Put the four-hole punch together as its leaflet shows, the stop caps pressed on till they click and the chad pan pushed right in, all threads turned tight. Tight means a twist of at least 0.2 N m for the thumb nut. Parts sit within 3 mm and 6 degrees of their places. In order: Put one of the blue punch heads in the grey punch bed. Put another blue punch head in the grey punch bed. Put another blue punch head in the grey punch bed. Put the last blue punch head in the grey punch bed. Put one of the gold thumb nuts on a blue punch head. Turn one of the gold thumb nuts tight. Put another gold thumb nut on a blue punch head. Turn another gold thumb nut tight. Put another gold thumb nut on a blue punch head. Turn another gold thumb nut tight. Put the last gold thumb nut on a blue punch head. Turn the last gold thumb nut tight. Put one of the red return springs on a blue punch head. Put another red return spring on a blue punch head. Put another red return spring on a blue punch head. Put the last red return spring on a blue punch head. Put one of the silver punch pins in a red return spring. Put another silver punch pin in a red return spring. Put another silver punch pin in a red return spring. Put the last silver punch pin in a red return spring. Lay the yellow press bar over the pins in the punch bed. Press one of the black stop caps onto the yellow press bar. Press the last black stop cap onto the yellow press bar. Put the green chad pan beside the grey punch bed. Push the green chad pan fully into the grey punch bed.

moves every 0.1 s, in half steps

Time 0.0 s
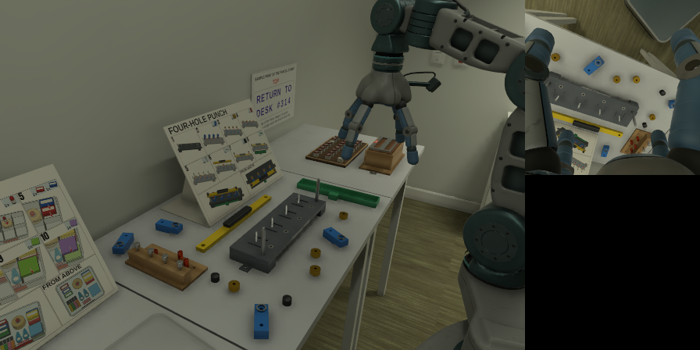C524 R561567450500600500420500440160t500407658i593500658m500593658r407500658e605520396

hold
R500494500
R500482500e500482500
R500470500e500466500
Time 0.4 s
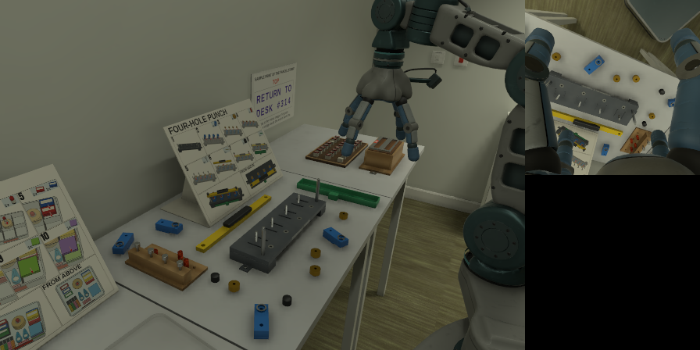C524 R561564450500600500420500440160t500407658i593500658m500593658r407500658e605519396

R500466500e500462500
R500476500e500474500
hold
hold
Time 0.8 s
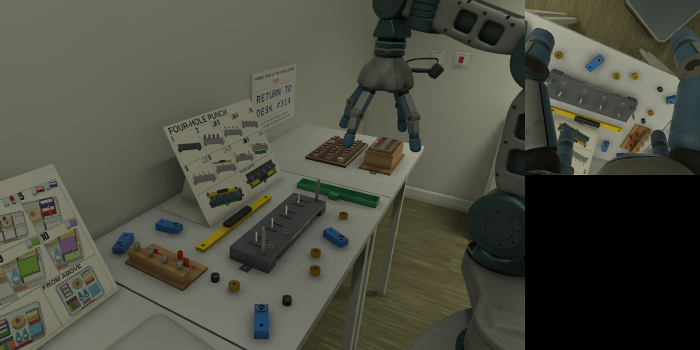C524 R561560450500600500420500440160t500407658i593500658m500593658r407500658e605513396

hold
hold
hold
B503500506
B508500518
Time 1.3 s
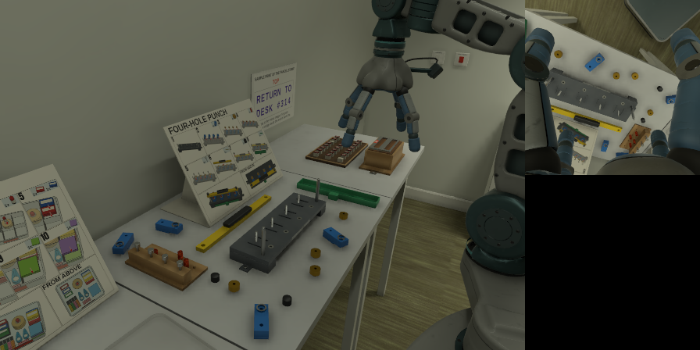C524 R560560450500600500421500439160t500407658i593500658m500593658r407500658e604513396

B515500534
R496502501 B521501548
B526501560
R496500499 B530502566
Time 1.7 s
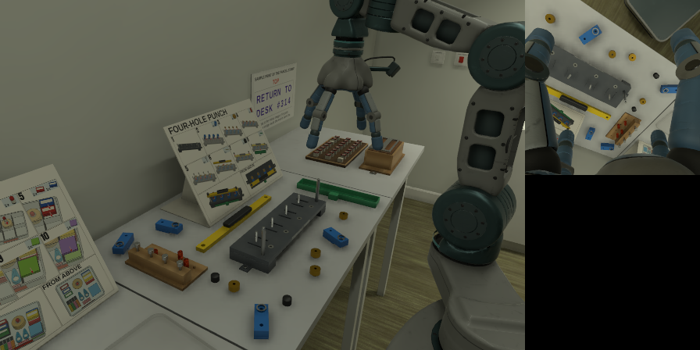C524 R536560450500600500431500427160t500407658i593500658m500593658r407500658e591513403

B532502570
B532502570
B531502567
B528502561
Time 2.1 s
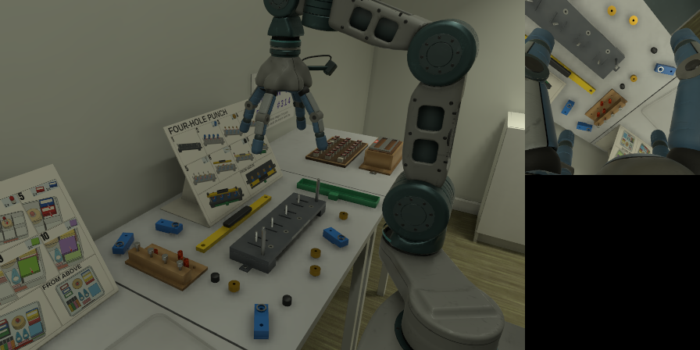C524 R505560443500600500448500414160t500407658i593500658m500593658r407500658e569513409

B524501551
B519501539
B512501526
B505500511
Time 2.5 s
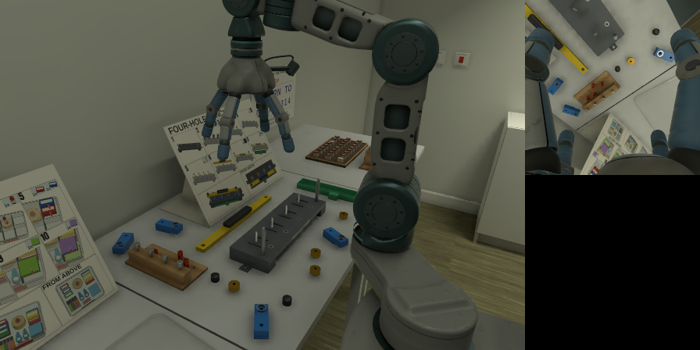C524 R490560437500600500458500409160t500407658i593500658m500593658r407500658e555513410

R506498501
hold
hold
hold
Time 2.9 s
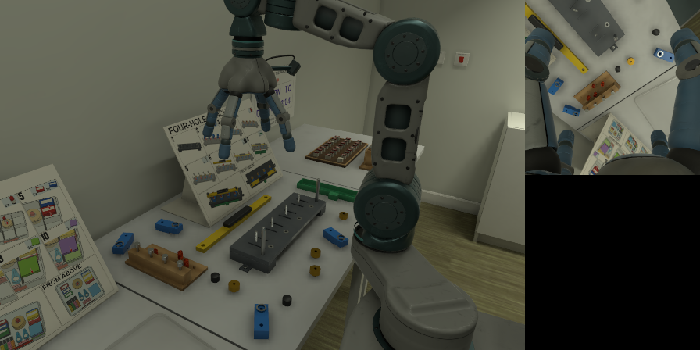C524 R491560438500600500457500409160t500407658i593500658m500593658r407500658e555513410

hold
hold
R515510508500502500500t500511500i490500500m500490500r510500500
R533522516500506500500t500512500i488500500m500488500r512500500
R550540525500508500500t500511500i489500500m500489500r511500500
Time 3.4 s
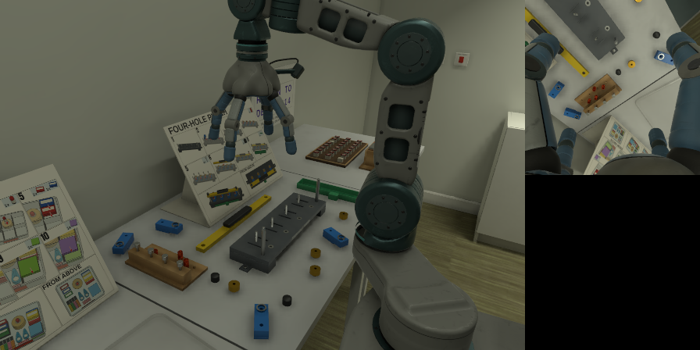C524 R494562439500600500456500410151t500416658i586500658m500586658r414500658e558513410

R556560530500512500500t500510499i490500499m500490499r510500499
R564578534500518500500t500511500i489500500m500489500r511500500
R573588537500522500500t500511500i489500500m500489500r511500500
R579592540500526500500t500512500i489500500m500489500r511500500
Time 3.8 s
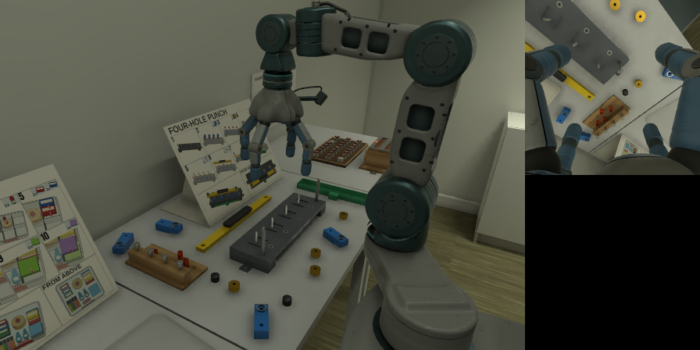C524 R508578446500600500445500416126t500429658i573500658m500573658r427500658e569513408

R579594540500528500500t500511500i489500500m500489500r511500500
R579596540502528500500t500511500i489500500m500489500r511500500
R579596540502528500500t500512500i489500500m500489500r511500500
R579594540502526500500t500511500i489500500m500489500r511500500
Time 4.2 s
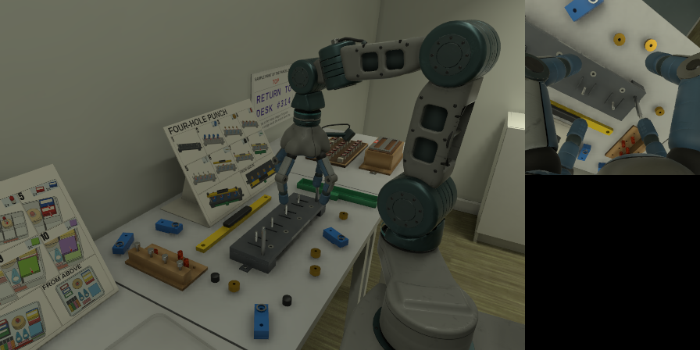C524 R525599455500600500429500430099t500443658i561500658m500561658r439500658e575513407

R577592539500526500500t500505500i489500500m500489500r511500500
R571586538500524498500t500503500i495500500m500495500r505500500
R564578534502518499500i499500500m500499500r501500500
R554568530502514500500t500506499i494500499m500494499r506500499
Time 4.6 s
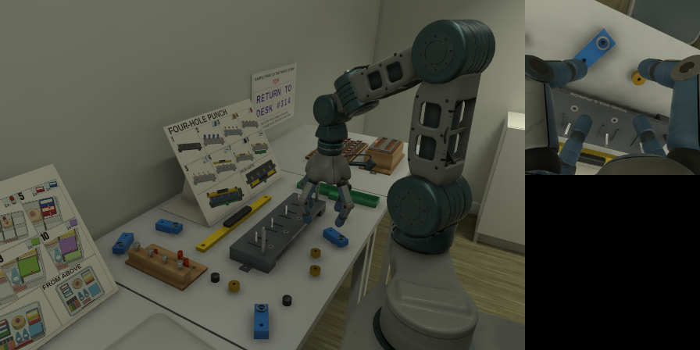C524 R540618463500600499418500442084t500449658i552500658m500552658r448500658e574513413

R548556524502512500500t500501500i499500500m500499500r501500500
R536544519502508500500t500504499i492500499m500492499r508500499
R527534515502504499500t500498500i501500500m500501500r499500500
R515518508i501500500m500501500r499500500
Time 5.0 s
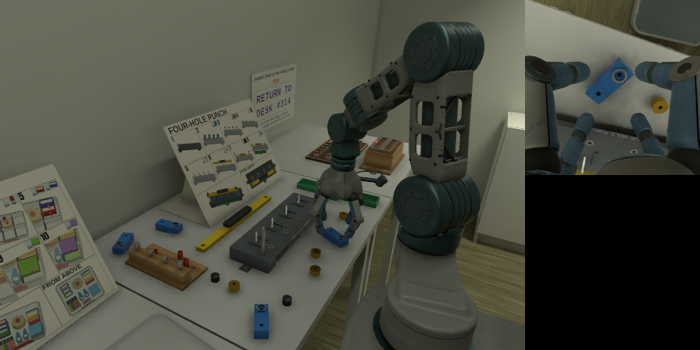C524 R549629467500600499415500448076t500452657i547500657m500547657r452500657e573515420

R505506503
hold
hold
R500516502
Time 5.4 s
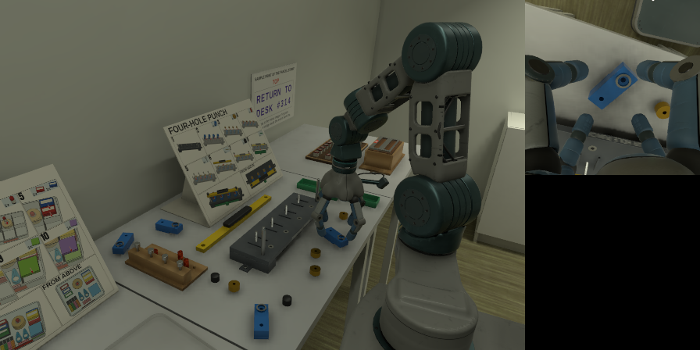C524 R550630467500600500415500448081t500450657i550500657m500550657r450500657e573515420

R500534502
R498536501500502502500
R498526500
R500514500
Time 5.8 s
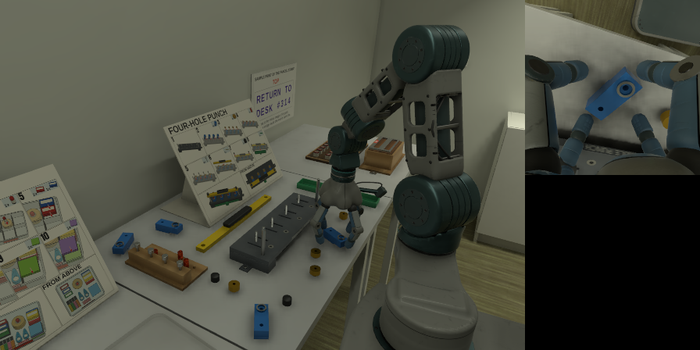C524 R549636468500600500414499449081t500450657i550500657m500550657r450500657e571516425

hold
hold
hold
Rt500505500i495500500m500495500r505500500
hold
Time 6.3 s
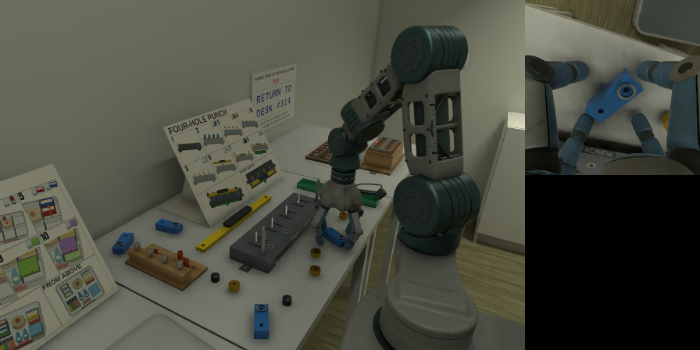C524 R549637468499600500414499449077t500452657i548500658m500548658r452500658e570516426

Ri495500500m500495500r505500500
Rt500505500i495500500m500495500r505500500
Rt500505500i495500500m500495500r505500500
Ri495500500m500495500r505500500
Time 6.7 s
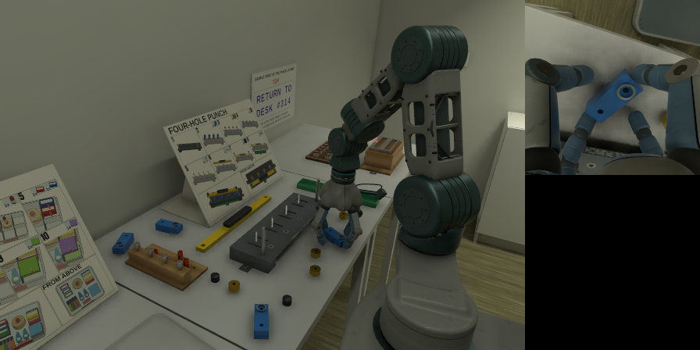C524 R550637468499600500414499449065t500459657i544500658m500542658r457500658e570516426

Rt500504500i501500500m500495500r501500500
Rt500504500i501500500m500495500
Rt500504500m500495500
Rt500504500m500495500
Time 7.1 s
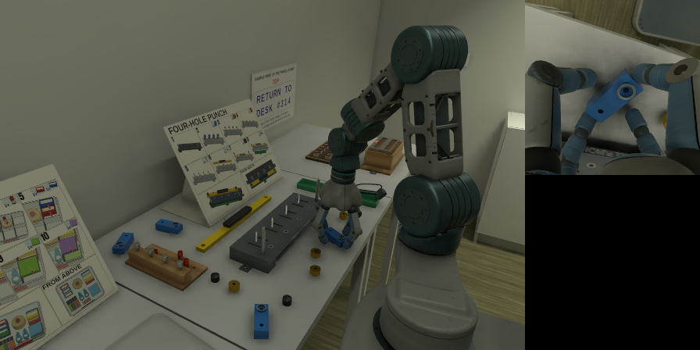C524 R549637468499600500414499449054t500463657i545500658m500537657r457500658e570516426

Rt500504500m500495500
Rt500504500m500495500
Rt500504500m500495500
Rt500504500m500495500
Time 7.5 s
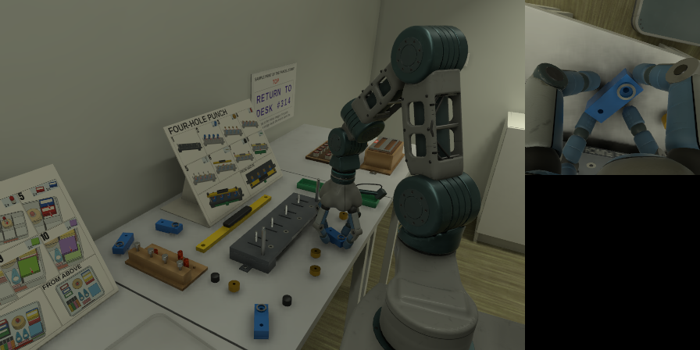C524 R549637468499600500414499449044t500468657i545500658m500531657r457500658e570516426

Rt500504500m500495500
Rt500504500m500495500
Rt500504500m500495500
Rt500504500m500495500
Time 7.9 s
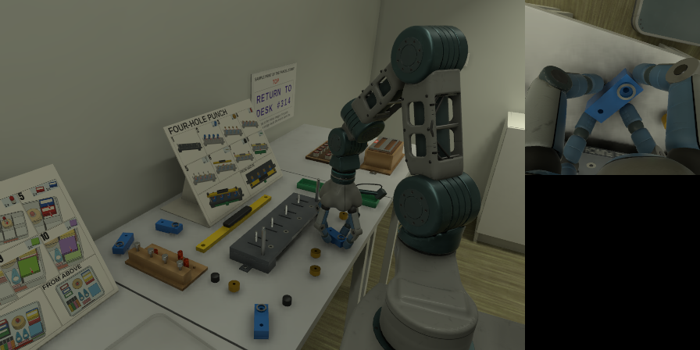C524 R549637468499600500414499449033t500473657i545500658m500525657r457500658e570516426

Rt500504500m500495500
Rt500504500m500495500
Rt500504500m500495500
Rt500504501m500500499
Rt500502499i494500499m500495498r506500499
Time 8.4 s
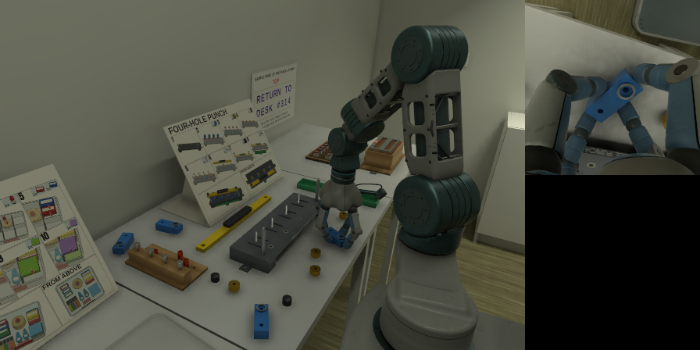C524 R550637468499600500414499449025t500478658i545500658m500522658r457500658e570516426

Rt500509495i483500495m500484492r517500495
Rt500515491i473500491m500474486r527500490
Rt500516491i471500489m500472484r529500489
R500496500i472500490
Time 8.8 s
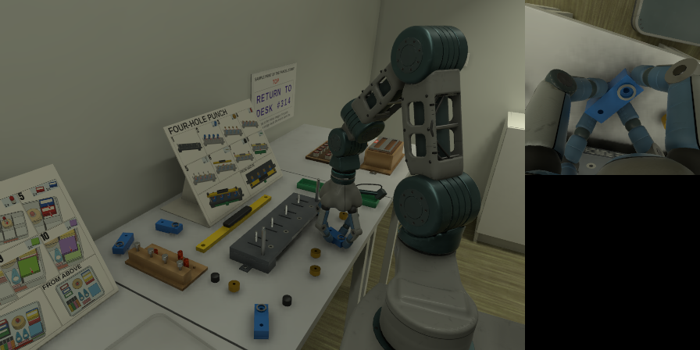C524 R550637468499600500414499449022t500479656i542500657m500520657r459500657e570516426

R500484500500498500500
R500466500500494498500t500510496i480500494m500480490r520500494
R496448501500488498500i481500494m500481490
R488434505500482500500t500511495i479500493m500479489r521500493
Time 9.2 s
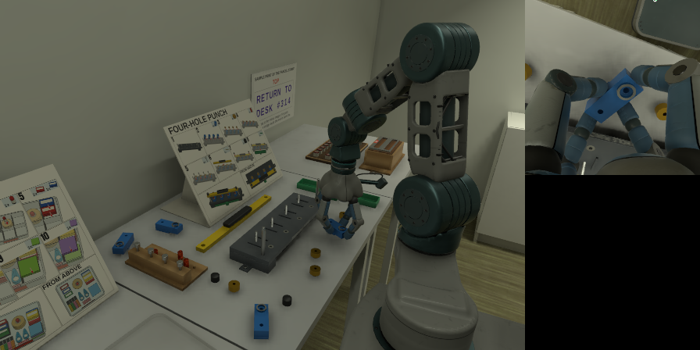C524 R549628468500600500418500443022t500479657i542500657m500520657r459500657e572515421

R466434521500472500500t500513493i476500492m500477487r524500491
R442444535500464500500t500515492i474500490m500474485r527500490
R424468543500462500500i472500490m500473484r528500489e467510535
R419490546500464500500
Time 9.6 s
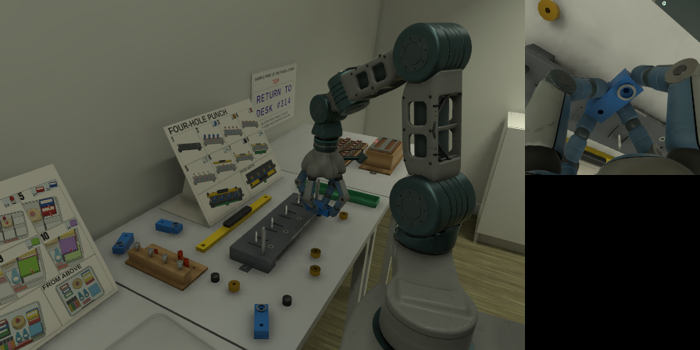C524 R536619475500600500435500424022t500479656i542500657m500520657r459500657e570515421

R428500542500470500500
R435500538500478500500
R450500529500486500500
R462500522502490500500
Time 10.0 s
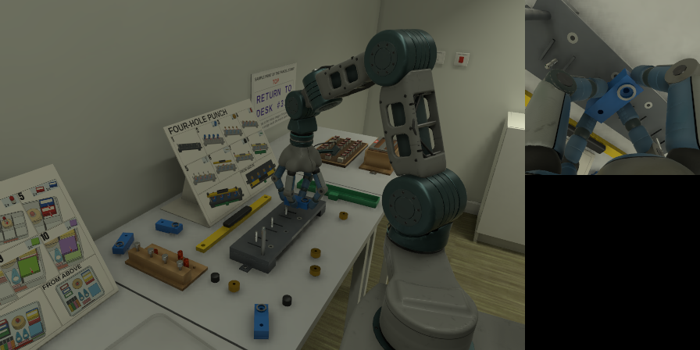C524 R524619483500600499447500415022t500479656i542500657m500520657r459500657e560518430

R479500511
hold
hold
hold
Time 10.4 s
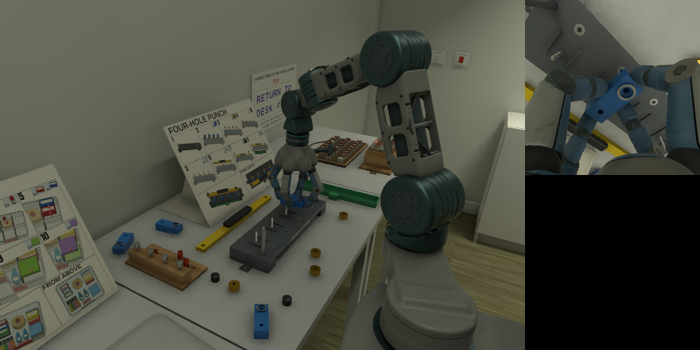C524 R522619484500600500448501414022t500479656i542500657m500520657r459500657e558519432

R500498500500500502500
R501500502497500503500
R503502503493500502500
R501506502
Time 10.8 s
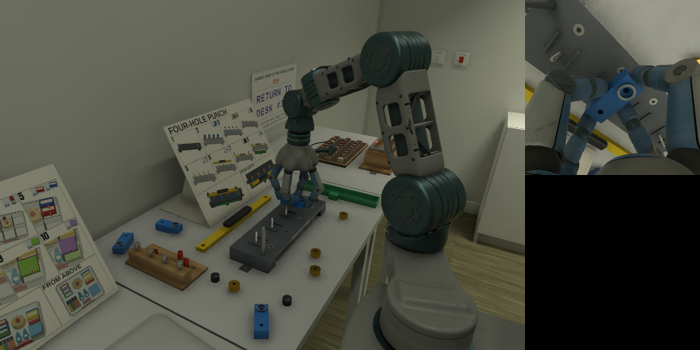C524 R522619484499600497448497414022t500479656i542500657m500520657r459500657e558520433

R500510500
R500510500
R500508500
R500508500
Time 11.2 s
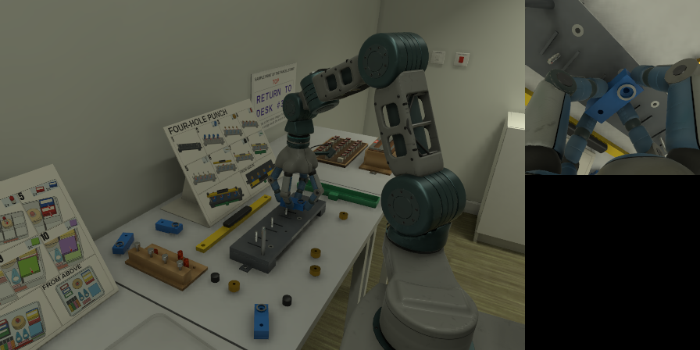C524 R522621484499600497448497414022t500479656i542500657m500520657r459500657e558520434

R500510500
R500510500
R500510500i472501490m499473484r528501490
R500508500
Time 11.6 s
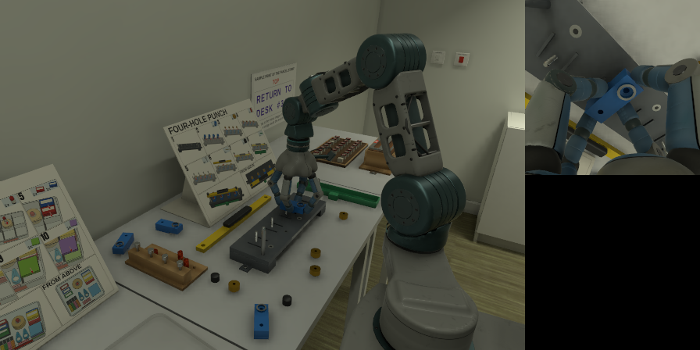C524 R522624484499600497448497414022t500479656i542500657m500520657r459500657e557521435

R500508500t500514493i472501490m499473484r528501490
R500508500i472501490m499473484r528501490
R500510500i472501490m499473484r528501490
R500510500i472501490m499473484r528501490
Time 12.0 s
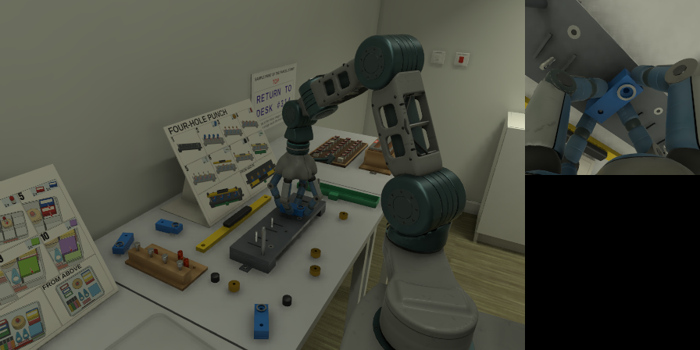C524 R522626484499600497448497414022t500479656i542500657m500520657r459500657e557521436

R500508498i472501490m499473484r528501490
R500506498i472501490m499473484r528501490
R500504500i472501490m499473484r528501490
Ri472501490m499473484r528502490
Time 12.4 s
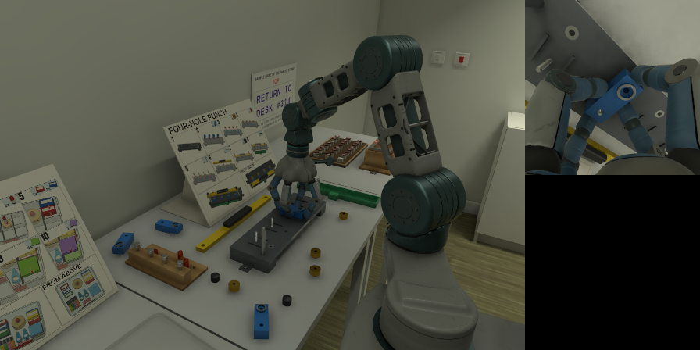C524 R522627484499600497448497414022t500479656i542500657m500520657r459500657e556522436

R501500502i472502490m499473484r528502490
R501500502i472502490m499473484r528502490
Ri472502490m499473484r528502490
R501502502i472502490m499473484r528502490
R500504500i472502490m499473484r528502490
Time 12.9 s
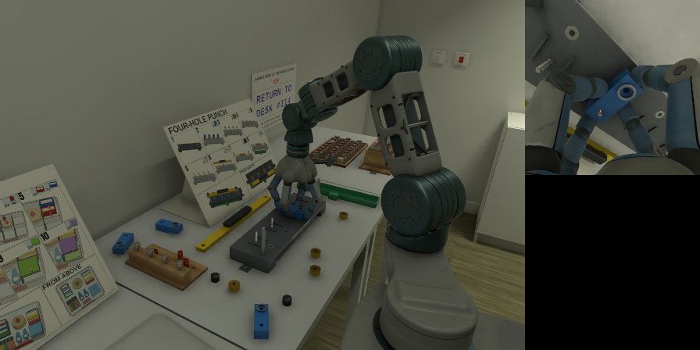C524 R522628484499600497449497414022t500479656i542500657m500520657r459500657e556522436

Ri472502490m499473484r528502489
Ri472502490m499473484r528502489
Ri472502490m499473484r528502490
Ri472502490m499473484r528502490
R500500500t500511495i479501493m499479488r521501493
Rt500504498i493501498m500493496r507501498
Rt500499500i501500500m500501500r499500500
Rt500497500i503500500m500503500r497500500
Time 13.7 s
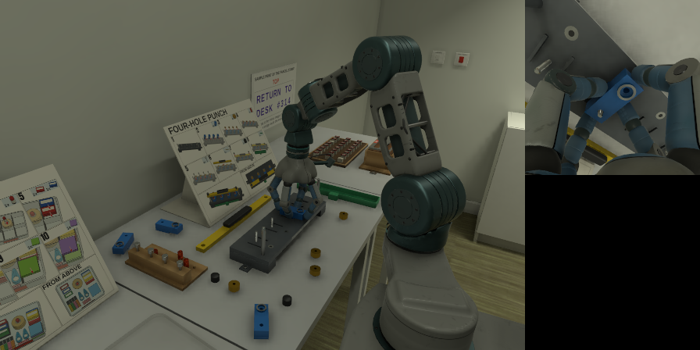C524 R522628484499600497448497414024t500478656i543500657m500521657r458500657e556522437

Rt500495500i505500500m500505500r495500500
Rt500476500i517500500m500527499r483500500
Rt500474501i518500500m500529500r482500500
Ri510500500m500522500r489500500
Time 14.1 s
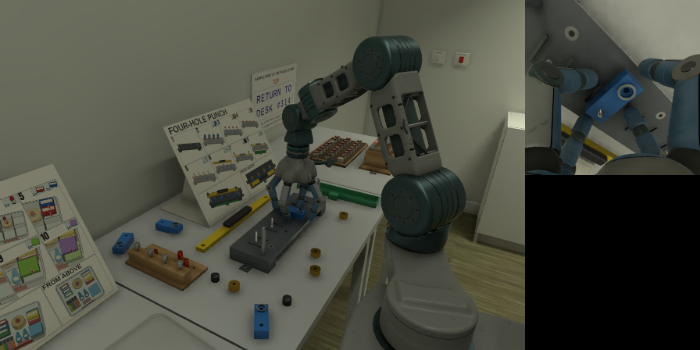C524 R522628484499600497448497414064t500458657i556500657m500541658r445500657e556522436

Ri499500500m500509500r499500500
Ri493500500r506500500
Ri491500500r509500500
hold
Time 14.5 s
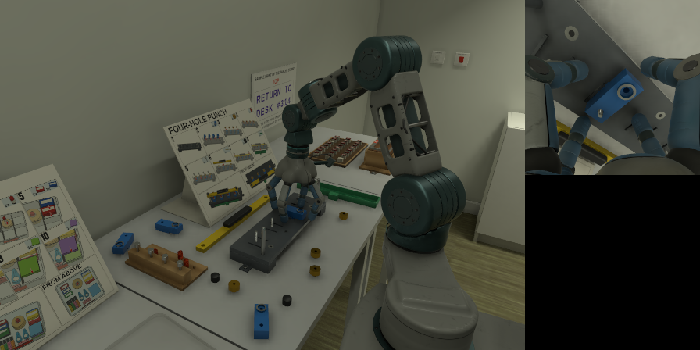C524 R522628484499600497448497414081t500450657i554500657m500550658r446500657e556522436

hold
hold
R500496500
R500476498
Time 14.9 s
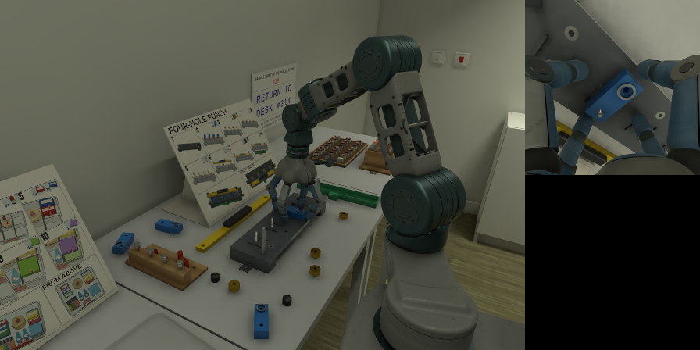C524 R522628484499600497448497414081t500450657i551500657m500550658r450500657e556522436

R502456492500498500500
R504448466500494500500
R507452436500492500500
R511466406500488498500
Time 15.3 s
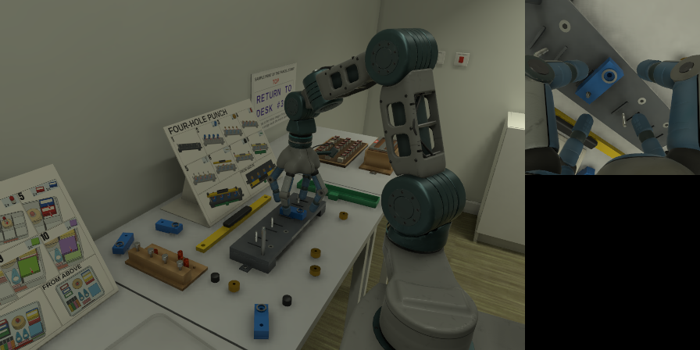C524 R523618477498600498451497413081t500450657i550500657m500550658r450500657e561517428

R512484384499484498500
R508496374499480498500
R503502371499478498500
R493504371497476497500
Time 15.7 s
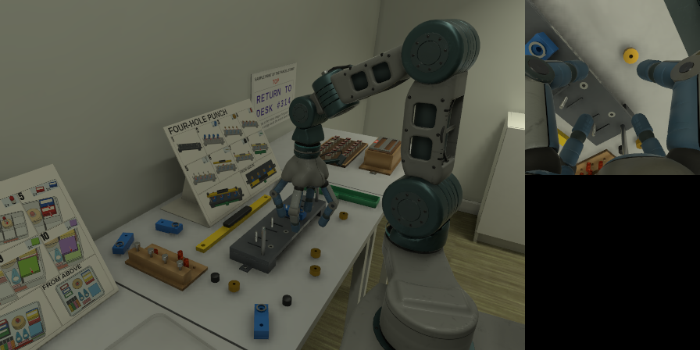C524 R524616451500600499464499407081t500450657i550500657m500550658r450500657e571513411

R482506372497476497500e536500478
R469510375497476497500e521500499
R463510375497476497500e496500507
R449512380497478497500
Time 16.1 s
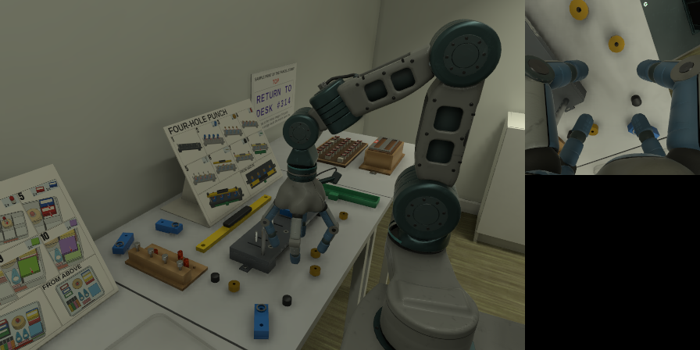C524 R519617425502600499481499402081t500450657i550500657m500550658r450500657e575513409

R442514385496478499500
R439516396496480499500
R442520410498484500500
R450526426498488500500
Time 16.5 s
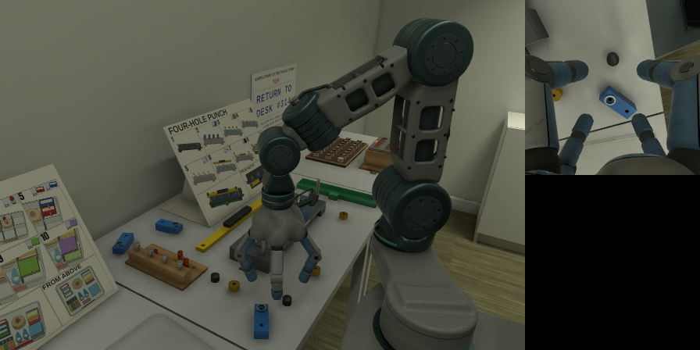C524 R506621403504600498495498400081t500450657i550500657m500550658r450500657e562513409

R460530443498492500500
R474534463498494500500
R487534478498496501500
R494522490e485508492
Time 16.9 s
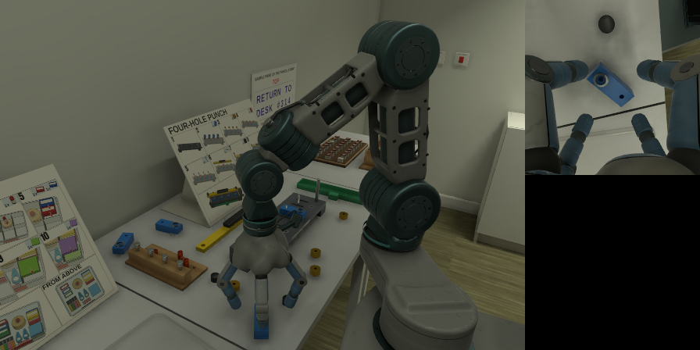C524 R500628394505600498500498400081t500450657i550500657m500550658r450500657e549515407

hold
hold
hold
hold
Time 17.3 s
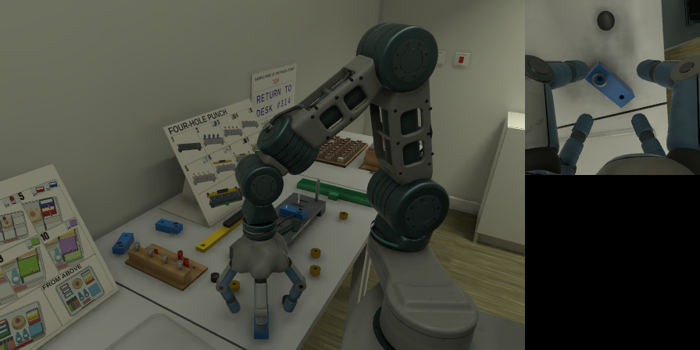C524 R500629393504600497500497400081t500450657i550500657m500550658r450500657e549515406

hold
R500518500
R498536501
R498536501
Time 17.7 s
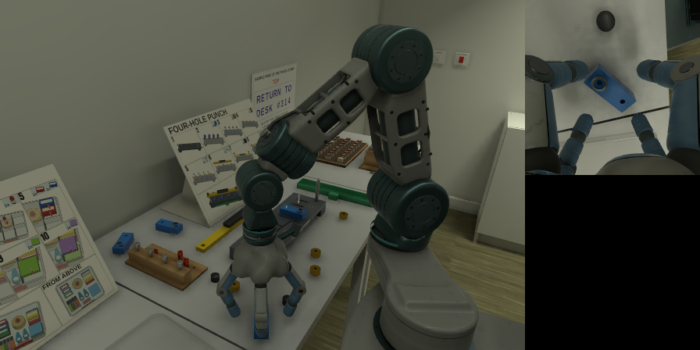C524 R500633393504600497500497400081t500450657i550500657m500550658r450500657e546516406

R500526500500498500500
R502514500
hold
R500500500
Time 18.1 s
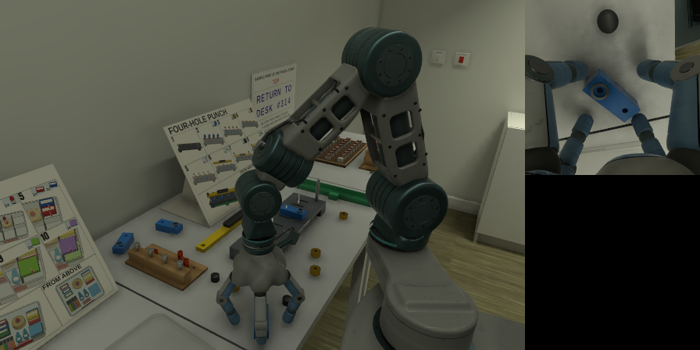C524 R500636393504600497500497400081t500450657i550500657m500550658r450500657e543517405

hold
Rt500505500i495500500m500495500r505500500
hold
Rt500505500i495500500m500495500r505500500
Rt500505500i495500500m500495500r505500500
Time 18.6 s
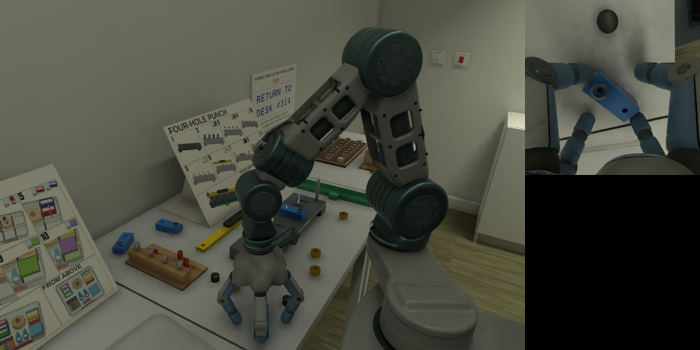C524 R500636393504600497500497400072t500455657i546500657m500546658r454500657e543517405

Rt500505500i495500500m500495500r505500500
Rt500505500i495500500m500495500r505500500
Rt500499500i495500500m500499500r505500500
Ri495500500r505500500
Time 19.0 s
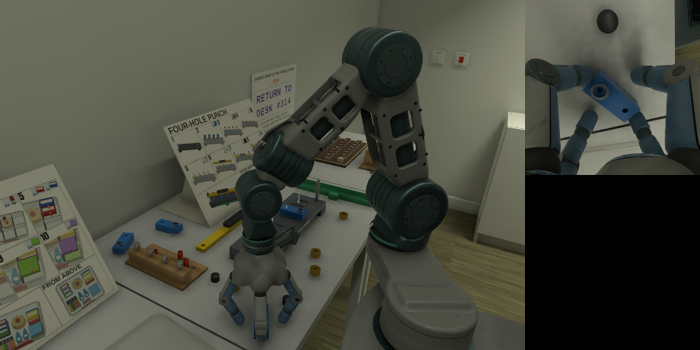C524 R500636393504600497500497400067t500457658i541500657m500544658r460500657e543517405

Ri495500500m500500499r505500500
Ri495500500r505500500
Ri495500500r505500500
Ri495500500r505500500
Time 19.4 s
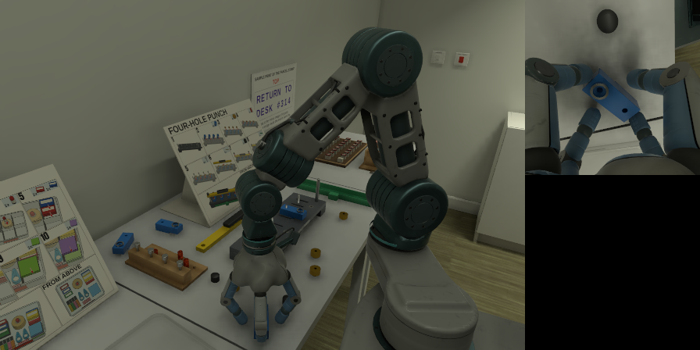C524 R500636393504600497500497400069t500456658i535500657m500544657r465500657e543517405

Ri495500500r505500500
Ri495500500r505500500
Ri495500500r505500500
Ri495500500r505500500
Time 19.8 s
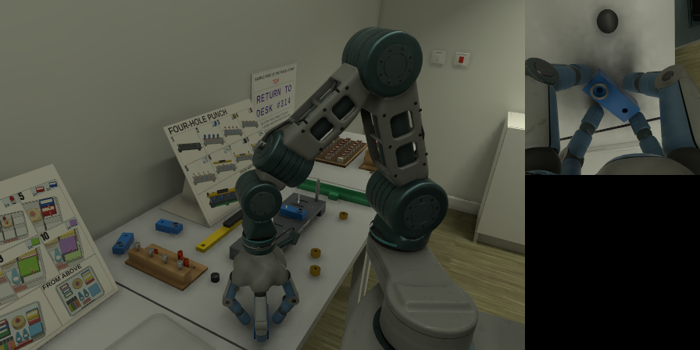C524 R500636393504600497500497400069t500456658i529500657m500544657r471500657e543517405

Ri495500500r505500500
Ri495500500r505500500
Ri495500500r505500500
Ri495500500r505500500
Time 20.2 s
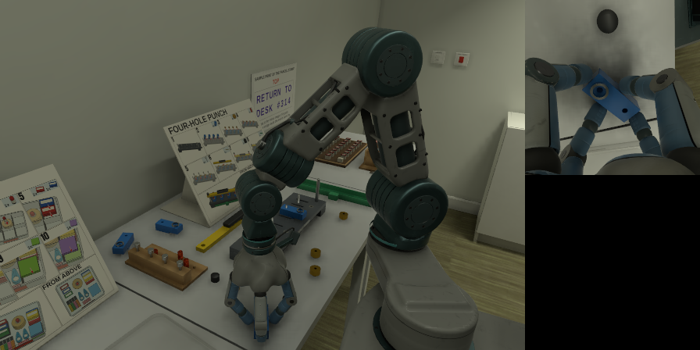C524 R500636393504600497500497400069t500456658i524500657m500544657r477500657e543517405

Ri495500500r505500500
Rt500503499i495500498m500495499r505500498
Rt500511497i485500492m500484496r514500492
Rt500517495i476500486m500474492r524500486
R500496500t500518494i474500484m500472490r526500484
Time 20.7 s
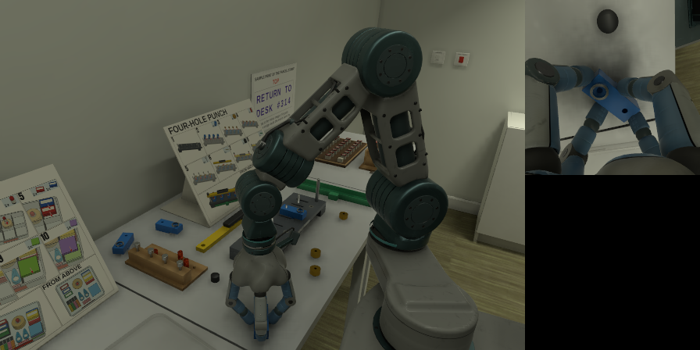C524 R500636393504600497500497400064t500458657i521500657m500542657r479500657e543517405

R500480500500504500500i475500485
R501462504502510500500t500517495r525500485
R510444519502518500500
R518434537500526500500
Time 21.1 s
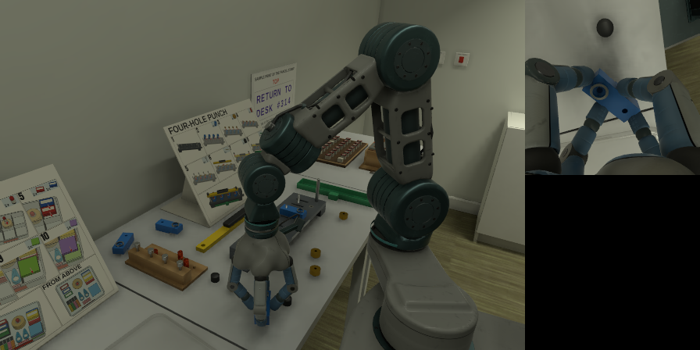C524 R501627396503600498491498400064t500459656i521500657m500542657r480500657e550515407

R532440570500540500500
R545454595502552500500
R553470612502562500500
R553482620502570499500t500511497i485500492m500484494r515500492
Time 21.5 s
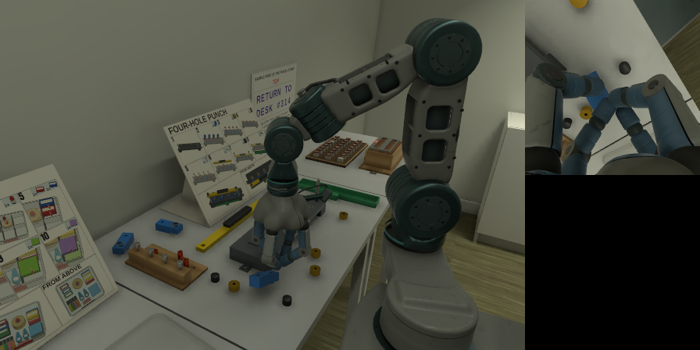C524 R511618417502600497452498412023t500475652i507500650m500517648r493500650e568513410

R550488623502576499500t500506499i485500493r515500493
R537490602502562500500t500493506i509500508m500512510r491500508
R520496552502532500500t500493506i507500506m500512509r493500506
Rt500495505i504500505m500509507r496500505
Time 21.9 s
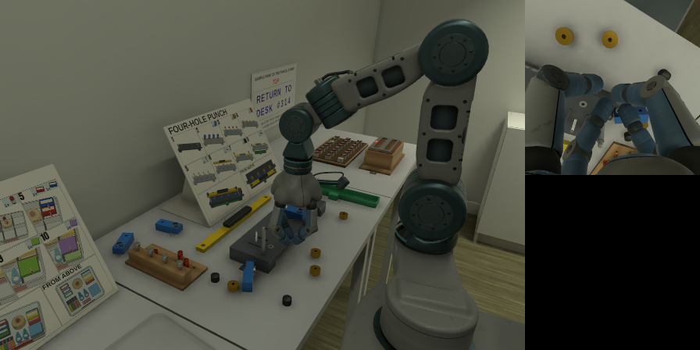C524 R518617434500600497424498435035t500471657i512500656m500525656r488500656e573513410

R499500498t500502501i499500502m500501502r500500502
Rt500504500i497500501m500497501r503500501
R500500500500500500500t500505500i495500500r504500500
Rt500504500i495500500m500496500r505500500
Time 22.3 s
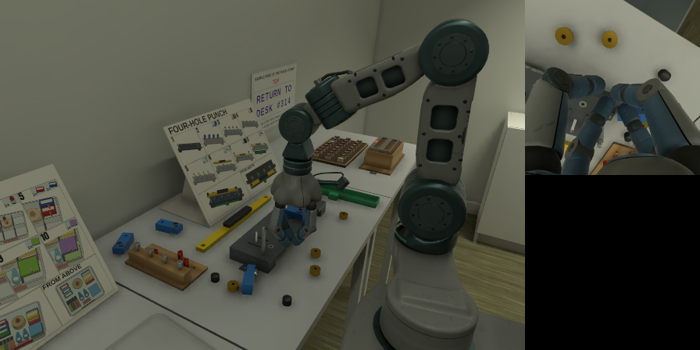C524 R517617433500600497424499435028t500476657i509500658m500523657r491500657e573513410

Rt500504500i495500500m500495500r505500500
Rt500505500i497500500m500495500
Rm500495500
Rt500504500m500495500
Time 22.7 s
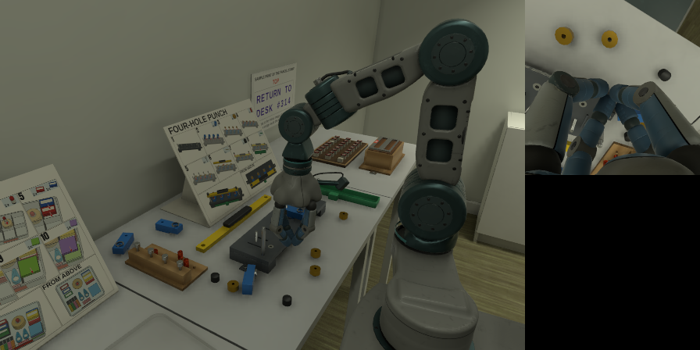C524 R517617433500600497424499435018t500481657i508500659m500518657r492500659e573513410

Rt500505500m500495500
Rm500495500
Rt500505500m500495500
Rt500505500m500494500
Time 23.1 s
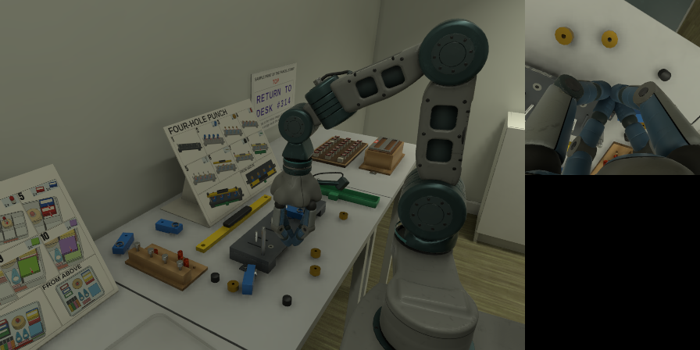C524 R517617433500600497424499435010t500485658i509500659m500515659r492500659e573513410

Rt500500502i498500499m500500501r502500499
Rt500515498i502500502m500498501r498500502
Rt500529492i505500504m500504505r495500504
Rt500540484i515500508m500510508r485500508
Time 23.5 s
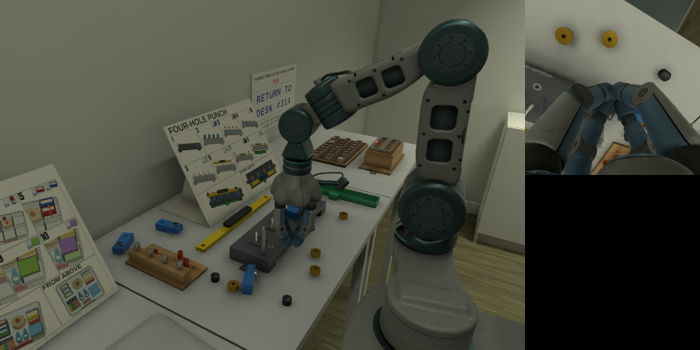C524 R517617433500600497424499435004t500493661i513500662m500517662r487500662e573513410

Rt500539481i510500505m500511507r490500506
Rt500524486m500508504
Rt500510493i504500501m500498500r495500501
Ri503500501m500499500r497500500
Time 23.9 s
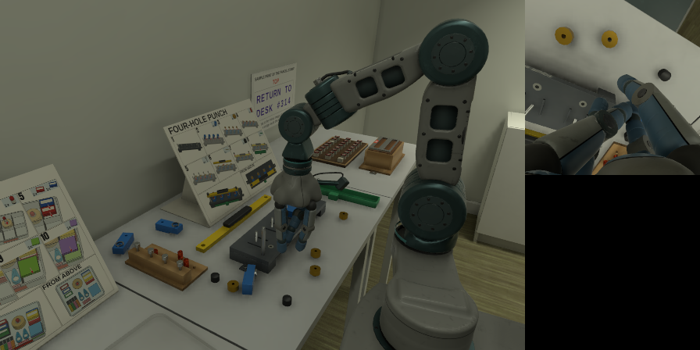C524 R517617433500600497424499435000t500520649i522500667m500532669r477500667e573513410

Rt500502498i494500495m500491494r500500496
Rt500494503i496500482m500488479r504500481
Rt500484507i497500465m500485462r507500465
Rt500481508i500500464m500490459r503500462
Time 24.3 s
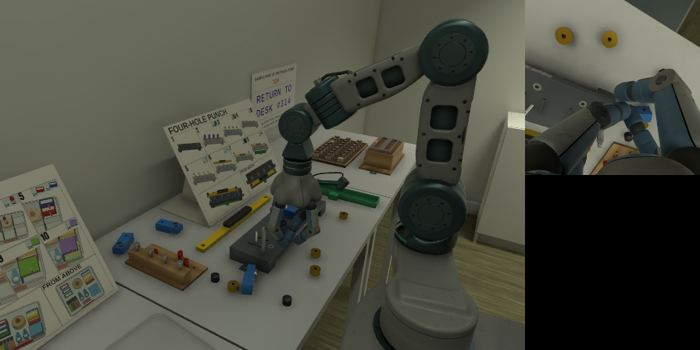C524 R517617433500600497424499435000t500514651i516500645m500528651r484500645e573513410

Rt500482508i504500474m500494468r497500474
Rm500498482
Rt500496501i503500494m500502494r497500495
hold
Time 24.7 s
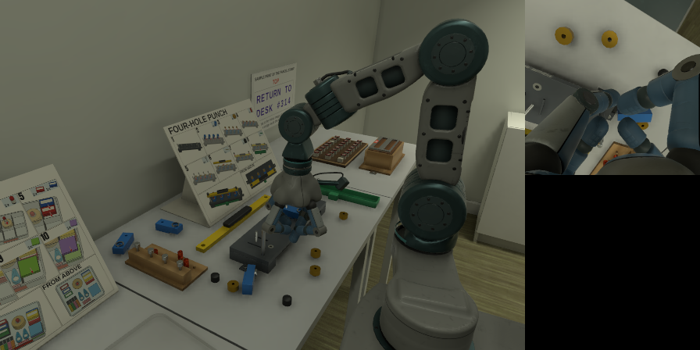C524 R517616433500600497424499435003t500499657i520500625m500521625r480500626e573513410

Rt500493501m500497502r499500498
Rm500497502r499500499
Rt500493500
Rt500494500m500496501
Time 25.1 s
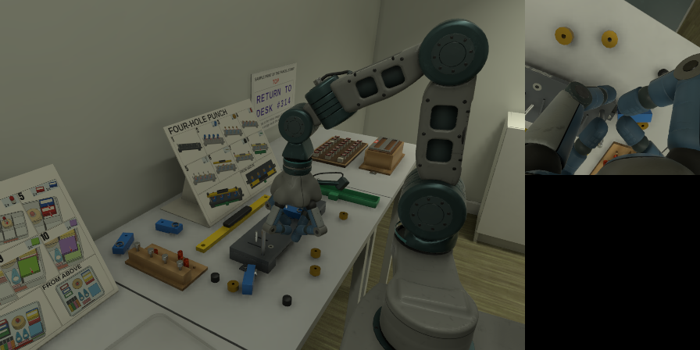C524 R517617433500600497424499435007t500492658i520500624m500519627r479500624e573513410

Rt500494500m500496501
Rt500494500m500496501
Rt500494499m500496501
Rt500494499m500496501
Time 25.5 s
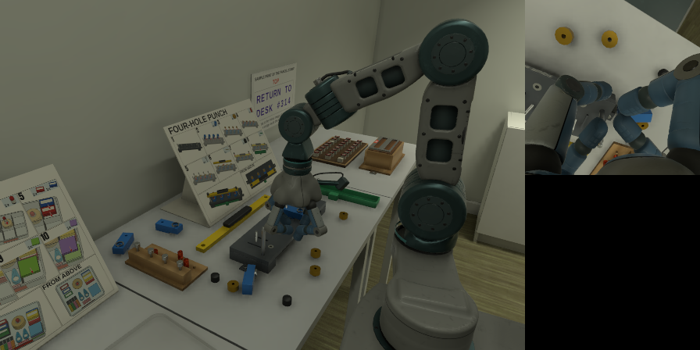C524 R517617433500600497424499435010t500485657i520500624m500514628r479500624e573513410

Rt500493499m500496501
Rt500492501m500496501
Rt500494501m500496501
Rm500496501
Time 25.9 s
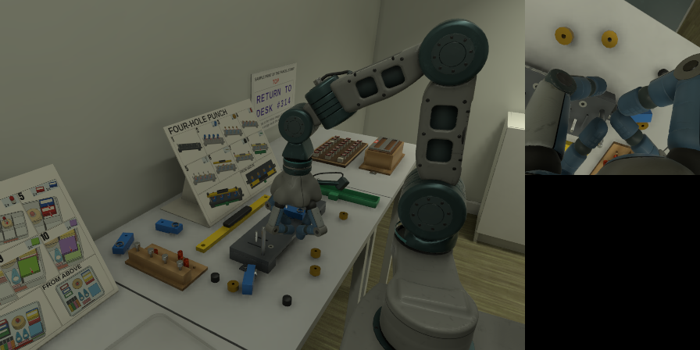C524 R517617433500600497424499435014t500477658i520500624m500509629r479500624e573513410

Rm500496501
R494494499500504500500m500496501
R480484491500512500500m500496501
R459482484500524500500
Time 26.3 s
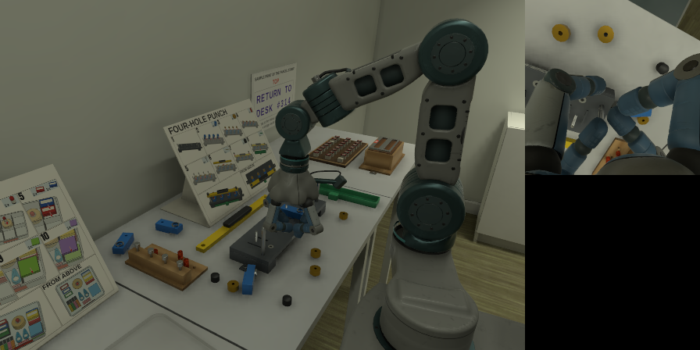C524 R514614432500600497420499440010t500476658i520500624m500505631r479500624e573513410

R436490474502542499500m500498502
R421502468502556499500m500500503
R414514464502566500500
R427528470502566500500m500501503
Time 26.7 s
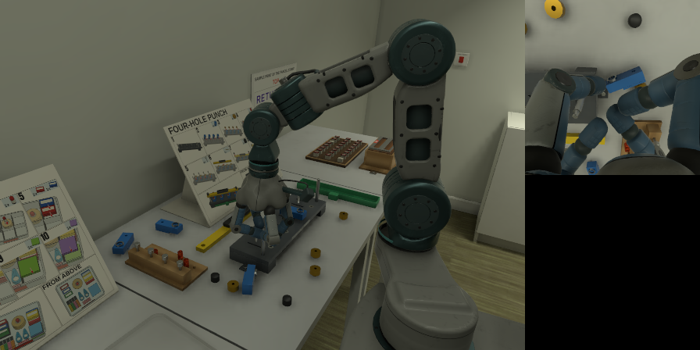C524 R498616426500600499402500479009t500476658i520500624m500505633r479500624e560514412

R455550481502556500500m500501503
R478560490502542500500m500501503
R493554496501530502500m500502504
R500538500501518502500
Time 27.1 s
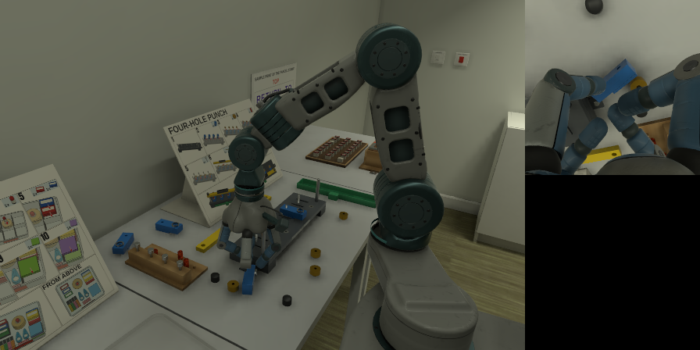C524 R493627424501600500400500508011t500476658i520500624m500506638r479500624e548516413

R502516500m500502504
Rm500502503
Rm500502503
Rm500502503
Rm500502503
Rm500502503
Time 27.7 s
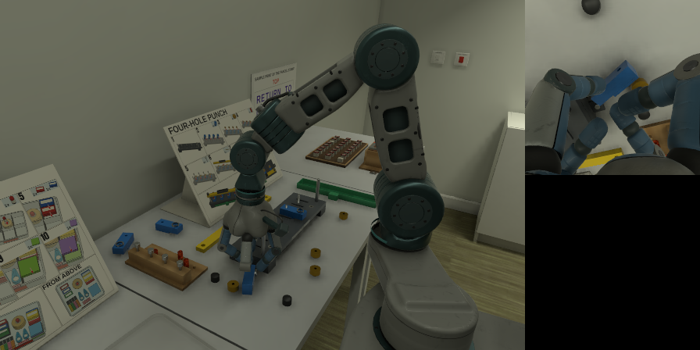C524 R493628424500600501400500509015t500476658i520500624m500510643r479500624e547516413

Rm500502503
Rm500502503
Rm500503503
Rm500503503
Rm500503503
Rm500502503
Rm500502503
Rm500503503
Rm500503503
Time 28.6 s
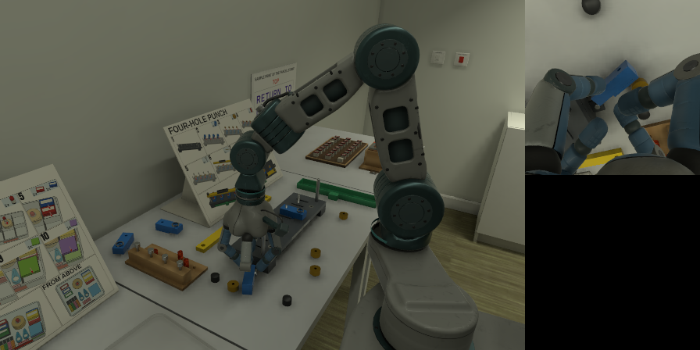C524 R493628424500600501400500509022t500476658i520500624m500517651r479500624e547516413

Rm500503503
Rm500503503
Rm500503503
Rm500503503
Rm500504503
Rm500504502
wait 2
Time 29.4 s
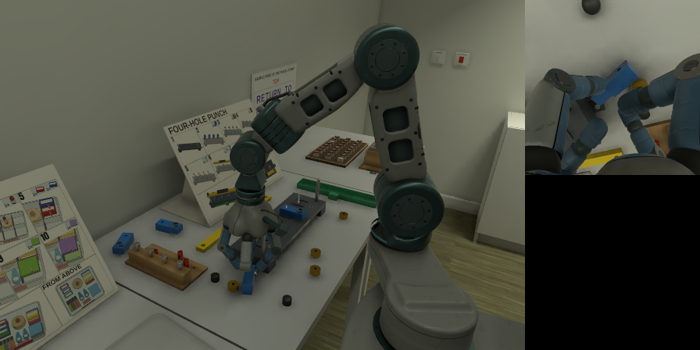C524 R493628424500600501400500509029t500476658i520500624m500524657r479500624e547516413

hold
R500516500498502500500
R500530500498504500500
R500530502
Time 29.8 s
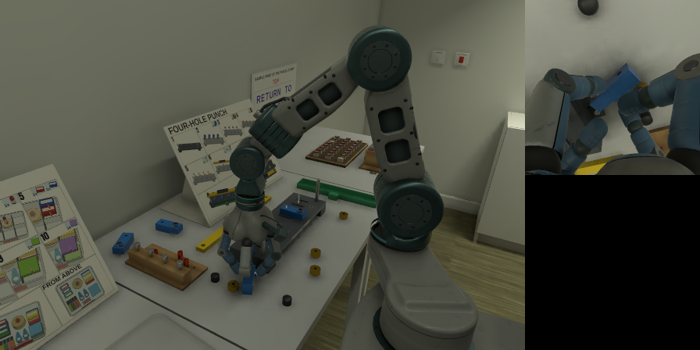C524 R493632424500600500401500510029t500476658i520500624m500524657r479500624e545517414

R500522500
R500516500
R500514500
R500508500
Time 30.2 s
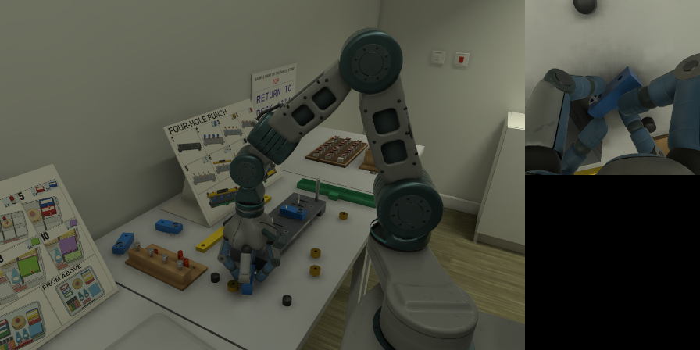C524 R493636424500600500401500510029t500476658i520500624m500524657r479500624e542518415

hold
hold
Rt500508500m500495501
hold
hold
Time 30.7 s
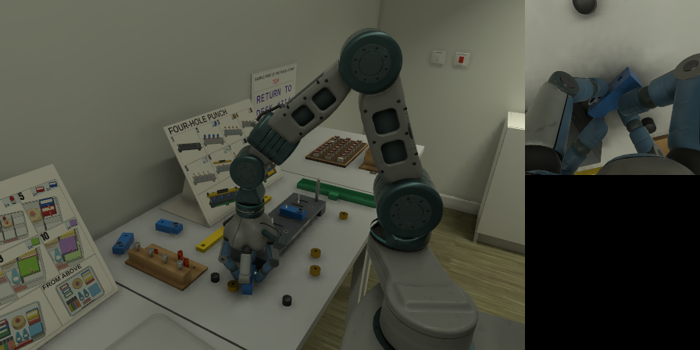C524 R493636424500600500401500510021t500481658i520500624m500521658r479500624e542518415

Rt500504499m500494500
Rt500505498
Rt500507498m500495500
Rt500508497m500493499
Rt500508497m500491497
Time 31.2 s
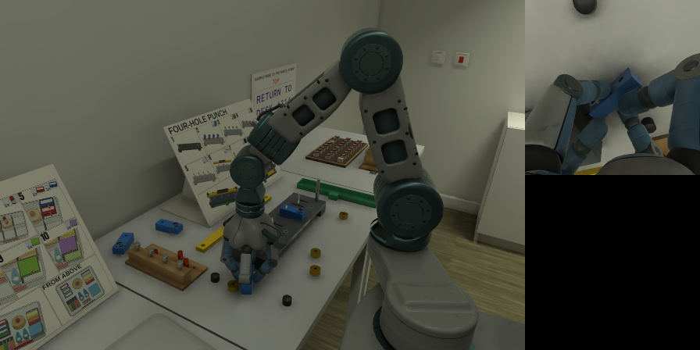C524 R493636424500600500401500510018t500484658i520500624m500521660r479500624e542518415

Rt500508496m500488495
hold
hold
R500484500500502500500
R500466498500506500500
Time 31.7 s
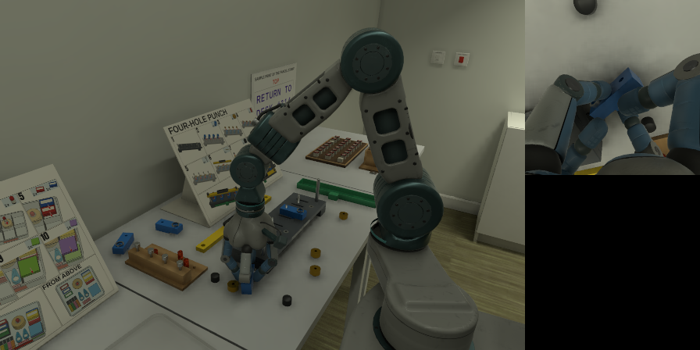C524 R493635424500600500401500511017t500485658i520500624m500521660r479500624e543517414

R501446488500512500500
R502436474500518500500
R506458444500526500500
R510492418500530500500
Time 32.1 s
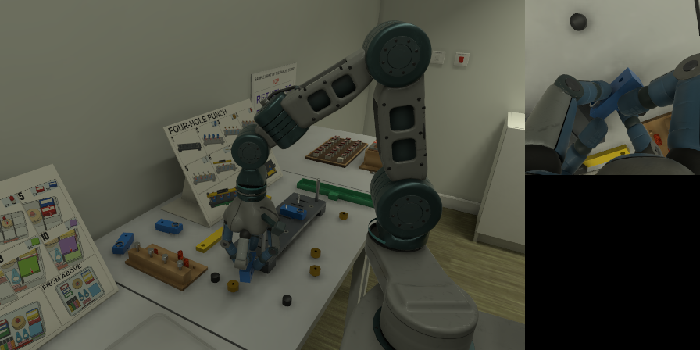C524 R494624418499600500403499524017t500485658i520500624m500521660r479500624e551514411

R508524424499528498500
R505544448498522500500
R502550474498516500500
R502544490500510500500e469512499
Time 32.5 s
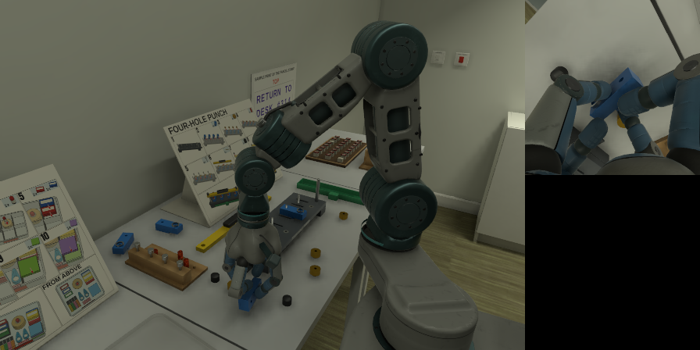C524 R495631405500600500409500540017t500485658i520500624m500521660r479500624e546515409

R500526498e484508498
Re496502501
hold
hold
hold
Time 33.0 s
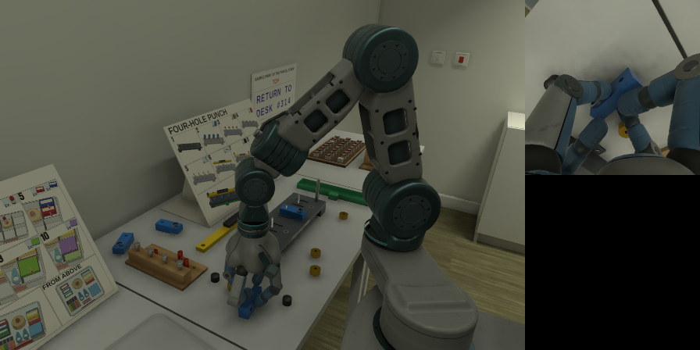C524 R495635405500600500409500542017t500485658i520500624m500521660r479500624e543516408

R500502502
R500504502
R500504500
R500504500
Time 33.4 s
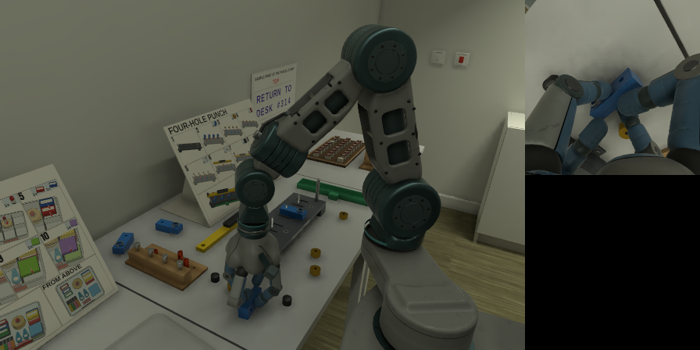C524 R495636405500600500409500542017t500485658i520500624m500521660r479500624e543516408

hold
R500500500
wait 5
Rt500492500m500502500
Rt500493499m500505500
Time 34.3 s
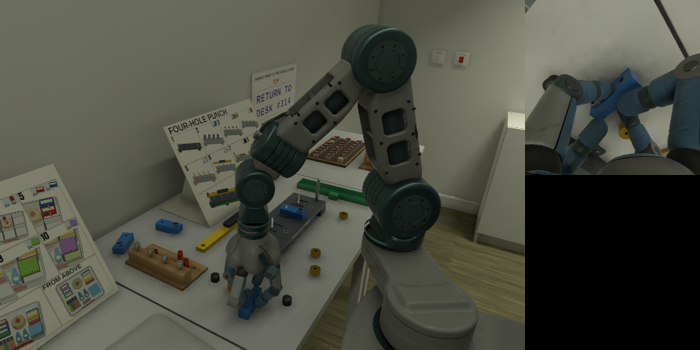C524 R495636405500600500409500542018t500483658i520500624m500521660r479500624e543516408

Rt500493498
Rt500493498m500505500
Rt500491501m500505499
Rm500505499
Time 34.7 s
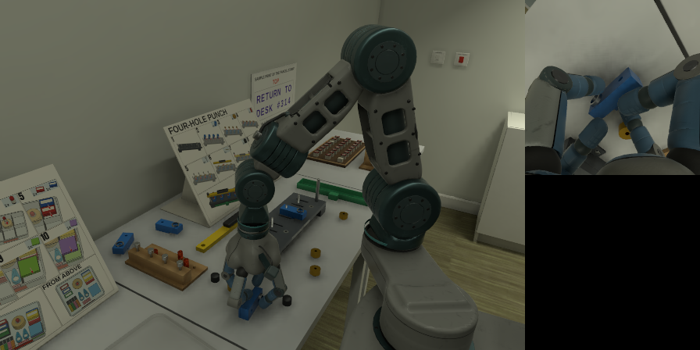C524 R495636405500600500409500542034t500473656i520500624m500526660r479500624e543516408

Rm500505499
Rm500503499
Rm500501499
Rm500500499
Rm500500499
hold
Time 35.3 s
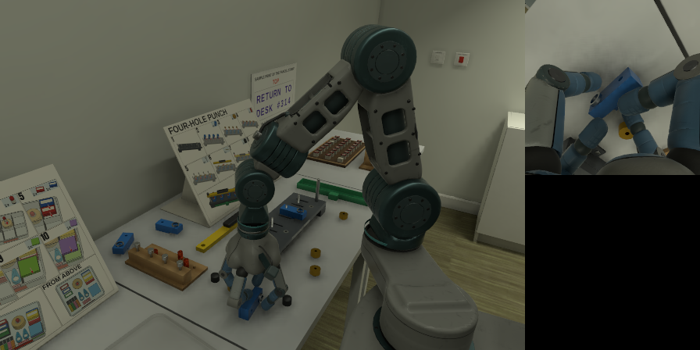C524 R495636405500600500409500542042t500469658i520500624m500530658r479500624e543516408

R500498500
R500490500
R500480500
R500474500
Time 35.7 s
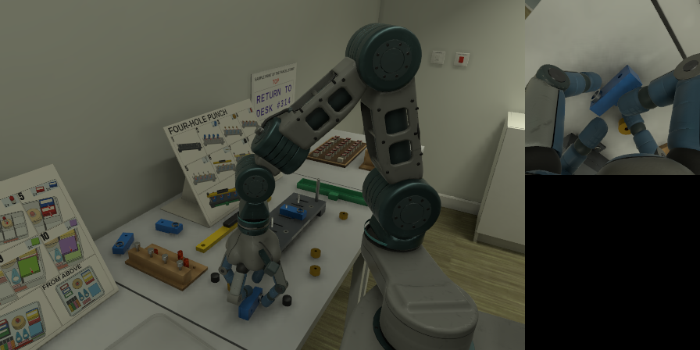C524 R495633405500600500409500542042t500469658i520500624m500530658r479500624e545516409

R500470500
R500470500
R500474500
R500484500
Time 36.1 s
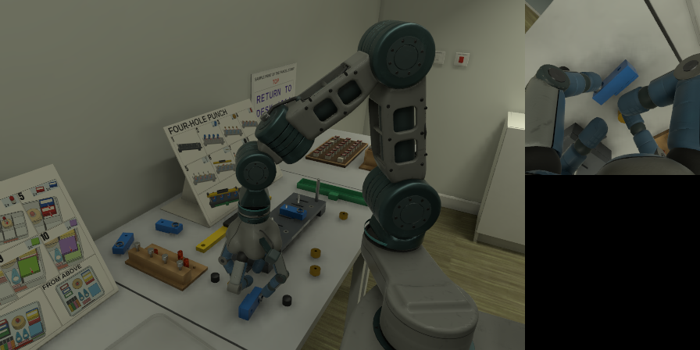C524 R495627405500600500409500542042t500469658i520500624m500530658r479500624e550514409

hold
hold
hold
Rt500489500m500506500
hold
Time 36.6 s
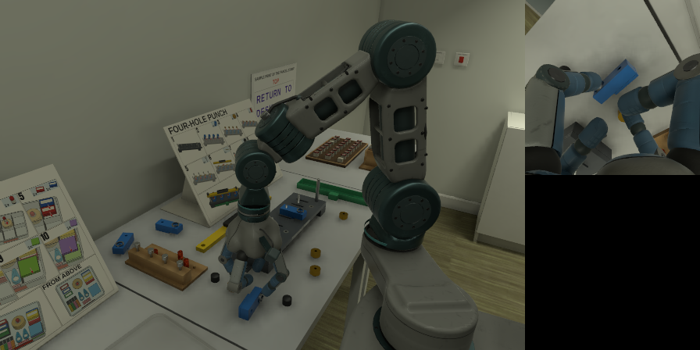C524 R495627405500600500409500542045t500467658i520500624m500531658r479500624e550514409

Rt500488500m500506500
Rt500489500m500507500
Rm500507500
Rm500507500
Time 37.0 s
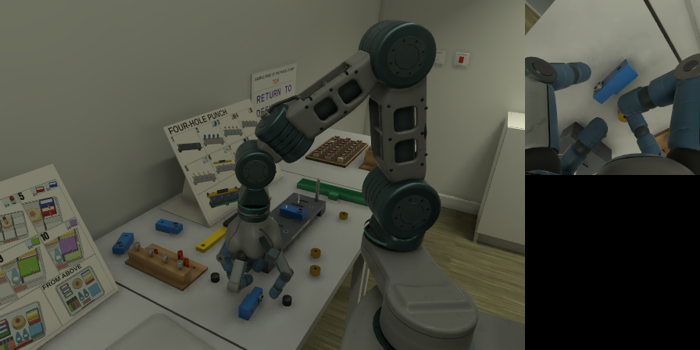C524 R495627405500600500409500542068t500452658i520500624m500540658r479500624e550514409

Rm500508500
Rm500508500
hold
hold
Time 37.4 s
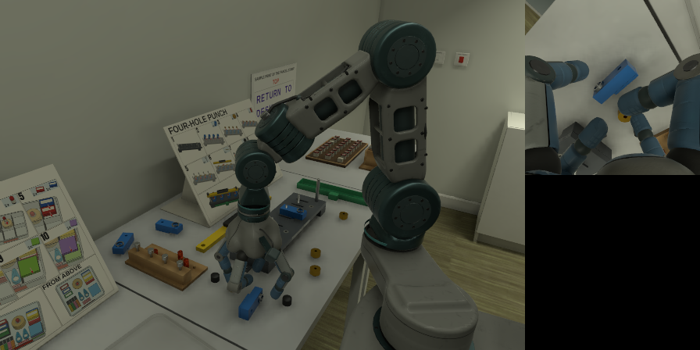C524 R495627405500600500409500542078t500451658i520500624m500548658r479500624e550514409

R500494500502530509500
R500490498504558517500
R505490497504568524500
R504494499502568525500e549502493
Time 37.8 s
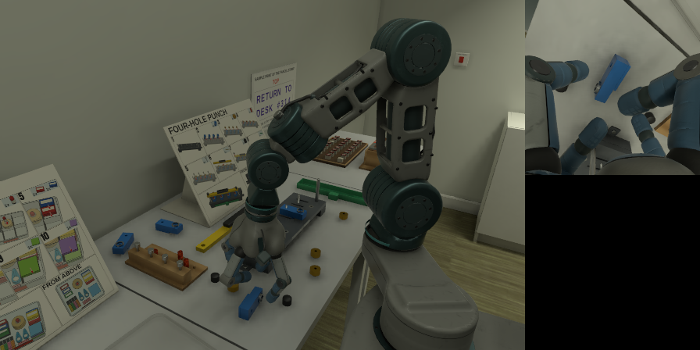C524 R495625405490599504429490570080t500451658i520500624m500549658r479500624e556513409

R502502499498568524500
R505506497496568526500e532504485
R500508498493568529500
R503508497490566531500
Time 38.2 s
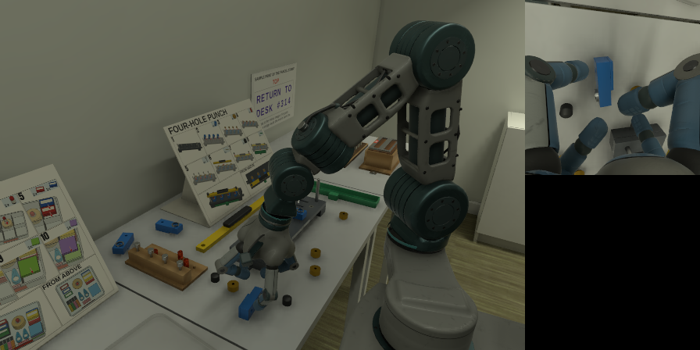C524 R495626405474596511475482595080t500451658i520500624m500549658r479500624e564514406

R505508497488564530500
R502510499487564530500
R502512499482564533500
R503512497482558533500
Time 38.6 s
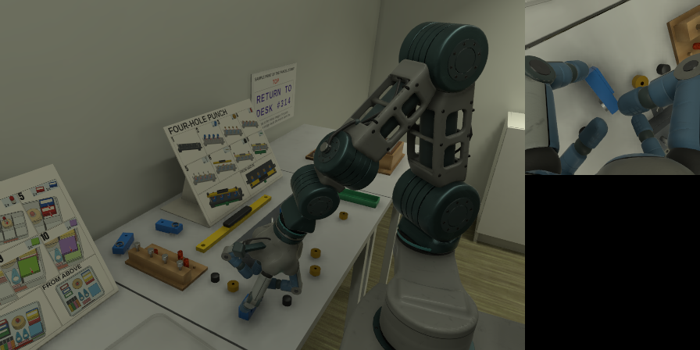C524 R495628405459590518526493596080t500451658i520500624m500549658r479500624e566515403

R503508497489536520500
R500502498496512507500
hold
hold
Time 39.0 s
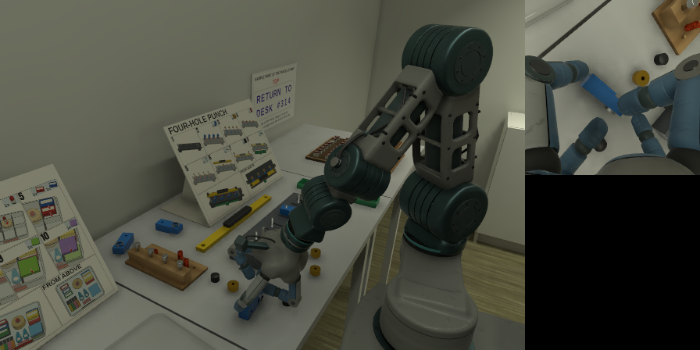C524 R495629404454587520541501591080t500451658i520500624m500549658r479500624e567515401

R502514500
R501528502
R500530502
R500524500
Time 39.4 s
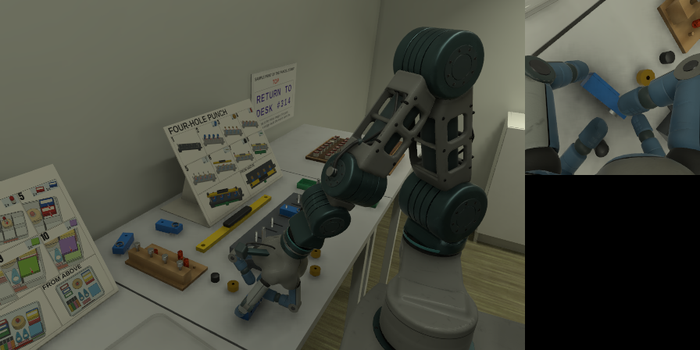C524 R495633405455587520541500591080t500451658i520500624m500549658r479500624e562516399

R500518498
R500514498
hold
hold
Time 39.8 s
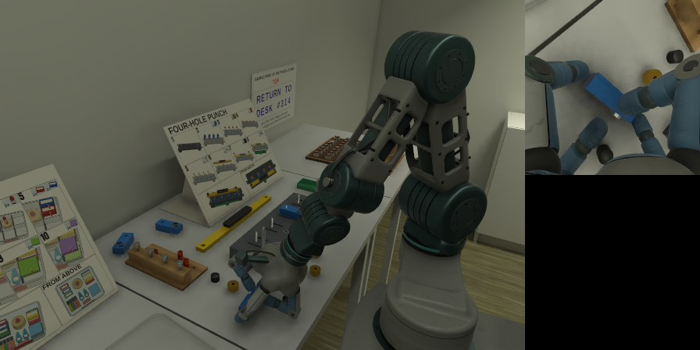C524 R495636405454587520541500591080t500451658i520500624m500549658r479500624e559518398

hold
Rt500511500m500492500
hold
Rm500492500
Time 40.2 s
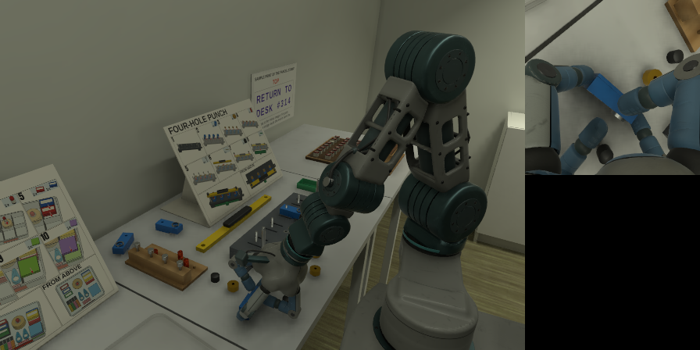C524 R496636404454587520541500591067t500459658i520500624m500545658r479500624e559517398

Rt500505499m500492500
Rt500507499m500490499
Rt500509498m500489498
Rt500510498m500488497
Rt500511497
Rt500512496
Rt500513495
hold
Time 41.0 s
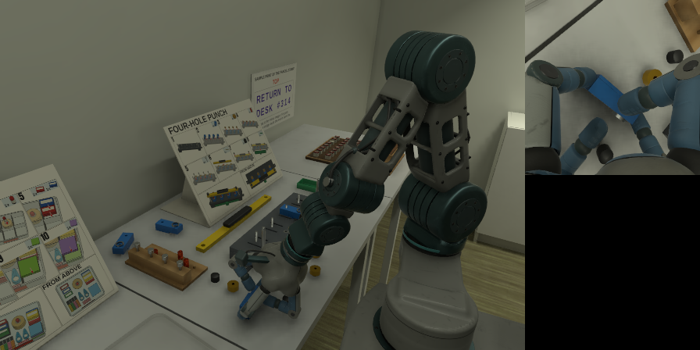C524 R496636404454587520541500591065t500462657i520500624m500545659r479500624e559517398

hold
R500492502498500493500
R500484502494500484500
R496482499491500477500
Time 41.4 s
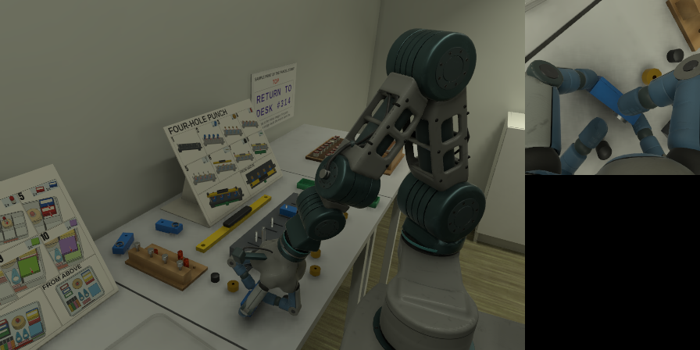C524 R496635405459589518541500591065t500463656i520500624m500547659r479500624e561517400

R496486499488500472500
R497490497486500472500
R497492497487500470500
R497496495487500470500
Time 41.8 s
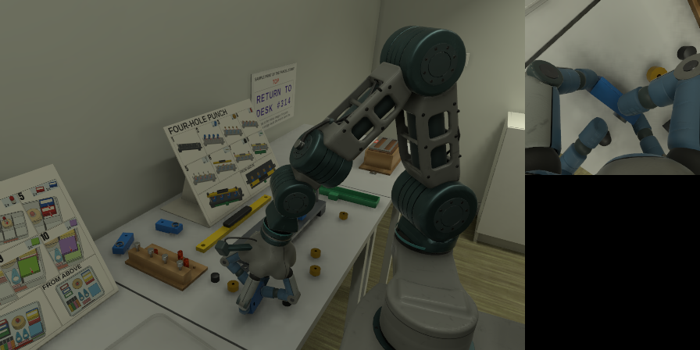C524 R496633404479597510541500591065t500463656i520500624m500547659r479500624e558516404

R495500495487500470500
R495500495487500470500
R497502495487500470500
R497504495487500470500
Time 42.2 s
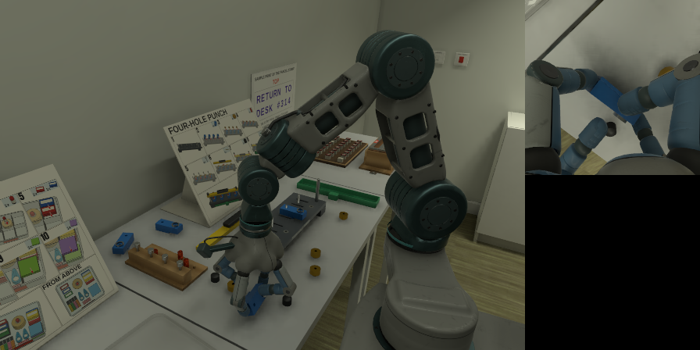C524 R496633402501600500541500591065t500463656i520500624m500547659r479500624e548518407

R497504497487500470500
R497502497487500470500
R497504495487500470500
R497504495487500470500e438532516
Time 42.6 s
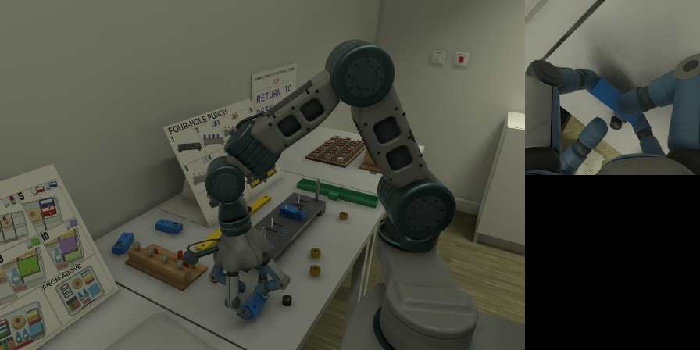C524 R496633401523597490541500591065t500463656i520500624m500547659r479500624e535523410

R495504495487500470500
R497504495487502470500
R498506493487500470500
R498508493487500470500
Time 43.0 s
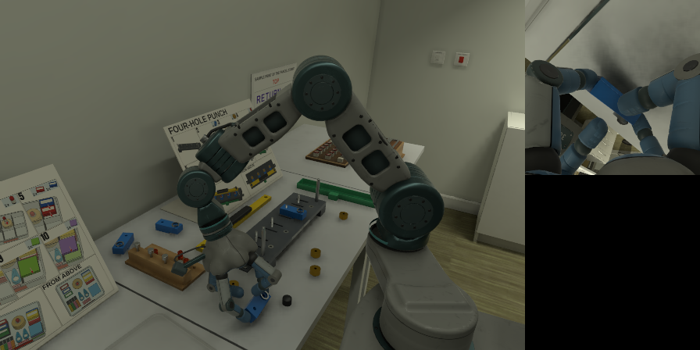C524 R495634400544588481541500591065t500463656i520500624m500547659r479500624e521530414

R498506493486500472500
R497504495492500484500
R500502498498500493500
hold
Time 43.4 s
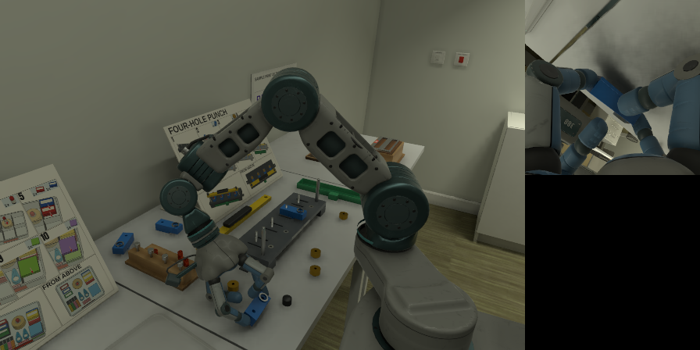C524 R495635399555580476540500591065t500463656i520500624m500547659r479500624e511535417

hold
hold
R500502500
R500506500
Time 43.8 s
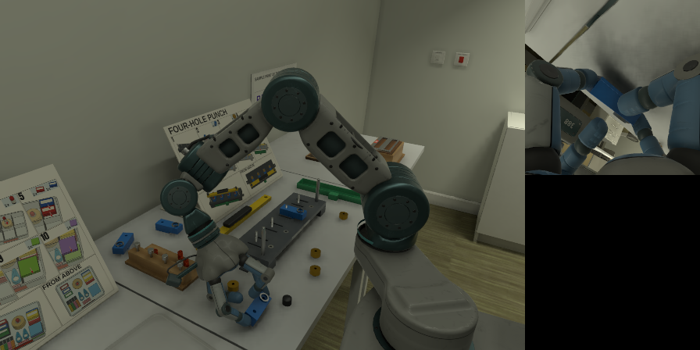C524 R496635399555580476541500591065t500463656i520500624m500547659r479500624e511535417

R498508500
R498508500
R500506500
R500506500
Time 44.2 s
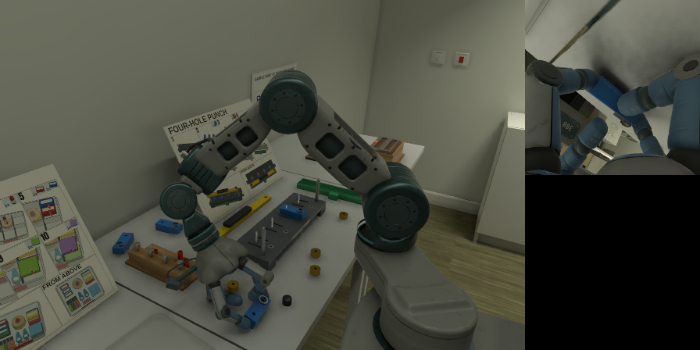C524 R495637399555580476541500591065t500463656i520500624m500547659r479500624e510536417

hold
R500498500
hold
hold
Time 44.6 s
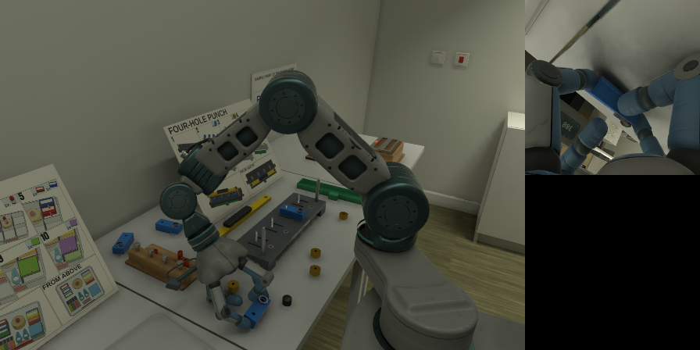C524 R495637399555580476541499591065t500464656i520500624m500547659r479500624e510536417

hold
hold
hold
hold
R498502500
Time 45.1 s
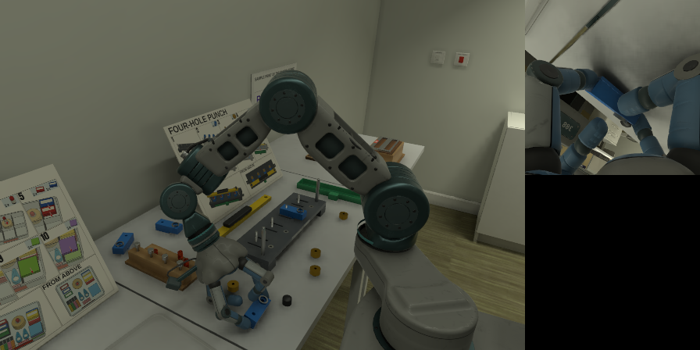C524 R495637399555580476541500591065t500464656i520500624m500547659r479500624e510536417

R496504501
R496504501
R496502501
R496502501
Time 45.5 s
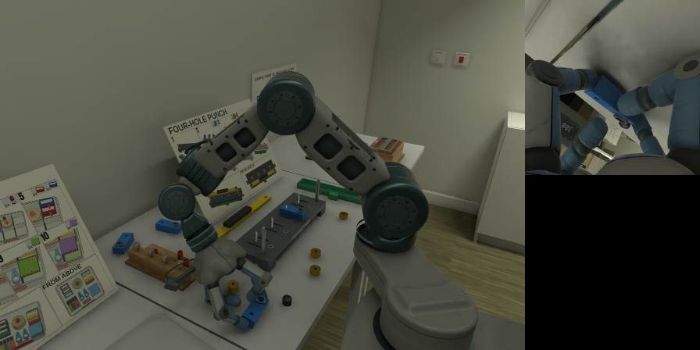C524 R494637399555580476541499591065t500464656i520500624m500547659r479500624e509537417

R495500503
hold
hold
hold
Rt500487500m500504498
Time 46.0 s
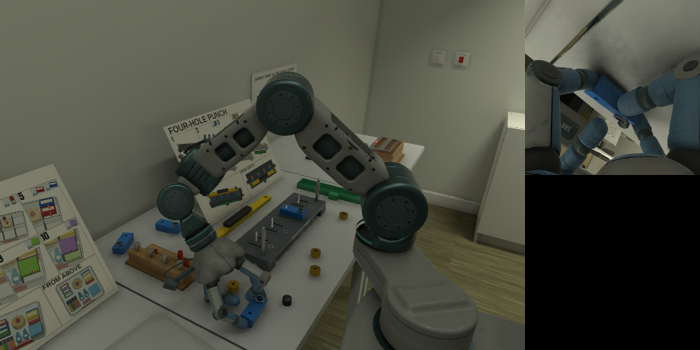C524 R494637399555580476541499591065t500464656i520500624m500547659r479500624e509537417

hold
Rt500487500
Rt500492500
Rt500498501m500499500
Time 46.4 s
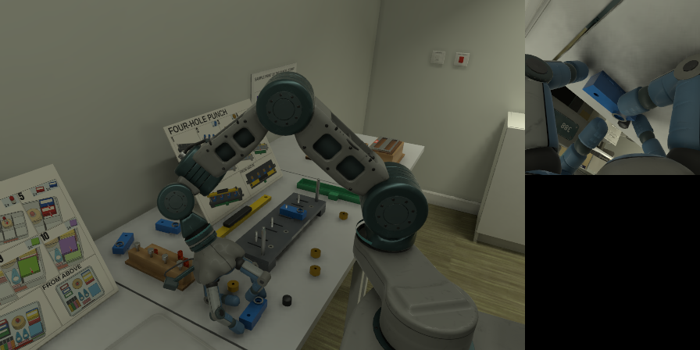C524 R494637399555580476541500591082t500450656i520500624m500551657r479500624e509537417

Rt500501501
hold
hold
hold
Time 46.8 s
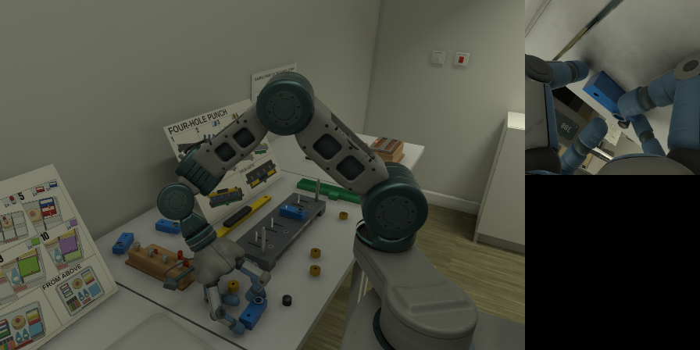C524 R494637399555580476541500591080t500450657i520500624m500549657r479500624e509537417

R500492500
R500482500
R502472500
R502470500
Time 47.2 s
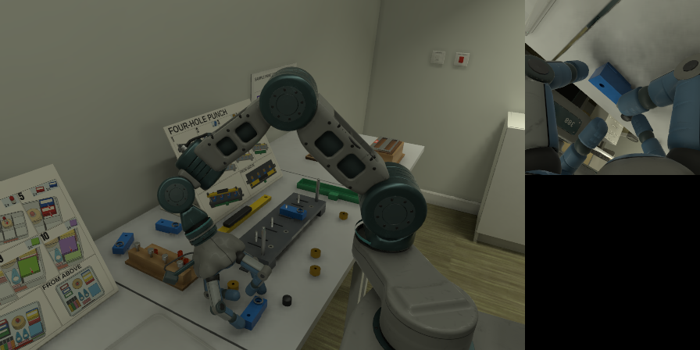C524 R494633399555580476541500591080t500450657i520500624m500549657r479500624e510535417

R500476500
R498484500498500500500
R500492500
hold
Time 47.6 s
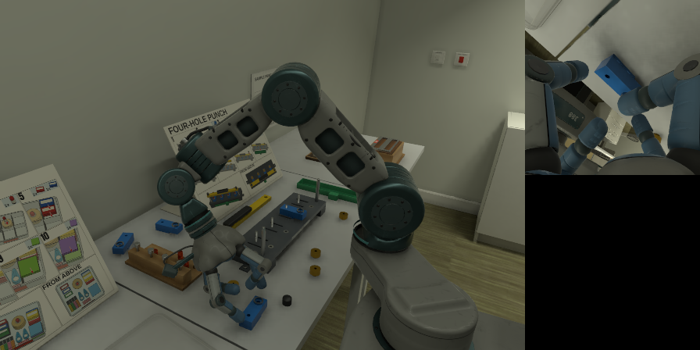C524 R494630399555580475541500591080t500450657i520500624m500549657r479500624e511533417

hold
hold
R500486500502500507500
R500476498505500514500
R504476499509500521500
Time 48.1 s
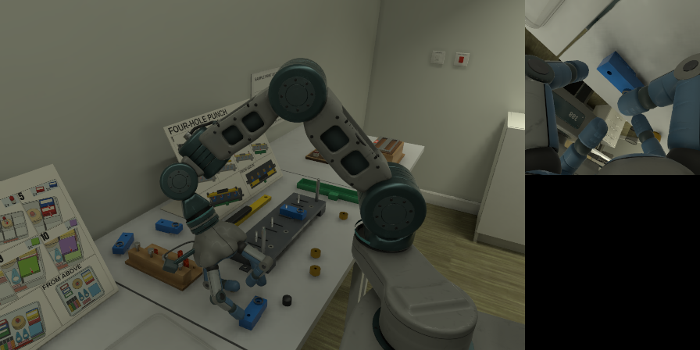C524 R494628399551583477541501591080t500450657i520500624m500549657r479500624e515530416

R502486499512500526500
R502490499514500528500
R505492497514500528500
R505498497513500530500
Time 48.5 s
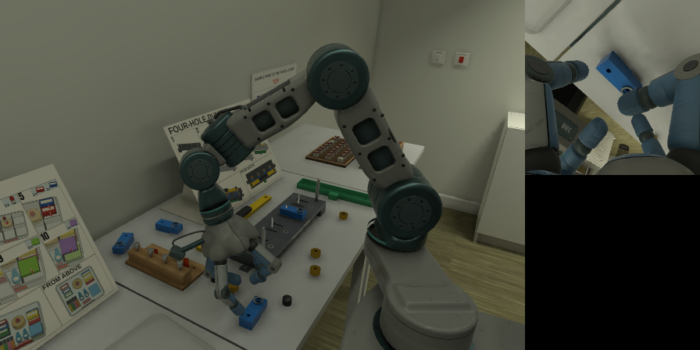C524 R494626399534593485541500591080t500450657i520500624m500549657r479500624e530523412

R505502497513500530500
R504504499514500528500
R504506499514500528500
R505508497513500530500
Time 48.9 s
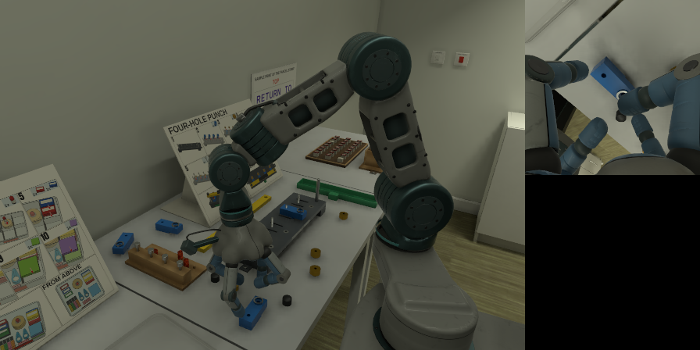C524 R495627399513599495541499591080t500450657i520500624m500549657r479500624e543519408

R507508498512500528500
R504506499508500518500
R500502500502500507500
hold
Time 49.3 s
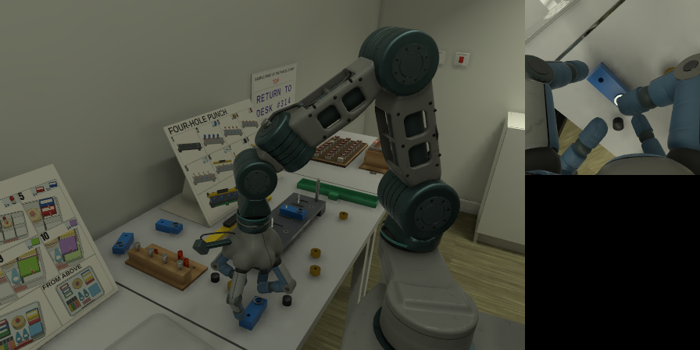C524 R495628399500600500541500591080t500450657i520500624m500549657r479500624e550517406

hold
Rt500500501i500500501r500500501
Rt500494502i507500511m500507502r493500511
Rt500483503i528500529m500521504r472500529
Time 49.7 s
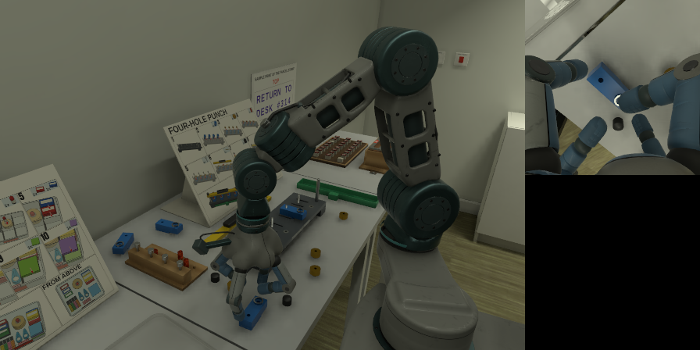C524 R495628399500600500541500591086t500447658i523500630m500552658r476500630e550517407

Rt500467502i556500533m500530503r445500533
Rt500466500i565500522m500537499r436500522
Rt500477498m500527497r452500507
Rt500487497
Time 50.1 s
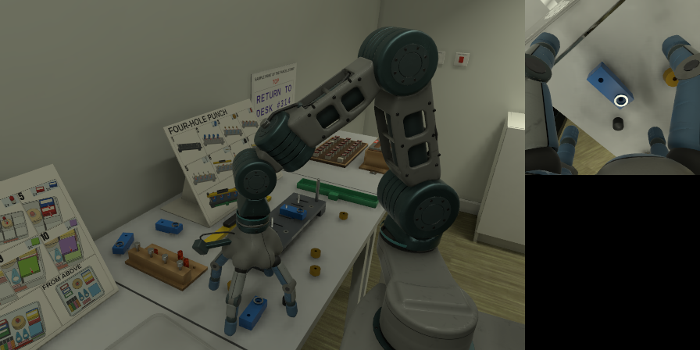C524 R495628399500600500541500591160t500411659i588500659m500590659r413500659e550517407

Ri509500498m500506498r490500498
hold
R500498500t500505499i496500499m500495499r505500499
R502492500501502496500t500512500i489500500m500489500r511500500
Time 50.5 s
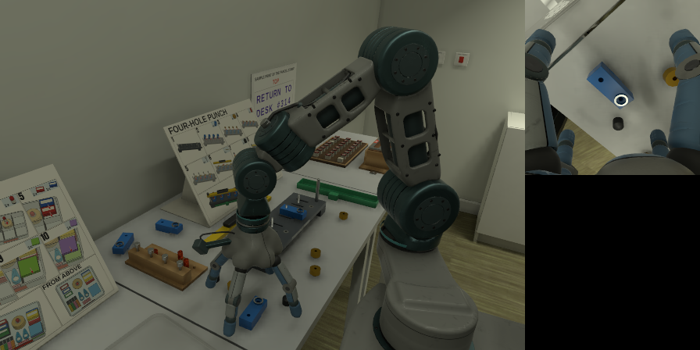C524 R495628399500600500541500591160t500410658i590500658m500590658r410500658e550517407

R502490499501504494500m500489500r511500500
R502502499501506494500t500511500i490500500m500489500r511500500
R504514499501506494500t500511499i490500499m500490499r510500499
R504512501501504496500t500511499i490500499m500490499r510500499
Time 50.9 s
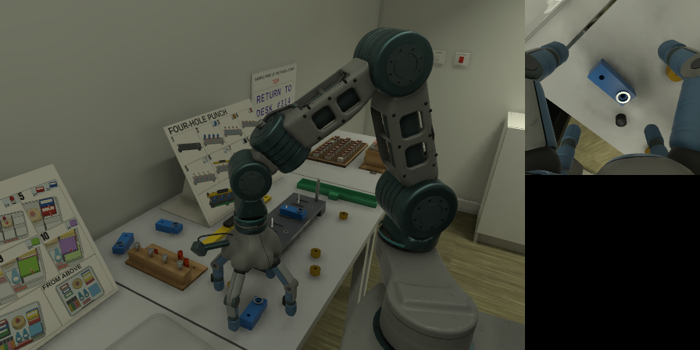C524 R496629399505600501545497589131t500426657i577500658m500576658r424500658e548517406

Rt500511500i490500500m500490500r510500500
Rt500513500i489500500m500488500r512500500
Rt500513500i488500500m500488500r512500500
Rt500512500i489500500m500489500r511500500
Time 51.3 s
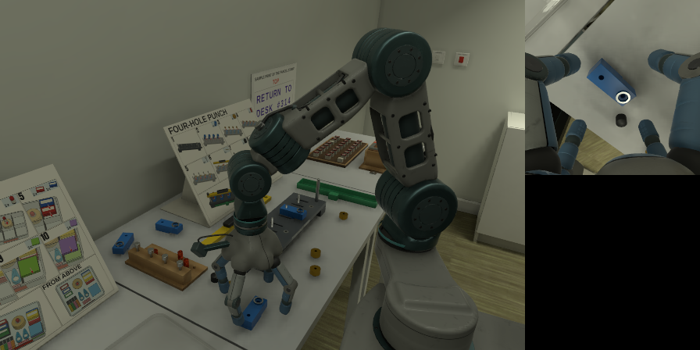C524 R496629399505600501545497589103t500441657i564500658m500563658r437500658e548517406

Rt500511500i489500500m500488500r512500500
Rt500505500i488500500m500488500r511500500
Rt500504500i495500500m500495500r505500500
Ri495500500m500495500r505500500
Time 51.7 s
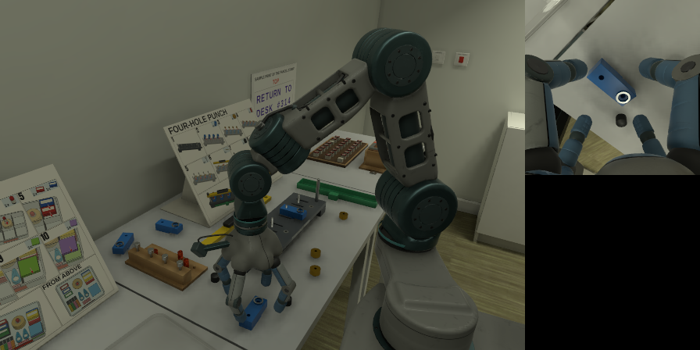C524 R496629399505600501545497589084t500449657i553500658m500552658r447500658e548517406

Rt500503499i497500499m500496499r504500499
Rt500508499i489500498m500489498r511500498
R500510500t500502500i496500500m500497500r503500500e499508496
R500528500t500498501i500500501m500502501r499500501
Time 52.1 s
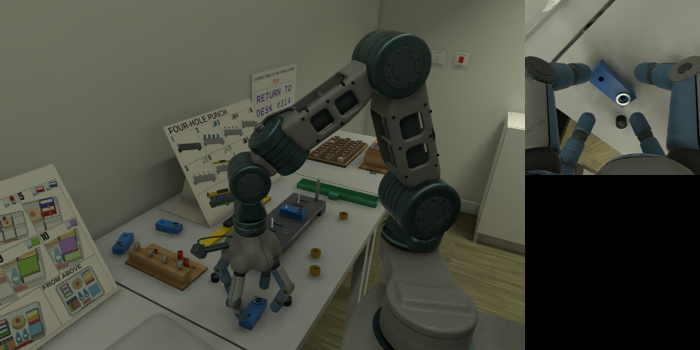C524 R496630399505600501545497589073t500454657i547500657m500546657r454500657e547518406

R500538500i503500501
R500534500m500503500
R500522500
R500508500500500500500
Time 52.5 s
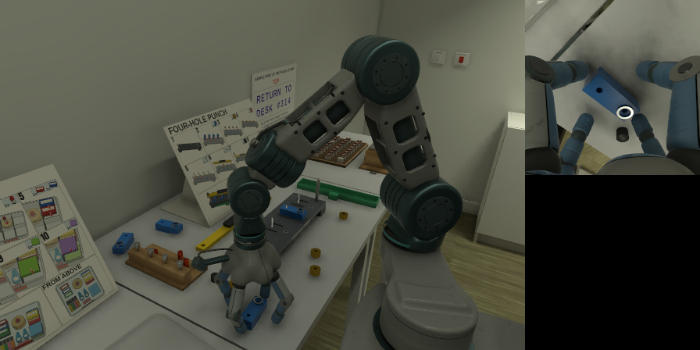C524 R496637399505600501545496589080t500450658i549500658m500550657r451500658e543520405

hold
hold
hold
Rt500505500i495500500m500495500r506500500
hold
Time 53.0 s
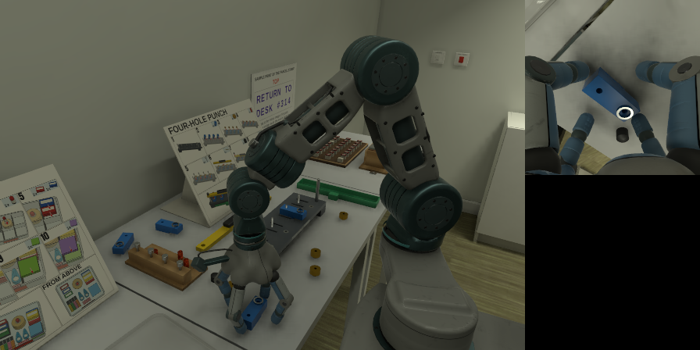C524 R496637399505600501545496589076t500453658i548500658m500548657r453500658e543520405

Rt500505500i495500500
Rt500505500i494500500m500495500r506500500
Rt500506500i494500500m500495500r506500500
Rt500506500i494500500m500495500r506500500
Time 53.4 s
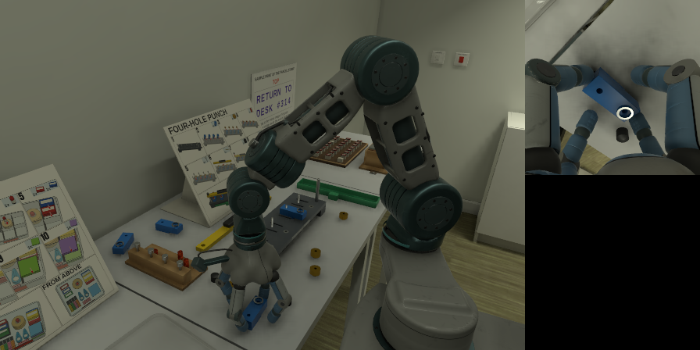C524 R496637399505600501545496589067t500458658i541500658m500544658r460500658e543520405

Rt500500499i494500500m500501500r506500500
Ri494500500r506500500
Ri494500500r506500500
Ri494500500m500499500r506500500
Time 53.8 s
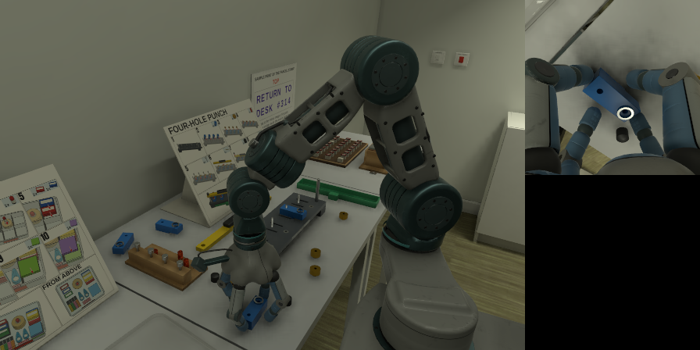C524 R496637399505600501545496589069t500457657i534500658m500545658r467500658e543520405

Ri494500500r506500500
Rt500499501i494500500r506500500
Ri494500500r506500500
Ri494500500r506500500
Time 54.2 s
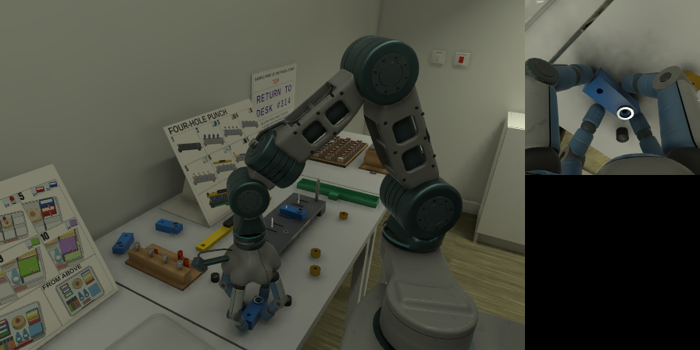C524 R496637399505600501545496589070t500456658i527500658m500545658r474500658e543520405

Ri494500500r506500500
Ri494500500r506500500
Ri494500500r506500500
Ri494500500r501500500
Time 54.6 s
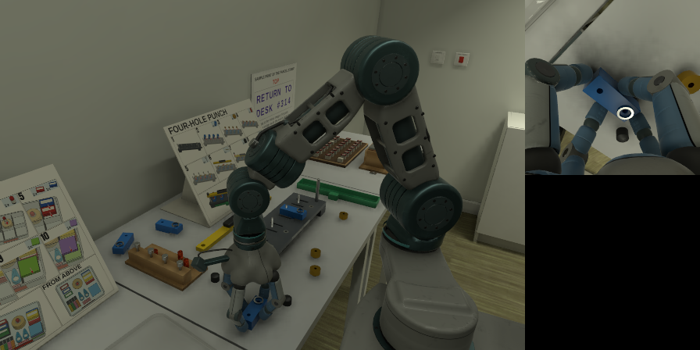C524 R496636399505600501545496589070t500456658i522500658m500545658r478500659e543520405

Rt500508498i490500495m500489497r511500495
Rt500515496i480500489m500478494r521500489
Rt500520493i473500483m500470489r529500483
Rt500518494
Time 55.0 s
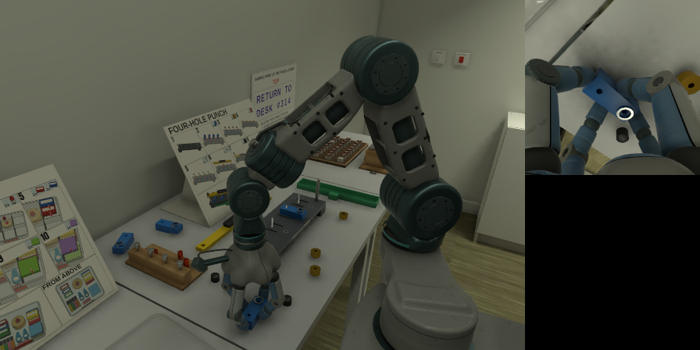C524 R496637399505600501545496589064t500459657i520500657m500542657r479500658e543520405

R500490500500502500500m500472490
R501470502500504500500
R508450510500510500500
R517436523500516500500
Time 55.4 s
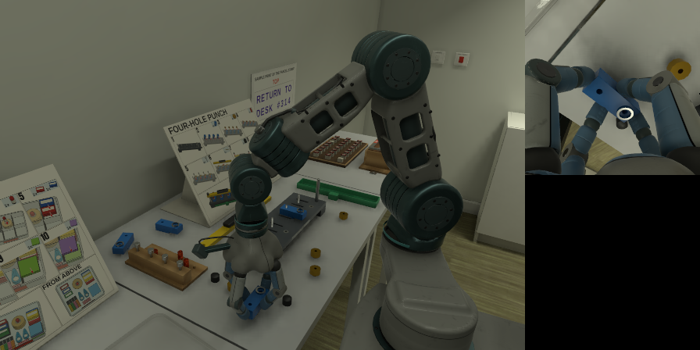C524 R497629400505600501550497587064t500460657i520500657m500542657r479500658e547518406

R534436545500526500500
R553446571502536500500
R568462593501544502500
R573476604500552502500
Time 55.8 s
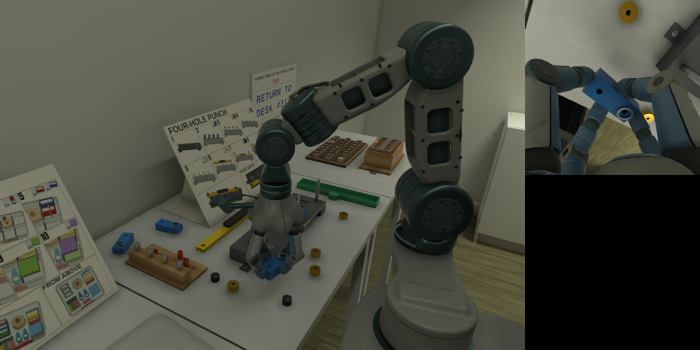C524 R509619417504600500572497569064t500460657i520500657m500542657r479500658e565514409

R572484610500558500500
R565486615500560498500
R558488617500562498500
R550490622500562500500
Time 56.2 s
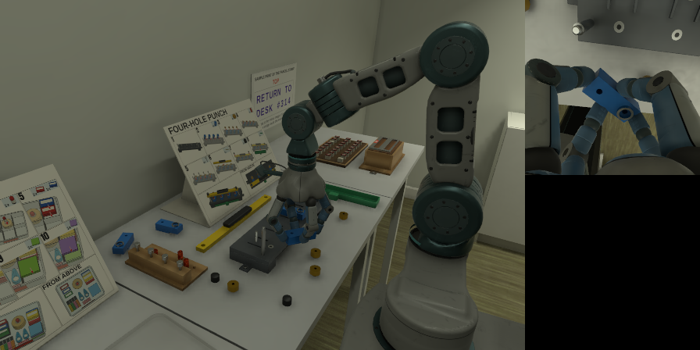C524 R523616441503600497595498530064t500460657i520500657m500542657r479500658e574514411

R544490624502562500500
R535492626500562498500i475500485e489516545
R528494628500560498500
R521496631500558498500
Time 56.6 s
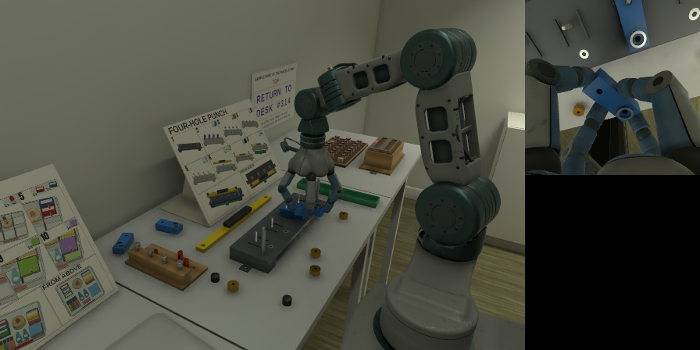C524 R531614469502600495599497485064t500460657i520500657m500542657r479500658e572517420

R512498627502552499500
R505500614502542499500
R500502601502534500500
R497508586502526500500
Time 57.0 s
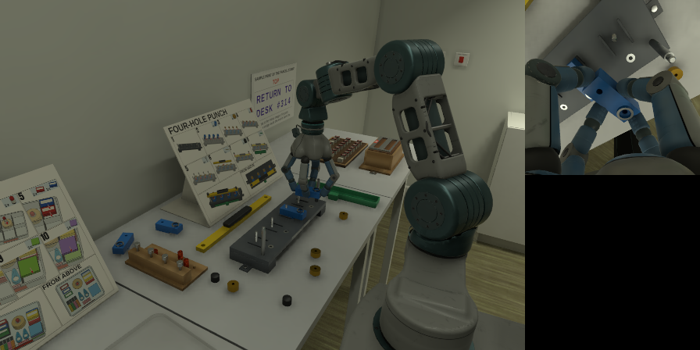C524 R533615492501600494590497456064t500460657i520500657m500542657r479500658e566523436

R498514567502518499500e482532547
R497520547502512499500
R496518526502508500500
hold
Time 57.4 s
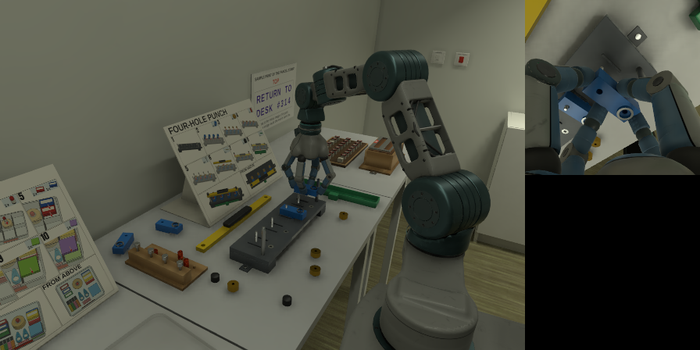C524 R533618501501600495585496448064t500460657i520500657m500542657r479500658e563529444

R498500501
hold
hold
R498502500
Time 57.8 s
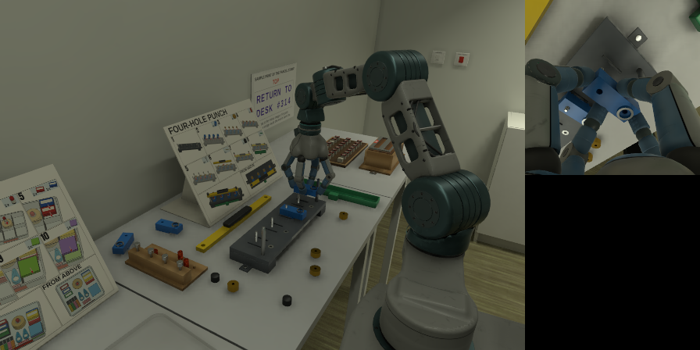C524 R533618501501600495585497448064t500460657i520500657m500542657r479500658e563529444

R498502500498500501500i476501486r527501484
R498504501
R498508501
R498510500
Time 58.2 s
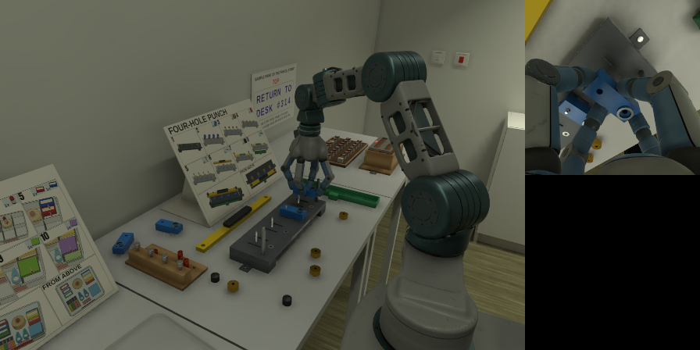C524 R532620502500600494585497448064t500460657i520500657m500542657r479500658e563530445

R500510498
R500508500
R500508500
R500508500
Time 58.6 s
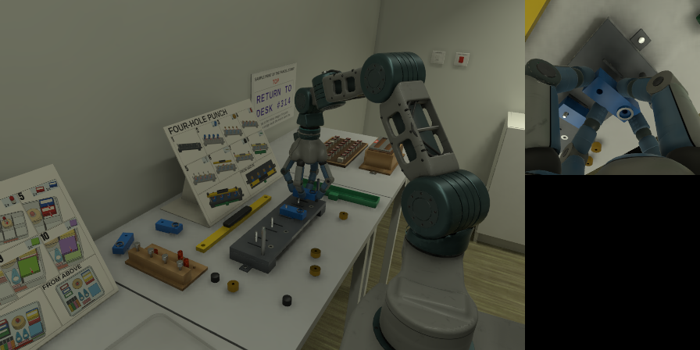C524 R532622502500600494585497448064t500460657i520500657m500542657r479500658e563530446

R500510500i476501486m500471489r527501483
R500510500i476501486r527501483
R500510500i476501486r527501484
R500510498
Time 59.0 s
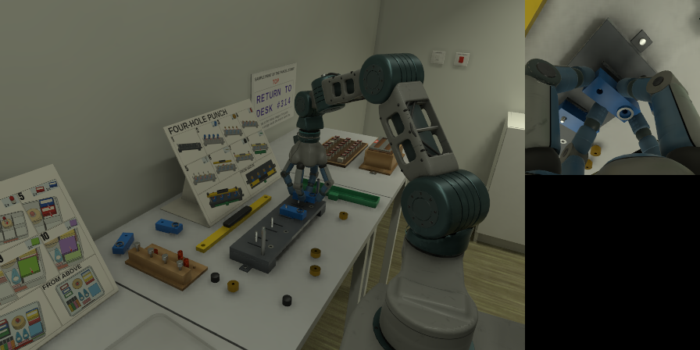C524 R532624502500600494585497448064t500459657i520500657m500542657r480500657e563531446

R500510498i476501486r527501484
R498508500i476501486r527501484
R498508500i476501486r527501484
R500508500i476501486r527501484
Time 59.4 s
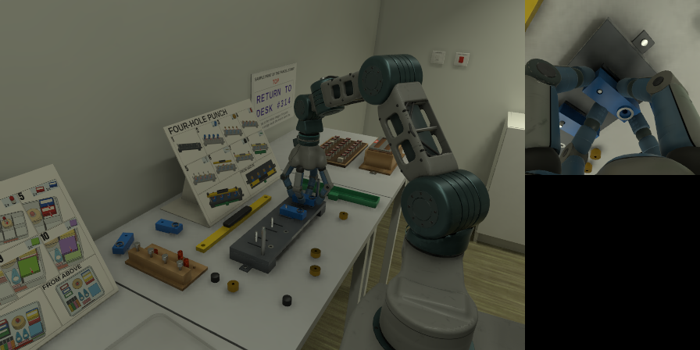C524 R532626501500600494585496448064t500460657i520500657m500542657r480500657e562531447

R500506500i476501486r527501484
Ri476501486r527501484
R500502500i476501486r527501484
R501502502i476501486r527501484
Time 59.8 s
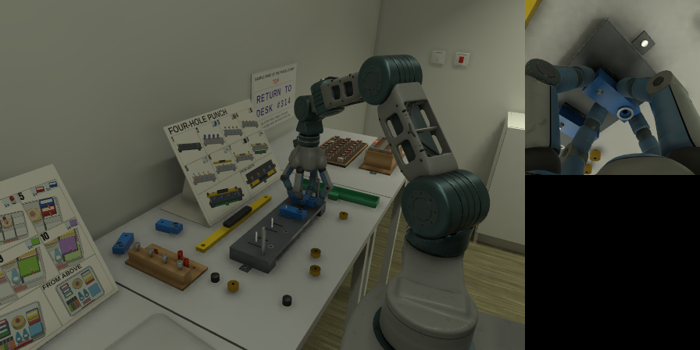C524 R532627502500600494585497448064t500459657i520500657m500542657r480500657e562532447

Ri476501486m501471489r527501484
R500502502i476502486m501471489r527501484
R500502500i476502486m501471489r527502484
R500502498i476502486m501471489r527502484
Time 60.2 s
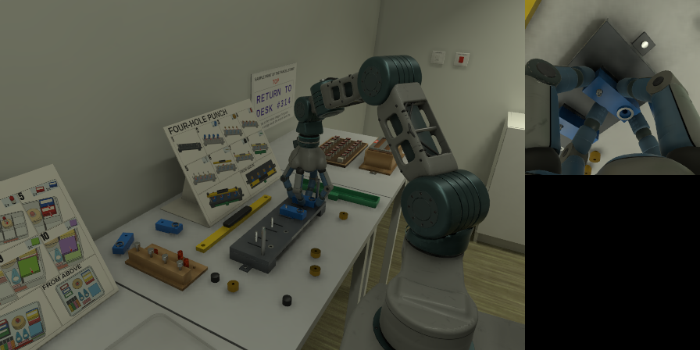C524 R532628502500600494586497448064t500459657i520500657m500542657r480500657e562532448

Ri476502486m501471489r527502484
Ri476502486m501471489r527502484
Ri476502486m501471489r527502484
Ri476502486m501471489r527502484
R498500500t500509498i487501494m500485496r514501493
Rt500501500i499500500m500501500r499500500
Rt500498500i502500500m500502500r498500500
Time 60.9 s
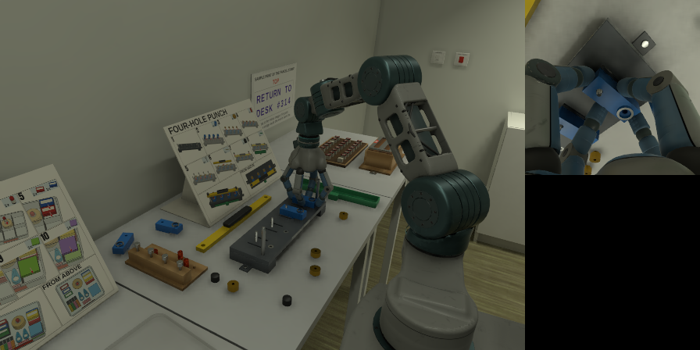C524 R532628502500600494585497448065t500459657i521500658m500543657r479500658e562532447

R500500500t500496500i504500500m500504500r496500500
Rt500489500i517500499m500510500r484500499
Rt500486500i529500499m500513500r472500499
Rt500493500i523500499m500507500r477500499
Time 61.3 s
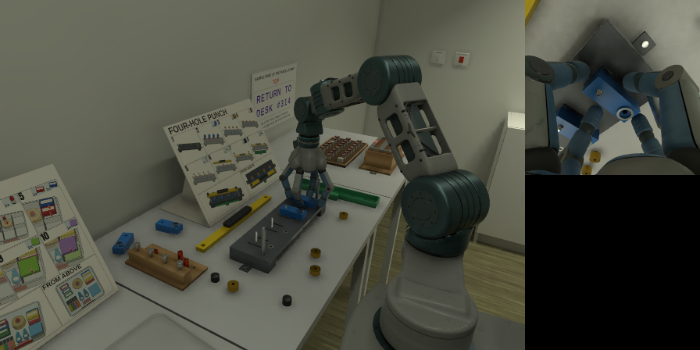C524 R532628502500600494585497448084t500449657i535500658m500552657r465500658e562532447

Rt500502500i513500500m500499500r487500500
Rt500506500m500494500
Rm500494500
R500486498500498500500
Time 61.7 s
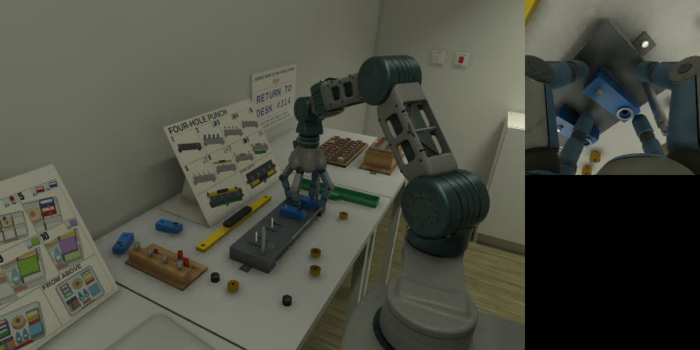C524 R532628502500600494585497448080t500451657i548500657m500550657r452500657e562532447

R499464498
R483450484500494500500
R462448464500490500500
R439458440502484500500
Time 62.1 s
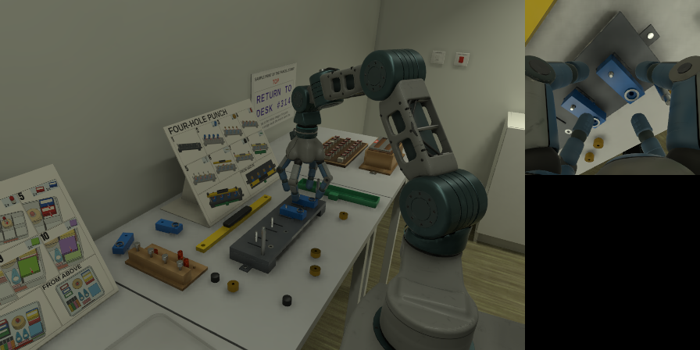C524 R528619498500600494588497452078t500451657i548500658m500549657r452500658e562528443

R423476421502478500500e478480457
R411492410502472499500e471488458
R405500409502470499500
R398500413502468500500
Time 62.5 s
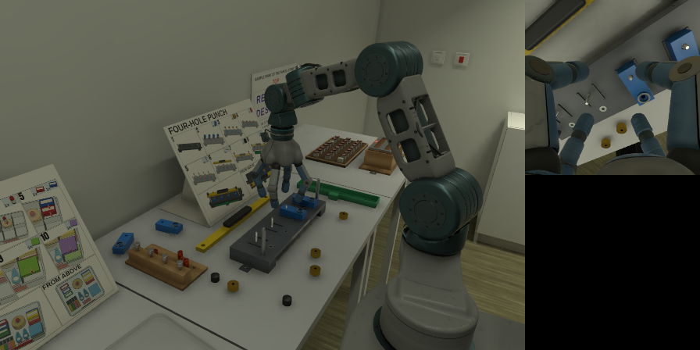C524 R510615480502600497595498470078t500451657i548500658m500549657r451500658e555524433

R394502418502466500500
R391504426502464500500
R384506435502464500500
R379508450502464500500
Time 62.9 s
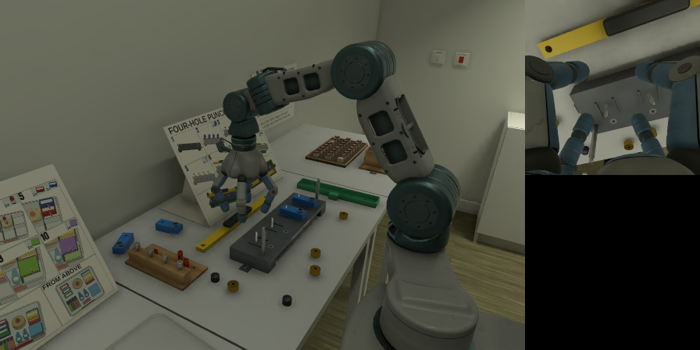C524 R486616464502600499600498496078t500451657i548500658m500549657r451500658e541524429

R374508467504464499500
R374510492504466499500e398546504
R374514517504468501500e394558513
R387518542502472500500e398564520
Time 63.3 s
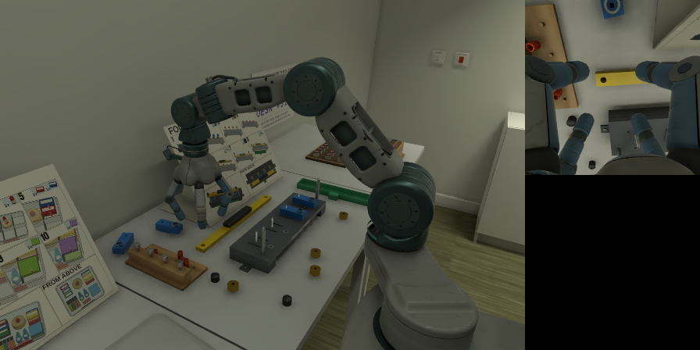C524 R459618462503600502598497521078t500451657i548500658m500549657r451500658e519534430

R401518558502476500500e401564525
R422522559504482501500e416566523
R438528553504486501500
R455534540504488501500
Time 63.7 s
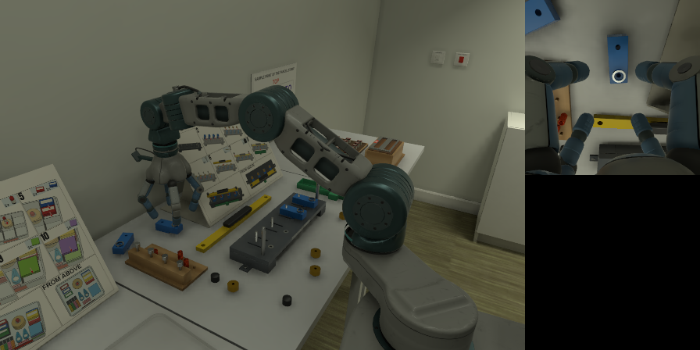C524 R441623473503600503593496536078t500451657i548500658m500549657r451500658e500548435

R473538526502492500500
R488530514
R498514508
hold
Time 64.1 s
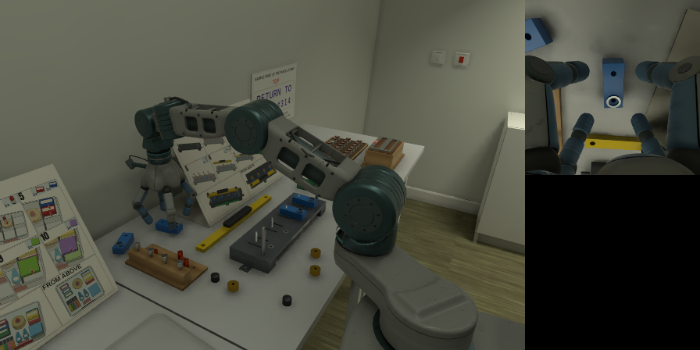C524 R437629476503600504592496539078t500451657i548500658m500549657r451500658e495554436

R500500500502500500500
hold
hold
hold
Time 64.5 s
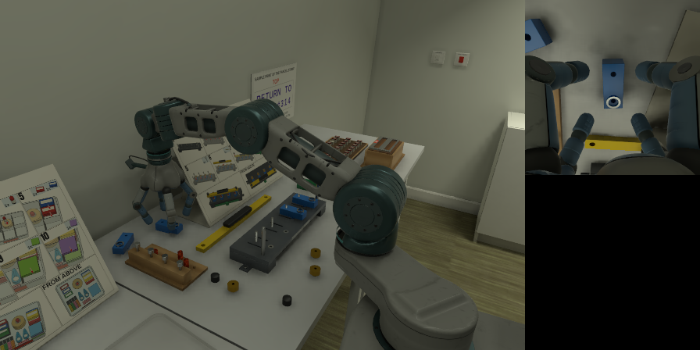C524 R437629476503600505592495539078t500451657i548500658m500549657r451500658e495554436

R501500502t500511500i490500500m500489500r511500500
R501504502t500507499i489500498m500489498r511500498
R500518502t500503500i496500500m500497500r504500500
R500532500t500501500i498500500m500498500r502500500
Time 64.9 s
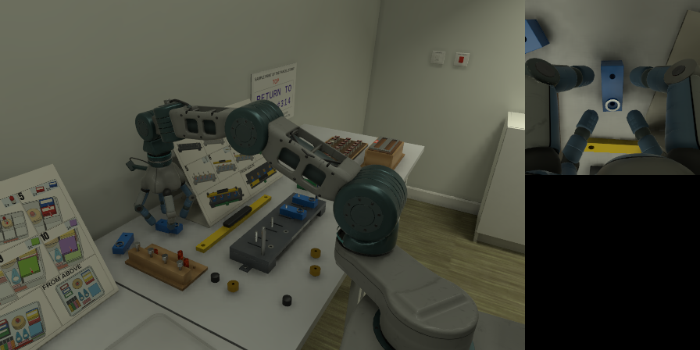C524 R437632477503600505592495539064t500458657i541500657m500541657r460500657e495554436

R500534500t500512497i483500495m500484495r517500495
R501526502t500504500i497500500m500497500r503500500
R501514502t500507498i488500497m500488497r512500497
R500506500t500496502i506500503m500506503r493500503
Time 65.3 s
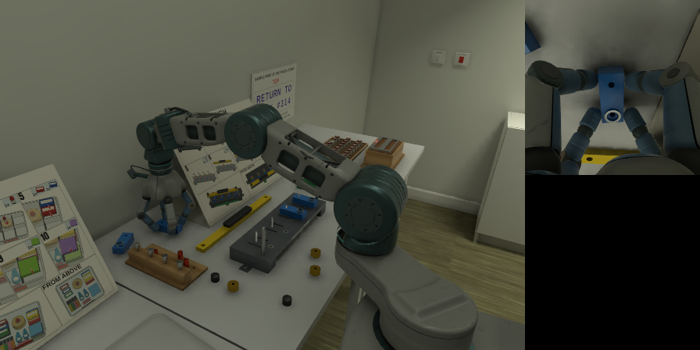C524 R437636477503600505592495539048t500465656i531500655m500532655r468500655e495556437

Ri505500502r494500502
Ri507500502m500507502r492500502
Rt500504501i497500501m500497501r503500501
Rr505500500
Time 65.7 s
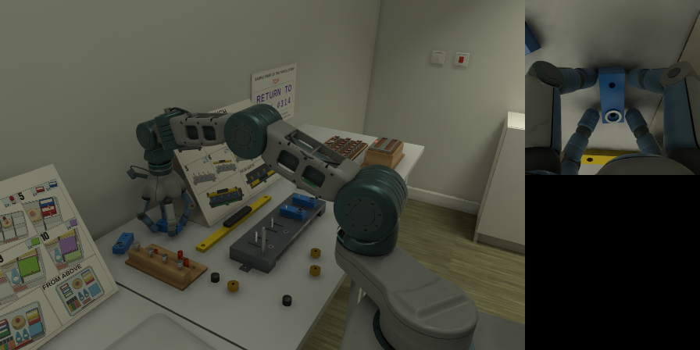C524 R437637477503600505592495539053t500464658i535500658m500536658r464500658e495557437

Rt500505500i495500500
Rt500506500i494500500m500495500r506500500
Rt500506500i494500500m500494500r505500500
Rt500501500i499500500m500494500r505500500
Rt500507497i490500496m500490496r510500496
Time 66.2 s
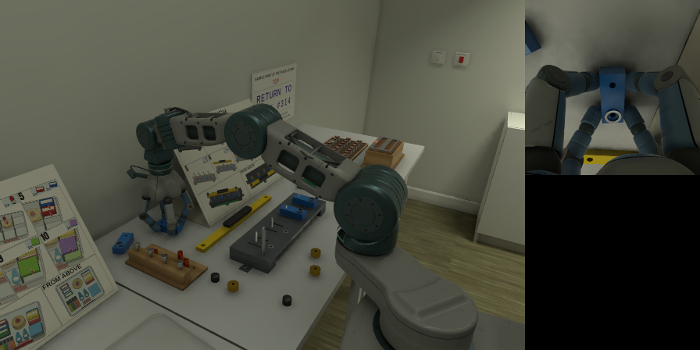C524 R437636477503600505592495539043t500469658i531500658m500531659r469500658e495556437

Rt500513493i479500490m500480490r519500491
R500498500t500519491i471500485m500472485r527500486
R500482500
R502464499i473500487m500474487
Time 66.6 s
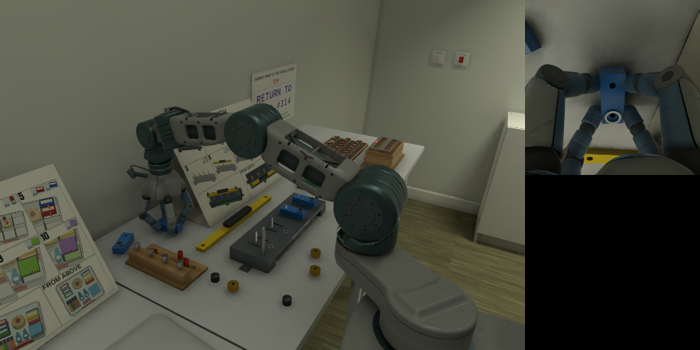C524 R437635477503600505592495539039t500471656i529500657m500529657r471500657e495556437

R512444495t500516493i474500487
R524430487500502500500
R552428474500504500500
R578438459500506500500e587428482
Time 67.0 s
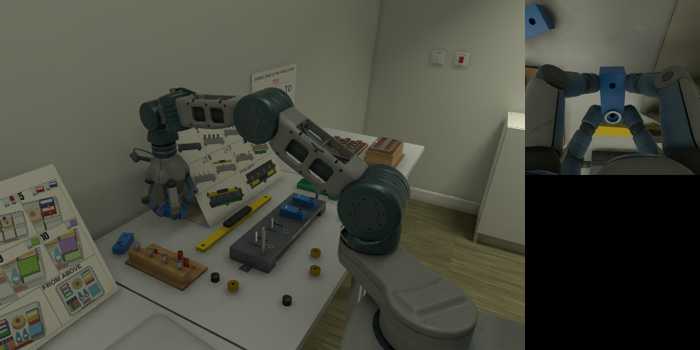C524 R443622474503600505593496538039t500471656i529500657m500529657r471500657e502545434

R604456462500508500500
R619472469498508500500
R625484479498508500500
R627490488498508500500
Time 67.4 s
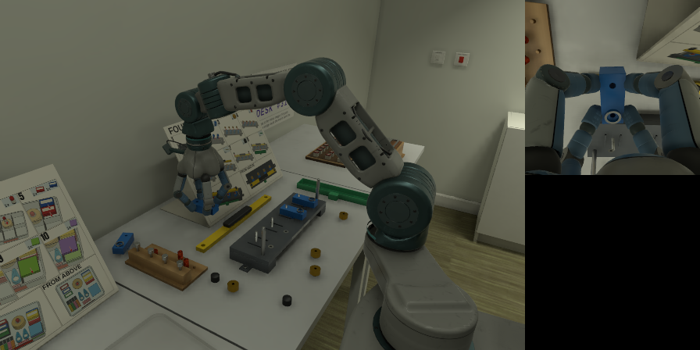C524 R466615467502600505595496532039t500471656i529500657m500529657r471500657e526531430

R629494495498508500500
R626496500497508497500
R617498502499506498500
R604502503498506500500
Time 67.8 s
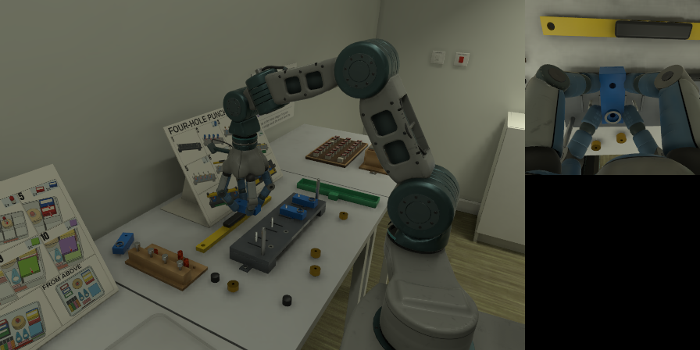C524 R493615467503600505596496527039t500471656i529500657m500529657r471500657e547522426

R590506502
R576510502499502498500
R555516503e534500494
R536520503500502500500
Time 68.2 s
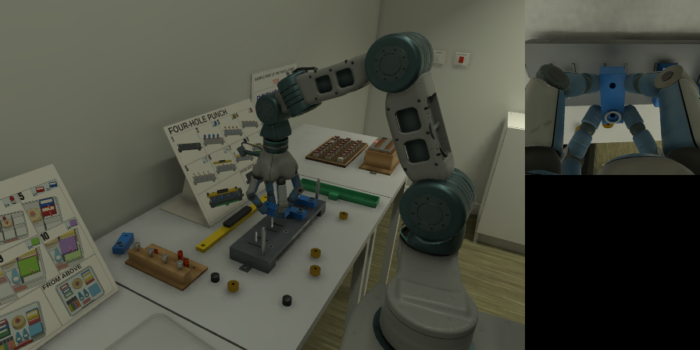C524 R510617467503600504597496525039t500471656i529500657m500529657r471500657e558520424

R518512500500502500500
R504504499
R498500500
hold
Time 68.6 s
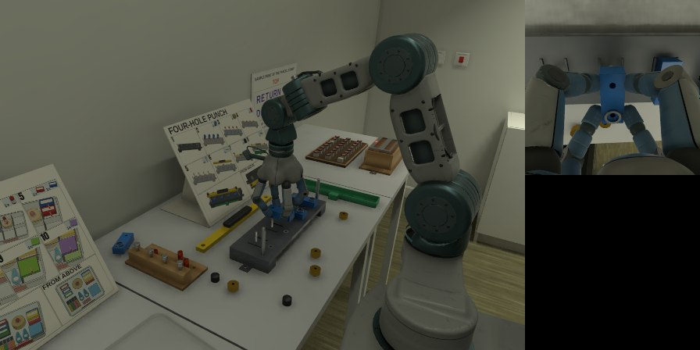C524 R512619467503600504597496524039t500471656i529500657m500529657r471500657e559520424

hold
R498502500498500500500
R498504501
R498506501
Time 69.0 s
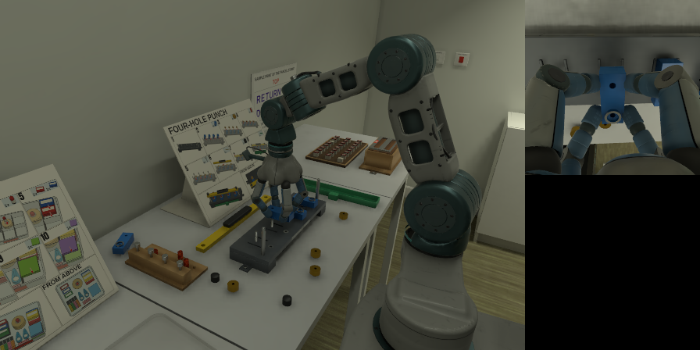C524 R511619467503600503597496524039t500471656i529500657m500529657r471500657e559520424

R500508500
R500510498
R500510500
R500508500
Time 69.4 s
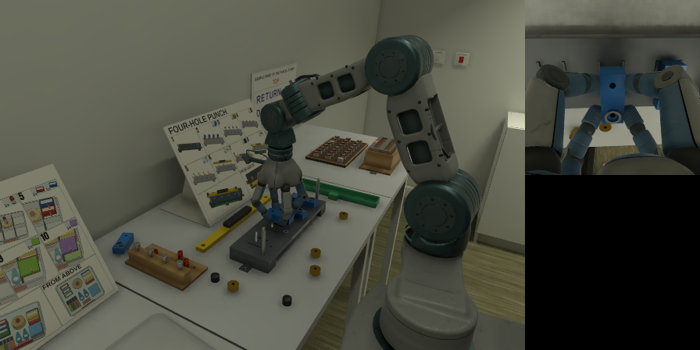C524 R512622467504600503597496524039t500471656i529500657m500529657r471500657e558521425

R500508500
R500510500
R500510500
R500510500
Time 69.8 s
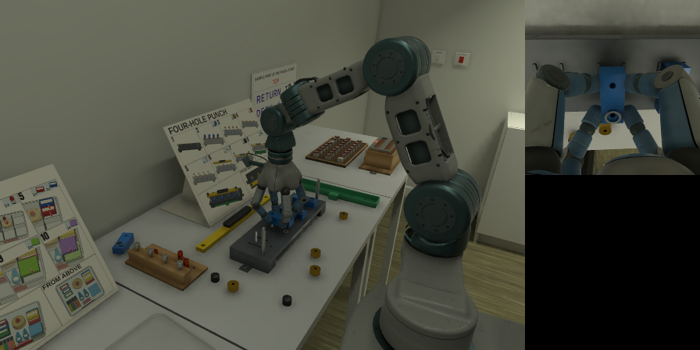C524 R512624467503600503597496524039t500471656i529500657m500529657r471500657e557521426

R500510500
R500510500
R500508500
R499508498
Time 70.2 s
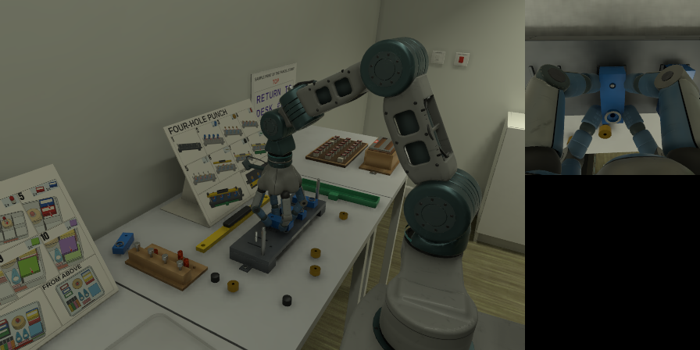C524 R512626467503600503597496524039t500471656i529500657m500529657r471500657e557522426

R499510498
hold
R500504500
Rt500515494m501474487
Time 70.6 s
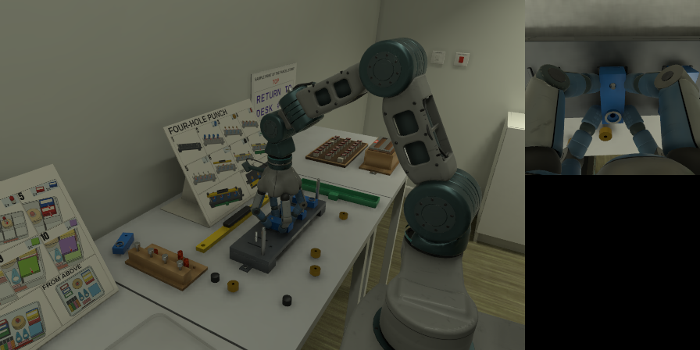C524 R511627467503600504597496524039t500471656i529500657m500529657r471500657e556522427

R501504502m501474487
Rm501474487
R501506502m501474487
Rm501474487
R500508500m501474487
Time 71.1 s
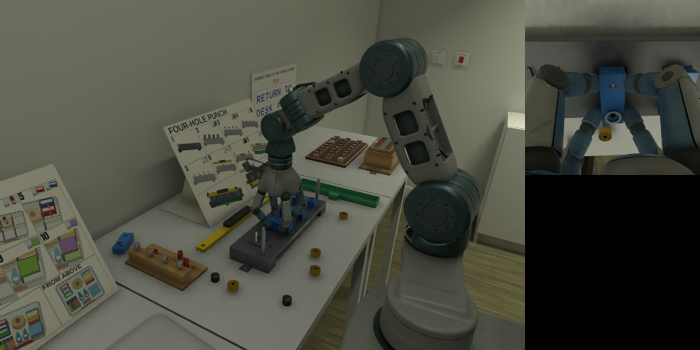C524 R512627467503600503597496525039t500471656i529500657m500529657r471500657e556522427

Rm502474487
Ri473500487m502474487
Rm502474487
Rm502474487
Rm502474487
R500500500m502474487
R500494500500500500500m502474487
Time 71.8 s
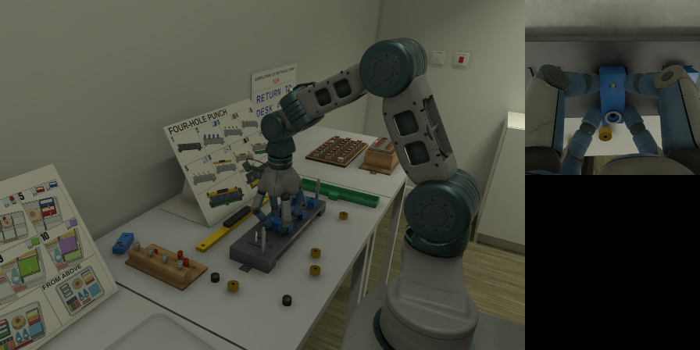C524 R511627467503600503597496524039t500471656i529500657m500529657r471500657e556522427

R501492502m502474486
Rm502474486
R500498500m502474487
Rm502474487
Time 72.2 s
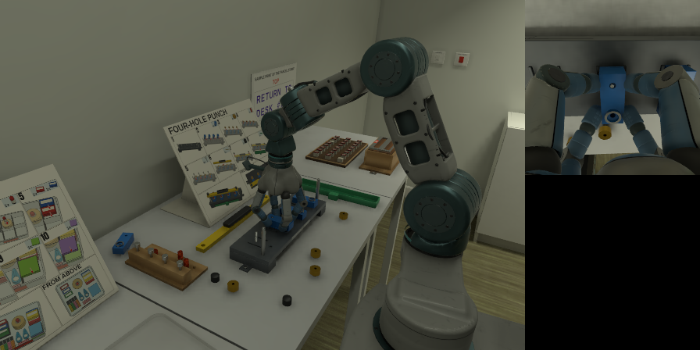C524 R512626467503600503597496524039t500471656i529500657m500529657r471500657e557522427

Rm502474487
R500500500m502474487
R500502500500502498500m502474487
R500504498m502474487
R500504498m502474487
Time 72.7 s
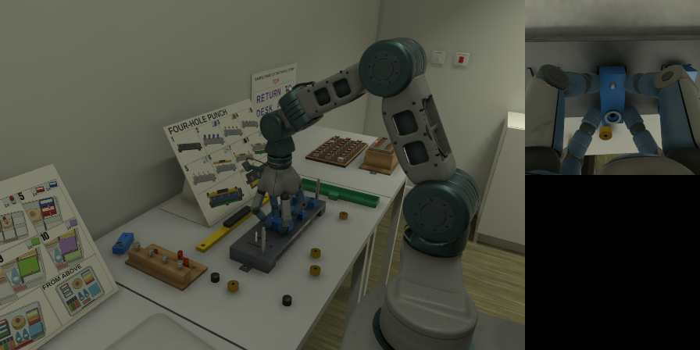C524 R512627467504600503597495524039t500471656i529500657m500529657r471500657e556522427

R500504498m502474487
R500504500m502474487r525499487
R500502502i473499486m502474487r525499487
R501500502i473499486m502474487r525499487
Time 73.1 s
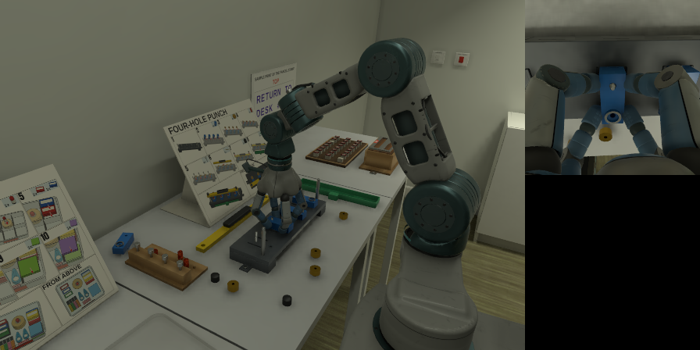C524 R512627467504600503597495524039t500471656i529500657m500529657r471500657e556522427

R501500502i473499486m502474487
Rm502474487
R502502500m502474487r526499487
R500504500m502474487r526499487
Rm502474487r526499487
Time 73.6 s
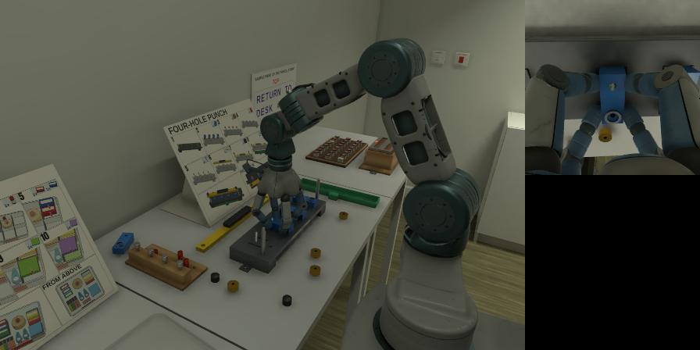C524 R512628467504600503597496524039t500471656i529500657m500529657r471500657e556522427

Rm502474487r526499487
Rm502474487r526499487
Ri473499487m502474487r526499487
R500502500t500511496i479499491m502480491r520499491
Rt500504499i493500498m501493498r507500498
Rt500499500i501500500m500501500r499500500
Rt500497500i503500500m500503500r497500500
R500502500t500495500i505500500m500505500r495500500
Rt500482500i518500500m500518500r482500500
Rt500476500i523500499m500523499r477500499
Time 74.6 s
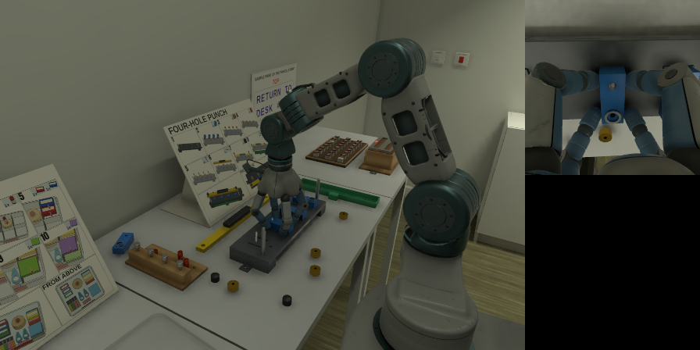C524 R512628467504600503597496524054t500464657i536500657m500536657r464500657e556522427

Rt500484500i515500500m500515500r484500500
Rt500496500i506500500m500506500r494500500
Rt500502501
Rm500499500
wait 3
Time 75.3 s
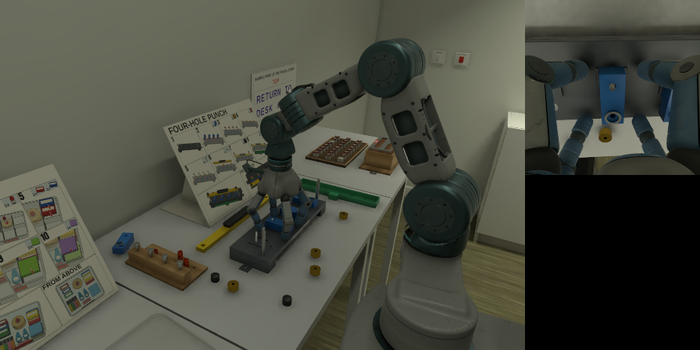C524 R512628467504600503597495524082t500450658i550500657m500551657r449500657e556522427

R500496500
R496478501
R487460501
R461458501500502500500
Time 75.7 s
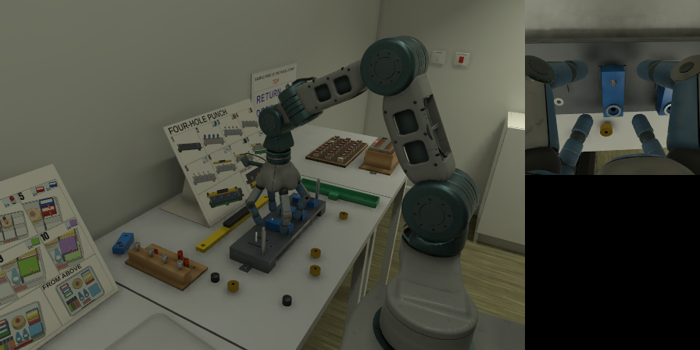C524 R510622467504600504597496523082t500450658i550500657m500551657r450500657e556521426

R427468503500506500500
R398482506500508500500
R381494506501508502500e419532521
R374500502501510502500
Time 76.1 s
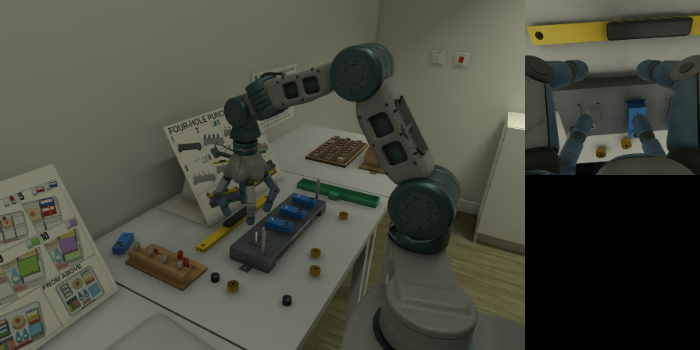C524 R487619469503600503598496518082t500450658i550500657m500551657r450500657e543525429

R372502500501512502500
R369506495501512502500
R371508489503512505500
R374508484503514505500
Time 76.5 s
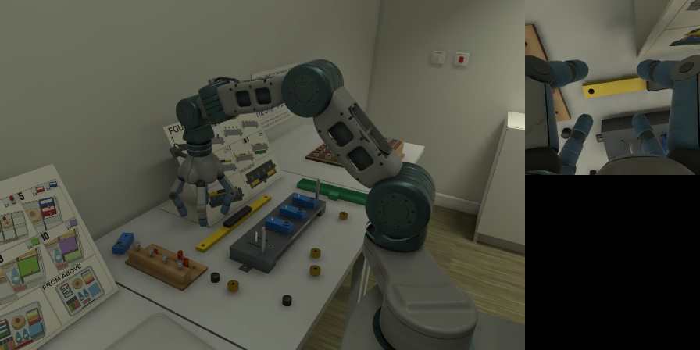C524 R460620467502600504600498508082t500450658i550500657m500551657r450500657e522533432

R373508481503514505500
R374510477501512504500e403556491
R379512472501510504500e407560485
R390514471503510505500e411556478
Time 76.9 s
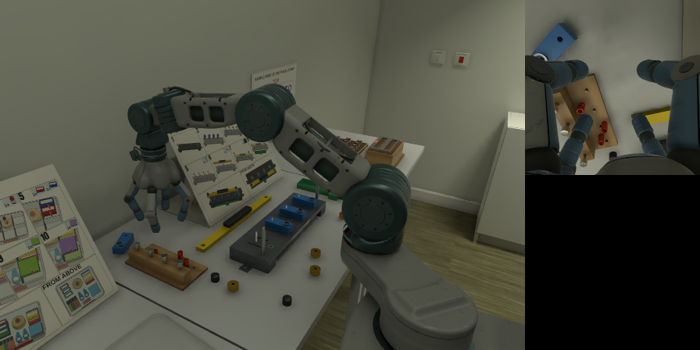C524 R433622462500600504600500499082t500450658i550500657m500551657r450500657e500545430

R398514471503508503500
R414516475501506502500
R431520479501504502500
R451524488
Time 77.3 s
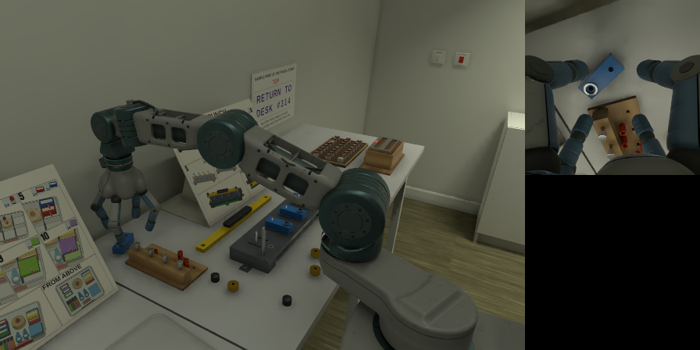C524 R416626457499600504600501495082t500450658i550500657m500551657r450500657e483557425

R467524492501502502500
R483516496
hold
hold
hold
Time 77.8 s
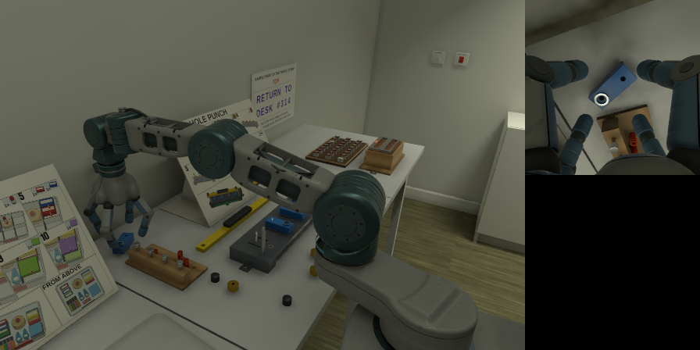C524 R413629456499600505600502494082t500450658i550500657m500551657r450500657e479561423

R500518500
R500536500
R501538502
R502528500
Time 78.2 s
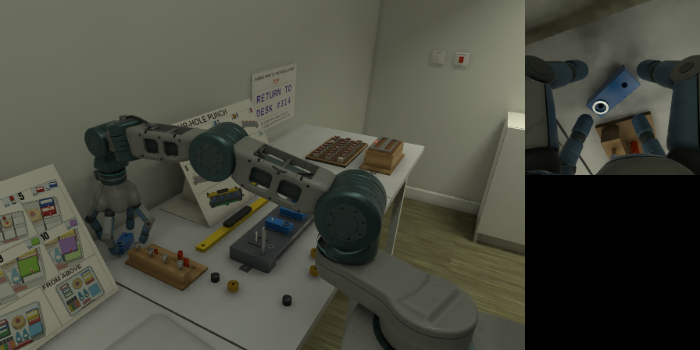C524 R413634457499600505600502494082t500450658i550500657m500551657r450500657e479563424

R500514500
R500504500
hold
hold
Rt500505500i495500500m500495500r505500500
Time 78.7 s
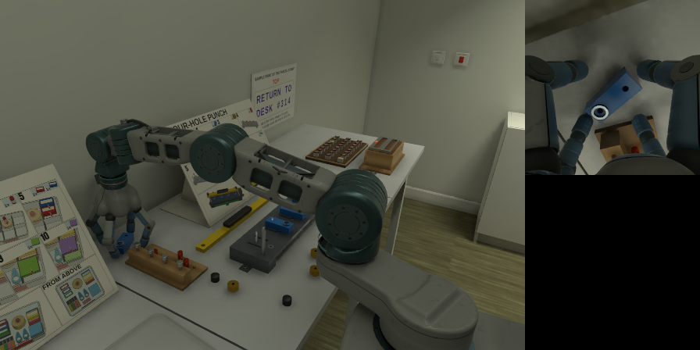C524 R413636456498600505600502494082t500450658i550500657m500551657r450500657e479564424

hold
Rt500505500i495500500m500495500
Rt500506500i495500500m500495500r505500500
Rt500506500i495500500m500495500r505500500
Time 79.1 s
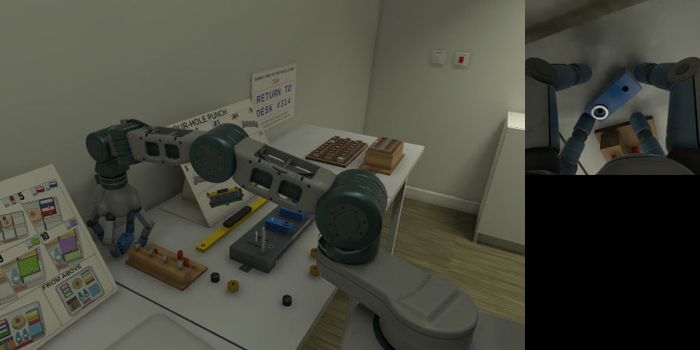C524 R413636456498600505600502494070t500456658i545500657m500545657r454500657e479564424

Rt500506500i495500500m500495500r505500500
Rt500506500i499500500m500495500r501500500
Rt500506500m500495500r499500500
Rt500506500m500495500
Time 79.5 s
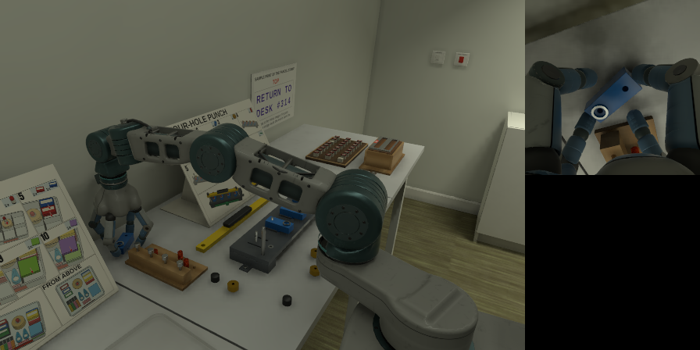C524 R413636456498600505600502494056t500464658i544500658m500539657r456500658e479564424

Rt500506500m500495500
Rt500506500m500496500
Rt500506500m500496500
Rt500506500m500496500
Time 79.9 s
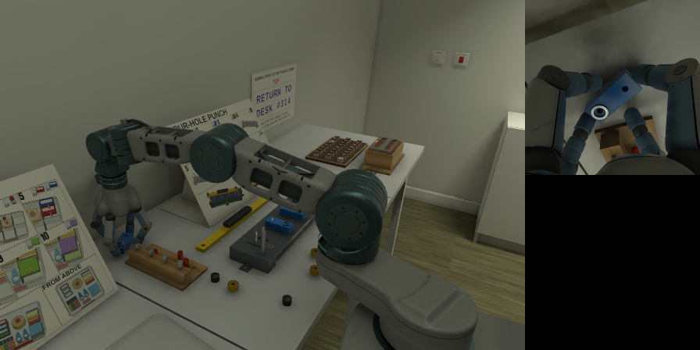C524 R413636456498600505600502494044t500471658i544500658m500534657r455500658e479564424

Rt500506500m500496500
Rt500506500m500496500
Rt500506500m500496500
Rt500503500m500496500
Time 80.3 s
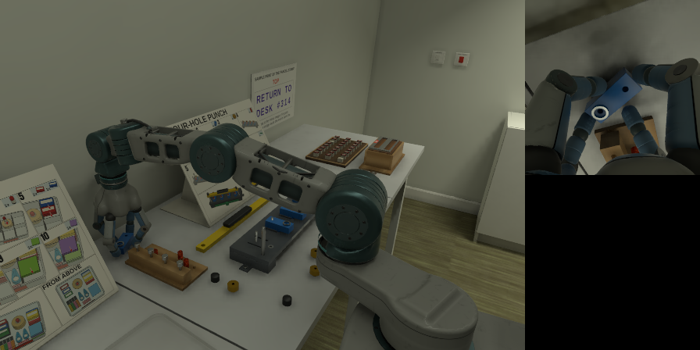C524 R413636456498600505600502494032t500478658i544500658m500530657r455500658e479564424

Rt500500499m500496500
Rm500496500
Rm500496500
Rm500496500
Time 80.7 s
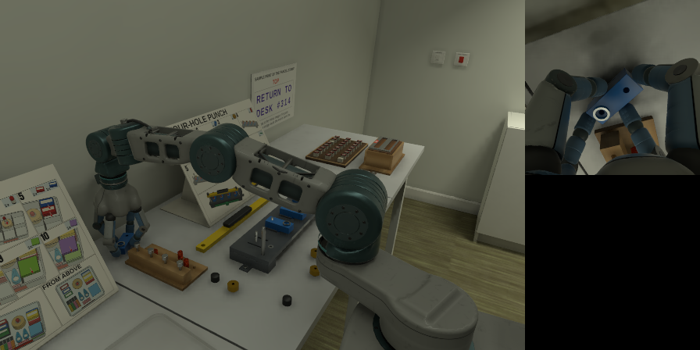C524 R413636456498600505600502494027t500478657i543500658m500524657r455500658e479564424

Rm500496500
Rt500502499i495500499m500496498r505500499
Rt500509496i484500496m500487494r516500496
Rt500515493i474500491m500478488r526500492
Rt500516492i471500489m500475486r528500490
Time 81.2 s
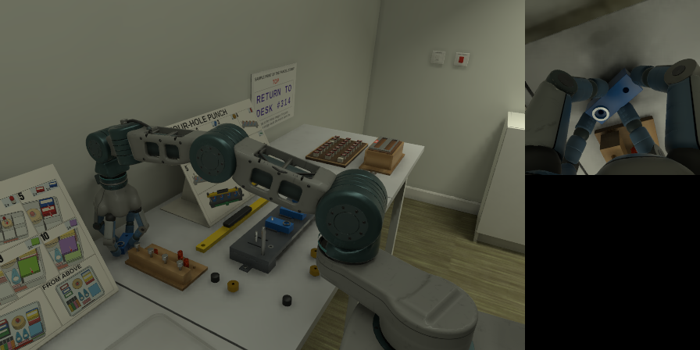C524 R413636456498600505600502494022t500480656i541500657m500522656r458500657e479564424

R500490500
R502474500500498500500
R510454500500494500500
R522438501500488500500
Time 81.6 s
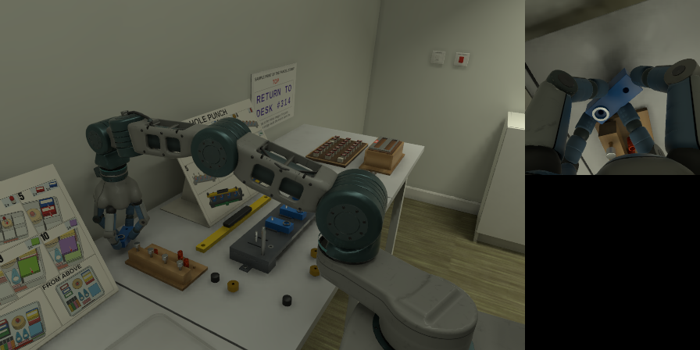C524 R414630457498600505600502497022t500481656i541500657m500522656r458500657e480561424

R546434507500480500500
R578442511500472498500e578434519
R604454513499466498500
R618468513498460500500
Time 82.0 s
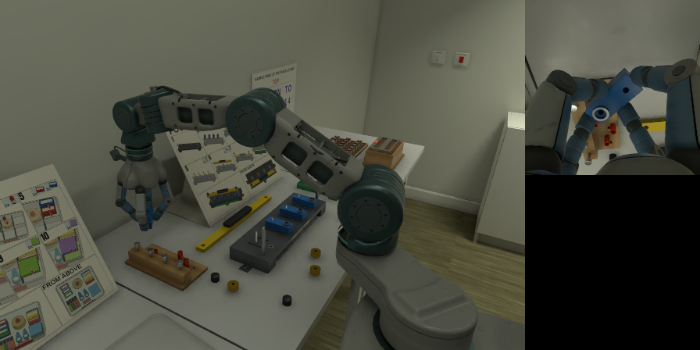C524 R432618459497600505598502519022t500481656i541500657m500522656r458500657e496546427

R623478510498456500500
R627484504498452500500
R628486498499450498500
R628488492499450498500
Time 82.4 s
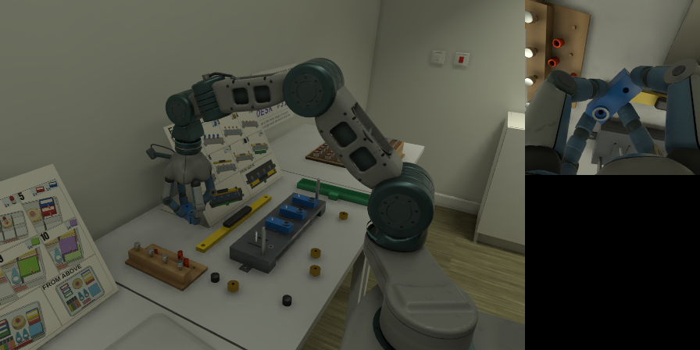C524 R459615459496600504585501552022t500481656i541500657m500522656r458500657e522532428

R625492485499452498500
R625494479498456500500
R617496477498460500500
R605500474499466498500e593476475
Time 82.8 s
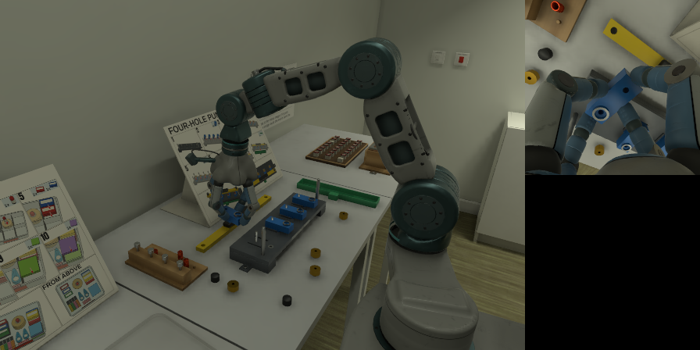C524 R484614455494600503565501576022t500481656i541500657m500522656r458500657e545522424

R591504475499472498500
R579506480498478500500
R562512484498486500500
R542520490499490498500
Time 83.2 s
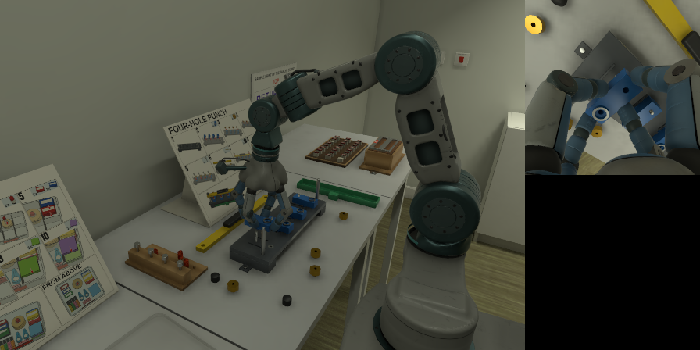C524 R500616450494600502553502585022t500481656i541500657m500522656r458500657e559519419

R524518494499494498500
R509510496
hold
R500500500500500500500
hold
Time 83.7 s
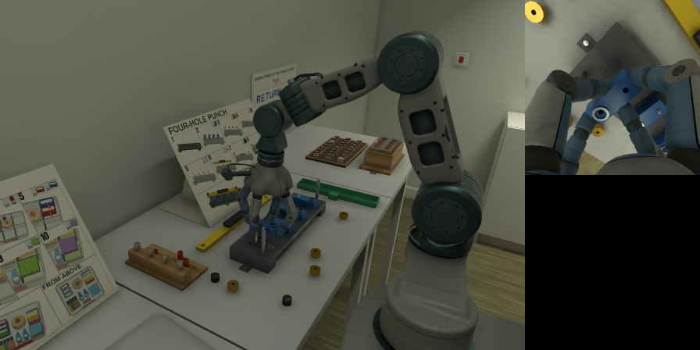C524 R502618450495600501552502586022t500481656i541500657m500522656r458500657e561519419

Rt500514493i472501490m500477488r528501490
R498500500500502498500
R497504497
R499508498
R500512500
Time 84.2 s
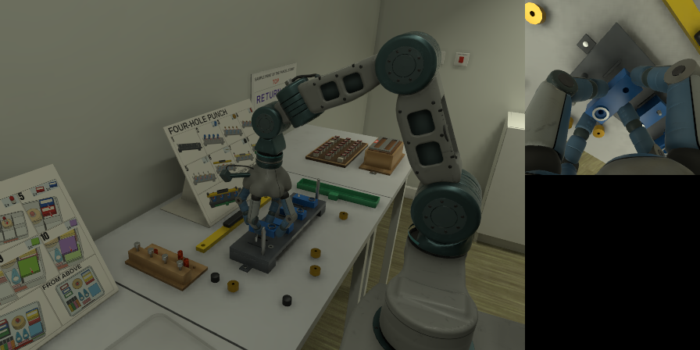C524 R501619450496600502552501585022t500480656i541500657m500522656r458500657e560519419

R500512500
R500512500
R500510500
R500510500
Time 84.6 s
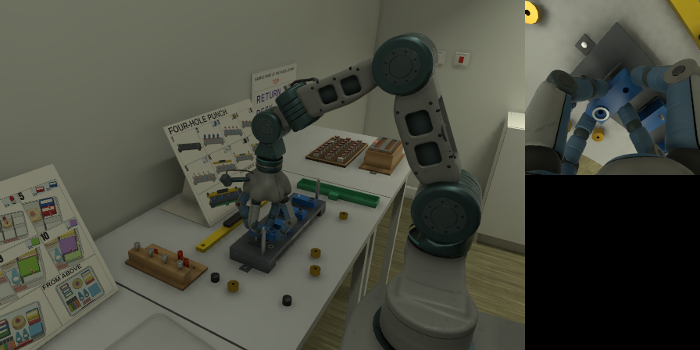C524 R501622450496600501552501585022t500480656i541500657m500522656r458500657e559520419

R500510500
R500510500
R500510500
R500510500
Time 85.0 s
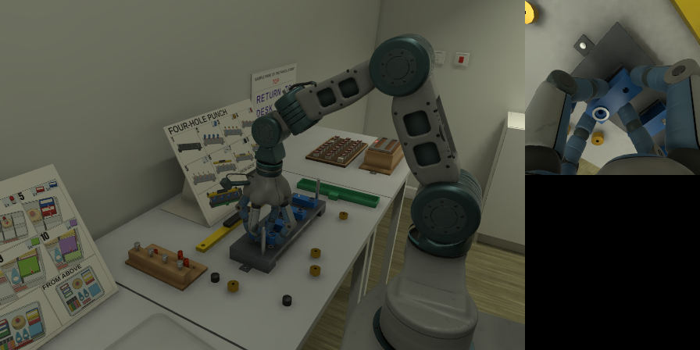C524 R501625450496600501552501585022t500480656i541500657m500522656r458500657e558520420

R499510498
R499510498
Ri472501490r528501490
R500504500i472501490r528501490
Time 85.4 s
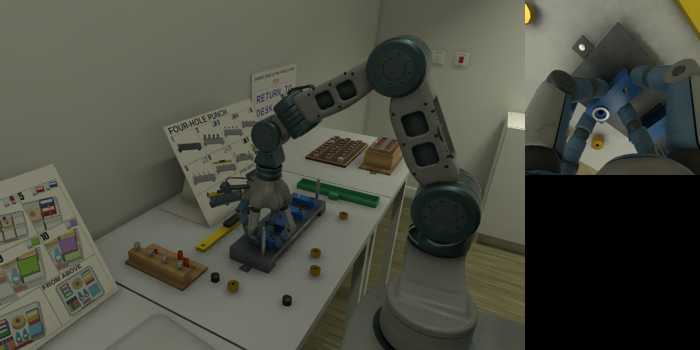C524 R501626450496600502552501585022t500481656i541500657m500522657r458500657e557521420

R502502500i472501490r528501490
R501502502i472501490r528501490
Ri472501489r528501489
R500502502i472501490r528501490
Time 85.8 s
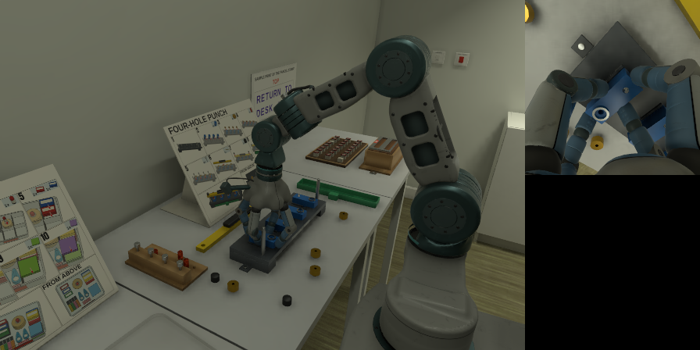C524 R501627450496600501552501585022t500481656i541500657m500522657r458500657e556521421

R500502500i472501490r528501490
R500504498i472501490r528501490
R500502498i472501490r528501490
Ri472501489r528501489
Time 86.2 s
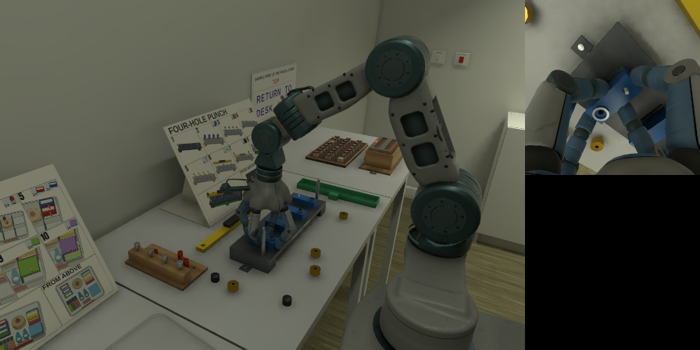C524 R501627450496600502552501585022t500481656i541500657m500522657r458500657e556521421

Ri472501489r528501489
Ri472501489r528501489
Rt500507497i485501496m500488495r514501496
Rt500501500i499500500m500501500r500500501
Rt500498500i502500500m500502500r498500500
Rt500496500i504500500m500504500r496500500
Rt500483500i510500500m500516500r490500500
Rt500471501i519500500m500527500r481500500
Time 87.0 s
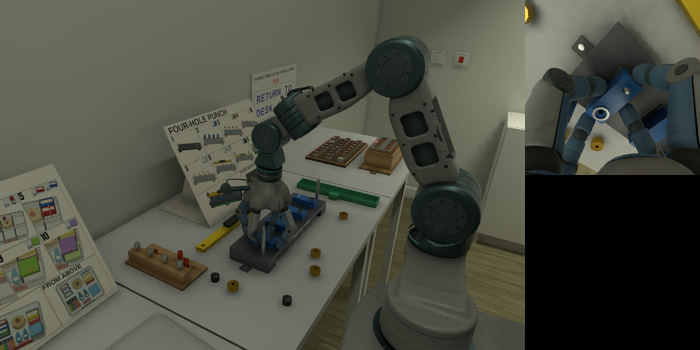C524 R501627450496600502552501585034t500474657i546500657m500527657r453500657e556521421

Rt500477501i513500500m500521500r487500500
Rt500488500i504500500r496500500
Ri495500500r505500500
Ri492500500m500501500r509500500
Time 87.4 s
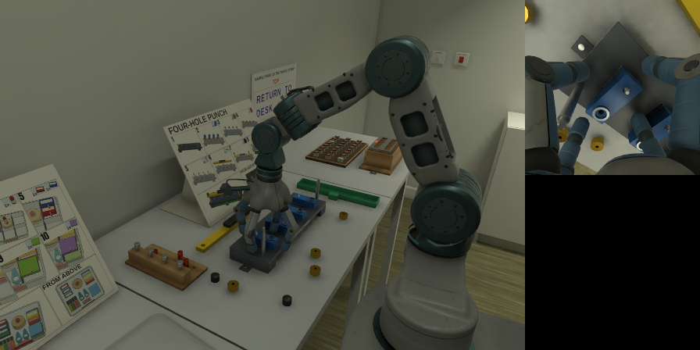C524 R501627450496600502552501585077t500452657i556500658m500548657r443500658e556521421

Ri492500500r509500500
hold
hold
hold
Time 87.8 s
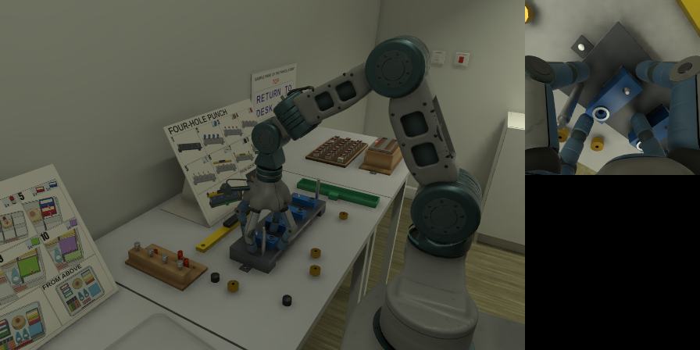C524 R501627450496600502552501585077t500452657i549500658m500548657r451500658e556521421

R500488500
R500466500
R502440500500496500500
R506420499500492498500
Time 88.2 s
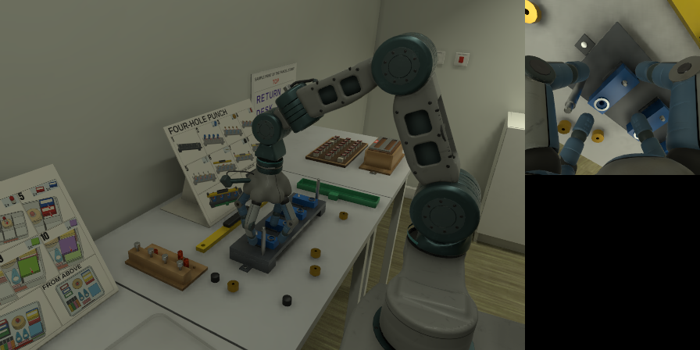C524 R502620450495600502551501586077t500452657i549500658m500548657r451500658e559519419

R527418500500490498500
R562430501499486498500
R596460503499484496500
R616498504499482496500
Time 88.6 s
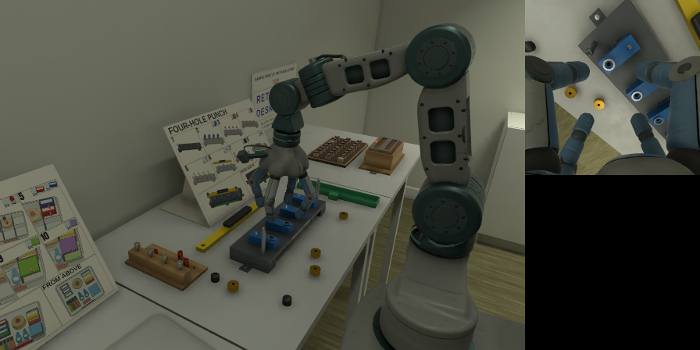C524 R514606450497600501543500590077t500452657i549500658m500548657r451500658e573515413

R611534502499482496500
R588562501499484496500
R557576502499488496500
R529576501499490498500
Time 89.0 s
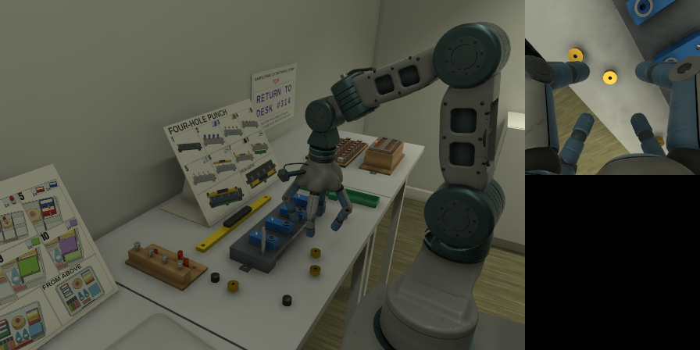C524 R533618450499600500531500595077t500452657i548500658m500548657r451500658e580514410

R512568501499494498500e480514522
R506556499500496498500
R502536499
hold
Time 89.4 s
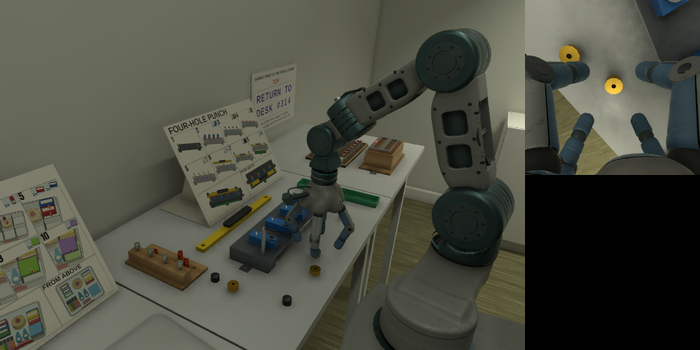C524 R535630450500600500528500596077t500452657i548500658m500548657r451500658e576517415

R500502500
R500500500
hold
Rt500511500i488500500m500489500r512500500
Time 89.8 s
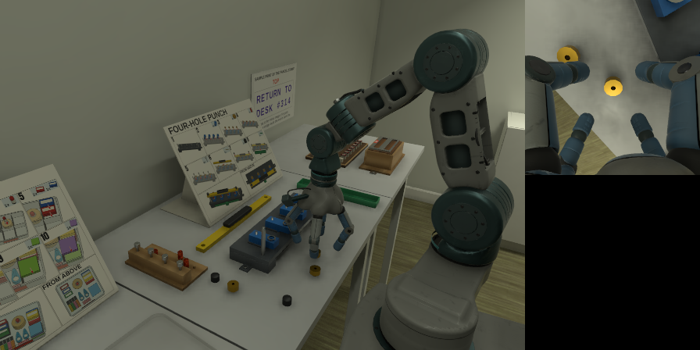C524 R534630450500600500528500596077t500452657i548500658m500548657r451500658e575517415

R500500500
R500502500t500511500i487500500m500488500r513500500
Rt500511500i488500500m500488500r512500500
R500510500t500503499i494500498m500495499r506500498
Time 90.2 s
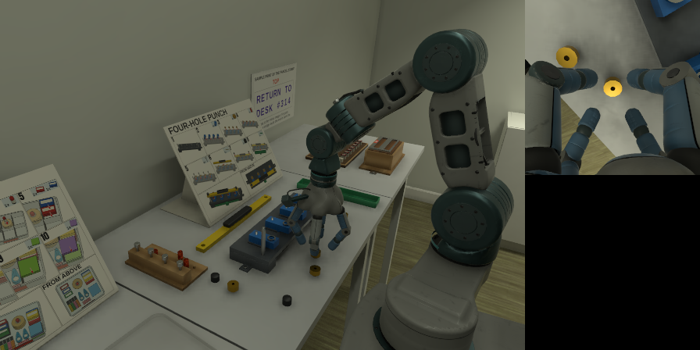C524 R534631450500600500528500596051t500465657i534500658m500535657r465500658e575517415

R500524500t500512495i480500492m500481493r520500492
R500534500t500502499i495500498m500496498r505500498
R500532500t500512496i482500493m500482493r518500493
R500520500t500497503i507500504m500505504r493500504
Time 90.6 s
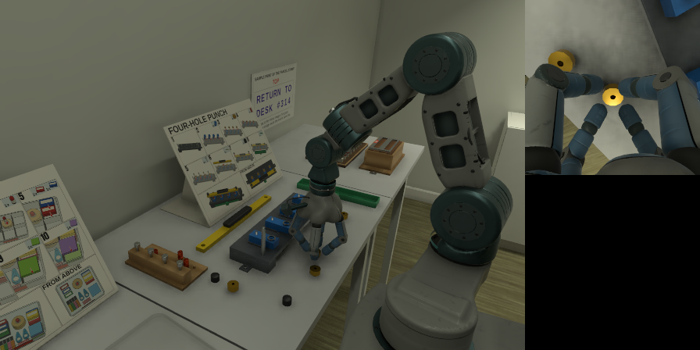C524 R534637450500600500528500596031t500473655i522500654m500523653r478500654e572519418

R500508500t500501500i497500500m500497500r503500500
Rt500507497i486500493m500487494r514500493
Rt500516493i476500488m500477488r524500488
Rt500496503i510500504m500509504r490500504
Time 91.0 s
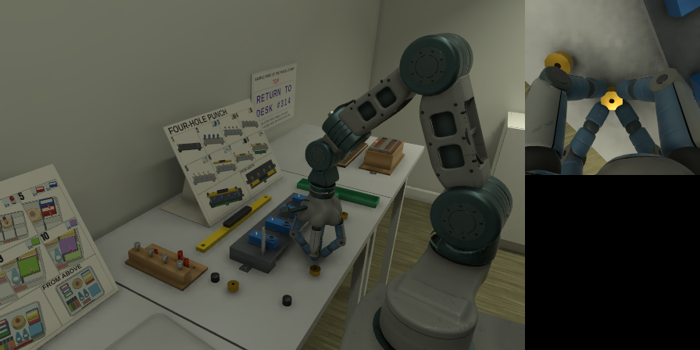C524 R534638450500600500528500596019t500480653i519500653m500518653r481500653e571519418

Rt500490505i513500505m500514506r487500505
Rt500493504i505500503m500506504r495500503
Rt500504498i492500497m500492497r508500497
Rt500501500i499500500m500499500r501500500
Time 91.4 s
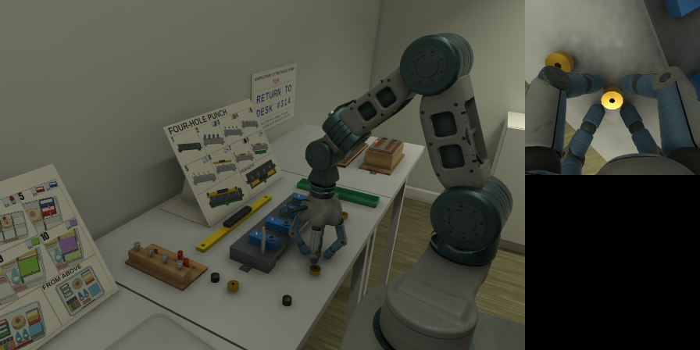C524 R534638450500600500528500596033t500473657i525500657m500525657r475500657e571519418

Rt500503501i497500501m500497501r503500501
Ri500500502m500500502r500500502
Rt500504501i497500501m500497501r503500501
Rt500505500i496500500m500495500r505500500
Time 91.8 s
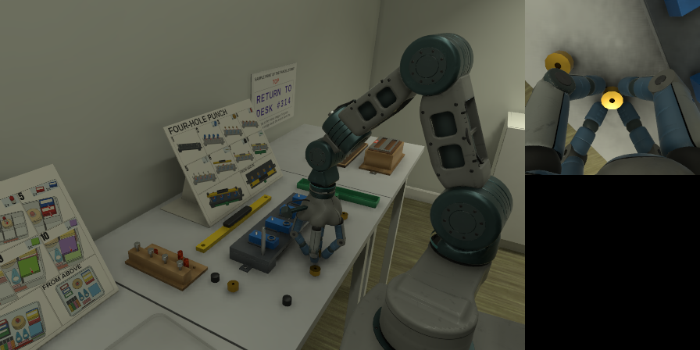C524 R534638450500600500528500596027t500476658i522500657m500522657r478500657e571519418

Rt500506500i495500500m500495500r505500500
Rt500506500i495500500m500495500r502500500
Rt500503498i496500498m500496498r505500498
Rt500507496i489500494m500489494r512500494
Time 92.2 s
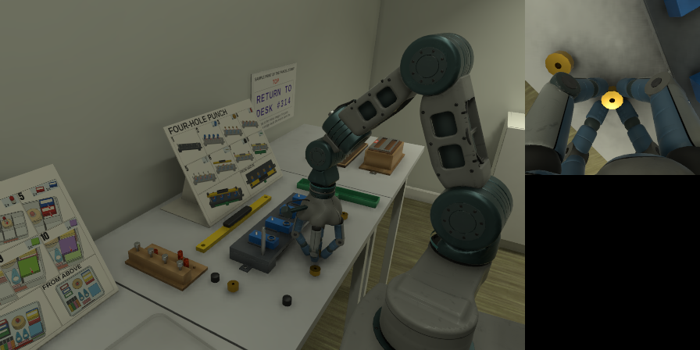C524 R534638450500600500528500596021t500480659i520500658m500519658r480500658e571519418

Rt500510494i484500491m500483491r517500491
R500496502500498500500t500508495i487500493m500487493r513500493
R500480502500494500500t500508496i488500494
R499462504500486500500r512500494
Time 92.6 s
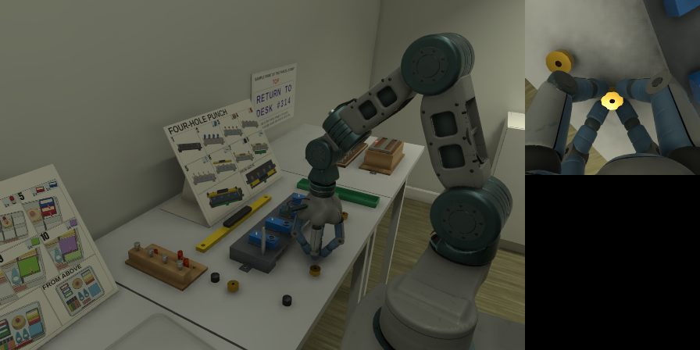C524 R534636450500600500526500597019t500480657i519500657m500518657r481500657e572519418

R499444514500472500500
R497436530500456500500r513500494
R492442558500438500500t500509496i486500493m500486493r515500493
R488452582500422500500t500510496i484500492m500484492r516500492
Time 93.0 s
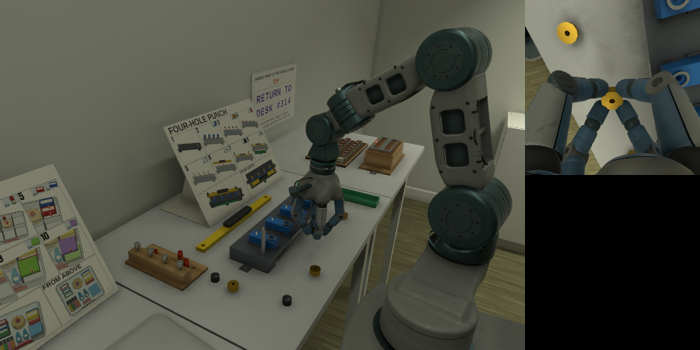C524 R534624457499600500495500600019t500480657i519500657m500518657r481500657e576517416

R488468592500414500500t500511495i483500491m500483491r518500491
R487480594500412498500
R487484594500412498500
R487486594500414500500e476530556
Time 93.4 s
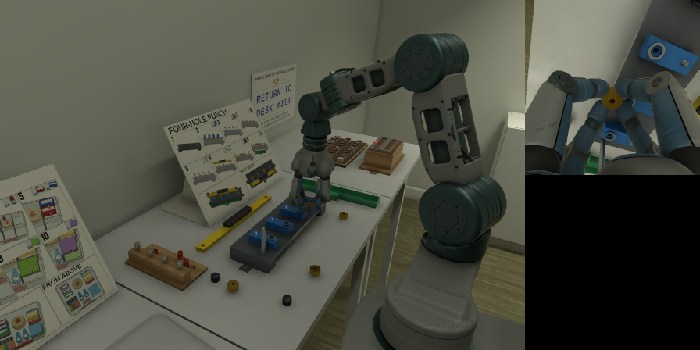C524 R531618477500600499435500576019t500481657i519500657m500518657r481500657e571520427

R487486594502418500500
R490486590502424500500
R486492581502438500500
R490500567502454500500
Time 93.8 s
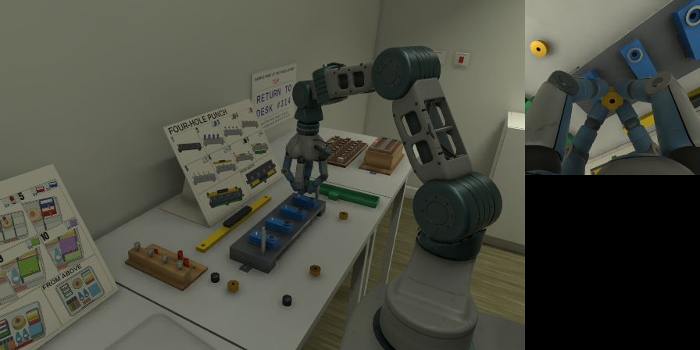C524 R529615496500600499405500531019t500481657i519500657m500518657r481500657e565527439

R494510548502468500500
R496516532502480500500
R497512514
R500504502502498499500
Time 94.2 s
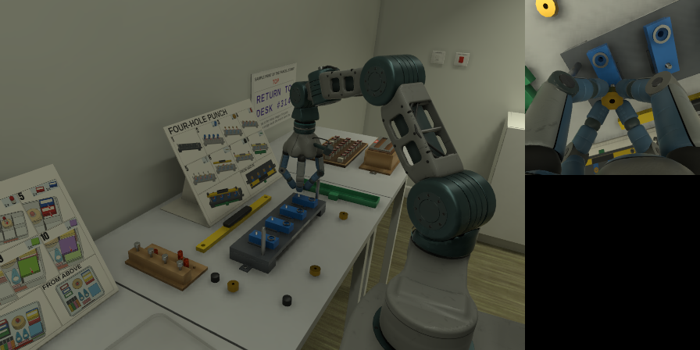C524 R528618504500600499401500515019t500481657i519500657m500518657r481500657e563531445

hold
R498498500502500500500
hold
hold
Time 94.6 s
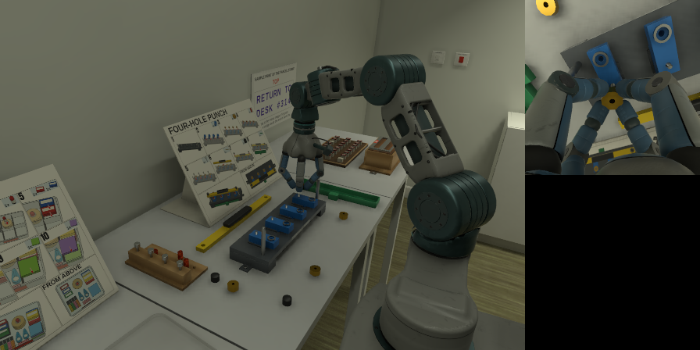C524 R528618504500600500401500515019t500481657i519500657m500518657r481500657e563531444

hold
R500502500
R500504500501500502500
R500508500
R500508500
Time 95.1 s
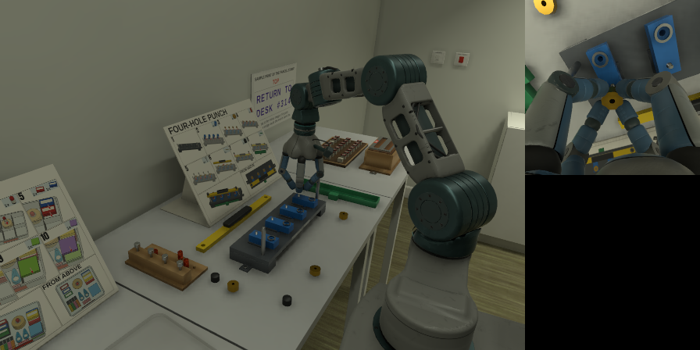C524 R528619504499600501401499515019t500481657i519500657m500518657r481500657e563531444

R500508500
R500508500
R500510500
R500510500
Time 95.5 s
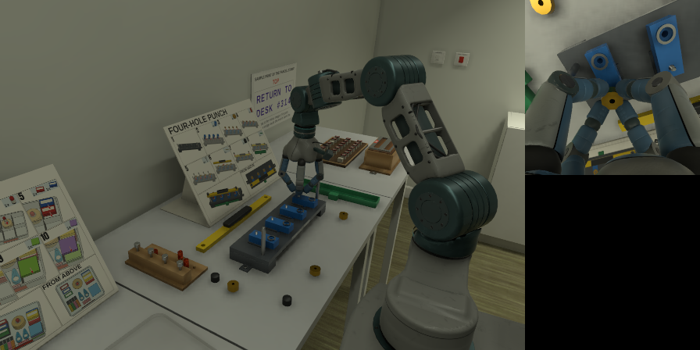C524 R528621504499600501401498515019t500481657i519500657m500518657r481500657e563531445

R500508500
R500508500
R500508500
hold
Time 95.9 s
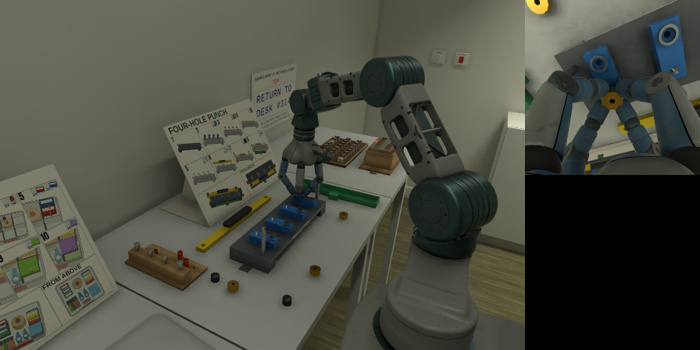C524 R528622504499600501401499514019t500481657i519500657m500518657r481500657e562532445

R500500500
hold
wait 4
R502500500500506500500
R502500500500538500500t500509496r517501491
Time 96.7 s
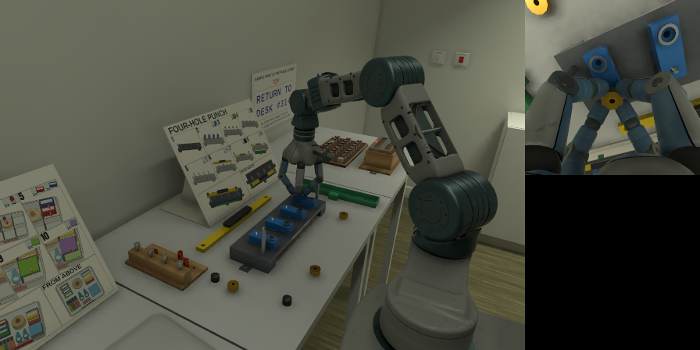C524 R528622504499600501401498516019t500481657i519500657m500518657r481500657e562532445

R504500501498574500500i484501492r516501492
R502500500501596494500
R500500500503602486500m500484492r515501492
R500500500508604483500
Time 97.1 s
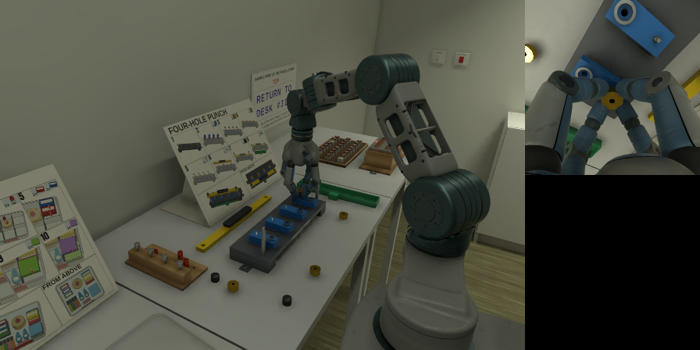C524 R528622504504600501430501572019t500481657i519500657m500518657r481500657e559531445

R500500500510604484500e465508500
R500500500511604490500t500508496i485501492m500485492
R502500499511604497500r515501492
R502500499512604501500i486501493r515501492
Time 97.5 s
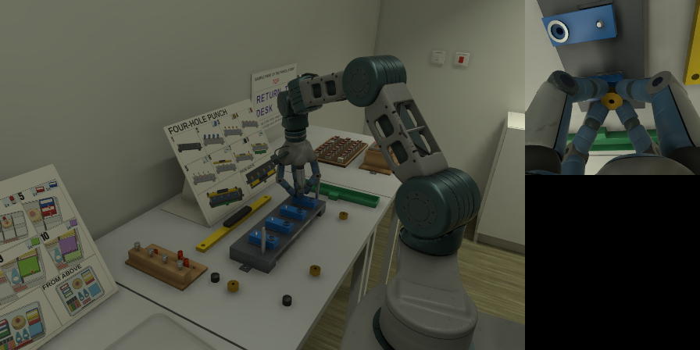C524 R528623504512599502501498600019t500480657i519500656m500518657r481500657e554532445

R502500499514604501500i486501493r515501492
R502500499514604501500e502502499
R502500499514604501500
R502500500514602503500
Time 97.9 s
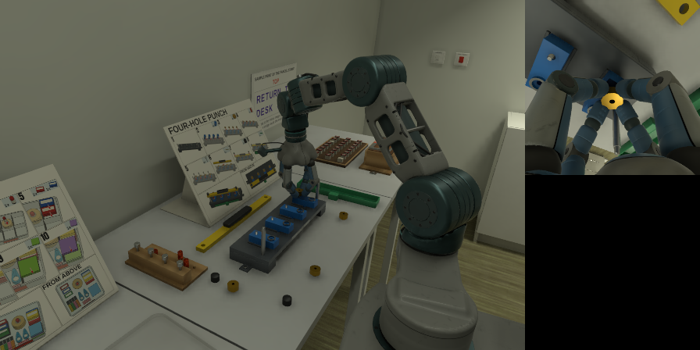C524 R528623504512599502571490570019t500480657i519500656m500518657r481500657e554532445

R502500500512604503500
R502498500512604501500
R500500500514604501500
R500500500514604501500e503502497
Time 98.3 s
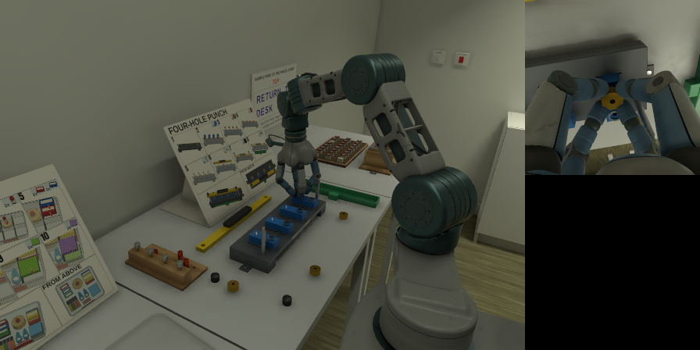C524 R528623504512599502599488500019t500481656i519500657m500518657r481500657e553531445

R502498500514604501500
R502498500514604501500
R502500500512596501500
R501498502508560502500
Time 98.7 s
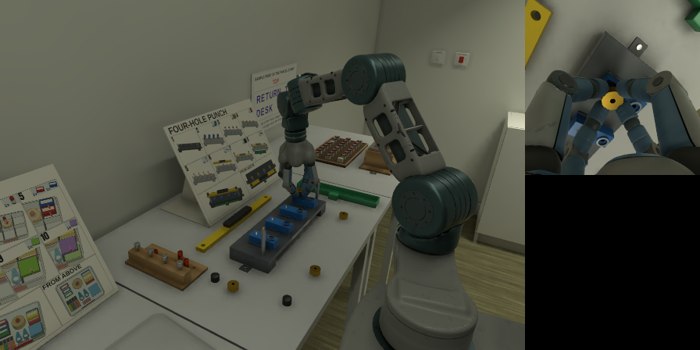C524 R528623504512599502572492431019t500480656i519500657m500518657r481500656e553531445

R501498502504522501500
hold
R502498500500500498500
hold
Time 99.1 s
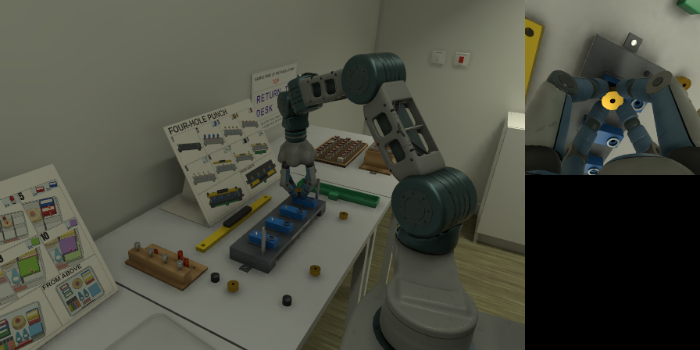C524 R528623504512599502564494424019t500480656i519500657m500518657r481500656e553531445

hold
Rt500506498i488501494m500488494r511501495
R501496502500490500500t500502499i496500498m500496498r504500498
R501488502494452499500t500499500i501500500m500501500r499500500
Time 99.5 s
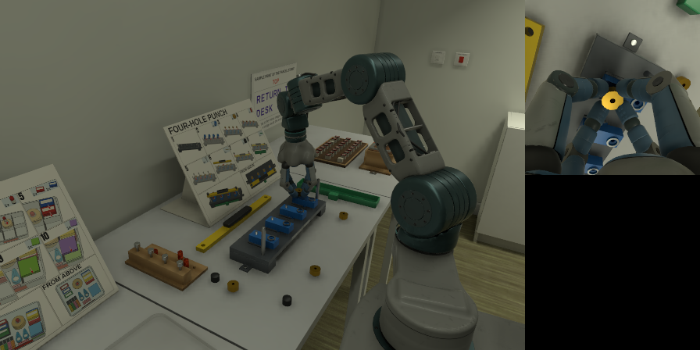C524 R528622504512599502566493425020t500480657i519500657m500519657r481500657e553531445

R502484500490410498500t500497500i503500500m500503500r497500500
R500486500486388497500i504500500m500503500e505502495
R500494500486384497500i503500500
R500500500486386499500
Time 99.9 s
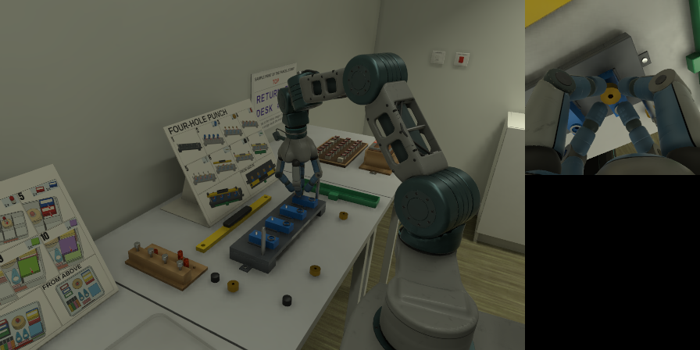C524 R528620504513599503599488490026t500477657i523500657m500522657r478500657e554531445

R498500500486386497500
R498500500486386497500
R500500500484386496500
R500500500484386496500e502506500
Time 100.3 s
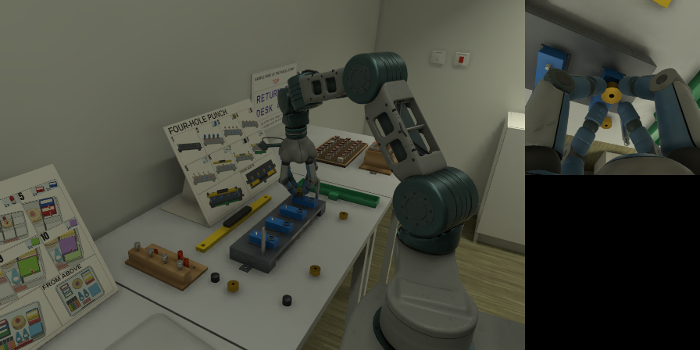C524 R528620504512599502572489569026t500477657i523500657m500522657r478500657e554530445

R498500500486386497500i501500500m500502500r499500500
R500500498486388499500t500499500r498500500
R500500500484388498500i501500500m500502500
R500500500484386496500r498500501
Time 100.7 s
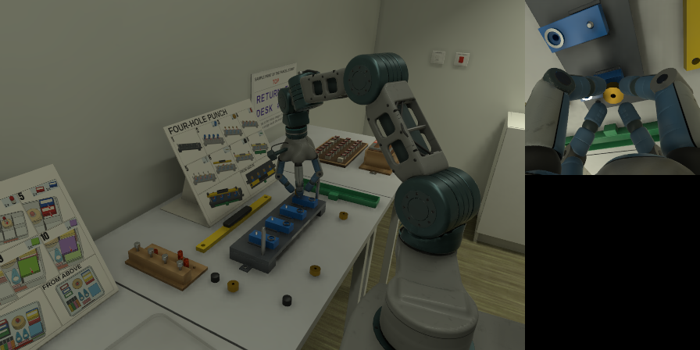C524 R528620504512599502496498600029t500476657i524500657m500524657r476500657e554531445

R500500500486386497500t500499501m500501500
R500500500486386497500e502506499
R500500500486386497500i501500500
R500500500486386497500
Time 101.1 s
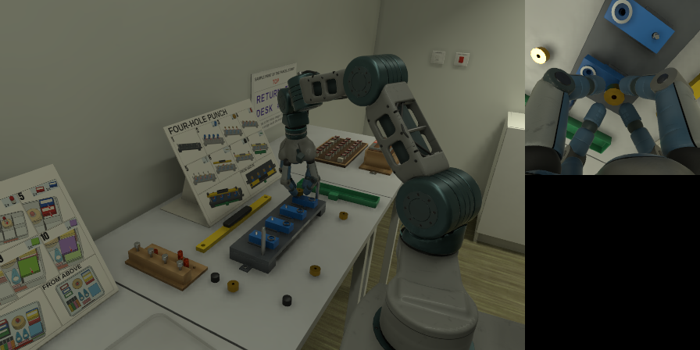C524 R528620504512599502422508562031t500475658i524500657m500525657r475500657e554531445

R498498500486386497500
R500500500486388497500
R500500500486388497500
R500500500484386496500e502506500
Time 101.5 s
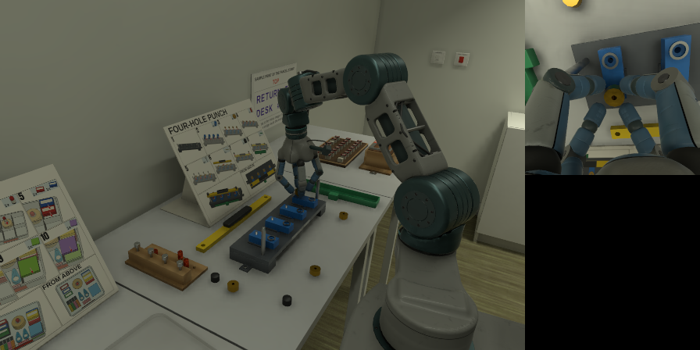C524 R528620504512599503402512482031t500475658i525500657m500525657r475500658e554531444

R500500500484386496500
R500500500486386497500
R500500500486386499500
R500504498486386499500
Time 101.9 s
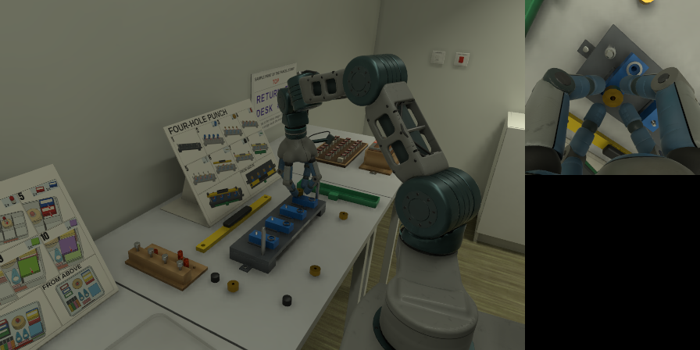C524 R528620504512599502450508414031t500475658i525500657m500525657r475500658e554531445

R500506500488394497500
R498508500492434498500
R498508500
R502506500500498500500
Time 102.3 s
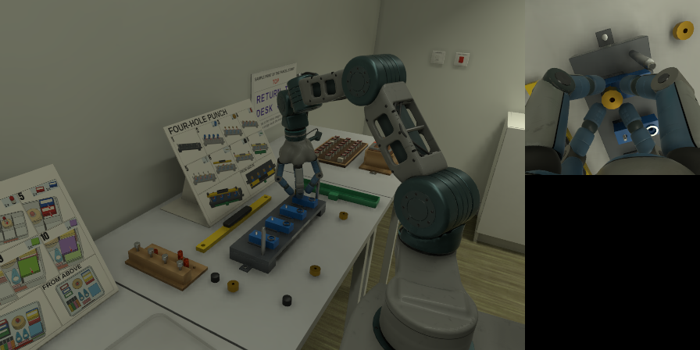C524 R528622504512599502498502400031t500475658i525500657m500525657r475500658e554531445

hold
hold
R500500500500500500500
R500500500t500506500i496500501m500495500r505500500
R498500500500502500500
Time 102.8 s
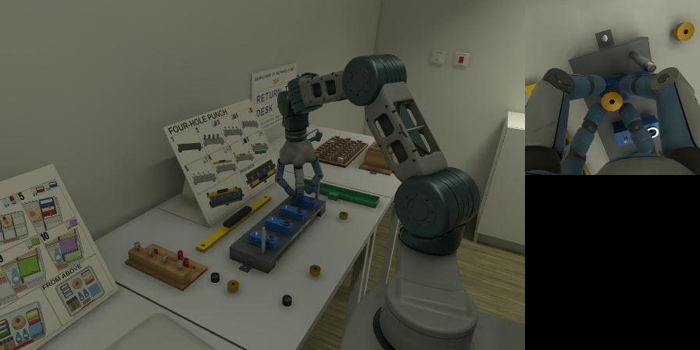C524 R528622504512599502498502400029t500476658i525500657m500524657r476500658e554531445

R498498500500504500500t500506500i495500500m500495500r505500500
R498500500502510500500t500506500i494500500m500495500r506500500e504506499
R500500500504522501500t500501500i494500500m500499500r501500500
R500500498508558502500t500503499i498500499m500497499r503500499
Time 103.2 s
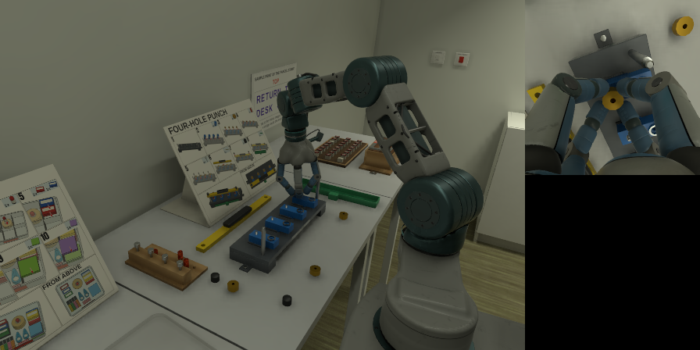C524 R528622504512599503489504401021t500481659i520500658m500521658r479500659e554532445

R500502500512594503500t500507496i493500496m500491496r509500495
R500500500514612503500t500511494i488500493m500486493r515500492
R500500500514616503500t500513494i485500492m500484492r517500492
R500500500514616501500t500512494m500484492r516500492e500504500
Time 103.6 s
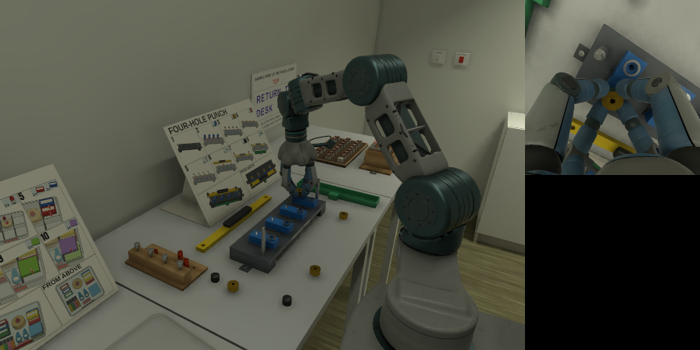C524 R528622504512599502423511437019t500482658i519500657m500520657r480500658e554531445

R500498500514616501500
R500498500516616504500
R500498502516616504500
R500498502514616501500
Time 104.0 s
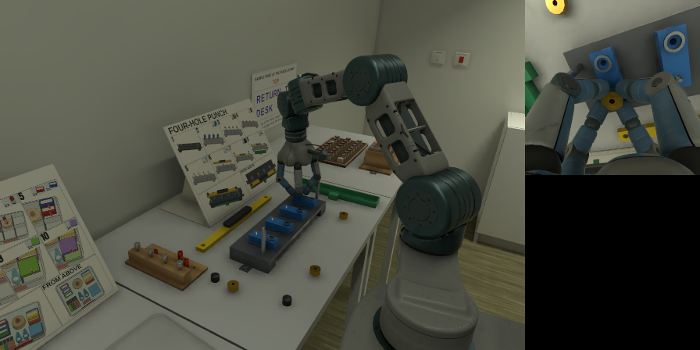C524 R528622504512599503402511518019t500482658i518500657m500519657r480500658e554531445

R500498502514616501500e500504500
R500498502516614502500
R500498502516614504500
R500500502516616504500
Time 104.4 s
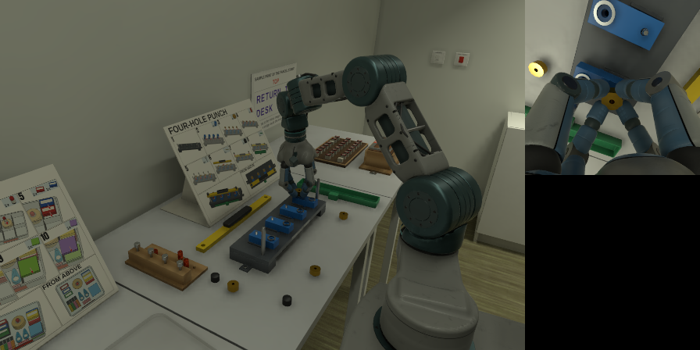C524 R528622504512599502450504586019t500482658i518500656m500519657r480500658e554531445

R501498502516616502500i488500494m499484492
R501498502516616502500
R501498502514616501500e502504499
R501498502516616504500
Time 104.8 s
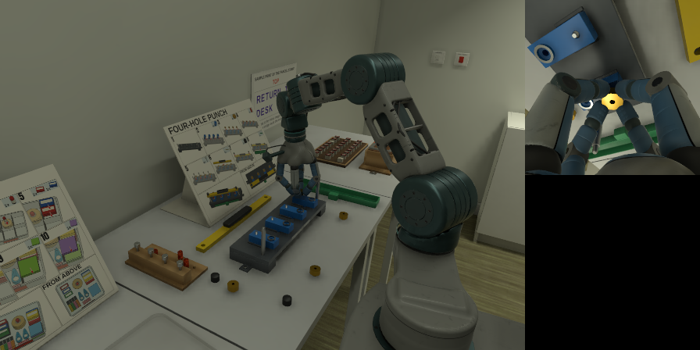C524 R527622504512599502533494594019t500482657i518500656m500520658r480500658e553531445

R502498500516616502500
R502500500516616502500
R502500500514616501500
R502498500514614501500t500510495m499483491r517500491
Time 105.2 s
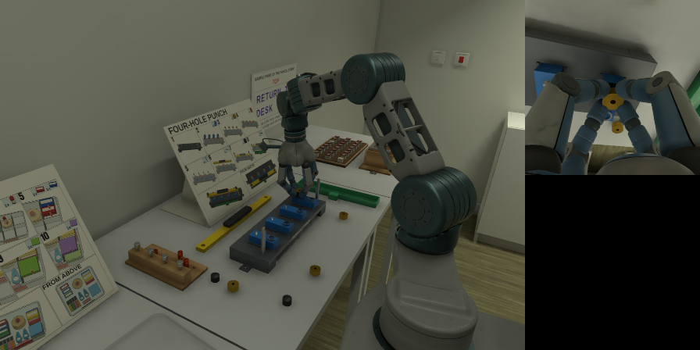C524 R527622504512599502593488535019t500482657i518500656m500520658r480500658e553531445

R502500500514614501500e500500498
R502500499516616502500
R502498499516616502500i487500494m499483491r516500492
R502500499514616501500m499483491
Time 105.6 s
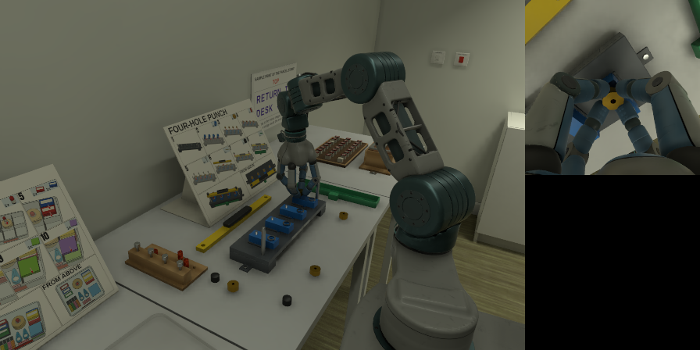C524 R527622504512599502587491452019t500482657i519500657m500520658r481500657e553530445

R502500499514608501500m499483491e500502500
R502498499508568500500m499483491
Rm499483491
R500500500m499484491
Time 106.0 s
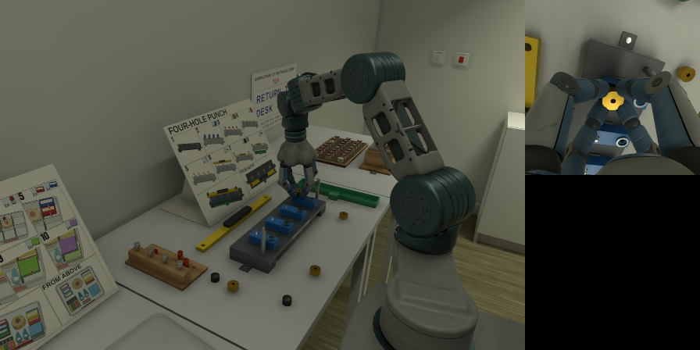C524 R528623504512599502552496414019t500482657i519500657m500520657r481500657e553530445

Rm499484491
Rt500508497i489500495m499487494r512500495
R500498498t500503499i496500498m500496498r504500498
R500496498500492500500t500499500i501500500m500501500r499500500
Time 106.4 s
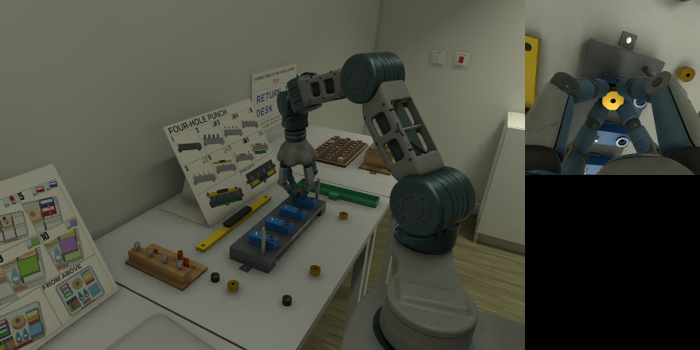C524 R528622504512599502553496415020t500481658i520500657m500520658r480500657e553530445

R500490498494452499500t500497500i503500500m500503500r497500500
R500486498488408497500t500496500i504500500m500504500r496500500
R500488500486388497500
R500496500486384497500t500498499
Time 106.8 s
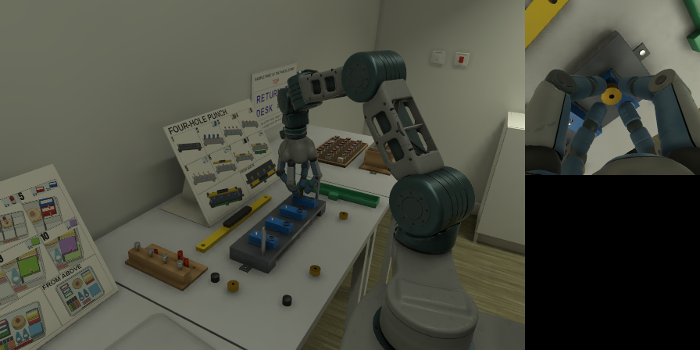C524 R528620504512599502593489466028t500477658i523500658m500524658r476500657e553529444

R500500500486382497500
R500500500484382496500e502506500
R500500500484382496500t500499500
R500500500486382497500
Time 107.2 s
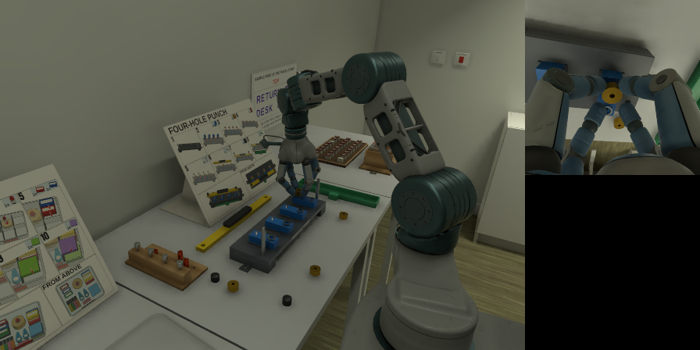C524 R528620504513599502585488551030t500476657i524500658m500525658r476500657e553530444

R500500500486384499500i501500500
R500500500484384498500
R500500500484384496500e504508501
R500500502486382497500
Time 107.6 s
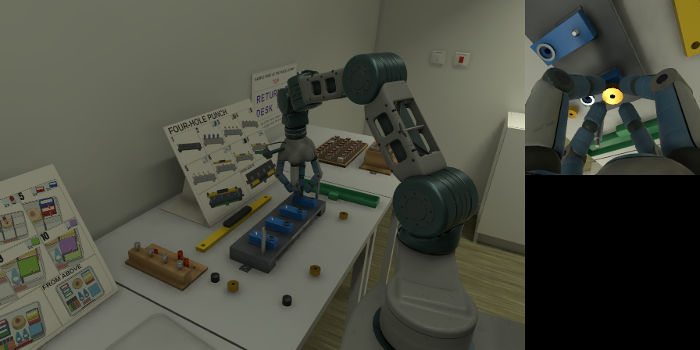C524 R528620504512599503515496599030t500476657i525500658m500525658r476500657e554530444

R500500500486382497500
R500500500484384496500
R498500500484384496500
R500500500484384496500
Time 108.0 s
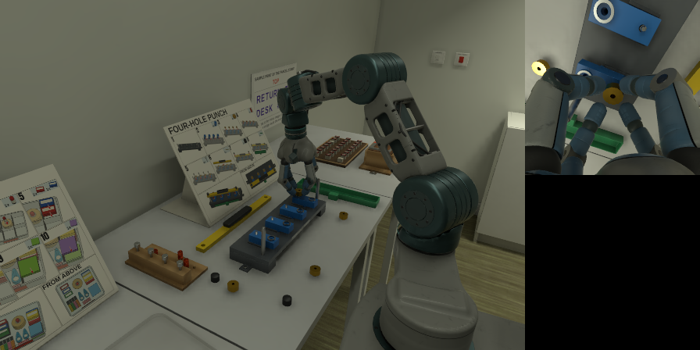C524 R528620504512599502434506575030t500476657i525500658m500525658r476500657e554530445

R500500498486382497500
R499500498486382497500e502504499
R500500500486384497500
R502500500484384496500
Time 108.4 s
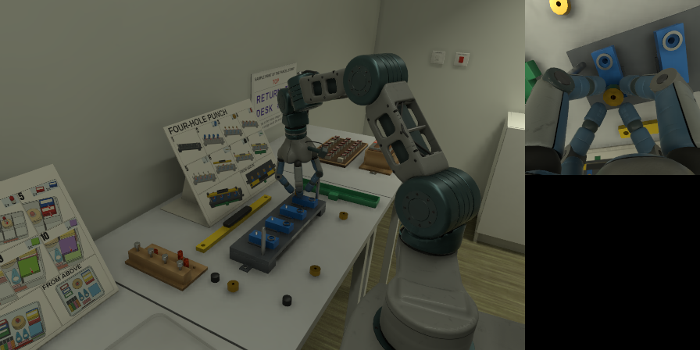C524 R528620504512599503401512497030t500476657i525500658m500525658r476500657e554531444

R500500500484382496500
R498500500486382497500
R500498500486384497500e502504499
R500500500486384497500
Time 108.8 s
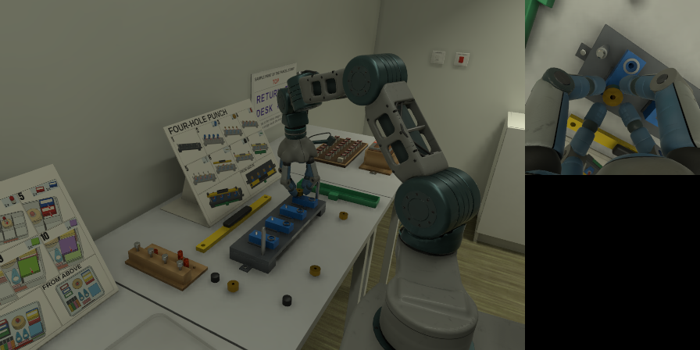C524 R528620504513599502440510421030t500476657i525500658m500525658r476500657e554531444

R500504500484384496500
R500508500486392497500
R498508500492432498500
R500508500498474500500
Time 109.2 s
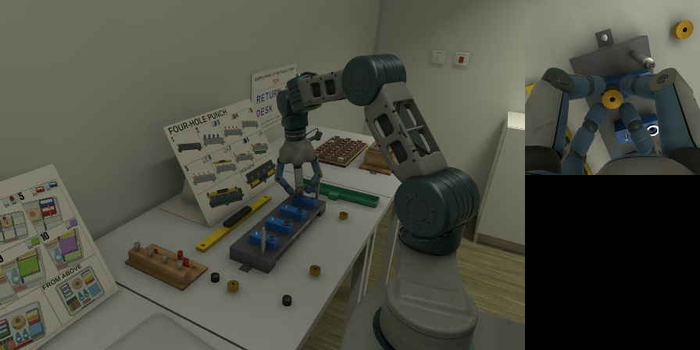C524 R528622504513599503498503400030t500476657i525500658m500525658r476500657e553531445

hold
hold
hold
R500500498500502500500t500504500i495500500m500494500r505500500
R500500498500506500500
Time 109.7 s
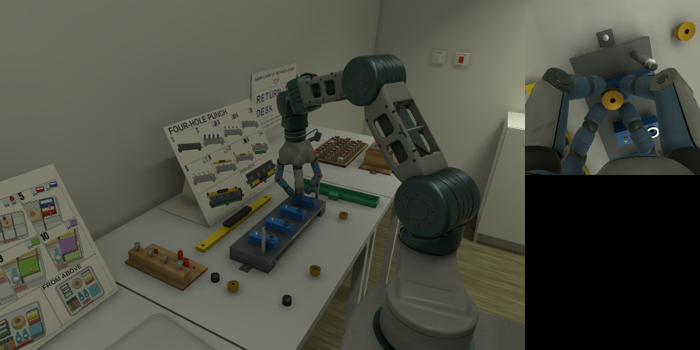C524 R528622504513599503498503400029t500476657i524500658m500524658r477500657e553531445

R500500500502512500500t500504500i495500500m500494500r505500500
R502500500502522500500t500504501i494500500m500494500r501500500
R502500500506558501500t500501500i498500499m500497499r502500499e504504501
R500500500512594503500t500504498i493500496m500492496r508500496
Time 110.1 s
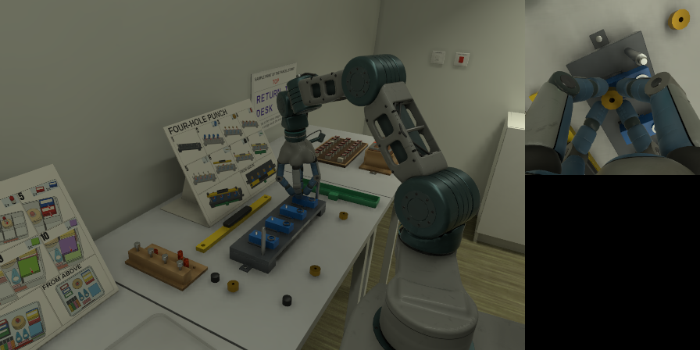C524 R528622504513599502476505403021t500480658i520500658m500520659r479500658e554532445

R500500500516612504500t500507495i488500493m500486492r515500493
R500500502516616504500t500509495i486500493m500483491r517500492
R500498502514616503500m500484492e502502500
R501498502514616503500m500485492
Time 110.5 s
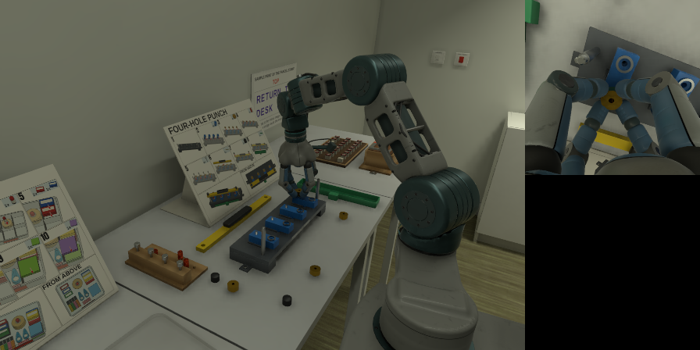C524 R528623504512599502412512454019t500480657i518500657m500518657r480500657e554531445

R501498502514616501500
R501498502514616501500r516500492
R501498502516616502500
R502498500516616502500e502502499
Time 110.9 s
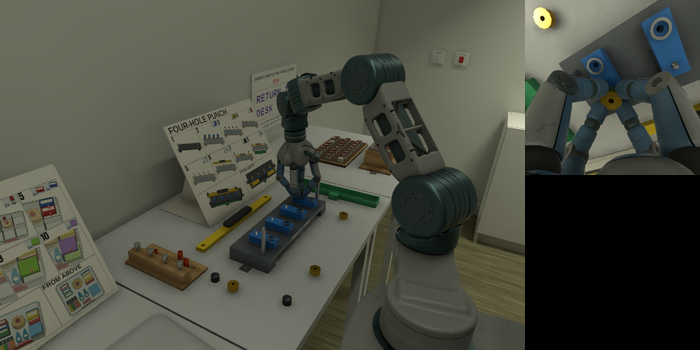C524 R527623504512599502408511538019t500480657i518500656m500518657r480500658e553531445

R504498501516616504500
R504498501514616503500
R504498501514616501500
R504498501514616501500
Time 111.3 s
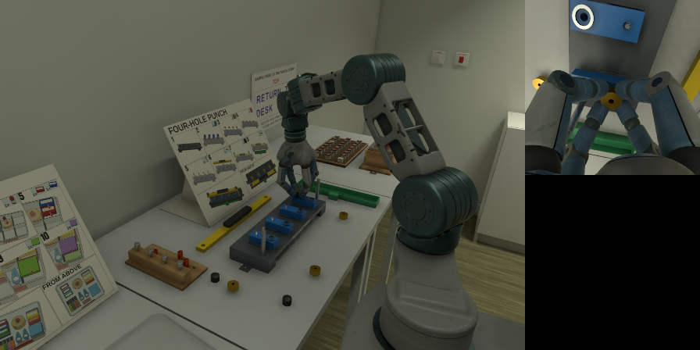C524 R527623504512599502469502595019t500481656i518500656m500518657r480500658e553531445

R502498499516616502500i489500495m499485492r517500491e503502497
R502498499514616501500m499485492
R502498499514616503500m499485492
R502498499514616501500m498484492
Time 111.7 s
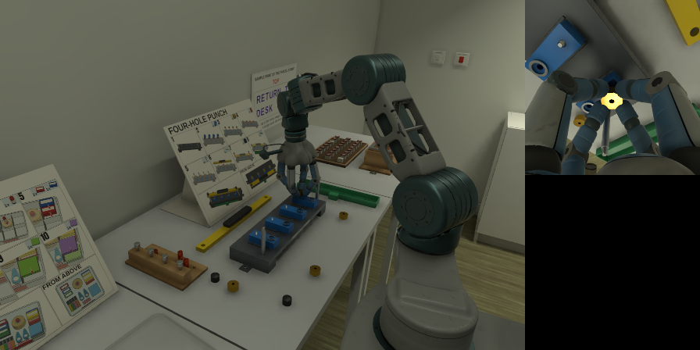C524 R527623504512599502552492585019t500481656i518500656m500519657r480500658e553531445

R502498499514616501500m498484492
R502498499514616501500m498484492
R502498499514616501500m498484492
R500498498514616501500m498484492e499498498
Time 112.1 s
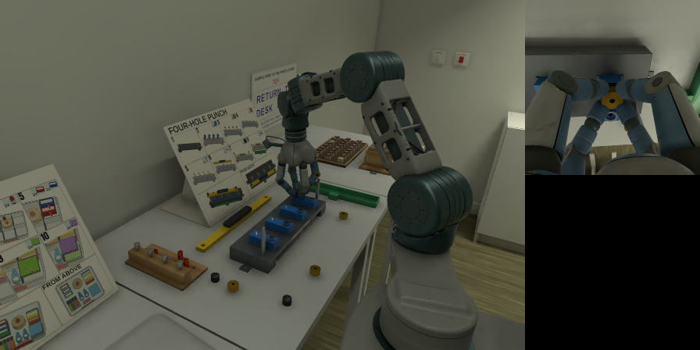C524 R528623504512599502598488514019t500481656i519500657m500519658r481500657e552530445

R500498498516616502500m498484492
R500498498516616502500i487500494m498484492
R500498500514616501500m498484492
R500498500512608501500m498484492e498502501
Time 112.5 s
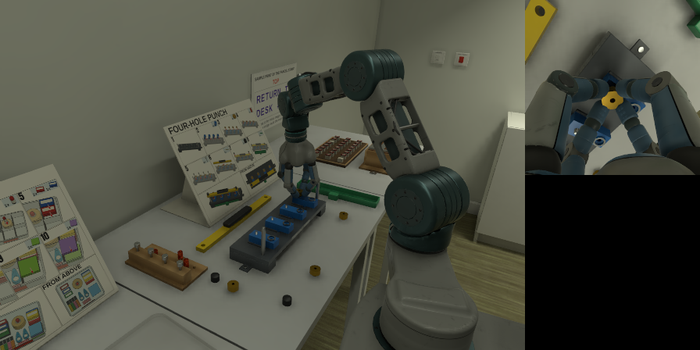C524 R528623504512599502574493434019t500481656i519500657m500519658r481500657e552529445

R500498500508568500500m498484492
Rm498484492
Rm498484492
R500498500500500500500m498484491
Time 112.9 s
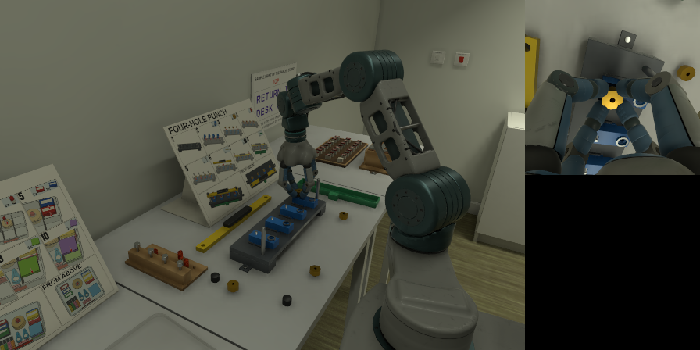C524 R528623504512599502551495414019t500481656i519500657m500519658r481500657e552529445

Rm498484491
Rm498484492
Rm498484492r515500492
Rm498484492
Rm498484492
R500496500m498484492
Rm498484492r515500493
Rm498484492
Rm498484492
Ri486500493m498484492
Rt500504499i493500497m499492497r508500497
R500494500t500499500i501500500m500499500r501500500
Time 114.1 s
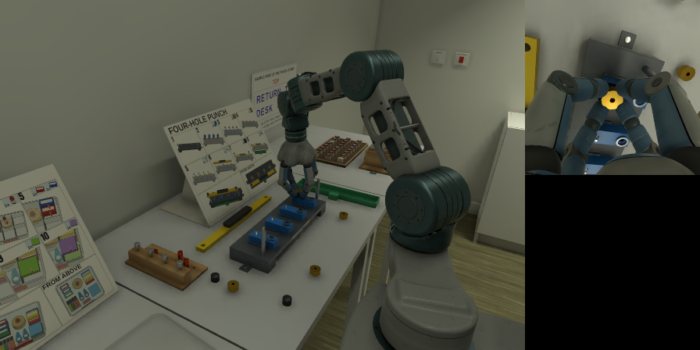C524 R528622504512599502551495414020t500480657i519500657m500519658r480500657e552529445

R500490500498474500500t500498500i502500500m500502500r498500500
R500486500492428498500t500497499i503500499m500503499r497500499
R500488500488394497500i502500500m500502499r498500499
R500496500486384497500i502500500
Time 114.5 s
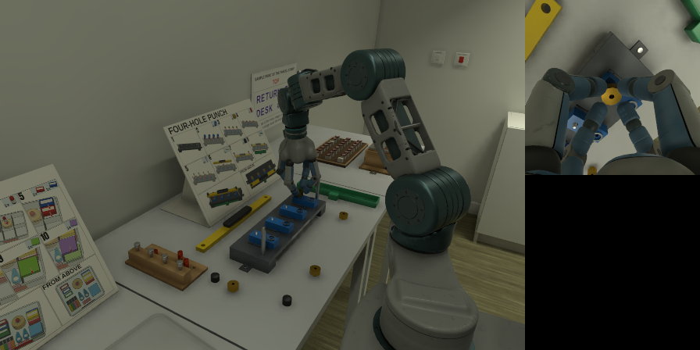C524 R528620504512599503589491456026t500477656i522500657m500522657r477500657e552529444

R500500498484382496500t500500501i503500500m500503500r499500500
R500500498484382496500t500499501e504508501
R500500500486384497500t500499501i502500500r499500500
R502500500486384497500
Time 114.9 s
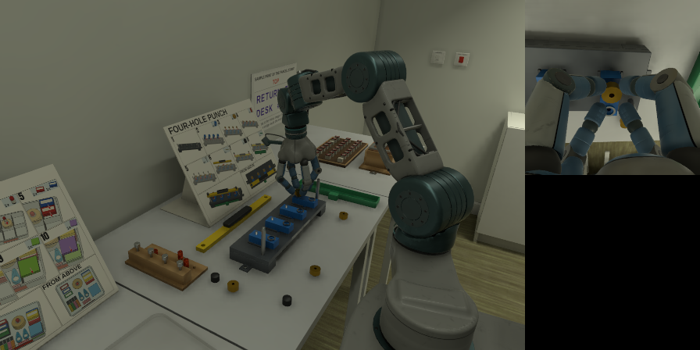C524 R528620504512599503591488541029t500476657i524500657m500524658r476500657e553529444

R500500500484382496500
R500500500484382496500t500499500
R500500500486384499500
R500500500486384499500r499500501e508506502
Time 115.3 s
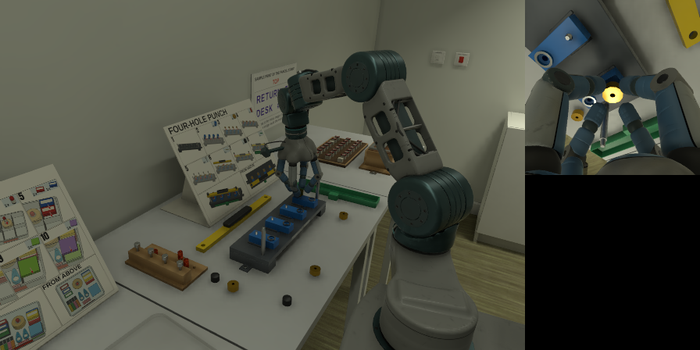C524 R528620504512599503526494596030t500476657i524500657m500525658r476500657e553529444

R500500500484382496500
R500500500484382496500
R498500500486384497500
R500500500486384497500
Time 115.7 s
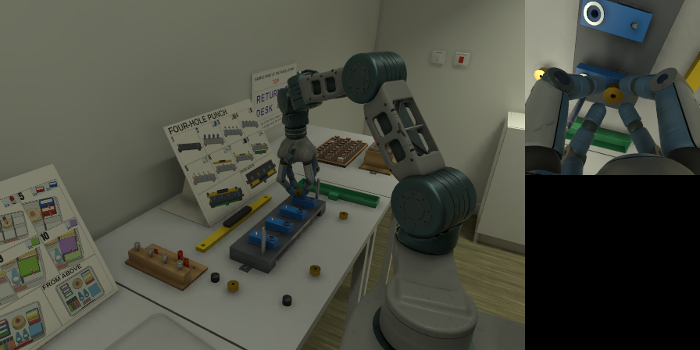C524 R528620504512599503443505582030t500475657i524500657m500525658r475500658e553530444

R500498500486382497500
R500500500484382496500e504506499
R500500500484384496500
R500500500486384497500
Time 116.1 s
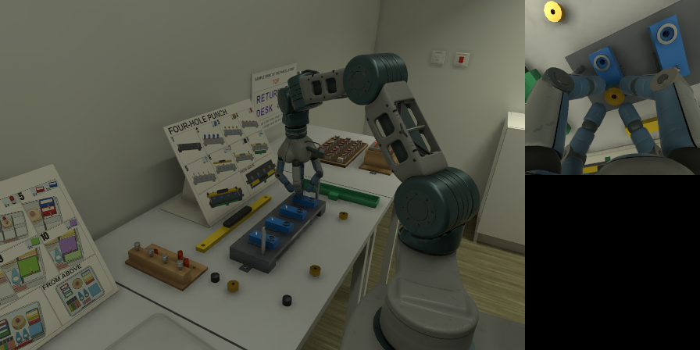C524 R528620504512599502401512508030t500475657i524500657m500525658r475500658e554531445

R498500500486384497500
R500500498484382496500
R500500498484382496500
R500500500486384499500e506504499
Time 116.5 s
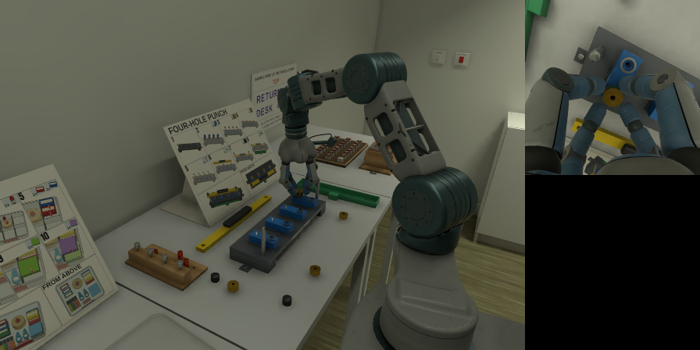C524 R528620504512599502431510428030t500475657i524500657m500525658r475500658e553530445

R498502500486384499500
R502506500486382497500
R498508500490408498500
R498508500494456499500
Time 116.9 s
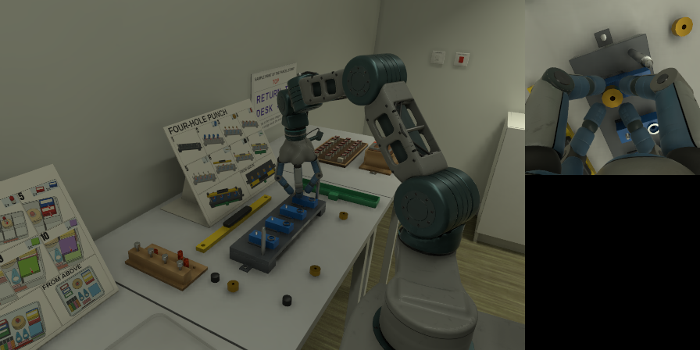C524 R528622504512599502497503400030t500475657i524500657m500525658r475500658e554531445

R502506500
R502504500500500500500
hold
hold
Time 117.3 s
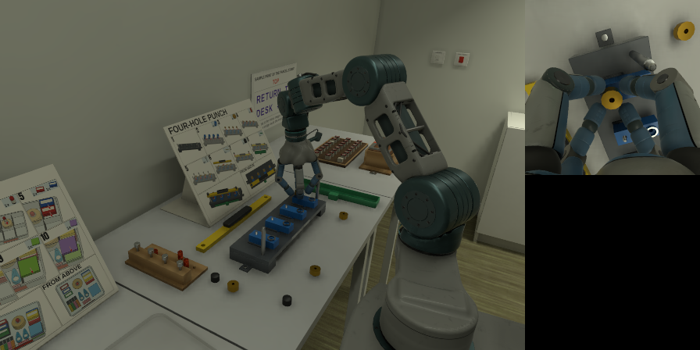C524 R528622504512599502498502400030t500475657i524500657m500525658r475500658e554531445

hold
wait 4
R500502500500502500500t500504501i496500501m500495500r506500500
R500502500502504500500i496500501
R500500500502510500500t500504500i495500500m500495500r506500500
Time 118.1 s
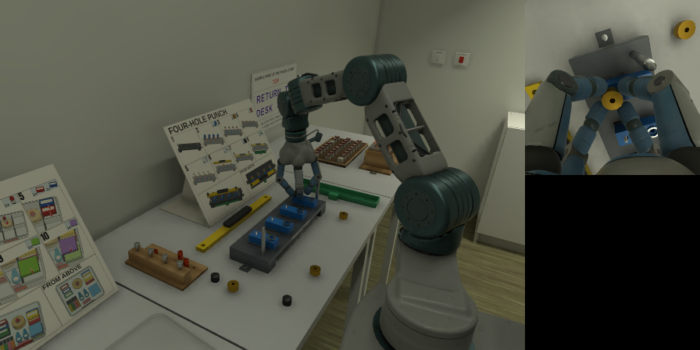C524 R528623504512599503496503400024t500479658i522500658m500522658r478500658e554531445

R500498500502522500500t500506500i494500500m500499500r501500500
R500500500508558502500t500501499i494500499r500500499
R500500500512594501500t500503499i496500498m500495498r507500497e502504499
R498500500514612501500t500505497i491500495m500488495r513500495
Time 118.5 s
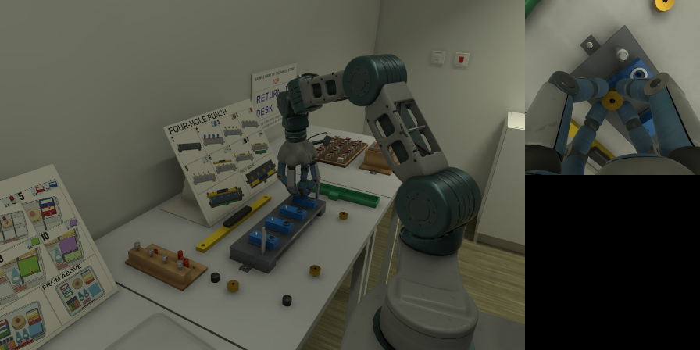C524 R528622504513599503448509415021t500480658i519500658m500521658r479500658e554531445

R498500500514616503500t500509495i486500492m500483492r518500492
R500500500514616503500t500509495i485500492m500483491r518500491
R500498500514616503500m500484492
R500498500516616504500
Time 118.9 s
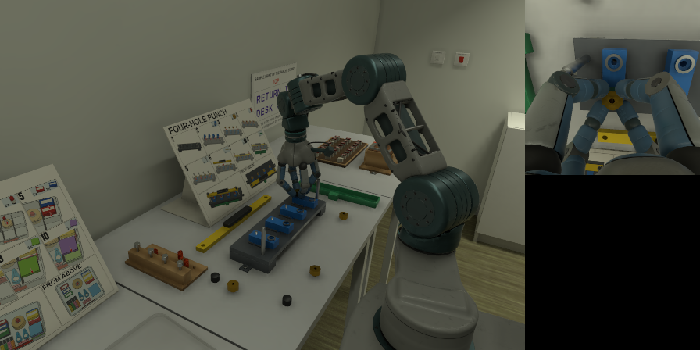C524 R528623504512599502402512486019t500481657i518500657m500519657r480500658e553531445

R500498502516614502500e500502498
R500498502514614501500
R500498502514616503500
R501498502516616504500
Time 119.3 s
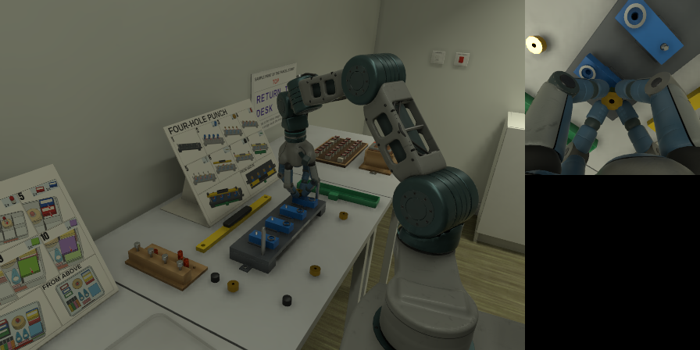C524 R528623504512599502425508566019t500481657i518500657m500519657r480500658e553531445

R501498502516616502500
R501498502514616501500
R501498502514616503500e502502500
R502498500516616504500
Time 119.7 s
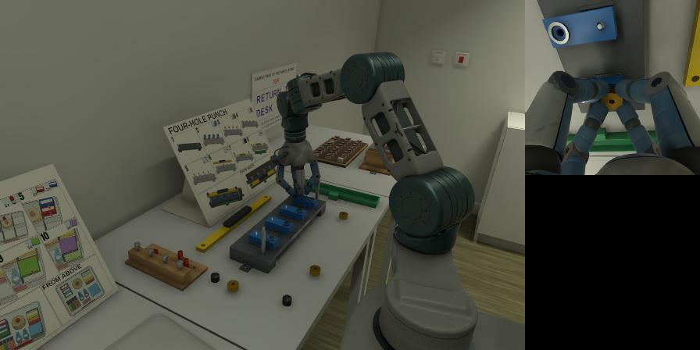C524 R527623504512599502501498600019t500482656i518500657m500520657r480500658e553530445

R502498500516616502500
R502498500514616501500
R502498500514616501500t500507497i487501494m499483491r518501491e500500500
R502498500514616501500
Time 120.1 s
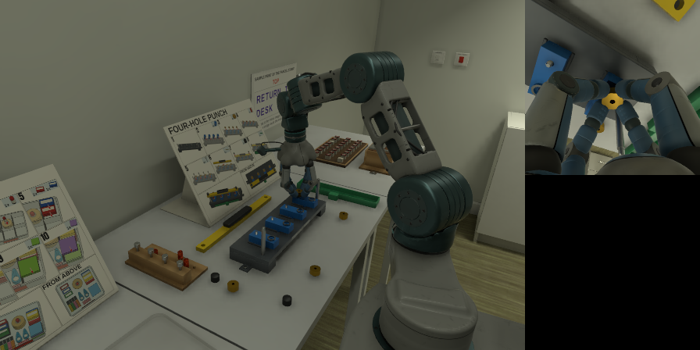C524 R527623504512599502577490563019t500482656i518500657m500520658r480500658e552530445

R502498500516614502500
R502498499516614502500i486501493m499483491r518501491
R502498499514616501500i486501493m499483491r518501491
R502498499514616501500i486501493m499483491r517501491e498500500
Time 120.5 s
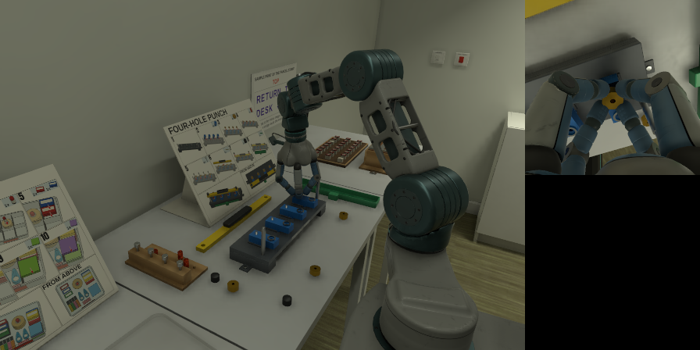C524 R527623504512599502598489482019t500482656i518500657m500520658r481500658e552529445

R502498499514616501500i486501493m499483491r517501491
R502498499514616501500i485501493m499483491r517501491
R502498499514608501500i485502492m499483491r517502491
R500498498508568500500i485502492m499483491r517502491
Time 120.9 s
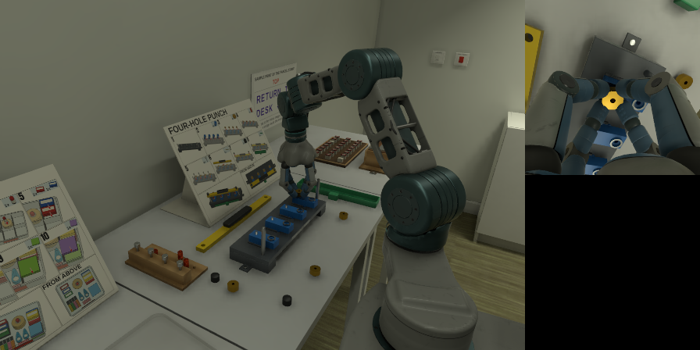C524 R528623504512599503556495417019t500482656i519500657m500519657r481500658e551528445

Rt500507497i485502492m499483491r517502491
Ri485502492m499483491r517502492
Ri485502492m499483491r517502492
Rt500505498i488501494m499487494r513501494
R500496498t500502499i496500498m500496498r504500498
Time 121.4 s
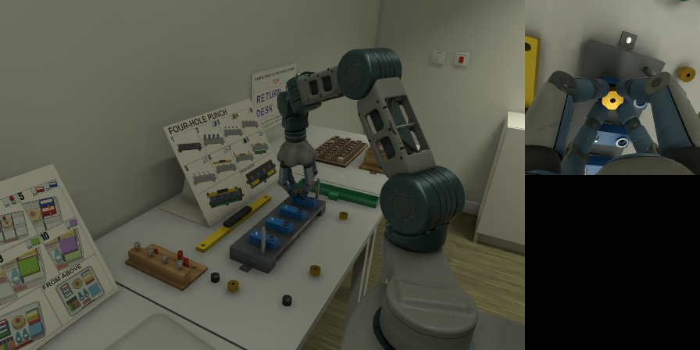C524 R528623504512599502552495415019t500481656i519500657m500519657r481500658e551528445

R500494498500492500500t500499500i501500500m500501500r499500500
R500490498494452499500t500497500i503500500m500503500r497500500
R500486500488408497500t500497500i503500500m500503500r497500500e507504498
R500490500486388497500e509506498
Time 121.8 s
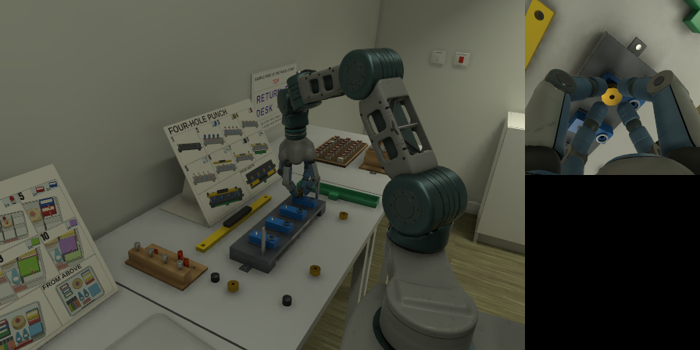C524 R528621504512599502584491447025t500478657i522500658m500522658r477500658e552528445

R502496500486384497500i503500500m500502500r498500500
R500500500486382497500t500499500m500502500
R498500500486382497500
R500500500484382496500t500499501
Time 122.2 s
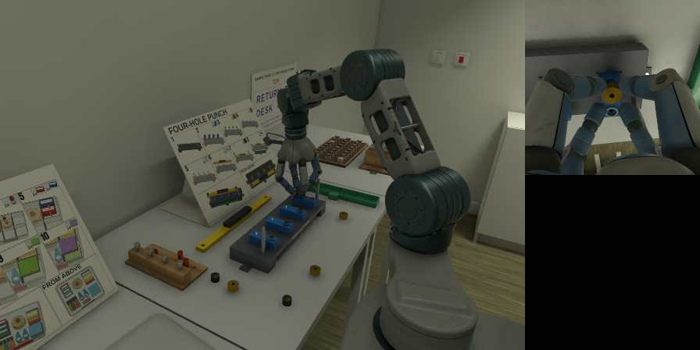C524 R528620504512599503594487531028t500477657i524500658m500524658r476500658e552529444

R500500500484384496500t500499501
R500500500484384498500e508506502
R500500500484382498500
R502500500486382497500
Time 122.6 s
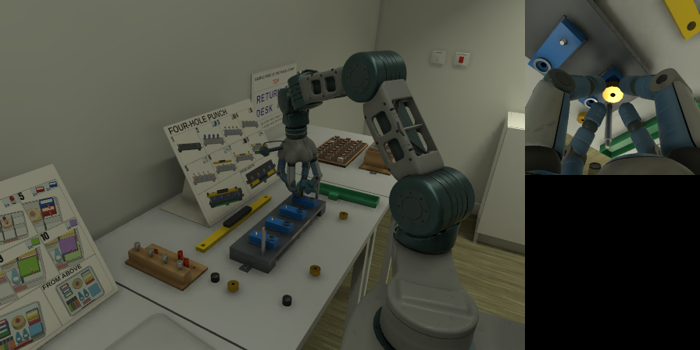C524 R528620504512599502536494593030t500476658i524500658m500525658r476500658e553530445

R498500500486384497500
R498500500486384497500
R502500500484384496500
R502500500484384496500e506508501
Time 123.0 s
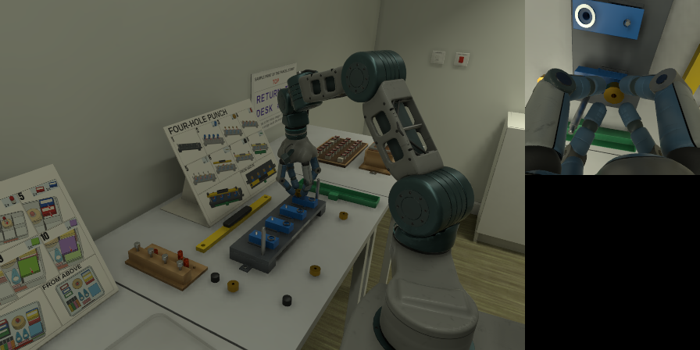C524 R528620504512599502452504588030t500476658i524500658m500525658r476500658e553529444

R498500500486384497500
R500500500486382499500
R498500500484382496500
R498500500486384497500
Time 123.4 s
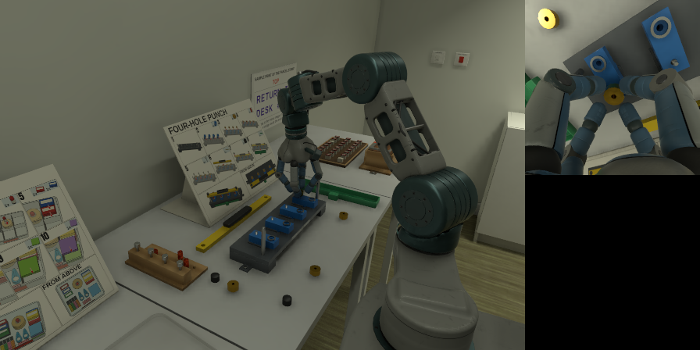C524 R528621504512599502402512518030t500476658i524500658m500525658r476500658e554530445

R500500500486384497500
R502498500486384497500
R500500500486382497500e504506499
R500500500486382497500
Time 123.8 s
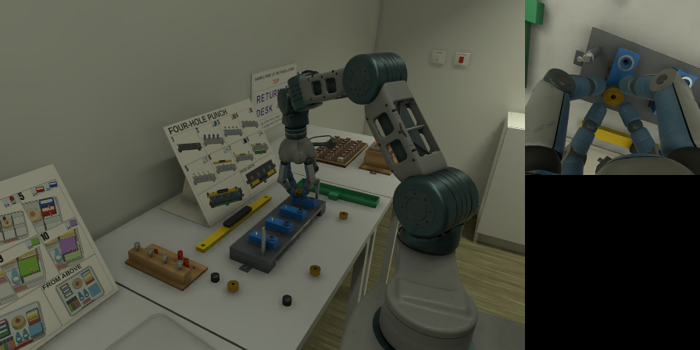C524 R528621504512599503424511436030t500476658i524500658m500525658r476500658e554530444

R500500498486384497500
R498504500484384496500
R498508500486390497500
R500508500492432498500
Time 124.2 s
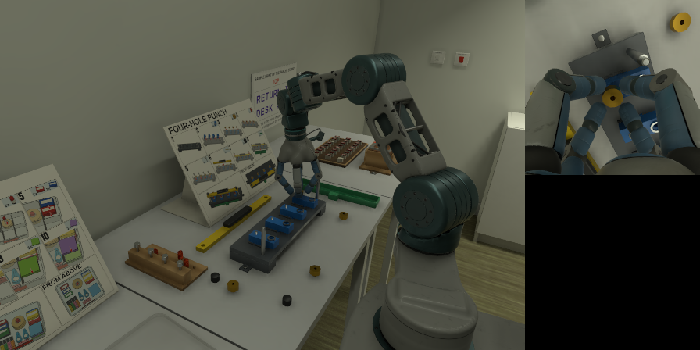C524 R528622504512599502494503400030t500476658i524500658m500525658r476500658e553531445

R500508498498476500500
R500506500500496500500
hold
hold
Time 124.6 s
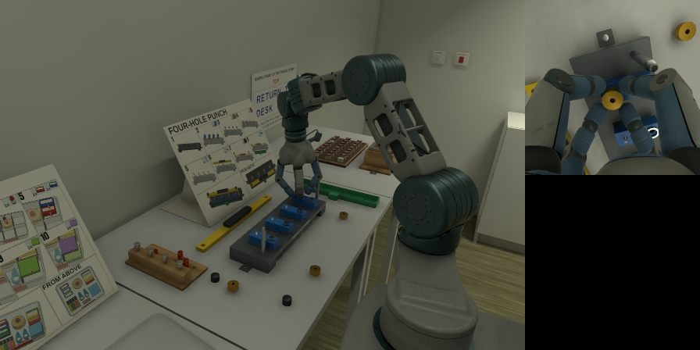C524 R528623504512599502499503400030t500476658i524500658m500525658r476500658e553531445

hold
R500498500500502500500t500506500i495500500m500494500r506500500
R500498500500506500500
R500500500502510500500t500506500i494500500r506500500
R500500498504522501500t500501499i494500499m500499499r501500499
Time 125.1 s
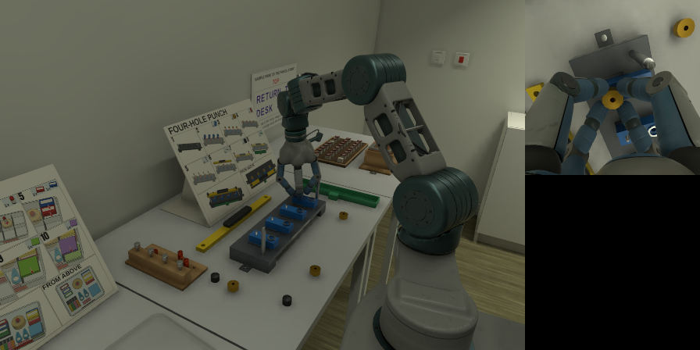C524 R528622504512599503492504400022t500480658i520500658m500521658r479500659e553531445

R500500498506556501500t500504498i494500498m500493497r507500497e504504499
R500502500510588502500t500510495i487500493m500485493r516500492
R500500500512602501500t500516492i480500488m500478488r524500487
R500500500514606501500i478500487m500477487r524500486
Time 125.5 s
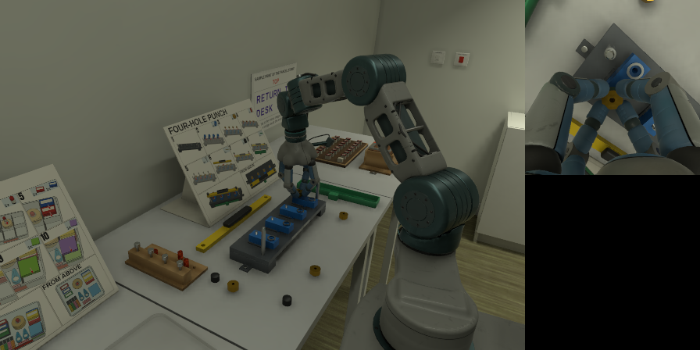C524 R528623504513599502434510425018t500482657i518500657m500519657r481500658e553531445

R500500500514608503500t500515492i479500488m500478488r524500487
R500498500514608503500r523500487e504504501
R500498500514608503500
R500498500514608501500
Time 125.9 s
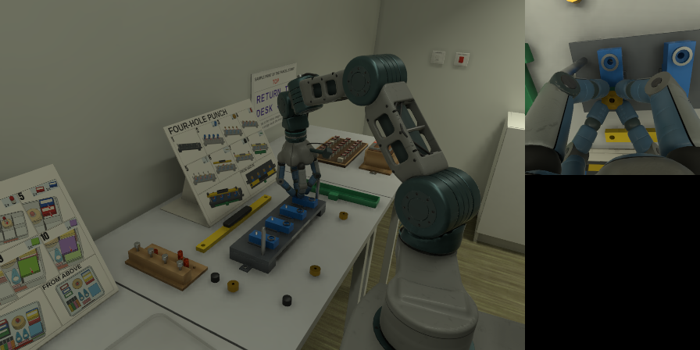C524 R528623504512599502401512496018t500482657i518500657m500519657r481500658e554531445

R500498502514606501500
R500498502514606503500
R501498502514608503500
R501498502514608501500
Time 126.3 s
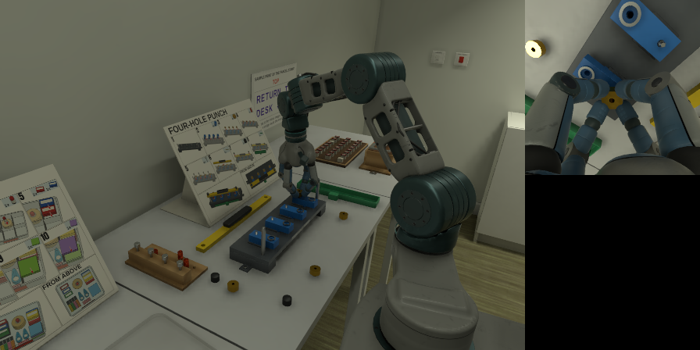C524 R528623504512599502428507569018t500482657i518500656m500519657r481500658e553530445

R502498500514608501500e502502499
R502498500514606501500
R502498500514606501500
R502498500514608501500
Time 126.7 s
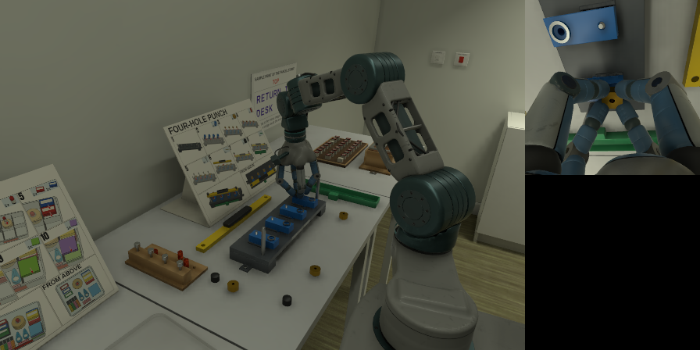C524 R527623504512599502499498600018t500482657i518500656m500519657r480500658e553530445

R502498500514608501500i481500490m499478488r524500486
R502498500514608501500
R502498500514608501500m499477487
R502498500514606501500e500500498
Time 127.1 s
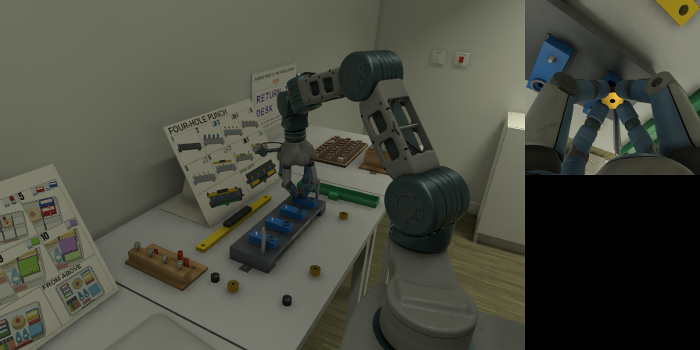C524 R527623504512599502571490569018t500483656i518500656m500520658r481500658e552529445

R502498500514606501500
R502498499514608501500
R502498499514608501500m499477487
R502498499514606501500m499476486
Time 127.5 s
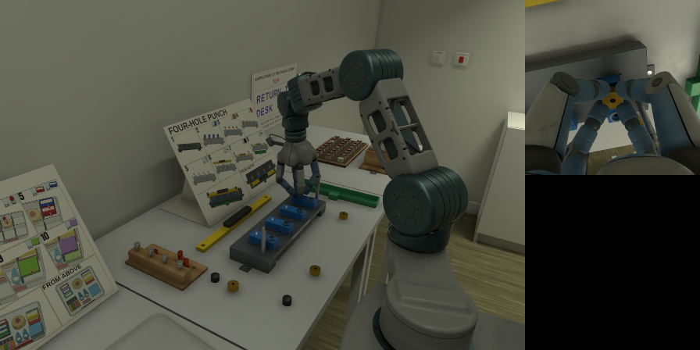C524 R527623504511599502599489496018t500483656i518500657m500520658r481500657e552529445

R502498499514606501500i480500489m499476487e498500500
R502498499512608501500m499476487
R502498499512608501500m499476487
R502498499512600501500m499477486r523500487
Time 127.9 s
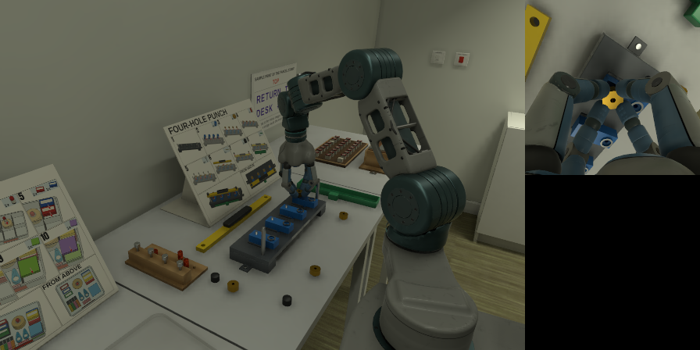C524 R528623504512599502567494426018t500482656i519500657m500519658r481500657e551528445

R502498499508564500500m499477486
Ri479500488m499477486
Rm499477487
R500498498500500498500m499477487
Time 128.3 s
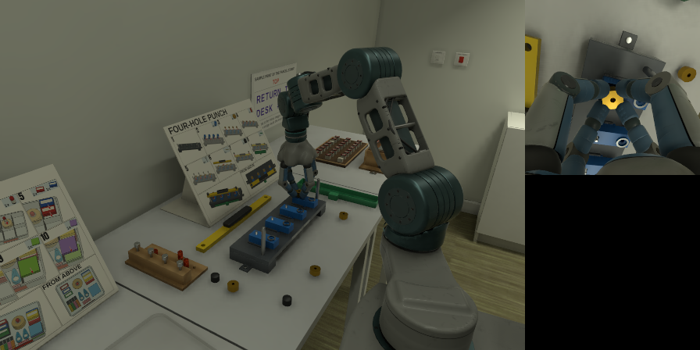C524 R528623504512599502552496415018t500482657i519500657m500519658r481500657e551528445

Rt500510495i484500492m499482491r518500491
R500496498t500504498i494500497m500494497r506500497
R500494498499492498500t500499500i501500500m500501500r499500500
R500490498494454499500t500497500i503500500m500503500r497500500
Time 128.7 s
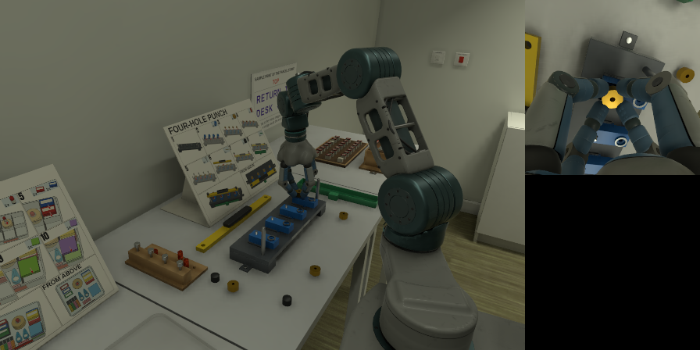C524 R528622504512599502557495418022t500480657i520500658m500521658r479500658e550528445

R500486500490414498500t500497500i504500500m500504500r496500500
R500488500488394497500e509504498
R500496500486392497500
R502500500486392497500t500499500
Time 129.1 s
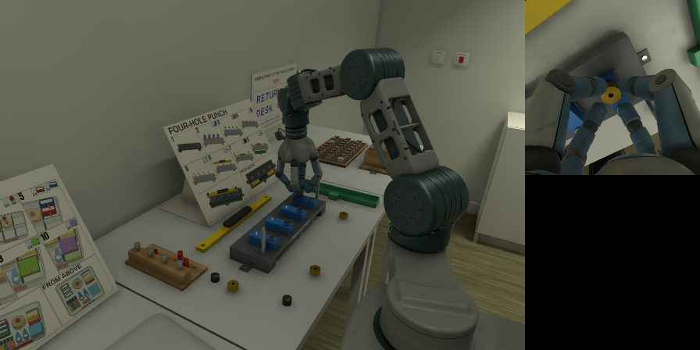C524 R528620504512599502598488481027t500478657i524500658m500524658r476500658e552528444

R500502500486390497500t500498500i501500500
R498504500486390497500
R500506500486398499500
R500508500492436500500r499500500
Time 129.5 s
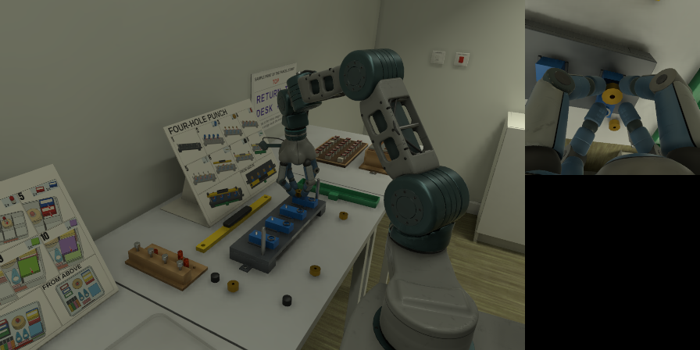C524 R528621504512599502583489555029t500476657i524500658m500524658r476500658e552529445

R500508500498476500500
R500506500
hold
hold
hold
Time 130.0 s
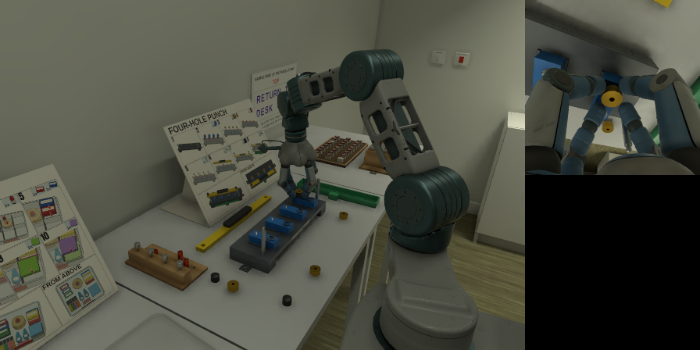C524 R528622504512599503580489559029t500476657i524500658m500524658r475500658e552529445

R500500500500502500500t500504501i495500500m500494500r505500500
hold
R498500500500502500500t500505500i495500500m500494500r505500500
R500500498500508500500t500500499i495500500m500494500r505500500
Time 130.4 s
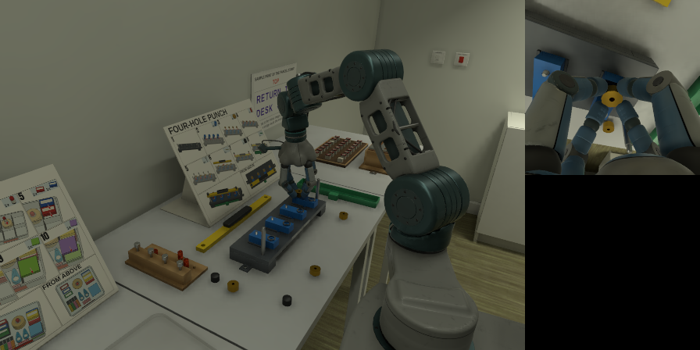C524 R528622504512599503581489557022t500479658i521500658m500520658r479500658e552529445

R500500500504528501500t500504498i496500498m500494497r504500498e504504499
R500500500506552501500t500509496i487500494m500486493r512500494
R500500498508564502500t500515493i480500488m500479487r520500488
R500500500508564502500t500516492i477500487m500476486r522500487
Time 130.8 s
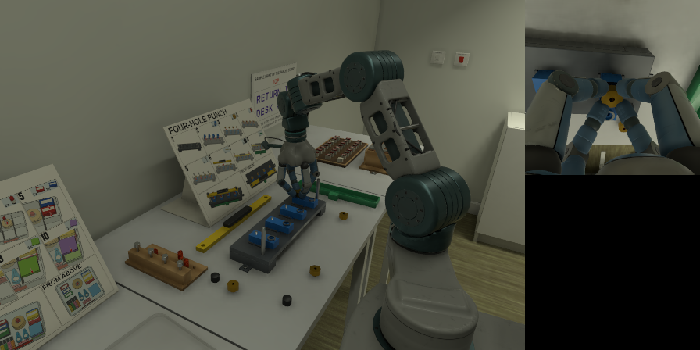C524 R528623504512599502595488528019t500480657i519500658m500518658r481500657e552529445

R500498500506542501500r521500488
Rt500515493
hold
hold
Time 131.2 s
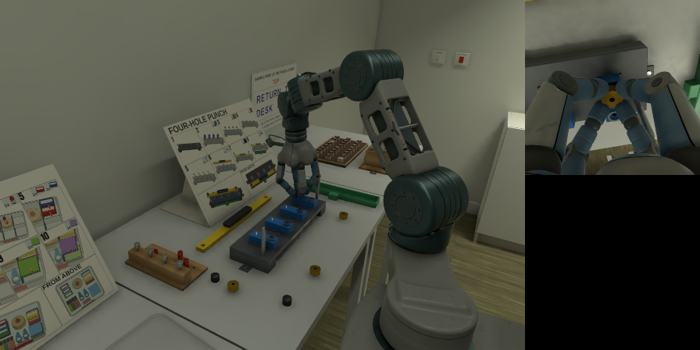C524 R528623504512599502599488510018t500481657i519500657m500518658r481500657e552529445

hold
hold
R500496500
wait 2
R498496500504532499500
R498496500508558500500
R500496500506546501500
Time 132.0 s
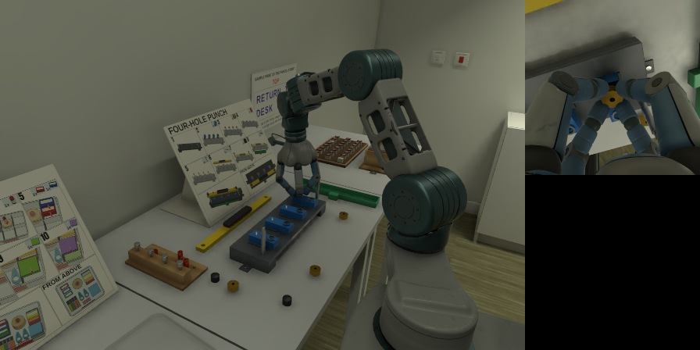C524 R528623504513599502599488490018t500481657i519500657m500518658r481500657e551529445

hold
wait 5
R500494500
hold
hold
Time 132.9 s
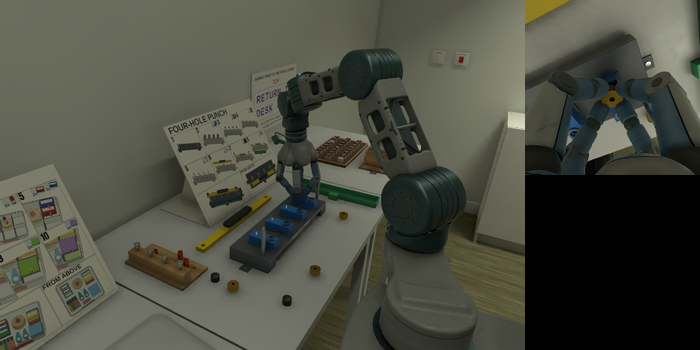C524 R528623504512599502598489483018t500480657i519500657m500518658r481500657e551529445

Rt500507497i488500494m500488494r511500495
Rt500501500i499500500m500501500r499500500
Rt500498500i502500500m500502500r498500500
Rt500496500i504500500m500504500r496500500
Rt500491499i509500499m500510499r492500499
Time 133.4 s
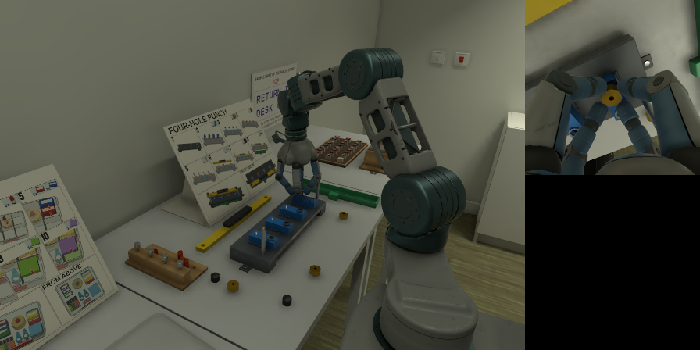C524 R528622504512599502598489482025t500477657i522500658m500521658r478500657e551528445

Rt500491499r492500499
Rt500495500m500507500r494500500
Rt500499501m500502500r498500501
Rt500501501
hold
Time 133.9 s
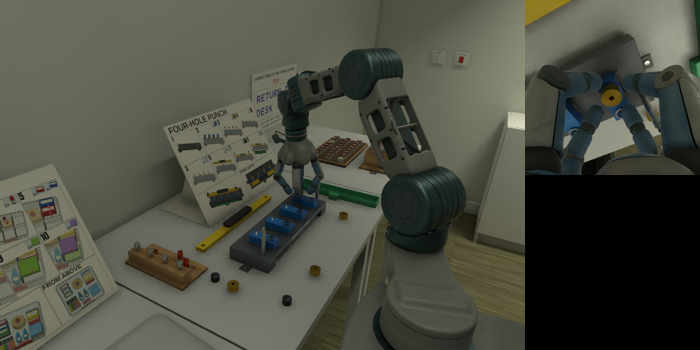C524 R528622504512599502598489482040t500470658i529500657m500529658r471500657e551528445

R500488498
R501466496500498500500
R513456479500496502500
R533460450499492504500e552468455
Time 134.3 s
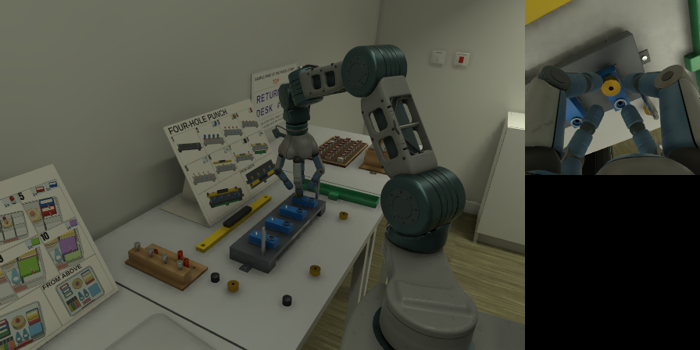C524 R529616502511599502598489484039t500471658i529500657m500529658r471500658e553526442

R558478432497486505500
R584500428496480509500
R591526454494476509500
R593542498496478509500
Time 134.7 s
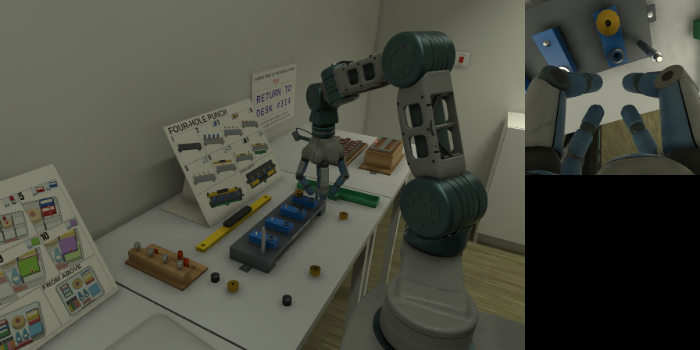C524 R544616489506600502600494498039t500471658i529500657m500529658r471500658e569519430

R584548529496482509500
R569548538496486507500
R550544531499490506500
R532540522499492504500
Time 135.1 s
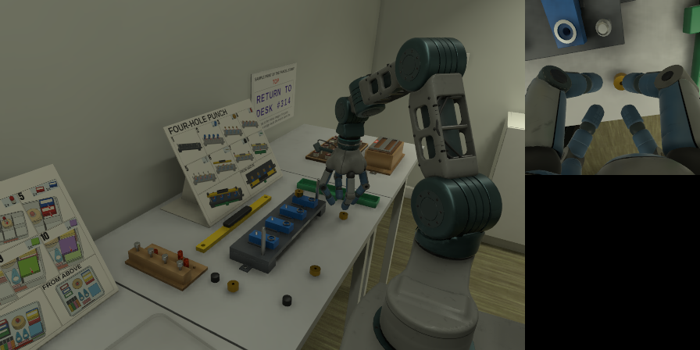C524 R559626495500600500600500509039t500471658i529500657m500529658r471500658e576523437

R518528513
R507514504
hold
hold
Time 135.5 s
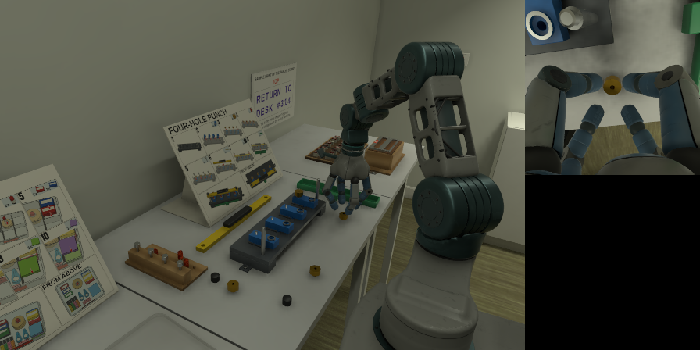C524 R561630497500600500599500511039t500471658i529500657m500529658r471500658e577524440

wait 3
R498502500
hold
hold
R500500500
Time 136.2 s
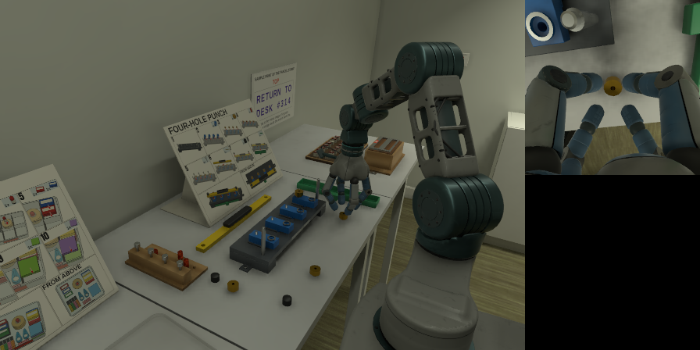C524 R561630497500600500599500511039t500471658i529500657m500529658r471500658e577524440

hold
R500502500
R500518500
R500534500
R500536500
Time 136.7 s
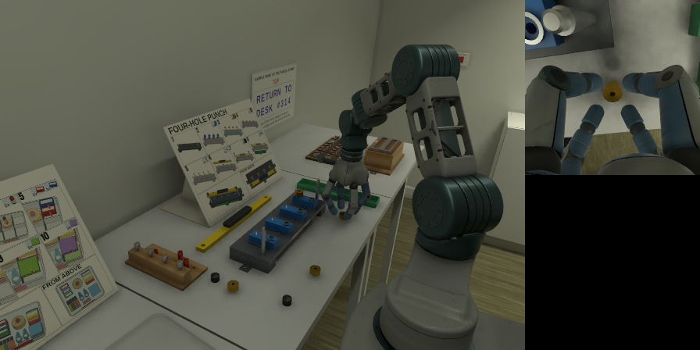C524 R561635497500600499599500511039t500471658i529500657m500529658r471500658e577526441

R500528498
R500514500
R500504500
hold
hold
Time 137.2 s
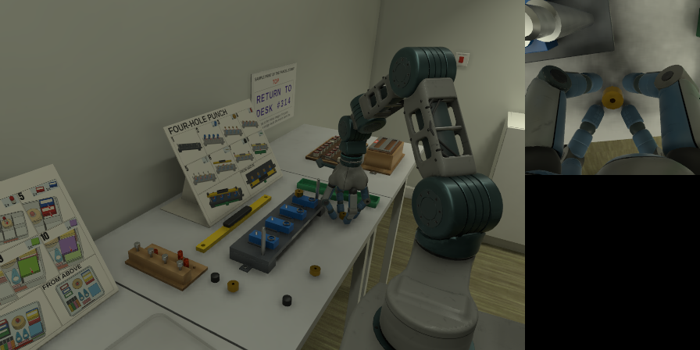C524 R561638497500600500599500511039t500471658i529500657m500529658r471500658e576527443

Rt500506500i496500501m500495500r506500500
hold
Rt500506500i495500500m500495500r506500500
Rt500506500i494500500m500495500r506500500
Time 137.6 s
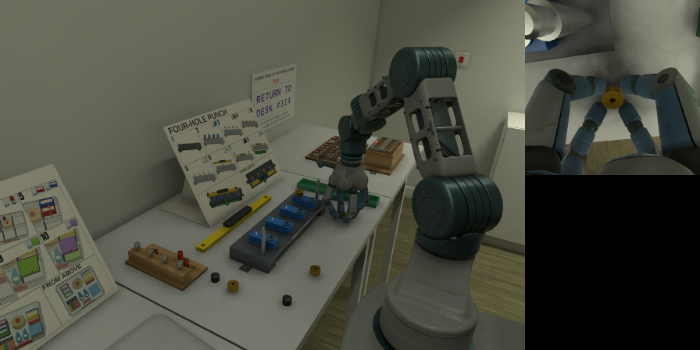C524 R561638497500600500599500511028t500477658i525500658m500524658r477500658e576527443

Rt500506500i494500500m500495500r506500500
Rt500506500i495500500m500495500r506500500
Rt500502499i499500499m500499499r502500499
Rt500506497i492500496m500492496r508500496
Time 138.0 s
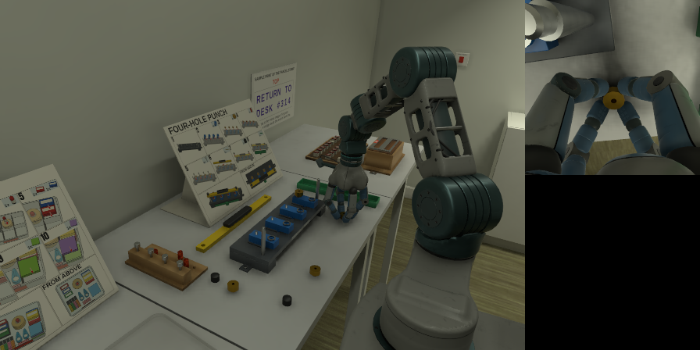C524 R561638497500600500599500511023t500480658i522500658m500522658r480500658e576527443

Rt500510494i485500492m500485492r515500492
Rt500513493i481500490m500480490r519500490
R500490500500492500500t500512494
R498474500500482500500
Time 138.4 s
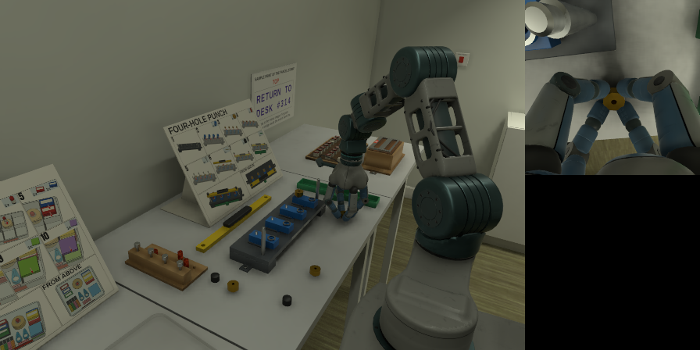C524 R561636497500600500599500515019t500482657i520500657m500521657r482500657e576527443

R497458497500462500500e512490476
R496446493500436500500m500482491
R493444488500418500500
R483450486500410500500
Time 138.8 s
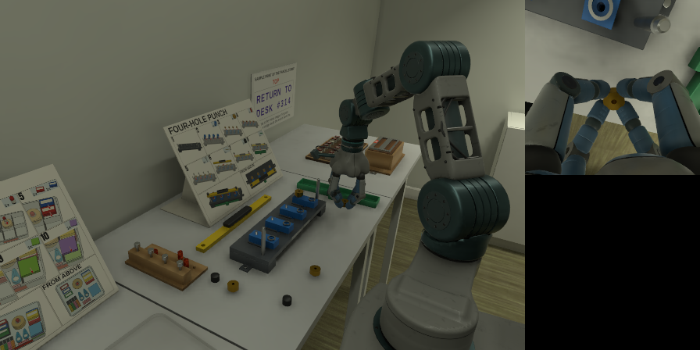C524 R559625495500600500580500560018t500483657i520500657m500520657r482500657e578523437

R478462480500408500500
R478472474500410500500
R474480473500410500500
R467486475500410500500
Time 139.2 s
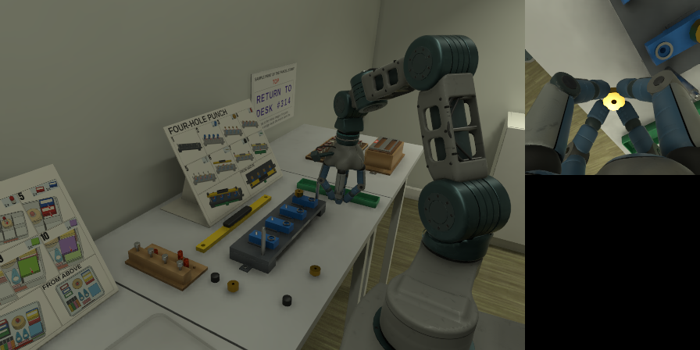C524 R554620490499600501524499597018t500483657i520500657m500520657r482500657e578521431

R464490481499410498500e494504490
R463494483499410498500e491504494
R464494487500410500500
R461496492500408502500
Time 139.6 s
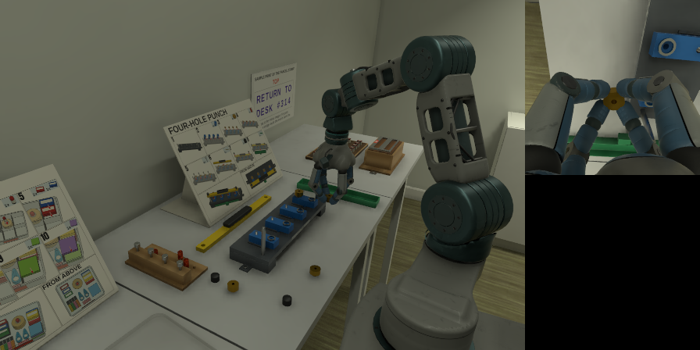C524 R546618487500600500458500591018t500483657i520500657m500520657r482500657e576521429

R458496494500408500500
R460498496500410500500
R457498498500410500500
R457500500500410500500
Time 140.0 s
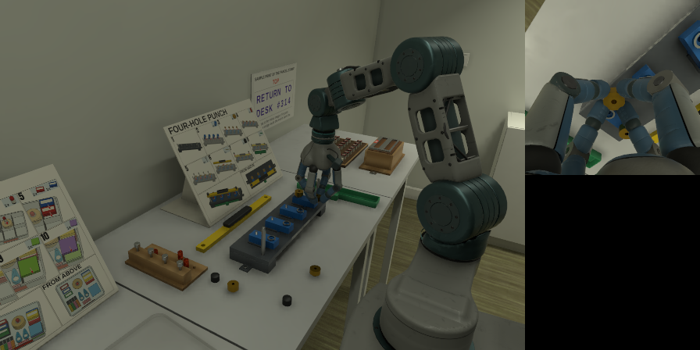C524 R537618486500600500410500544018t500483657i520500657m500520657r482500657e572521430

R455498499500410500500
R453498499500410500500t500510495i483501492r517501491e479514509
R450500502500410500500
R448500504500410500500
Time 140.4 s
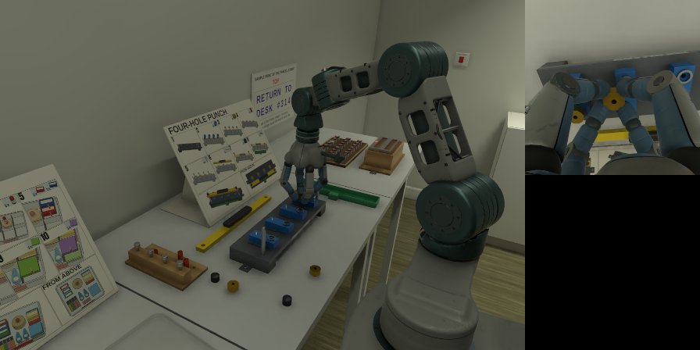C524 R527618486500600500402500478018t500483657i520500657m500520657r482500657e567524433

R444500503502420500500
R451500500502438500500
R467498500502460500500
R485500501500482500500
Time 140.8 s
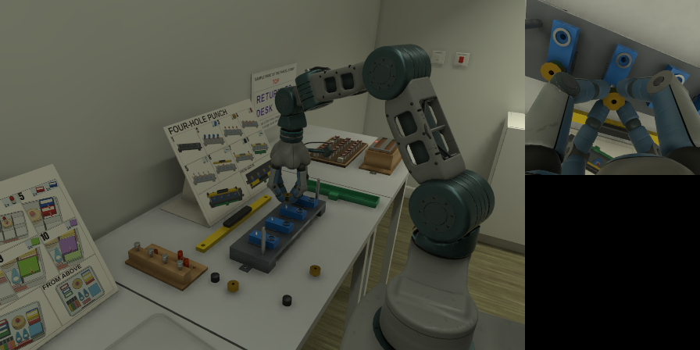C524 R518618487500600500419500441018t500483657i520500657m500520657r482500657e561526435

R496500501
hold
Ri484501492m500482491r517501491
R500500500i484501492r517501490
R501502502i484501492r517501490
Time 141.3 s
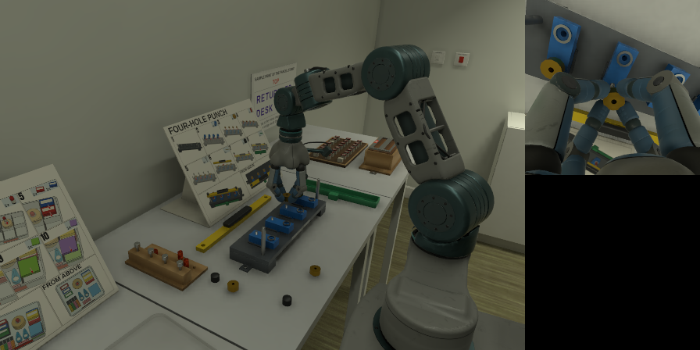C524 R517618487500600500419500441018t500483657i520500657m500520657r482500657e560526435

R501506502i483501492r517501491
R501508502500498502500i483501492r517501491
R502508500i483501492r517501491
R500508500500500500500i483501492r517501491
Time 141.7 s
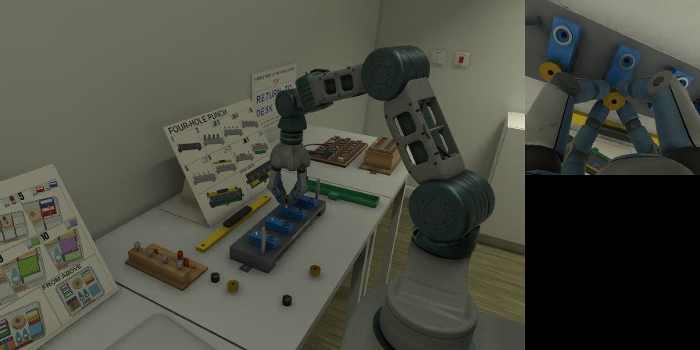C524 R518620487499600500420499441018t500483657i520500657m500520657r482500657e560526436

R498510500i483501491r517501491
R498510500i483501491r517501491
R500508498i483501491r517501491
R500508498i483502492r517501491
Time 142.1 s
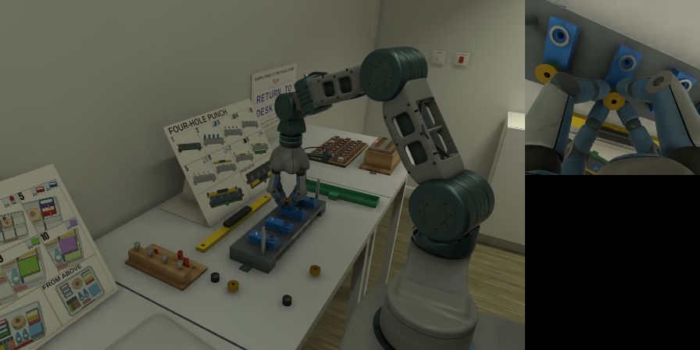C524 R518622487499600500419499441018t500483657i520500657m500520657r482500657e560527436

R500508500i483502492r517502491
R500506500i483502491r517502491
R500504500i483502491r517502491
Ri483502492r517502491
Ri484502492r517502491
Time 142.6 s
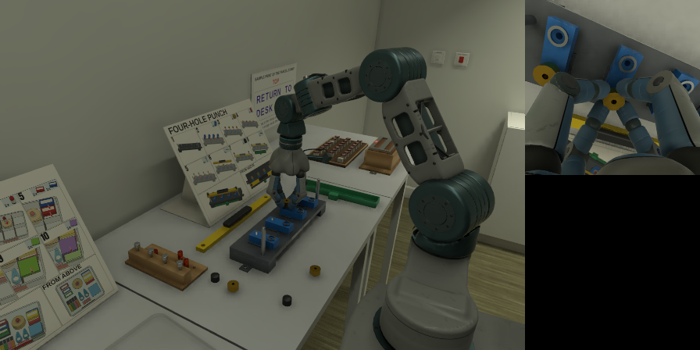C524 R518623487499600500419499441018t500483657i520500657m500520657r482500657e560527437

Ri484502492r517502491
Ri484502492r517502491
R500502498500524500500t500509496i484502492m501483491r516502491
R499502498500568500500i485502493r516502492
R499502496500598498500t500508496i485502493m501484492r515502492e496502499
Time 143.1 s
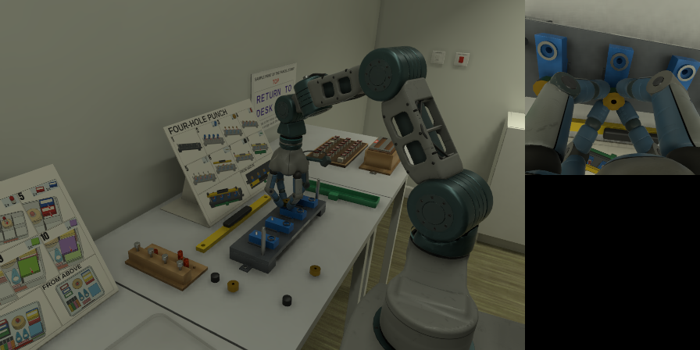C524 R518623487499600500405500469018t500482657i520500657m500520657r482500657e559527436

R499502498498608500500i486502493m501484492r515502492
R499502498500610500500i486502493m501484492r515502492
R499502498500610500500i486502493r515502492
R499502498500610500500i486502493m501485492r515502492
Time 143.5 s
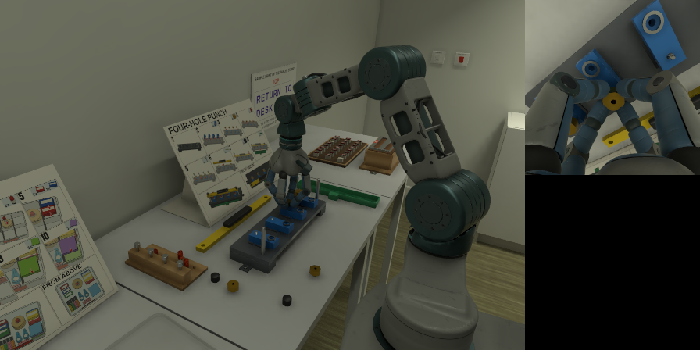C524 R518623487500600500412500548019t500482657i520500657m500520657r482500657e559526436

R498502500500610500500i486502493m501485492r515502492
R498502500500610500500i487502494r515502493e500502500
R498502500500610502500i486502494r515502493
R498502500500608502500i487502494r515502493
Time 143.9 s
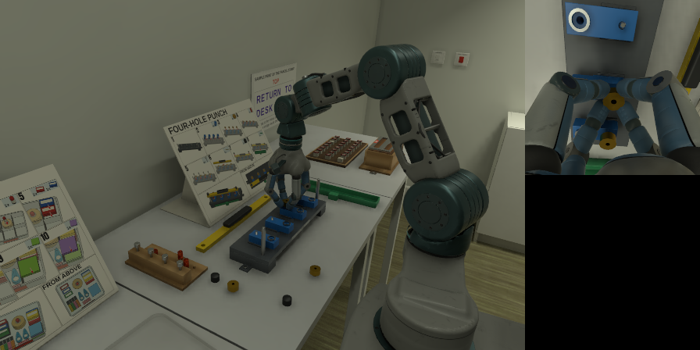C524 R518623487500600500475500597019t500482657i520500657m500520657r482500657e558526436

R498502501500608500500t500508497i486502494r515502493
R498502501500610500500i486502493r515502492
R500502502500610500500i486502493r515502492
R500502502500610500500i486502493r515502492
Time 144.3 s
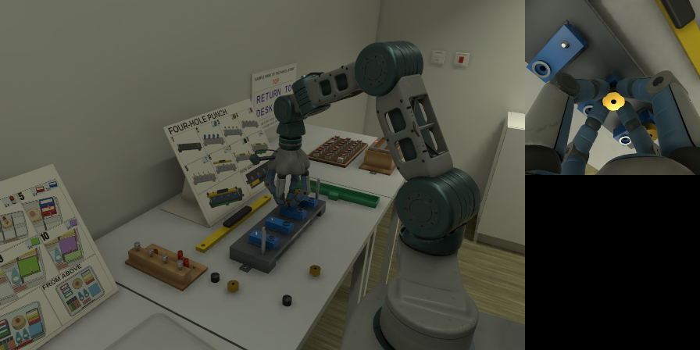C524 R518623487500600500553500585019t500482657i520500657m500520657r482500657e557524436

R500502502500610500500i486502493r515502492e500500502
R500502502500610500500i486502493r515502492
R501502502500608500500i486502493r515502492
R501502502500608500500t500508496i486502493r515502492
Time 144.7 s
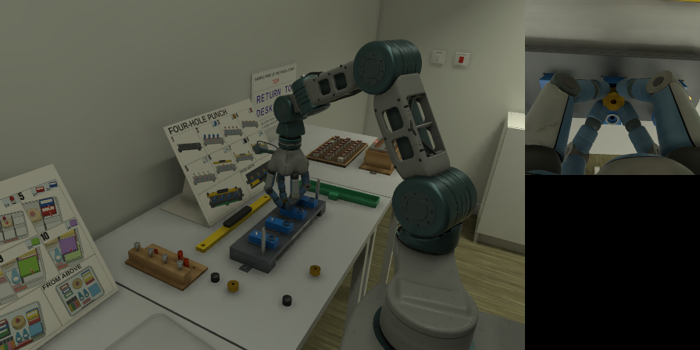C524 R517623487500600500598500520019t500482657i520500657m500520657r482500657e556524437

R502502500500610500500i486502493r515502492
R502502500500610500500i486502493r515502492e498500500
R502502500500610498500i486502493r514502492
R502502500500586498500i486502494r514502493
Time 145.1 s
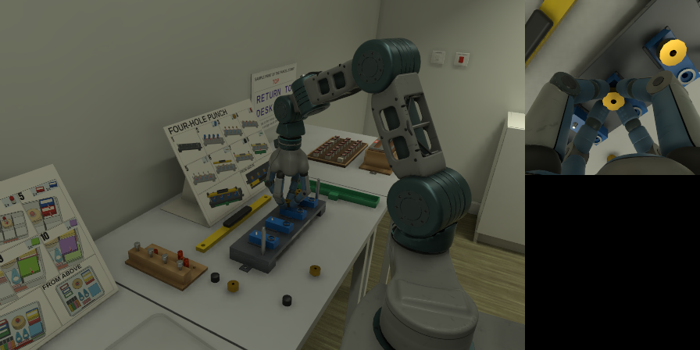C524 R517623487500600500582500443019t500482657i520500657m500520656r482500657e555523436

R502502500500542500500i486502493r515502493
Ri486502493m501485493r515502493
Ri486502493r515502493
Ri486502494r515502493
Rt500504499i493501497m500492497r508501497
R502500499t500499500i500500499m500500499r499500500
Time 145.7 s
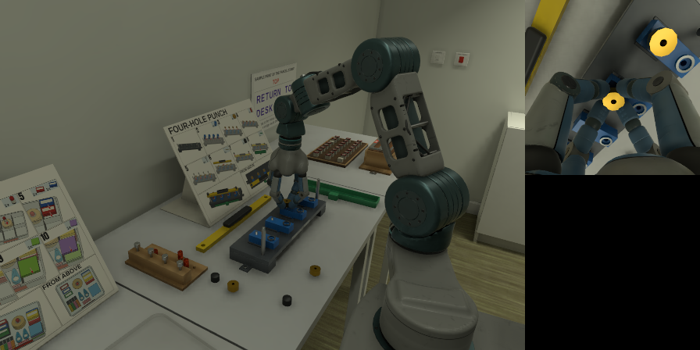C524 R517623487499600500576501435019t500482657i520500657m500520657r482500657e555523436

R502498499500474498500t500498500i502500500m500502500r498500500
R502498499500430498500t500496500i504500500m500504500r496500500
R502496500500398500500
R500498500498388500500m500501500
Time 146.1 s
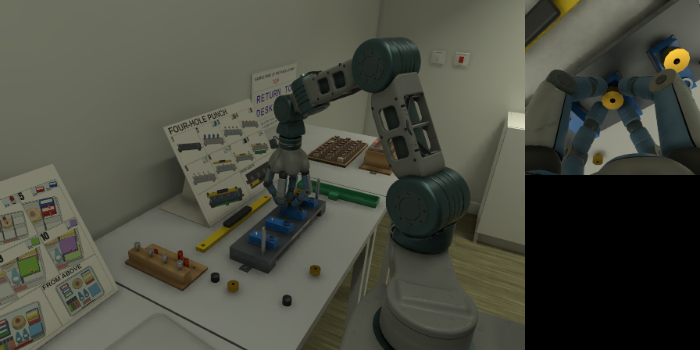C524 R518622487500600500597500474027t500478658i523500657m500523657r478500658e556523436

R500500500500388500500i499500500m500499500e510508502
R498500500500388500500t500499500i499500500r499500500
R502498500500388500500i499500500m500500501r498500500
R500500500500386500500t500499500i501500500m500501500
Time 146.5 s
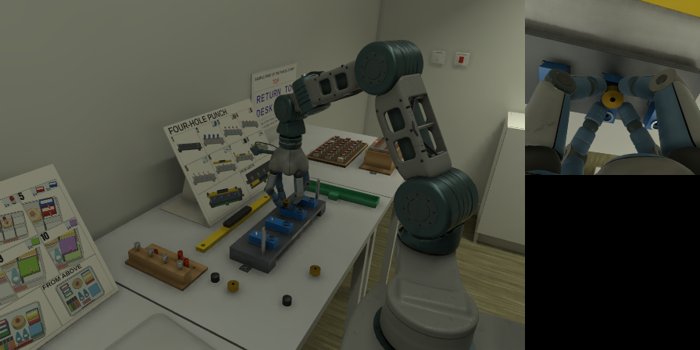C524 R518622487500600500584500554027t500477657i523500657m500523657r477500657e557524436

R500500500500386500500t500499500m500501500
R500500500500388500500m500501500
R500500500500388500500e508510502
R498500500500388500500
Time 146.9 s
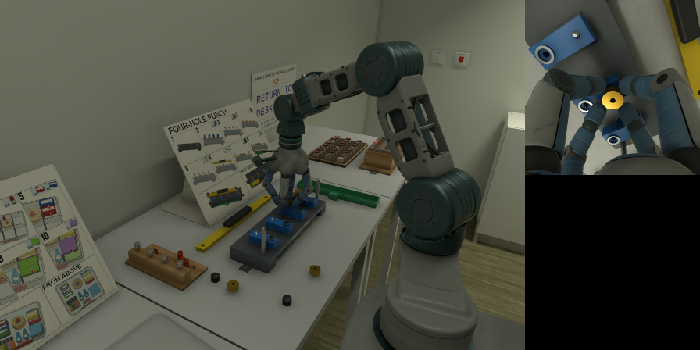C524 R517622487500600500515500599029t500476657i524500657m500524657r476500657e558525436

R502500500500388500500
R500500500500388500500
R498500500500388500500
R500500500500388500500
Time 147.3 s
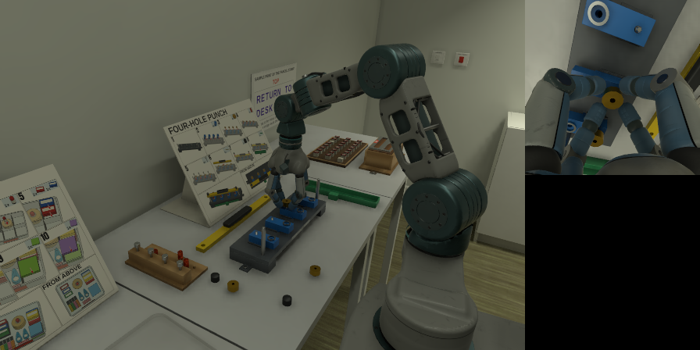C524 R518622487500600500437500577029t500476658i524500657m500524657r476500657e559525436

R500500500500386500500
R500500500500386500500e504506501
R500500500500388500500
R500500500500388500500
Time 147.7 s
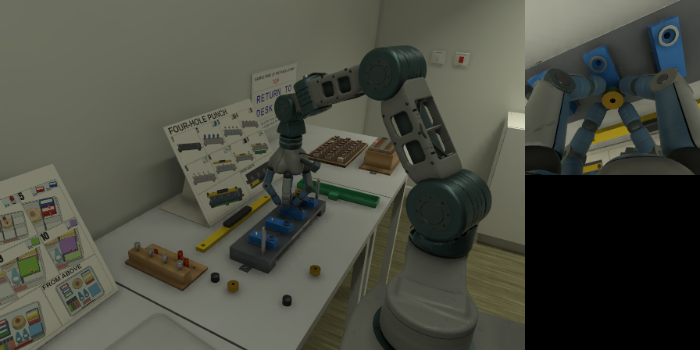C524 R518622487499600500400499504029t500476658i524500657m500524657r476500657e559526436

R498500500500388500500
R500500500502388500500e507508498
R500500500502388500500
R500500498500388500500
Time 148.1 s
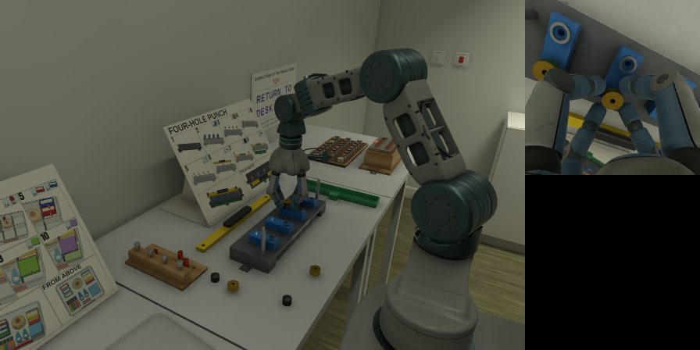C524 R518622487499600500430499429029t500476658i524500657m500524657r476500657e560528436

R498500500500386500500
R500500500502386500500
R502500500502388500500
R500500500500388500500e504508499
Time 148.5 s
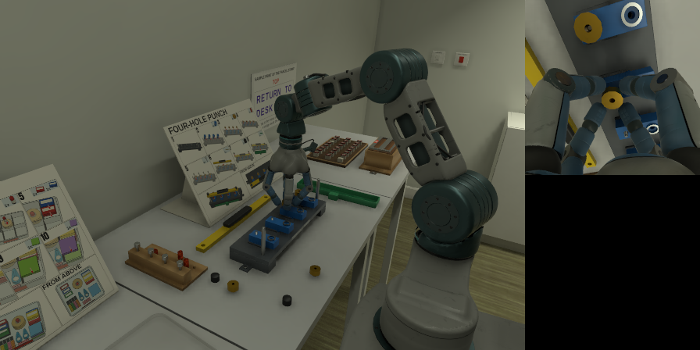C524 R518622487499600500507500400029t500476658i524500657m500524657r476500657e560528436

R500500500500412500500
R500500498500458500500
R500498500
R500500500500500500500
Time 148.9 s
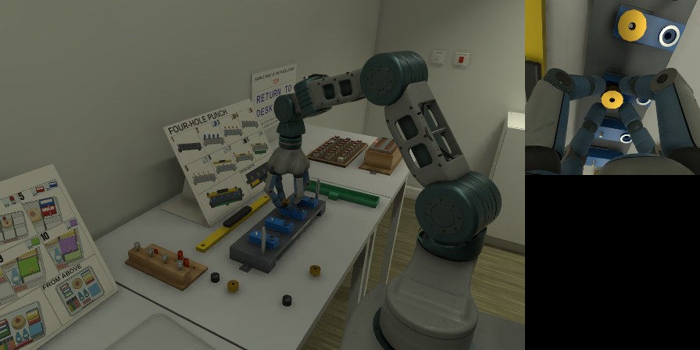C524 R517622487500600500545500411029t500476658i524500657m500524657r476500657e560529436

hold
R500500500
Rt500505500i496500500m500496500r505500500
R500500500500502500500
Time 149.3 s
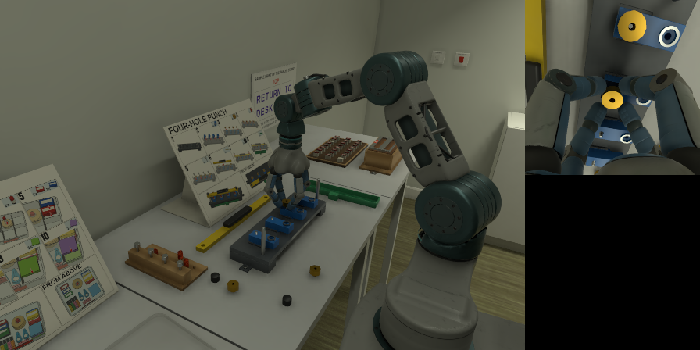C524 R518622487500600500545500411026t500478658i523500657m500523657r478500658e560529436

R500500500500508500500t500505500i496500500m500496500r505500500
R500500500500514500500t500500499i496500500m500495500r501500500
R500500500500538500500t500504498i495500498m500495498r506500497
R500500500500576500500t500508496i490500495m500490495r511500494
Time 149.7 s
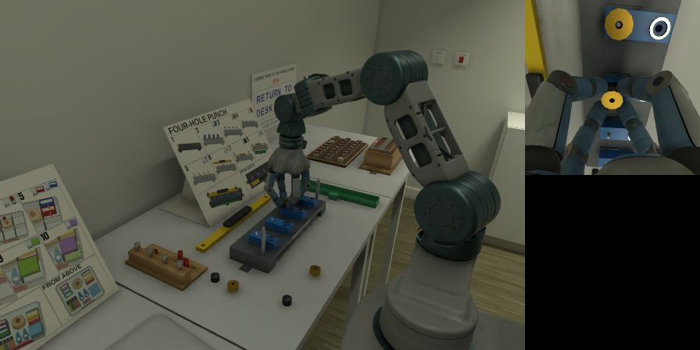C524 R518622487500600500524500403022t500479657i521500658m500520658r479500658e560528436

R500500500500602500500t500511495i487500493m500487493r515500492
R500500500500610498500i487500493m500486492r516500492
R500498500500610498500r515500493e498502500
R500498500500610500500m500487493
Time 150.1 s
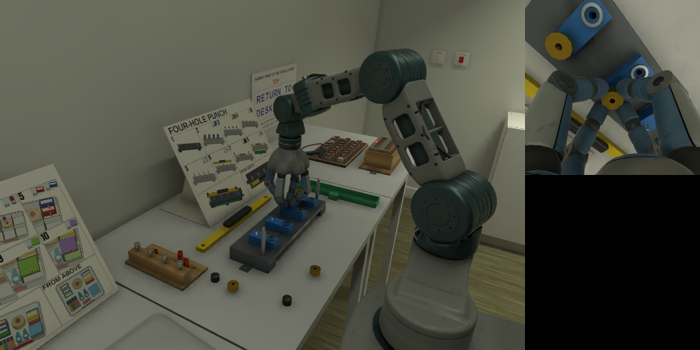C524 R517622487500600500447500415020t500480657i520500657m500519657r481500657e560528436

R500498500500612500500r514500493
R500498500500612500500
R500498500500610500500
R500498500500610500500
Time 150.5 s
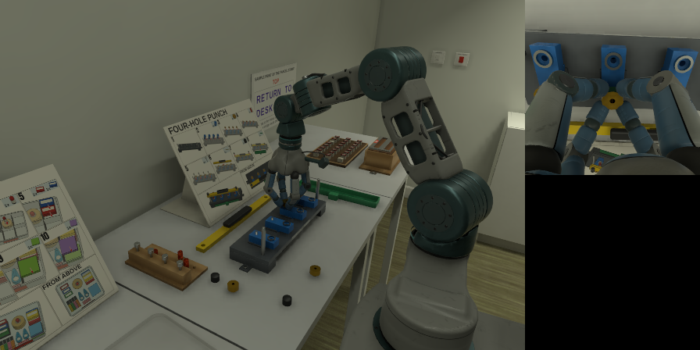C524 R517622487500600500402500482020t500480657i519500657m500519657r480500657e559527436

R500498500500612500500e500500500
R500498500500612500500
R500498500500610502500
R500498500500610502500
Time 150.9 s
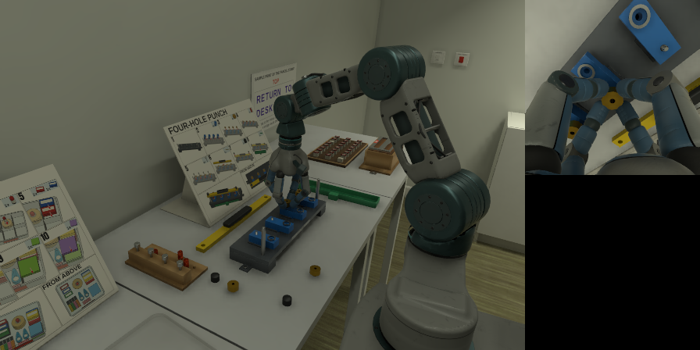C524 R517622487500600500420500560020t500480657i520500657m500519657r481500657e559526436

R500498500500610500500
R500498500498612500500
R500498500500612500500e500500500
R500498500500610500500
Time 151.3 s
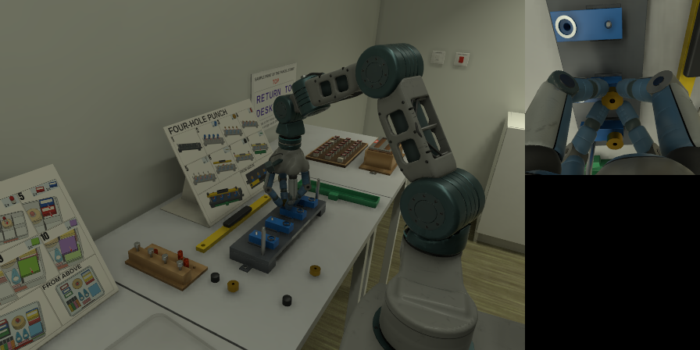C524 R517622487500600500491500600020t500480657i520500657m500519656r480500657e558525436

R500498500500610500500
R500498500500610500500
R500498500502612500500
R500498500502612500500e500498498
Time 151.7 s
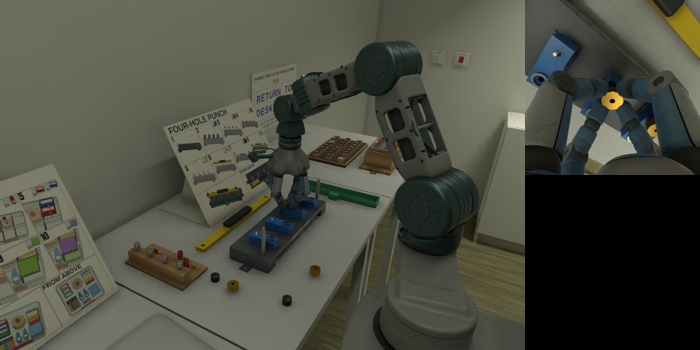C524 R517623487500600500567500574020t500481657i519500656m500519657r480500657e557524436

R500498500500610500500
R500498500500610502500
R500498500500612500500
R500498500500610500500
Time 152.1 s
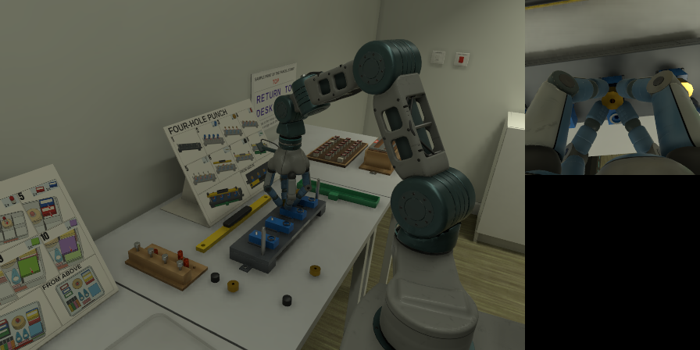C524 R518623487500600500600500501020t500481657i519500656m500519656r480500657e556524436

R500498500500610500500
R500498500500612500500e500498498
R500498500500586500500
R500498500500542500500
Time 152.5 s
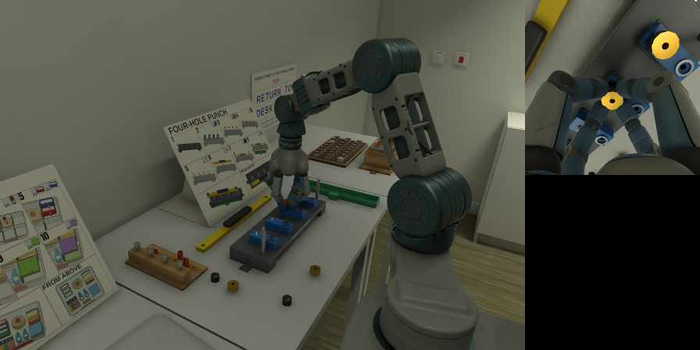C524 R518623487499600500578500437020t500481657i519500656m500519656r480500657e556523436

hold
hold
R500496500t500507497i490500495m500490495r511500495
R500496500500490500500t500502499i497500498m500497498r504500498
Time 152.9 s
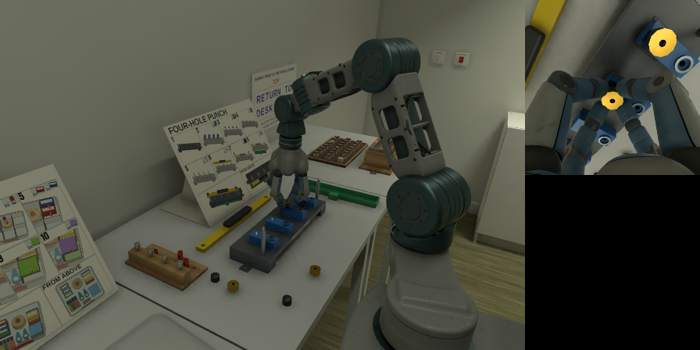C524 R518623487500600500577500437020t500480657i520500657m500520657r480500657e556523436

R500496500502452500500t500499500i501500500m500501500r499500500
R500498500502412500500t500497500i503500500m500503500r497500500
R500500500500392500500t500497500i503500500r497500500
R500500498500388498500
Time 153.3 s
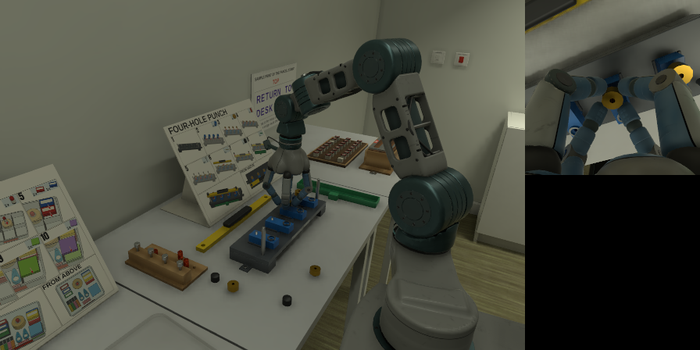C524 R517622487500600500600500496026t500477657i523500657m500523657r477500657e556523436

R500500498500388500500m500501500e510508500
R500500498500388500500t500499500i501500500m500502500r499500500
R502500500500388500500t500499500r499500500
R500500500500388500500t500499500i501500500r499500500
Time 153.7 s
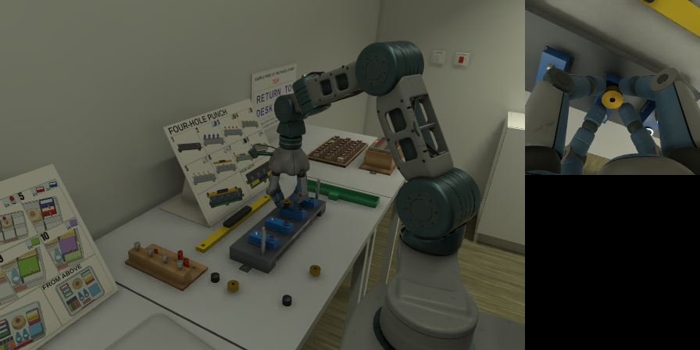C524 R518622487500600500570500571029t500476657i524500657m500524657r476500657e557524436

R500500500500388500500t500499500r499500500
R500500500500388500500
R500500500500386500500
R500500500500386500500e506508501
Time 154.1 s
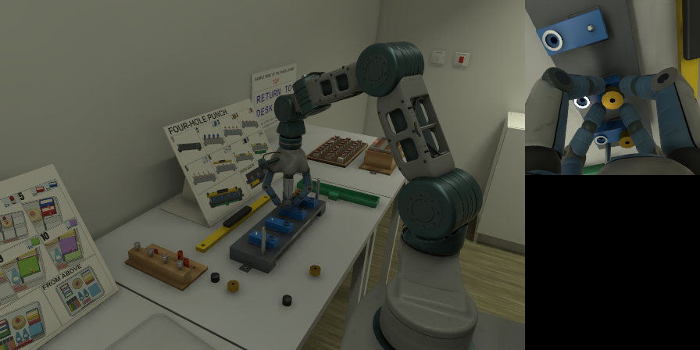C524 R517622487500600500493500600031t500475657i524500657m500525657r475500657e558525436

R500500500500388500500
R500500500500388500500
R498500500500388500500
R500500500500388500500
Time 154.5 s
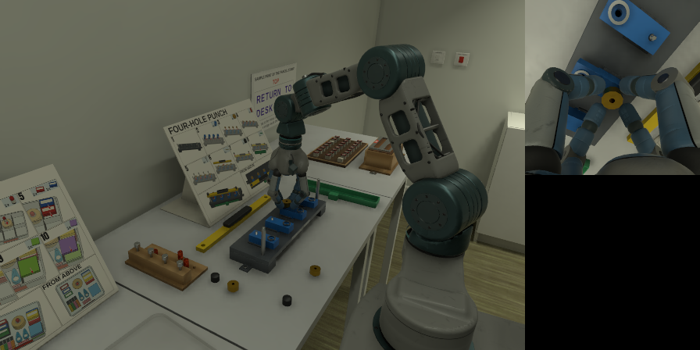C524 R517622487500600500421500562031t500475657i525500657m500525657r475500657e559526436

R500500500500388500500e504508501
R500500500502388500500
R500500498502388500500
R500500500500388500500
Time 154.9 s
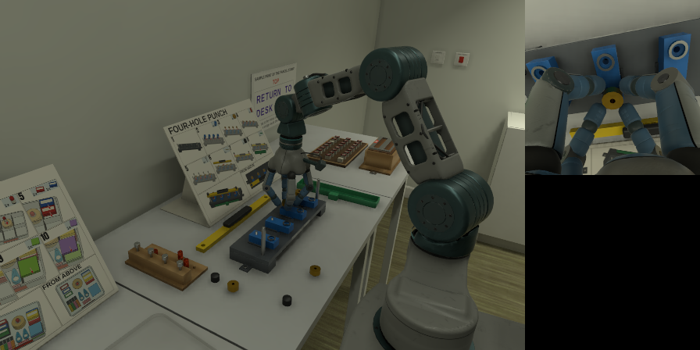C524 R518622487499600500402499483031t500475657i525500657m500525657r475500657e559527436

R500500500500388498500
R500500500500388500500e504506499
R500500500500386500500
R500500500502386500500
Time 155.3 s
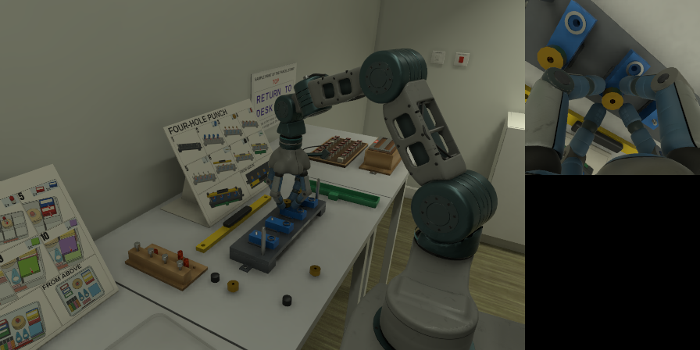C524 R518622487500600500448500415031t500475657i525500657m500525657r475500657e560528437

R498500500502388500500
R500498498500388500500
R502498500500388500500e504508501
R500500500500396500500
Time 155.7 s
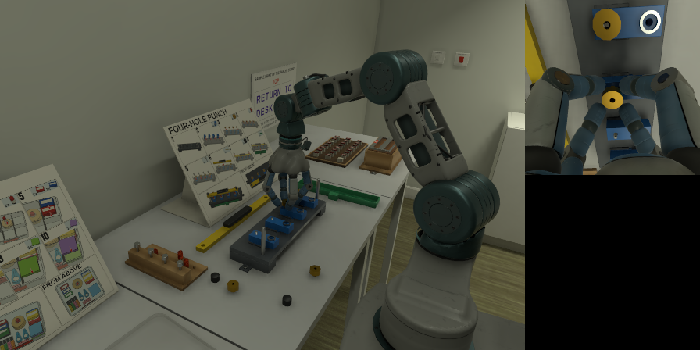C524 R518622487500600500527500404031t500475657i525500657m500525657r475500657e560528436

R500500500500434500500
hold
hold
R500500500502500500500
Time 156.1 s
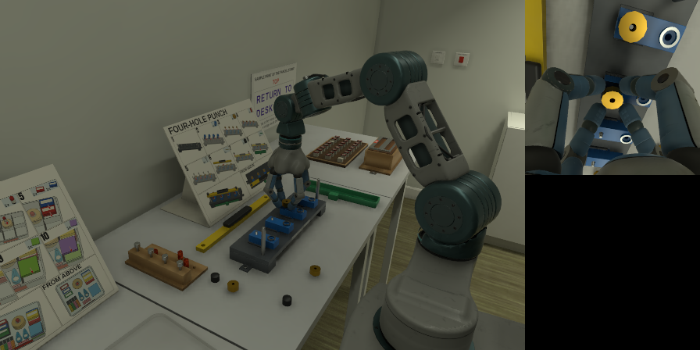C524 R518622487500600500546500411031t500475657i525500657m500525657r475500657e560529436

hold
hold
R502500499500502500500t500504500i497500500m500497500r505500500
R502500499500506500500
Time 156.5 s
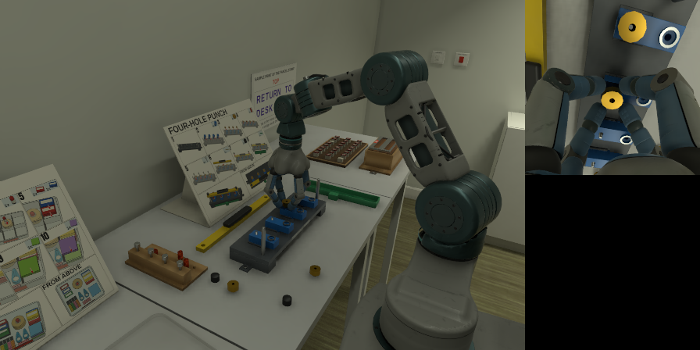C524 R518622487500600500545500411028t500477657i523500657m500524657r477500657e560528436

R500500500500512500500t500504500i497500500
R498500500500522500500t500499500i497500501m500497501r501500500
R500500500498556500500t500499500i496500501m500497501r499500500
R502500500498592500500i501500500m500496500
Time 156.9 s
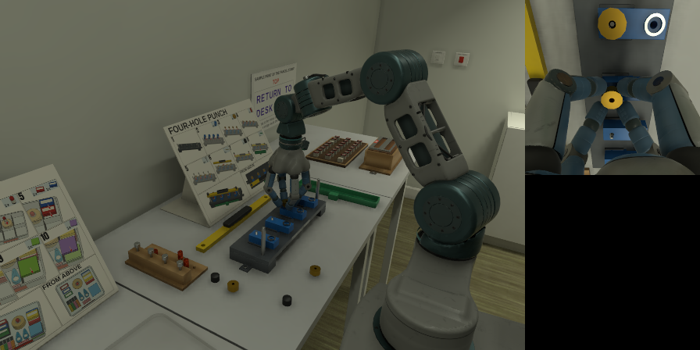C524 R518622487500600500515500401024t500477657i520500658m500521658r478500658e560528436

R500500500500608500500m500495500
R498500500500610500500t500501500i497500499m500497499r503500499e500502500
R498500501500610500500t500505498i490500496m500492496r510500496
R500500502500612500500t500509496i484500494m500486493r515500493
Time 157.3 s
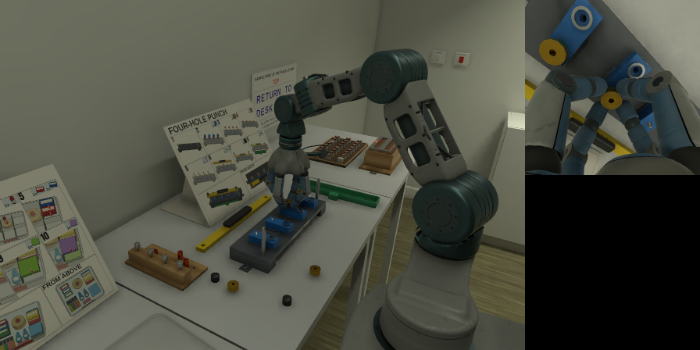C524 R518622487500600500438500421022t500478657i519500657m500519658r479500657e560528436

R500500502500612500500t500509495i484500492m500484491r516500492
R500498502500612500500t500508496i485500493
R501498502500612500500m500485492r515500493
R501498502500610500500e502502500
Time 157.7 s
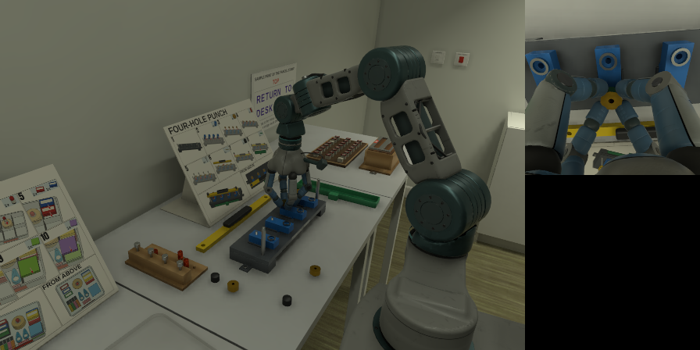C524 R517623487500600500400500493020t500479656i519500657m500518657r480500657e559526436

R501498502500610500500
R502498500500612500500
R502498500500612500500
R504498501500612500500
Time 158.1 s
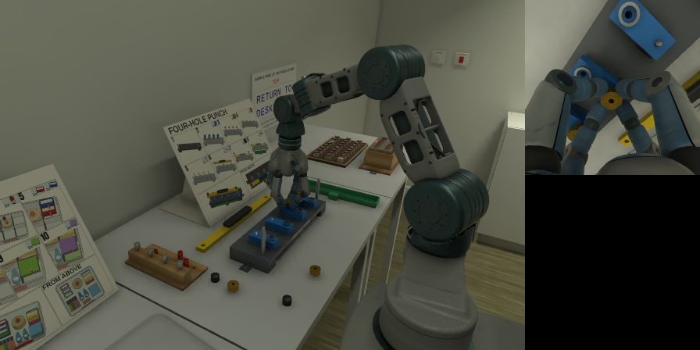C524 R517623487500600500427499568020t500479656i519500657m500518657r480500657e559526436

R504498501498612500500
R502498500498612500500e500500502
R502498499500610500500
R502498499500610500500
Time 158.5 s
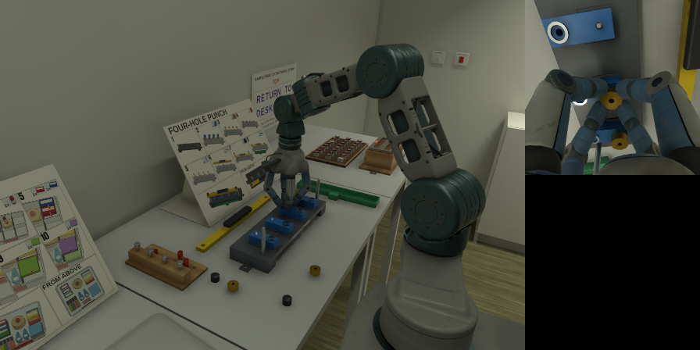C524 R517623487500600500501500600020t500479656i519500657m500518657r480500657e558525436

R502498499500612500500
R502498499500612500500
R503498497500610500500e500498500
R501498496498610500500i484501492m500486493r514501493
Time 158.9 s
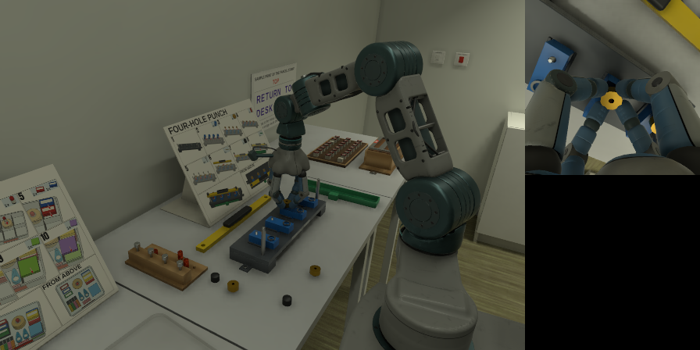C524 R518623487500600500574500567020t500479656i519500657m500518657r480500657e557524436

R501498496498612500500
R500498498500612500500
R500498498500610500500
R500498498500610500500e499498498
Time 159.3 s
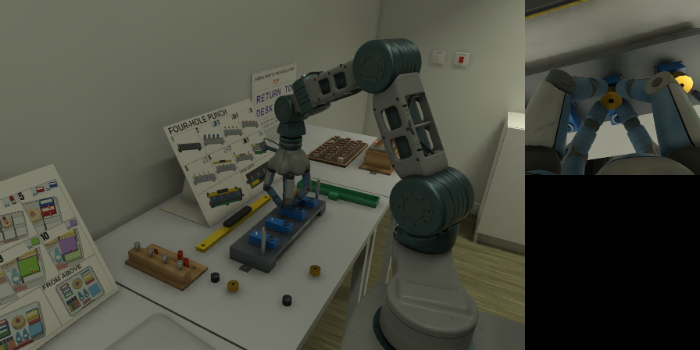C524 R518623487500600500600500490020t500479656i519500657m500518657r480500657e556523436

R499498498500610500500
R499498498500604500500
R499498498500566500500
R498498500500524500500
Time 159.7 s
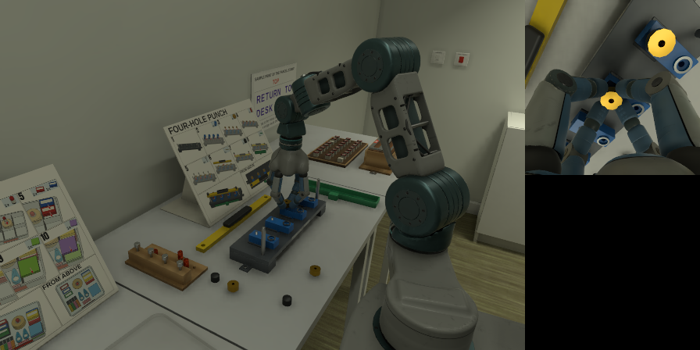C524 R518623487500600500576500435020t500479656i519500657m500518657r480500657e555522436

Rt500507497i484501492r515501493
hold
Rt500505498i488501494m500489495r511501495
R498496500500498500500t500502499i496500498m500496498r504500498
R498496500500490500500t500499500i501500500m500501500r499500500
R498498500500452500500t500497500i503500500m500503500r497500500
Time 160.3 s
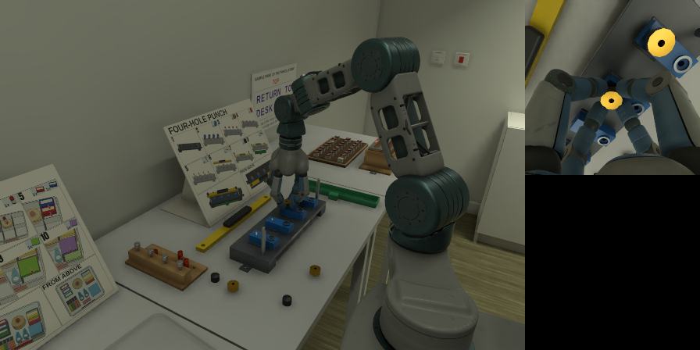C524 R518623487500600500578500437022t500478656i520500657m500520658r479500657e555523436

R498500500500412500500t500497500i503500500m500503500r497500500
R500500500500392500500t500498500e510508502
R502500500500388500500t500501500
R502500499500388502500t500501500
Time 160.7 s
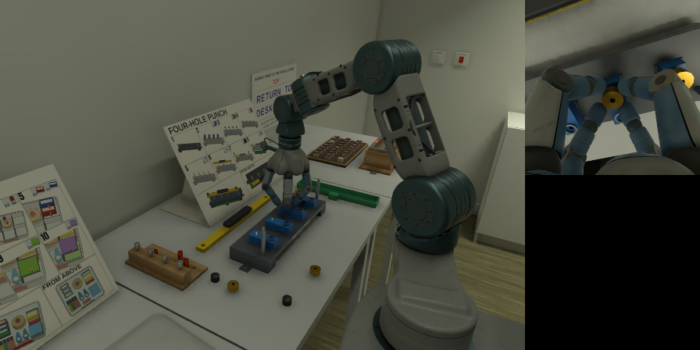C524 R518622487500600500600500505028t500476656i523500657m500523658r476500657e556524436

R498500500500388502500t500500501i502500500m500503500r499500500
R498500500500386500500t500498501i503500500
R502500500500386500500r499500500
R502500500500388500500r499500500e508508500
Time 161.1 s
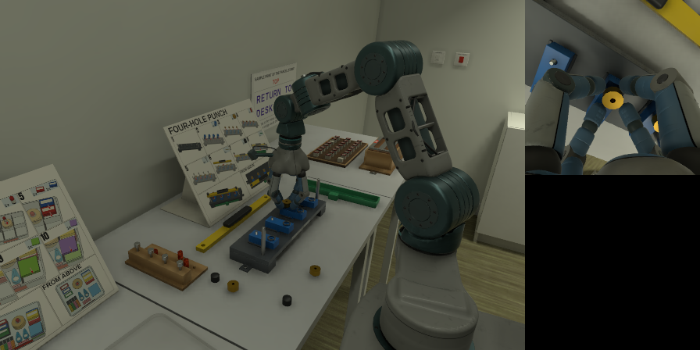C524 R517622487500600500562500578031t500475657i525500657m500525658r475500657e557524436

R500500500500388500500t500499500
R500500500500388500500
R498500500500388500500
R500500500500388500500
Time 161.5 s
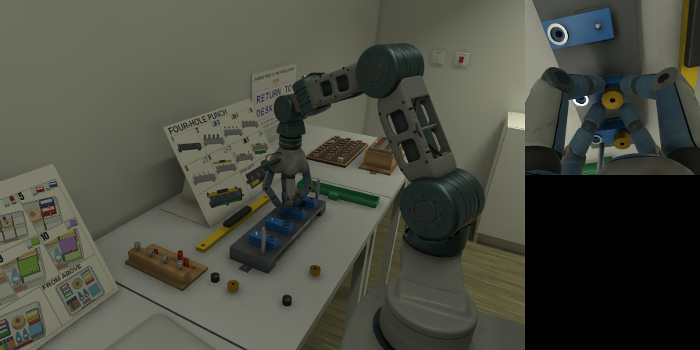C524 R517623487500600500484500599032t500474657i526500657m500526658r475500657e558525436

R500500500500388500500
R500500500500388500500e506508499
R500500500500388500500
R502500500500388500500
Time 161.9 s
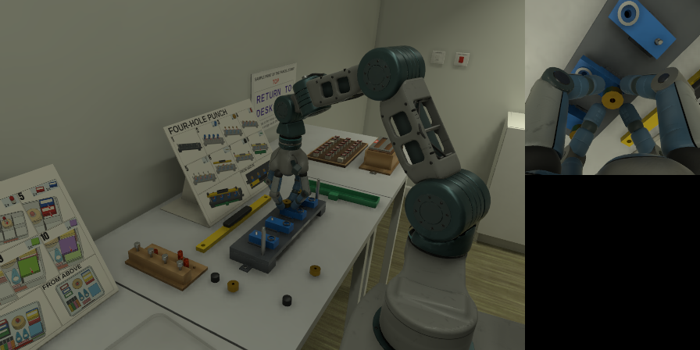C524 R518622487500600500416500554032t500474657i526500657m500526658r475500657e559526437

R498500500500386500500
R498500500500386500500
R500500498502388500500
R500500500502388500500e507508498
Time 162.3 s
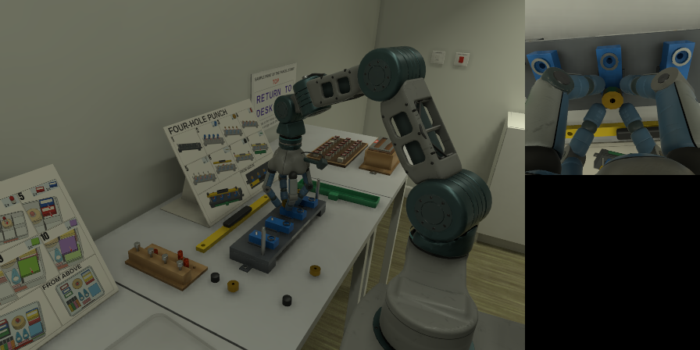C524 R518623487500600500404500473032t500474657i526500657m500526658r475500657e559527436

R500500500500388500500
R502500500500388500500
R500500500500388500500
R500500500500388500500
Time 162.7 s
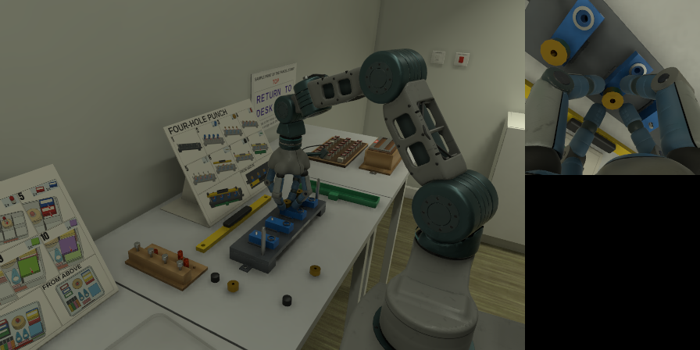C524 R518623487500600500456500410032t500474657i526500657m500526658r475500657e560528436

R500500500500388500500
R500500500502388500500e505506497
R500500498502396500500
R500498498500434500500
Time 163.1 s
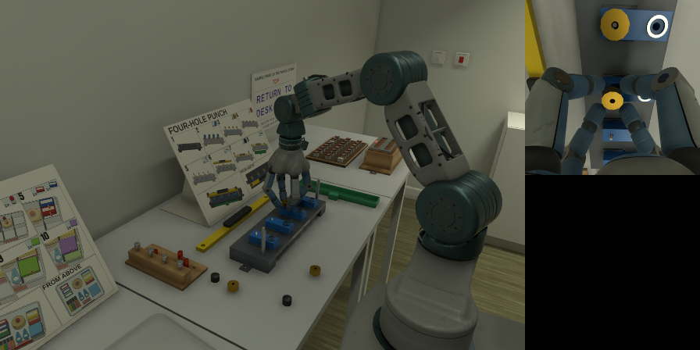C524 R518623487500600500535500406032t500474657i526500657m500526658r475500657e560529436

R498500500500476500500
R498500501500496500500
hold
Rt500505500i495500500m500494500r505500500
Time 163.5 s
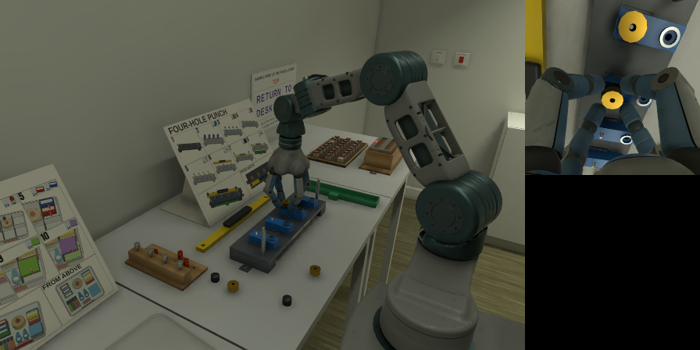C524 R518622487500600500545500411032t500474657i526500657m500526658r475500657e560529436

R500500500500502500500
R502500499500506500500t500505500r505500500
R502500499500512500500t500505500i495500500m500494500r505500500
R500500500500522500500t500501500i495500500m500494500r502500500
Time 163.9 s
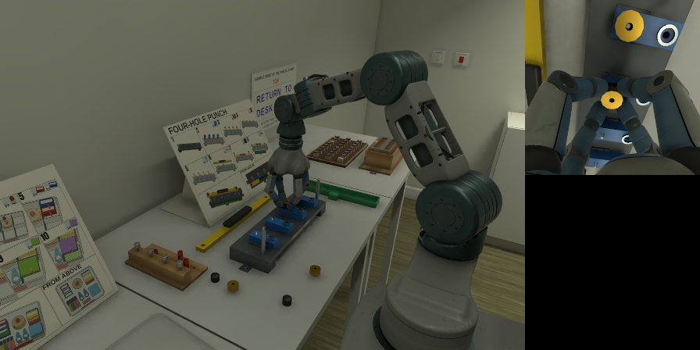C524 R518623487500600500541500409022t500479658i521500657m500520658r479500658e560528436

R500500500500556500500i495500500m500499500r500500499
R500502500500590500500t500504498i495500497m500494496r506500497
R500502500500608500500t500509496i490500494m500488493r512500494
R498500500500612500500t500512495i486500492m500483491r517500492e500504500
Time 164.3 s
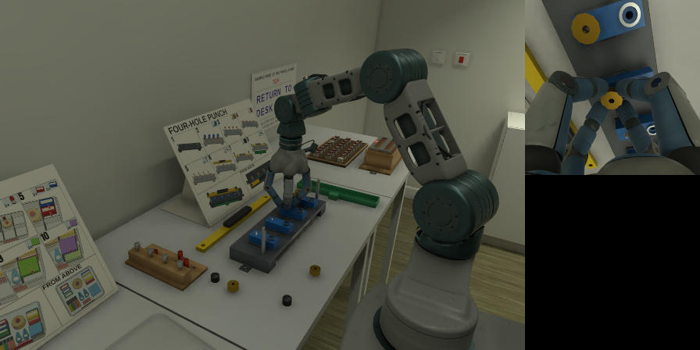C524 R518623487500600500485500401020t500480657i519500657m500519658r480500657e560527436

R500500500500612500500t500511495
R500500500500610500500
R500500502498610500500
R500498500500612500500
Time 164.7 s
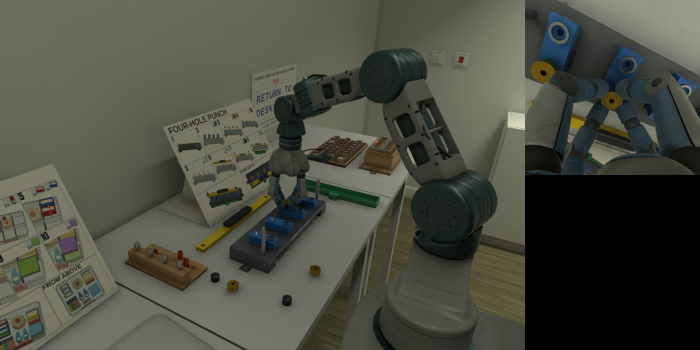C524 R518623487500600500417500444019t500481657i518500657m500519657r480500657e560527436

R500498500500612500500
R502498500500610500500
R502500500498610500500e500500502
R502500500498612500500
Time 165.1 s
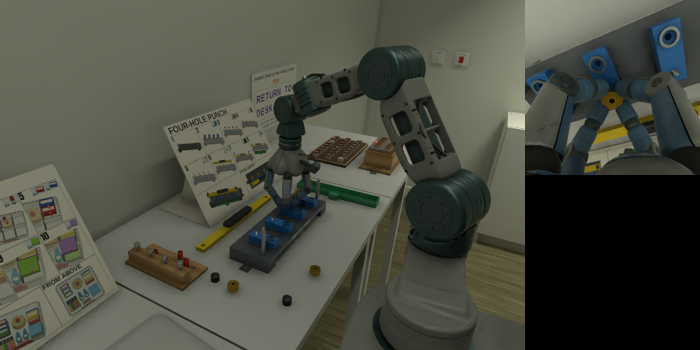C524 R517623487500600500403500523019t500481657i518500657m500519657r480500657e559526436

R502498500500612500500
R502500500500610500500
R502498500500610500500e502500500
R502498500500612500500
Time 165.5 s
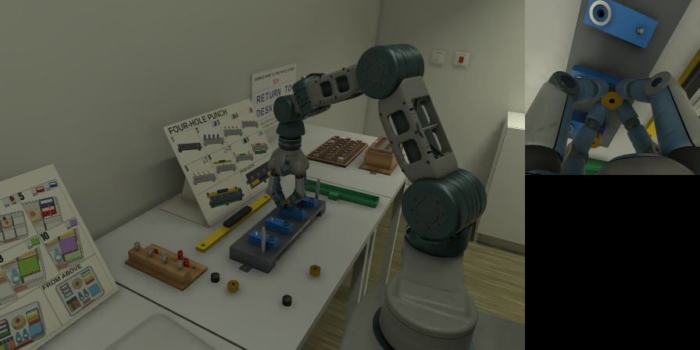C524 R517623487500600500451500587019t500481657i518500657m500519657r481500657e558526436

R502500499500612500500
R502500499500612500500
R502498499500610500500
R502498499500610500500
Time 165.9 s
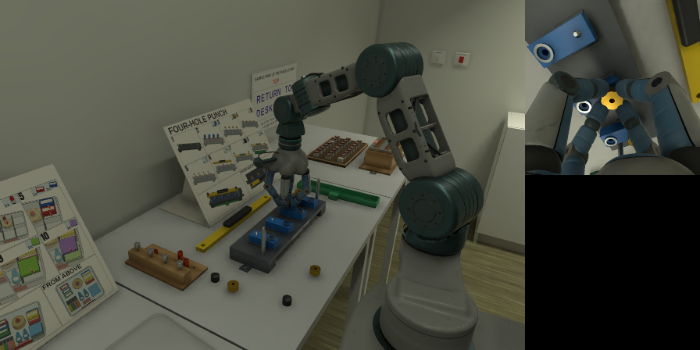C524 R517623487500600500532500595019t500481657i518500657m500519657r481500657e557525436

R502500499500610500500e500500500
R502500499500612500500
R502498499500612502500
R500500498500610500500
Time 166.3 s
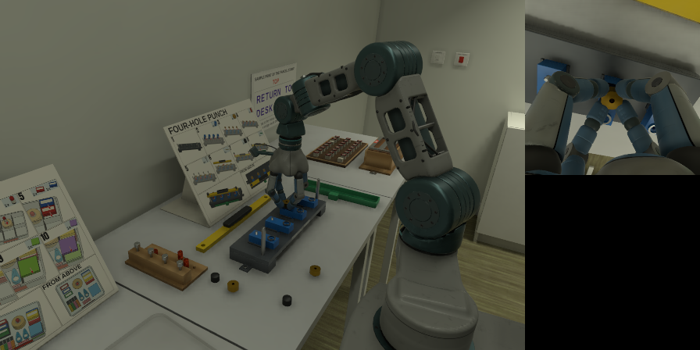C524 R518623487500600500591500541019t500481657i518500657m500518657r481500657e557524436

R500500498500610500500
R500498498500612500500
R500498498500610500500e500500500
R500500498500602500500
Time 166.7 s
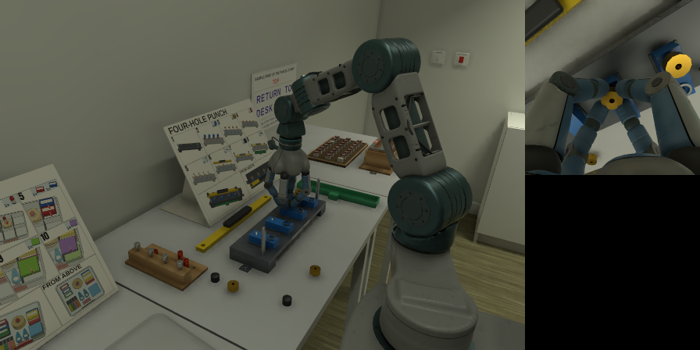C524 R518623487500600500592500460019t500481657i518500657m500518657r481500657e556523436

R500498498500566500500
hold
hold
hold
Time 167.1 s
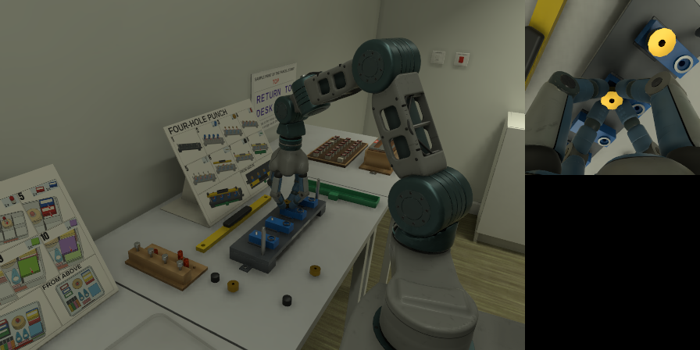C524 R518623487500600500577500436019t500481657i518500657m500518657r481500657e556523436

Rt500505498i493500497m499492497r508500497
R500496500500492500500t500499500i499500500m500499500r499500500
R500498500500454500500t500498500i502500500m500502500r498500500
R500500500500412500500t500496500i504500500m500504500r496500500
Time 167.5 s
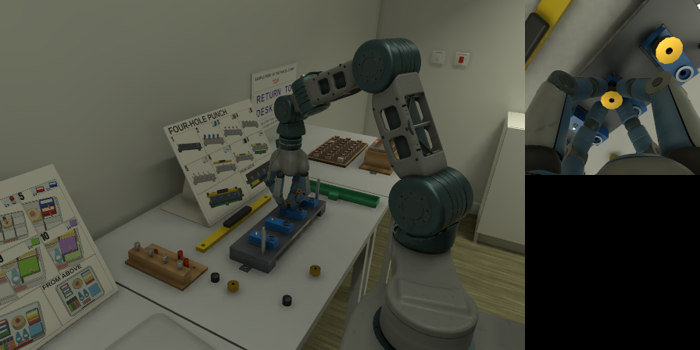C524 R518623487500600500589500455023t500479658i520500658m500520658r478500657e556523436

R500500500500390500500
R500500500500388500500
R500500500500388500500m500502500
R500500500500386500500i501500500e508508500
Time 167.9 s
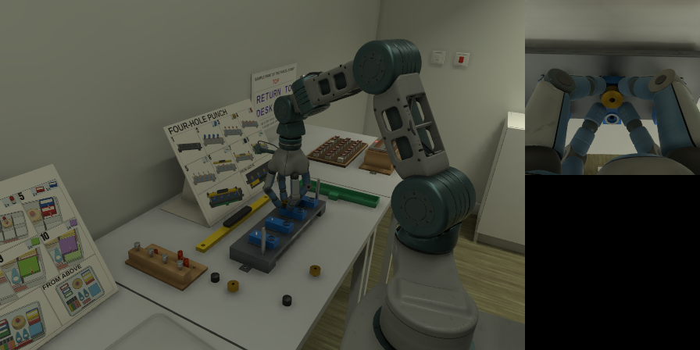C524 R518623487500600500593500536028t500476658i523500657m500523658r476500657e556523436

R500500500500386500500i501500500
R500500498500388500500i501500500
R498500500500388500500i501500500
R500500500500388500500
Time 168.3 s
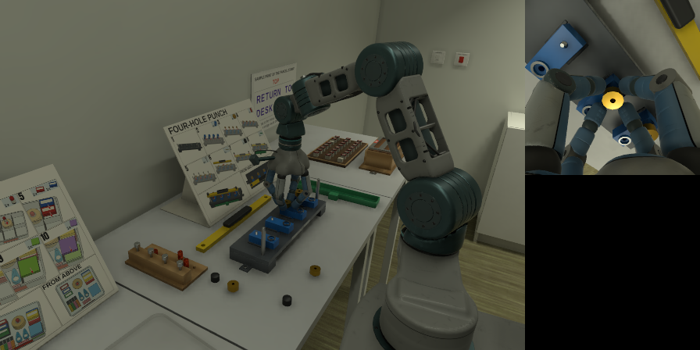C524 R518623487500600500535500594029t500476658i524500657m500524658r476500657e557525436

R502500500500388500500e508508500
R500500500500388500500
R500500500498388500500
R498500500498388500500
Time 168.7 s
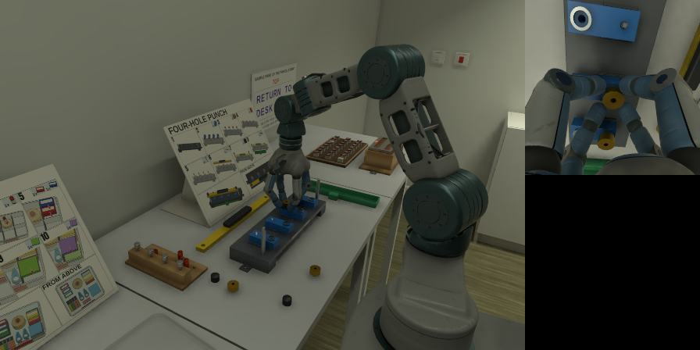C524 R518623487500600500454500589029t500476658i524500657m500524658r476500657e558526436

R500500500500388500500
R500498500502386500500
R500500500500386500500e506508499
R500500500500388500500
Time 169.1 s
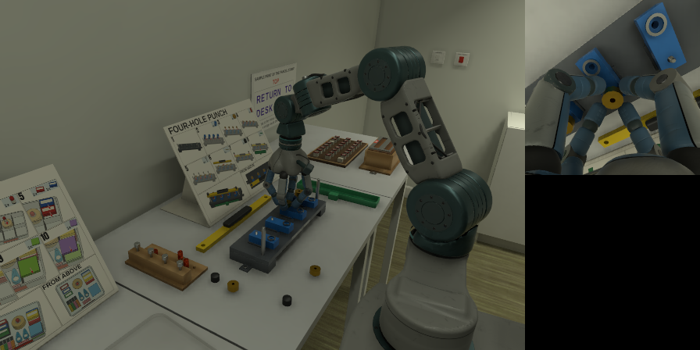C524 R518623487500600500403500524029t500476658i524500657m500524658r476500657e559527436

R500500498500388500500
R498500500500388500500
R500500500500388500500
R502500500500388500500
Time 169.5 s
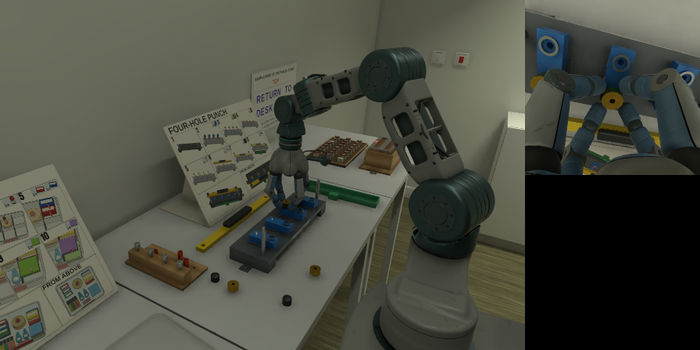C524 R518623487500600499417500444029t500476658i524500657m500524658r476500657e559527437

R500500500502388500500e505508497
R498500500502388500500
R500498500500388500500
R500500500500386500500
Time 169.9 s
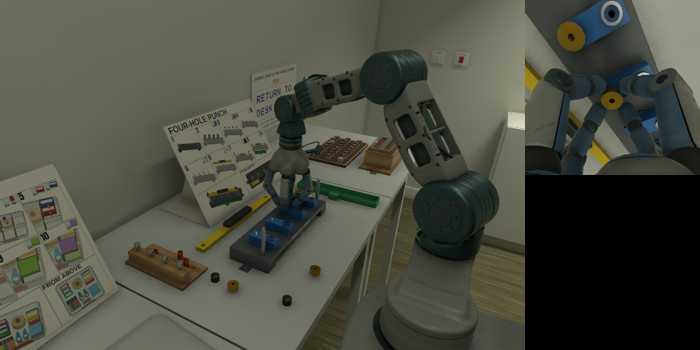C524 R518623487500600500486500401029t500476658i524500657m500524658r476500657e560528436

R500500500500386500500
R500500498500396500500
R500500500500434500500
hold
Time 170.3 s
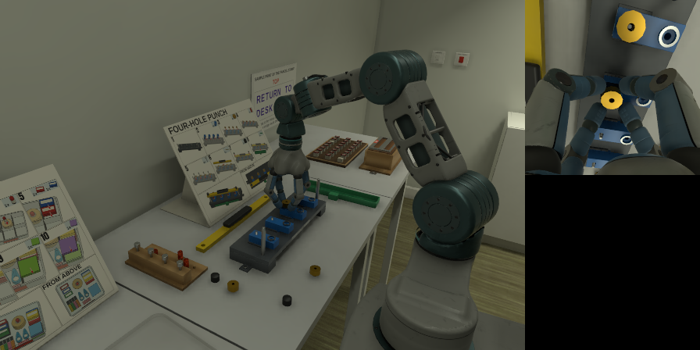C524 R518623487500600500546500411029t500476658i524500657m500524658r476500657e560528436

hold
hold
Rt500505500i495500500m500494500r505500500
R500500500500504500500
R500500500500512500500t500505500i495500500m500494500r505500500
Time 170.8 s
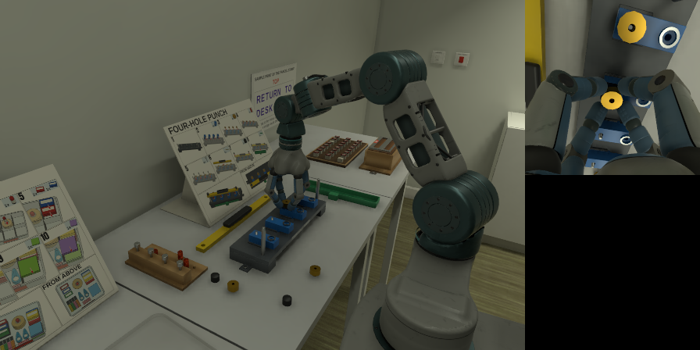C524 R518623487500600500545500411023t500479658i521500658m500521658r478500658e560528436

R500500500500522500500t500500499i495500500m500498499r500500499e504506499
R500500500500554500500t500504498i495500498m500493497r506500498
R500500500502586500500t500510495i487500493m500484492r514500493
R498500500500600500500t500515493i481500489m500477488r523500488
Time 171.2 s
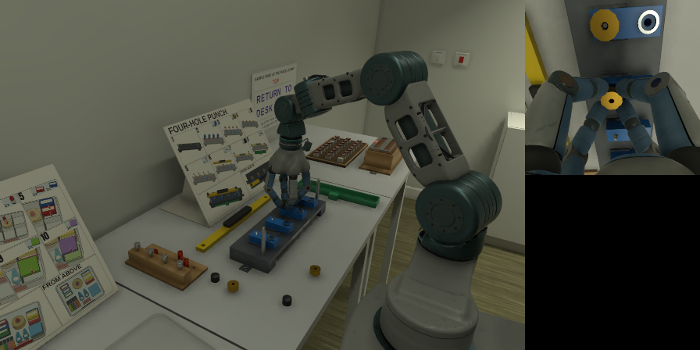C524 R518623487500600500508500400020t500480657i518500657m500519658r480500657e560528436

R498498500500604500500t500515493i479500488m500476487r523500488
R500498500500604500500
R500498500500604500500r522500488e500500500
R500498502500604500500t500514493
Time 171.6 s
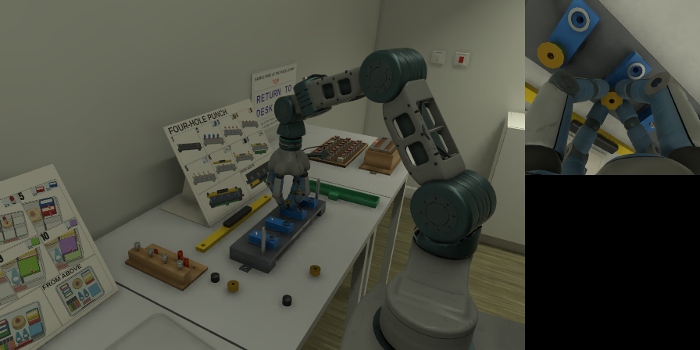C524 R518623487500600500436500423018t500481657i518500657m500518658r481500657e560528436

R500498502500604500500
R500498502500604500500
R500498500500604500500
R500498500500604500500e500500500
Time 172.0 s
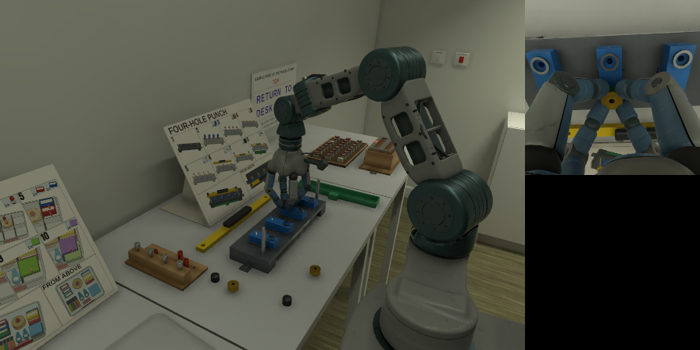C524 R517623487500600500401500490018t500481657i518500657m500518658r481500657e559527436

R501498502500604500500
R502498500500604500500
R502498500498604500500
R502498500500604500500
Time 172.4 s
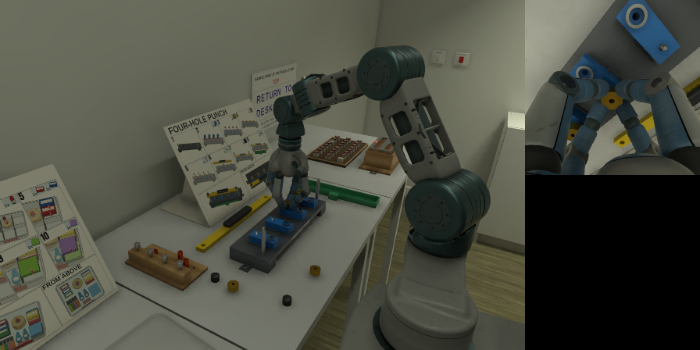C524 R517623487500600500422500562018t500481657i518500657m500518658r481500657e558526436

R502498500500604500500
R502498500500604502500e504500501
R502498500500602502500
R502498499500602500500
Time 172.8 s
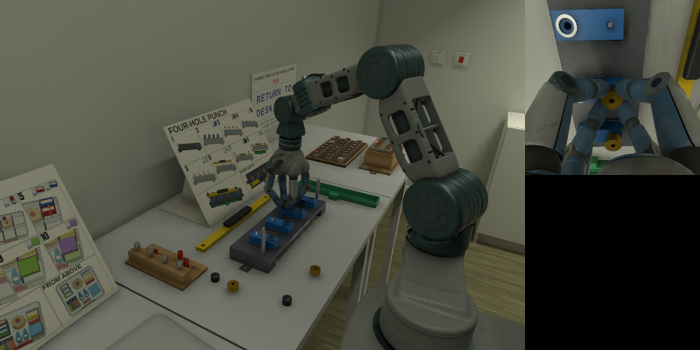C524 R517623487499600500487500599018t500481657i518500657m500518658r481500657e558526436

R502498499498604500500
R502498499498604500500
R502498499500604500500e500500498
R502498499500604500500
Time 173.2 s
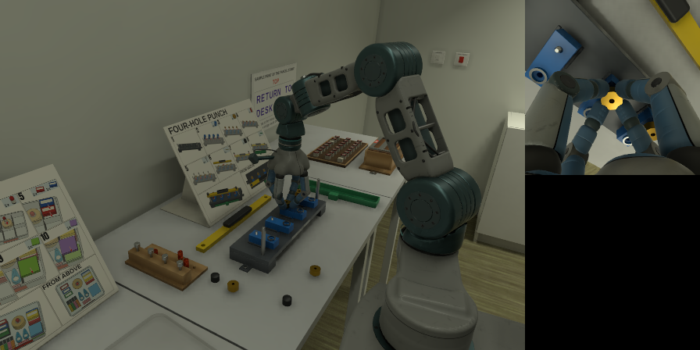C524 R517623487500600500560500580018t500481657i518500657m500518658r481500657e557525437

R502498499500604500500
R500498498500604500500
R500498498500604500500
R500498498500604500500
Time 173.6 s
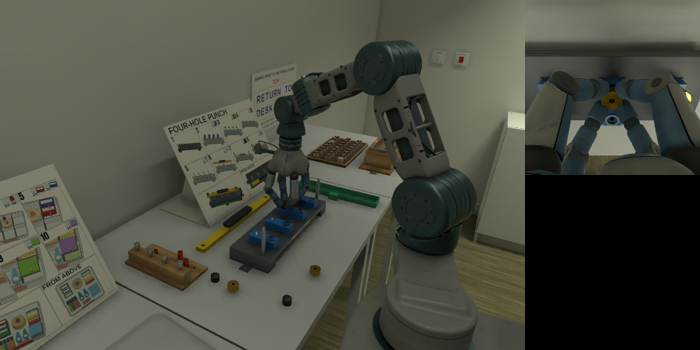C524 R518623487500600500599500515018t500481657i518500657m500518658r481500657e556524436

R500498498500604500500e500498500
R500498498500604500500
R500498498500596500500
R500498498500560500500
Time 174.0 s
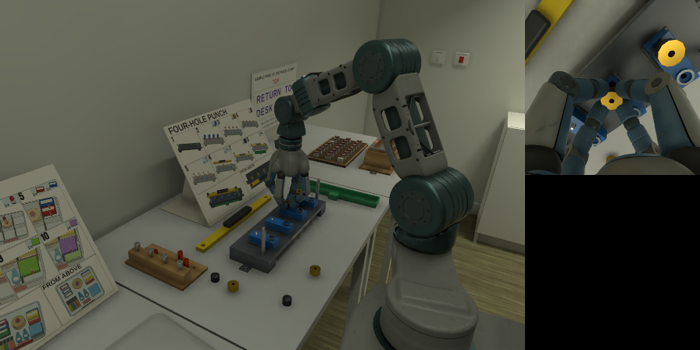C524 R518623487500600500582500443018t500481657i518500657m500518658r481500657e556523436

R500498498500522500500
hold
R500500500500500500500m499477487
hold
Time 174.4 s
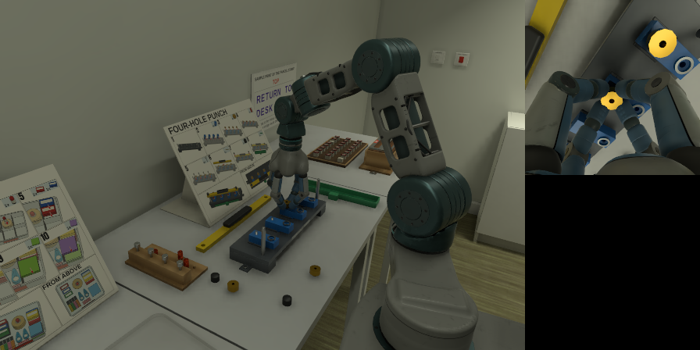C524 R518623487500600500577500436018t500481657i518500657m500518658r481500657e556523436

Ri480499488m499477487r522499488
Ri480499488m499477487r522499488
Ri480499488m499477487r522499488
Rt500510495i485499492m499482491r517499491
R500498498t500504498i495500497m500494497r506500497
R499496498500494500500t500499500i501500500m500501500r499500500
R499496498500456500500t500497500i503500500m500503500r497500500
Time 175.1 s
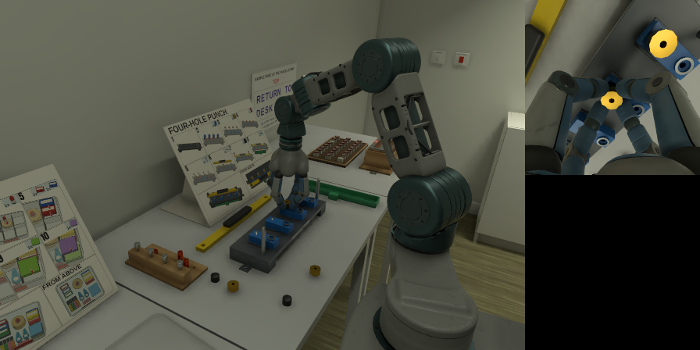C524 R518623487500600500579500438020t500480657i519500657m500519658r480500657e556523436

R498498500500418500500t500496500i503500500m500504500r496500500
R500500500500400500500
R500500500500394500500
R500500500500394500500t500501500
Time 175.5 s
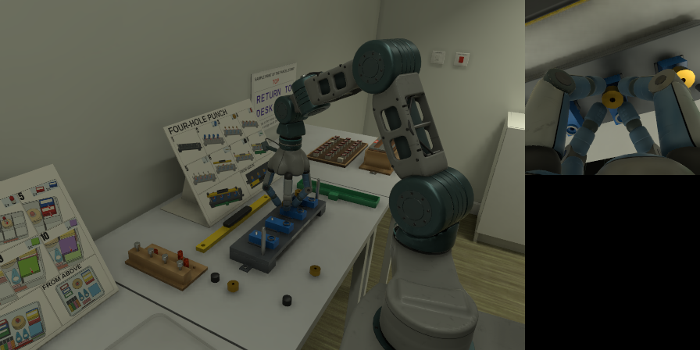C524 R518623487500600500600500502028t500476657i522500657m500523658r476500657e556523436

R500500500500394500500t500501500i501500500m500502500e508508500
R500500500500394500500t500499500
R502498500500400500500t500499500i502500500
R500500500500438500500
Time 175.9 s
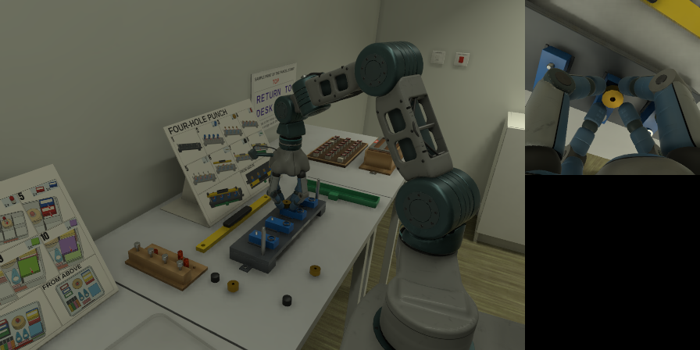C524 R518623487500600500570500572029t500476657i523500657m500524658r476500657e557524436

R498500500500478500500
hold
hold
R500500500t500504500i496500500m500494499r505500500
R500500500500502500500
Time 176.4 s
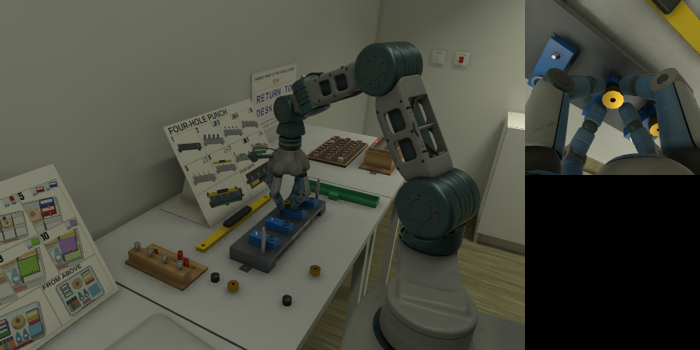C524 R518623487500600500562500578028t500477657i524500657m500524658r477500657e557524436

Rt500505500i496500500
R500500500500508500500t500505500i496500500m500498500r505500500
R500500500500530500500t500501500i499500500r501500500
R500500500500552500500t500505497i491500496m500490496r509500496
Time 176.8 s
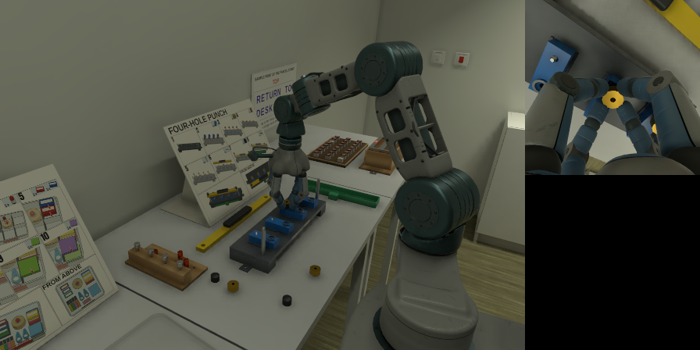C524 R518623487500600500570500572022t500480658i521500658m500521658r480500658e557524436

R500500500500564500500t500510494i483500491m500481490r517500490
R500500500500564500500t500514492i478500487m500476486r523500486
R500500500500542500500m500477487
Ri477500487r521500488
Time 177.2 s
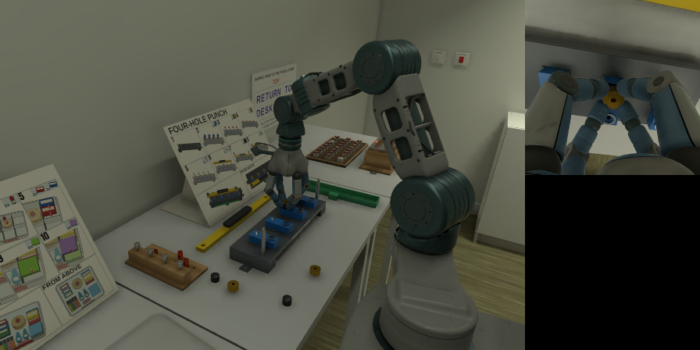C524 R517623487500600500592500538019t500481656i520500657m500520657r482500657e556524436

Ri478500488r520500489
hold
R500498500500506500500
R500498500500532500500e504502501
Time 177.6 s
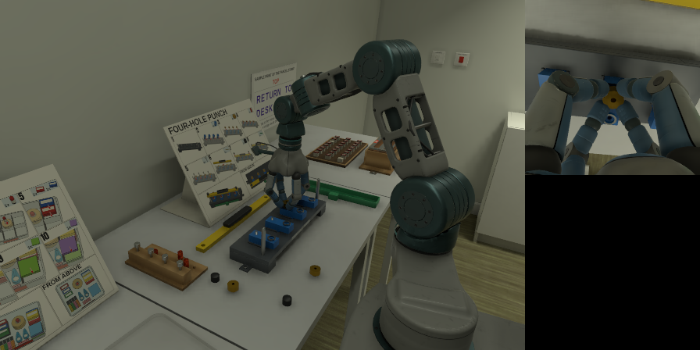C524 R517623487500600500593500536019t500481656i520500657m500519657r482500657e556524436

R500498500500556500500
R502498500500542500500
R500498500500516500500
hold
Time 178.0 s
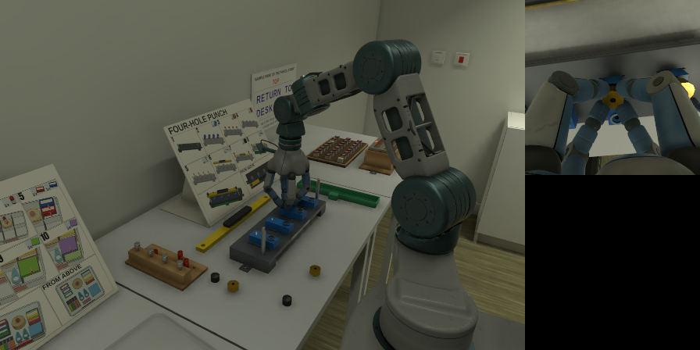C524 R517623487500600500599500511018t500482656i519500657m500519657r482500657e556524436

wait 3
R502498500
hold
hold
Rt500506497i489500495m500489495r510500495
Rt500501500i501500500m500501500r501500500
Rt500498500i502500500m500502500r498500500
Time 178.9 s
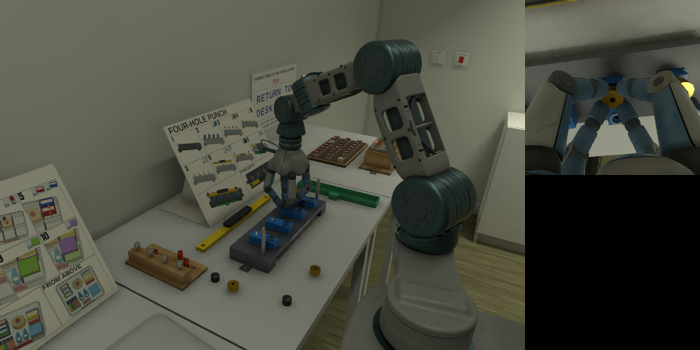C524 R518623487500600500599500511021t500480657i521500657m500520657r481500657e556524436

Rt500496500i504500500m500504500r496500500
Rt500492500i507500500m500508500r491500500
R500498500t500491500i507500500m500508500r491500500
Rt500495500
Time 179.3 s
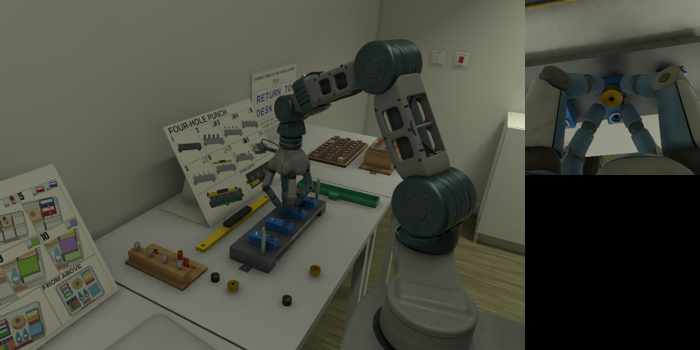C524 R518622487500600500600500510037t500472657i527500657m500527657r473500657e557523436

Rr497500500
Rt500500501
hold
R500488498
R501470496
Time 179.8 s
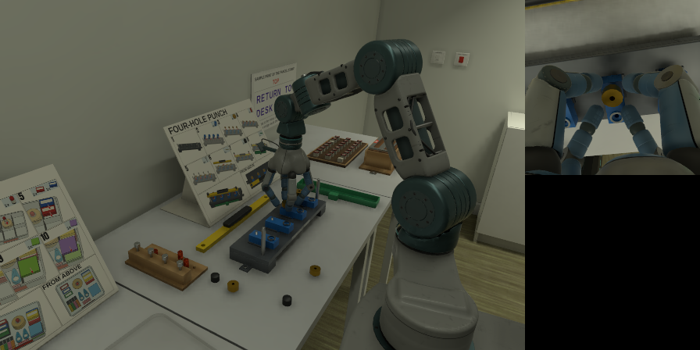C524 R518622487500600500600500510039t500471658i529500657m500529657r471500657e557523436

R506464477
R513474446500498500500
R522492417500494500500
R527510398500492500500
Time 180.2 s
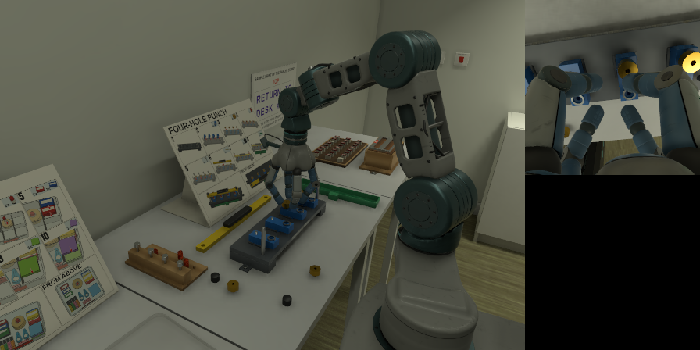C524 R520616476500600500599500512039t500471658i529500657m500529657r471500657e562518427

R530522388500490500500
R531526384498490500500
R529524390498490500500
R527524399498492500500
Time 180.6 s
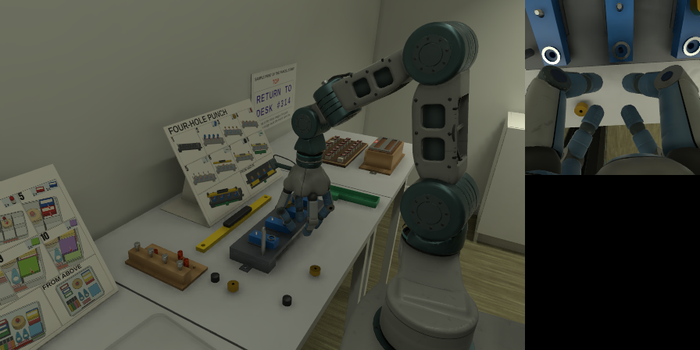C524 R526622452499600501598500519039t500471658i529500657m500529657r471500657e572514414

R524524411498494500500
R521524425498494500500
R516526444e519502490
R509528463498498500500e505506495
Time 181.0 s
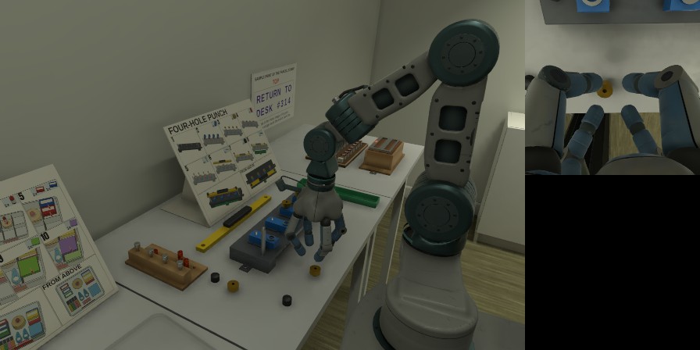C524 R531627436500600501597500523039t500471658i529500657m500529657r471500657e578513409

R508524477e496508499
hold
hold
hold
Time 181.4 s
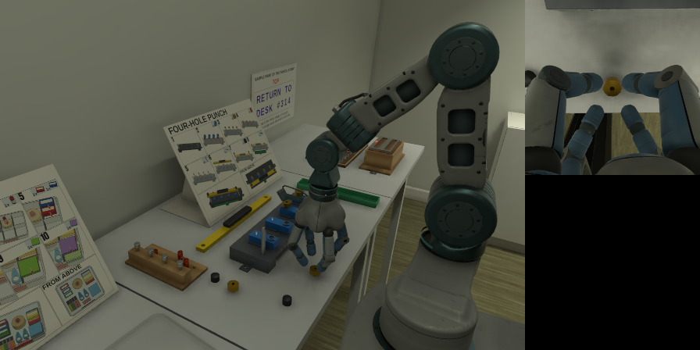C524 R532630433500600500597500523039t500471658i529500657m500529657r471500657e577514409

R500500500
R498510500
R500528500500498500500
R500536500e477512509
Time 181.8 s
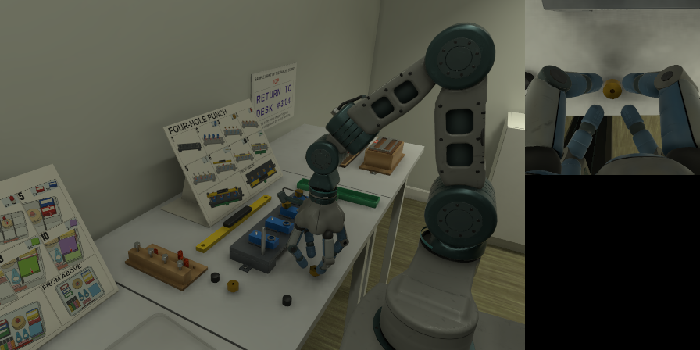C524 R532633433500600500597500524039t500471658i529500657m500529657r471500657e575515410

R500532500
R502520499
hold
R500502500
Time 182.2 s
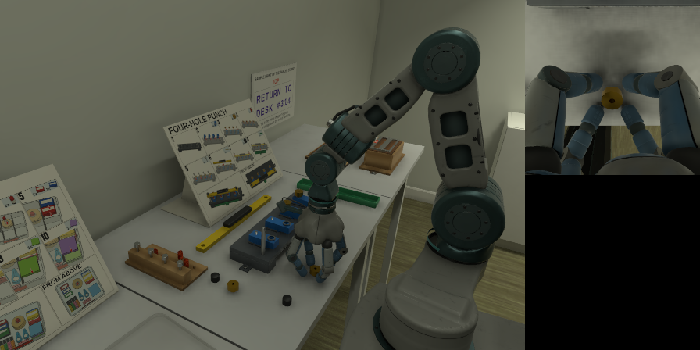C524 R532638433500600500597500524039t500471658i529500657m500529657r471500657e572517411

hold
hold
hold
hold
R498502500
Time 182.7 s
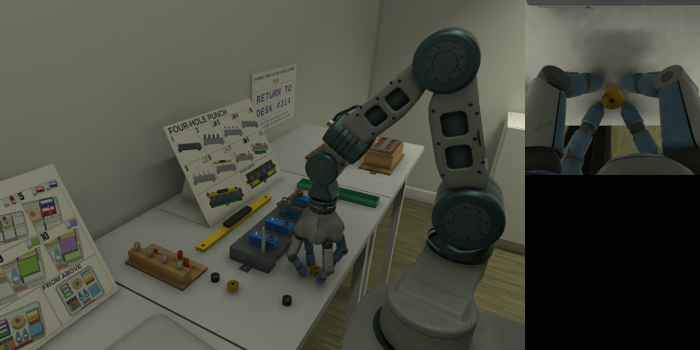C524 R532638433500600500597500524039t500471658i529500657m500529657r471500657e572517411

hold
hold
hold
Rt500505500i496500500m500496500r504500500
hold
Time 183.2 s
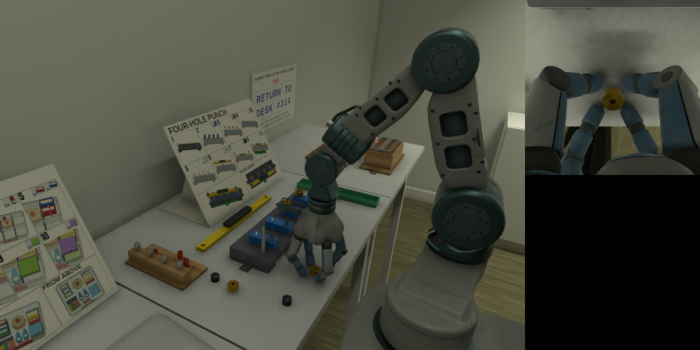C524 R531638433500600500597500524035t500473658i527500657m500527657r473500657e572517411

Rt500505500i496500500m500496500r504500500
Rt500505500i496500500m500496500r504500500
Rt500505500i496500500m500496500r504500500
Rt500505500i496500500m500496500r504500500
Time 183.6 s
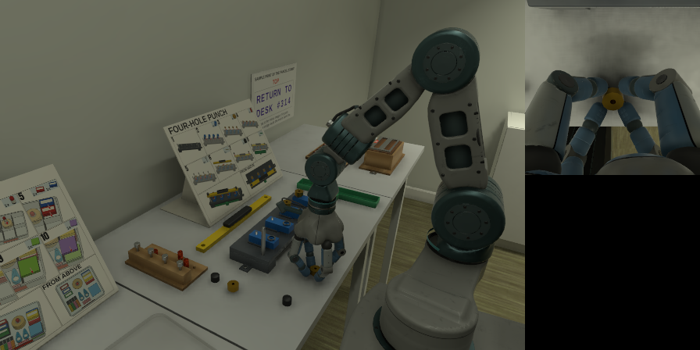C524 R531638433500600500597500524024t500479658i523500657m500523657r477500657e572517411

Rt500505500i496500500m500496500r504500500
Rt500500499i496500500m500501500r504500500
Rt500502499i499500500m500499499r501500500
Rt500506497i493500497m500491496r507500497
Rt500511495i487500493m500484493r513500493
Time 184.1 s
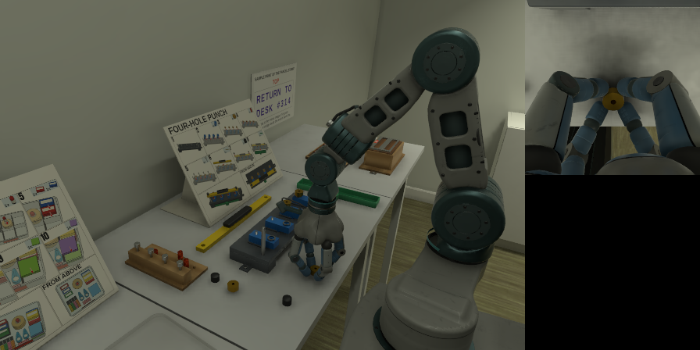C524 R531638433500600500597500524023t500481658i521500658m500522657r479500658e572517411

Rt500513494i482500491m500481491r518500491
R500496500500498500500i483500491r517500491
R500480500500484500500
R500464502500466500500
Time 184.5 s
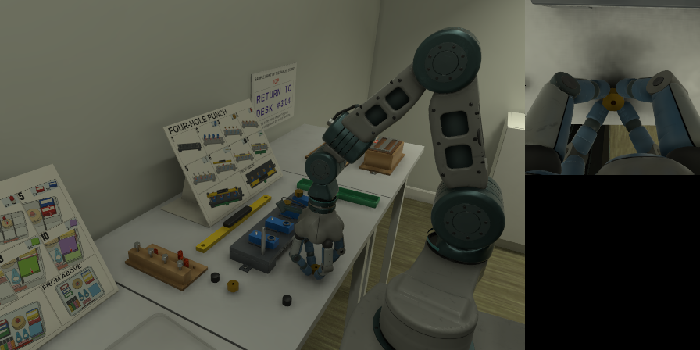C524 R532636433500600500596500529020t500482657i520500657m500521657r481500657e573516411

R499452504500440502500
R496448507500418500500
R493450511500406500500
R491456512500404500500
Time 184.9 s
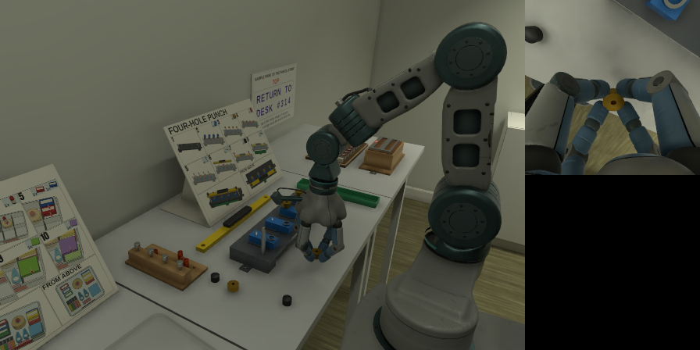C524 R531626434499600500566501575020t500482657i519500657m500521657r481500657e580514408

R488464516500404500500
R485470521500404498500
R481478526500404498500
R481484528500404500500
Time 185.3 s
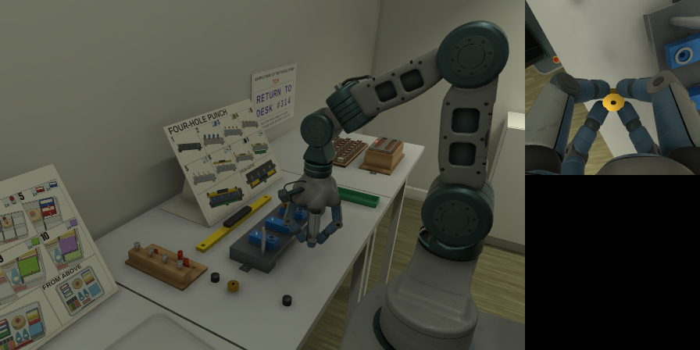C524 R528619439500600500501500600020t500482657i519500657m500521657r481500657e580514408

R481492528500404500500
R481496528502404500500
R478498530502404500500
R481500528500404500500
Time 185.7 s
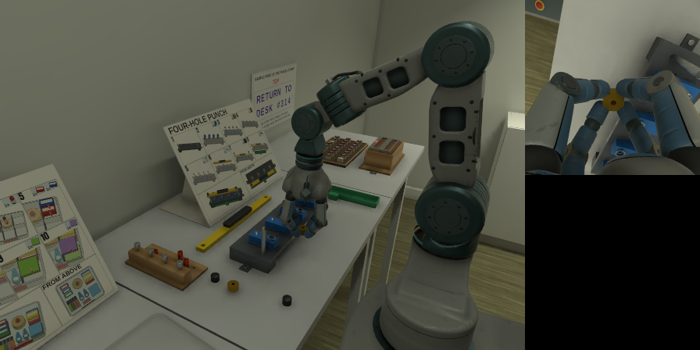C524 R524618445499600500435500576020t500482657i519500657m500521657r481500657e575514412

R481500528500404500500
R480500530502404500500e484514517
R478500530502404500500e482512516
R481500528502404500500
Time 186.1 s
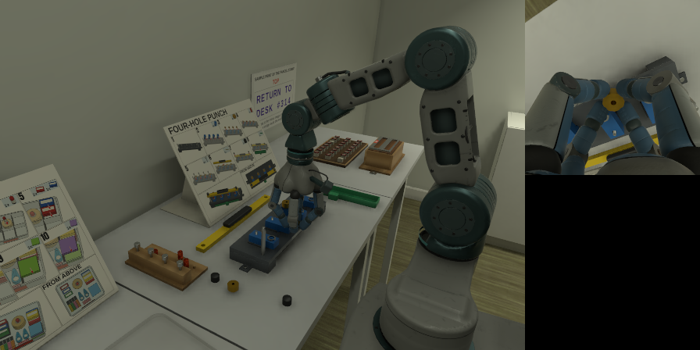C524 R520618451500600499401500514020t500482657i519500657m500521657r481500657e571516416

R476500531502404500500
R480500532502404500500
R479500534502404500500
R475500535500404500500
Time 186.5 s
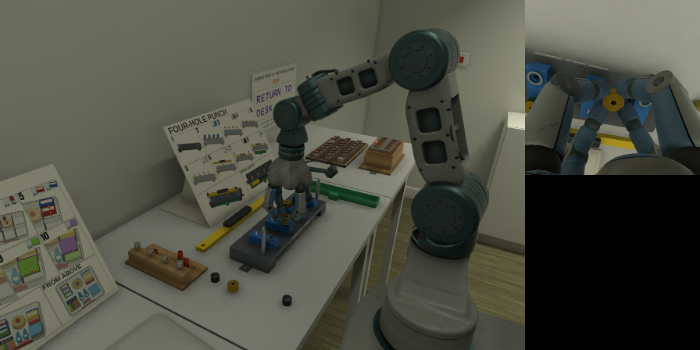C524 R515618458500600500416499445019t500483657i519500657m500521657r481500657e565518420

R472500538500404500500
R473498541501408502500
R473500541501418502500
R474500537502434500500e478520523
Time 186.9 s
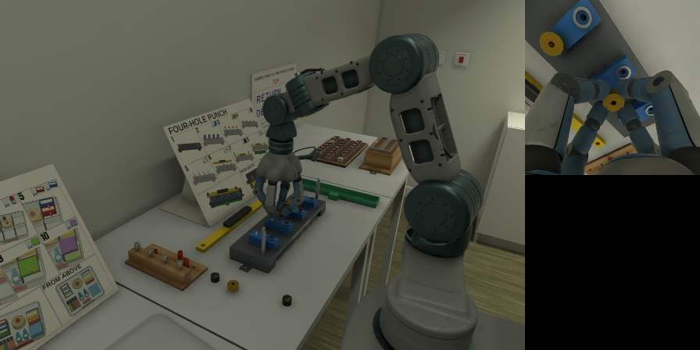C524 R509618467499600499468499405019t500483657i519500657m500521657r481500657e559521426

R482500522502462500500
hold
R500498500502498500500
hold
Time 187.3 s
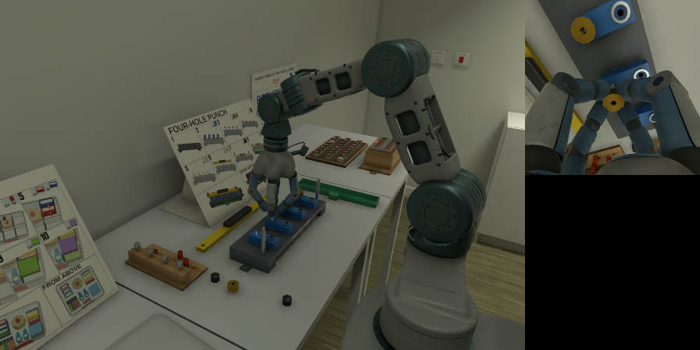C524 R507618470500600500485500401019t500483657i519500657m500521657r481500657e558523428

Rt500510495i483501491m500481490r516501491
Ri483501491r516501491
R501502502i483501492m500481491r516501492
R501504504498500501500i483501492r516501492
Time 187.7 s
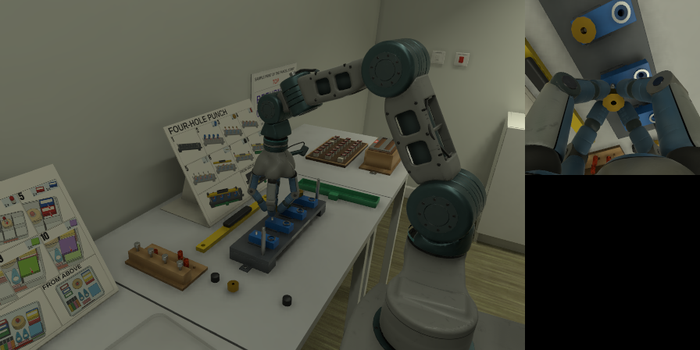C524 R507618470500600500485500401019t500483657i519500657m500521657r481500656e558523428

R501506502i483501491r516502492
R502508500i483502491r516502492
R500510500i483502491r516502492
R500510500i483502491r516502492
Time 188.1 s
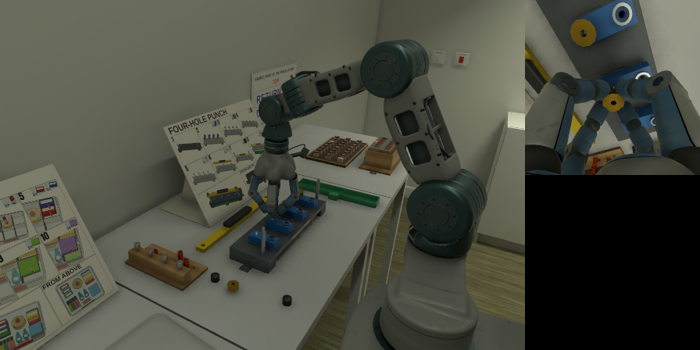C524 R507620470499600499485499401019t500483657i519500657m500521657r481500656e557523429

R500510500t500510496i483502491r516502492
R500510500i483502491r516502492
R500510500i483502491r516502492
R500508500t500510495i483502491r516502492
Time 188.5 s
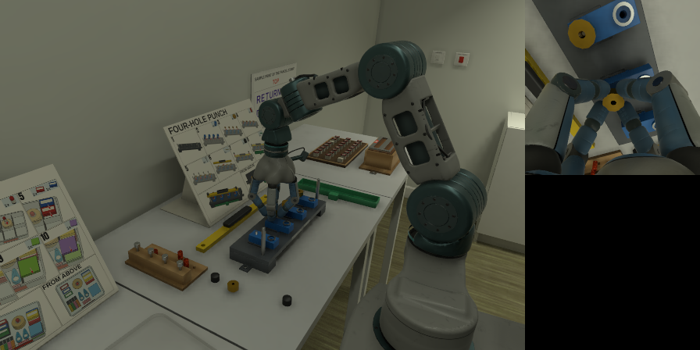C524 R507622471499600499485499401019t500483657i519500657m500521657r481500656e557524429

R500506498i483502491r516502492
R500506500i483502491r516502492
Ri484502491r516502491
Ri484502491r516502491
R500500500i484502491r516502491
Ri484502492r516502492
Ri484502492r516502492
Ri484502492m500481490r516502492
Ri484502492r516502492
Ri484502491r516502492
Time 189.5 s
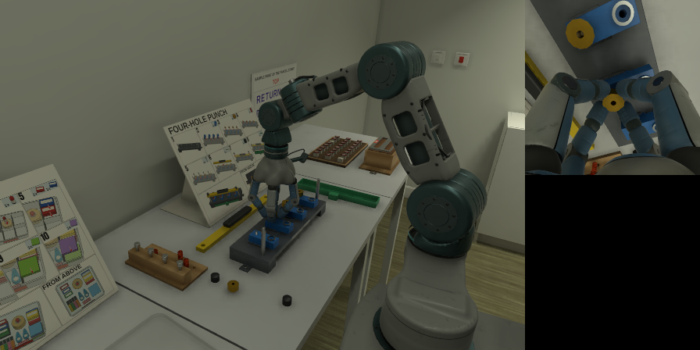C524 R507623470499600499485499401019t500483657i519500656m500521657r481500656e556524429

R500500500500526500500t500509496i484503492m500482491r515503492
R499500498500572498500t500508496i485503492m500483491r515503492
R499500498500602498500i486503493r514503493
R499500498500612498500i486503493m500484492r514503493
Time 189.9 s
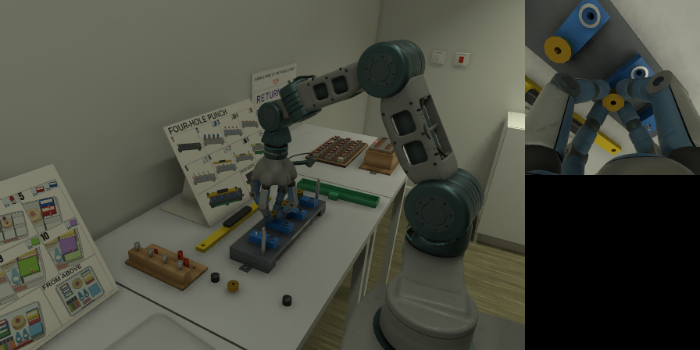C524 R507623470500600499444499417019t500482657i519500656m500521657r481500656e556523429

R498500500500614498500i486502493r514503493
R498500500500614500500i486502493r513502493
R498500500500614500500t500508497i486502493r513502494e500502500
R498500501500614500500i486502493r513502494
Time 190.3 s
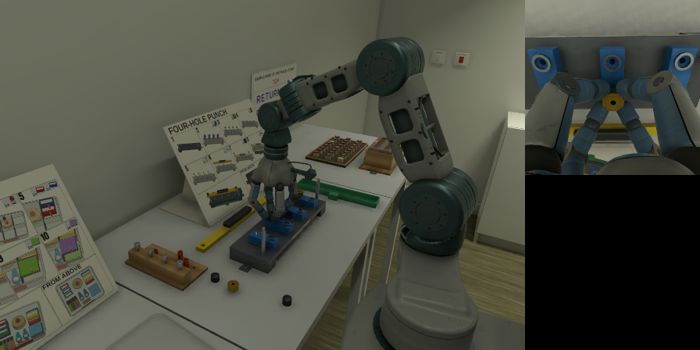C524 R508623470500600500401500487019t500482657i519500656m500521657r481500656e555522429

R498500501500612500500i486502493r513502494
R498500501500614500500i486502493r513502493
R500500502500614500500t500508496i486502493r513502493
R499500504500614500500i486502493r513502493
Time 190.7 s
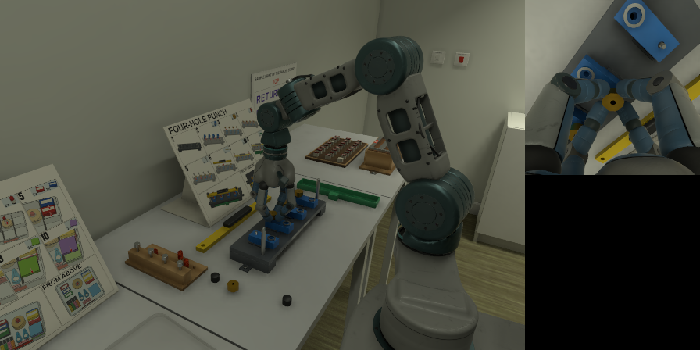C524 R507623470500600500425500566019t500482657i519500656m500521657r481500656e555522429

R499500504500614500500i486502493r513502494e501502502
R499500504500614500500i486502493r513502493
R500500502500614502500i487502493r513502493
R499500504500614500500i486502493r513502493
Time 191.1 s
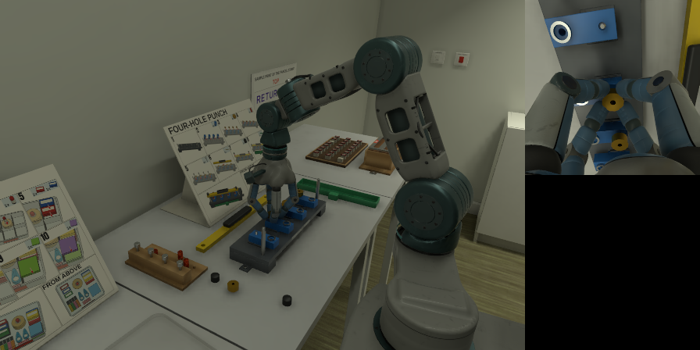C524 R507623469500600499499501600019t500482657i519500656m500520657r481500656e554521429

R501500502500614500500i487502493r513502493
R501500502500614500500i487502494r513502494
R501500502500614500500i487502494r513502494
R501500502500614498500i487502494r513502494e500500500
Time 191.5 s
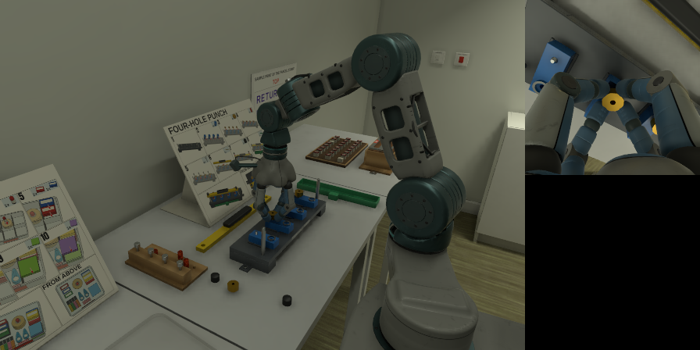C524 R507623470500600499574501567019t500482657i519500656m500520657r480500656e553520429

R501500502500614498500i487502493r513502493
R504500501500614500500i487502493r513502493
R502500500500614500500i487502493r513502493
R502500500500614500500i487502494r513502494
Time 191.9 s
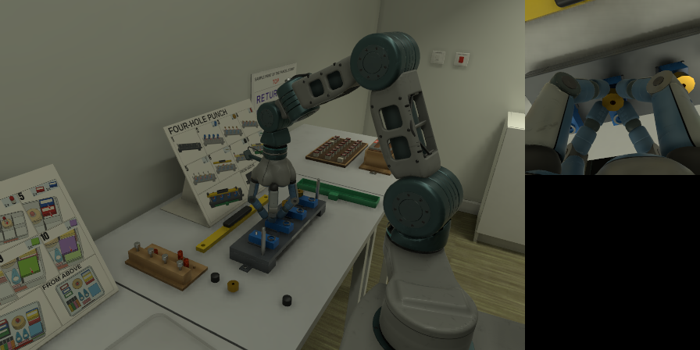C524 R507623470499600499599500488019t500482657i519500656m500520657r481500656e553520429

R502500500500588498500i487502494r513502494
R502500499500544498500i487502494r513502494
Ri487502494r513502494
Ri487502494r513502494
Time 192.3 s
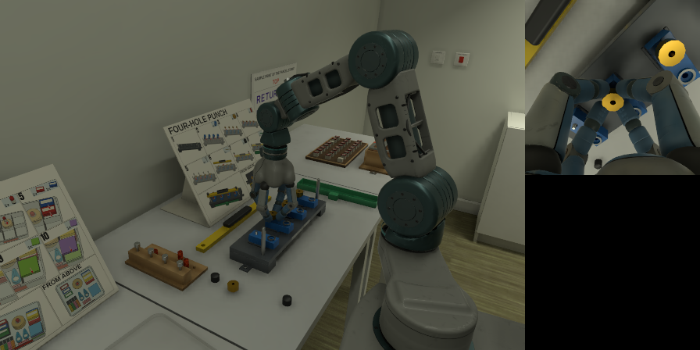C524 R507623470500600500586500450019t500482657i519500656m500520657r480500656e552519428

Ri487502493r513502493
Rt500504498i493501497m500492497r507501497
R502498500t500499500i499500500m500499500r499500500
R502498500500474500500t500498500i502500500m500502500r498500500
R502496500500430500500t500497500i504500500m500504500r497500500e510506502
R500496500500398500500
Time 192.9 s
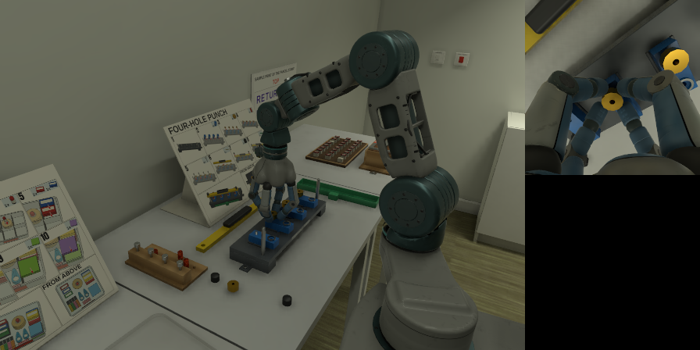C524 R507622470500600500596500471025t500479658i521500657m500523657r477500657e553519428

R500498498500388500500i502500500
R500500498500388500500i499500500m500499500
R500500500500388500500t500498500i499500500r501500500
R500500500500386500500i501500500m500499500r500500501
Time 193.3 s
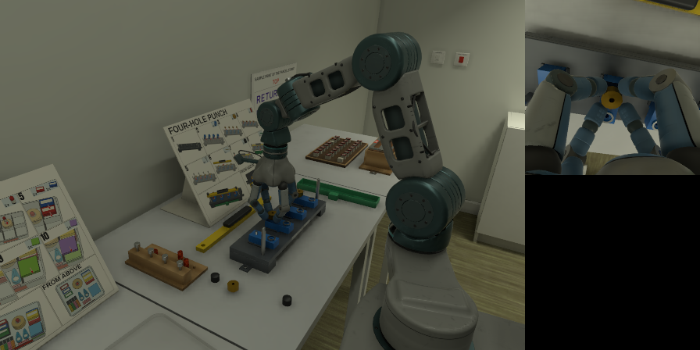C524 R507622470500600500586500552027t500477658i522500657m500524657r477500657e553520428

R500500500500386500500t500498500i501500500
R500500500500388500500r499500500e505508503
R500500500500388500500i501500501r499500500
R500500500500388500500m500501501
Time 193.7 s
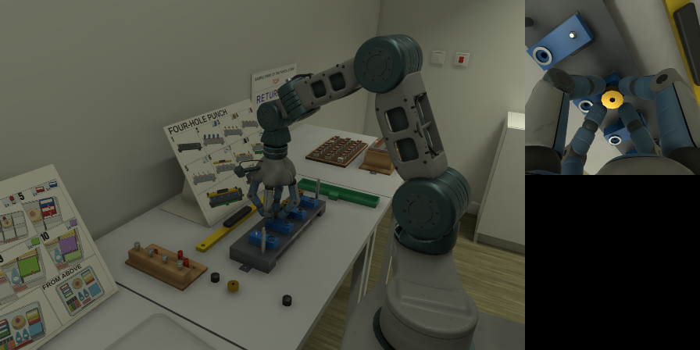C524 R507622470500600500518500598029t500475658i523500657m500523657r476500657e554521429

R498500500500388500500m500501500
R500500500498388500500
R502500500500386500500
R500500500500388500500
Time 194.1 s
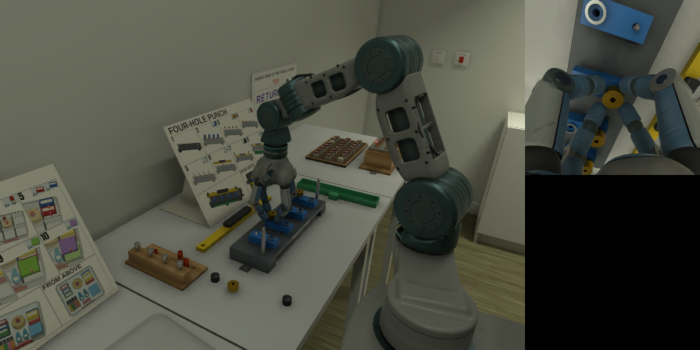C524 R507622470500600500439500579030t500475658i524500658m500524657r476500657e555521429

R498500500500388500500e506508501
R498500500500388500500
R502500500500388500500
R500500500500386500500
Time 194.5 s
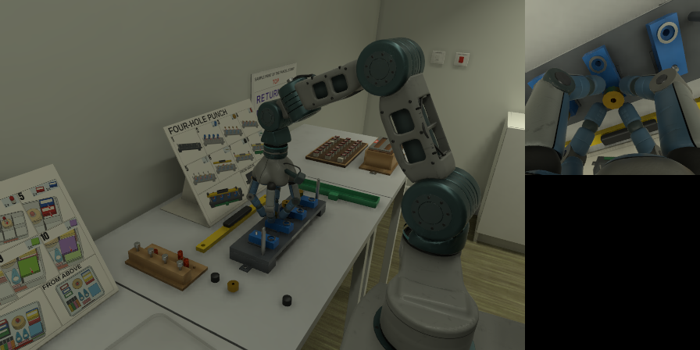C524 R507622470500600500400500508030t500475658i524500658m500524657r476500657e555522429

R500500500500386500500
R500500500500388500500
R500500500500388500500
R498500500500388500500e505506497
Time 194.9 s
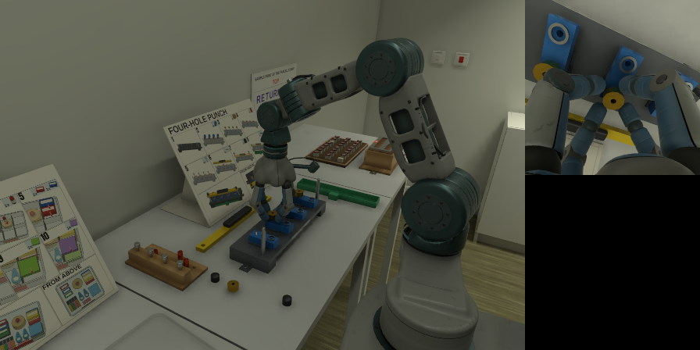C524 R507622470500600499428500430030t500475658i524500658m500524657r476500657e555523429

R500498500502388500500
R500498498500388502500
R500500498500388500500
R500502500500388500500
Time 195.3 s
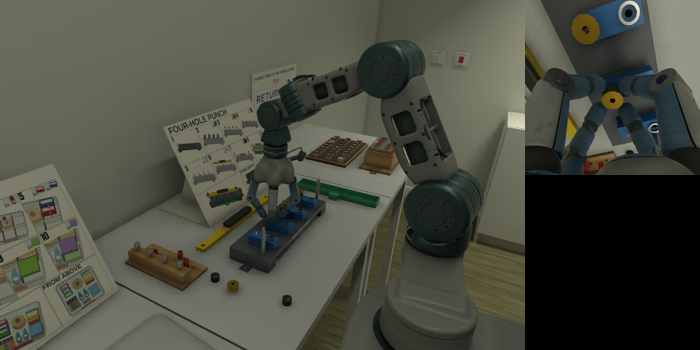C524 R507622470500600500503500400030t500475658i524500658m500524657r476500657e556523429

R500500500500388500500
R500500500500412500500
R500500500500456500500
hold
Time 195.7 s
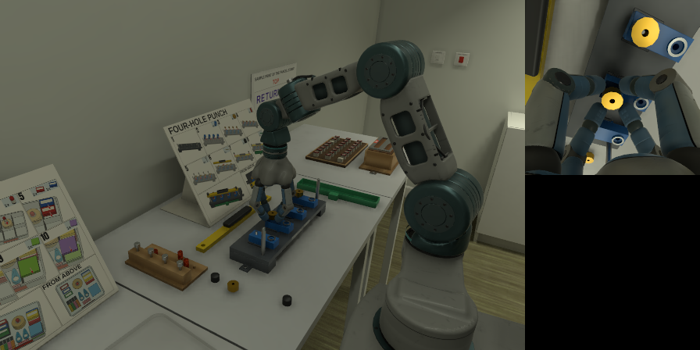C524 R507622470500600499560499420030t500475658i524500658m500524657r476500657e556523429

hold
Rt500505500i494500500m500496500r505500500
R500500500500506500500
R500500500500512500500t500506500i494500500m500496500
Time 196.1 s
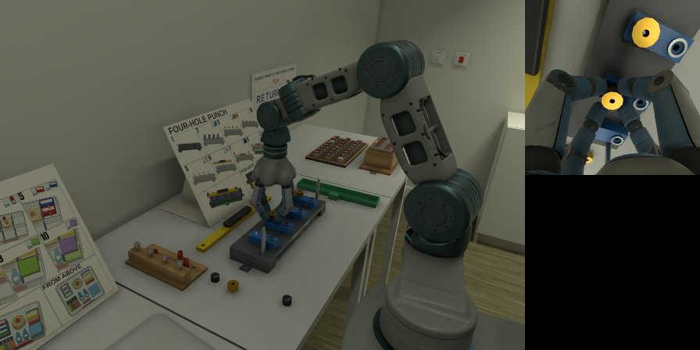C524 R507622470500600499559499419024t500479658i521500658m500522657r478500658e556523429

R500500500502522500500t500501500i499500500m500496501r499500500
R500500500502556500500t500504498i494500497m500495498r506500497e505502497
R500500498500592502500t500507496i488500494m500490495r513500494
R500502500500608502500t500510495i484500492m500487493r516500493
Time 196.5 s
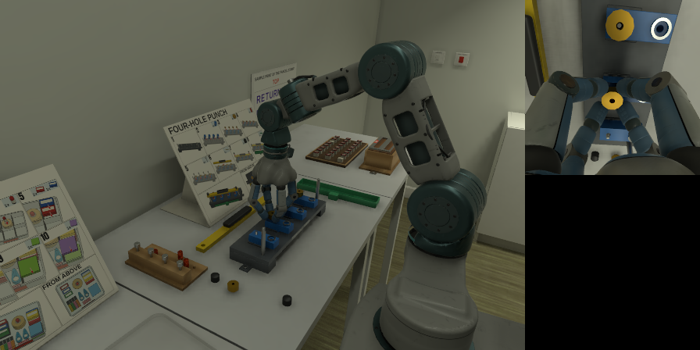C524 R507622470499600500523500403022t500480658i520500658m500520657r479500657e557523429

R498500500500612500500t500510495i484500492m500486492r516500492
R498500500500612500500m500486493
R498500500500610500500e500502500
R500498500500610500500r515500493
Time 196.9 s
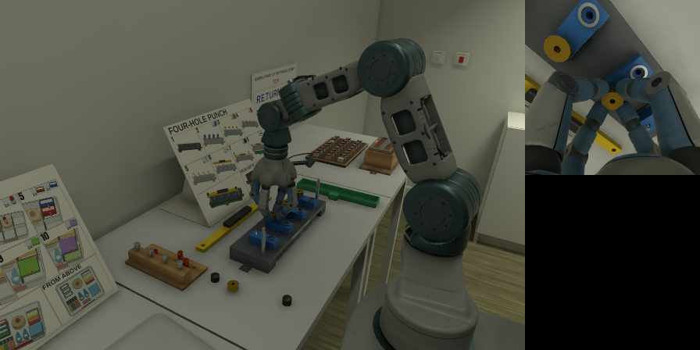C524 R507622470500600500444500417020t500481657i519500657m500520657r480500657e556523429

R500498500500612502500
R500500502498612501500
R500498502498612500500
R500498502500612500500
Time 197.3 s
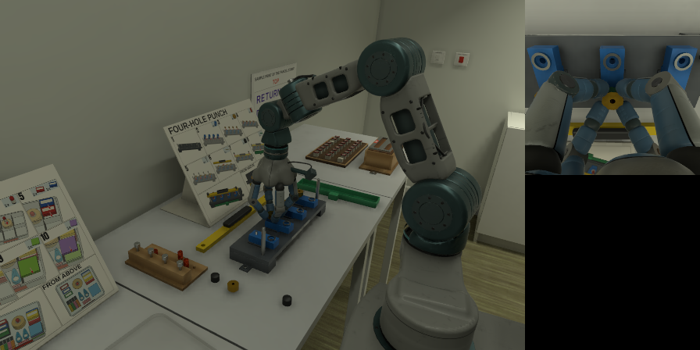C524 R507622470500600500401500486020t500481657i519500657m500520657r480500657e556522429

R500500502500610500500
R500500502500610502500e502502500
R500498502500612500500
R500498502500612500500
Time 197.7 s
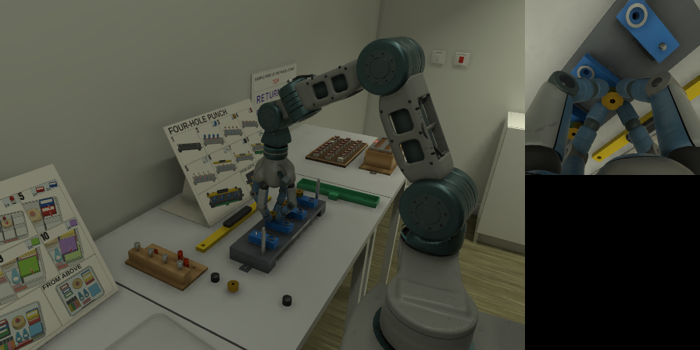C524 R507622470500600501422499563020t500481657i519500657m500520657r480500657e555522428

R500500502498612501500
R500498502500612502500
R500498502500612500500
R500500502500610500500e500500500
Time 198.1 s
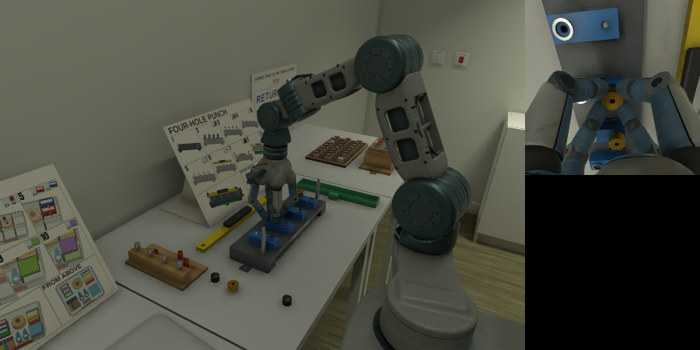C524 R507622470500600500495500600020t500481657i519500657m500520657r480500657e554521429

R502500500500610500500
R502498500500612502500
R502500500500612500500
R502498500500612500500
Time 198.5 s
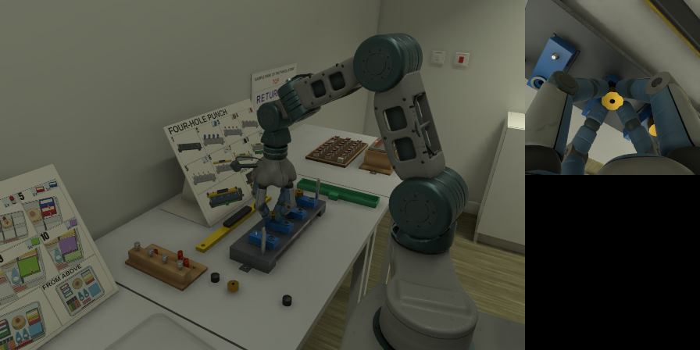C524 R507623470499600500570500572020t500481657i519500657m500520657r480500657e554520428

R500498500500612500500e500500500
R500500500500610502500
R502500500500610502500
R500500500498612500500
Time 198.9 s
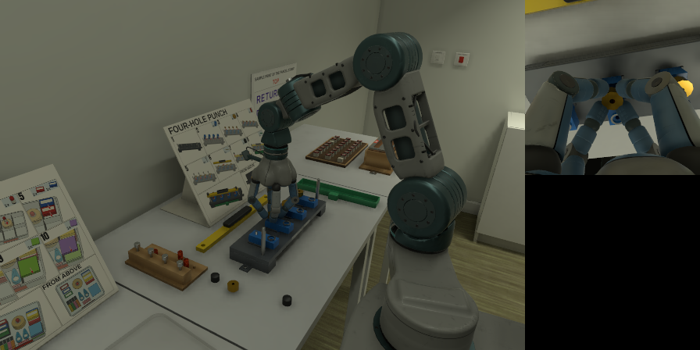C524 R507623470499600500600501497020t500481657i519500657m500520657r480500657e553520428

R500498500498604500500
R500498500500564500500
R500498498502524500500
hold
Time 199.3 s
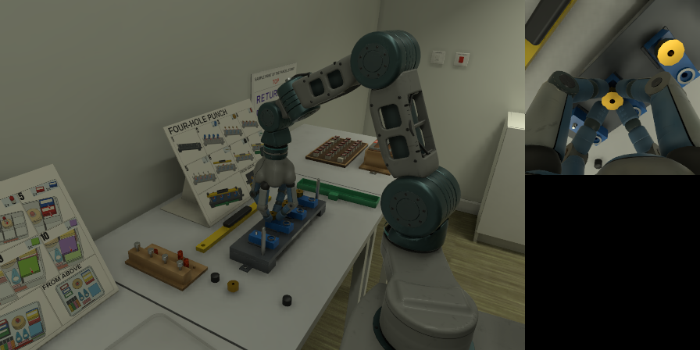C524 R507623470499600500586501449020t500481657i519500657m500520657r480500657e553519428

hold
Rt500505498i490500496m500491496r510500496
R500496500500490500500t500502500i497500499m500497499r503500499
R500498500500452500500t500499500i501500500m500501500r499500500
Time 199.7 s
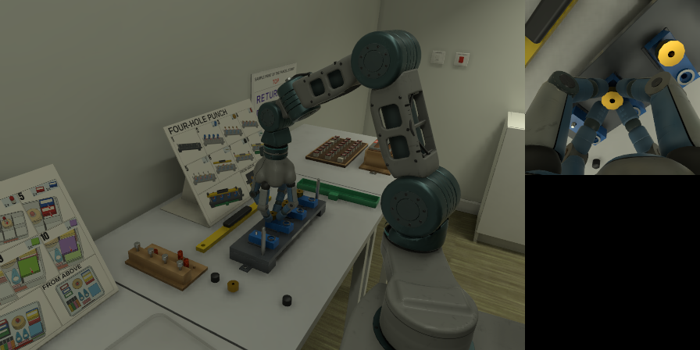C524 R507622470499600501589501455022t500480658i520500658m500521657r479500658e553519428

R500500500500412500500t500497500i503500500m500503500r497500500
R500500500500392498500t500497499e508508502
R500500500500388498500m500502500
R500500500500386500500i503500500
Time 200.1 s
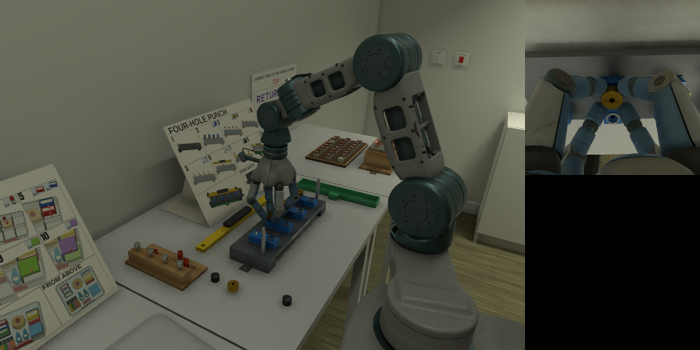C524 R507622470500600500595500532027t500477657i522500658m500523657r477500658e554520428

R500500500500386500500t500499501m500501500r499500500
R500500500500388500500
R500498500500388500500
R500500500500386500500t500499500
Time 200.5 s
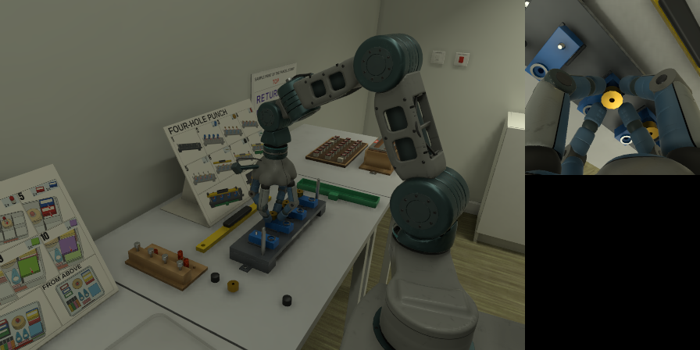C524 R507622470500600500539500592029t500476658i524500658m500524657r476500658e554521429

R500500500500386500500
R500500500500388500500e508506500
R500500500502388500500
R500500500502388500500
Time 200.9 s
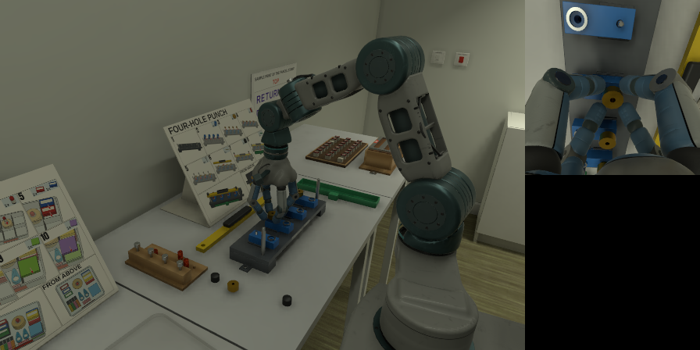C524 R507622470499600501457499590030t500475658i524500658m500524657r476500658e555522429

R498500500500388500500
R500500500500386498500
R502500500500386500500
R500500500500388500500
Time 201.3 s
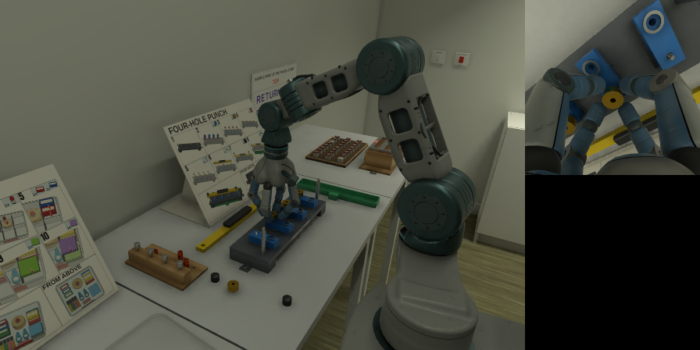C524 R507622470499600500404499528030t500475658i524500658m500524657r476500658e555522429

R500500500502388500500e506506499
R499500498502386500500
R500498498500388498500
R500500500500388498500
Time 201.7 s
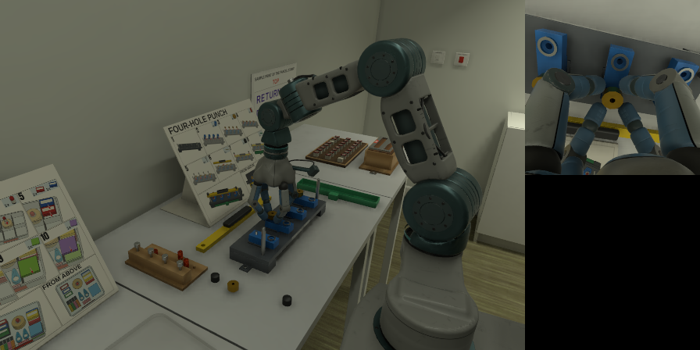C524 R507622470500600500415500447030t500475658i524500658m500524657r476500658e556523429

R500500500502388500500
R500500500502386500500
R500500500500386500500e504508501
R498500500500388500500
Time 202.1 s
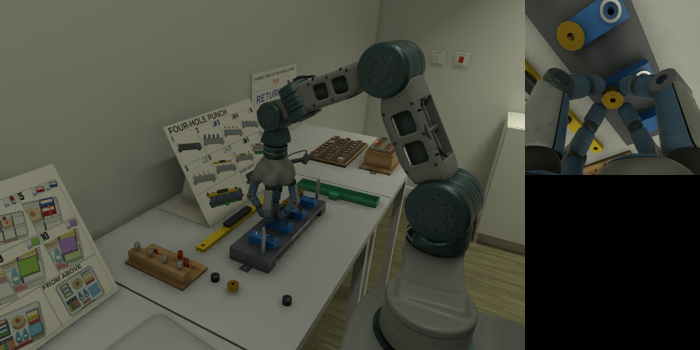C524 R507622470499600500484500401030t500475658i524500658m500524657r476500658e556523429

R502500500502388500500
R500500500502386500500
R498500500502394500500
R500498500500434500500
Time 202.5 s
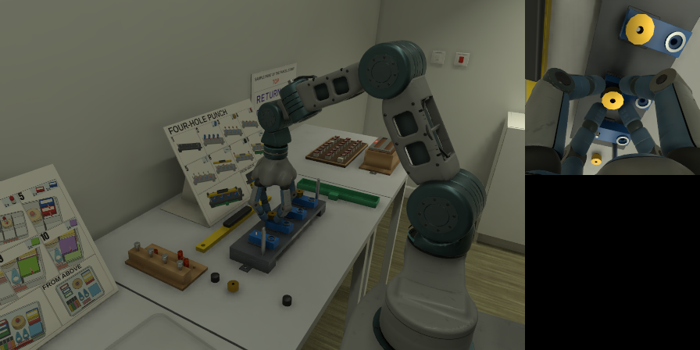C524 R507622470499600500558501418030t500475658i524500658m500524657r476500658e557523429

hold
hold
hold
Rt500505500i494500500m500496501r505500500
R500500500500504500500
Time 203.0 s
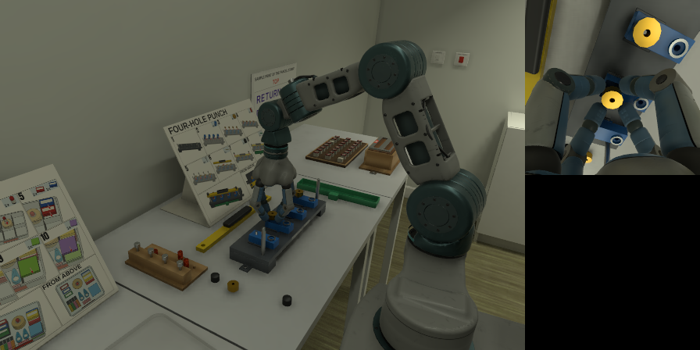C524 R507622470499600500561500421028t500476658i524500658m500523657r476500658e557523429

R500500500500512500500t500505500i494500500m500495500r505500500
R500500500500522500500t500506500i494500500m500494500r506500500
R500502500500556500500t500502499i497500499m500497499r502500499
R500502500500592498500t500505497i491500495m500492496r508500496e500502498
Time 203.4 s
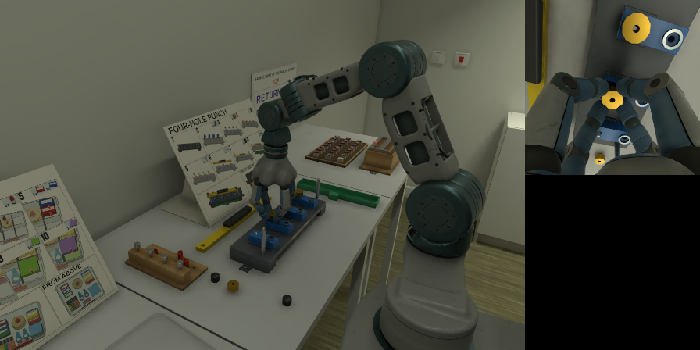C524 R507622470499600500542500409021t500480658i520500659m500520659r480500659e556523429

R500502500500608498500t500508495i486500492m500486492r514500492
R500500500500612500500t500510495i483500491m500484492r516500492
R500500500500612500500r516500492
R500500500500612500500
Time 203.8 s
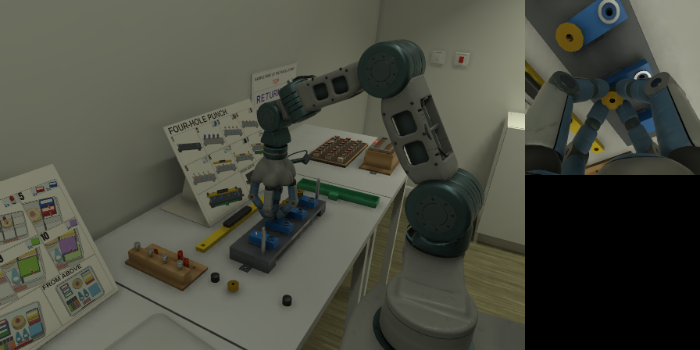C524 R507622470500600500463500407019t500481657i518500658m500519657r481500657e556523429

R500500500500612500500
R500500502500610502500e501504502
R500500502500610500500
R500500500500612500500
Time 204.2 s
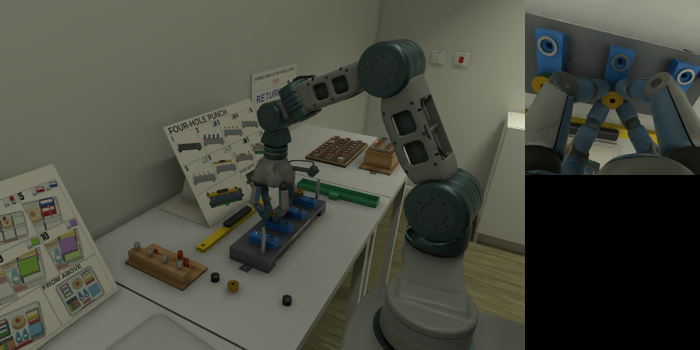C524 R507622470500600501407500464019t500481657i519500658m500519658r481500657e556523429

R500500502500612500500
R500500502500610502500
R500500502500612502500
R500500502500612500500
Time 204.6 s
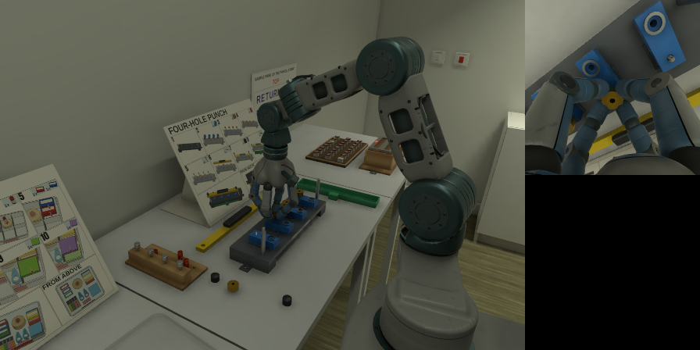C524 R507623470499600501411499545019t500481657i519500658m500519657r481500657e555522429

R500500502498612500500e500502502
R500500502500612500500
R500500500500610500500
R500500500500610500500
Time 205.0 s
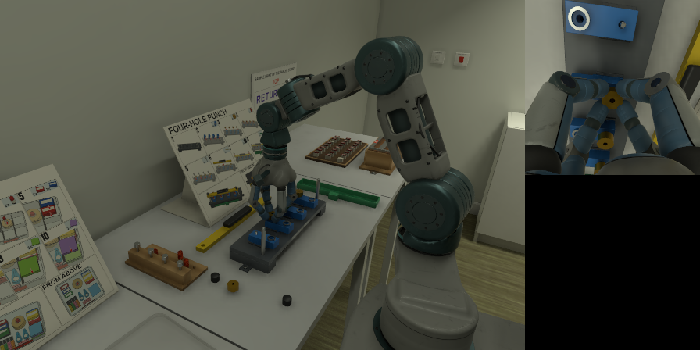C524 R507623470500600500473500596019t500481657i519500658m500519657r481500657e554522429

R500500500500612502500
R500500500500612502500
R500500500500610500500e502500500
R500500500500610500500
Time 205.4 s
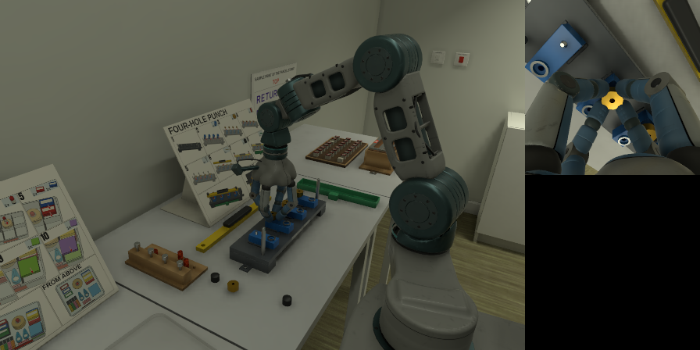C524 R507623470500600500553500585019t500481657i518500658m500519657r481500657e554521429

R500500500500612500500
R500500500500612500500
R500500500500610500500
R500500500500610500500
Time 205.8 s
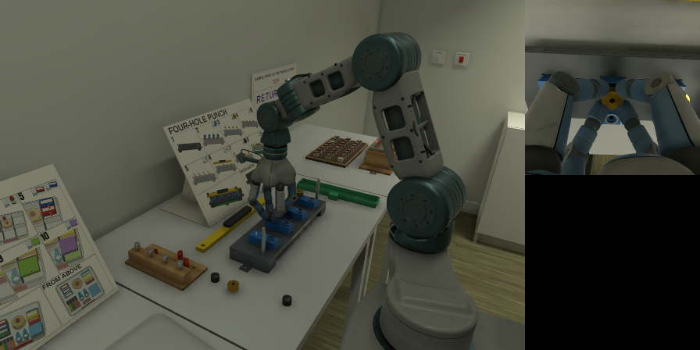C524 R507623470500600500598500518019t500481657i519500658m500519657r481500657e553520428

R500500500500612500500
R500500500500604500500e502500499
R500500500500566500500
hold
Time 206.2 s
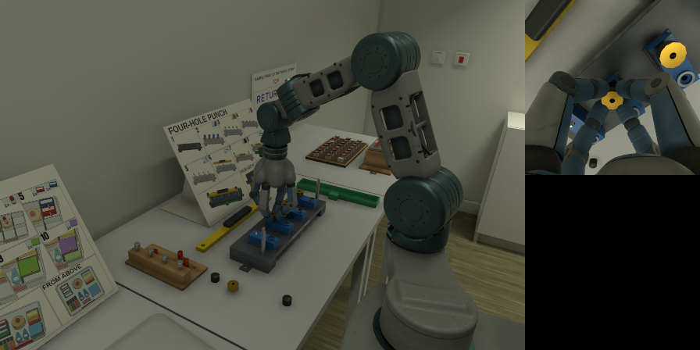C524 R507623470500600500587500451019t500481657i519500658m500519657r481500657e553520428

hold
hold
R500498500t500504498i492500496m500492496r508500496
R500496500500492500500t500501500i501500500m500501500r501500500
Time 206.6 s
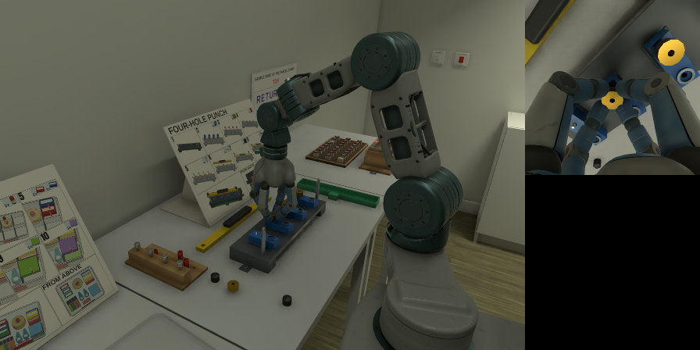C524 R507623470500600500587500451019t500481657i519500658m500519658r480500657e553520428

R500498500500454500500t500498500i502500500m500502500r498500500
R500500500500412500500t500496500i504500500m500504500r496500500
R500500500500392500500
R500500500500388500500t500497500
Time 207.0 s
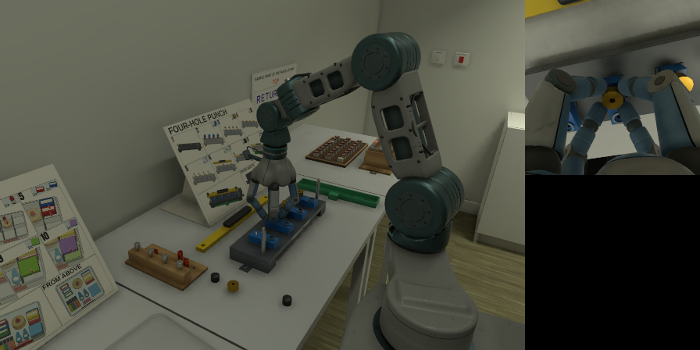C524 R507622470500600500599500512027t500477657i523500658m500523658r477500658e553520428

R500500500500386500500t500499500i502500500m500502500
R500502500500386500500r499500500
R500500500500386500500e508508502
R500500500500388500500t500499500
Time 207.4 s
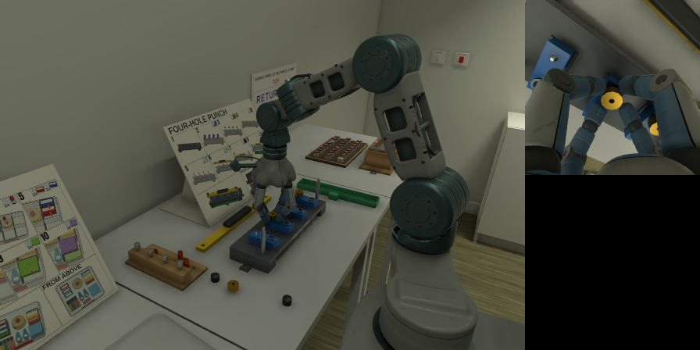C524 R507623470500600500556500583029t500476657i524500658m500525658r476500658e554521429

R502500499500388500500
R498500500500388500500
R500500500500388500500
R500500500500386500500
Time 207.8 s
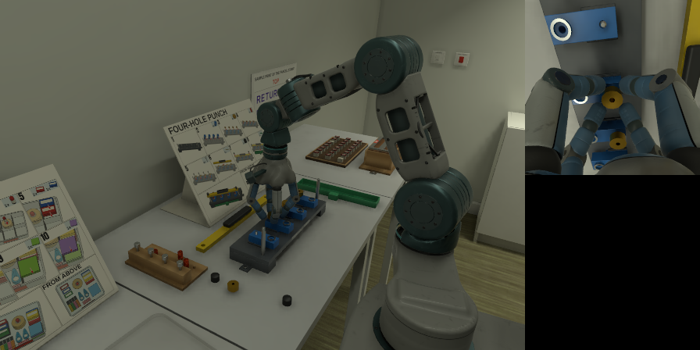C524 R507623470500600500476500597030t500475657i524500658m500525658r476500658e554521429

R500500500500386500500
R500500500500388500500
R500500500500388500500e506508501
R500500500500388500500
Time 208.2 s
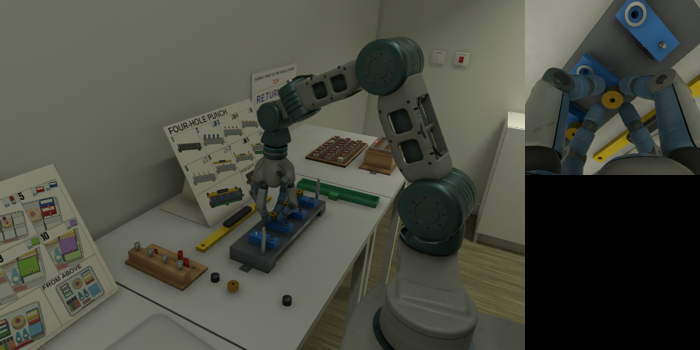C524 R507623470499600500412500547030t500475657i524500658m500525658r476500658e555522429

R500500500500388500500
R498500500502386500500
R500500500502386500500
R500498498500388498500
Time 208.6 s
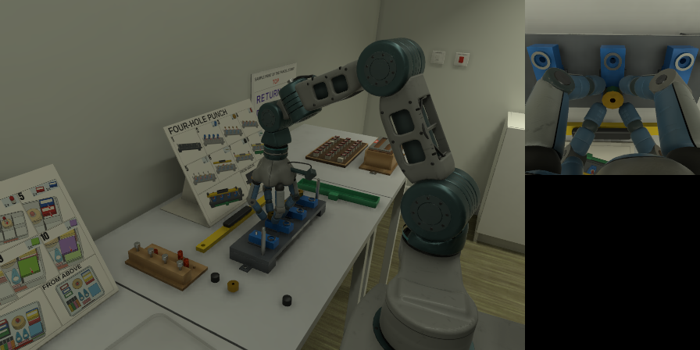C524 R507623470499600500406499465030t500475657i524500658m500525658r476500658e556522429

R500500500500388498500
R498500500500388500500e504506501
R500500500500388500500
R502500500502386500500
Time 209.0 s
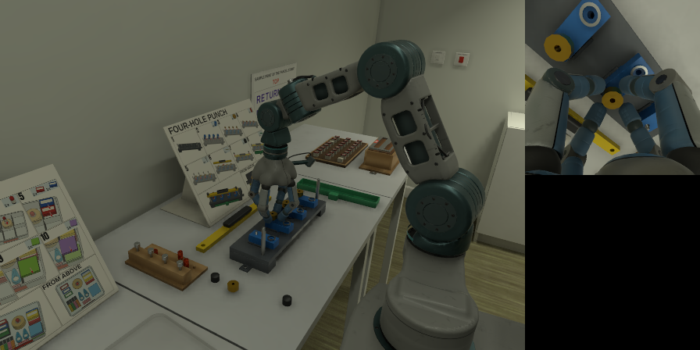C524 R507623470500600500464500407030t500475657i524500658m500525658r476500658e556523429

R498500500502386500500
R500500500500388500500
R502500500500388500500
R500500500500396500500e504506499
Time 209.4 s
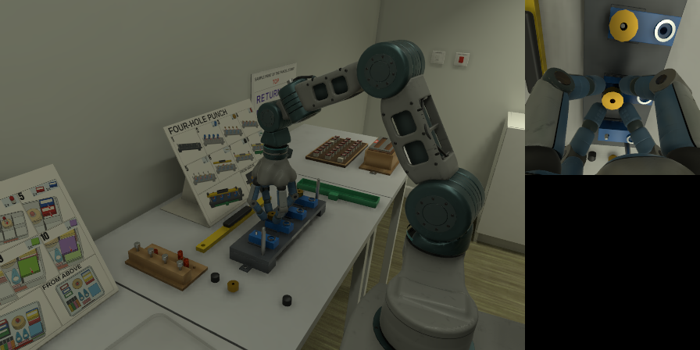C524 R507623470500600500545500411030t500475657i524500658m500525658r476500658e556523429

R500500500502434500500
R500500500502476500500
hold
hold
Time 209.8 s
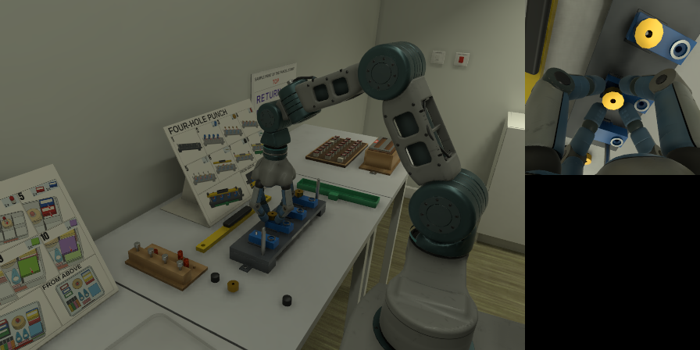C524 R507623470500600501562501421030t500475657i524500658m500525658r476500658e556524429

R500500500500502500500t500505500i494500500m500494500r505500500
R502500500500506500500
R500500500500512500500t500505500i494500500m500494500r505500500
R500500500500522500500t500505500i499500499m500499499r501500499
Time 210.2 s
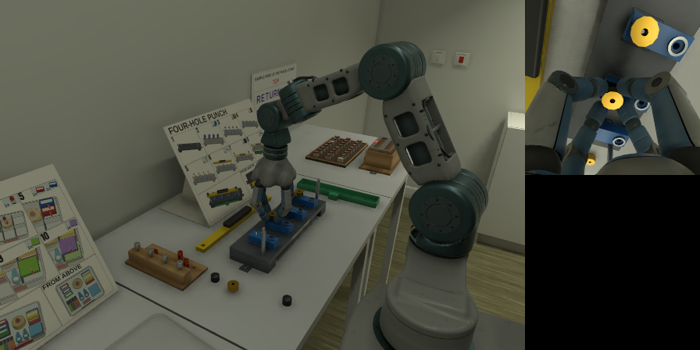C524 R507623470500600501556501417023t500479658i521500659m500521659r479500658e556524429

R500500500498556500500t500503499i493500497m500493497r506500497
R500500500498592500500t500506496i487500493m500487493r512500494
R500500500500608500500t500509494i483500491m500483491r516500492
R500498500500610500500i484500492m500484492
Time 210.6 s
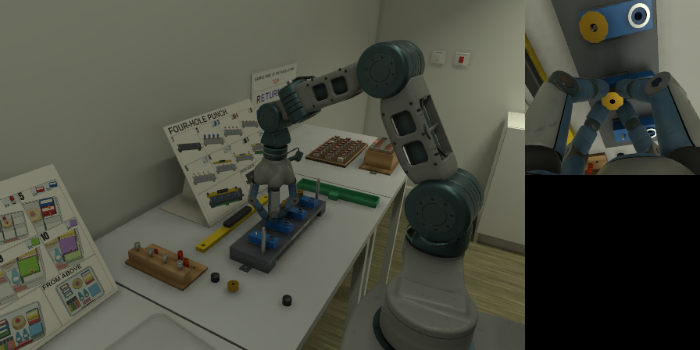C524 R507623470500600500493500400019t500481656i519500657m500519657r481500657e556523429

R500498500500612500500t500508496e502504500
R500498500500612500500
R500498500500610500500
R500498500500610500500
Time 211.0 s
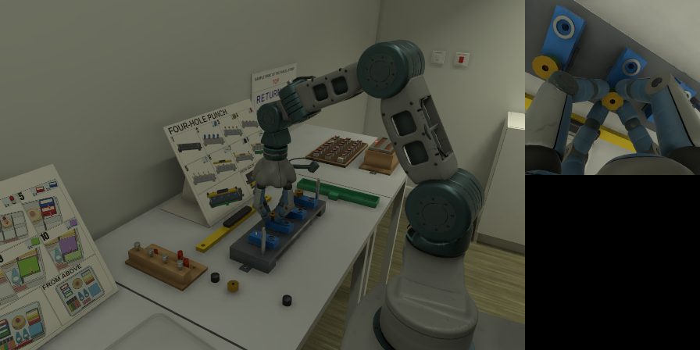C524 R507623470500600500422500437019t500481656i519500657m500519657r481500657e556523429

R500498500500612500500
R500498500500612500500
R500498500500612500500
R500498502500612500500
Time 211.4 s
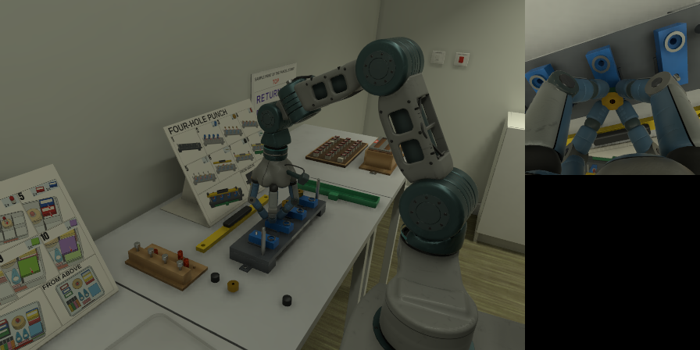C524 R507623470500600500401500516019t500481656i519500657m500519657r481500657e555522429

R500498502500612500500e500504502
R500498502500610500500
R500498500500610500500
R500498500500612500500
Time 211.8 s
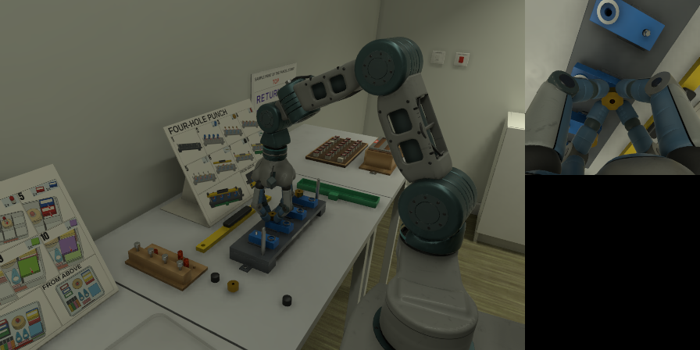C524 R507623470500600500445500583019t500481656i519500657m500519657r481500657e555522429

R500498500500612502500
R500498500500612502500
R500498500500612500500
R500498500498610500500e500500500
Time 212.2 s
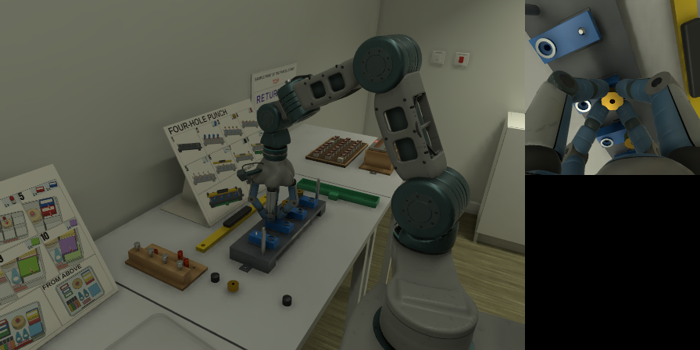C524 R507623470500600500525500597019t500481656i519500657m500519657r481500657e554521429

R500498500500610500500
R502498500500612500500
R500498500500612500500
R500498500500612500500
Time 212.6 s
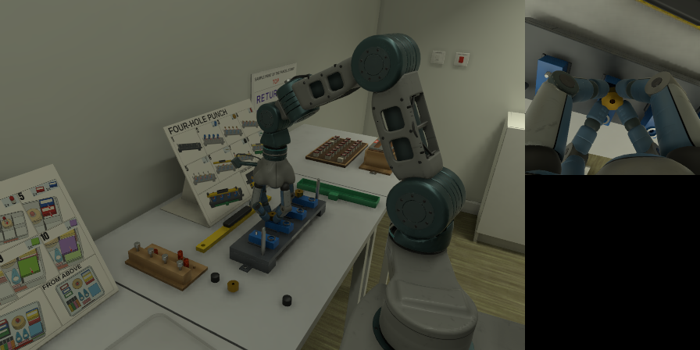C524 R507623470500600500588500547019t500481656i519500657m500519657r481500657e553520429

R500498500500610500500e502498500
R500498500500610500500
R500498500500612500500
R500498500500604500500
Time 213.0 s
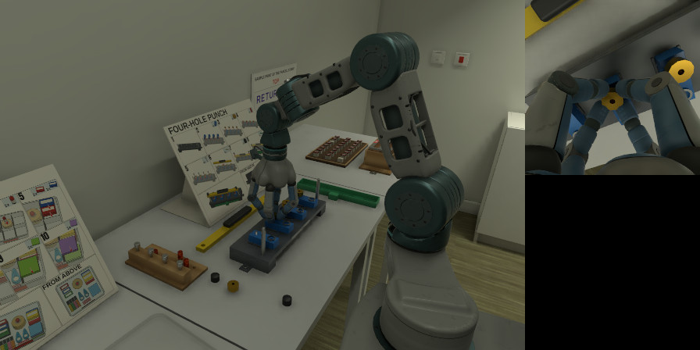C524 R507623470500600500595500467019t500481656i519500657m500519657r481500657e552520429

R500498500500566500500
hold
hold
hold
hold
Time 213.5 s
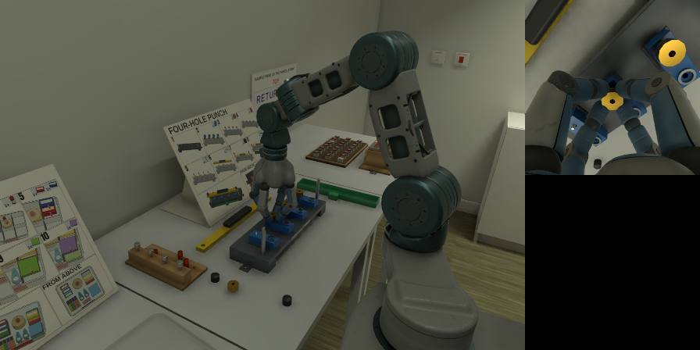C524 R507623470500600500587500450019t500481656i519500657m500519657r481500657e552520429

hold
R500496500
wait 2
R500494500t500504499i492500497m500492497r507500497
R500494500502492500500t500499500i499500500m500499500r499500500
R500494500502454500500t500498500i502500500m500502500r498500500
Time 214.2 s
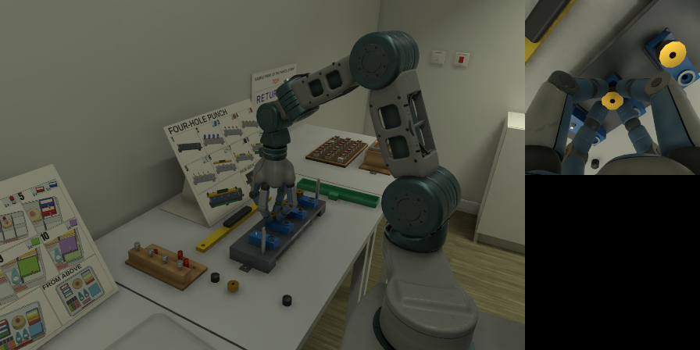C524 R507623470500600500590500456021t500480657i520500658m500520658r479500657e552519428

R500496500500412500500t500497499i503500499m500503499r497500499
R500500498500392500500r498500499e508508502
R500502498500388500500
R502500499500386500500i501500500
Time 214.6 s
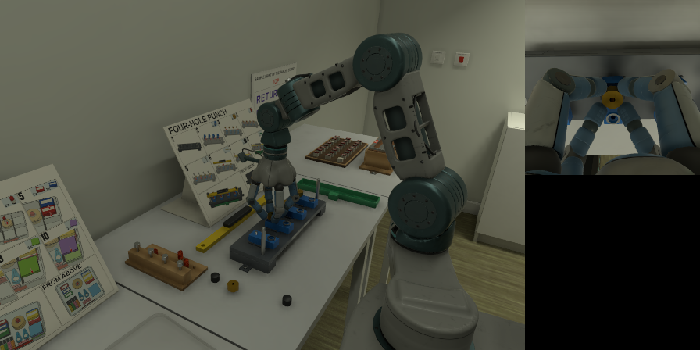C524 R507622470500600501594500533026t500478656i522500657m500523657r477500656e554520428

R500500500500386500500t500499501i502500501m500501501r499500501
R498500500498388500500
R500500500500388500500t500498501i502500500m500501500r499500501
R500500500500388500500m500501500
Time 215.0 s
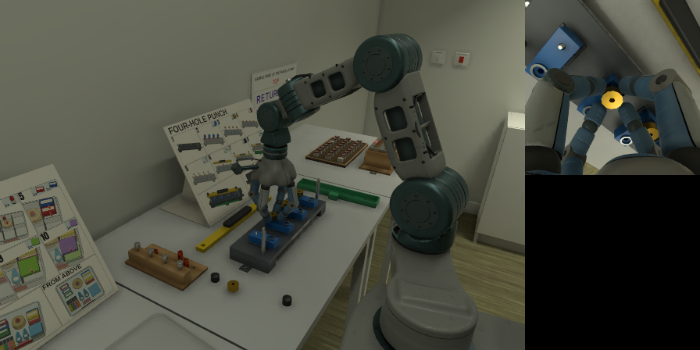C524 R507623470499600500538500592029t500476657i524500657m500524657r476500657e554521429

R500500500500388500500i501500500e506506501
R500500500500388500500
R502500500500386500500
R500500500500386500500
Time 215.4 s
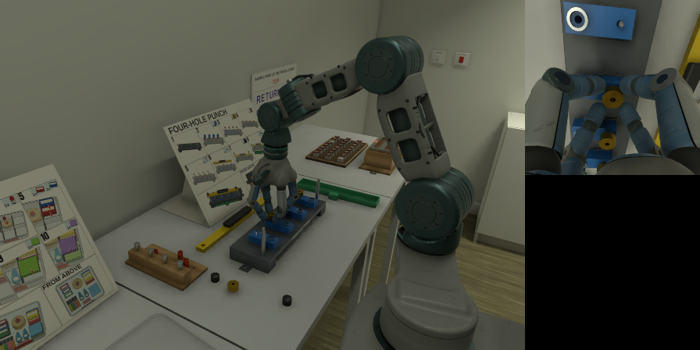C524 R507623470500600500456500590030t500476657i525500658m500524657r476500657e555521429

R498500500500388500500
R500500500500388500500
R500500500502388500500e506508499
R500500500502388500500
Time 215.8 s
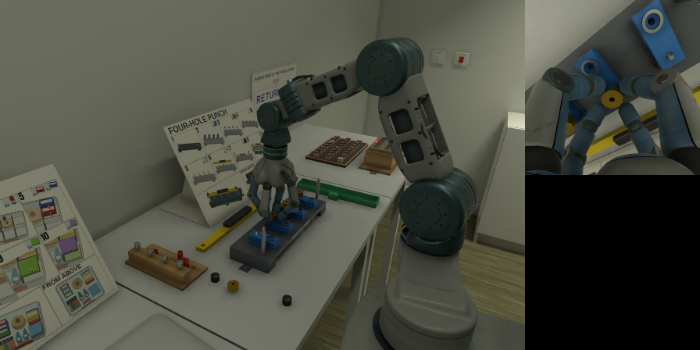C524 R507623470499600500404499528030t500476657i525500658m500524657r476500657e555522429

R500500498500388500500
R498500500500388498500
R500500500500388498500
R500500500500386500500
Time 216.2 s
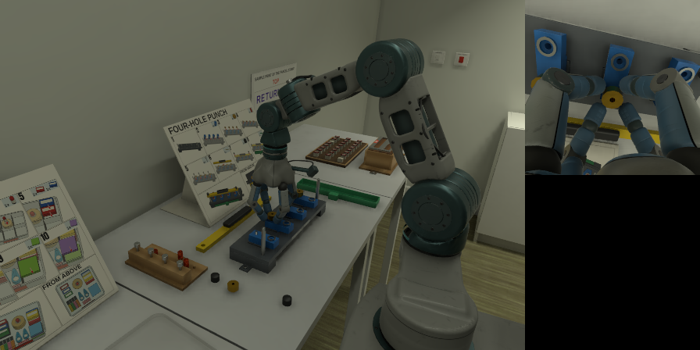C524 R507623470500600500415500447030t500475657i525500658m500524657r476500657e555523429

R500500500500386500500
R500500500502388500500
R500498500502388500500e507506498
R500498500500388500500
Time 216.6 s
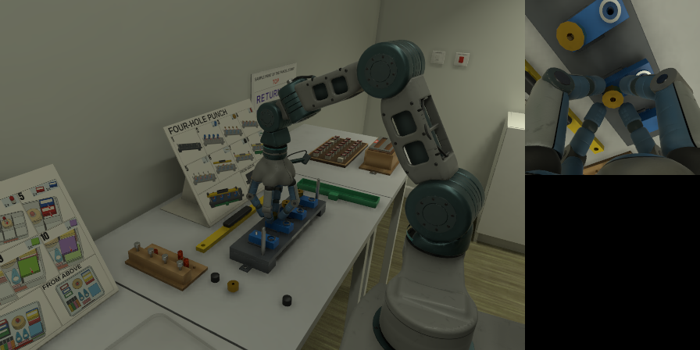C524 R507622470500600500483500401030t500475657i525500658m500524657r476500658e556523429

R500500500500388500500
R498502500500388500500
R500500498500394500500
R502498500500434500500
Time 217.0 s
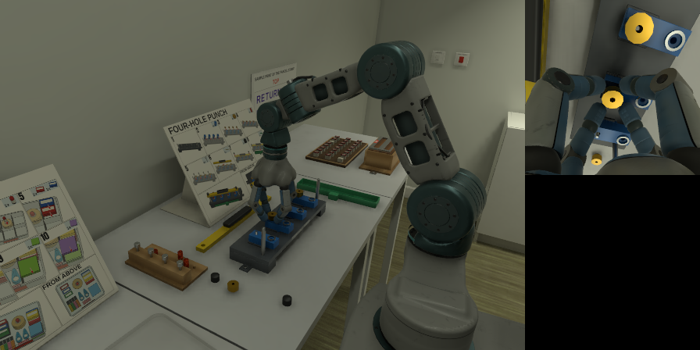C524 R507623470500600500557500418030t500475657i525500658m500524657r476500658e556524429

R500500500500476500500
hold
R500500500
Rt500504500i495500500m500495500r505500500
R500500500500504500500
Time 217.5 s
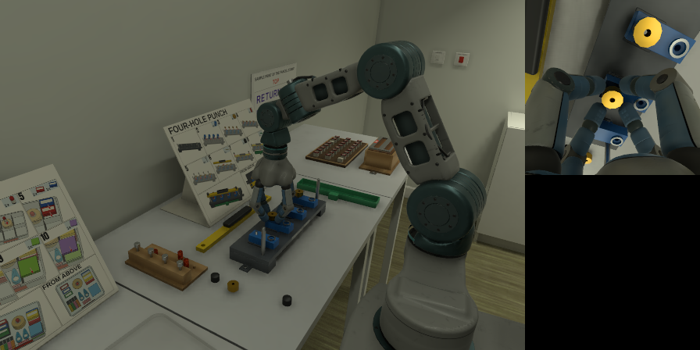C524 R507623470500600500561500421029t500476657i524500658m500524658r476500658e556524429

R500500500500506500500t500504500i495500500m500495500r505500500
R500500500500510500500m500499500r501500500
R500500500500522500500t500505498i491500496m500491496r509500496
R500500500500554500500t500510495i483500491m500483491r517500491
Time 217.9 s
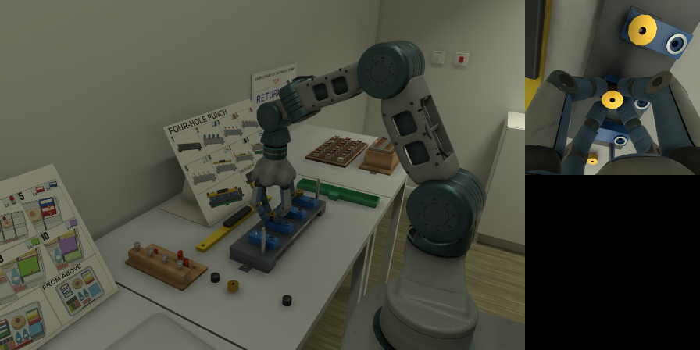C524 R507623470500600500553500415023t500479657i521500658m500521658r479500658e556523429

R500500500502586500500t500514493i477500487m500477487r523500487e502506499
R500498500502600500500t500513493
R500498500500602500500i479500488
R500498502498604500500m500480489
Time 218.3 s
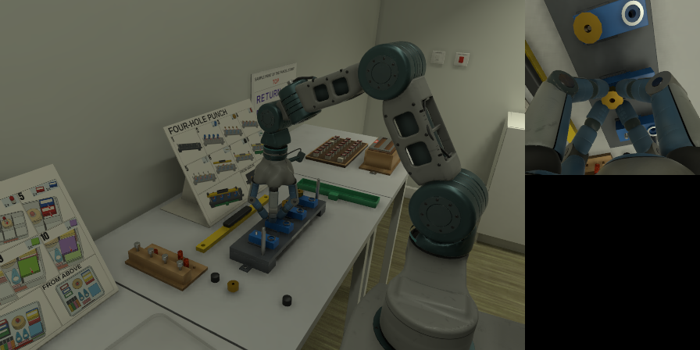C524 R507623470500600500487500401019t500481656i519500657m500519657r481500657e556524429

R500498500500604500500
R500498500500604500500
R500498500500604500500
R500498500500604500500
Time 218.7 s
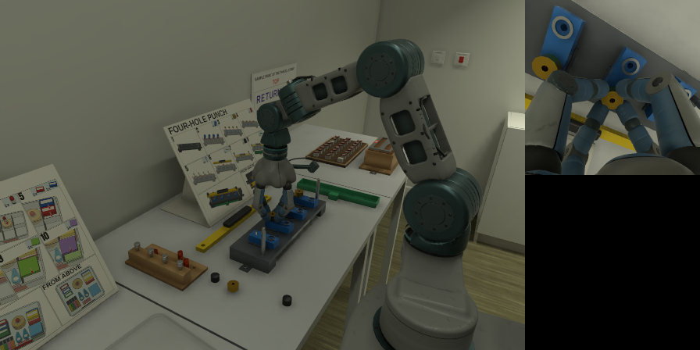C524 R507623470500600500421500438019t500481656i519500657m500519657r481500657e556523429

R500498500500604500500
R500498500500604500500e500502500
R500498500500604500500
R500498500500604500500
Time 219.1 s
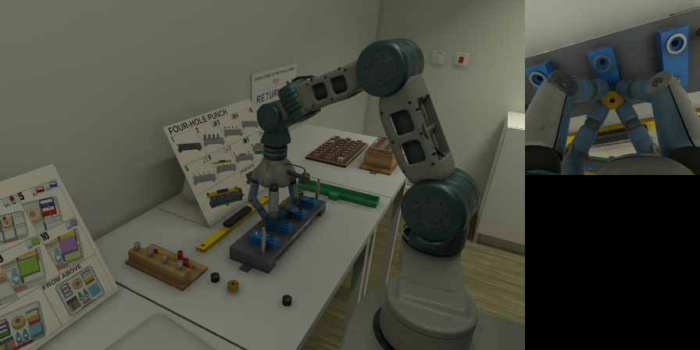C524 R507623470500600500401500511019t500481656i519500657m500519657r481500657e555523429

R500498500500602500500
R500498500500602500500
R500498500500604502500
R500498500500604502500e504502501
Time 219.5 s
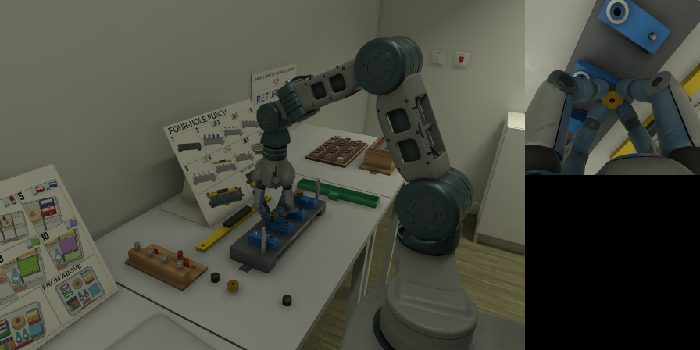C524 R507623470500600500436500577019t500481656i519500657m500519657r481500657e555521429

R500498500500604500500
R500498500500604500500
R500498500500604500500
R500496500500604502500
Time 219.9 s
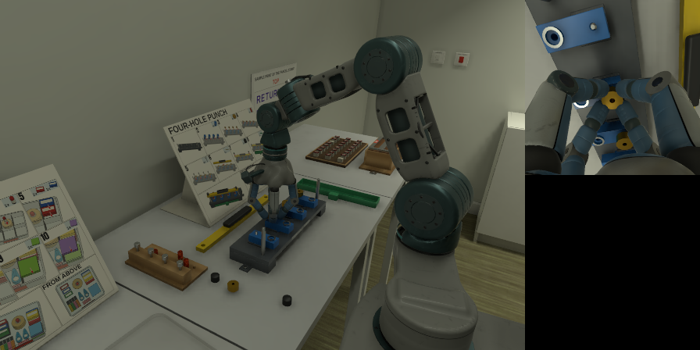C524 R507623470500600501508499600019t500481656i519500657m500519657r481500657e554521429

R500498500500604502500
R500498500500604500500
R500496500500604500500e500500500
R500496500500604500500
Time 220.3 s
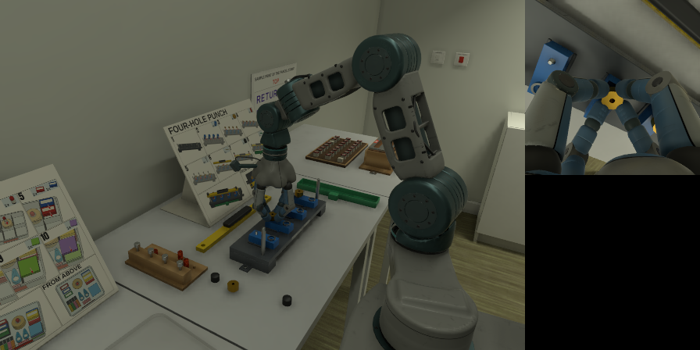C524 R507623470500600500575500566018t500481656i518500656m500519657r481500657e554521429

R500498500500604502500
R500498500500606500500
R500500500500492500500
hold
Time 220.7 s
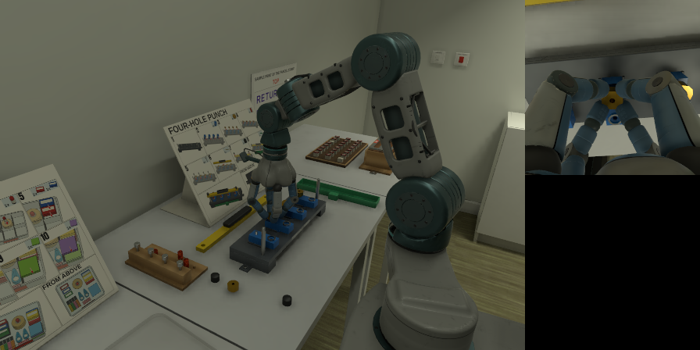C524 R507623470500600500596500527018t500481656i518500656m500519657r481500657e553520429

hold
hold
hold
R500500500500524500500
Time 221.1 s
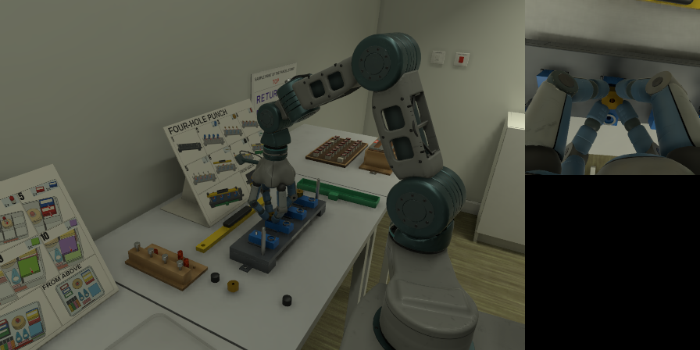C524 R507623470500600500593500536018t500481656i518500656m500519657r481500657e553520429

R500500500500544500500
R500500500500534500500
hold
hold
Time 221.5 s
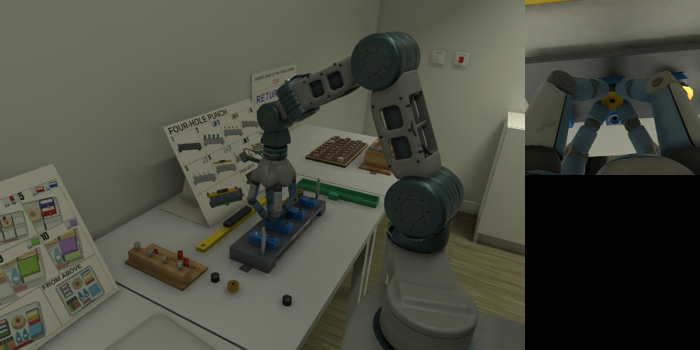C524 R507623470500600500599500516019t500481656i518500656m500519657r481500657e553520429

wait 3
R500502500
hold
hold
Rt500506498i490500495m499489495r511500495
Rt500501500i499500500m500501500r499500500
Rt500498500i502500500m500502500r498500500
Rt500496500i504500500m500504500r496500500
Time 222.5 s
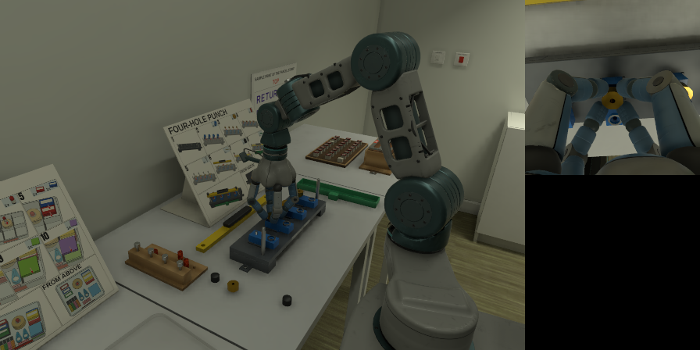C524 R507623470500600500599500516023t500479656i520500657m500521657r479500657e553520428

Rt500492500i508500500m500507500r493500500
Rt500491501i509500500m500508500r492500500
Rt500495501i506500500m500506500r494500500
hold
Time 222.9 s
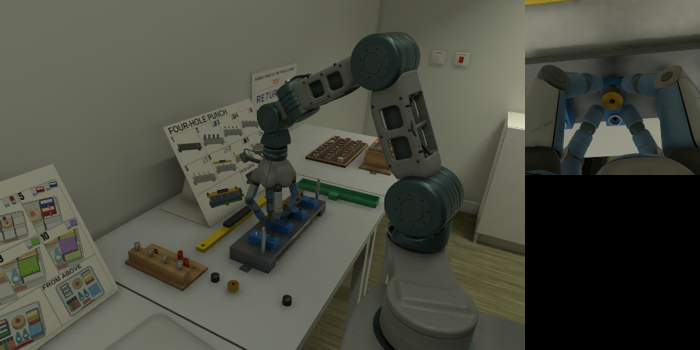C524 R507623470500600500599500515039t500471657i529500657m500529657r471500657e553520429

Rr499500500
R500498500
R499486498500498500500
R495466497500494500500
R475456484500484500500
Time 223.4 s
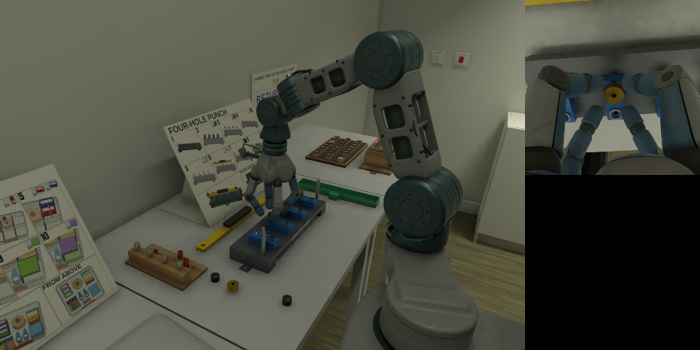C524 R506618469500600500598500518039t500471657i529500657m500529657r471500657e554519427

R447462462500470500500
R420476439500452500500
R406492423500434498500e454508485
R414508407500420498500
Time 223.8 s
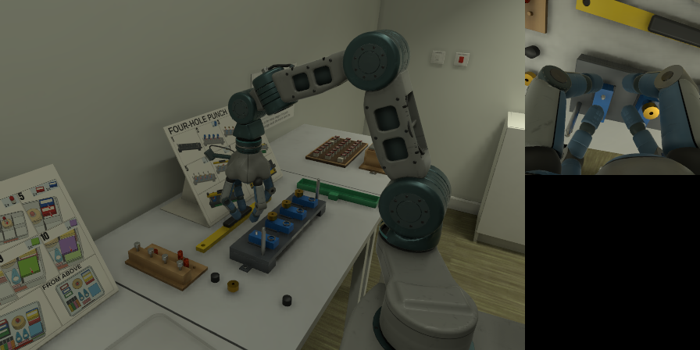C524 R489615456500600501583499556039t500471657i529500657m500529657r471500657e548519424

R437522388498414500500
R466532380498418501500
R493536385500426502500
R510538400500438500500
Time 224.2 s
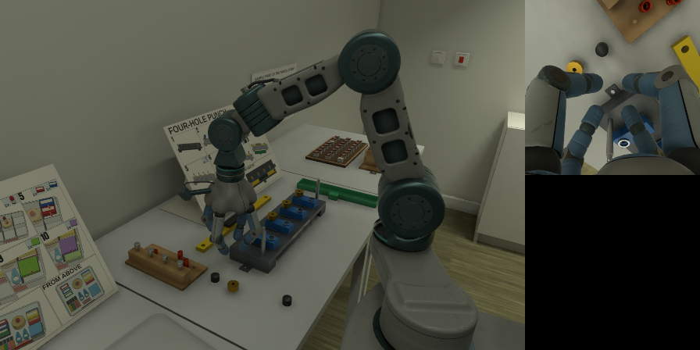C524 R483622431500600501538500593039t500471657i529500657m500529657r471500657e542518417

R512538417500452500500
R509538436498466500500
R507536456498478500500
R506526477498488500500
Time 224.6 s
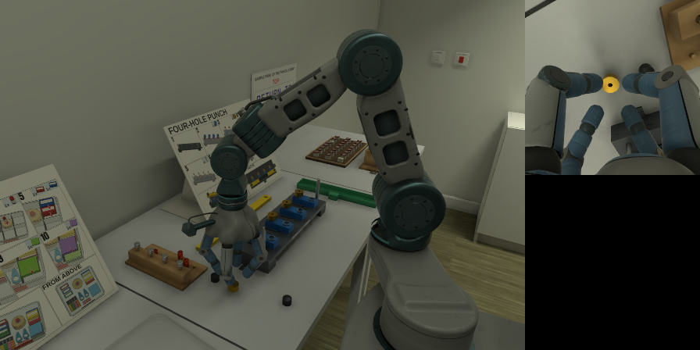C524 R485630419500600500515500599039t500471657i529500657m500529657r471500657e540518413

R502512490
hold
R500500500
hold
R500510502
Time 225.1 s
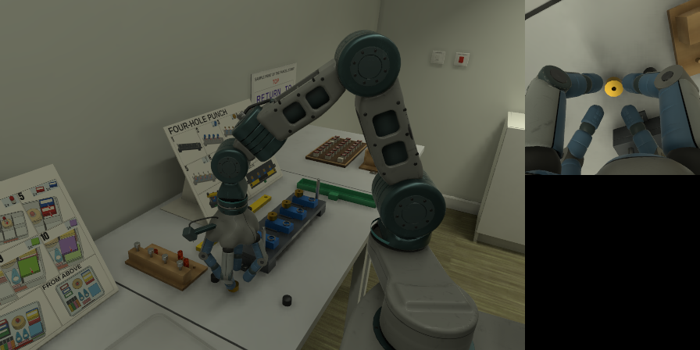C524 R485630418500600500515500599039t500471657i529500657m500529657r471500657e540519413

R500526502500500502500
R498534501
R498530501
R500520500
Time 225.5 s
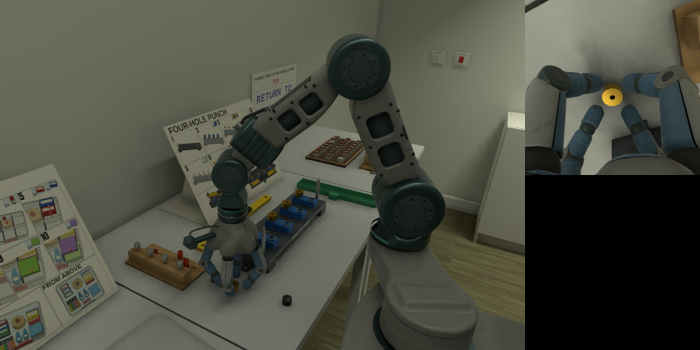C524 R485636418500600500515500599039t500471657i529500657m500529657r471500657e536521413

hold
hold
R500500500
hold
Rt500505500i496500500m500496500r504500500
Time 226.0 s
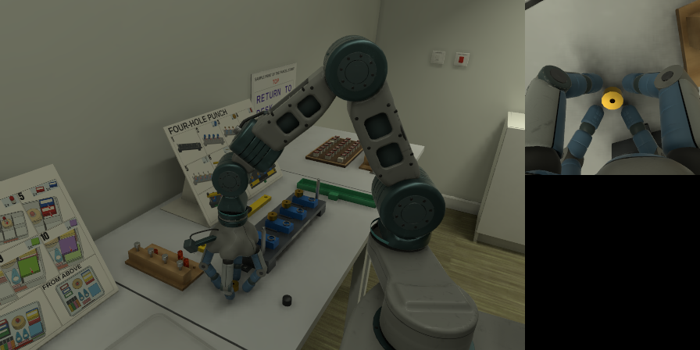C524 R485638418500600500515500599039t500472657i529500657m500529657r471500657e535521413

hold
Rt500505500r504500500
Rt500505500i496500500m500496500r504500500
Rt500505500m500496500r504500500
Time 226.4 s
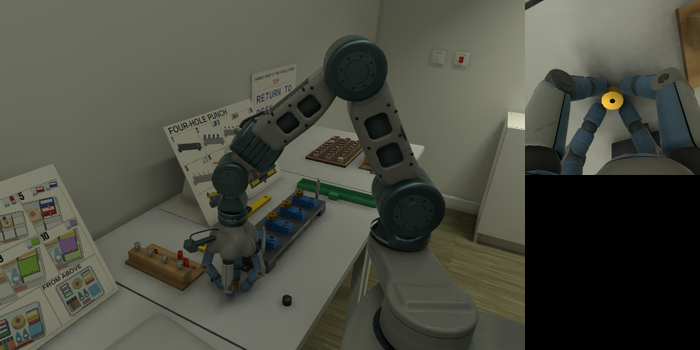C524 R485638418500600500515500599027t500478657i524500657m500524657r476500657e535521413

Rt500505500i496500500m500496500r504500500
Rt500505500i496500500m500496500r504500500
Rt500503500m500496500r504500500
Rt500499499i496500500m500501500r504500500
Rt500499499i496500500r499500500
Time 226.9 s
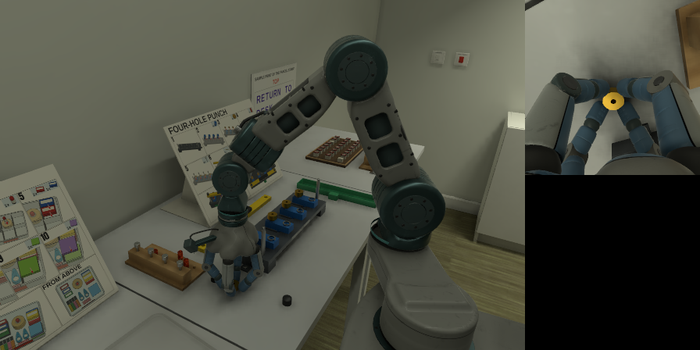C524 R485637418499600500515500599022t500481658i520500657m500522658r479500658e535521413

Rt500505498i497500498m500495498r504500498
Rt500510497i490500495m500487495r511500495
Rt500511496i488500494m500485494r514500494
Rt500509496r513500494
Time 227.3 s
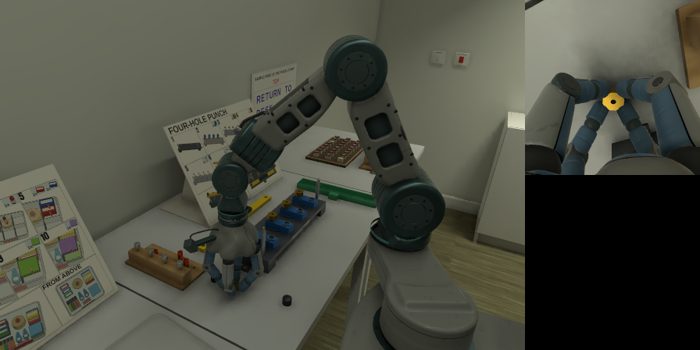C524 R485638418500600500515500599019t500483657i519500657m500521657r480500657e535521413

R500490500500494500500
R500474502500482500500
R501456506500460500500
R501444515500432500500t500509495i488500494m500486493
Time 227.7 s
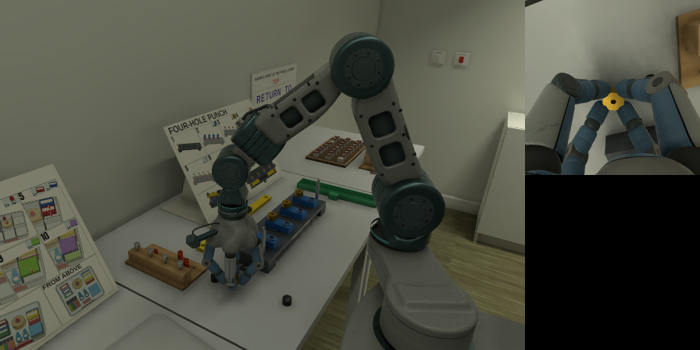C524 R485632419500600500499500600019t500483657i519500657m500521657r480500657e539519413

R501444523500414500500t500511494i487500493m500484492r515500492
R499452529500406500500t500512494i485500492m500482491r517500491
R500462535502404500500i484500492m500481491
R499470539502404500500
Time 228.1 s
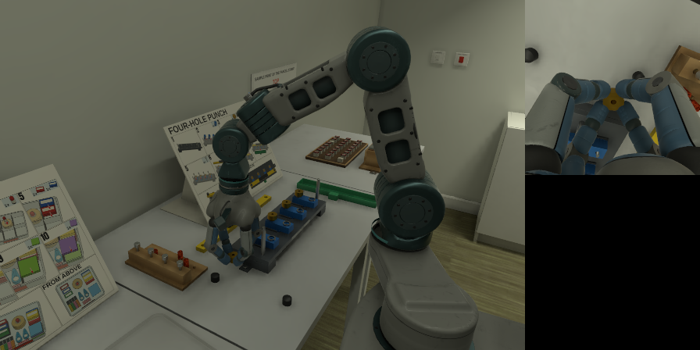C524 R485622425499600500437500578018t500483657i518500656m500521657r481500657e545517414

R500476541500404498500e512506511
R500482541500404498500
R502484542500404500500
R500486541502406500500
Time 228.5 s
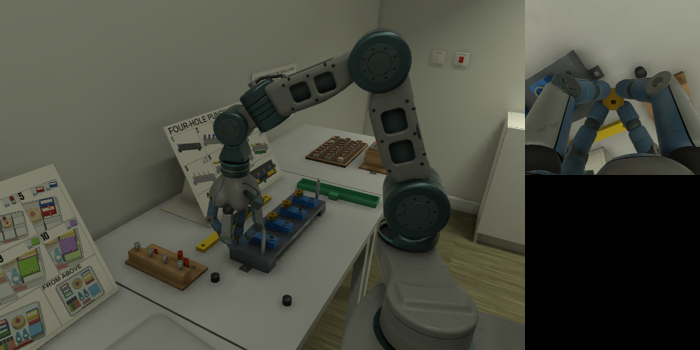C524 R485617434500600499401500517018t500483657i518500656m500521657r481500657e546518417

R504488542502406500500
R508486543502404500500
R514488545500404500500
R518490544502404500500
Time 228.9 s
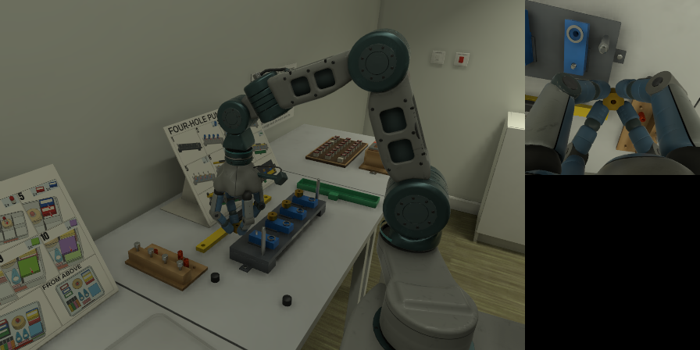C524 R487615443499600499414499449018t500483657i518500656m500521657r481500657e548518419

R527494540502404500500
R540498539502406500500
R542508531500416500500
R534522523500432500500
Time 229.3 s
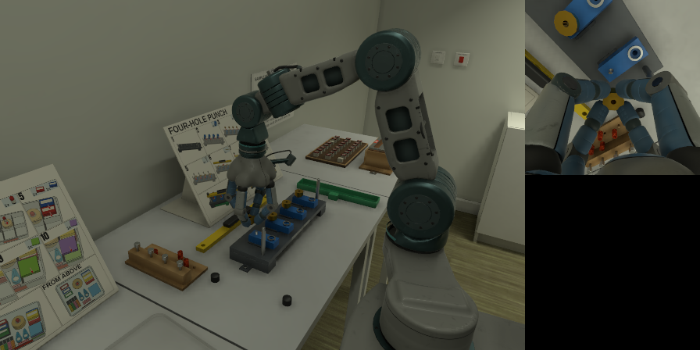C524 R494615451499600499465499406018t500483657i518500656m500521657r481500657e552518421

R519524513502456500500
R509512504502480500500t500512494i485501492m501481490
hold
hold
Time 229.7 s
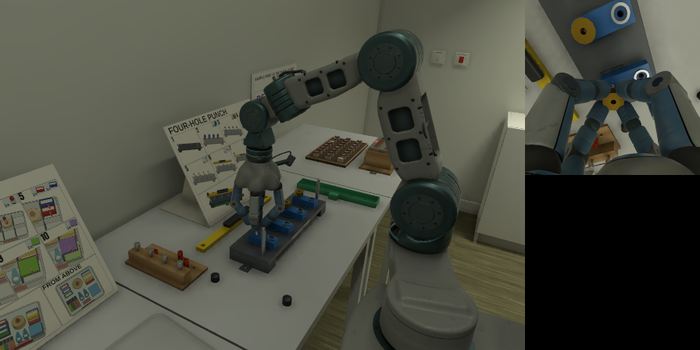C524 R497618453499600500485500401018t500483657i518500656m500521657r481500657e553518422

hold
R500502502
hold
R500506502498500500500
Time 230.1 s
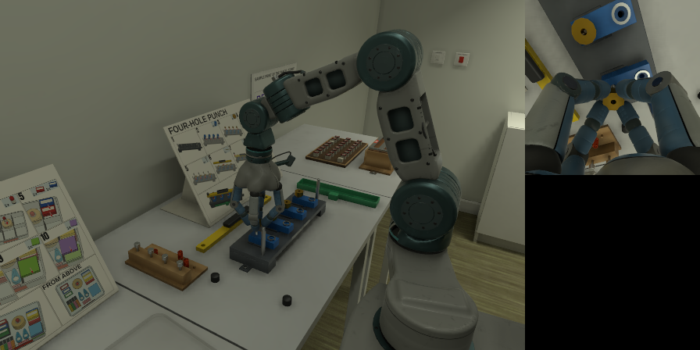C524 R497618453499600500485500401018t500483657i518500656m500521657r481500657e553519422

R502508500
R500510500i486501493m501481490r517501492
R500510500
R500512500
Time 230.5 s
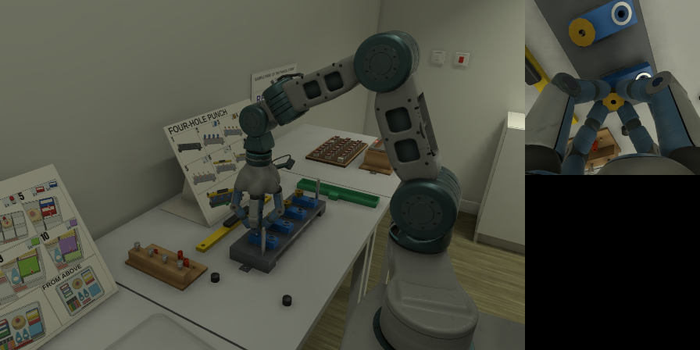C524 R497620453499600499485499401018t500483657i518500656m500521657r481500657e552519423

R500512500
R500510500t500513494i486501493m501481490r517501491
R500506500i486501493m501481490r517501491
Ri486501493m501481490r517501491
Ri486501493m501481489r516501491
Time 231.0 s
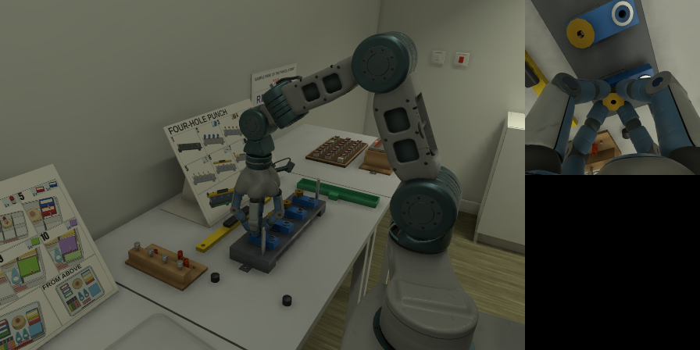C524 R497622453499600499485499401018t500483657i518500656m500521657r481500657e551519423

Ri486501493m501481489r516501491
Ri486501493m501481489r516501491
Ri486501493m501481490r516501491
R500502498500522500500t500512494i487501494m502481491r515501493e504506501
R499502496500558500500i488501494m502482491r515501493
R499502496497586497500i488501494m502482491r514501493
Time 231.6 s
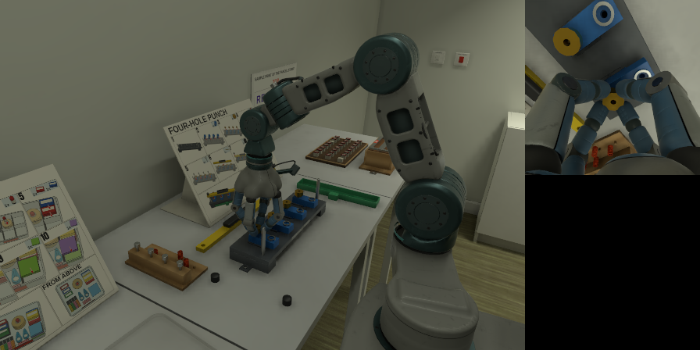C524 R497622453499600499458499409018t500483657i518500656m500521657r481500657e552520423

R499502498489598493500i489501494m502483491r515501493
R498502500486602490500i489501495m502483492r514501493
R496502499487604486500i489501495m502483492r514501494
R496502499489606485500t500511495i489501495m502483492r514501494
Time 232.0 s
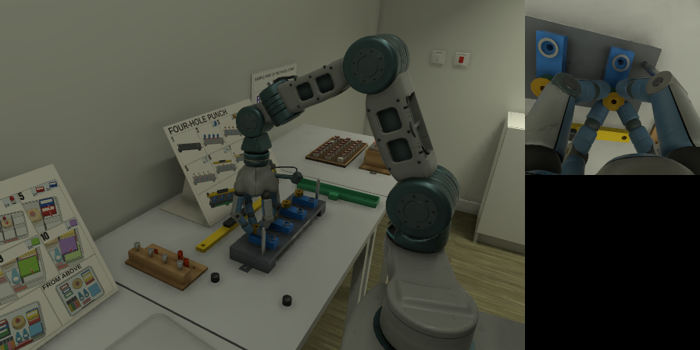C524 R497622453503599490407499463018t500483657i519500657m500521657r481500657e548521426

R496502499497608487500i488501495m502483492r513501494
R498502500501610488500i488501494m502483492r513501494e497500503
R498502500503612488500t500512494i488501494m502484492r512501494
R498502500503614486500i488501494m502484492r512501494
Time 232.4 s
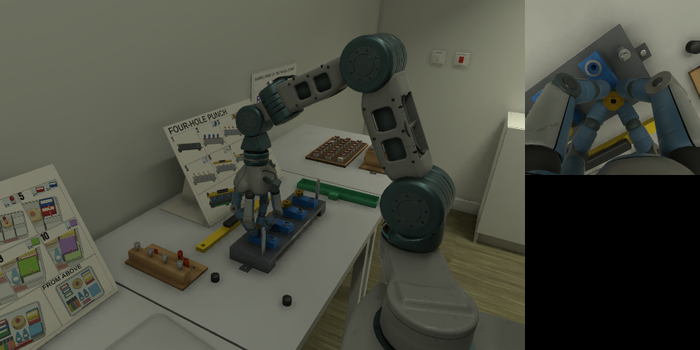C524 R497622453503599488410508543018t500483657i519500657m500520657r481500657e547520427

R498502501503614486500i488501494m502484492r512501494
R498502501503612486500i488501494m502484492r512501494
R498502501503612486500i488501494m502485492r512501494e495500503
R500502502503614486500i488501494m502485492r512501494
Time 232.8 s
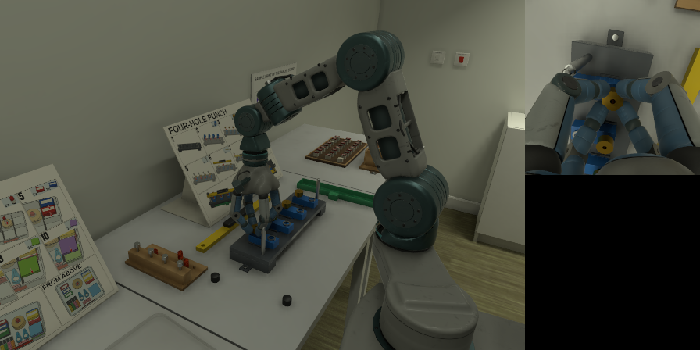C524 R497622452504599488472512595018t500483657i519500657m500520656r481500657e546519426

R500500502503614486500i489501495m502485493
R500500502503614486500i489501495m502485493r512501495
R501500502503612486500i489501495m502485493r513501494
R501500502503612486500i489501495m502485493r513501494
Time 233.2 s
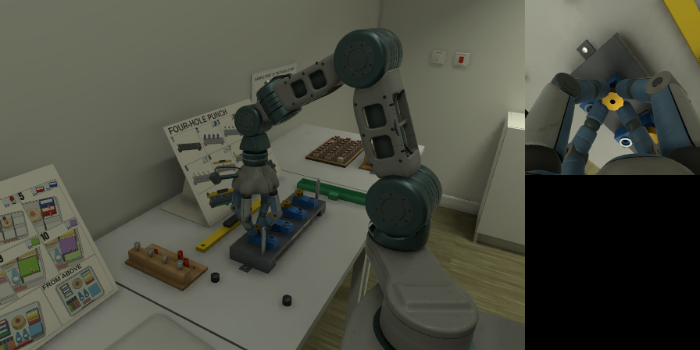C524 R496622453503599488553508584018t500483657i518500657m500520656r480500657e544518426

R501502502503612486500i489501495m502485493r513501494
R502500500503612486500i490501495m502484493
R502500500504612484500i490501496m502484493e494500499
R504502501502612484500i490501495m502484492r514501493
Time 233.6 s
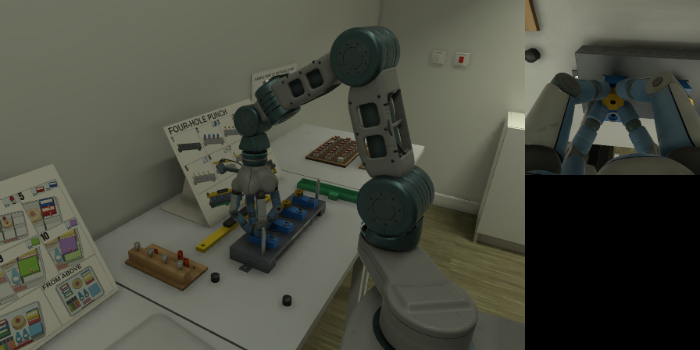C524 R496622453503599488599499517018t500483657i518500656m500521657r480500657e543517425

R504500499503612486500m502484492r514501493
R504500499503588488500m502484492r514501493
R504500499499544494500i490501496m502484492r514501493
Ri490501496m502484492r514501493
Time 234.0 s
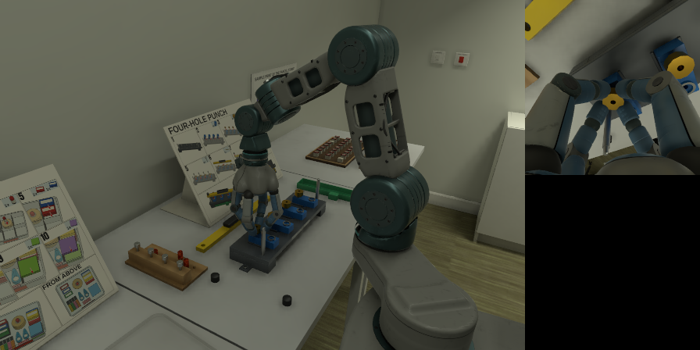C524 R496622453502599488594494466018t500483657i518500656m500521657r480500657e541517424

Ri490501496m502483492r514501493
Ri490501496m502483492r514501493
Rt500506497i495500498m501491496r507500497
R503498497t500499500i500500499m500500499r499500500
R503494497498474501500t500498500i502500500m500502500r498500500
R502488499496430507500t500496500i504500500m500504500r496500500
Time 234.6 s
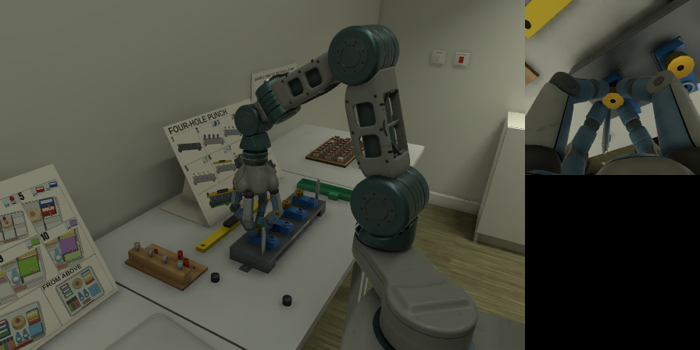C524 R497622453503599488596494473022t500481658i520500657m500522657r479500658e542517424

R502488499497398512500i503500500m500504500r496500500
R500492498497390514500m500501500r497500500
R500498500497388514500r499500500
R500500502497388514500t500498500i499500500e512508509
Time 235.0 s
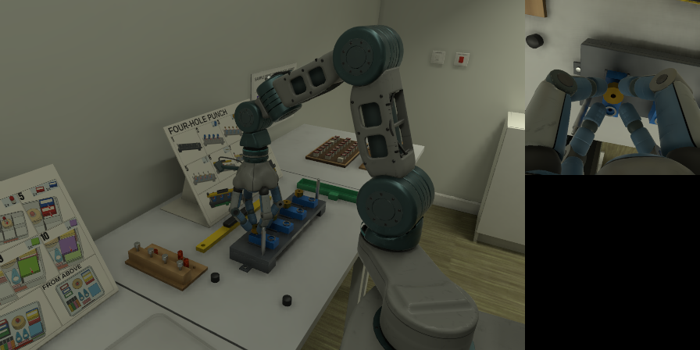C524 R497620453504599488587503549027t500478657i523500657m500524657r475500658e544517424

R500500500495390513500i500500501
R500500500495390513500t500498500i501500501
R498500500494388515500m500501500
R500500500497388514500t500499500
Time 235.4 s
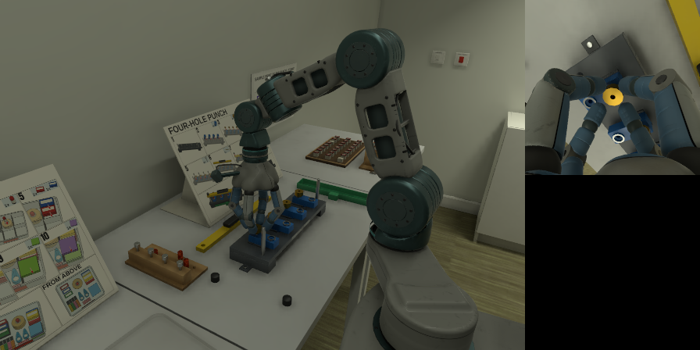C524 R497620453504599487522511597029t500476657i524500657m500524657r475500658e545519426

R502500500497390514500i501500500
R500500500497390514500
R498500500495390513500
R500500500495390513500
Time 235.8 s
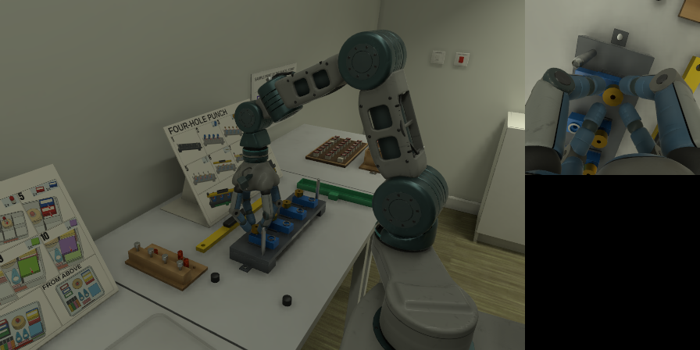C524 R497620453504599488443512581030t500475657i524500658m500525657r475500658e546519426

R500500500497390514500e509508504
R500500500497388514500
R500498500497388514500
R498500500495390513500
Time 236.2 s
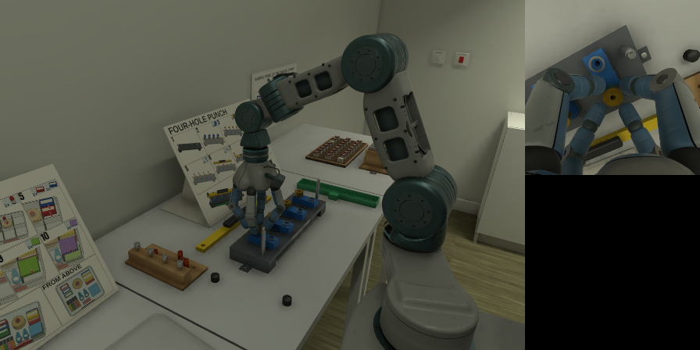C524 R497620453503599488401505512030t500475657i524500658m500525657r475500658e548520427

R500500498495390513500
R502500500497390514500
R500500500496390516500
R498500500497388514500
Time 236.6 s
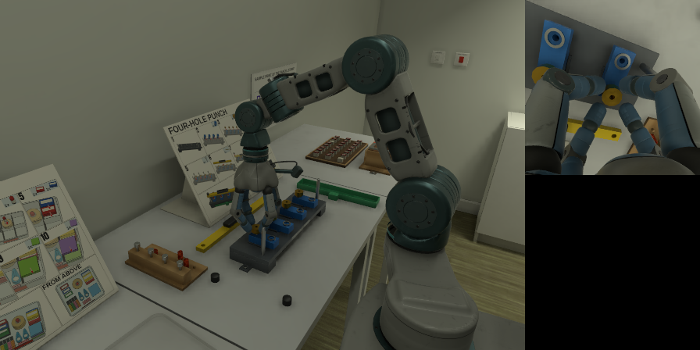C524 R497620453503599487424494435030t500475657i524500658m500525657r475500658e548521427

R500500500497388514500e506510501
R500500500497390514500
R502500500497390514500
R500500500497390514500
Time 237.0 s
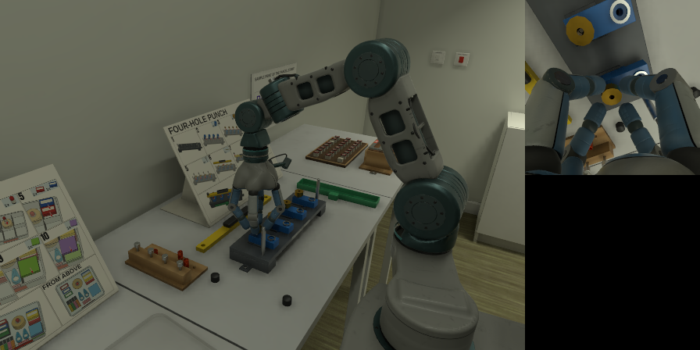C524 R497620453504599488497488401030t500475657i524500658m500525657r475500658e549523427

R500502498497390514500
R500504500495390513500
R500508500495414511500
R500510500499458506500
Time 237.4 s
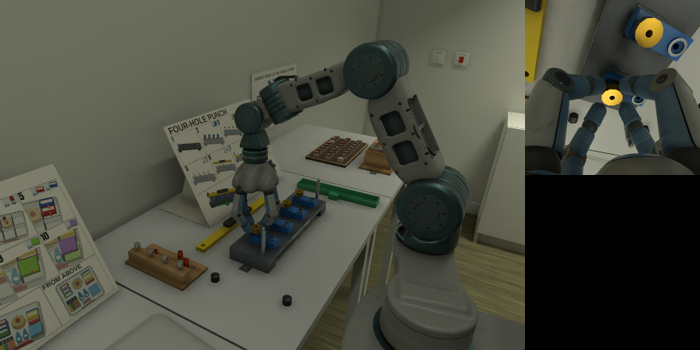C524 R497621453504599487567488427030t500475657i524500658m500525657r475500658e549524428

R500506500501488502500
R500502500
hold
R500500500
hold
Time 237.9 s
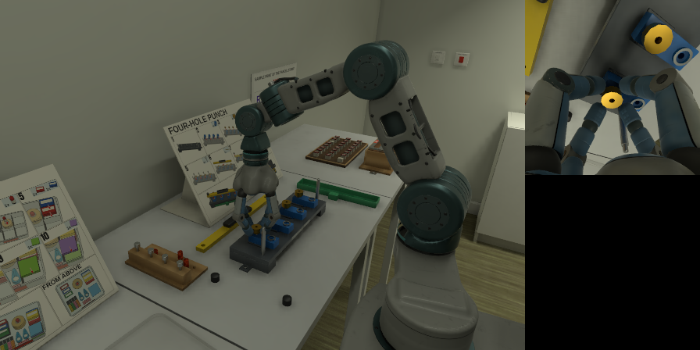C524 R497622453503599488571489430030t500475657i524500658m500525657r475500658e549524428

R500500500500502500500t500505500i495500500m500495500r506500500
R500500500500504500500
R500500500500508500500t500505500i495500500r506500500
R500500500500514498500t500499500m500495500r501500499
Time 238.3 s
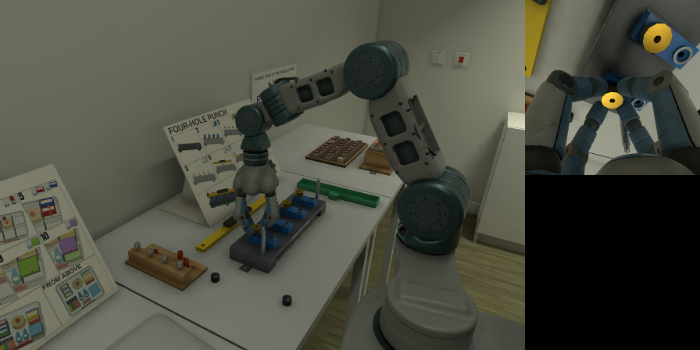C524 R497622453503599488569489428024t500479658i521500658m500521658r479500658e549524428

R500500500501538494500t500503498i495500498m500496498r506500497
R500500500502578490500t500507497i490500495m500490495r512500494e500504502
R500500500503606486500t500511495i485500492m500486492r517500492
R500500500503616486500i485500492
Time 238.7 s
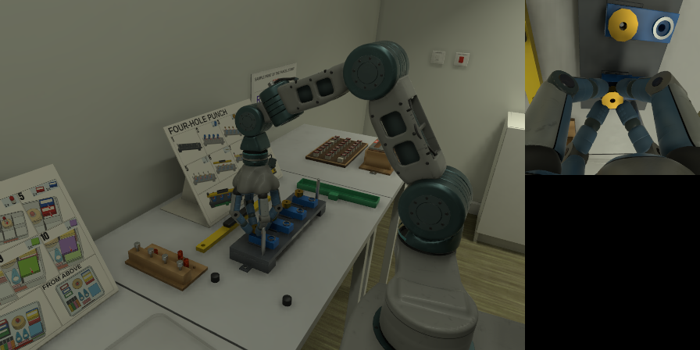C524 R497622453503599488524487404020t500480657i519500657m500519657r481500657e549524428

R500500500504618484500
R500498500504618484500r514500493
R500498500504616484500
R500498500504616484500
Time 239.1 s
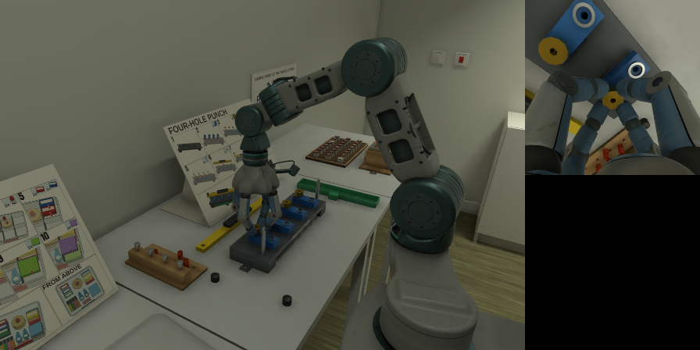C524 R497622453503599488441492420019t500481657i519500657m500519656r482500657e548522428

R500498500504616484500e498500500
R500500498504616484500
R502500499503616486500
R500500498501618486500
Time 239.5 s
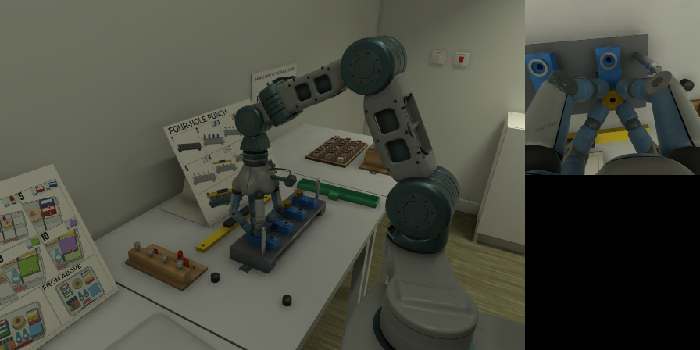C524 R497622453503599488400502494019t500480657i520500657m500518656r482500657e548521427

R500498498502618484500
R500500498502616484500
R500500498504616484500
R500500498504616484500e496498499
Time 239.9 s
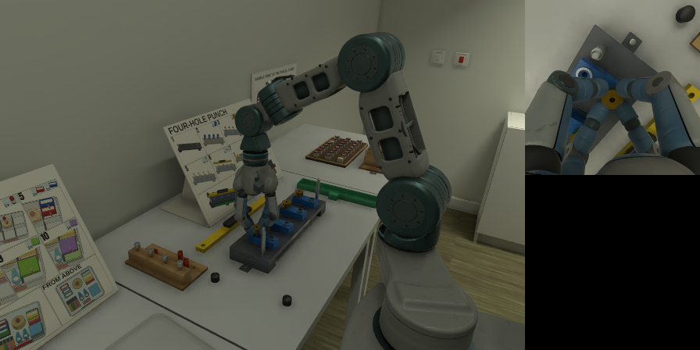C524 R497622453503599488432511572019t500480657i519500657m500518656r481500657e546520427

R500500498501616486500i485499492m501489495
R500500498501616486500
R500500498502616484500
R500500498504616484500
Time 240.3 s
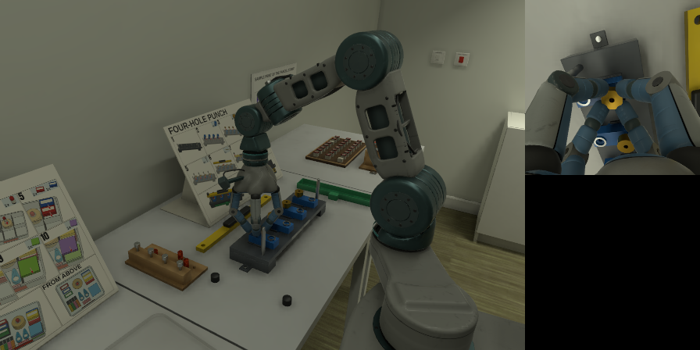C524 R497622453503599488512512599019t500480657i519500657m500518656r481500657e545519426

R500500498503618486500
R500500498503618486500e498498500
R500500498504616484500
R500500498504616484500i486499494r515499493
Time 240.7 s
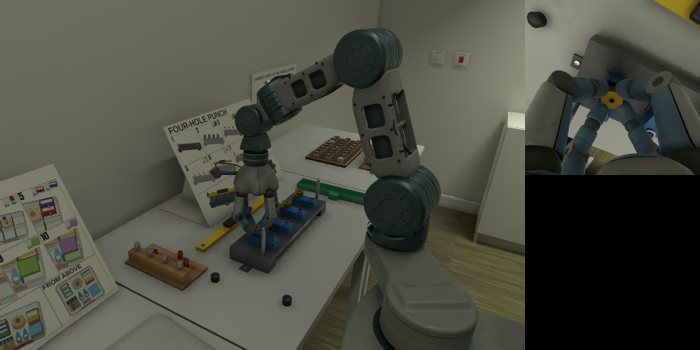C524 R497622453503599488584504554019t500481657i519500656m500519656r481500657e544518425

R500500498504616484500i486499493r515499493
R500500498503616486500
R500500500502590490500i486499493r515499492
R500500500499544494500
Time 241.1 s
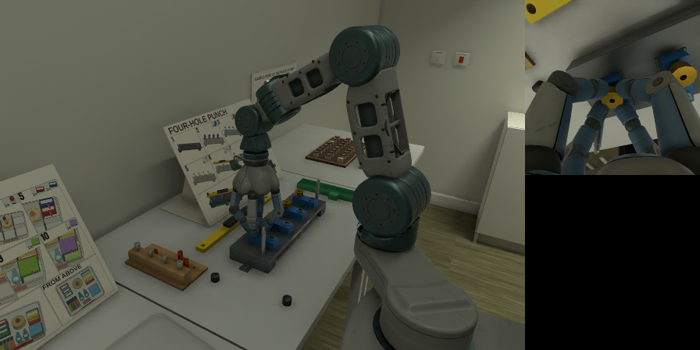C524 R497622453503599488597494477019t500481656i519500656m500519656r481500658e542517424

R500500500499512498500
Rt500507497i488499494m500490495r513499493
R500500498500500500500t500505498i491499496m500492497r511499495
Ri491499496r511499495
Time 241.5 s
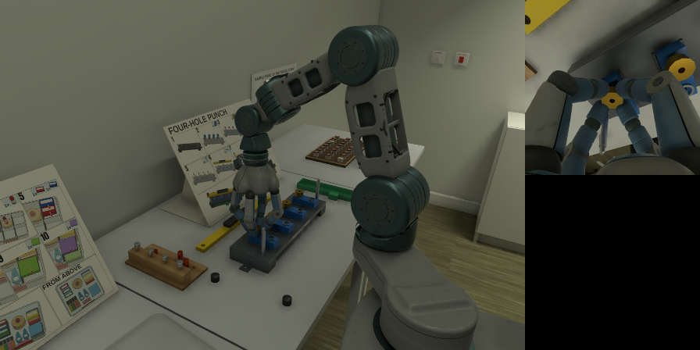C524 R497622453503599488596494472019t500481656i519500656m500519656r481500658e541517424

Ri490499496r511499495
Rt500503499i495499498m500496498r506499497
R500498500t500501500i499500500m500500499r500500499
R500494500500474502500t500498500i502500500m500502500r498500500
R500488498498432508500t500497500i503500500m500503500r497500500e514504503
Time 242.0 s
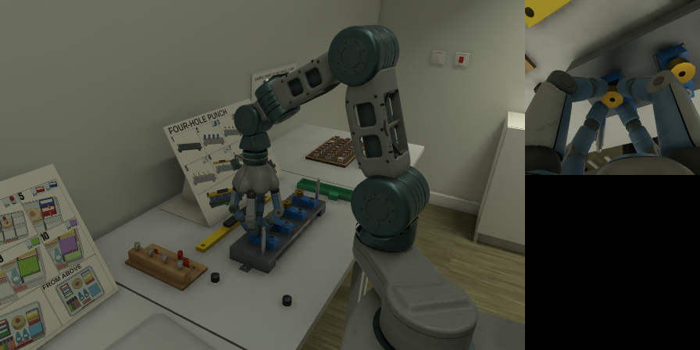C524 R497622453504599488599495486023t500479657i521500657m500521657r479500658e542517424

R500488500495402513500
R502492500495392513500
R498498500497390514500i500500499
R498500500497390514500t500499500i501500500m500501500r498500500
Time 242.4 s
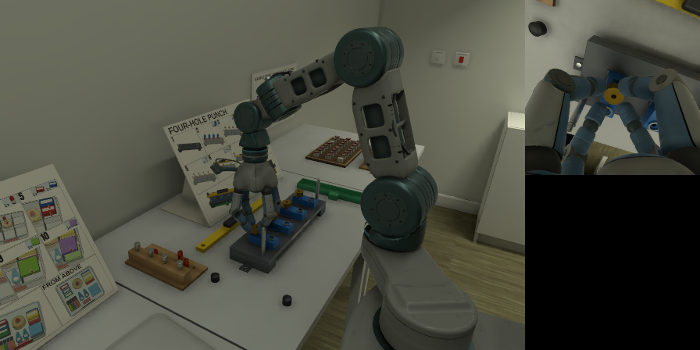C524 R497620453504599488579505562027t500477657i523500657m500523657r477500658e544518425

R502500500495390513500t500498500i502500500
R500500500495390513500i502500501m500502501
R500500500496390516500
R500500500496392516500t500499501e511508507
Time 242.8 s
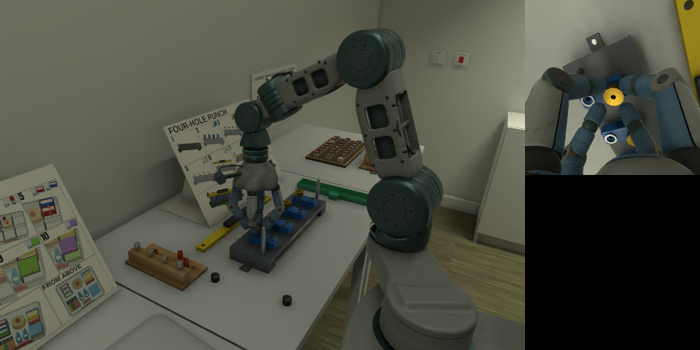C524 R497620453503599488508512599030t500475657i525500657m500525658r475500658e545518425

R500500500495392513500
R500500500495390513500
R498500500497390514500
R500500500497390514500
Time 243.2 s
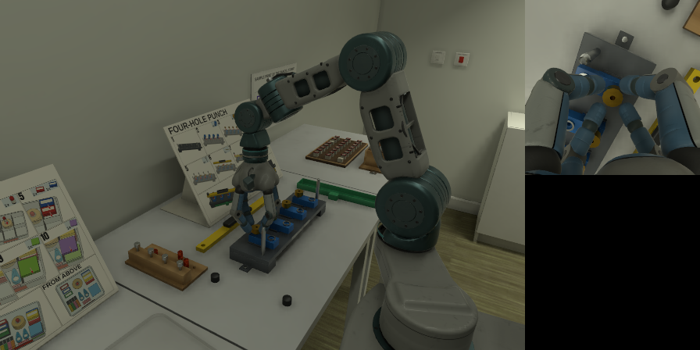C524 R497620453503599488432511573031t500475658i525500658m500525658r475500658e547520426

R502500500497390514500
R500500500497390514500
R500500500497392514500
R500500500497392514500e507510506
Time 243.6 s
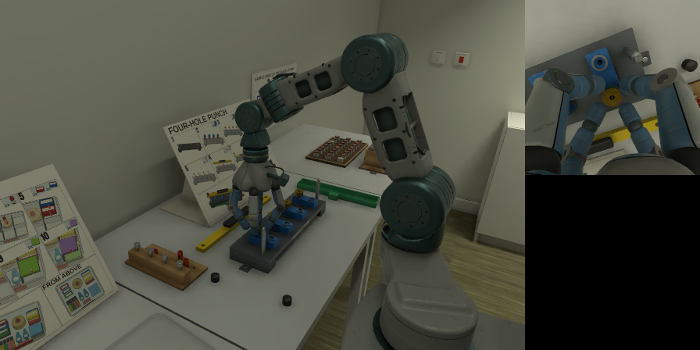C524 R497620453503599488400503500031t500475658i525500658m500525658r475500658e547520427

R500500500497390514500
R502500500497390514500
R498500500497390514500
R498500500497390514500
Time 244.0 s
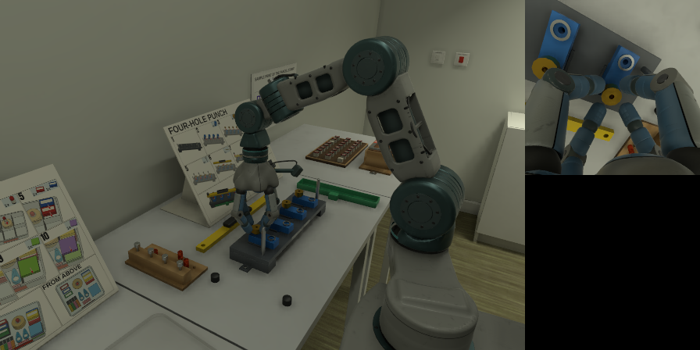C524 R497620453503599488432493427031t500475658i525500658m500525658r475500658e549522427

R500500500495390513500
R500500500495390513500
R500500500497390514500
R500498500496392516500e511506498
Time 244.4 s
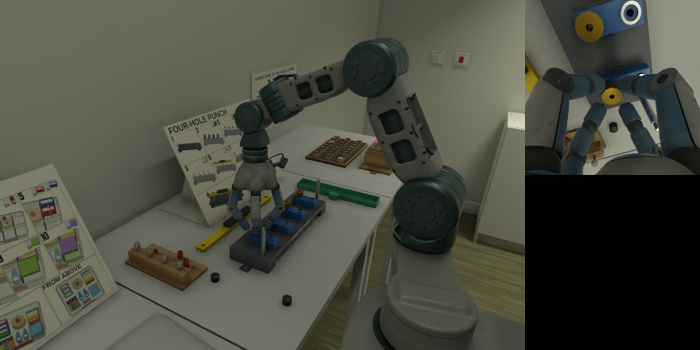C524 R497620453504599487508487401031t500475658i525500658m500525658r475500658e549522428

R500502500497392514500
R500506500497390514500
R498508500497414512500
R500508500499458506500
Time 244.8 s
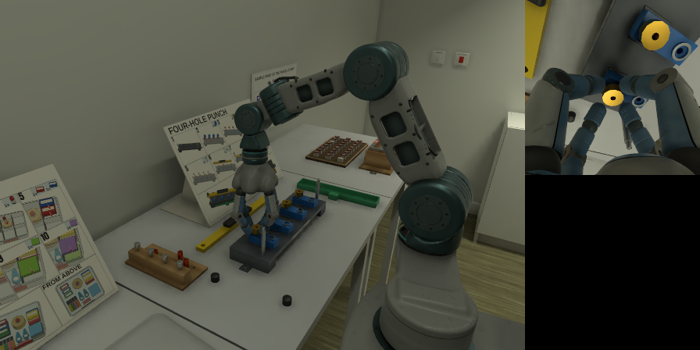C524 R497622453503599487570489429031t500475658i525500658m500525658r475500658e549524428

R502508500
hold
hold
hold
R500500500500502500500t500506500i495500500m500494500r506500500
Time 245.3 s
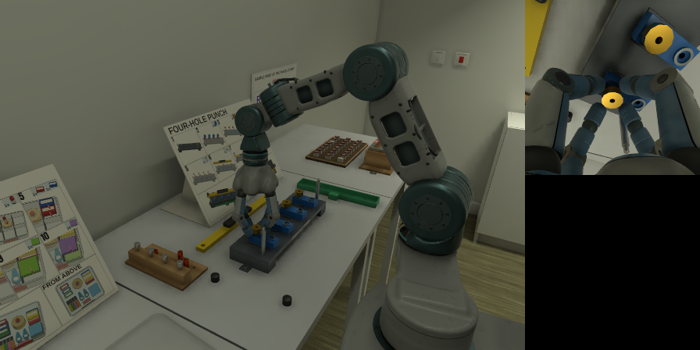C524 R497622453504599487571489430031t500475658i525500658m500525658r475500658e549524428

R500500500500506500500
R500500498500510498500t500506500i495500500m500494500r506500500
R500500498501522496500t500501499i495500499m500499499r501500499
R500500500502558492500t500505498i494500498m500493497r507500497
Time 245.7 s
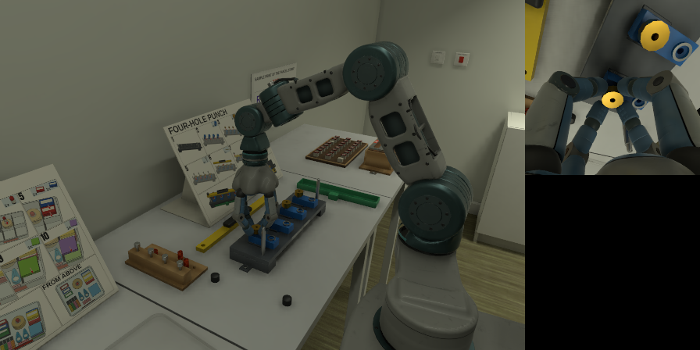C524 R497622453504599488564488424023t500479659i521500658m500521658r479500658e549524428

R502500500503596488500t500509495i489500494m500488494r512500494
R500500500505612487500t500511495i486500493m500485493r516500493e502500499
R500498500506616485500t500511495i486500493m500485493r516500492
R500498500504618484500
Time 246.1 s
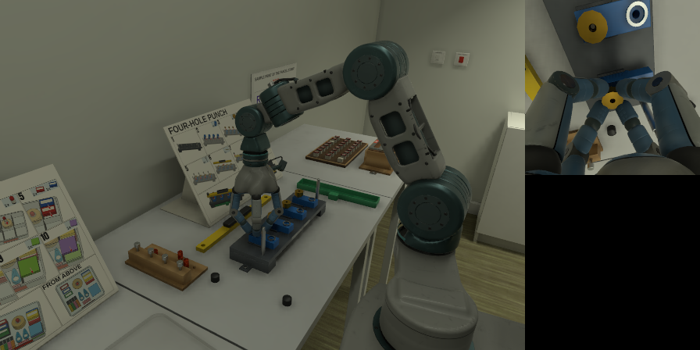C524 R497622453503599488491488401019t500481657i519500657m500519657r481500657e549524428

R500498500504618484500
R502498500503616486500i486500493m500486493r514500493
R502498500503616486500
R500498498504616484500
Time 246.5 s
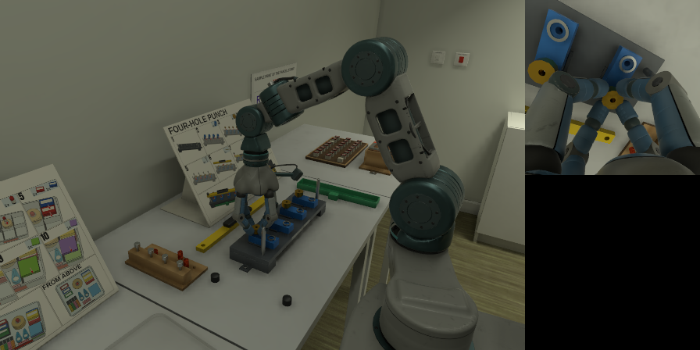C524 R497623453502599488418495443019t500481657i519500657m500519657r481500657e548522428

R500498498504616484500
R502498499502616484500e498500501
R502498499502616484500
R502498499502616484500
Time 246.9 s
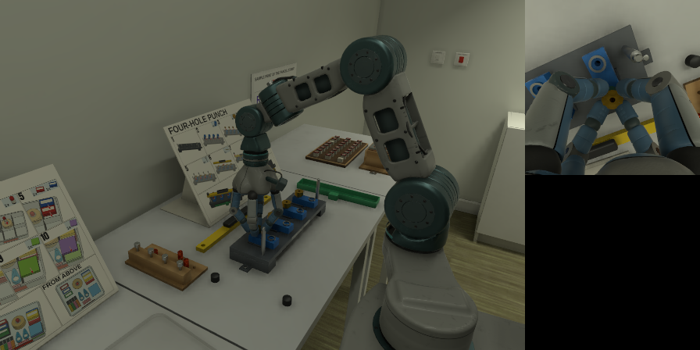C524 R497622453503599488404506526019t500480657i519500657m500518657r481500657e547521427

R500498498504616484500
R500498498504616484500
R500498498501616486500
R500498498501616486500e498498501
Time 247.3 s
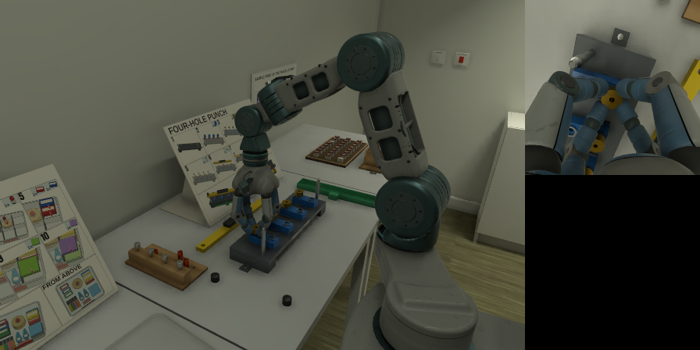C524 R497623453503599488458512590019t500480658i519500657m500518657r481500657e546520427

R500498498504616484500
R500498498504616484500
R500498498503618486500
R500498498503618486500
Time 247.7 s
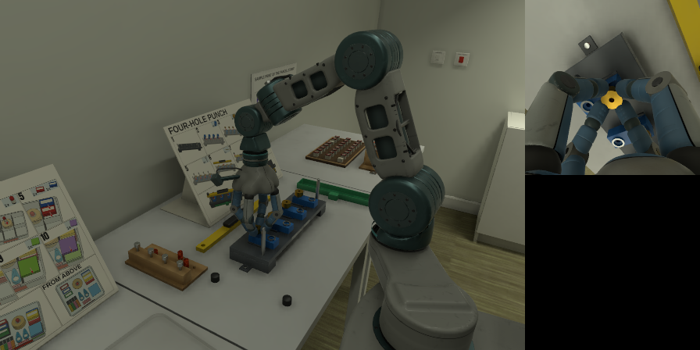C524 R497622453503599488543509590019t500480658i519500657m500518657r481500657e545519426

R500498498501616486500i487499493m500487494r515499492e496498499
R500498498501616486500i487499493r515499492
R500498498504616484500i487499493r515499492
R500498498504616484500i487499494r515499493
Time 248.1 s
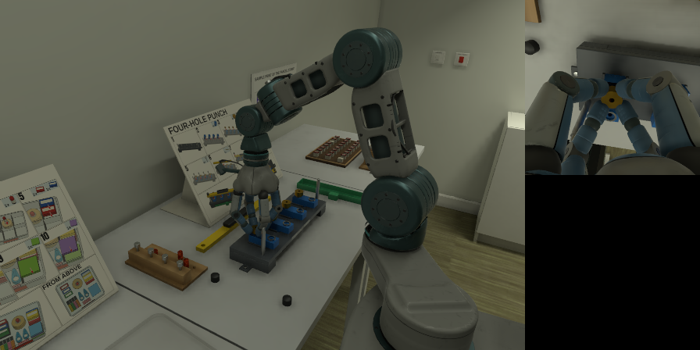C524 R497623453503599488597500524019t500481657i519500656m500519657r481500657e543518425

R500498498503608486500i487499494r515499493
R500498498502568492500i487499493r515499492e498500501
Ri487499493r515499492
Ri487499493r515499492
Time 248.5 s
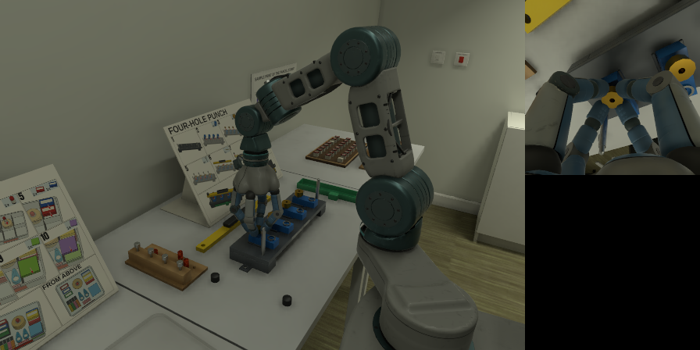C524 R497622453503599488596494473019t500481657i519500656m500519657r481500658e543517425

R500498500498500500500i487499494r515499492
Ri487499494m499486493r515499492
Ri487499494m499486493r515499492
Rt500507497i491499497m499491496r511499495
Ri491499497m499491496r511499495
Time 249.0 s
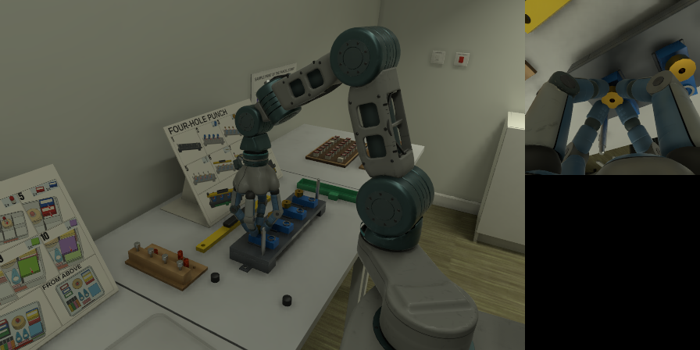C524 R497622453503599488596494473019t500481657i519500657m500519658r481500658e543517425

Ri491499496m499491496r511499495
R500498498i491499496r511499495
Ri491499496m499490495r512499494
Ri491499496m499490495r512499494
Rt500508496i490499495m499488494r513499493
Rt500509496i488499494m499487494r515499493
R500496498t500505498i494499497m500493497r507499496
R500494498t500500501i500500501m500501500r499500500
R500492498500474502500t500498500i502500500m500502500r498500500
R500486500498432508500t500496500i504500500m500504500r496500500
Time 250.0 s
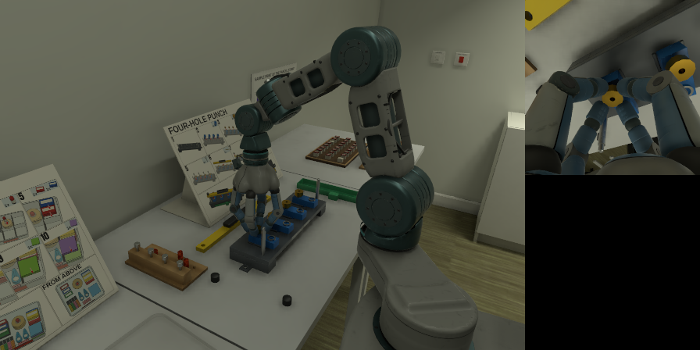C524 R497622453503599488598494480023t500479658i521500658m500521658r479500658e543517425

R500488500497402512500t500497499r496500500
R500494500497392514500m500503500
R500498500495390513500r498500500
R500500500495390513500
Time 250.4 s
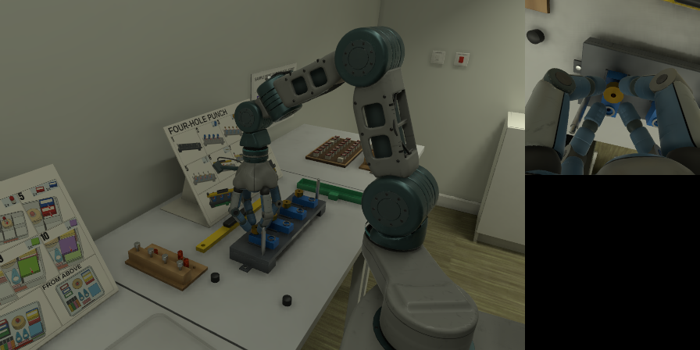C524 R497620453504599488584504554029t500476657i524500657m500524658r476500658e545518425

R500500500497390514500
R500500500497390514500t500499500e513508507
R500500500495390513500
R502500500495390513500
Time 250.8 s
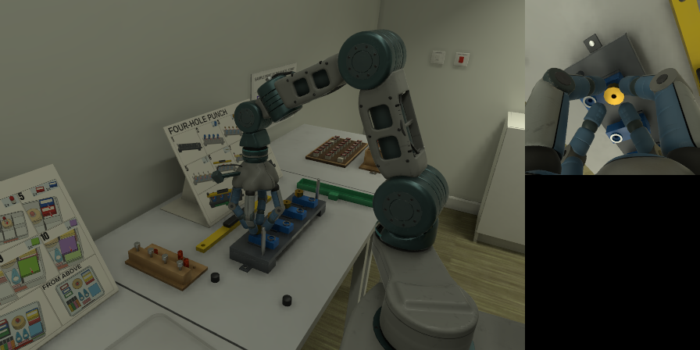C524 R497620453504599488517511598030t500475657i524500657m500524658r475500658e546519426

R498500500496390516500i501500500
R500500500496390516500
R502500500497390514500
R500500500497390514500
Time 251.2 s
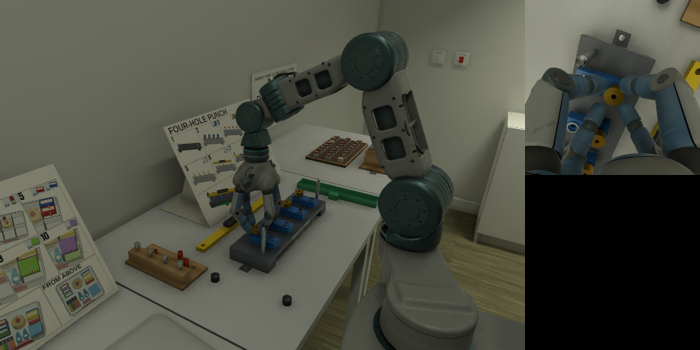C524 R497620453503599488439511578030t500475657i525500657m500524658r475500658e547520427

R498500500497390514500
R500500500497390514500
R500500500497390512500e506510501
R500498500497390512500
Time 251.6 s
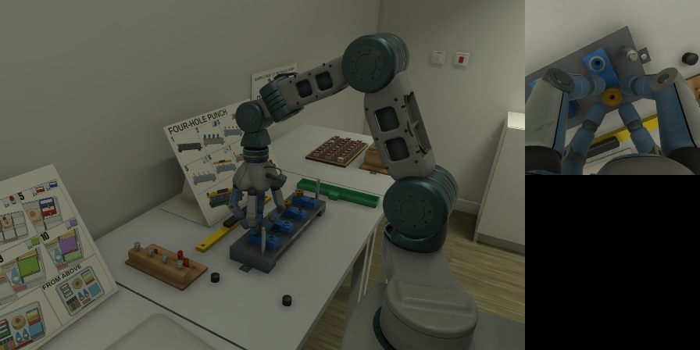C524 R497620453503599488400504508030t500475657i525500657m500524658r475500658e548521427

R502500500495390513500
R500500500495390513500
R498500500497390514500
R500500498497390514500
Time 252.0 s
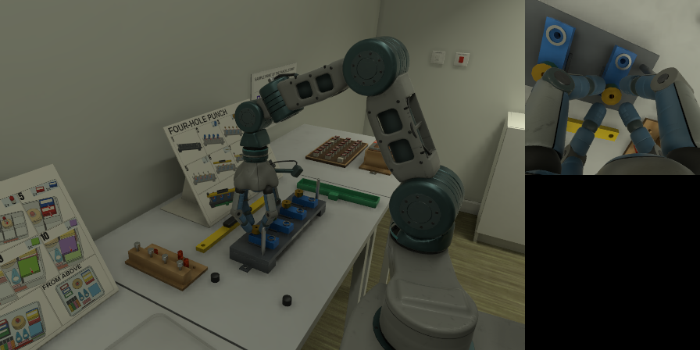C524 R497620453504599488427494432030t500475657i525500657m500524658r475500658e549522427

R500500500497390514500
R500500500497390514500
R500500500497390514500e508510500
R500500500497390514500
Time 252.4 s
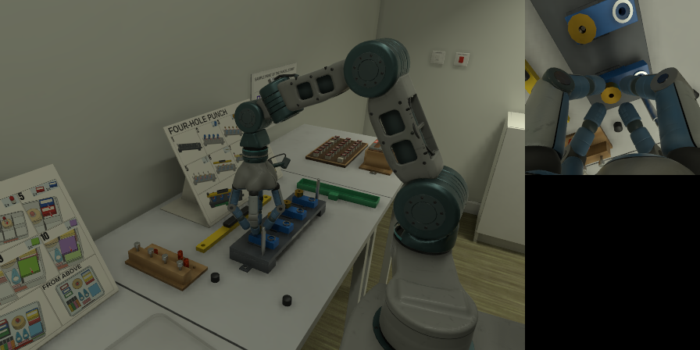C524 R497620453504599488500488401030t500475657i525500657m500524658r475500658e550523427

R500502500497390514500
R498504500496390516500
R500508500495416511500
R502508500499460506500
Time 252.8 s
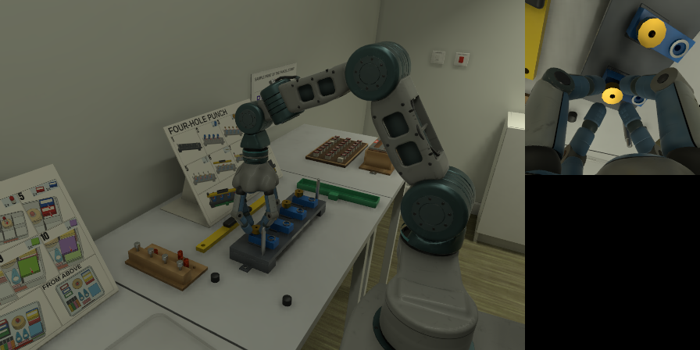C524 R497621453503599487569489429030t500475657i525500657m500524658r475500658e550524428

R500508500500490502500
hold
hold
hold
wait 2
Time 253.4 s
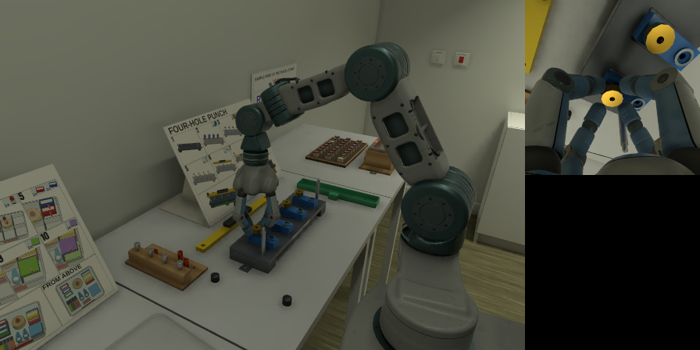C524 R497622453503599487572489432030t500475657i525500657m500524658r475500658e550524428

hold
R500502500
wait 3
Rt500505500i496500500m500494500r506500500
R500498502500504498500
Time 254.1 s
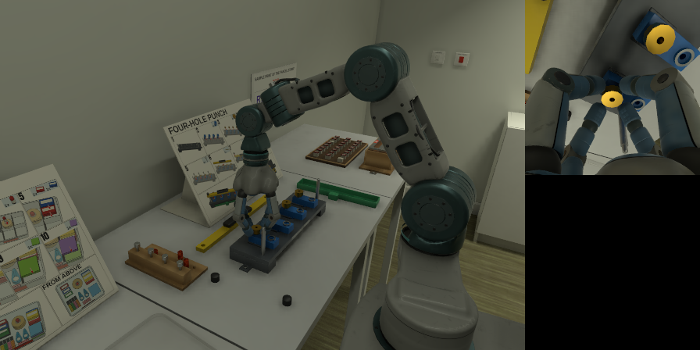C524 R497622453503599487572489432028t500476657i524500657m500524658r476500658e550525428

R500498502500510498500t500505500i496500500m500494500r506500500
R500500500501522496500t500499499i496500500m500499499r501500499
R500500500502560492500t500503499i498500499m500495498r505500498
R500500500505596489500t500507497i492500496m500489495r510500495
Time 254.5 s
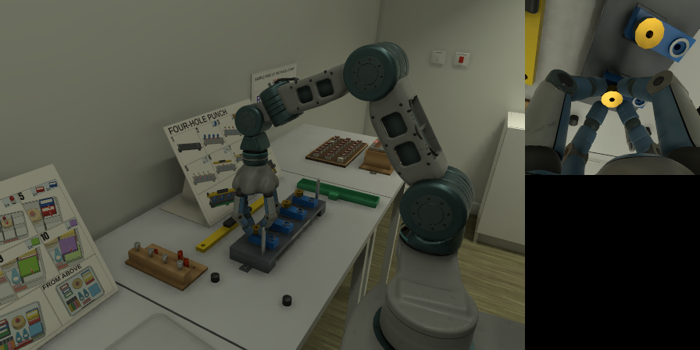C524 R497622453504599487554487417023t500478657i521500658m500520658r479500658e549524428

R500500500505612487500t500510496i487500494m500484493r516500493
R500500500504616484500t500510496i486500493m500483492r516500492e500500500
R500500500504618484500m500484492
R502500500504618484500t500509496
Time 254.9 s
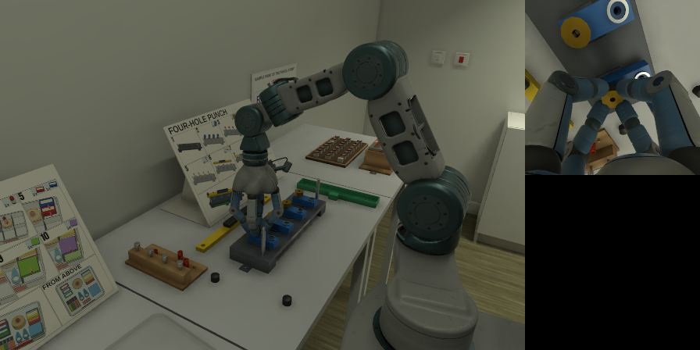C524 R497622453503599488472489405019t500481657i519500657m500518657r481500657e549523428

R502500500504616484500
R502500500504616484500
R502500499504618484500
R502500499504618484500
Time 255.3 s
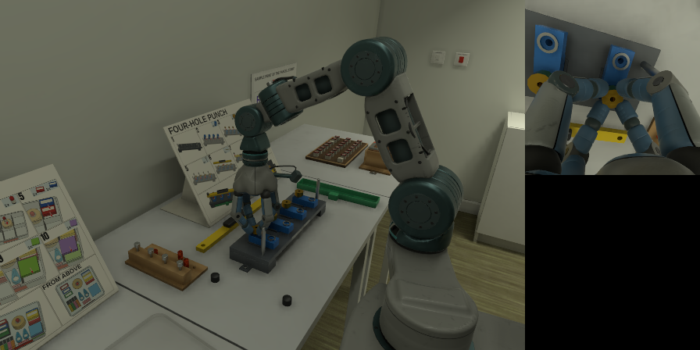C524 R497622453503599488408498460019t500480657i520500657m500518657r482500657e548522427

R502500499504616484500e498500500
R502500499504616484500
R502500499501616486500
R502500499501616486500
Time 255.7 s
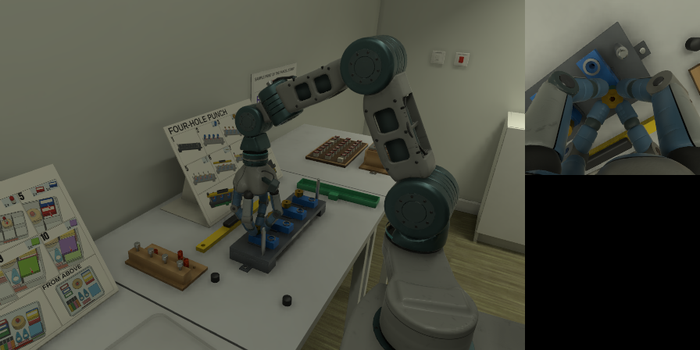C524 R497622453503599488411508545019t500480657i520500657m500518657r482500657e547521427

R500500498502616484500
R500500498502616484500
R500500498504616484500t500510495m501486493r514500493
R500500498504616484500e498498500
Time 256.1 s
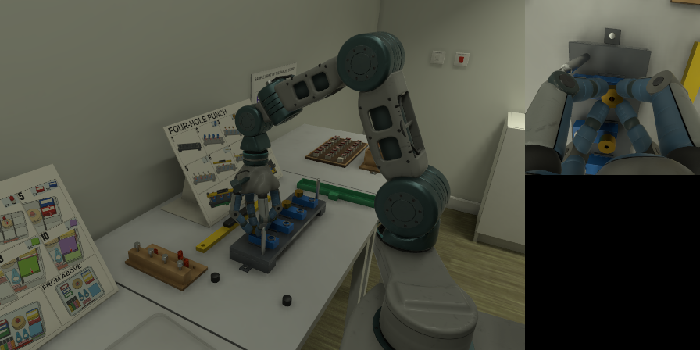C524 R497622453503599488477512597019t500480657i519500657m500518657r481500657e546520427

R500498498503618486500
R500498498503618486500
R500500498501616486500
R500500498501616486500
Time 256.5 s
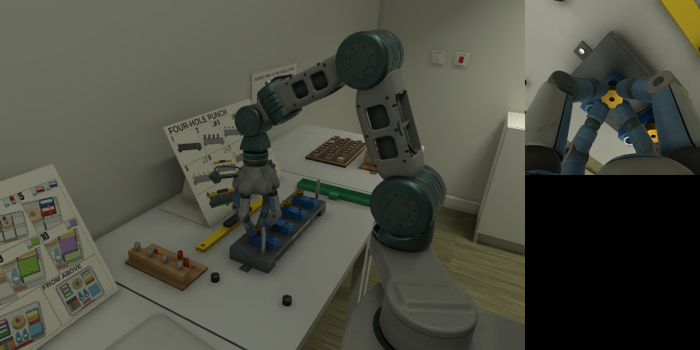C524 R497622453503599488561507579019t500480657i519500656m500518657r481500657e545519426

R500498498504616484500
R500498498504616484500i489500495m501486494e495498497
R500500498503616486500
R500498500503608486500
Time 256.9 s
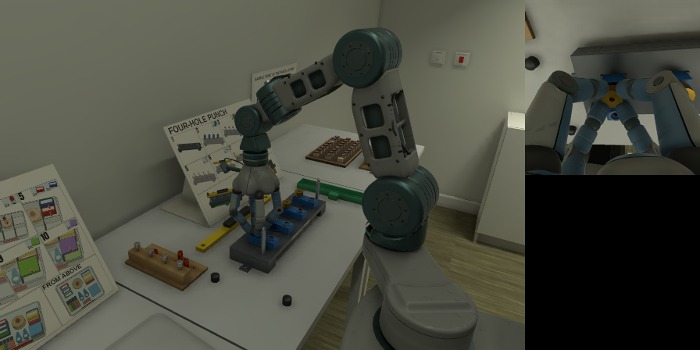C524 R497622453503599488600497505019t500480657i519500656m500518657r481500657e544518425

R498498500502570490500
hold
Rm501485492r515500492
R500500500t500508497i491500496m501487494r513500494
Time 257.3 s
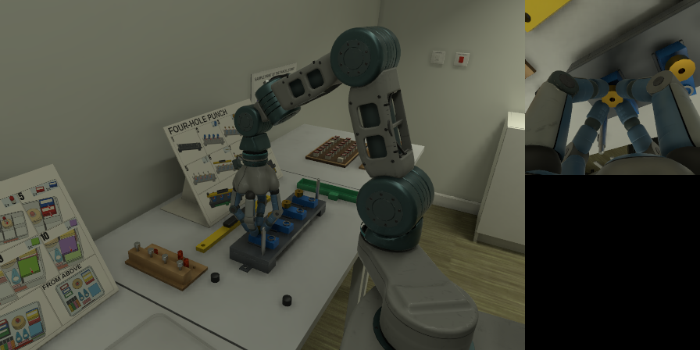C524 R497622453504599488596493474019t500481657i519500656m500519658r481500657e543518425

Rt500505498i495500498m501492496r508500496
R500498500t500502499i498500499m500497499r503500499
R500496500498492501500t500499500i501500500m500501500r499500500
R500490500497454505500t500497500i503500500m500503500r497500500
R500486500497414512500t500497500i503500500
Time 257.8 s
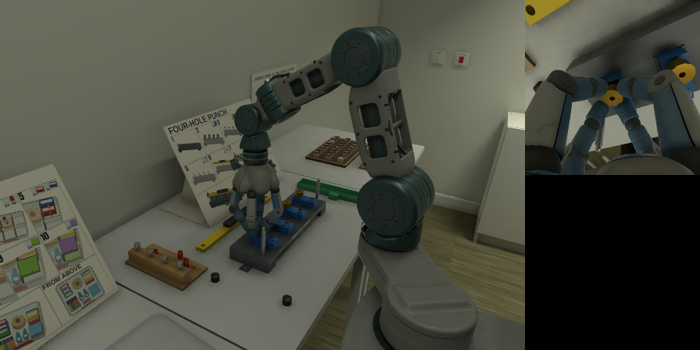C524 R497621453504599488599495489023t500479657i521500657m500521658r479500658e543518425

R500490498497396514500
R500498500495390513500m500502500r497500500
R500500500495390513500m500503500e510508511
R500500500497390514500t500499500i501500501
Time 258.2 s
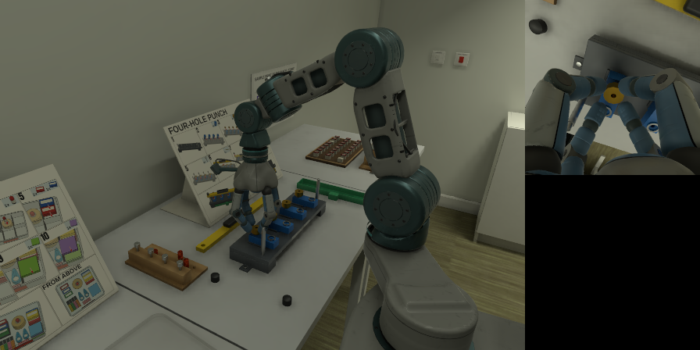C524 R497620453504599488577505563027t500477657i523500657m500523658r476500658e545518426

R502500500497390514500
R498500500497390514500
R498500500495390513500
R502500500495390513500
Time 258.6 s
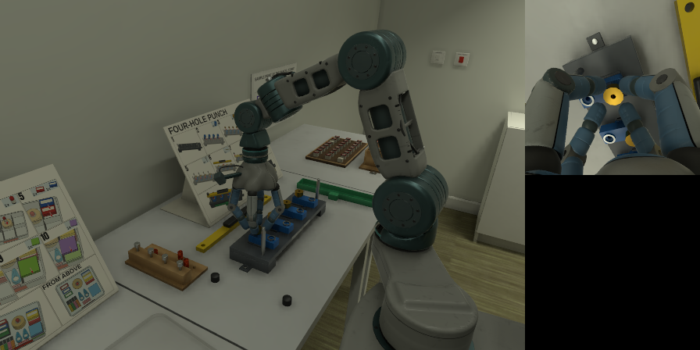C524 R497620453504599488506512599030t500476657i524500658m500525658r475500658e546519426

R500500500497390514500
R500500500497392514500
R500500500497390514500e509510504
R500500500495390513500
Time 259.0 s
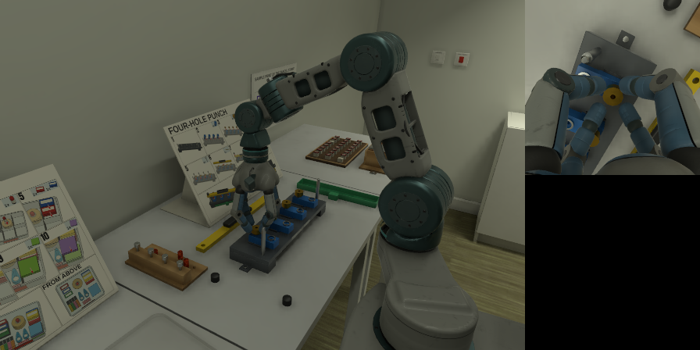C524 R497620453503599488430511571030t500476657i524500658m500525658r475500658e548520427

R502500500495390513500
R498500500497390514500
R498500500497390514500
R500500500497392514500
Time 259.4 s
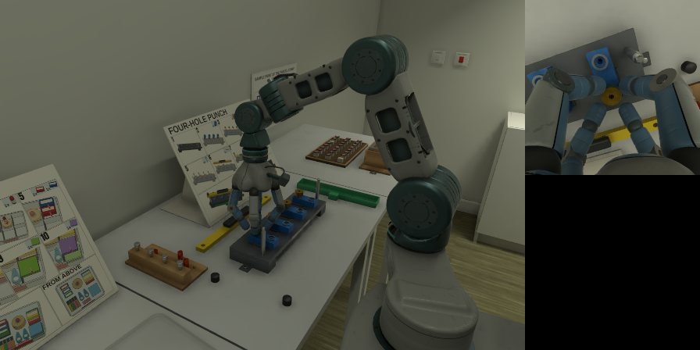C524 R497620453503599488400503497030t500476657i524500658m500525658r475500658e548521427

R502500500497392514500
R500500500497390514500
R500498500497390514500
R500500500497390514500e506510501
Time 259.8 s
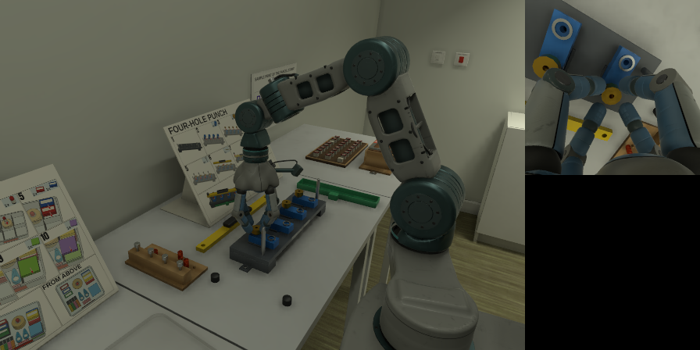C524 R497620453503599488434493425030t500476657i524500658m500525658r475500658e549522427

R500500500497390514500
R500500498497390514500
R498500500497390514500
R500500500497390514500
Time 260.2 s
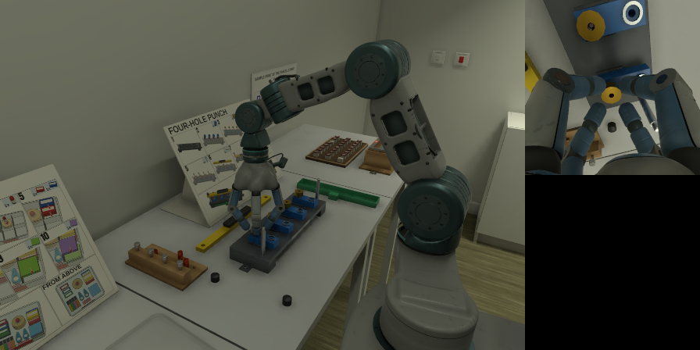C524 R497620453503599488511487401030t500476657i524500658m500525658r475500658e550523427

R502504500497390514500
R500508500497398512500
R500508500498436508500
R500508500
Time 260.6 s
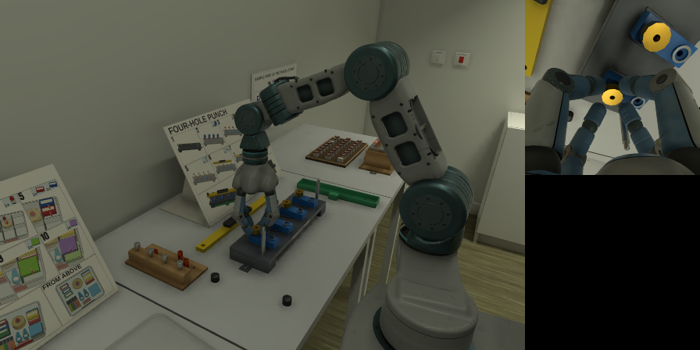C524 R497622453504599488572489431030t500476657i524500658m500525658r475500658e549524428

hold
R500502500500500500500
hold
hold
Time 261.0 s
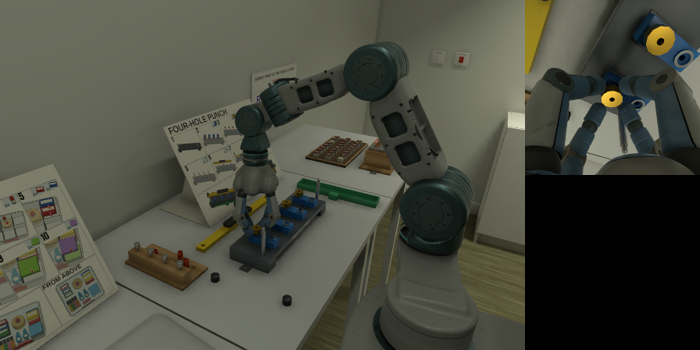C524 R497622453504599488573489432030t500476657i524500658m500525658r475500658e549524428

R500500500500502500500t500504501i495500500m500494500r506500500
R500500500500506500500
R500500500500512498500t500505500i495500500m500494500r506500500e502506500
R500500498501522496500t500502499i499500499m500498499r502500499
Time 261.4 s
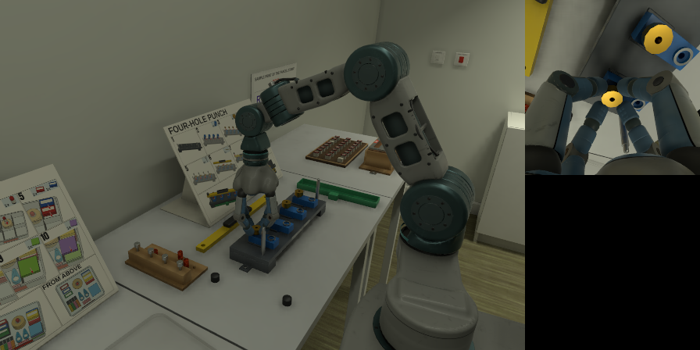C524 R497622453503599488570489429023t500479658i521500658m500521658r479500658e550525428

R500500500501554494500t500507497i491500496m500490495r510500495
R500500500502588490500t500512494i483500491m500482490r518500490
R500500500503606486500t500516492i477500487m500477487r523500487
R500498500503610486500i478500488m500478488
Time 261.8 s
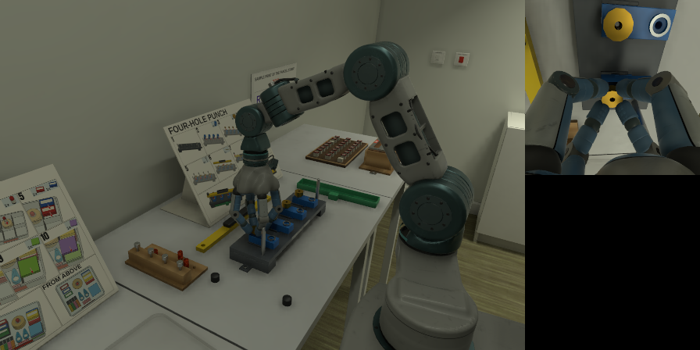C524 R497622453503599488520487403019t500481657i519500657m500519657r481500657e549524428

R500498500503608486500
R500498500503608486500t500514493r521500489e500500500
R500498500504608484500
R502498499504608484500
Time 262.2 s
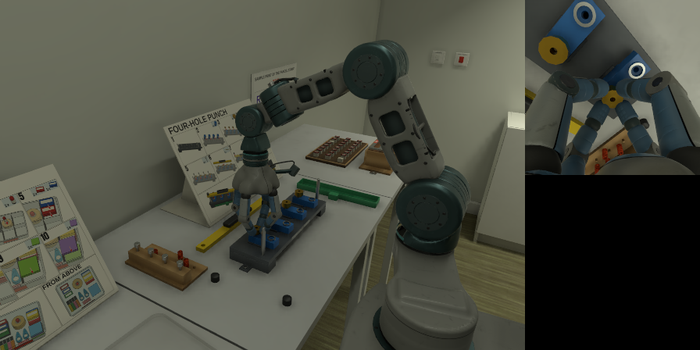C524 R497622453503599488442492419018t500481657i519500657m500518657r482500657e549523428

R502498499503610486500
R502498499503610486500
R502498499501608486500
R502498499502608484500
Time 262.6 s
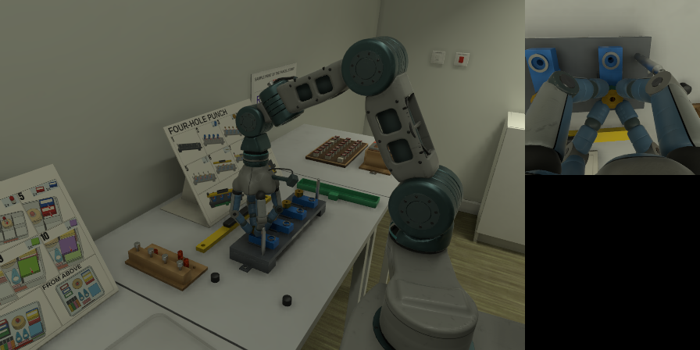C524 R497623453502599488401501486018t500481657i519500657m500518657r482500656e548522427

R502498499502608484500e496500501
R502498499502608484500
R502498499501608486500
R500498498501610486500
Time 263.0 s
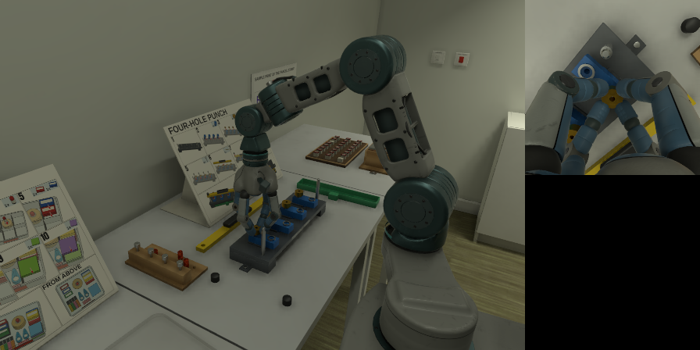C524 R497623453503599488422510562018t500480657i519500657m500518656r482500657e547521427

R500498498503610486500i478500487m501480489r520500489
R500498498503608486500
R500498498501608486500e498500501
R500498498501608486500
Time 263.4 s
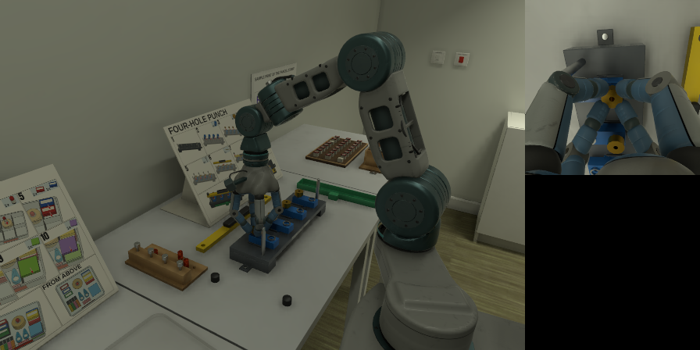C524 R497622453503599488493512599018t500480657i519500657m500518656r481500657e546520427

R500498498501608486500
R500498498501608486500i479499488m501481490r521499489
R500498498503608486500
R500498498503608486500
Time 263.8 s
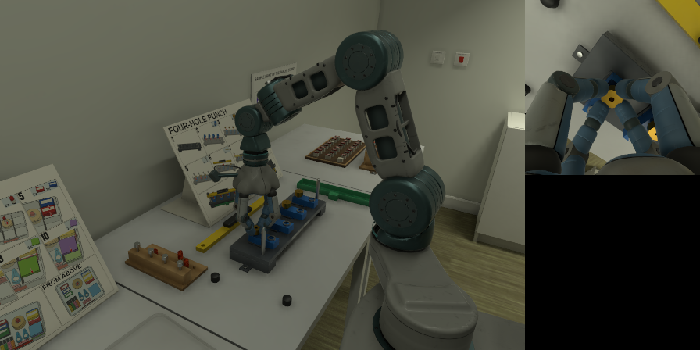C524 R497623453503599488568506573018t500480657i518500656m500518656r481500657e545519426

R500498498503610486500e496498499
R500498498503610486500i479499489m501481490r522499488
R500498498503610486500i479499488r522499487
R500498498501602488500
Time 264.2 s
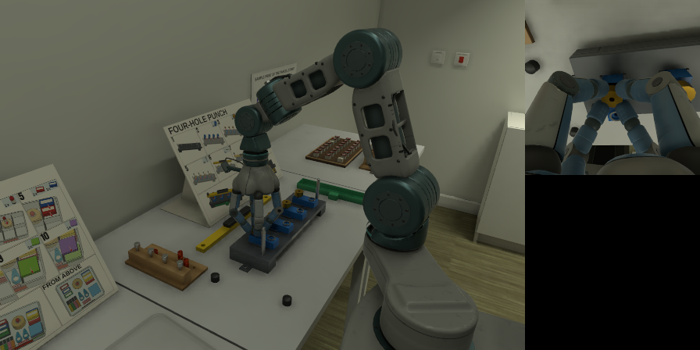C524 R497622453503599488600497502018t500481657i518500656m500518657r481500657e544518425

R500498498500564492500i479499488m501479489r522499488
R500500500500496500500
hold
hold
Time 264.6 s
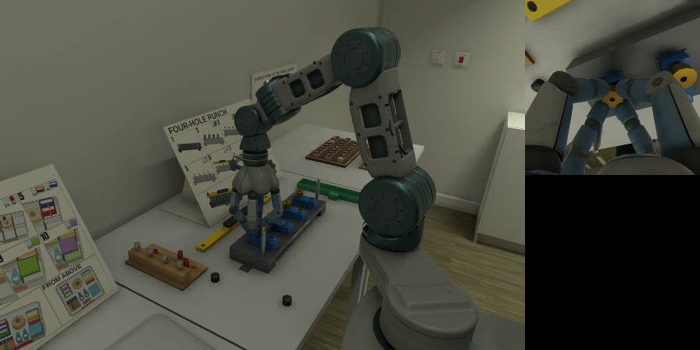C524 R497622453503599488599495486018t500481657i518500657m500519657r481500657e543518425

hold
hold
R500500500501530496500
R500500500501554494500
R500500500501540496500
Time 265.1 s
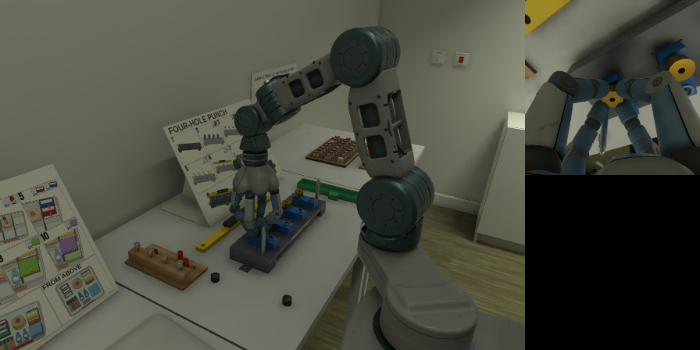C524 R497622453503599488594493468019t500481657i519500657m500519657r481500657e542518425

R500500498500516498500
hold
hold
Rt500510495i484499491m500483491r517499491
Rt500503498i494500497m500494497r506500497
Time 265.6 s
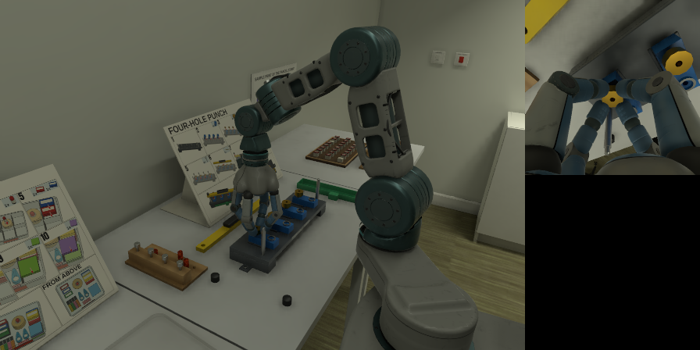C524 R497622453503599488592493463019t500481657i519500657m500519657r481500657e542517424

Rt500499500i501500500m500501500r499500500
R500498500t500497500i503500500m500503500r497500500
Rt500495500i504500500m500505500r495500500
R500500500
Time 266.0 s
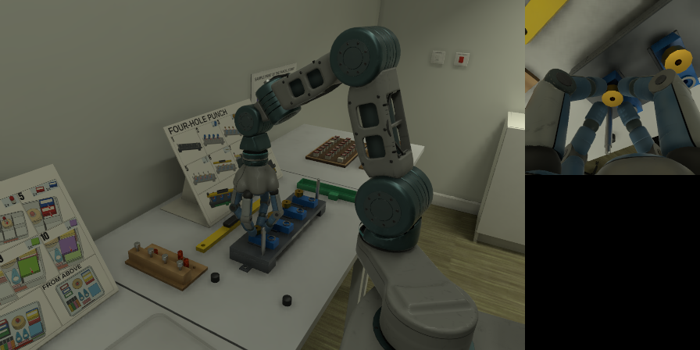C524 R497622453503599488592492461027t500477657i523500657m500523658r477500658e542517424

Rt500498500m500504500r496500500
Rt500499500i502500500
hold
Rt500499501
R500496500
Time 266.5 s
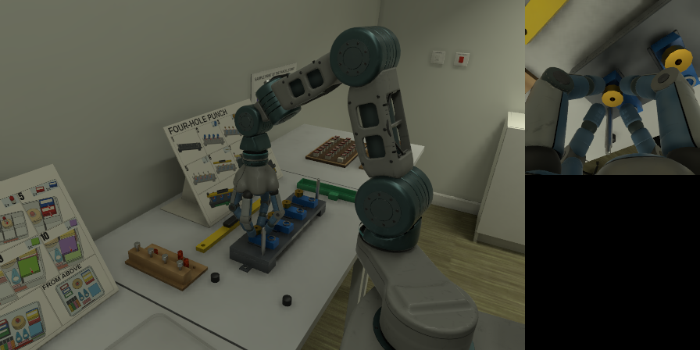C524 R497622453503599488592492461032t500475657i525500657m500526658r474500658e542517424

R498478500500496500500i501500501
R490462498500488502500
R465466491498468508500
R435480486497446512500
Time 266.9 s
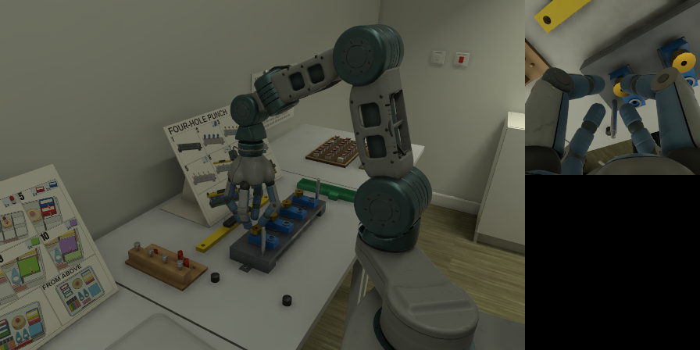C524 R492616452501599488597496477033t500474658i526500658m500526658r474500658e543517423

R420498482499428514500
R416512480500418516500
R420516480500414516500e455522516
R422516483502414519500
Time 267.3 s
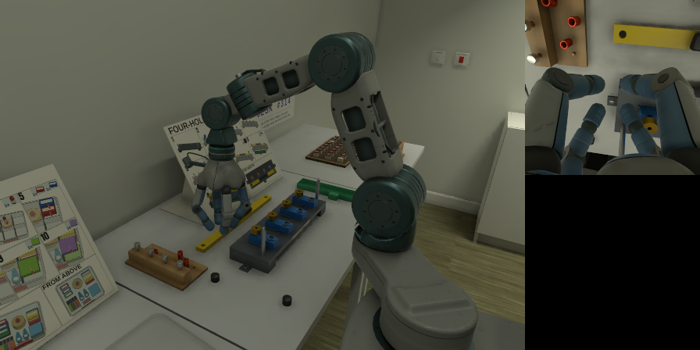C524 R474618448498599487592506538033t500474658i526500658m500526658r474500658e533520425

R422518483502416519500
R420518480503418519500
R424520481504428517500
R435522486502440515500
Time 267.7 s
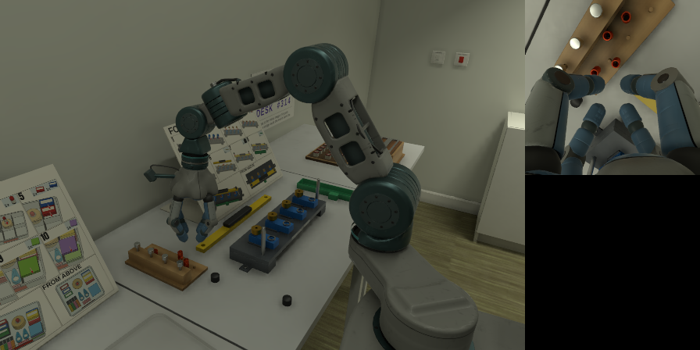C524 R457622444493599487556515582033t500474658i526500658m500526658r474500658e522525427

R453528491502458511500
R468530494502472507500
R486518497
R496506499
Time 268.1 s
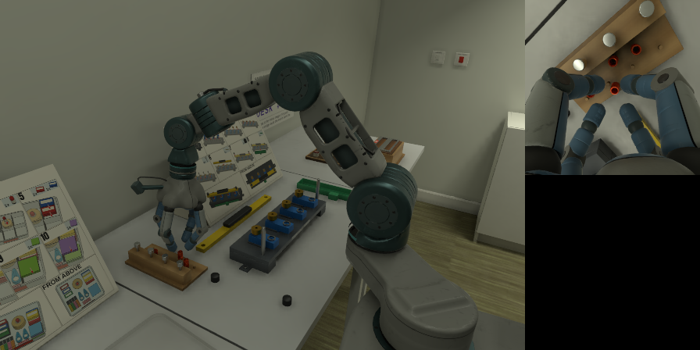C524 R451627443492599486540516590033t500474658i526500658m500526658r474500658e516529428

hold
R502500500500500500500
hold
R500502500t500506500i494500500m500494500r506500500
R500518500
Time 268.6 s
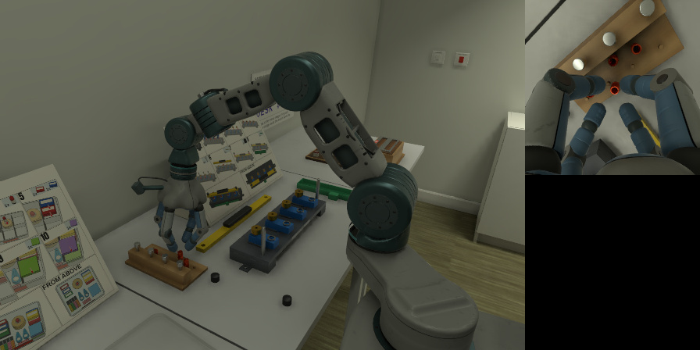C524 R452628443492599486540516590028t500477658i524500658m500524658r476500658e516530428

R500534500t500506500i494500500
R500536500t500503499i495500498m500495498r505500498
R500528500t500507497i489500495m500489495r511500495
R500514500t500500499i499500500m500499500r501500500
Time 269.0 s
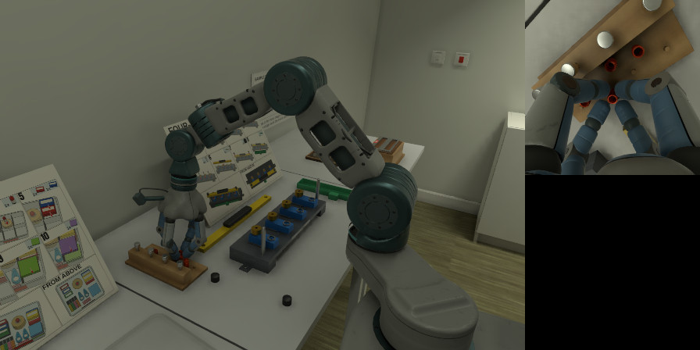C524 R452634443492599486540516590012t500484656i515500655m500515655r485500655e514532429

Rt500499500
Rt500497502i505500503
Ri503500501
Rt500504500i495500500m500496500r504500500
Rt500505500
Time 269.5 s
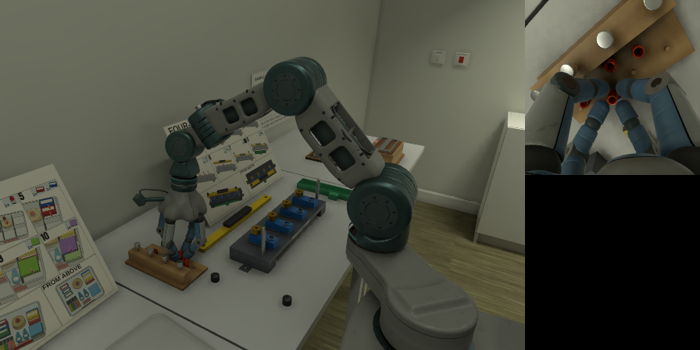C524 R452634443492599486540516590017t500482658i518500658m500518657r482500657e513532429

R500500500500498500500t500505500m500495500r505500500
Rt500505500i495500500m500496500r504500500
Rt500502499i497500499m500498499r502500499
Rt500505497i492500496m500493496r507500496
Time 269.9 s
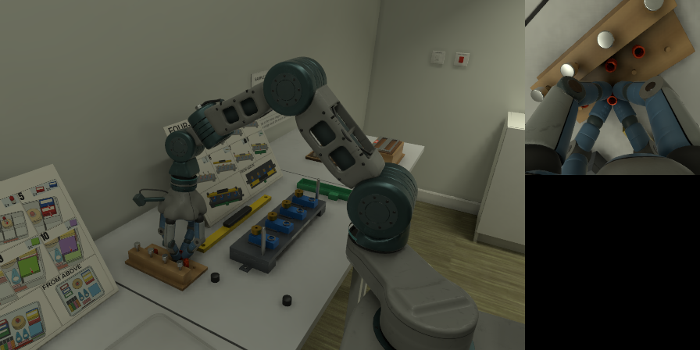C524 R452634443492599486539516591010t500486658i514500658m500515658r485500658e513532429

Rt500508495i487500492m500488493r512500493
Rt500508495i486500492m500487493r513500493
R500496500
R501480502i488500493
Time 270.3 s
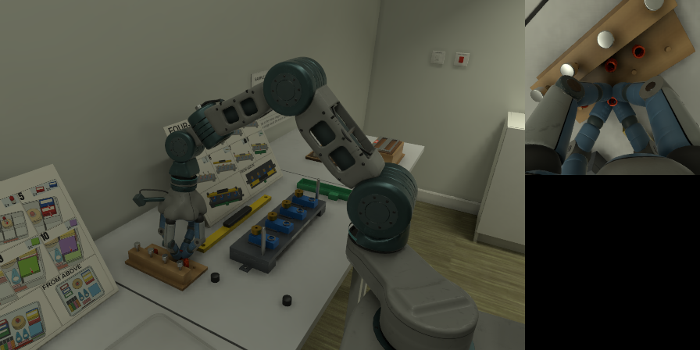C524 R452634443492599486539516591007t500487656i512500657m500514657r486500657e513532429

R505462503502498500500
R519442513502494500500e536480496
R537434526502490500500e551478502
R567444545504486501500
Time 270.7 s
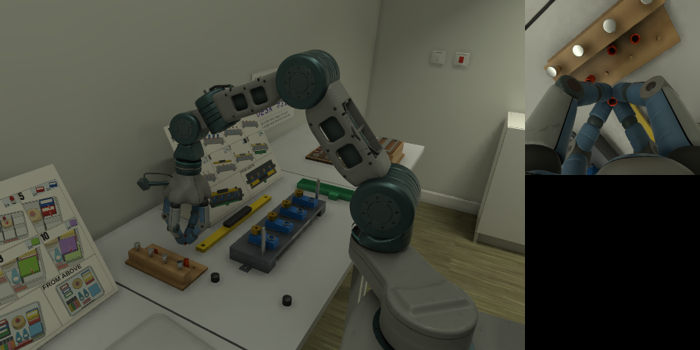C524 R456623446492599488535515592007t500487656i512500657m500514657r486500657e521528428

R594460562504482499500
R608476572504478499500
R613486575506474499500
R615490576507472498500
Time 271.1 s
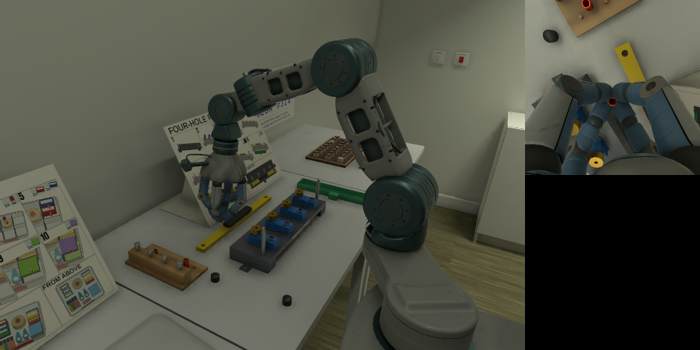C524 R478617460493599491520511597007t500487656i512500657m500514657r486500657e537523431

R616490574507472498500
R613490575507472498500
R613490575509472496500
R613490575507474496500e561502511
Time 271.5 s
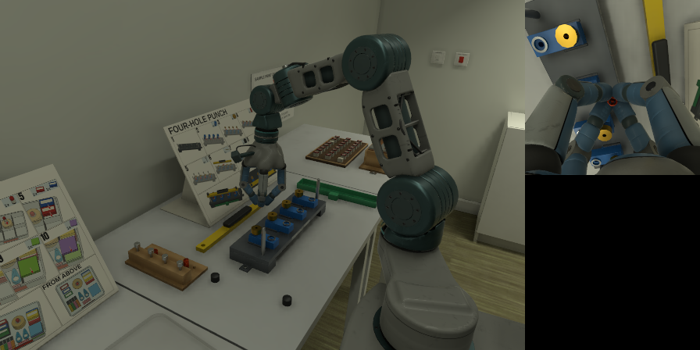C524 R503615477496600495499505600007t500487656i512500657m500514657r486500657e551521432

R612490573507474496500
R606492571505478497500
R595494565505480497500
R581504555505484497500t500506497i488501493r512501493
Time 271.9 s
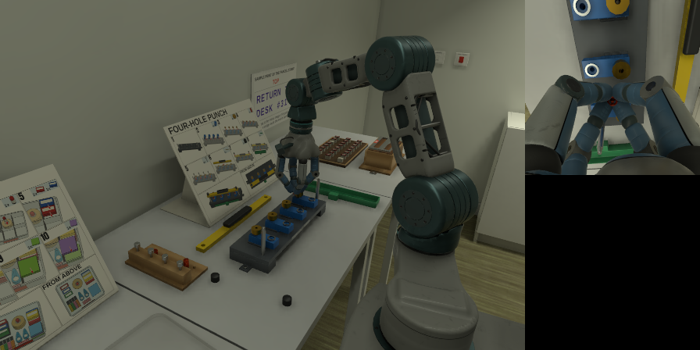C524 R526613492498600498482502598007t500487656i512500657m500514657r486500657e562522436

R567514545502490499500
R544526529502494499500
R525532516502496499500
R509522506
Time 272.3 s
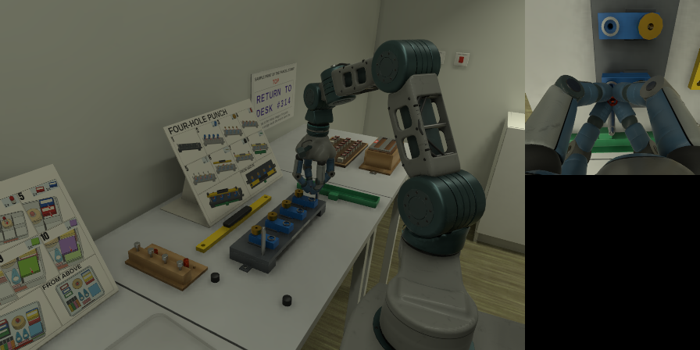C524 R537618498499600499476500597007t500487656i513500657m500514657r487500656e566524439

hold
hold
hold
Ri488501494m500487493r512501494
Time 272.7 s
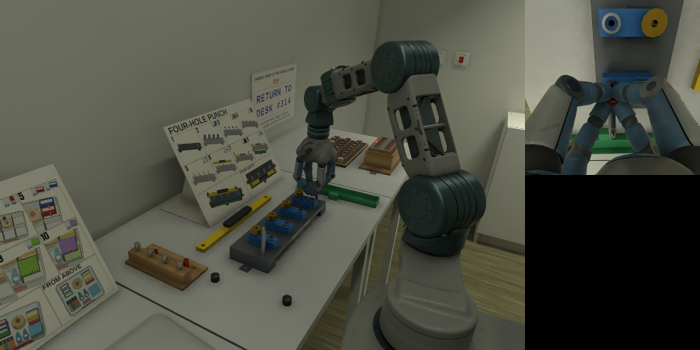C524 R537619499499600500476500597007t500487656i513500657m500513657r487500656e566524440

R500500500
hold
R499502498502498500500
R499506498503500503500
R500508498
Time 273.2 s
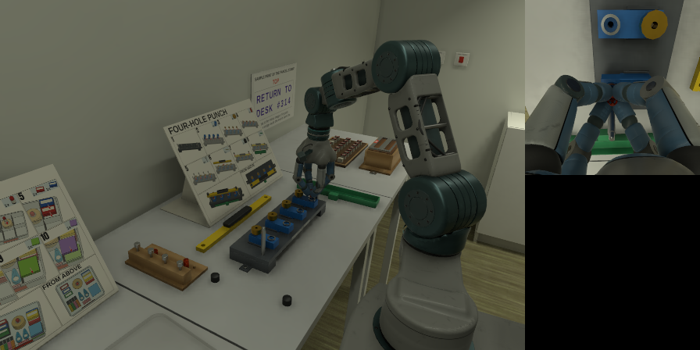C524 R537620499498600501476498597007t500487656i513500657m500513657r487500656e566524439

R502508500
R500508502
R500506502
R498504500
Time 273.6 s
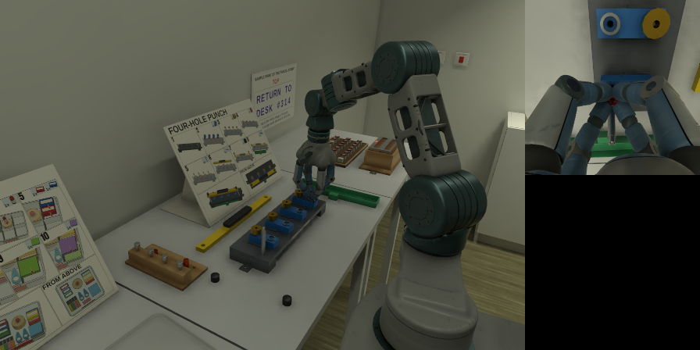C524 R537621499498600501476498597007t500487656i513500657m500513657r487500656e566524440

hold
R499502498
R501502496
R502502499
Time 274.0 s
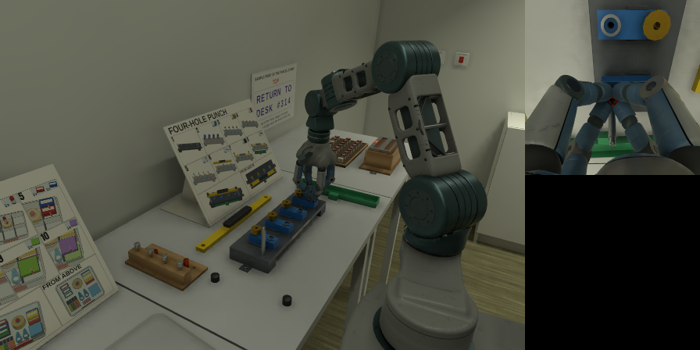C524 R537621498498600501476498597007t500487656i513500657m500513657r487500656e566524439

R502504500
R500506502
hold
Rt500505498i487501494r512501494
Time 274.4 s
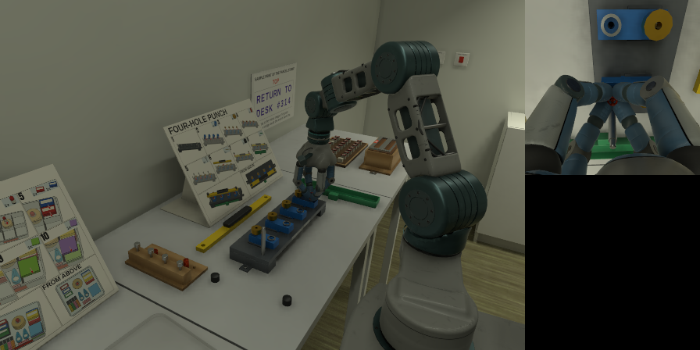C524 R537622498498600501476498597007t500487656i513500657m500513657r487500656e566524440

R500502500i488501494r512501494
Ri488501493r512501493
hold
Rt500503499i494501497m500493497r506501497
Rt500500499i500500501m500501500r500500501
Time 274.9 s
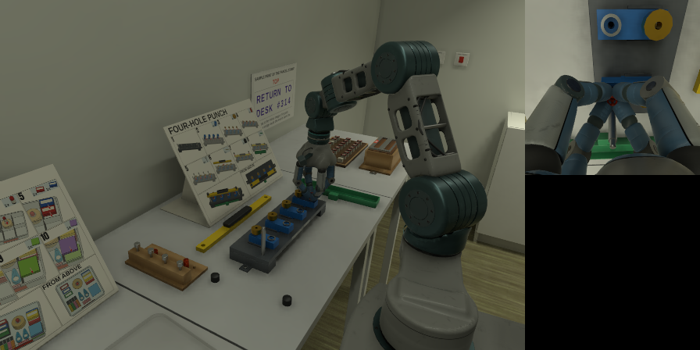C524 R537622499498600501476498597007t500487657i513500657m500513657r487500656e566524440

Rt500498500i502500500m500502500r498500500
Rt500496500i504500500m500504500r496500500
Rt500489501i512500500m500510500r489500500
Rt500489501i512500500m500511500r488500500
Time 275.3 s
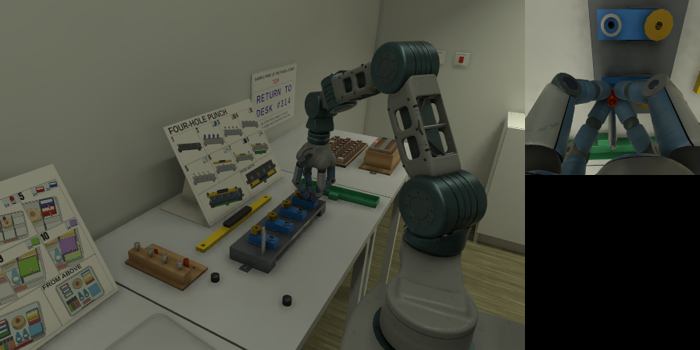C524 R537623499498600501476498597017t500482657i517500657m500518657r482500657e566524440

Ri509500500m500508500r492500500
Rr497500500
Ri501500500
hold
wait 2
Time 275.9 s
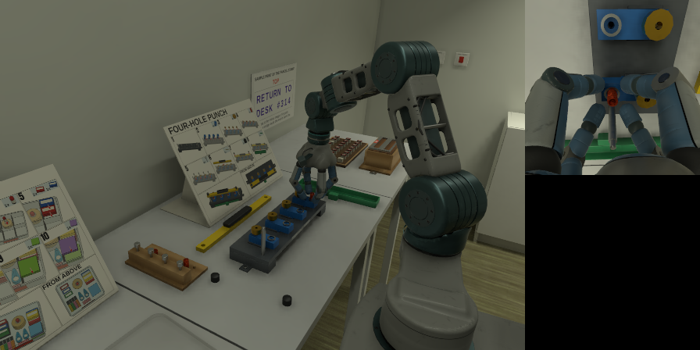C524 R537623499498600501476498597033t500474658i526500657m500526657r474500657e566524440

R498486500500498500500
R495466497
R475456486500496500500
R446462470500490498500
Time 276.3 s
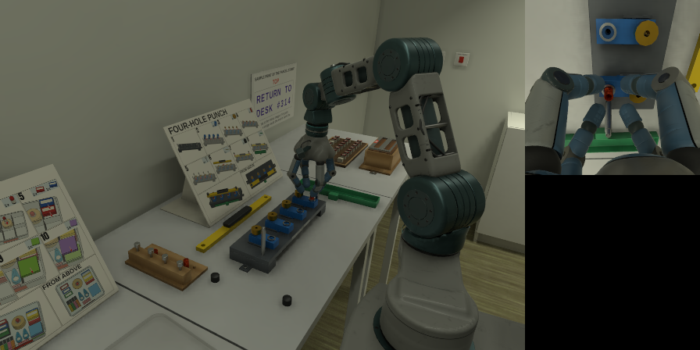C524 R533616496498600501473498596033t500474658i526500657m500526657r474500657e566522437

R418474455500484498500
R398488444498482500500e461498482
R390496436498478500500e454502485
R389502432500474498500e449502483
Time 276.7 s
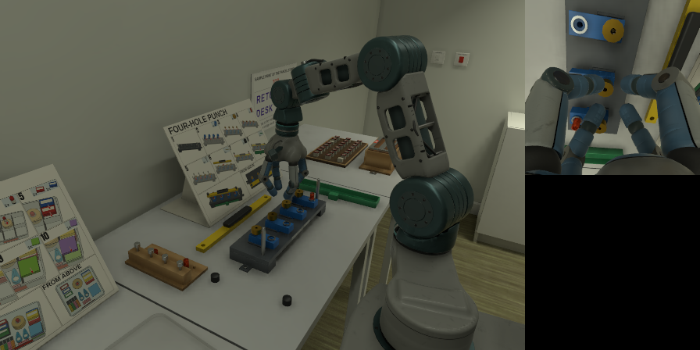C524 R511613484499600501459499591033t500474658i526500657m500526657r474500657e557522433

R391506426500472500500
R393508422500470500500
R398510421498470500500
R399512416498470500500
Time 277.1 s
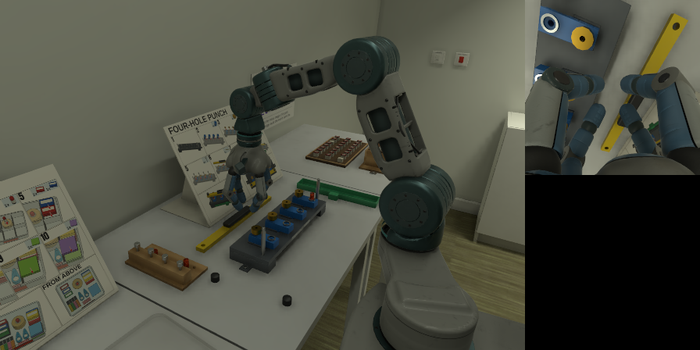C524 R488615468499600500440499580033t500474658i526500657m500526657r474500657e545522429

R402516412500470500500
R406518411500472500500
R412518413500476500500
R422518417500478500500
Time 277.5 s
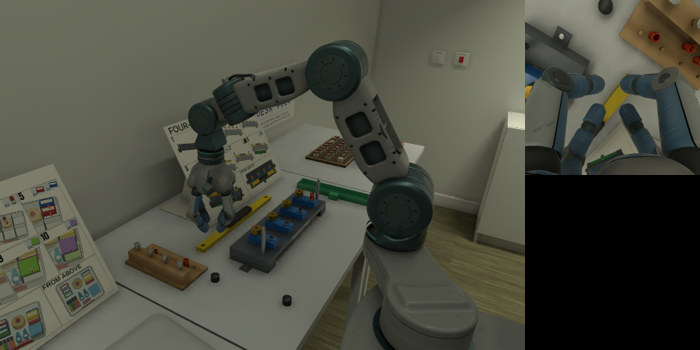C524 R468619449500600501425500567033t500474658i526500657m500526657r474500657e531524424

R434520426500482502500e453520480
R445522437498486501500e461518484
R460524453500490502500
R471528468500494500500
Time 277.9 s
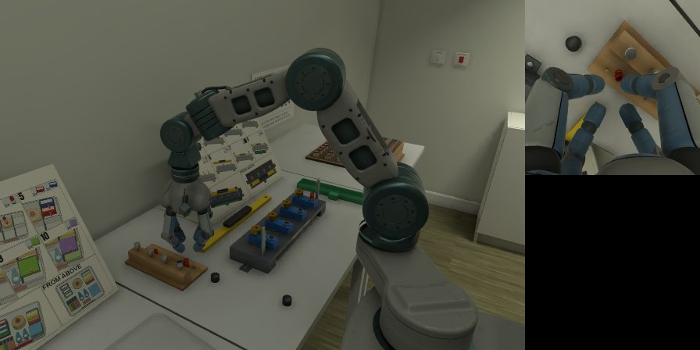C524 R458624436500600500419500559033t500474658i526500657m500526657r474500657e521527420

R484524482
hold
hold
hold
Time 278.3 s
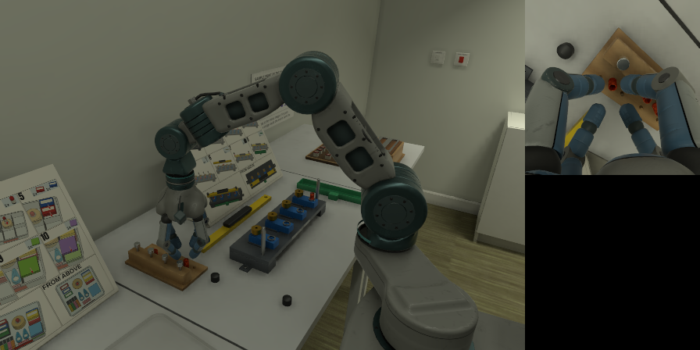C524 R456626435500600500419500559033t500474658i526500657m500526657r474500657e519528420

R500500500
Rt500506500i509500500m500494501
Ri514500503
Ri514500503
Ri515500502
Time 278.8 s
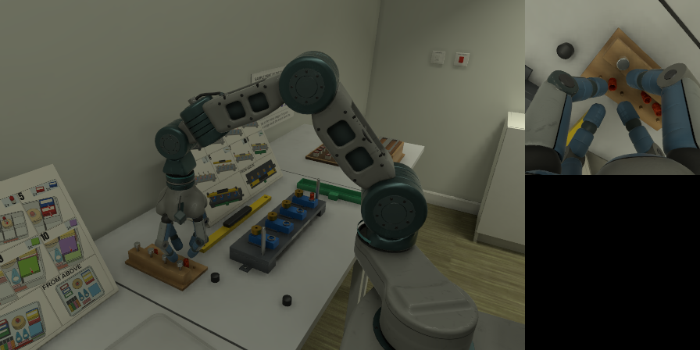C524 R456626435500600500419500559022t500479658i537500659m500521658r474500657e519528420

Ri513500501
Ri512500500
Ri512500499
Ri511500499
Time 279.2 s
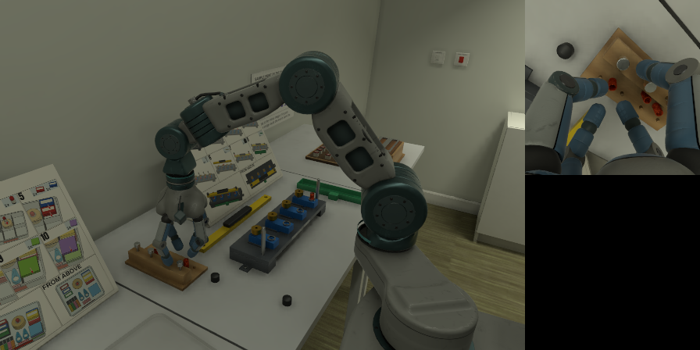C524 R456626435500600500419500559021t500480658i552500660m500520658r474500657e519528420

Ri512500499
Ri512500498
Ri510500498
hold
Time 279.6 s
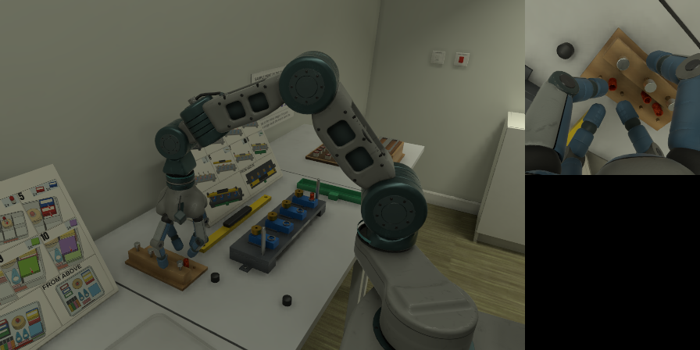C524 R456626435500600500419500559021t500480658i565500658m500520658r474500657e519528420

hold
R500518500
R500534500
R500536500
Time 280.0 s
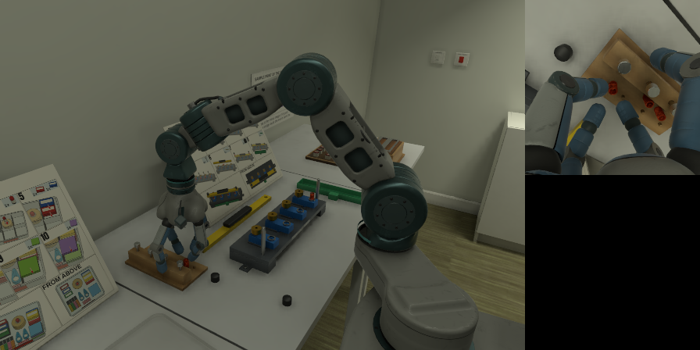C524 R456630435500600500419500559021t500480658i568500658m500520658r474500657e517529420

R500528500
R500514500
hold
R502500500
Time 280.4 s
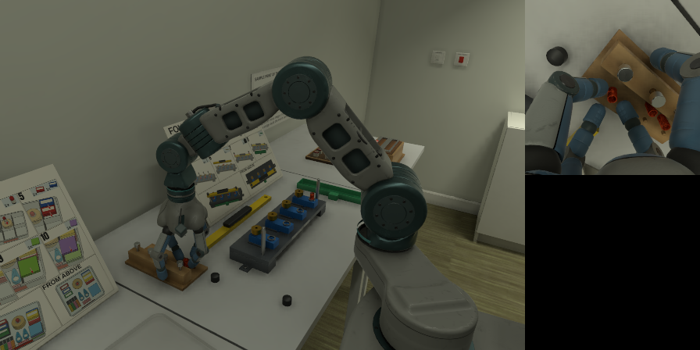C524 R456634435500600500419500559021t500480658i568500658m500520658r474500657e516531420

hold
Rt500506500m500494500
hold
hold
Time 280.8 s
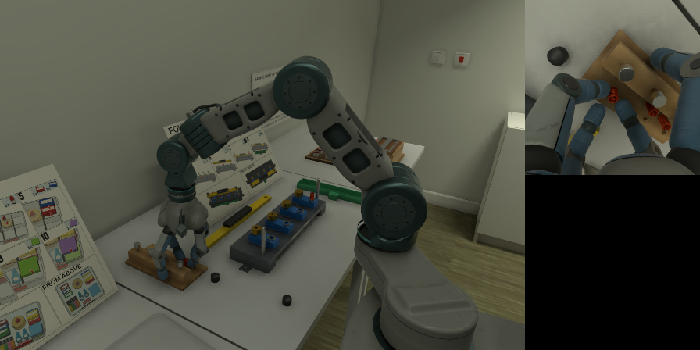C524 R456634435500600500419500559013t500484658i568500658m500516658r474500657e516531420

Rt500502500
hold
Rt500502500m500498499
Rt500502499m500496498
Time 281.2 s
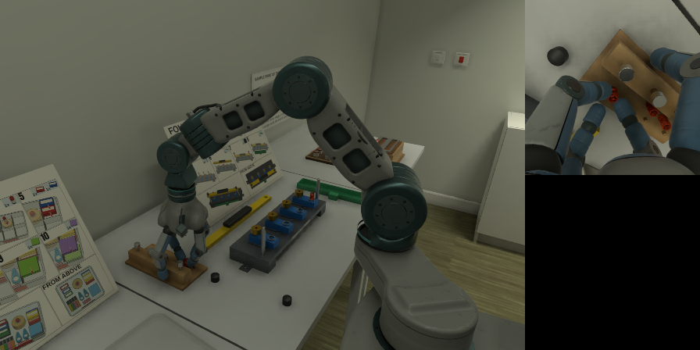C524 R456634435500600500419500559010t500486658i568500658m500515658r474500657e516531420

Rt500503499
Rt500503498m500495497
Rm500494497
hold
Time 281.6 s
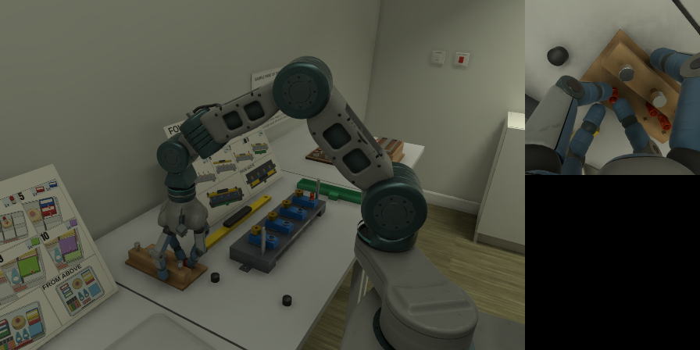C524 R456634435500600500419500559008t500487657i568500658m500514657r474500657e516531420

Rm500494497
Rt500502499
R500498500
R500482500500498502500
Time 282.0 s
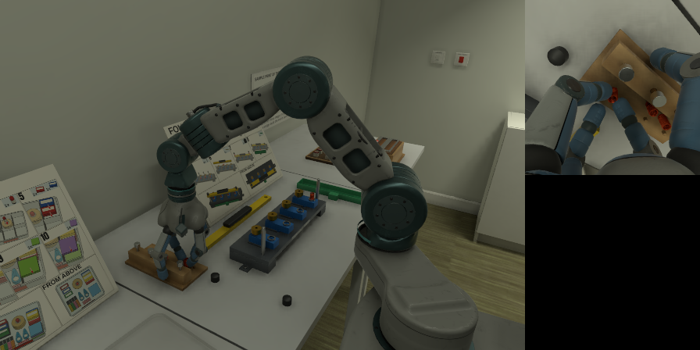C524 R456633435500600500419500559008t500486657i568500658m500513657r474500657e516531420

R503462503500496502500
R518442511500492500500
R534434523500488498500
R563442544500480500500
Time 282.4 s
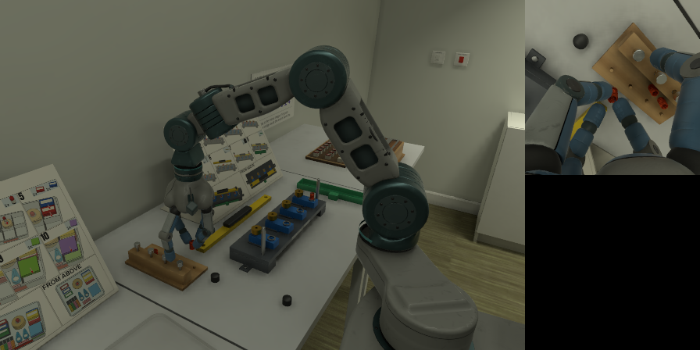C524 R461621439499600500415499552008t500486657i568500658m500513657r474500657e523526420

R590458561500474500500
R606474571500468498500
R609484574500464498500
R609488574500460498500
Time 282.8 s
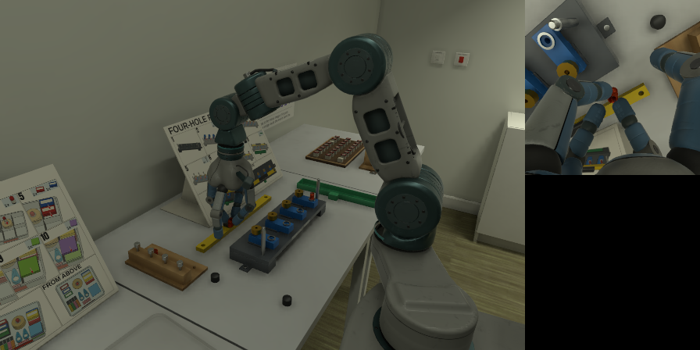C524 R484616454499600500404499530008t500486657i568500658m500513657r474500657e541521423

R611488575500460500500e579494515
R611488575500462500500e575498514
R611486575500462498500
R603488568500466498500
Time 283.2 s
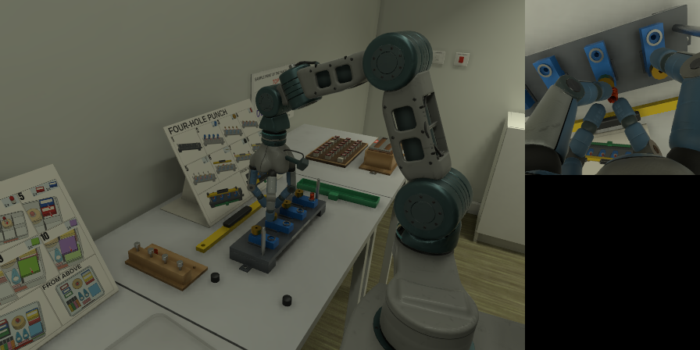C524 R508613470499600500400499501008t500486657i568500658m500513657r474500657e557519426

R592494562500472498500
R579504554500480498500
R565514545500484500500
R544526529500488500500
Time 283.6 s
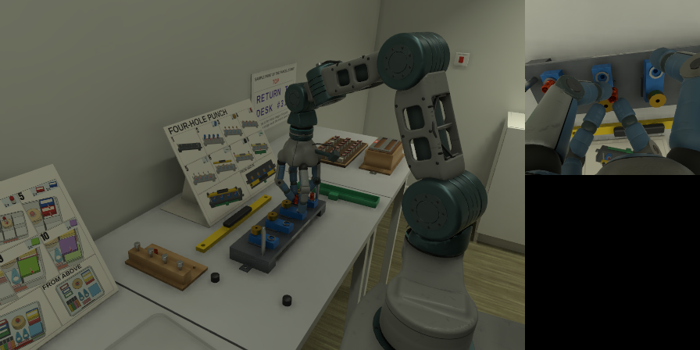C524 R524615480499600499401499486008t500486657i568500658m500513657r474500657e565519428

R525530516
R508520508502498499500
R501508502
hold
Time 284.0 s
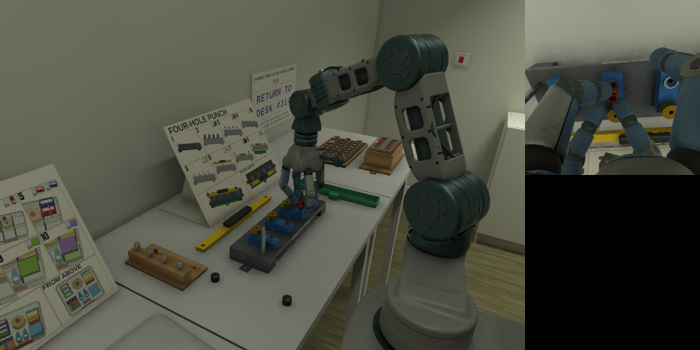C524 R527618482499600500401499484008t500486657i568500658m500513657r474500657e565520430

hold
hold
R500502498
R500504500500500498500
R500506500
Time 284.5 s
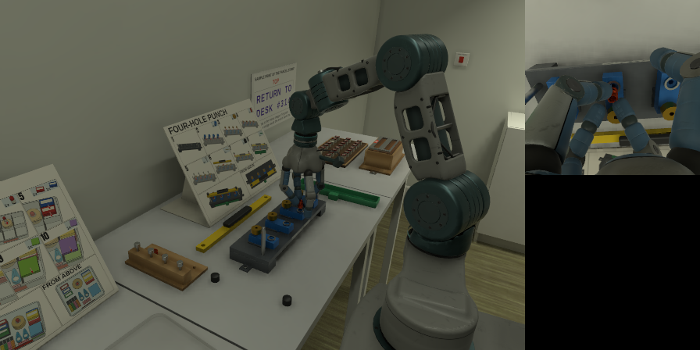C524 R527619482500600500401500484008t500486657i568500658m500513657r474500657e565521430

R498508500
R500508500
R500508500
R500508500
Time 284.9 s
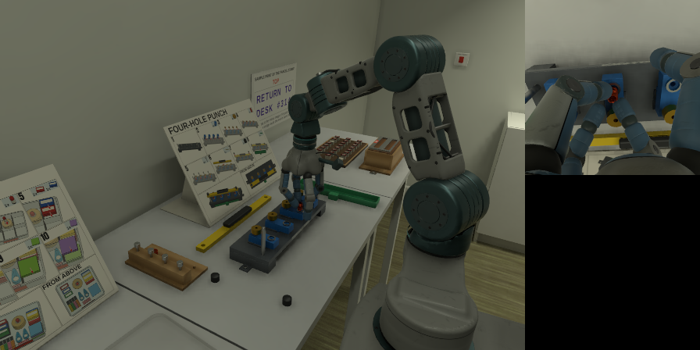C524 R526621482500600500401500484008t500486657i568500658m500513657r474500657e564521431

R500508500
R500508500
hold
R500504500
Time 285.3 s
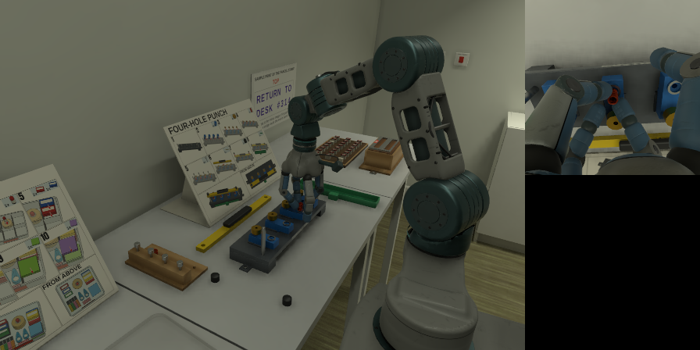C524 R526622482500600500401500484008t500486657i568500658m500513657r474500657e564521431

hold
hold
hold
Rt500489498m500507500
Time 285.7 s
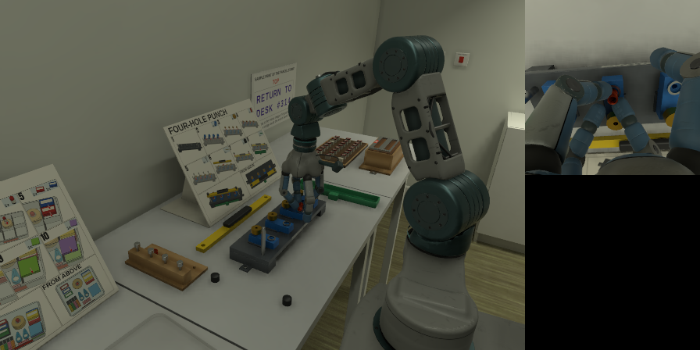C524 R526622482500600500401500484008t500485658i568500658m500513656r474500657e564521431

Rt500490498
Rt500490498m500507500
Rt500494500m500508500
Rt500498502m500506501
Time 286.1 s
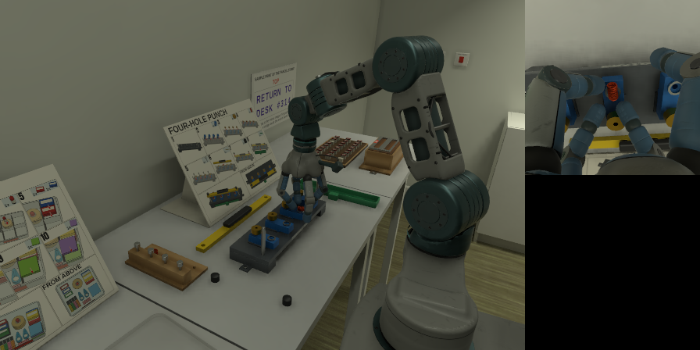C524 R526622482500600500401500484028t500474656i568500658m500521656r474500657e564521431

Rt500501502
hold
hold
Rt500501500
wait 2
Ri482500500r502500500
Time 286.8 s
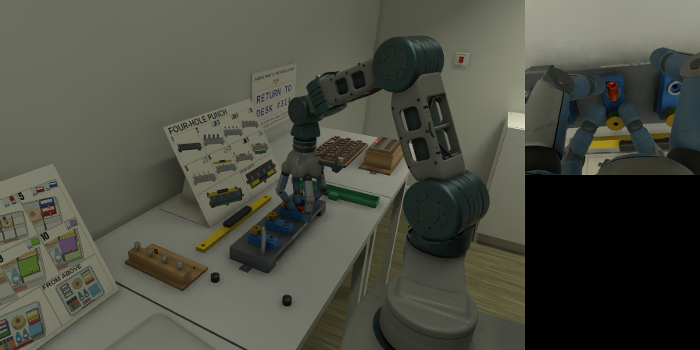C524 R526622482500600500401500484029t500476657i568500658m500524657r474500657e564521431

Ri487500501
Ri488500501
Ri490500501
Ri490500501
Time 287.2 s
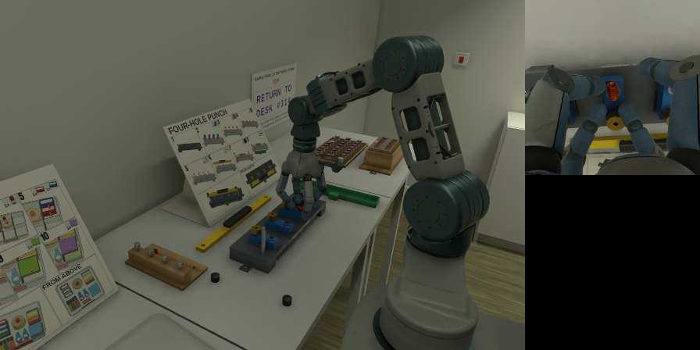C524 R526622482500600500401500484029t500476657i551500659m500524657r476500657e564521431

Ri490500501
Ri490500500
Ri489500500
Ri489500499
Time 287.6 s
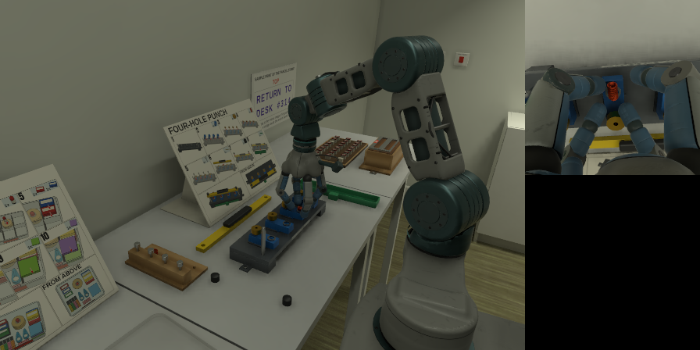C524 R526622482500600500401500484029t500476657i539500659m500524657r476500657e564521431

Ri489500499
Ri489500499r500500501
Ri490500499
Rt500498500i495500499m500503500r498500500
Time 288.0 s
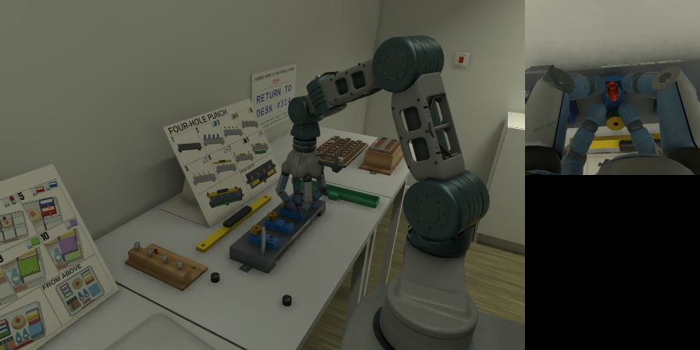C524 R526622482500600500401500484029t500476657i527500658m500524657r476500658e564521431

R503500497
R505500495m500502500r498500500
hold
hold
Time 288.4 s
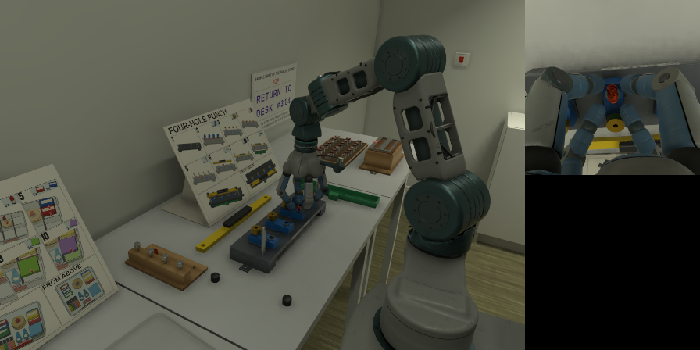C524 R527622481500600500401500484034t500474657i526500657m500526657r474500657e565521431

hold
Rt500505500i495500500m500496500r505500500
hold
Rt500505500i495500500m500496500r505500500
Rt500505500i495500500m500496500r505500500
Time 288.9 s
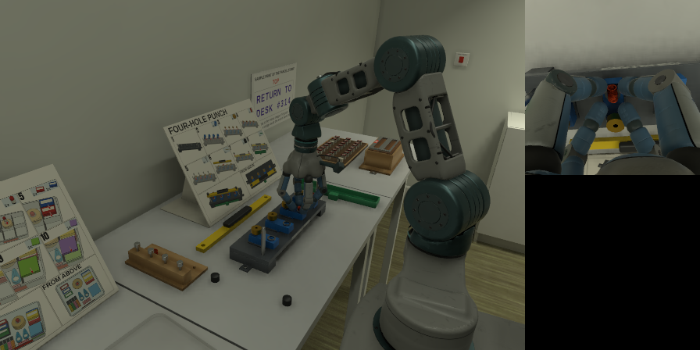C524 R527622481500600500401500484025t500478657i522500657m500523657r478500658e565521431

Rt500505500i495500500m500496500r505500500
Rt500505500i495500500m500496500r505500500
Rt500499500i500500499m500495500r505500500
Ri500500499m500495500r505500500
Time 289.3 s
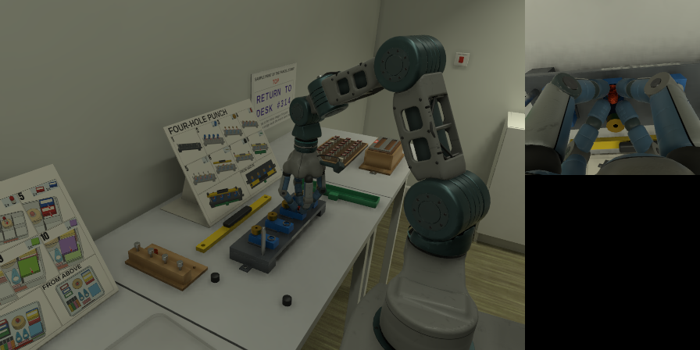C524 R527622481500600500401500484018t500482658i519500658m500518657r484500658e565521431

Rt500499499m500495500r506500500
Rm500495500r500500499
Rt500504498i495500498m500496498r505500497
Rt500507497i491500496m500494496r508500495
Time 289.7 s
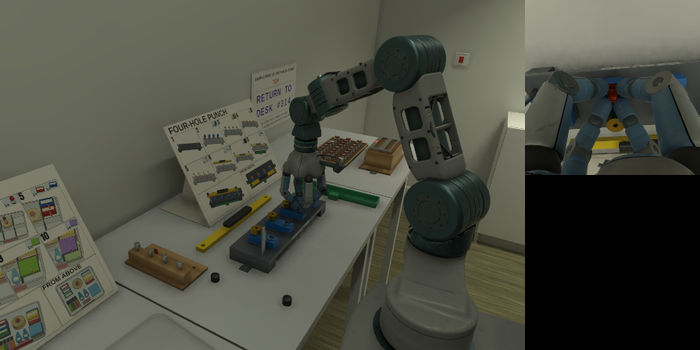C524 R527622481500600500401500484015t500481657i520500657m500515658r486500657e565521431

Rt500506498
Rr505500498
Rm500498499r502500499
Ri495500498m500498499r504500498
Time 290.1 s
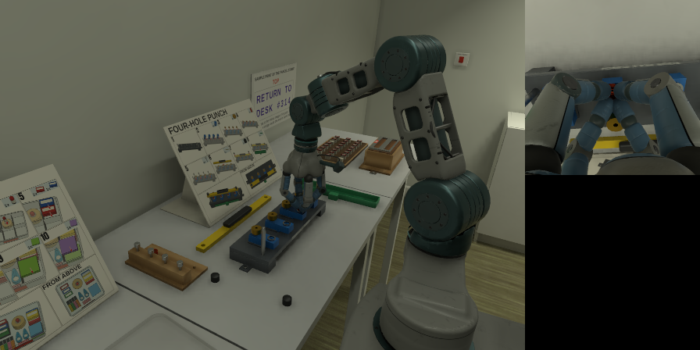C524 R527622481500600500401500484008t500485656i515500655m500511655r490500655e565521431

R500500500
R500496500
R500494500m500498499
R500490500t500502499i496500498m500497498r504500498
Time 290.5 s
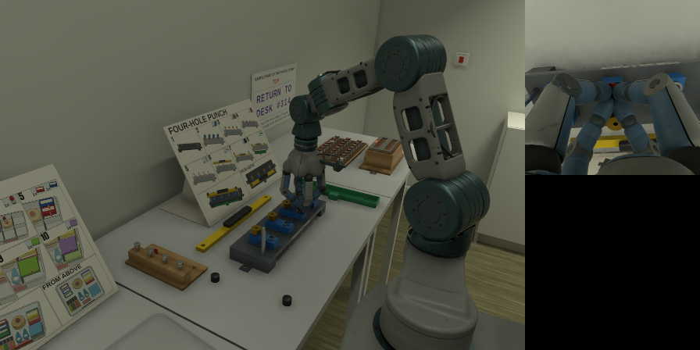C524 R527621481500600500401500484006t500485656i514500655m500511655r491500655e565521431

R498488500t500503499i495500498m500495498r506500498
R498488501t500501500i498500500m500498500r503500499
R497492503t500501502i501500503m500501503r500500502
Rm500499502r501500502
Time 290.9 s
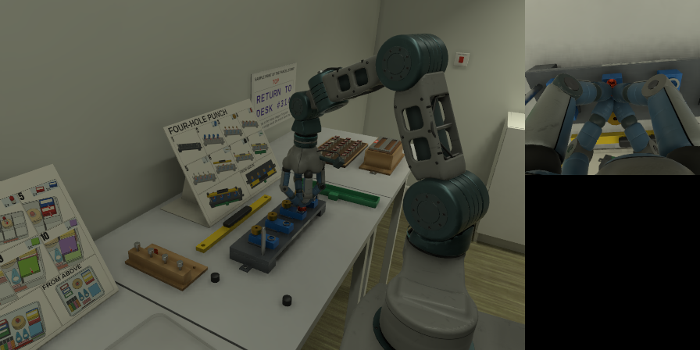C524 R527619482500600500401500484008t500486656i513500655m500512656r490500656e565520430

Rt500503501i499500502m500497501r503500501
Rt500505500i497500501m500495500r505500500
Rt500506499i496500500m500494499
R500492500t500506499i495500500m500493499
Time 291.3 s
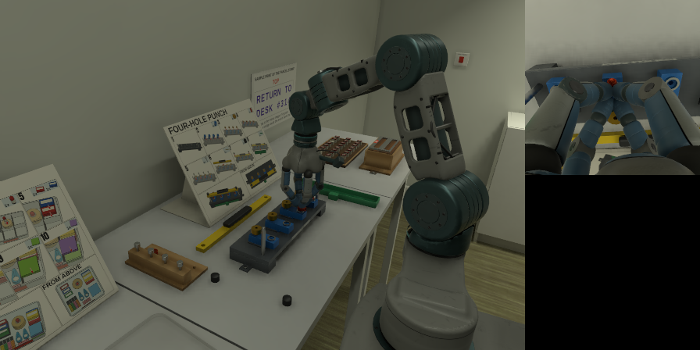C524 R527619482500600500401500484005t500488659i512500658m500512659r490500659e565520430

R500484500t500507499i494500500
R500484500t500504498i496500498m500494497r507500497
Rt500507496i492500496m500490495r510500495
Rt500508496m500489495
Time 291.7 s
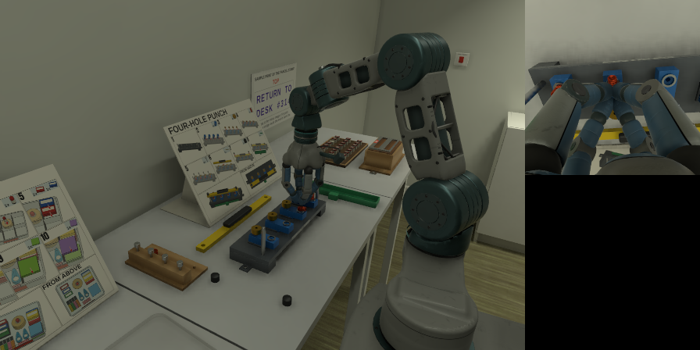C524 R527616482500600500401500484004t500489659i511500659m500511659r490500659e566520429

Ri492500496
Rt500507497i495500497m500491495r508500496
Rt500505498i497500499m500493497r506500497
Rt500519494i505500504m500495498r501500500
Rt500531488i505500505m500511506r489500506
Rt500538482i517500508m500513507r487500507
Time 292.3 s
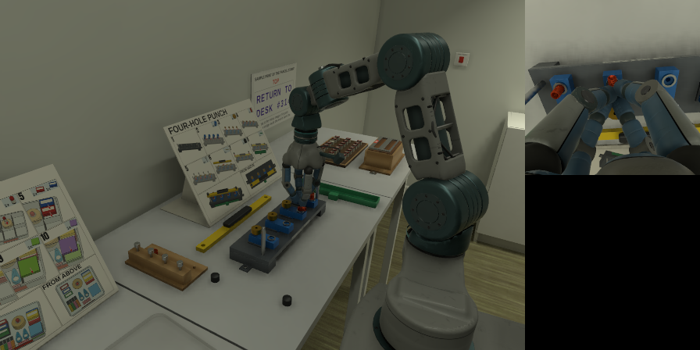C524 R527616482500600500401500484000t500503657i517500663m500517663r483500663e565520429

Rt500533481i507500505m500518508r483500507
Ri502500502m500505503r493500503
Rt500510491
Rt500502497i498500499m500495499r503500499
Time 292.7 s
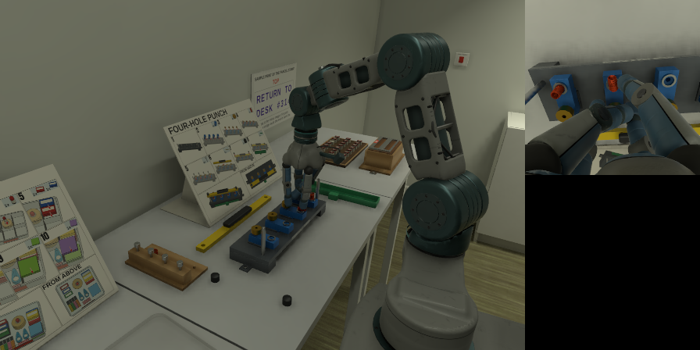C524 R527616482500600500401500484000t500521647i522500666m500534669r474500668e565520429

Rt500497501i496500491m500486491r507500492
Rt500489506i493500476m500486475r506500476
Rt500480510i500500463m500492460r503500465
Rt500483508i504500467m500496462r502500465
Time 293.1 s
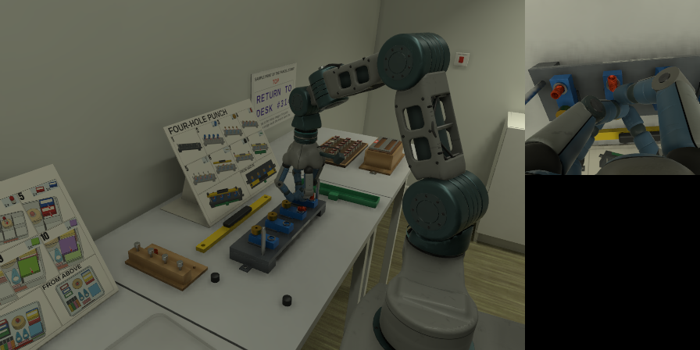C524 R527616482500600500401500484000t500509653i517500641m500525646r482500642e565520429

Rm500496475r497500480
Rt500493503i501500490m500500488r497500489
Rt500496502i502500496m500500495r497500495
Rt500496501i501500498m500499501
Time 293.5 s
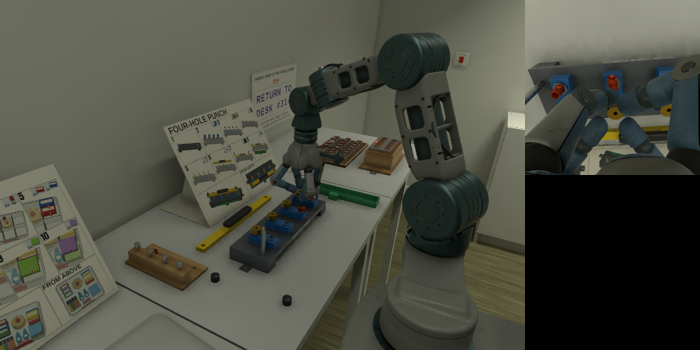C524 R527616482500600500401500484005t500498657i520500625m500523626r479500626e565520429

Rt500495500m500499501
Rm500499501
Rt500496500m500499501
Rt500496500m500499501
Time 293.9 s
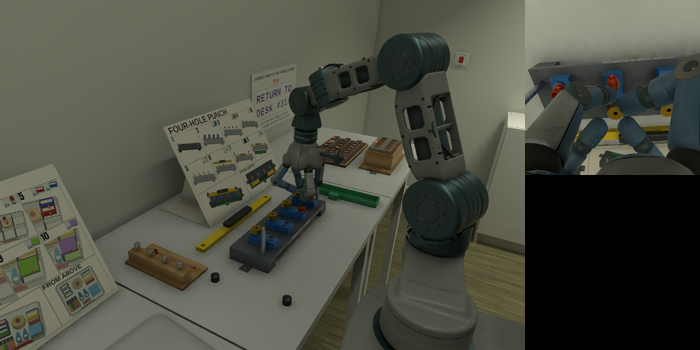C524 R527616482500600500401500484009t500494657i520500625m500522628r479500625e565520429

Rt500496500m500498501
Rm500498501
Rt500497500m500498501
Rt500497500m500498501
Rt500497500m500498501
Rt500497500m500498501
Rt500497500m500498501
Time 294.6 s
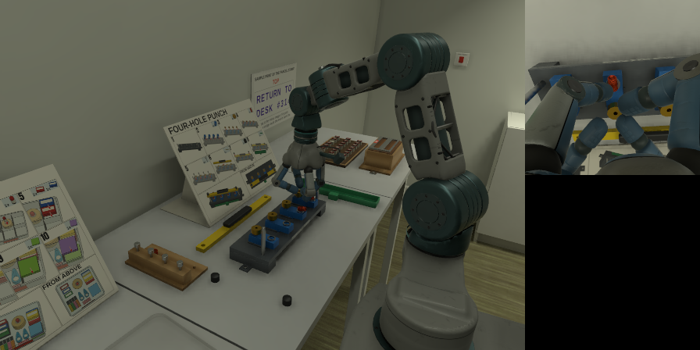C524 R527616482500600500401500484012t500487657i520500625m500518630r479500625e565520429

Rt500497500m500498501
Rt500494501m500496501
R500496498505488505500m500496501
R502492499511472515500m500496501
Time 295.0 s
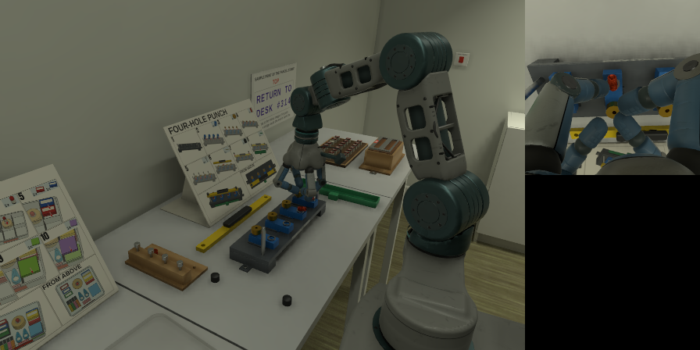C524 R526616482497600503403498478014t500481658i520500625m500514631r479500625e566519428

R504488499514464520500m500496501
R505490497516462520500m500496501
R503494497518462519500m500496501
R505498495518462519500m500496501
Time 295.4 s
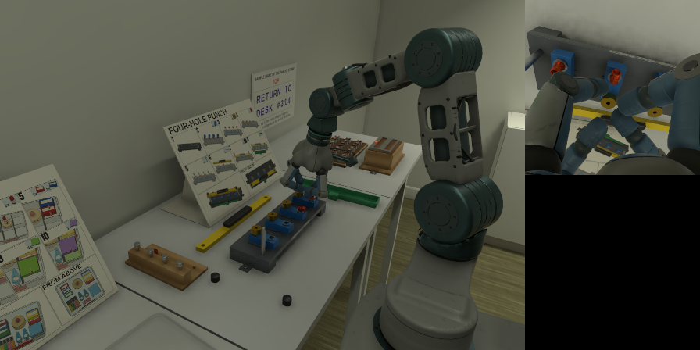C524 R527614481481597512414490450010t500480658i520500625m500510633r479500625e575517422

R507500496520462517500m500495501
R507504496523462516500
R508504494523464516500m500495501
R510506494525466514500m500495500
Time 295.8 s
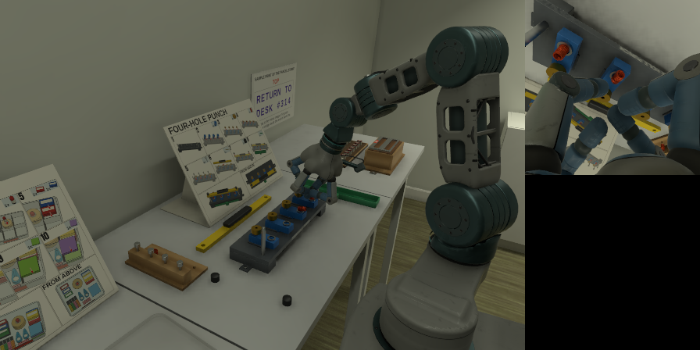C524 R528615481466592521432491427005t500480658i520500625m500505634r479500625e583516417

R510506494527466515500m500495500
R510508494528466513500m500498501
R507506496520476509500m500500502
Rm500501503
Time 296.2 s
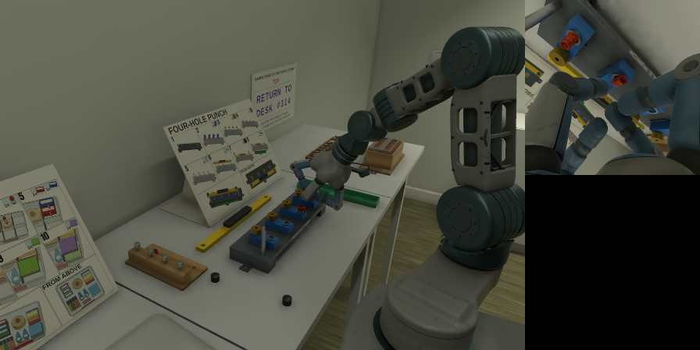C524 R530616480454584527449500414003t500480658i520500625m500502635r479500625e588516414

Rm500501503
Rm500501503
Rm500495500
Rm500502503
Rm500503504
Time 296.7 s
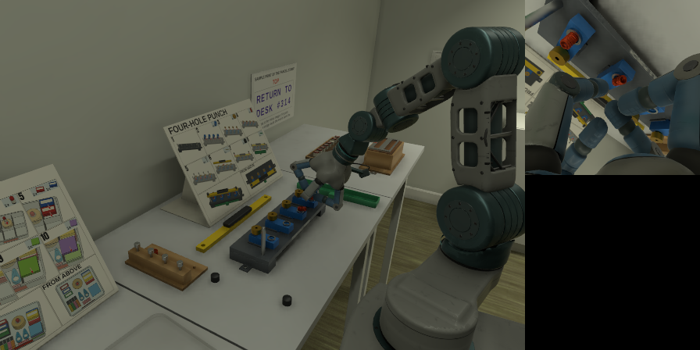C524 R529616480454584527449500414002t500480658i520500625m500501638r479500625e588516414

Rm500505505
Rm500503504
Rm500503504
Rm500503503
Rm500503503
Rm500503503
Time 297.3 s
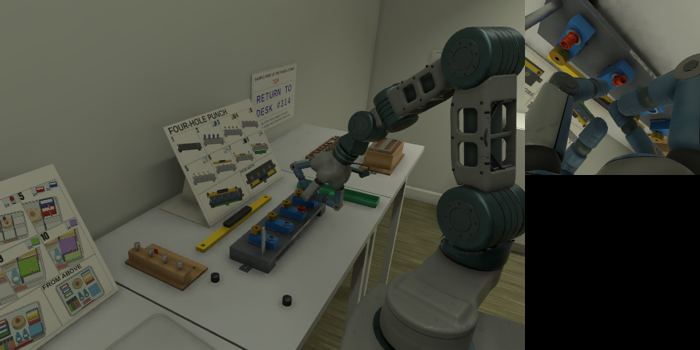C524 R529616480454584527449500414009t500480658i520500625m500508645r479500625e588516414

Rm500502503
Rm500502503
Rm500502503
Rm500502503
Rm500495500
Rm500503503
Rm500504503
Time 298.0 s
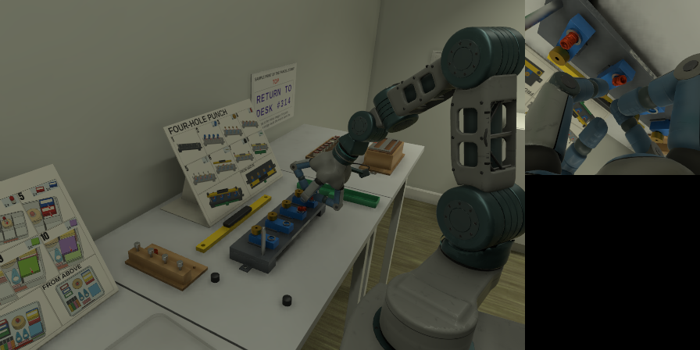C524 R529616480454584527449500414010t500480658i520500625m500509650r479500625e588516414

Rm500507504
Rm500505503
Rm500504503
Rm500503503
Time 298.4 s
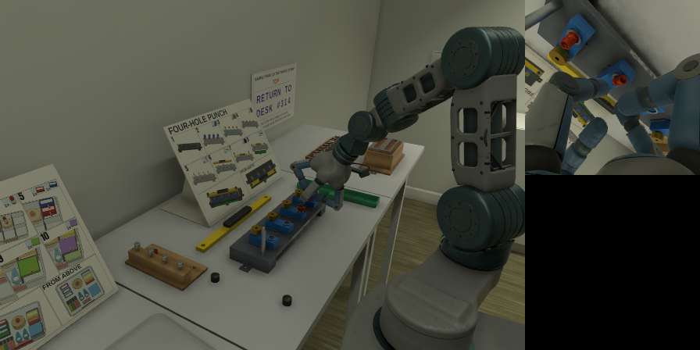C524 R529616480454584527449500414018t500480658i520500625m500517655r479500625e588516414

Rm500503503
Rm500503502
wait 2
R500490500501504502500
R500486500504510507500
R498498500504512507500
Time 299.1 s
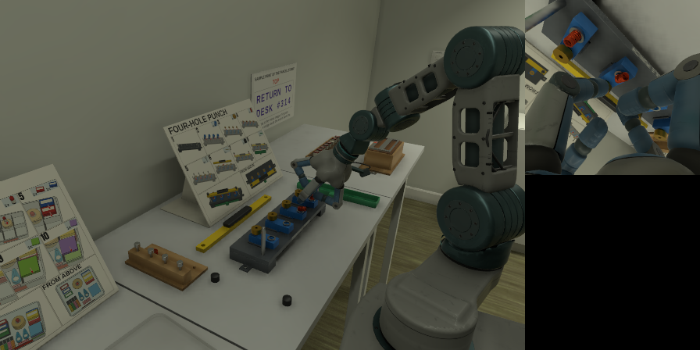C524 R529614480453583530446500416020t500480658i520500625m500520657r479500625e589515412

R496512499504510507500
R496512499503506505500
hold
hold
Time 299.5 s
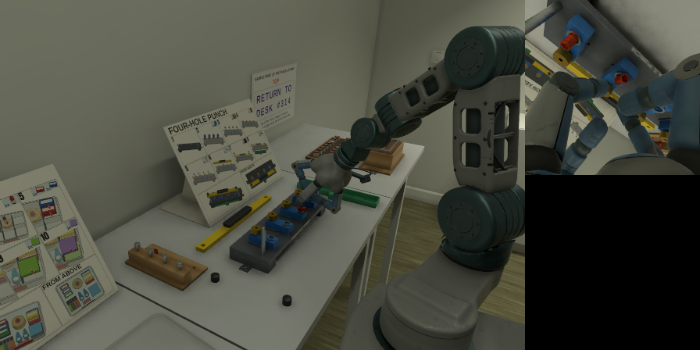C524 R529616480452581534442500419020t500480658i520500625m500520657r479500625e588515412

hold
R500514500
R500526500
R500528500
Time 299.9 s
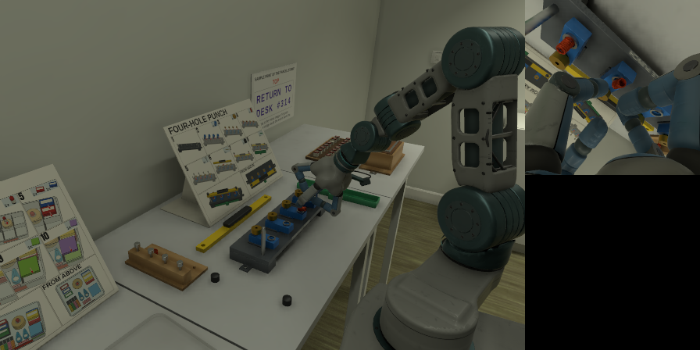C524 R529619480452581534442500419020t500480658i520500625m500520657r479500625e587516414

R500522500
R500518498
R500514498
R500508500
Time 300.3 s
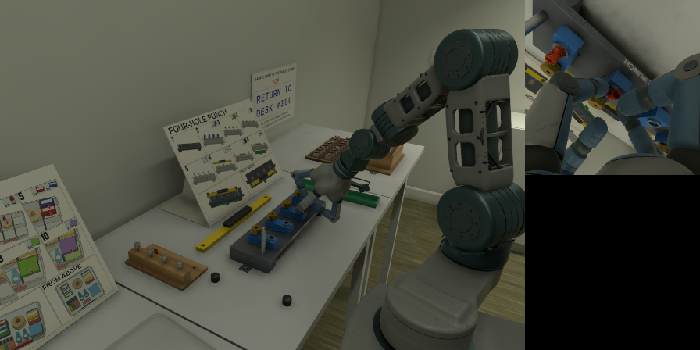C524 R529623480452581534442500419020t500480658i520500625m500520657r479500625e586517417

hold
R500500500
hold
Rt500506500m500495500
hold
Rm500495500
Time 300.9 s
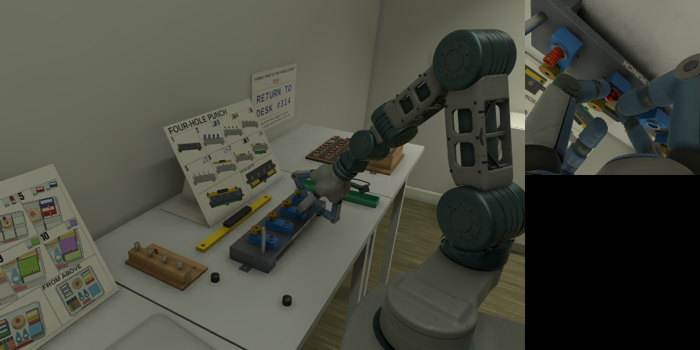C524 R529623480452581534442500419013t500484658i520500625m500517657r479500625e586517417

hold
hold
Rt500501499m500497500
Rm500495500
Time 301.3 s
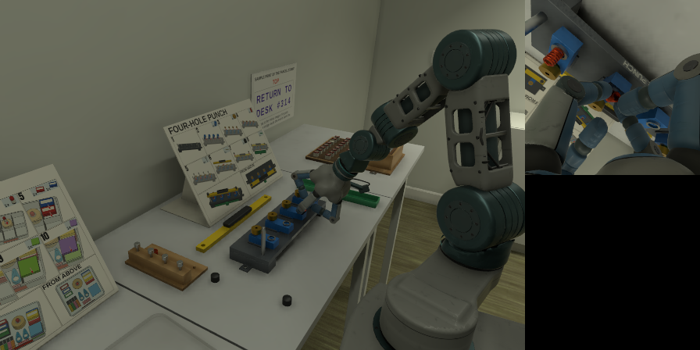C524 R529623480452581534442500419010t500486658i520500625m500515657r479500625e586517417

Rt500502498
Rm500495499
Rt500503498
Rm500496497
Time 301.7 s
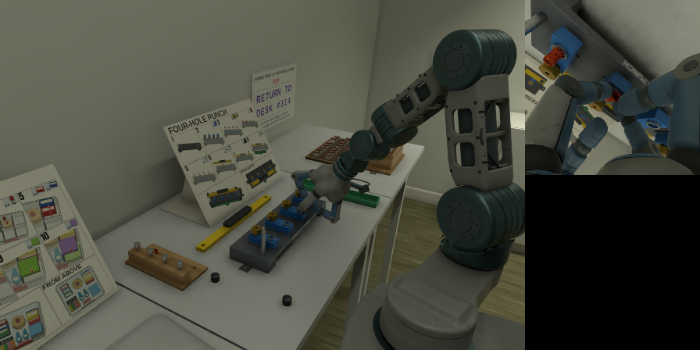C524 R529623480452581534442500419008t500486657i520500625m500513659r479500625e586517417

Rt500503499m500498498
Rt500503500m500501499
R500498500498500500500
R502484500492504498500
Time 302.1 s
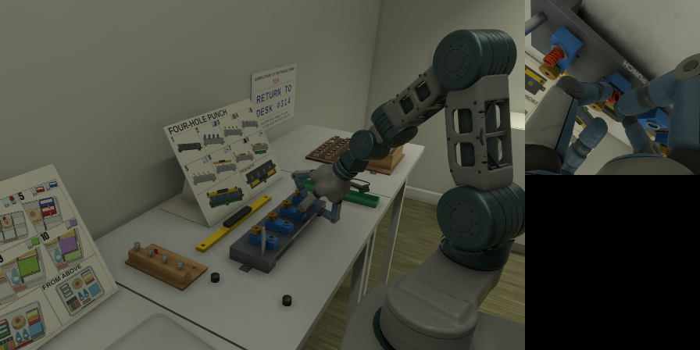C524 R529623480452581534442500419009t500487657i520500625m500516658r479500625e586517417

R504472499484508498500t500499500m500497499
R512474495476512496500t500497500m500495498
R519486490468516496500t500496500m500493497
R521500491462518495500m500493497
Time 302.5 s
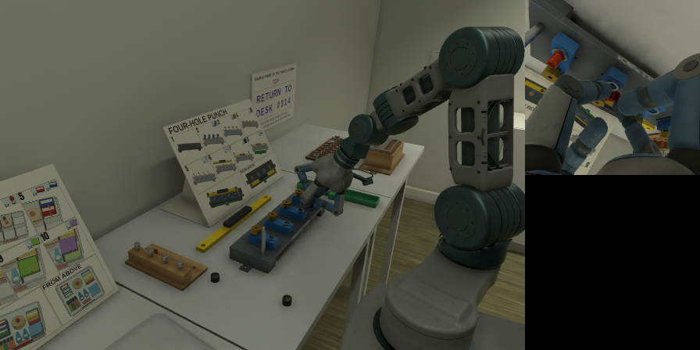C524 R532619478456587524435488425010t500484658i520500625m500513657r479500625e587516415

R521508491463520493500m500494497
R520514493463520491500t500504500m500496499
R518514492464520489500
R518514494464520489500
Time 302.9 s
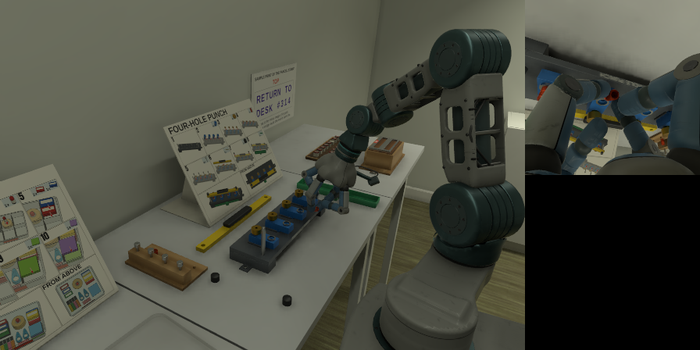C524 R537621476464593505423474442008t500484659i520500625m500511657r479500625e585517422

R514514493466520488500e490518541
R516514494466520486500
R516514492466520486500
R516514494466522486500
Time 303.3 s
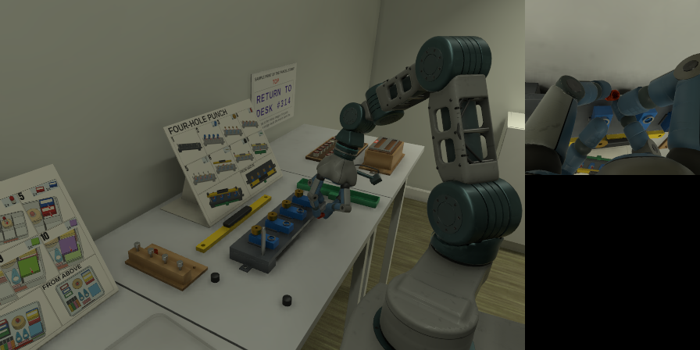C524 R540624474473595486413469462008t500485659i520500625m500512658r479500625e583521431

R516514494467522484500
R516514494467520482500
R516516494468520480500
R516518492470520478500
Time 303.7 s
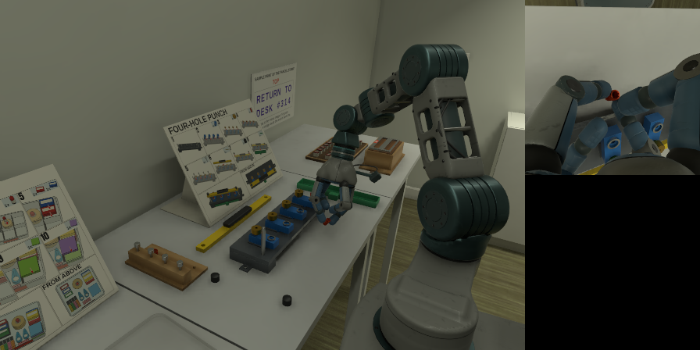C524 R544627472481592466405475484008t500485659i520500625m500512658r479500625e579526441

R518518492470520478500
R518520492470520478500
R516524492471518476500
R514530493473516477500
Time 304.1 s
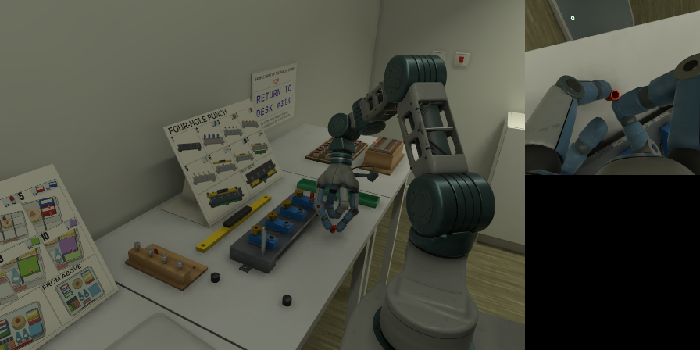C524 R548631469489585449401489503008t500485659i520500625m500512658r479500625e575532452

R510532494477514478500
R505522497487508486500
hold
hold
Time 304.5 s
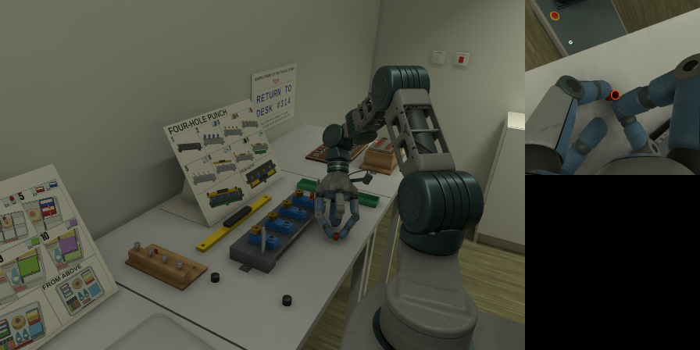C524 R550636468494580440400500510008t500485659i520500625m500512658r479500625e572538458

R500500500
hold
hold
R500502500
R500506500
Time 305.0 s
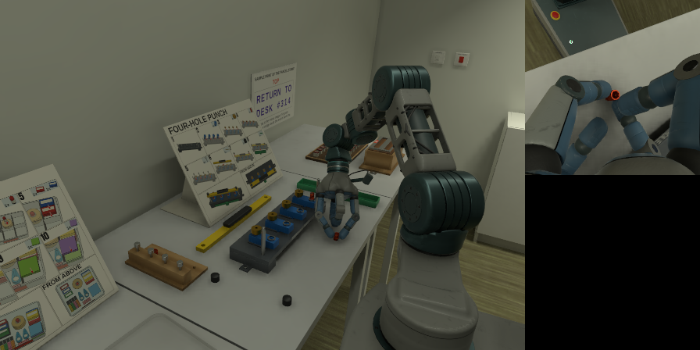C524 R550636469494580440400500510008t500485659i520500625m500512658r479500625e572538458

R500508500
R500508500
R500506500
R500506500
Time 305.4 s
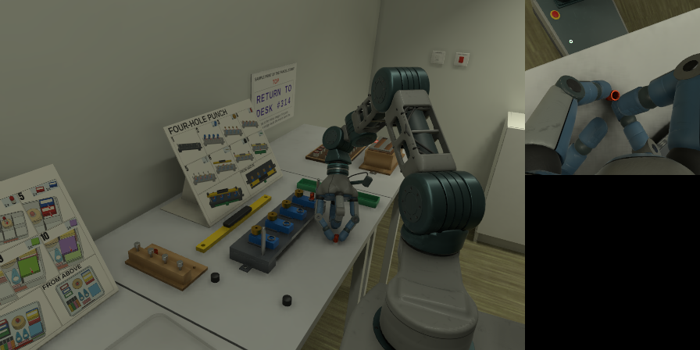C524 R550637469494580440400500510008t500485659i520500625m500512658r479500625e572539459

R500506500t500503498m500503500
Rt500504497m500505500
R500500500t500505496m500505500
hold
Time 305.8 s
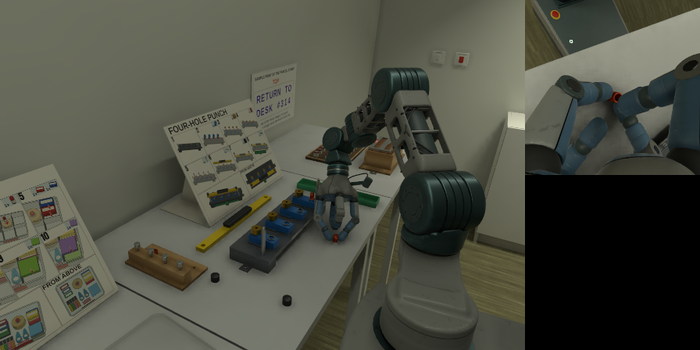C524 R550638469494580440400500510009t500488656i520500625m500516658r479500625e572539459

Rm500501500
Rt500499501m500496499
Rt500496504m500494500
Rt500495505m500495500
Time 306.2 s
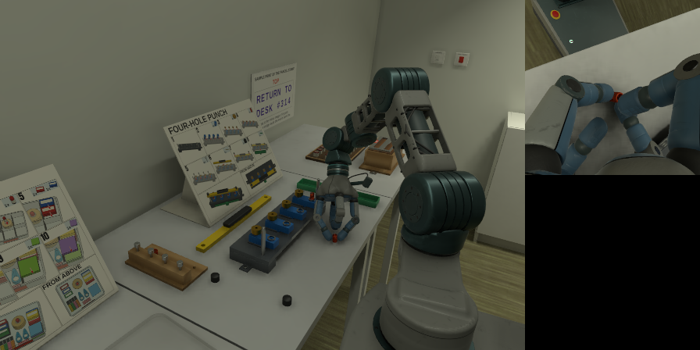C524 R550638469494580440400500510009t500488657i520500625m500516658r479500625e572539459

Rt500494501m500502500
Rt500495498m500505500
Rt500493499
Rt500498498m500504500
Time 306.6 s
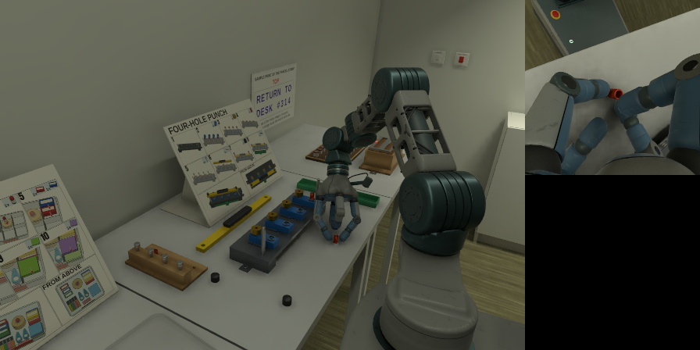C524 R550638469494580440400500510017t500481657i520500625m500518658r479500625e572539459

Rt500500499
Rt500501500
Rt500500501
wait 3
R500490500
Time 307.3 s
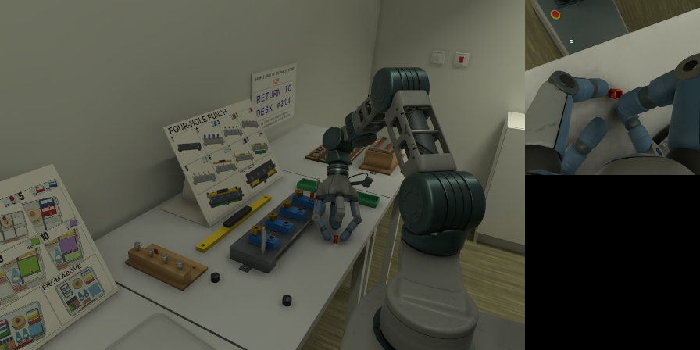C524 R550638469494580440400500510020t500480657i520500625m500520658r479500625e572539459

R500480500
R500472500
R500470500
R500476500
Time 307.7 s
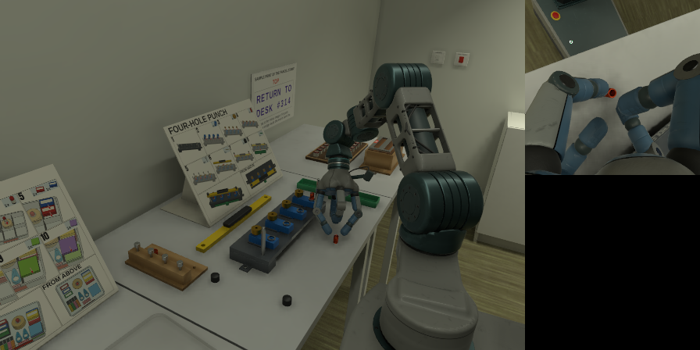C524 R550632469494580441400500510020t500480657i520500625m500520658r479500625e572536457

R500484498
R500492500
hold
hold
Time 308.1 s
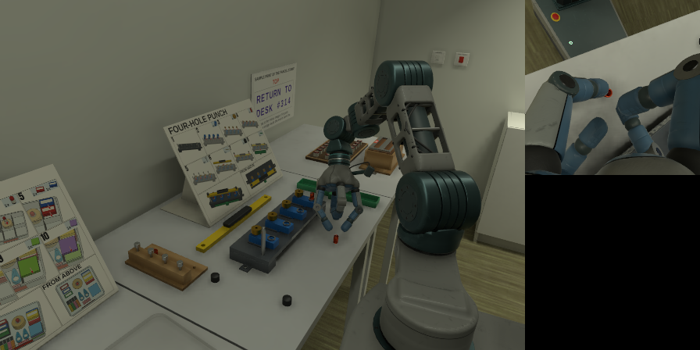C524 R550630469494580440400500510020t500480657i520500625m500520658r479500625e572535456

hold
R500488500506500499500
R499476498513500499500
R499478496521500497500
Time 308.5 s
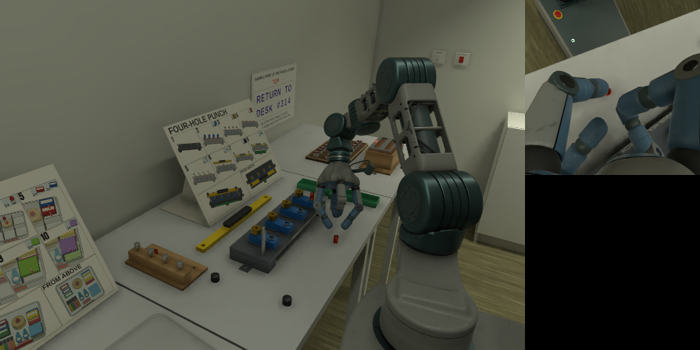C524 R550628469494583444400500510020t500480657i520500625m500520658r479500625e573532453

R499486496528500496500
R499490498532500497500
R500492498532500497500
R500492498532500497500
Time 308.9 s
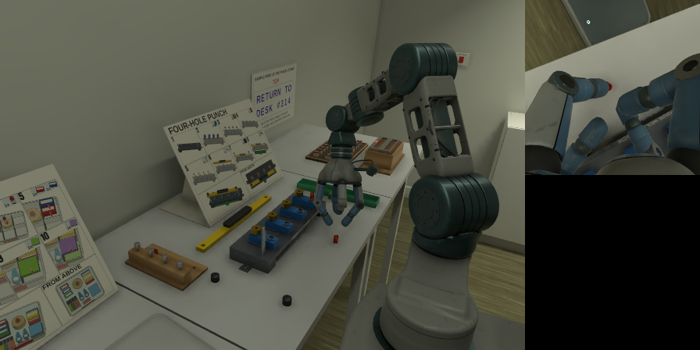C524 R550626469496593463400500510020t500480657i520500625m500520658r479500625e575524440

R499492496532500497500
R499492496532500495500
R499492496532500495500
R499494494532500497500
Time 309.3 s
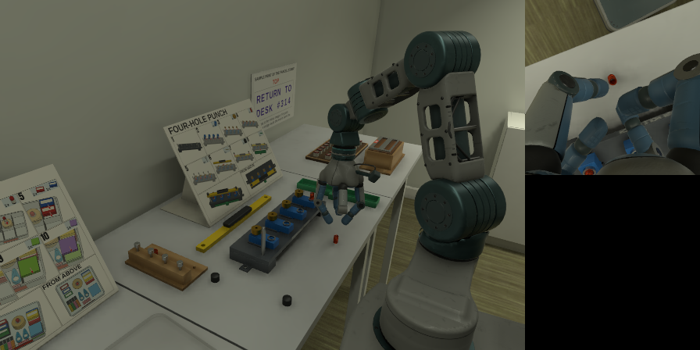C524 R550625468499599486400500510020t500480657i520500625m500520658r479500625e577518426

R500496490530500497500
R500498492519500498500
hold
hold
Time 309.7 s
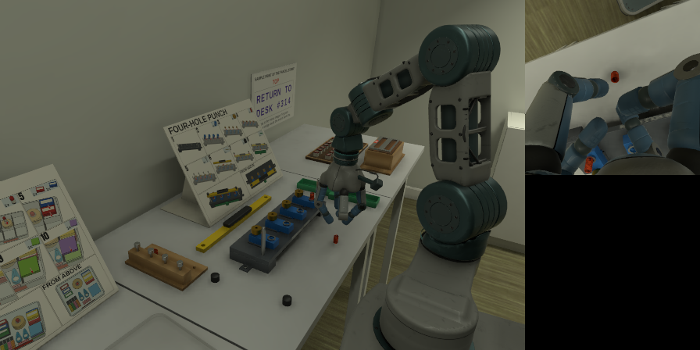C524 R550624467500600500400500510020t500480657i520500625m500520658r479500625e580515418

hold
Rt500499501i500500501m500501500r500500501
Rt500489504i507500511m500511503r493500511
Rt500465507i528500529m500533507r472500529
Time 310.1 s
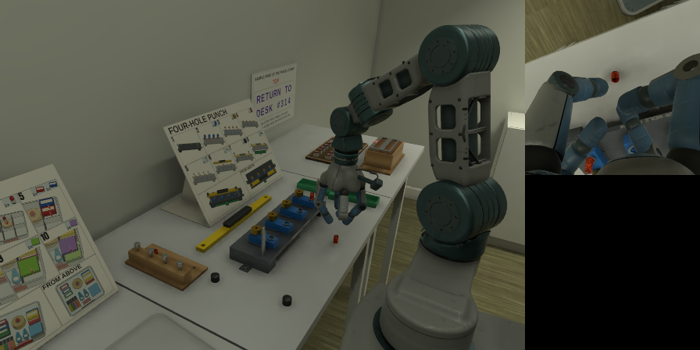C524 R550624468500600500400500510025t500478659i522500627m500522658r478500627e580516418

Rt500443503i556500533m500548505r445500532
Rt500441496i565500521m500553499r436500521
Rt500461494
Rt500480495m500530494
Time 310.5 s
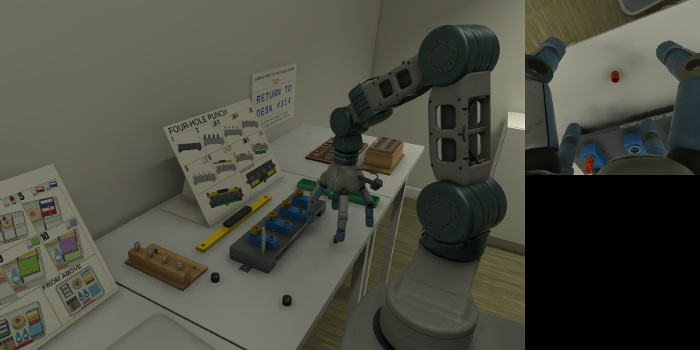C524 R550624468500600500400500510143t500414660i584500659m500576662r417500659e579516418

Ri510500498m500518495r490500498
hold
Rt500505499i494500500m500498498r505500499
R499504498500496498500t500512500i488500500m500489499r512500500
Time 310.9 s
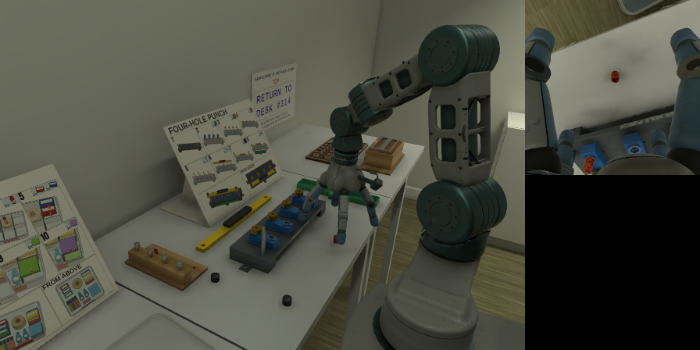C524 R550624468500600500400500510160t500408658i592500658m500592658r408500658e579516418

R499508494500490498500i488500500
R500520492500488500500t500511500i489500500m500489500r511500500
R502528492500490500500t500511500i489500500m500488500r511500500
R501520496t500511500i489500500m500488500r511500500
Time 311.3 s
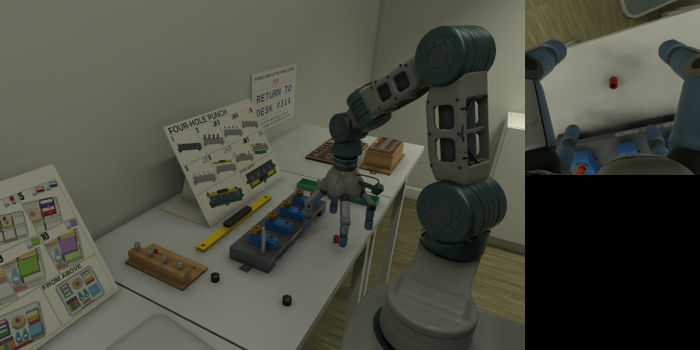C524 R550628466500600500400500503135t500423658i577500658m500577658r423500658e578516420

Rt500511500i489500500m500488500r511500500
Rt500511500i489500500m500488500r511500500
R500500500t500511500i489500500m500488500r511500500
Rt500511500i489500500m500488500r511500500
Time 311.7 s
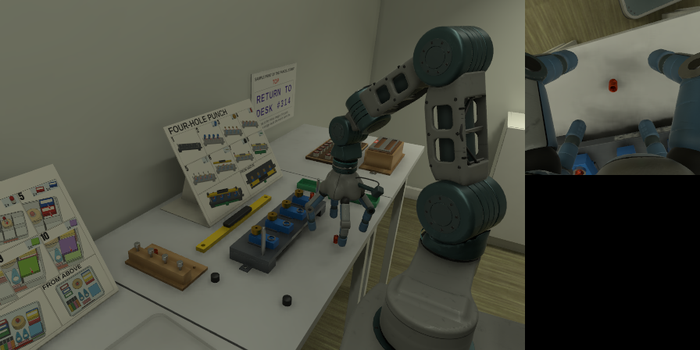C524 R550629466501600500400501502107t500437658i564500658m500563658r436500658e578516420

Rt500511500i489500500m500488500r511500500
Rt500511500i489500500m500488500r512500500
Rt500512500i488500500m500488500r512500500
Rt500512500i488500500m500488500r512500500
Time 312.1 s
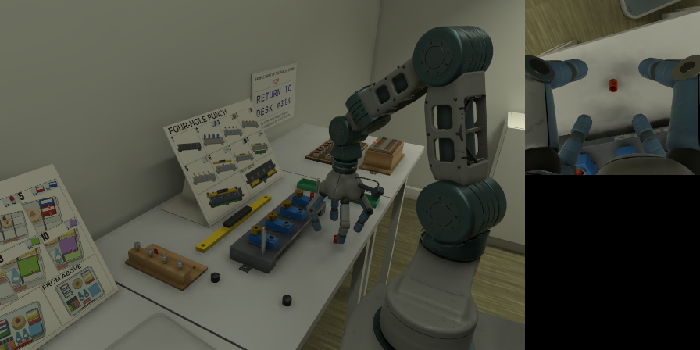C524 R550629466501600500400501502079t500451658i551500658m500549658r449500658e578516420

Rt500513500i487500500m500488500r513500500
Rt500513500i487500500m500487500r513500500
Rt500513500i487500500m500487500r513500500
Rt500512500i487500500m500487500r513500500
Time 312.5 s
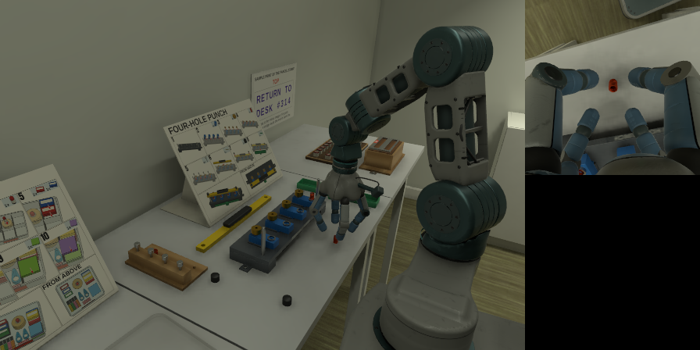C524 R550629466501600500400501502049t500467658i536500658m500535658r464500658e578516420

Rt500507499i494500499m500494499r506500499
Rt500504499i493500499m500495499r507500499
Rt500503499i496500499m500496499
Rt500506498i490500497m500491497r510500497
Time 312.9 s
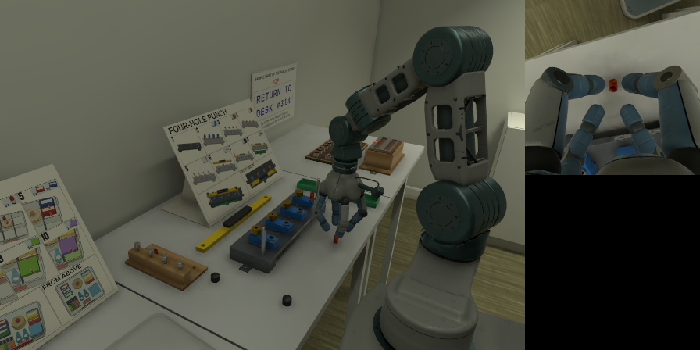C524 R550629466501600500400501502033t500475657i527500657m500527657r473500657e578516420

R500504500t500504500i496500500m500496500r504500500
R498520500t500503501i497500501m500497501r503500501
R498534500t500502502i498500502m500499502r502500502
R498536500t500502501i497500501m500497501r503500501
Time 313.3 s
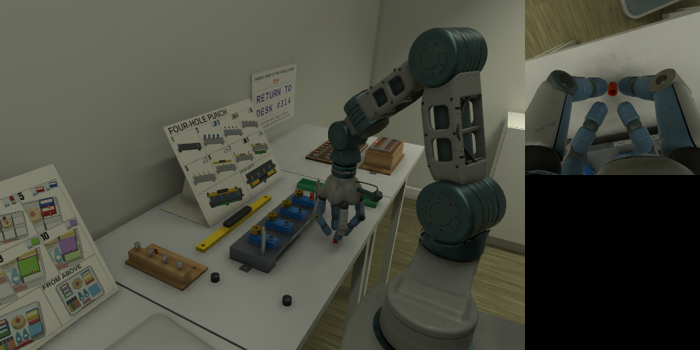C524 R550633466501600500400501502023t500479658i523500657m500522657r478500657e576517422

R500526500t500503498i496500498m500496498r504500498
R500514500t500508496i488500495m500488495r512500495
Rt500500499i499500500m500499500r501500500
Rt500498502
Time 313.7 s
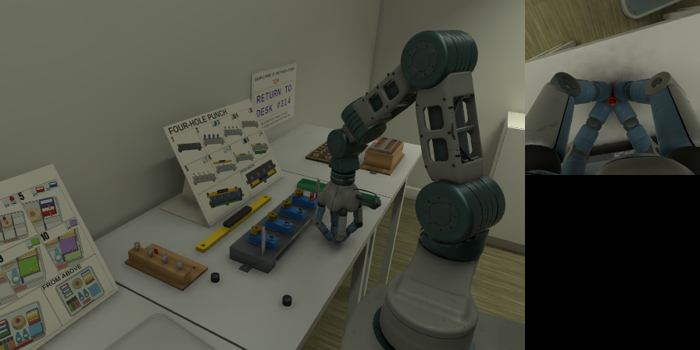C524 R549637466501600500400501502011t500485655i515500655m500515655r485500655e575518425

Rm500505503
Rt500503501i498500501m500498501r502500501
Rt500505500
Rt500506500i495500500m500495500r505500500
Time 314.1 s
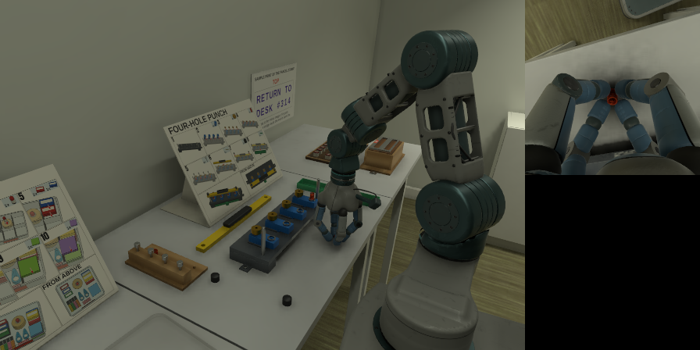C524 R549637466501600500400501502013t500484658i517500657m500516657r484500657e575518425

Rt500505500i495500500m500495500r505500500
Rt500501500i495500500m500501500r505500500
Rt500503498i497500498m500497498r503500498
Rt500506496i492500495m500491495r508500495
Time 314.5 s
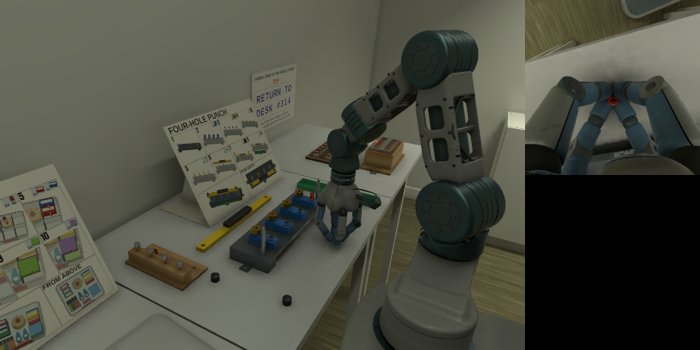C524 R550637466501600500400501502010t500486658i514500658m500516658r486500658e575518425

Rt500510495i487500492m500485492r513500492
R500496498
R500484500
R498468500500498502500
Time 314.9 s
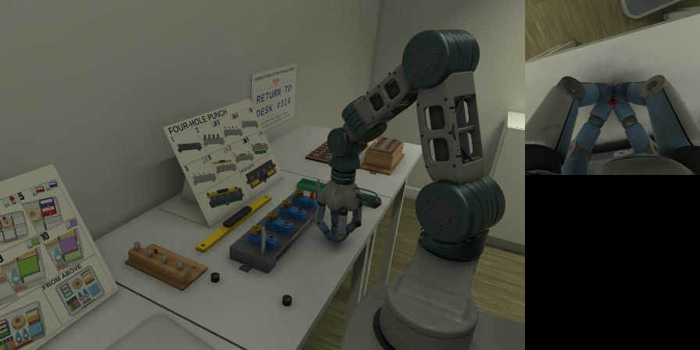C524 R550635466501600500400501502007t500488657i513500657m500514657r487500657e575518424

R498452501500494502500
R493440504500490500500
R475434517500484500500
R456440530500480500500
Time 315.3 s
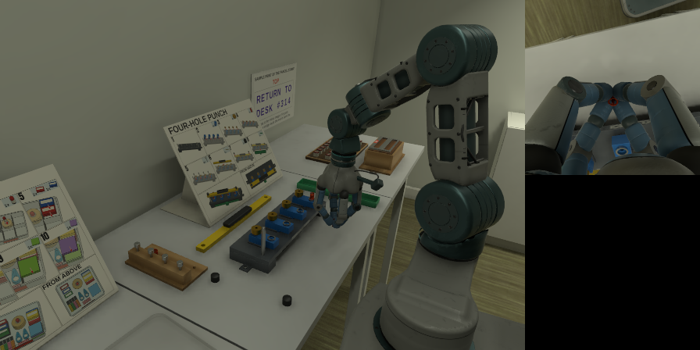C524 R547623467499600500400500494007t500488657i513500657m500514657r487500657e578515418

R438466542500480498500
R431490547499480498500e456518545
R434500543498484500500
R446500536500488500500
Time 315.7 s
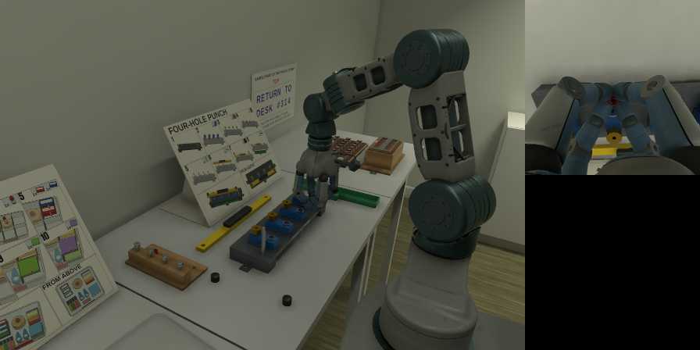C524 R534619477500600499402500480007t500488657i513500657m500514657r487500657e570518426

R456500528502492500500
R466500521502494500500
R483500510
hold
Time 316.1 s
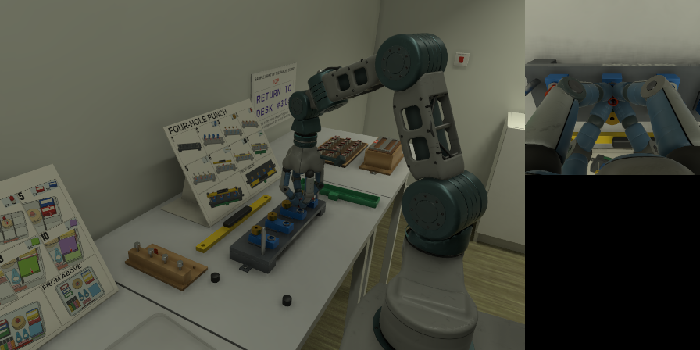C524 R527619481501600500403501476007t500488657i513500657m500514657r487500657e565520430

hold
hold
R502502500501500504500
R501502502501500506500
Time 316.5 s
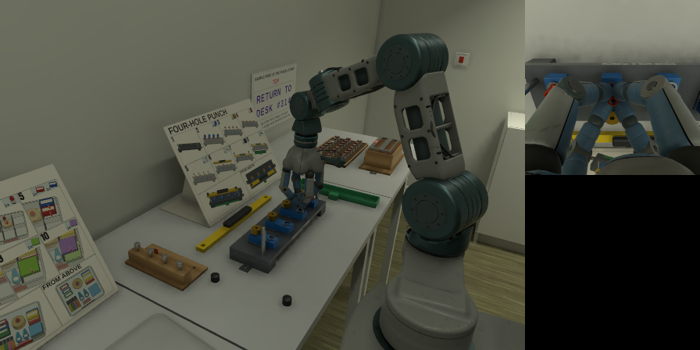C524 R527619481499600500403499476007t500488657i513500657m500514657r487500657e565520430

R501504502501500506500
R500510500
R502512500
R501510502
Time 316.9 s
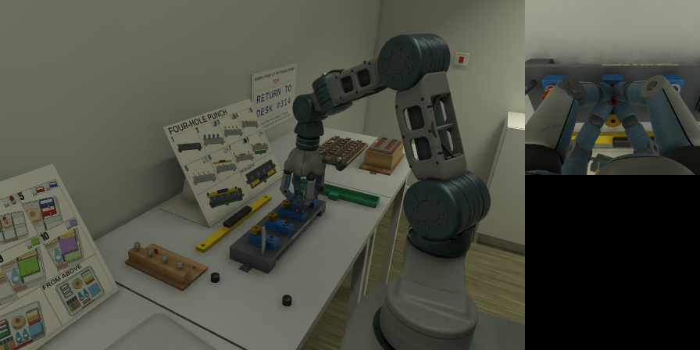C524 R527621482497600501403497476007t500488657i513500657m500514657r487500657e566520430

R500508502
R498504500
R497502497
R499502498
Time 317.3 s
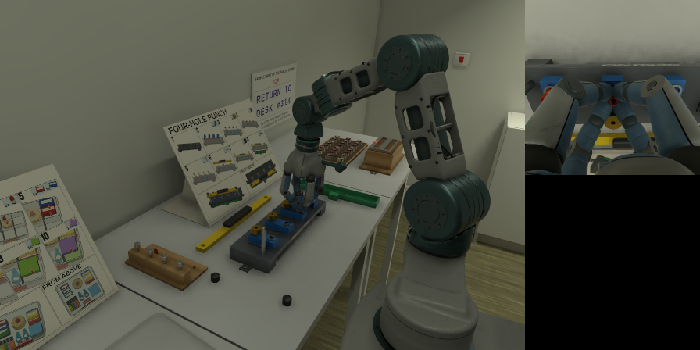C524 R527622482497600501403497476007t500488657i513500657m500514657r487500657e566521431

R500502498
R502502499
R500504498
R500506500
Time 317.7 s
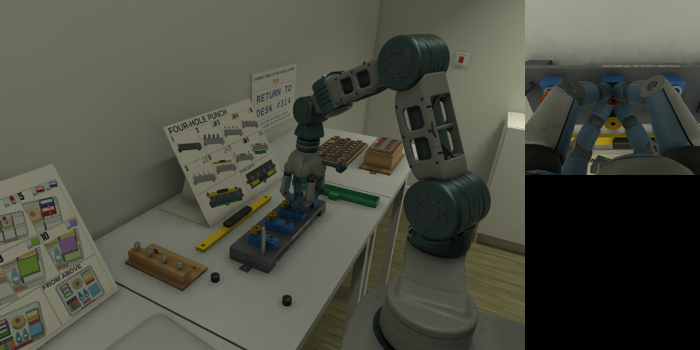C524 R527622481496600501403497476007t500488657i513500657m500514657r487500657e566520431

hold
R500500500
hold
hold
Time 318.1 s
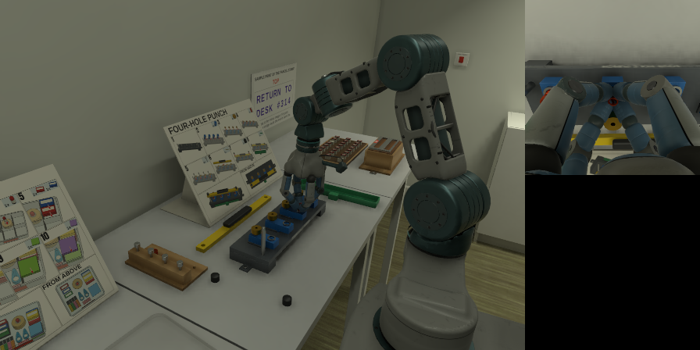C524 R527622481497600501403497476007t500488657i513500657m500514657r487500657e566521431

hold
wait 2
R500496500
R500492500
hold
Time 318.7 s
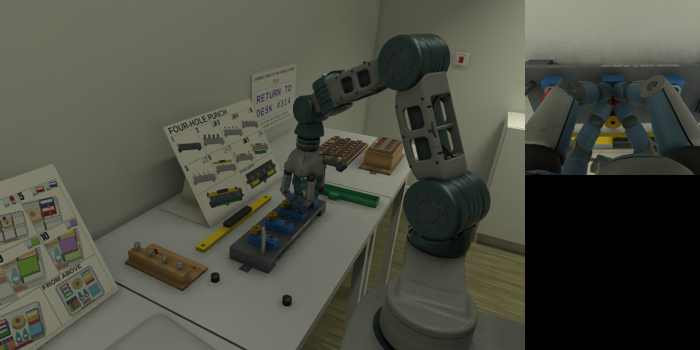C524 R527621482497600501403497476007t500488657i513500657m500514657r487500657e566520430

hold
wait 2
R500502502
hold
R498500500
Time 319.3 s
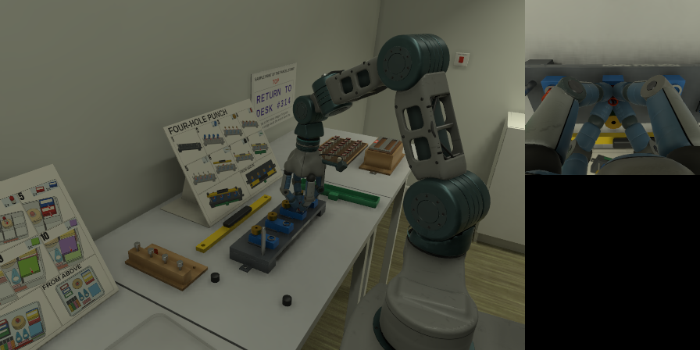C524 R527621482497600500403497476007t500488657i513500657m500514657r487500657e566520431

R499500496i487501493m500488494r512501493
R501500496
R504502499
R504502501
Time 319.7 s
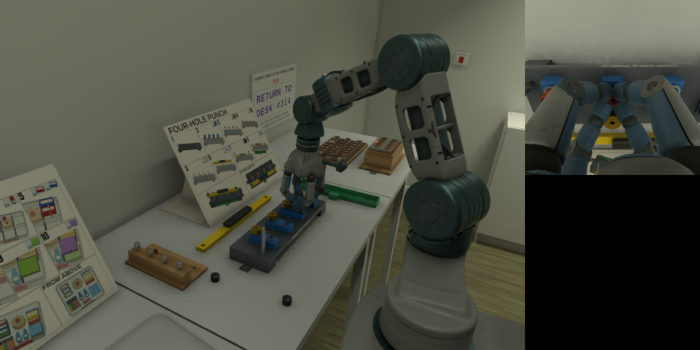C524 R527621481497600501403497476007t500488657i513500657m500514657r487500657e566520430

R501502502
R498504501
hold
R498502500
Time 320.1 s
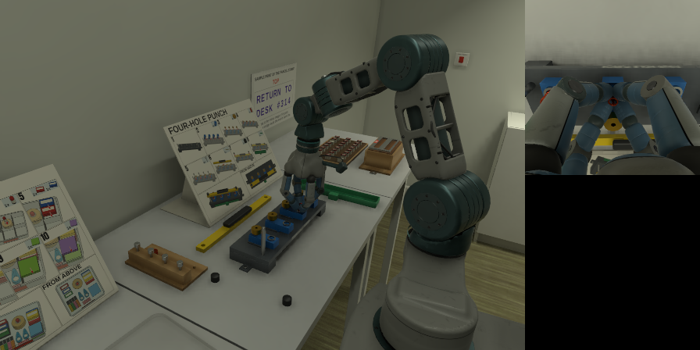C524 R527622482497600500403497476007t500488657i513500657m500514657r487500657e566521431

Ri487501493r512501494
hold
hold
Rt500504498i494501497m500494497r506501497
Rt500501500i501500500m500499500r500500499
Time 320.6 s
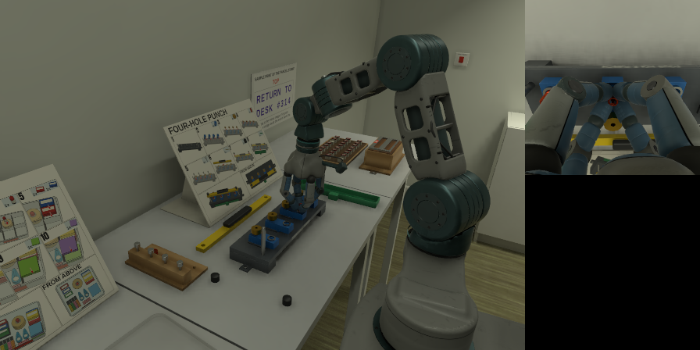C524 R527622482497600501403497476007t500488657i514500657m500514657r487500657e566521431

Rt500498500i502500500m500502500r498500500
Rt500496500i504500500m500504500r496500500
Rt500488500i510500500m500511500r490500500
Rt500487500i511500500m500512500r489500500
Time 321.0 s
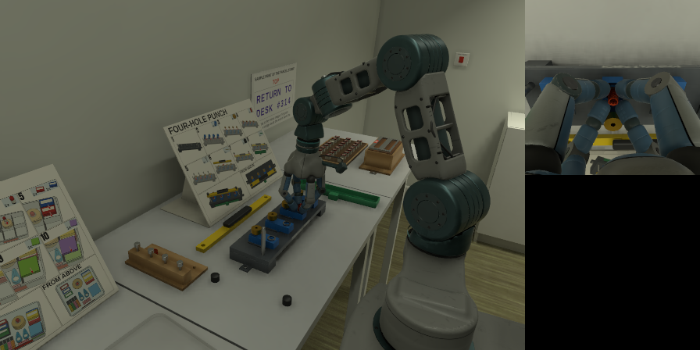C524 R527622482497600501403497476022t500480658i520500657m500521657r480500657e566521431

Rt500491500i508500500m500508500
Rm500503500
hold
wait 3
R498488500
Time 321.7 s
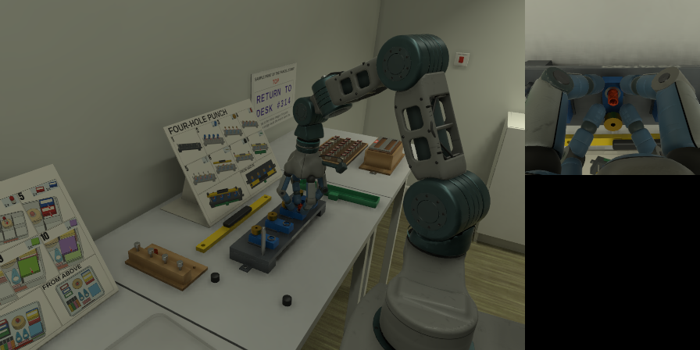C524 R527622482497600501403497476033t500474658i526500657m500526657r474500657e566521431

R497468497500502500500
R478460490500504500500
R449466479500508500500
R419478468500512498500
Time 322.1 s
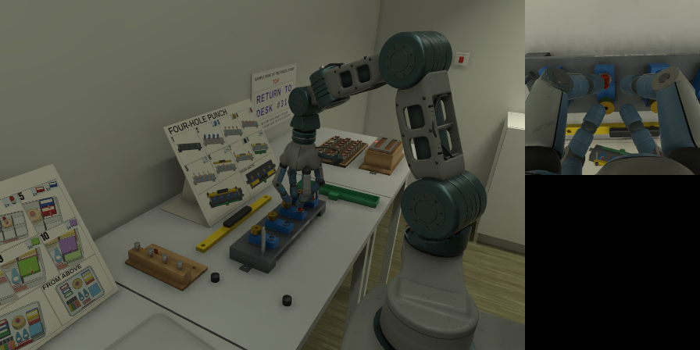C524 R522615479496600501402497479033t500474658i526500657m500526657r474500657e565519428

R399492459499516498500
R388502454498520500500
R384506451498522500500
R384506451500524500500
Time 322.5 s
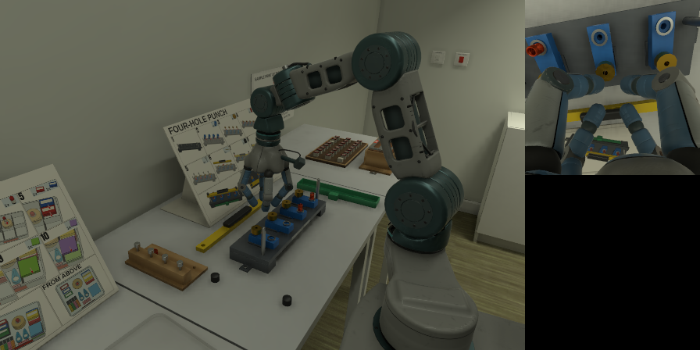C524 R499615470498600500400498493033t500474658i526500657m500526657r474500657e551520428

R384506451500526500500
R384508453498526500500
R384508453498526500500
R384508453500526500500e415528494
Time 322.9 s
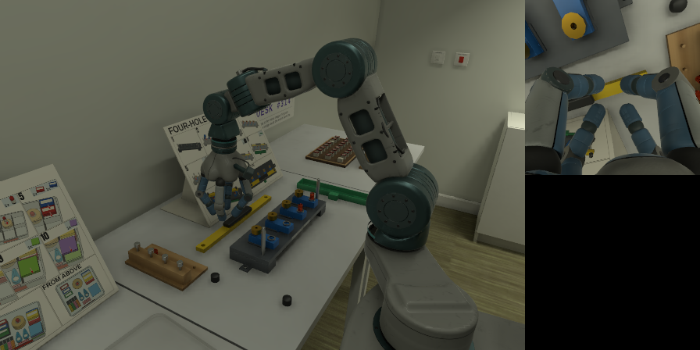C524 R473616460499600500401499513033t500474658i526500657m500526657r474500657e532524427

R386506452500524500500e416532492
R394506455500522500500
R401508459500518500500
R414510464502514500500
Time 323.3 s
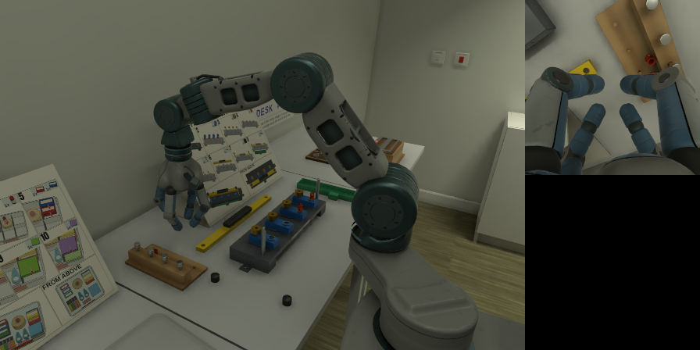C524 R450618450500600500404500529033t500474658i526500657m500526657r474500657e514530425

R429512470501510502500
R444516476500508502500
R461522484500506500500
R477520492
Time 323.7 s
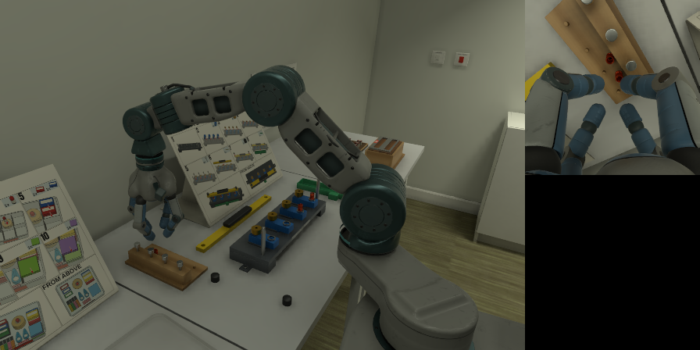C524 R437621445501600500407501536033t500474658i526500657m500526657r474500657e503536423

hold
R500500500
hold
hold
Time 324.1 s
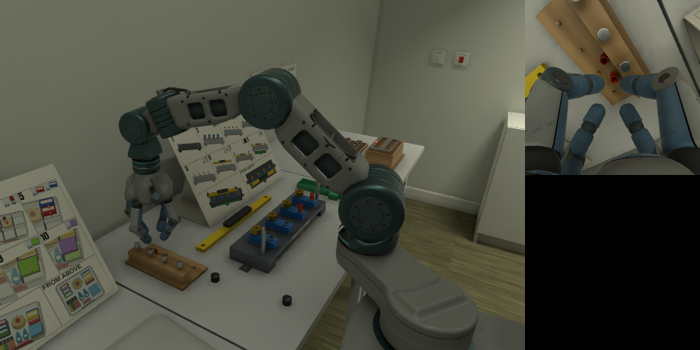C524 R436622445500600500407500536033t500474658i526500657m500526657r474500657e502536423

Rt500506500i509500500m500494500
R500500500i514500503
Ri515500503
Ri516500502
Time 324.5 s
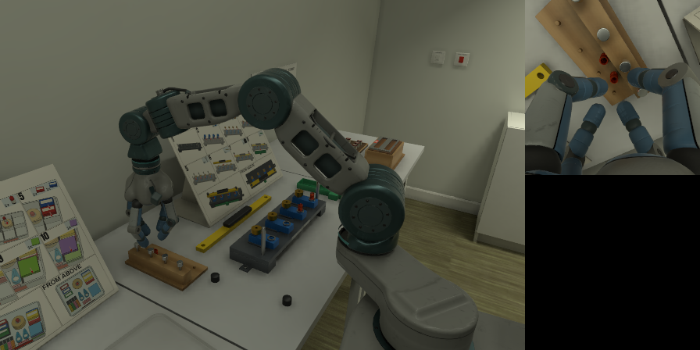C524 R436622445500600500407500536022t500479658i539500660m500521657r474500657e502536423

Rt500501500i513500501
Ri513500500
Ri513500499
Ri512500499
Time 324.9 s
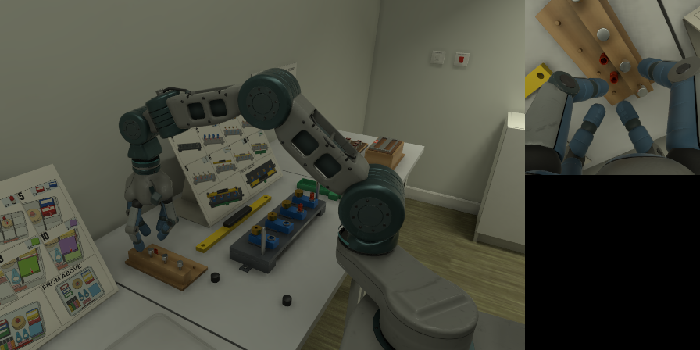C524 R436622445500600500407500536021t500480658i555500660m500520657r474500657e502536423

Ri512500498
Ri512500498
hold
hold
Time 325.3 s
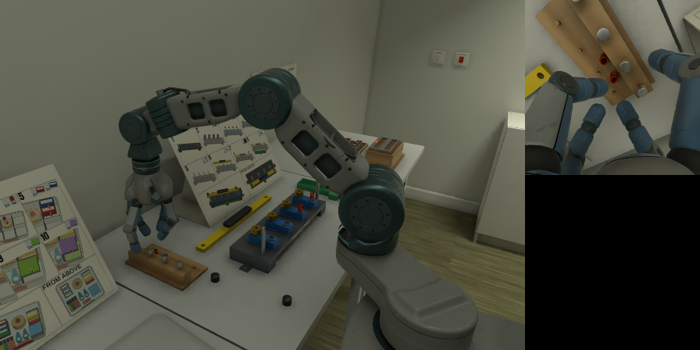C524 R436622445500600500407500536021t500480658i567500658m500520657r474500657e502536423

R500518500
R502536500
R502542500
R500536500500500502500
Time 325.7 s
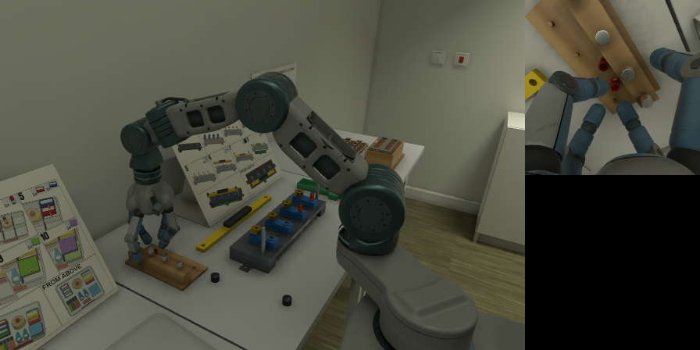C524 R436629445500600500407500536021t500480658i568500657m500520657r474500657e501538423

R500530498
R500522500
R500512498
hold
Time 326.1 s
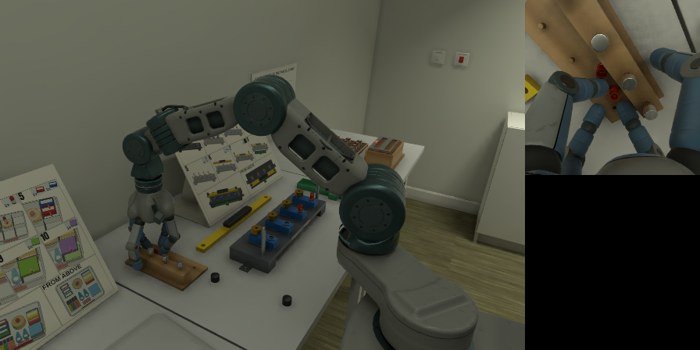C524 R436634445500600500407500536021t500480658i568500657m500520657r474500657e500540424

R500500498
hold
hold
Rt500506500m500493500
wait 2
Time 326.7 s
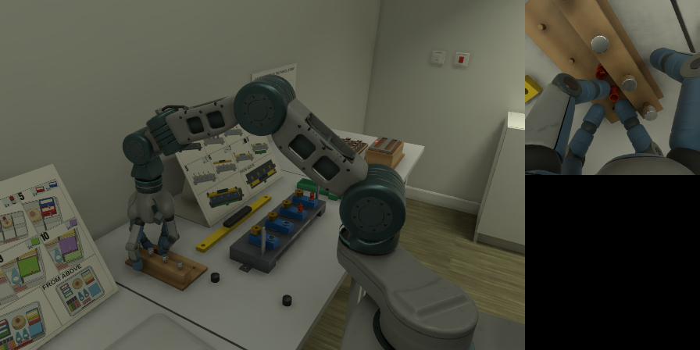C524 R436633444499600500407499536013t500484658i568500657m500516657r474500657e500540424

hold
Rt500501500
Rt500502499m500498500
Rt500503499m500497500
hold
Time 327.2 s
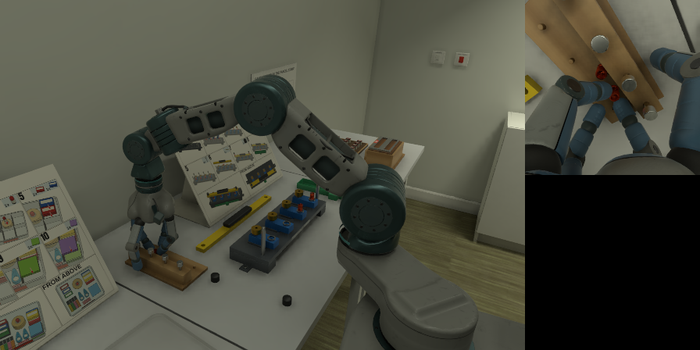C524 R436633444499600500407499536009t500486658i568500657m500514658r474500657e500540424

Rt500503499m500496499
Rm500496497
hold
hold
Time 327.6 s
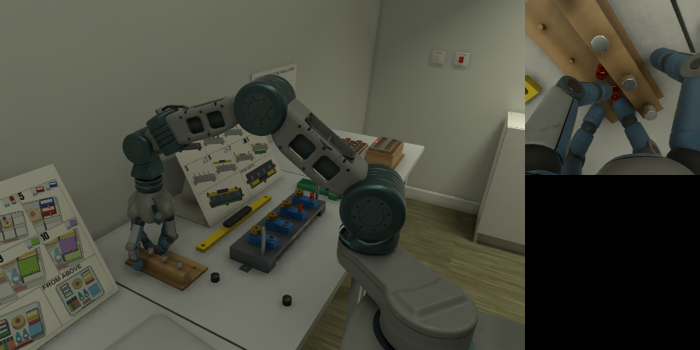C524 R436633444499600500407499536008t500487658i568500657m500514658r474500657e500540424

R501500502
R502498507
R502498509
R502500507
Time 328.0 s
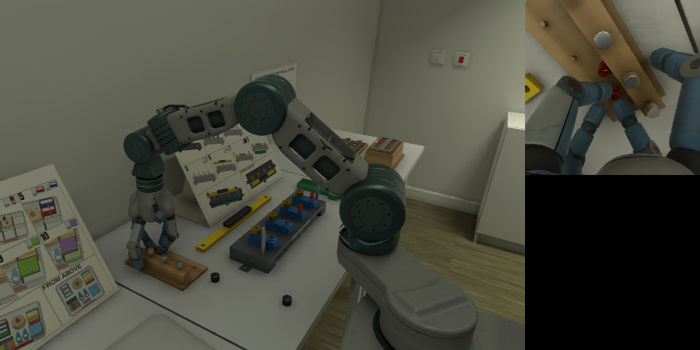C524 R437633446499600500407499536008t500487658i568500657m500514657r474500657e500540424

hold
hold
R500500500
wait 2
Rt500489500m500507500
Rt500490498
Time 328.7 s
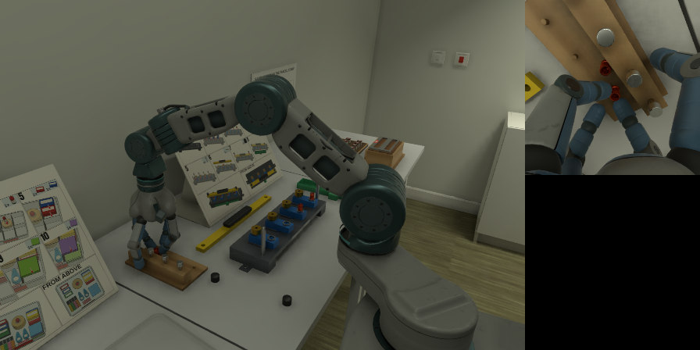C524 R437633446499600500407499536015t500482657i568500657m500516657r474500657e500540424

Rt500490498m500507500
Rt500498500m500505500
Rt500502501m500501500
hold
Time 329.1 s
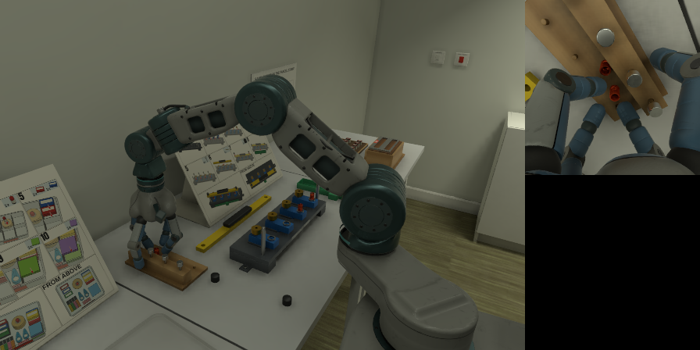C524 R437633446499600500407499536024t500478657i568500657m500521657r474500657e500540424

hold
hold
Rt500501500
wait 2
R499500498
R497500495
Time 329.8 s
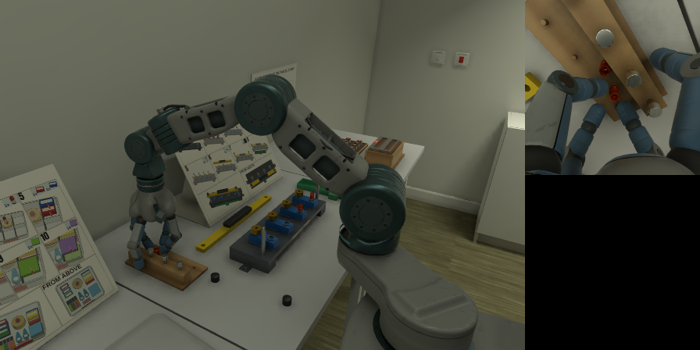C524 R437633446499600500407499536022t500480657i568500657m500521657r474500657e500540424

hold
hold
hold
Rt500506500m500493500
hold
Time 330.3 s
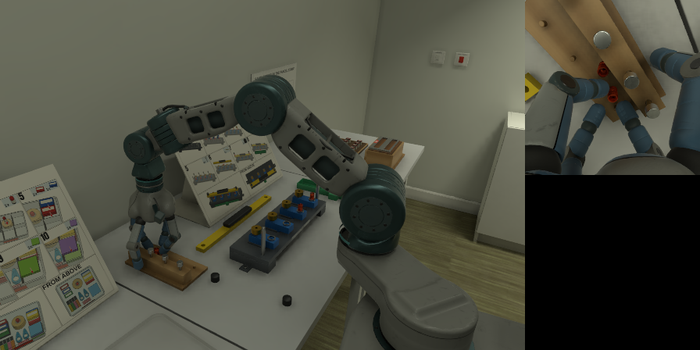C524 R437633445499600500407499536016t500483657i568500657m500518657r474500657e500540424

hold
hold
Rt500502500m500498500
Rt500503500m500496500
Rt500504501m500495500
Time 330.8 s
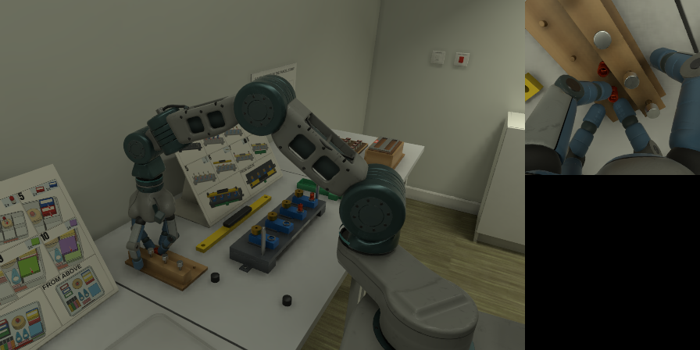C524 R437633445499600500407499536010t500486658i568500657m500515658r474500657e500540424

Rt500504500
Rt500505499m500494498
Rt500504497m500494496
hold
hold
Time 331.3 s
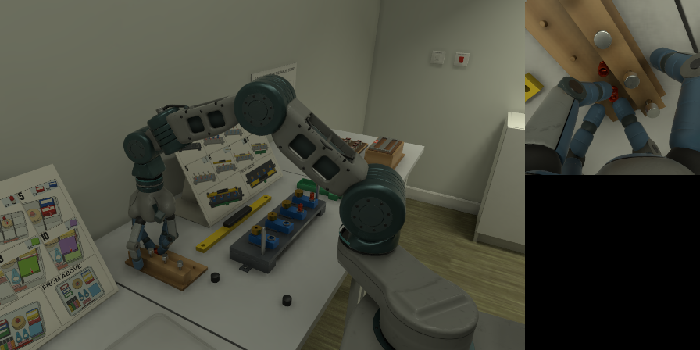C524 R437633445499600500407499536009t500486658i568500657m500514658r474500657e500540424

hold
hold
R500482498
R504460501500498500500
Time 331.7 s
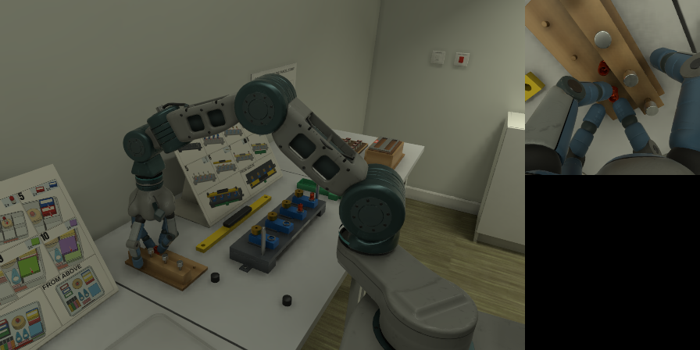C524 R437631445499600500407500536009t500487658i568500657m500514658r474500657e500539424

R513440507500494500500
R528430519500490500500e535476507
R556436539500484500500
R586450554500478500500
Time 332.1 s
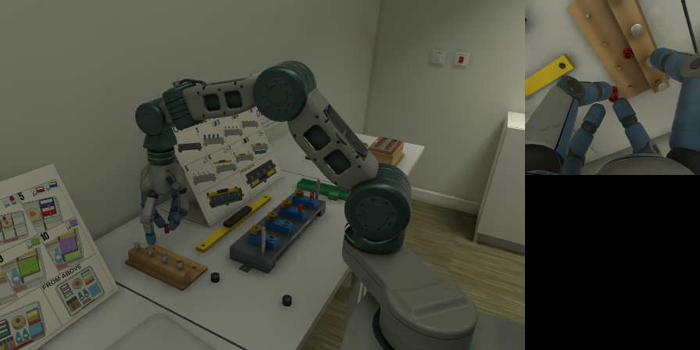C524 R446618451499600500404499526009t500487658i568500657m500514658r474500657e509533425

R608468553500472498500
R621482544500470498500
R627490535500468500500
R631494528499468498500
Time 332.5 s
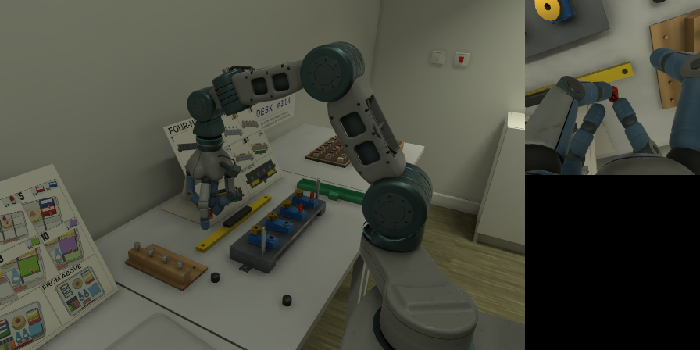C524 R472614460499600501400499503009t500487658i568500657m500514658r474500657e529525427

R633496522499468498500
R629498519500470498500
R622500515500472498500
R610502513499476498500
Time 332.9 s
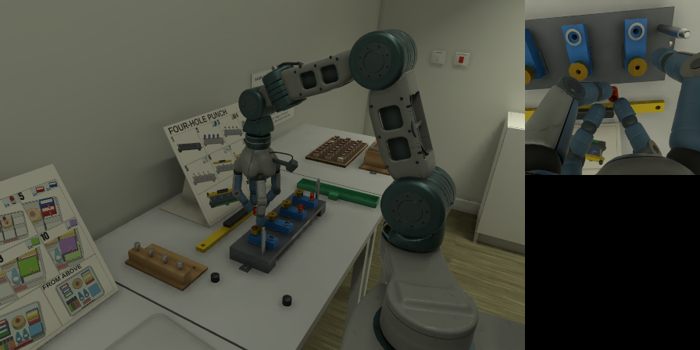C524 R499614464499600501402499481009t500487658i568500657m500514658r474500657e550519425

R594506511499482498500
R579510507500488498500
R558516506500492500500
R538520503498494500500
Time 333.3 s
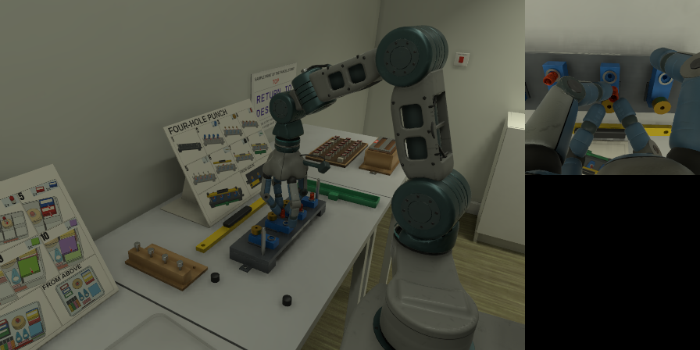C524 R514616465499600500404499473009t500487658i568500657m500514658r474500657e562517422

R518514502
R506506501500500498500
hold
hold
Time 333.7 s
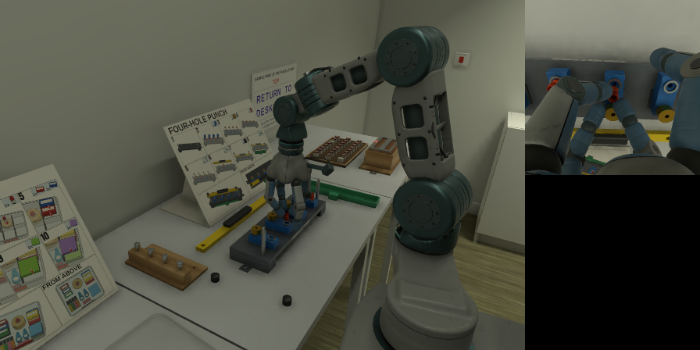C524 R516618465500600500404500472009t500487658i568500657m500514658r474500657e562517423

R500504498e505506503
R503508495498500500500
R505510495
R500508500
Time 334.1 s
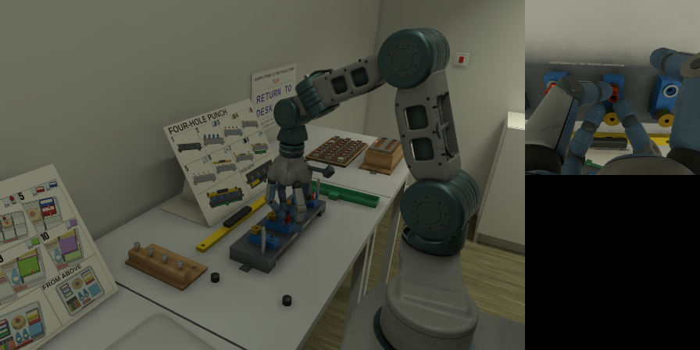C524 R517619465500600499404500472009t500487658i568500657m500514658r474500657e563518423

hold
R500500500
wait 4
R498500500
R498502500
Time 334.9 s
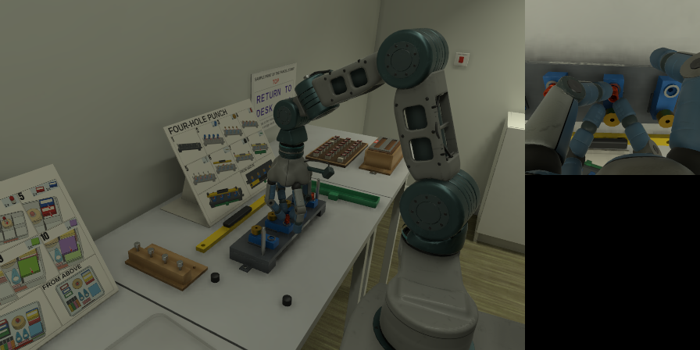C524 R516620465500600499404500472009t500487658i568500657m500514658r474500657e563518423

R498504500
R500504500
R500504500
R500506500
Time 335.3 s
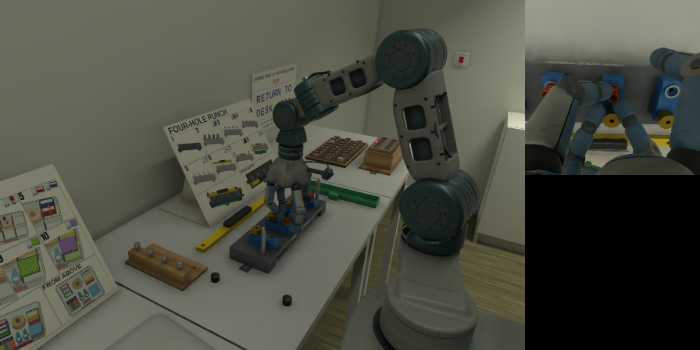C524 R516621465500600499404500472009t500487658i568500657m500514658r474500657e562518424

R500506500
hold
hold
Rt500489499m500507500
Rt500490498
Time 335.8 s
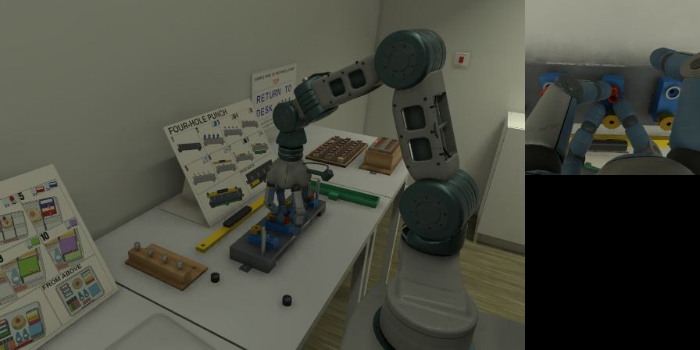C524 R516621465500600499404500472015t500482657i568500657m500516657r474500657e562518424

Rt500490498m500507500
Rt500493500m500508500
Rt500497501m500505500
Rt500500502m500503500
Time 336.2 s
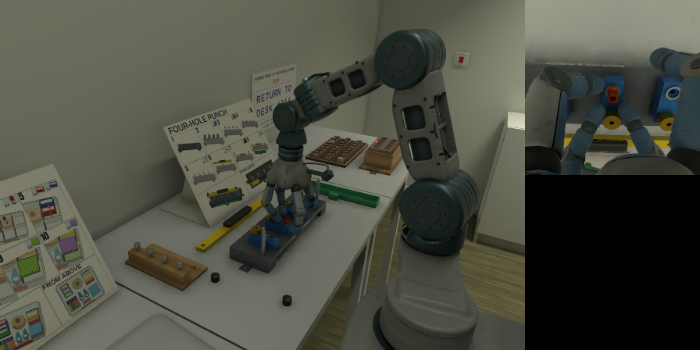C524 R516621465500600499404500472031t500474657i568500657m500524658r474500657e562518424

Rt500502501
hold
hold
R497478497500502500500t500490500i475500501m500510500r492500500
R487458495500506500500i467500500
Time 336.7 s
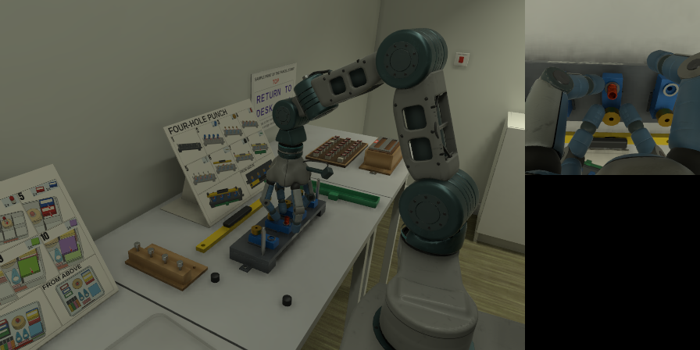C524 R516618464500600500404500473039t500471657i558500659m500528658r471500657e562518423

R457460483500512500500
R424476473500520500500
R396494464500528500500
R380504458500536500500i497500500
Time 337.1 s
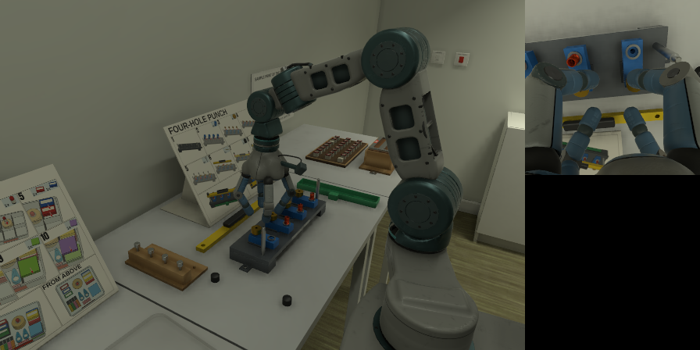C524 R498614458500600500400500490050t500466657i536500658m500534658r466500657e555518423

R375512455500542500500
R375514455500546500500
R375512455500548500500
R377512457500546502500
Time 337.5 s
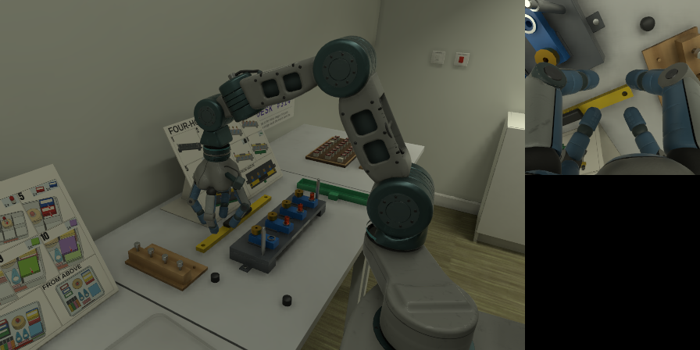C524 R471617449501600500403501524050t500466657i534500658m500534658r466500657e534522423

R384512459501540502500
R396512464501534502500
R411514468500528502500
R426518474500520502500
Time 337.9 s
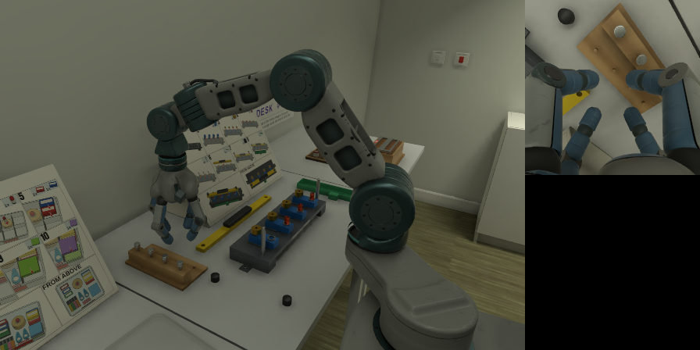C524 R449620441500600499412501547050t500466657i534500658m500534658r466500657e515528421

R447522483501514502500e456528495
R464524489501508502500
R485516494
hold
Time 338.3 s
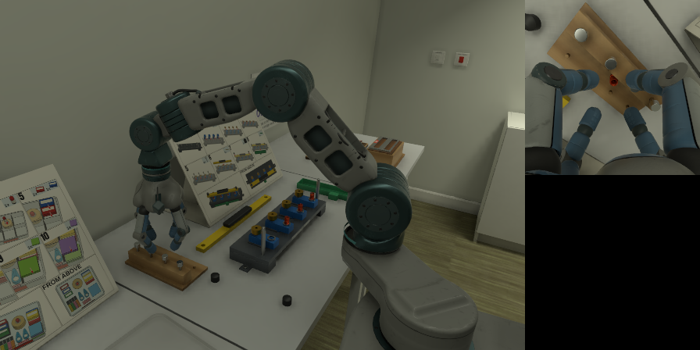C524 R443624439500600500414500551050t500466657i534500658m500534658r466500657e508532421

R500500500500500500500
hold
hold
Rt500511500i510500500m500492501
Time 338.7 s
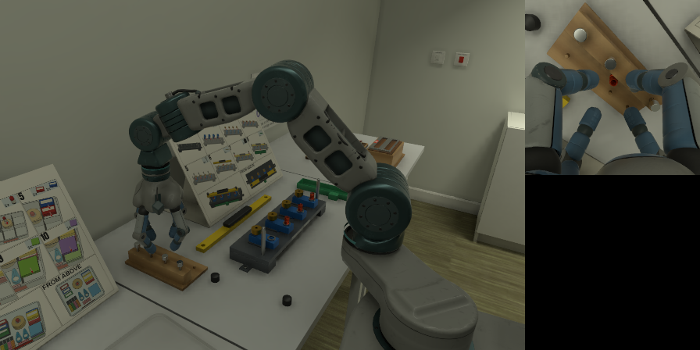C524 R443624439500600500414500551049t500466657i535500658m500534658r466500657e508532421

Rt500514500i516500502m500493501r499500500
Ri516500502m500492501
Rt500506500i516500501m500490499
Ri514500500
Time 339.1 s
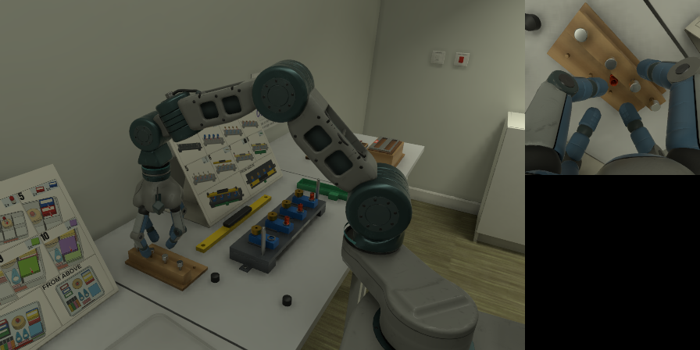C524 R443624439500600500414500551025t500479658i553500660m500524658r465500657e508532421

Ri513500499
Ri512500498
Ri509500498
hold
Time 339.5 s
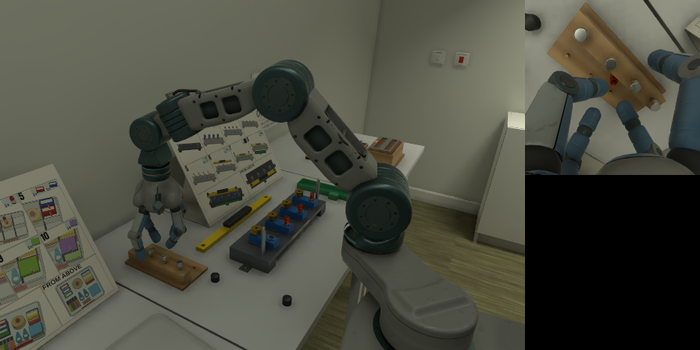C524 R443624439500600500414500551021t500480658i566500658m500520657r465500657e508532421

hold
R500518500
R502536500
R501542502
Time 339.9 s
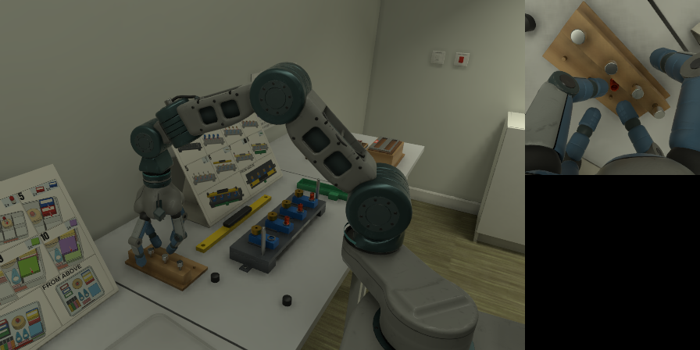C524 R443629439500600500414500551021t500480658i568500657m500520657r465500657e507534421

R500538502
R500530500
R500522498
R499510498
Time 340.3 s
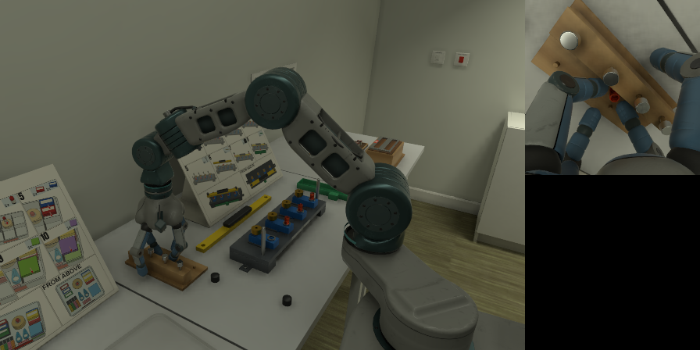C524 R443634439500600500414500551021t500480658i568500657m500520657r465500657e505536422

R499504498
R499500498
hold
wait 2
R500500500t500506500m500494500
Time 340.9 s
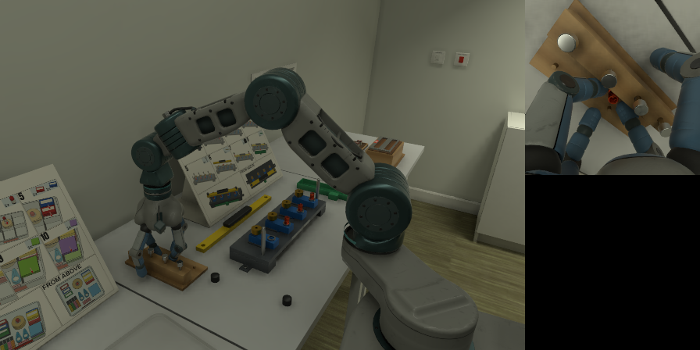C524 R443635439500600500414500551021t500480658i568500657m500520657r465500657e504536421

hold
hold
Rt500502500
Rt500502500
Rt500502499m500497499
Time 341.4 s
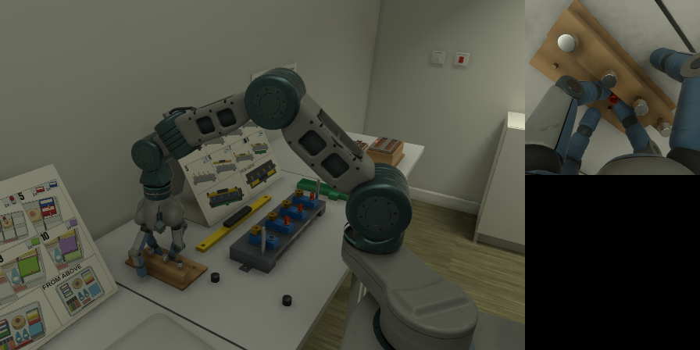C524 R443635439500600500414500551010t500486658i568500657m500515658r465500657e504536421

Rt500503498m500496499
Rt500503498m500495499
hold
Rt500503499m500495498
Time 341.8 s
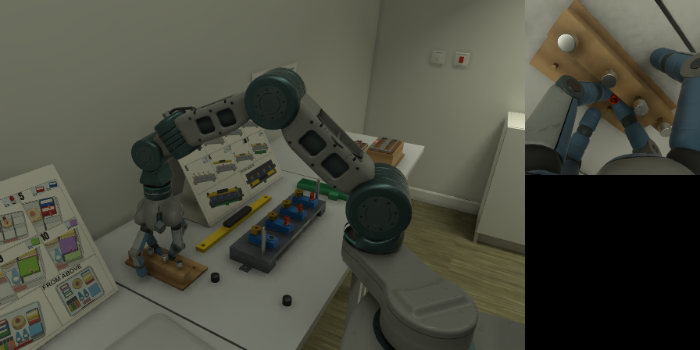C524 R443635439500600500414500551008t500486657i568500657m500514658r465500657e504536421

Rm500494497
hold
hold
R501498502
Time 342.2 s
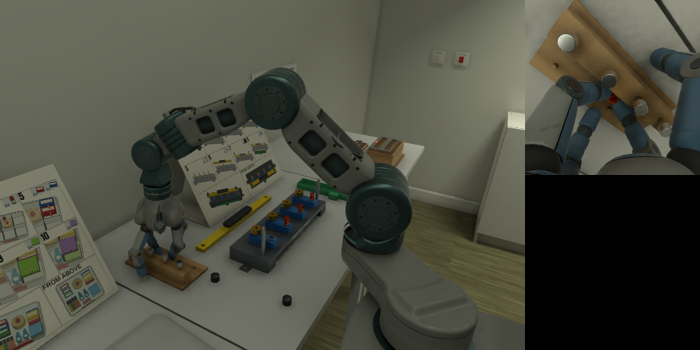C524 R443635439500600500414500551008t500486658i568500657m500513658r465500657e504536421

R503494503
R503482503500502500500
R503466503500504500500
R515446506500508500500
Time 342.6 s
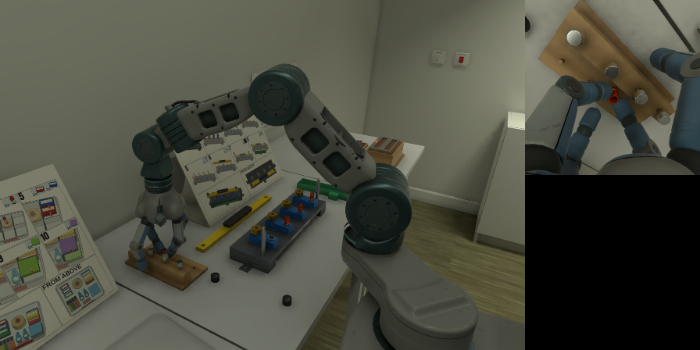C524 R443629440500600500415500553008t500486658i568500657m500513658r465500657e506534421

R534434511500514500500
R568436523500522500500
R597448532500528500500
R615462536500532500500
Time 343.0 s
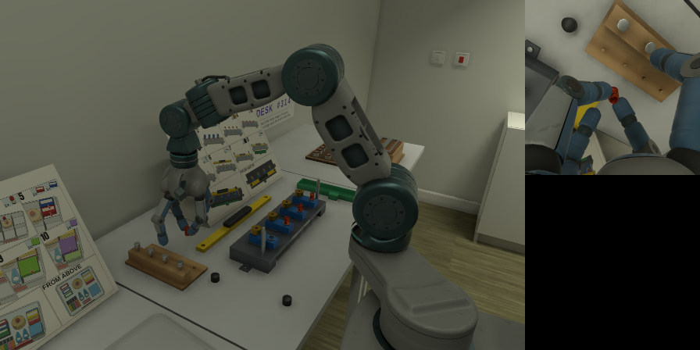C524 R460617445499600501426499567008t500486658i568500657m500513658r465500657e520525421

R623472536498536500500
R628478531499540498500
R628482525499540498500e606476495
R621488511499534498500
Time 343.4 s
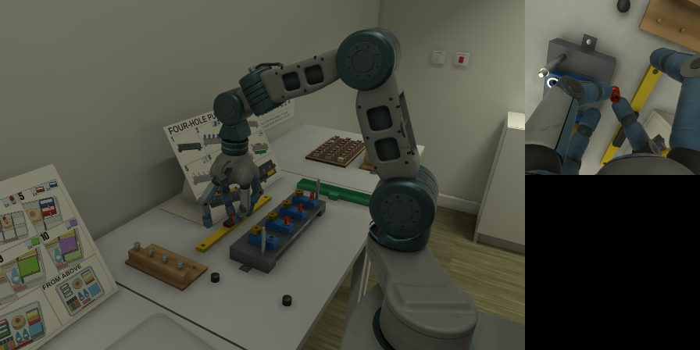C524 R487612451499600500448499585007t500487657i568500657m500513658r465500657e543518421

R612494497499528498500
R590506485499522498500
R570520482500518500500
R547532487500512500500
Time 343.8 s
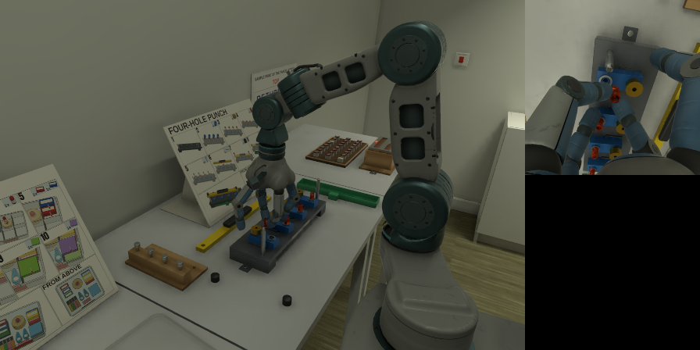C524 R505615448499600501462499592007t500487657i568500657m500513658r465500657e560515416

R525536492499508498500
R509524498
R502508500
hold
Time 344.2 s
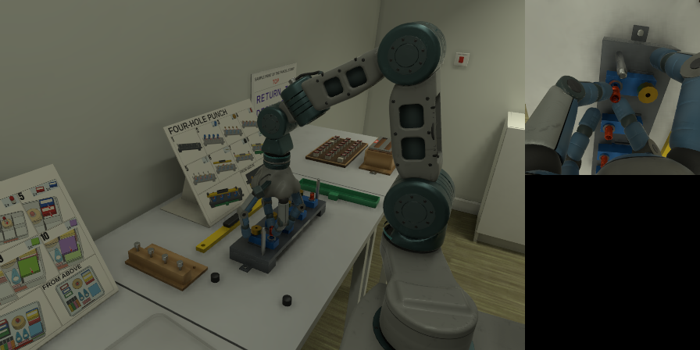C524 R507619447500600500464500593007t500487657i568500657m500513658r465500657e560515417

hold
R498504500500500502500
R500508500
R502510500
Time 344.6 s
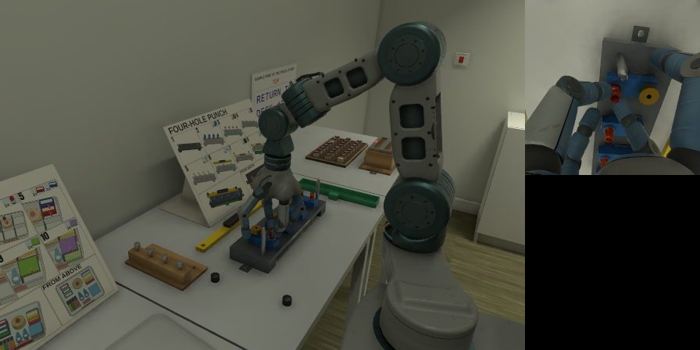C524 R507620447499600500464500593007t500487657i568500657m500513658r465500657e560515417

R500508502
hold
hold
hold
R498500500500500502500
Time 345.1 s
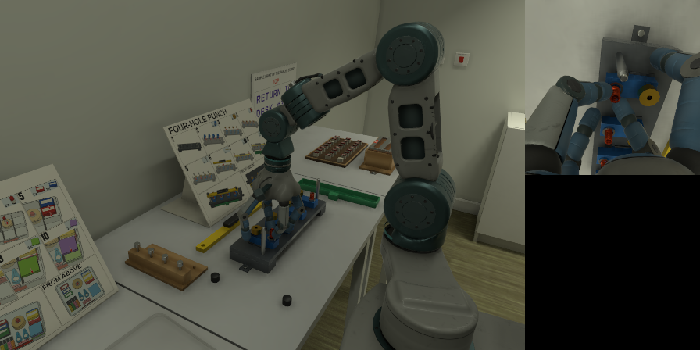C524 R507621447499600500464500593007t500487657i568500657m500513658r465500657e559515417

hold
R500502500500500502500
hold
R500504502
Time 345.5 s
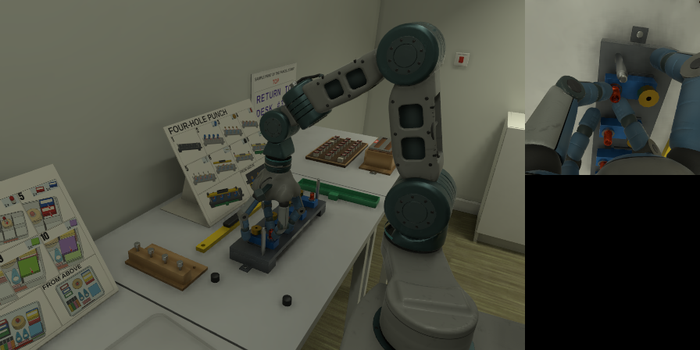C524 R507621447498600499464500593007t500487657i568500657m500513658r465500657e560515417

R500504502
R500506500
hold
R500504500
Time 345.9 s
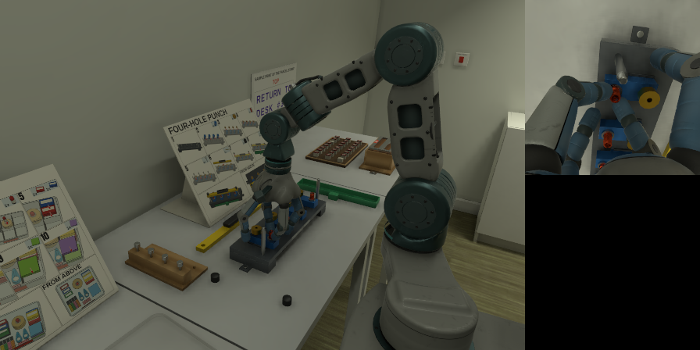C524 R507622448498600499464500593007t500487657i568500657m500513658r465500657e559515418

R500502500
hold
hold
Rt500489498m500507500
Rt500490498
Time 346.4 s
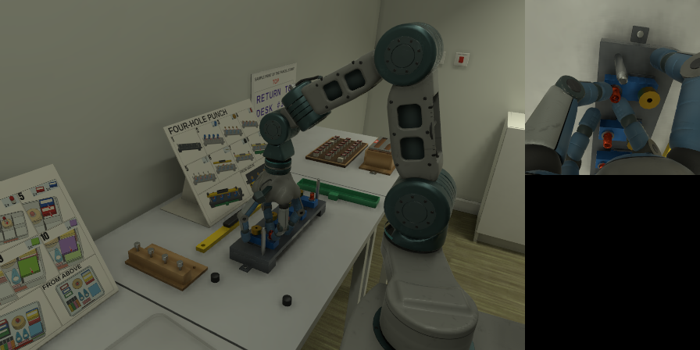C524 R507622448498600499464500593009t500485657i568500657m500513657r465500657e559515418

Rt500490497
Rt500493501m500507500
Rt500498502m500506500
hold
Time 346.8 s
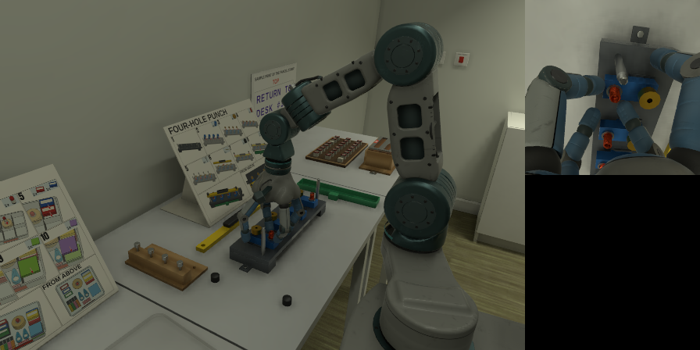C524 R507622448498600499464500593029t500474656i568500657m500522657r465500657e559515418

Rt500502501
hold
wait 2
R500478500t500499500i488500500m500501500r509500500
R498456500
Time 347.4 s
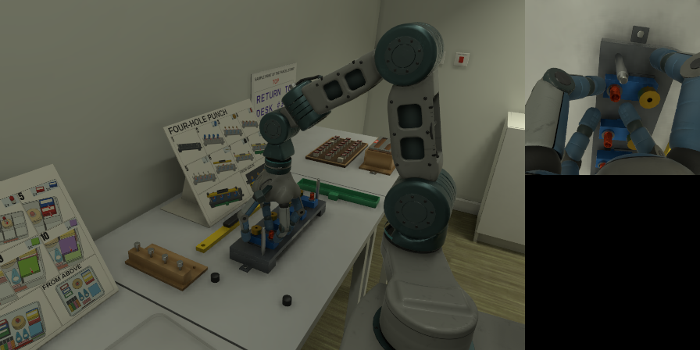C524 R507621448498600499464500593029t500476657i566500657m500524657r466500657e560515417

R487436495i488500500m500501500r504500500
R472428487i488500500r504500500
R441442473i488500500
R411462460i488500500
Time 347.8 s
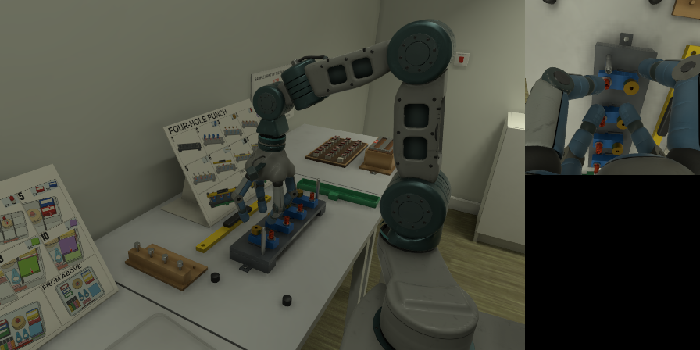C524 R501607445497600500464499593031t500475657i551500657m500525657r473500657e561514414

R391486451i488500500
R385500447500500498500i488500500
R385508447500498498500i488500500
R387510450i488500500
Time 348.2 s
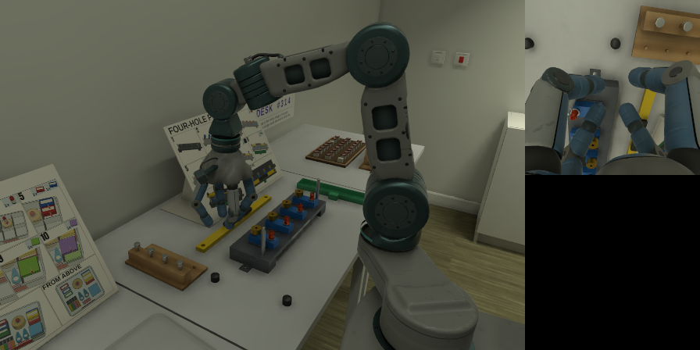C524 R477606434499600500464500593031t500475657i537500658m500525657r475500657e542516415

R400518455500500500500i494500500m500499500e412524497
R415528461t500504499i497500498m500494498r506500498
R439542471t500499500i495500500m500501500r500500501
R459552482t500499500m500502500
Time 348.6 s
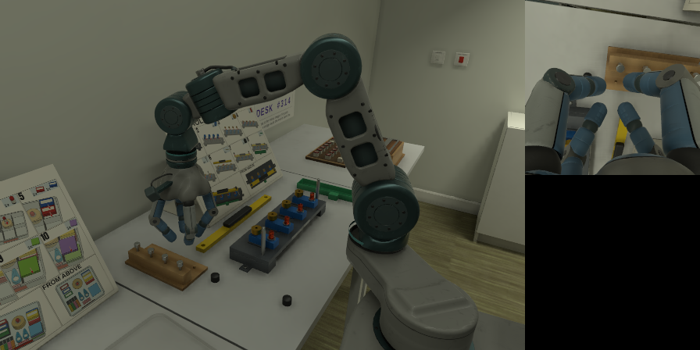C524 R458612426500600500464500593027t500477657i530500657m500522657r477500656e525521414

R480552491m500503501r497500501
R492542498
R500524500i499500500
R502508500
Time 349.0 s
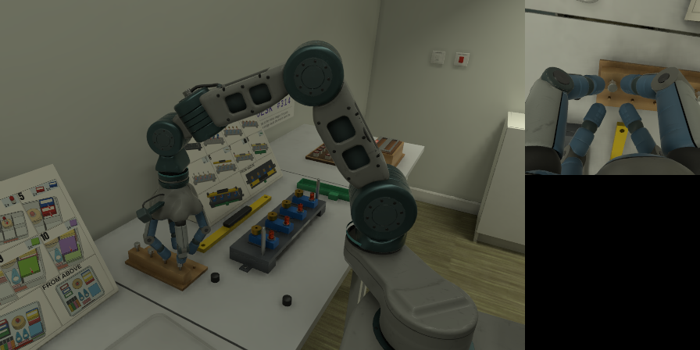C524 R455621424500600500464500593032t500474657i526500658m500525657r475500658e519523414

hold
hold
R500518500t500504500i495500500m500495500r505500500
R498534500
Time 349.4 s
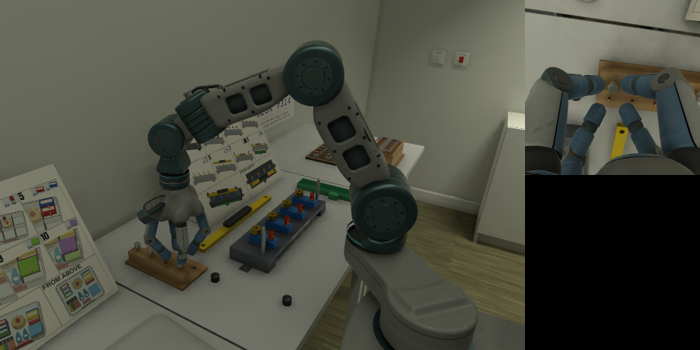C524 R455622424499600500464500593030t500475657i525500657m500525658r475500657e519524414

R498536500t500504500
R500528500t500505498i491500496m500491496r509500496
R500514500t500499500i499500500m500499500r501500500
R500504500t500505498i492500496m500492496r508500496
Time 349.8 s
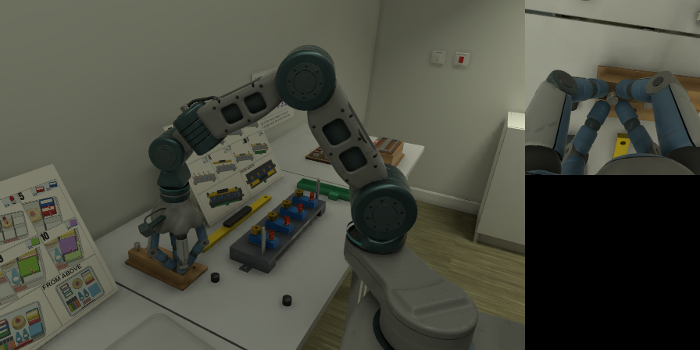C524 R455628424499600500464500593018t500480656i518500656m500517656r483500656e516525414

Rt500508497i487500494m500487494r513500494
Rt500510496i485500493m500485493r515500493
Rt500496502i506500503m500507503r493500503
R500500500500498498500t500496502i504500502m500505502r496500502
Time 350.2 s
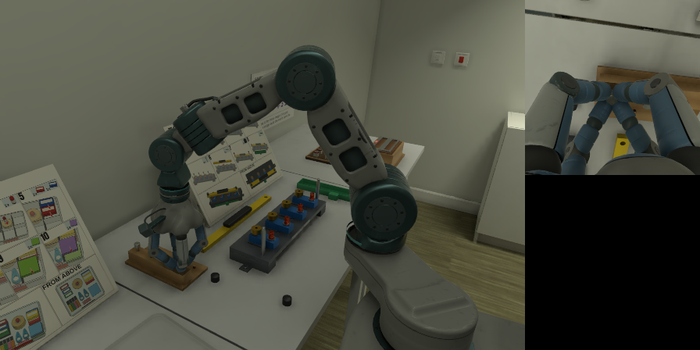C524 R455628424499600500464500593010t500484655i515500655m500513655r486500655e516525414

Rt500501500i497500499m500497499r504500499
R500500500500500500500t500508496i487500494m500487494r513500494
Rt500510495i485500492m500485492r515500492
hold
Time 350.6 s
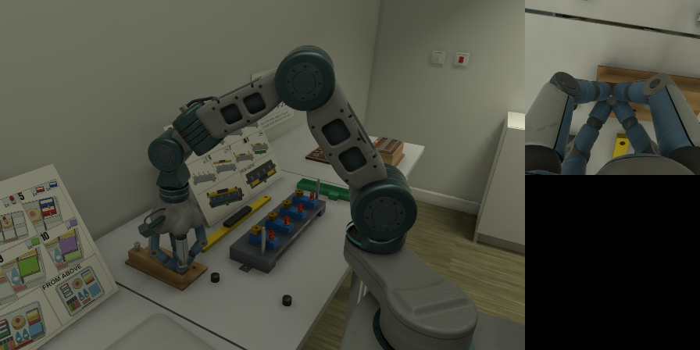C524 R455628424500600500463500593009t500485655i514500655m500513655r486500655e516525414

Rt500506497
R500498500m500489494
R500482500
R502462500
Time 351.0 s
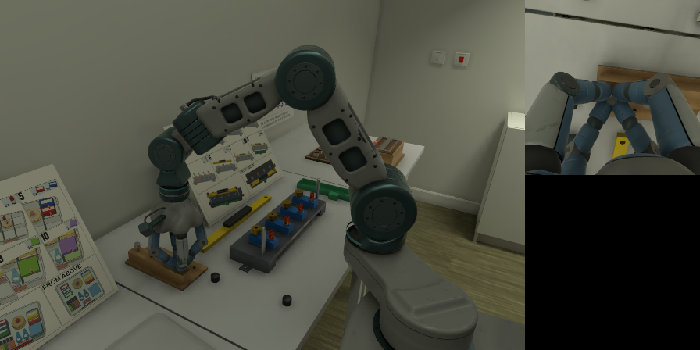C524 R455627424500600500463500593009t500485655i514500655m500513654r486500655e517525414

R508442508
R522432520
R549444545
R575462570
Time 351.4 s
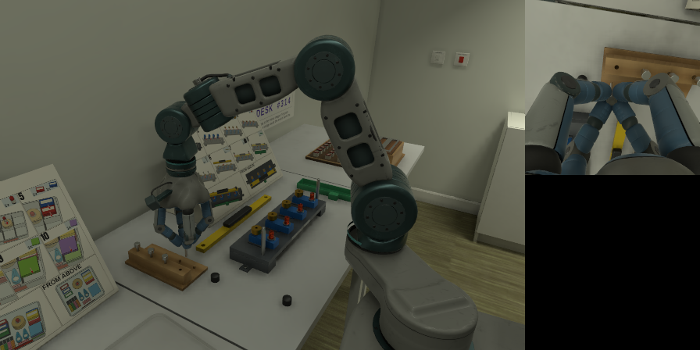C524 R460614429499600500463500593009t500485655i514500655m500513654r486500655e526521415

R592478586500502498500
R597486590
R595490589e572494526
R595490589
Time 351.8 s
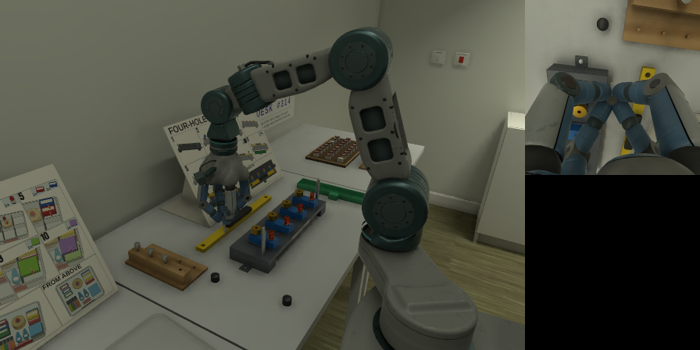C524 R481611448499600500464500593009t500485655i514500655m500513654r486500655e542518420

R597490590
R595490589
R597490590500502498500
R599488590
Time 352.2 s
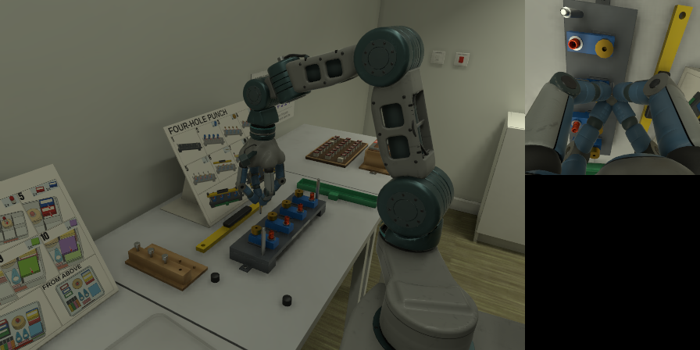C524 R502608467500600500464500593009t500485655i514500655m500513654r486500655e554517424

R595488589
R592490586
R587492581500502500500
R581494573
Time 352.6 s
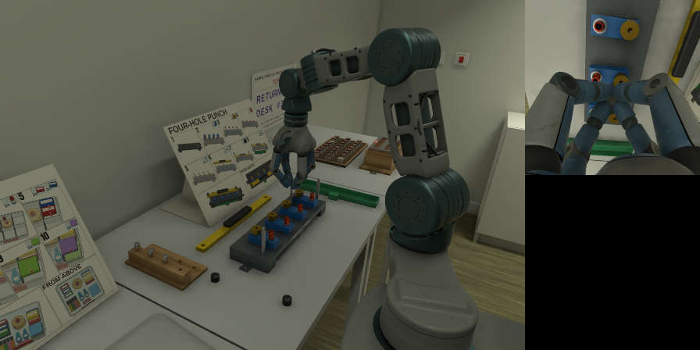C524 R522606486499600500465500594009t500485655i514500655m500513654r486500655e561518430

R569498562e526514529
R557504553
R542512539
R526518527
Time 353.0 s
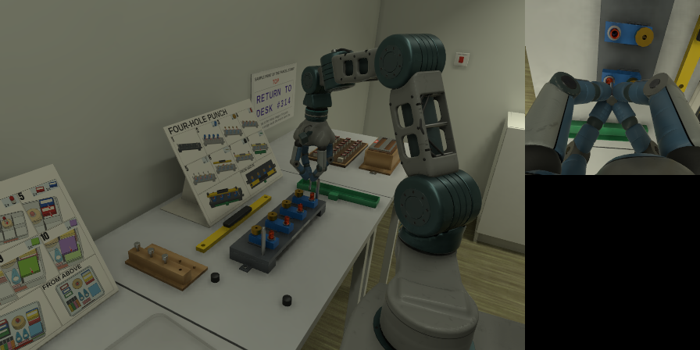C524 R535607497499600499465500594009t500485655i514500655m500513654r486500655e566521435

R514514512
hold
hold
R498500500
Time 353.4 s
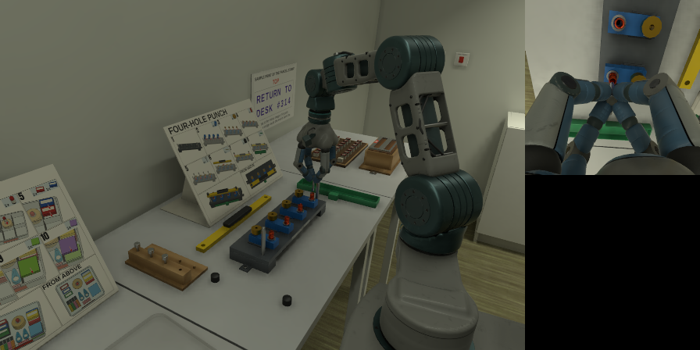C524 R537609499500600500465500594009t500485655i514500655m500513654r486500655e566521437

hold
hold
hold
R500502502496500501500
R500504502494500501500
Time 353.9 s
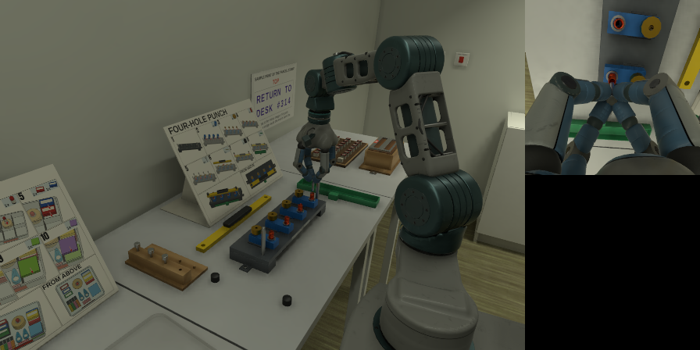C524 R537609499499600499465501594009t500485655i514500655m500513654r486500655e566522437

R500504502496500501500
R498506500
R500508500
R500510500
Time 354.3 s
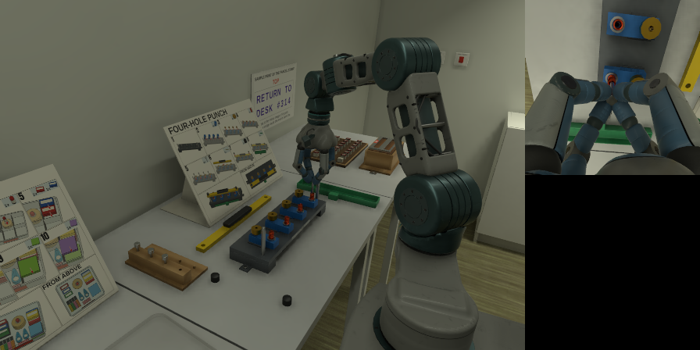C524 R536610499499600497465503594009t500485655i514500655m500513654r486500655e566523439

R500512500
R500512500
R500512500
R500510500
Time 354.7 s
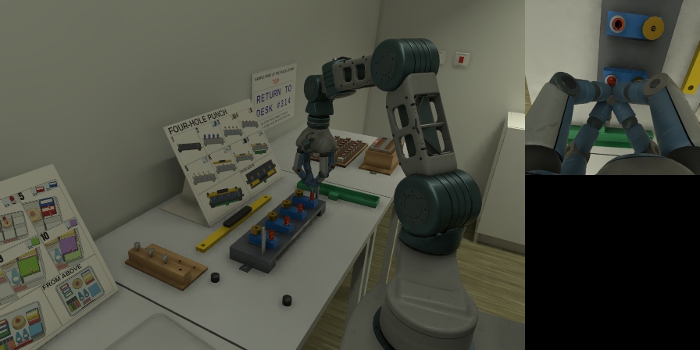C524 R536613499499600497465503594009t500485655i514500655m500513654r486500655e565523439

R500510500
R500512500
R500510500
R500508500
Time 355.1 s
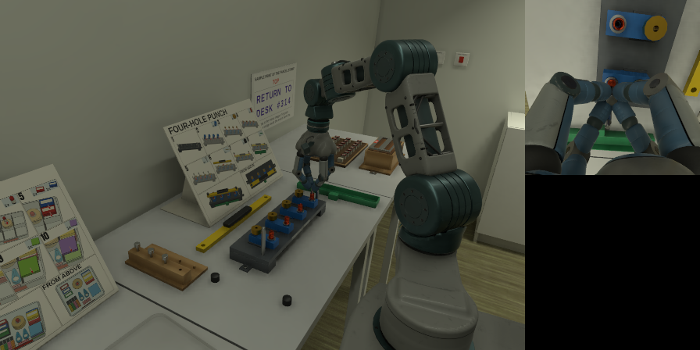C524 R536615499499600497465503594009t500485655i514500655m500513654r486500655e565524440

R500506500
R498504500
Rt500505498r513500493
R499500498
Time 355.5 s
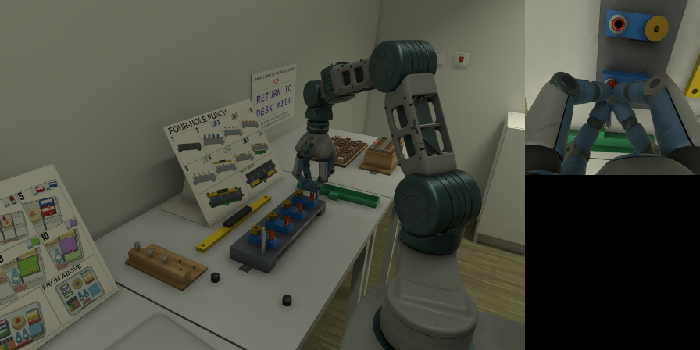C524 R536616499499600497465503594009t500485655i514500655m500513654r486500655e565524440

R500500498
R502500499
R502504500
R500508500
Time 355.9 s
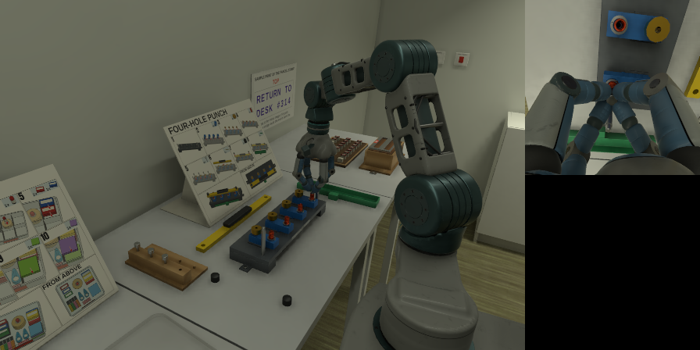C524 R537617499499600497465503594009t500485655i514500655m500513654r486500655e565524440

R500512500
R500512500
R500510500m499489494
R500508500m499489494
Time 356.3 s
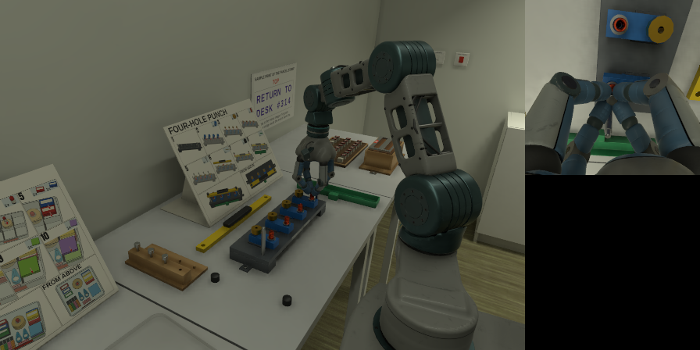C524 R537619499499600497465503594009t500485655i514500655m500513654r486500655e565524441

R498506500m499489494
R498504500m499489494
Rm499489494
R500500500m499489494
Rm499489494
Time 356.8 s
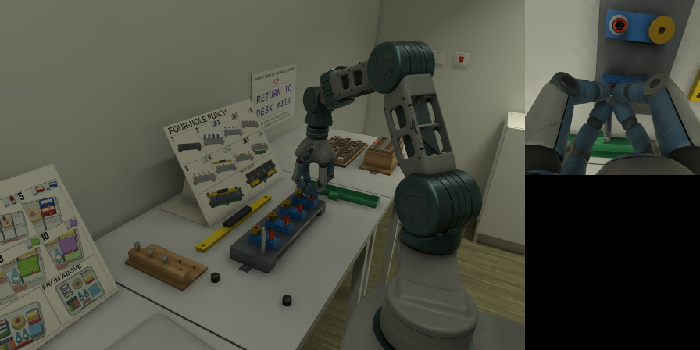C524 R536620499499600497465503594009t500485655i514500655m500513654r487500655e564524441

Rt500503499i492500496m500493497r508500496
Rt500501499i499500499m500499499r501500499
Rt500498500i502500500m500502500r498500500
Rt500496500i504500500m500504500r496500500
R500500500t500495500i504500500m500504500r496500500
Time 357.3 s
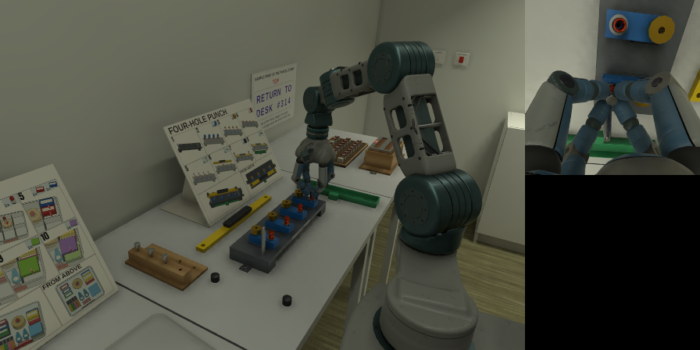C524 R536620499499600497465503594015t500482655i517500655m500516655r484500655e564524441

Rt500497500
Rt500497501i505500501m500506501r495500501
Rt500496502i505500502m500506502r494500502
Rt500496502i505500502m500506502
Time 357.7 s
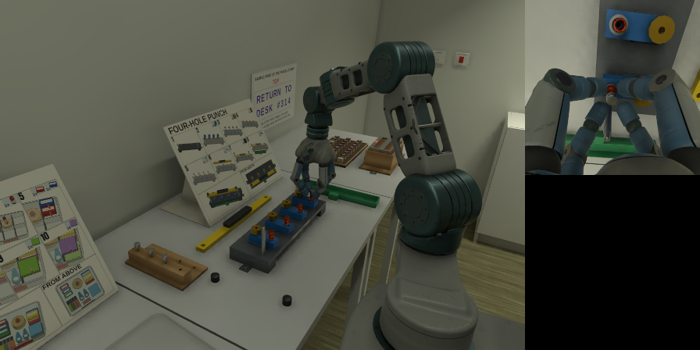C524 R536620499499600497465503594025t500477656i522500656m500521656r478500656e564524441

Rt500497501i504500501r496500501
R498492500i503500501m500503501
R497472497r498500501
R484458488t500499500
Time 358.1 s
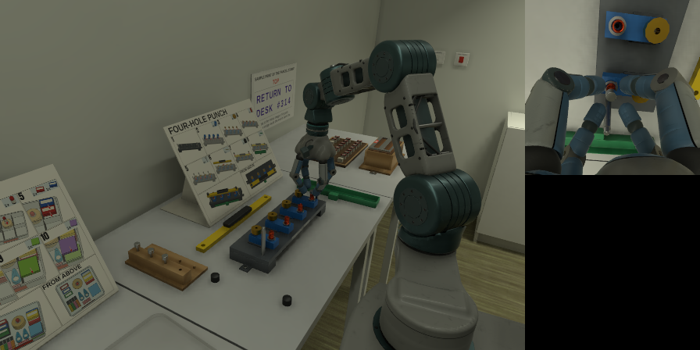C524 R536616498499600497465503594030t500475657i525500657m500525657r475500657e565524440

R461462468500498500500
R432476448
R413490433500496500500
R403500427500496500500e466494471
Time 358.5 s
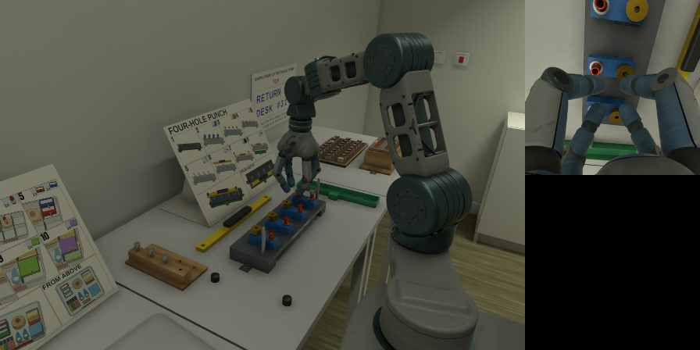C524 R521612487499600497463502593031t500474657i525500657m500525657r474500658e560520434

R399504424500496500500e461496474
R400506422500494500500e456496477
R398506421502494500500e452498478
R400506422502494500500
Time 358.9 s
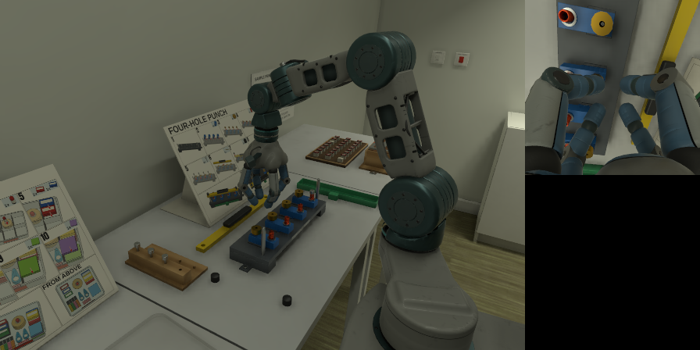C524 R499613470499600499460501591031t500474657i525500657m500525657r474500658e551520429

R400506422500494500500
R398506421500494500500
R398506421502494500500
R400506422502494500500
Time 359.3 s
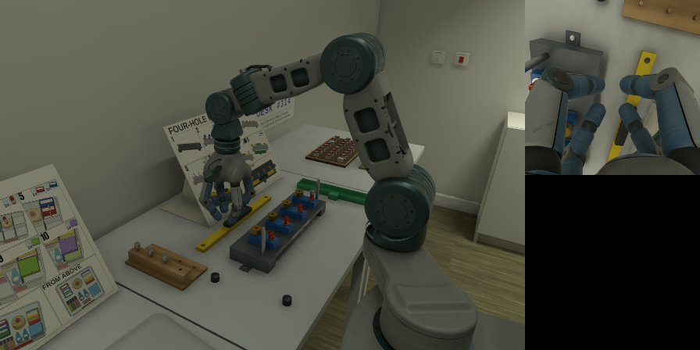C524 R477614453500600500456500590031t500474657i525500657m500525657r474500658e538520424

R399508424500494500500
R403508427
R411506433500496502500
R424506440501496502500e445518480
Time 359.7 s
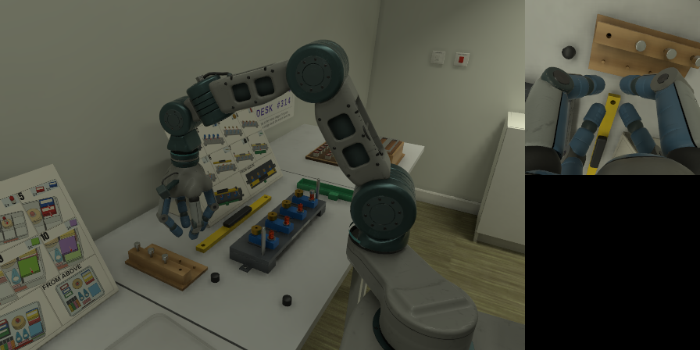C524 R456616438500600500453500588031t500474657i525500657m500525657r474500658e522523420

R436510449e450520484
R448516459500498500500e456518485
R462522470e466516489
R476522482
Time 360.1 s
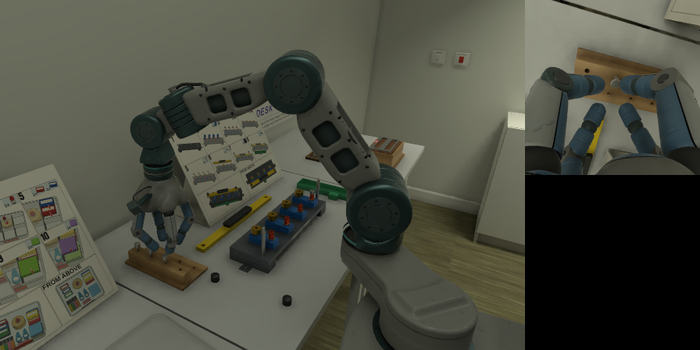C524 R446620430501600500452500588031t500474657i525500657m500525657r474500658e512528416

hold
R498502500
hold
hold
R500518500t500504500i495500500m500496500r505500500
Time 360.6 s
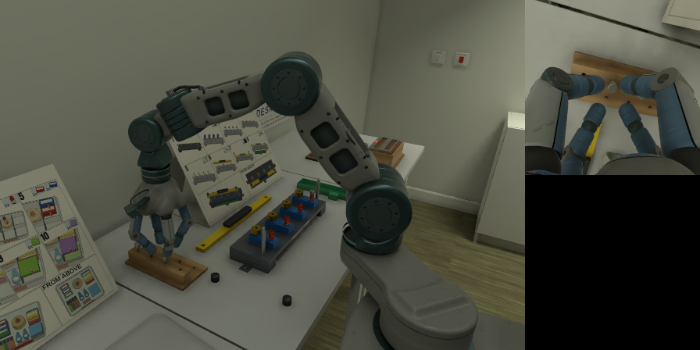C524 R445621430500600500452500588031t500474657i525500657m500525657r474500658e511528416

R500536500
R500538502t500504501i496500500
R501528502501498502500t500502499i495500498m500496499r505500498
R502514500t500507497i488500495m500489495r513500494
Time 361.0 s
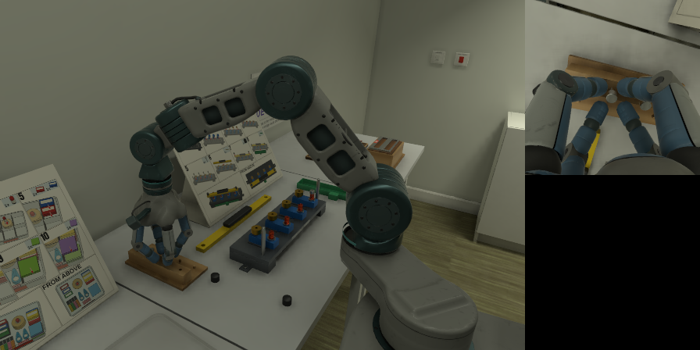C524 R445628430500600500451500587023t500479657i520500657m500521657r479500658e509530417

R500504500500500500500t500501500i500500501m500500501r500500499
Ri503500501r497500501
Rt500497502i506500503r494500503
Ri503500501r497500502
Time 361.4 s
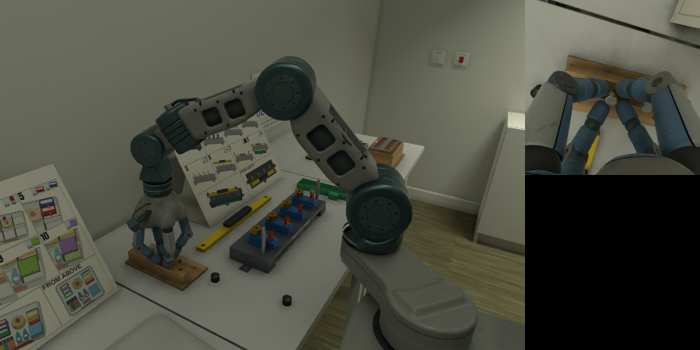C524 R445628430500600500451500587020t500480657i520500657m500520657r481500657e509530417

Rt500505500i496500500m500495500r503500501
Rt500505500i494500500r505500500
Rt500505500m500494500r506500500
Rt500505500i495500500m500495500r506500500
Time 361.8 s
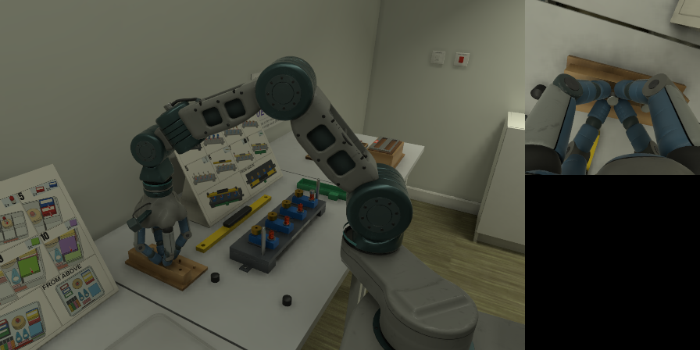C524 R445628430500600500451500587013t500484658i516500658m500516658r484500658e509530417

Rt500501500m500499500r505500500
Rt500503499i495500498m500495498r504500498
Rt500507496i488500494m500488494r511500494
Rt500512493i482500489m500482489r517500489
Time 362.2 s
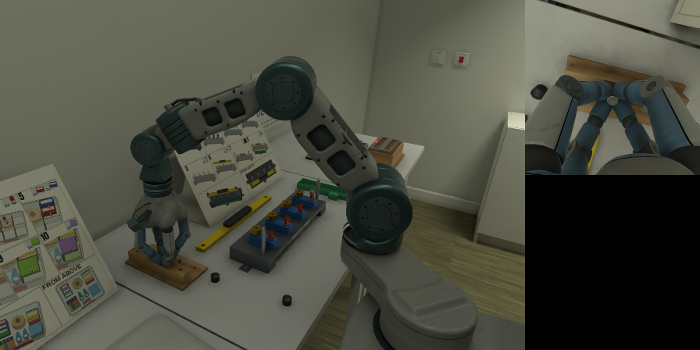C524 R445628430500600500451500587009t500486658i514500658m500514658r486500658e509530417

R500496500t500512493i481500489m500481489r518500489
R500480500
R502462500
R509442504
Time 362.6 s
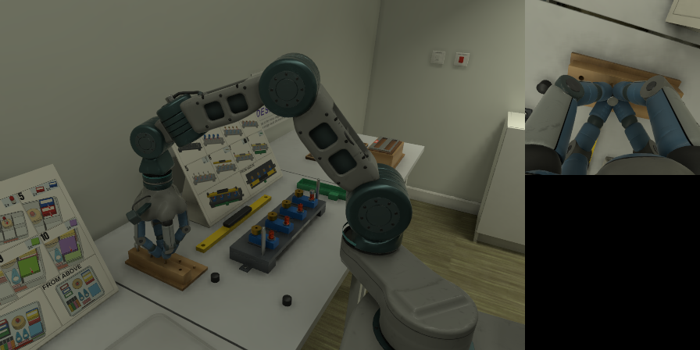C524 R446623430500600500451500587008t500486657i514500657m500514657r486500657e510529416

R523434514
R555444536
R587460556
R607476569
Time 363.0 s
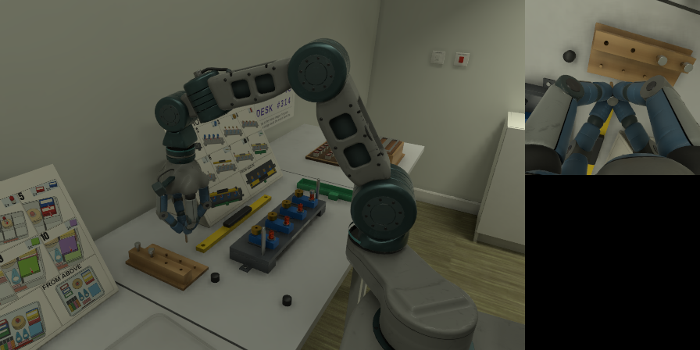C524 R460612439499600500451499587008t500486657i514500657m500514657r486500657e522523418

R610484570
R610488570
R610488572
R610488572e581492516
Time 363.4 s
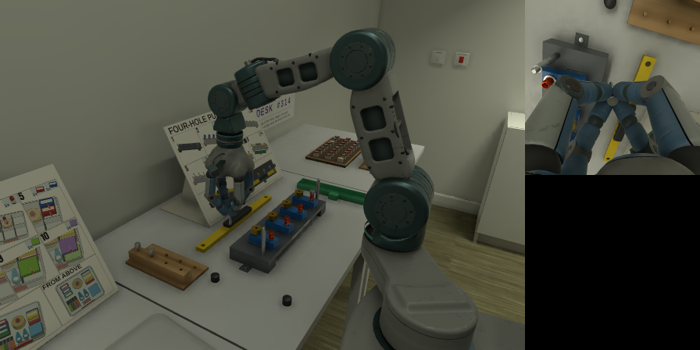C524 R484609455499600500451499587008t500486657i514500657m500514657r486500657e541518421

R610488572
R610488570
R608490570
R601490566
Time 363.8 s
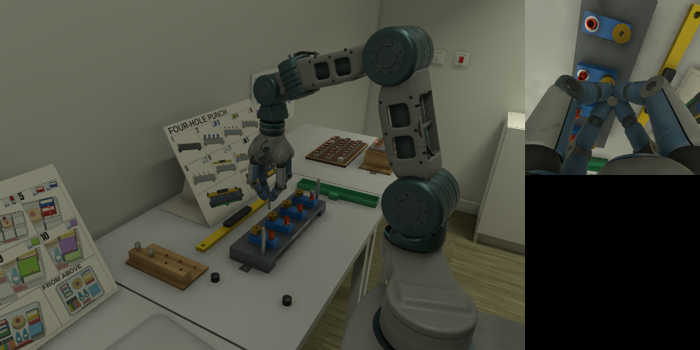C524 R507607470499600500451500587008t500486657i514500657m500514657r486500657e556517424

R592492560
R578498550
R564502542
R548512532
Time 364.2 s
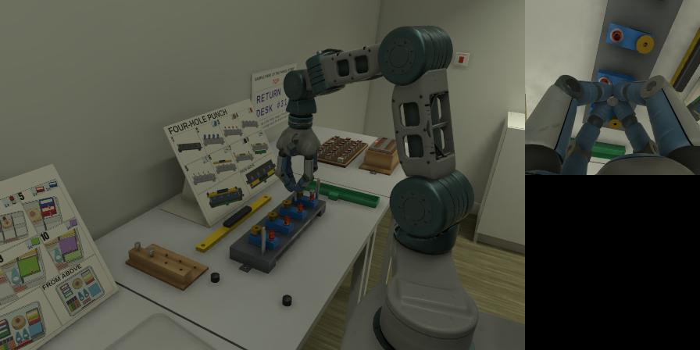C524 R523607480499600500451500587008t500486657i514500657m500514657r486500657e564517425

R532518520
R516514510
hold
hold
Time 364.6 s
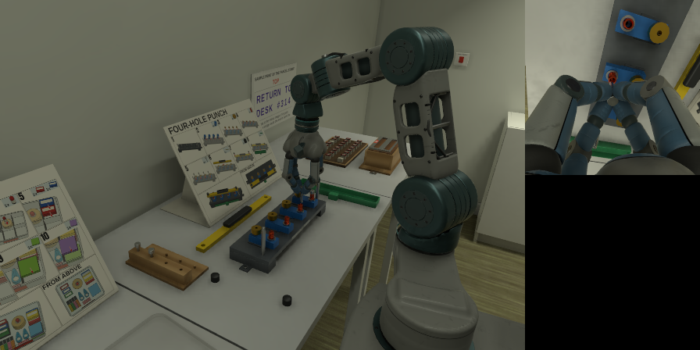C524 R527609482500600500451500587008t500486657i514500657m500514657r486500657e565517427

hold
hold
hold
R500502498501500504500
R502504499504500509500
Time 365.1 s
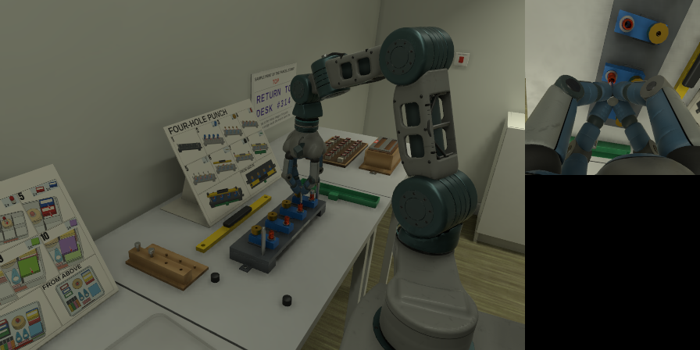C524 R526609482499600500451499587008t500486657i514500657m500514657r486500657e566517426

R502504499
R500502498
R498506500
R500510500500500502500
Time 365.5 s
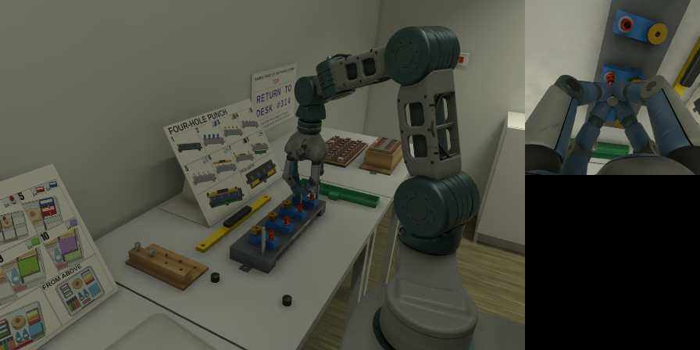C524 R526610482496600502451496587008t500486657i514500657m500514657r486500657e567517426

R500512500
R500512500
R500510500
R500510500
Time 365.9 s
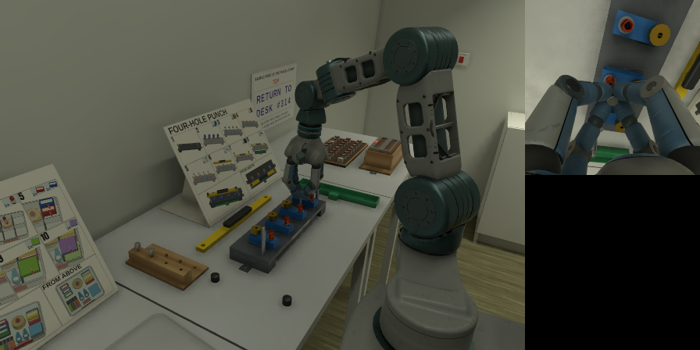C524 R526613482495600502451496587008t500486657i514500657m500514657r486500657e567517427

R500512500t500510495
R500512500
R500510500
R502510500
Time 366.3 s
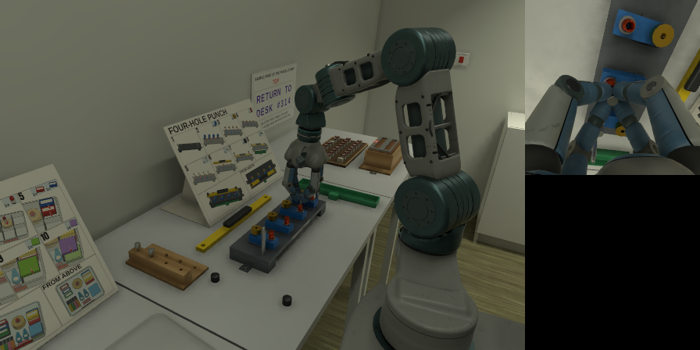C524 R527615482495600502451496587008t500486657i514500657m500514657r486500657e566518427

R502508500
R500504500
R498502500
hold
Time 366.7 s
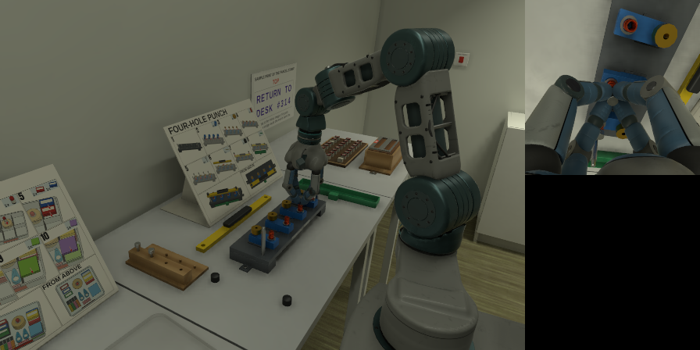C524 R527616482495600502452496587008t500486657i514500657m500514657r486500657e566518428

hold
R500500498
hold
R500506500
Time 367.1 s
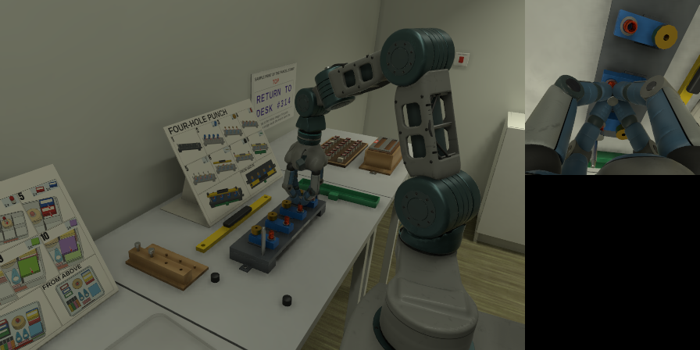C524 R527617481495600502452496587008t500486657i514500657m500514657r486500657e566518428

R500510500
R500512500
R500510500
R500510500
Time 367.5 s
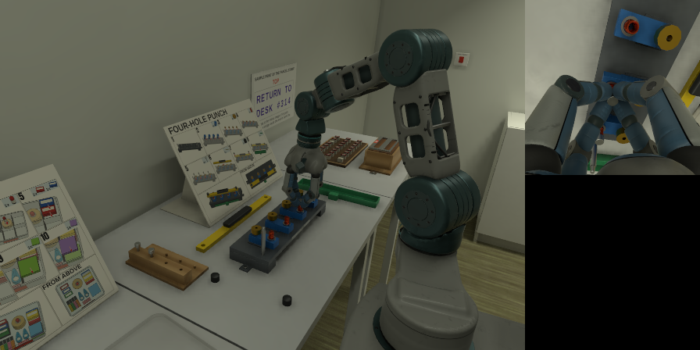C524 R527619481495600502451496587008t500486657i514500657m500514657r486500657e565518429

R500508500
R500506500
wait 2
Rt500506497i489500494m500489494r510500495
Rt500501499i498500499m500498499r502500499
Rt500498500i502500500m500502500r498500500
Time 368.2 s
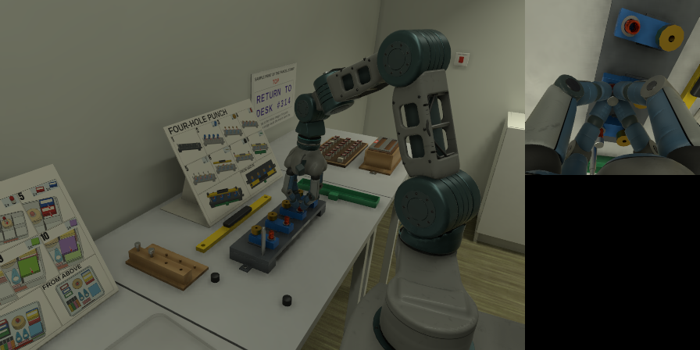C524 R527620482495600502452496587010t500485657i515500658m500515658r485500657e565518429

Rt500496500i504500500m500504500r496500500
Rt500492500i508500500m500508500r492500500
R500500500t500489500i511500500m500511500r489500500
Rt500493500i508500500m500508500r492500500
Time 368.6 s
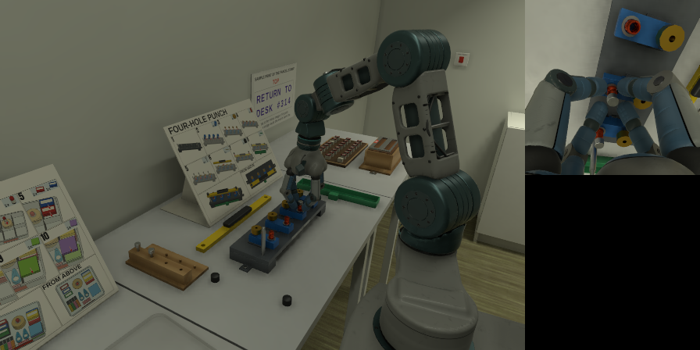C524 R527620482495600502452496587028t500476657i523500658m500523658r477500657e565518429

Rm500504500r496500500
Ri501500500
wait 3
R498492500
R495472497
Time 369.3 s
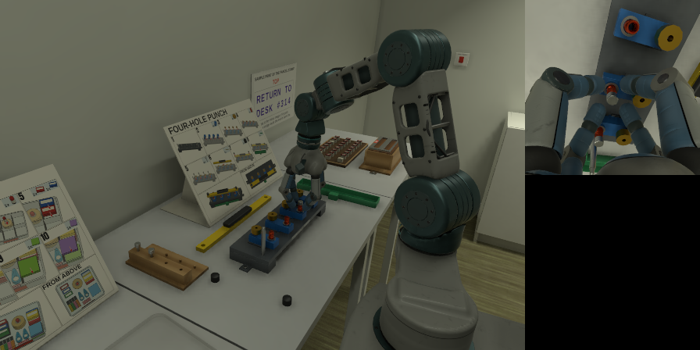C524 R526619481495600502452496587032t500475657i526500658m500525658r475500657e565518429

R482458489
R454462476
R425476463499502498500e471500491
R401492451499504498500e456504495
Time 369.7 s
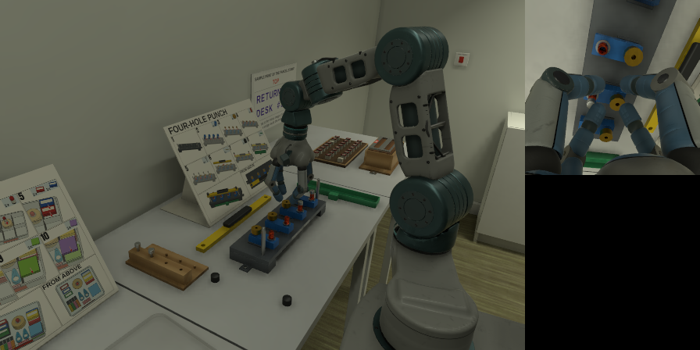C524 R515612476496600501453497588032t500475657i526500658m500525658r475500657e563517426

R391502442499504498500
R387506441499504498500
R385506441500506500500
R385506441500506500500
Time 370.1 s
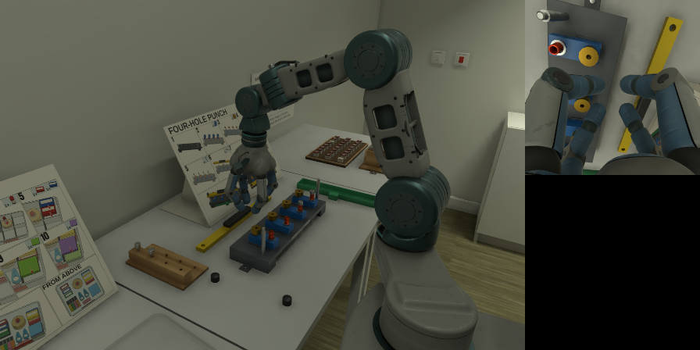C524 R490613463497600501456498590032t500475657i526500658m500525658r475500657e549518425

R385506441498504500500
R385508441498504500500
R387508441500506500500
R387506441500506498500
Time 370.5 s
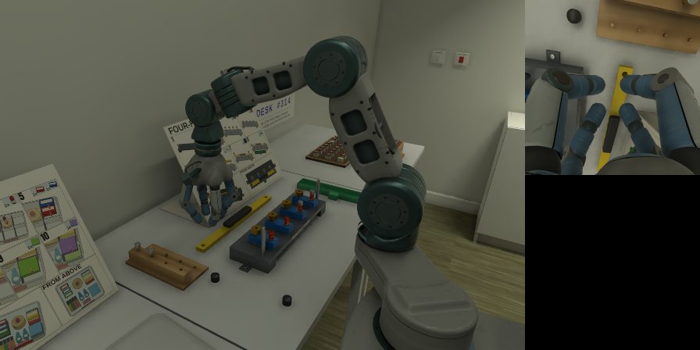C524 R465614450499600500460499592032t500475657i526500658m500525658r475500657e530522423

R390506444500504500500e415530487
R399508449500504500500e423532485
R414508454
R425512461500502500500
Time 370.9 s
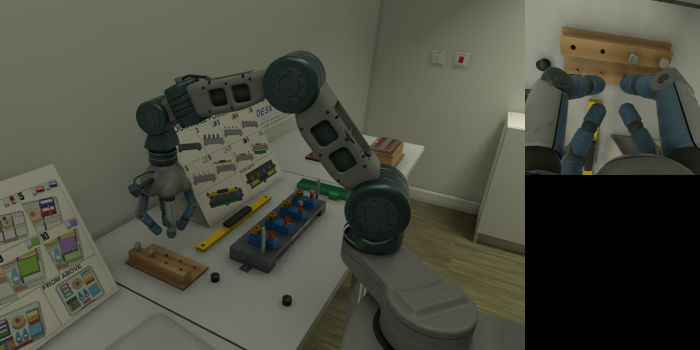C524 R444616440500600500462500593032t500475657i526500658m500525658r475500657e512528420

R438516468
R458522479500502502500
R475520486
R489512493
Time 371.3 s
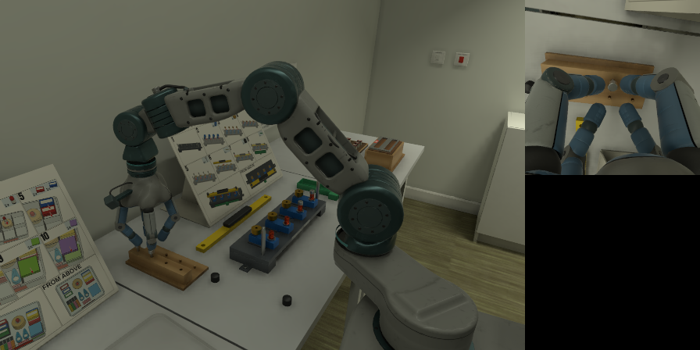C524 R436620436500600500463500593032t500475657i526500658m500525658r475500657e503533418

hold
hold
hold
R500518500t500504500i495500500m500495500r505500500
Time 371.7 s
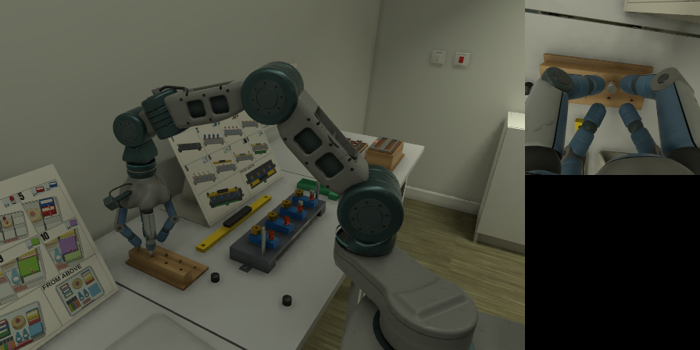C524 R436621436499600500463500593031t500475657i526500658m500525658r475500657e503533418

R500534500
R502536500t500504500
R502528500t500505498i491500496m500491496r508500496
R500514500t500499500i498500499m500499499r501500499
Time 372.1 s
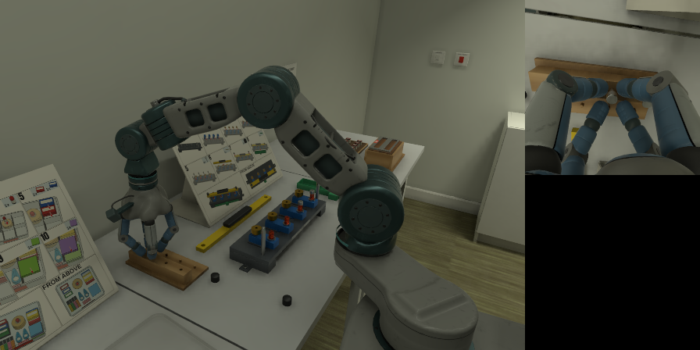C524 R436628436500600500463500593018t500481656i518500656m500518656r482500656e501535419

Rt500500501i501500501m500501501r499500501
R500500500i503500502m500503502r497500502
Rm500502501
Rt500505500i495500500m500495500r504500500
Rt500505500
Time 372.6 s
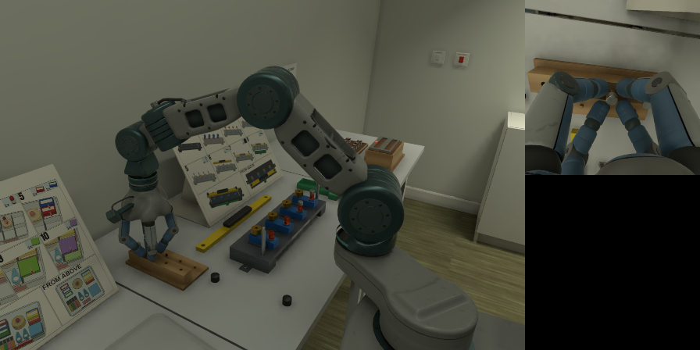C524 R436628436499600500463500593018t500482658i518500658m500518658r481500657e501535419

Rt500506500i494500500m500495500r505500500
Rt500505500i495500500m500495500r505500500
Rt500506500i495500500m500495500
Rt500503498i496500498m500496498r503500498
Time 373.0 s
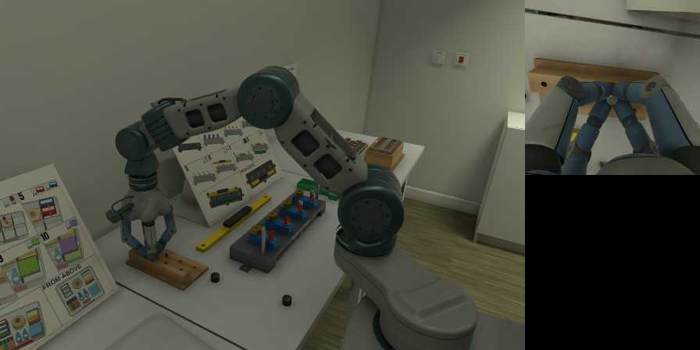C524 R436628436499600500463500593010t500486659i514500659m500515659r484500658e501535419

Rt500507495i489500493m500489493r510500494
Rt500511493i483500489m500482489r517500490
R500498500t500512493i482500489m500482489r517500490
R500482500i483500490
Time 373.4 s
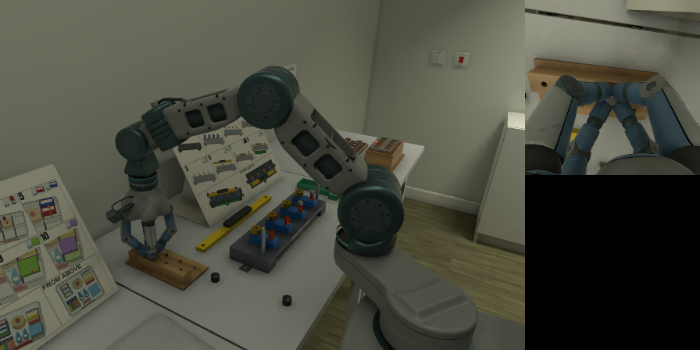C524 R436627436499600500463500593008t500487657i513500657m500514657r486500657e501535419

R502462500m500483490
R513440505
R530430512
R566442524
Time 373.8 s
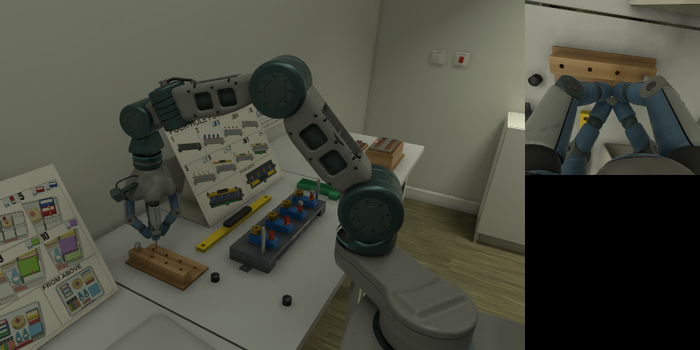C524 R441615437499600500463500593008t500487657i513500657m500514657r486500656e506530418

R600460537
R620474546
R626482547e605470517
R627486546
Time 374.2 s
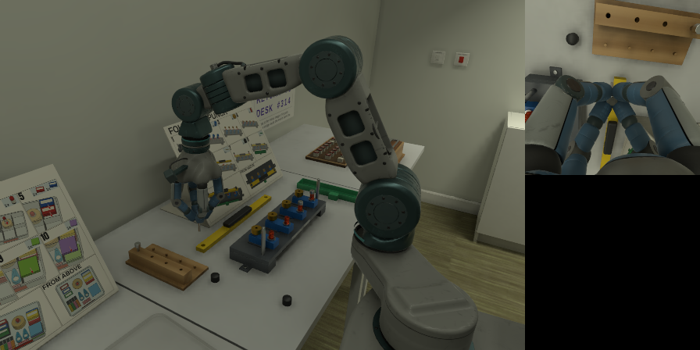C524 R466610447499600500463499593008t500487657i513500657m500514657r486500656e528522421

R628488548
R627488546
R625486545
R617486543
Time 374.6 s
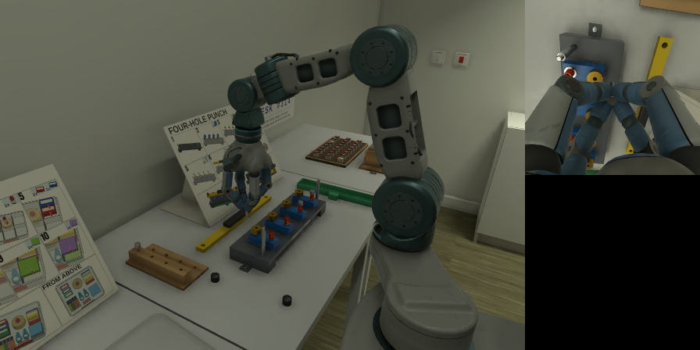C524 R494607456499600500463499593008t500487657i513500657m500514657r486500656e549517421

R607490541
R592496535
R577502529
R556512522500502498500
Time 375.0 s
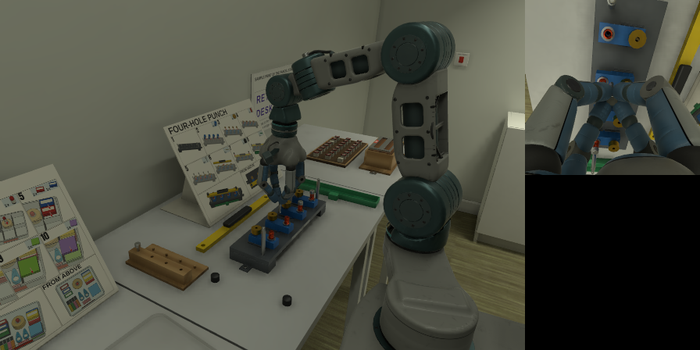C524 R513606463499600500463500593008t500487657i513500657m500514657r486500656e563515419

R537518515
R519512507
hold
hold
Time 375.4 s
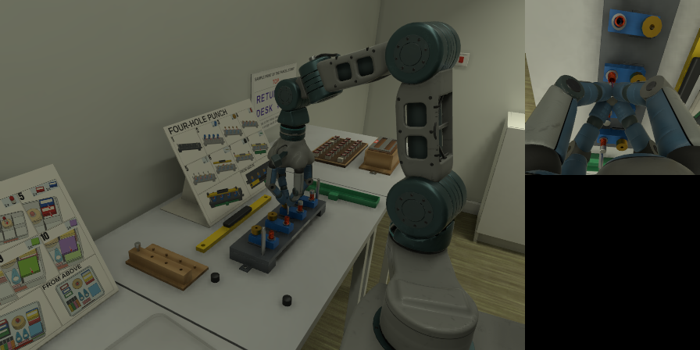C524 R516609465499600500464500593008t500487657i513500657m500514657r486500656e565515419

hold
hold
R500502498
R500504498500500502500
R500504498499500504500
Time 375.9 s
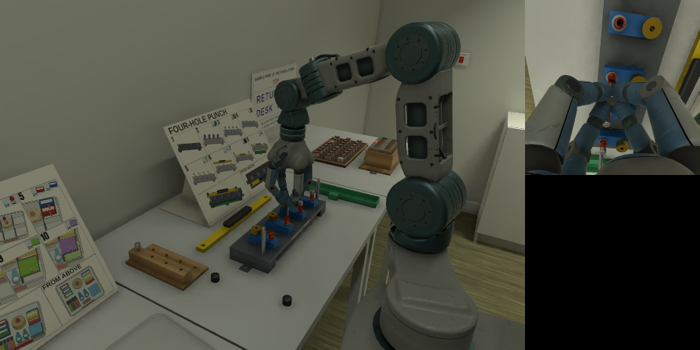C524 R516609464499600500464500593008t500487657i513500657m500514657r486500656e565515419

R500504500
R500506500
R500508500
R500510500
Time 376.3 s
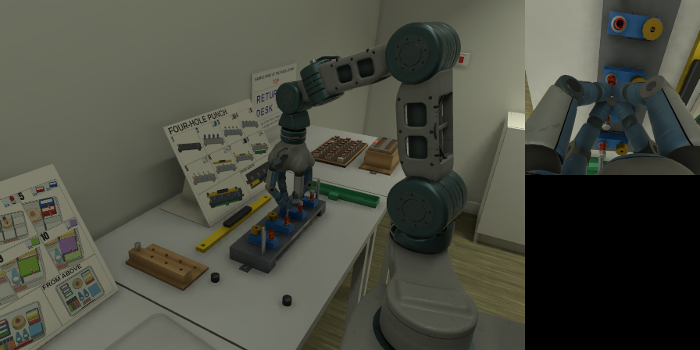C524 R516611464498600500464499593008t500487657i513500657m500514657r486500656e565515419

R500512500
R500512500
R500512500
R500512500
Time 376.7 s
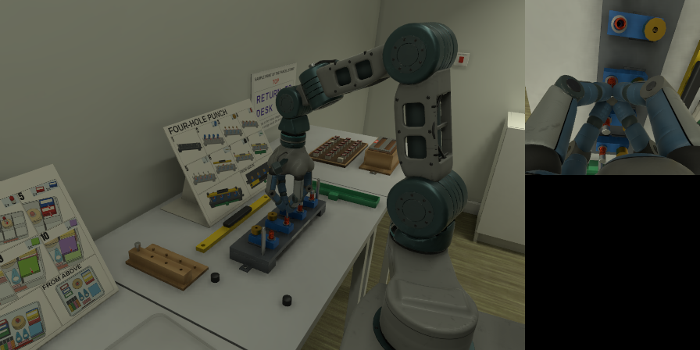C524 R516613464498600500464500593008t500487657i513500657m500514657r486500656e564515420

R500510500t500510495
R500510500
R500510500
R501508502
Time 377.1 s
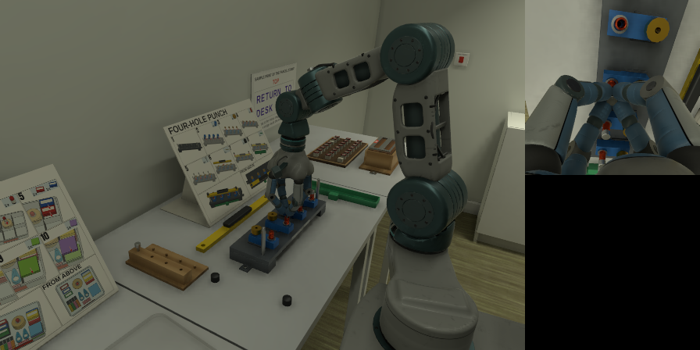C524 R516616464498600500464500593008t500487657i513500657m500514657r486500656e563515421

R500504502
R498502500
R499500498
hold
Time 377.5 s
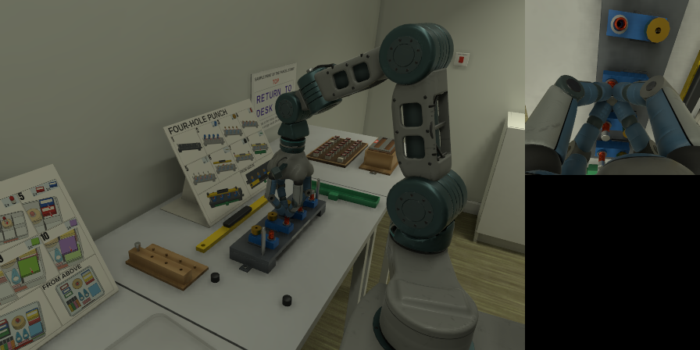C524 R516616464498600500464499593008t500487657i513500657m500514657r486500656e563515421

R502500499
R502502500
R500506500
R500510500
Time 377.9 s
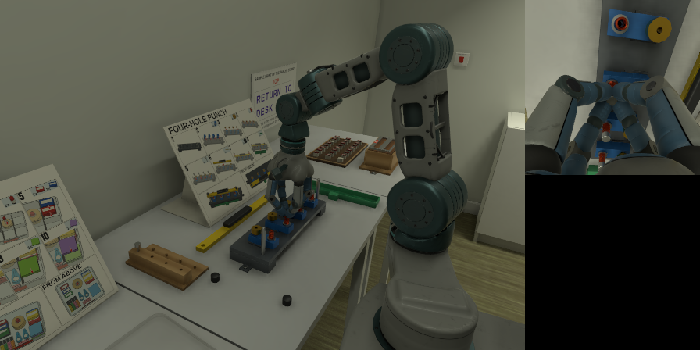C524 R516617464498600500464499593008t500487657i513500657m500514657r486500656e563516421

R500512500
R500512500
R500510500
R500508500
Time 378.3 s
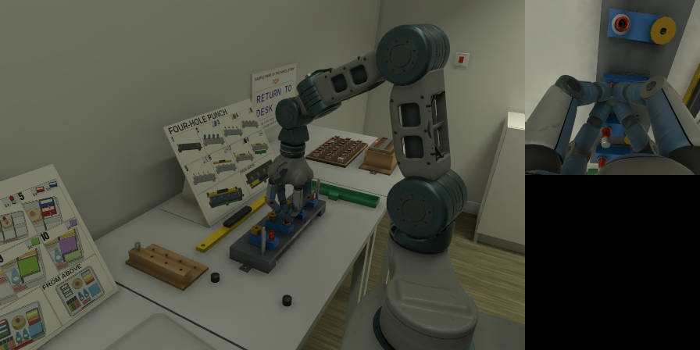C524 R516619464498600500464499593008t500487657i513500657m500514657r486500656e562516422

hold
hold
Rt500509496i486500492m500485492r514500493
Rt500504498i494500497m500494497r506500497
Rt500499500i501500500m500501500r499500500
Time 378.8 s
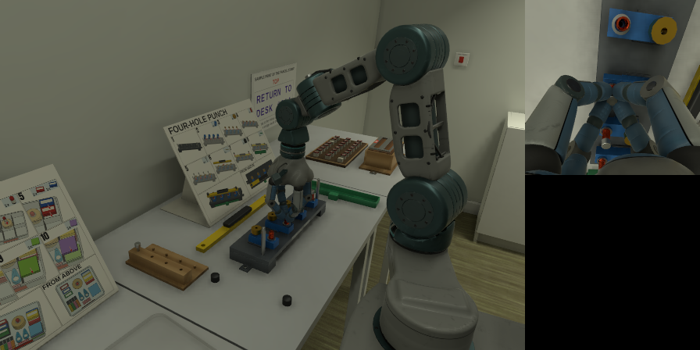C524 R516620464498600500464499593009t500486657i513500657m500514657r485500657e562516422

Rt500497500i503500500m500503500r497500500
Rt500495500i504500500m500504500r495500500
Rt500489500i511500500m500510500r489500500
Rt500491500r491500500
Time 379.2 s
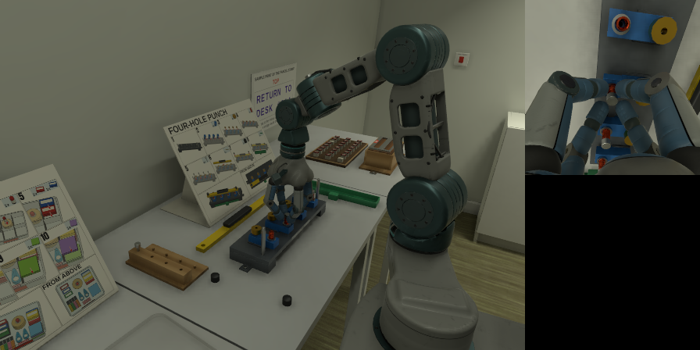C524 R516620464498600500464499593024t500478657i520500657m500521657r478500657e562516422

Rr495500500
Ri503500500
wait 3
R498498500
R496482499
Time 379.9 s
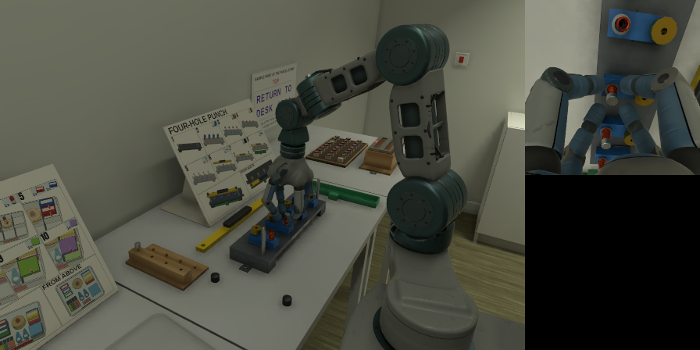C524 R516619464498600500464499593032t500475657i525500657m500526657r475500657e562516422

R490462498
R461458490
R429470480
R397488475500500498500e442510510
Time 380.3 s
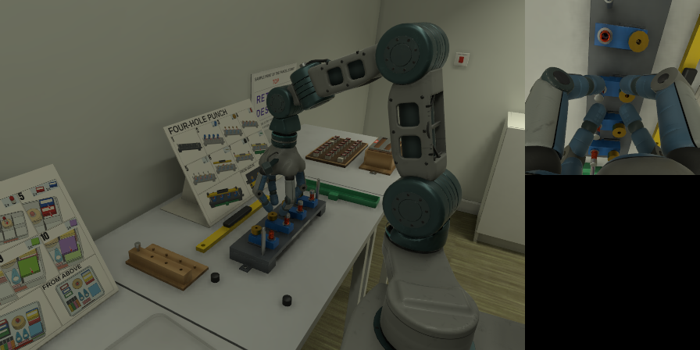C524 R508612462498600500464499593032t500474657i525500657m500526657r475500657e559515420

R380500469e422516516
R373506465
R369508464500498500500
R370510466
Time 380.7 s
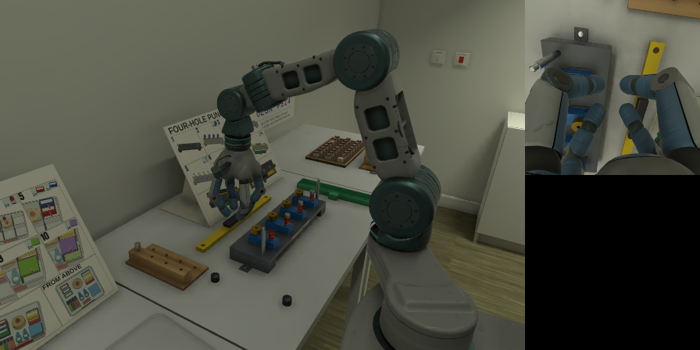C524 R481613455499600500464500593032t500474657i525500657m500526657r475500657e540519423

R372510467
R372510467502500500500
R370508466
R378508468
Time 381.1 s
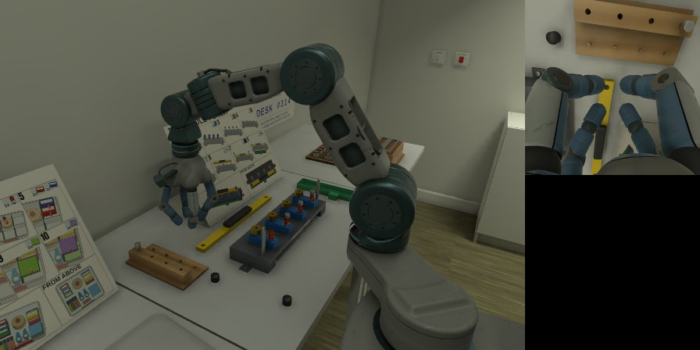C524 R453615448500600500463500593032t500474657i525500657m500526657r475500657e517526423

R390510471
R405512475
R421514479e434544492
R442518486500500500500
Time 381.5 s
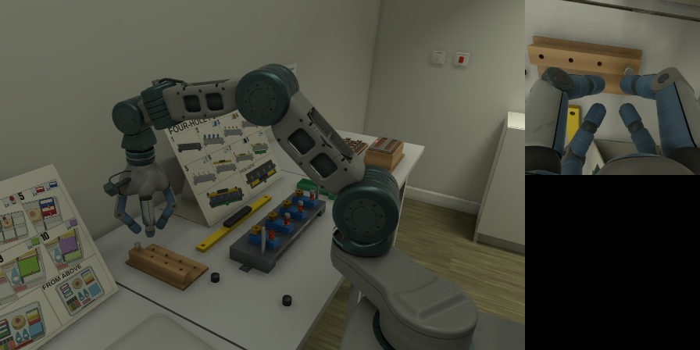C524 R432617442500600500463500593032t500474657i525500657m500526657r475500657e499536421

R461524492
R479518495
R492506498
R500500500
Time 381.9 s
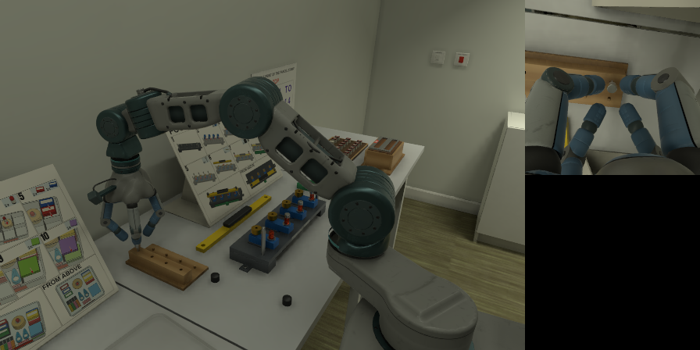C524 R427620441500600500463500593032t500474657i525500657m500526657r475500657e494540420

hold
R500502500t500503500i497500500m500497500r502500500
R502514500t500504500i495500500m500495500r504500500
R502530500t500504500
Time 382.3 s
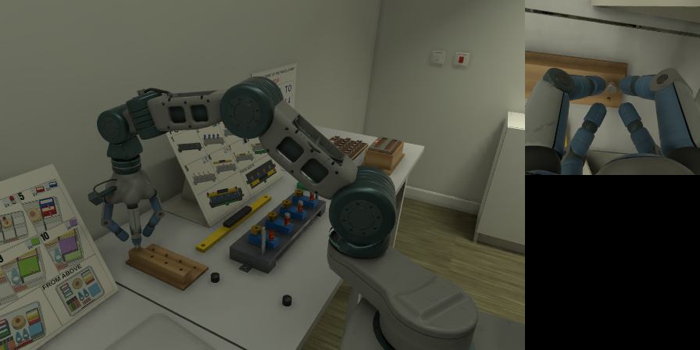C524 R427622441500600500463500593028t500477657i523500657m500523657r476500657e494540420

R500536500t500501500i498500500m500498500r501500500
R500530502t500507497i490500495m500490495r510500496
R502518500t500501500i498500499m500498499r501500500
Rt500505498i491500496m500491496r508500497
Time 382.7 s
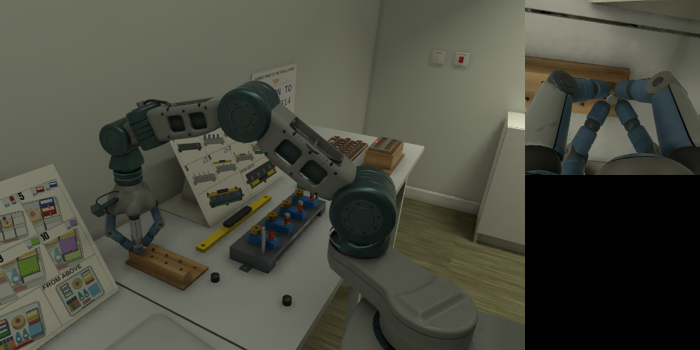C524 R427628441500600500463500593016t500482656i516500655m500517655r483500655e493542421

Rt500508496i488500494m500487494r512500494
Rt500499500i503500501m500502501r498500501
Rt500495503i508500504m500508504r494500503
Ri509500505m500509505r493500504
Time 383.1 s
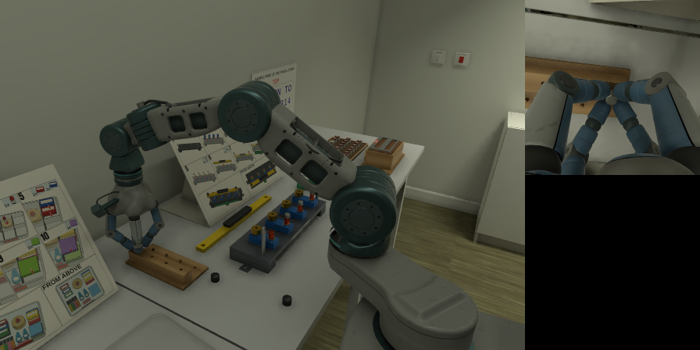C524 R427628441500600500463500593015t500482656i517500655m500516655r482500656e493542421

Rt500500501i499500500m500499500r501500500
Rt500507497i488500495m500488495r511500495
Rt500505500i494500500m500494500r505500500
Rt500503501
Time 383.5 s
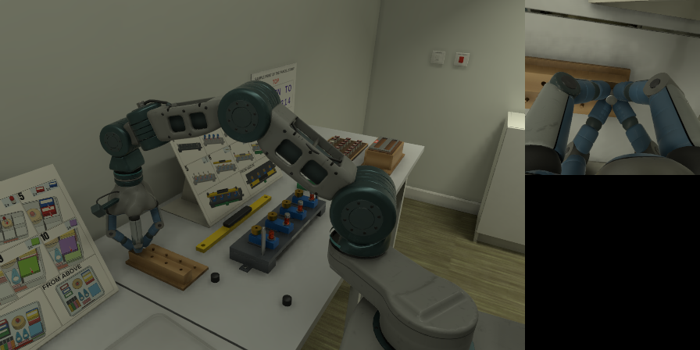C524 R427628441500600500463500593011t500484656i514500656m500514655r485500655e493542421

Rt500499500i501500500m500501500r499500500
Rt500504497i492500495m500493495r508500495
Rt500508494i486500490m500486490r514500491
Rt500509495i486500491m500486491r514500492
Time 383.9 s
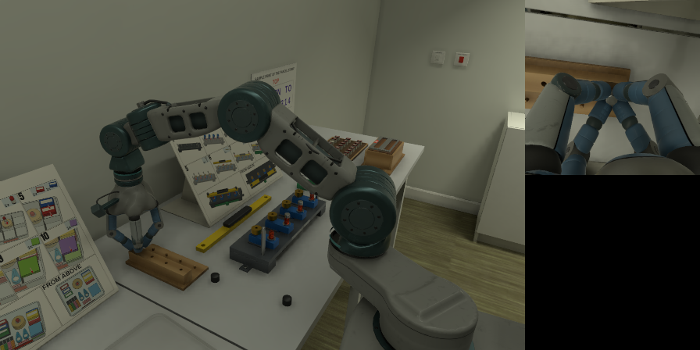C524 R427628441500600500463500593009t500485656i514500655m500513655r486500655e493542421

R500492500i487500493m500487493
R500476502t500507496
R504456501
R512438501m500488493
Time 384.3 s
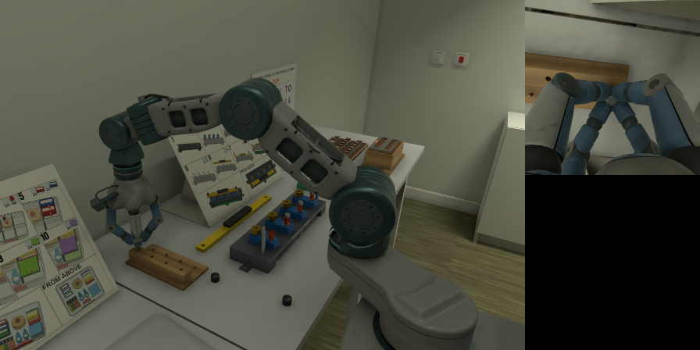C524 R427623442500600500463500593008t500485655i513500655m500513655r486500655e494540420

R536436503t500507497
R577452506500500500500
R609470510
R623482510
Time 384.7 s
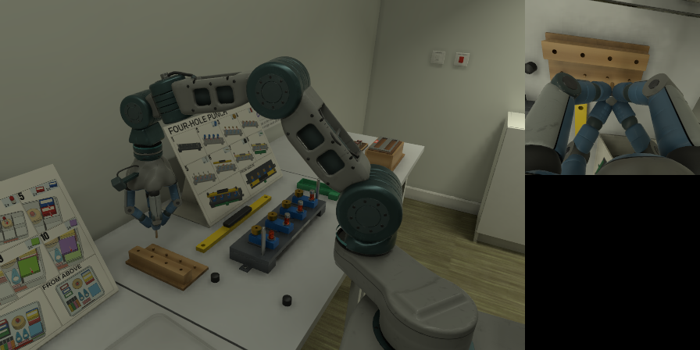C524 R442613443499600500463499593008t500485655i513500655m500513655r486500655e509529420

R628490509
R630492509e613462503
R629492511
R629494511
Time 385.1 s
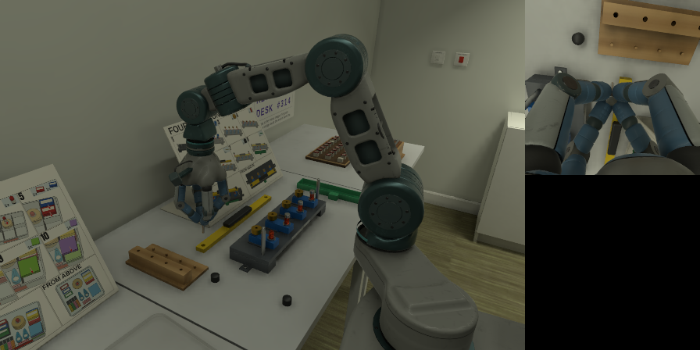C524 R469611445499600501463499593008t500485655i513500655m500513655r486500655e533520420

R621494509
R611494509499502498500
R599494508
R585496506
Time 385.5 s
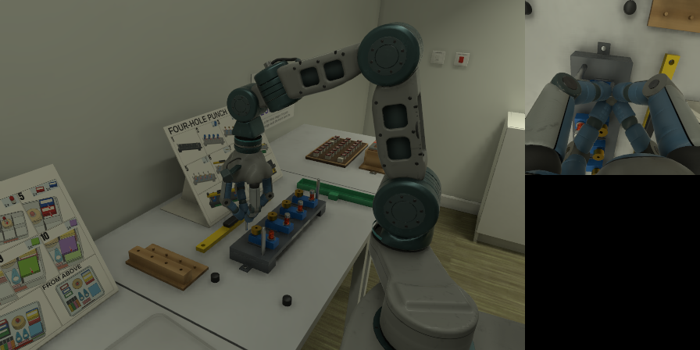C524 R493609446499600500464499593008t500485655i513500655m500513655r486500655e553515417

R571496505
R554498505
R536498503
R516498502
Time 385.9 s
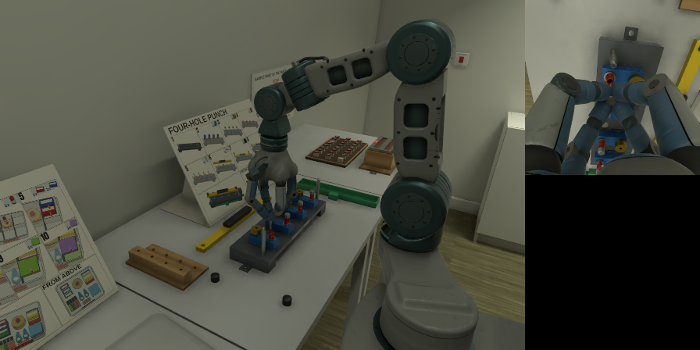C524 R506609447499600500464500593008t500485655i513500655m500513655r486500655e563514414

hold
hold
hold
R500502500498500500500
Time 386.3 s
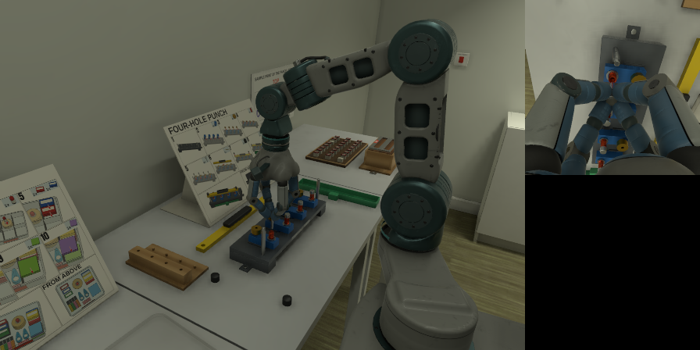C524 R506609447500600500464500593008t500485655i513500655m500513655r486500655e563514414

R498504501494500499500
R497504503492500498500
R498504501
R500506500
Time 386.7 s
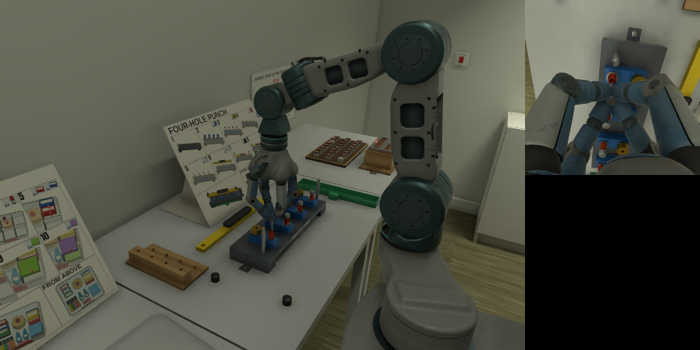C524 R506610448501600496464504593008t500485655i513500655m500513655r486500655e561514416

R500508500
R500510500
R500512500
R500512500
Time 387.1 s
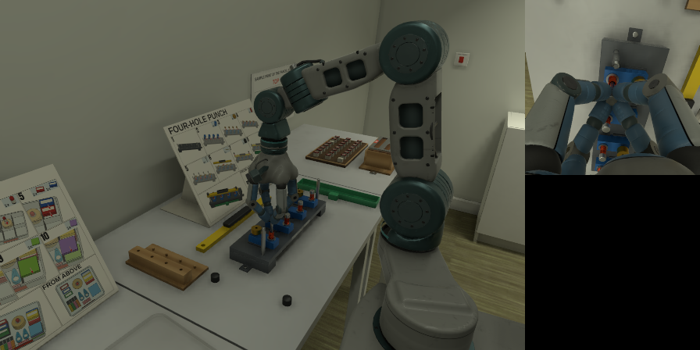C524 R506612448501600496464504593008t500485655i513500655m500513655r486500655e560514416

R500510500
R500510500
R500512500t500506497i487501492r513501493
R500512500
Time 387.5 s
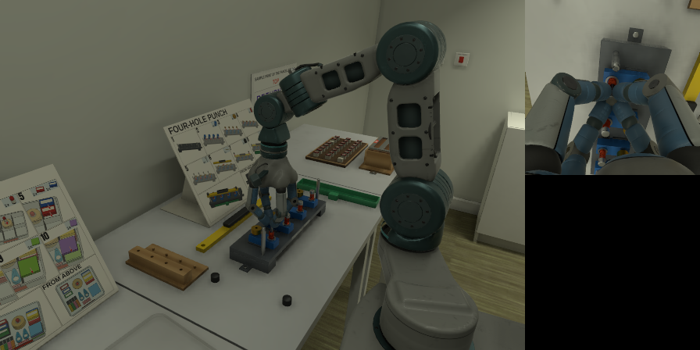C524 R506614448501600496464504593008t500485655i513500655m500513655r486500655e559515417

R500510500
R500508500
R500506500
R498504500
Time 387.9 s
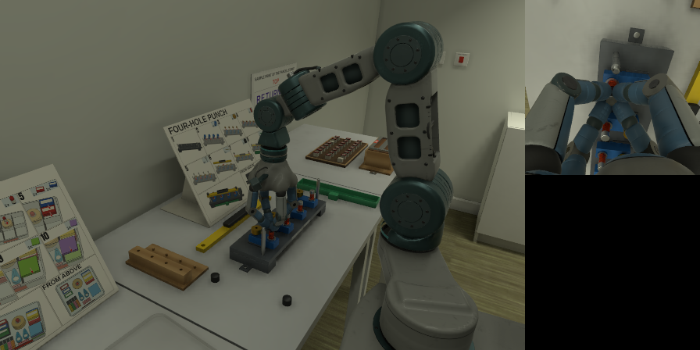C524 R506616448501600496464504593008t500485655i513500655m500513655r486500655e558515418

hold
hold
R500500498
R502500499
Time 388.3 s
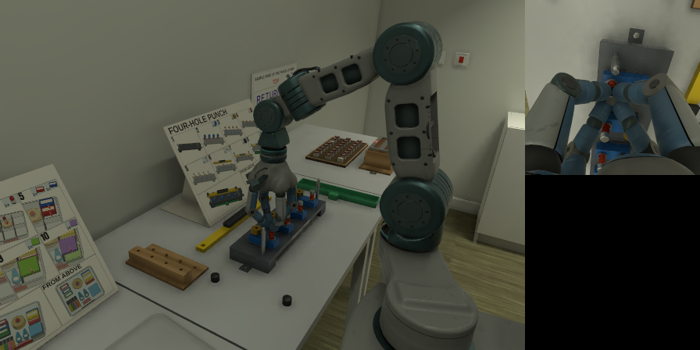C524 R506616448501600496464504593008t500485655i513500655m500513655r486500655e558515418

R502504500
R500508500
R500512500
R500512500
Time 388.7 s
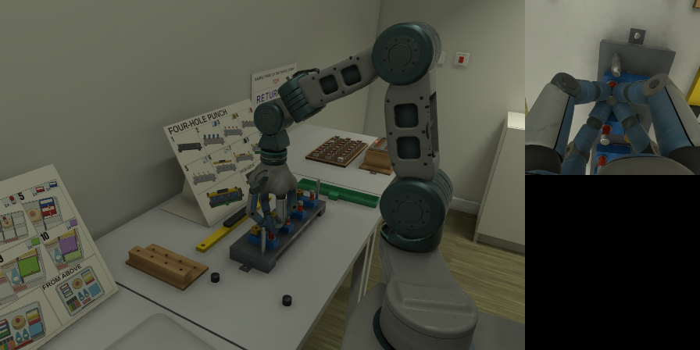C524 R506618448501600496464504593008t500485655i513500655m500513655r486500655e558515418

R500510500
R500508500
R500508500
hold
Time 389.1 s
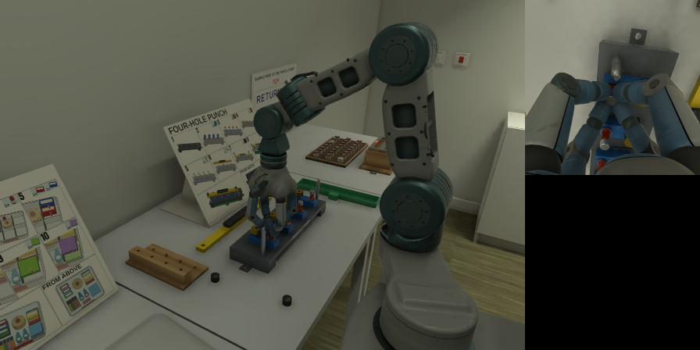C524 R506620448501600496464504593008t500485655i513500655m500512655r486500655e557515419

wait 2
Rt500504498i491501495m500492496r509501495
Rt500501500i498500499m500498499r502500499
Rt500498500i502500500m500502500r498500500
Rt500496500i503500500m500504500r496500500
Rt500493500i507500500m500508500r493500500
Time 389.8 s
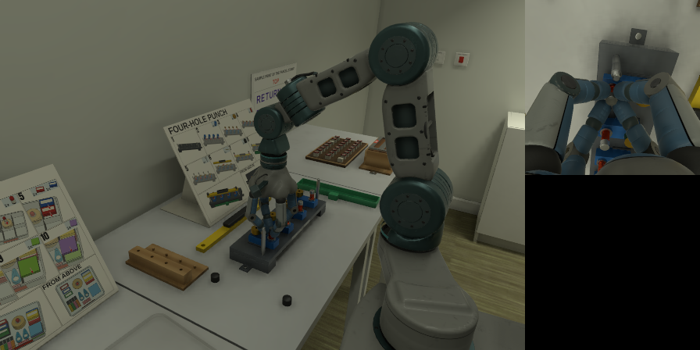C524 R506620448501600496464504593013t500483656i515500655m500515655r484500655e557515419

Rt500482501i520500501m500520501r481500501
Ri518500502m500518502r483500502
Rt500489501
Rm500506501
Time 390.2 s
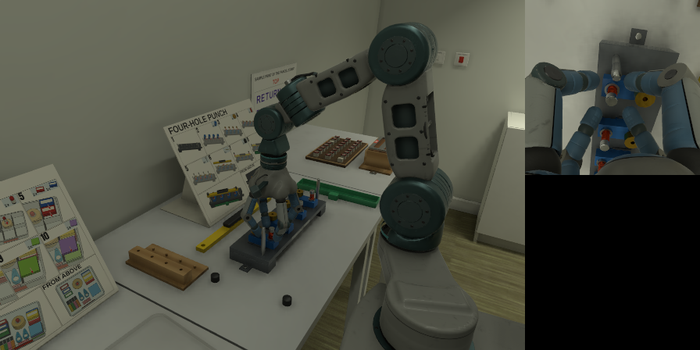C524 R506620448501600496464504593048t500466657i533500657m500532657r467500657e557515419

Rm500503501
hold
R500498500i501500501
R500492500500498500500
R500474502500496500500
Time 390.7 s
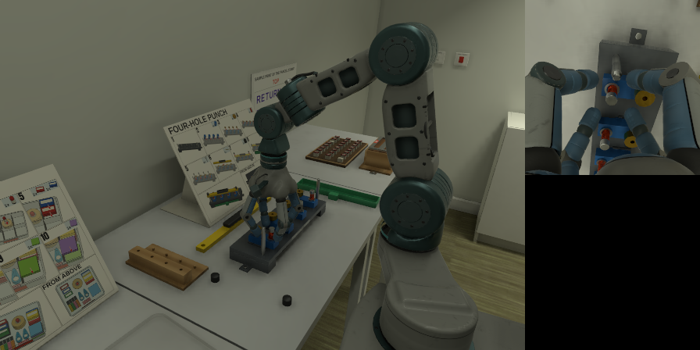C524 R506620448501600496464504593051t500465657i535500658m500535657r465500657e557515418

R494458509500486500500
R482456533502468500500
R469468558501450502500
R458496578501432502500
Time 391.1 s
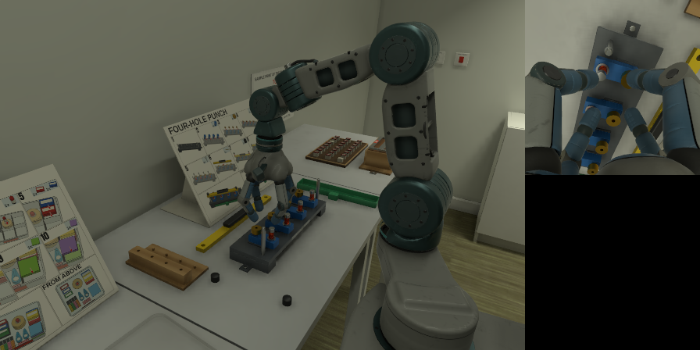C524 R502611454500600497444503583051t500465657i535500658m500535657r465500657e556515420

R453520589501418502500e443534558
R451530591501410502500
R454530588503410503500
R452530585505416503500
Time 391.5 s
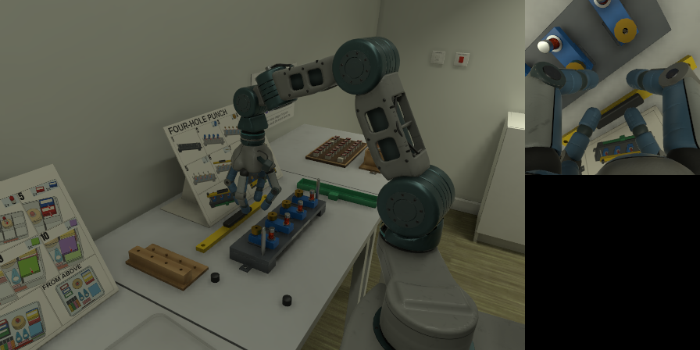C524 R492616473500600497405501532051t500465657i535500658m500535657r465500657e543523432

R456534580505424503500
R464538570504436501500
R473542551504452501500
R482542531504468501500
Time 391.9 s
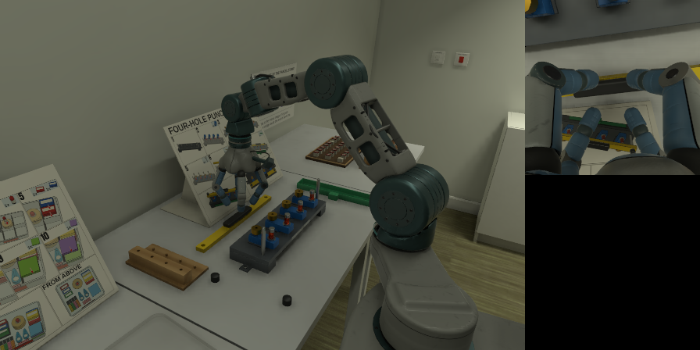C524 R485624488500600499401500485051t500465657i535500658m500535657r465500657e533533442

R492538515502480500500
R497522505
hold
hold
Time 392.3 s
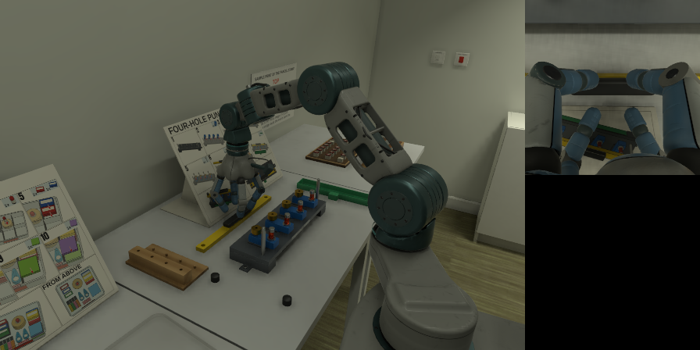C524 R483629490500600499403500476051t500465657i535500658m500535657r465500657e531536444

hold
R500518500
R500534500
R500536500
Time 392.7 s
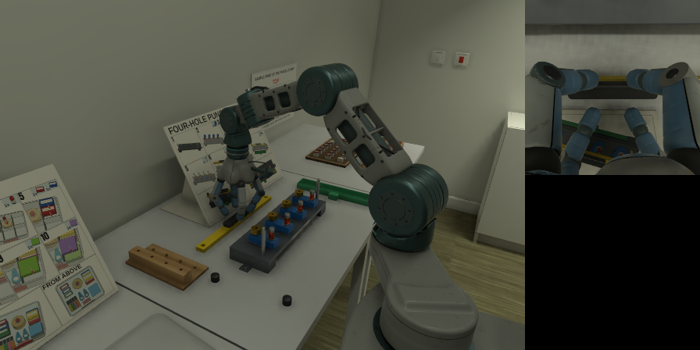C524 R483632490500600500403500476051t500465657i535500658m500535657r465500657e531537445

R500528498501500502500
R500516498
hold
hold
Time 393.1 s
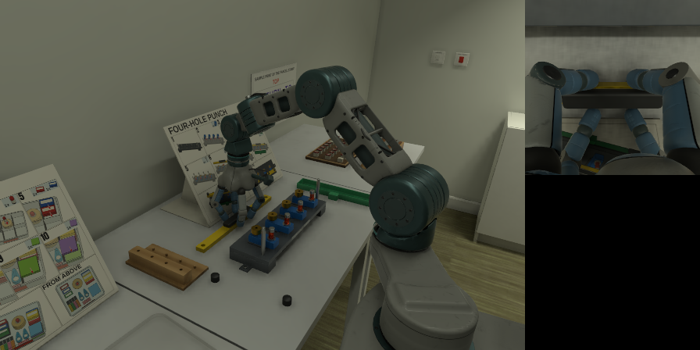C524 R483636490499600500403499476051t500465657i535500658m500535657r465500657e530538446

hold
Rt500504501i494500500m500495500r504500501
hold
Rt500505500i494500499m500495500r504500500
Rt500506500i494500500m500495500r506500500
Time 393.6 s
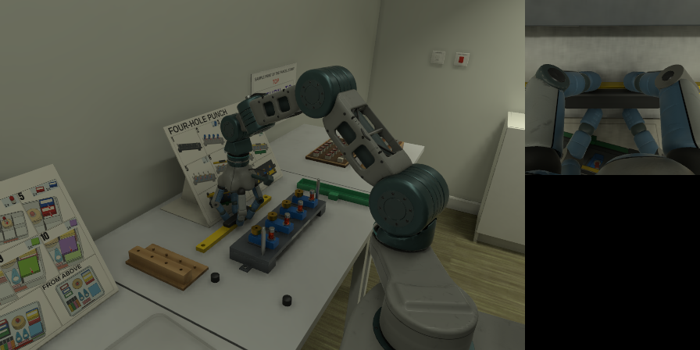C524 R483636490499600500403499476043t500469658i531500658m500531657r469500658e530538445

Rt500506500i499500500m500495500r506500500
Rt500501500m500495500
Rt500505498i493500497m500494498r506500498
Rt500512494i479500491m500483492r517500492
R500500500t500516492i475500488m500478489r522500488
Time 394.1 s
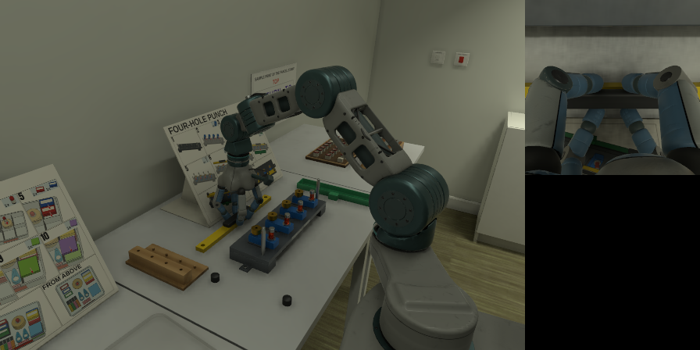C524 R483636490499600500403499476035t500473657i527500657m500527657r473500658e530538445

Rt500515493i477500489
R500490500r521500490
R500474500
R504454499e515486491
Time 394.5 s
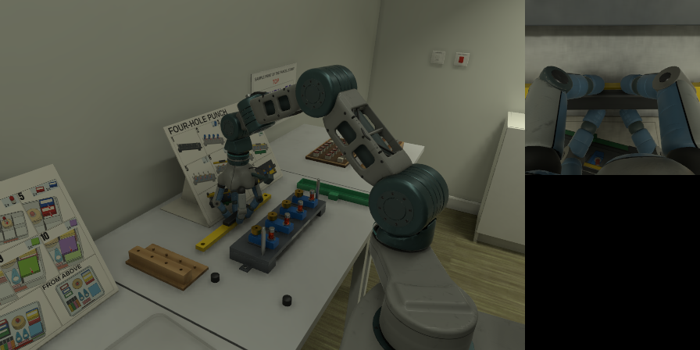C524 R483634490499600500403499476033t500474657i526500657m500526657r474500657e531537445

R511436497t500515494i477500489m500478489r522500489e521480489
R528426488t500517493i474500487m500475487r525500487e536468480
R549422477t500518491i471500485m500472485r528500485
R574428467t500519491i470500484m500471484r529500484
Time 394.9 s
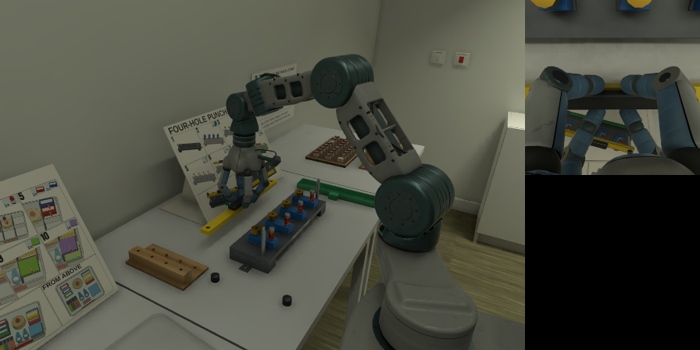C524 R489620487499600501403499476033t500474657i526500657m500526657r474500657e539530440

R590436460
R594446459499500498500t500519491
R588452462
R576460467
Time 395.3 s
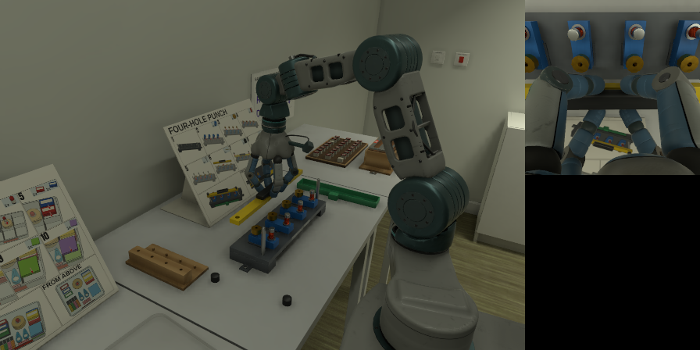C524 R508608479499600501403500476033t500474657i526500657m500526657r474500657e556520429

R567470471
R555484476
R539500483
R523506489
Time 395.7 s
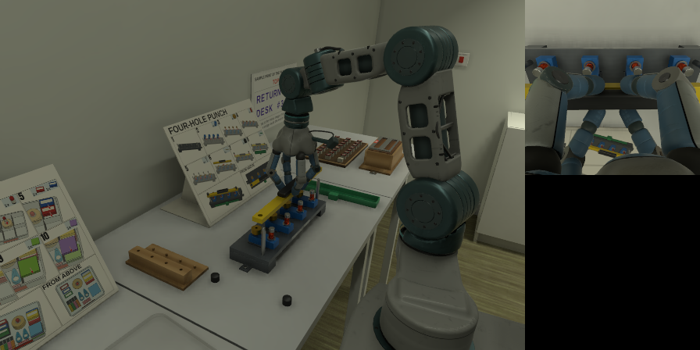C524 R520604474500600501403500476033t500474657i526500657m500526657r474500657e566516423

R510504494
R502500499
hold
hold
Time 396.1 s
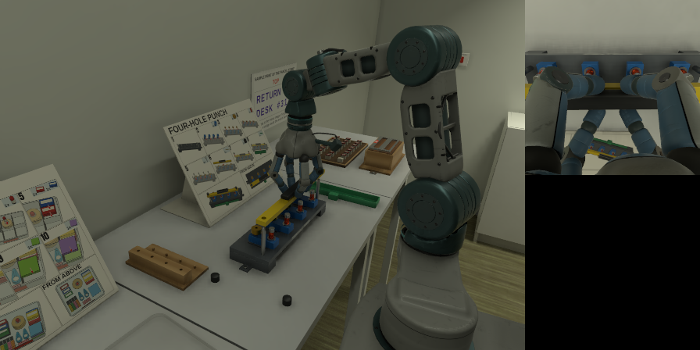C524 R521605473500600500403500476033t500474657i526500657m500526657r474500657e567516422

hold
R502500499500500502500
R502504499499500504500
R502506499
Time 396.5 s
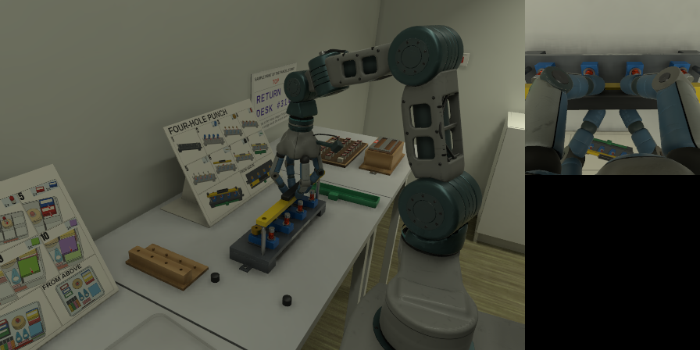C524 R522606473498600500403498476033t500474657i526500657m500526657r474500657e568516422

R500506498
R498506500
R500506500
R500506500
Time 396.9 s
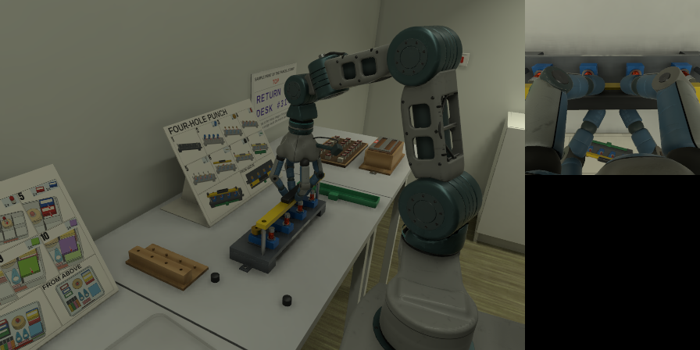C524 R521608473498600500403498476033t500474657i526500657m500526657r474500657e567516423

R500506500
R500508498
R500508498
R500510500
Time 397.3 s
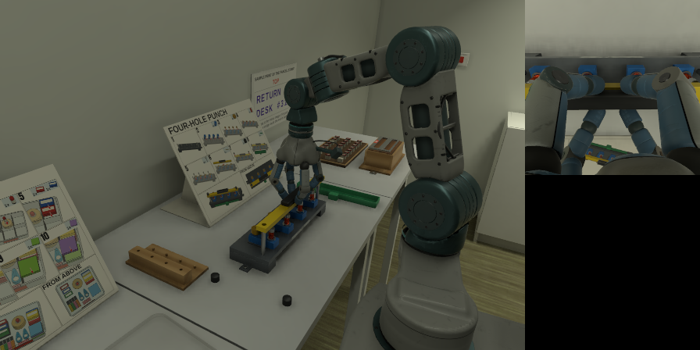C524 R521610473498600500403498476033t500474657i526500657m500526657r474500657e567517423

R500508500
R502506500
R500502500
hold
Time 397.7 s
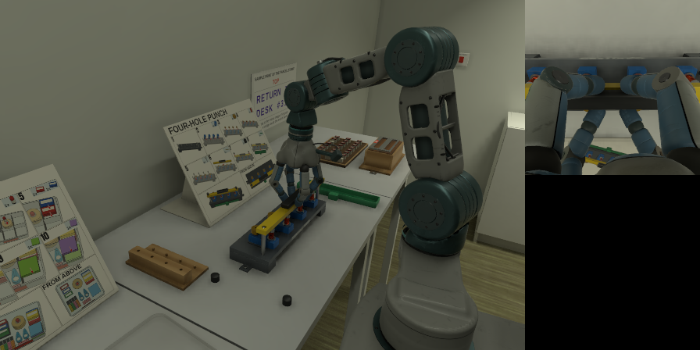C524 R522612473498600500403498476033t500474657i526500657m500526657r474500657e566517424

R498498500
R499498498
R500498498
hold
R502500500
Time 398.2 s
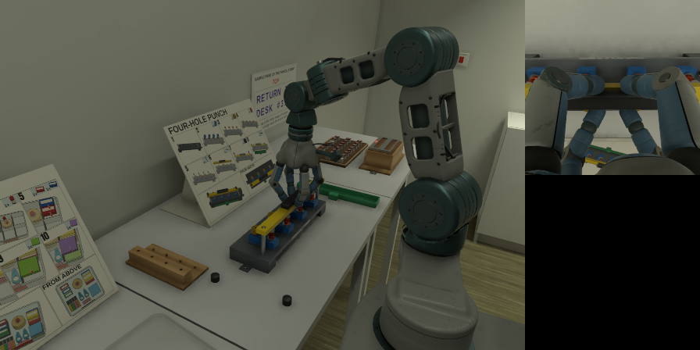C524 R521612473498600500403498476033t500474657i526500657m500526657r474500657e566517424

R501500502t500518491i471499484m501471483r529499483
hold
R498498500
R498500500
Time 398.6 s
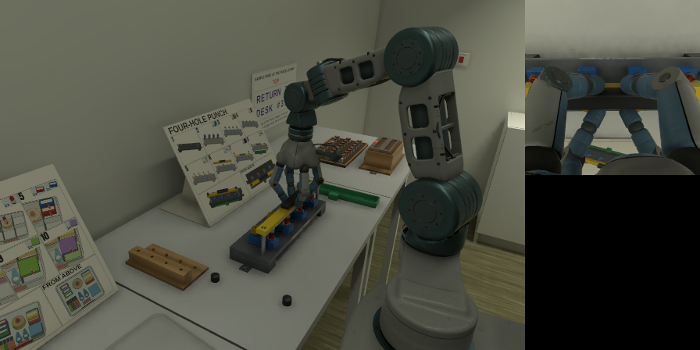C524 R521612473498600500403498476032t500474656i526500657m500526657r474500657e566517424

R500502500
R500504498
R500506498
R500508500
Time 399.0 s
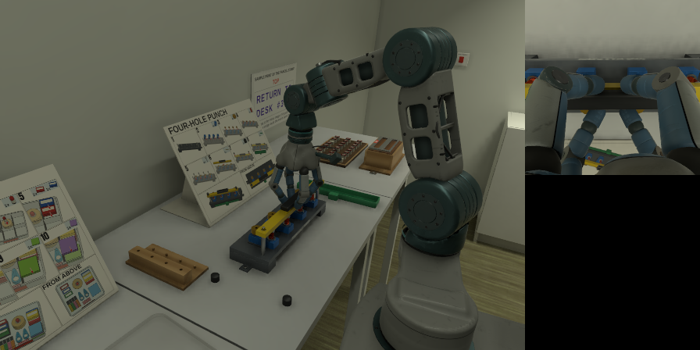C524 R521614473498600500403498476032t500474656i526500657m500526657r474500657e566517424

R500506500
R500504500
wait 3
R500502500t500509496i484500493m501485493r515500493
Rt500500501i501500500m500500501r499500500
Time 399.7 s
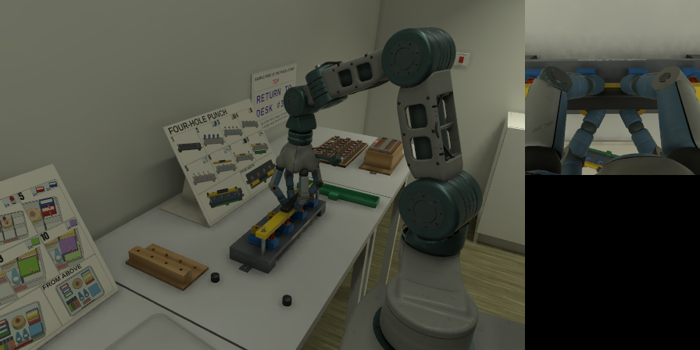C524 R521614473498600500403498476034t500473657i527500657m500527657r473500657e566517425

Rt500498500i502500500m500502500r498500500
Rt500496500i504500500m500504500r496500500
Rt500496499m500504499
Ri503500500
Rr498500500
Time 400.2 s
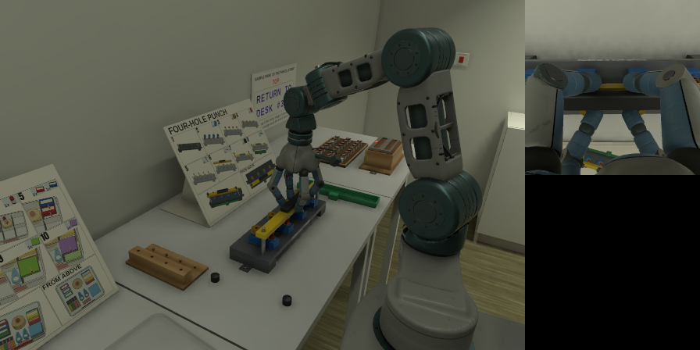C524 R521615473498600500403498476044t500469656i531500657m500531657r469500657e565517425

Rr499500500
Ri501500500m500501500r498500500
R500498498t500499501i502500500m500502501
R499486498t500498501
R497468497
R478458488500498500500
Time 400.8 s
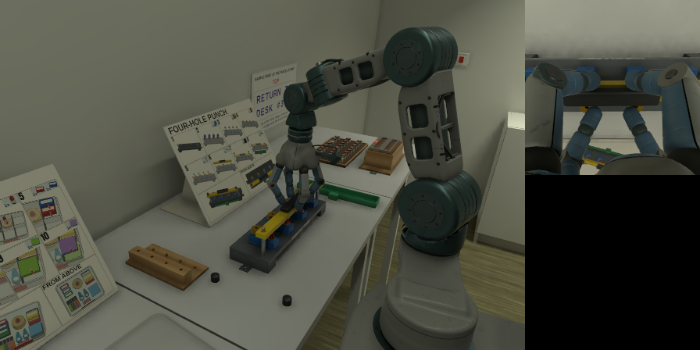C524 R521611473498600500403498476047t500467657i533500657m500533657r467500657e566517423

R451462472
R423474454500496498500r499500500
R403490441500494498500
R395506431500492500500e449508498
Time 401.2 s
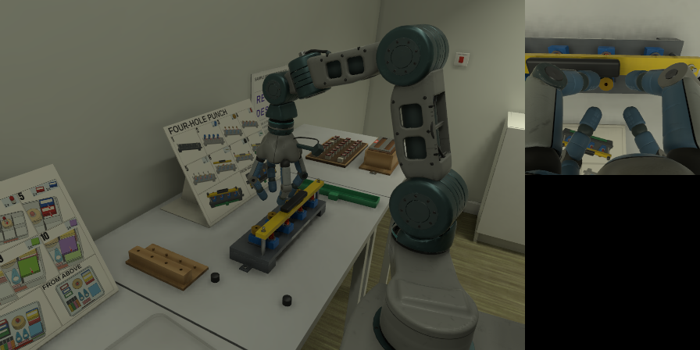C524 R506606464499600500404499473047t500467657i533500657m500533657r467500657e560516421

R402520422500492500500
R414534415500492500500
R422548409500492500500
R433554412498494500500
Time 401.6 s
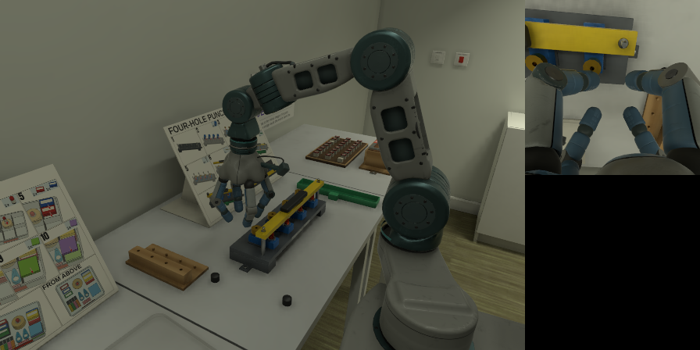C524 R487613446500600500405500468047t500467657i533500657m500533657r466500657e547518420

R448554417498494500500
R458552428500494500500
R467550440
R474544456500498502500
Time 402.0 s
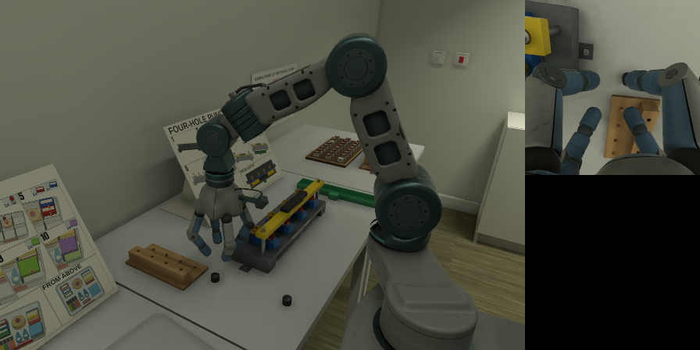C524 R477624430500600500407501464047t500467657i533500657m500533657r466500657e536520417

R482540471
R492528484500498502500
R498512493
R500502498
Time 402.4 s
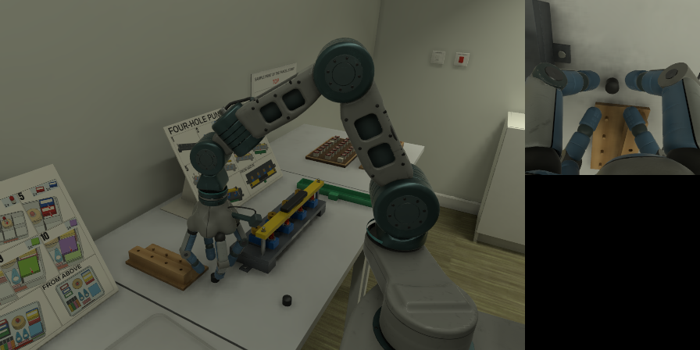C524 R474630426500600500407500463047t500467657i533500657m500533657r466500657e532522416

hold
hold
R500518502t500504500i496500500m500495500r504500500
R500534502
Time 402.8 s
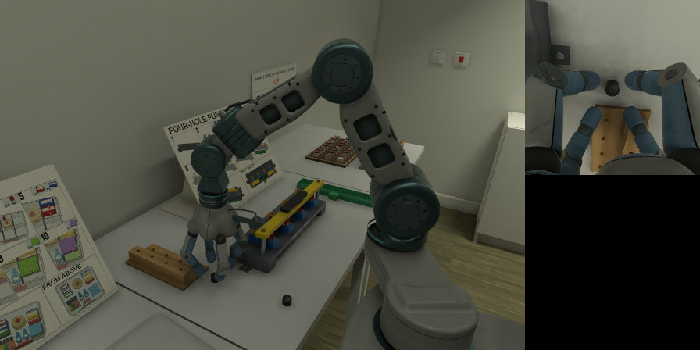C524 R474633426499600500407500463044t500469657i532500657m500531657r468500657e531523416

R498536501t500504500i496500500m500495500e484518504
R500528500t500504500i496500500m500496500r504500500
R502514500500500500500i496500500
Rt500500501i499500500m500499500r499500500
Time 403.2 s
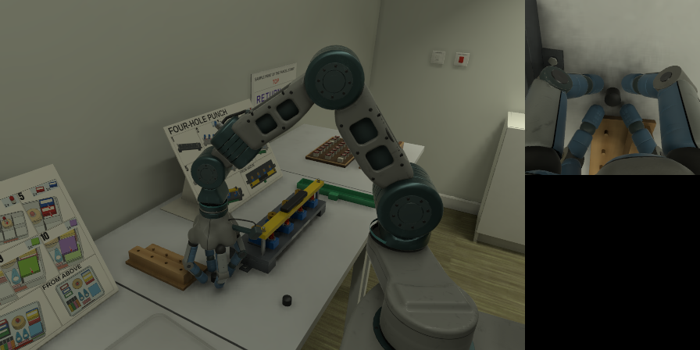C524 R474638426500600500407500463035t500473657i527500657m500527657r472500657e528525417

Rt500505498i493500497m500491497r507500498
R500500500t500501500i499500500m500499500r502500500
Rt500504498i494500498m500494498r506500498
Rt500503501i499500501m500498501r502500501
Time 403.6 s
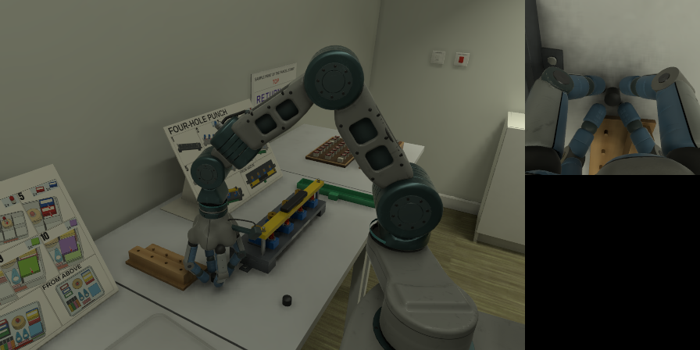C524 R474638426500600500407500463027t500476656i523500656m500522656r476500656e528525417

Ri498500501
Rt500502501m500498501
Rt500504500i497500501m500497501r503500501
Rt500505500i496500500m500496500r504500500
Ri496500500m500496500r504500500
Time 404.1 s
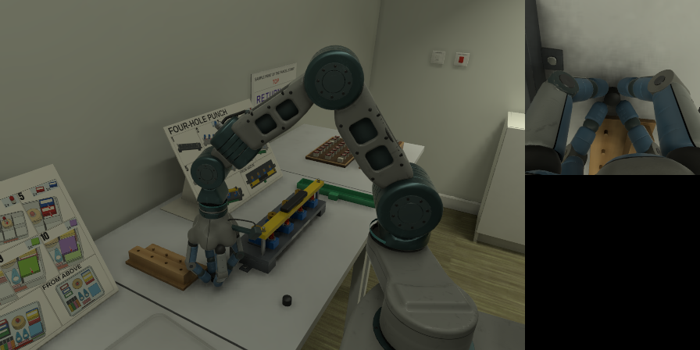C524 R474638426500600500407500463019t500481657i521500657m500519657r479500657e528525417

Rt500505500i496500500m500495500r505500500
Rt500499500i496500500m500500499
Ri496500500m500500499r504500500
Rt500507497i493500497m500491496r507500497
Rt500515493i483500490m500479490r518500490
Rt500521489i473500482m500470482r527500482
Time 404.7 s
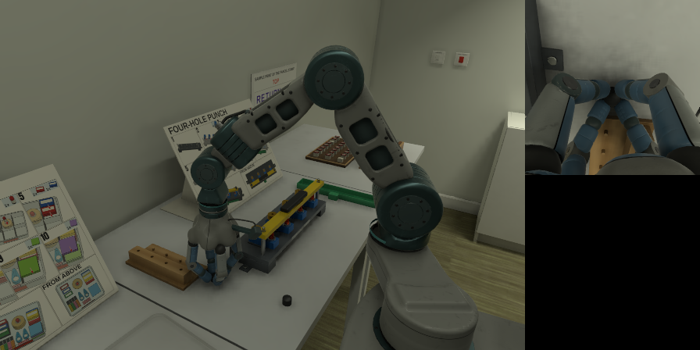C524 R474638426500600500407500463015t500483657i517500657m500517657r483500657e528525417

Rt500520489i472500482m500470481r528500482
R500498500m500470481
R500484500i473500483
R502464500500502500500
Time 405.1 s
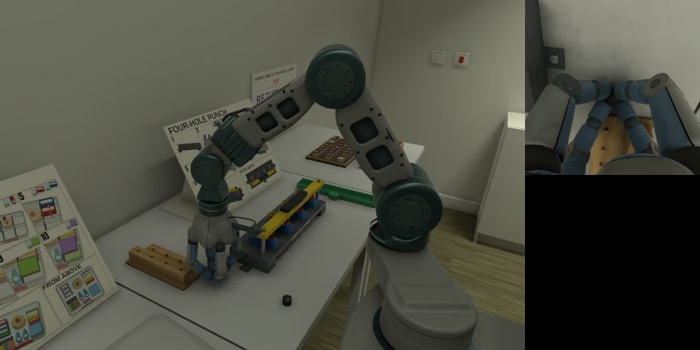C524 R474635426500600500407500463013t500484657i516500657m500516657r484500657e529525416

R510442500500504500500
R522428501500506500500
R545420503498508500500
R567418504499508498500
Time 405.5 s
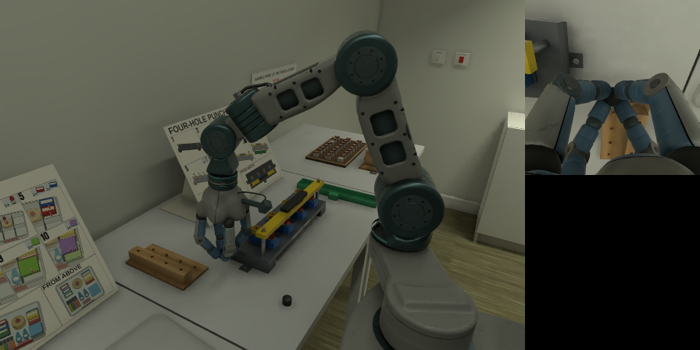C524 R481620427499600500405499468013t500484657i516500657m500516657r484500657e540519415

R582426510500510498500
R584440519500510498500
R572460534499508498500
R553478546499506498500
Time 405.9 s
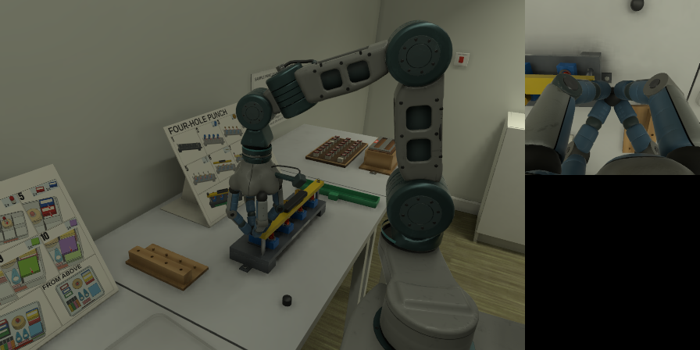C524 R497608432499600500403499474013t500484657i516500657m500516657r484500657e560514413

R533490549
R521498542500502498500
R510500525500502500500
hold
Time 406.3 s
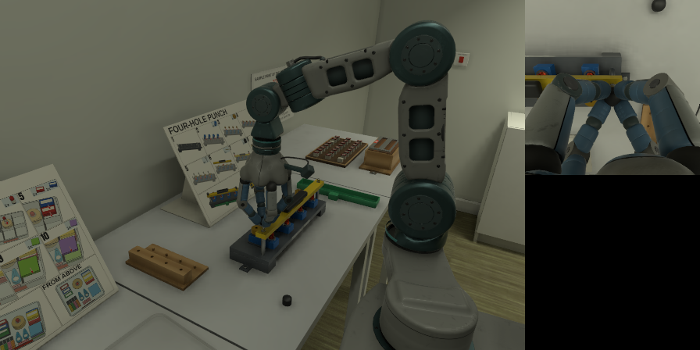C524 R501608439500600499403500476013t500484657i516500657m500516657r484500657e563514414

R500500502
hold
Ri474500483m500469480
R499502498
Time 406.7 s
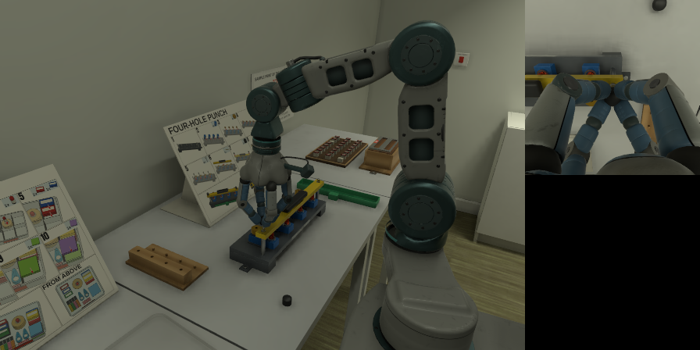C524 R501608439500600500403500476013t500484657i516500657m500516657r484500657e563514414

R499504498
R500508500
R500510500
R500510500
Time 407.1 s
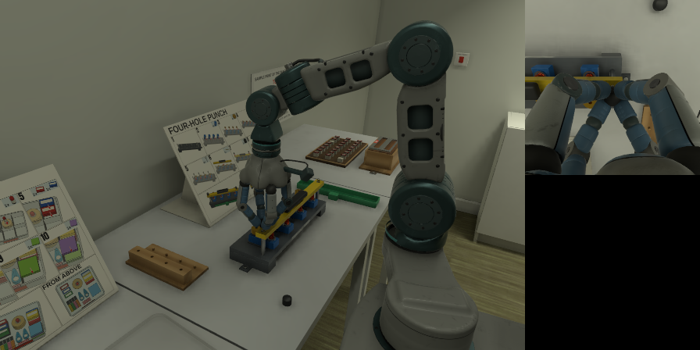C524 R501609439500600500403500476013t500484657i516500657m500516657r484500657e562514414

R500510500502500500500
R500512500
R500512500
R500508500i474501484r526501484
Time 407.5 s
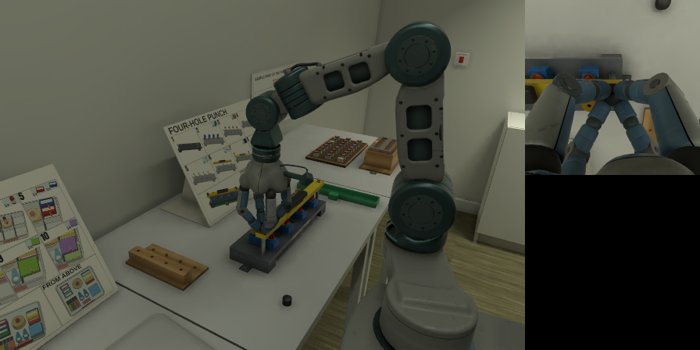C524 R501612439500600500403500476013t500484657i516500657m500516657r484500657e561515414

R500504500
R500504500
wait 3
R500506500
hold
R500508500
R500510500
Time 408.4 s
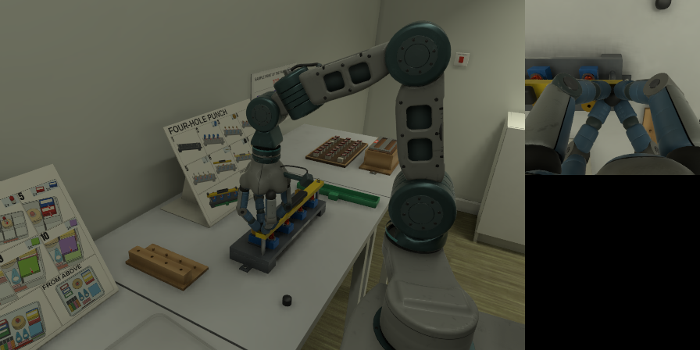C524 R501612439499600501403500476013t500484657i516500657m500516657r484500657e561515414

R500512500
R500512502
R500514502
R500516502
R500518502i473500483m500471482r527500483
R498500501
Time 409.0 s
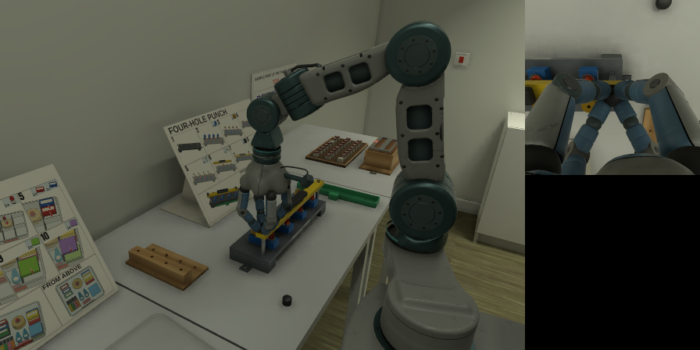C524 R501612439499600501403499476013t500484657i516500657m500516657r484500657e561515414

R500500502
hold
hold
hold
hold
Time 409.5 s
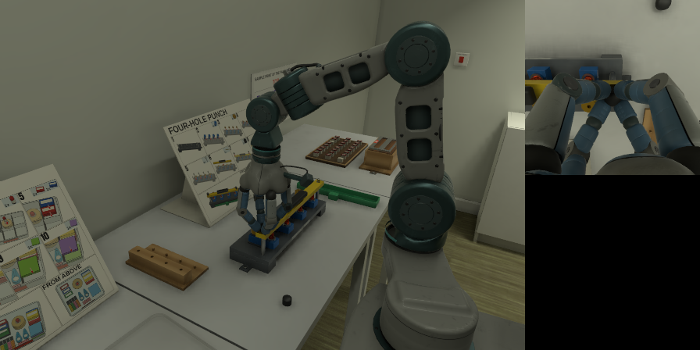C524 R501612439500600500403500476013t500484657i516500657m500516657r484500657e561515414

R500500500
R500496500
hold
hold
hold
R500500500
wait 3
Rt500512494i483500491m500481490r517500491
R500498500t500502499i497500499m500497499r503500499
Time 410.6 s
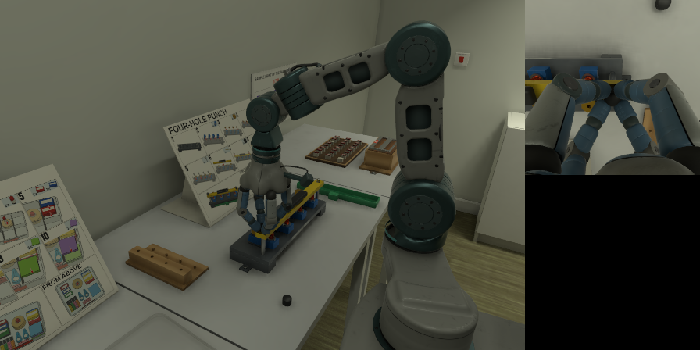C524 R501612439500600500403500476014t500484657i516500657m500517658r483500657e561515414

R500496500t500498500i502500500m500502500r498500500
Rt500496500i504500500m500504500r496500500
Rt500492499i508500499m500508499r493500499
Rt500492500i508500500m500508499r492500500
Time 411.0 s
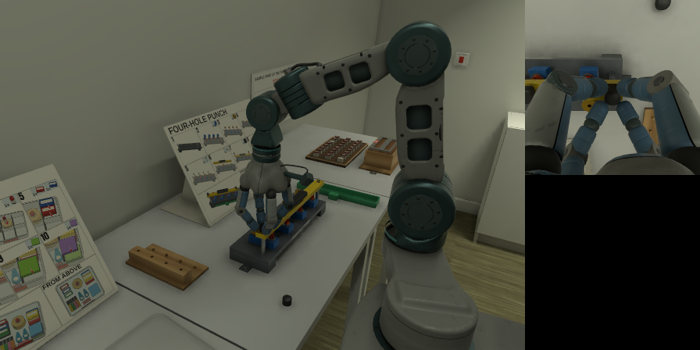C524 R501612439500600500403500476026t500477657i522500657m500522657r478500657e561514414

Rt500495500i505500500m500506500r495500500
Rm500502500
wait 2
R500492500
R499474496
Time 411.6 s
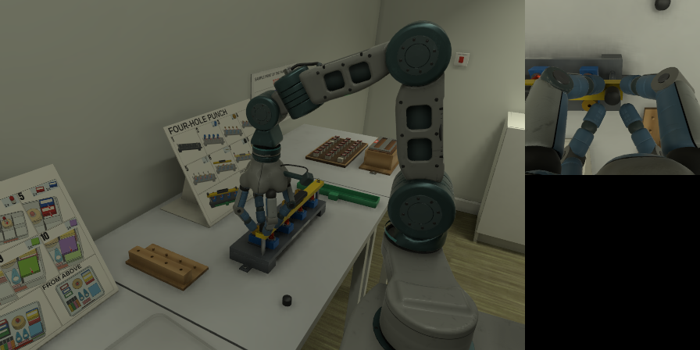C524 R501611439500600500403500476033t500474657i525500657m500526657r474500657e561514414

R495466480
R487480452
R491506428499500498500
R512538418
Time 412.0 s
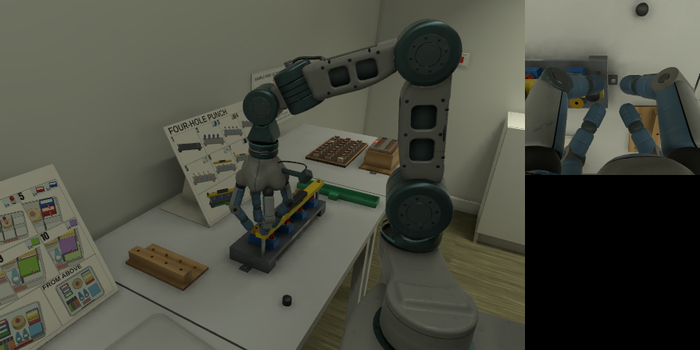C524 R499607430500600500403500476033t500474657i525500657m500526657r474500657e563514412

R534560422
R545570435
R546566447
R542558457
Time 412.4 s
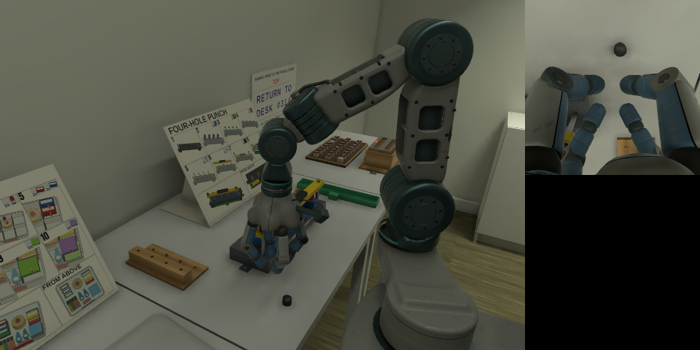C524 R507621415501600500403501476033t500474657i525500657m500526657r474500657e565513410

R535548465e504506491
R528538472e503508488
R522526479
R509512490
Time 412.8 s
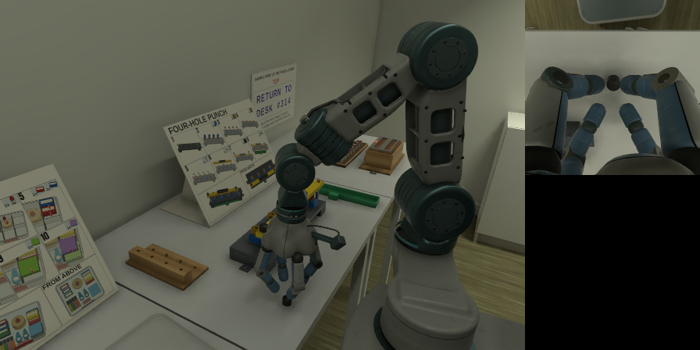C524 R514630409500600500403500476033t500474657i525500657m500526657r474500657e565515408

hold
hold
hold
R498518501
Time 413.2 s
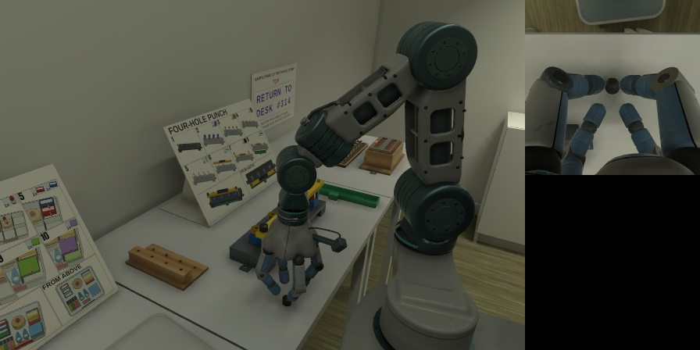C524 R514630409500600500403500476033t500474657i525500657m500526657r474500657e565514408

R500534502500500502500e479510495
R500536500
R502526499
R500516500
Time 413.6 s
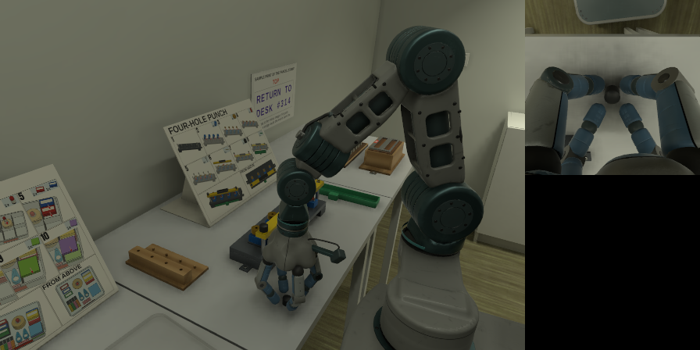C524 R514637409500600500403500476033t500474657i525500657m500526657r474500657e560516408

hold
hold
hold
Rt500504500i496500500m500495500r504500500
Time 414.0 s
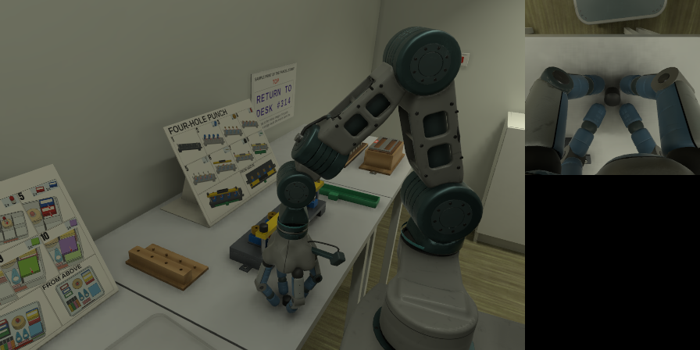C524 R514638409500600500403499476032t500474657i525500657m500526657r474500657e560517408

hold
Rt500504500i496500500r504500500
Rt500504500i496500500m500495500r504500500
Rt500504500i496500500m500495500r504500500
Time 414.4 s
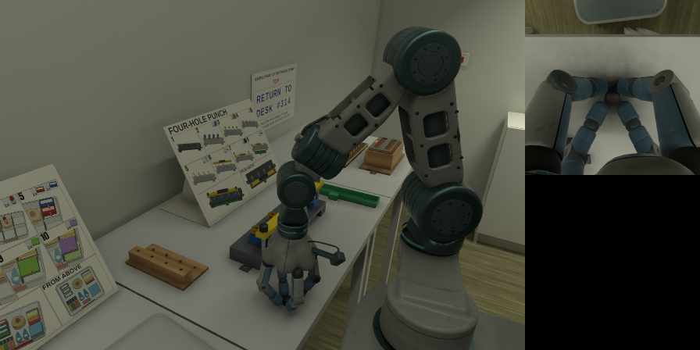C524 R514638409500600500403499476021t500480657i520500657m500520657r479500657e560517408

Rt500504500i496500500m500495500r504500500
Rt500504500i496500500m500495500r504500500
Rt500499500i496500500m500500499r505500500
Rt500504498i495500497m500493496r506500497
Rt500511494i484500491m500482490r516500491
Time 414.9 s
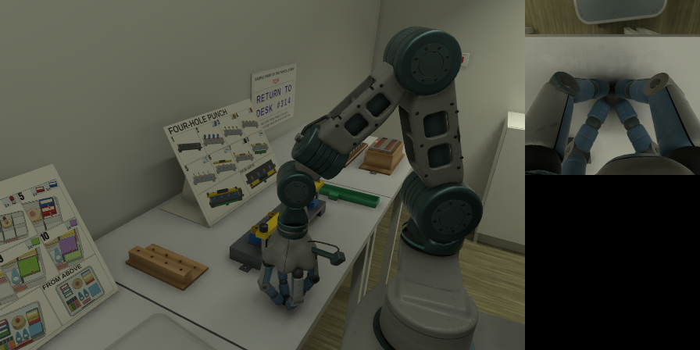C524 R514638409500600500403499476016t500482657i517500657m500517657r482500658e560517408

Rt500518490i474500484m500473484r526500483
Rt500519489i473500482m500472482r528500482
R500496500t500518490i473500483r527500483
R500480502
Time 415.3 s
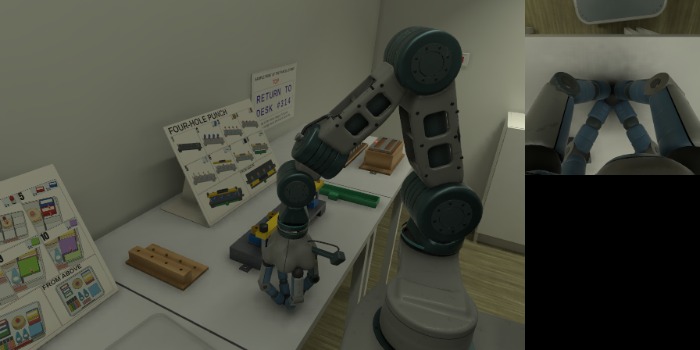C524 R514637409500600500403500476013t500483656i516500656m500516657r484500657e560516408

R501460506
R507442520
R517430539
R530434571
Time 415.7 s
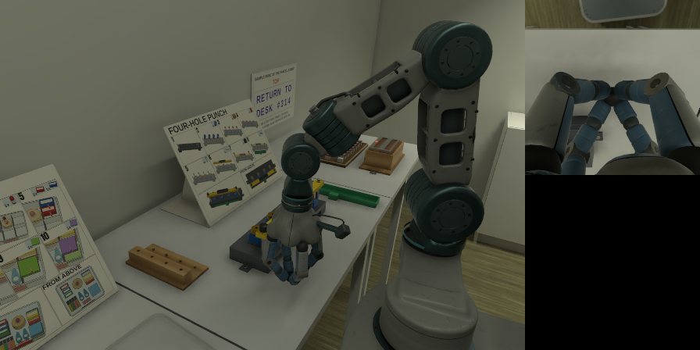C524 R516624415499600500403499476013t500483656i516500656m500516657r484500657e571514408

R540446598
R548460617
R550470625
R551474628
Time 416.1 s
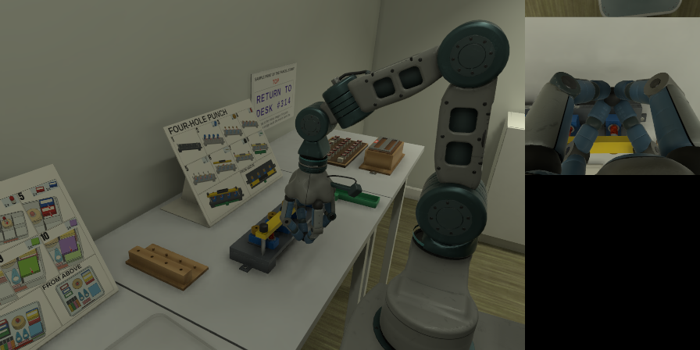C524 R527615440499600499403499476013t500483656i516500656m500516657r484500657e580513408

R549474627
R547476629
R544478630
R539480633e486520558
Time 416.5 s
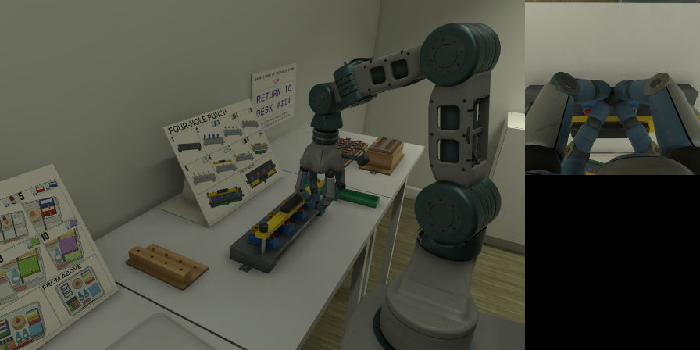C524 R536610467499600499403499476013t500483656i516500656m500516657r484500657e578515415

R535482632
R529488626
R514494619
R506498602
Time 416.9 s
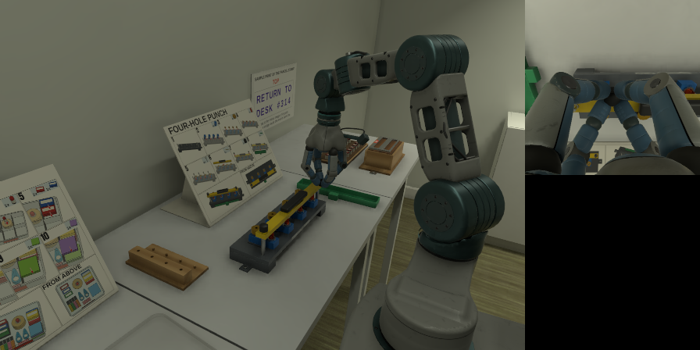C524 R542607493499600499403499476013t500483656i516500656m500516657r484500657e574520430

R501500587
R497502569
R498502551
R499502529
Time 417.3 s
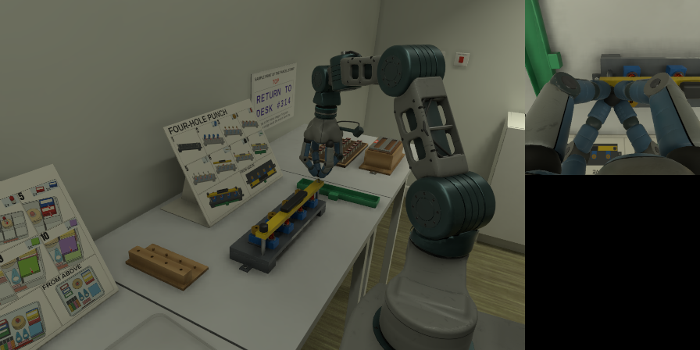C524 R542607506500600499403499476013t500483656i516500656m500516657r484500657e570526441

hold
hold
hold
hold
R498502500
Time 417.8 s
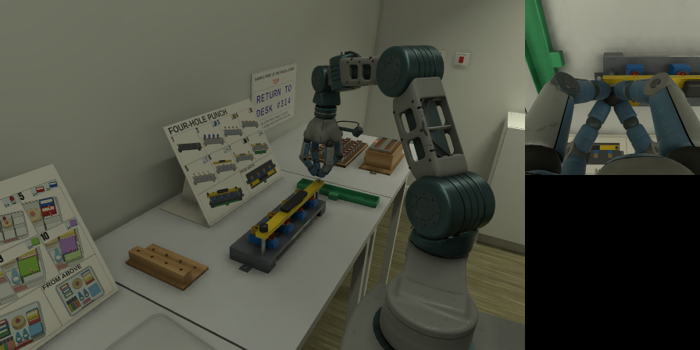C524 R542608507500600500403499476013t500483656i516500656m500516657r484500657e569526442

R498504501
R498506501
R498508500
R500508498
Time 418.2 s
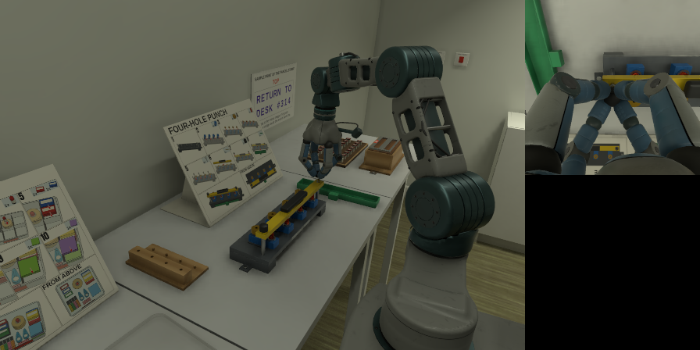C524 R542609507500600500403500476013t500483656i516500656m500516657r484500657e569527442

R500508500
R500508500
R500510500
R500510500
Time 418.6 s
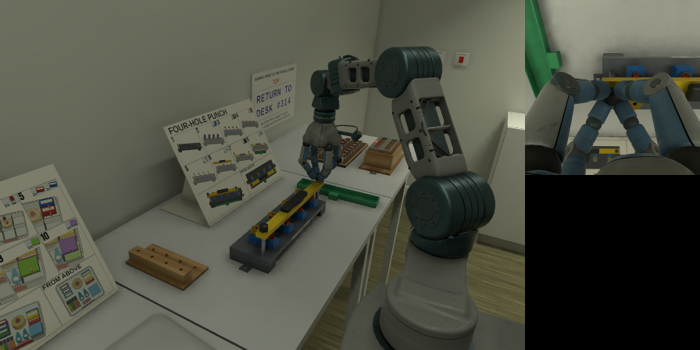C524 R542611507500600500403500476013t500483656i516500656m500516657r484500657e569527443

R500508500t500517491m500473483r527500482
R500506500
R500504500
hold
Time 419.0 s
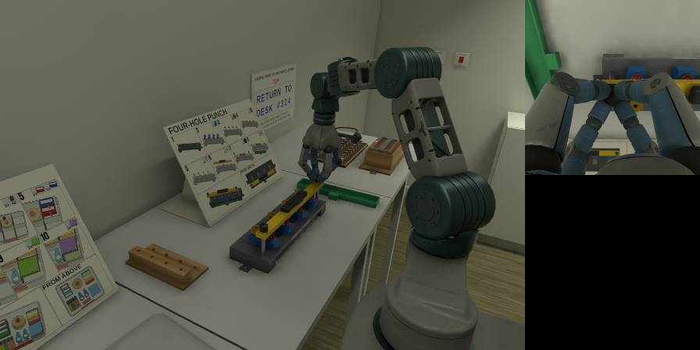C524 R542612507500600500403499476013t500483656i516500656m500516657r484500656e569527443

hold
R500504500
R500506500
hold
R500508500
R500510500
R500512500
R500514500
R500514500500500500500
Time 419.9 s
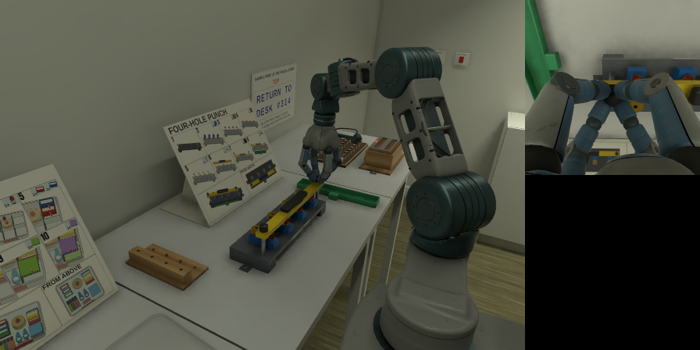C524 R542612507499600500403499476013t500483656i516500656m500516656r484500656e569527443

R500516500
R500518500
R500502502500500500500
hold
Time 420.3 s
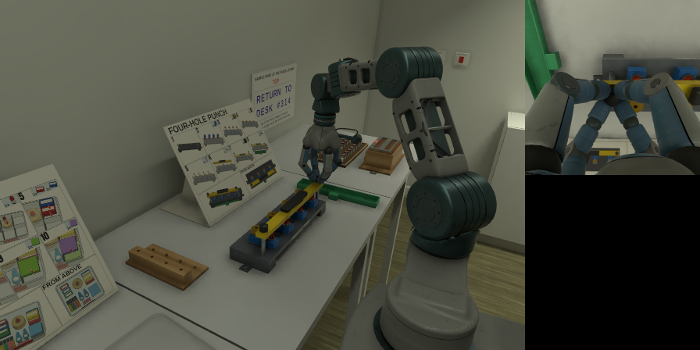C524 R542612507499600501403499476013t500483656i516500656m500516656r484500656e569527443

hold
hold
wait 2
R498502501
R498500501498500500500
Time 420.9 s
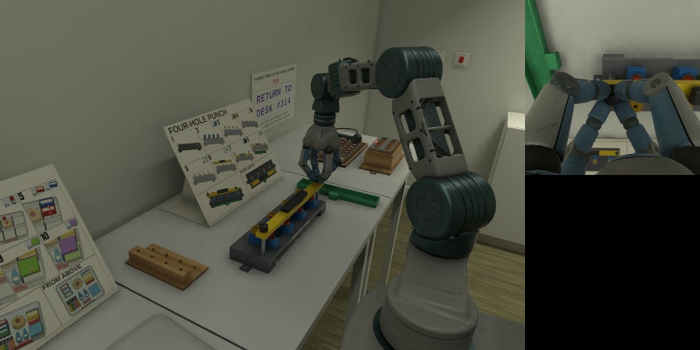C524 R542612507499600500403499476013t500483656i516500656m500516656r484500656e569527443

R498496501
hold
R498496501500500500500
hold
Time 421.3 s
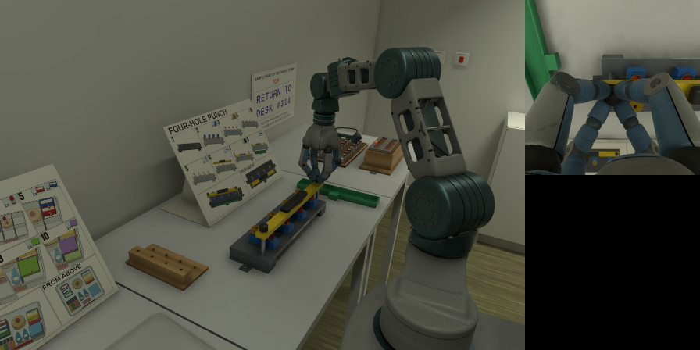C524 R542612507500600499403499476013t500483656i516500656m500516656r484500656e569527443

hold
R500500500
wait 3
Rt500515492i477500486m500476486r523500486
R498498500t500506497i490500495m500490495r510500495
R498496501t500499500i501500500m500501500r499500500
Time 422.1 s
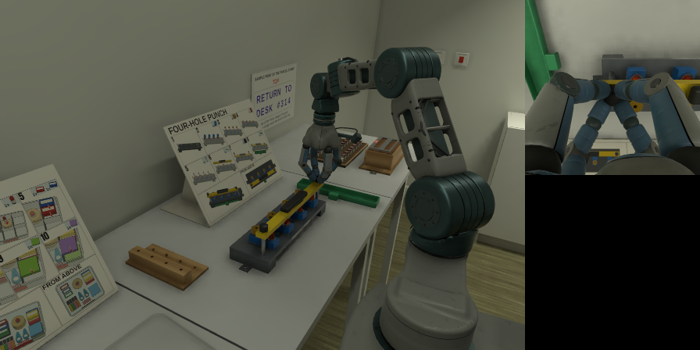C524 R542612507500600499403499476015t500483656i517500657m500516657r483500657e569527443

Rt500497500i503500500m500503500r497500500
Rt500496500i504500500m500505500r496500500
Rt500485500i515500500m500516500r485500500
Rt500472500i529500499m500526500r474500500
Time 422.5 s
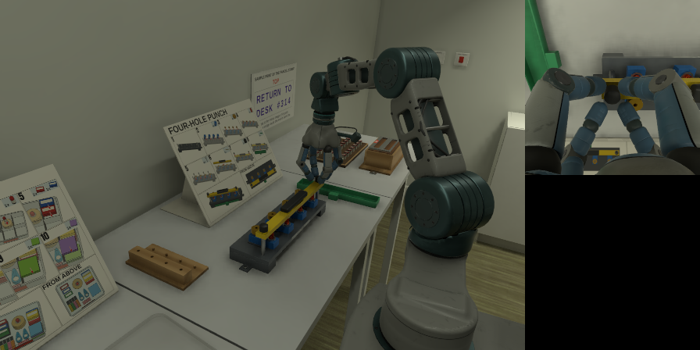C524 R541612507500600499403499476035t500472657i526500657m500526657r474500657e568527443

Rt500470500i532500500m500532500r468500500
Rt500479500i523500500m500523500r476500500
hold
Rm500505500
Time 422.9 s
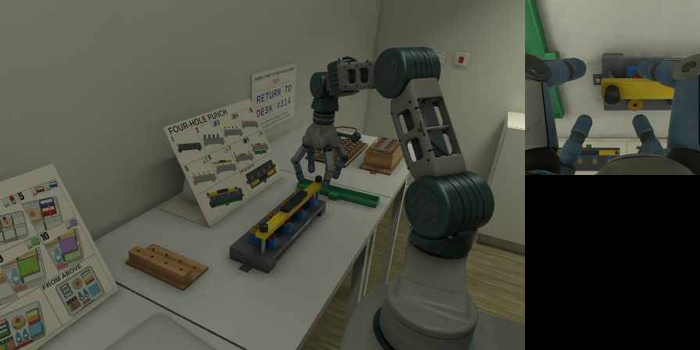C524 R541612507500600499403499476087t500446657i554500657m500553657r447500657e568527443

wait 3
R500498500
R502484500500504500500
R509468504500510500500
R531468516500528498500
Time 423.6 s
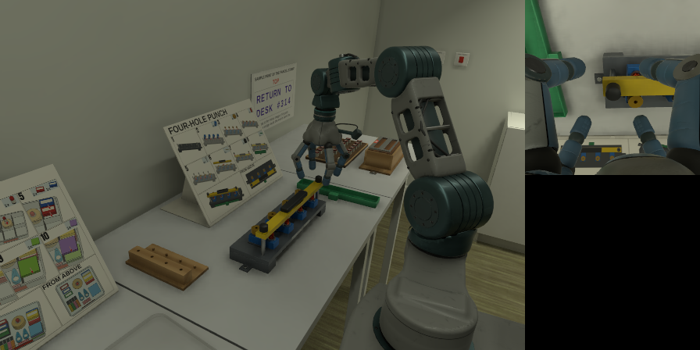C524 R542608507500600499402499479088t500446657i554500657m500553657r446500657e569526443

R556482530500550498500
R568502543500568500500
R566518549500580500500
R552534550500586500500
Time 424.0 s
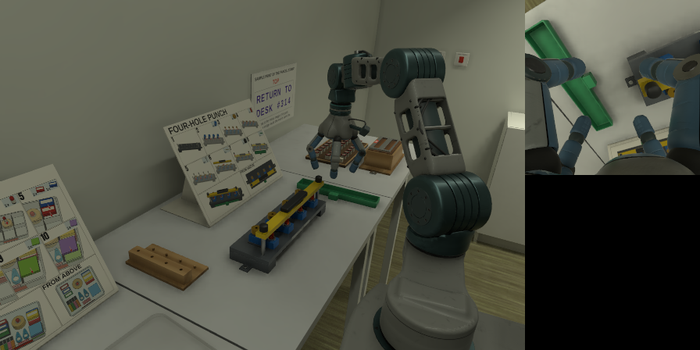C524 R555608516500600499404500526088t500446657i554500657m500553657r446500657e572528447

R535546550500588498500
R523554551500586498500
R514560553500584498500e492548548
R510560550502576499500e495552546
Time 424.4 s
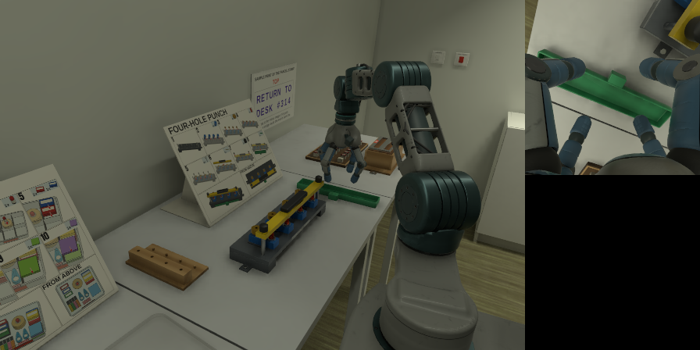C524 R561619527500600499439501579088t500446657i554500657m500553657r446500657e571537458

R510556544502564499500
R505546536502546500500
R503538530502530500500
R504522517502516500500
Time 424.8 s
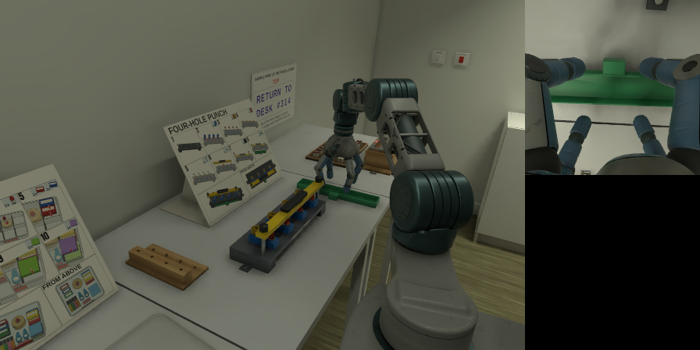C524 R563629535500600499472501596088t500446657i554500657m500553657r446500657e570547466

hold
hold
hold
hold
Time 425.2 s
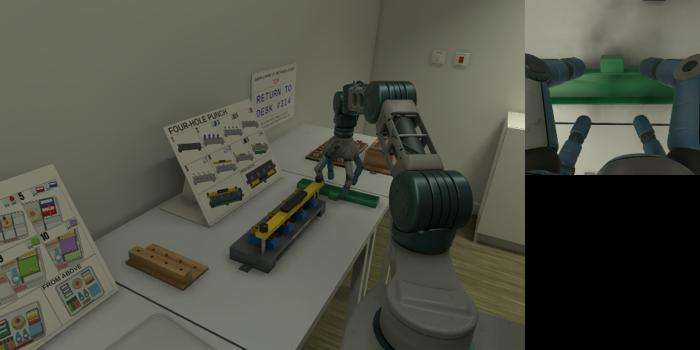C524 R563630535500600499474501597088t500446657i554500657m500553657r446500657e570548466

R500518502
R501534502
R501536502502500500500
R500528500
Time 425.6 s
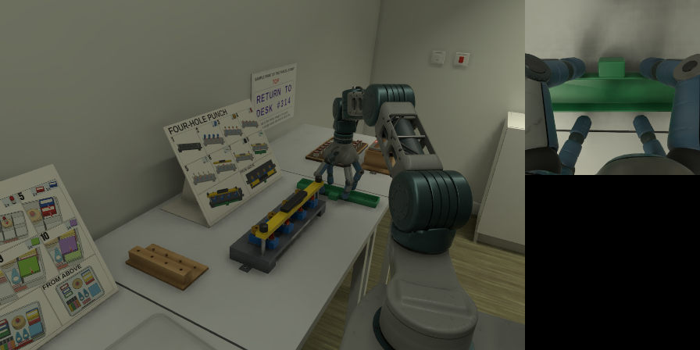C524 R563636536500600500474500597088t500446657i554500657m500553657r446500657e570550467

R500514498
R500504500
hold
hold
Rt500505500i495500500m500495500r505500500
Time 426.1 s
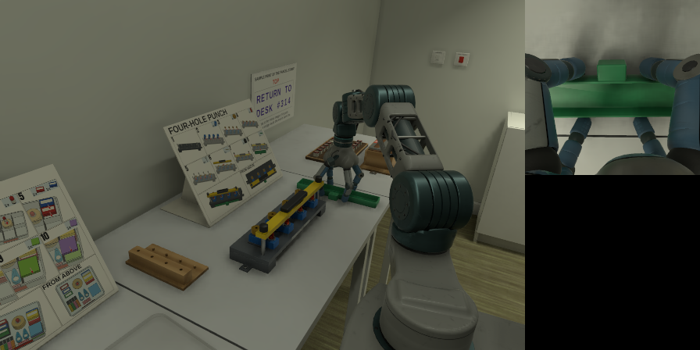C524 R563638536500600500474500597088t500446657i554500657m500553657r446500657e570550467

hold
Ri495500500m500495500
Rt500504500i495500500m500495500r505500500
Rt500504500i495500500m500495500
Rt500504500i495500500m500495500r504500500
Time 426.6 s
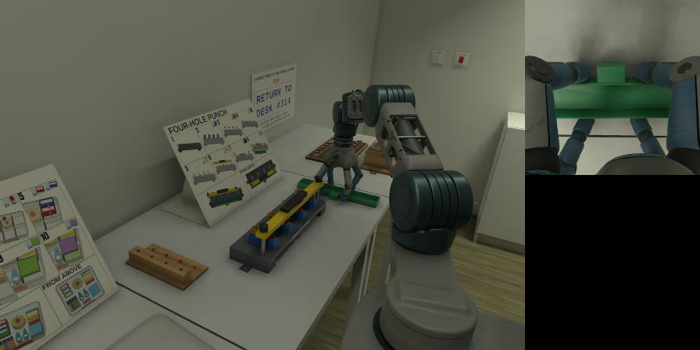C524 R563638536500600500474500597075t500453657i547500657m500546658r453500657e570550467

Rt500499500i499500500m500499500r500500501
Rt500505499i491500498m500491498r509500498
Rt500511497i482500495m500482495r518500495
Rt500516496i475500493m500475493r524500493
R500496500m500477493
R500480498500496500500
R503462495500494500500
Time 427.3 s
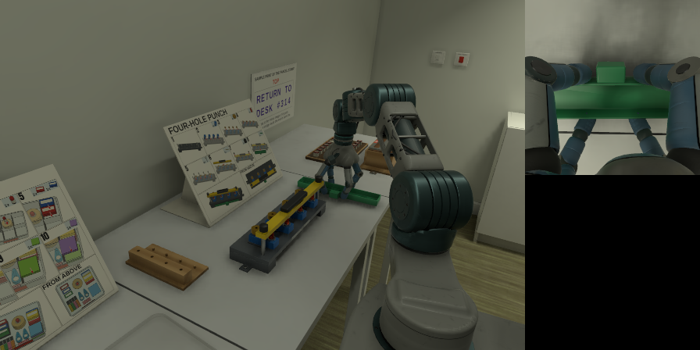C524 R563635536500600500472500596070t500455656i545500657m500544657r455500657e570549467

R515444481500486500500
R531438464500478500500
R556450438500466500500
R572470415498454500500
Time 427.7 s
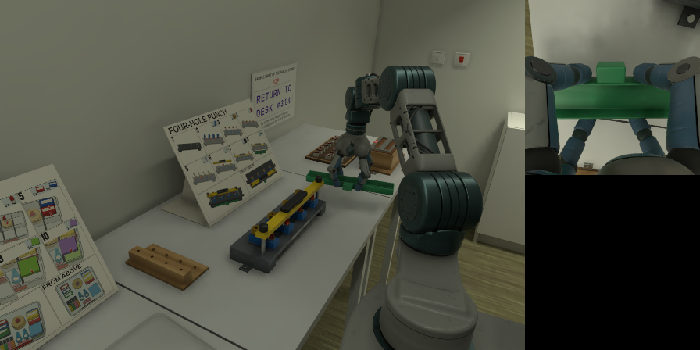C524 R572624526500600501454499589070t500455656i545500657m500544657r455500657e576538459

R569488393498446500500e560436416
R548496380498440500500e552440408
R508498374498436500500e529446406
R469500375498434500500
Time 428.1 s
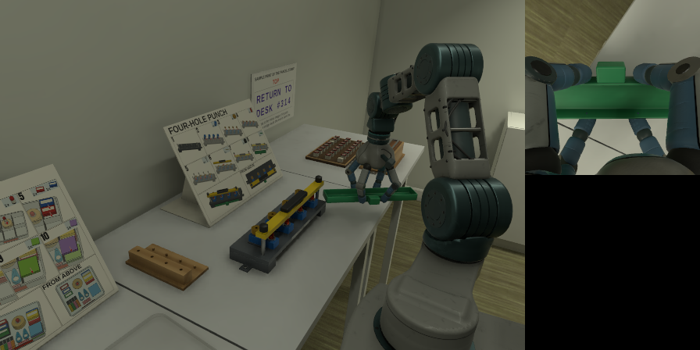C524 R578623500500600501419499559070t500455656i545500657m500544657r455500657e586525439

R438502384498432500500
R419500394498432500500
R405500402496436499500
R396502413496440499500
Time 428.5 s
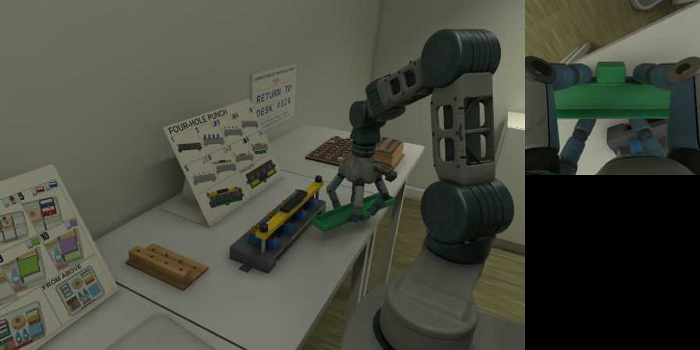C524 R561624478500600501401500514070t500455656i545500657m500544657r455500657e583517423

R399504424498446500500
R409510432498454500500
R425524445498466501500
R442536459498474501500
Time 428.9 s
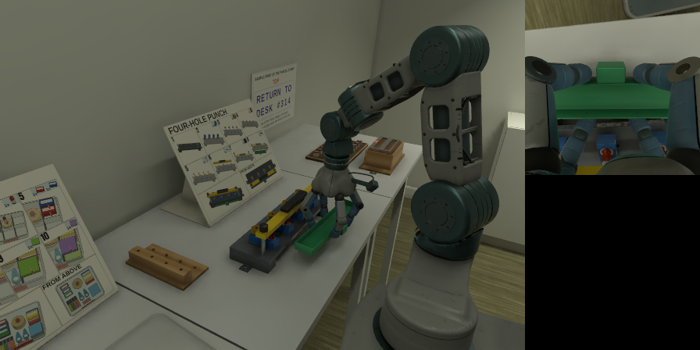C524 R543628465500600501401500483070t500455656i545500657m500544657r455500657e576516419

R464542477498482501500
R482538489500488500500
R495524495
hold
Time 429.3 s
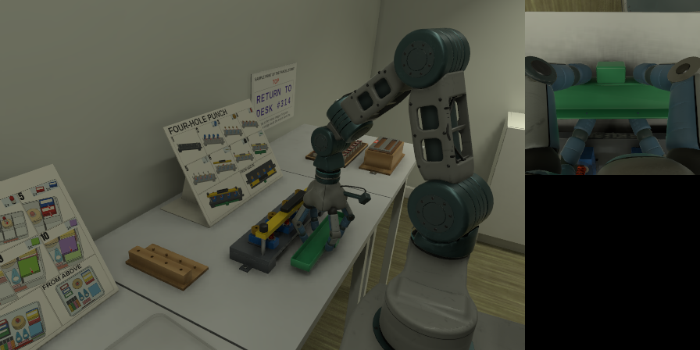C524 R539634462501600500403501475070t500455656i545500657m500544657r455500657e571517423

hold
hold
R500500500500500502500
R500502500
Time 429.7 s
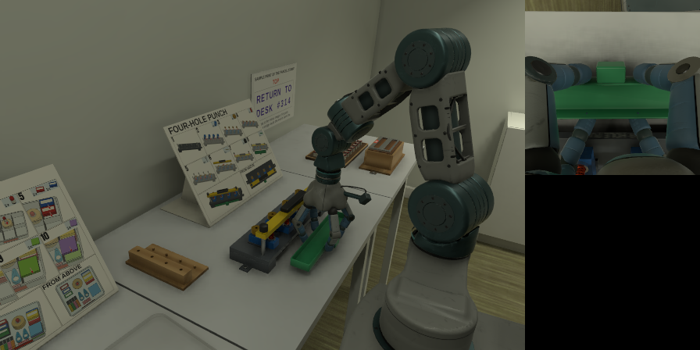C524 R539634462500600500403500475070t500455656i545500657m500544657r455500657e571517423

R500504500501500504500
R500506500
R500508498
R500508500
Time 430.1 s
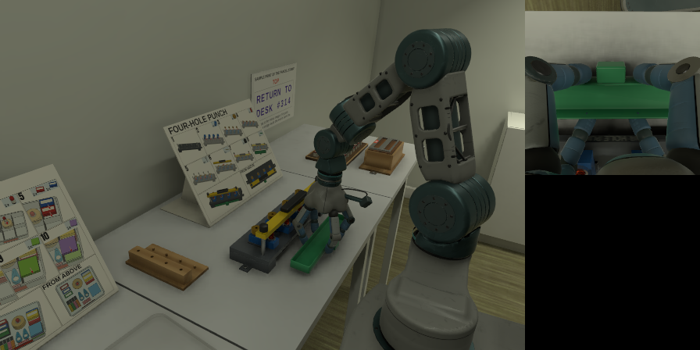C524 R539636462498600501403498475070t500455656i545500657m500544657r455500657e571518423

R500508500
R500508500
R500510498
R500508500
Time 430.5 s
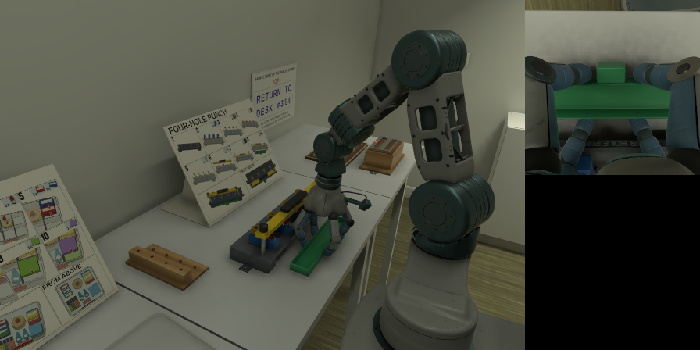C524 R539638462498600501403498475070t500455656i545500657m500544657r455500657e570518424

R500504500
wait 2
Rt500507499i488500498m500488498r511500498
Rt500499500i501500500m500501500r501500500
Rt500498500i502500500m500502500r498500500
Rt500497500i503500500m500503500r497500500
hold
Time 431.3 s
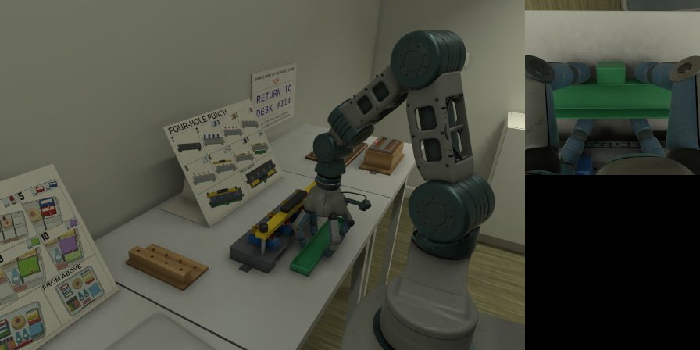C524 R539638462498600501403498475076t500452656i548500657m500547657r453500657e570518425

hold
Rt500499500
hold
R500490500i502500500
R500470500t500501500
R515458491i501500500
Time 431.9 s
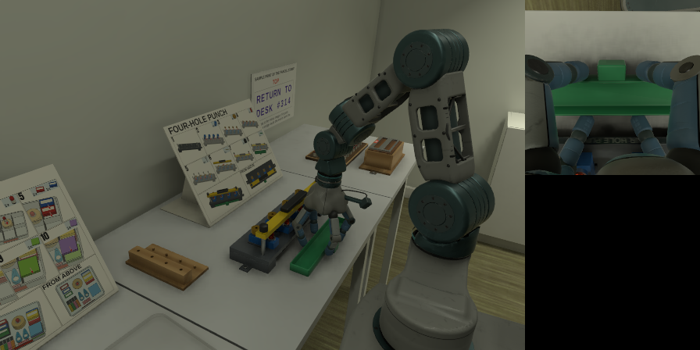C524 R539635462498600501403498475078t500451656i549500657m500548657r452500657e571517423

R538458478499500498500m500501500r499500500
R558470467t500499500m500502500
R567488461t500498501r498500500e558492455
R560510465i501500500e544500472
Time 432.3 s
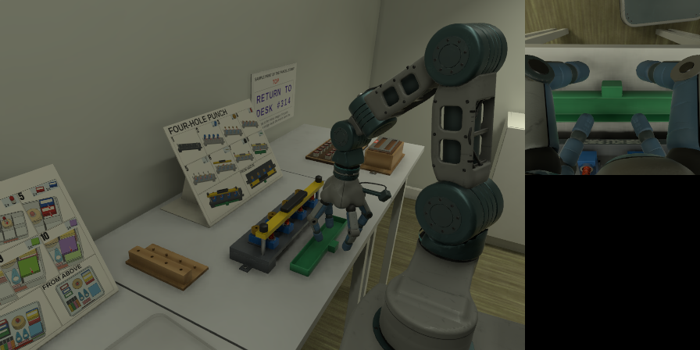C524 R550629456499600500403499475079t500451657i550500657m500549657r451500657e582515413

R540532479500500498500m500501500e517506498
R516542492e496512516
R505538497e487512521
R502524499e490506514
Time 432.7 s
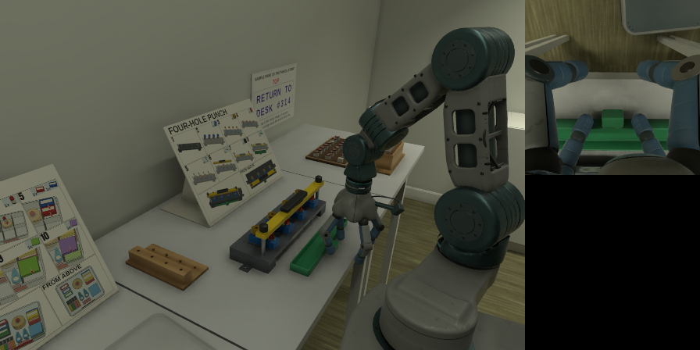C524 R556636453500600501403500475081t500450657i550500657m500550657r450500657e583516414

R500510500e494504509
Re500502502
hold
hold
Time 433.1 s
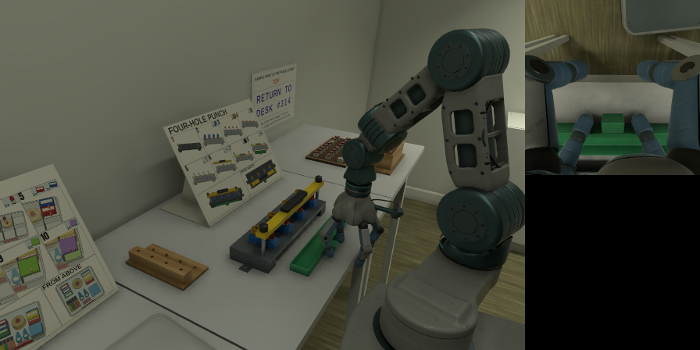C524 R556638453500600501403500476081t500450657i550500657m500550657r450500657e583517415

hold
R495500503t500488500i512500500m500512500r488500500
R490500506t500476500i524500500m500524500r476500500
R486500507498500500500t500466500i534500500m500534500r466500500
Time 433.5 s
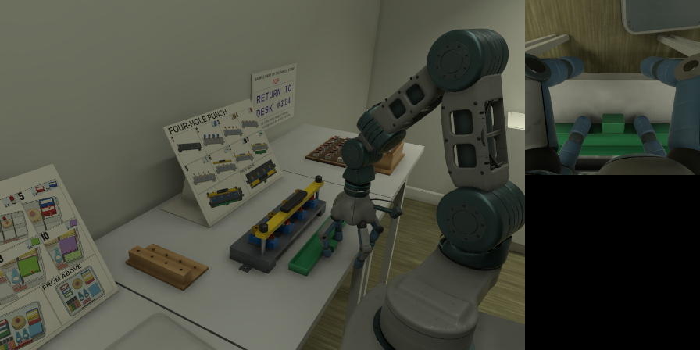C524 R555638453500600501403500475101t500439658i560500657m500559658r441500657e582517416

R486500507t500472501i533500501m500534500r466500501
R488500507i523500500r476500500
R490498508t500490499r488500499
R488498507
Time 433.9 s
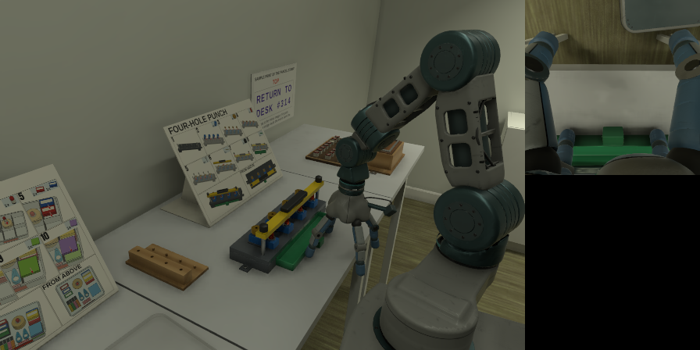C524 R552638455500600500403500475160t500410658i593500658m500592658r407500658e580517417

R488500505
R488502505
R490500508
R488500507
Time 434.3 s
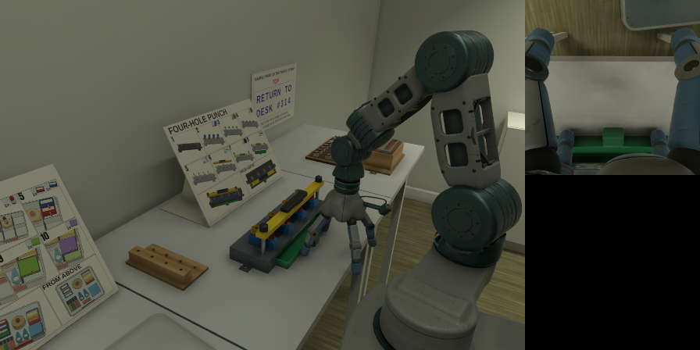C524 R550638456500600500403500476160t500407657i594500658m500593658r407500657e578518419

R488500505
R488500507
R488500507
R483500510
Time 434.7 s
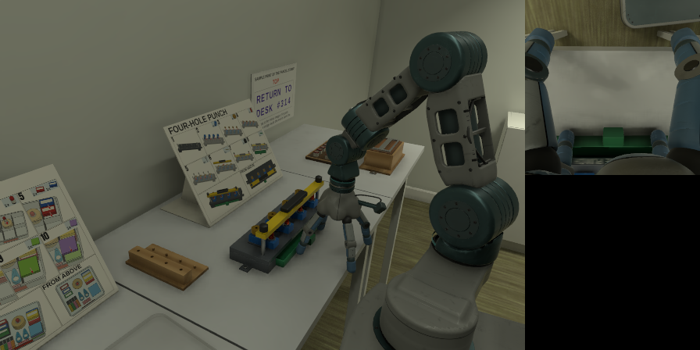C524 R547638458500600500403500475160t500407657i594500658m500593658r407500657e577518420

R481500510
R488500507
hold
R500498500
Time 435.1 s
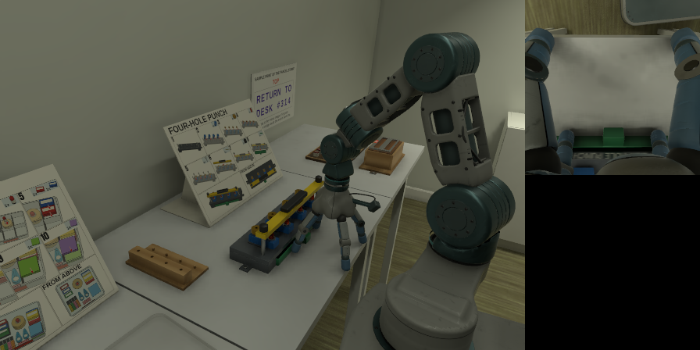C524 R544638459500600500403500475160t500407657i594500658m500593658r407500657e575519422

hold
hold
R498500501
R495500503
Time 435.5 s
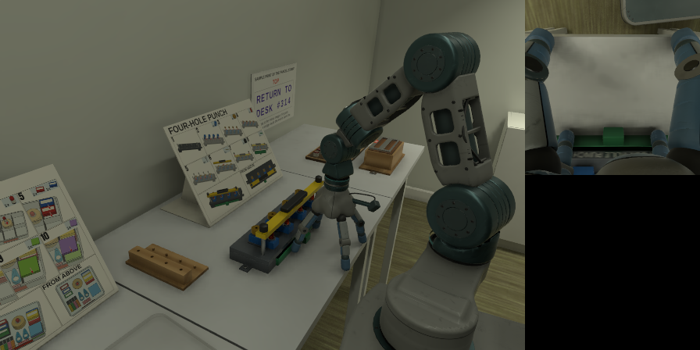C524 R544637460500600500403500475160t500407657i594500658m500593658r407500657e575519422

R493500502
R493500502
R493500502
R495500503
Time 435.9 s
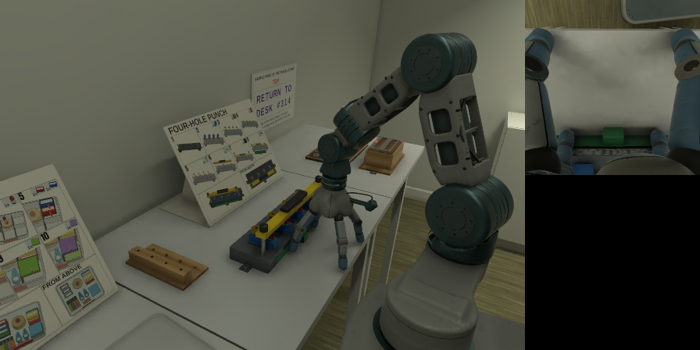C524 R543638460500600500403500476160t500407657i594500658m500593658r407500657e574519422

R495500505
R493500504
R491500504
R490500506m500502499
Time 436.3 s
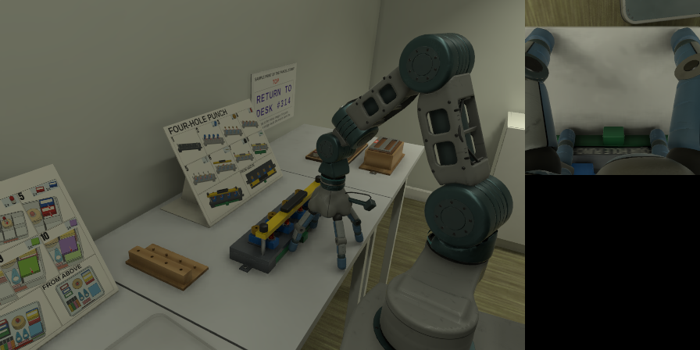C524 R542638460500600499403500476160t500407657i594500658m500591658r409500658e573519423

R500500500r497500499
Rr496500499
Rm500504499
Rm500503499r496500499
Rr496500498
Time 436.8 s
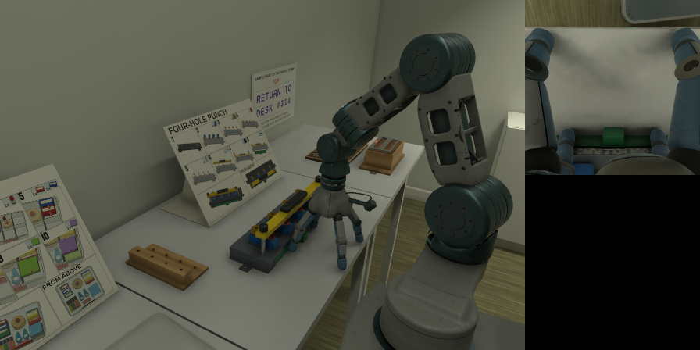C524 R542638460500600500403500476160t500407657i594500658m500593658r408500658e573519423

Rm500503498
R502494500r495500498
R512482493r495500498
R524464485m500503499
R527442484m500500501r500500499
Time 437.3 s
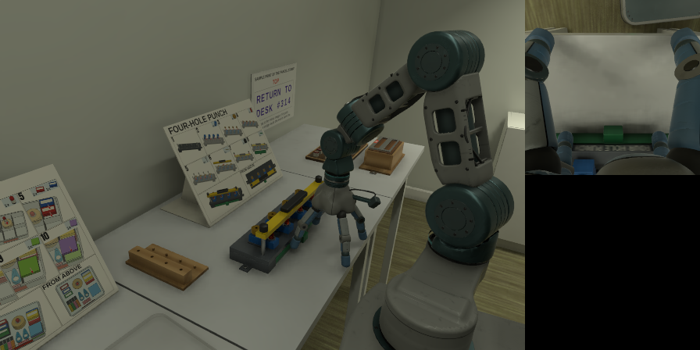C524 R545634459500600500403500475160t500407657i594500658m500595656r404500657e577517419

R521424489m500498501r502500501
R510414492500500500500r503500501
R503410497
R500416500
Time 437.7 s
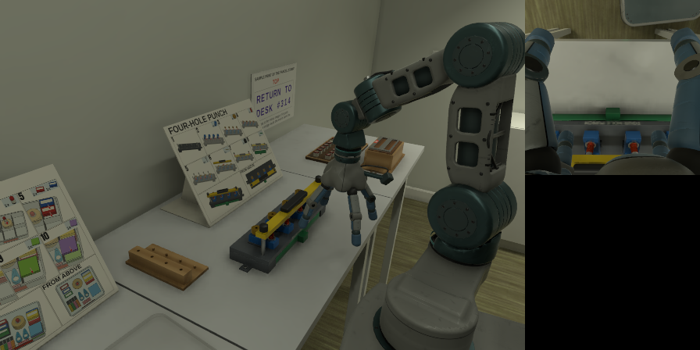C524 R548616457499600501403500475160t500407657i594500658m500593657r406500657e586514408

R500430500
R500444500
R500460500
R500480500
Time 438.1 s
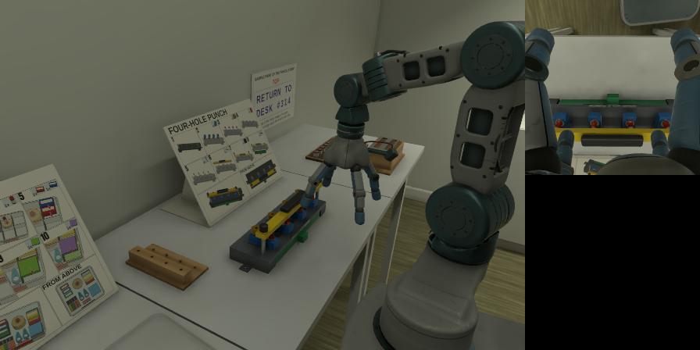C524 R548603457500600501403500476160t500407657i594500658m500593657r407500658e590513403

hold
hold
hold
hold
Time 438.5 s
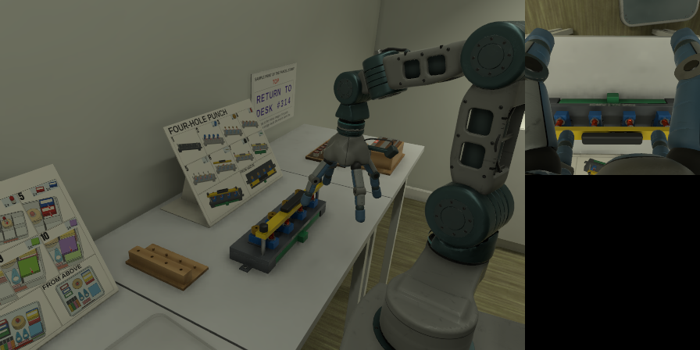C524 R548603457500600500403500476160t500407657i594500658m500593657r407500658e590513403

hold
hold
hold
hold
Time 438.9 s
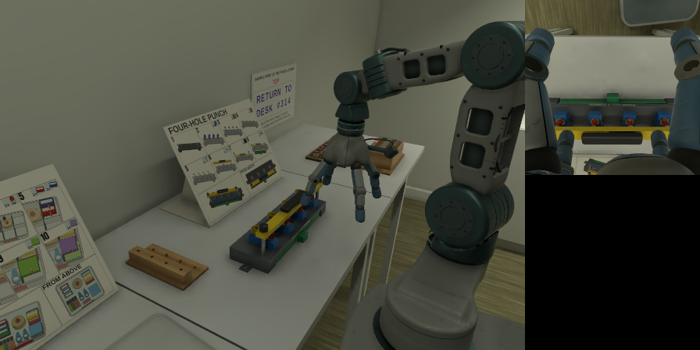C524 R548603457500600500403500475160t500407657i594500658m500593657r407500658e590513403

done
